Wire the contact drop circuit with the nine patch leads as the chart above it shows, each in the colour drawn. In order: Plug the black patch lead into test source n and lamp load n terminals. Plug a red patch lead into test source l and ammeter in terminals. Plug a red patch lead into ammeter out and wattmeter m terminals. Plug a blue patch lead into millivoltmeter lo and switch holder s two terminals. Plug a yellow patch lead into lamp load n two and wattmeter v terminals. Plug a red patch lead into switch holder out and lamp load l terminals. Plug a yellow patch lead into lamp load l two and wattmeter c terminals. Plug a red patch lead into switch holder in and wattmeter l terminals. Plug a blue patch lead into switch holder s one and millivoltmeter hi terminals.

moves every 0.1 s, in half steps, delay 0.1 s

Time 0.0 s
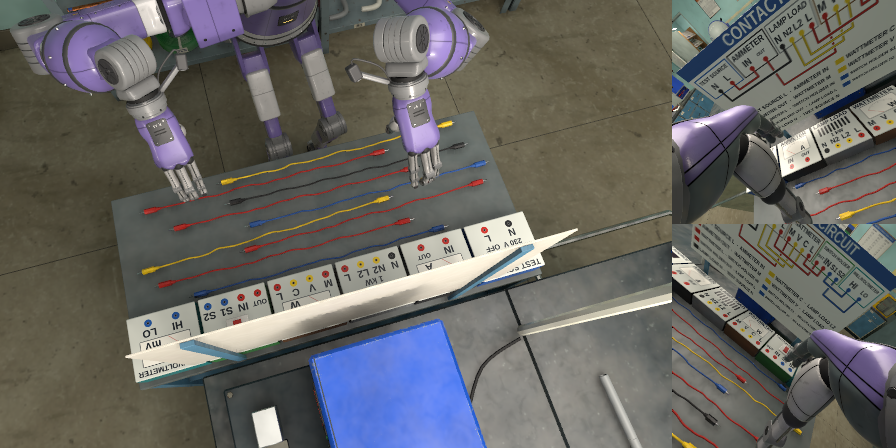C571 R437707351500600500541500409096t515488623i521606624m504606625r487607622e368691407 L538698353500600500459500591096t515512623i521394624m504394625r487393622e568698418

hold
R500494500 L500492500
R500478502e499474506 L500476502e496480502
R498458502498500500500e497448512 L498456502498500500500e492464503
R498444502e496428518 L498444502e488454503
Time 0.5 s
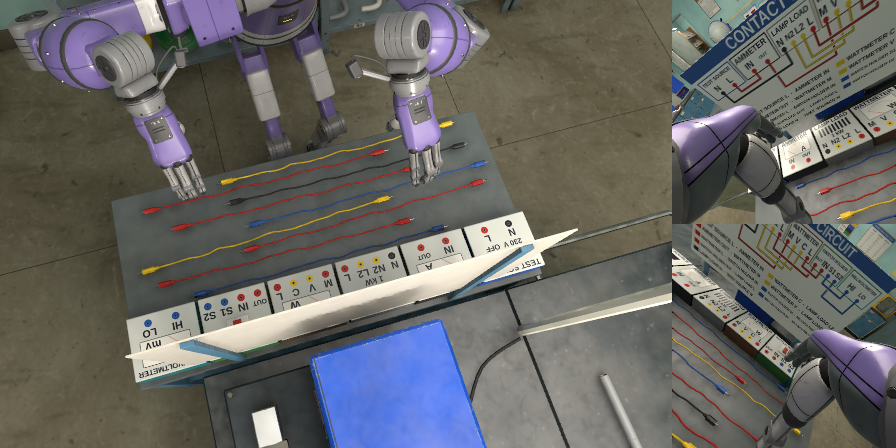C571 R437702351500600499541499409096t515488623i521606624m504606625r487607622e367685408 L538693354500600499459501591096t515512623i521394624m504394625r487393622e567693418

R500448502e496426518 L500450502e486458503
R502452500e498424518 L500452500e486458503
R502464498e498432518 L500466498e486468503
R500484498502500500500e497446514 L502486496502500500500e491482507
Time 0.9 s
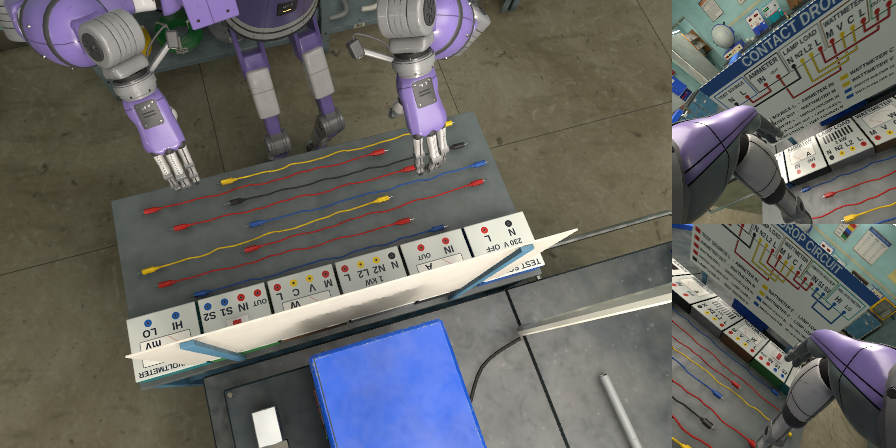C571 R437692351500600499541499409096t515488623i521606624m504606625r487607622e367670412 L538683354500600499459501591096t515512623i521394624m504394625r487393622e565685419

R500498498 L502502498e494496505
hold
hold
R500496500 L500494500
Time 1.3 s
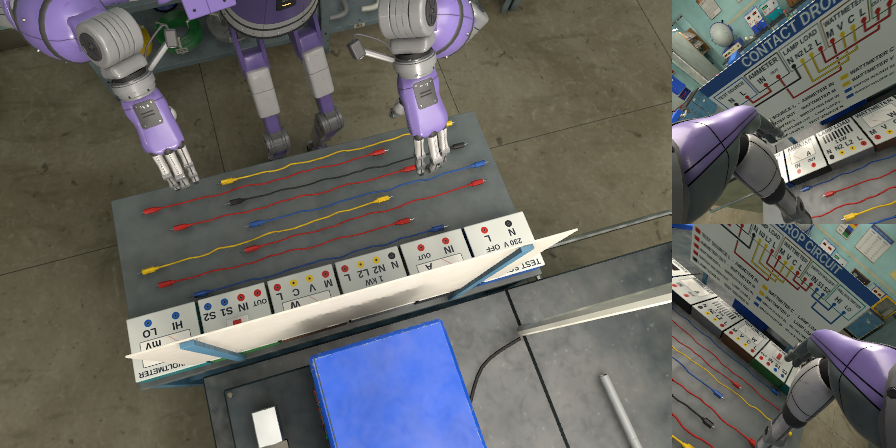C571 R437692351500600500541500409096t515488623i521606624m504606625r487607622e367666413 L538684353500600500459500591096t515512623i521394624m504394625r487393622e564685419

hold
Lm500501500
Li498500500m500515500r500508501
Li496500500m500547485r500538496
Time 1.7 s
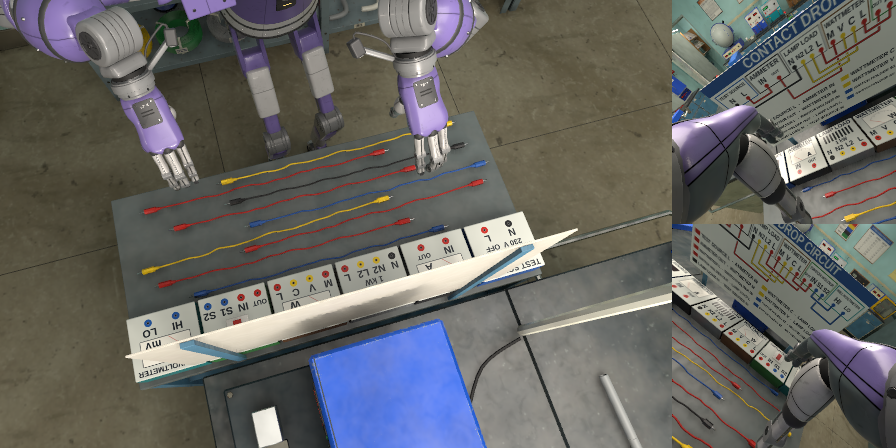C571 R437692351500600500541500409096t515488623i521606624m504606625r487607622e367666413 L538683353500600500459500591096t515512623i521394624m504397625r487395622e564685419

Li495500500m501555465r502563471
Lm502543453r502555450
Li498500500m502519463r503529453
Lr501505472
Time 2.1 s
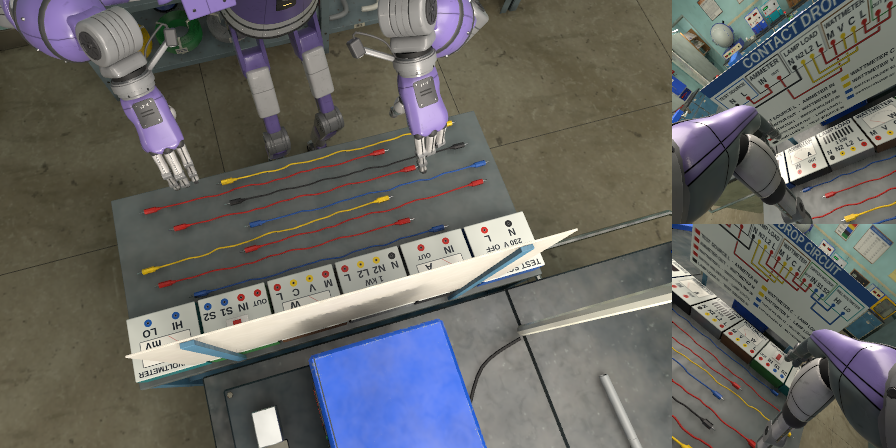C571 R437692351500600500541500409096t515488623i521606624m504606625r487607622e367666413 L538683353500600500459500591072t515512623i516396624m506455580r490460577e564685419

hold
Lr500499495
Rm500499500
Ri498500500m500485500r500492501
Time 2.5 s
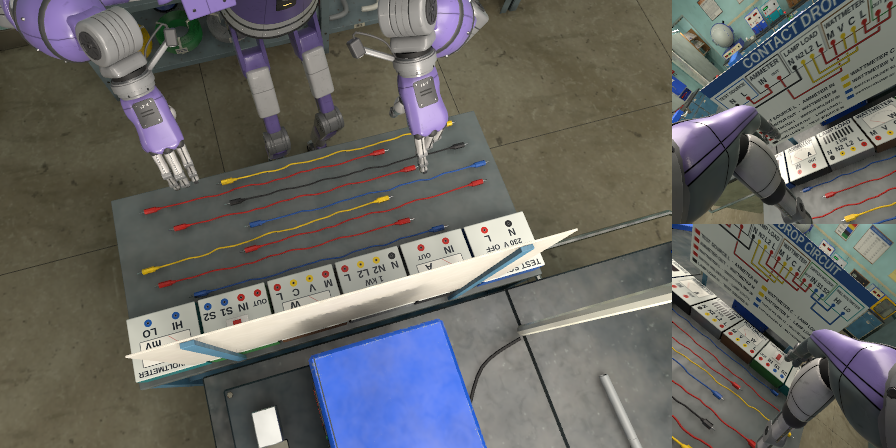C571 R437692351500600500541500409096t515488623i521606624m504606625r487607622e367666413 L538683353500600500459500591072t515512623i516395624m506457575r490459566e564685419

Ri496500500m500453485r500462496
Ri495500500m501444465r502437471
Rm502457453r502445450
Ri498500500m502481463r503471453
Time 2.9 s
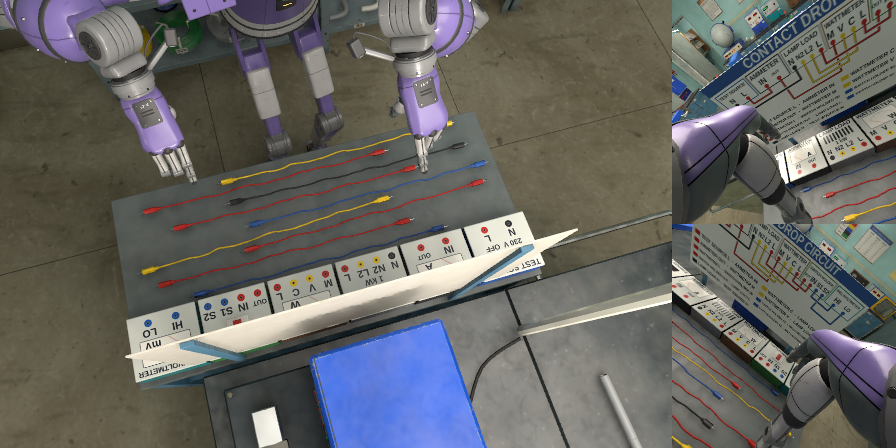C571 R437692351500600500541500409074t515488623i516605624m505549593r489545596e367666413 L538683353500600500459500591072t515512623i516394624m506457574r490459566e564685419

Rr501495472
hold
Rr500501495
B500502497
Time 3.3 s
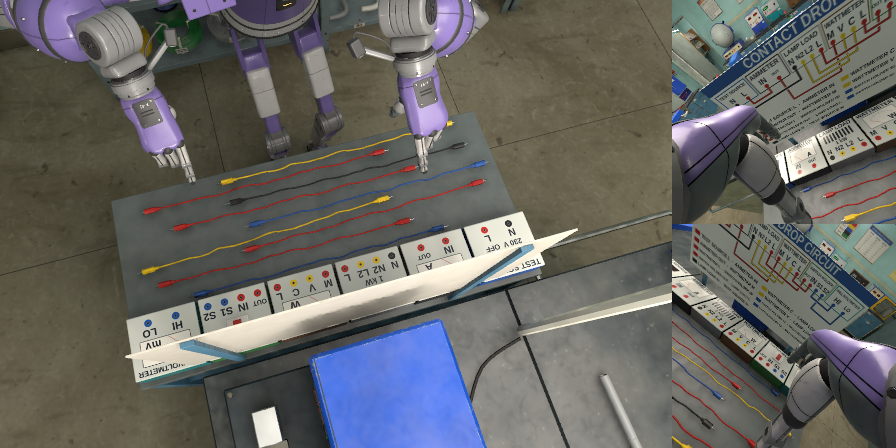C571 R437692351500600500541500409072t515488623i516605624m506543575r490540568e367666413 L538683353500600500459500591072t515512623i516394624m506457574r490459566e564685419

B499508490
B498517480
B497525472
B496529467
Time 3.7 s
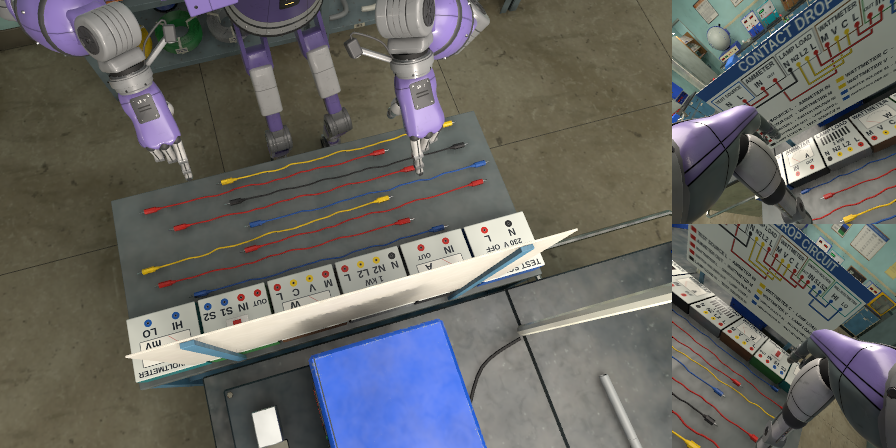C571 R435692356500600500536500407072t515488623i516605624m506543575r490540566e369666422 L537683353500600500464500593072t515512623i516394624m506457574r490459566e566685418

B496529468
B497526471
B498518479
B499509489
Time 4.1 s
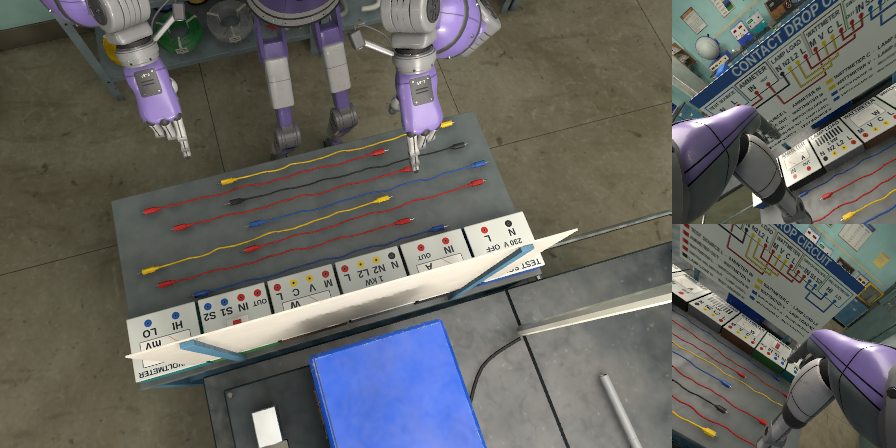C571 R435692366500600500528500404072t515488623i516605624m506543575r490540566e373666436 L536683354500600500472500596072t515512623i516394624m506457574r490459566e570685416

hold
hold
hold
hold
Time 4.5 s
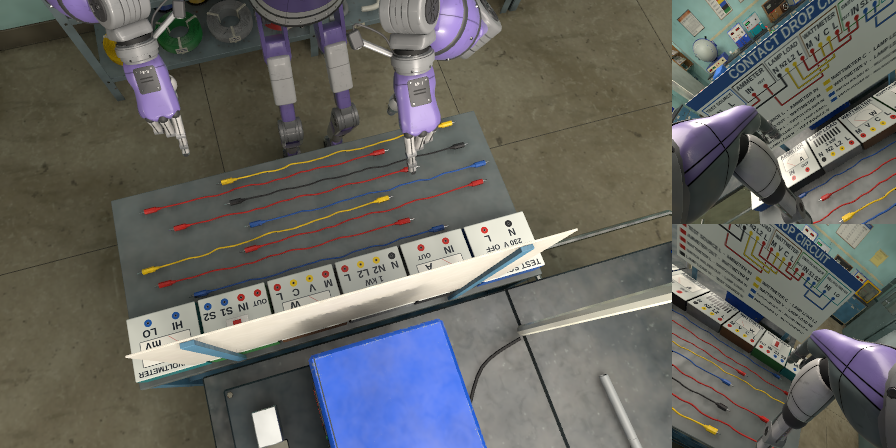C571 R434692365500600500528500404072t515488623i516605624m506543575r490540566e374666437 L535683354500600500472500596072t515512623i516394624m506457574r490459566e570685415

hold
hold
hold
hold
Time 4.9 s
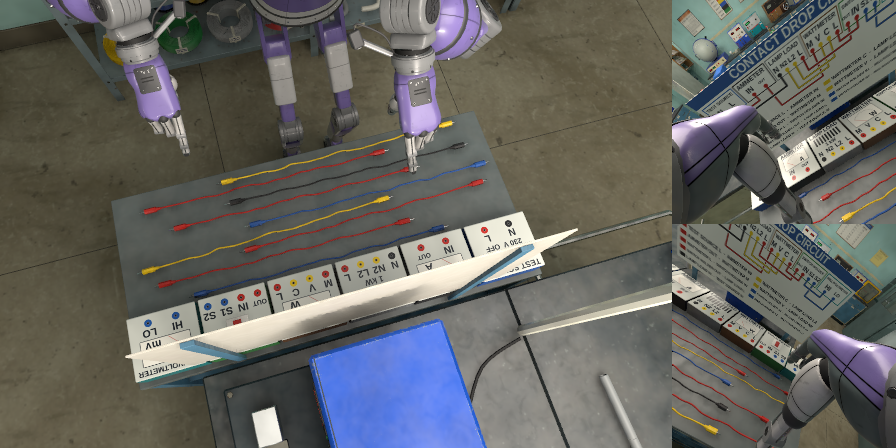C571 R435692366500600500528500404072t515488623i516605624m506543575r490540566e374666437 L535683354500600500472500596072t515512623i516394624m506457574r490459566e570685415

L506502501498498496500
L520506504495496490500e521498510
L539514508492496481500e540494518
L555522513491494473500e555492529
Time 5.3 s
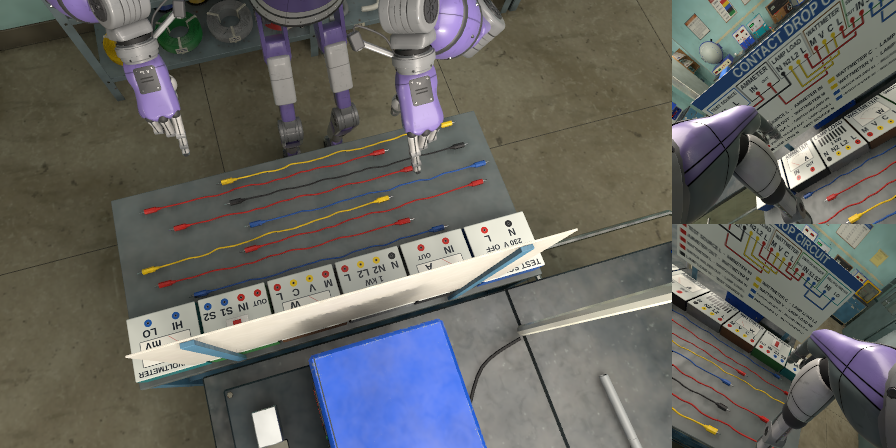C571 R435692366500600500528500404072t515488623i516605624m506543575r490540566e374666437 L540684354507600497471505595072t515512623i516394624m506457574r490459566e574684417

L568536522493492467500e568492540
L581550533495494462500e579488553
L593570546498494460500e584490565
L598582559504496461500e585492577
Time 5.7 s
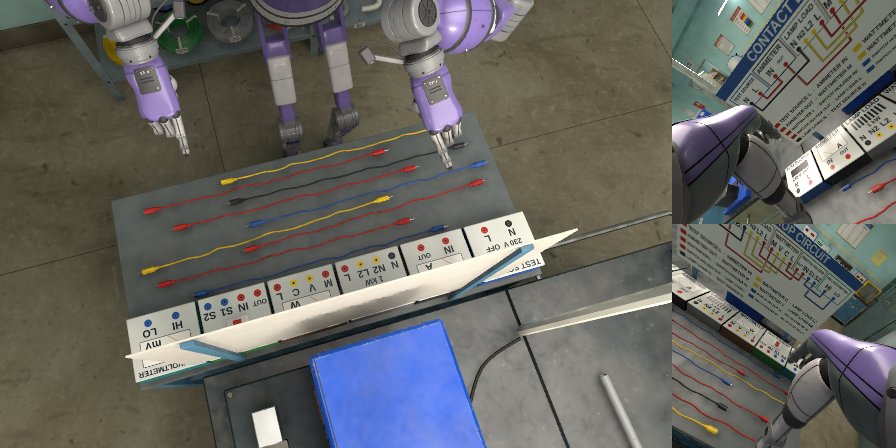C571 R435692366500600500528500404072t515488623i516605624m506543575r490540566e374666437 L557695361533594493469518593072t515512623i516394624m506457574r490459566e590682428

L597596575511498467500e580494583
L590602586516498474500e572494588
L581602597520498482500e562500587
L567590598521498488500e550498582
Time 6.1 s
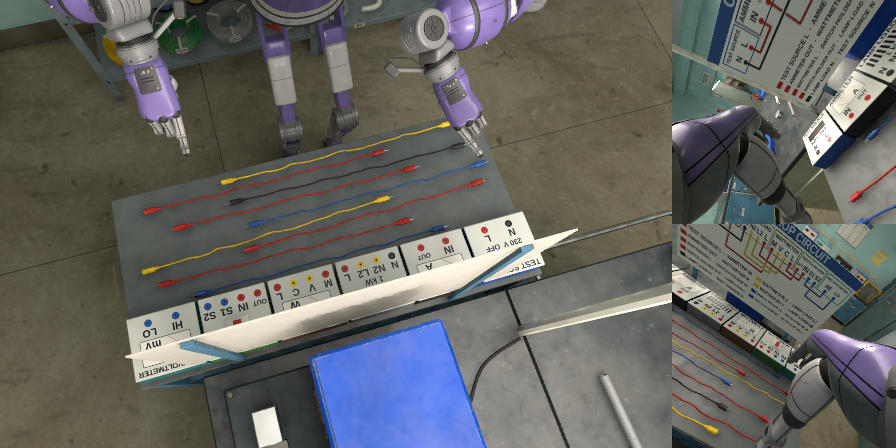C571 R435692366500600500528500404072t515488623i516605624m506543575r490540566e374666437 L577715379552585502471515595072t515512623i516394624m506457574r490459566e606681446

L549580592520498494500e536500569
L535560577516498499500e528498560
L521542554514500501500e516502539
L509520527
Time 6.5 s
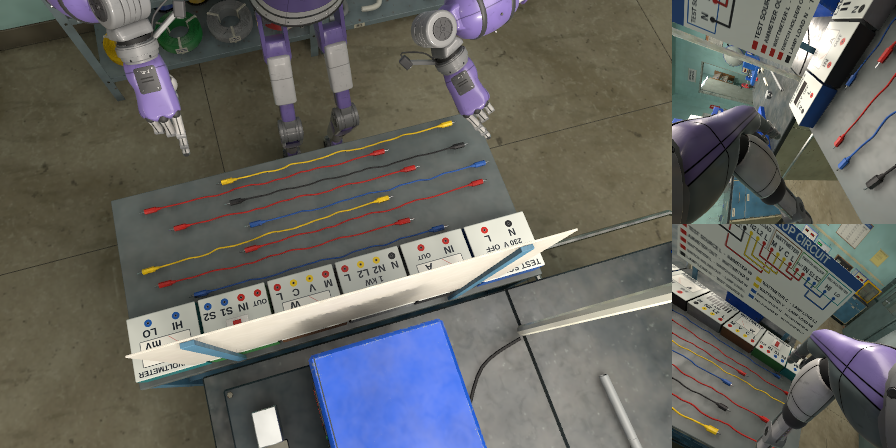C571 R435692366500600500528500404072t515488623i516605624m506543575r490540566e374666437 L585728396554583512471504596072t515512623i516394624m506457574r490459566e612682459

hold
L500500500
hold
hold
hold
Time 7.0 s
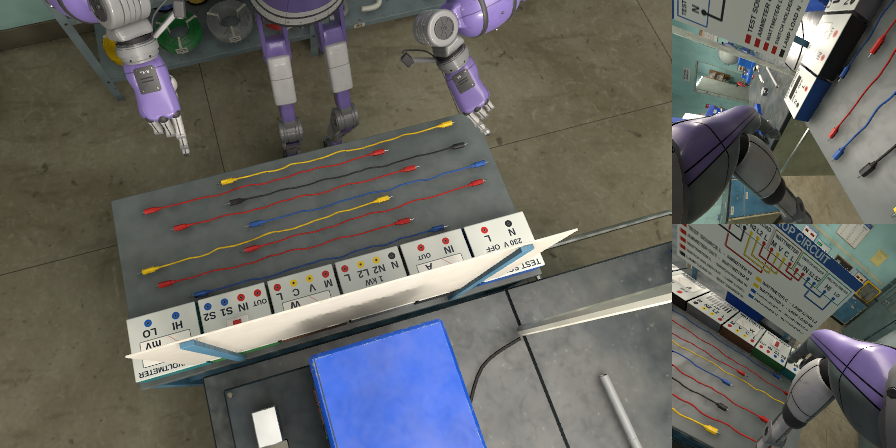C571 R435692366500600500528500404072t515488623i516605624m506543575r490540566e374666437 L585729397554583514471503596072t515512623i516394624m506457574r490459566e612682460

R498502500
R496506498500502500500
R494512499502504498500e498506502
R492518499504504498500
R492522499504506498500e496516500
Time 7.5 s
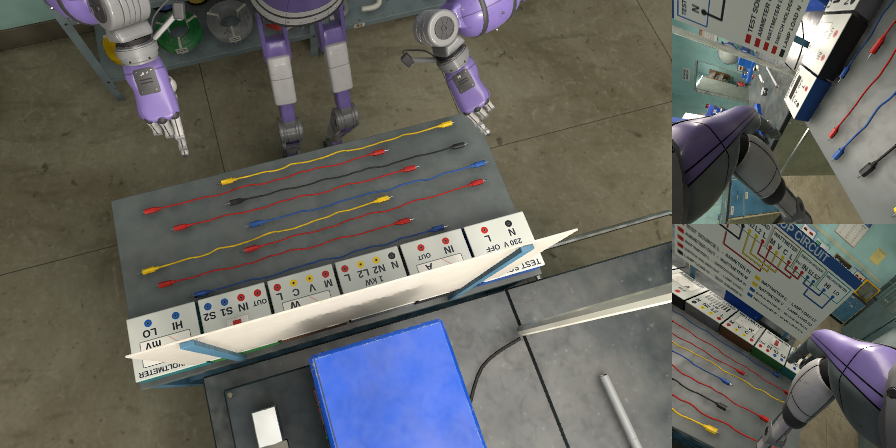C571 R434694366501600501526501403072t515488623i516605624m506543575r490540566e373668437 L585729397554583514471503596072t515512623i516394624m506457574r490459566e612682460

R492526499504508498500e496518500
R492530499504508498500e498520498
R492536497506506499500
R496542496506506499500e497532492
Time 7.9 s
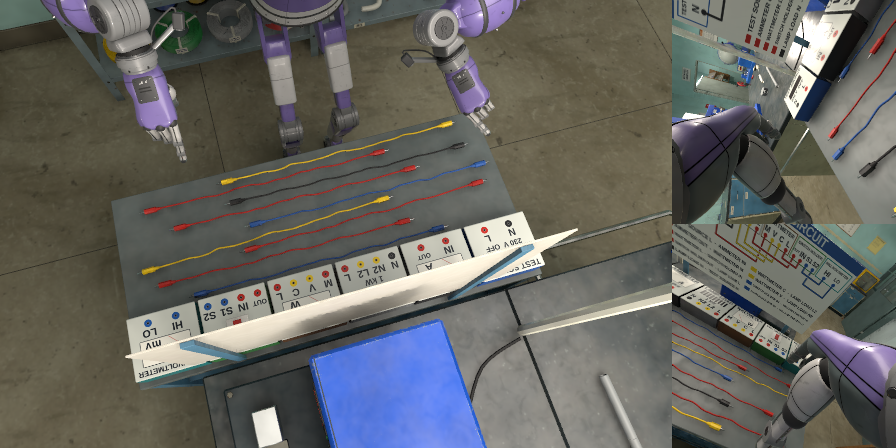C571 R432700365503600504521503402072t515488623i516605624m506543575r490540566e373672437 L585729397554583514471503596072t515512623i516394624m506457574r490459566e612682460

R500546498506506497500e499536490
R508546499506506497500e499536488
R514548499506506499500e504534482
R520552498506502499500e508534475
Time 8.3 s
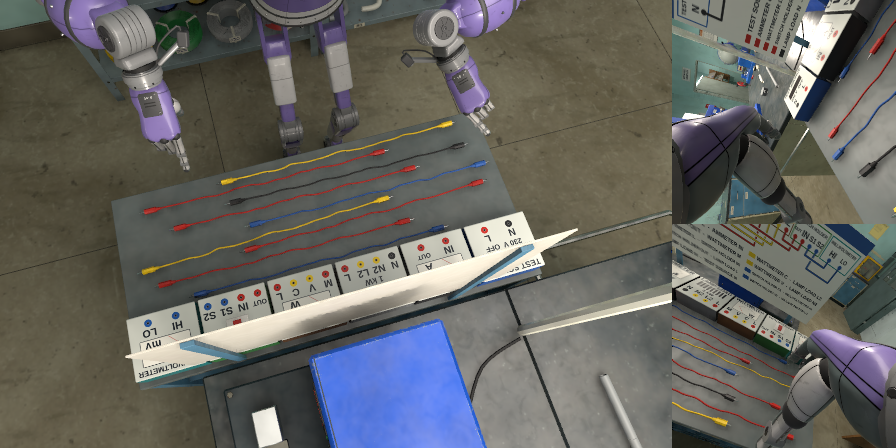C571 R433709365504600508517507402072t515488623i516605624m506543575r490540566e373680434 L585729397554583513471503596072t515512623i516394624m506457574r490459566e612682460

R526550498506500501500e510534473 Le502500500
R532548499506500503500e513534465
R540544498504498504500e517526462
R544548500503496506500e519520462
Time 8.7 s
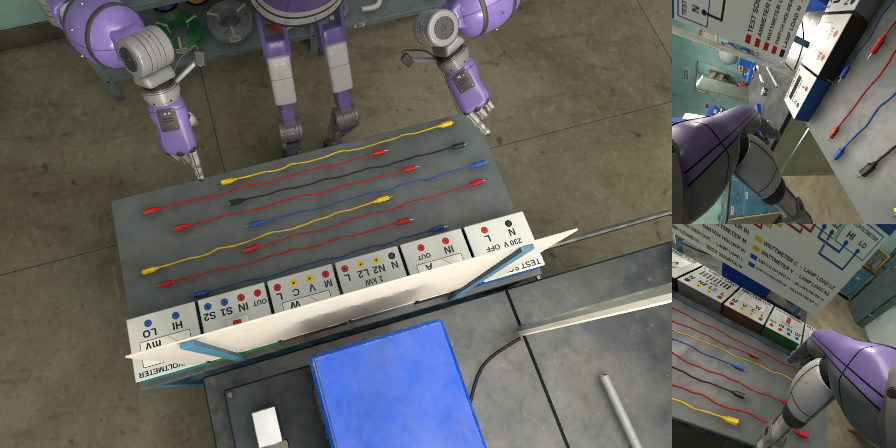C571 R438719365503599512516512402072t515488623i516605624m506543575r490540566e375687427 L585729397554583513471503596072t515512623i516394624m506457574r490459566e612682460

R542540498501494508500e522512460
R544536500499494512500e524508456
R544532500499492514500e528500453
R542528500497492514500e526492457
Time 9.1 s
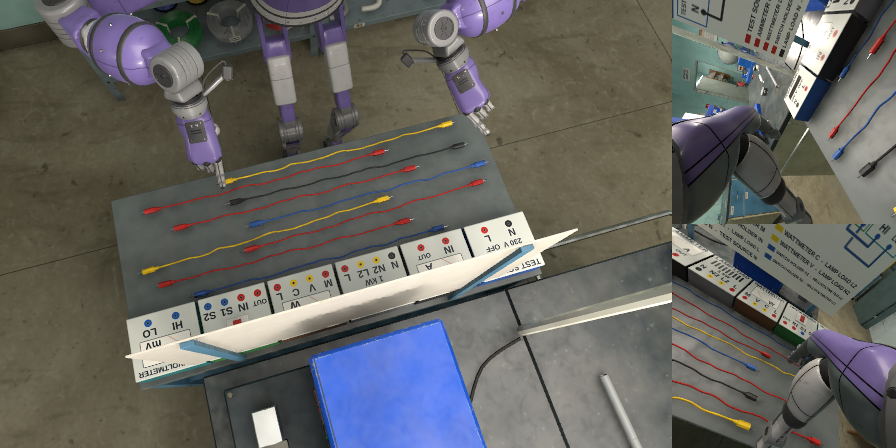C571 R447727365496599513519513403072t515488623i516605624m506543575r490540566e380688418 L585729397554583514471503596072t515512623i516394624m506457574r490459566e612682460

R536524501493492517500e528486459
R530520501492492519500e529480461
R524514500492492519500e527474465
R518510496490494519500e525470470
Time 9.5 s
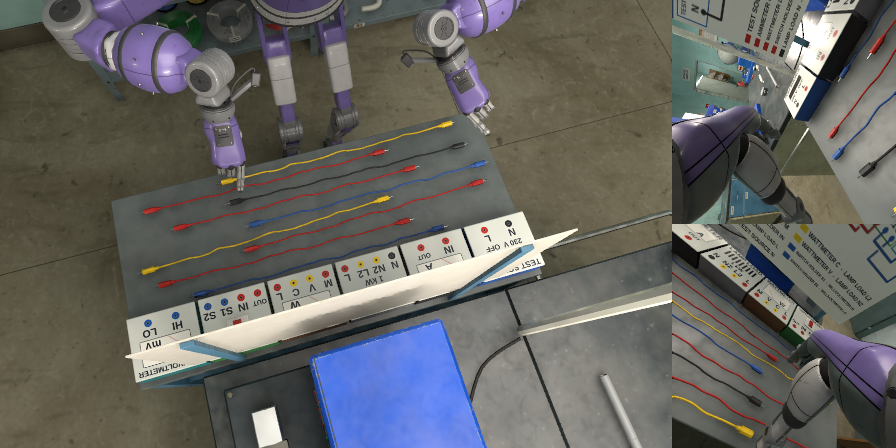C571 R454732364483598508523512403072t515488623i516605624m506543575r490540566e386684410 L585729397554583514471503596072t515512623i516394624m506457574r490459566e612682460

R512508495488494521500e526466472
R503504494488494523500e524460476
R497500492488496521500e524464480
R493496491486498519500e523462484
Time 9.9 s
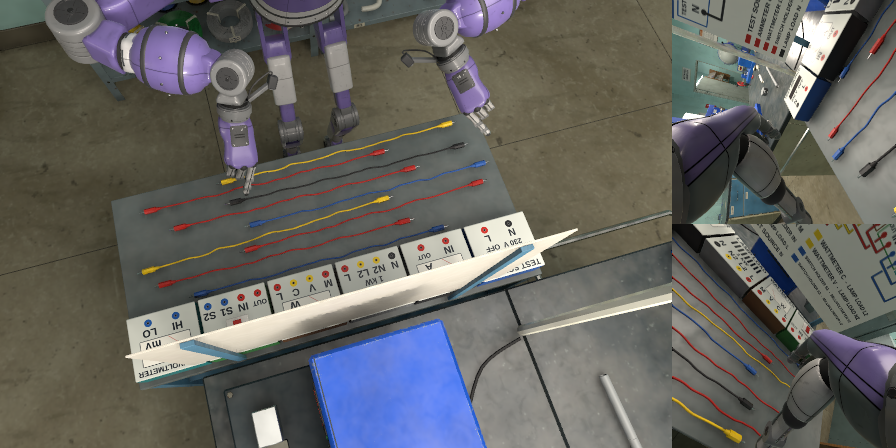C571 R455733363468595499526507404072t515488623i516605624m506543575r490540566e392677405 L585729397554583514471503596072t515512623i516394624m506457574r490459566e612682460

R489496491486498519500e517462488
R485492489488498517500e515462493 Le500496500
R483492490490500517500e514468495
R483492492489500515500e512470497
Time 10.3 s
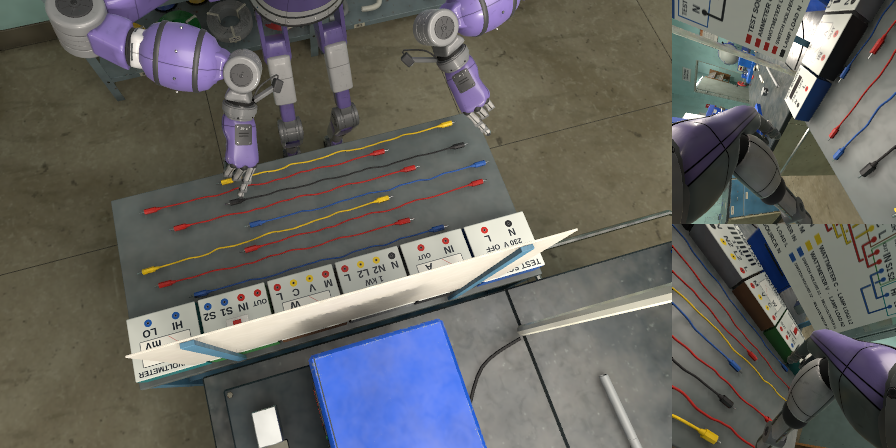C571 R452732360456589489527502404072t515488623i516605624m506543575r490540566e395669403 L585730397554583514471503596072t515512623i516394624m506457574r490459566e612682460

R485488491491500513500e508472499
R487492493493500511500e508476499
R489494495495500507500e504484502
R494494497496500504500e502486502
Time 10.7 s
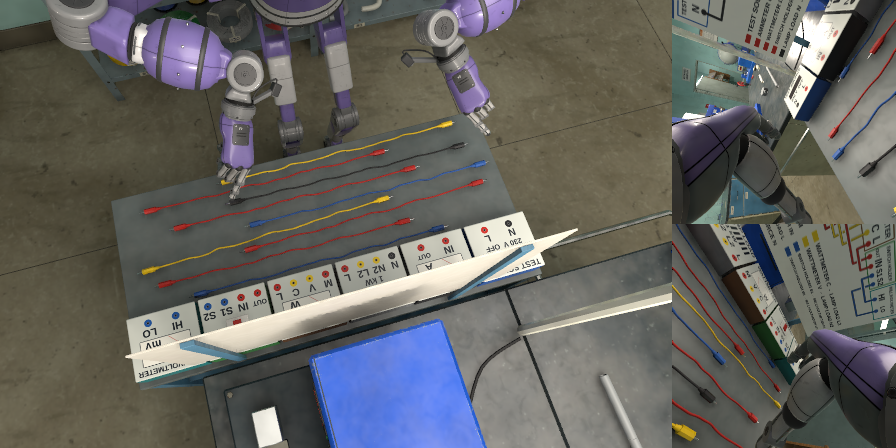C571 R449730358448584484527498404072t515488623i516605624m506543575r490540566e397664403 L585729397554583514471503596072t515512623i516394624m506457574r490459566e612682460

R496498498
hold
hold
R500514500497500506500t500504501i500497501e507512489 L500512500501500494500t500496501i500503501
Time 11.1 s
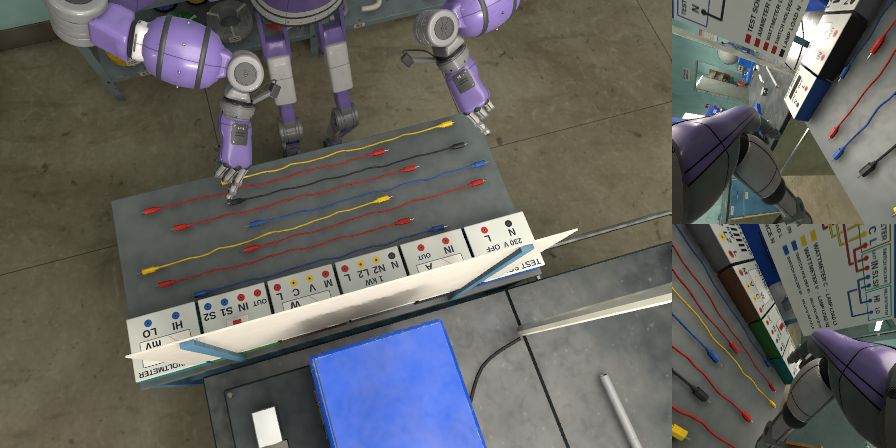C571 R448729358447583483527497404072t515488623i516605624m506543575r490540566e397664403 L585729397554583514471503596072t515512623i516394624m506457574r490459566e612682460

R500530502495500514500t500507501i499493501e524526474 L498530500505500486500t500493501i500507501
R502558500492502527500t500511501i500489501e552530451 L498558498508498473500t500489501i500511501
R504578498489502537500t500514501i500488501 L496580496511498463500t500486500i500512500
R504596502488500543500t500512500i500487500 L496598498512500459500t500488500i500513500
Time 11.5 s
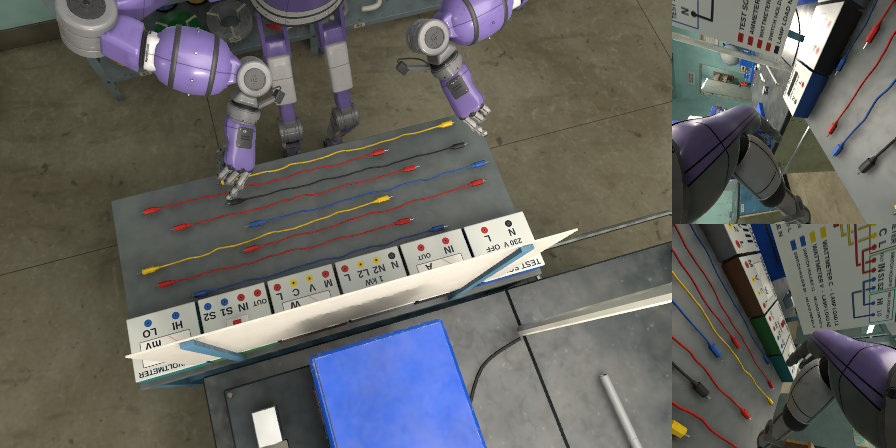C571 R448738358436574480526497403058t515497624i515596625m506543575r490540566e407670394 L585737397565574517471503596058t515503624i516404625m506457574r490459566e608687450

R506590501488498541500t500512500i500487500e605556442 L494590499512500459500t500488500i500514500e449542424
R504570502491498531500t500512500i500489500 L496568500509500467500t500487500i500514500e452516434
R502544502494500521500t500513500i500488500 L498542500506502477500t500486500i500513500e461496449
R500518502497500508500t500511500i500488500 L498518500t500489500i500512500e480492476
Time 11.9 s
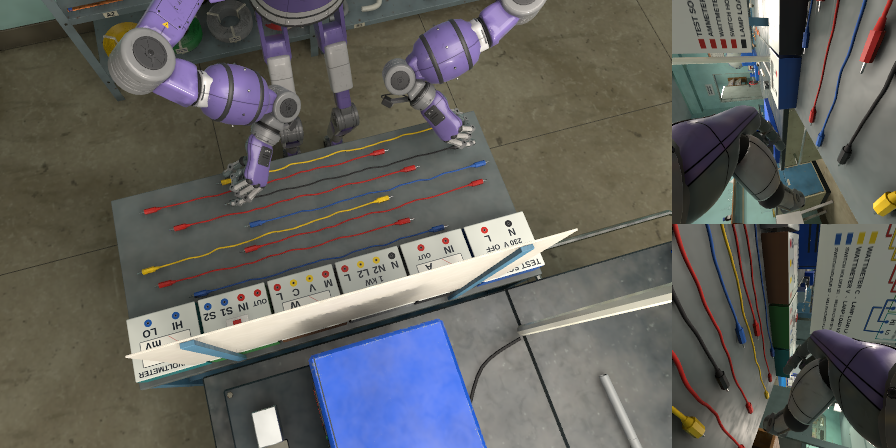C571 R448753358419553475527496404035t515512625i515581625m506543575r490540566e424680386 L586753397582553522472503596033t515487624i516421625m506457574r490459566e598692437

R500506502t500509500i500488500 Lt500491500i500511500
Rt500509500i500489500 L500500500t500492500i500510500
R500502500500500500500t500509500i500495500 Lt500491500i499504500
Rt500504500i500496500 Lt500497500i499503500
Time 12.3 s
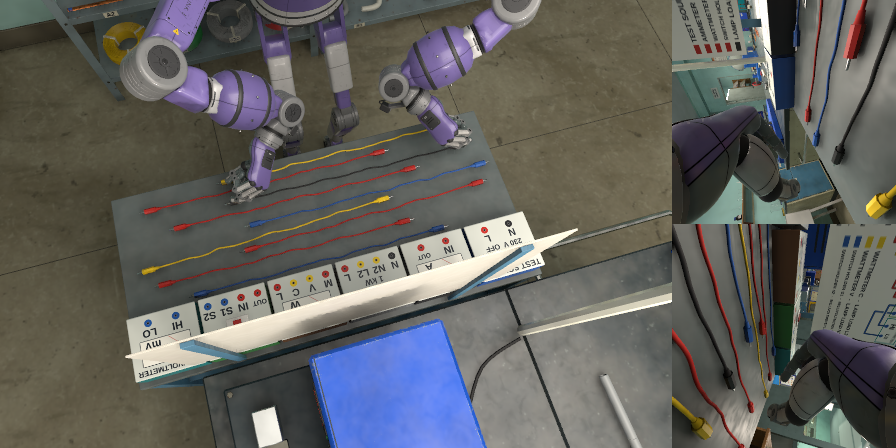C571 R448755358418551474528496404016t515524625i515567626m506543574r490540566e425680385 L585754397583551522472503596015t515476624i516434625m506457574r490459566e597691436

Rt500504500 Lt500496500
Rt500503499i500494499m500500499 Lt500498499i500504499
R500502500t500503500i500499500m500501500 L500504500t500498500i500501500
R500516500t500501500 L500516500t500496499i501505499m500500499
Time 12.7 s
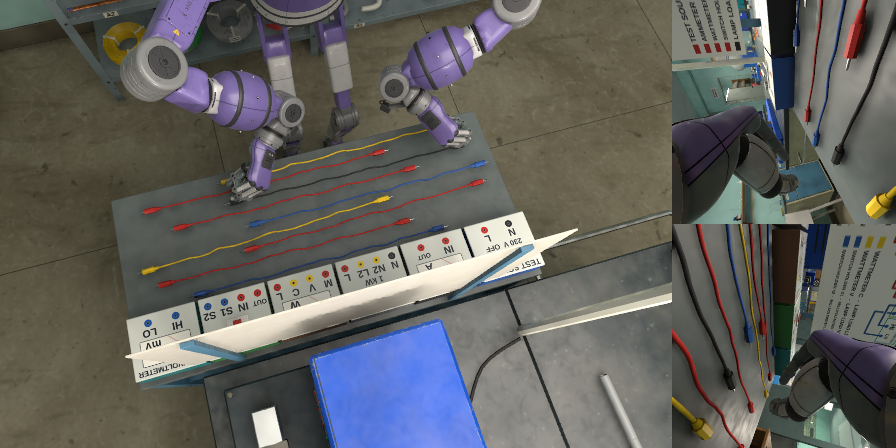C571 R448755358418551474528496404009t515529624i516563625m506543574r490540566e425680385 L585754397583551522472503596009t515471624i515437625m506457574r490459566e598691436

R500534500 L500534500500502500500t501490498i502510498m500500497r500500497
R498558500 L500558500500506500500t500499500i500501500m500499500r500501500
R500572500 L500574500500508500500t499503501i499496501m500500501r500500501e487538493
R500566502 L500568500498506500500r500500502e485534493
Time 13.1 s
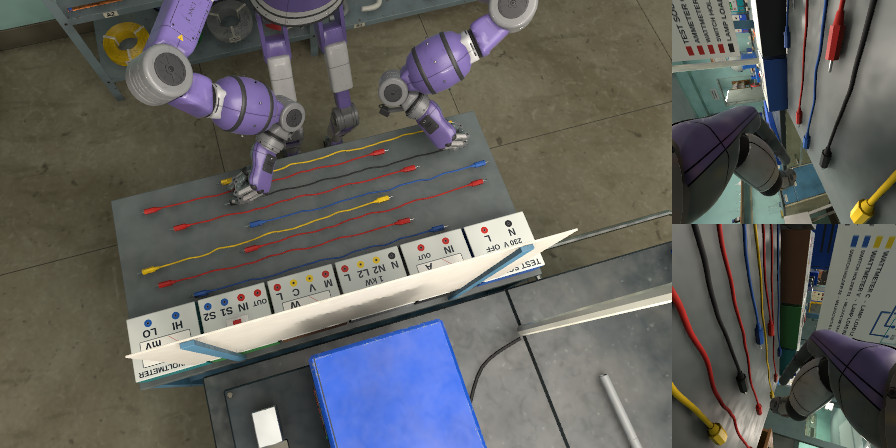C571 R448763358418551475527496404009t515530625i516564626m506544574r490540566e428688385 L585763397583551520475503597002t516466623i516442624m506456573r490460565e596698435

R500552502502498500500e500548504 L498552500498504500500
R500530500e493534507 L498528500t500501500
R498516500 L498516502
hold
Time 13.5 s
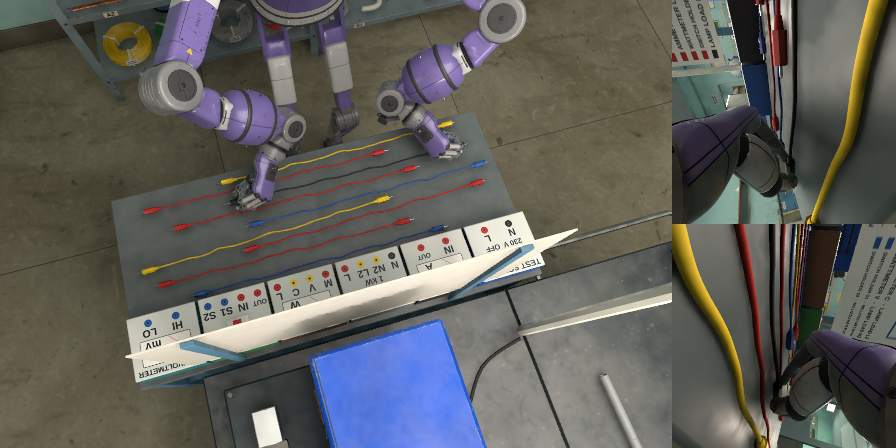C571 R448773358418551475528497404010t515529625i516564626m506544574r490540566e428695385 L585773397584551518477504597008t515470624i515437625m506457574r490460566e594702434

R500502500
hold
hold
Rt501504500i500496500 Lt501497500i500503500
Rt501505500i500494500 Lt501496500i500504500
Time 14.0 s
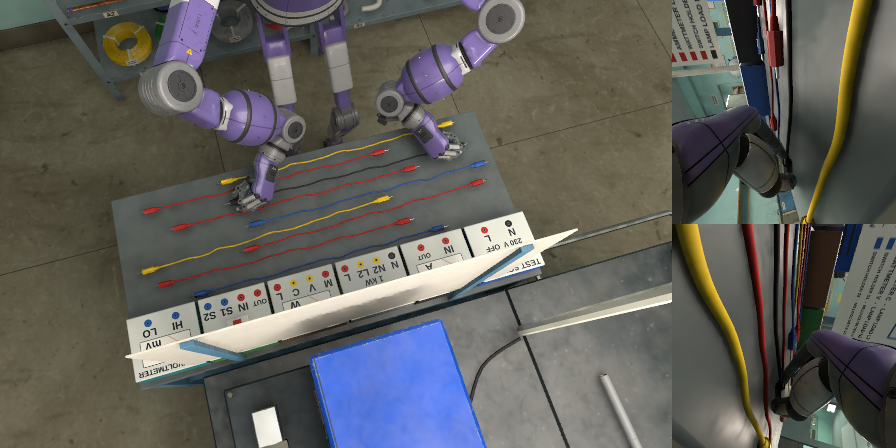C571 R448773358418551474528497404009t514530625i516564626m506544574r490540566e428695385 L585773397584551518477504597007t514470624i515437625m506457574r490460566e594702434

Rt501506500 Lt501496500i500505500
Rt501506500i501494500 Lt501496500i500505500
Rt501501499i500497499 Lt501496500i501505500
Rt502511496i502488495m500500498r500500499 Lt502494499i501506498r500500499
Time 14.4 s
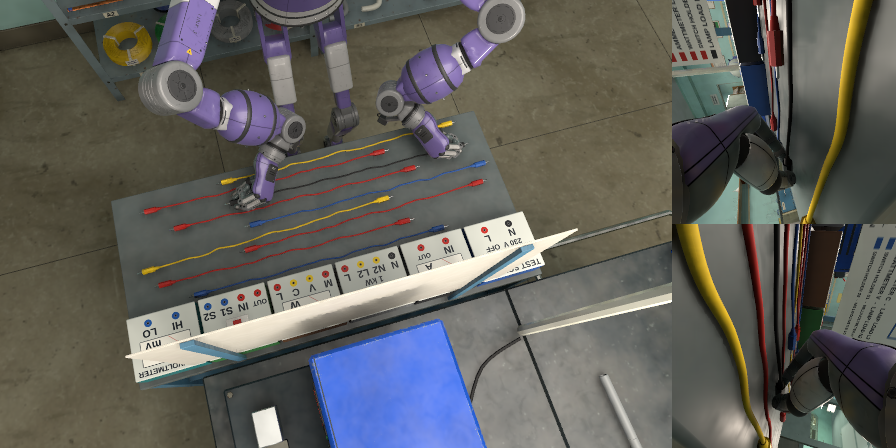C571 R448773358418551474528497404003t514534625i516559626m506544574r490540566e428695385 L585773397584551518477504597003t514467625i516441626m506457574r490460566e594702434

R500502500t503520492i504479491m500500497r500500497 Lt503484494i503516493m500500497r500500497
Rt502516495i502486495 Lt504475489i505524488
Rt502514496i502488496m500500497r500500497 Lt503482493i503517493m500500497r500500497
Rt502516495i501485494m500500497r500500497 Lt502489497i502510497m500500497r500500497
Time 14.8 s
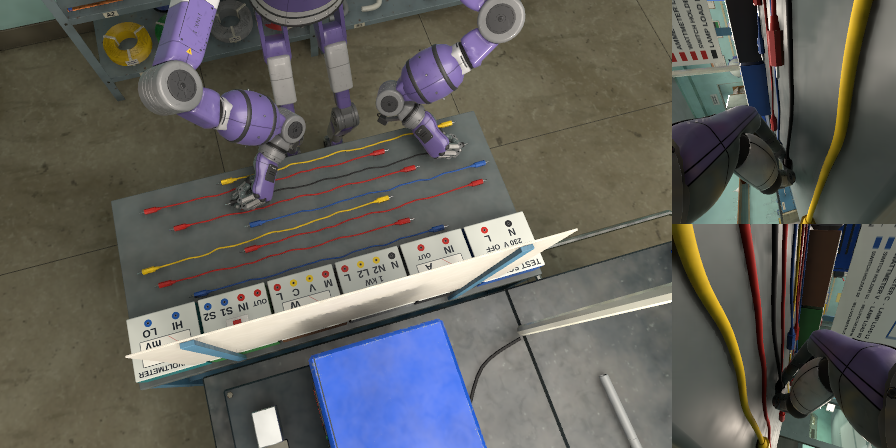C571 R448773358418551474528497404001t514535624i516558625m506544571r490540563e428695385 L585773397584551518477504597001t514465624i516443625m506457571r490460563e594702434

Rt502513496i502487495m500500497 Lt502488496i502511496m500500497
R500502500500500500500t503516495i503484494m500500497r500500497 Lt502489496i502510496m500500497r500500497
R500500500t502513496i502487496m500500497r500501497 Lt502486495i502513495m500500497r500499497
R500496500t503516494i503485494m500500497 L502498498t502489496i502510496m500500497
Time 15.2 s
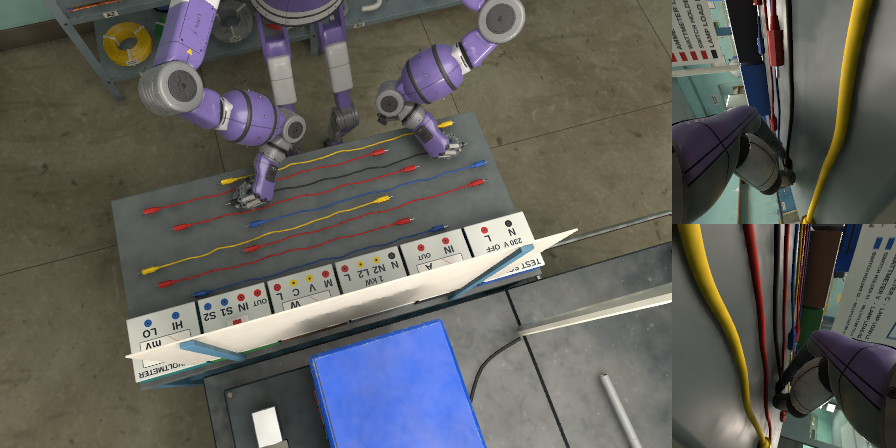C571 R448773358418551474528496404001t514535624i517558625m506544568r490541559e428695385 L585773397584551518477504597001t514466624i516443625m507456568r490459560e594702434

R500492500t503518493i503482492m500500497r500501497 L500492498t502489497m500500497r500499497
R502478500t502516495i502484494m500500497 L498478498m500500497
R504464502t502511497i500488496m500500497r500501498 L496462500m500500497r500499498
R508444501500500498500m500501498 L492444499500500502500
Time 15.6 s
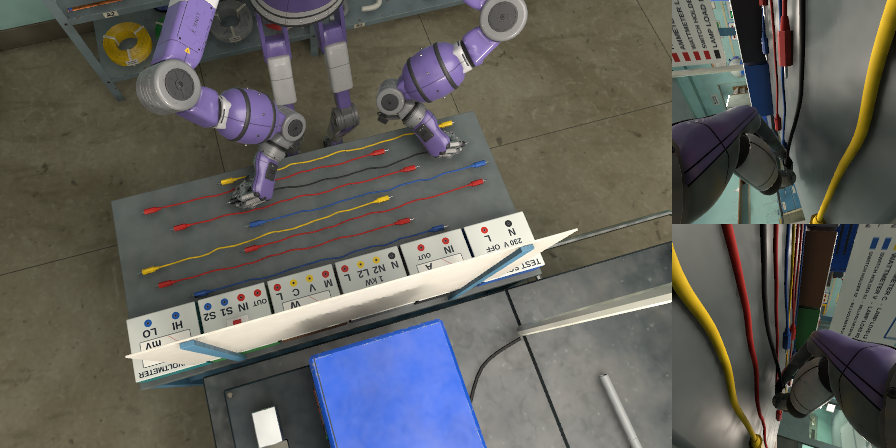C571 R448769358418551474528497404001t514535624i516558625m506544564r490542556e427693385 L585769397584552518477504597001t514466624i517442625m507456564r490458557e595700435

R510430503501500494500i502488496r500501499e482450502 L490430497499500506500e517456507
R510420503505500488500t503512496e469440507 L490420497497500512500m500499499r500499499e524446516
R510414503506500479500t503515495i503486495e453438516 L492414499496500520500t502486495i501513495e531442529
R508416503508500473500t503518494i503483493e440440526 L492416499494500527500t502484494i502516494
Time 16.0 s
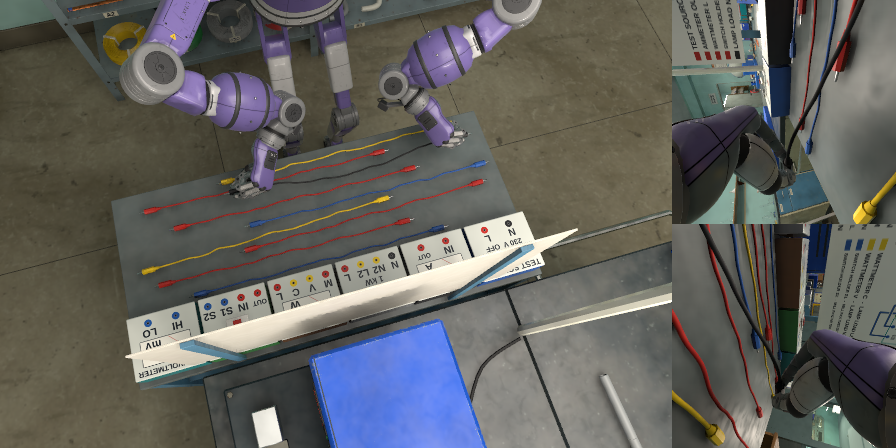C571 R451753359423559475528497404002t515534624i517558626m506545563r490543555e419681387 L583753396579559516477504597002t515466624i516442625m507455563r490457556e600689439

R508428503507500471500t503520493i503481492 L492428499495502529500t503481493i503518493
R506440501508500473500t503522491i503478490 L494442499493502529500t503479492i504520491
R504460500506500479500t504525490i503476489 L496460498494500523500t504477491i504523490
R502480500505498488500t504522491i503478490 L498480498497500512500t504476490i502524488
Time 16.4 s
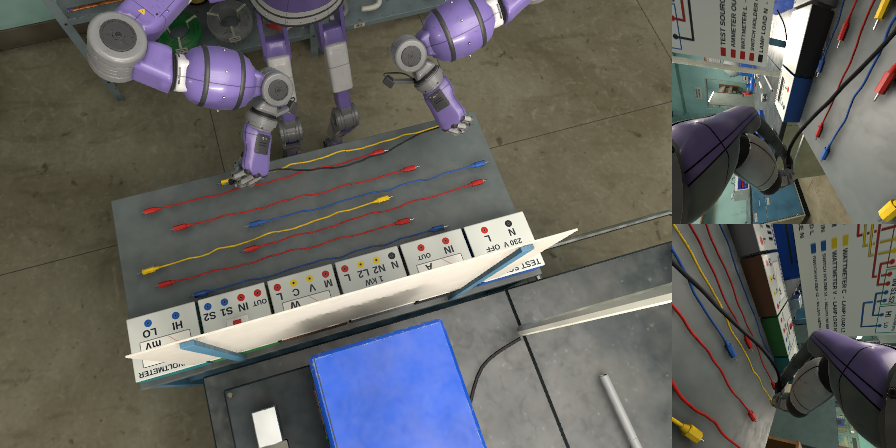C571 R452741360436574479528496404001t515535624i516557625m506545563r490543555e408673393 L581741396566574512477504597000t513464623i520443625m507455563r490457555e607682448

Rt503514496i503486495 Lt504484494i499517493
R500502500500500500500t503511496i502489496 Lt504490497i501510497
Lt504490497
Rt502512496
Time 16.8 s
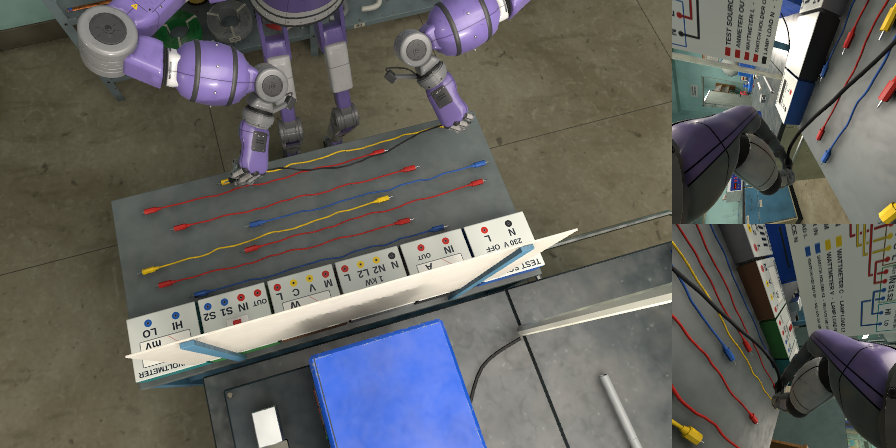C571 R453740360437575479528497404002t515534624i516558626m506545563r490543555e407673394 L581740395565575512477504597001t515465624i516442625m507455563r490457555e607682449

Li502511496
hold
hold
R510498497500502498500 L508498497498496502500
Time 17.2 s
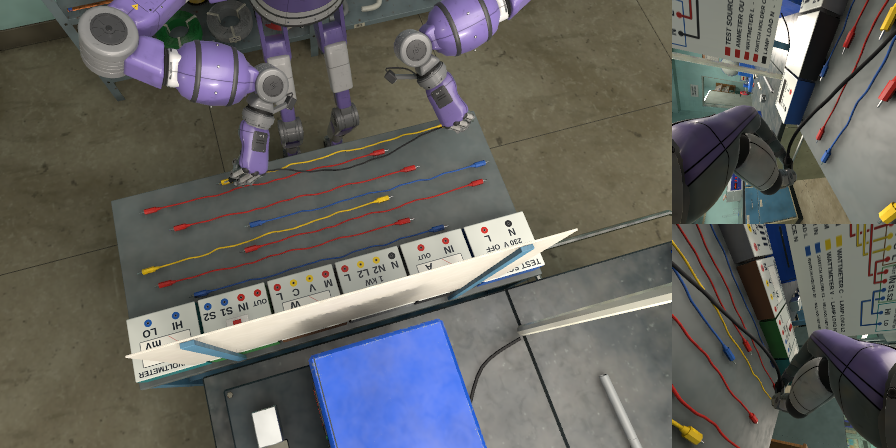C571 R453740360437575479528496404002t515534624i516558625m506545563r490543555e407673394 L581740395565575512477504597002t516466624i516442625m507455563r490457555e607682449

R525494492501506494500 L517494490497492506500
R555486483503514486500 L538488480495486512500
R588480474502522478500e571490467 L559480468492478521500
R612474468501528472500e591492464 L575474461488470525500
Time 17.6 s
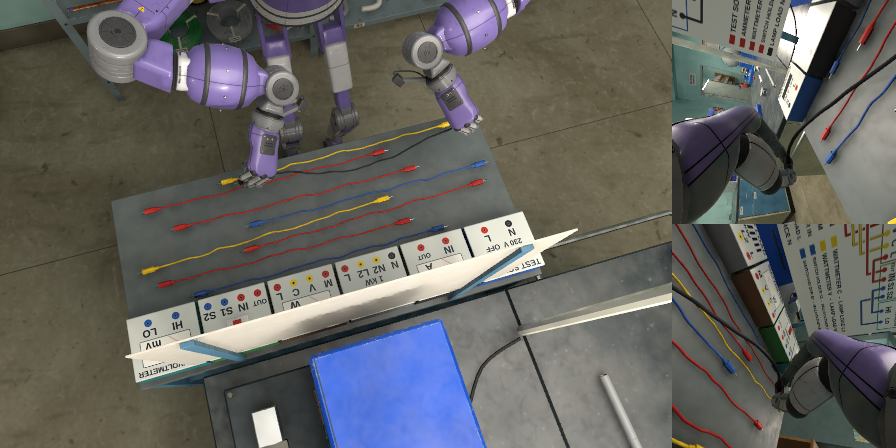C571 R464738357443581486518495402002t515534624i516558625m506545563r490543555e416672389 L588738392556581516467505594002t516466624i516442625m507455563r490457555e610681454

R621472465501530470500t501515495i502486494e598496469 L582470456486466527500e515486535
R623472467503530468500t502517494i503483493e598500475 L584472456486466527500t500489497e511484529
R627468464501530468500t502520493i504481492e601502481 L586468454484466528500t501487496i502513495
R623474467503530468500t503522492i504479491e597508487 L584474456485468530500t501484495i503516494
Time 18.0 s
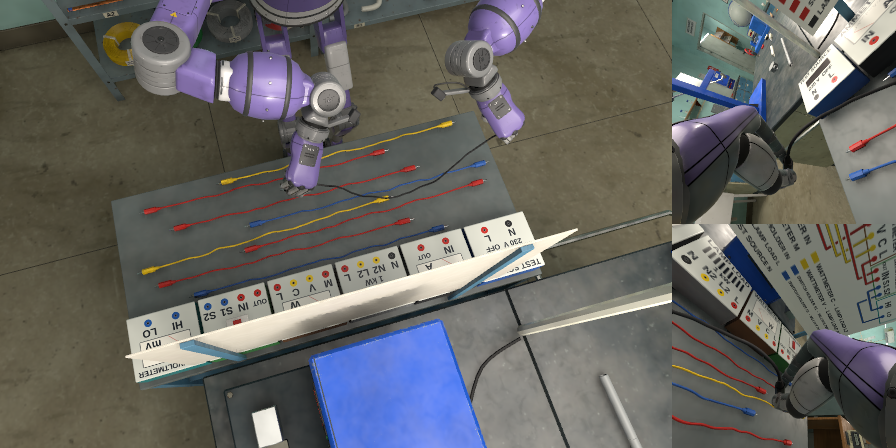C571 R490732350461592498495496400002t515535624i518557625m506545563r490543555e437672384 L604732383534592519444504583002t515466624i516442625m507455563r490457555e612678459

R617472467501528466500t503525490i503476489e590508494 L580472456485470530500t502481493i503518492
R602474471498522460500i501474488e560504500 L563474462479476532500t502479492i503521491
R574488479496512456500t506525490i505475488 L533488471475486534500t503477490i504523489
R551492485491504451500 L510492475469494535500t504476490i502524489
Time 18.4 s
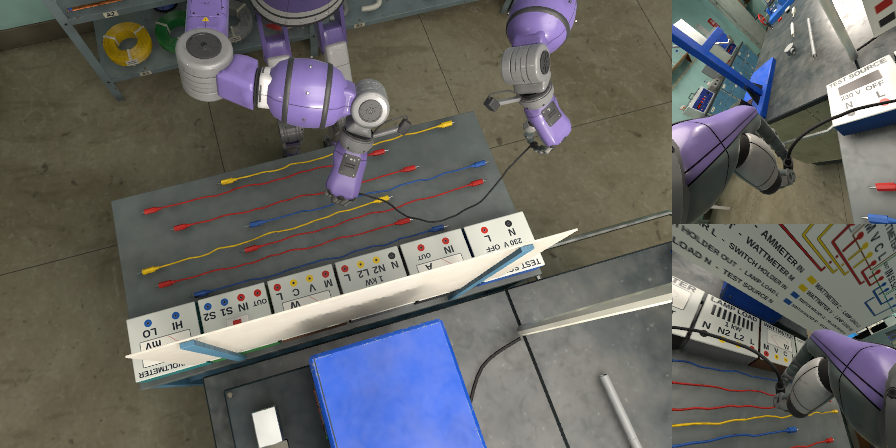C571 R513727344488599503478500402001t513535624i516557625m506545563r490543555e450673383 L617728374508599509430499571000t511463623i524444625m507455563r490457555e613678462

R531502491489498449500 L490502481465502537500t507477491i497524488
R525500492487494445500 L482500482459506540500t512476491
R524502494487492443500 L480502482460506542500
R527510487489490447500e442540503 L480510476463508540500t511475490i504523489
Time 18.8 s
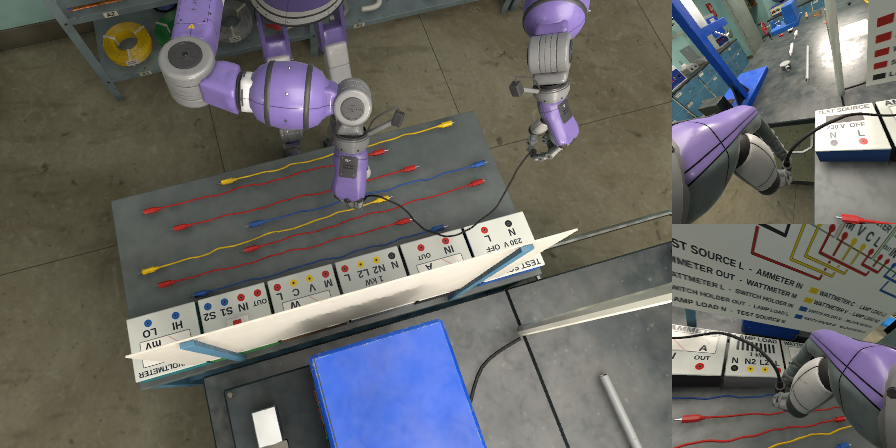C571 R521728342526596496481501402001t515535624i516557625m506545563r490543555e439680383 L613728369480596483432499573001t512465624i517444625m507455563r490457555e615682471

R532522479492488455500e460542504 L481522466469512535500
R541544462495484468500e490548501 L483542447478518524500
R549564445496478478500e516552501 L485564425485522515500t504474489
R548572437499478490500e540544498 L489574419493522507500
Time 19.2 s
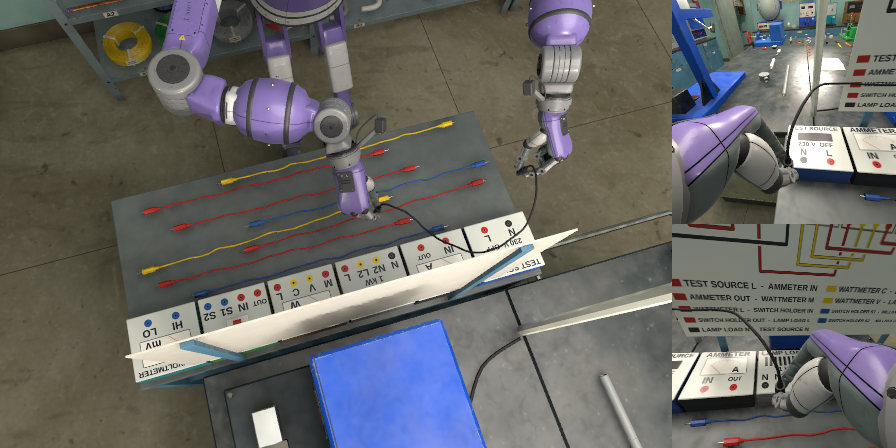C571 R531735335550587497493500400001t515535624i516557625m506545563r490543555e436690383 L609735358459587471441499581001t518466624i516443625m507455563r490457555e614688467

R540568436500482496500e550536499 L493570424496518502500
R529558445498490498500e546530502 L500558440498510500500t501474489
R518540454 L506540451500504500500
R509530467 L507528465
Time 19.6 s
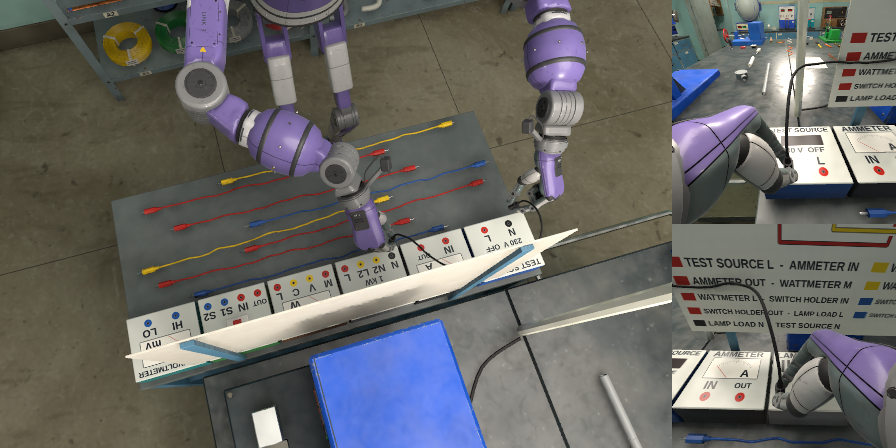C571 R538747324552586501501500400001t515535624i516557625m506545563r490543555e446696383 L609747344456586474448499585001t517466624i516443625m507455563r490457555e608695452

R506518477 L504520478
R503510488t504522491i504479491 L503512490t501478491i504520491
Rt503514495i502487495 Lt499485495i502512496
Rt503512496i502489496 Lt499488496i502510497
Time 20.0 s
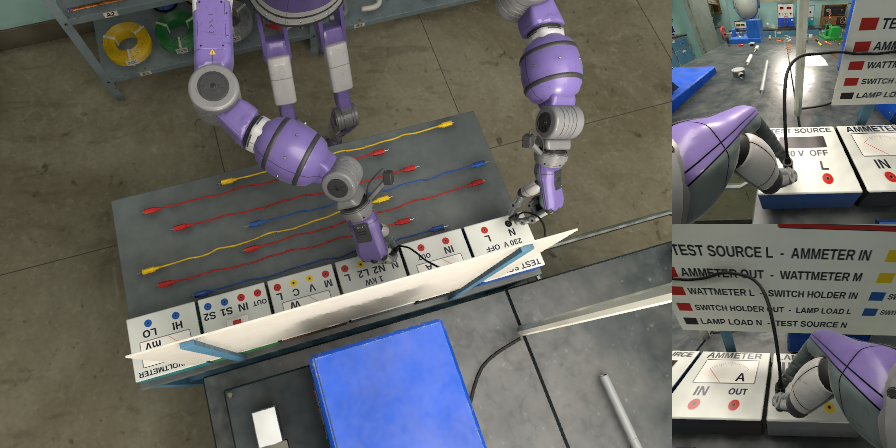C571 R539750320552586501501500400002t515535624i516557625m506545563r490543555e449697383 L610750341456586474448499585001t516466624i516443625m507455563r490457555e605697448

hold
Rt502512496 Li502512496
Lt501489497
hold
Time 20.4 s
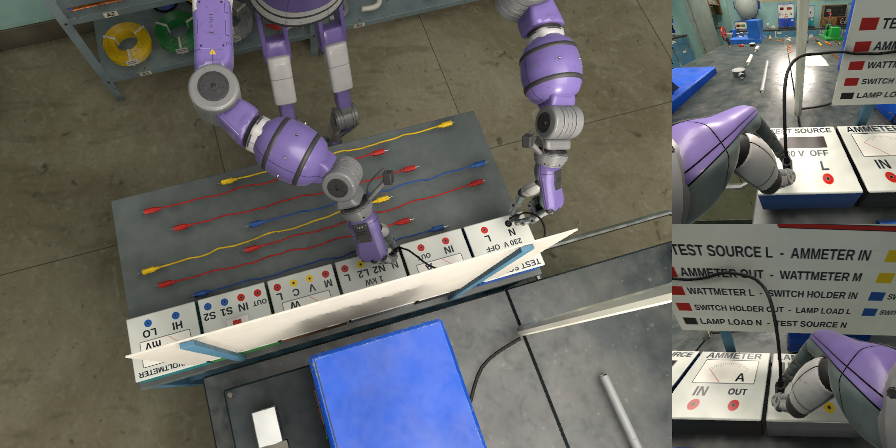C571 R538750320551586500501500400002t515535624i516558625m506545563r490543555e449697383 L610750341456586474448499585001t515465624i516442626m507455563r490457555e605697448

hold
hold
hold
R500504498500498500500 L500502498498500500500
R498508498 L500504496
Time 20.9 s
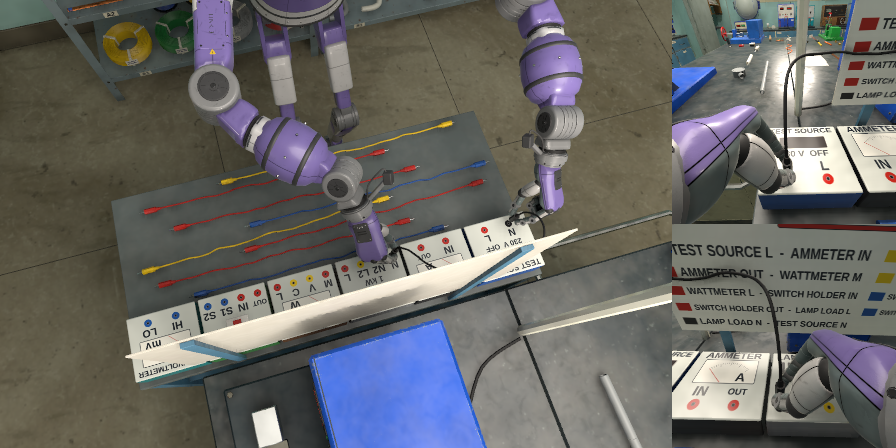C571 R538750320551586501502500400002t515534624i516558625m506545563r490543555e449698383 L610750341456586473448500585002t514465624i516442626m507455563r490457555e605697448

R498512500 L500508496
R500512500 L502510498
R500512500 L502512500
R500512500 L500512500
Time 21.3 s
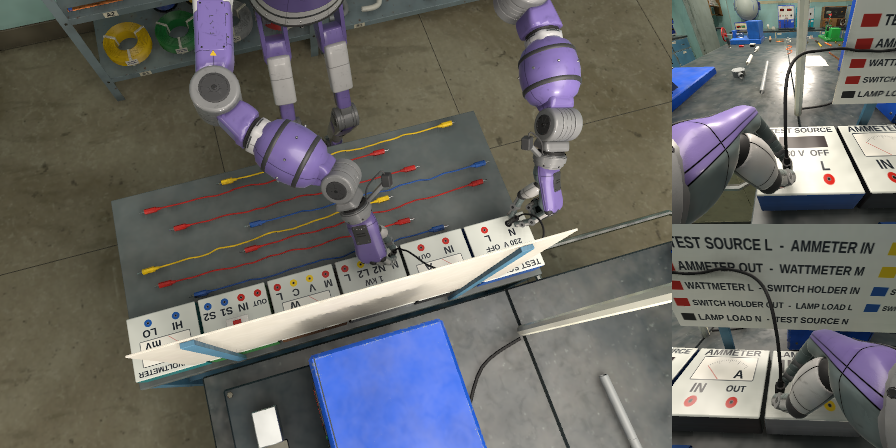C571 R538752320552586501502500400002t515535624i516558625m506545563r490543555e449699384 L610752341456586473448500585002t514465624i516442626m507455563r490457555e605698447

R500510500 L498510500
R500508500 L498508500
Lt501487496i502513495
Rt500513496i502487495 L500506500t502485495i503516494
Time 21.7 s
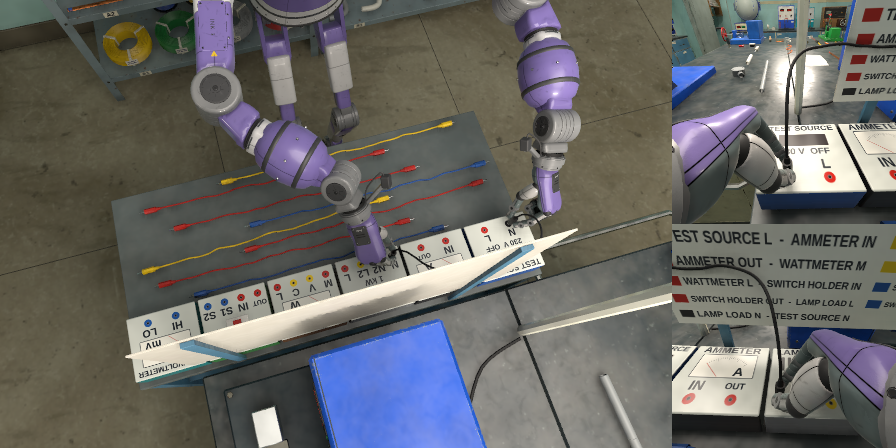C571 R538753320552586501502500400002t516535624i516558625m506545563r490543555e450700384 L610753341456585473448500585001t515465624i516442626m507455563r490457555e604699447

Rt500516495i502484494 Lt502482493i503518492
Rt501518494i503482493 Lt503479492i504521491
Rt502521492i504479491 Lt503477491i504523490
Rt502527489i505474487 Lt504472487i506528486
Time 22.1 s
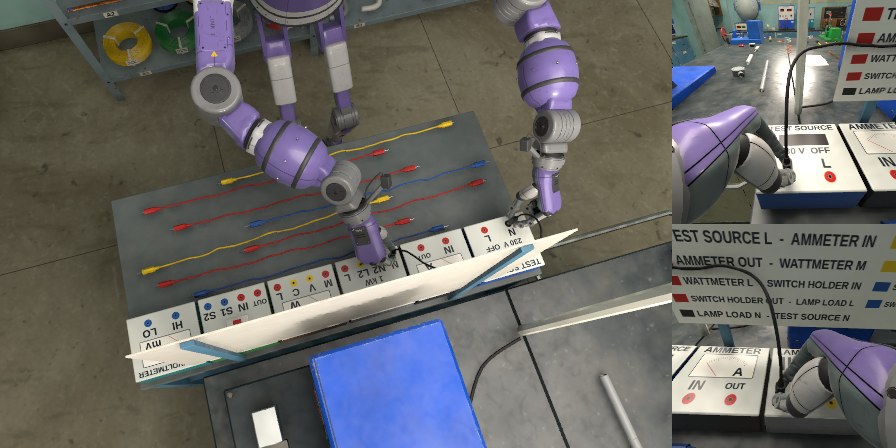C571 R538753320552586501502500400002t515535624i516557625m506545563r490543555e450700384 L610753341456585473448500585001t515465624i516443625m507455563r490457555e604699447

R500508500t503531486i506469484 L500510500t504469485i506530484
R500514502t503532485i506469483 L498516502
R500518502 L498520502i507531484
R502520502 L500522502i506531483
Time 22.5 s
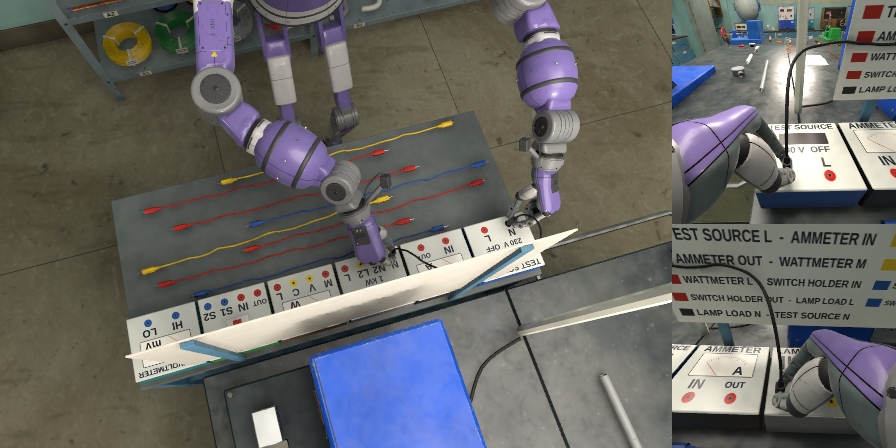C571 R538755321552586501502499400001t515535624i517557625m506545563r490543555e450701384 L609754341456585472448501585000t515464623i516442625m507455563r490457555e604700447

R502520500 L500522502
R500524500502500502500 L500526502502502498500
R500528500 L500530502
R500532500 L498532502
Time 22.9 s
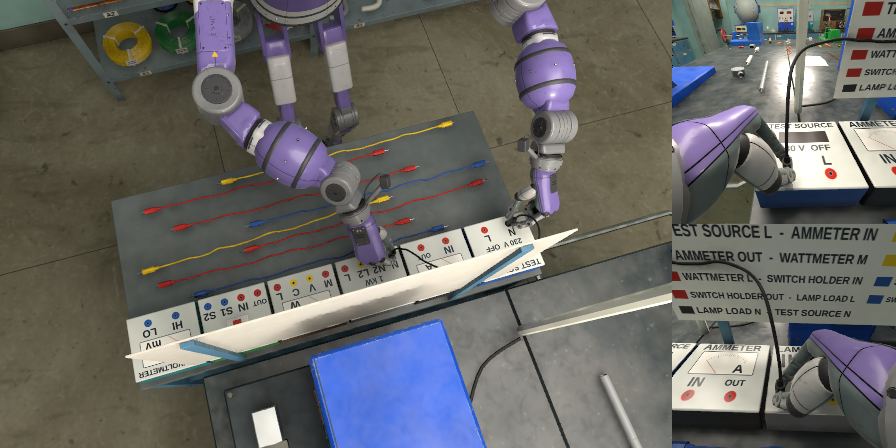C571 R538756321552585501502499400000t515536624i517557625m506545563r490543555e450701384 L610755341456585472448502586000t515464623i516443625m507455563r490457555e604701447

L500528500
L500526502
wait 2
L500524502
hold
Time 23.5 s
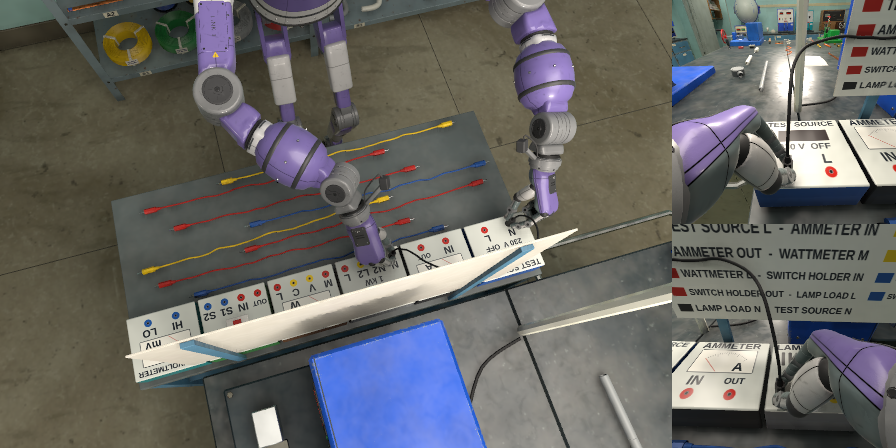C571 R538756321552585501502499400000t515536624i517557625m506545563r490543555e450702384 L609756341456585471448502586000t516464624i516443625m507455563r490457555e604701447

R500520500t503525489i504475488 L500522502t503475490i505525488
R500518500t502520492i503479491 L500520502t502479492i504522491
R500516500t501510497i501489496 L500518502t501489497i502511496
R500514500t500501500i501500500 L500514502t500499500i501500500
R500512500t500499500i501501500 L500512502t500501500
R500508500t500499500i501501500 L500508502i500499500
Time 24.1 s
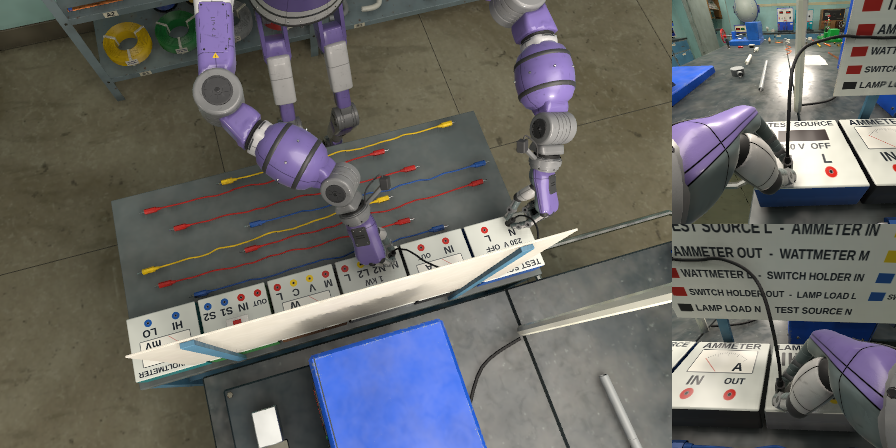C571 R538757321552586501502500400003t515534624i516559625m506545563r490543555e450702384 L609756341456586472449501586002t516466624i517441626m507455563r490457555e604701447

R500496500 L500494500i500501499
R498484500t499499500i500501500e496484496 L502482502t500501499i500500499e506482503
R492462501t499496500i499504500e486472495 L507462505t500504499i499498499
R486440501e475464494 L511440509i499497500
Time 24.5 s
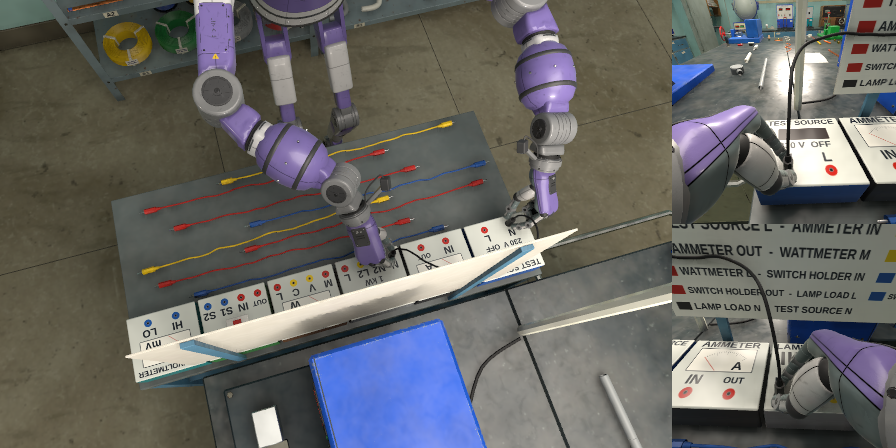C571 R538755321551586501502500400005t515532624i517560625m506545563r490543555e449699384 L610754341456586473448501586004t516467624i516440625m507455563r490457555e605698448

R479430514498500504500t500497500m500500501r500500501e469458493 L508428523502500496500t500503500
R477432536497500512500m500498504r500499505 L500430542505500489500t500501501m500500502r500502504
R465442557494500523500i499501500m500497506r500499506 L486442564506500479500i500499500m500501507r500501505
R448464571493498533500m500499505r500499505 L463466578511502469500m500501505r500501505
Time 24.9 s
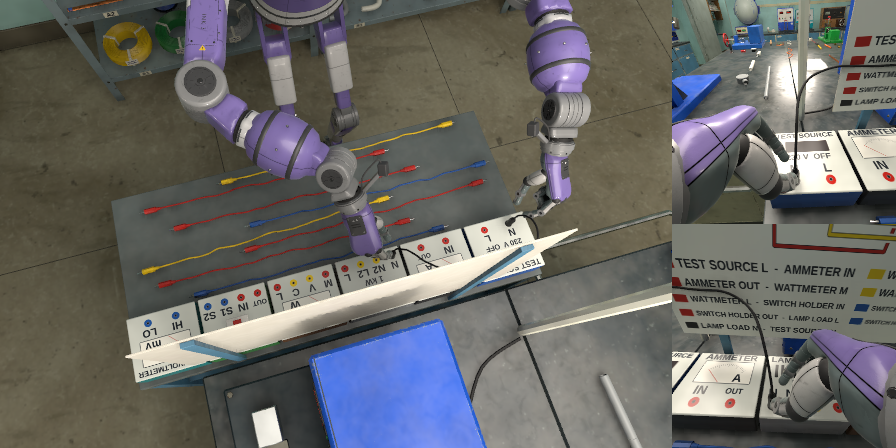C571 R533741325547588499502498400010t515529624i516564626m506544565r490542558e441690383 L611740348461589474448502586009t515470624i516437625m507455563r490458557e611689457

R424486565494496539500m500500503r500499505e446458505 L442488574515502464500m500502506r500501506
R398504546494496541500m500500502r500499504e440464507 L431504555517504462500m500502504r500501505
R380514529494494543500m500500502r500499504e433470512 L423514539517506462500i499500500r500501504
R371520522496494543500m500500502e427480519 L419518532517506462500m500500502r500501502
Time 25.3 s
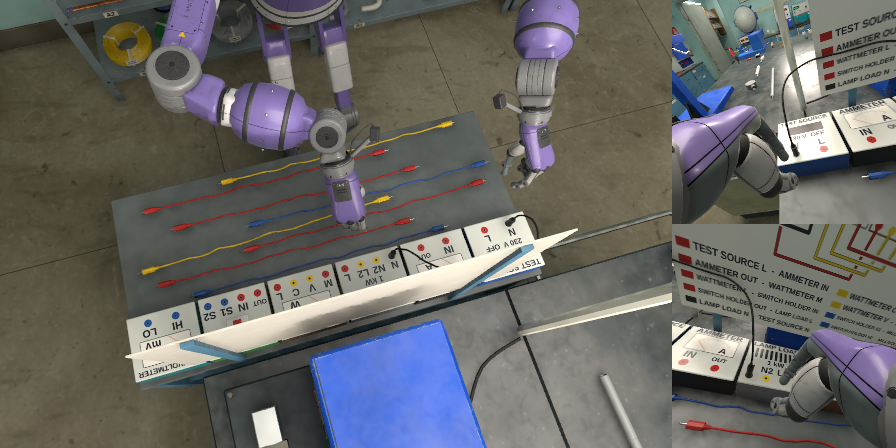C571 R515739337522597494505493400010t515529624i515565626m507543569r490541564e428683384 L600738362485598484451507587008t515470624i516436625m507458571r490459564e613685463

R373516518496494541500m500500502e432482522 L418516530517504464500m500499502
R371520518496494541500m500500502e434486524 L418520530519504462500r500500501
R369522518496494543500m500500502e432490528 L419524532519504462500
R369520518494496543500m500500502e436492530 L419522532519506462500m499499501
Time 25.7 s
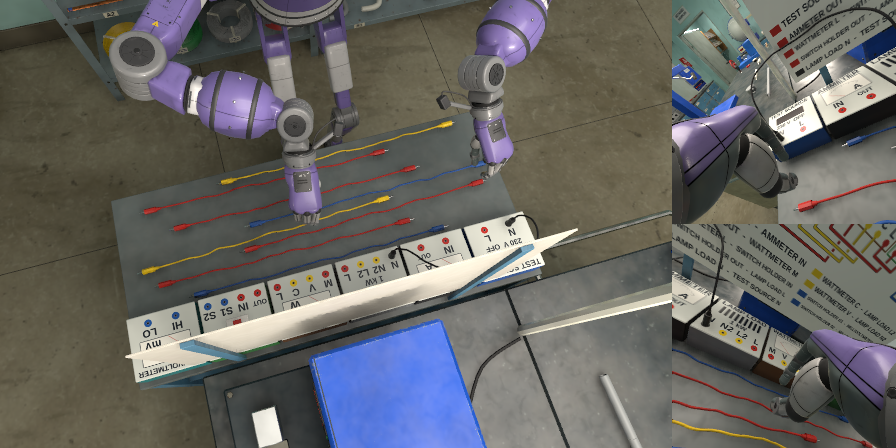C571 R487742340494599490512491401010t515529624i515565626m507543572r490540566e414680389 L584742369511599495456509589008t515470624i515436625m507458573r490460566e609684453

R369518516494496543500e437494534 L419520532519506462500m499499501
R371524518496494541500m500501502e437502538 L419524532519504462500
R375520518496494539500e438504542 L420520529517504464500
R371522518494496541500e442508544 L419522532517504462500
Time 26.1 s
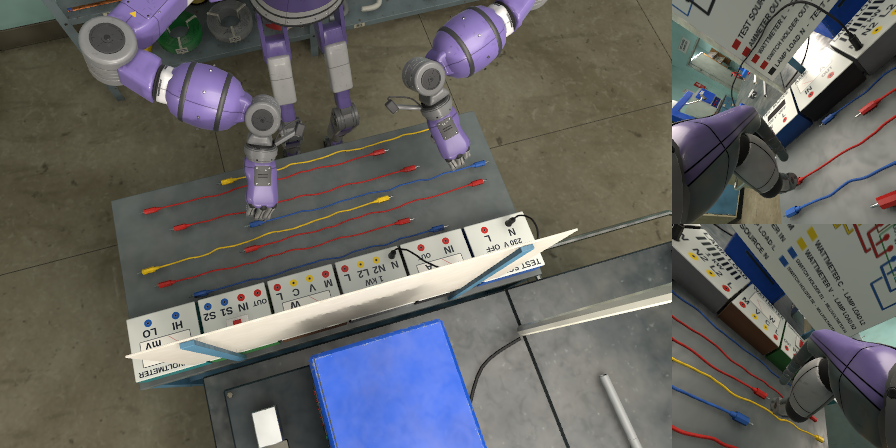C571 R459746344466593485518491402010t515529624i515565626m507543574r490540566e400680398 L569746375537593506461510592009t515470624i515436625m506457574r490460566e599684437

R371522518494496543500e442512547 L417524534519504462500e410508412
R371520518494494541500e443516553 L419522534519506462500m500500501e392494414
R371524520494494541500e439528562 L421524531519504462500e382486420
R371524520494496541500e442534568 L423524531517504462500e373498431
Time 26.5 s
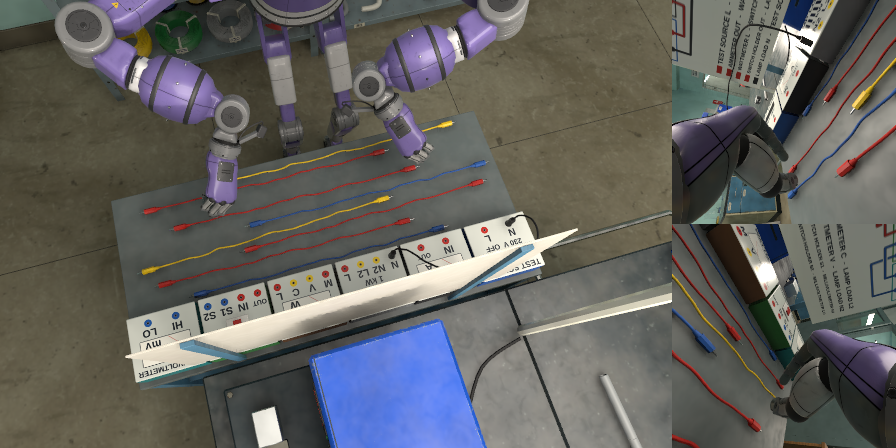C571 R431750347441578479525492403010t515529624i515565626m507544574r490540566e387684409 L553750383561578514467508594009t515470624i515436625m506457574r490460566e577683419

R373522518494496541500e448530569 L423522531517504464500e366498444
R381520515493496537500 L429522531517504466500e364490458
R403518515497496530500 L442516525512502473500e377488473
R431514510498498522500 L457512518508502481500e410494486
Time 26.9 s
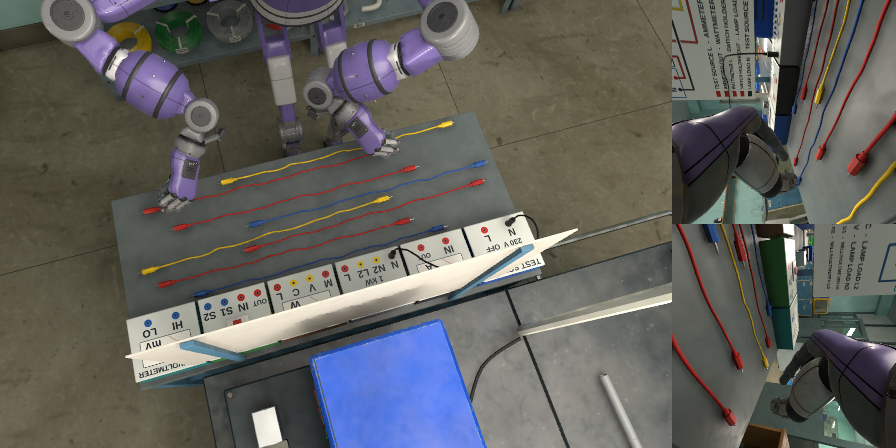C571 R405753351423558474529495404010t515529624i515565626m507544574r490540566e378688422 L538754389579558520472505596009t515470624i515436625m506457574r490460566e550682410

R460508506497498512500 L477506510505502489500e451500494
Le484502499
R498500500e499504506 L500502500
hold
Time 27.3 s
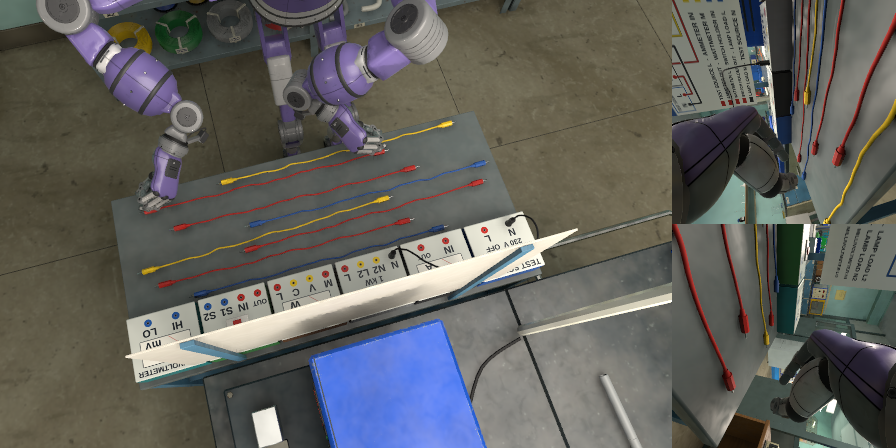C571 R397754351419552472531496405010t515529624i515565626m507544574r490540566e377689425 L534754391583551521473505596009t515470624i515436625m506457574r490460566e544682409

hold
R500498500500500500500
hold
R502506500 L506508501
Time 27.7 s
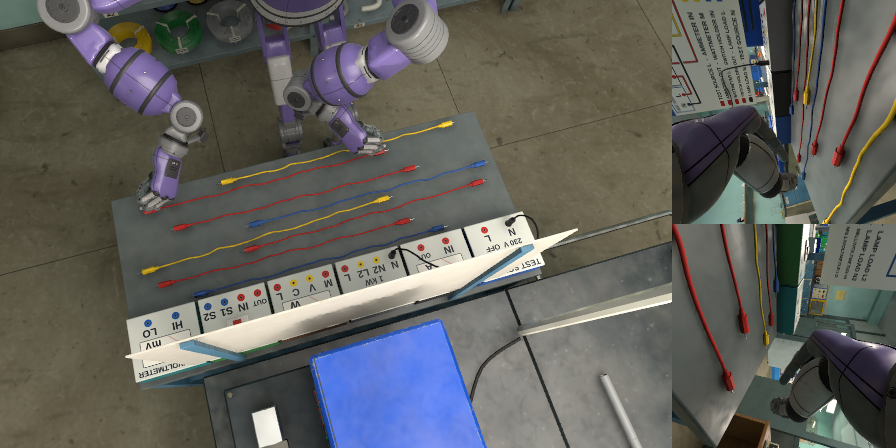C571 R397754352419552472531497405010t515529624i515565626m507544574r490540566e376689425 L534755391583552521473504596009t515470624i515436625m506457574r490460566e544682409

R502518502 L514524503
R502534502500502500500 L529548505502500500500e524544502
R502550504500504500500 L541568508e541568506
R504552504500504500500 L543572510e543572512
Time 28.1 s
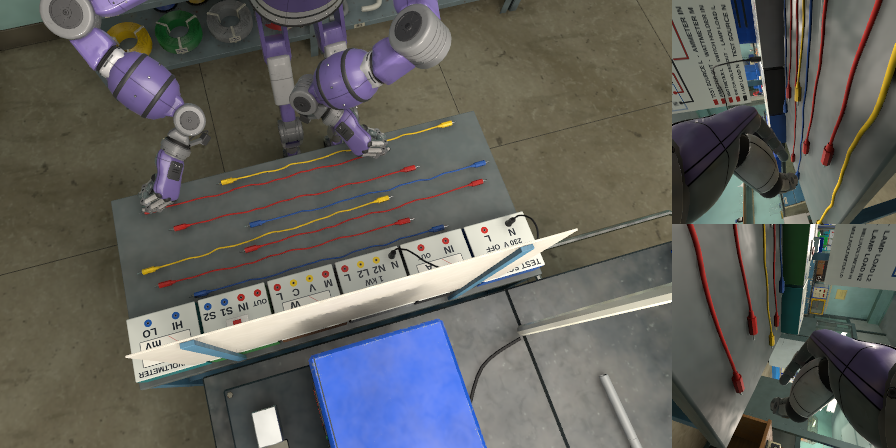C571 R397761352419552473529497404010t515529624i515565626m507544574r490540566e378691422 L539764392583551522473503596009t515470624i515436625m506457574r490460566e549690410

R502544502 L531560507e531558513
R500536502 L512542505
R500528502 L495524507
R500520500 L482508502
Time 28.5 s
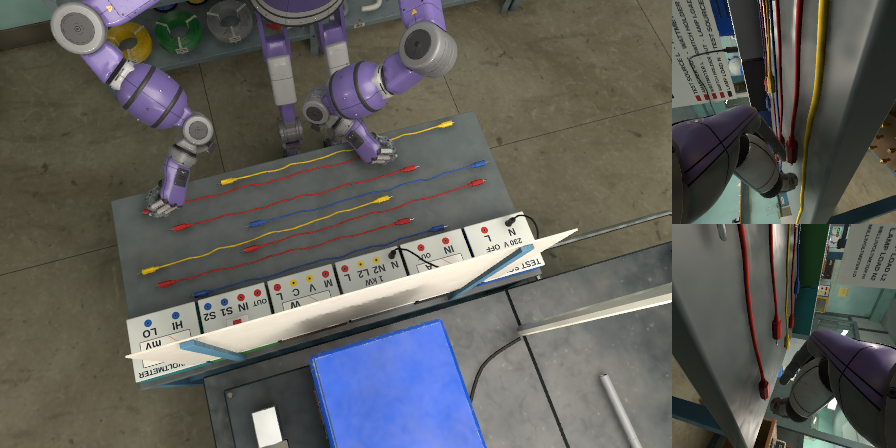C571 R398769352418551474528497404010t515529624i515565626m507544574r490540566e381694418 L543773394583551522473504596009t515470624i515436625m506457574r490460566e552699411

R500516500 L474502498e476502496
R500516500 L469502495e469500495
R500514500 L467500491e468502497
R500512500e504510498 L469500491t501501501e474502498
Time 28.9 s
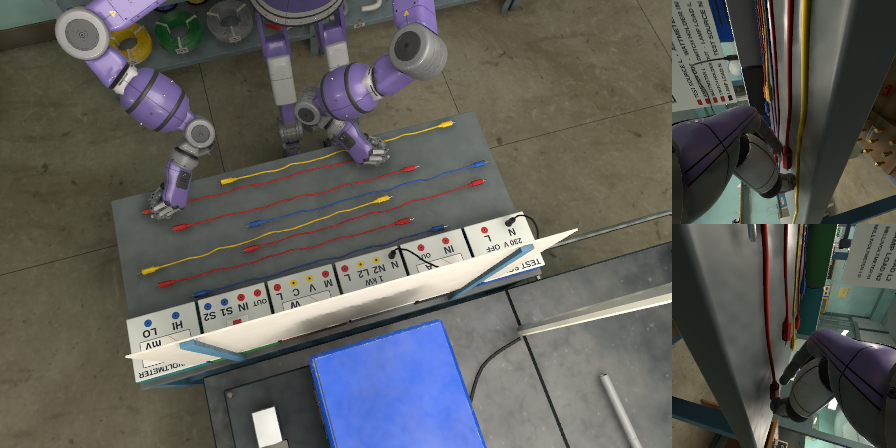C571 R398772352418551474529497404010t515529624i515565626m507544574r490540566e383695416 L537773393583551522473504596009t514470624i515436625m506457574r490460566e546700411

R500510500 L477500494
L486502497
L494500499t502500500
hold
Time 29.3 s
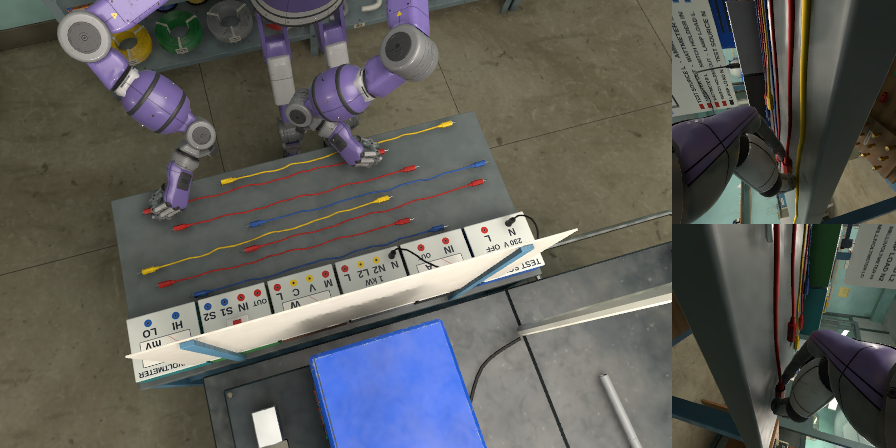C571 R398773352418551474529497404010t514529624i515565626m507544574r490540566e383696416 L533773392583551522473503596009t514471625i515436625m506457574r490460566e543700411

hold
R500502500t501504500i500495500 Lt501494500i500504500
hold
Rt501504500i500494500 Lt501494500i500504500
Rt501504500i501494500 Lt501494500i501505500
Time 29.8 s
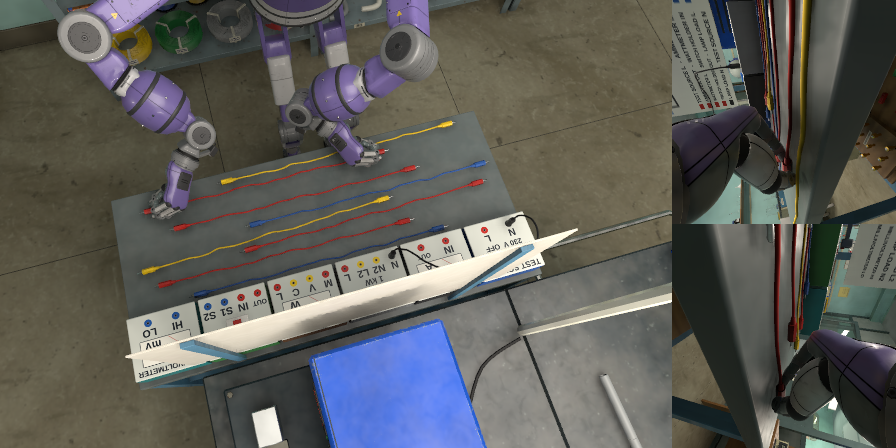C571 R398773353418551474529497404005t514532624i515561626m507544574r490540566e383696416 L533773392583551521473504596003t514466625i515439625m506457574r490460566e544700411

Rt501504500i501494500 Lt501494499
Rt501504500 Lt502494498i501505498m500500499
Rt502508497i502489496m500500499r500500499 Lt502485494i502514494m500500497r500500497
Rt503518493i504479491m500500497r500500497 Lt503480492i503520492
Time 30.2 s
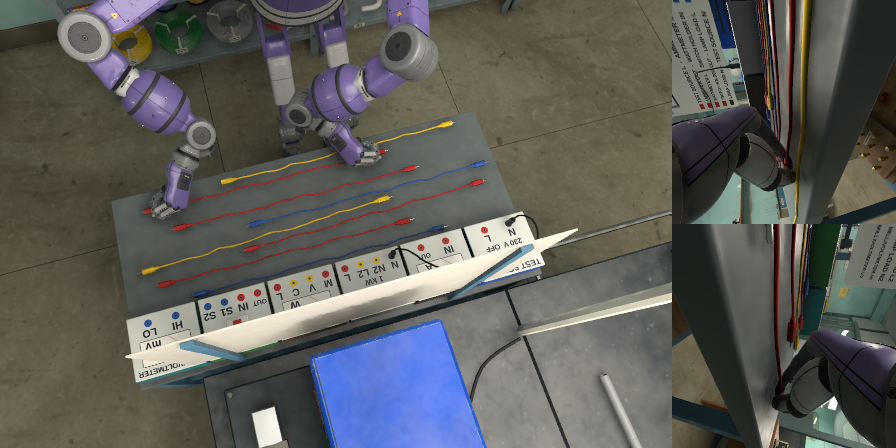C571 R398773352418551474529496404002t514533625i516558627m507544574r490540566e383696416 L533773392583551521473504596001t514465624i516441625m506457574r490460566e544700411

Rt504526489i506472486 Lt502487496i502511496m500500497r500500497
Ri505473487m500500497r500500497 Lt502489496m500500497r500500497
Ri504473487m500500497r500500497 Lm500500497
R500502500t503522491i504476489m500500497 Lm500500497r500500497
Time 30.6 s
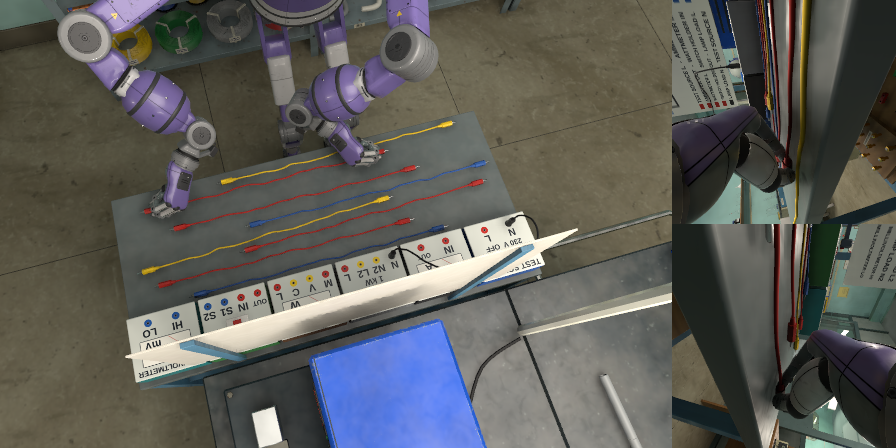C571 R398773352418551474529496404001t514535624i516557626m507544571r490540562e383696416 L533773392583551521473504596001t514464624i516441625m506456570r490459561e544700411

Rt504524490i505474488m500500497r500500497
Rt504525490i505473487m500500497r500501497 Lm500500497r500499497
R500502500m500500497
R500496500m500500497r500501497 L500496498
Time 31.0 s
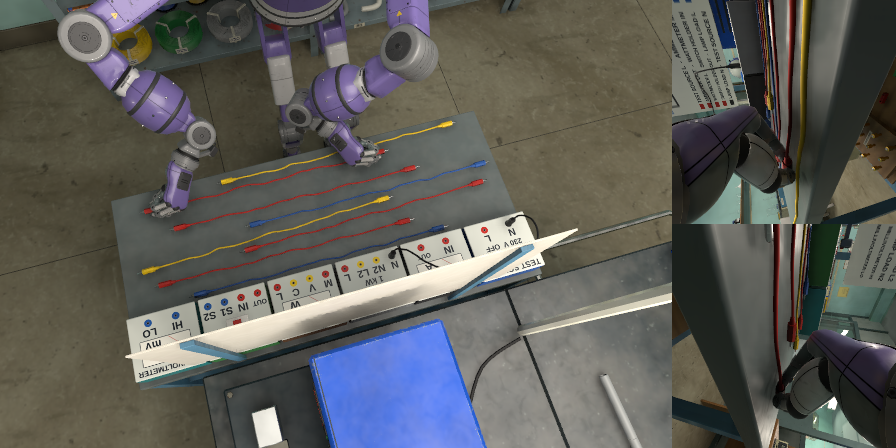C571 R398773352418551474529497404001t514535624i516557626m507544567r490541558e383696416 L533773392583551521473504596001t514464624i516441625m506456567r490459558e544700411

R502486500 L498486498t502486495i502513495m500500497r500499498e498484496
R502474500t504518494i504480492m500500497r500501498 L498472498t502488496i501511496e495470494
R504456502t502511497i502487495 L494456499500498502500r500499498e497454494
R508436503502500498500m500501498r500501499 L492436497500498504500m500499498r500499499e499440494
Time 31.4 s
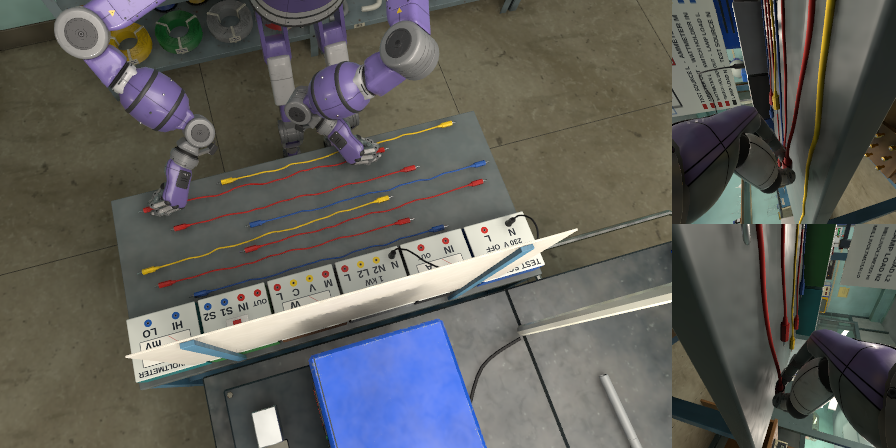C571 R398768353418552474529497404000t514535624i522556626m507544563r490542556e381694418 L533768391583552522473504596001t514464624i516441625m506456564r490458556e543694410

R510424503503500492500t504511497i497487495 L490424497499500508500e510432495
R510416503505500486500t505513496i501488495 L490416497495500514500e528428499
R510416503506500477500t504516495i502486495 L492416499494500523500t502486495i502513495
R508420501507500471500t503519493i502483493 L494420499492500527500t502483494i503516494
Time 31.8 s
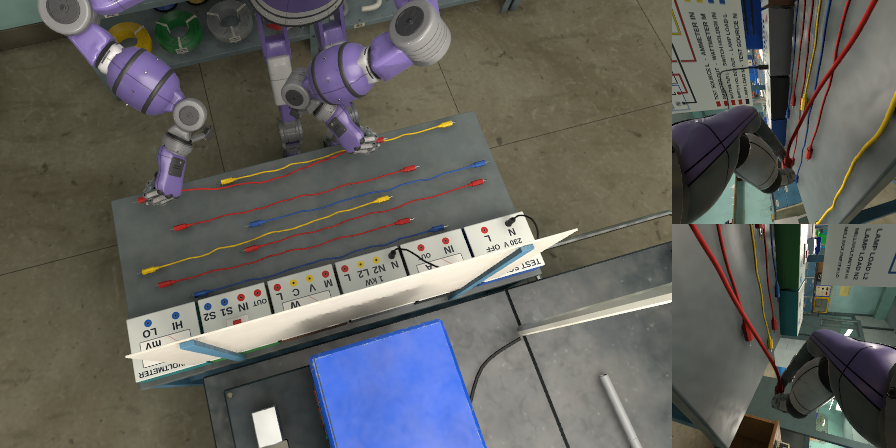C571 R401751353424561476528497404002t515533624i516556626m507545563r490543556e375688428 L530751391577561520473503596001t515464624i516441625m506455562r490457556e549680410

R506434501507500471500t503521492i503480492 L494434499493500529500t502481493i503518493e541432514
R506448501508500473500t503523491i504477490 L494450497492500527500t503478492i504520492e526430516
R504470502506498481500t504525490i505475488 L496468498496500518500t503476490i504523490e517448514
R502486500t502518494i503481493 Lt503483494i502516494
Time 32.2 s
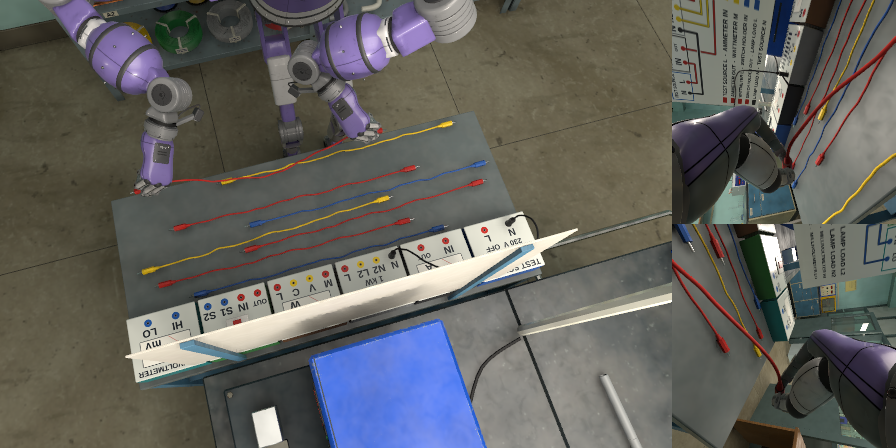C571 R403741354437575479529497404001t515535624i517557626m507545563r490543556e372686437 L529740390564575516472503596000t514463624i519441625m506455562r490457556e556667413

R500496498500500498500t502511496i501487495 Lt503490497i499511496
Rt502512496
Li501511496
hold
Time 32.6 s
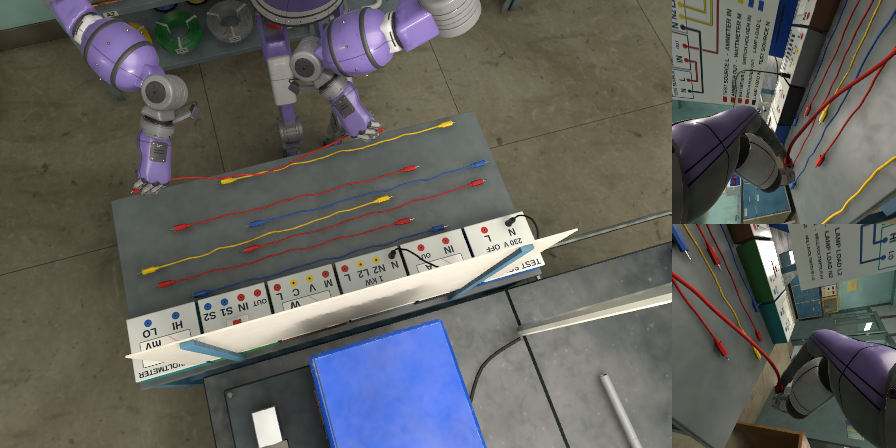C571 R403740354438575479529497404002t515534624i516557626m507545563r490543556e372685437 L529740390564575516472503596001t515464624i516441625m506455562r490457556e556666413

hold
hold
hold
R516500499500502498500 L512498499498498502500
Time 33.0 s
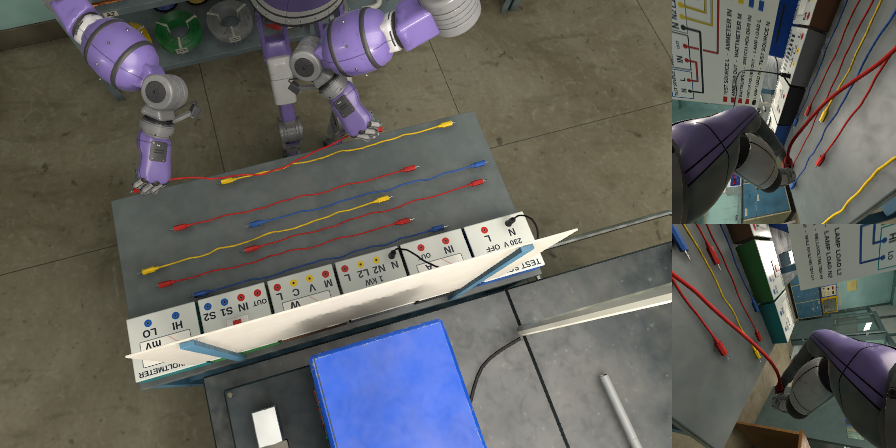C571 R403740354438575479528496404002t515534624i516557626m507545563r490543556e372685437 L529740390564575516472503596001t515464624i516441625m506455562r490457556e556666413

R536498497502506496500 L530496495498496504500
R570492496501510492500 L561492490497492508500
R600488493501512488500 L585488488495488511500
R620486491501514486500t502514496i502486495 L601486485493486513500e595478546
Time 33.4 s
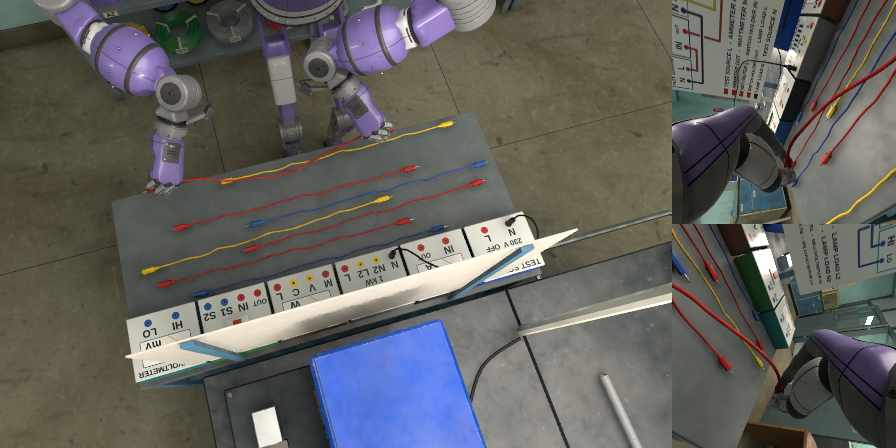C571 R416739353441579483522495403002t515534624i516557626m507545563r490543556e376685425 L540739389559579518467504594001t515464624i516441625m506455562r490457556e568664417

R628484490503516484500t502513496i502488495e570492389 L607486484491484515500e599480555
R632484490503516484500e586488390 L611484486491484515500e599486569
R631482488501516484500t502516495i503485494e599486397 L611480486491484515500e595490572
R630488490503516486500t502518494i503482493e602492410 L611486486493484515500t501487496i502512496e579498575
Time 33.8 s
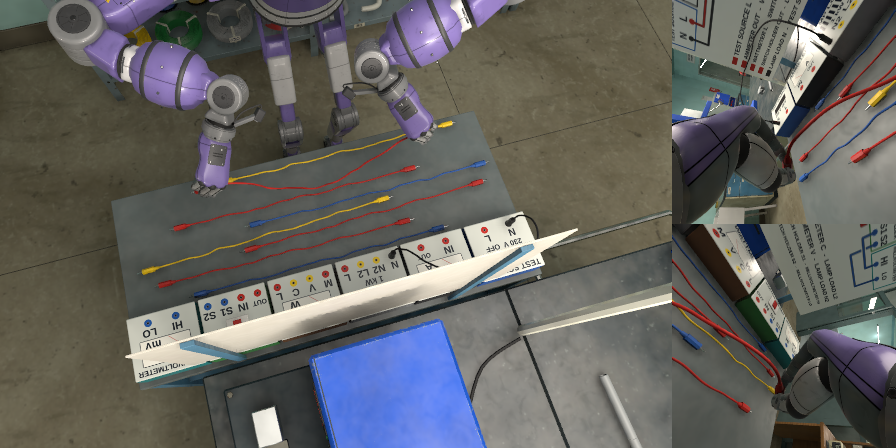C571 R443736351449586490510495401002t515534624i516557625m507545563r490543556e394683402 L562736386548586519456505589001t515464624i516441625m506455562r490457556e588661431

R628486490503516484500t502521493i503480492e605494422 L609486484491484513500t501489496i502511496e575502571
R626486492501516484500t503523491i504477490e608496434 L609484484491484513500e565506570
R630486490501516484500t504525490i505475489e613500443 L609484486491484515500e559510573
R628484490501516484500t504526489i505473487e614500455 L609486486493484515500e548512568
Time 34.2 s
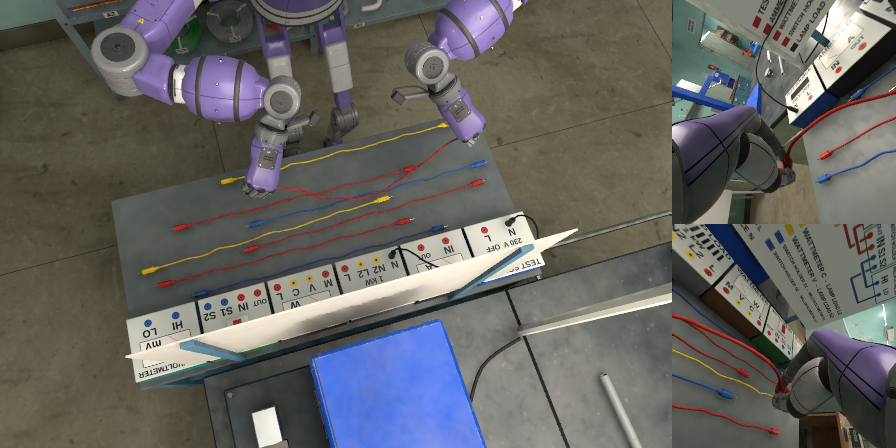C571 R471733349458591497498495400001t515535624i516557626m507545563r490543556e417682388 L585733382536591519445504583001t515464624i516441625m506455562r490457556e602662446

R630484490501516484500e617482465 L611484486493484513500e542512560
R630486490501516484500e620470477 L611486486491484513500e531514555
R630484490500516482500e619466487 L609484486491484515500t502486495i502513495e526512548
R626486492500514482500e614482496 L607486484491486515500t502487496i502512496e519512536
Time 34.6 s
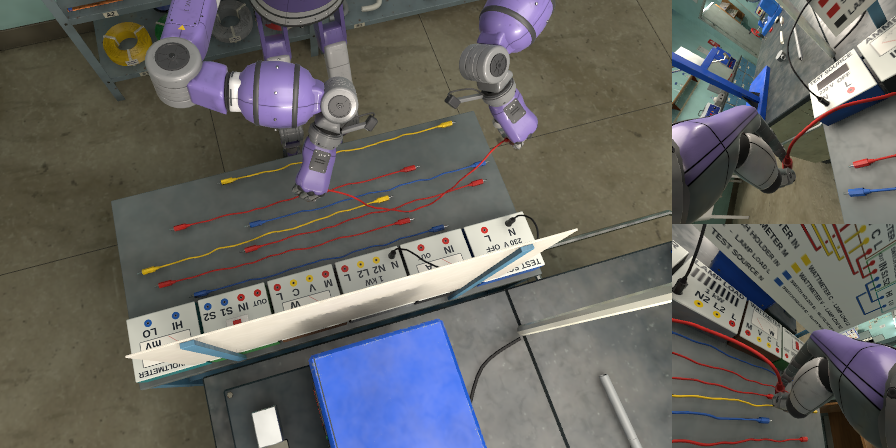C571 R498730348469595502485497401001t515535624i517557626m507545563r490543556e442678383 L608730379524595518435502576001t515464624i516441625m506455562r490457556e609665458

R628486492500514480500e611498504 L599486483489486515500t502489497i502510497e515514529
R618488495498510474500e587506508 L563488482484490520500t502486496i502513496e512512523
R606492500495504466500e559508509 L522490476478494526500t502483494i502516494
R593496506492500457500 L477494472471500531500t502486495i502515494
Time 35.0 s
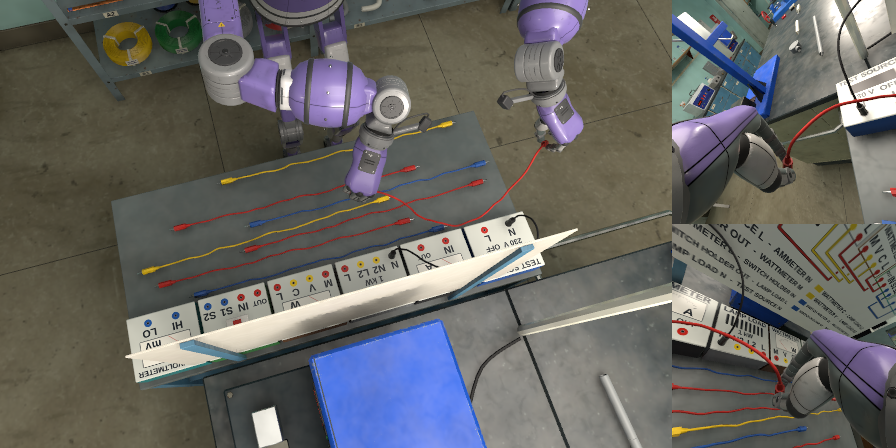C571 R524728347487599503477500403001t515535624i517557626m507545563r490543556e461678384 L621728375508599509429499571001t515464624i516441625m506455562r490457556e611667463

R587498508489496449500 L443496467465504535500t502489497i502511496
R583502508487494445500 L425502467463506540500t502488496i502512496
R581502509487492445500 L422502465463506540500t502485495i502515495
R581506507489492447500e494536499 L424506463463510540500t502482493i502517493
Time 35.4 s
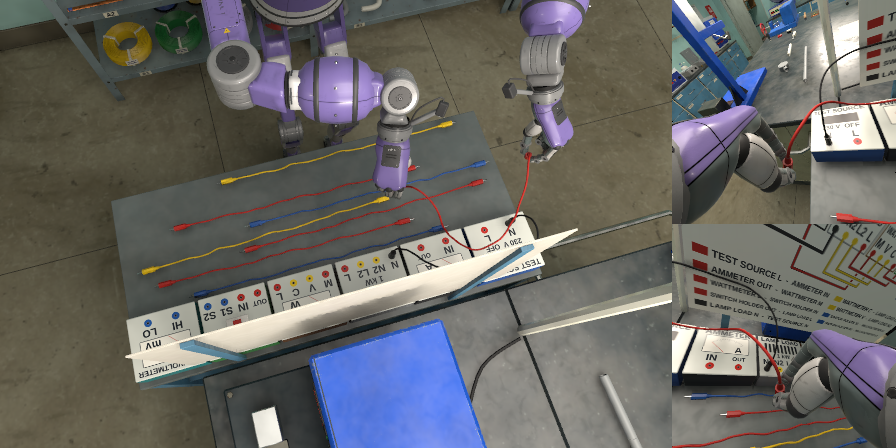C571 R544728349524597496481501402001t515535624i517557626m507545563r490543556e462684384 L607727367482597484432499573001t515464624i516441625m506455562r490457556e613672467

R578514499492490453500e500538500 L430514460467514537500t503480492i503520492
R569530484493486465500e508540503 L447530451478526528500t503477491i504522490
R559546468496484476500 L462546439488538519500t504475489i505524488
R548554455497482486500 L480552432493544511500i505524489
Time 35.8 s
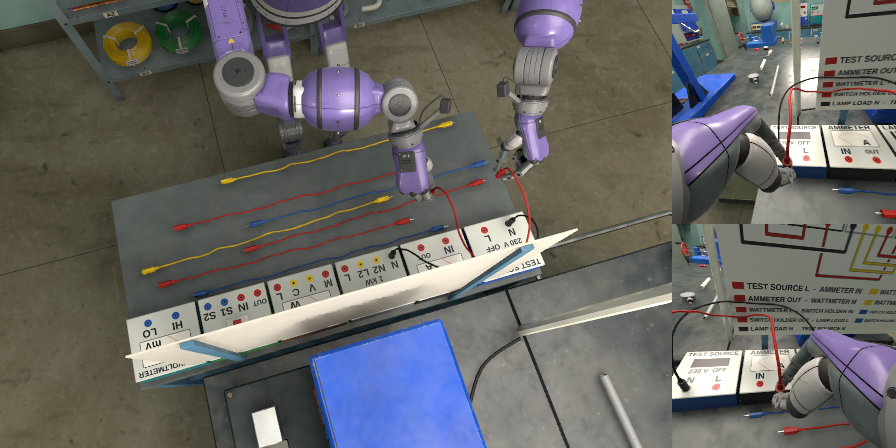C571 R560733346548587495489501401001t515535624i517557626m507545563r490543556e464692385 L594732356458587475446499584000t515464624i516442625m506455562r490457556e613677463

R540560450497482494500 L490558431494544505500
R532554451498484496500 L496554436496536500500t503475489
R526550451498488498500 L499552442498528500500
R516540454 L504542451498516500500
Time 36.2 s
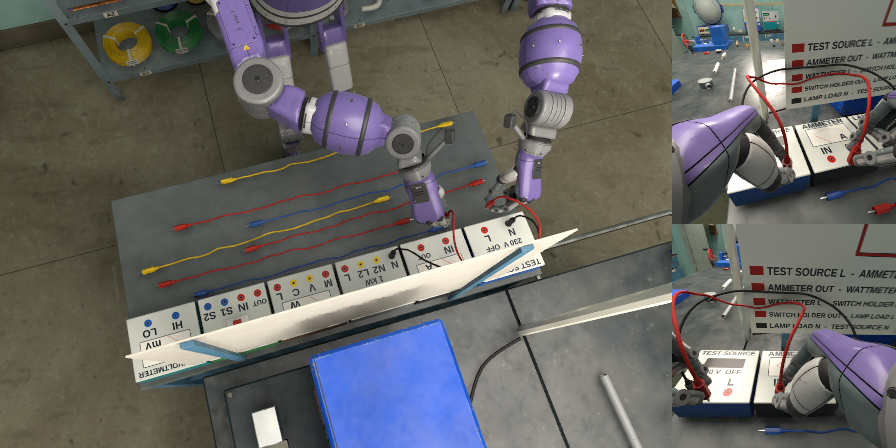C571 R568744336551586501501501400001t515535624i517557626m507545563r490543556e472698388 L593743343451586485470500595000t514463624i516441625m506455562r490457556e606689447

R510532459 L506534459
R505524469 L507524471
R502516480 L504516482t503476490i504523490
R501508488t505524490i504475488 L501508492t503478491i504521491
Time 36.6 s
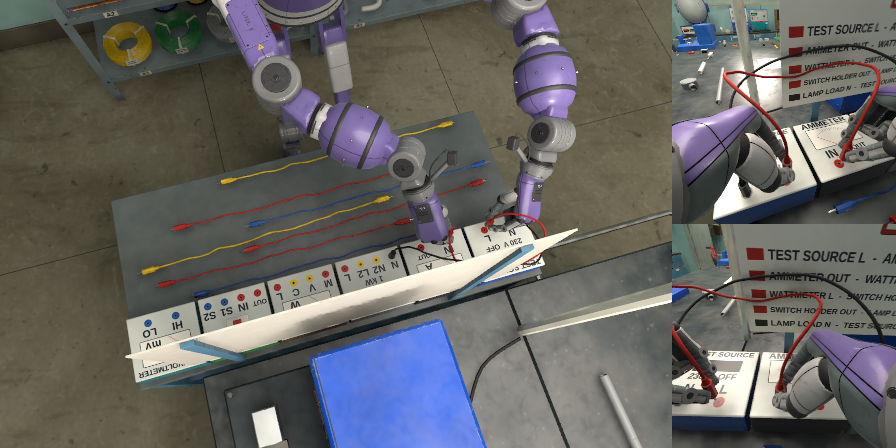C571 R570749330551586501501500400001t515535624i517557626m507545563r490543556e479701392 L595749337450586486473500596000t514463624i516441625m506455562r490457556e600695439

Rt504516494i502482493 Lt502486495i502513495
Rt503511497i501487496 L500500500t503489496i499511496
Ri502488496
Rt502512496
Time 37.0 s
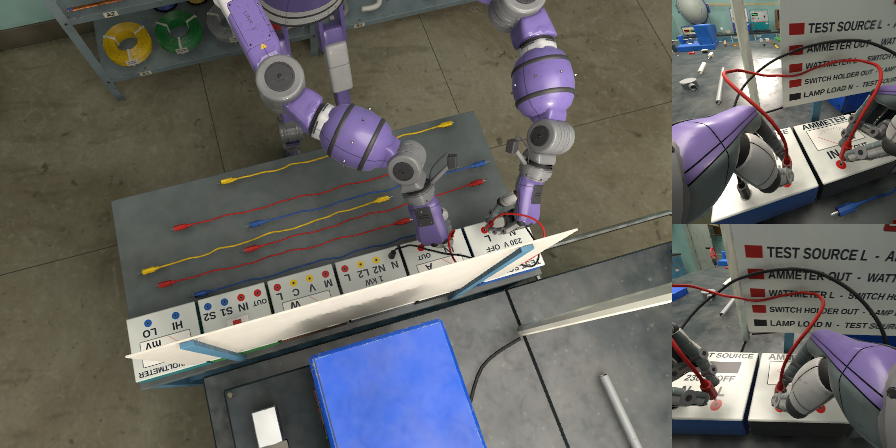C571 R570750329551586500501500400002t516534624i516557626m507545563r490543556e480701392 L594749337451586485473501596001t514464624i516441625m506455562r490457556e599695439

hold
hold
hold
hold
R498502500500498500500 L502504500
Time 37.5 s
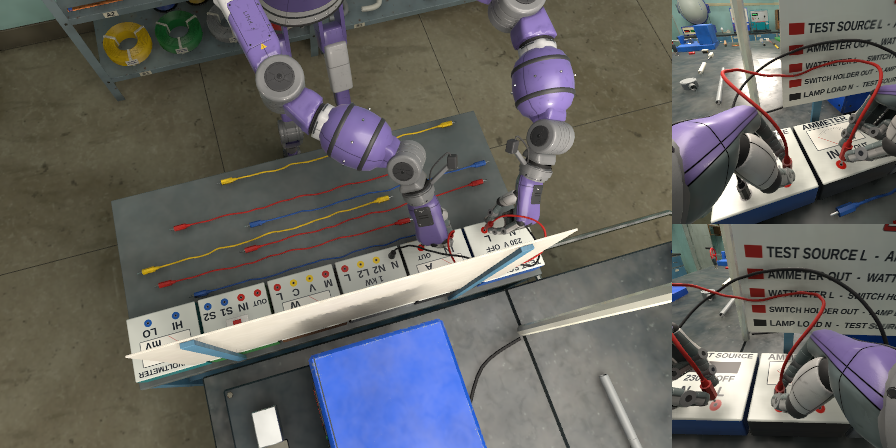C571 R570750329551586500501500400002t516534624i516557626m507545563r490543556e480701392 L594749337451586485473501596001t514464624i516441625m506455562r490457556e599695439

L504506502502498502500
R500506498 L504510502
R502508500 L500510500
R500512500 L498512500
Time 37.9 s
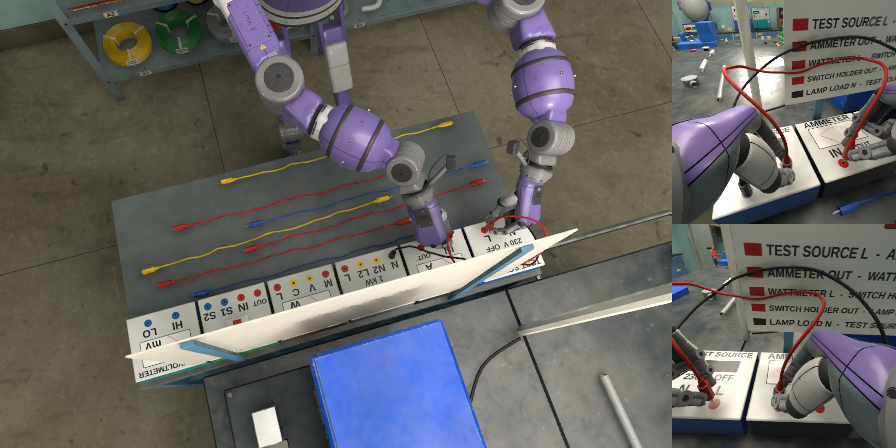C571 R570751329551586501502500400002t516534624i516557626m507545563r490543556e480701392 L595751337450586486472500596001t514464624i516441625m506455562r490457556e599696438

R500512500t500513496i502487495 L500512500
R500510500 L500512500
R500510500t501514496i503486495 L500508500
R500508500502500500500t501516494i503483493 L500506500
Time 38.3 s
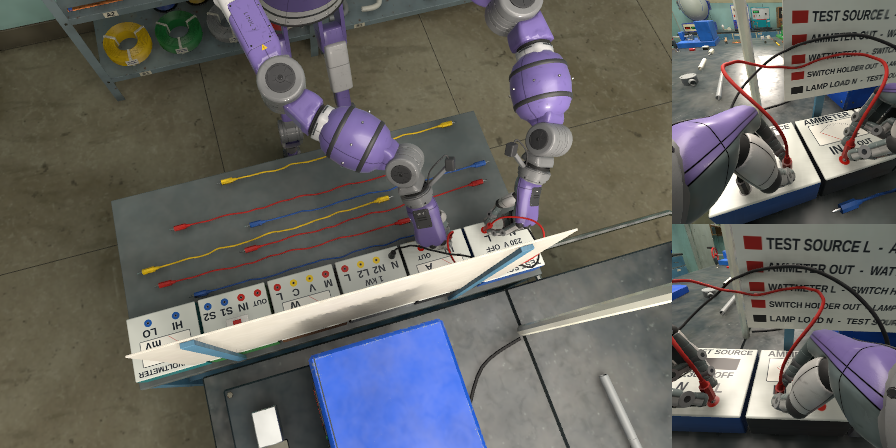C571 R570752329551586501502500400002t515534624i516557626m507545563r490543556e480702392 L595753337450586486472500596001t514464624i516441625m506455562r490457556e598697438

Rt501519493i503481492 Lt502485495i502514495
Rt501522492i503478491 Lt502482494i502517494
Rt502524490i504476489 Lt502480493i503519493
Rt503526489i505474488 Lt503478491i504522491
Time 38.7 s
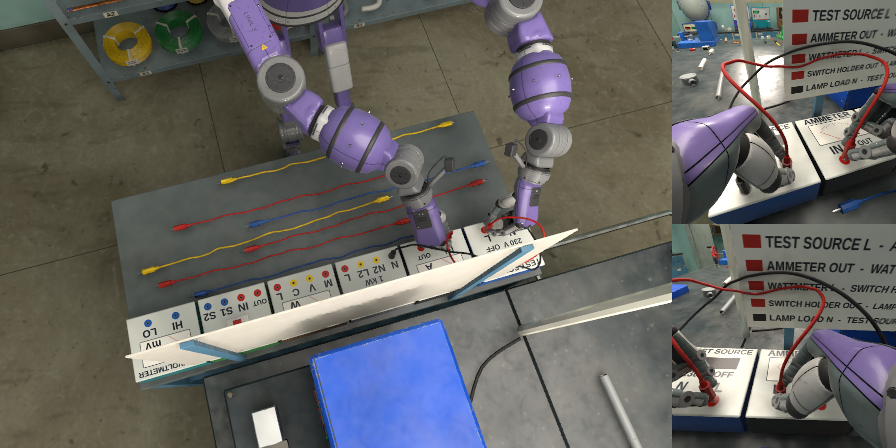C571 R570752329552586501502500400001t515534624i518557626m507545563r490543556e480702393 L595753337450585486472500596000t514463624i516441625m506455562r490457556e598697438

R500506500t503529487i504471485 Lt504472488i505527487
R502510500t504531486i504468483 L500510502t505469485i506530484
R502516502i506468482 L500514502t505468485i505531484
R502520502t505531485 L500518502
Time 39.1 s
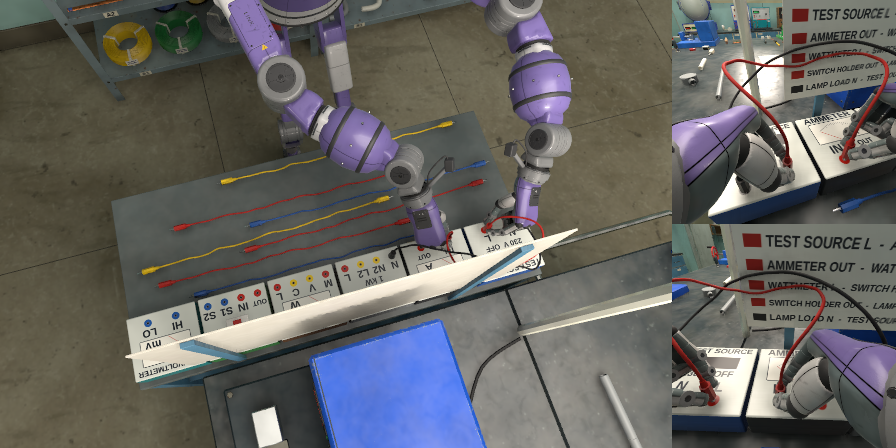C571 R570753329552586501502500400001t514535624i517556626m507545563r490543556e481703393 L595753337450585485472500596000t514463624i516441625m506455562r490457556e598698438

R500522502 L500522502
R500524502 L500522500
R500528502 L500526500
R500532502 L500530502
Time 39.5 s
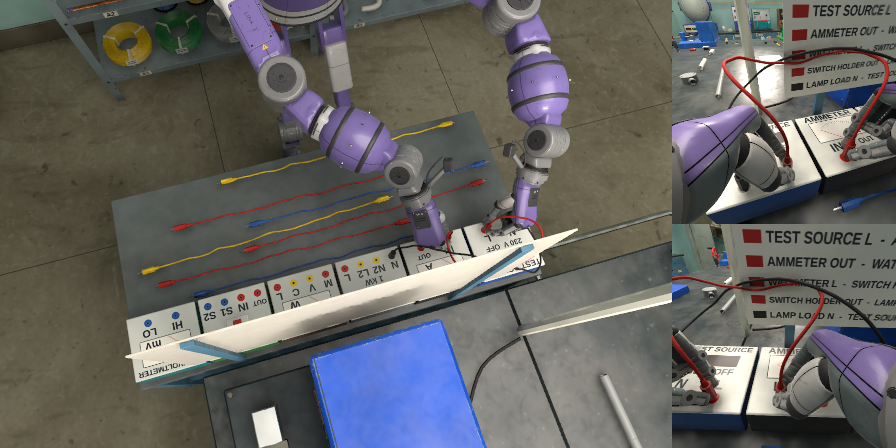C571 R570755330552585501502500400001t514535623i516557626m507545563r490543556e481704393 L595755337450585485472501596000t515463624i516442625m506455562r490457556e598699438

R502530500 L502532502
R500528500
L500524502
hold
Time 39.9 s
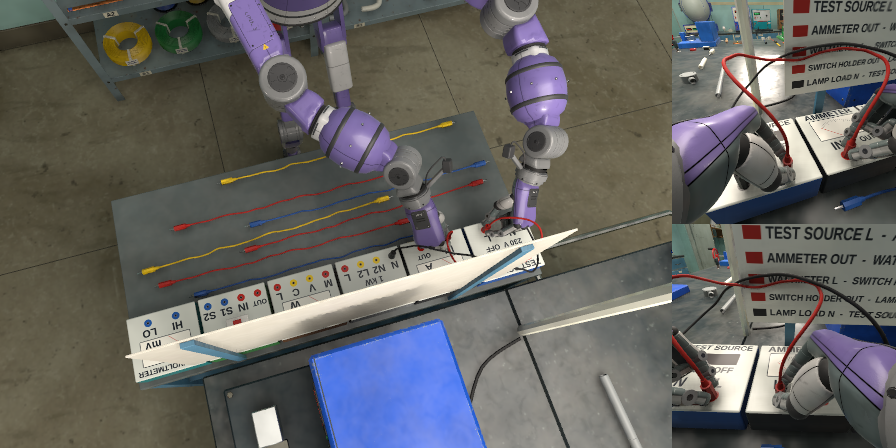C571 R570755329553585501502499400001t515535623i516556625m507545563r490543556e481704394 L595756337450585484471501596000t515463624i516441625m506455562r490457556e597700438

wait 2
R500524500t504528488i506470485 L500522502t504471486i505528486
R500522500t502521492i504477490 L500520502t503475490i504524490
R500520500t502514496i503484494e502498500 L500518502t502478491i503522491
R500516500t500505499i500494498 L500516502t502483494i503517494m500500502r500501502
R502512502t499500500i499500500 L500512500t500496498i500506498m500501506r500501505
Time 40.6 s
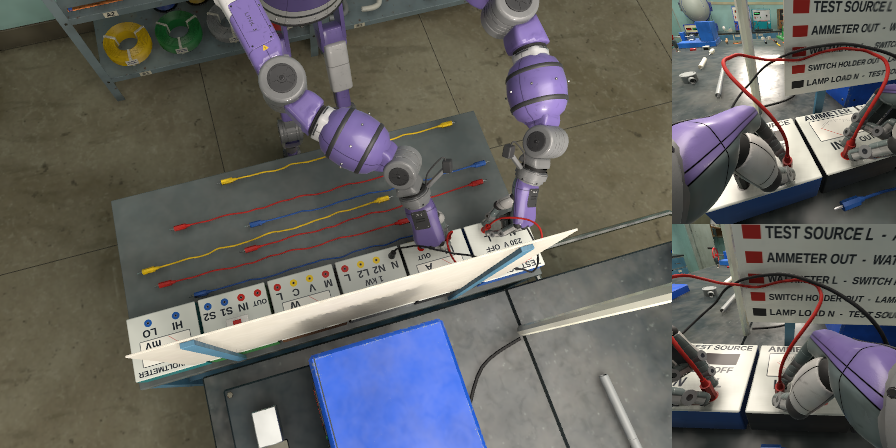C571 R570755329552585501502500400002t516534624i517557626m507545563r490543556e481703393 L595756337450585485471501596000t517463624i521441626m506455562r490457556e598700438

R502508502t499500500i499501500 L498508500t498505500i494499499m500503509r500504508
R502500502 L498506500t499505501i497498500m500502508r500502508
R500488500t500500499i500500499 L502494502t499508501i498495500m500500506r500501507
R496474500t500499499i500501499 L504476504t499506501i497496500r500499506
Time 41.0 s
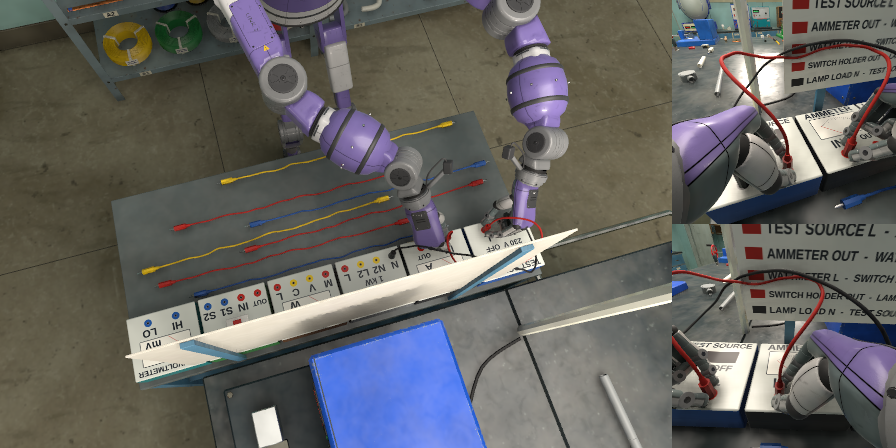C571 R570756330551586501502500400004t515533624i516559626m507545563r490543556e480703393 L595757337450586486472500596004t515467624i517438625m506458572r490460564e598699438

R488450501t500495499i499506499m500499503r500499503 L511452505t500503500
R482434504t501494500i499506499m500500504r500498506 L513436509500500498500i499499500m500499501r500500501
R480428522499500508500t500497501i499505500m499499508r500498508 L508428525501500492500i500501500r500500498
R476434542495500516500t500500501i499501500e460454478 L498434544505500486500i500501500e541434550
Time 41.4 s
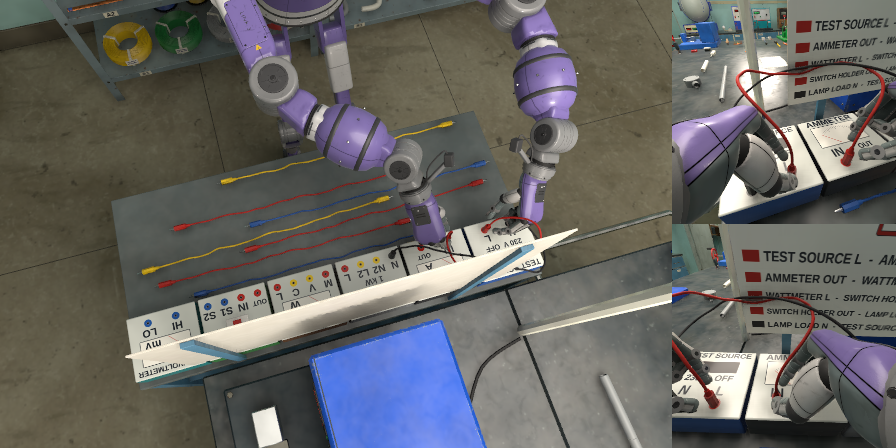C571 R567745330551586501502500400011t515528623i515564625m507544566r490541560e474697388 L597746339451586486472500596010t515471625i515435625m506457574r490460569e603692443

R459452560492498525500m499501504r500499504e456454480 L484450564508500475500r500500498e544424560
R440474566493498533500m500500502r500500503e454460482 L469474573511500469500e531432557
R414494548493496537500i500499500m500500503r500500502e446466485 L458492562511502465500e517446537
R392510524496496539500m500499503e434474486 L456508544513502465500e503460510
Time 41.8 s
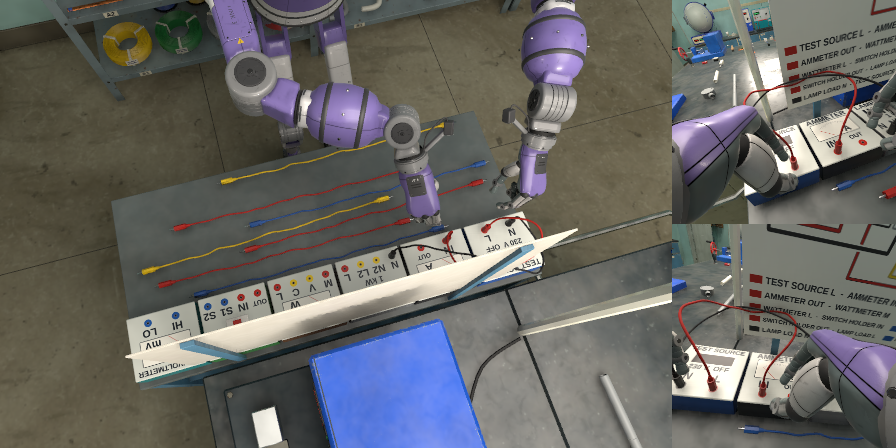C571 R556736342534594496503494400011t515529624i515565625m506544571r490540565e463688384 L593737352469595490471500596010t515471624i515436625m506456574r490460566e609678454

R380516505498496538500m500500502e427478489 L456514528511500465500
R371520500498494538500m500500501e425482491 L456518524511500465500
R371520498496494539500m500500501e425482495 L458516522511500465500
R371520498496494539500e428484499 L456518524511500465500
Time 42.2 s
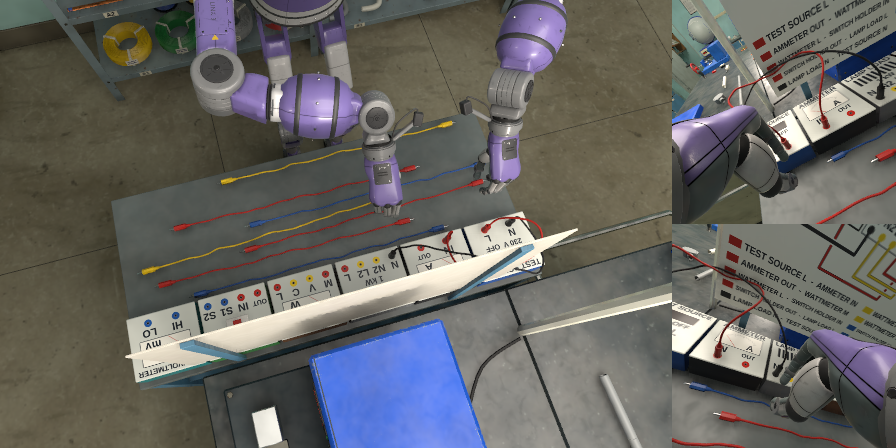C571 R530739343509599493508492401010t515529624i515565625m506543573r490540566e447684382 L585740359494600498472501596010t515471624i515436625m506456574r490460566e607673451

R369522498496496539500e428484503 L456518524511498465500
R369520496496496539500i500501500e430486508 L458516522511498465500
R369522498496496539500t500504499i500496499m500500499e431488510 L456518524511500463500
R369522498496496539500t500501500i500499500m500501500e431490514 L456518524509500463500
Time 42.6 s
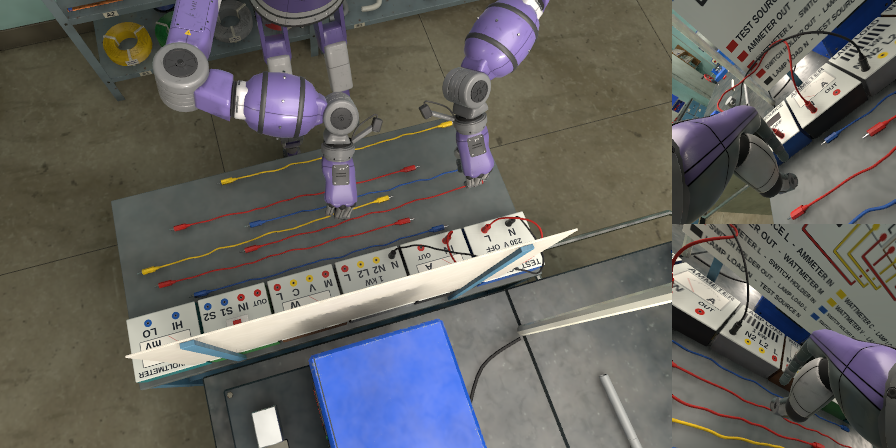C571 R502742343482598488514490401010t515529624i515565625m506543574r490540566e432681384 L577743364519598505471501596010t515471624i515436625m506456574r490460566e601669442

R371526500496496539500t500503499i500497499e433496516 L458524526511500465500
R371516498496496539500t501507498i501493498m500500498r500500497e434492520 L456516522511500465500
R371524500496496539500t501510497i502490497m500500497e436498522 L456522524511500465500
R373520498495496537500m500500497r500500497e438498526 L458520522509500465500
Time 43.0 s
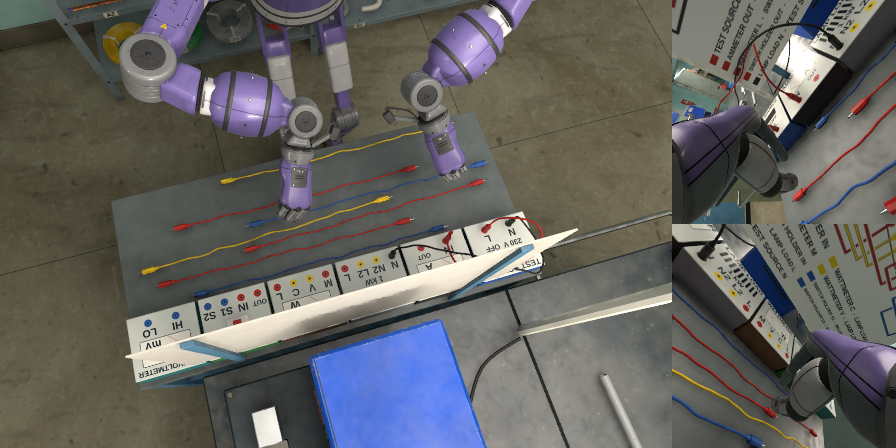C571 R474747342457589484520491402002t516534623i516559624m506544573r490540564e418680388 L569747369544589512471502596010t515471624i515436625m506456574r490460566e591669430

R371522498495496537500t499493502i499507502m500500502r500500502e434502530 L458522524511498463500
R371522498495496537500m500500502r500500503e439504532 L458520524511498463500
R369526500495494537500m500500502e435520538 L458522526511498465500
R371522500493494537500i499503501m500500501e432528544 L458520524511500465500
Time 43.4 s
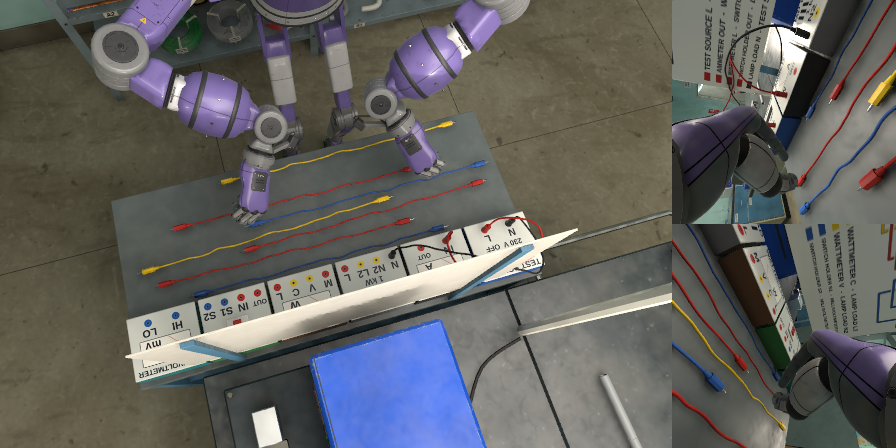C571 R446750341436574478525493403007t515531624i516563625m506544573r490540565e404682395 L561750374565574518471503596010t515471624i515436625m506456574r490460566e575672419

R379522499495496535500m500500501e438536546 L462520522509500467500
R387520498495496533500e444534547 L464518521509500469500
R416514500496498524500e457528540 L473514517506500477500
R446508499497498516500 L483510510505500486500
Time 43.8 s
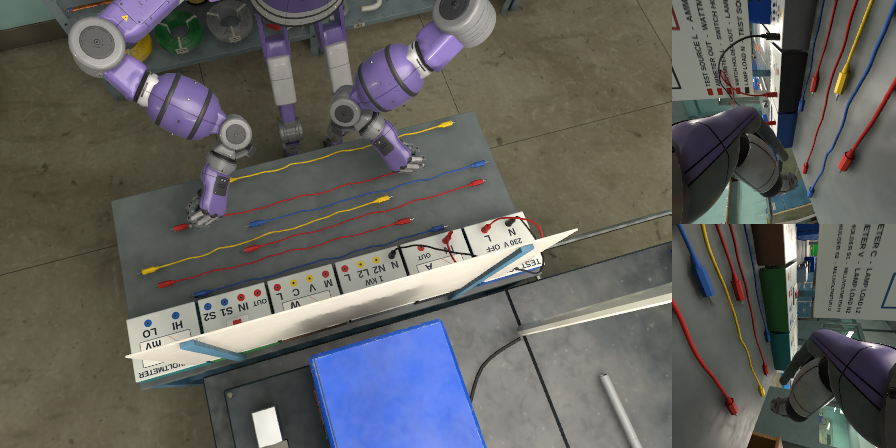C571 R421754341421556473530496405010t515529624i515564625m506544574r490540566e392688404 L554753379580556522472503596010t515471624i515436625m506456574r490460566e561678412

R476506500 L492506505
R494502501498500502500 L498502502502500498500
R500500500 L500500500
hold
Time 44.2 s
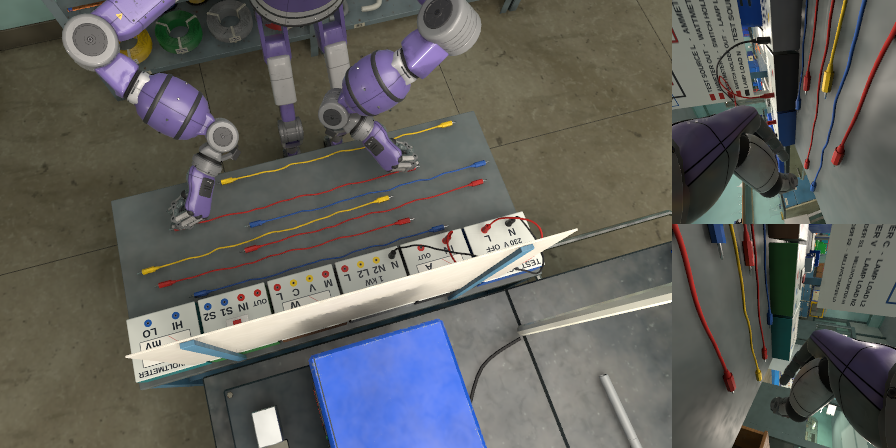C571 R416754341419552472530497405010t515529624i515564625m506544574r490540566e391689406 L553754380582552523472503596010t515471624i515436625m506456574r490460566e559679412

R500504500 L500504500
R500516500 L500516500
R500532502500502500500 L500532500
R500554502 L500556500498502498500
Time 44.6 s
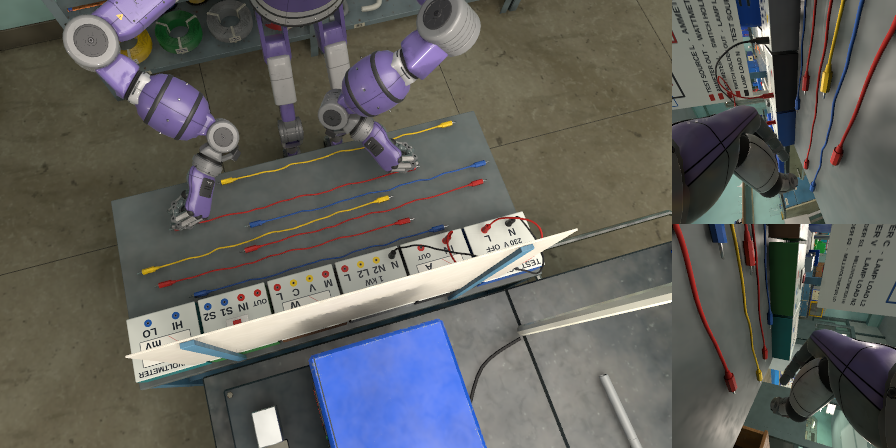C571 R416757341419552473530496405010t515529624i515564625m506544574r490540566e392691405 L553756380582552523472503596010t515471624i515436625m506456574r490460566e558682411

R500572502500504500500 L500574500
R500570502e530530477 L498572500e494568503
R502554502500502500500 L498554500500502500500e500554504
R502532502 L500532502e502534504
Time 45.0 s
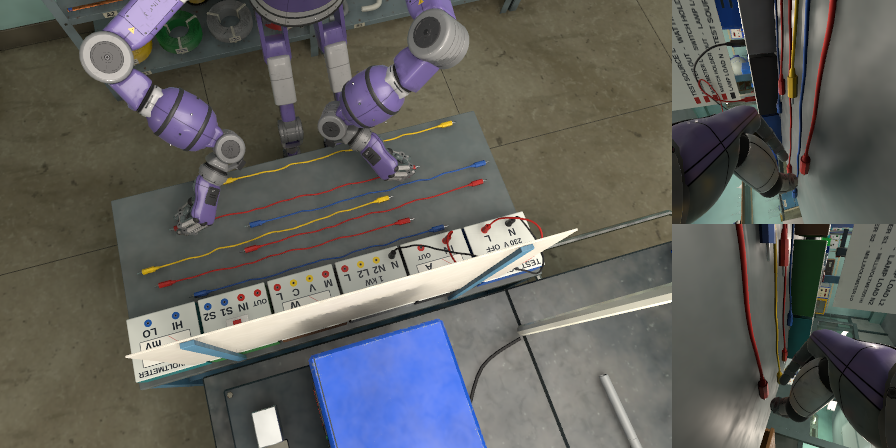C571 R416770341418551475528497404010t515529624i515564625m506544574r490540566e397697401 L552770380583551522472504596010t515471624i515436625m506456574r490460566e556694411

R500516502 L500518500e507522505
R498506500 Le509514505
hold
hold
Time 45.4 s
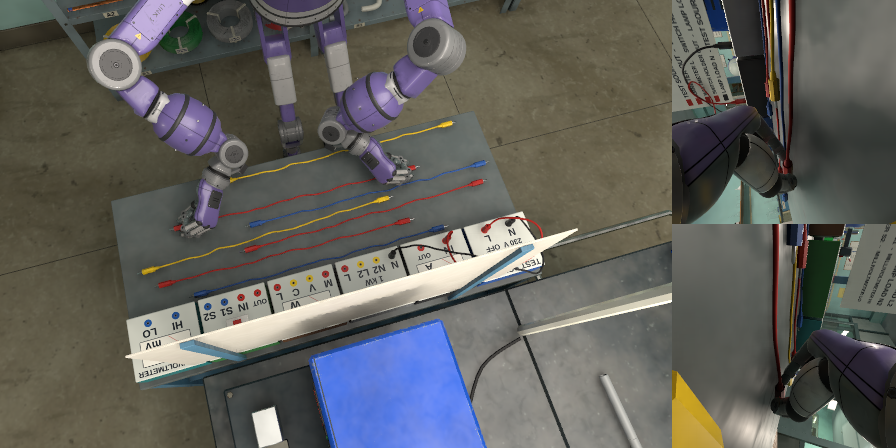C571 R416773342418551475527497404010t514530624i515564625m506544574r490540566e398698400 L552773380583551521473504596010t514471624i515436625m506456574r490460566e557698412

Lt502500500
Rt502505500i501495500 Lt502495500i501505500
hold
Ri501494500 Li501506500
Rt501504500i500494500 Lt501495500i500506500
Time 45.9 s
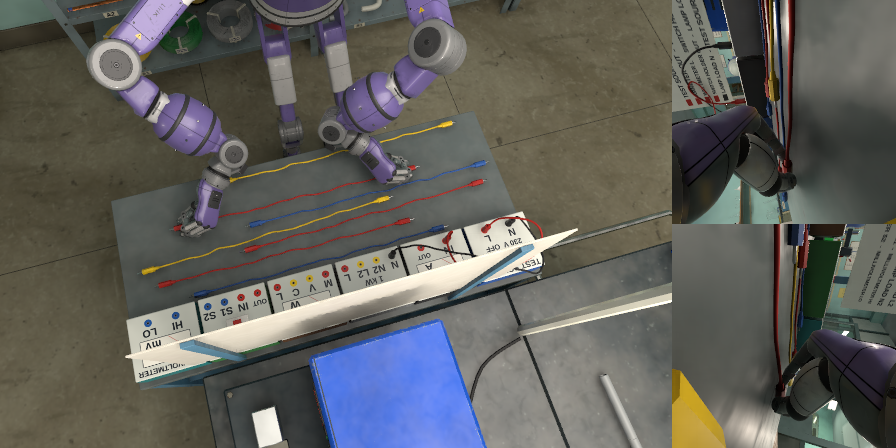C571 R416773342418551475527497404005t514533624i516562626m506544574r490540566e398698400 L552773380583551521473504596005t514468624i516439626m506456574r490460566e557697412

Rt501504500i501493499 Lt501495500i501506500
Rt501500500i500497499 Lt501499499i500503499
Rt502510497i502488496m500500499r500500499 Lt502489496i502512495m500500499r500500499
Rt503519492i504479491m500500497r500500497 Lt503480492i504521491m500500497r500500497
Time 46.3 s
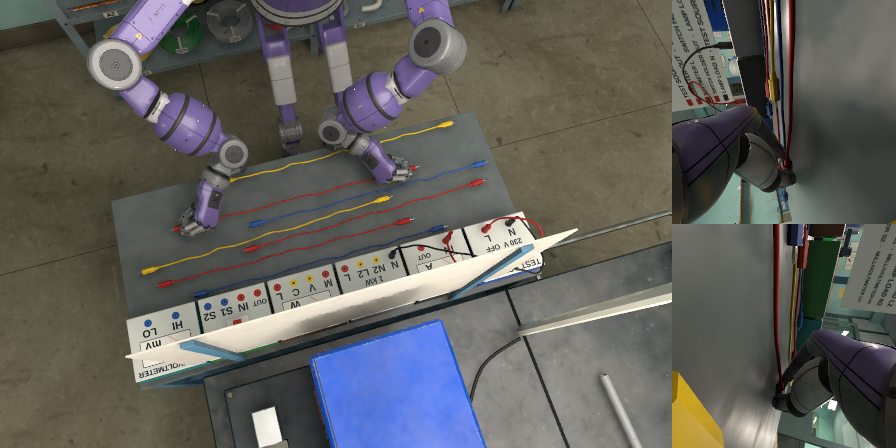C571 R416773341418551475527496404003t514534625i516559626m506544574r490540566e398698400 L552773380583551521473504596003t514467625i516441626m506456574r490460566e557697412

Rt504526489i505473488 Lt504473489i505527487
Ri505474487m500500497r500500497 Lm500500497r500500497
Ri505473487m500500497r500500497 Lm500500497r500500497
Rm500500497 Lm500500497
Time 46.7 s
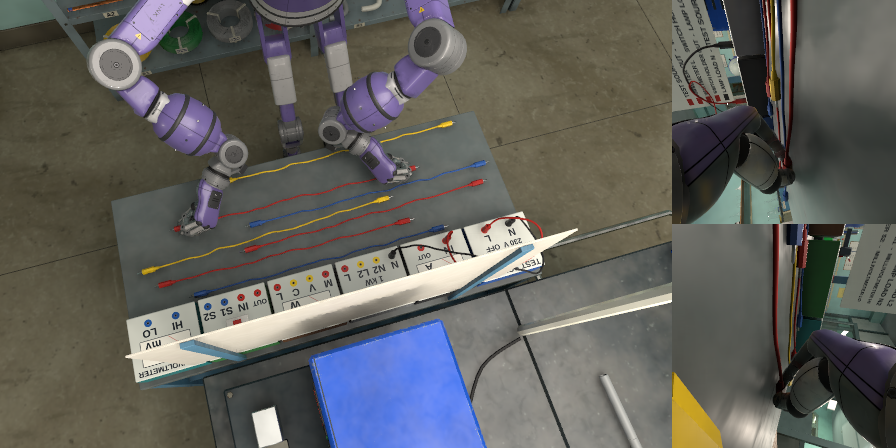C571 R416773341418551475527496404000t514536624i516558626m507544571r490540562e398698400 L553773380583551521473504596000t514464624i517442626m506456571r490460563e557697412

Rm500500497r500500497 Lm500500497r500500497
hold
R500500500m500500497r500501497 L500500502t504476490m500500497r500499497
R500496502 L500496502
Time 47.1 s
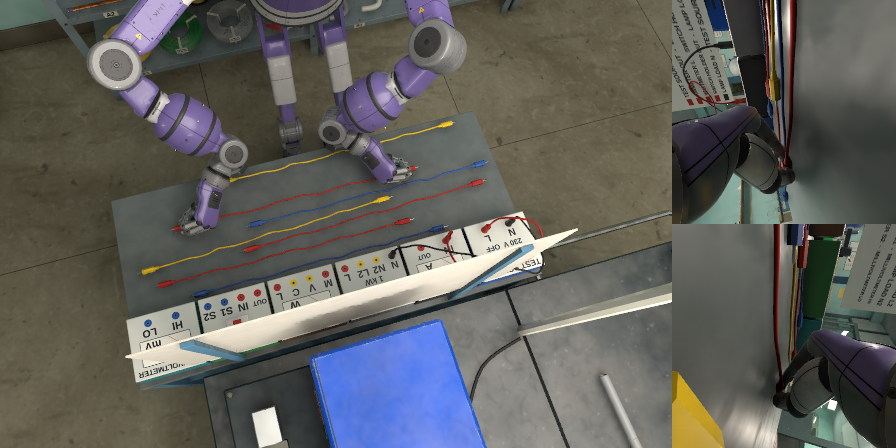C571 R416773341418551475527496404000t514536624i516558625m507544567r490541559e398698400 L553773380583551521473504596000t514464624i517442626m507456567r490459559e558697412

R500486502 L498488500
R502472500t503518493i504480492m500500497r500501498 L496474498t503483494i502520492m500500497r500499498
R506456501t502510497i502487496 L494456499500500502500t502490497i501513496
R510438501500500498500m500501498 L492438499
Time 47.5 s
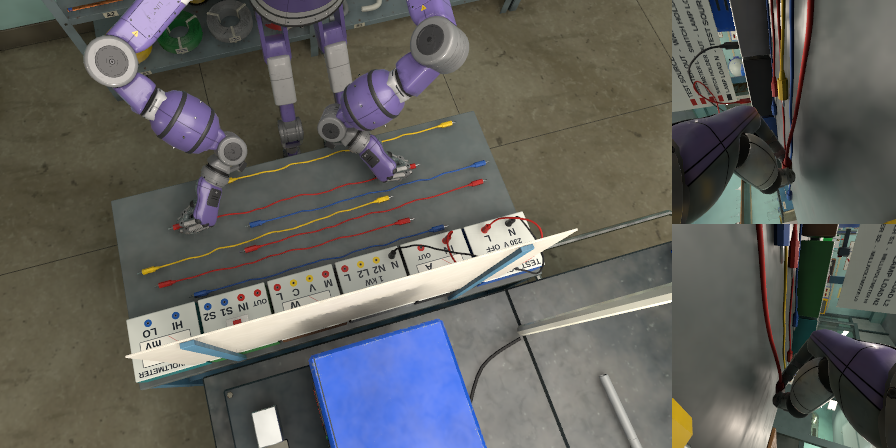C571 R417768342418552475528497404000t514536624i520558626m507544564r490542556e396695402 L552768380583552521473504596001t514465624i516442626m507456564r490458557e559694412

R510422503501500492500m500501499r500501499 L490422497497500508500m500499499r500499499
R508416503505500484500t503511496e465458529 L490416497495500516500t502487496i502514495
R508416501508500477500t503515495i503485494e461456536 L492416497494500523500t503484494i503516493
R508420501509500471500t503518494i503482493e463464540 L492422499492500527500t503481493i504519492
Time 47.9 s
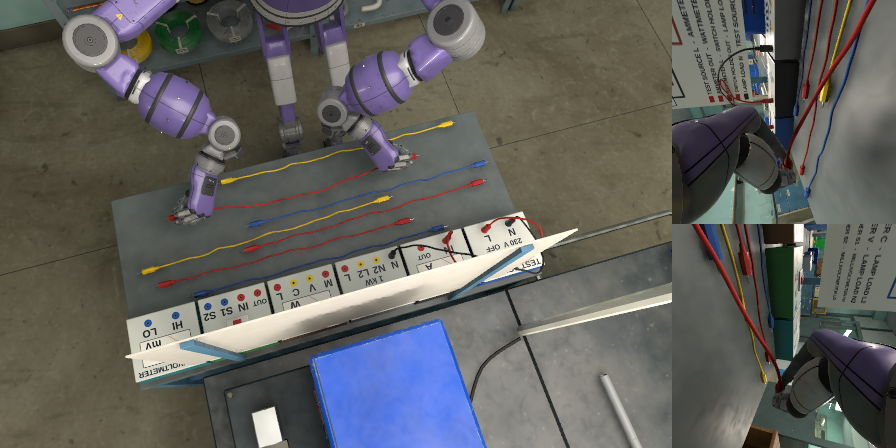C571 R419751342424561476527497404002t515535624i516558626m507545563r490543555e389687408 L549751379577561519473504596002t514466624i516443626m507455563r490457556e566681414

R508434501507500471500t503520493i504480492 L494434499493500529500t503479492i504521491e540436522
R506448501508500473500t503523491i504478490 L494448499492500527500t503476490i503523489e530438521
R504468502506498481500t503525490i503475488 L496468498496500518500t503479492i501521490
Rt504517494i499482492 L498486500499500508500t503487496i501514495m500500499
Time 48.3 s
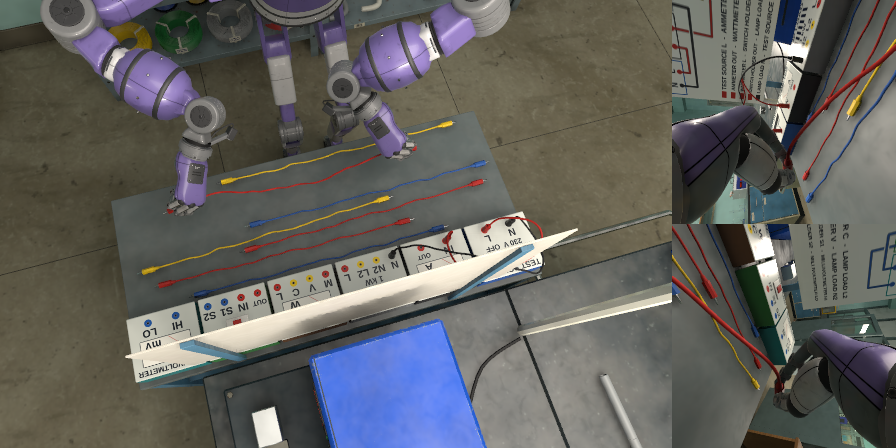C571 R421740343437575479528497404001t513536624i517557626m507545563r490543555e383683415 L548741379565574515473504596001t514465624i518443626m507455563r490457556e573670418

R500498500500500498500t505511497i501488496 Lt503489497i500512496
hold
Rt504512496
R500500500
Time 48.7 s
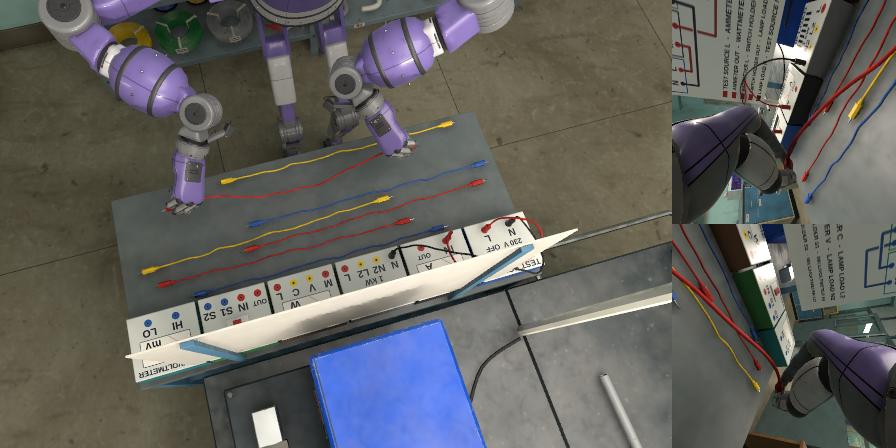C571 R421740343438575479528497404002t516535624i516558626m507545563r490543555e382683415 L548740379564575515473504596002t515466624i516443626m507455562r490457556e573670418

hold
R502498498500502498500 L502500498500500502500
R514492495502506496500 L509492493498496504500
R531480491501510490500 L521480488495490509500
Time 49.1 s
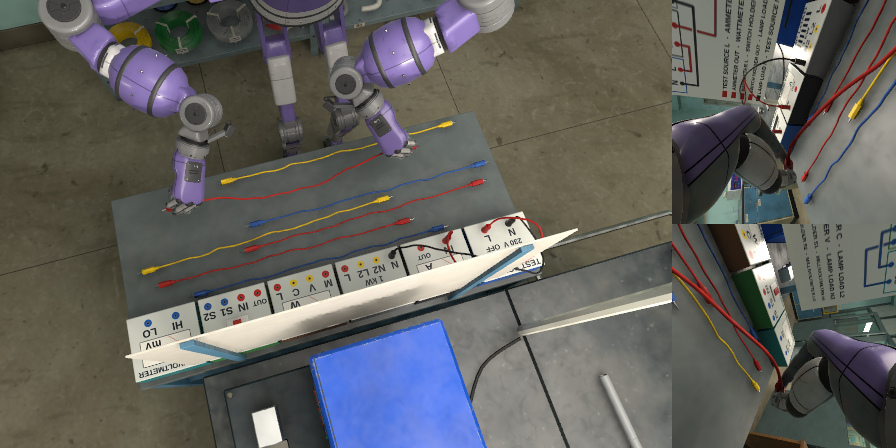C571 R422740343438576481526496403002t516535624i516558626m507545563r490543555e383683414 L548740378563576515472504596002t515466624i516443626m507455562r490457556e574670419

R559464485500518482500 L536464477492482517500
R582448476502526474500t500512496 L549450467488474525500
R600438471503530470500t501513496i503486495 L561440462487468529500
R604434470503532468500t500512496i502487495e578464435 L565436462485466530500
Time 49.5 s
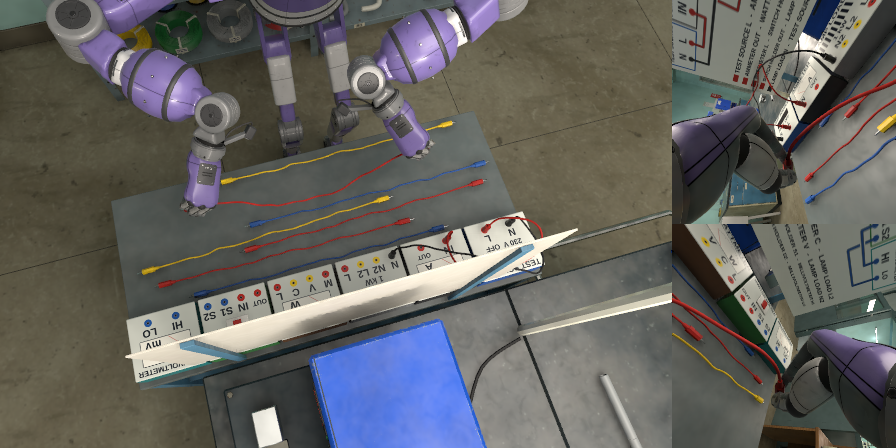C571 R438730338450586491508495400002t515535624i516558626m507545563r490543555e394679403 L557730373547586519455505589002t515466624i516443626m507455562r490457556e584667425

R606434470503532466500t501512496e581464442 L565434460485466530500e542478536
R604434472503532466500t501515495i502485494e580468450 L563436460485468530500e535482533
R600440475501530464500t502517494i503482493e575476459 L557440461481470532500e531488531
R590452478499524462500t502520493i504480492e556486473 L541452466479476532500t501486495i502513495m500500501
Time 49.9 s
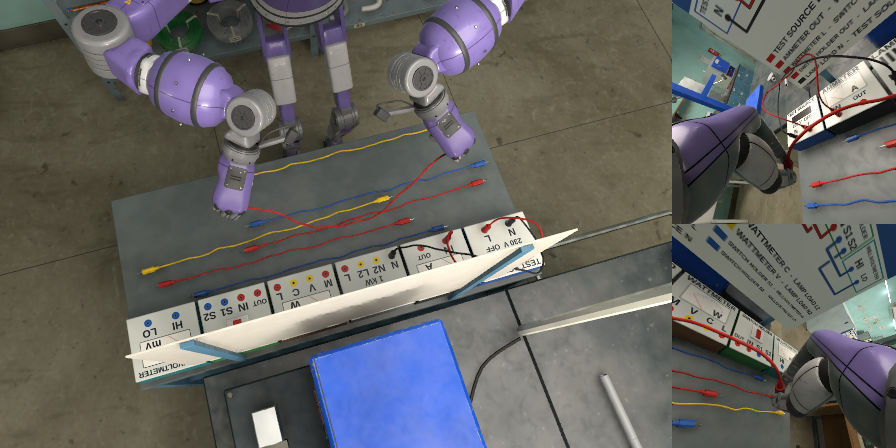C571 R461717333473596502484498401002t515535624i516558626m507545563r490543555e410672392 L569718364522596516434502575002t515466624i516443626m507455562r490457556e591664433

R573466485496514456500t502523491i504478490e521498490 L515464470475486534500
R558480493494504452500t503525490i504475489e496508500 L492480475469496537500
R546494496491498449500t505525489i501474487e471522511 L474496476465502537500t501488496i502512495
R542500498489494449500e461530516 L466500477463506538500t501487496i502513495
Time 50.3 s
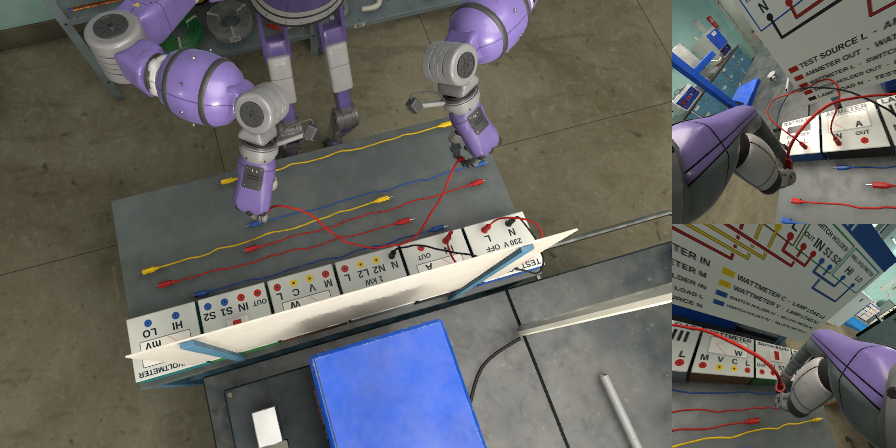C571 R475713331506600500478501402000t512536624i517557626m507545563r490543555e411673391 L568713357495600496430499572002t515466624i516443626m507455563r490457556e598666439

R542502500489492449500t508525489e458528520 L464502477463506540500t502484495i503516494
R542508498489492449500 L466508475465508539500t502481493i503519492
R541522492490492455500 L469522471471514533500t503479492i504521491
R541546482493490465500 L473546464476522526500t503477491i505524490
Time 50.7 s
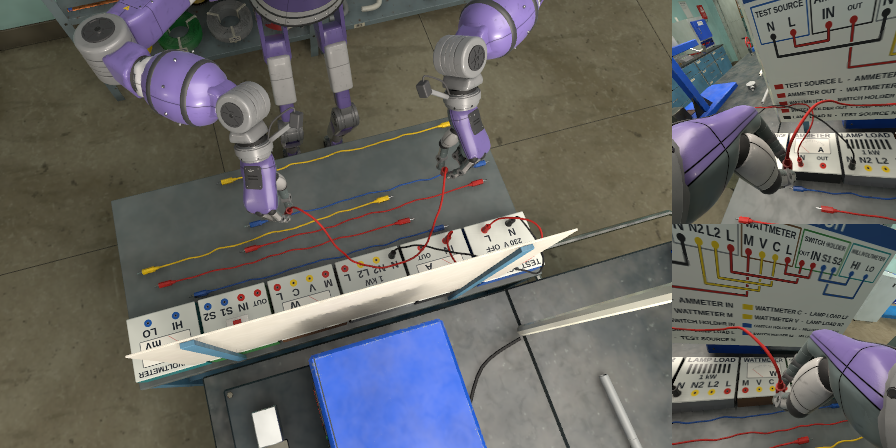C571 R486714330540591494484500401001t515536624i516557626m507545563r490543555e405680394 L560714351469591474435499576001t514465624i516443625m507455563r490457556e603674444

R539572468496486478500 L479574452486532517500t503474490i505526488
R540596458499482488500 L489598441493540511500
R538606454499482494500e538544480 L492606438497542506500t503474489e477550464
R536606453498484496500e546542478 L494606438498540502500
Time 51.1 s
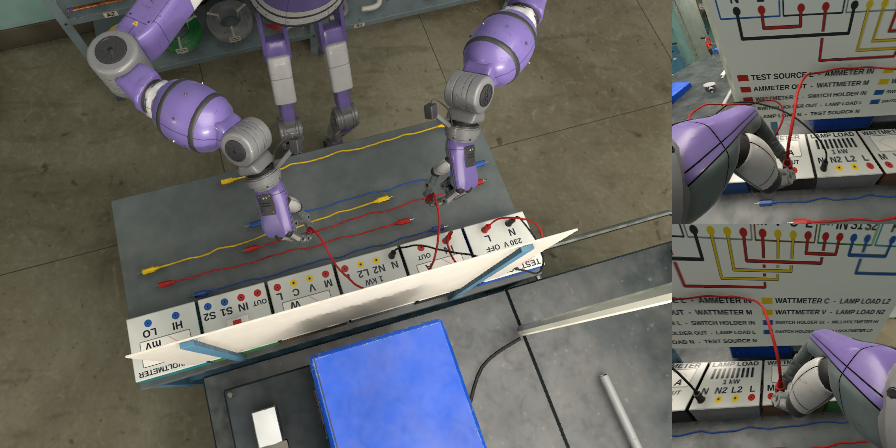C571 R495732322551586498495501400001t516536624i516558626m507545563r490543555e409690392 L556732340453586479457499590001t514465624i516443626m507455563r490457556e601685440

R528586455498488498500t503525489i505474488 L499586444498530500500
R520566458498492500500 L503566449498520500500
R514548461 L508546457
R511534465 L509536465t504474489i505527487
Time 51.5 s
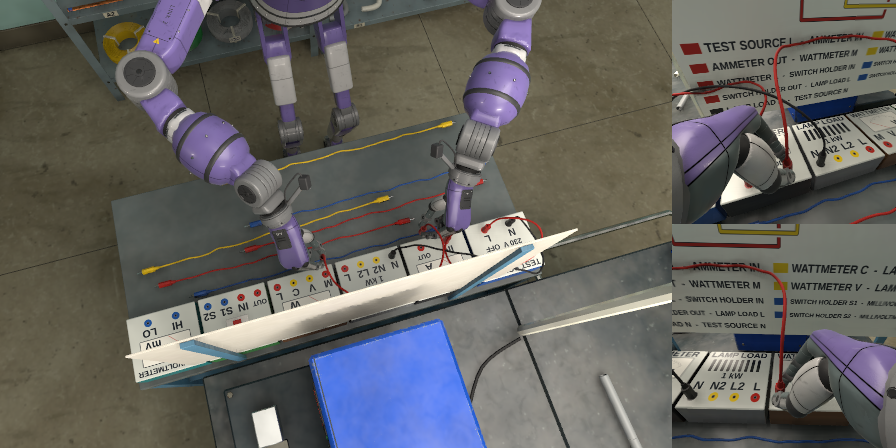C571 R500746314552585501502500400001t516536624i516558626m507545563r490543555e419696388 L556746330450586486472500596001t514465624i516443626m507455563r490457556e593694432

R506520475 L508522475
R503512484t502521491i504478490 L505514486t503477491i504524489
R501506492t501514495i502485494 L501506494t503480492i504521491
Rt501511497i502488496 Lt502488496i502513495m500500499
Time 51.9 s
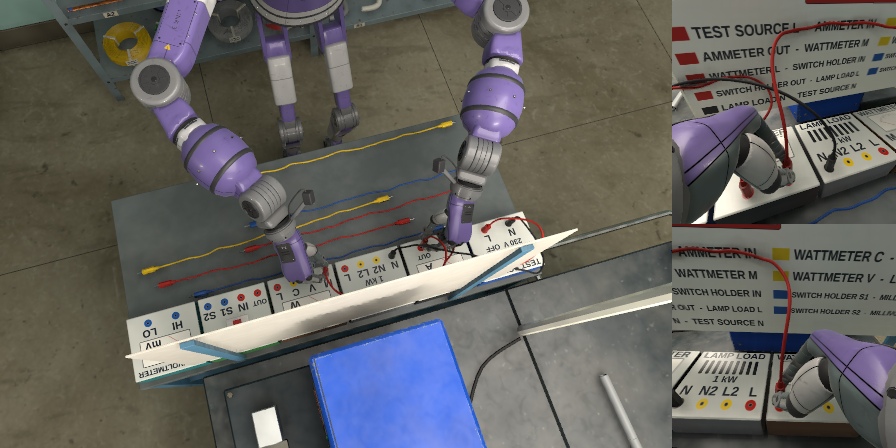C571 R501749310552586501502500400001t515535624i516558626m507545563r490543555e423698387 L557750326450586486472500596001t514465624i516443626m507455563r490457556e590697429

hold
hold
Rt501512496
hold
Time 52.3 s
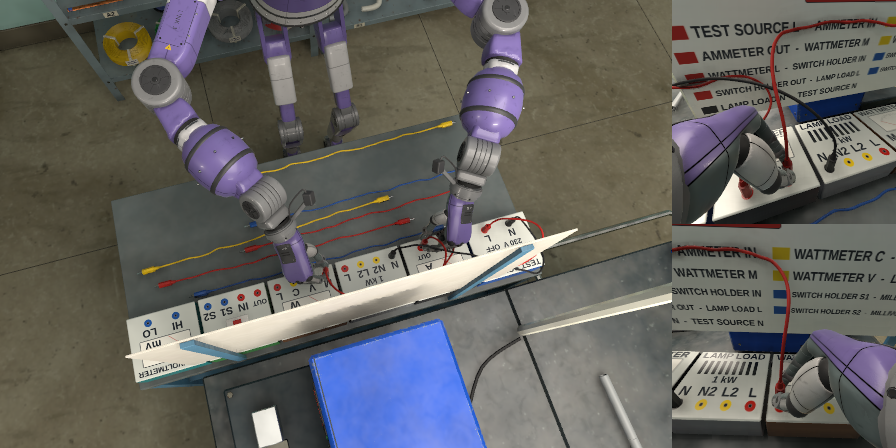C571 R501749310552586501502500400002t515535624i516558626m507545563r490543555e423698387 L557750326451586486472500596002t514466624i516443626m507455562r490457556e590697429

hold
R500504500 L502500498
R500510500 L502502498
R500512500 L500508498
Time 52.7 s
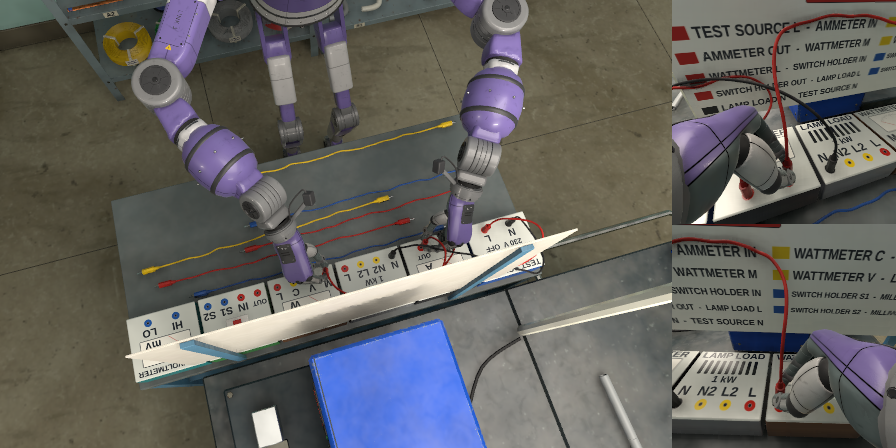C571 R501750310552586500502500400002t515535624i516558626m507545563r490543555e423698387 L558750326451586486472500596002t514466624i516443625m507455562r490457556e589697429

R500512500 L500512500500502500500
R500512500 L500512500
R500512500 L500512500
R500510500 L500512500
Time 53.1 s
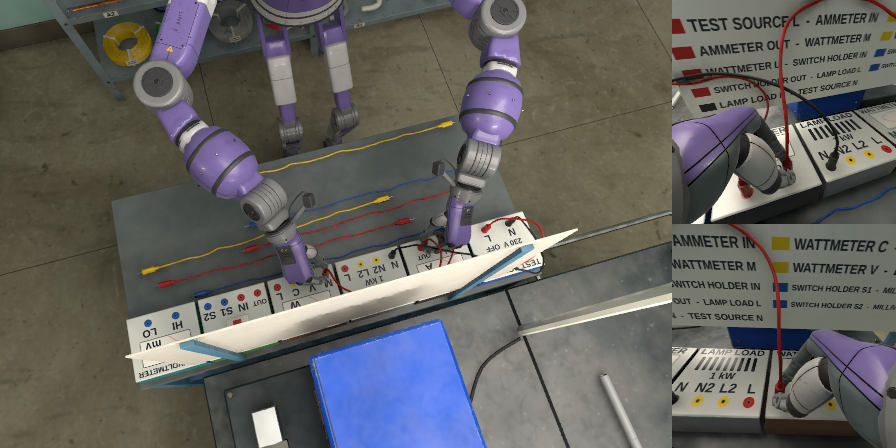C571 R501752310552586500502500400002t515535624i516558626m507545563r490543555e423700387 L558752325451586486473500596002t514466624i516443625m507455562r490457556e589698428

R500510500 L500510500
Rt501514495i502485494 Lt502485496i503515495m500500501
Rt502517494i503482493 Lt502483494i503517493
Rt501520493i503480492 Lt502480493i503520492
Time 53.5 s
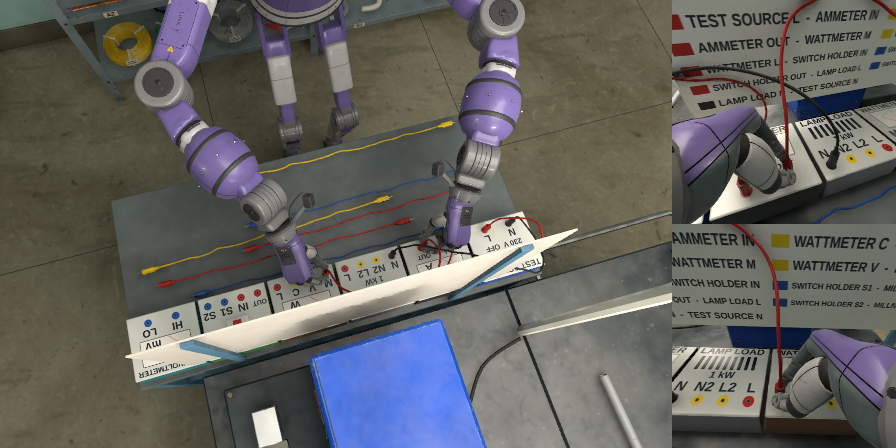C571 R501753310552585500502499400001t515535624i516558626m507545563r490543555e424700387 L558753326450586486473500596002t515466624i517443626m507455563r490457556e589699428

Rt502522491i504478490 Lt502477491i503523490
Rt502526489i504474488 Lt503474489i505525488
R500508500t503530486i506470485 L500506500t504468486i506531484
R500512502t503531485i506469483 L500510500t504467484i505533482
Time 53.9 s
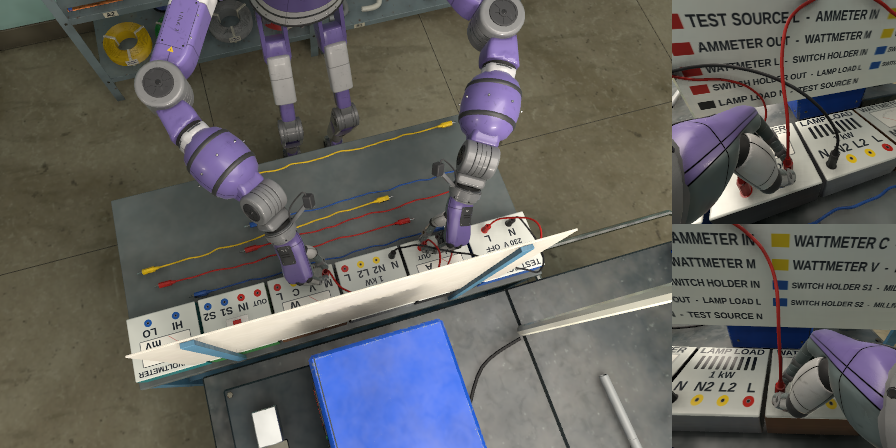C571 R501753310552585500502499400001t515536624i517558626m507545563r490543555e424700387 L558753326450586486473500596001t515465624i517443626m507455563r490457556e589699428

R500516502i505468483 L500516500
R500522502502500502500 L500520500
R500522502 L500522500
R498526502 L500524502
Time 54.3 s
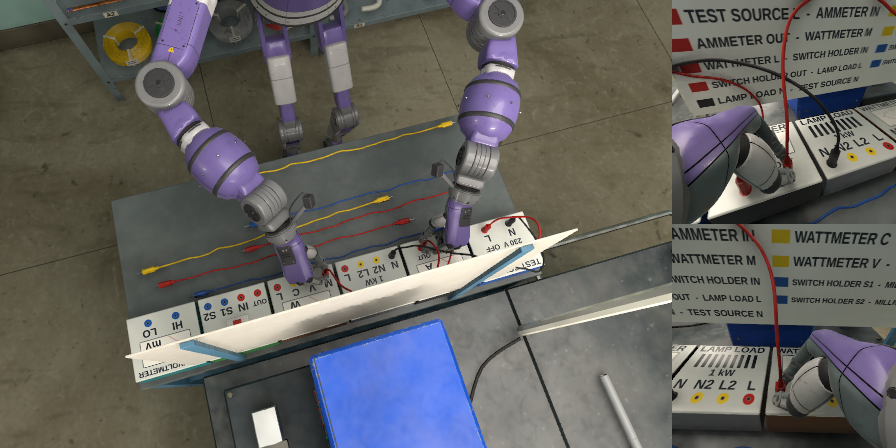C571 R501754310552585500502499400000t515536623i517558626m507545563r490543555e424701387 L558754326450586485473501596000t515464624i517443626m507455563r490457556e588700428

R498530502 L500528502
R498532500 L500532502
R500532500 L500534502504500500500
hold
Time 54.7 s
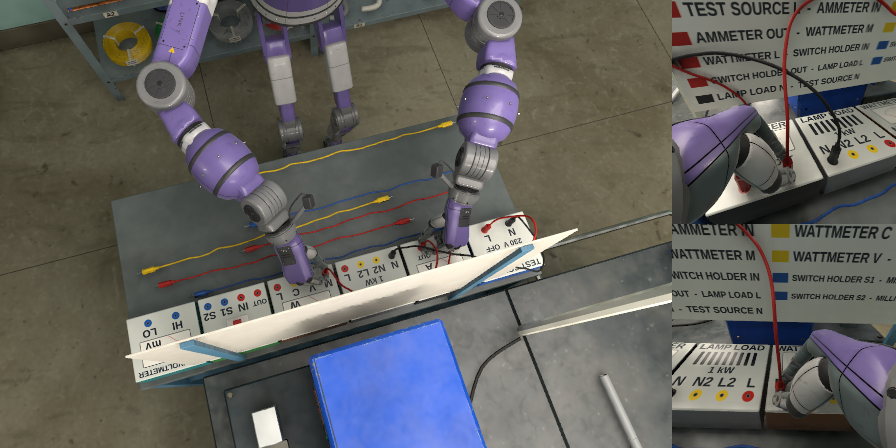C571 R501756310552585500502499400000t515536623i517558626m507545563r490543555e424702387 L558755326450585485473501596000t515464624i517443626m507455563r490457556e588701428

L500526500
R500528500
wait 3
R500526500t503526489i504472486 L500524500t504469486i506532483
R500524500t502520492i503477490 L500522500t503477491i504523489m500501503r500501503
R500520500t501512496i501486495e502496500 L500518500t501492498i501507497m500503505r500501506
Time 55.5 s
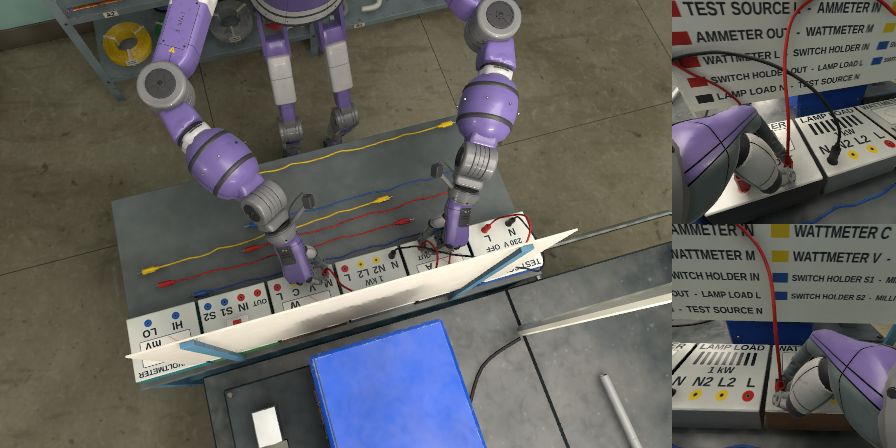C571 R501756310552585500501499400000t516536623i518558626m507545563r490543555e424702387 L558755326450585485473501596001t515465624i516443626m507455563r490457556e588701428

R500518500t500503499i500496499 L500516502t500501501i500498500m499501509r500502509
R500514500t499500500i499501500 L500514502t500503500i500496500r500502508
R500512502t500499500i500502500 L500508500t500504500i499495500m500499505r500501507
R500498502t499500500i500500499 L500494500t499504500r500501505
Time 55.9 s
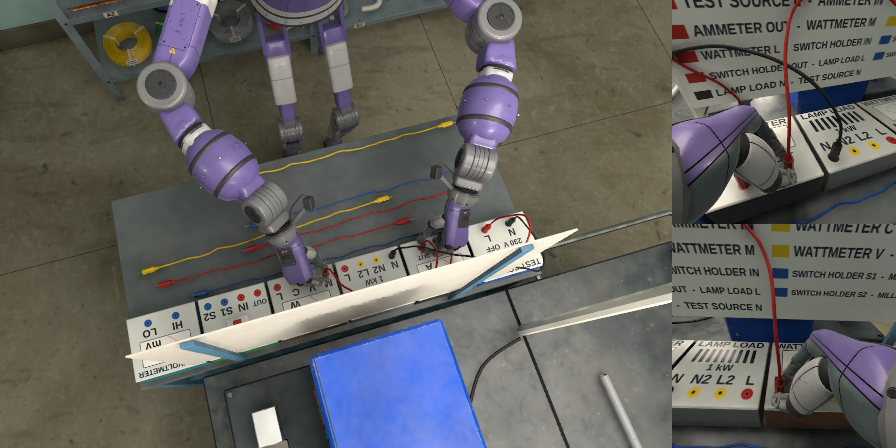C571 R501757310551586501502500400003t515534624i517560626m507545563r490543555e424701387 L558757326450586486473500596005t515467624i516439625m506456572r490460566e588701428

R498488500t500499500i500500499 L502484500t499504500i499497500m500500502r500500503
R494472501t500497500i500503500 L506472501
R490450501t500496500i499505500m500499505r500498504 L510452503t500501500e514468505
R484434505m500499504r500499505 L513436511500500498500r500500498
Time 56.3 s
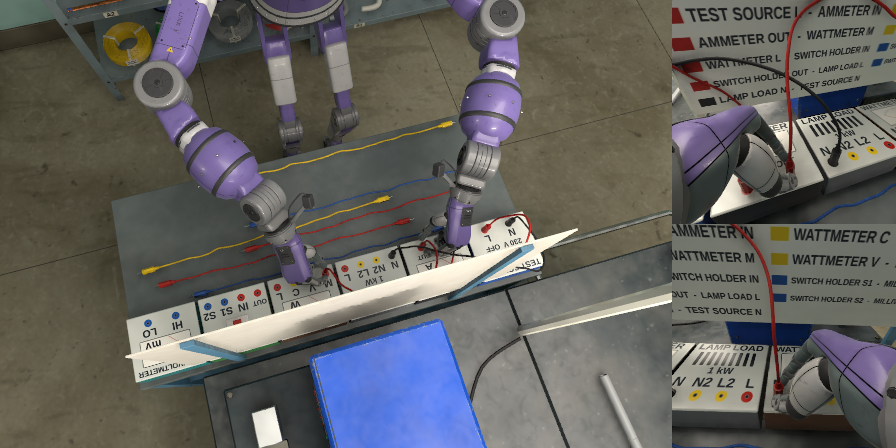C571 R500751310551586501502500400007t515532624i516563626m507545564r490543556e422698387 L559751326450586486473500596010t515471624i515436625m506456574r490460569e590698429

R478430522499500506500i499502500m500499508r500500507 L509428527501500492500
R478438544495500516500i499500500r500499506 L500438548505500486500r500500498
R482454570495498529500r500499505e463458511 L501454572508500475500
R492474583493498537500m499500502r500498503e477462508 L514474589511500465500r500500499
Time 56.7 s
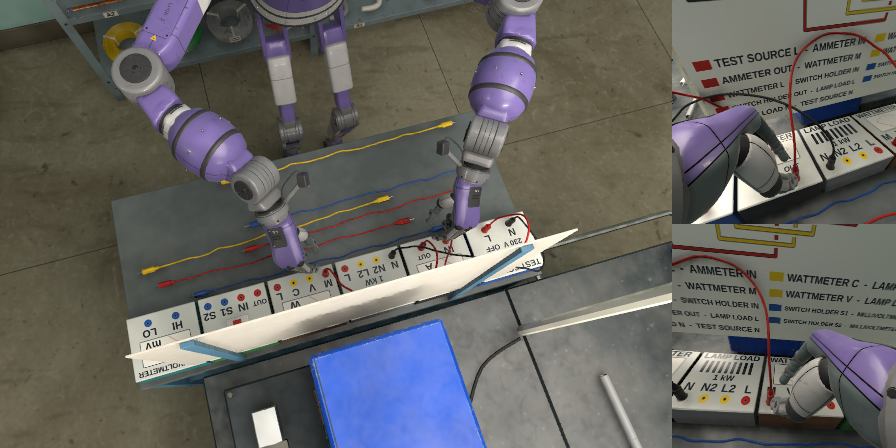C571 R495738319542591498502497400010t515530624i515565626m507544571r490541564e414691390 L560738336460591488472501596009t515471624i515436625m506456574r490460567e598686436

R505496578494496541500i500499500m499500502r500499502e502472498 L543496592512500459500
R516512569494494545500m500500502 L570510588514500457500
R526520562494494549500m500500502 L588520584514500455500
R529520558494494549500 L596522580514500455500e531486553
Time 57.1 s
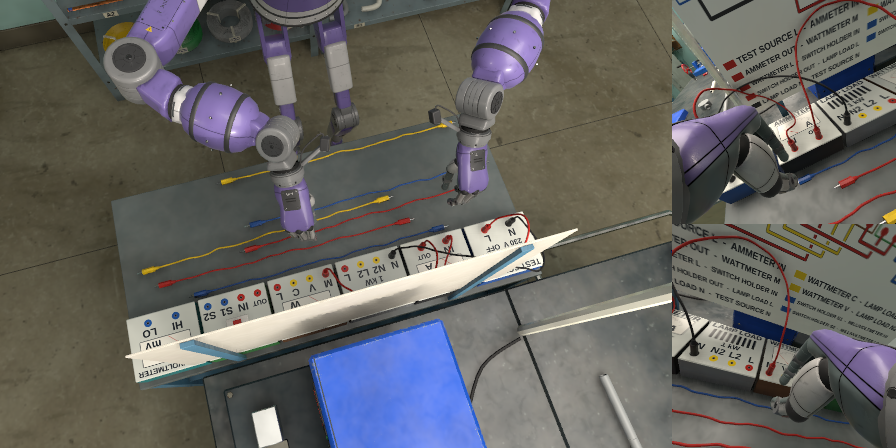C571 R496739333512599494506493400009t515530624i515565626m506543573r490540566e417686388 L574739354490599495472501596009t515471624i515436625m506456574r490460566e606680447

R529522558494494547500 L598524579514500455500e527486552
R527524558494494547500 L598524579514500455500e525492552
R527522556494494547500 L595522578514500457500e523500552
R527526558494494549500 L600526581514500455500e521504554
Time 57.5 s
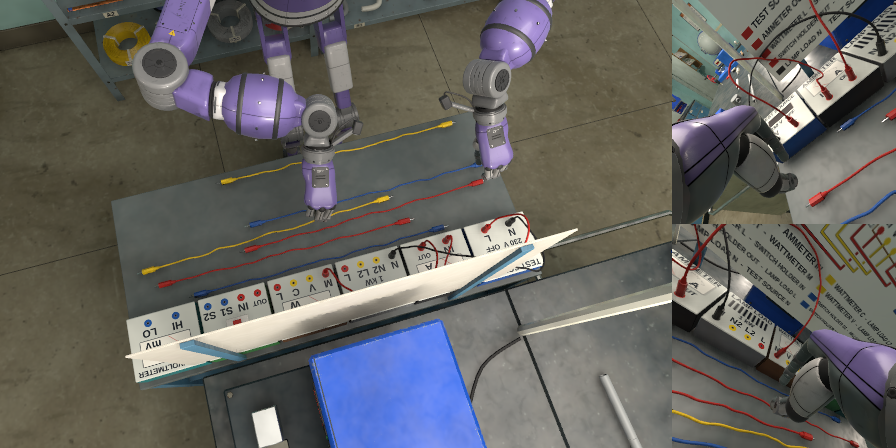C571 R500744345479597489513491401009t515530624i515564626m506543574r490540566e433684383 L595743372522598505472502596009t515471624i515436625m506456574r490460566e612678459

R527522556494494547500 L598524579512500455500
R527526558494494547500 L598528579512500455500
R527528556494496545500 L595528578514500457500
R527526556494496547500e603512509 L598526579514498455500
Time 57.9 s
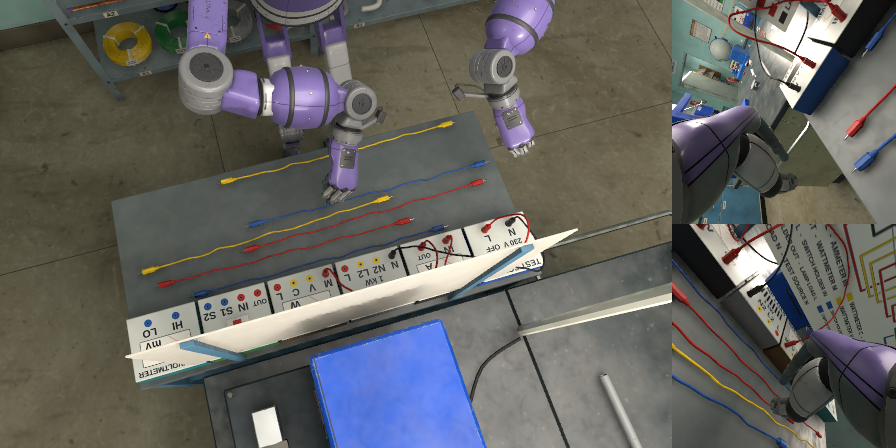C571 R505748356450585483520492402009t515530624i515564626m506543574r490540566e452685383 L617748388551585512473502596009t515471624i515436625m506456574r490460566e615681471

R525526558494494547500e604514517 L598526581512498455500
R525524556494494545500 L598528581512500455500
R523524554494494543500e595518529 L593524576510500457500
R520524546496496539500e589504534 L580524565509498463500e502526544
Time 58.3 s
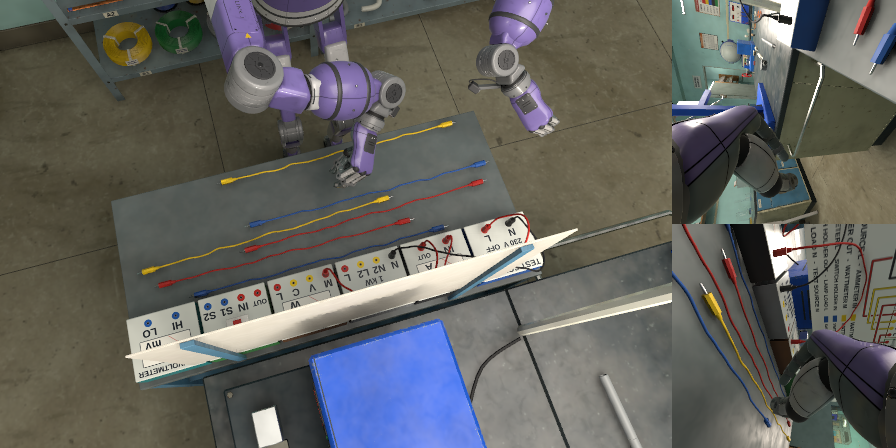C571 R509752368426563477526495404009t515530624i515564626m506543574r490540566e473689387 L638752406575563519473503596009t515471624i515436625m506456574r490460566e617686483

R515516533496496526500e571494530 L557516547508500473500e501522532
R510508519497498516500e544492520 L535510529505500484500
R503506508e519498510 L515504511
hold
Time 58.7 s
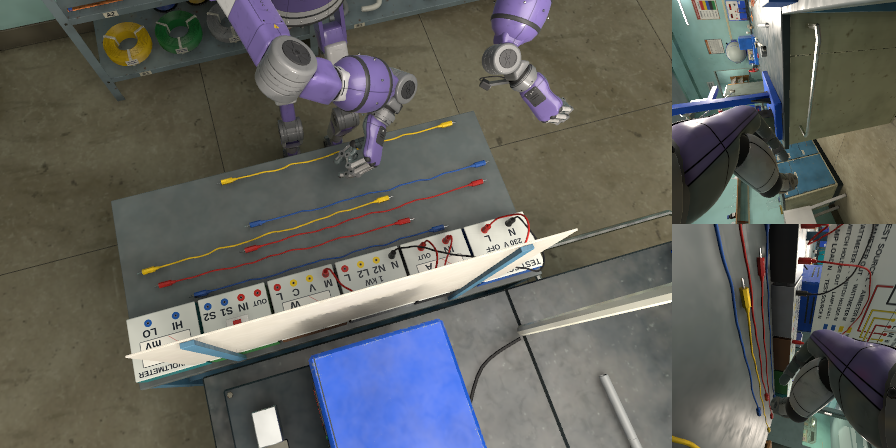C571 R511754373418551474528496404009t515530624i515564626m506543574r490540566e483688392 L647754413583552521473503596009t515471624i515436625m506456574r490460566e617689488

hold
hold
hold
hold
B500498500
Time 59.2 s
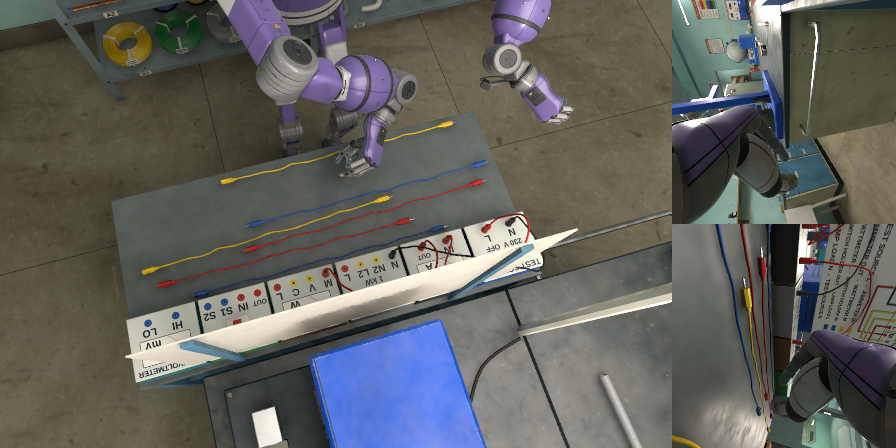C571 R511754373418551474528497404009t515530624i515564626m506543574r490540566e483688392 L647754413583552521473503596009t515471624i515436625m506456574r490460566e617688487

B502494500
B503489500
B504483500
B505478500
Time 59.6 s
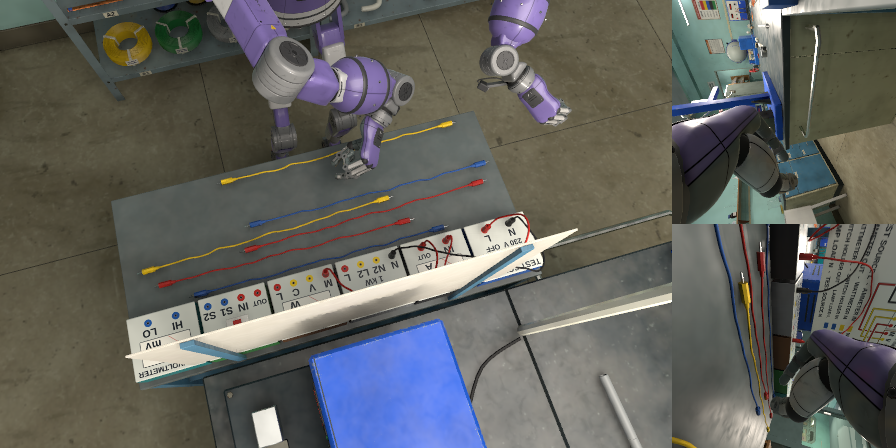C571 R507754371418551474528497404009t515530624i515564626m506543574r490540566e480688390 L644754410583552521473503596009t515471624i515436625m506456574r490460566e613688485

B507474500
B508470500
B508468500
B509465500
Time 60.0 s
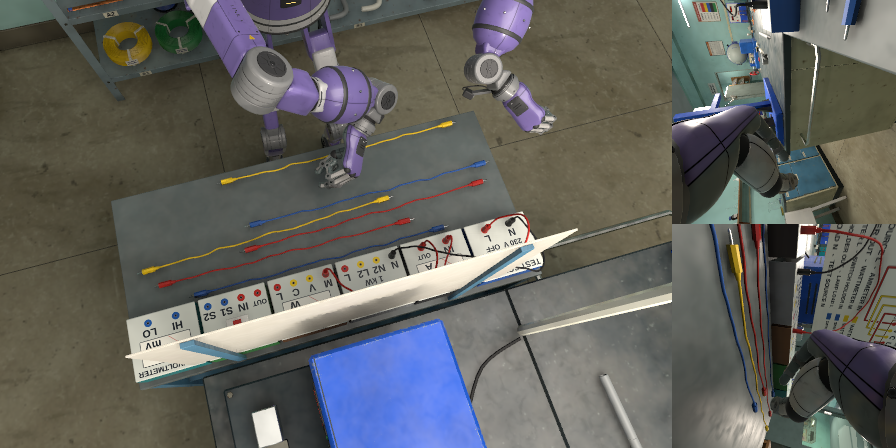C571 R496754364418552474528497404009t515530624i515564626m506543574r490540566e469688383 L633754404583552521473503596009t515471624i515436625m506456574r490460566e603688479

B509463499
B509462499
B510462500
B510463500
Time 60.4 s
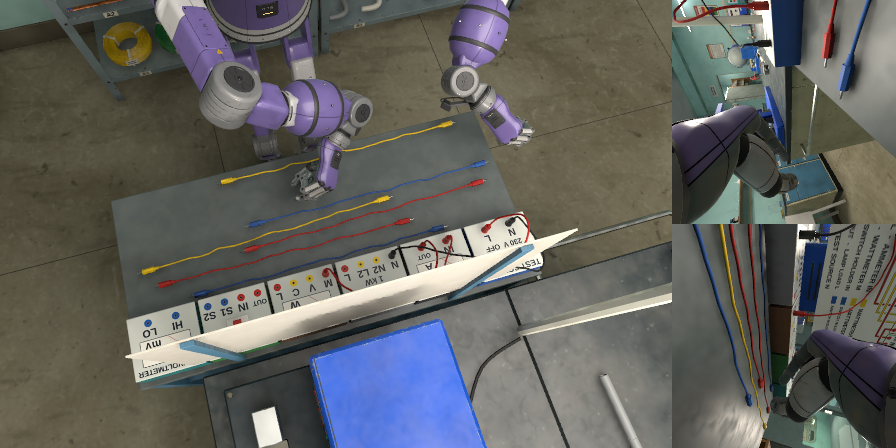C571 R482754356418552474528497404009t515530624i515564626m506543574r490540566e454688375 L618754396583552521473504596009t515471624i515436625m506456574r490460566e588688471

B509465500
B508467500
B508470500
B507473500
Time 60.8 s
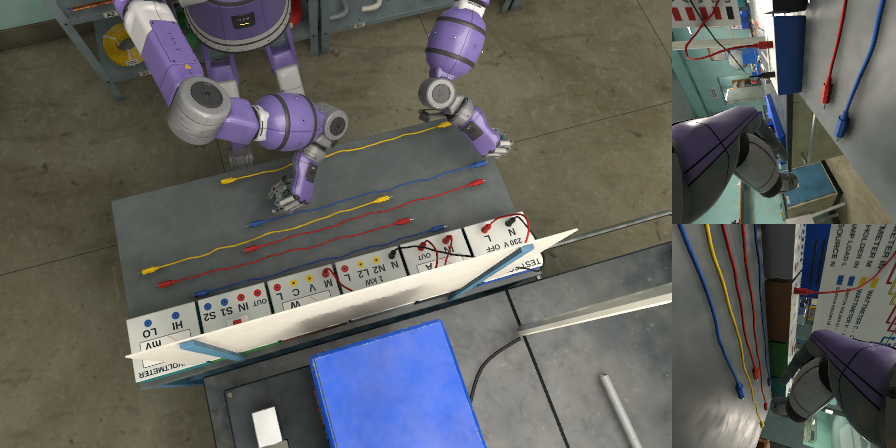C571 R469754349418552474528497404009t515530624i515564626m506543574r490540566e442688368 L606754388583552521473504596009t515471624i515436625m506456574r490460566e576688463

B506477500
B504482500
B503487500
B502492500
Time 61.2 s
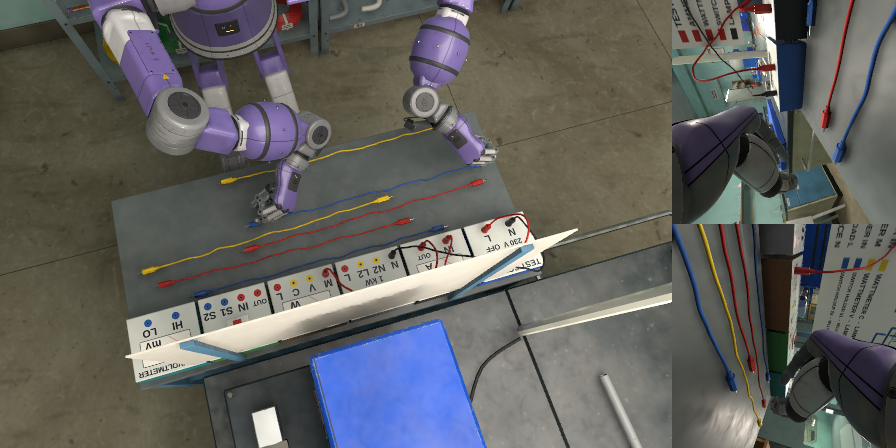C571 R462754344418552474528497404009t515530624i515564626m506543574r490540566e435688364 L598754384583552521473503596009t515471624i515436625m506456574r490460566e568688459

hold
hold
hold
hold
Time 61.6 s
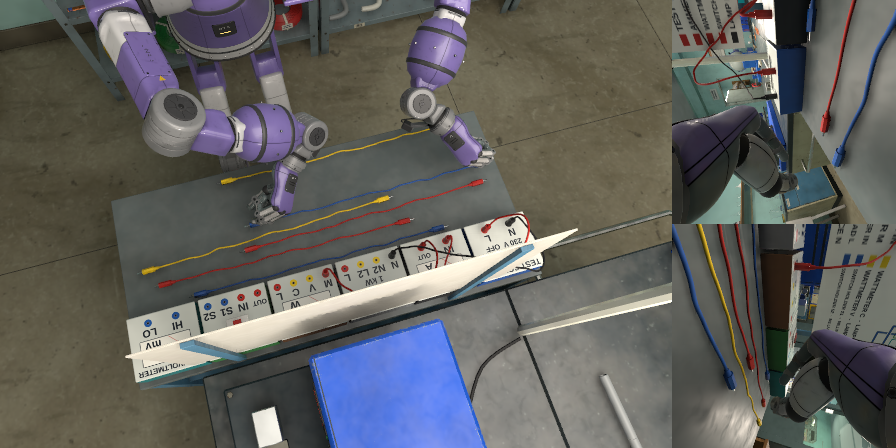C571 R461754344418552474528497404009t515530624i515564626m506543574r490540566e434688363 L598754384583552521473503596009t515471624i515436625m506456574r490460566e568688459

hold
R500514500 L500514500
R502532500e500534502 L500534500
R502558500500498500500e494560505 L500558502500498500500
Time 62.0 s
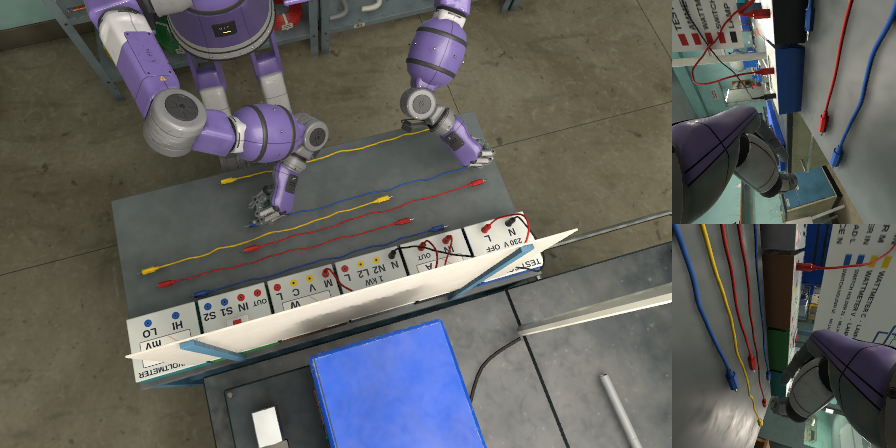C571 R461758344418552474528497404009t515530624i515564626m506543574r490540566e434691363 L598758384583552521473503596009t515471624i515436625m506456574r490460566e568689457

R500574500e495576511 L498572500e495528462
R500570500e495572514 L498570500500498500500e495532464
R502556502e495558512 L498556502500498500500
R500532502e495538509 L500532500
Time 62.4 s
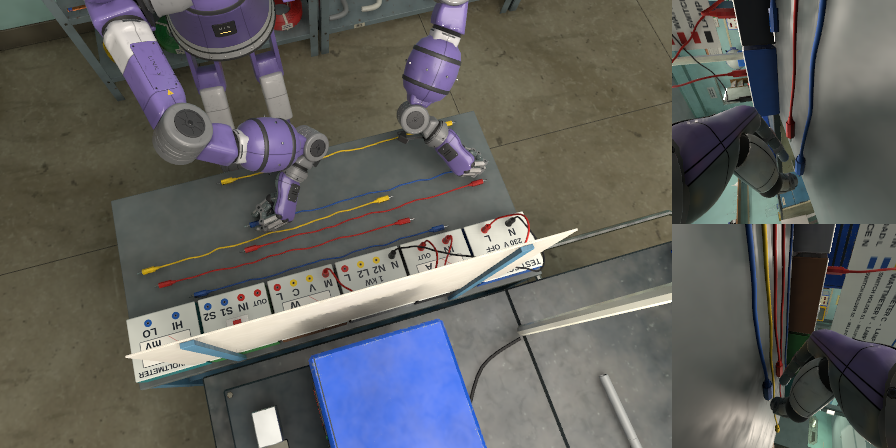C571 R462771344418551474528497404009t515530624i515564626m506543574r490540566e433705366 L598771384583552523472504596009t515471624i515436625m506456574r490460566e567695450

R500518502e494522505 L500518500
Re496508500
R500502500
Rt501500501
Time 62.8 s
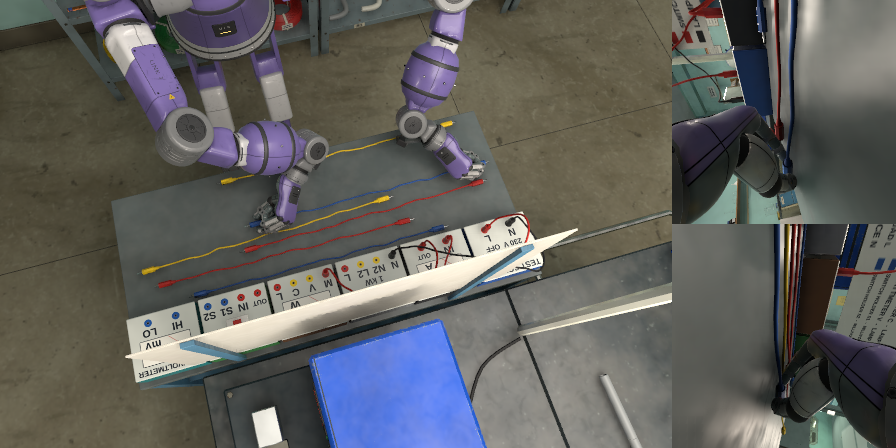C571 R462773344418552474529497404009t514530624i515564626m506543574r490540566e432708366 L598773384583552523472504596009t514471624i515436625m506456574r490460566e566696449

hold
Rt501501501i500496500 Lt501497500i500503500
Rt501505500i500494500 Lt501495500i500505500
Rt501506500i500494500 Lt501495500
Rt501506500i501493500 Lt501495500i501505500
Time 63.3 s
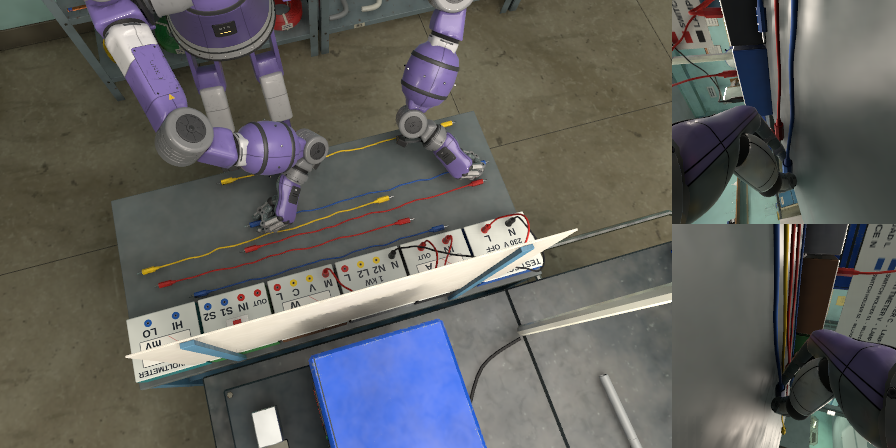C571 R462773344418552474529497404005t514532625i515560626m506543574r490540566e432708366 L598773384583552523472504596005t514468624i515439626m506456574r490460566e566696449

Rt501502500i501496500 Lt501495500i501506500
Rt502510497i502488496m500500499r500500499 Lt501495498i501506498
Rt503520492i504479491m500500497r500500497 Lt502485495i502515494m500500497r500500497
Rt504527488i505473486 Lt503481492i503519491
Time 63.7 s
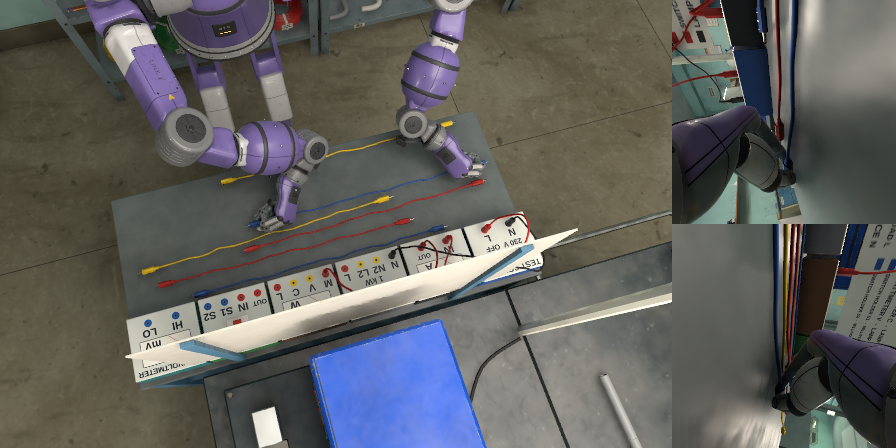C571 R462773344418552474529497404002t514534625i516558626m506543573r490540566e432708366 L598773384583552523472504596002t514466625i516442626m506456574r490460566e566696449

Rt503524490i504476489m500500497r500500497 Lt502488496i502511496m500500497r500500497
Rt504525489i503474487m500500497r500500497 Lm500500497r500500497
Rm500500497 L500500500m500500497r500500497
Rm500500497r500500497 Lm500500497r500500497
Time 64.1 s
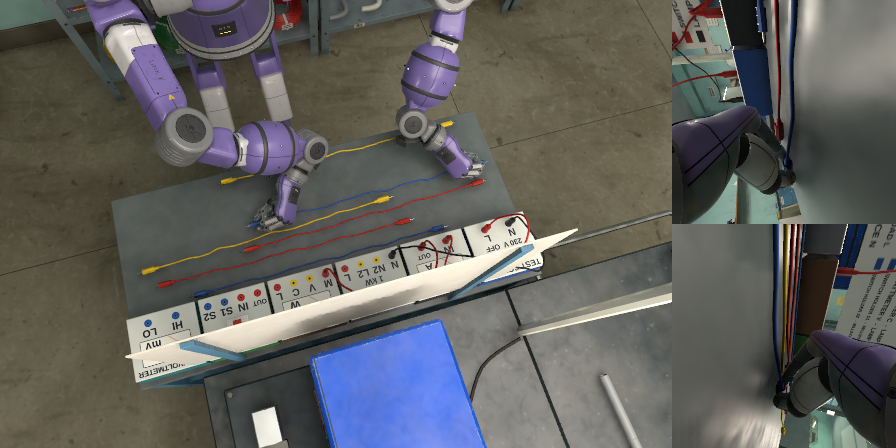C571 R462773344418551474529496404000t513536624i516558626m506544569r490540561e432708366 L598773384583552523472504596001t514466624i516443625m506456570r490460562e566696449

Rm500500497r500501497
R500498500 L500496500m500500497r500499497
R500494500m500500497r500501498 L500492500
R502480500t505521491i503477489m500500497r500501498e506476495 L498478498
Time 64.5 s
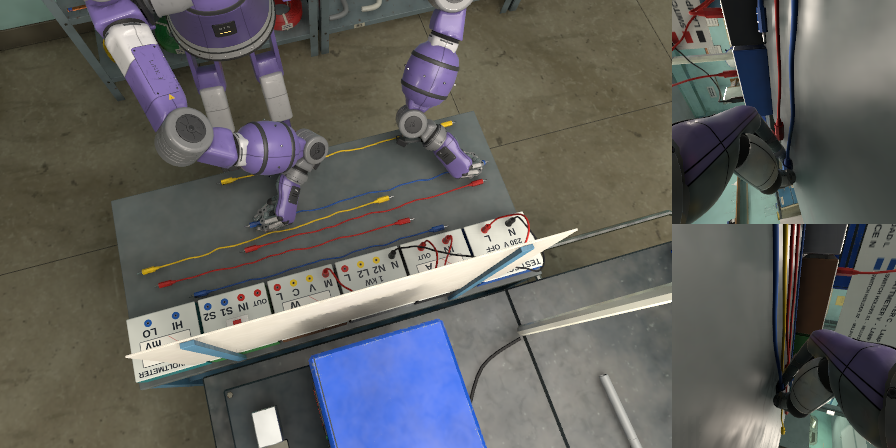C571 R462773344418552474529497404000t513536624i517557626m506544566r490541558e432707366 L598773384583552523472503596001t514466624i516442625m506456567r490459559e566695449

R504466502t504514496i501485494r500501498e511458493 L496464498m500500497r500499498
R508446503500500498500t504512497i501487495m500501498e511440491 L494446499500500502500
R508432503502500496500t504511497i500488496r500501499e505432489 L492434499500500504500
R510416503503500488500t504514495i502488495e490424483 L490418497497500510500m500499498r500499499
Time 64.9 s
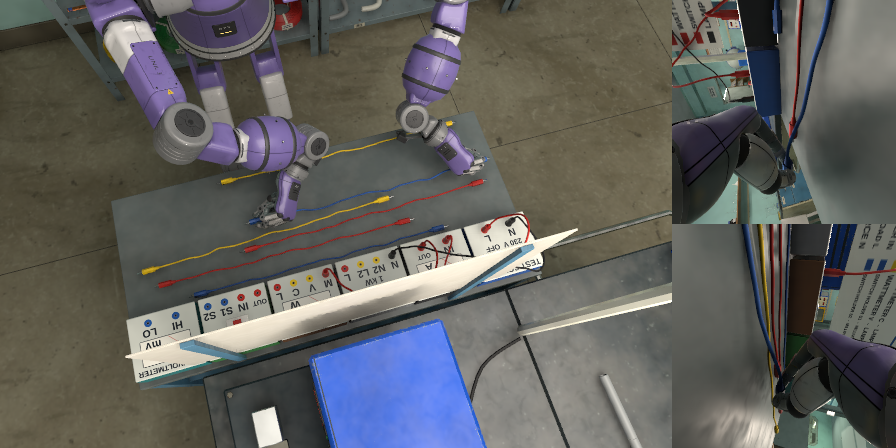C571 R463764345419552473529496404002t515534624i516557625m506544563r490542556e434696364 L596764384582553522472503596001t514466624i516442625m506456564r490458556e567691455

R508416503506500481500t503514495e474430478 L490416497494500519500
R508416503508500475500t502516494i502484494 L492416499492500527500t502485495i502513495
R508422501509500471500t502518494i503482493e458436482 L494422499491500531500t503483494i503516494
R506440499509500471500t502521492i504479491e463436487 L494440499491502529500t503480493i503518493
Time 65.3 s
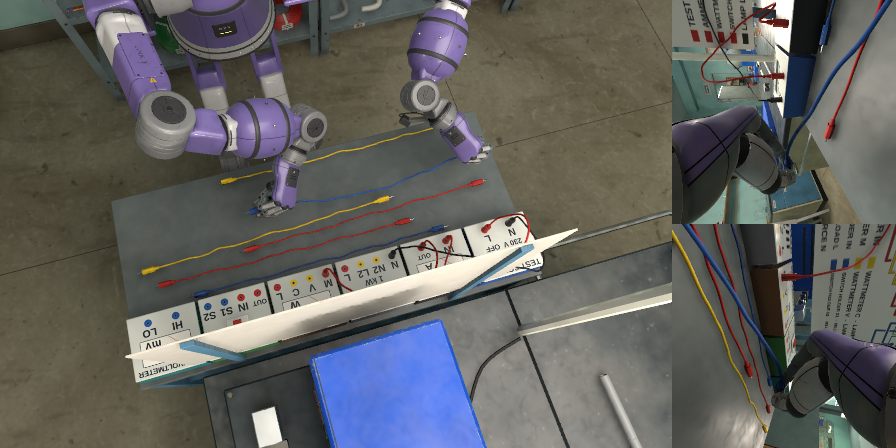C571 R465747345428565475529496404001t516535624i516558625m506545563r490543556e427682360 L594747383573565520471503596002t514466624i516443625m506455563r490457556e567687467

R504458500508500477500t502519493i503481492e473444494 L496458498492502523500t503478492i503521491
R502480502505500488500t501511497i502488496r500501500e488468499 L498480498497500512500t503481493i503518492
R502490500 Lt502489496i499512495r500499500
L500500498500500502500t506492497i493511495
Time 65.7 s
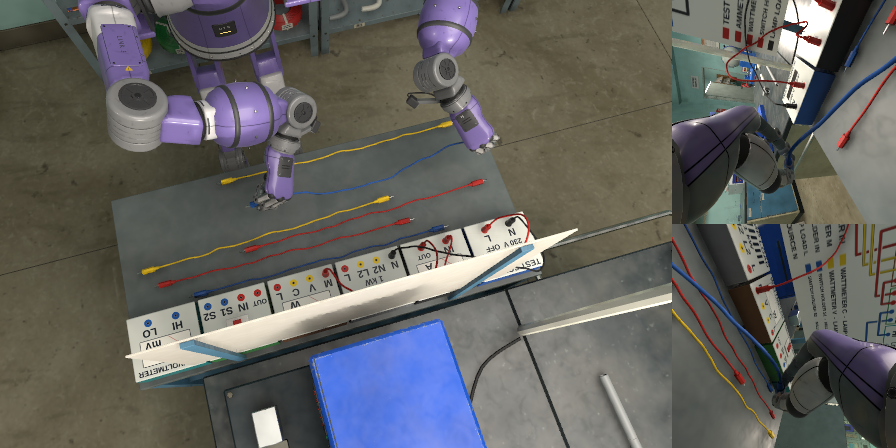C571 R466740346438576478529497404002t515534624i516558625m506545563r490543556e423674359 L593740383564575516472504596000t511462623i524444625m506455562r490457556e567686470

L500500500t509492498
Lt508489497i500511496
hold
Lt501487496i501510496
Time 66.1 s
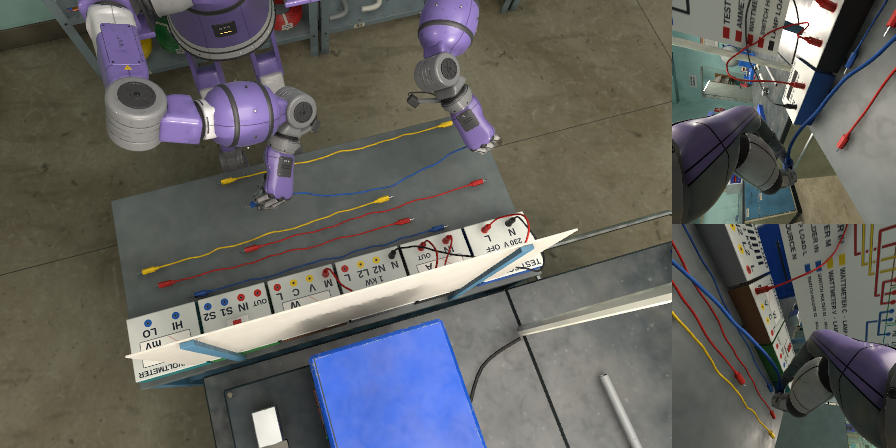C571 R466740346438575479529497404002t515534624i516558626m506545563r490544556e423674359 L593740383563576516472503596002t518466624i516443625m506455562r490456555e567686471

L500502500
L502502500
Lt500489497
hold
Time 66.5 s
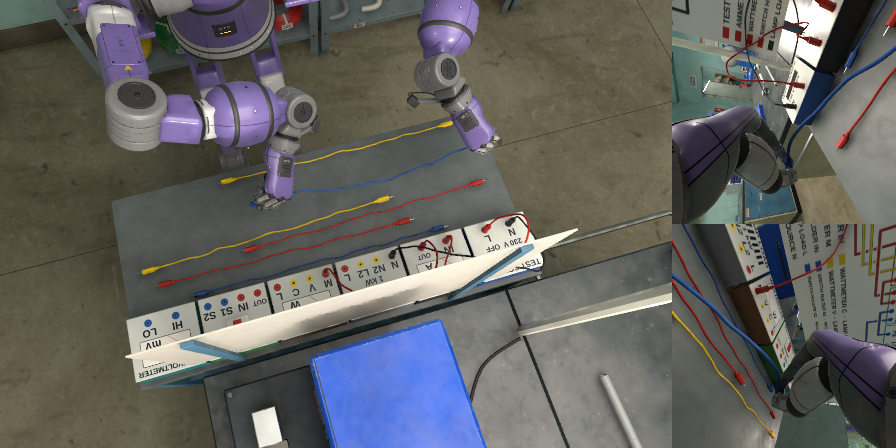C571 R466740346438575479529497404002t515534624i516558626m506545563r490544556e423674359 L593740383563576516472503596002t517465624i516442625m506455562r490456556e567686471

hold
hold
Lt500488496
hold
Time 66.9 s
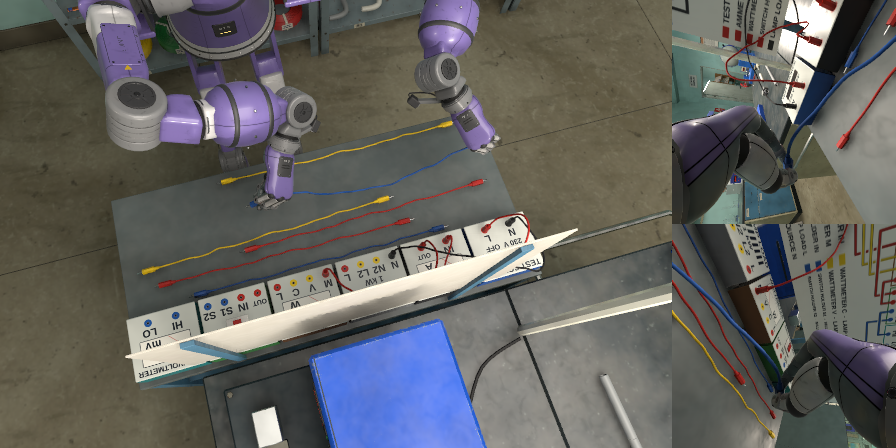C571 R466740346438575479529497404002t515534624i516558626m506545563r490544556e423674359 L593740383563576516472503596002t517466624i516442625m506455562r490456556e567686471

R492500497500502498500e492490499 L490500497500498500500
R479498490e482476498 L475498490498496502500
R454494478501506494500e457470492 L446494477497494506500t499489496
R427492469501510490500e424474485 L412490464495490509500
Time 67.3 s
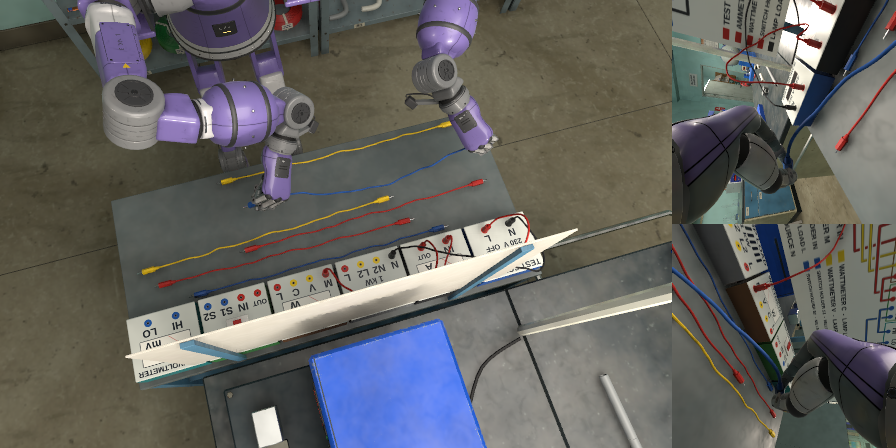C571 R463740344439576479528496404002t515534624i516558626m506545563r490544556e419670358 L590740381562577517470504595002t516465624i516442625m506455562r490456556e567685467

R406488460501514486500e392492480 L389486454495488511500
R395486453501516486500e376496485 L379486449495486512500t501488496i502513496
R393488454503516486500t501515495i503485494e373496496 L377488447495486512500t502485495i503515494
R393484454501514486500t501518494i503483493e376486509 L375486447493486513500t502482494i503518493
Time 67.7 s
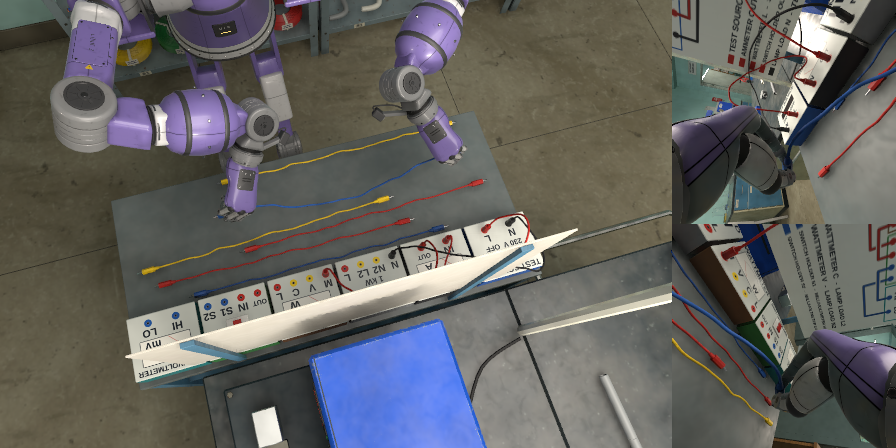C571 R444737336445582486517495402002t515534624i516558625m506545563r490544556e394668355 L566738372554582518461505592002t514465624i516442625m506455562r490456556e567683447

R393488456501514486500t501515495i502485494 L375488449493486513500t502480493i503520492
R393484454501516486500t501512496i501489496 L375486447493484515500t503477491i504522490
R393488454503516486500t502513495i502487495 L375490449495484514500t504475490i505525489e449496382
R393486454501514486500t502516494i503484494e392502544 L377486449495486512500e437494387
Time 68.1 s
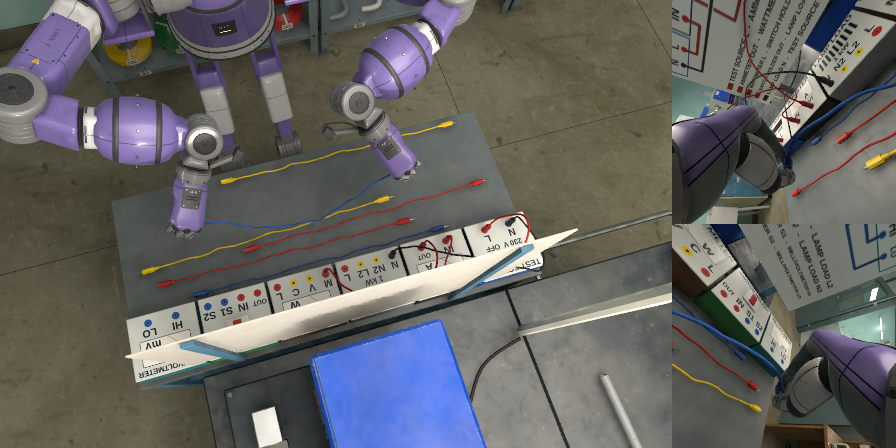C571 R422735326453588492506495400002t514534624i516557625m506545563r490544556e369668361 L539735361544588519451505587001t514465624i516442625m506455562r490456556e558681422

R393486456501514486500t502519493i503482492e400504549 L379486449495486512500e428480394
R395484455501514486500t502516495i503485494e409508555 L377486449493486513500e415452401
R393488456501514486500t503518494i503482493e419516554 L377488449493486513500e406434412
R393486456501514486500t502512496i502489496e429516555 L377484449493486513500e397440423
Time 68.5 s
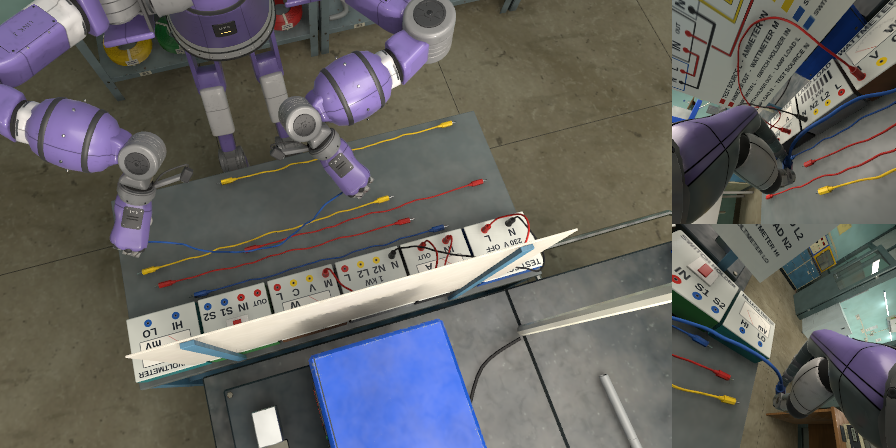C571 R400732317462592498495496400001t514534624i516557625m506545563r490544556e349669372 L513733350534592519442504581001t514465624i516443625m506455562r490456556e541673400

R391488456501516486500e438518552 L375486449493486515500e389454432
R395486455501516486500t502513496i502487495e450516547 L377486449493488513500e392474444
R397486455501514486500t502512497i502488496e460516542 L377486447491488515500e393496450
R404488457499514484500t502513496i502487495e467516535 L379490451491488515500e402508461
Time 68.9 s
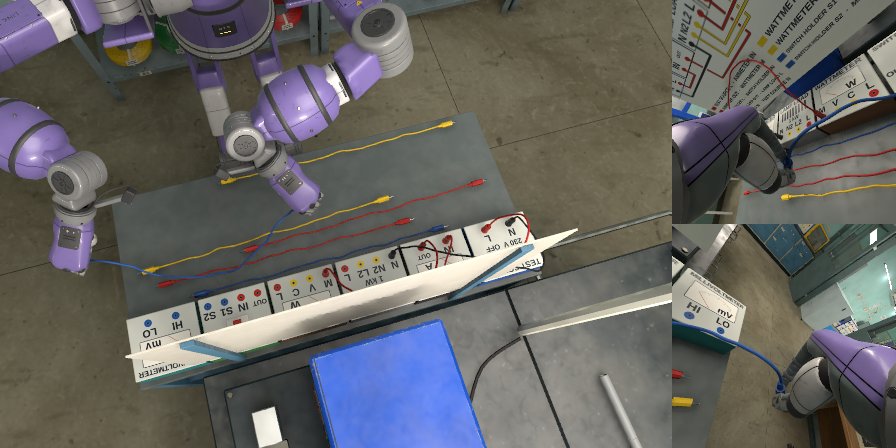C571 R377730308472596503484498401002t514534624i516558625m506545563r490544556e338673382 L486730339523596518433502575001t514465624i516443625m506455562r490456556e518667387

R433488466498510476500t502512496i502488496e475512530 L389490454486490519500e417512471
R474492480495504468500 L402494459478496526500e446514483
R519494492492500459500 L416496462471500533500
R555500503489498451500 L424500465463504540500
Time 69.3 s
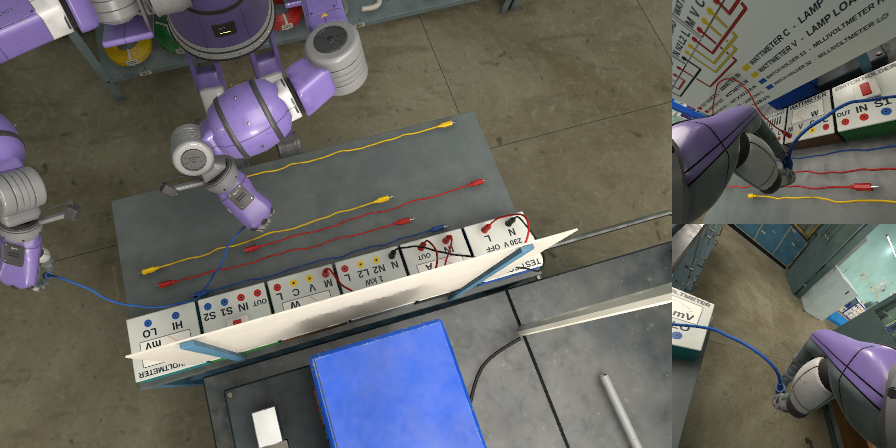C571 R367728301492600502478500402002t514535624i516558625m506545563r490544556e333675387 L463728329507600507429500570001t514465624i516443625m506455562r490456556e505670383

R571500508489494447500 L433500466460506542500
R577502509489492445500t503514495i503485494 L433502466460508542500
R577508503489492447500t503517494i503483493 L434510462461510540500
R574520491492490453500t503520493i503480492 L442520455467512535500
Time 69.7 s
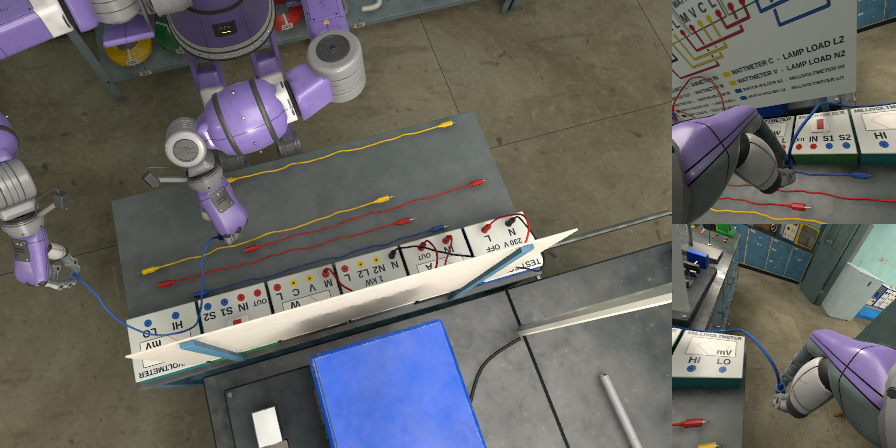C571 R383728302529596495482501402001t514535624i516558625m506545563r490544556e330679391 L447728320478596481432499573001t514465624i516443625m506455562r490456556e507676383

R574542471495484462500t503522492i503478491 L456542438476518528500
R570564451496478478500t504525490i505476489 L473564422486522517500
R561574438497478490500t504526490i505475488e557508424 L486576417491522509500
R546568437498482496500e562510428 L497568424494518505500
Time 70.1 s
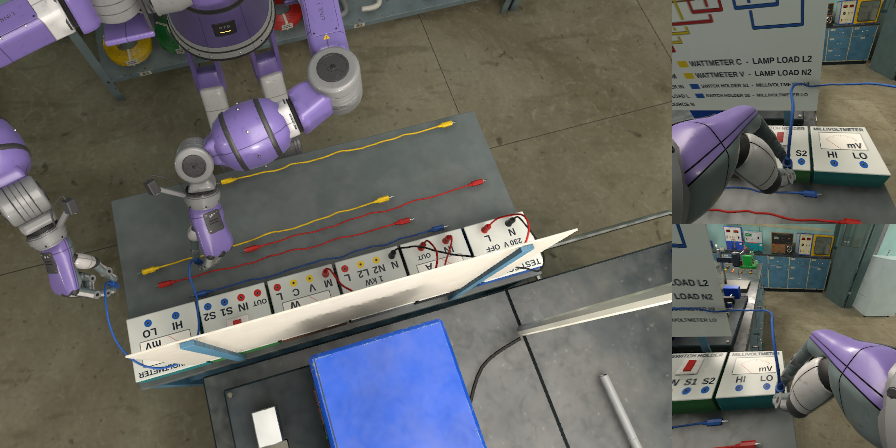C571 R399737296550586498495500400001t514535624i517557626m506545563r490544556e337681381 L437738306459587472442499582001t514465624i516443625m506455562r490456556e504688382

R533556445500488498500 L504554437496512502500e472548501
R520542454 L512538451e474546502
R511530467 L513530467e480540504
R508520477t504522491i504478490 L510522477e486530503
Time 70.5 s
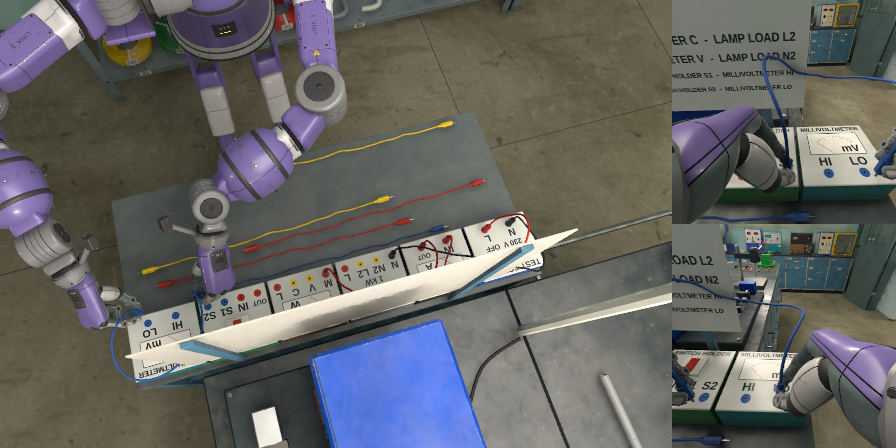C571 R405748285552586501502500400001t514535624i516557625m506545563r490544556e347685371 L438748294456586474448499585001t514465624i516443625m506455562r490456556e498697382

R505508488t504514495i503486494 L505510488t503478492i504520491e492516503
R502506496t503511497i501489496 Lt502486495i502513495
Lt502489496i502510496
Ri501488496 L500502500
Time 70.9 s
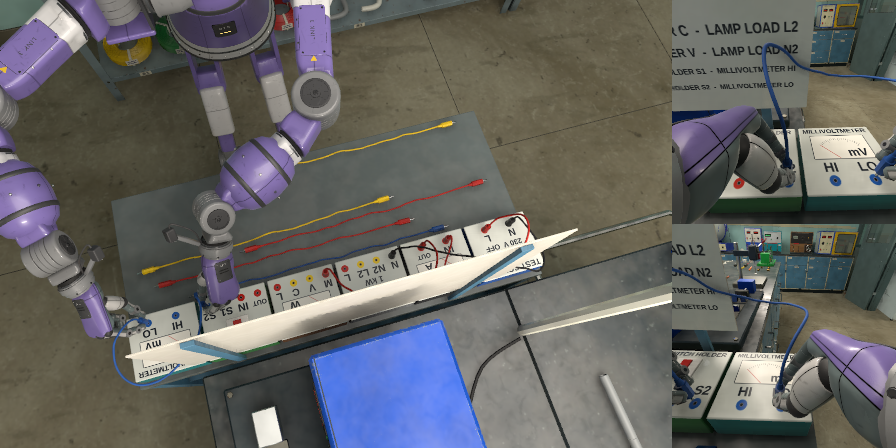C571 R406749282551586501502500400002t514534624i516558625m506545563r490544556e349686370 L439750292456586473448500585001t514465624i516442625m506455562r490456556e497699382

hold
Lt502489497
hold
hold
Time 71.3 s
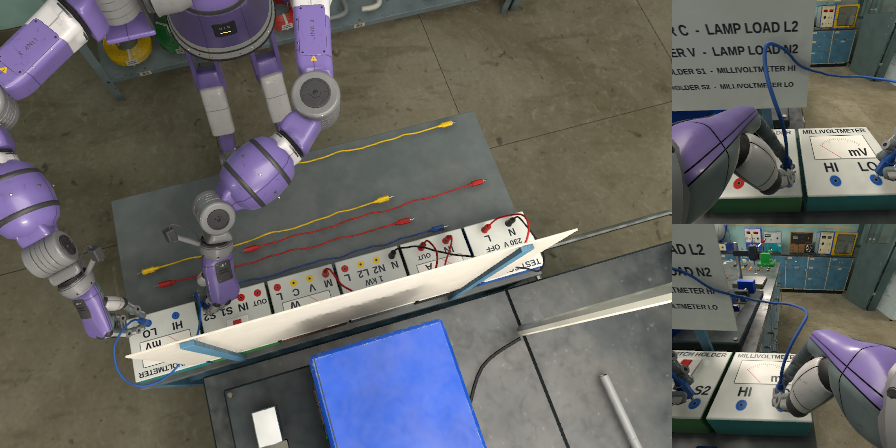C571 R406750282551586501502500400002t515534624i516558625m506545563r490544556e349686370 L439750292456586473448500585002t514466624i516442625m506455562r490456556e497699382

R498500500
R496500498 L500502502500502500500
R496504498 L500506502
R500508498 L500510502
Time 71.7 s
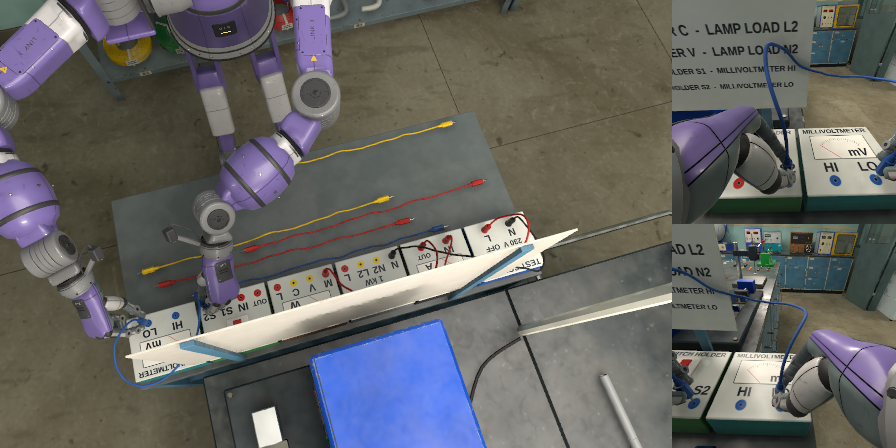C571 R405750282551586501502500400002t515534624i516558625m506545563r490544556e349686370 L439750292456586473449500586002t514466624i516442625m506455562r490456556e497700382

R502512500 L500510500
R500512500 L500512500
R500512500 L500510500
R500508500 L500510500
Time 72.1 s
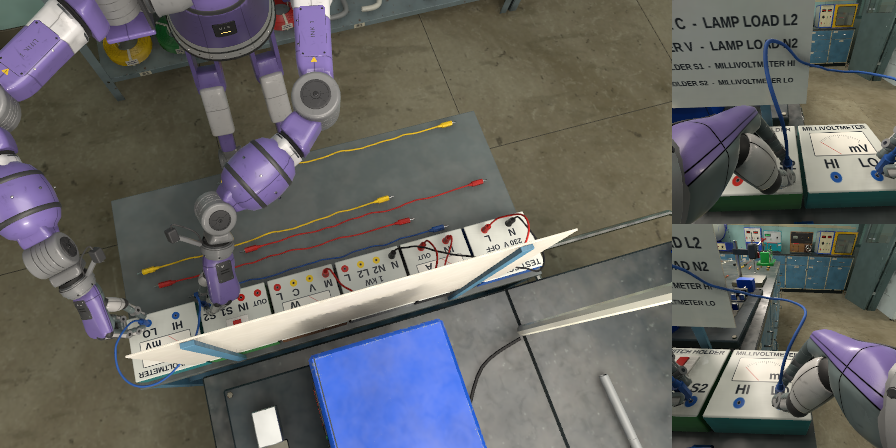C571 R405752282551586501502500400002t515534624i516558625m506545563r490544556e349687370 L439753292456586473449500586002t514466624i516442625m506455562r490456556e497701382

R500508500
R500506500500500500500t501515495i502486495 L500506500502500500500t502487496i501512496
Rt502518493i503483493 Lt502484495i502514495
Rt502520492i504480492 Lt503481493i503517493
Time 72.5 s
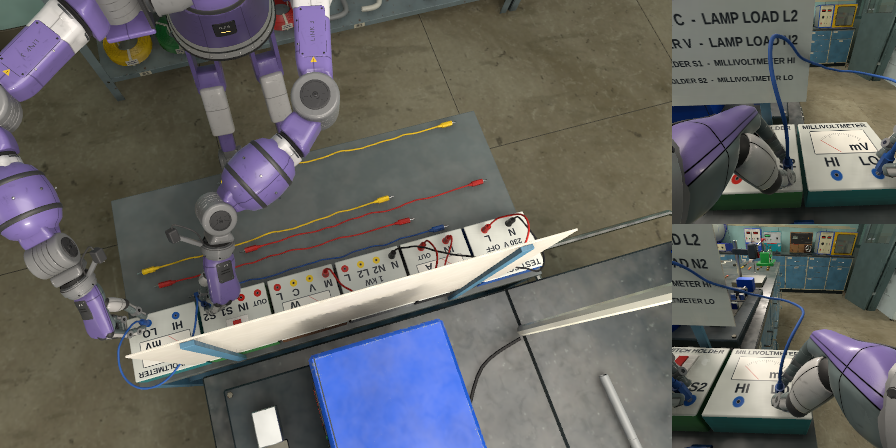C571 R405752282552586501502500400002t515535624i516558625m506545563r490544556e349688370 L439753292456586474449500586002t515466624i516442625m506455562r490456556e497701382

Rt502523491i504477490 Lt503478492i504520492
Rt502525490i502474488 Lt503476490i504523489
R500504498t504529487i500469483 L500506498t504471487i503529485
R500510498t506530486i503468482 L502510498t505470486i501530484
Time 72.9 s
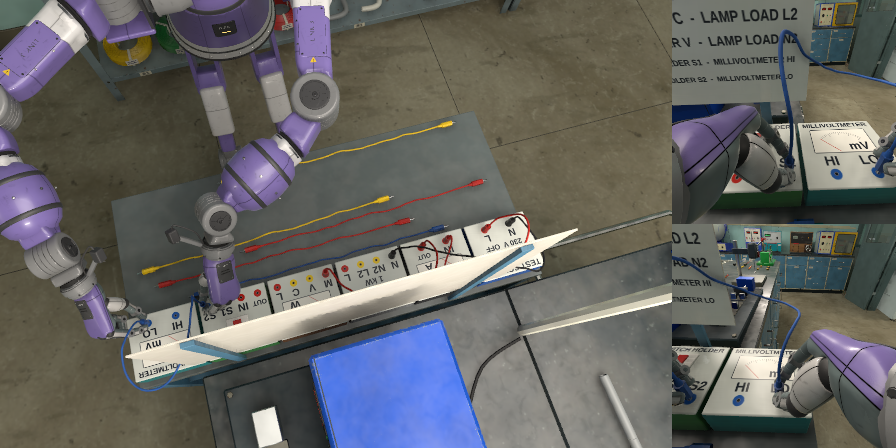C571 R405753282552586501502500400000t514536624i519558626m506545563r490544556e349688370 L439753292456586474449500586000t514464624i520443625m506455562r490456556e496701382

R498518500 L502518498
R498522502 L500520500t506469485
R498520502t505531485i506469483 L500520500i506530484
R500524502 L500524500
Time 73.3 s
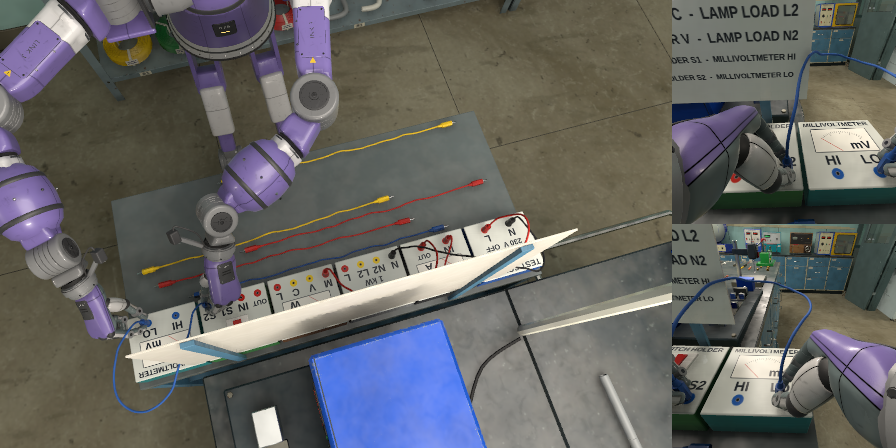C571 R405754282552585500502499400001t516535624i516557625m506545563r490544556e349689370 L439755292456586474449500586000t516464624i516443625m506455562r490456556e496702383

R500528502 L500528500
R498532502 L498530500
R498532502 L498526500
hold
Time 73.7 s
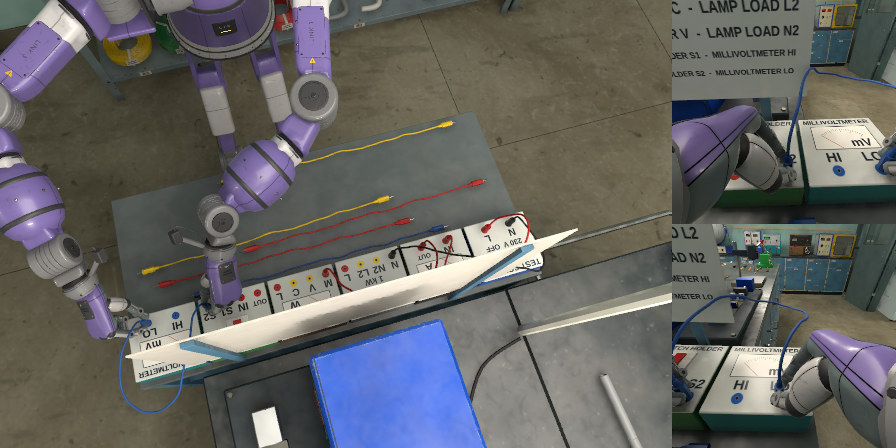C571 R405756282552585499501499400001t517535624i517557625m506545563r490544556e350690370 L439756292456585473449500586000t517464624i517442625m506455562r490456556e496703383

hold
hold
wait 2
R500522502 Lt502470486
R500520502t501525489i504476488 L500520500t501475489i504525488
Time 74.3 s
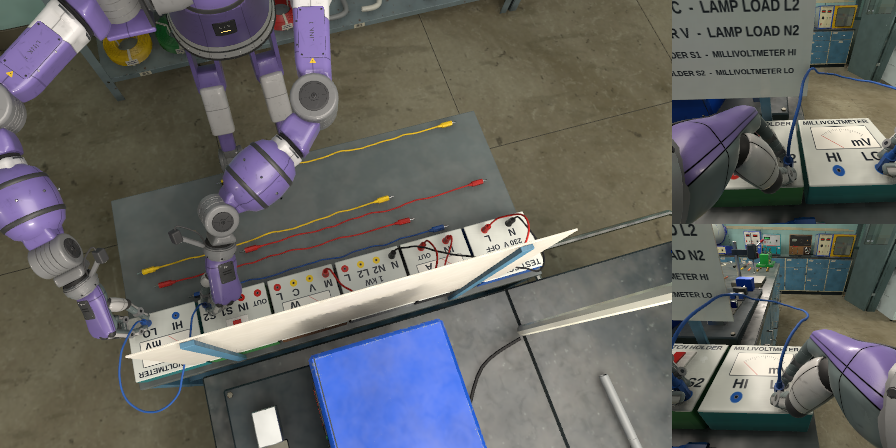C571 R405756282552585499501498400001t518535624i517557625m506545563r490544556e350690370 L439756292455585473449501586000t517464624i517442625m506455562r490456556e496703383

R500518502t500520493i503481492 L500518500t501480492i503520491
R500516502t500509497i501491497 L500516500t500491497i501510497
R500514502t500499500i499500500 L500512500t501500500i500499500
R502510502i499501500 L498510500t500501500
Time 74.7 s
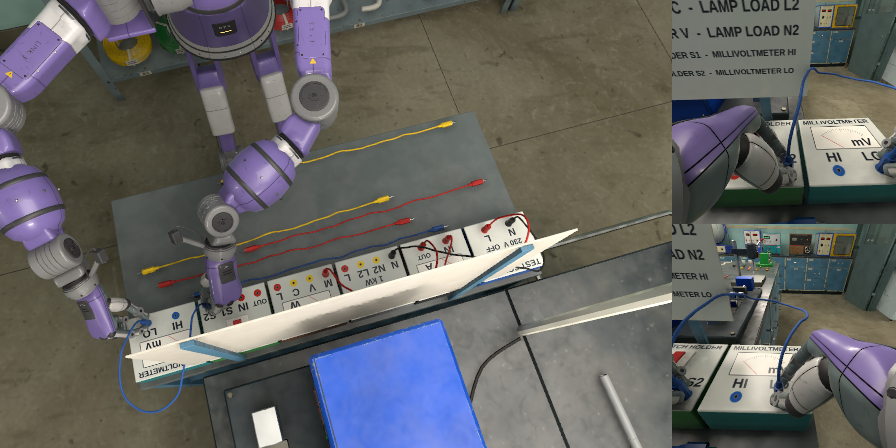C571 R405756282552585500501499400002t518534624i518557625m506545563r490544556e350690370 L439756292456586473449500586001t517465624i517442625m506455562r490456556e496703383

R502506500i499500500 L498506498
R500494500t500499500i500500499 L500492500t499500500i500500499
R498484500 L502482502t500501500i500499500
R494466501t500496499i500504499 L506466503t500503500i500496500
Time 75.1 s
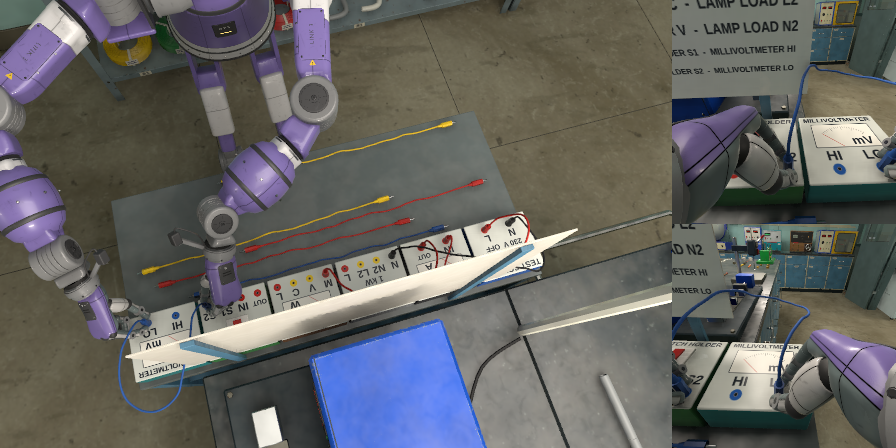C571 R405756283551586501502500400005t518532624i516559625m506545563r490544556e349689370 L439756292456586474449500586004t517467624i517440625m506455562r490456556e497703383

R488448501t500497500 L511448507t500503499e526466496
R481434512498500502500m500500501 L510432517500500498500i499498500m500500502r500501502
R478430526497500508500t499499501i499502501m500500502r500498504e467456529 L505430532503500492500t499502500i499499500m500501506r500502505
R478442548496500518500t498500500m500499506r500499505 L501442554506502481500r500503506
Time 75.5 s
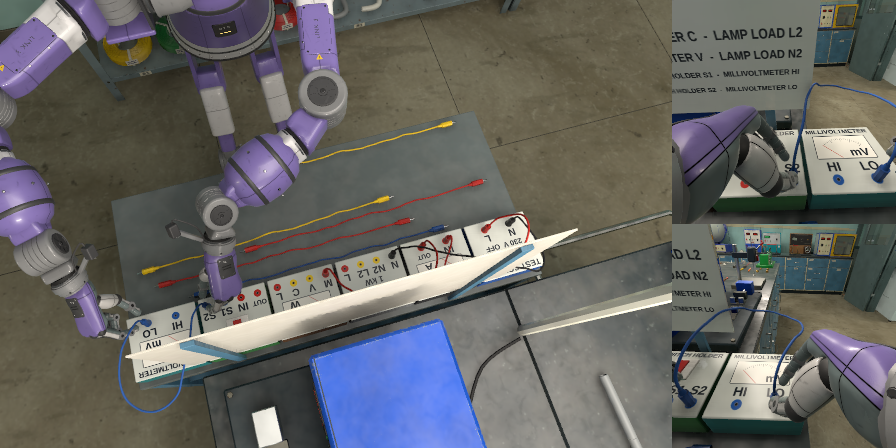C571 R402744284550586500502499400010t517529624i516563624m506545563r490544556e344683374 L441744295457586474448500586009t517470623i516436625m506455563r490457557e503695382

R480458568495498529500t498500500r500499505 L501458574509502471500t498501501m500501507r500502507
R488482569493496537500r500499505 L524482582515502464500m500499504r500501505e522458500
R497498556492494543500m500498504r500499505 L553498577518502458500i499500500m500499503r500500504e528458503
R505514538492494547500m500499504r500498504 L584512567520504456500m500500502r500500502e541468508
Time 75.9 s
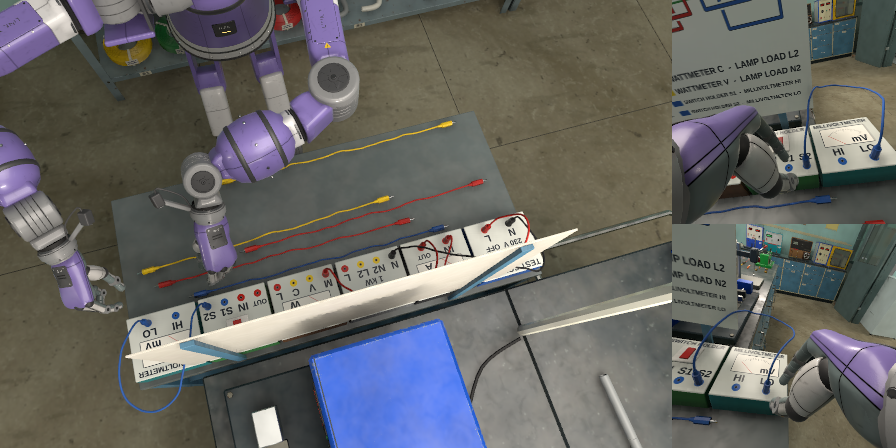C571 R398737297530595495504494400010t516529624i516564626m506543568r490542562e337678382 L445737310476595481450505586010t515471624i516436625m506456571r490460564e508686382

R510518525492494547500 L602518557520504456500m500500502e547474514
R510524521494494547500r500499501 L607524554522504458500e548478516
R510522521494492547500m500501502 L608524556522504456500m500501502e546478518
R510524523492492547500 L610526558522504456500m500501501e544484518
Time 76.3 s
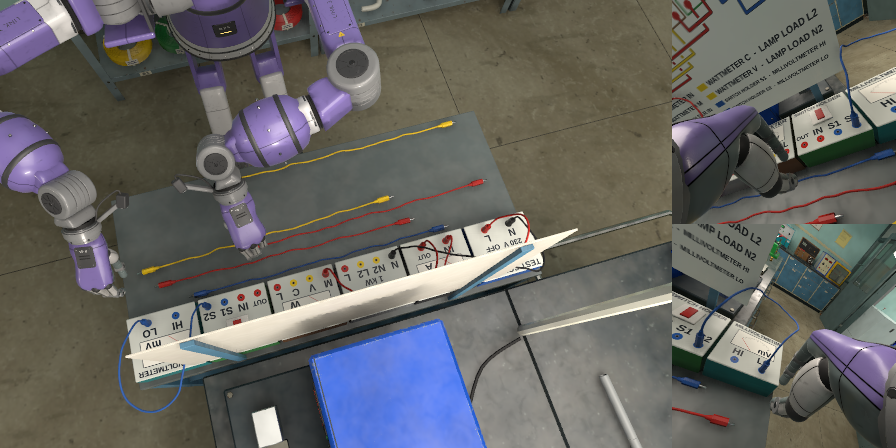C571 R398741302498599490511491401009t516529624i516564626m506542572r490540566e341676378 L466741323506600494454508589010t515471624i515436625m507456573r490460566e518681386

R512524521492492547500 L610524556522504456500m500501501e540484518
R512526521492494545500m500501501e539506464 L609526554522504456500e538488519
R512526521492494547500e543510462 L612526556522504454500e536488519
R510526521492494547500e547512462 L608526556520504456500e534492519
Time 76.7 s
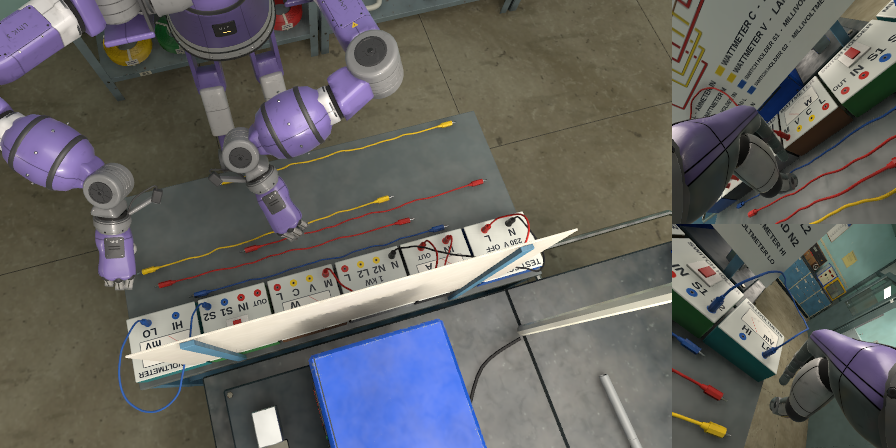C571 R399746306466592483519489402010t516529624i516564625m507543574r490540566e349676370 L490746336537593508460508591009t515471624i515436625m507457574r490460566e527678390

R510526523492492547500e549520463 L610526556520504456500e532494519
R510526523492494547500e551524465 L610526556520504458500e530496519
R508528521492494547500 L608526556522504458500e530500519
R508526519494494545500 L603526555520504458500e524504516
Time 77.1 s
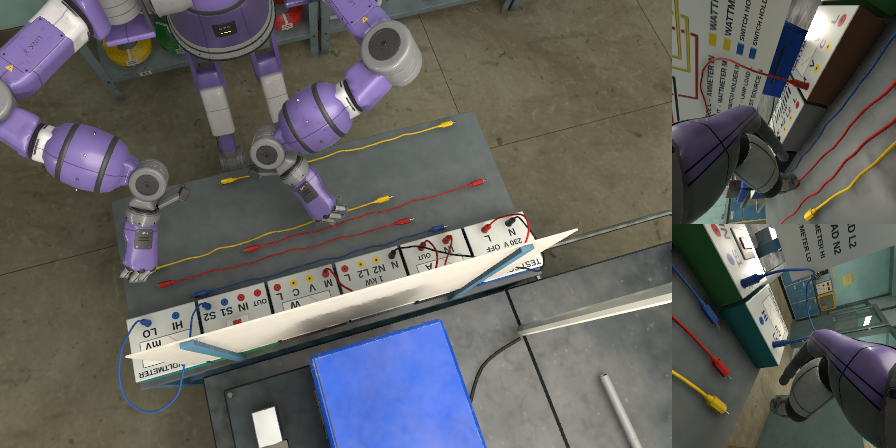C571 R400750311438575476527491404010t516529624i516564625m507544574r490540566e360680363 L514750348563575518465507594009t515471624i515436625m507457574r490460566e534677394

R506526520494494543500 L599526551518504460500e521508514
R505520516495496533500 L576518539513502469500e515506511
R503514512496498522500 L551514527510502479500
R503506506497498510500 L523506514505502489500
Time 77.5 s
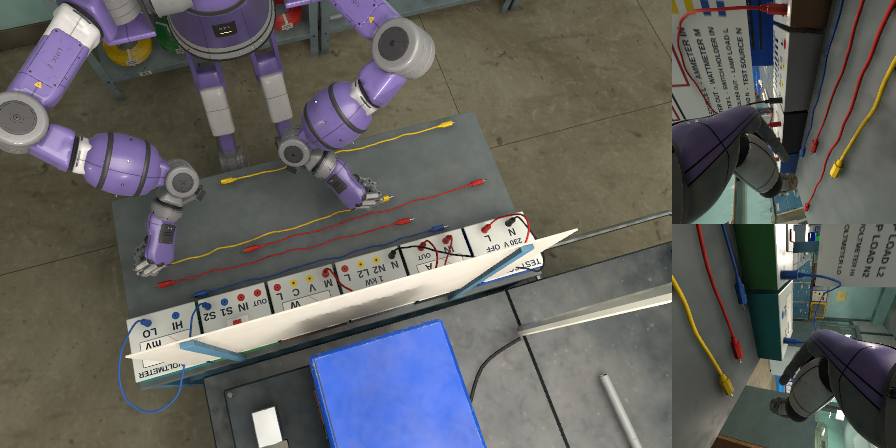C571 R400754314421554470533496406010t516529624i516564625m507544574r490540566e370684358 L534754358580554524469504595009t515471624i515436625m507457574r490460566e537679397

L509504505
hold
hold
R500516500 L500516500
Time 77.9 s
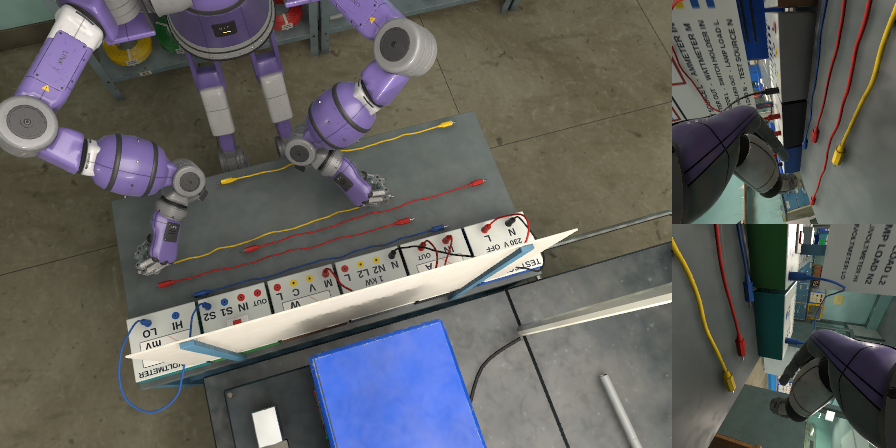C571 R401754315420552469533495406010t516529624i516564625m507544574r490540566e371684358 L536754359582551524470503595009t515471624i515436625m507457574r490460566e538679397

R500534500502502500500 L498534500
R500558502e510548499 L498560500
R500572502502502502500e512560501 L498574500
R500570504 L498570502
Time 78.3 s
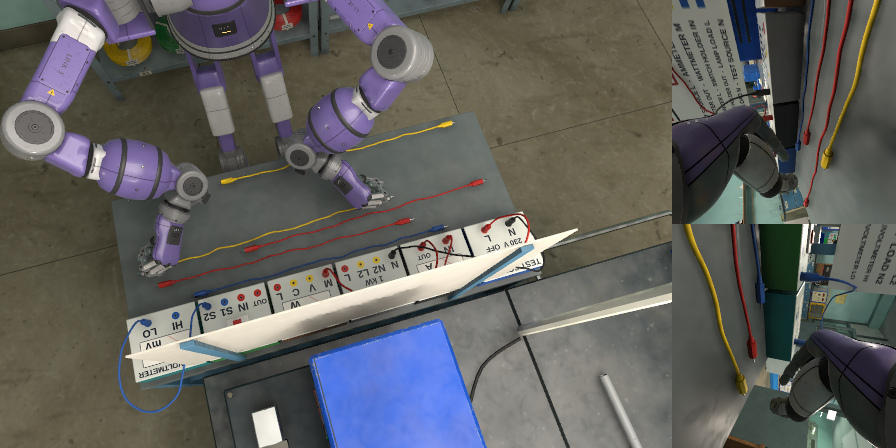C571 R401763315420552471532497405010t516529624i516564625m507544574r490540566e373693358 L535763359582551525469503595009t515471624i515436625m507457574r490460566e535687395

R502554502500500500500 L498552500
R500534502 L498534500
R500516500 L500518500
R500506500
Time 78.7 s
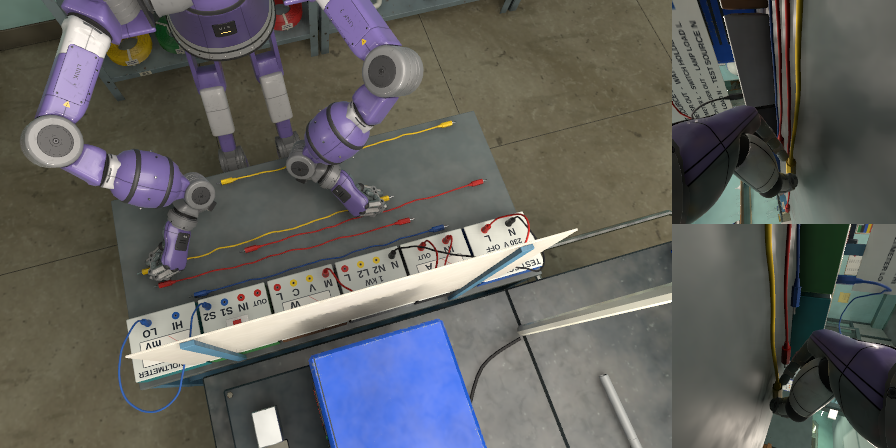C571 R401773315419551471532497405010t515529624i516564625m507544574r490540566e375698358 L535773359582551525470503595009t515471624i515436625m507457574r490460566e533693394

hold
L500502500500498500500
Rt501505500i500495500 Lt501495500i500505500
L500500500
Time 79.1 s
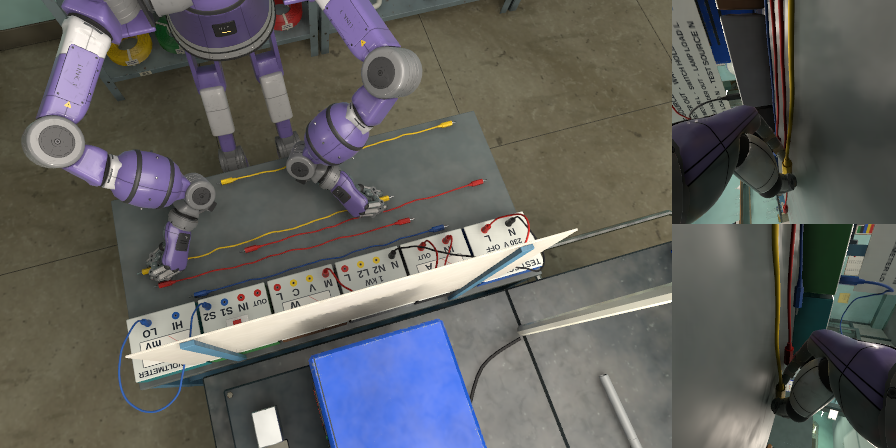C571 R401773315419551471532497405010t514529624i515564626m507544574r490540566e375698358 L535773359582551525469503595009t513471624i515436625m507457574r490460566e533693394

Ri500494500 Li501505500
Rt501505500i501494500 Lt502495500i501506500
Ri501493500 Lt501496500i501506500
Rt501501500i501496499 Lt501496499i500505499
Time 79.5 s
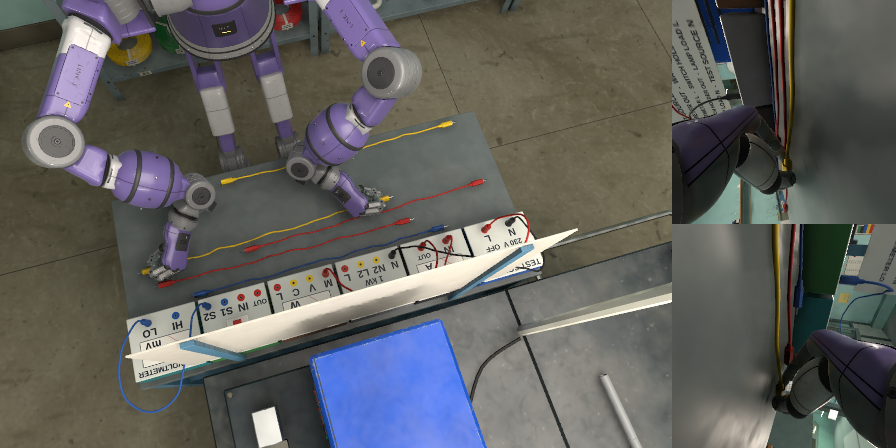C571 R401773315419551471532497405003t514534625i515560626m507544574r490540566e375698358 L535773359582551525469503595003t514466625i516440626m507457574r490460566e533693394

Rt502510496i502487495m500500499r500500499 Lt502486495i502514494m500500498r500500498
Rt503520492i504478490m500500497r500500497 Lt503477490i504523489m500500497r500500497
Rt504527489i505473487 Lt503476490i504523489m500500497
Rm500500497r500500497 Lt503481492i503521491m500500497r500500497
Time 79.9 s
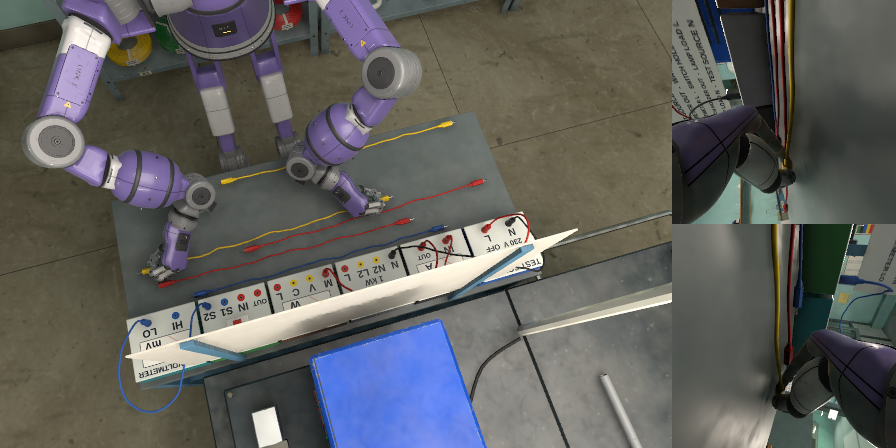C571 R401773315419551471532497405001t514535624i516557626m507544572r490540564e375698358 L535773359582551525468504595000t514464624i518442626m507457572r490460563e533693394

Rt503523491i504477490m500500497r500500497 Lt504479491i501523489m500500497r500500497
Rt503524490i504475488m500500497 Lt506477490i501525487m500500497
Rt504526489i505474487m500500497r500500497 Li504525488m500500497r500500497
Rm500500497r500501497 Lt505478491i504522490m500500497
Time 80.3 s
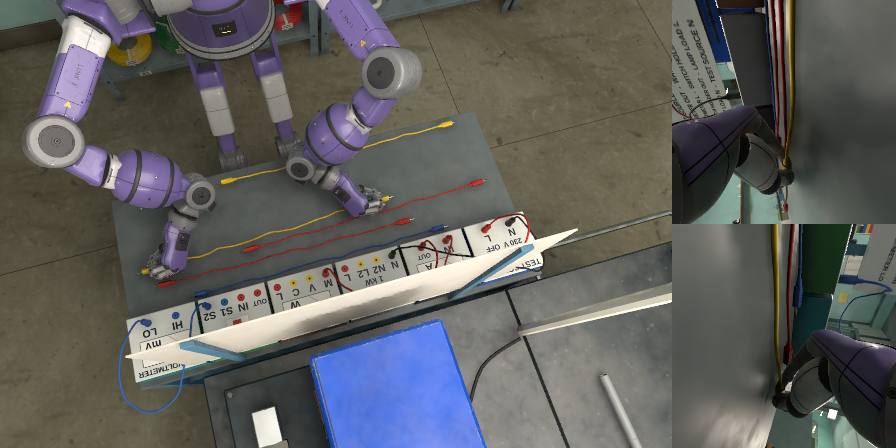C571 R401773315419551471532497405000t514535624i517557626m507544569r490540561e375698358 L535773359582551525469504595000t513464624i516442625m507457568r490460560e533693394

R500502500m500500497 L500500500t505475490i504524489m500500497r500499497
R500496500 L500496500m500500497
R502486500m500500497r500501498 L498488500r500499498e500484498
R504472500t503519493i503481492m500500497 L498472498t505479492i503521491m500499498r500499499
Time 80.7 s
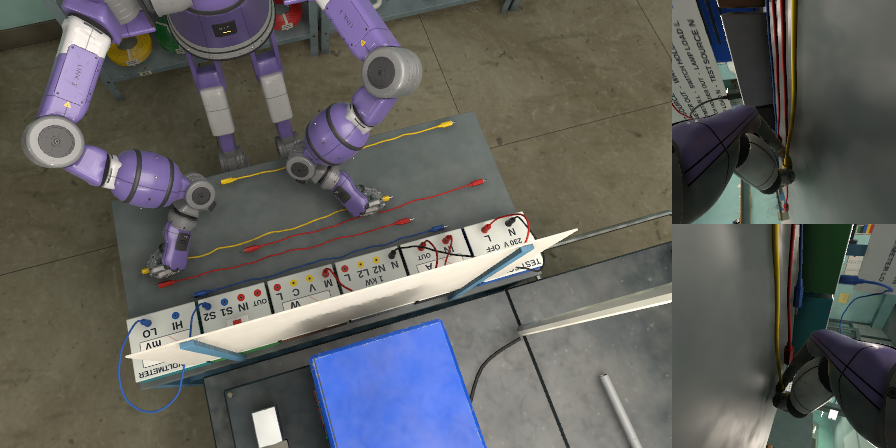C571 R401773315419551471532497405000t514535624i516557625m507544566r490541558e375698358 L535773359582551525469503595000t514464624i517442625m507456565r490459557e533692394

R506454501500500498500t503511497i502488496 L494454499t504487496i501514495r500499499
R508438503t503512496m500501498r500501499e484462499 L492440499498500502500t504490497i501511496r500499499
R508424503503500492500e478450502 L490426497497500508500m500499499
R510418503507500485500e463446509 L492416497495500516500t502489496i502511496
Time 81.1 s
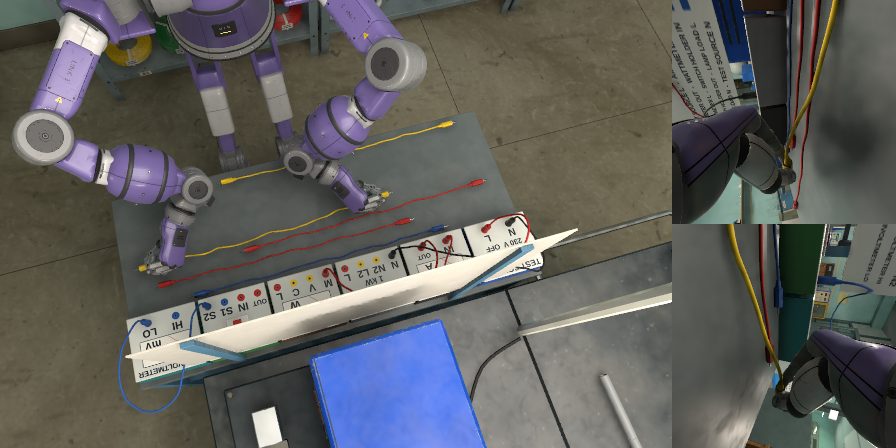C571 R402762316420553471532497405002t515535624i516558626m507545563r490542556e371690358 L534762359581553524469504595001t516465624i516442625m507455563r490457556e536683396

R508414501508500477500t502515495i503484494e453444516 L492414497494500523500t501486495i502513495
R508420501510500473500t502517494i503482493 L492420497490500527500t501483494i503516494
R506432501509500471500t503520492i504479491 L492432499491502529500t501481493i503518493e543452550
R506448501508500473500t503522491i504477490 L496448498492502527500t502478492i504521491e532458545
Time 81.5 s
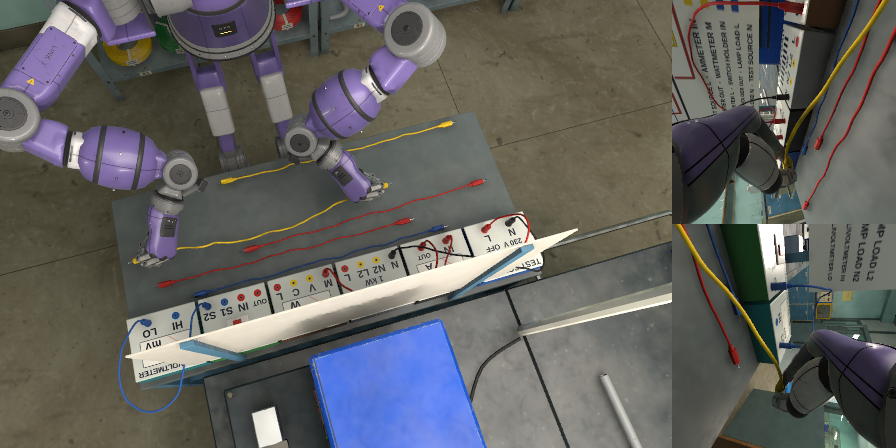C571 R404745316431567474532497405002t515535624i516557626m507545562r490543556e361680363 L531745358571567520469504595002t516465624i516442625m507455562r490457556e545671405

R502470502506500481500t503525490i505475488 L498470498496500518500t502476490i504523489e521478530
R502486500t502517494i503482493r500501500 Lt501483494i503516494
Rt502511497i502487496 L500500500t500490496i501510496
Lt501490497i500511496
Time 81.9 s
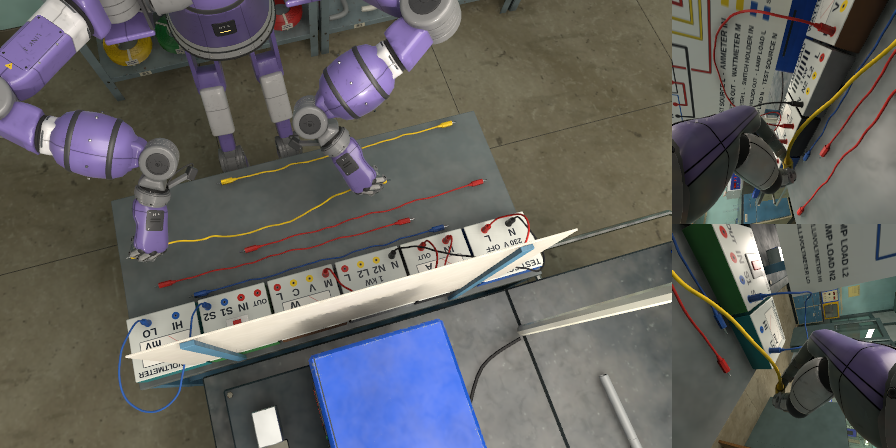C571 R405740317439576477532497405001t514535624i516557626m507545562r490543556e357678365 L530740358563575518469503595001t515465624i517442625m507455562r490457556e548668409

Ri502487495 Li501511496
Rt502513496
hold
R502500500 L502498500498500502500
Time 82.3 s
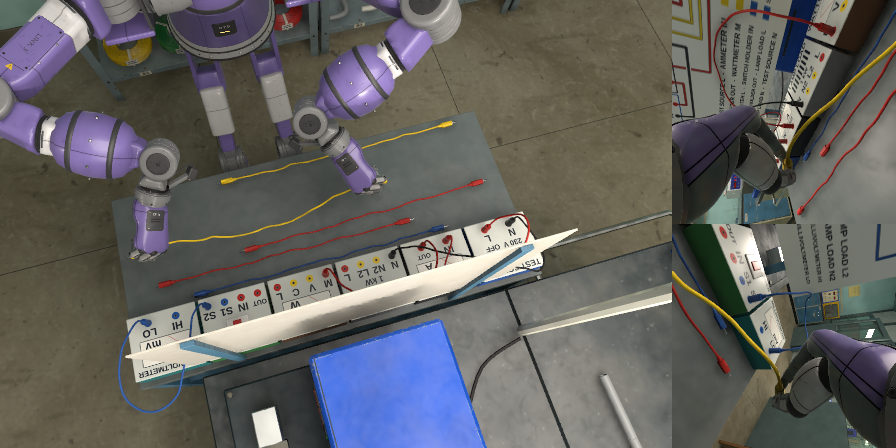C571 R405740317438575477532497405002t515534624i516557626m507545562r490544556e357677365 L530740358563575518469503595002t515465624i516442625m507455562r490457556e548668409

R512492503502506496500 L508492499496494504500
R531480505501512490500 L520480498495488509500
R559462511502520480500 L538462499490478517500
R586444514501530472500 L556444499486470525500
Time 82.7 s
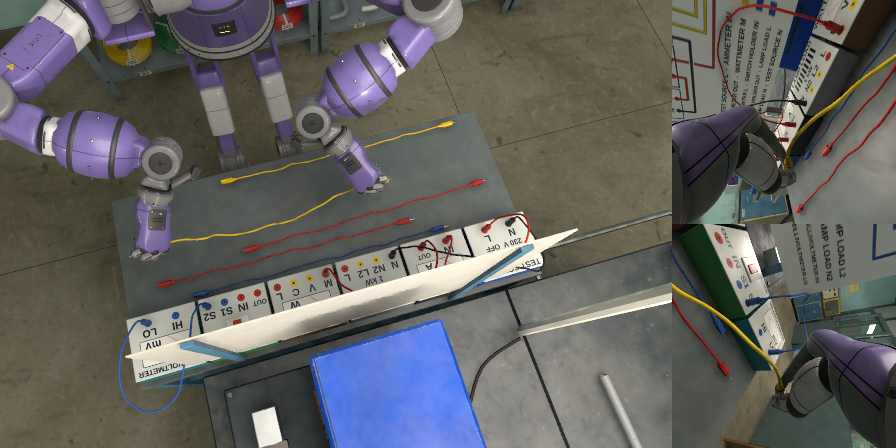C571 R410737318441579481526496404002t515534624i516557626m507545562r490544556e362676362 L533737358559579519463505593002t515465624i516442625m507455562r490457556e551667414

R604432519503536466500e581478468 L566434498483462530500
R608430520505540465500e586468472 L570430498481460530500e532484563
R606430520505540465500e589444484 L568430498481460530500
R608428520502538462500t501513496i502488496e588420496 L566426496479460532500
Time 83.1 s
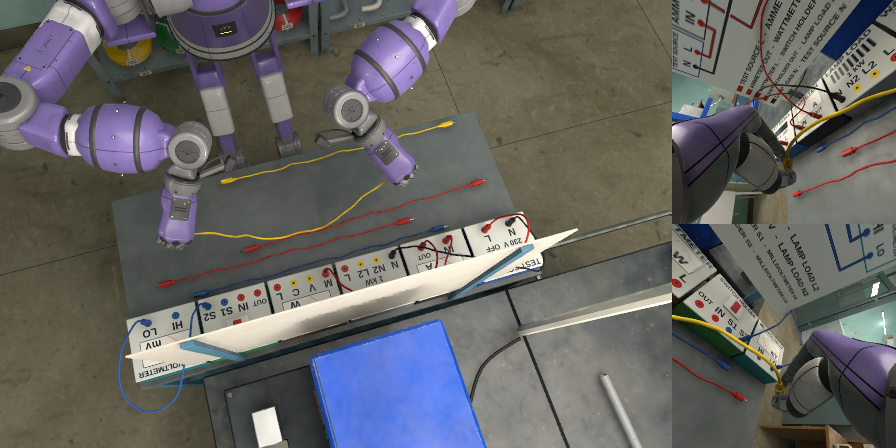C571 R432724322459591497499496400002t515534624i516557626m507545562r490544556e379669357 L546724357535591521439505579002t515465624i516442625m507455562r490457556e559664428

R600442521501530462500t502516495i503486495e569432506 L548444496477462530500e511500529
R588454516500522460500t502519493i503483493e545466504 L523456492472464527500e508500523
R573474511498512456500t502521492i503480492e516498499 L493474485466466523500t500488496
R563488506494502454500t503523491i504477490e494512497 L468486479460468522500
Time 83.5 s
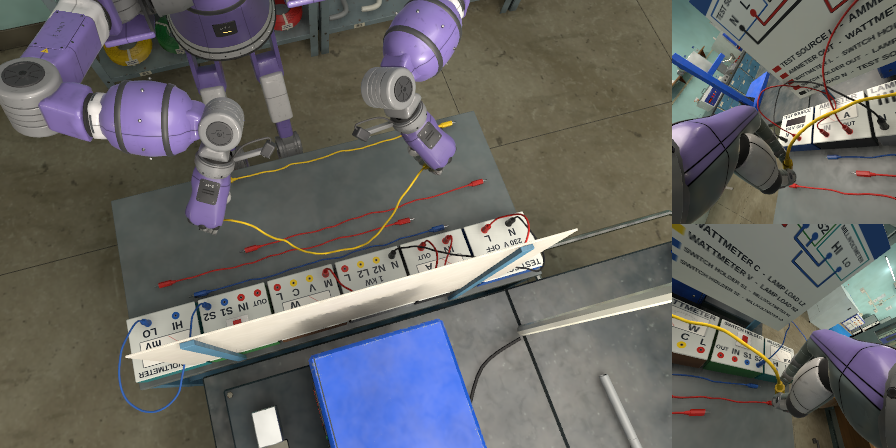C571 R453713326487599503478500402002t515535624i516557626m507545562r490544556e390660358 L553713356510599509419502558002t515465624i516442625m507455562r490457556e561664434

R557498505492496455500t503525489i505475488e482518496 L452498476458470520500t500487496i502512496
R555500505490494455500t504526489i505474488e477534494 L448500477457470518500t501489496i502511496e502506496
R555502505490494453500 L446500477457470518500e496512482
R555504503490494453500 L445504475458470520500t502489497e494510478
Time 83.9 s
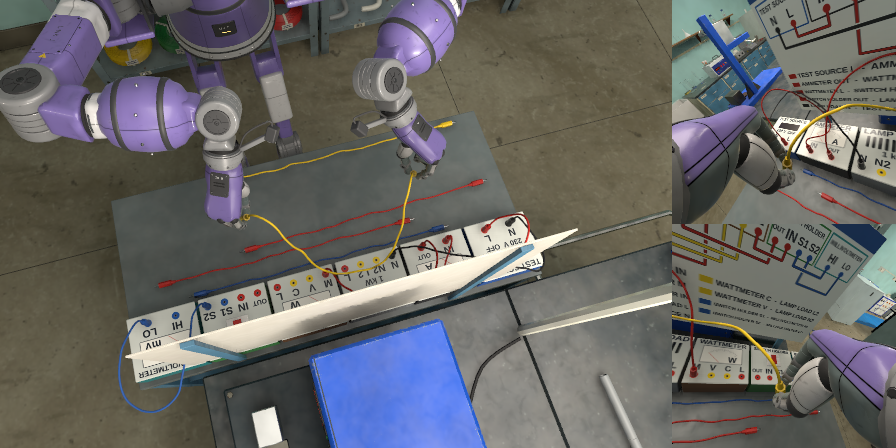C571 R467712328519598497481501402001t514535624i516557626m507545562r490544556e386666357 L543712349497598479407505537002t514465624i516442625m507455562r490457556e561665433

R554518499492494459500 L449518473461472518500
R551528491493492465500 L455528468465474515500
R548560478496488476500 L466560459477478510500
R545588464499484484500e511560493 L475588448486480505500
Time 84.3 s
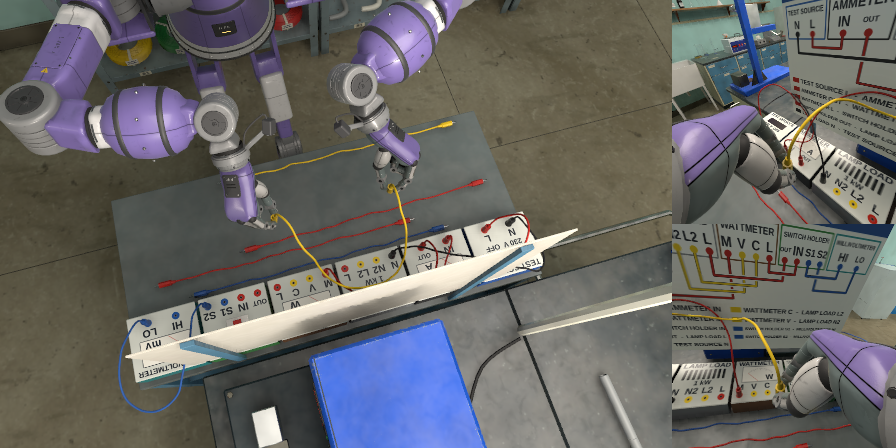C571 R479716327546588494486500401001t514535624i516557626m507545562r490544556e385676355 L532716342493588453401501517002t514465624i516442625m507455562r490457556e558669424

R544610454499482492500e520564494 L482606439494484503500t501487496i502512496e463542425
R539612448498482496500e526564496 L488608439496486500500t501484495i502515495e459546427
R532598451498486498500e530556497 L493594444498490500500t502482493i503517493e460546439
R524578454498490500500e528542499 L499576450498494500500t503480492i504520491e466540455
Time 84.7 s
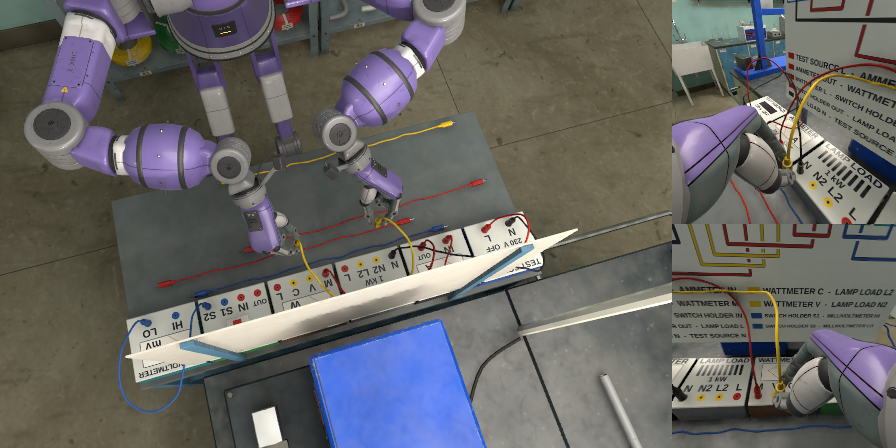C571 R488738317551586500498501400001t514535624i516557626m507545562r490544556e390689354 L529738330497586449400500506001t514465624i516442625m507455562r490457556e550679409

R516552458 L506550455498496500500t503478491i504523490
R511540463500498500500 L510538461t504476490i502525488
R507524471 L510520473t506477490
R504516482t504519493i503480492 L507512483t510477490
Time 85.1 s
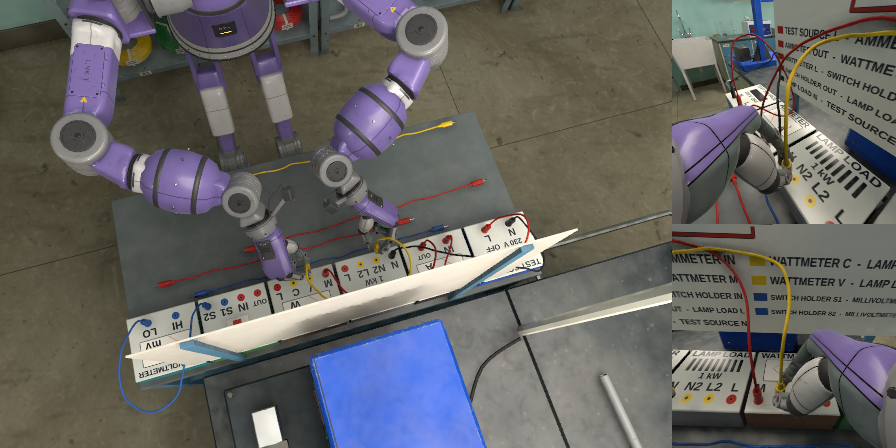C571 R492748309552586501502501400001t514535624i516557626m507545562r490544556e395694354 L530748321498586448400500503000t509463623i519443625m507455562r490457556e546684404

R501506490t503511497i502488496 L503504492t511480492i502521490
Rt503511496 Lt511487496i501513495
Lt510490497i500510496
hold
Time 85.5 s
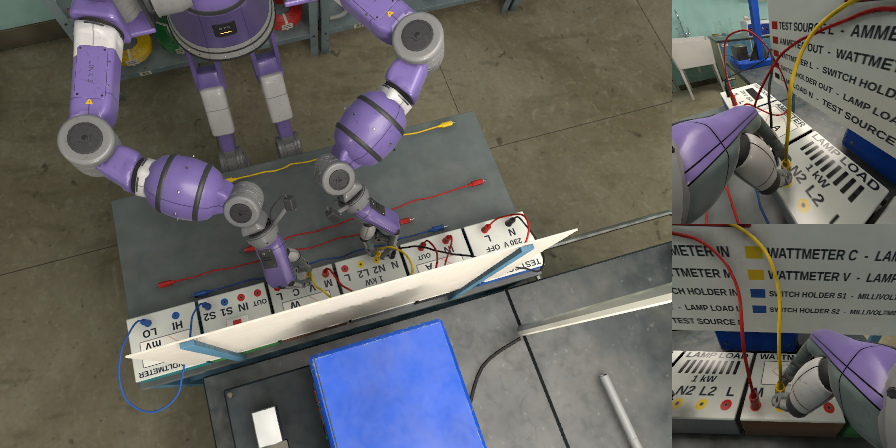C571 R492749307552586501502500400002t515535624i517558626m507545562r490544556e396694354 L531749319498585448400500503001t513465624i517442625m507455562r490457556e545684403

Lt503489497
Lt500490497
hold
hold
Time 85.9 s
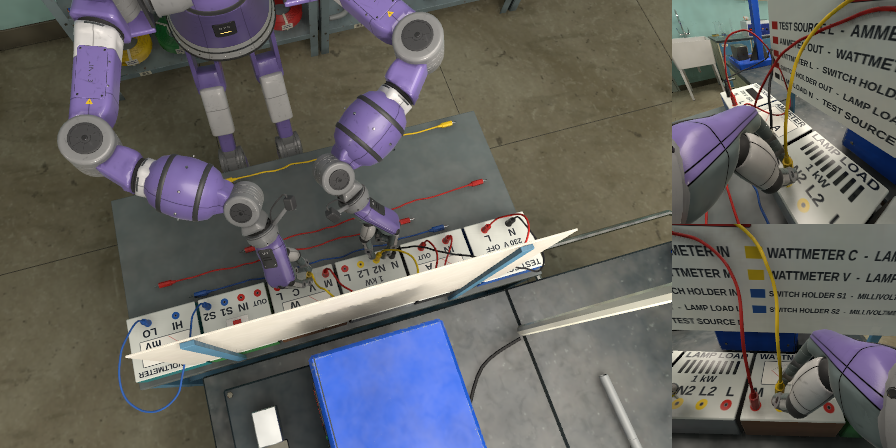C571 R492749307552586501502500400002t515535624i517558626m507545562r490544556e396694354 L531749319498585448400500503002t518465624i516442625m507455562r490457556e545684403

R500502500 L500506502
R500506498 L500510502t499489497
R500510498 L500512502502500500500
R498512500 L500512500
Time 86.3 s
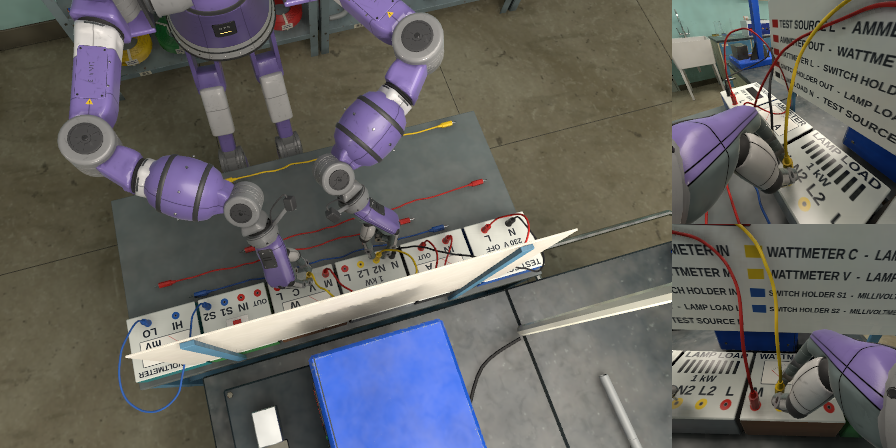C571 R492750307552586501502500400002t515535624i517558626m507545562r490544556e396695354 L531751319498585448400500503002t517465624i516442625m507455562r490457556e545685403

R498512500 L498512500
R500510500 L498512500
R500510500498500500500 L500510500
R500510500 L500510500t500486495i502513496
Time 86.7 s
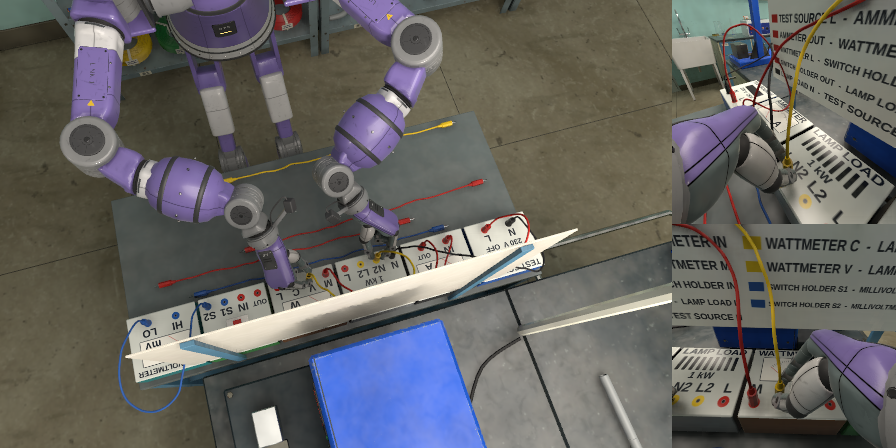C571 R492752307552586501502500400002t515535624i517558626m507545562r490544556e396696355 L531753319498586449400500503002t516465624i516442625m507455562r490457556e545686403

Rt501513496i501486495 Lt501483493i503516494
Rt502516495i502483493 Lt501481493i503518493
Rt502518494i503480492 Lt501479492i504521491
Rt502521492i503478490 Lt501477490i504524489
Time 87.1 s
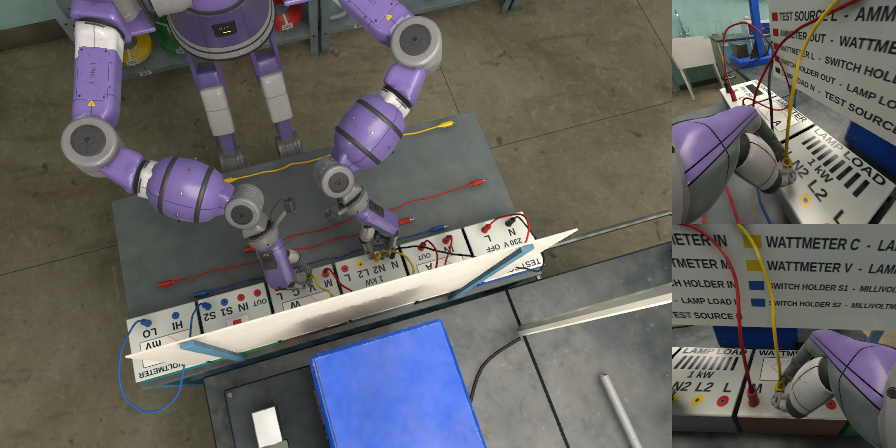C571 R492753307552586500502499400002t516535624i517558626m507545562r490544556e396697355 L531753319498586448400500503001t516464624i516442625m507455562r490457556e545687403

Rt502524491i502476489 Lt502476490i505525489
Rt503529487i500470484 L500506498t503473488i504528486
R500508498t505531485i501468482 L500510498t504471486i504530484
R500516500 L498516500t504470486i506530484
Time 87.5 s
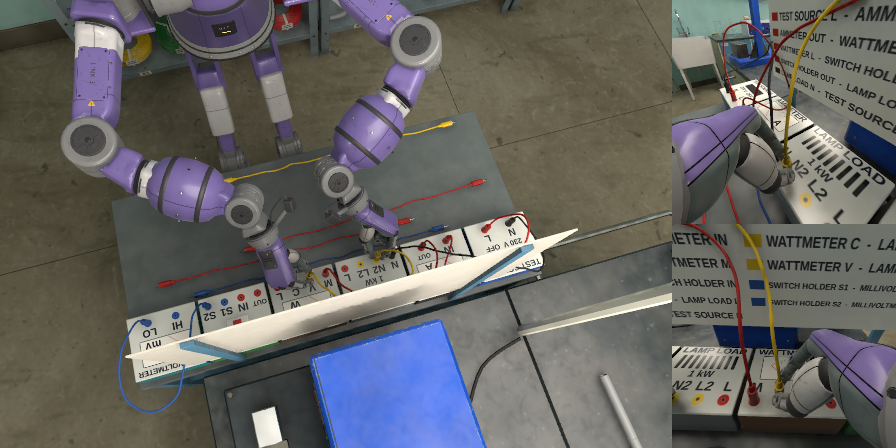C571 R492753307552586500502499400001t514535624i517557626m507545562r490544556e396697355 L531753319498586448400500503000t514464624i516442625m507455562r490457556e545687403

R500520500t506532485i506469483 L498520500
R500520500 L498520500i505531484
R500524502t505531485e504504502 L500524500e496504496
R500528502 L500528500502502500500
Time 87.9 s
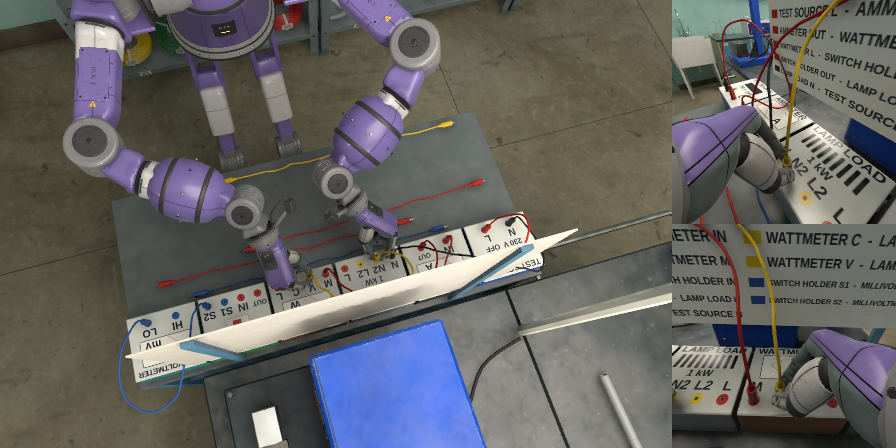C571 R492754307552585500502499400001t517535624i516557625m507545562r490544556e397698355 L530755319499585448400500503000t515463623i517442625m507455562r490457556e544688403

R500530502 L500530500
R498534502 L498528500t504470485i505532483
hold
hold
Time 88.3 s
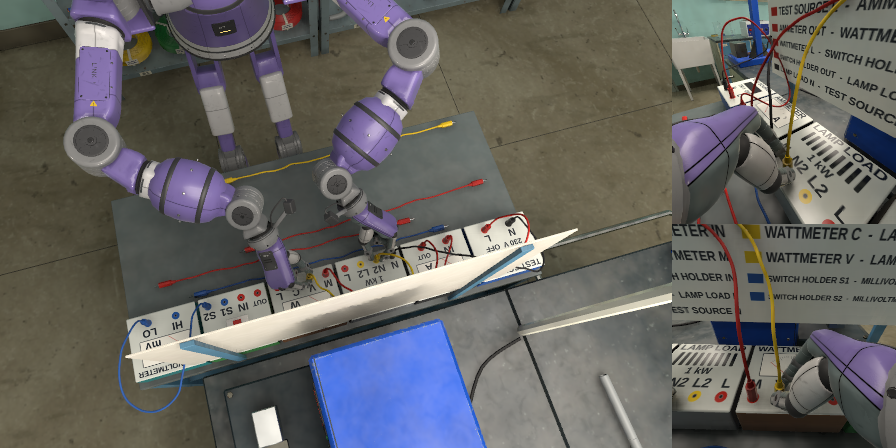C571 R492756307553585499502498400001t518535624i516557625m507545562r490544556e397698355 L530756319499585447400501504000t515463623i517442625m507455562r490457556e544688402

hold
R500524502t501529487i506471485 L498524500t503473488i504530485
R500522502t500521492i504478491 L498522500t503476490i504526488
R500520500t500514495i503485494 L498518500t502478491i503524489
R500516500t500505499i501495499 L500516500t501484495i502519493m500500502r500501502
R500514502t500500499i499500500 L498514500t500496499i500506498m500502507r500502506
R502510502t500499500i499501500 L498510500t500504501i499497500m499501507r500501507
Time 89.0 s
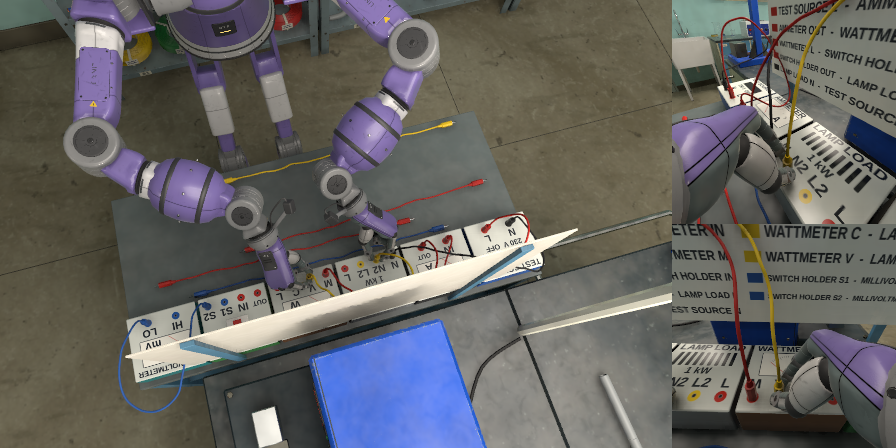C571 R492756307552585500501499400002t518534624i517558626m507545562r490544556e396698355 L530756319499585448400501504001t515464623i517441625m507455563r490458557e544688402

R502500500t499500500i499499499 L498506500t500505501i499497500m499501509r500500507
R498484500t499500500i500500499 L500490502t500508501i499495500r500501505
R494470501t500498500i500502499 L501474506t500505501m500501504
R488448501t499495500i499505500m500499504r500498504 L501448514t500503500i499496500m500500502r500501502
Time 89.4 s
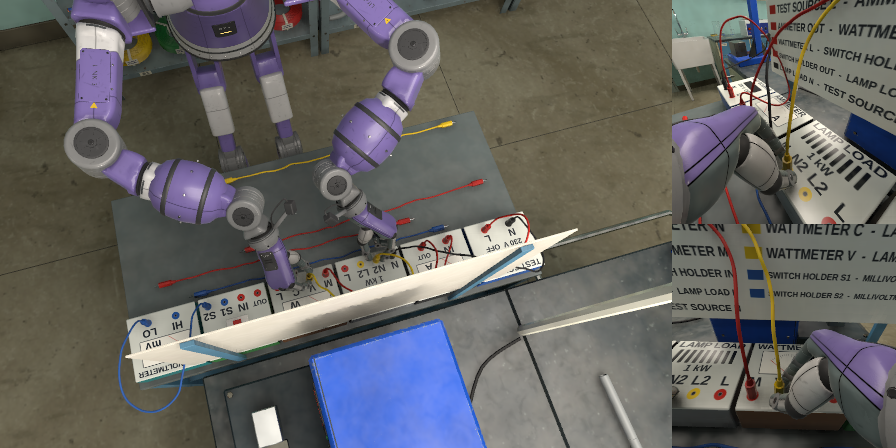C571 R491755307551586500502499400005t518533624i516560625m507545562r490544556e396697355 L530755320498586449400500504008t515470625i516437625m506457573r490459565e545687403

R484432505500500502500t498495500i499506500r500497506e478454496 L498432522500500498500i499498500e518458516
R478428526499500510500t498498500i500503500m500499507r500497506e476444496 L492428541503500492500i499500500e516452519
R476436548496500518500i500501500m500500504r500499506e482446498 L487438559507500483500i500501500e514458517
R474456565495498529500t499501500m500498505e494450499 L495458573514504475500e512468517
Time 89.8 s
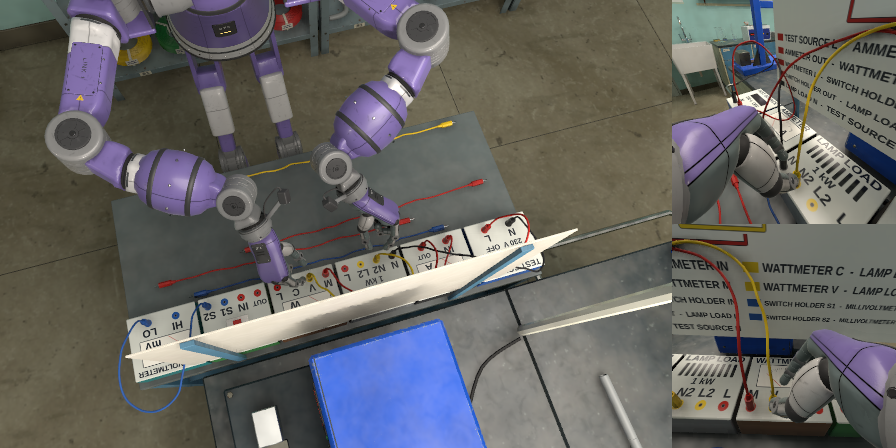C571 R487741311548588499501498400011t516528624i515565625m507544568r490540562e391687354 L529741326502586449400504504010t515471624i515435626m506457574r490460566e548678407

R476480566493496537500m499499504r500500503e512454499 L509480575521510468500e512474517
R476500548492496543500 L534498563531518467500e516476525
R478514528492494545500m500500502r500500501 L557514547537522470500
R479518514492494547500m500501502 L570520536542524472500
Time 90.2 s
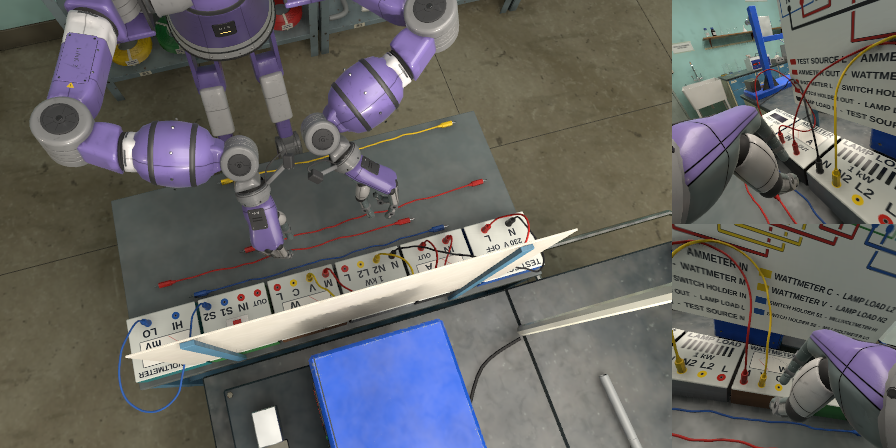C571 R481737322523597494505493400010t515529624i515565625m506543572r490540565e395678354 L534737341517591463404524516010t515471624i515435626m506457574r490460566e552673412

R479524510494494547500 L571524534542526472500
R481522508494494545500 L573520531542526472500
R479522508494494545500i500499500 L573522533542526472500t500499500e523508536
R479522508492494545500t500505499i500495499m500500499r500500499 L575522533541526470500e526522540
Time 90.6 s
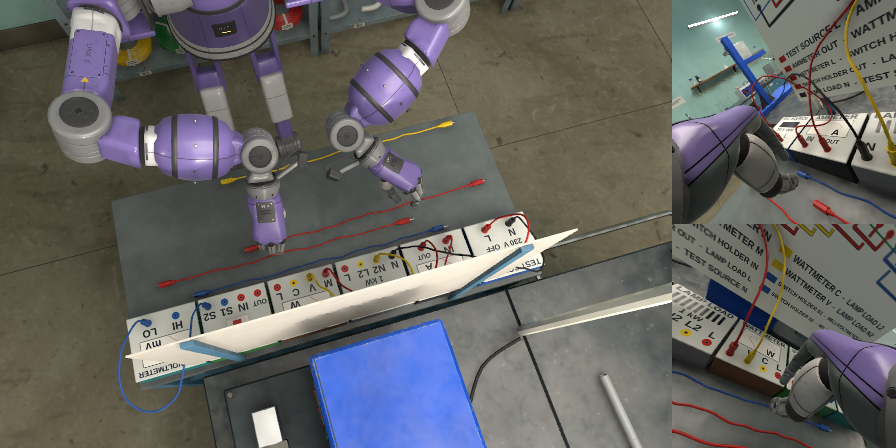C571 R476742324492599490512491401010t515529624i515565625m506543574r490540566e404676355 L549742349531594487416534542010t515471624i515435626m506457574r490460566e557673420

R479524510492494545500t500501500i500499500m500500501r500500501 L573524533541528470500e526530542
R481524510492494545500 L573524533542526472500e524532542
R479524508492494547500t500498501r500500501 L573524533544526472500e522534542
R479524508494494545500 L571524534542528472500e520532544
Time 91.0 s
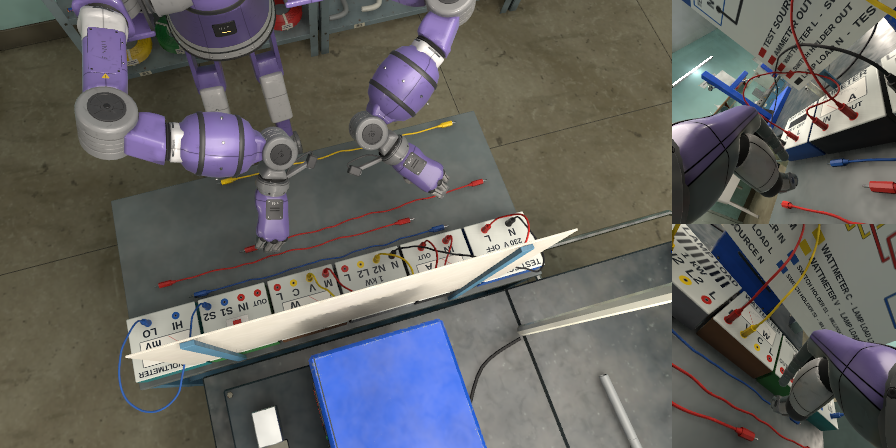C571 R470747326461591483520490402008t515531624i515563625m506543574r490540566e415676356 L566746357550586507433533567009t515470624i515435626m506457574r490460566e562680428

R479524508494494545500 L574524535542528472500e518530547
R477526510492494545500 L574526537542528472500e514528543
R477524510492494545500 L574524535542526472500e512526541
R479526508494494543500e531544509 L571524534540526472500e510522539
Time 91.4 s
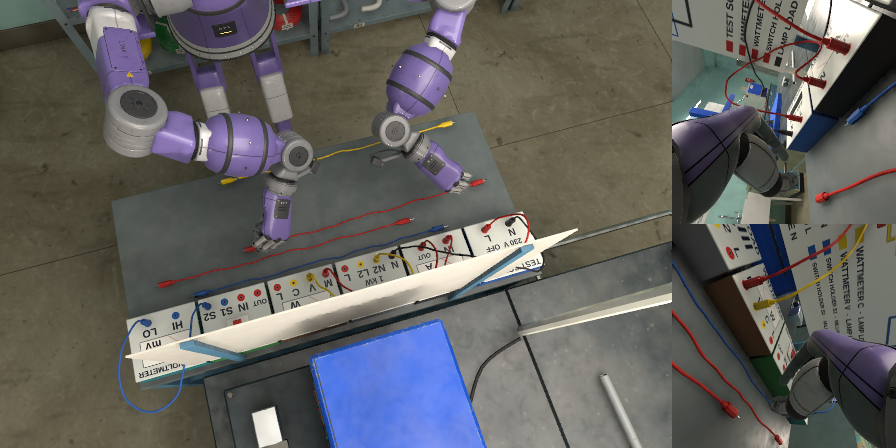C571 R464750327435572476527492404009t515530625i515564625m506543574r490540566e425679359 L582751364569570520454520587009t515470624i515435626m506457574r490460566e565685438

R481526508494494539500e516560505 L563524532536524475500e509518535
R484518505495496529500e508548503 L544516524524518482500e505514528
R488512505496498518500e506530503 L530512515517512488500e504512520
R496504500499500508500 L515504507
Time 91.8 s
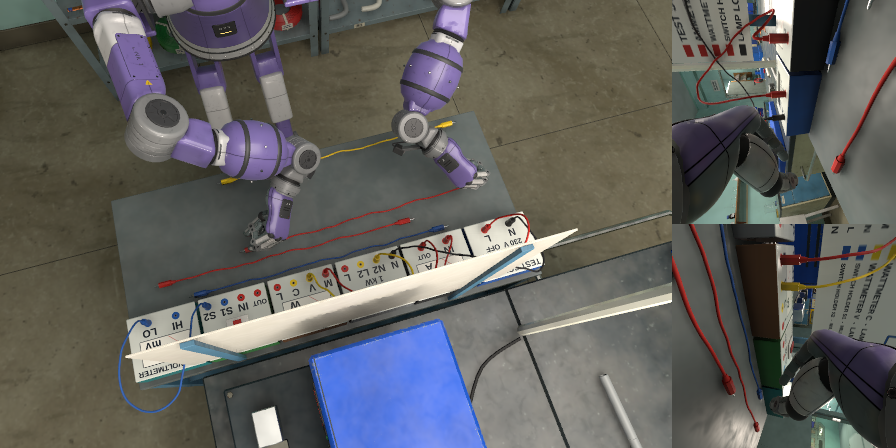C571 R460754328420553471531496405009t515530625i515564625m506543574r490540566e427688360 L594754370582553523470505595009t515470624i515435626m506457574r490460566e566688444

L504502504504502498500
hold
hold
L500502500
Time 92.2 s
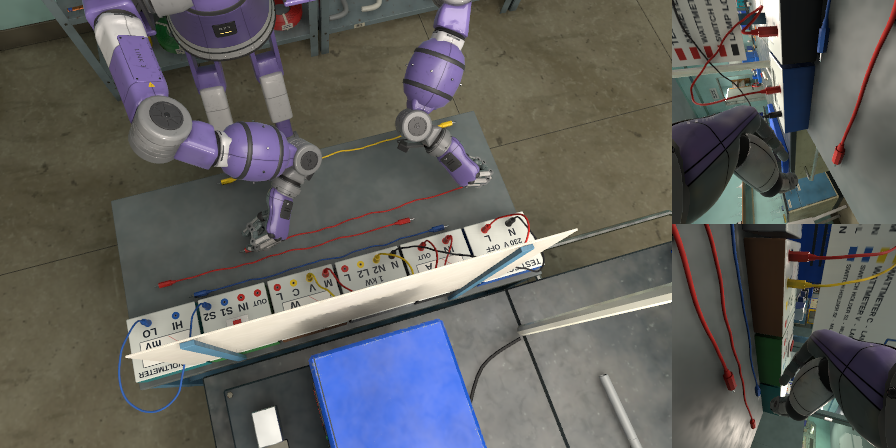C571 R459754328419551471531496405009t515530625i515564625m506543574r490540566e428689360 L595754371583551523472503596009t515470624i515435626m506457574r490460566e566688444

hold
R500508500 L500510500
R500522502e494530501 L498522498
R500546502500498500500e492558505 L498544498498498500500
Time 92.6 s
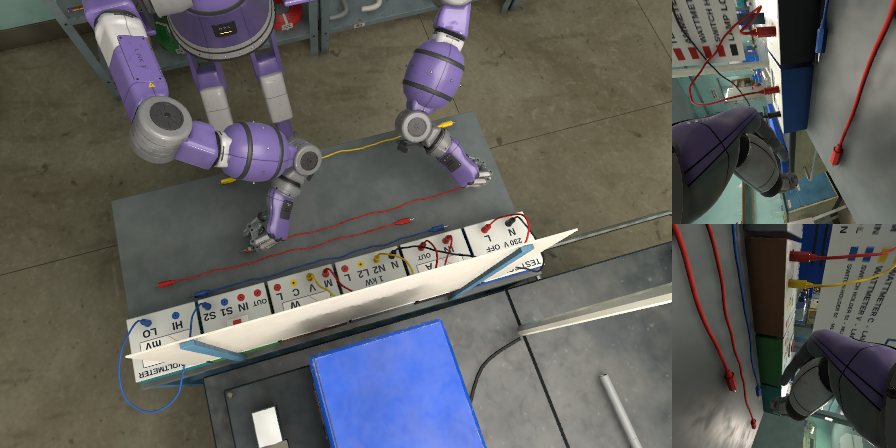C571 R459756328419552471531497405009t515530625i515564625m506543574r490540566e427691360 L595756371583551523472503596009t515470624i515435626m506457574r490460566e566689443

R500568502e493576511 L498566500
R500572502e493576515 L498574498500498502500
R500564504e495570516 L498566500
R500540500e497546514 L498542500
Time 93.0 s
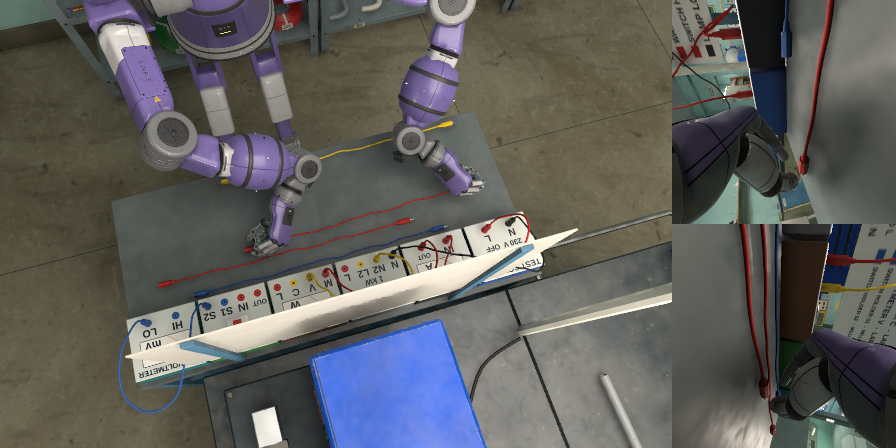C571 R459770329419551471532497405009t515530625i515564625m506543574r490540566e426706363 L595770371582552524470503595009t515470624i515435626m506457574r490460566e564695437

R500524500e497530508 L498524500
R500512500e496516504 L500510500498500500500
R500506500 L500504500
hold
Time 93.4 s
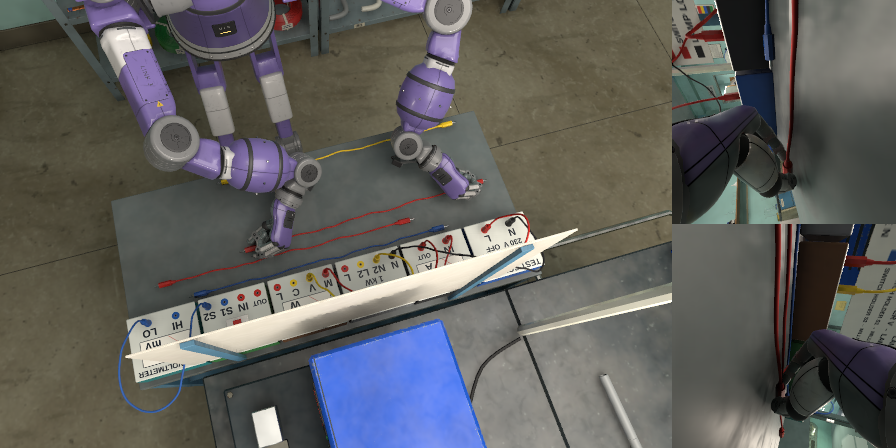C571 R460773329419551471532496405009t514530625i515564625m506543574r490540566e426711364 L594773371582552524470504595009t514470624i515435626m506457574r490460566e563696435

hold
Rt502504500i500497500 Lt502498500i500503500
Rt502506500i501495500 Lt502495500i501505500
Li501506500
Rt502506500i501494500 Lt502495500i501506500
Rt501506500i500493500 Lt501495500i500507500
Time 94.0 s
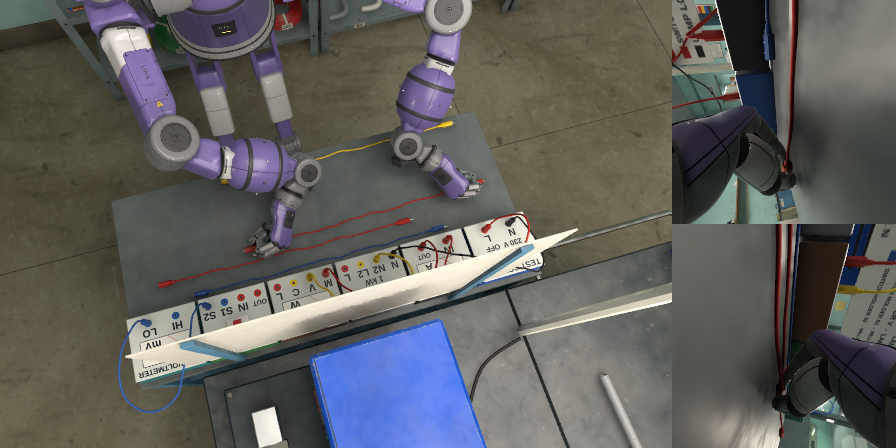C571 R460773329419551471532496405003t514534625i516561626m506543575r490540566e426711364 L594773371582552524470504595004t514467624i516439626m506457574r490460566e563696435

Rt501502499i500497499 Lt501498500i501508499
Rt502511496i502488496m500500498r500500498 Lt502491497i502511496m500500499r500500499
Rt504521491i504479490m500500497r500500497 Lt503481493i504520491m500500497r500500497
Rt504528488i505473487 Lt504472488i505527487
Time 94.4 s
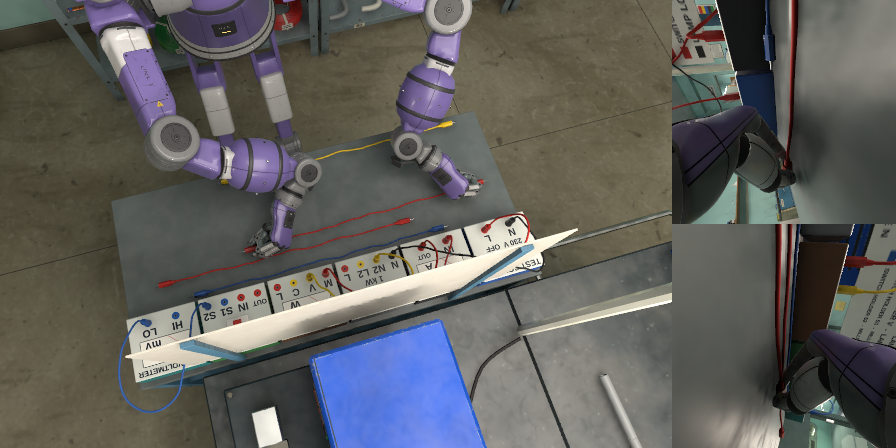C571 R460773329419551471532496405001t514536624i515560626m506543574r490541565e426711364 L594773371582552523470504595001t514466625i516442626m506456574r490460566e563696435

Rt504526489m500500497r500500497 Lt504474488m500500497r500500497
Ri505473488m500500497r500500497 Lt504474489m500500497r500500497
R500502502m500500497 Li505527487m500500497
Rm500500497r500500497 L500502502m500500497r500500497
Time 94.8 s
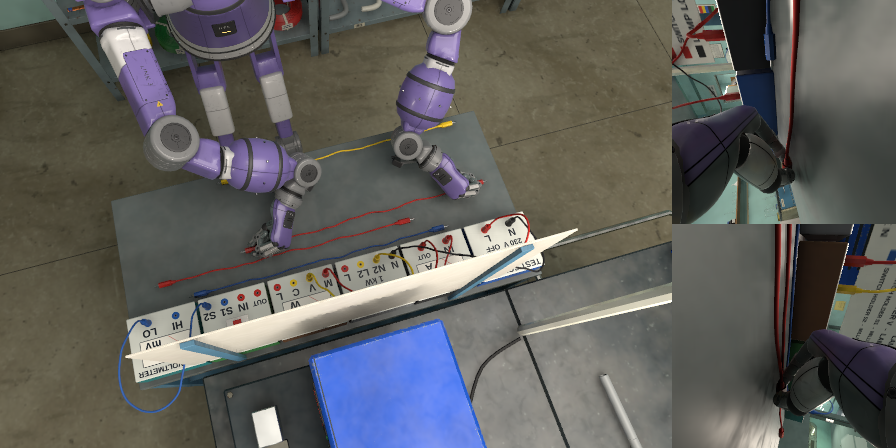C571 R459773329419551470532496405000t514537624i516559626m506544570r490541562e426711364 L594773371582552523470504595000t514464624i516442626m506456570r490460562e563696435

R500498500 L500498502
R500492500m500500497r500501497 L500492502m500500497r500499497
R502480502t504523491i504476490m500500497r500501497 L500480500t503481493i504520492m500500497r500499497
R504464502t503515495i502484494m500500497 L498466498t502489496i502513495m500500497
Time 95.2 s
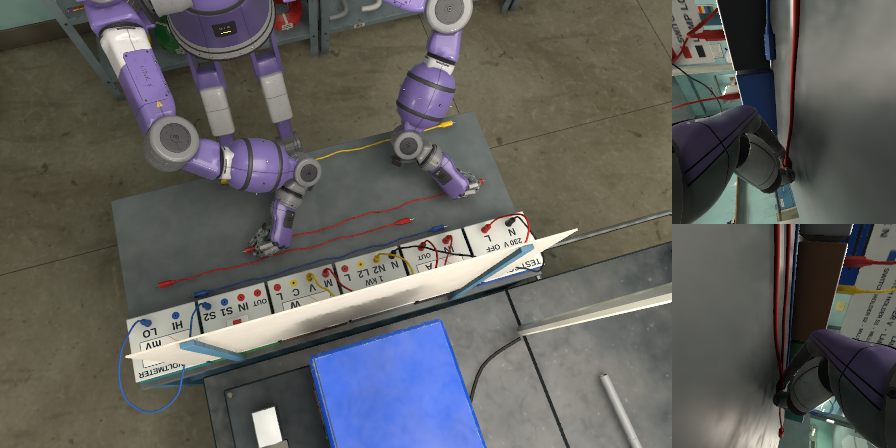C571 R460772329419551471532496405000t514537624i516559626m506544567r490541559e425710364 L594772371582552524470504595000t514464624i516442626m506456567r490459558e564695436

R506446503500500498500t503512496i502487495m500500497r500501498 L492446497500500502500m500500497r500499498
R508430503502500496500t502512496m500501498 L490428497498500504500
R510420503505500489500m500501498r500501499 L490420497497500512500i502513496m500499498r500499499
R510416503506500481500t502514495i502486495e474446478 L492416497494500519500
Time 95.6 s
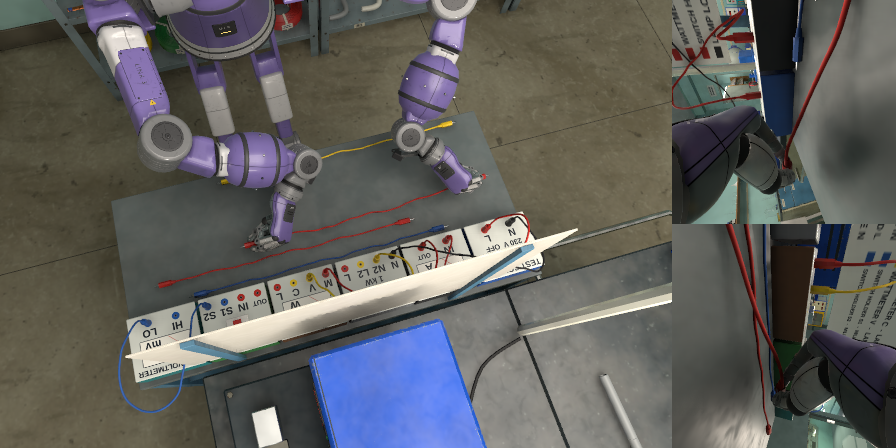C571 R461760329421554471533496406001t514536624i516559626m507544563r490542556e422702360 L593760370581554523470504595001t514465624i516442625m506456564r490458556e566690443

R508418503508500475500t502517494i502483494e464446477 L492416499492502525500t502487496r500499500
R506424501509500471500t503519493i503480492e460452480 L494424499491502529500t502484495i502516494
R506440501510500473500t503522492i504478491e464458485 L494442499493500529500t503482494i503518493
R504456502508500477500t503520493i504480492e471458491 L496456498492500525500t502484495i502516494
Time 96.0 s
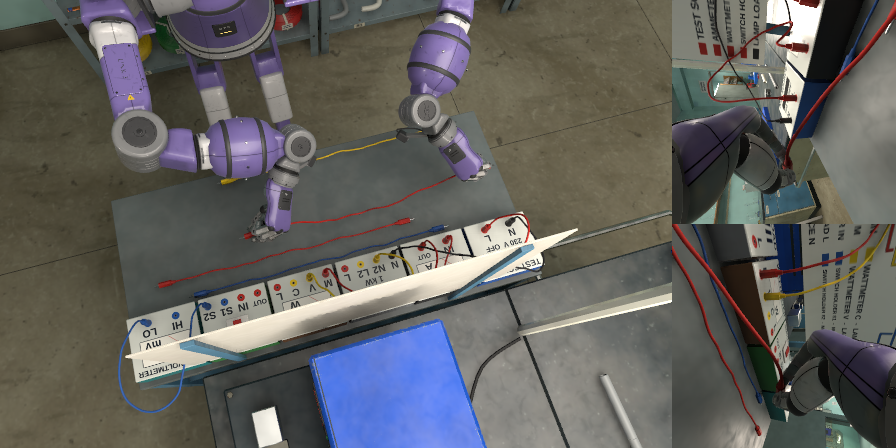C571 R463744330433569474532496405001t514536624i516559626m507545563r490543556e415691356 L591744370569570519470504595001t514465624i516442626m506455563r490457556e568684454

R502480502505500488500t503521492i502478491e486474495 L498478498t502486496i501514495
R502494500t504513496i497485494r500501500 L500494500498500504500t502488496i500513495
Rt506511497i497487495
hold
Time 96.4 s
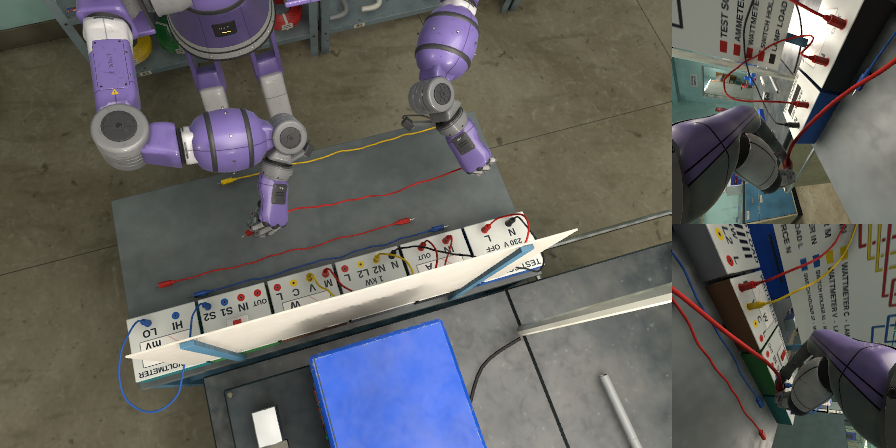C571 R464740330439575476532496405000t512537624i518559626m507545563r490543556e413688355 L590740370563576517470504595001t514465624i516442626m506455563r490457556e568684456

Rt506513496i501488496
Rt503514495
hold
R496498498502502498500 L496498496500498502500
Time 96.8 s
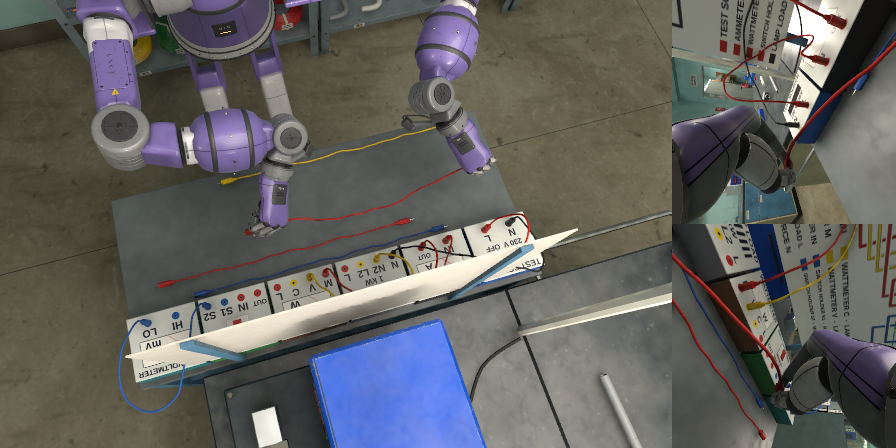C571 R464740330438575476532496405001t516536625i516559626m507545563r490544556e413688355 L590740370563576517470504595001t515465624i516442626m506455563r490457556e568683456

R488490495501506494500t500513496e488480497 L481490494498496504500
R471478491501512490500e471460495 L461478486495490509500
R450462484502520482500e449444493 L431462474492482517500
R436452480504526476500e429434494 L406450464488476523500e490474439
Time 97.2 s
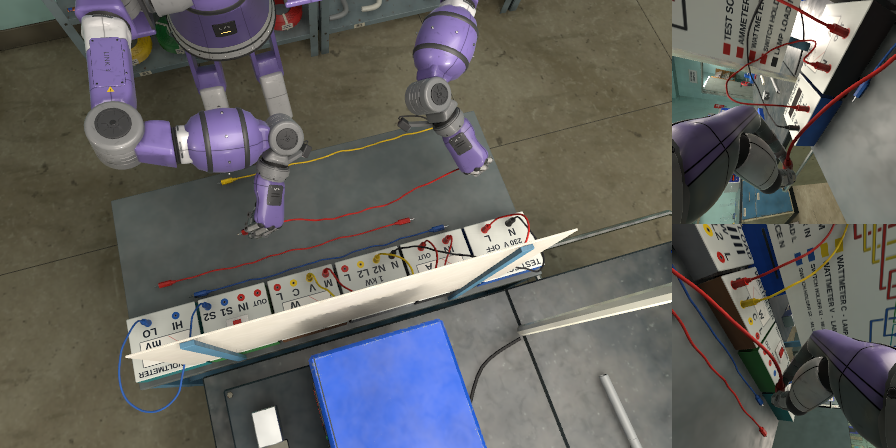C571 R460737329441578480526495404001t516536625i516559626m507545563r490544556e407681354 L584737368559579518465505594001t515465624i516442626m506455563r490457556e567682451

R425444475503530472500e418422502 L390442460488474525500t502484495i502515494e485466429
R421440475503532470500t501516494i503485494e415418512 L388440460488472525500t503482494i503518493e481464421
R419438475505534469500t501514495i503486495e407438517 L386440460486470527500t503479492i504520491e474464418
R422442477505534469500t501517494i503483494e407466519 L388440460486470527500t503476491i504523490
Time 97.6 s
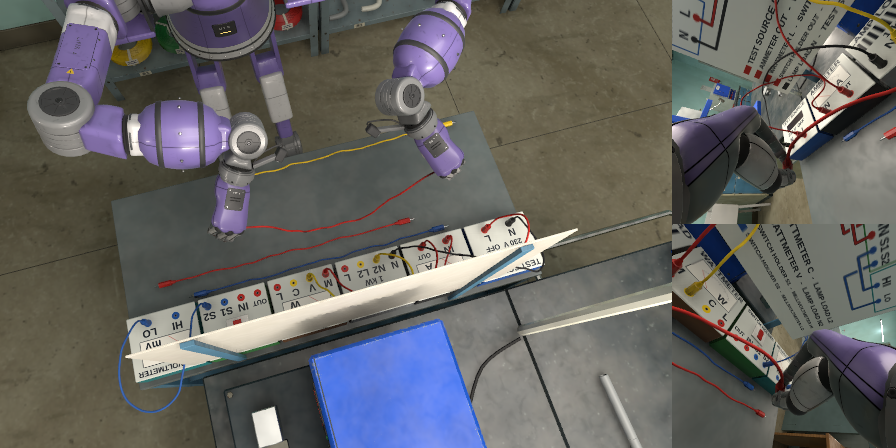C571 R445726325457590494503494400001t515536625i516559626m507545563r490544556e389666356 L561726359539590519447505584001t515465624i516442626m506455563r490457556e564675435

R426444477503532470500t502519492i503481492 L390442460486472527500t503477491
R438448480503528468500t503522491i503478490 L394448462485476530500t505481493i496519491
R463458485501520462500i502478491 L408460464479484532500t508489497i498513495
R493474491496512456500t503513496i501487495 L425474469473492537500i501512496
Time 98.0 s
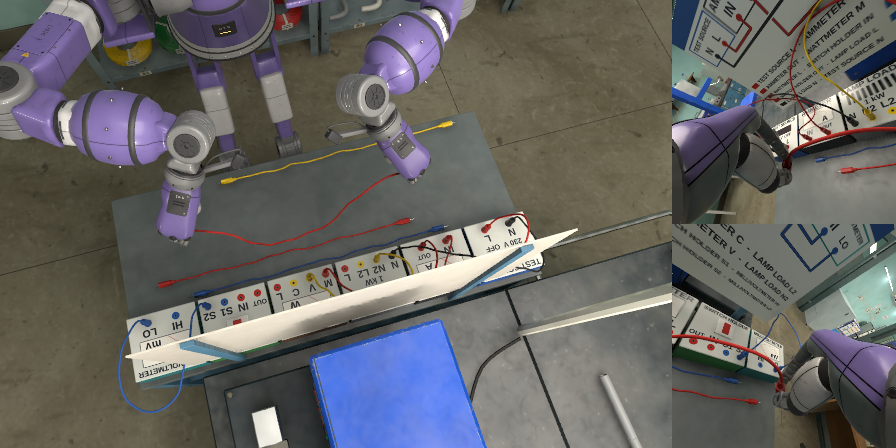C571 R432715321479598503481499402000t514536624i516559625m507545563r490544556e371665361 L537715351517598514431502573000t510464624i516442625m506455563r490457556e558670423

R526488496491502451500i502488496 L441488471467500539500t508485495i502515495
R546498500491496449500t503512496 L451498474464504542500t504481493i503517493e517516529
R552500501489494445500t503514495i502486495 L455502474462506542500t502479492i504520492
R552506501489494447500t503517494i503483494 L455506472462508542500t501477491i504523490
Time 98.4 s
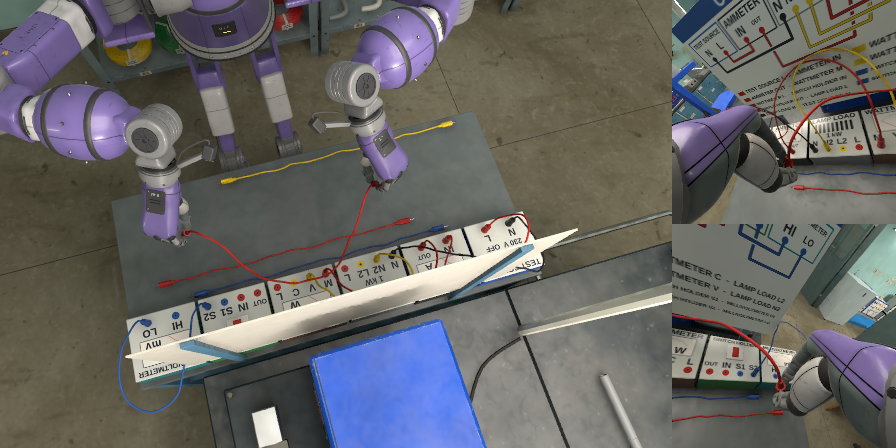C571 R439713320515599499480501402001t515536624i516559626m507545563r490544556e362670363 L524712344489599490431499572001t517465624i516442626m506455563r490457556e560673426

R552518497489492449500t502520493i503481493 L457516470465508537500t501475489i503525488
R551538487492490459500t503522492i504478491 L464536463471510531500t502474489i501527487
R548566474495486472500t503524490i504476489 L476568452480514522500t504474489
R547594462499482484500t504527488i505473487 L485596443489518513500
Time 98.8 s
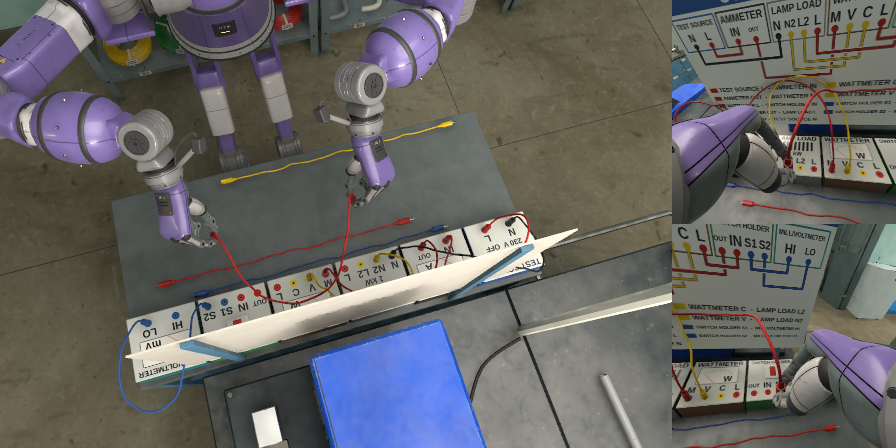C571 R451717318546589494486501401000t514537624i516559626m507545563r490544556e359680364 L514717336464589471436499577000t514464624i517442626m506455563r490457556e562682429

R544612454499482492500 L490610437495520507500e485546467
R538610450498484496500i505474488e535550483 L494608438496518502500e478542462
R532596453498486498500t504526489e539542484 L499596444498514500500e476538460
R524572454498490498500e537532487 L505574449498508498500
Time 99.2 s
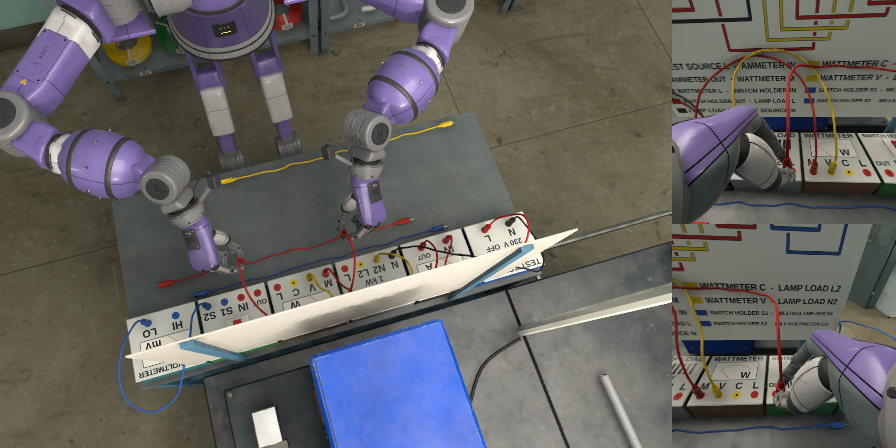C571 R460739309551586500499501400000t514537624i516559626m507545563r490544556e366691360 L512738323456586473446499584001t515464624i516442626m506455563r490457556e558691421

R516550458 L510550455
R511534465 L511534465
R508522475 L508522475
R505514486t505521492i504479491 L507514485t505475489i505524489
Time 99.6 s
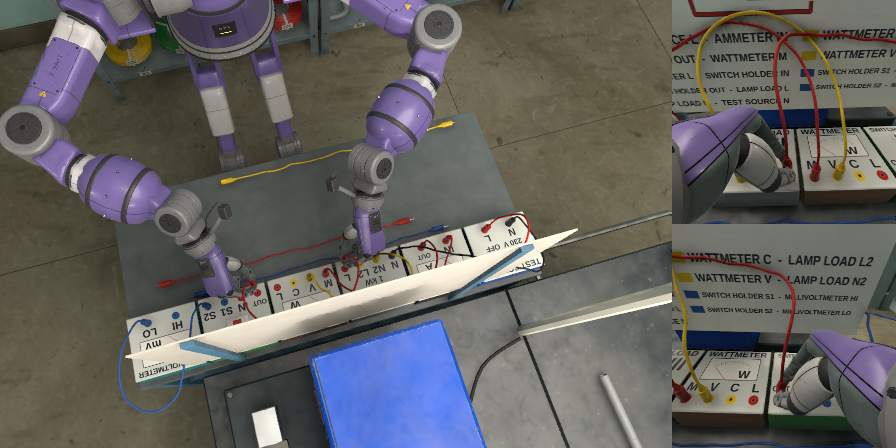C571 R463748301552586501502501400000t514537624i516559626m507545563r490544556e372694359 L513748315456586474448499586001t515464624i516442626m506455563r490457556e554695415

Rt503513496i502486495 L503506494t504483494i503517494
R500502498t503512496i499487495 Lt501488496i502514495
Rt505511497i495487495
Rt506513496i500487495
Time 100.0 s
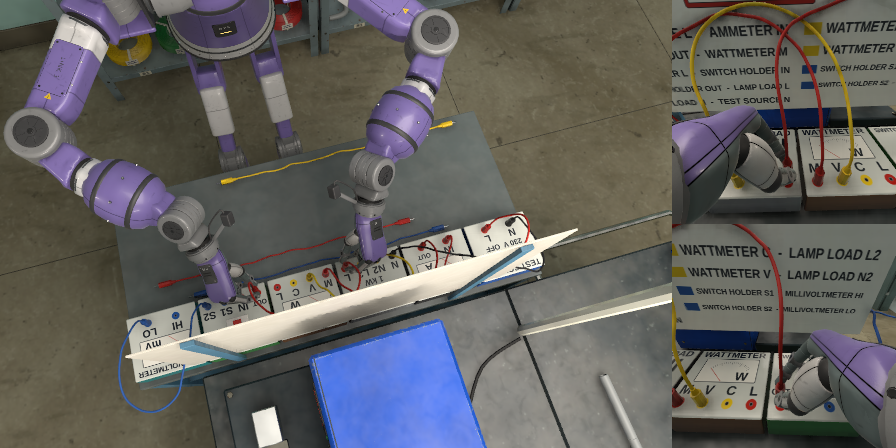C571 R463749299552586501502500400001t513536624i516559626m507545563r490544556e372695358 L514749313456586473448500586001t516465624i516442626m506455563r490457556e554695415

Lt501487496
Rt503514495i502488496
hold
R500502500
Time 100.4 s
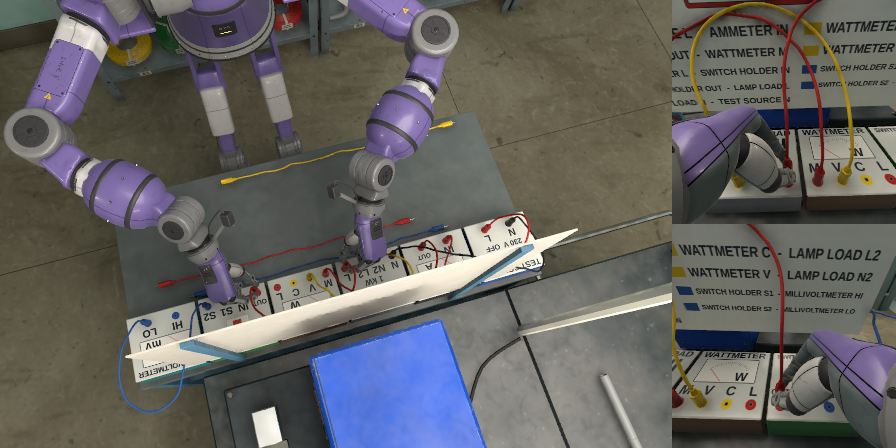C571 R463749299552586501502500400001t516536625i516559625m507545563r490544556e372695358 L514749313456586473448500586001t515465624i516442626m506455563r490457556e554695415

R500504502t501513496 L502502500
R500506502 L502504500500502502500
R500510502 L502508500
R500512500 L500510500
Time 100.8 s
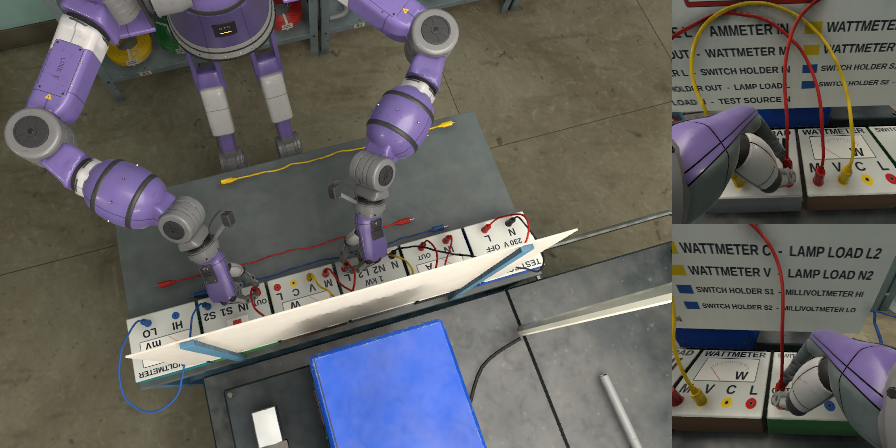C571 R463750300552586501502500400001t516536625i516559626m507545563r490544556e372696358 L514750313455586474449500586001t515465624i516442626m506455563r490457556e554696415

R500512500 L500512500
R500510500t500513496 L500512498
R500512500t500515495i503485495 L500510498
R500514500t500518493i503483493 L500508500
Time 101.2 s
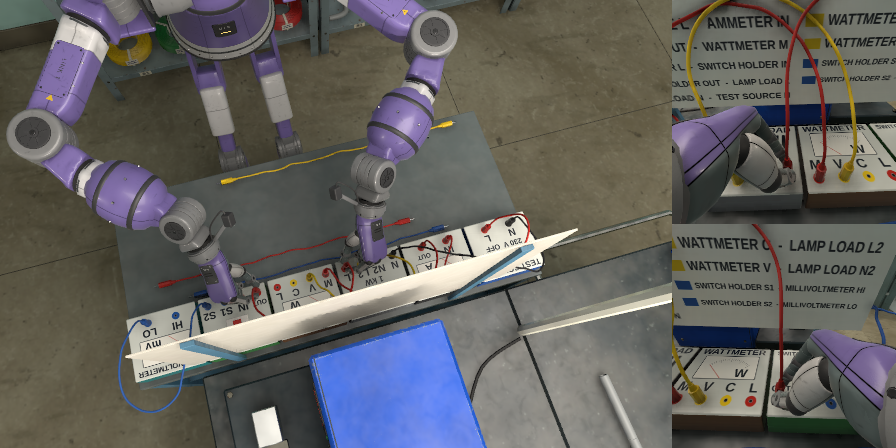C571 R464752300552585501502500400001t516536625i516559626m507545563r490544556e373697359 L514752313455585474449500586001t515465624i516442626m506455563r490457556e553697415

Rt500520492i503480492 Lt502485495i503516494
Rt500522491i504477490 Lt502482494i504519493
Rt500524490i505475489 Lt502479492i504521491
Rt500526489i505473488 Lt502477491i503524490
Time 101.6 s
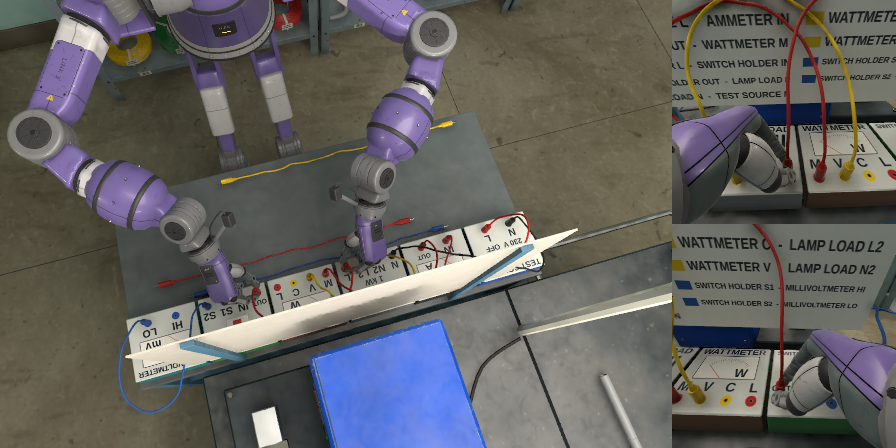C571 R464752300552585501502500400000t517537624i516559625m507545563r490544556e373697359 L514752313455585474449500586001t516465624i519442626m506455563r490457556e553697415

Lt502474489i501526487
R498510500 Lt503473489i501527487
R498506500
R500502500
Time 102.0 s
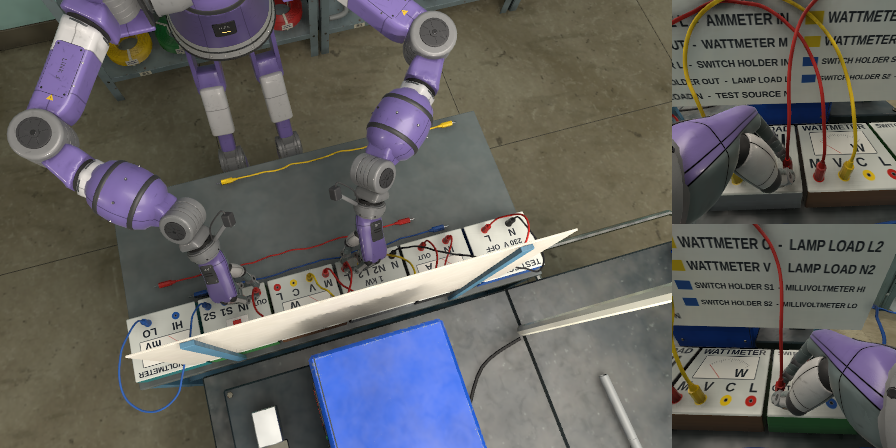C571 R463752300552585501502500400000t516537624i517559626m507545563r490544556e372697359 L514752313455585474449500586001t514465624i516443626m506455563r490457556e553697415

R500498500
R500496500
R500496500t501523491i504475489
Rt502515495i502483493
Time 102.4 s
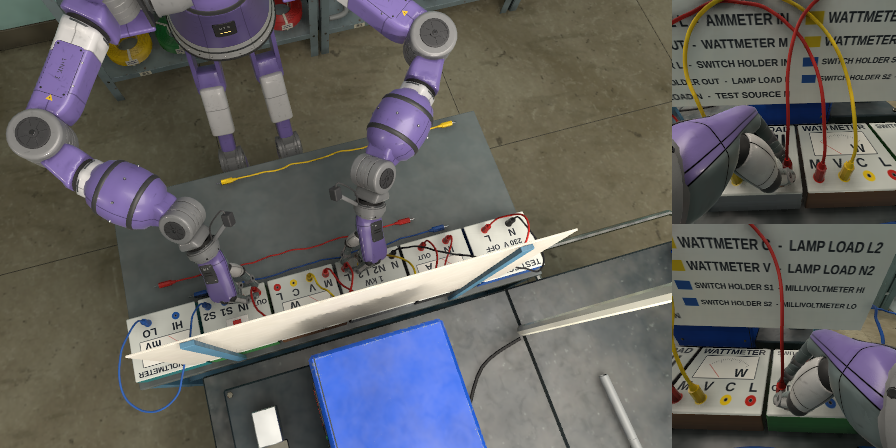C571 R463752300552586501502500400000t512537624i517559626m507545563r490544556e372696359 L514752313455585474449500586001t514465624i516443626m506455563r490457556e553697415

Rt504511496i502487495
hold
Rt505513496 L500506500t505468485i507532483
Ri501488496 L500512500t505467484i507533482
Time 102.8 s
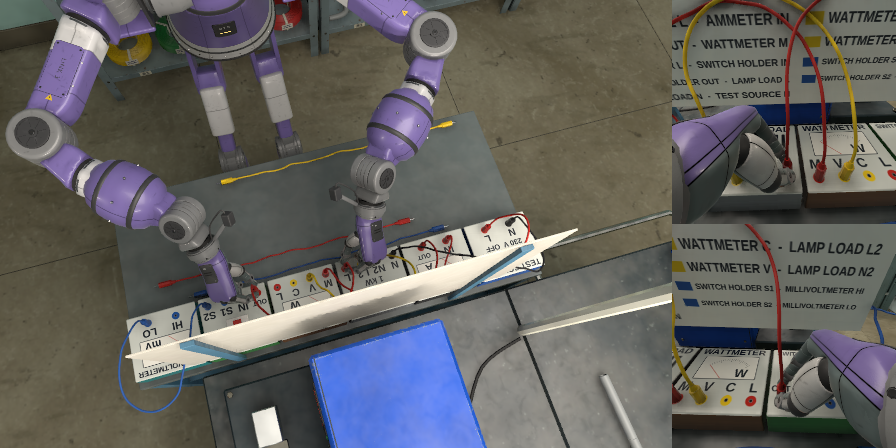C571 R463751300552586501502500400001t512535624i517558625m507545563r490544556e372696359 L514752313455585474449500586001t514465624i516443626m506455563r490457556e553697415

L502516502
L502520502t505467484
L502520502
L500524502
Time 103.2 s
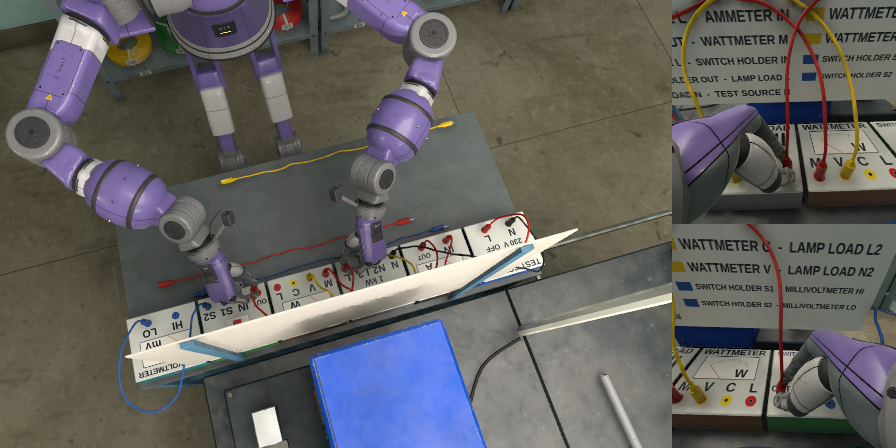C571 R463751300552586501502500400001t513536624i516559626m507545563r490544556e372696359 L514754313455585473449500586000t515464624i516443626m506455563r490457556e553698415

L500528502
L500532504
L502532504
hold
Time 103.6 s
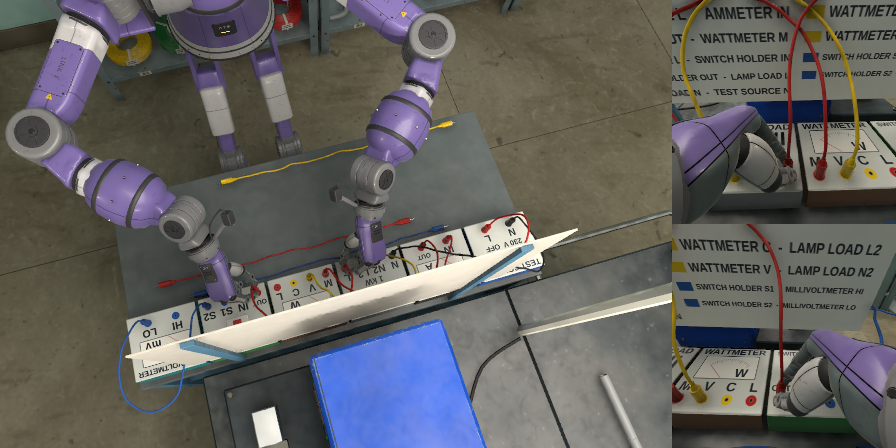C571 R463751300552586501502500400001t514536624i516559626m507545563r490544556e372696359 L514755313455585473449501586000t516464624i516443626m506455563r490457556e553699415

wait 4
L500522502t503469486i506531484m500500501
L500520502t501479492i504521491m500501504r500501504
L500518502t499495498i500504498m500501509r500502508
L500516502t499501500i500498500m500501506r500501507e498496496
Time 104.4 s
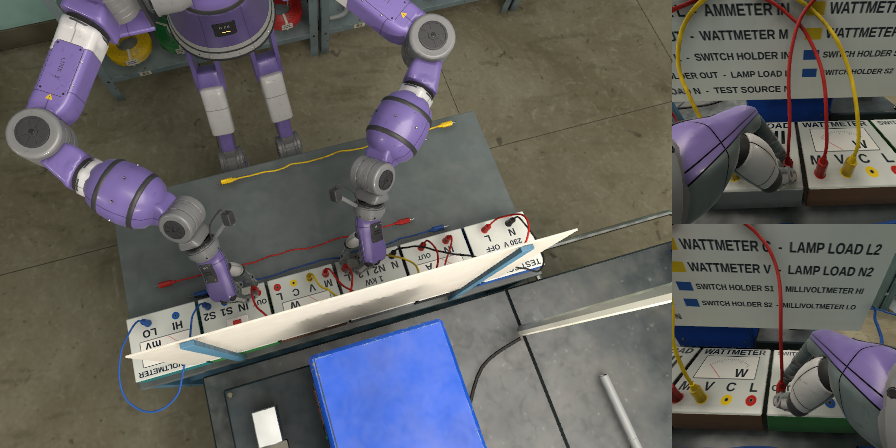C571 R463751300552586501502500400001t514536624i516559626m507545563r490544556e372696359 L514755313455585473449501586001t516465624i516443626m506456567r490458560e553699415

L500512502t498503500i499495500m500500504r500501506
L502502500t498504500m500500502
L502494502t498505500i499495500m500500502r500501502
R500500500 L502486502t500503500i500497500m500500502
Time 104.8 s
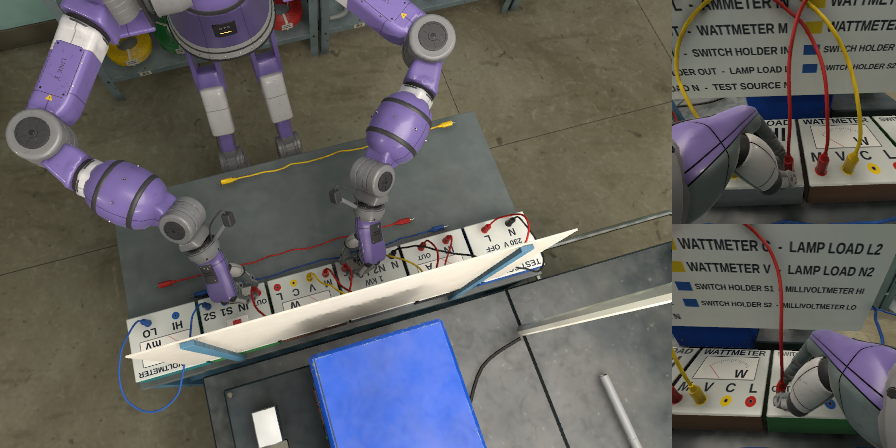C571 R463751300552586501502500400001t514536624i516559626m507545563r490544556e372696359 L514756314455586474449500586007t515469624i515438626m506456572r490459565e553698415

L504472502m500500502
L511452505m500500502
L511436515500500498500
L507430528501500492500
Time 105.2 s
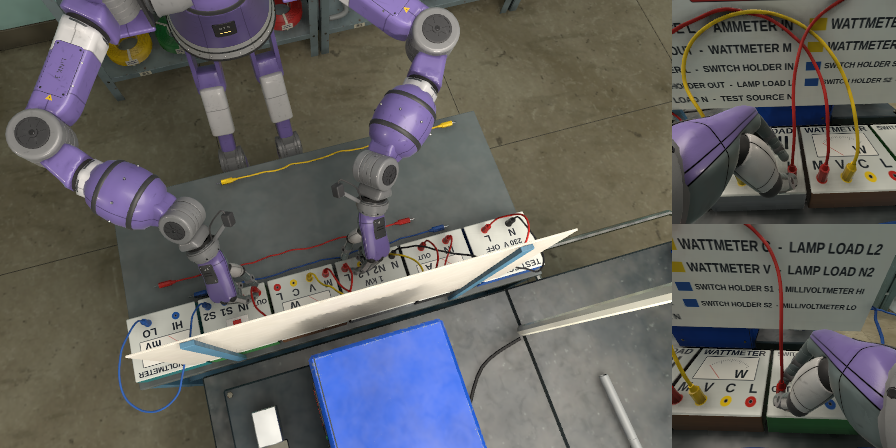C571 R463751300552586501502500400001t514536624i516559626m507545563r490544556e372696359 L516747315456586473449500586009t515471624i515436625m506456574r490460566e555694417

L494438545503502488500
L477456558505506484500e518466526
L463480556505514489500
L449504531502524502500
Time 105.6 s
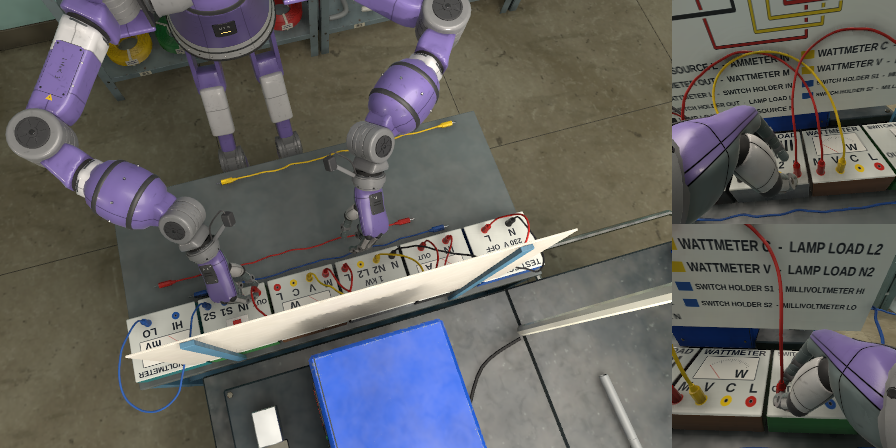C571 R463751300552586501502500400001t514536624i516559626m507545563r490544556e372696359 L512737326463590477453503588009t515471624i515436625m506456574r490460566e559688422

L440524507499534514500
L439534488498538524500
L450530480496534524500
L464522485496524518500
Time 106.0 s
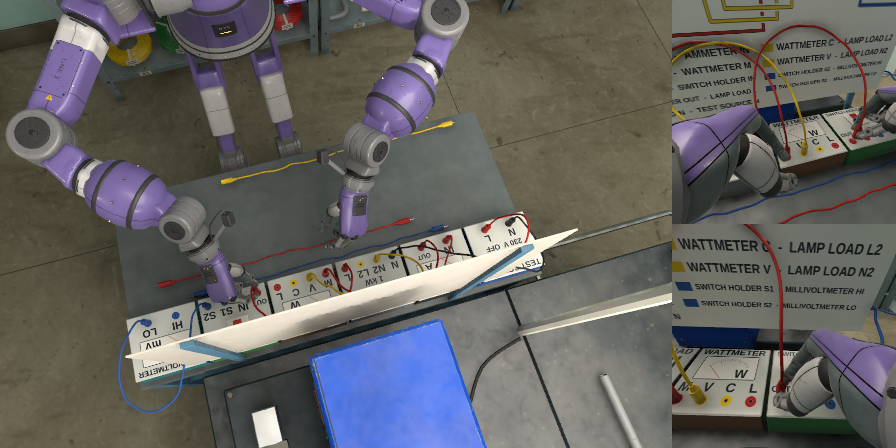C571 R463751300552586501502500400001t514536624i516559626m507545563r490544556e372696359 L500742325447584487476499597009t515471624i515436625m506456574r490460566e557692420

L479512492497512510500e493504489
L492504497498506504500
L498500498
hold
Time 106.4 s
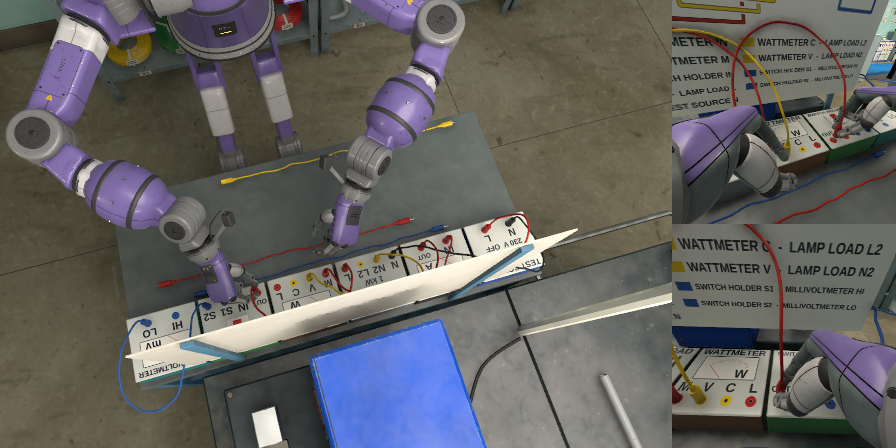C571 R463751300552586501502500400001t514536624i516559626m507545563r490544556e372696359 L497744324442581489482500598009t515471624i515436625m506456574r490460566e556692418

hold
R500500498
R498500496
hold
hold
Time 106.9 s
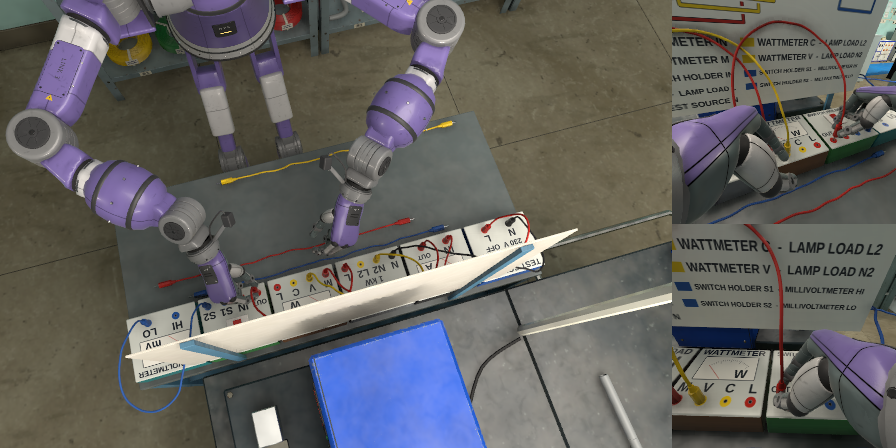C571 R463751299552586501502500400001t514536624i516559626m507545563r490544556e372696359 L497744324442581489482500598009t515471624i515436625m506456574r490460566e556692418

R500504498
R500506500
R500508500
R500508500
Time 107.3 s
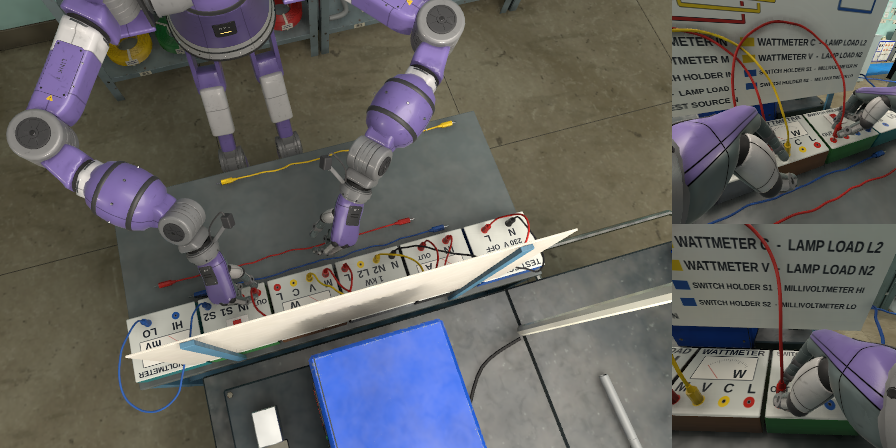C571 R463752299552586501502500400001t514536624i516559626m507545563r490544556e373697359 L497744324442581489482500598009t515471624i515436625m506456574r490460566e556692418

R500510500
R500510500
Rt503516495i503485494
Rt502518494i503482493
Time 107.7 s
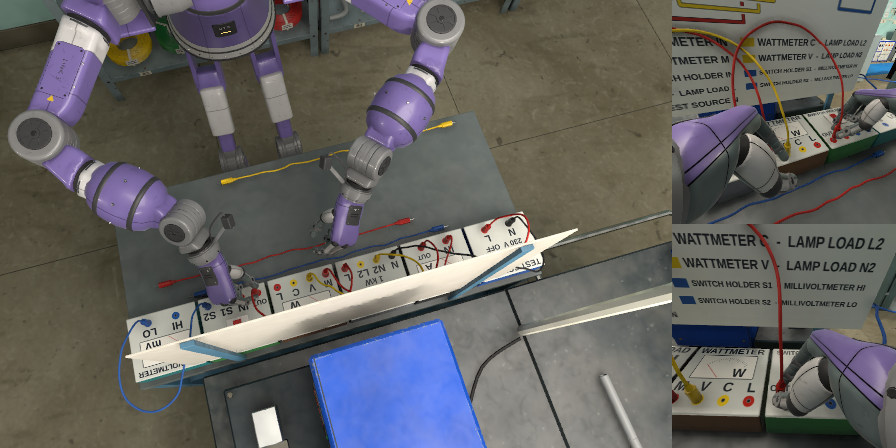C571 R463753299552586501502500400001t515536624i516559626m507545563r490544556e373697359 L497744324442581489482500598009t515471624i515436625m506456574r490460566e556692418

Rt502521492i503479491
R500506502t502523491i503477490
Rt503526489i505475489
R500508502t504531486i506470485
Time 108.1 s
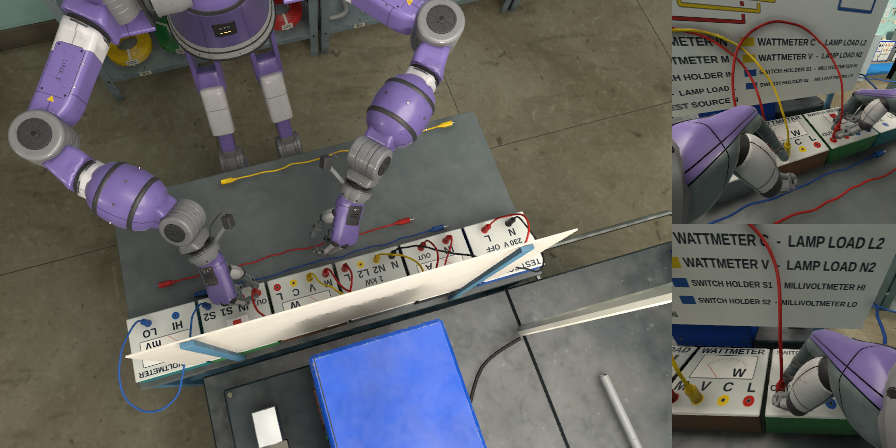C571 R463753299552586501502500400000t515536624i519558626m507545563r490544556e373697359 L497744324442581489482500598009t515471624i515436625m506456574r490460566e556692418

R500512500t504532485i503468483e504498500
R500518502t505532484
R500518502
R498522504
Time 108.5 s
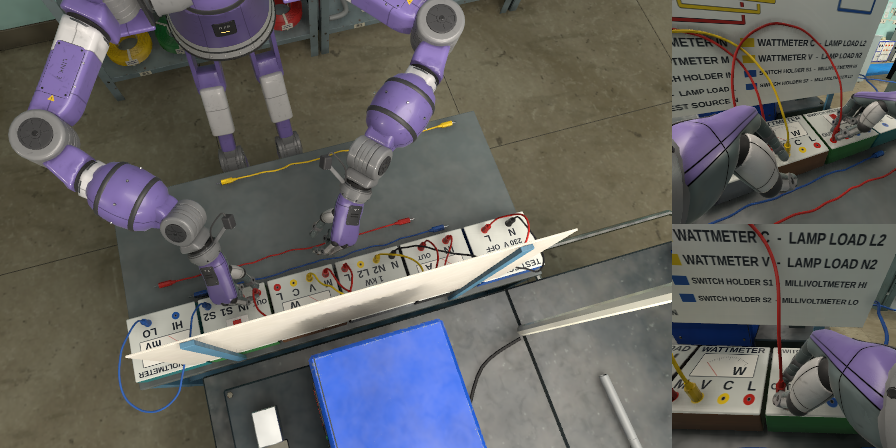C571 R463754299552585501502500400000t515537624i516558625m507545563r490544556e373697359 L497744324442581489482500598009t515471624i515436625m506456574r490460566e556692418

R498524504
R498528502
R498532502
R500530504
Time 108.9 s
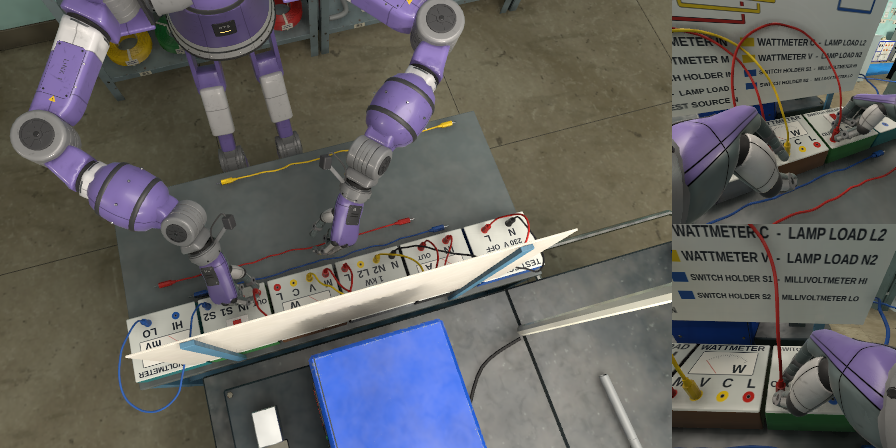C571 R463756299552585500502499400000t515537624i516558625m507545563r490544556e373698359 L497744325442581489482500598009t515471624i515436625m506456574r490460566e556692418

R498528504
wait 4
R500524502t503528488i505472487
R500522502t502522492i504478491
R498520502t501513495i502487495
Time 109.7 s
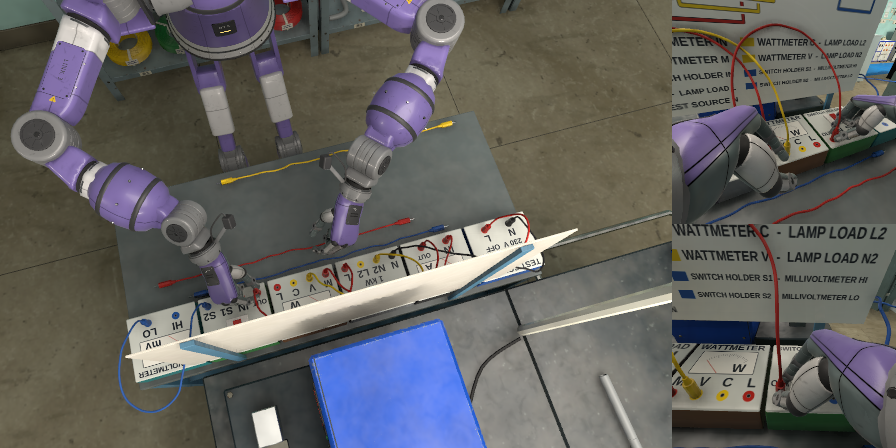C571 R463756299553585500502499400000t515537624i516558625m507545563r490544556e373699359 L497744325442581489482500598009t515471624i515436625m506456574r490460566e556692418

R498518502t501504499i501497499
R498514504t500500499i501500500
R500510502t500499500i500501500
R500498502
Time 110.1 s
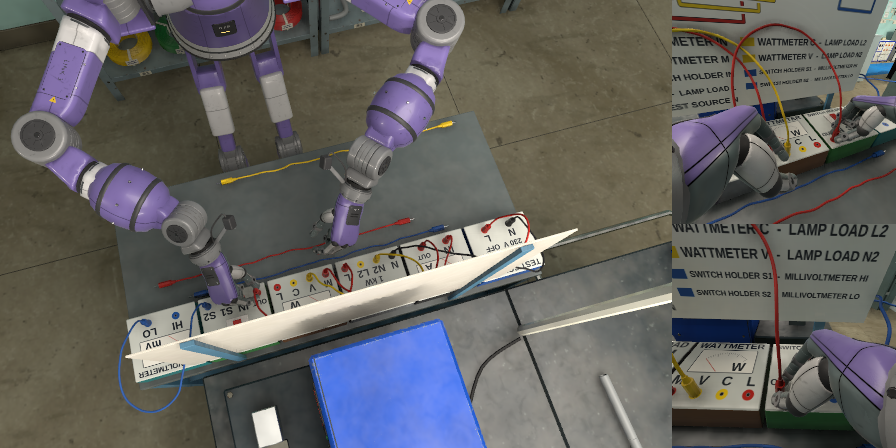C571 R463757300552586501502500400002t516535624i516561626m507545563r490544556e373699359 L497744324442581489482500598009t515471624i515436625m506456574r490460566e556692418

R498486502t499499500i499501500
R494468501t500496500i500503500m500500501
R488444501t499495500i499504499m500500502r500498504
R483430508500500504500m500499507r500499505e476456502
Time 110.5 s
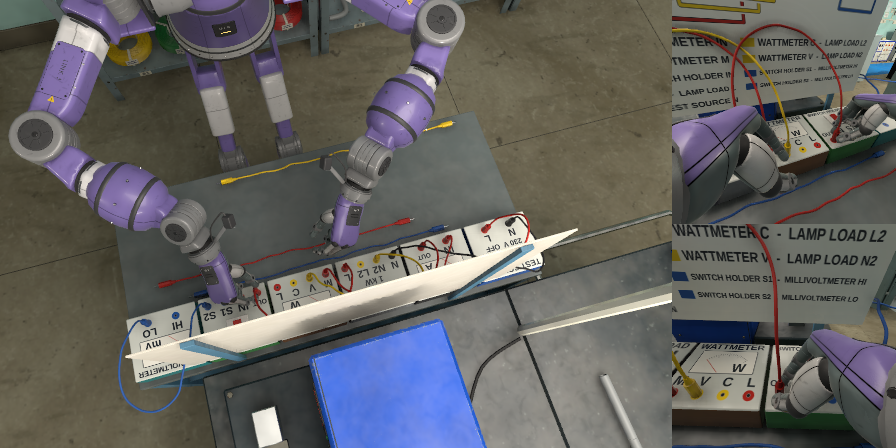C571 R462752300552586501502500400006t515533624i516563626m507545563r490544556e371696359 L497744324442581489482500598009t515471624i515436625m506456574r490460566e556692418

R478430528497500510500i500501500m500499505r500499505e472450505
R477440552496500518500i500499500m500499508r500499505 L505502506500500498500
R477460576493498531500r500499505 L518502520501498490500
R480480588494498539500m500500505r500498504 L536504539504498480500
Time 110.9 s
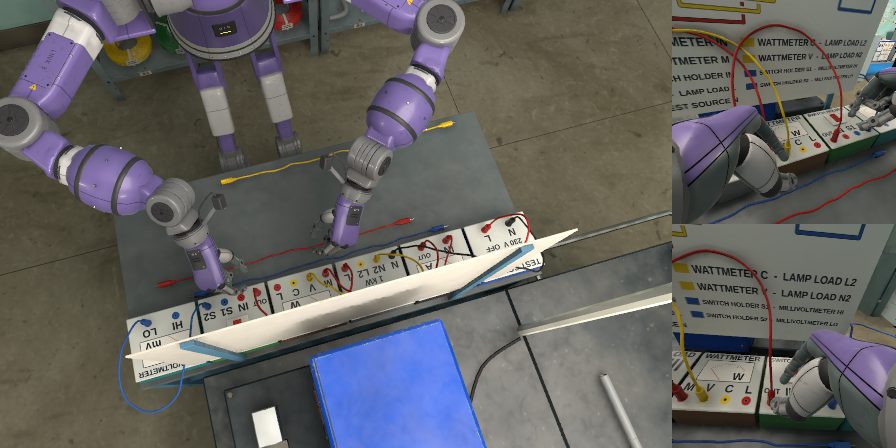C571 R457738307543590498502497400009t515530624i515565625m507543571r490542562e365687360 L498744325443582489481500598009t515471624i515436625m506456574r490460566e557692420

R486500584494496543500e517470492 L556504563507498467500
R491512573494494545500r500499501e533472487 L572508582510500457500
R492520569494494547500e549478481 L583510595511498449500
R492522567494494547500e556484481 L585510597511498447500
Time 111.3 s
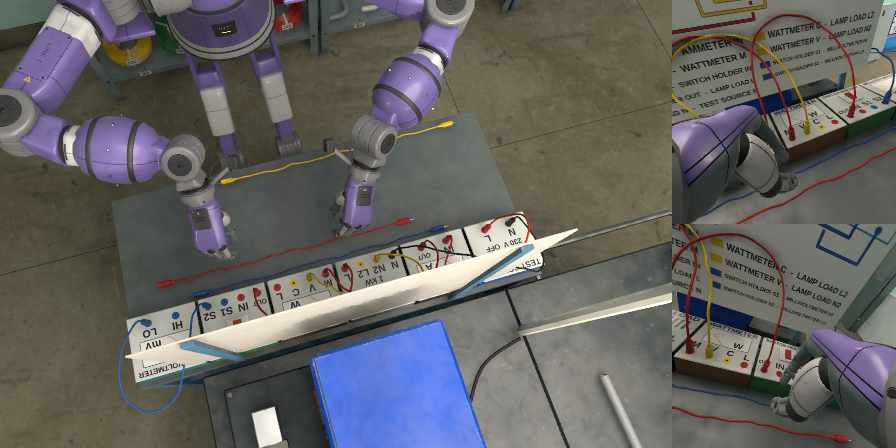C571 R453739324514599494506493400009t515530624i515564625m507543574r490540566e371681358 L511745339466594493480500598009t515471624i515436625m506456574r490460566e563687432

R492524567494494547500e565488482 L585512597511498447500
R494520567494494547500e573488483 L585510597511500447500
R492526567494494547500t501504499i501496499m499500499r500500499e581494485 L585514599513500447500
R492526565494494547500t500499500i500501500m499500500r500500501e587494488 L585516599513498447500
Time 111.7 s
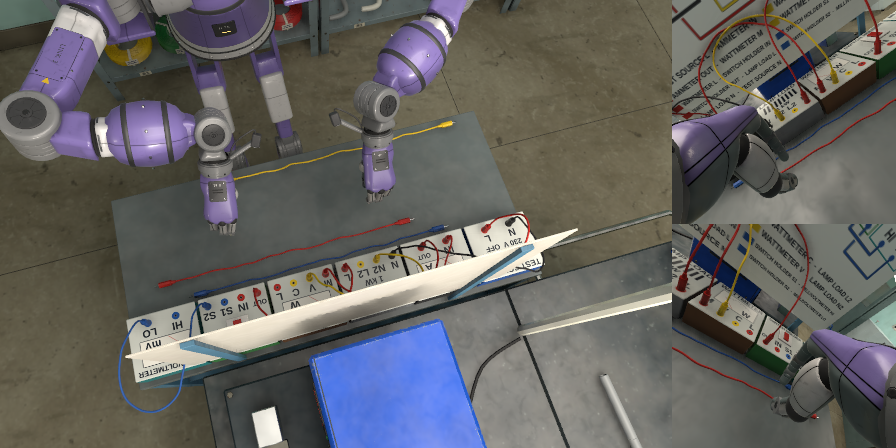C571 R450743337483598489513491401009t515530624i515564625m507543574r490540566e385679355 L530748360503600500479501598009t515471624i515436625m506456574r490460566e567685447

R492524567494494547500t500503499i500497499r500500499e602480495 L587514598511498447500
R492524567494494547500t501506499i501494499m500500497r500500498e613468502 L587514598511498447500
R492526567494494547500t501511497i501490497r500500497e617480509 L587518598513498447500
R492524567492494547500i501491498r500500497e620492517 L585518597513498445500
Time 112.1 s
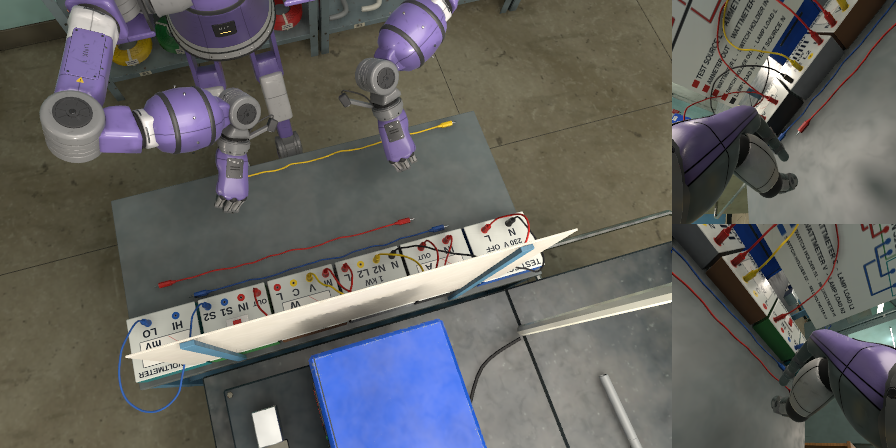C571 R447748351453586483520492402002t515534623i516559624m506543572r490540564e406675355 L550750381540591507478502597009t515471624i515436625m506456574r490460566e568687463

R492524565494496547500t499493502i498507502m500500502r500500502e621496527 L585518597511498447500
R490526565494496545500e616510534 L585518597511498447500
R490526563494496543500e608518540 L583518593509498449500
R491524555496496539500m500500502e594514542 L572516580508498457500
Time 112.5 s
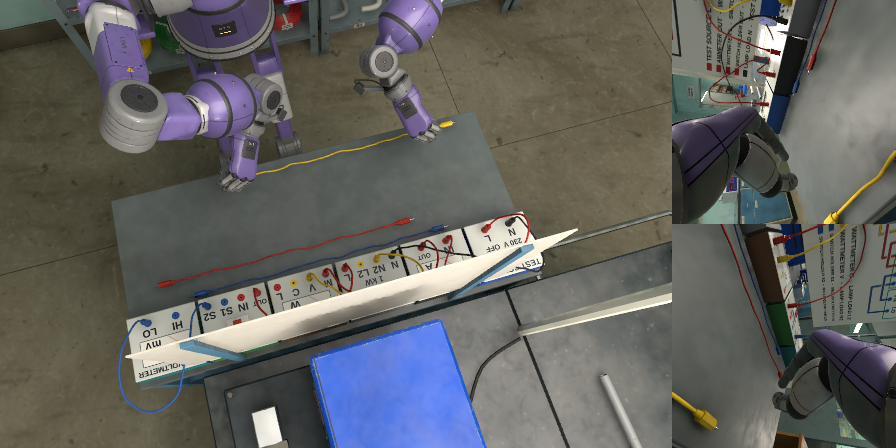C571 R443752364428566477526494404007t515531624i515563625m506543573r490540565e430676361 L569753401571569515477503597009t515471624i515436625m506456574r490460566e565688478

R494516539496496526500i500501500e570512538 L551510558507498469500
R496510524497498516500e542508524 L531506535504498480500
Re517502510 L513504513
R500502502 L504502502502500498500
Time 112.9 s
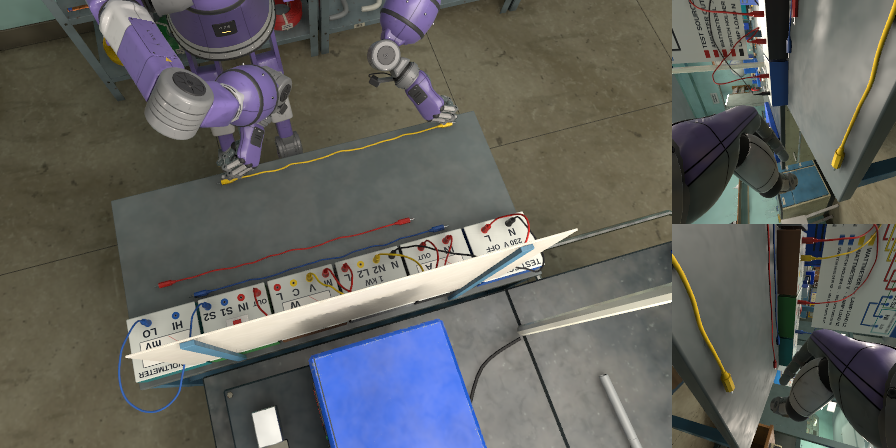C571 R442754372419551473529496404009t515529624i515564625m506543575r490540566e440678367 L579755413583552518477504597009t515471624i515436625m506456574r490460566e564688483

hold
L500500500
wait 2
R500512500 L500510500
R500526500 L498524500500498500500
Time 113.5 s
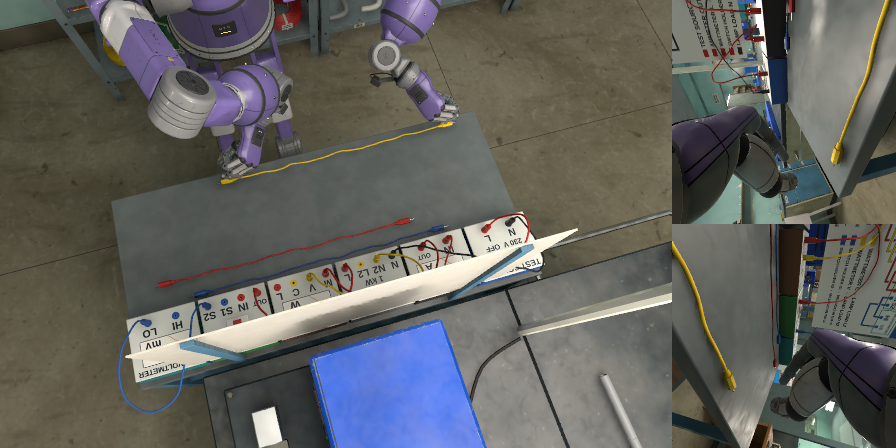C571 R442754372419552473529496404009t515529624i515564625m506543575r490540566e440678367 L579755413584552518477503597009t515471624i515436625m506456574r490460566e564688482

R502550502500500502500e506546501 L496548498500496498500
R502570502e504572504 L496570498500494498500
R502574502e500572504 L496572496
R502560502e498556504 L498558498500496500500e504530453
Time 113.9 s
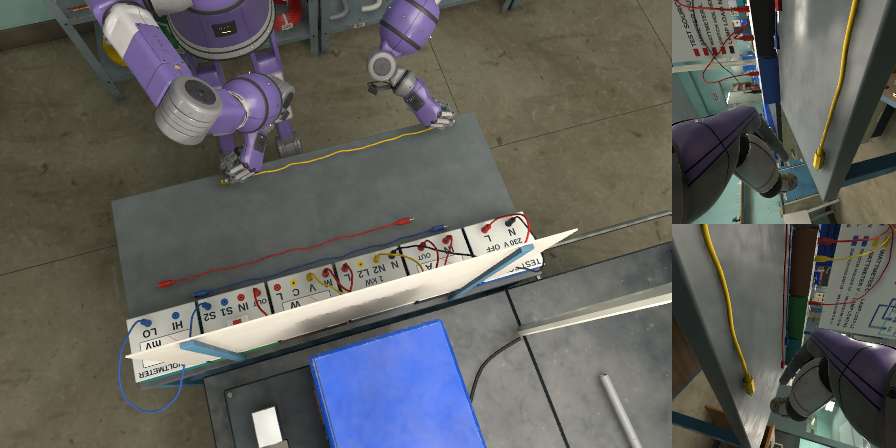C571 R442766372418551474529497404009t515529624i515564625m506543575r490540566e441691368 L579766412583551520474504597009t515471624i515436625m506456574r490460566e567692470

R500538502e496536502 L498538500
R500520502 L498522502
R500508500 L500508498
R500504500
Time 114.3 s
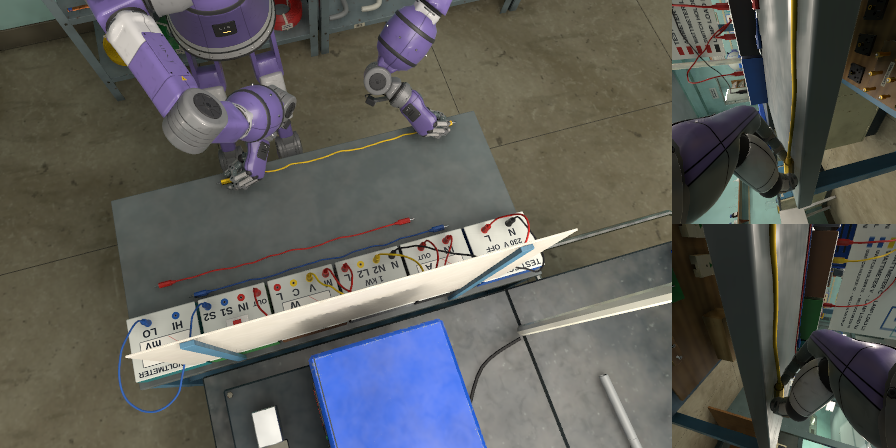C571 R442773372418551473529496404009t514529624i515564625m506543575r490540566e441696369 L578773412583551522473504596009t515471624i515436625m506456574r490460566e567695466

hold
Rt501505500i500496500 Lt501496500i500504500
Ri500495500 Lt501495500i500505500
Rt502506500 L500500500i500505500
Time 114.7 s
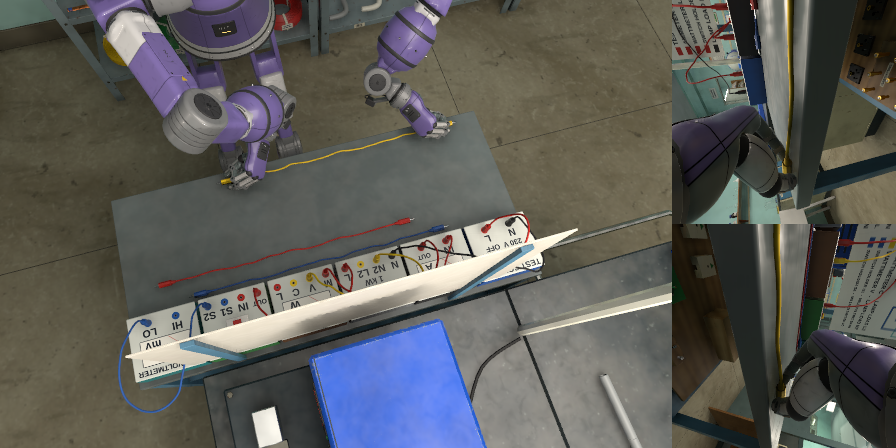C571 R442773372418551473529497404006t513532625i515562626m506543575r490540566e441696368 L578773412583551522473503596006t514468624i515438626m506456574r490460566e567695466

Rt502506500i501494500 Lt501495500i500506500
Ri501494500 Lt501496500i501506500
Rt502503499i501496499 Lt501494498i501507497
R500502500502500500500t502513496i502487495m500500498r500500499 Lt503485495i503515494m500500497r500500497
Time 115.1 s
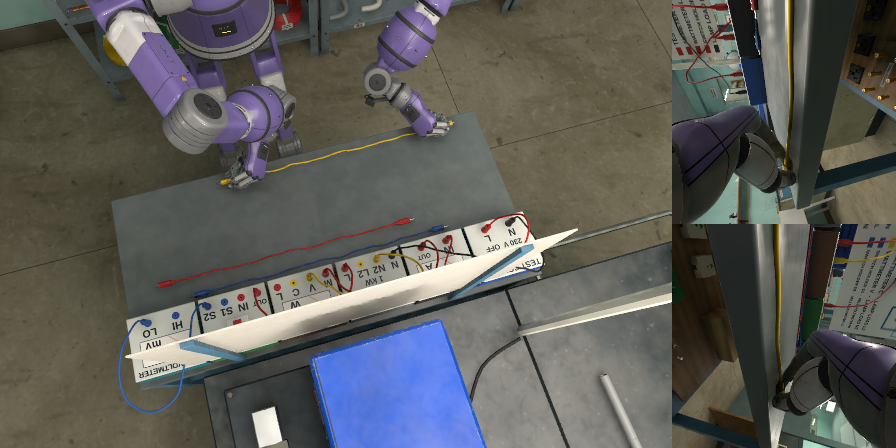C571 R442773372418551473529496404002t514534625i516560627m506543575r490540566e441696368 L578773412583551522473504596002t514466625i516442626m506456574r490460566e567695466

Rt503522491i504478490m500500497r500500497 Lt502486495
Rt504527488i505473487 Lt502488496i502511496m500500497r500500497
Rm500500497r500500497 Lt502487496i502513495m500500497r500500497
Rt504526489i505473487m500500497r500500497 Lt502484495i502516494m500500497
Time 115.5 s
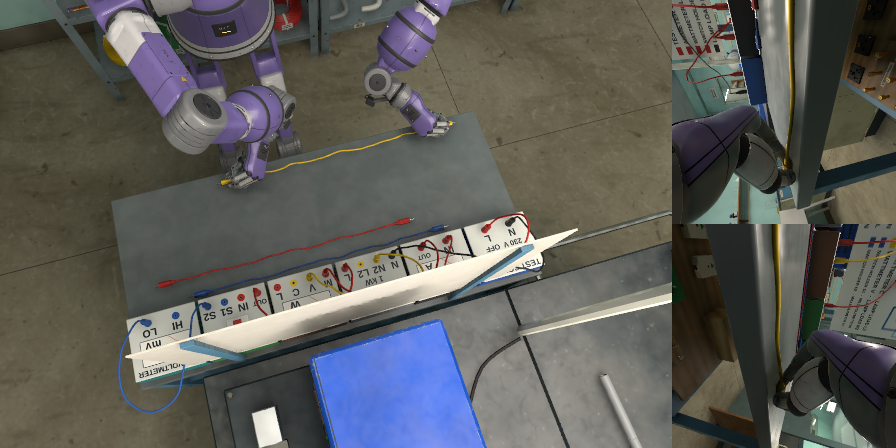C571 R442773372418551474529497404000t514537624i516559626m506544572r490540563e441696368 L578773412583551522473504596001t514465624i516442625m506456571r490460562e567695466

Rm500500497 Lt502489496i502512495m500500497r500500497
R500502502m500500497r500500497 L500500500i502511496m500500497r500500497
R500498502 L500496500m500500497
R500490502m500500497r500501497 L500488500m500500497r500499497
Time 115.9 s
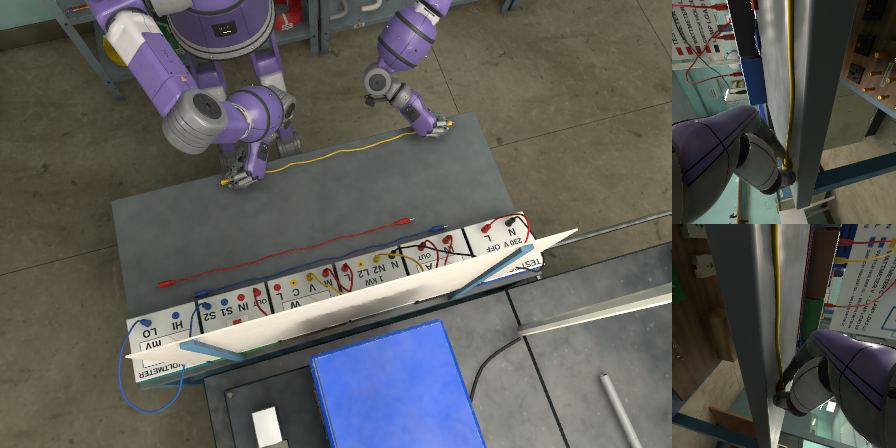C571 R442773372418551474529497404000t514537624i517558626m506544568r490540559e441696368 L578773412583551522473503596001t515466624i516442625m507456567r490460559e567695466

R502478500t504525490i504474488m500500497e502480498 L498476498m500500497
R504462500t503517494i502481493m500500497r500501498e506462499 L496462498
R508444503500500498500t503511496i501487495m500500497r500501498e506442497 L492442499498500502500t501489497m500499498r500499499
R512426503501500494500t503512496m500501498r500501499e497430494 L490426499499500506500
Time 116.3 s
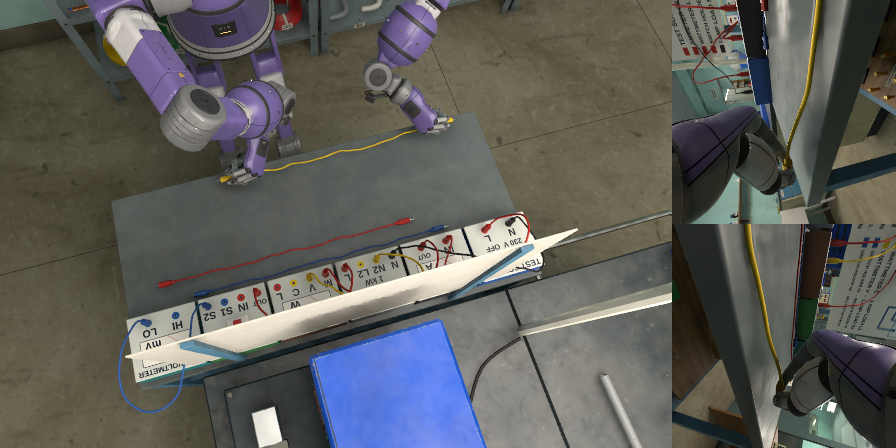C571 R443765372419552474529497404000t514536624i516559626m506544565r490541557e441688368 L577765412583552521473504596001t515466624i516442625m507456564r490458556e566692471

R510418503505500488500m500501498r500502499e481424488 L492418499497500514500r500498499
R508416503506500479500t503517495i503484494e462424481 L492416497494500521500t502485495i502514495
R508418503508500473500t503519493i503481493e448432479 L492418497492500527500t502488496i502511496m500500499
R506432501508500475500t503522492i504479491e446448479 L494442497494500523500t502485495i502514495
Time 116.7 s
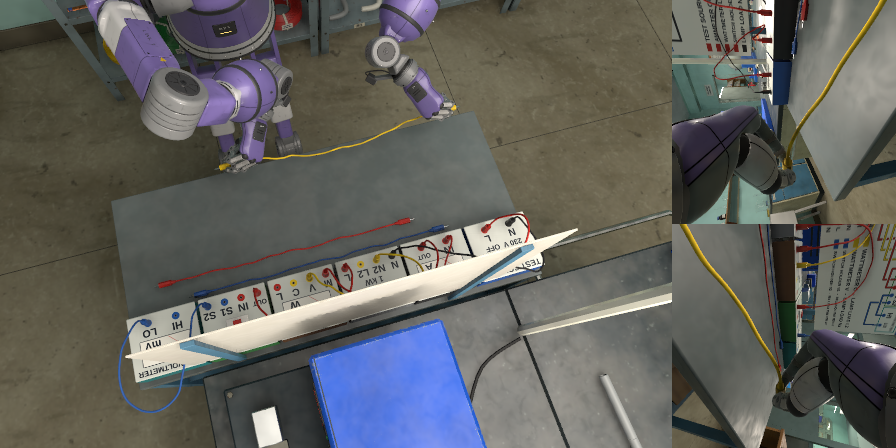C571 R446749373427564476529497404001t514536624i516558626m506545563r490543556e434673364 L575749411575564519472503596002t514465624i516442625m507455563r490457555e563685487

R504460500505500486500t504524490i505476489e465474487 L498470498495500512500t502483494i503517493
R500490500502500496500t504527489i505474488 Lt502482494i503518493
Rt504526489 Lt502489496i502511496
Rt503519493i503482493
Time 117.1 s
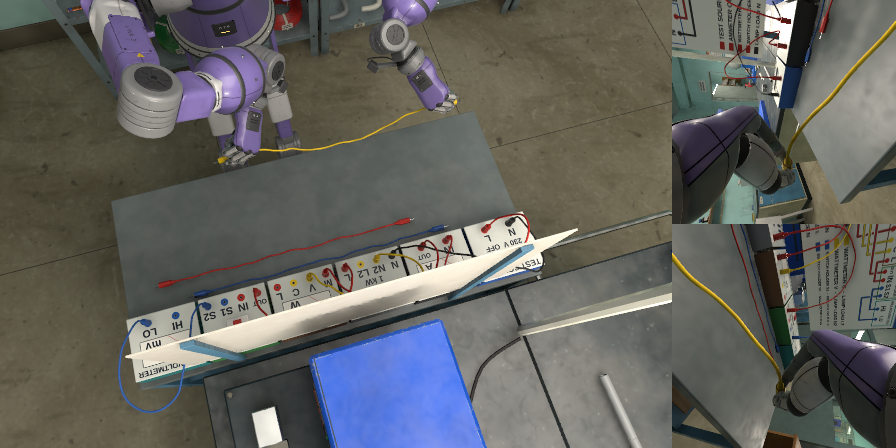C571 R446744373432569477529497404001t514536624i516558625m506545563r490543556e430669362 L575745411571568518472504596001t514465624i517442625m507455562r490457555e561683491

R500500500t503513496i502488496
hold
hold
Ri502487495
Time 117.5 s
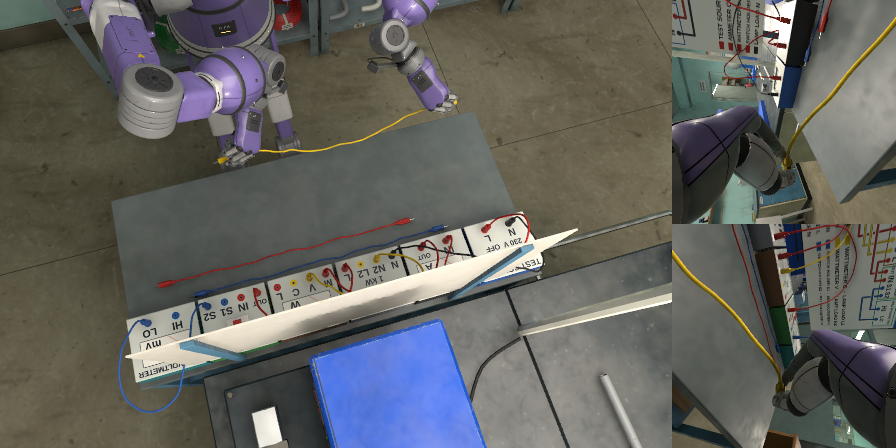C571 R446744373432569477529497404001t514535624i516559626m506545563r490543556e430669363 L575745411571568518472504596002t515466624i516442625m507455562r490457555e561684490

hold
hold
hold
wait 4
R499492486500504496500 L495492486498496504500
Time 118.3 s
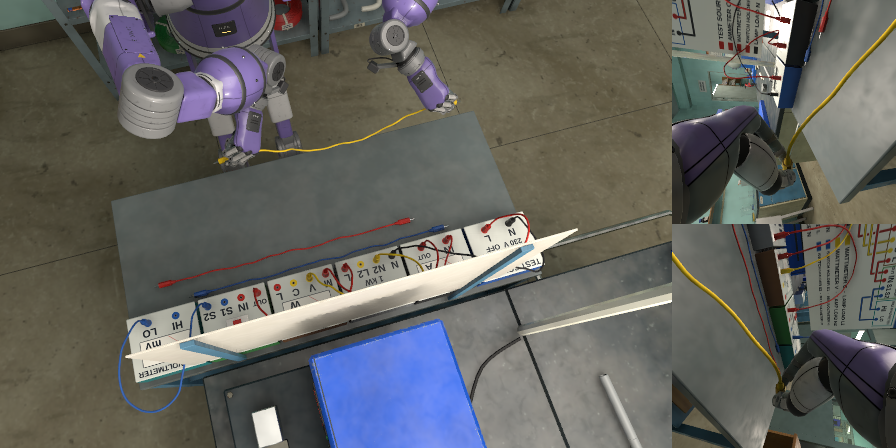C571 R446744373432569477529497404001t514535624i516558625m506545563r490543556e430669363 L575745411571568518472504596002t515466624i516442625m507455562r490457555e561684490

R497480470501508490500 L485480467495492509500
R493464444502516482500e441440491 L472462438491482515500
R491452423502522474500e422416499 L462448413488474523500
R490440409501526468500t502515495i503486495e401426499 L454438396484470528500t502487496i502512496
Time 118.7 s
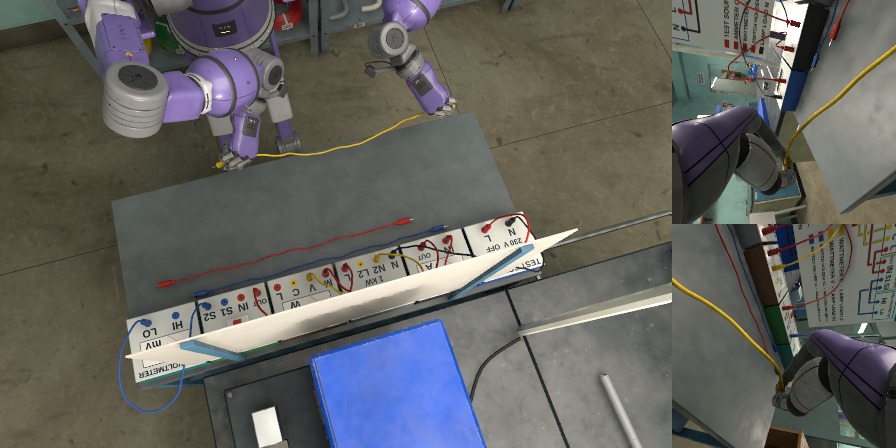C571 R446739365437576483521496402001t514535624i516558625m506545563r490543556e418659361 L570740402563575521463506593002t515466624i516442625m507455562r490457555e566686477

R489438407503526468500t502513496i502487496e387466490 L452436392482468528500t501489497i501511496
R487436403503528466500 L450434390483466530500
R485438401501530466500 L450434388483466530500
R487440403501528468500t502516495i503484494 L452436392483468530500t502486495i502513495
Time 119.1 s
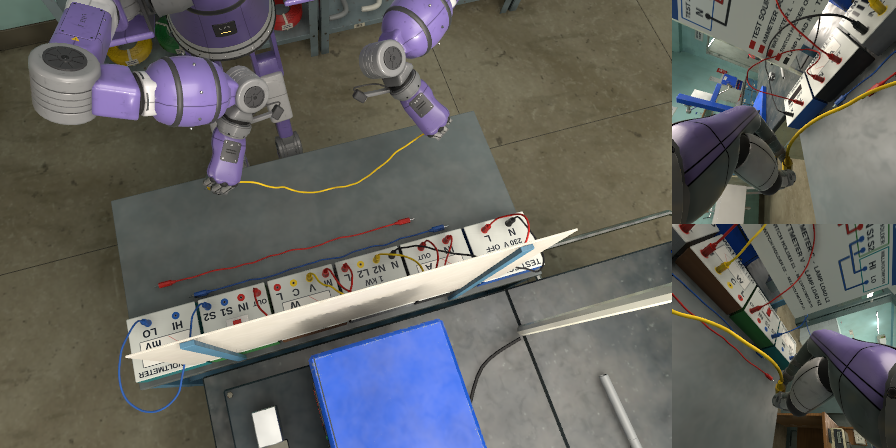C571 R444726346455589496499495400001t514535624i516559626m506545563r490543556e396653360 L559727379540589523441506581002t514466624i516442625m507455562r490457555e567683448

R489440407501526468500t502518493i503481492 L452438396482468528500t503483494i503516494e474474388
R496444418501524464500t503521492i504479491 L451444404478468528500t503480493i504518493e469476402
R506458437499518462500t503523491i504477490 L450458420474470526500t503478492i504521491e474480432
R527474463494508458500t504526489i504475488 L451474442466470523500t503476490i503523489e480496454
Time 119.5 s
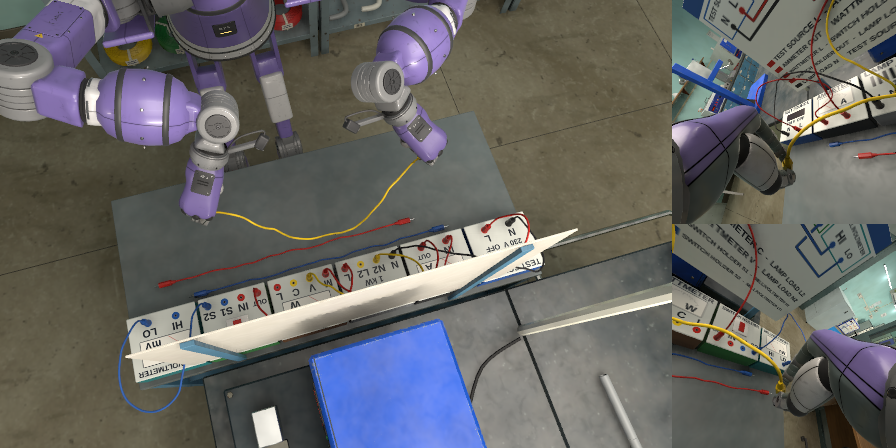C571 R444715328478597504480500402000t514536624i520558626m506545563r490543556e385653361 L548715358516597516423502564001t515465624i519442625m507455562r490457555e561678428

R543488486492500457500t506526489i500474487 L448486461460470522500t504476490i502525488e487506473
R554496501490496455500t509526489 L447498473456470520500
R557500505490496453500t510526489 L447500475455470518500t505479492i504522491
R557502505490494453500 L446502477456468520500t504487496i503514495
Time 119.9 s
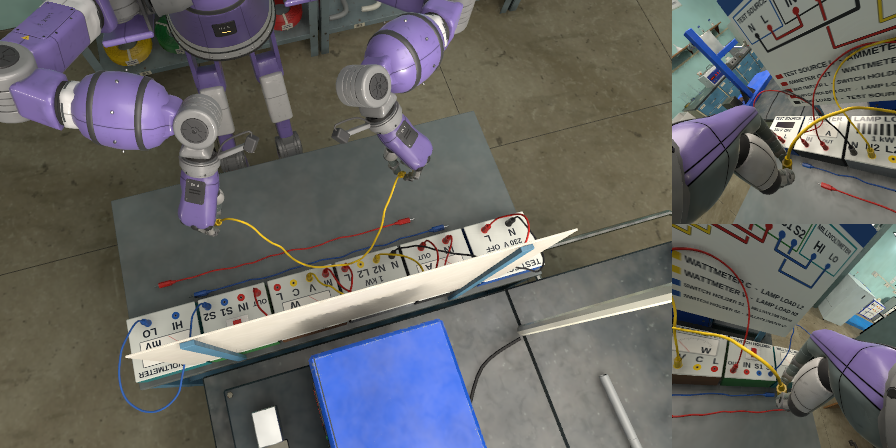C571 R454712325510599499479501402000t511536624i516557625m506545562r490543556e379657361 L537712349500599489410505544001t514465624i516443625m507455562r490457555e559681423

R555504503490494455500 L446504477458470520500t503490497i502511496
R554514501492494457500i505475488e485532493 L447514473459470518500
R554528495494492460500e491538491 L453528468463472515500
R550556479495488472500e505552486 L464556457475476510500e474534460
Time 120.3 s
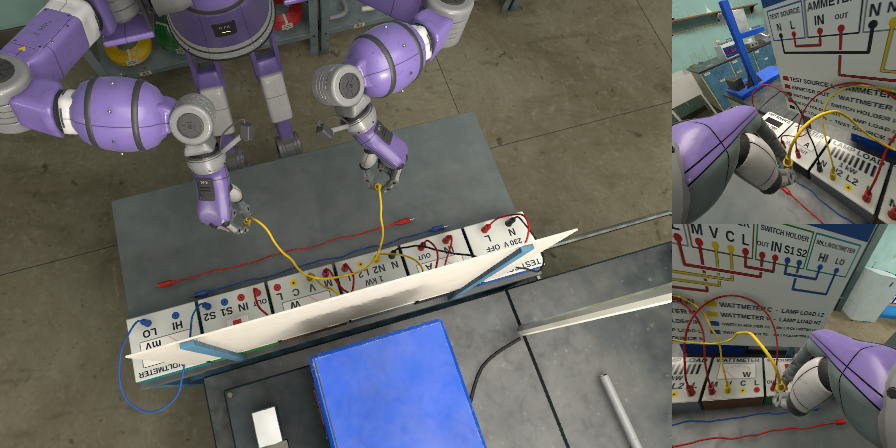C571 R467714325540591494484500401001t514536624i516557625m506545562r490543556e376664359 L525714342493591459403502522002t515465624i516442625m507455562r490457555e556686418

R547588466496484482500e518566480 L473588448485480507500e468542457
R544602454497482490500e528566481 L483600441492484503500t502486495i502514495e462544457
R540616452500482496500e535572483 L487614441496486500500t502483494i503516494e458554458
R534596453498486498500e537558489 L495594444498490500500t502481493i503519492
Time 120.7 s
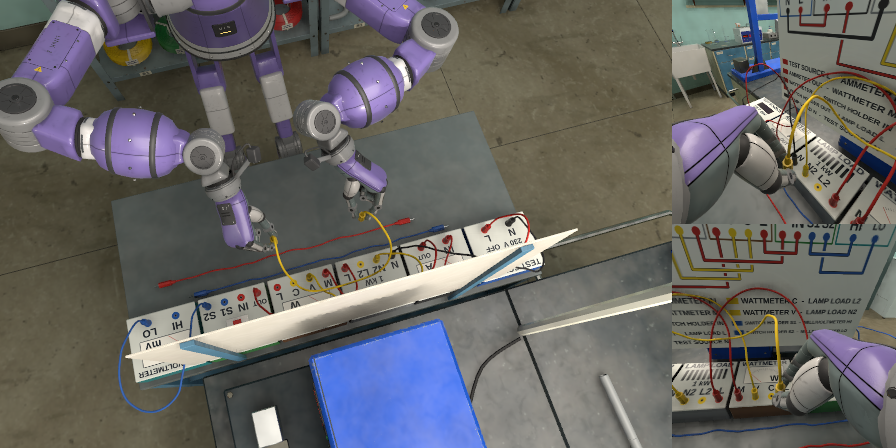C571 R477732318551586498495500400001t515536624i516557625m506545562r490543556e382677355 L520732331496586450400500508002t515465624i516442625m507455562r490457555e548696408

R526580453500490500500 L499578450498494500500t503479492i504521491
R520558454 L506556455t503476490i504524489
R512542461498498500500 L510540461t503475489i505525488
R507526471 L509524471t503475490
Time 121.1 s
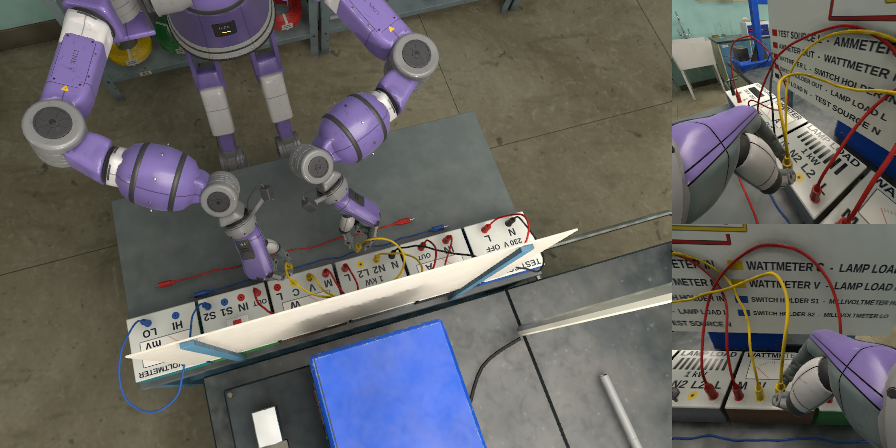C571 R483747308552586502502501400001t515536624i516557625m506545562r490543556e389685354 L520747320498586448400500504001t515465624i516442625m507455562r490457555e542702404

R504514482 L507514483
R501506490t502521492i503480492 L503506494t503479492i504522491
Rt501514496i502487496 Lt502487496i502514495
Lt502490497i502511496
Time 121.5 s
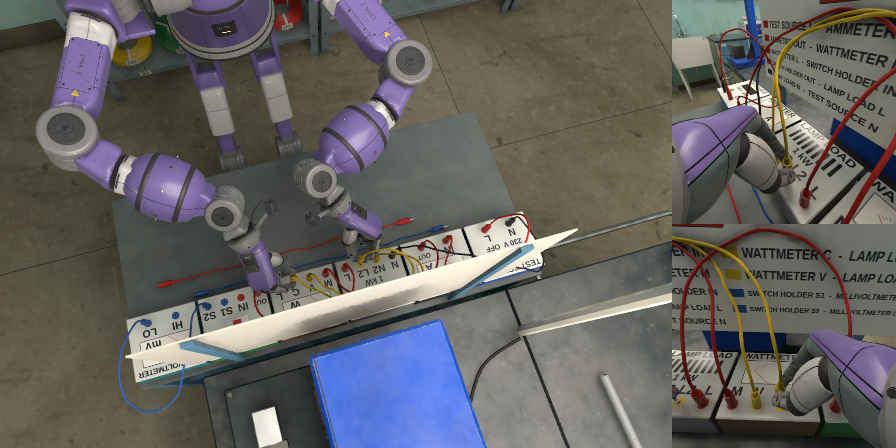C571 R483749305552586501502500400001t514536624i516558626m506545562r490543556e390687354 L521750317498586448400500504001t515465624i516442625m507455562r490457555e541702403

hold
hold
hold
hold
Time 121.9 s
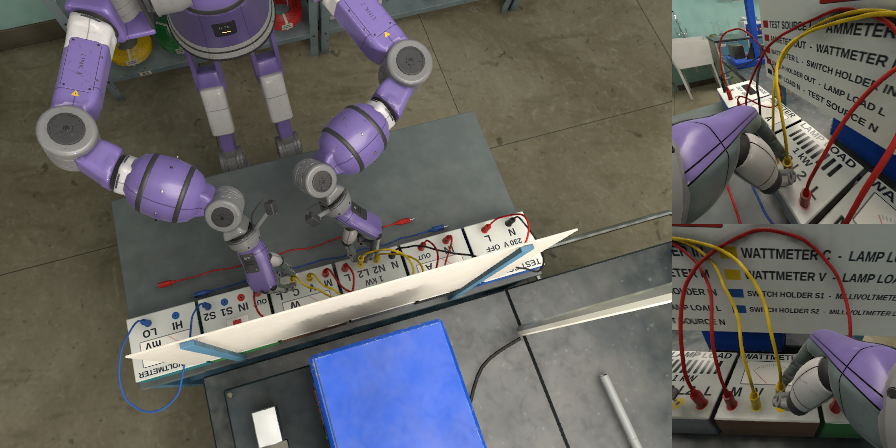C571 R483749305552586501502500400001t514535625i516558626m506545562r490543556e390687354 L521750317498586448400500504002t515465624i516442625m507455562r490457555e541702403

hold
R500502500 L502500498502498500500
R500504500 L506502497
R500508500502500500500 L504506498500498500500
R500510500 L502512500
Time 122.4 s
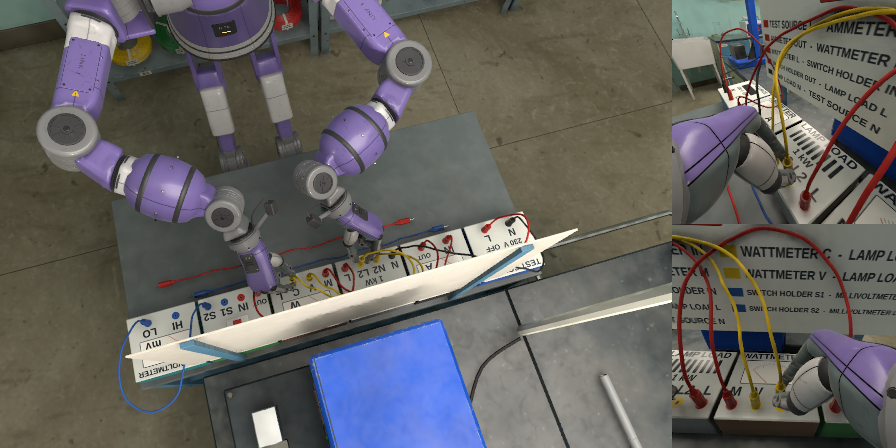C571 R483750305552586501502500400001t514535625i516558626m506545562r490543556e390687354 L522750317498586449400500503002t515465624i516442625m507455562r490457555e541703403

R500512502 L498512500
R500512502 L498512500
R500512500 L500510500
R500510500 L500508500
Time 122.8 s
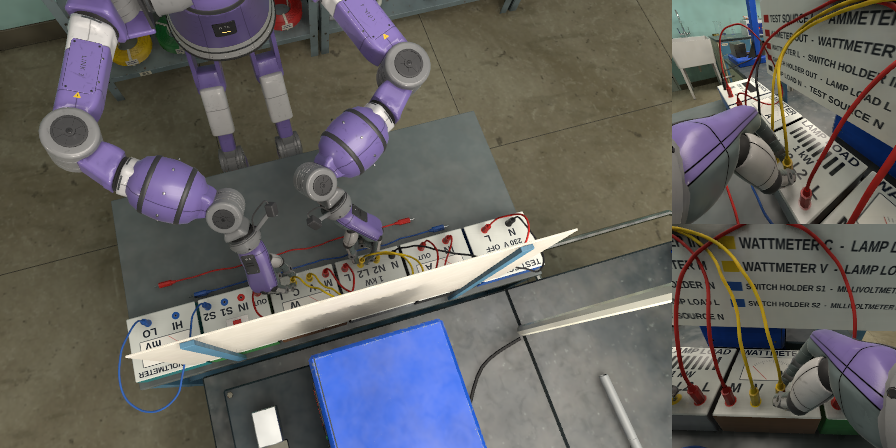C571 R483752305552586501502500400001t514535625i516558626m506545562r490543556e391689354 L522753317498586449400500503002t515465624i516442625m507455562r490457555e540704403

Rt502517494i503483494
Rt503520493i504480492
Rt503523491i504477490 Lt501486495i502514495
Rt503525490i503475489 Lt501483494i503516494
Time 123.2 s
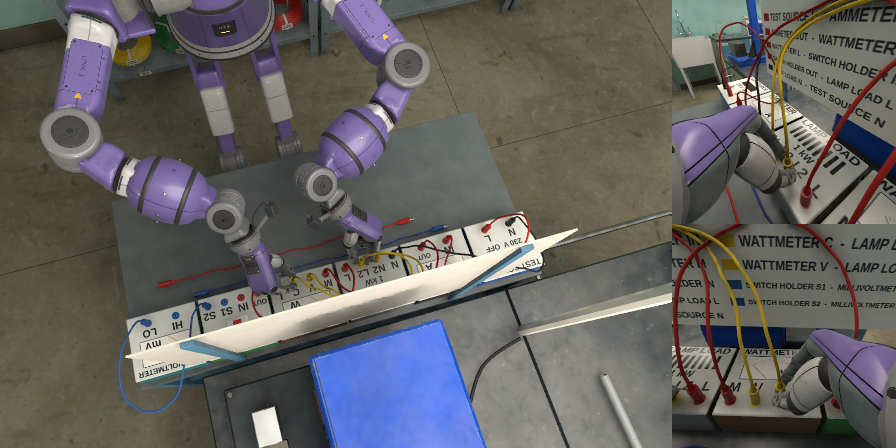C571 R483753305552586501502500400000t514536625i519558626m506545562r490543556e391689354 L522753317498586449400500503002t515465624i516442625m507455562r490457555e540704403

Rt504527488i502473487 Lt501481493i503519492
Rt504531486i502469484 Lt502476490i504524489
R500508498t505533484i504467482 L500508500
R498514500t506534484i506466482 L500512500t504472487i506528486
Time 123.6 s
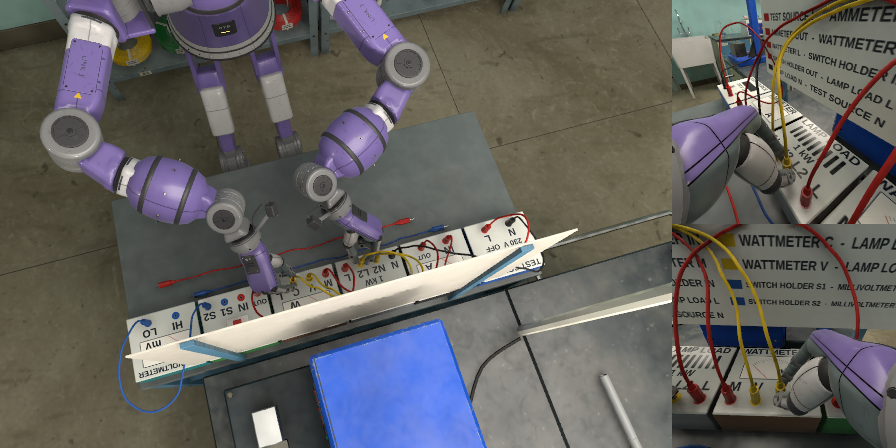C571 R483753305552585501502500400000t513537624i517558626m506545562r490543556e391689354 L522753317498586448400500503001t514464624i517442625m507455562r490457555e540704403

R498520500e504504500 L500516500t504470486i505531484
R498520500 L500520500i505531483
R498522500t506534483 L500520500
R498526500 L500522500t504469485i506532483
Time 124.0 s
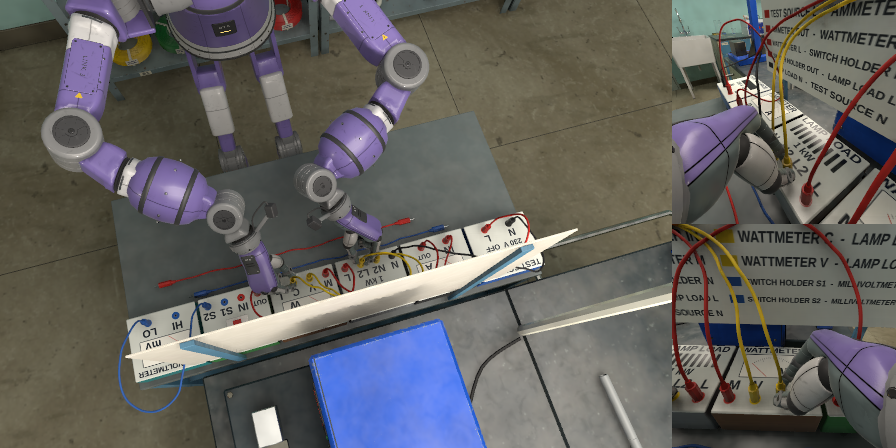C571 R483754305552585501502500400000t514536624i516558626m506545562r490543556e391690354 L522755317499585448400500503000t515464623i517442625m507455562r490457555e540705403

R498530500 L500526498
R500532502 L500530498e496504496
R500526502
R498526500
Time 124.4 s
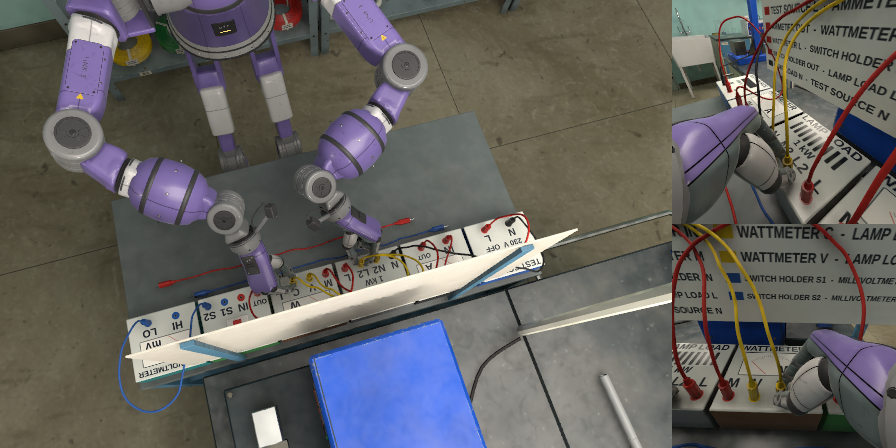C571 R483755305553585500502499400000t514537624i516558626m506545562r490543556e391691354 L522756317499585447400500503000t515464623i517442625m507455562r490457555e540705403

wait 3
L500520500
R500522500t502518494i503482493 L500518500t503475489i505527487
R500520500t500501500i500499500 L500516500t502479492i504523490
R500518500t500499500i500501500 L500514500t502481493i503521492m500500501r500501501
R498514502t500499500i500502500 L500512500t501489497i502512496m500501505r500502504
R502500500t500500499i500499499 L500508500t500501500i500500499m500502509r500504507
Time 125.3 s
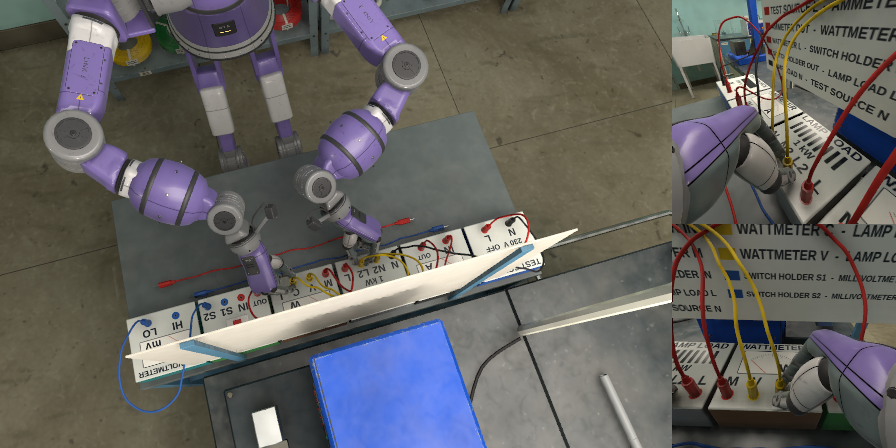C571 R483757305552586501502500400003t515535625i516560626m506545563r490543556e391691354 L522756317499585448400500503001t516464624i516442625m507455563r490457556e540705403

R502496500i500499500 L500506500t499504501i498496500m500501506r500503507
R500488500t500495499i500503499m500500501r500499501 L500498502t499506501i498494500r500501506
R496476500t500493500i499504499m500499505r500498505 L500484504t500506500i499493500m500500502r500499504
R490458501t500494501m500499504r500498506 L501462510t500503500i499494500r500499503
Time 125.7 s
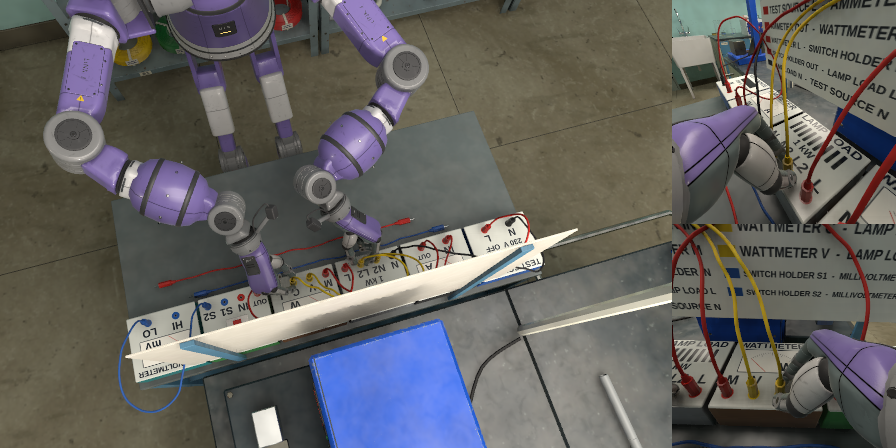C571 R483755305552586501502500400006t515533624i516562626m506545563r490543556e390690354 L522755317498586449400500503006t515469625i515439625m507456570r490460564e540705403

R484438501t500498501m500499507r500498506e480456500 L501438516i499495500m499500502
R481428514499500506500i500499500m500500504r500499505e476444502 L497426530501500494500m499500502
R477430538495500514500i500499500m500501504r500499504e480442504 L489432551505500486500i500501500m500500502
R475448557494500525500m500501503r500500503e486446505 L486450566510504479500m500500502
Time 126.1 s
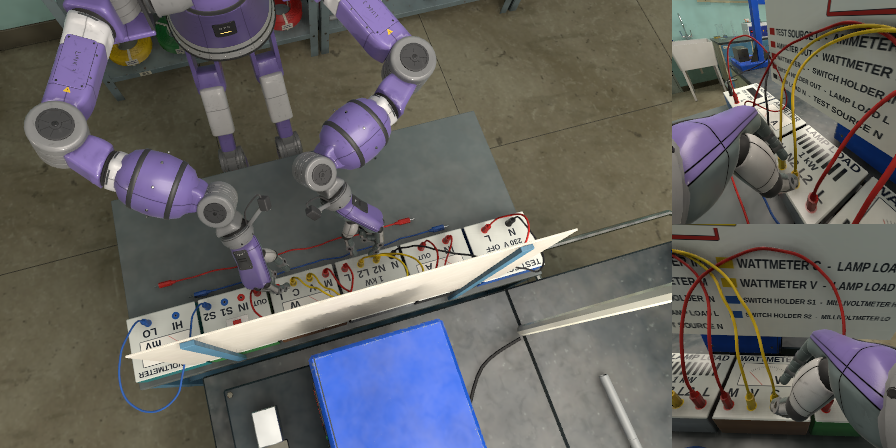C571 R479742307549587500502499400010t515529625i515565625m507544570r490540564e385680355 L521742322501586449400503503011t515471624i515433625m506457573r490460566e544699404

R470468565493498535500e499446506 L494468571517508470500i500502500e513472507
R467492551494496541500m500500502e512454505 L512492561527514467500e513474509
R464506525492494545500m500500502e522460504 L534506539535520469500
R462520503494494547500 L548518522539524470500
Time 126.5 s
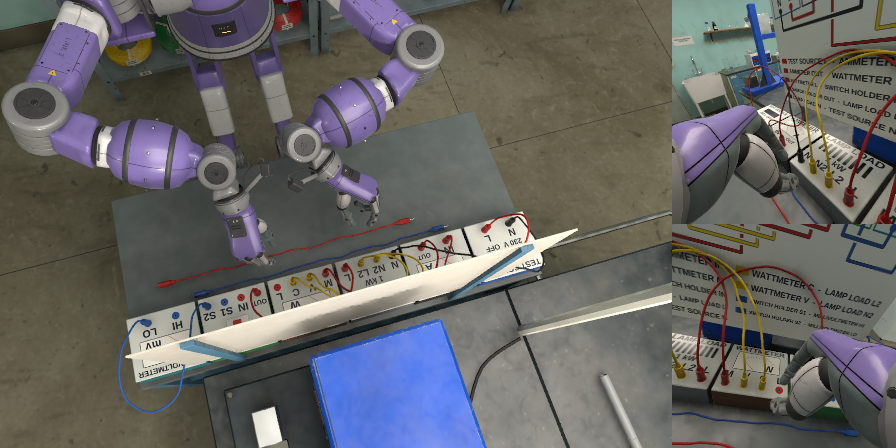C571 R472737318527596495504494400010t515529625i515565625m507544573r490540566e386670356 L522737336516591461403522513010t515471625i515435625m506457574r490460566e547693406

R463520495494494547500 L558520515541526470500
R463524495494494545500m499499501 L558524515544528472500
R461522494494494545500 L558520515544528472500
R461524494494494545500 L558522515542528472500
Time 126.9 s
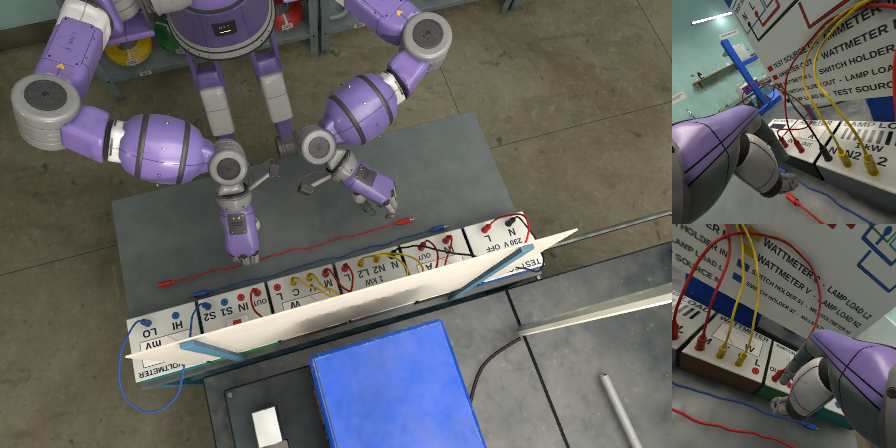C571 R463741318495599491511492401010t515529625i515565625m506544574r490540566e393667356 L534741340530594485414534539010t515471625i515435625m506457574r490460566e551690410

R463524493492494545500e540492500 L557522513542528472500
R463524495492496545500e544492502 L555522513540528472500e513486513
R461522494492496545500e542498502 L556522515540528472500e511484513
R463520493494494543500e534512499 L556520515540526472500e509486513
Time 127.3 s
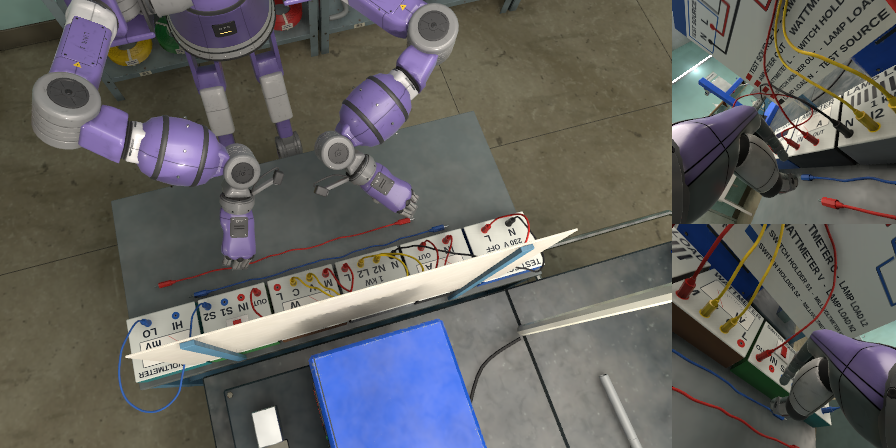C571 R453746316464592485517491402010t515529625i515564625m506543575r490540566e401666356 L547746344548588505432534565010t515471625i515435625m506457574r490460566e554687413

R461528494494494545500e524536494 L556526517542526472500e507494511
R461528494494494545500e517550492 L556526515542528472500e509494511
R461526494492494545500e518546494 L554524515540528472500e507494511
R459528496492494545500e518546496 L554526517540528472500
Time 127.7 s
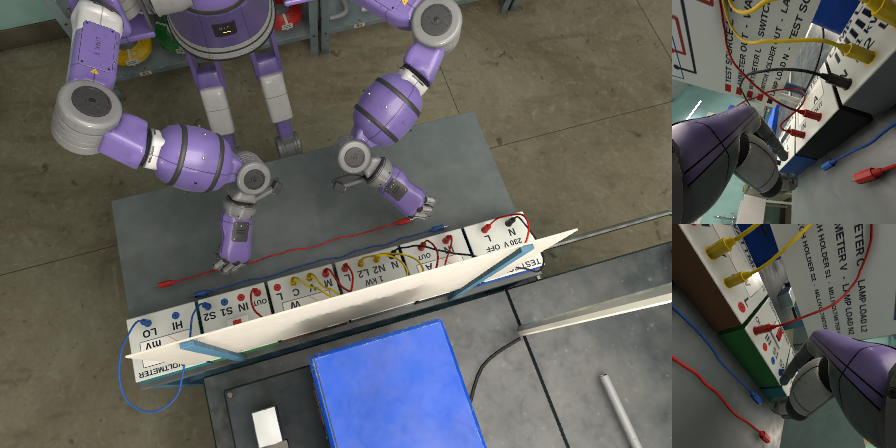C571 R444750314438575479524493403010t515529625i515564625m506543575r490540566e406674355 L560750348567572518453522586010t515471625i515435625m506457574r490459566e555686416

R463524495494494541500e508552497 L552522517538526474500
R470522497495496533500e504548498 L544522516532520479500e509510515
R478514496496498522500e506528499 L529512509521514484500e509516515
R488510499497498514500 L517510507513508491500e507514511
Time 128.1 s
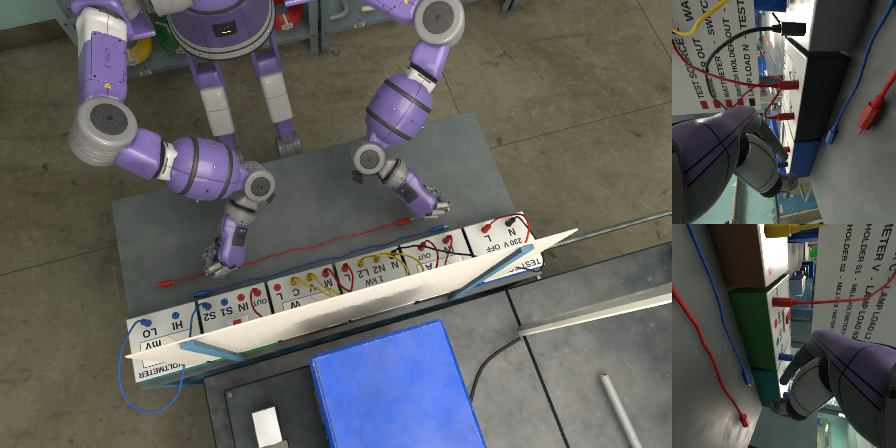C571 R436754313421555474529496404010t515529625i515564625m506543575r490540566e407683354 L570754351581554521471506596010t515471625i515435625m506457574r490459566e557687419

hold
L502500500
hold
hold
R500500500 B500498500
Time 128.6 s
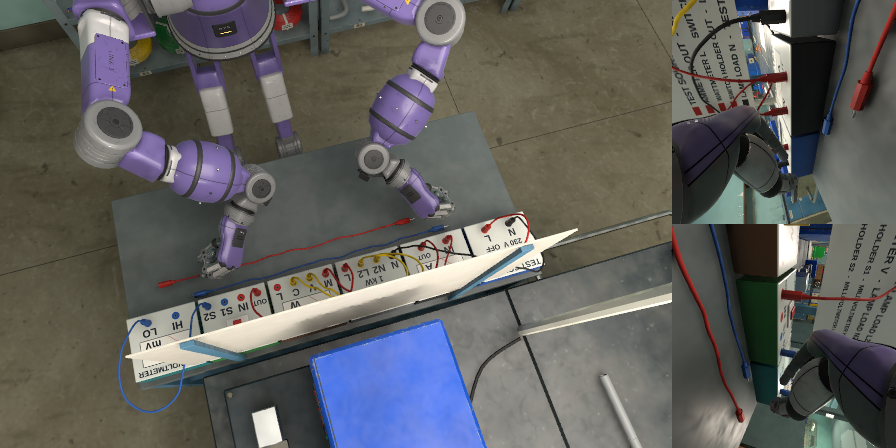C571 R435754313419552473530497405010t515529625i515564625m506543575r490540566e408683354 L572754352583551521474503596010t515471625i515435625m506457574r490459566e557688419

B500493500
B499485500
B499478500
B499471500
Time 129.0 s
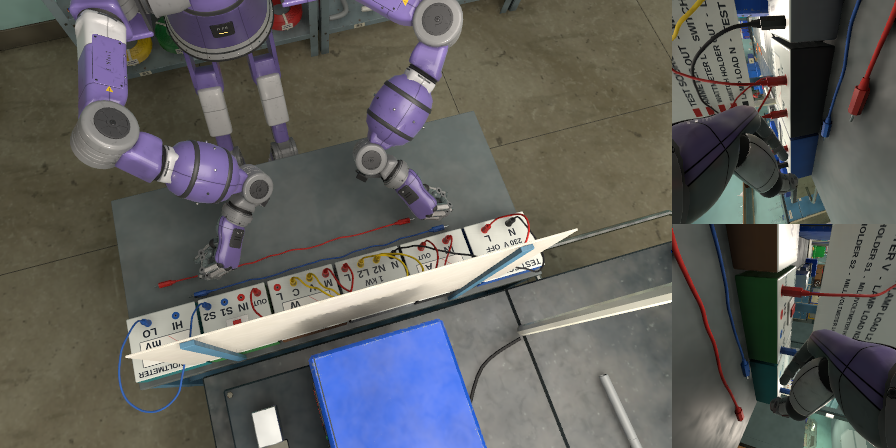C571 R432754312419552473530497405010t515529625i515564625m506543575r490540566e402683353 L568754351583551521473503596010t515471625i515435625m506457574r490459566e552688418

B499468500
B499467500
B499469500
B499473500
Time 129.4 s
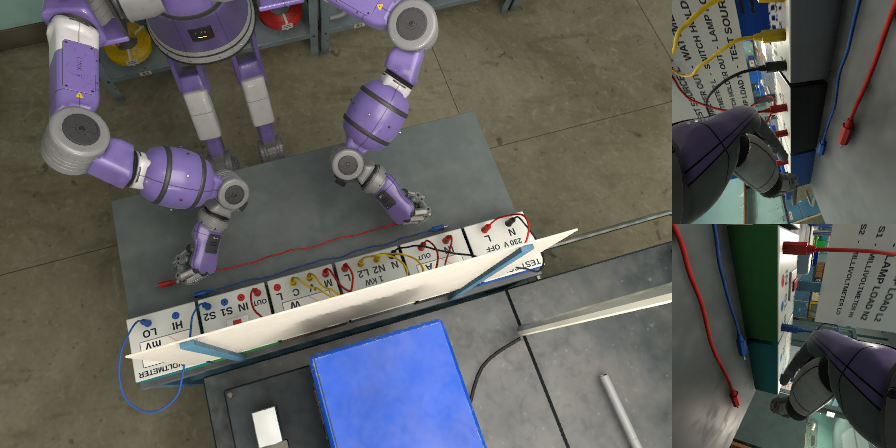C571 R418754309419552473530497405010t515529625i515564625m506543575r490540566e389683350 L555754347583551521474503596010t515471625i515435625m506457574r490459566e539688415

B500479500
R502500500 B500487500
hold
hold
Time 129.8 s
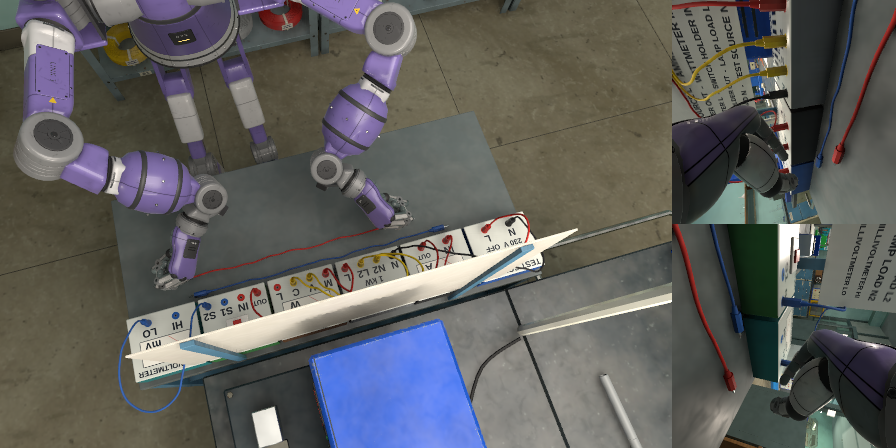C571 R410755306419552473530497405010t515529625i515564625m506543575r490540566e383683348 L547754345583551521473503596010t515471625i515435625m506457574r490459566e533688413

R502502502 L502504502 B500500500
R502514502e498520500 L502516500
R500532500e496540500 L498532498
R500556502500502500500e502560504 L500556500
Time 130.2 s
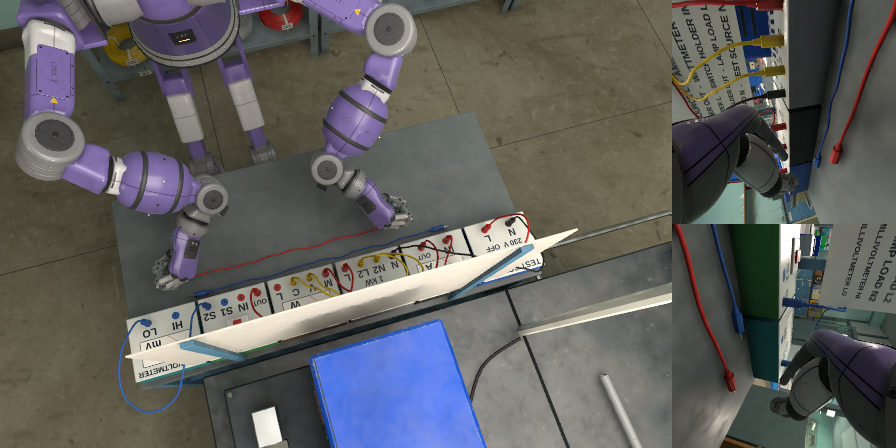C571 R411756307419552473530497405010t515529625i515564625m506543575r490540566e383687348 L548756345583551521473503596010t515471625i515435625m506457574r490459566e532689412

R504572504e507574507 L504574502500502500500
R504568504498502500500e509566509 L504570502
R500554502500502500500e507554509 L500554502
R500530500e501536508 L498530500e496528502
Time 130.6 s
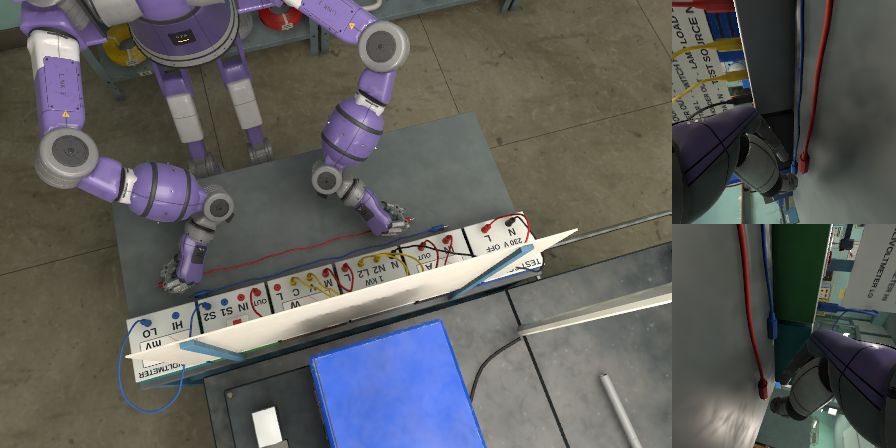C571 R412770307418551474528496404010t515529625i515564625m506543575r490540566e384701350 L548770346583551521474503597010t515471625i515435625m506457574r490459566e529697409

R500516500500500500500e497522506 L500518500e501524510
hold
hold
R500502500 Lt501499500
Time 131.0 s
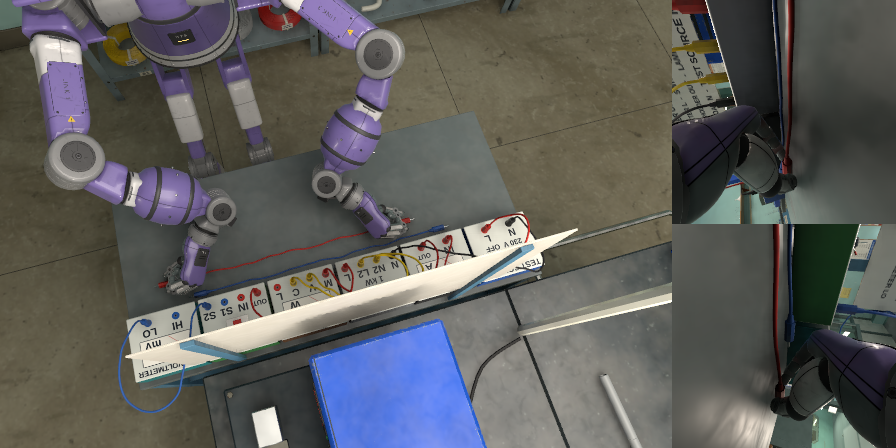C571 R412773307418551475528497404009t514529625i515564625m506543575r490540566e384703351 L548773345583551521474503597010t514471624i515435625m506457574r490459566e529700410

Rt501506500i501495500 Lt501495500i500504500
hold
R500500500t501507500i501495500 Lt501495500i500504500
Rt501506499i500495500 Lt502495500i501505500
Rt501502499i500498500 Lt501495500
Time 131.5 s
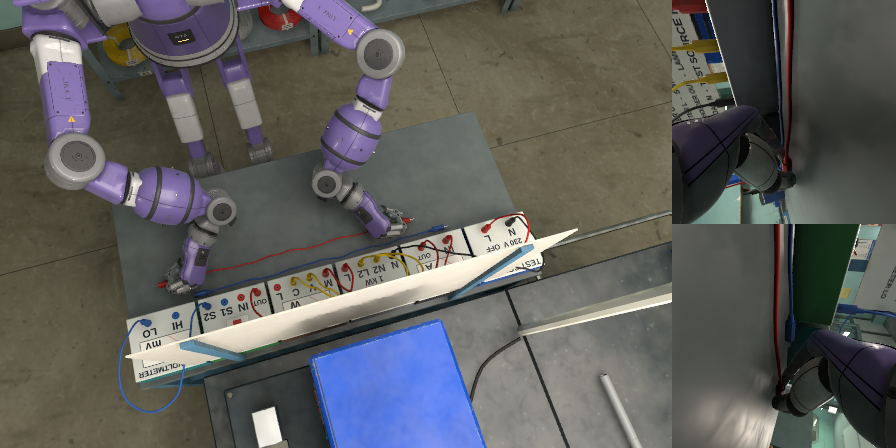C571 R412773308418551474528497404003t514534625i516561626m506543574r490540566e384703351 L548773346583551521474503597004t514467625i515439625m506457574r490459566e529700410

Rt501511496i501490496m500500499r500500499 Lt501495500i500505500
Rt503518493i503482492m501500497r500500497 Lt502494498i501506498r500500499
Rt502513496i502488496 Lt503484494i503516494m500500497r500500497
Rm500500497r500500497 Lt504476490i505524489
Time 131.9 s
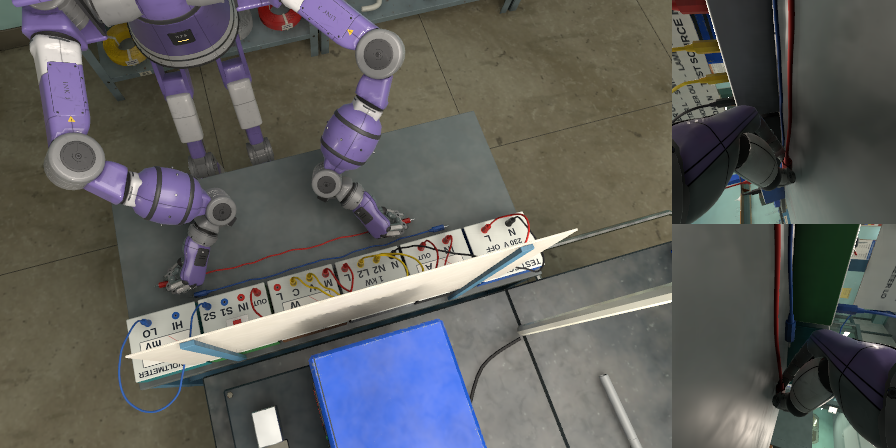C571 R411773307418551475528497404000t514536624i516559625m506543573r490540564e384704351 L548773345583551520474503597001t514465625i516440626m506457574r490459566e529700410

Rm500500497r500500497 Lt504474489i505526488m500500497r500500497
Rm500500497 Lt503478491i504523490m500500497r500500497
Rm500500497r500500497 Lt502486495i503515495m500500497r500500497
Lt502484494i502517493m500500497r500500497
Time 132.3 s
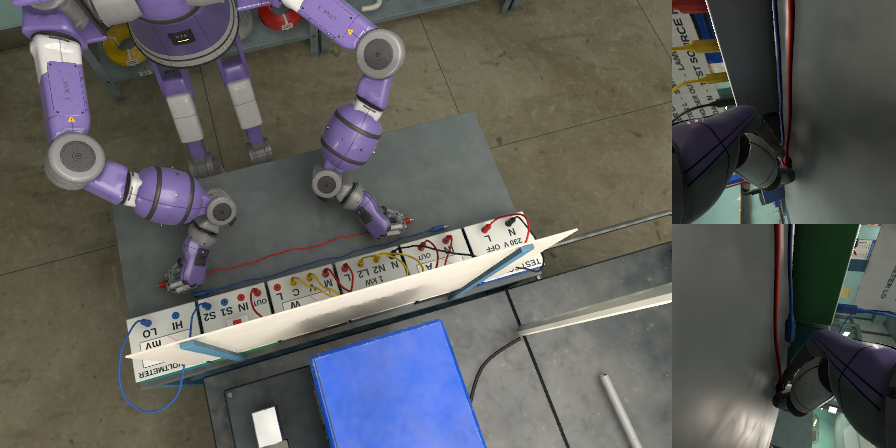C571 R412773308418551474528497404001t514536624i516559625m507543569r490540561e384703351 L548773345584551521474504597000t514463624i518441626m506456570r490459562e529700410

Rm500500497r500501497 Lt503482493i500519492m500500497r500500497
R500498498 L500502500t504479491i503522490m500500497
R500494500 L500496500t504481492i504519492m500500497r500499497
R500486500m500500497r500501498 L498486500t504483494i503517493m500500497
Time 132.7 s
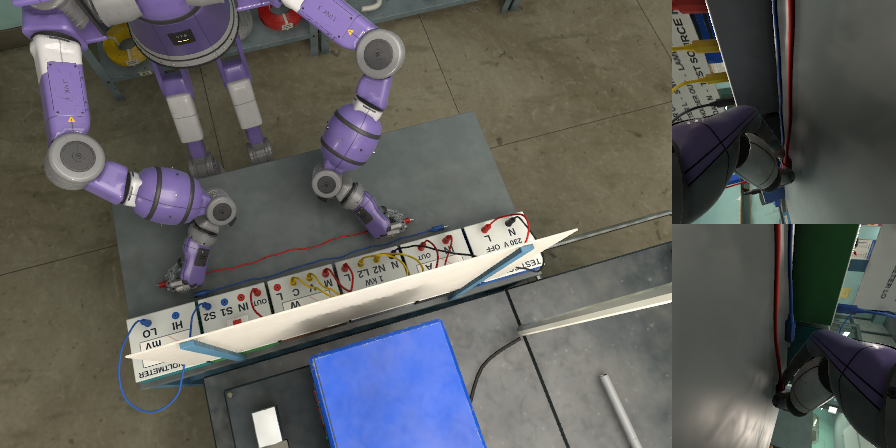C571 R411773307418551474528497404001t514536624i516559625m507544566r490541558e384703351 L548773346583551520474503597000t514464624i516441625m506456566r490459558e529700410

R502474502 L496474498t503487496i501514495m500500497
R506456501 L496454496498500502500t503489497i500512496m500499498r500499499
R510438503500500498500m500501499r500501499 L492438497i501511496
R510424503501500492500 L492424499497500508500m500499499r499499499e518456518
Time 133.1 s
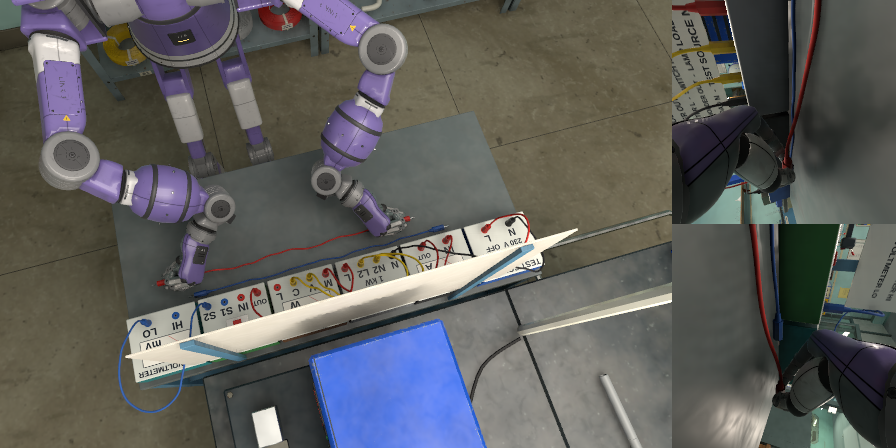C571 R412766308418552474528496404001t514536624i516559625m507544564r490542556e382698349 L547766345583552520474504597001t514465624i516441625m506456563r490458556e532695413

R508414501505500484500 L490416499495500516500
R508414501508500477500t502513496i502487495m500501499e457438492 L492412499494500523500t502486495i502512495
R508420503510500473500t502516495i502484494e453444494 L492420497495500529500t502483494i502515494
R508432503509500471500t502519493i503482492e454456498 L492430497493502531500t503481493i503517493
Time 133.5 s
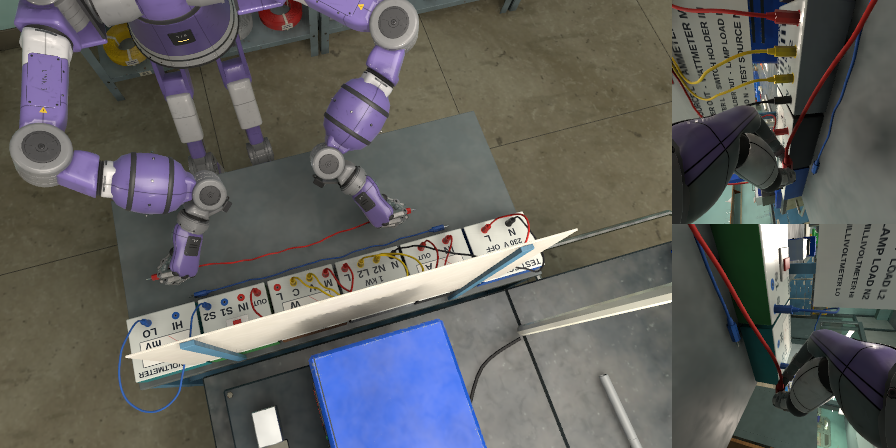C571 R415749308426563476528497404001t514536624i516559625m507545563r490543555e374686348 L545749345576563518474504597001t515464624i516441625m506455562r489457556e537685420

R506450501508500473500t503522492i504480492 L494450499492502527500t502484495i502515495
R504468500504500482500t502519493i503482493 L498468498496500518500t502486496i502513496r500499500
R502488500t502512496i500489496 L500488500t502489496i502511496
R500498500t504511497
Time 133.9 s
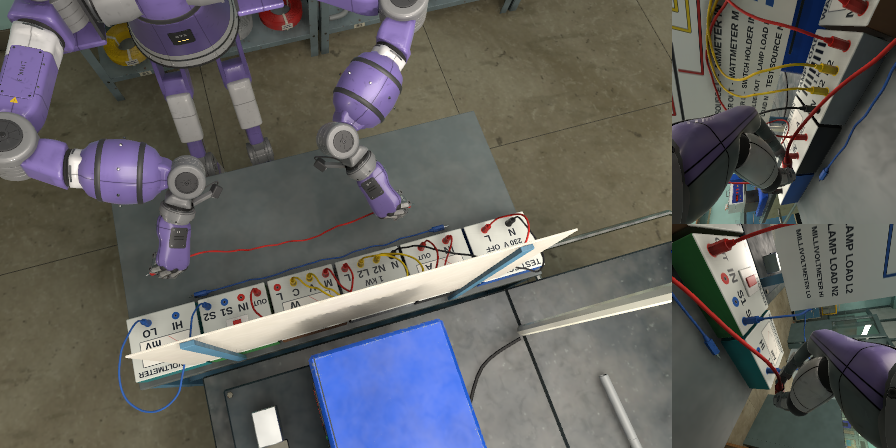C571 R416740309437575479528496404000t512537624i518558625m507545562r490543555e367682348 L543740344564575514475503597001t515464624i516441625m506455562r489457555e539682426

R500500500500500500500 L500500500
Lt501488496
L500500500498500500500
hold
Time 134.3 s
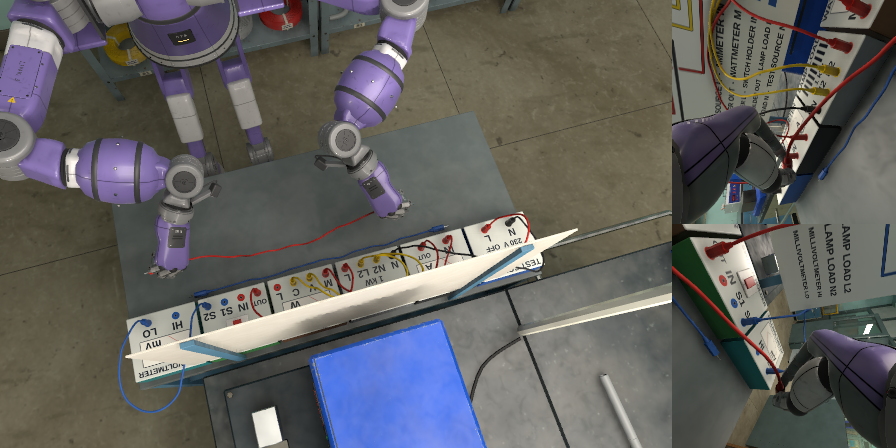C571 R416740309438575479528496404002t514535625i516559625m507545562r490543555e367682348 L543740344564575514474503597001t515465624i516441625m506455562r489456556e539682426

L500500500
R498494500502502496500 L492494499498496502500
R492484501501508492500 L482484498497490506500
R484468501501516484500 L464468497493480515500
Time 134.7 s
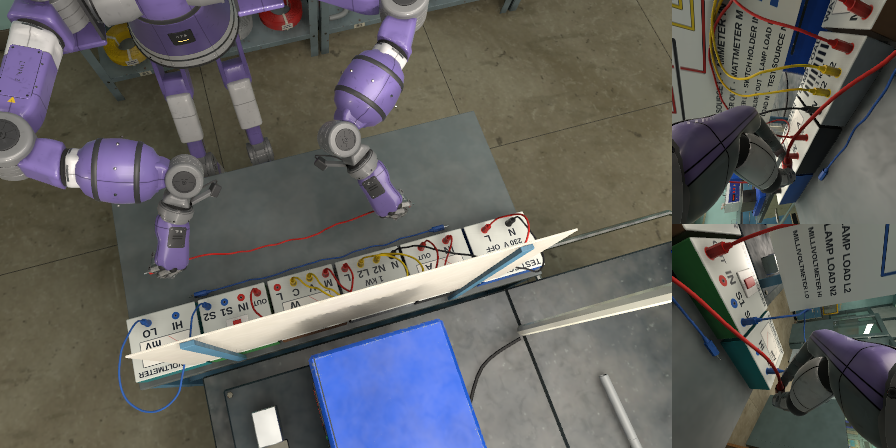C571 R416739309439577480526496404002t515535625i516559625m507545562r490543555e366682348 L542739344563577515472504596001t515464624i516441625m506455562r489456556e539682425

R478452504502524476500 L448452499488470521500
R472440507503530470500 L434438498484462528500t502487496i502512496
R469436507503534468500e455474510 L430434498485460530500t502484495i502515495e483470463
R467434507503534466500e455460512 L427434497485458530500t503481493i503517493e479470464
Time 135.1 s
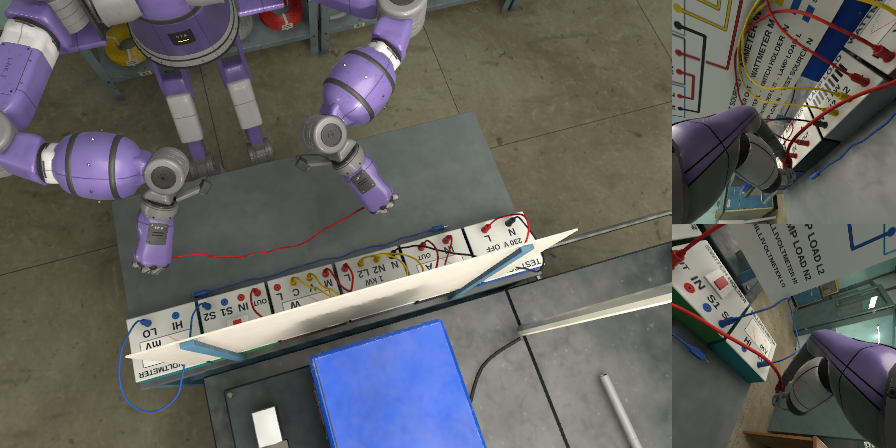C571 R412729310451587492508495400002t515535625i516559625m507545562r490543555e358678349 L530729344545587519451507587001t515464624i516441625m506455562r489456556e536678419

R469432507503534466500e453448518 L425432497483456530500t503479492i504520492e476468460
R479440508503530466500e458448520 L427440497481458530500t503477490i504523490
R491450509503526464500e463466517 L429448492478462528500t503475489i502525488
R515464511500516460500 L430462486472464527500t504477490i499523489
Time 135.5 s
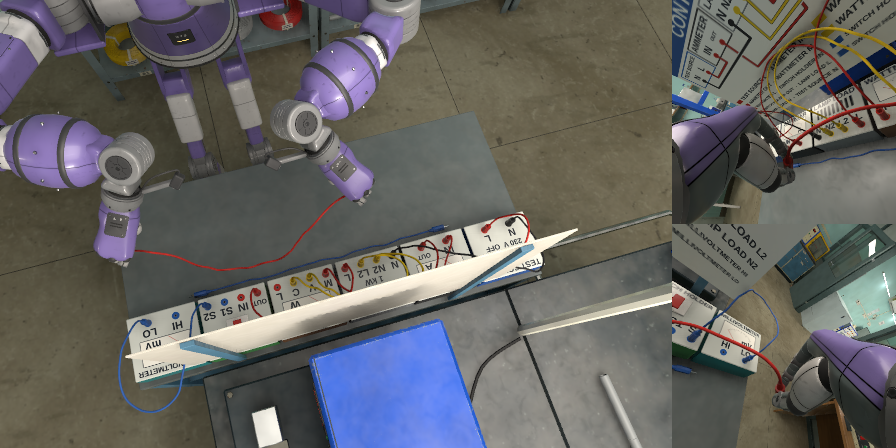C571 R407716313475597502483498401002t515535625i516559625m507545562r490543555e348669353 L514716343519597516426504567000t513463623i521442625m506455562r489456556e531672412

R541480510496506458500 L430480480466466523500t506486495i498516493e482486476
R563490510494500456500 L427492475462468522500t508491498i498511496e480488474
R571498510492496457500 L427498473460470520500e479496472
R575502511492496455500t502513495 L429502470458470520500t506488497i502510497e477514466
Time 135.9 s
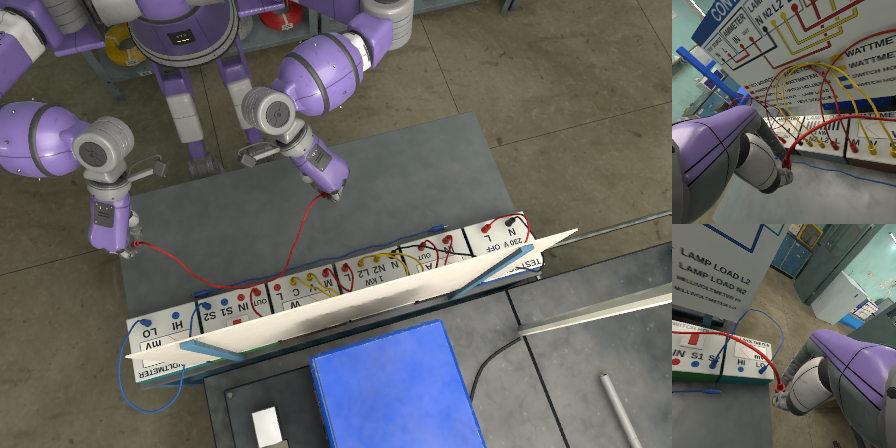C571 R418712315505600500479501402002t515535625i516559625m507545562r490543555e346671353 L498712338502600493412504546001t515465624i516441625m506455562r489456556e527671406

R573502511490494455500t502516494i503485494e497540494 L429502470457470518500t502487496e474528462
R573504507490492455500t502519493i503482493e498542496 L431504470459472518500
R571514506492490457500t502521492i503480491 L431512470461472518500t500488496i502513496
R562528494495482466500t503524490i503478490 L445526465467476513500t500489496i502512496
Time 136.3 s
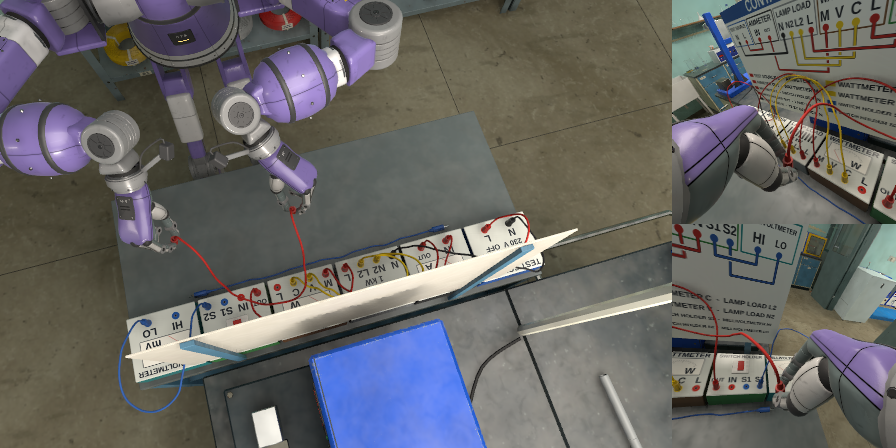C571 R434713316536593495484501401001t514536624i516558625m507545562r490543555e346679352 L483713330493593463403503525001t517464624i516440625m506455562r489456556e520676397

R553552483498470476500t504526489i505475489 L458552460477480510500t500488496i502513496
R545574468499458486500 L474574454486484505500t500485494i502516494
R536588458499450492500i502475488e500546502 L483586451494486503500t500489496i501512495e461546467
R534596457500446496500e514540497 L489592451498488500500t501487495i502514494e459544470
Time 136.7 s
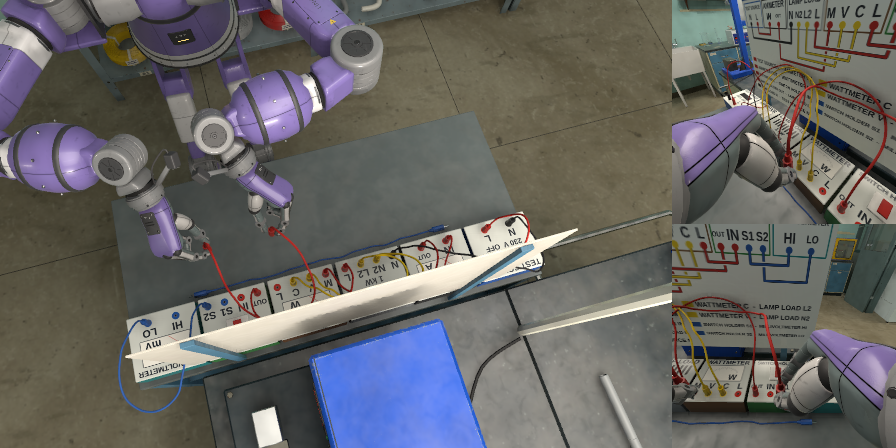C571 R446724313550586505508501400000t513536624i516558625m507545562r490543555e346689352 L475724321494586450401500511001t516464624i516441626m506455562r489456556e512685390

R532592455500448498500e530536493 L491590451498490500500t502483494i503517494e459544474
R528580455498458498500e539534492 L496580454498492500500t502480493i503519493e462540479
R522564454498472498500e543530492 L502564456t502478491i503521491
R516550458498484498500e540524494 L506546459498498500500t502476490i504524489
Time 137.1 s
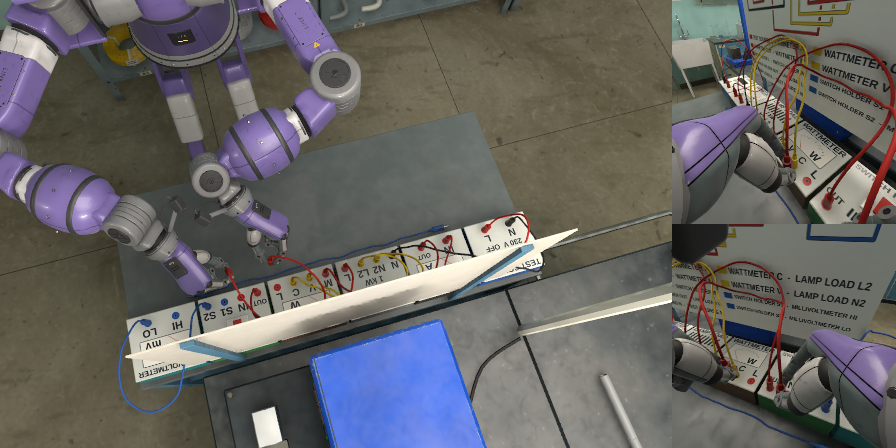C571 R452742304547586521540501408000t513537624i518558625m507545562r490543555e354696351 L473742311498586448400500504001t516464624i516441625m506455562r489456556e504693385

R511538463t507525489 L511534463t503475489i505525488
R507524469 L509520469
R504516480t507524490i503477489 L506514481t503475489
R503508490t506516495i501484494 L503506490t502477490i504523489
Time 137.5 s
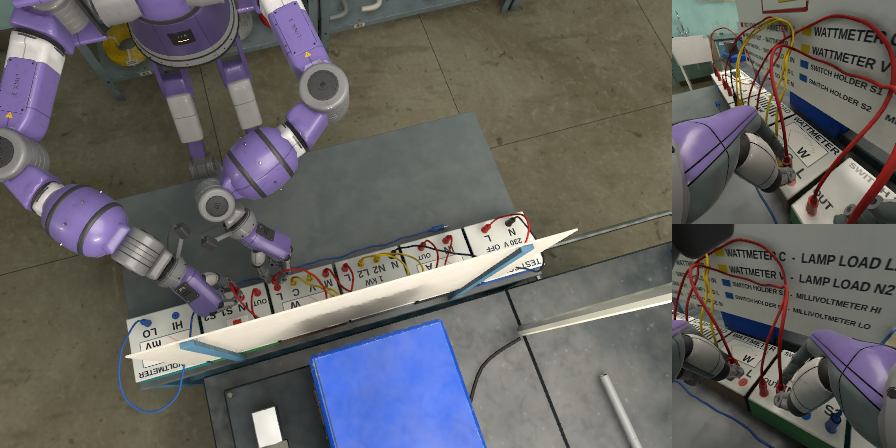C571 R455749297547585523544500410000t513537624i517558625m507545562r490543555e360699350 L475749304498585448400500503000t515464624i516441625m506455562r489456556e500696383

Rt505511497i500489496 Lt501484494i503516494
Lt500489496i501511496
Ri502490496 Lt502489497
hold
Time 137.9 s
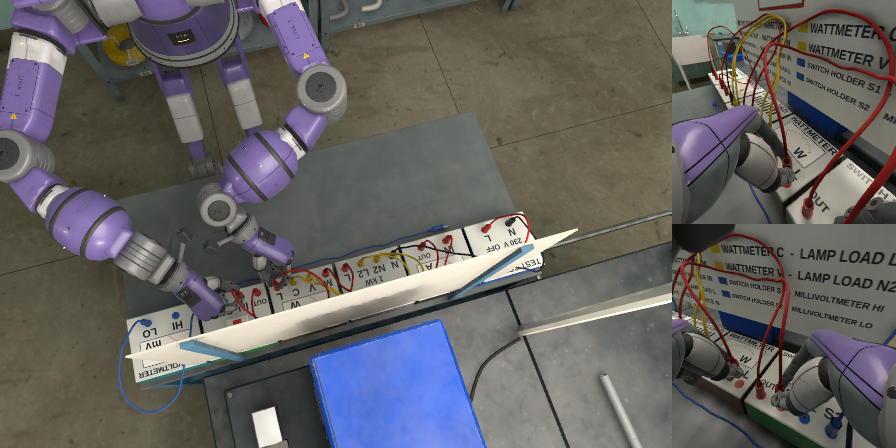C571 R455749297547585523544500410002t516535625i516558625m507545562r490543555e360700350 L475749303498585448400500504001t514464624i516441625m506455562r489456556e500696383

hold
R500498496498502500500t501513496 L500506504502500500500
R499498494 L501510506
R500502496 L500512504
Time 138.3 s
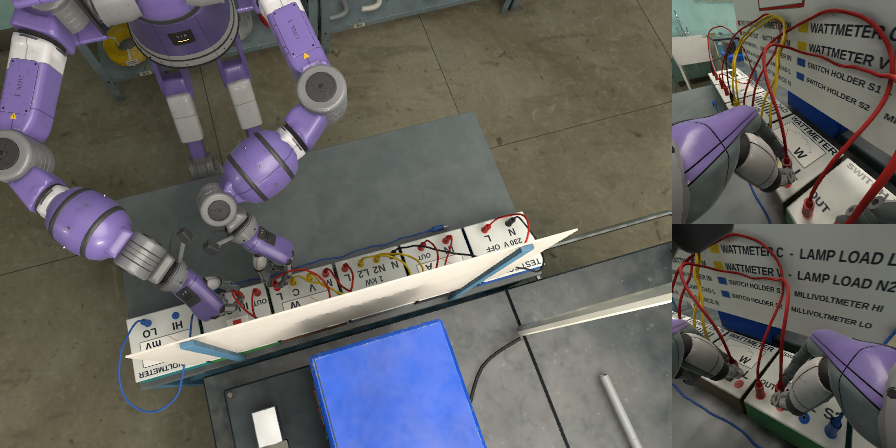C571 R455749296547586522543499410002t516536625i516559625m507545562r490543555e360699350 L475750303498586448400500503001t514465624i516441625m506455562r489456556e500697383

R500508498 L500512502
R500512500 L498514500
R500512500t500512496i501488496 L498512500
R500510500 L500510500
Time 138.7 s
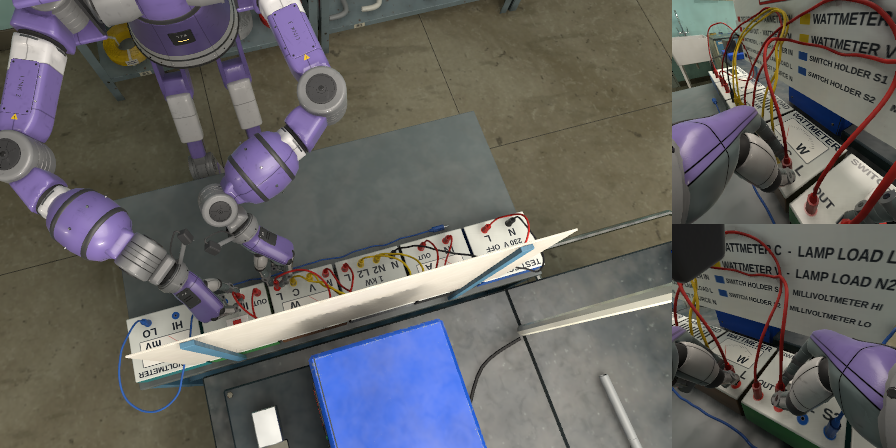C571 R455751296547586522543499410002t516536625i516559625m507545562r490543555e361701350 L475753304498586449400500504001t514465624i516441625m506455562r489456556e500698383

R500508500 L502508500
R500508500t500514495i502486495 Lt502487495i502512496
R500508500500500502500t501517494i503483494 Lt502484494i503515495
Rt501519492i504481492 Lt502481493i503517493
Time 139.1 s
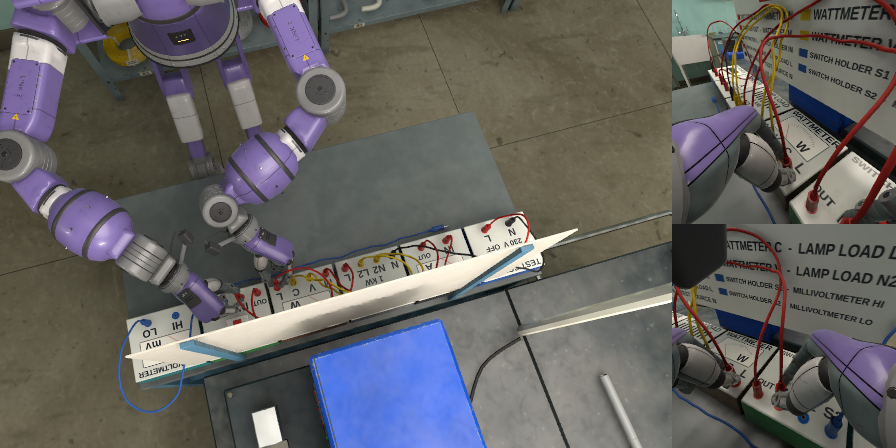C571 R455751296547586522543499410001t516536624i516559625m507545562r490543555e361701350 L475753304498586448400500504001t515464624i516441625m506455562r489456556e500699384

R500508500t501522491i504478491 L500504500t502479492i503520492
Rt501524490i504476489 Lt503477491i504523490
R500506500t501525489i502474488 Lt503474489i505525489
R500502500
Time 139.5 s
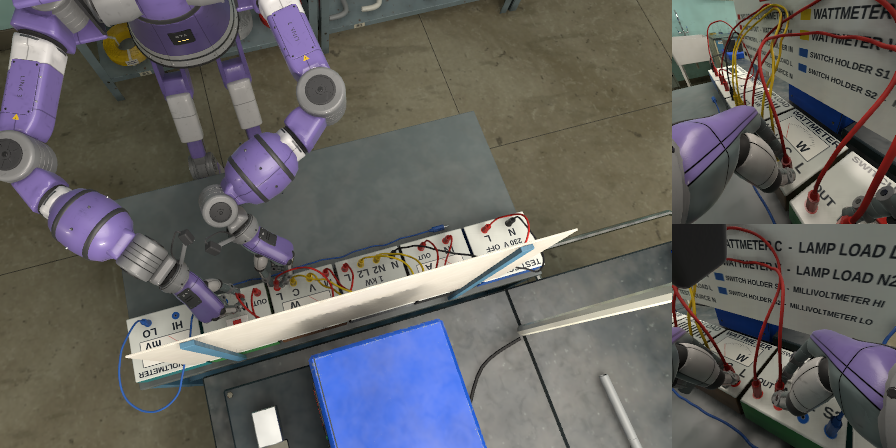C571 R455751296547586521543499410000t515537624i517559625m507545562r490543555e361701350 L475753304498586448400500503001t515464624i516441625m506455562r489456556e500699384

R500498500
R500494500
R500492500t503521491i504477490
R500492500t503513495i502485494
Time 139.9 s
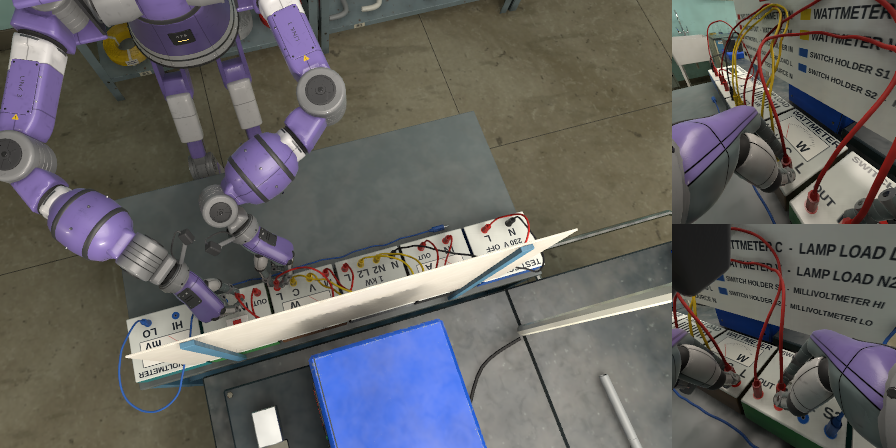C571 R455751296546586522543499410000t513537624i516559625m507545562r490543555e361700350 L475753304498586448400500503000t515463624i516441625m506455562r489456556e500699384

Rt503510497i502488496
Rt503511497
hold
Ri502489496 Lt504471487i506528486
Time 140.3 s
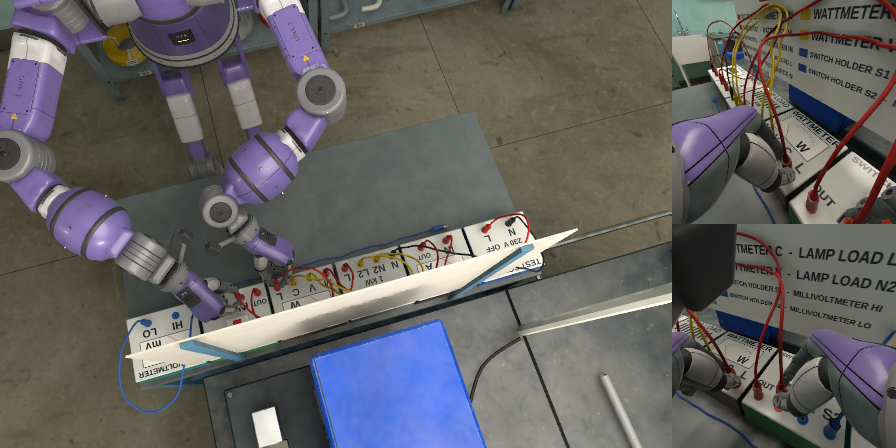C571 R455750296546586522543499410002t514535624i516559625m507545562r490543555e361700350 L475753304498586448400500503000t515464624i516441625m506455562r489456556e500699384

L500510498t504469485i506530484
L498514498
L498518498t504468484i506531484
L498518498
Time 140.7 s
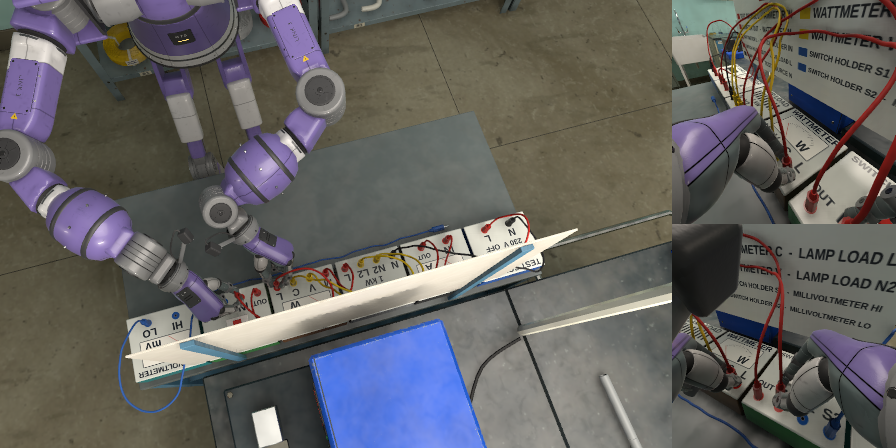C571 R455750296546586522543499410002t514535624i516559625m507545562r490543555e361700350 L475754304498586448400500503000t515463624i516441625m506455562r489456556e499699383

L498522500t504469485
L498526502502500500500
L500528500
L500528500
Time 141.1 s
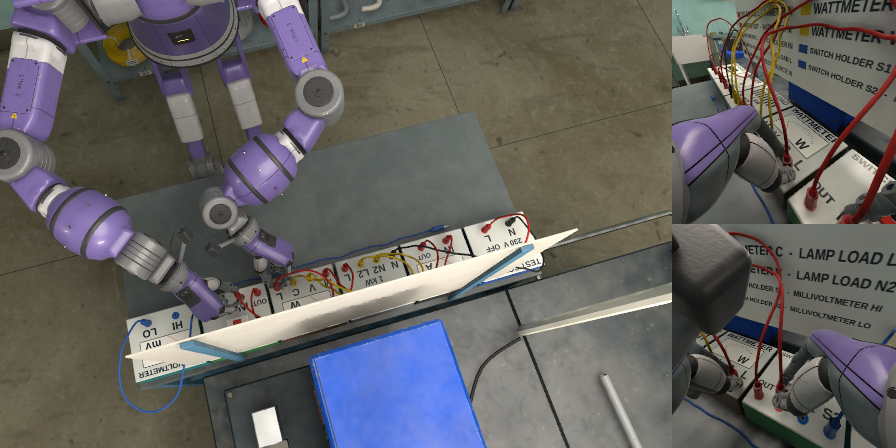C571 R455750296546586522543499410002t514535624i516559625m507545562r490543555e361700350 L475756304499585448400501503000t516463624i517441625m506455562r489456556e499701383

L500524502
hold
L500524500
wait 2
L500522500
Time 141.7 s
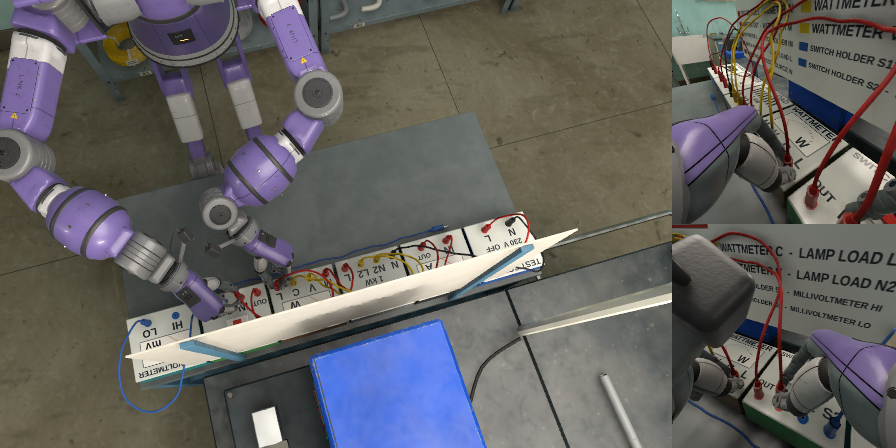C571 R455750296546586522543499410002t514535624i516559625m507545562r490543555e361700350 L475756304499585447400501503000t516463624i517441625m506455562r489456556e499701383

Lt503471487i505529486
L500518500t502476490i504524489
L500516500t501478491i503522491e498498498
L500514502t501484494i503517494m500500502r501501502
L500510502t500496498i501506498m500501507r500501505
L500506498t498505501i498498500m500503509r501503508
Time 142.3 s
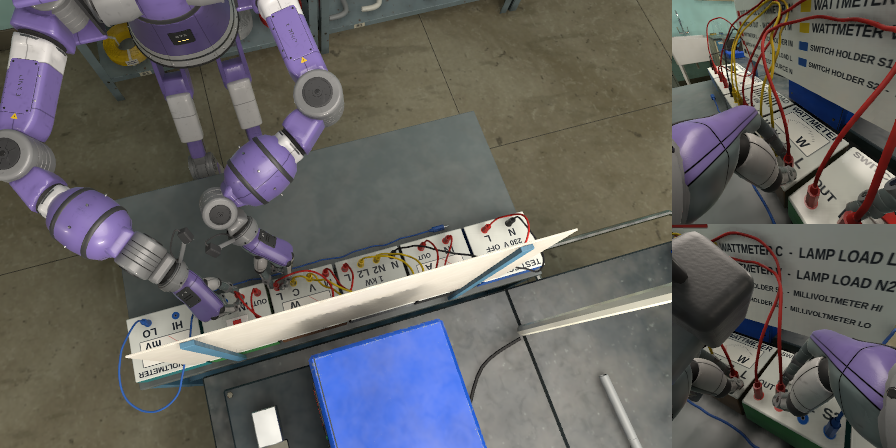C571 R455750296546586522543499410002t514535624i516559625m507545562r490543555e361700350 L475756304499585448400501503001t517464624i517441625m506455565r490457558e499700383

L500502500i498497500m500502506r500501507
L498492504t499507501i498494500m500500502r500501505
L501474506t500504500i498496500m500500502r500501503
R500500500 L501448512t500503500i498495500
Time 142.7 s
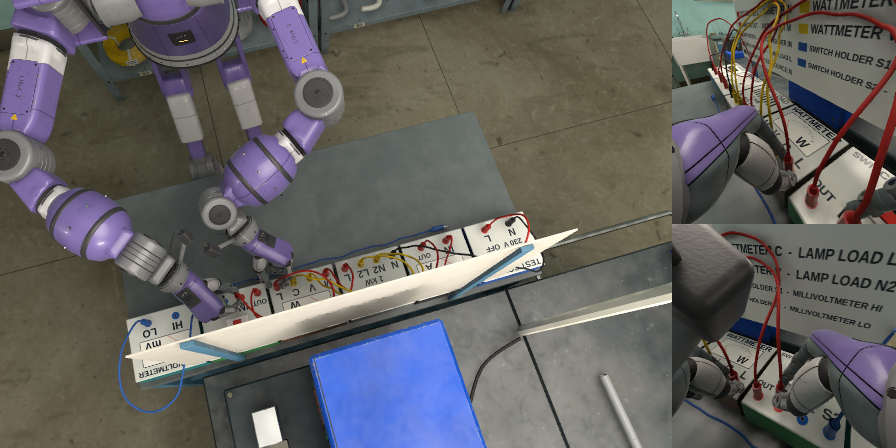C571 R455750296546586522543499410002t514535624i516559625m507545562r490543555e361700350 L475754304499586449400500503008t515470625i515436625m507457571r490459565e500699383

L500432522500500498500i499498500m500500502e520462504
L492428541503500492500i499500500m500499502e516458503
L485438558505502486500i500501500e512464503
L484454568506510481500e517472507
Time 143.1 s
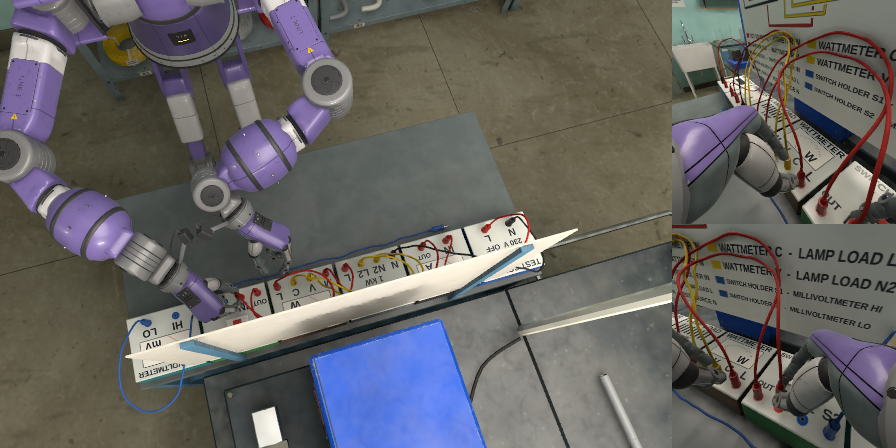C571 R455750296546586522543499410002t514535624i516559625m507545562r490543555e361700350 L474740312503586450400506504010t515471625i515435626m507457573r490460566e503691384

L490476565506520481500i500501500e525480514
L506496544503534490500e551484531
L520506518502546500500
L529512505503554508500
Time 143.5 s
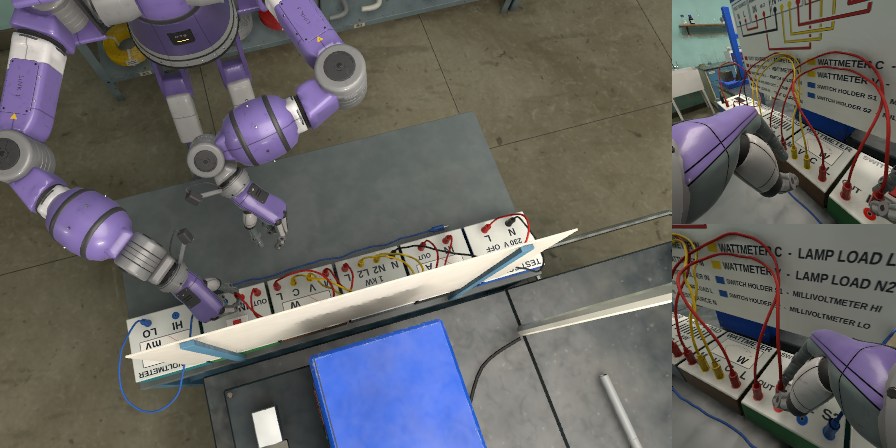C571 R455750296546586522543499410002t514535624i516559625m507545562r490543555e361700350 L474737322498587451404513526010t515471625i515435626m507456574r490460566e513687390

L530512501501556510500
L530512499501556512500e576494579
L528514499501558512500e566494580
L528512497501558510500e555496577
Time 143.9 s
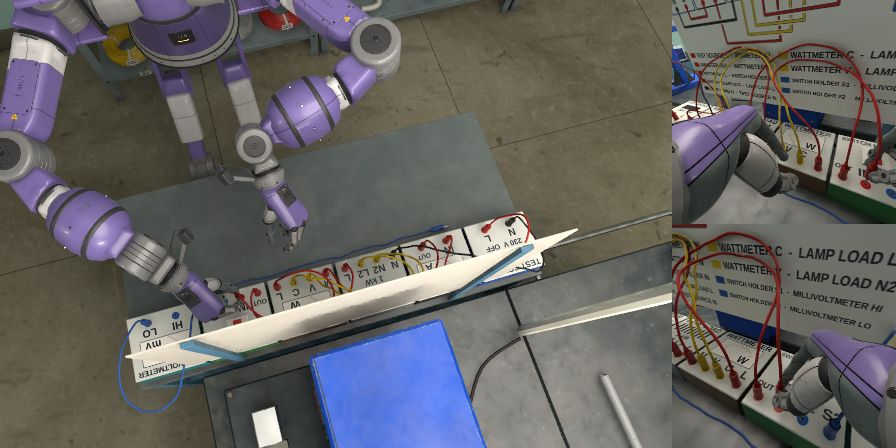C571 R455750296546586522543499410002t514535624i516559625m507545562r490543555e361700350 L479740322473587458422506562010t515471625i515435626m507456574r490460566e528686406

L530512497501558510500e545496570
L530514497501558512500e533492557
L530514497499556512500e524486544
L526510496499548510500
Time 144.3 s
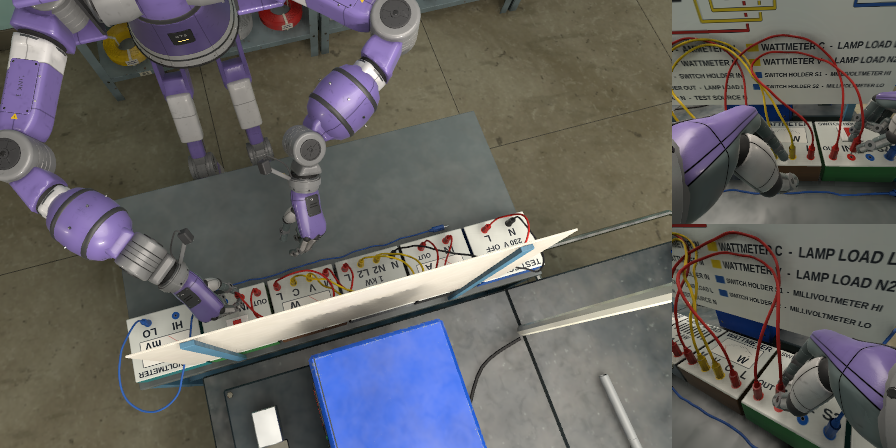C571 R455750296546586522543499410002t514535624i516559625m507545562r490543555e361700350 L484743322453584474454501589010t515471625i515435626m507456574r490460566e535685418

L520506496499540508500
L518506494499534508500e500488500
L516504495499526506500e500502500
L512504497500518504500e500510500
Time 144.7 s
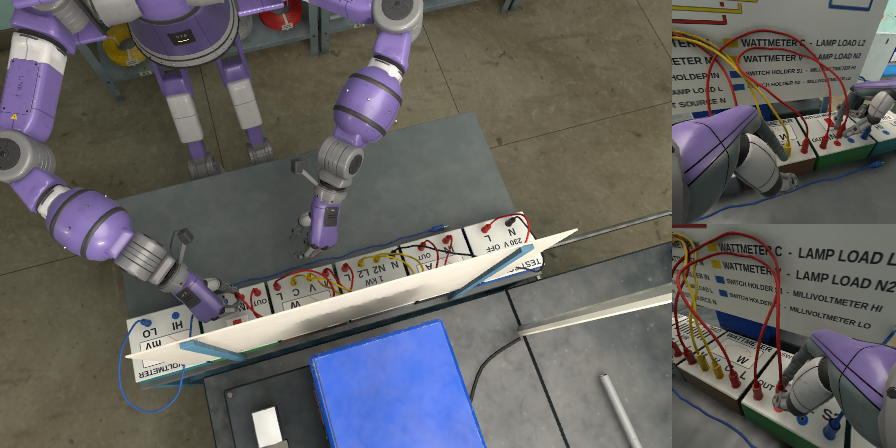C571 R455750296546586522543499410002t514535624i516559625m507545562r490543555e361700350 L487744322444581487477500597010t515471625i515435626m507456574r490460566e536682418

L504500500500510502500e500506500
hold
hold
hold
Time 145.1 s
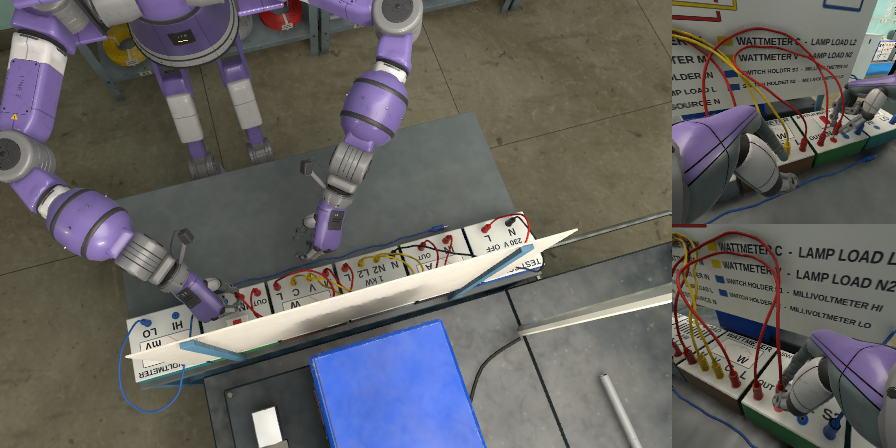C571 R455750296546586522543499410002t514535624i516559625m507545562r490543555e361700350 L488744322442581489481500598010t515471625i515435626m507456574r490460566e536683418

R498502502
R498502504
R498502504
hold
R500504500t503513496
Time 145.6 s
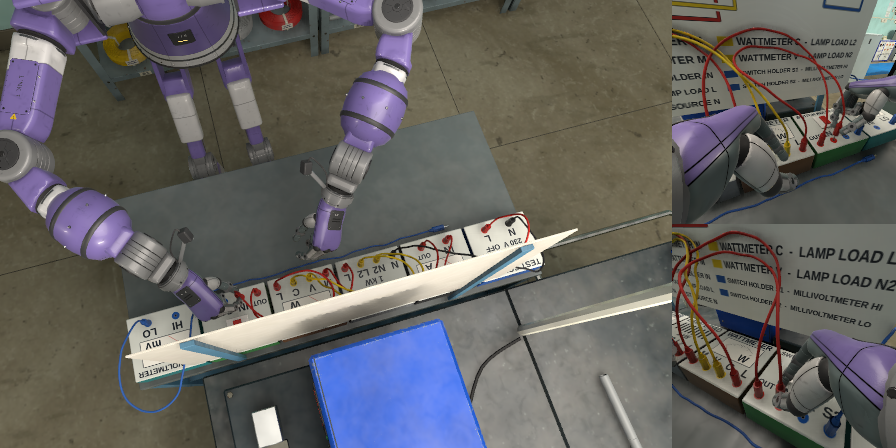C571 R454750296546586522543499410002t514535624i516559625m507545562r490543555e360700350 L488744322442581489481500598010t515471625i515435626m507456574r490460566e536683418

R500506500
R500508500
R500508500
R500508500
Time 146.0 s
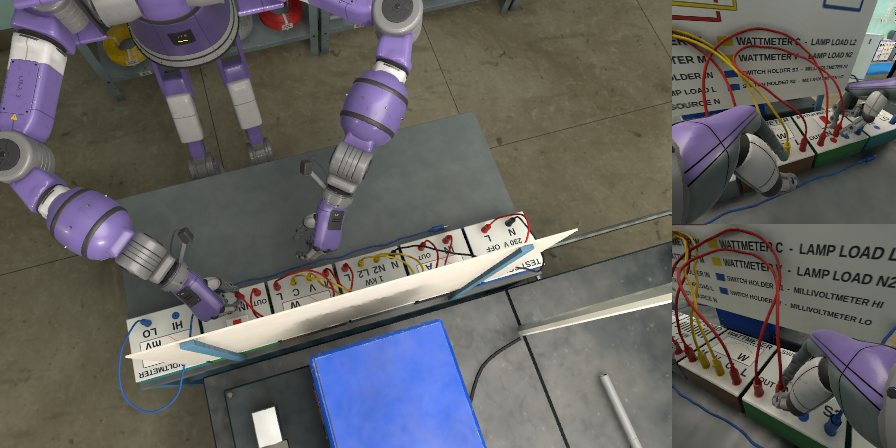C571 R454751296546586522543499410002t515536624i516559625m507545562r490543555e360701350 L488744322442581489481500598010t515471625i515435626m507456574r490460566e536683418

R500508500
hold
Rt502514496i502488496
Rt502516494i502485494
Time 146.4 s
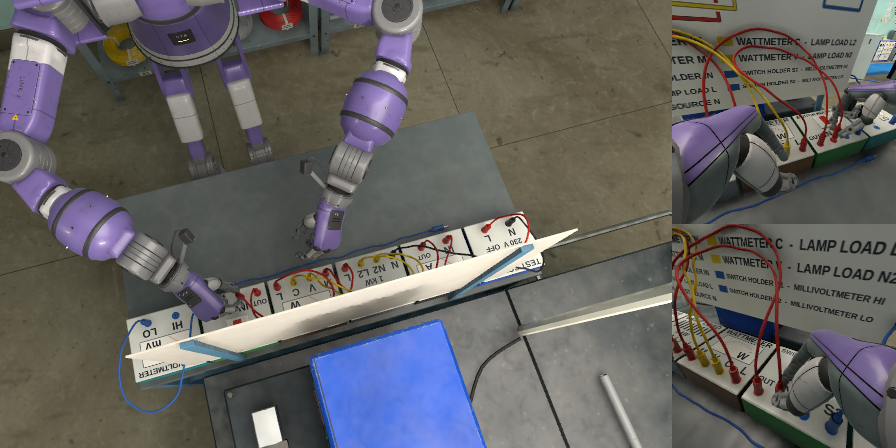C571 R454752296547586522543499410002t516536624i516559625m507545562r490543555e360701350 L488744322442581489481500598010t515471625i515435626m507456574r490460566e536683418

Rt502519493i503482493
Rt502524490i503477490r500500501
R500510500t503530486i505471486
R500514500t503532485i503469484
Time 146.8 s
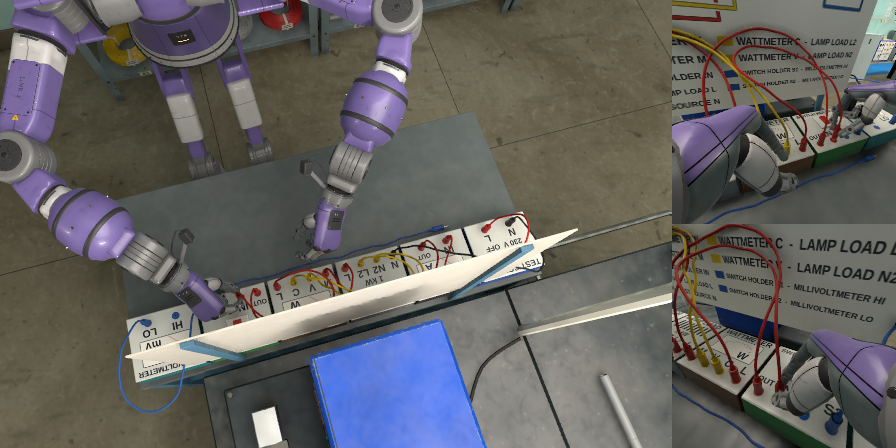C571 R454752296546586522543499410000t516537624i519559625m507545562r490543556e360701350 L488744322442581489481500598010t515471625i515435626m507456574r490460566e536683418

R500518500t504531485
R500520502i505469484
R498522502
R498524502
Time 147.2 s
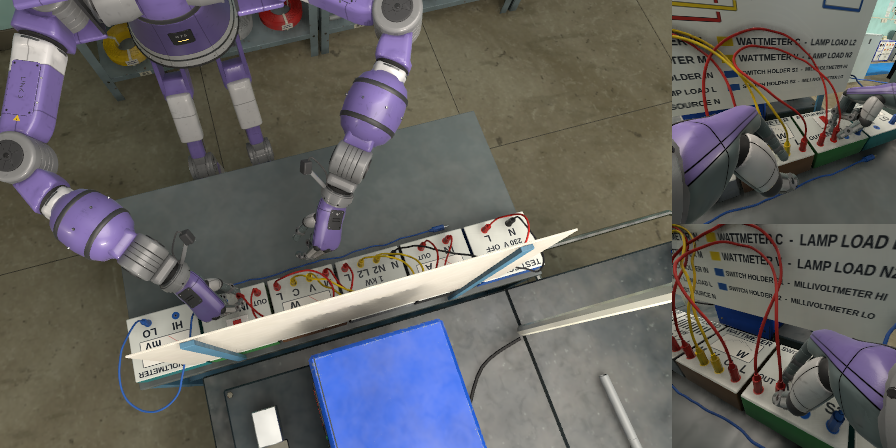C571 R455754296547586521543499410000t516537624i517559625m507545562r490543556e360703351 L488744322442581489481500598010t515471625i515435626m507456574r490460566e536683418

R498528500
R498532502
hold
R498528502
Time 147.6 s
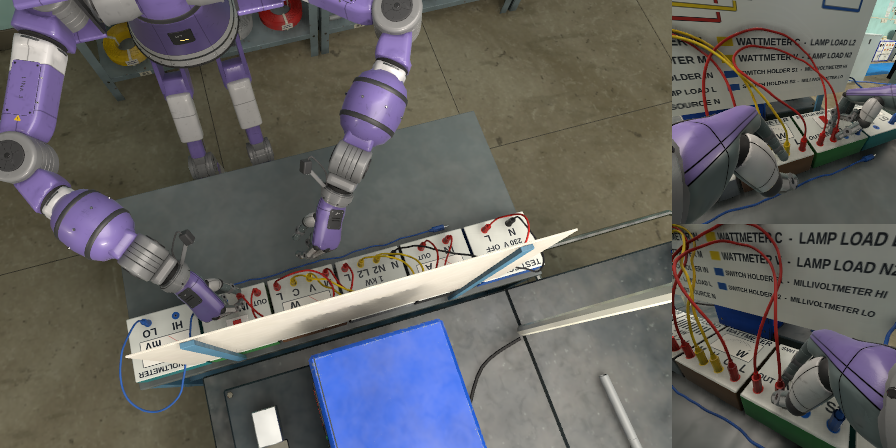C571 R454755296547586521543498410000t517537624i516558625m507545562r490543556e361703351 L488744322442581489481500598010t515471625i515435626m507456574r490460566e536683418

hold
hold
hold
hold
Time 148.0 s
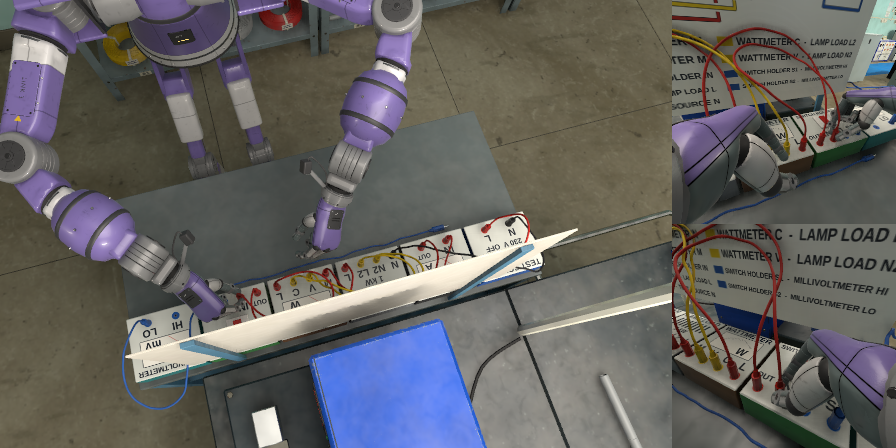C571 R454755296548585521543498410000t517537624i516558625m507545562r490543556e360704351 L488744322442581489481500598010t515471625i515435626m507456574r490460566e536683418

hold
hold
hold
R500522502t502528487i505473487r500500499
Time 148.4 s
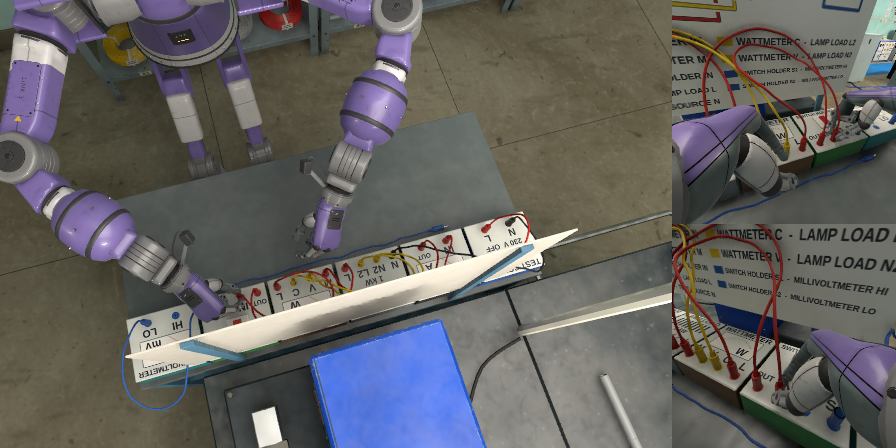C571 R454755296547585521543498410000t517537624i516558625m507545562r490543556e360704351 L488744322442581489481500598010t515471625i515435626m507456574r490460566e536683418

R500520502t501524490i504477490
R498518502t500515495i502485495
R498514502t500504499i501496499r500500501
R498512502t501500500i501500500r500500501
R500510502t500499500i500501500
R500502500t500500499i500499500
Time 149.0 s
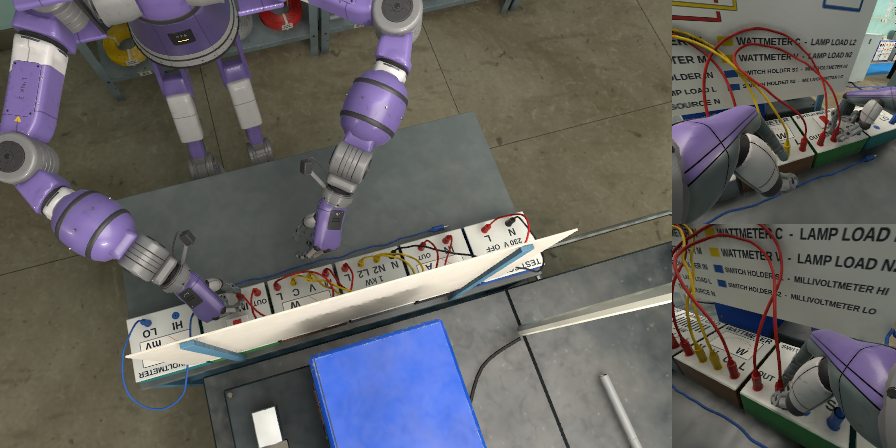C571 R454756296547586521543499410003t518535624i516560625m507545562r490543556e360704351 L488744322442581489481500598010t515471625i515435626m507456574r490460566e536683418

R498490500t499500500i500500499e498488498
R496476498t500497499i500502499e494480497
R492454497t500496500i500503499
R486442499t500496500
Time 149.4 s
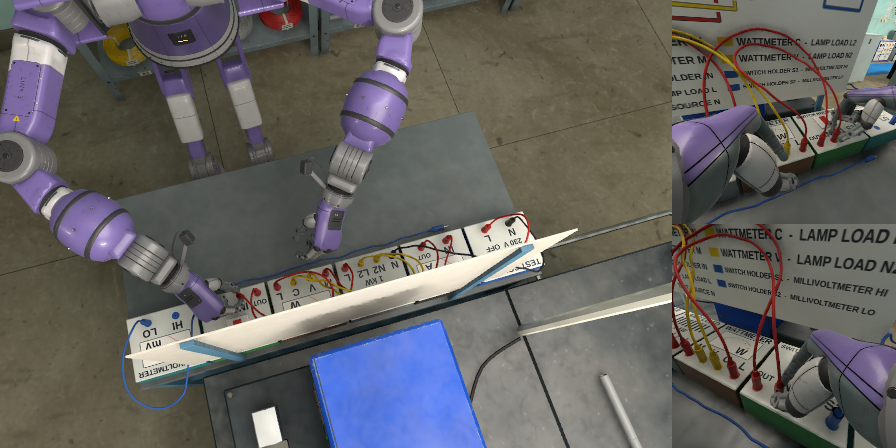C571 R454753296546586522543499410005t517533624i516562625m507545562r490543556e359700350 L488744322442581489481500598010t515471625i515435626m507456574r490460566e536683418

R483430510498500504500t499497500i500501500m500499504r500499503
R479434530497500512500m500498507r500498506 L502502500500500498500
R479446554492498523500t498499500i499500500m500499508r500497507 L510502503499500494500
R478468564487496531500i499500501m500500506r500498506e476446502 L521502508499502486500
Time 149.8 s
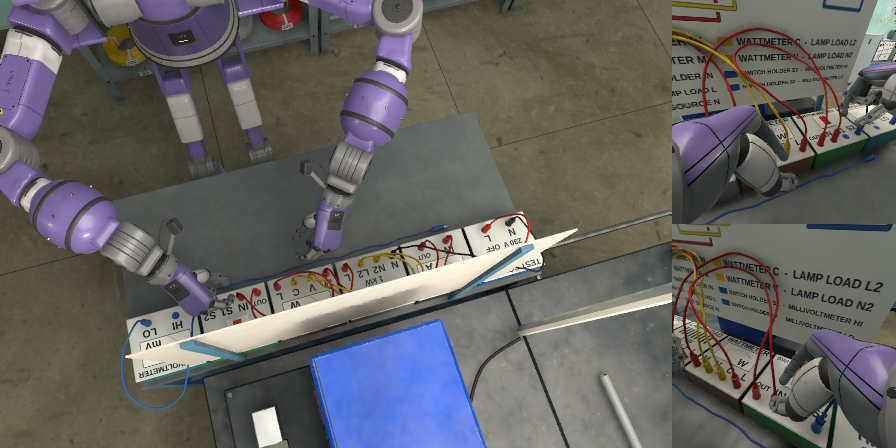C571 R449739300541589520543500410009t516530624i516564625m507544567r490541560e353692350 L488744322443582489481500598010t515471625i515435626m507456574r490460566e536683418

R481490554483496538500m499500505 L541504514500504474500
R485506534479494538500r500500502 L558506521501508462500
R488518517477492538500 L573510525502508454500
R489520507477492538500m500500501r500500501 L579510527501508448500
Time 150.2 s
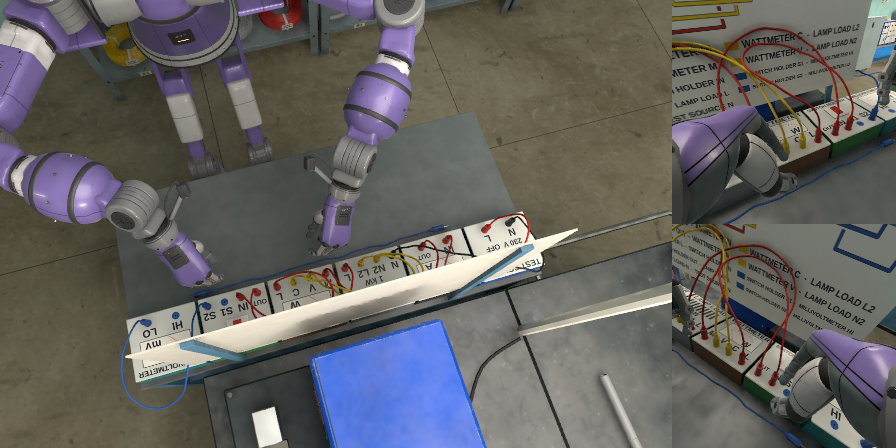C571 R445738309517598507546499411010t515529624i515564626m506543573r490540565e354684350 L499745325461592491485504599010t515471625i515435626m507456574r490460566e537680422

R488522505477492538500m500500501 L579510529501508446500e508482523
R490522505475492536500 L579510531501510446500t500499500e506482520
R488524503475492536500 L579512529503510447500
R490522503475492536500 L581512529501510446500
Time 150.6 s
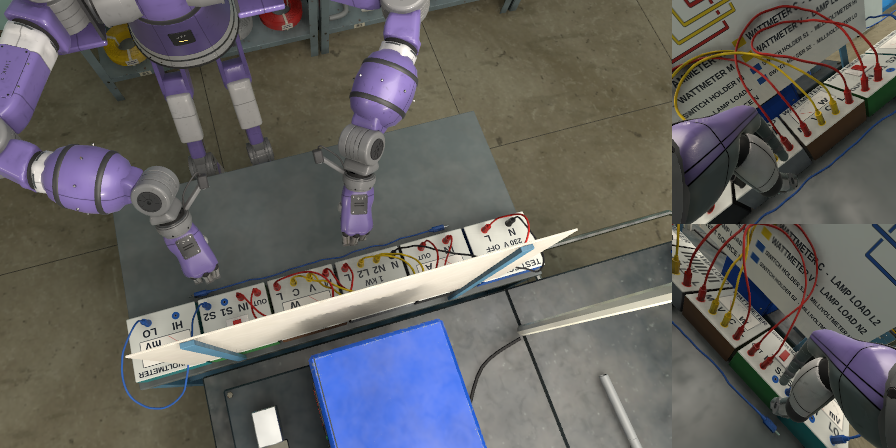C571 R441742310490599490552497415009t515529624i515564626m506543574r490540566e360682349 L517747332499600493494507600010t515471625i515435626m507456574r490460566e539676427

R488528505475492538500e544492494 L581516531501508446500
R488524505475492538500e544492496 L579514531501508448500e511520527
R486526505475492538500e546498498 L581514531501510446500
R488526503475492536500e544502498 L581516529501510446500
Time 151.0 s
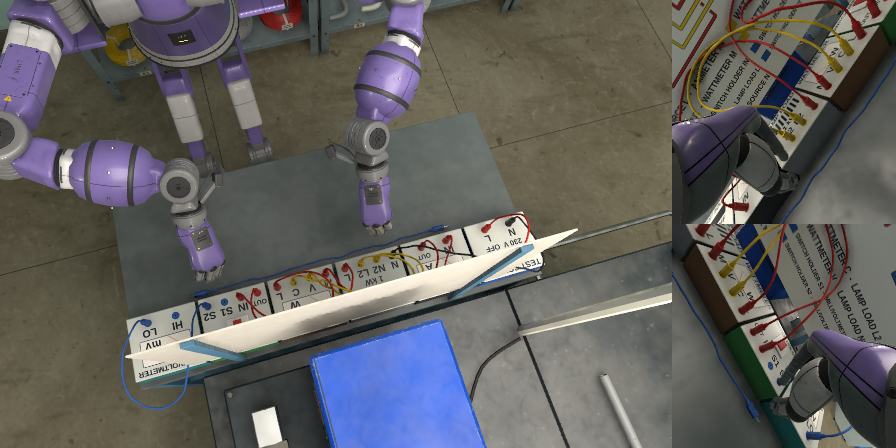C571 R437747309465589471558497418009t515529624i515564626m506543574r490540566e369681348 L535750338536593492503507600009t515470625i515435626m507456574r490460566e541680433

R488528503475492536500e548504500 L581518529501508446500
R486526505475492536500e546510500 L579518529501508448500e506528526
R488522503475492534500 L577514529501508450500e507528530
R488526505481494530500 L567516526502508456500
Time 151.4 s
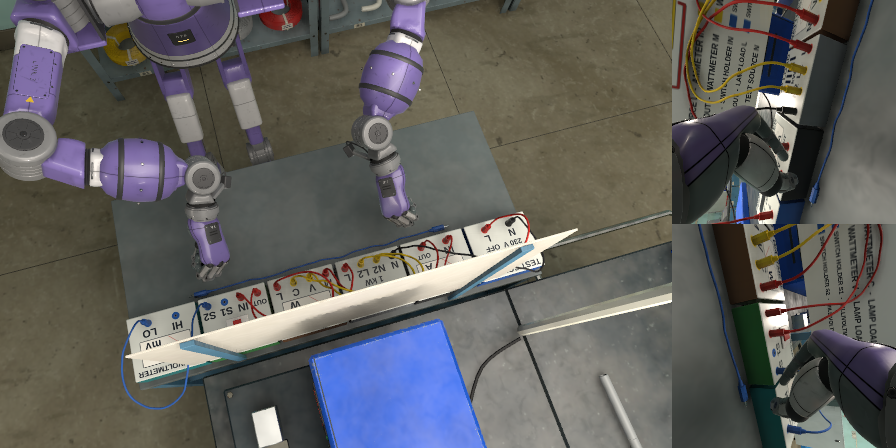C571 R434752310446571454563498423009t515529624i515564626m506543574r490540566e378683348 L554753344568573490512503599009t515470625i515435626m507456574r490460566e542685439

R492516501486496523500 L550510518499506468500
R494510501491498515500 L529506511500504480500
L512504505
hold
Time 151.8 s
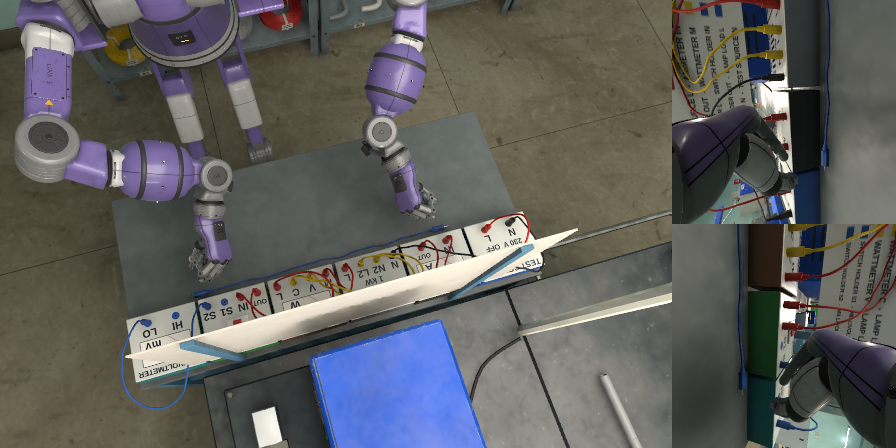C571 R432754310438557446566500424009t515529624i515564626m506543574r490540566e383685348 L563754348581557487516500599009t515470625i515435626m507456574r490460566e543687441

hold
hold
hold
R507512487e502518502 L501514486
R514528477e504542504 L501530472498498500500
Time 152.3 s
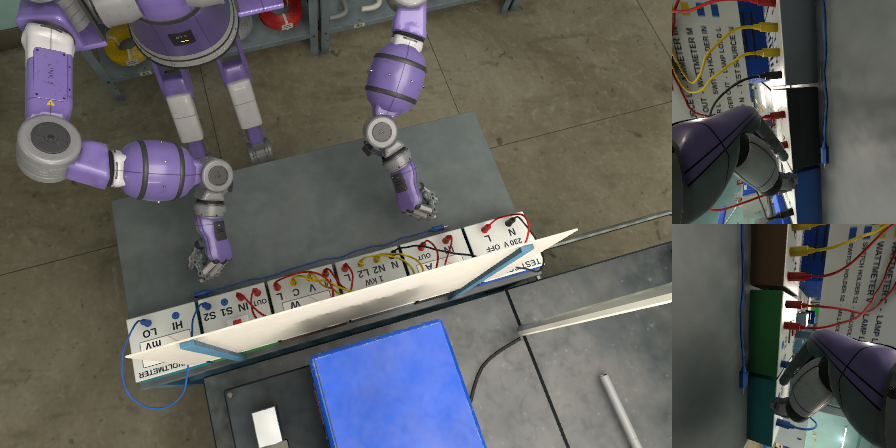C571 R432755310438557446566500424009t515529624i515564626m506543574r490540566e383686348 L563754348581557487516500599009t515470625i515435626m507456574r490460566e542687439

R518548472e505564506 L503548466
R516560474498498500500e509568509 L501560470
R509562485e507564511 L501562484
R504556496e503556512 L500556496
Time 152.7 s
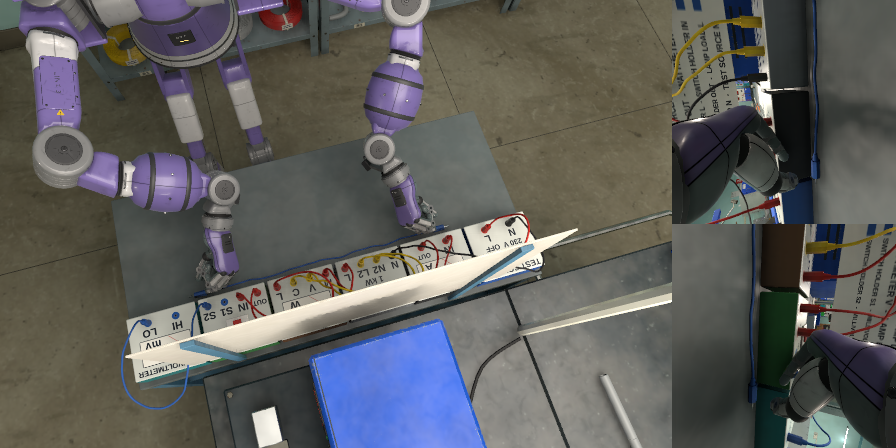C571 R436765304438557446565500424009t515529624i515564626m506543574r490540566e385699350 L564765341581557488515500599009t515470625i515435626m507456574r490460566e540692429

R499546506m500501501e499542510 L499544506
R497530508 L497530508
R494512521 L494512521
R489504533 L491504533
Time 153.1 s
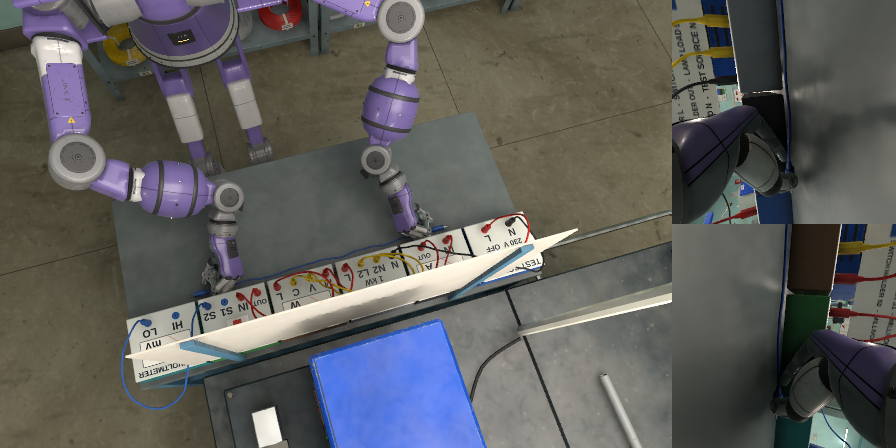C571 R435773305438557446566500425009t515529624i515564626m506543574r490540566e384705351 L563773342581557487515500599009t515470625i515436626m507456574r490460566e539695429

R490498539 L491498537
R489492535500502500500 L491492535
R492474523500506500500 L494472525500496500500
R495454509500510502500e501474494 L499454510500490500500
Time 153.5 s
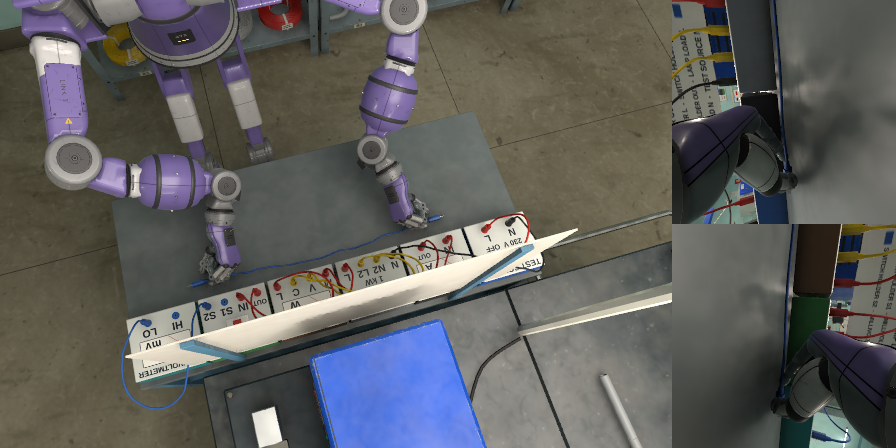C571 R433772313438557446565499424009t515529624i515564626m506544574r490540566e382705351 L561772350581557488515500599009t515470625i515435626m507456574r490460566e541694436

R496452496498520502500e516476497 L506452499500480498500
R495462488496530502500e528490501 L511462493498470496500
R495468484496536504500e537498505 L515468489497466494500
R494468482496536504500e539498506 L515468487499464494500
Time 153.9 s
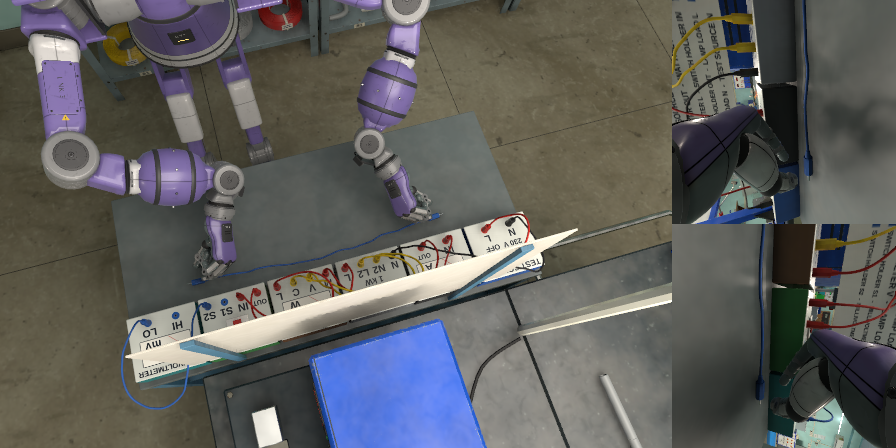C571 R431763312429556456552499415009t515529624i515564626m506544574r490540566e386702351 L563763350583556500498502600009t515470625i515435626m507456574r490460566e540691432

R494468482494536505500e543490506 L513468489499464494500
R495472484494534505500e543490508 L513470489497464494500
R497478488496528502500 L511478491497472494500
R497482490496520500500 L507482493500480496500
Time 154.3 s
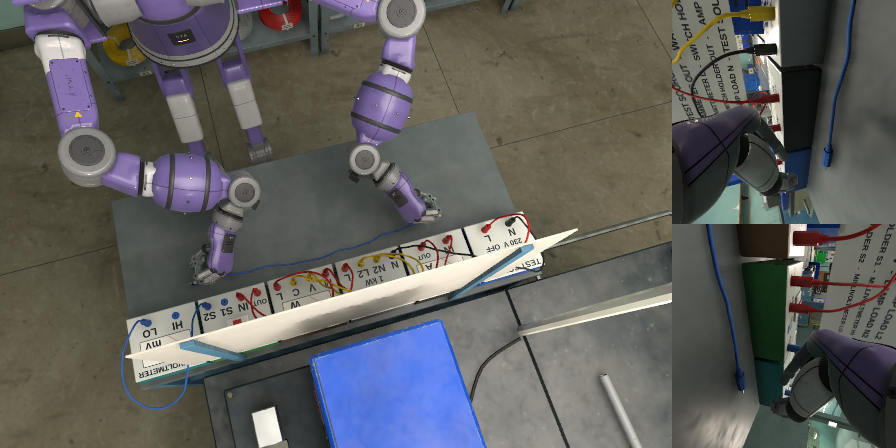C571 R430756309419552474529497404009t515529624i515564626m506544574r490540566e394700352 L566756348582553521474504596009t515470625i515435626m507456574r490460566e537691423

R497492494498510502500 L504492498502488498500
hold
R500498500500500500500
hold
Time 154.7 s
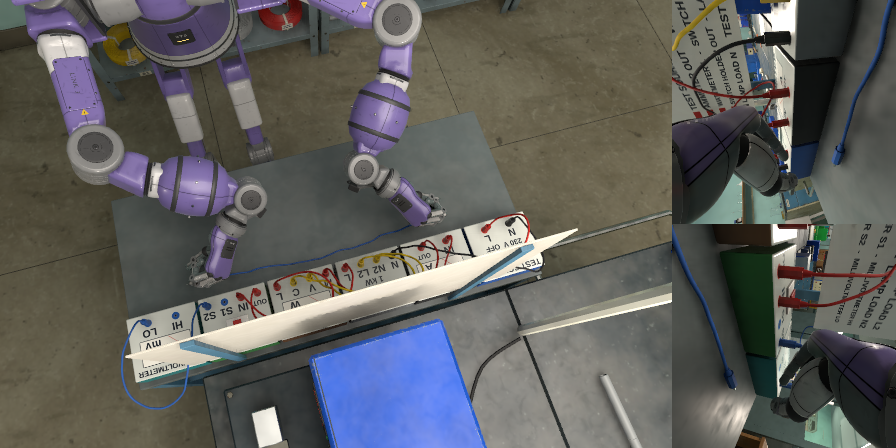C571 R429754309417551479522496403009t515529624i515564626m506544574r490540566e396700353 L567754348581552527467503594009t515470625i515435626m507456574r490460566e537691421

R500502500 L500502500
R500516500 L500516500
R502532500500498500500 L498532500
R502556500500496500500 L496556500
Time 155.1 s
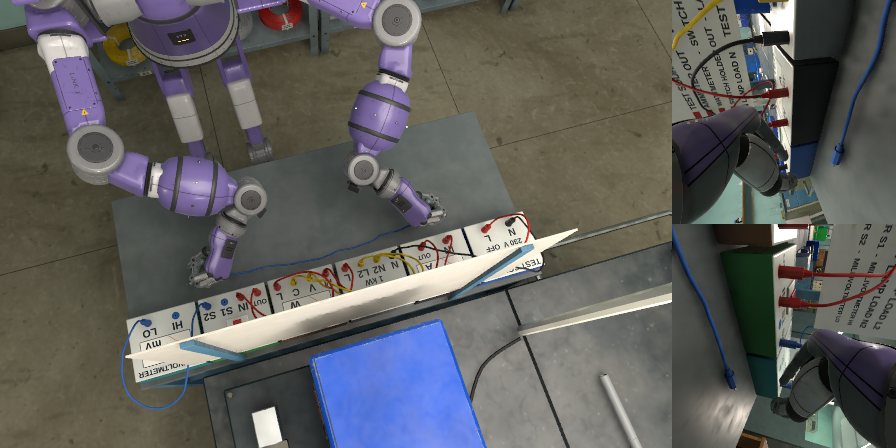C571 R429757309417551479523496403009t515529624i515564626m506544574r490540566e396702353 L567757348581551527467503594009t515470625i515435626m507456574r490460566e536693420

R502572500500496500500 L494572499e484532475
R498570502500496500500 L494570499e482532476
R500552502 L496552498498500500500e486526481
R500532500 L498532500
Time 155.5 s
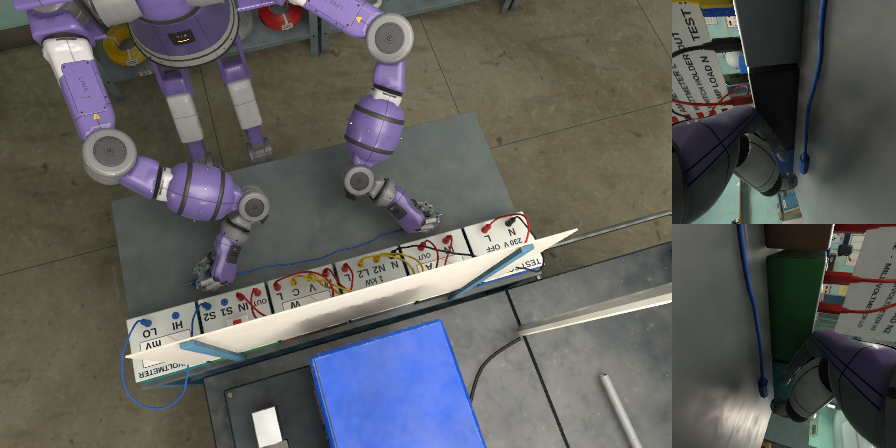C571 R430770309417551477525496403009t515529624i515564626m506544574r490540566e398710357 L566770348581551527467503594009t515470625i515435626m507456574r490460566e533699415

R500518500 L498518500
L500506500
hold
hold
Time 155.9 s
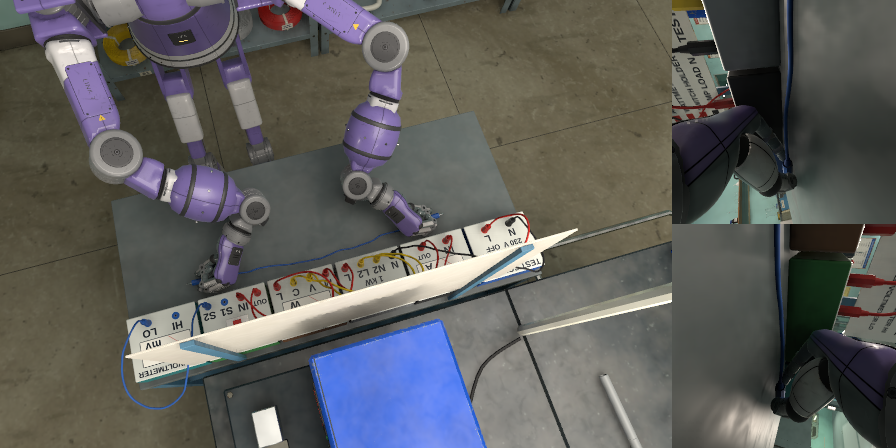C571 R430773309418551476525496403009t514530624i515564626m506544574r490540566e399712357 L565773348581552527467504594009t514470625i515435626m507456574r490460566e532700415

Rt501504501i501494500 Lt502494500i501506500
hold
Rt501504500i501494500 Lt502494500i501506500
Rt501506500i500494500 Lt501494500i500506500
Ri500499500 Lt502494498i501506498
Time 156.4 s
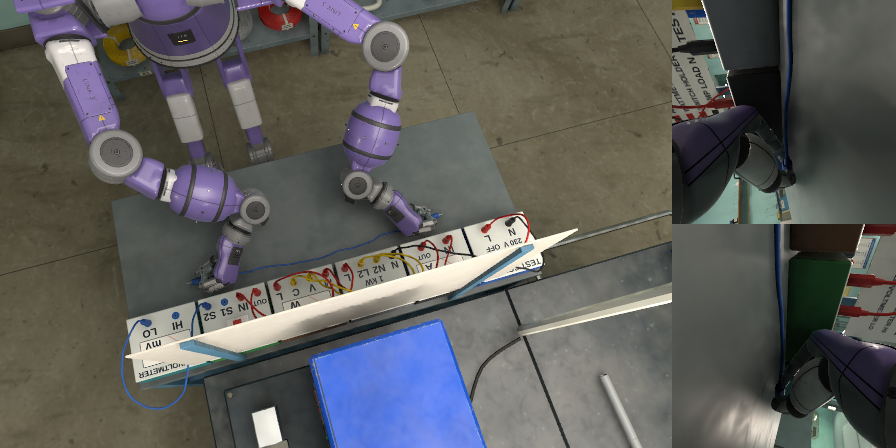C571 R430773309418551476525496403004t514532625i516559626m506544574r490540566e399712357 L565773348581552527467504594003t514466625i516440626m507456574r490460566e532700415

Rt502511497i502489496m500500499r500500499 Lt503484494i503516494m500500498r500499498
Rt503519493i504481492m500500497r500500497 Lt504475489i505524488m500500497r500500497
Rt502513495i502486494 Lt504473488i505526487
Rt502513495i502485494m500500497r500500497 Lt503477491i504523490m500500497r500500497
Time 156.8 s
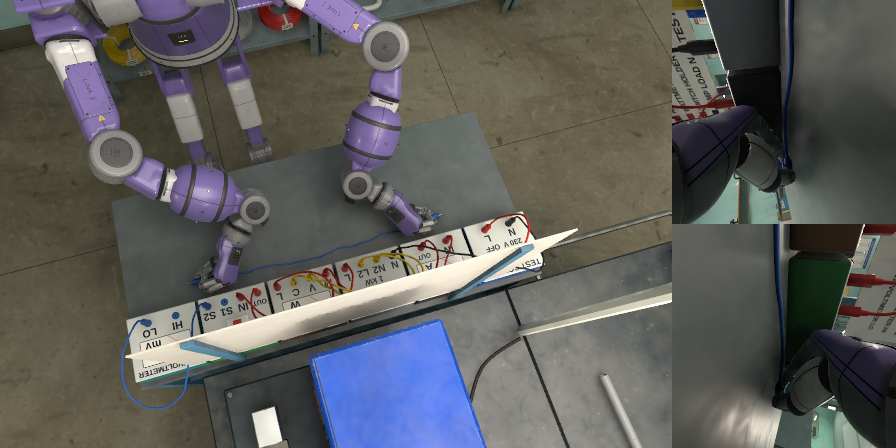C571 R430773308418551476525496403001t514535625i517558626m506544573r490540564e399711357 L565773348581552527467504594000t514464624i516442625m507456572r490460564e532700415

Rt502515494i501483493m500500497r500500497 Lt503486495i503515494m500500497r500500497
Rt503512496i502488496m500500497 Lt503484494i503517493m500500497
Rm500500497r500500497 Lt503481493i501520492m500500497r500500497
R500498498m500500497r500501497 L498502498t504478491i503522490m500500497
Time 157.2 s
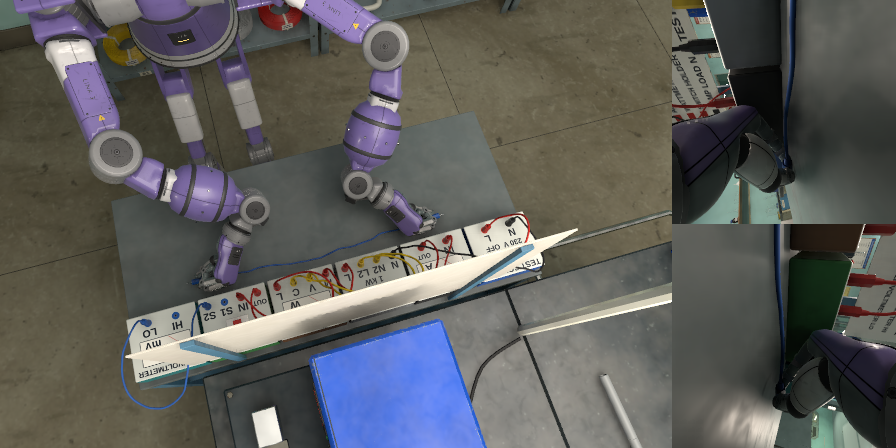C571 R430773309418551476525496403001t514534624i516557625m506544569r490540561e399712357 L566773348582551527466504594000t514464624i517442625m507456568r490460561e532700415

R500496498t502514496i502487495m500500497 L500496498t504475490i505524489m500500497r500499497
R502486500t502512496i502488495m500500497r500501498 L500484498t504477491i504522490m500500497
R504472502m500500497r500501498 L498472500t503485495i503515495m500500497r500499498
R506454501500500498500m500500497e495466488 L494456499t502489496i501512496r500499498
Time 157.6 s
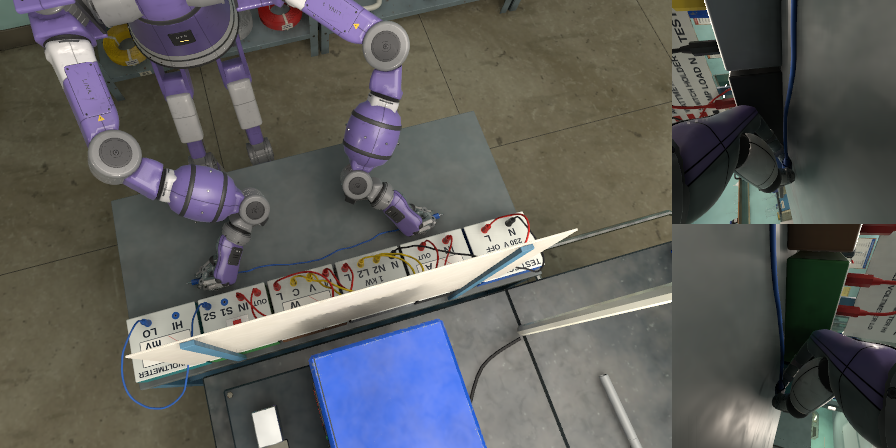C571 R430771309418552476525496403002t514534624i517557625m506544565r490541558e398710356 L565771348581552527467504594000t514464624i518442625m507456565r490459557e533699416

R506438501502500498500t502513496i501488496m500501498r500501499 L492438497500500502500m500499498
R508426503503500492500 L492424497497500508500t503489496r500499499
R510416503505500484500 L490416499495500516500i502512496r500499500
R508412501506500477500t503515495i503485494r500501499 L492412497492500523500t503486496i502513495e522452540
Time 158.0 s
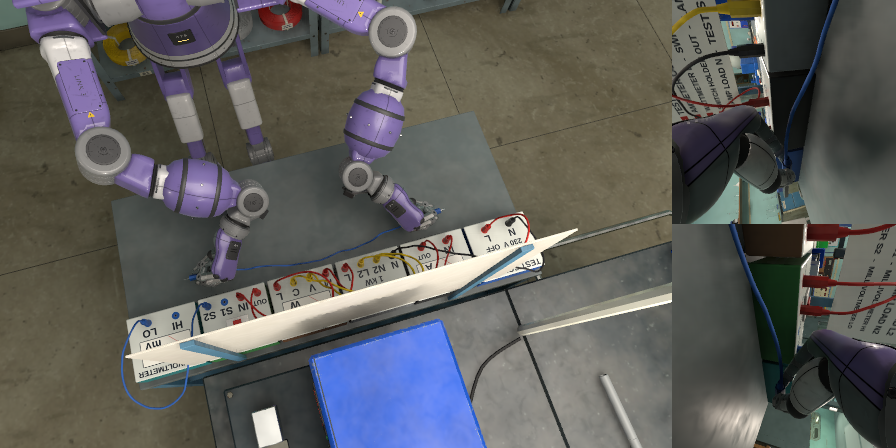C571 R432758309420556477526496403002t514534624i516557625m506545563r490542556e394700352 L564758347579555526467504594001t514465624i516441625m507455562r490458556e537691421

R508418503508500473500t503518494i503483493 L492418497490502527500e520454542
R506434501507500471500t503520493i503480492 L494432497491502529500t503484495i503516494
R504450502508500473500t504523491i503478490e463468489 L494450499490500527500t502486496i502513496
R504468500506500481500t504521493i504480492 L496468498494500519500t502488496i502512496
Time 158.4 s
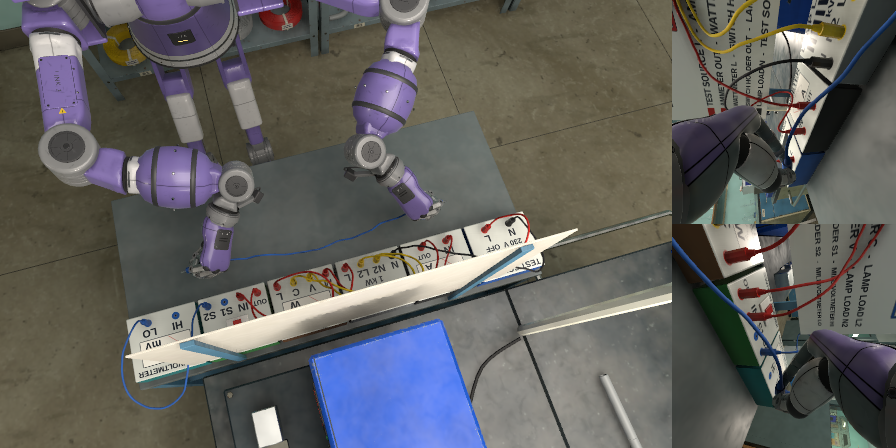C571 R434743310433571479525496403002t514534624i516557625m506545563r490543555e385692349 L561743347567571521467504594001t515465624i516442625m507455562r490457556e540684429

Rt503513496i502488495m500500499
Rt503512497i500488496
R500500500 L502500500
hold
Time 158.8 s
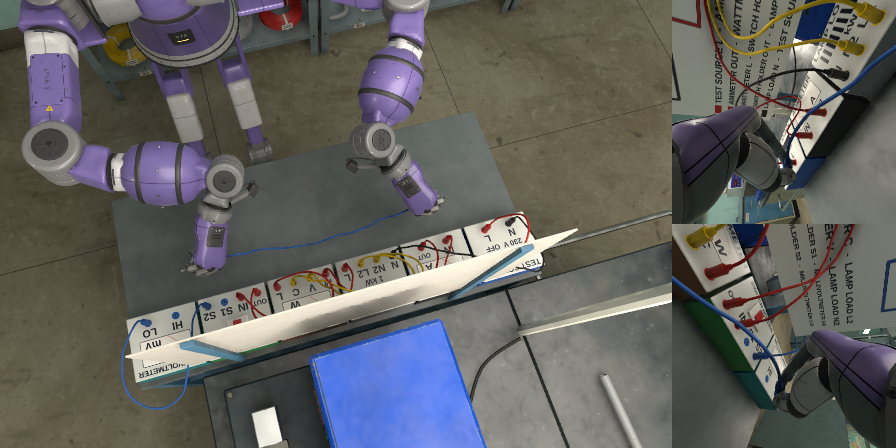C571 R434740310437575481525497403002t514534624i516557625m507545562r490543555e384691349 L561740346563575519467504594001t515465624i516441626m507455562r490457556e540683431

hold
hold
R490496499500502496500 L486496497498496502500
R476488498499504494500 L465490495497492506500
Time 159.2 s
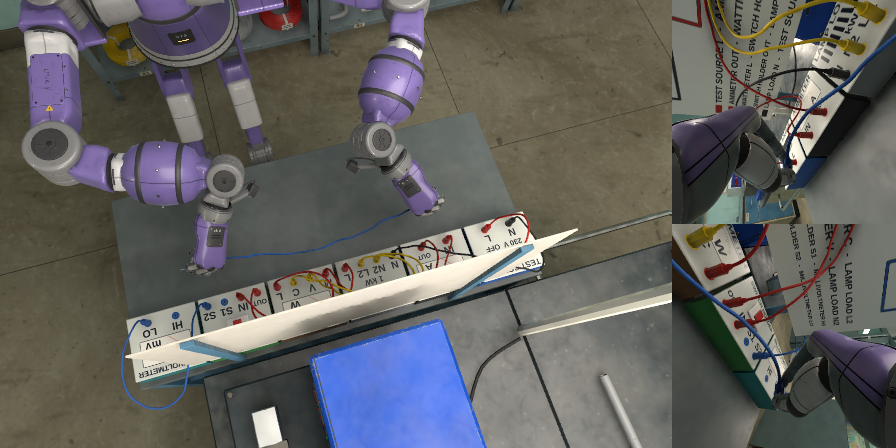C571 R434740310437576481525496403002t514534625i516557626m507545562r490543555e383691349 L561740346563575519467504594001t515465624i516441626m507455562r490457556e540683430

R449478495501510488500 L435476490495488511500
R429468492503516484500 L412466486491484513500
R415462490502520480500t503514496i503486495m500500501 L392460482490480517500t501487496i502514495e479482448
R409460488502520480500 L384460483490476519500t501484495i503516494e475476442
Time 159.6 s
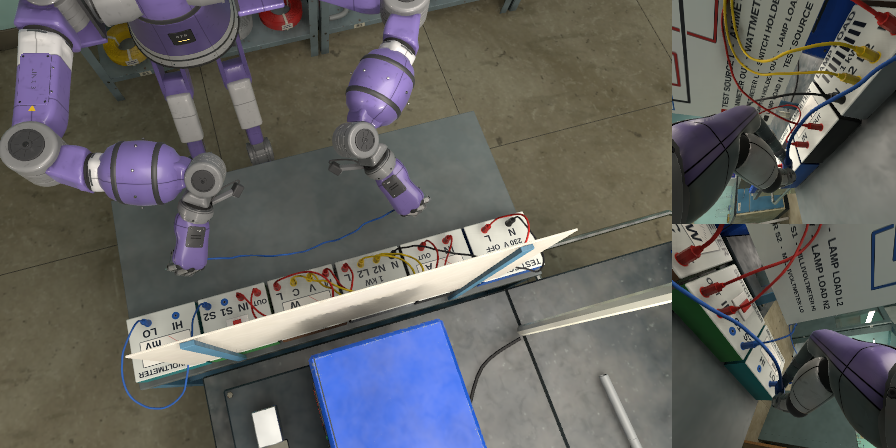C571 R423735309444581486516495401002t514534625i516557626m507545562r490543555e369689348 L546735344554581520457506590001t515465624i516441626m507455562r490457556e538681423

R407458489502520480500t503517494i503484493 L382458483490476519500t502481493i504519492
R405458491502522480500t503519493i502481492e405482517 L380456483490476519500t503479492i504521491
R407458490502520480500t503522491i502479490e412480522 L382458483490476519500t503477490i503524489
R407458490502520478500t504524490i504476489e410484530 L380458483490476519500t504474489i501525488
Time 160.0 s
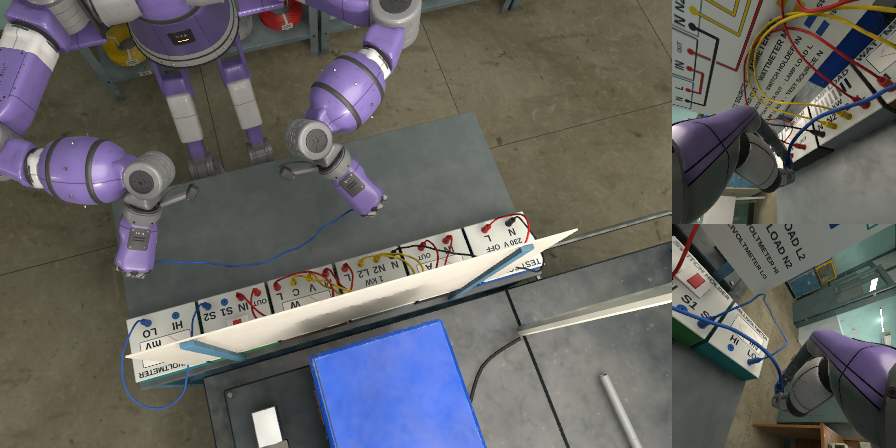C571 R404726307456589495501495400001t515534624i516557625m507545563r490543555e349685351 L520726340539590521442506581000t513464624i520442626m507455562r490457556e531677410

R405456491502522478500t504522491i503478490e415486536 L378456481490476519500t506475489e443462431
R407458490502522480500t505517494i498481492e421488537 L380456481490476519500t508476490e434436440
R413462492502520478500t507515495i501484493e429490539 L386460482490476519500t509475490e429424448
R425464493500516476500t507512497i502488496m500500499 L390462482486476519500e432442454
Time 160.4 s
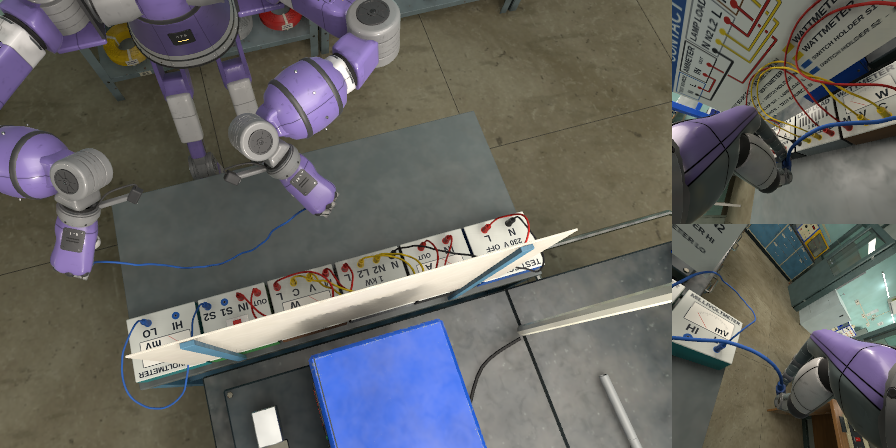C571 R385718305470595502485497401001t512535624i516557625m507545563r490543555e332683359 L494718336523596519428503569000t511463624i517442625m507455562r490457556e517666397

R457470496497512472500 L400470481480476520500e442472461
R496480500497506468500t504512496i502488496 L414480478472474519500e457492470
R533492505495500462500t501513496 L428492477466472519500e468502475
R555498507492498459500 L433498474460472520500t508477491i503523490
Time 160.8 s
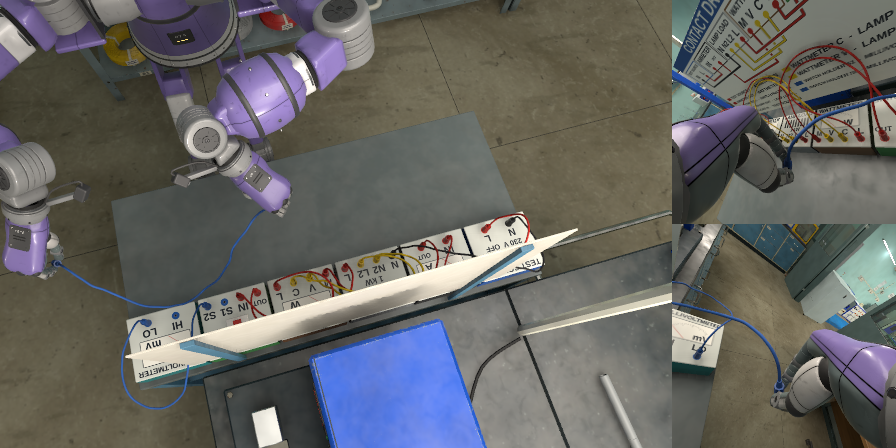C571 R379713305492600502478500402002t517534625i516557626m507545562r490543555e324683365 L473712332507600505416503554000t512464624i517442625m507455562r490457556e507662390

R563500508492496457500 L437500474459472518500t508479492i503521491
R565500508492494455500 L437500474459470518500t507486495i501513495r500500499
R567502508490494455500t500515495i503485494m500500501 L435502474457470518500t504487496i502512496
R565506506490494457500t500518494i503482493 L437506474457472518500t501488496i502511496
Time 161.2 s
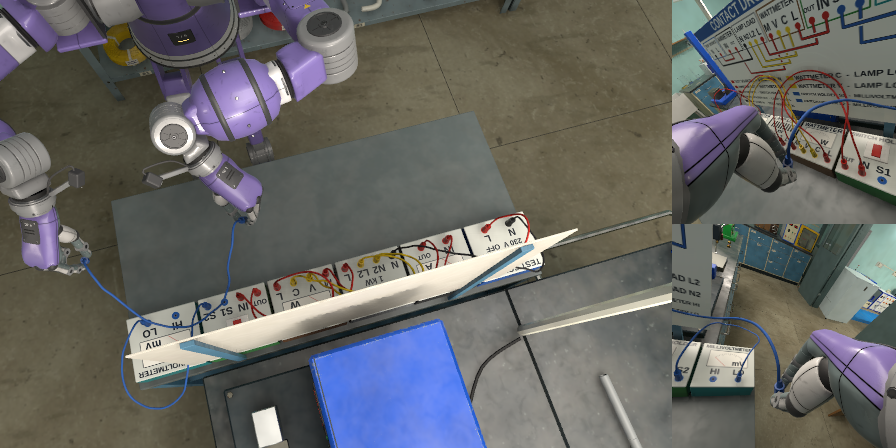C571 R394712306524597496481501402002t517534625i516557626m507545562r490543555e321687366 L459712325496597476406504534001t518464624i516442625m507455562r490457555e500666384

R562520500493488463500t500520492i503480491 L443520469463474515500t500487496i502513496e453520474
R559540489495480468500t501523491i504478490 L452538462471476513500t499488496i502512496
R552568473498470478500t502525489i505475488 L466568453481480508500t500486495i503515495r500500501
R545594460501462488500t502526489i505474488 L477592446488484505500t500483494i503518493
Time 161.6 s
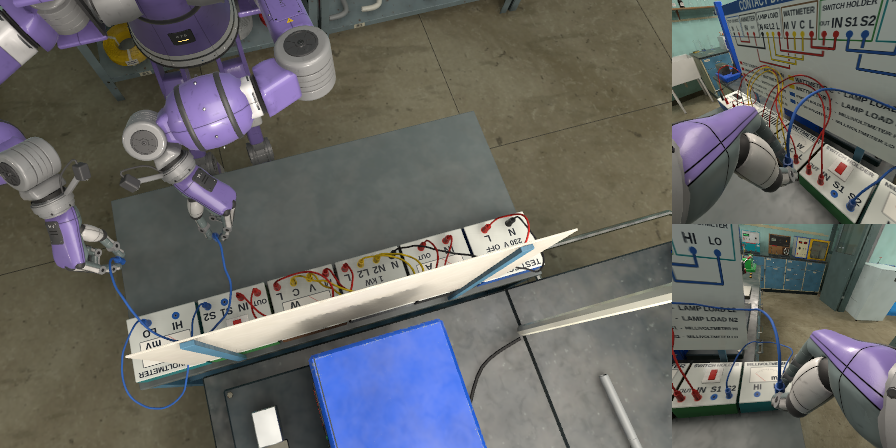C571 R408718305548588496492500400001t516534624i516557625m507545563r490543555e322693367 L448717317493588452401500515001t517464624i516441626m507455562r490457555e489673379

R540604452500458496500e530536481 L487602443496486502500t501481493i504520492e444562479
R537606448498458498500e542536476 L491604443498488500500t501478491i504523490
R532588451498468498500e548534474 L495586446498492500500t502476490i504525488e449568491
R524574454500480498500e548532476 L501570450498494500500t503475489i502526487e459572496
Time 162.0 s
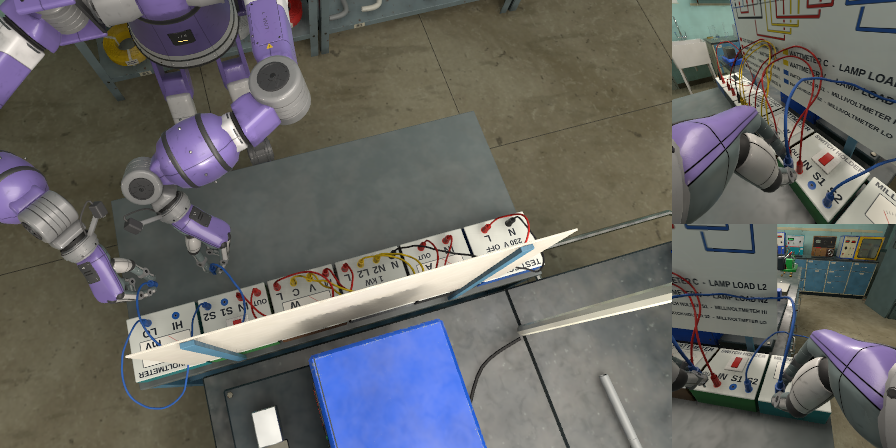C571 R416738296550586511521500402001t516535624i516557626m507545563r490543555e330701362 L445738305497586449400500505001t515464624i517442626m507455562r490457556e478686375

R518552456498490500500e542522480 L508550457e470560501
R511536465 L511532465i505525488e478544502
R508522473 L510520473e486530503
R505514484t501522491i504477489 L507514483e490520503
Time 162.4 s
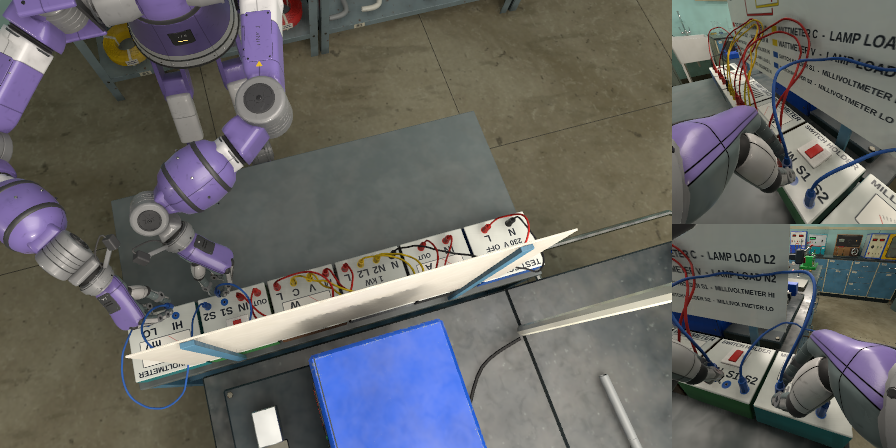C571 R420748288549586514528500404001t516535624i516557626m507545563r490543555e337705359 L446748296498586449400499503000t515464624i516442625m507455562r490457556e472696375

R501506492500500500500t500515495i503484494m500500499 Lt504478491i504522490e496510500
Rt499511496i502488495 L502500498t503486495i503515494r500500499
Lt502489497i501512496
Rt501512496
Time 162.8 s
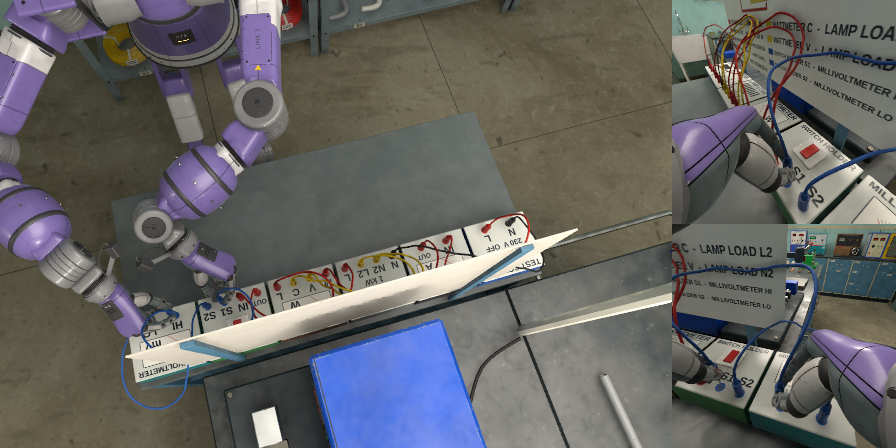C571 R420750287550586514528500404002t513534624i517557625m507545562r490543555e338705358 L447749295498586448400499503001t515464624i517442625m507455562r490457556e472698375

Rt503512497m500500501 L500500500
Lt502488496
hold
hold
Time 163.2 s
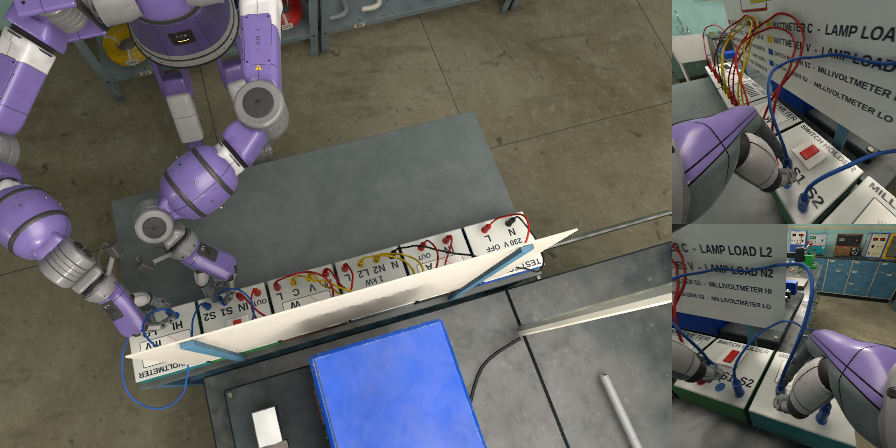C571 R420749287549586514528500404002t513534624i517557625m507545563r490543555e338705358 L447749295498586448400499503001t515465624i516442626m507455562r490457555e472698375

R498502500t504513496i501489496 L500504504500500498500
R498504498 L499510506
R498508498 L498512504e500518504
R500510500 L498512502e498520504
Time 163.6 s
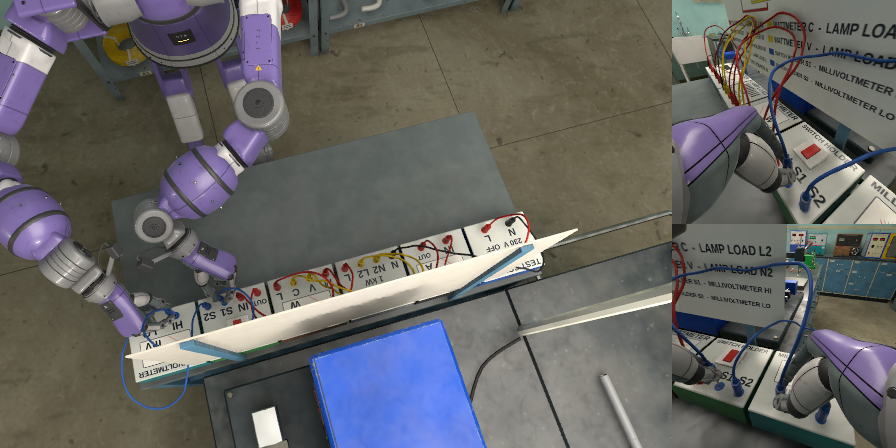C571 R420750286550586514528500404002t513534624i516557625m507545563r490543555e338705358 L447750295499585448400500503001t515465624i516442626m507455562r490457555e472699376

R500514500 L500512500e498516504
R500512500 L500510500
R500510502 L500510500
R500508500 L500508500
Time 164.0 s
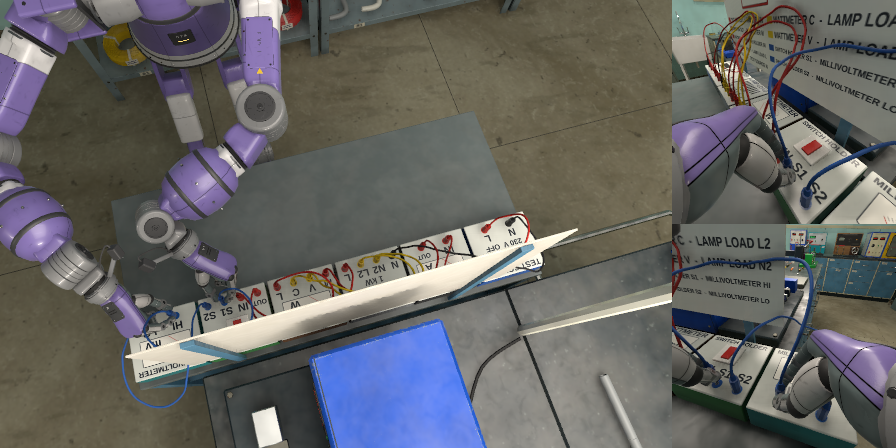C571 R420752286549586514528500404002t514534624i516557625m507545563r490543555e339706359 L447752295499585448400500503001t515465624i516441626m507455562r490457555e471702376

R500506500 L500508500t501487496i503514495r500500501
Rt502514495i502487495 L500506500t501484495i503517494
R500504500502502502500t503517494i503484494 L500504500502502500500t501482493i503519492
Rt503520493i503482493 Lt501479492i503521490
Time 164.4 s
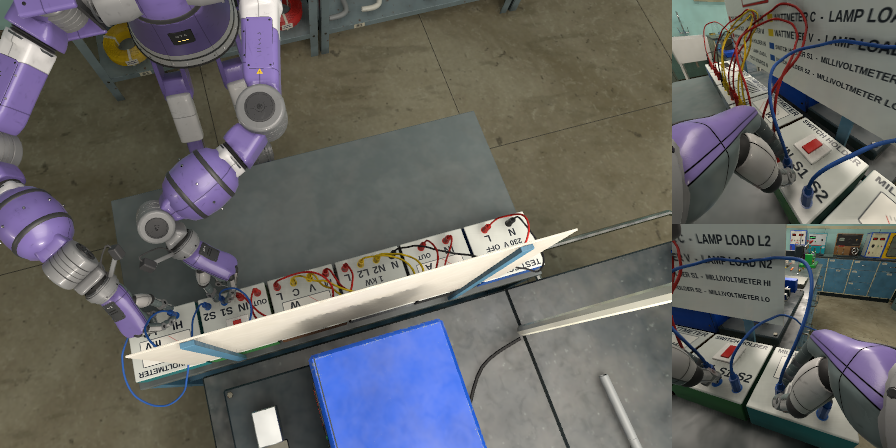C571 R420753286550586514528500404002t514534624i516557625m507545563r490543555e339706359 L447753296499585448400500503001t515465624i516442626m507455562r490457556e471702376

Rt503522492i504480491 Lt502477490i505524489
Rt503525491i504477490 Lt503474489i505525488
Rt505530487i506472486 L500504498t503471487i504528486
R502508500t505532485i506470484 L500510498t504469485i506530484
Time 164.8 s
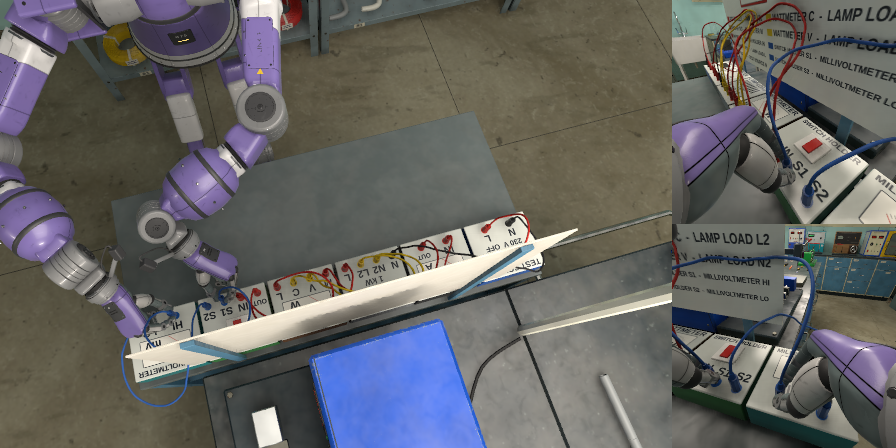C571 R420753286549586514527500404001t514535624i516557625m507545563r490543555e339706359 L447753296498586449400501504001t515464624i516442625m507455562r490457556e471702376

R502514500t505533484i506469483 L498514498t504468485
R500518500 L498518498i506531483
R500520500 L498518498500500500500
R500522500i506468483 L498522498
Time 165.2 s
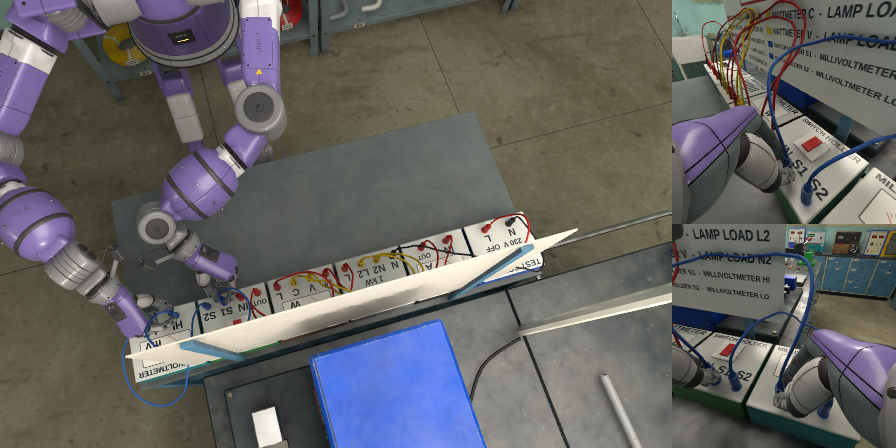C571 R420754286550586514527500404000t514535624i516557625m507545563r490543555e339707359 L447754295499585448400501504000t515464624i516442625m507455562r490457556e470703376

R500526500 L500526500
R500530500 L500530500e494522505
R500532500 L498530498e493526507
L498524500
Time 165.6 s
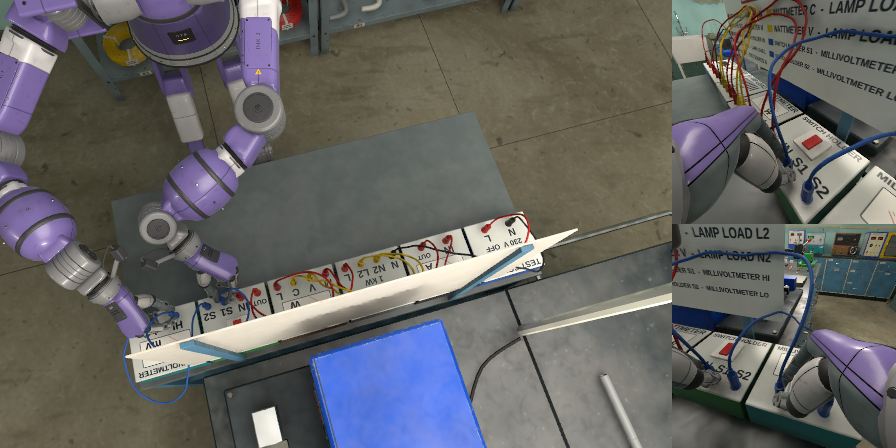C571 R420756286550586514527500404000t514535624i516557625m507545563r490543555e340708359 L447756295499585447400501504000t515464624i516442625m507455562r490457556e470705377

hold
L498524498
hold
hold
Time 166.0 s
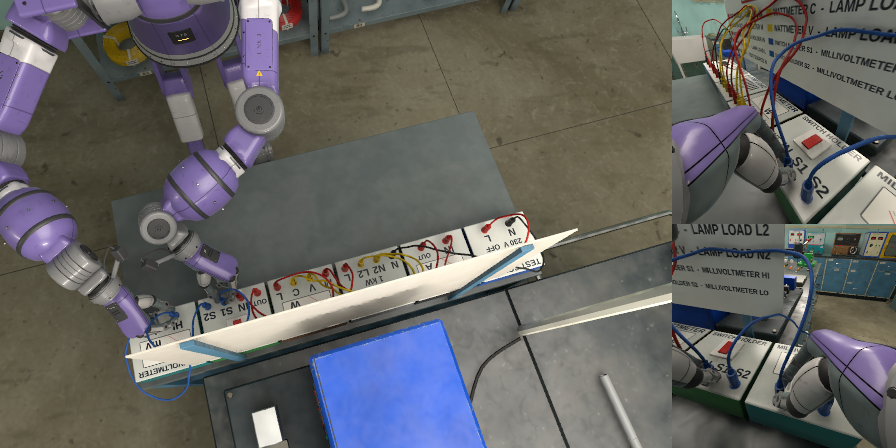C571 R420756286550586513527499404000t515536624i516557625m507545563r490543555e340708359 L447756295499585447400501504000t516464624i516442625m507455562r490457556e470706377

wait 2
R500522502t504529488i505471486 L498522498t503471487i505528486
R500520502t503523491i504477490 L498520498t502476490i504524490
R500518500t502520493i503480492 L498516498t501484494i502516494
R500516500t502514495i502485494m500500502r500499503 L498514498t500495499i500505499
R500514502t501504499i501496499m500499507r500498508 L500510498t500501500i500501500
R500510502t501497500i500504500m500500507r500498507 L498508500t500501500i500499500
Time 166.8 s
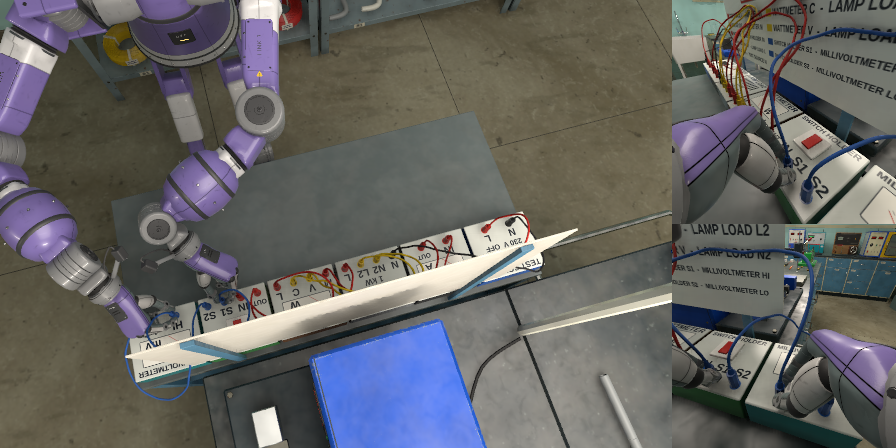C571 R420756286550586514527500404001t515534624i516558625m507544565r490542558e339708359 L447756295499585448400501504002t516465624i516441626m507455562r490457556e470706377

R500506502i499504500m500499505r500499506 L500500500t500499500i501501499
R500496500t500495500i499506499r500499505 L500488502t500500499i500501499
R496478500i499505500m499500502 L500476504t500503500i500499499
R490456499m499500502r500500502 L499454510t500505499i500497499
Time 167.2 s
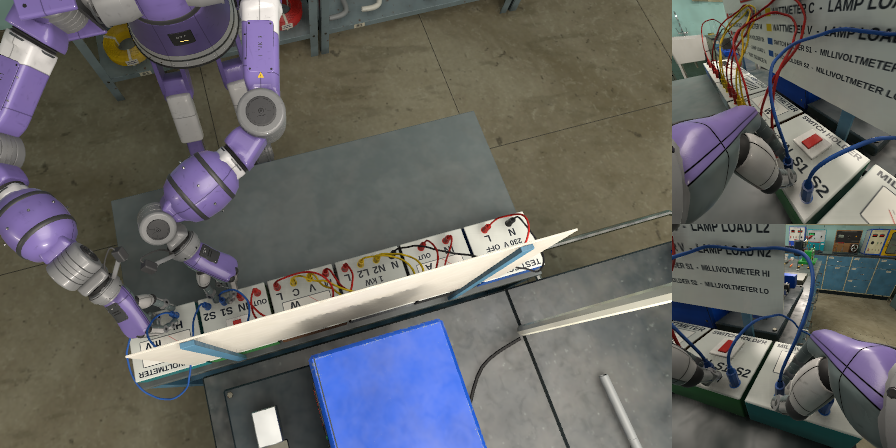C571 R419754286549586514527501404008t515530624i515563625m507544571r490540566e339707359 L447754296499586448400501504004t516466624i516439625m507455562r490457556e471705377

R486438499i500501500 L498438518t500504500i500497499
R481430514499500506500m500500502 L495430533501500494500t500503500i500498500m500500502r500501502e522466494
R479434534497498512500m500500502 L492438549505500488500i499499501m500501507r500501505e520466496
R475448559494498519500 L490450571508506481500t499501501i499499501m500502508r500503506e524476500
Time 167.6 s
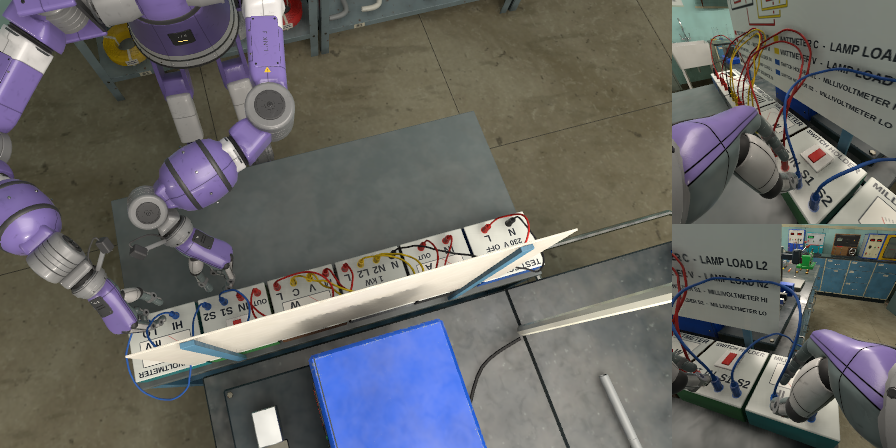C571 R416741289545588513527500404010t515529624i515565625m506544573r490540566e334701360 L446740302502586449400505504009t516470624i516436625m507456564r490458558e476698376

R475464575494500523500t500498500i500501500 L502468584510514479500t499502500i499498500m499501507r500502506e543480504
R478484570495500516500 L529486580508528483500m499500505r500501505e578482515
R481496556499500510500t500497500i500503500 L557496569509540491500t500503500i500497500e615484532
R482502544 L576502561512548497500m500500502r500500502e637484552
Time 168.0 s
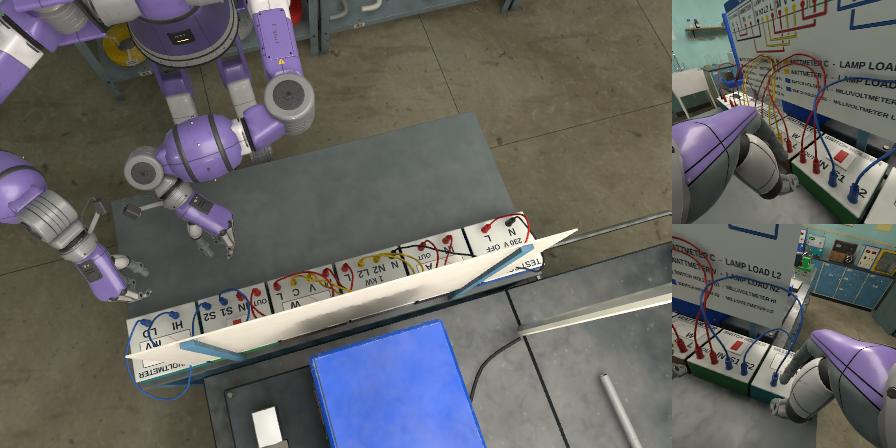C571 R410736303535593509527499404013t515527624i516566625m506544574r490540566e324696365 L451735319503588453404515523012t515473624i515434625m506457572r490460565e492695379

R481504538t500497500i499504500 L586506556512552501500t500503500i500497500m500500502e643482571
R481504536500498502500 L588506556512554501500t500502500r500500501e641482591
R481504536t500497500i499503500 L586504556512554503500t500503500i500497500e633480610
R481502536i500502500 L583502555512554503500e620480626
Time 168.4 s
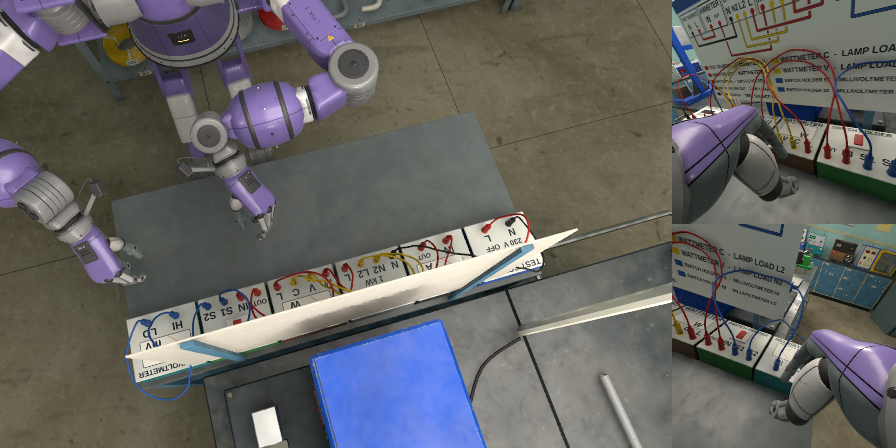C571 R406736311533594509527500404017t515524624i515570625m506544574r490540566e319695370 L468736331486592462420512559016t515475624i515431625m506457574r490460566e521691398

R481504536t500497500i500503500 L585504554512554503500t500504500i500497500e605478639
R483504536 L586504556512554503500
R483502534t500497500i500503500 L583504555510554503500t500503500i499497500
R481504534 L581504551510552503500
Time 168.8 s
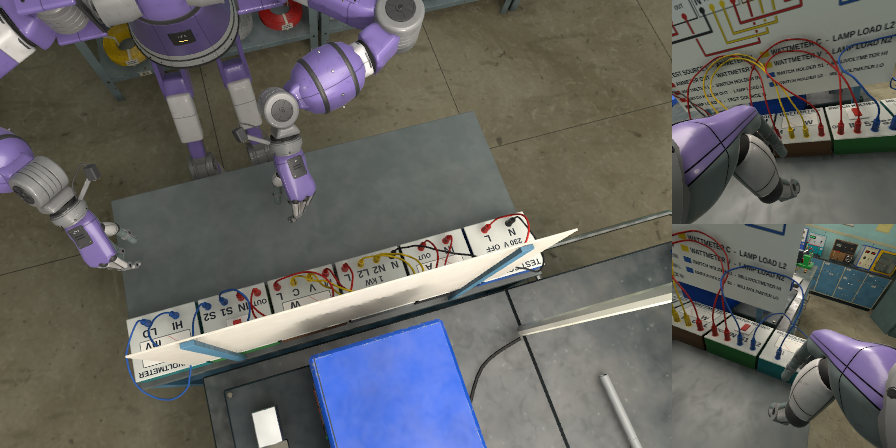C571 R402737318533594509527500404022t515522624i515573625m506544574r490540566e314694375 L485737343473594478449505586022t515479624i515428625m506457574r490460566e539687427

R485504530t500498500i500502500 L572502544508544503500t500502500
R488502521500500500500 L553500531506532501500i500499500
R493502513 L534502519504522502500
R496502504 L515502507
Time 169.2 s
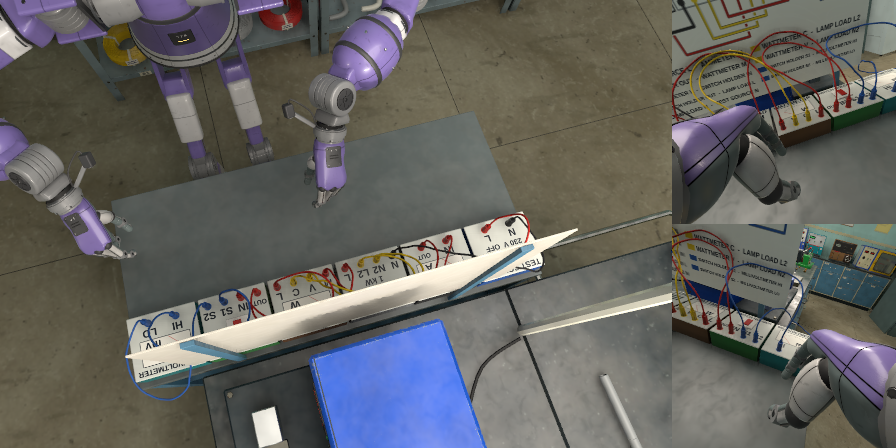C571 R400737323533594509527499404024t515520624i515574625m506544574r490540566e310693379 L496737351468594490471501596024t515481624i515426625m506457574r490460566e543686444

hold
L500500500500500500500
hold
hold
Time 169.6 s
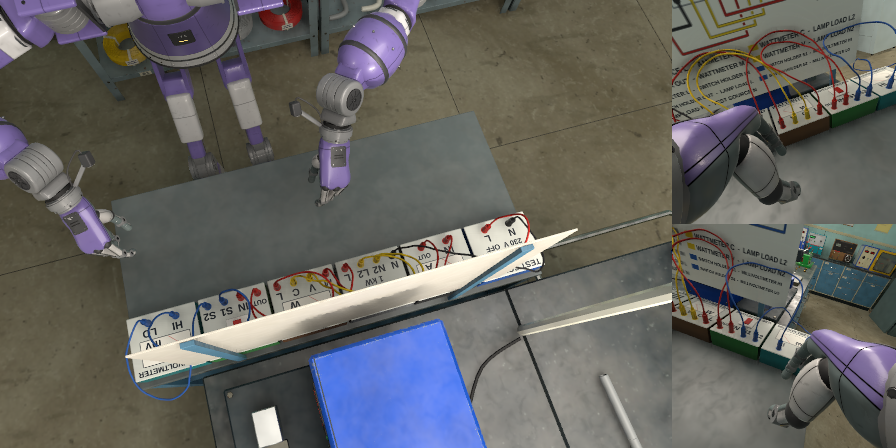C571 R400737323533594509527500404024t515520624i515574625m506544574r490540566e310693379 L496737351467594490473500596024t515481624i515426625m506457574r490460566e543686445

hold
hold
hold
hold
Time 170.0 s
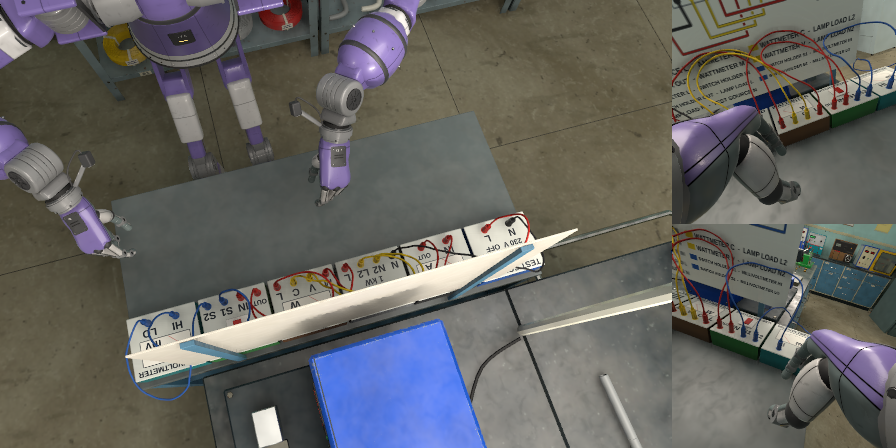C571 R400737323533594509527500404024t515520624i515574625m506544574r490540566e310693379 L496737351467594490473500596024t515481624i515426625m506457574r490460566e543686445

hold
hold
hold
hold
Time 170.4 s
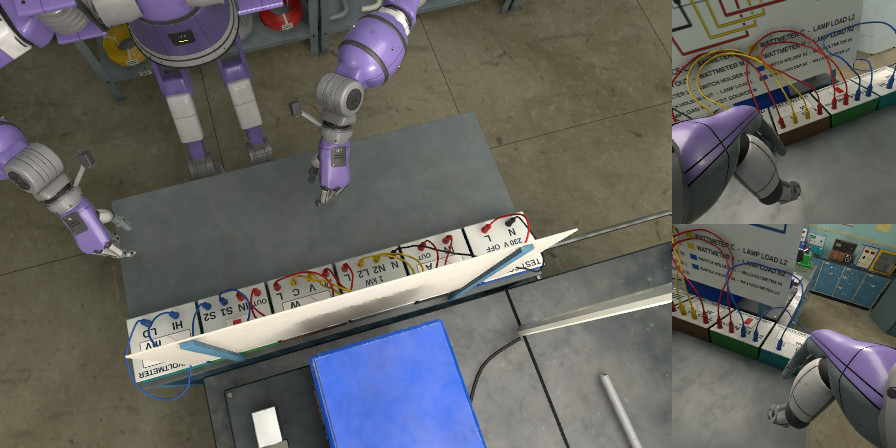C571 R400737323533594509527500404024t515520624i515574625m506544574r490540566e310693379 L496737351467594490473500596024t515481624i515426625m506457574r490460566e543686445

done
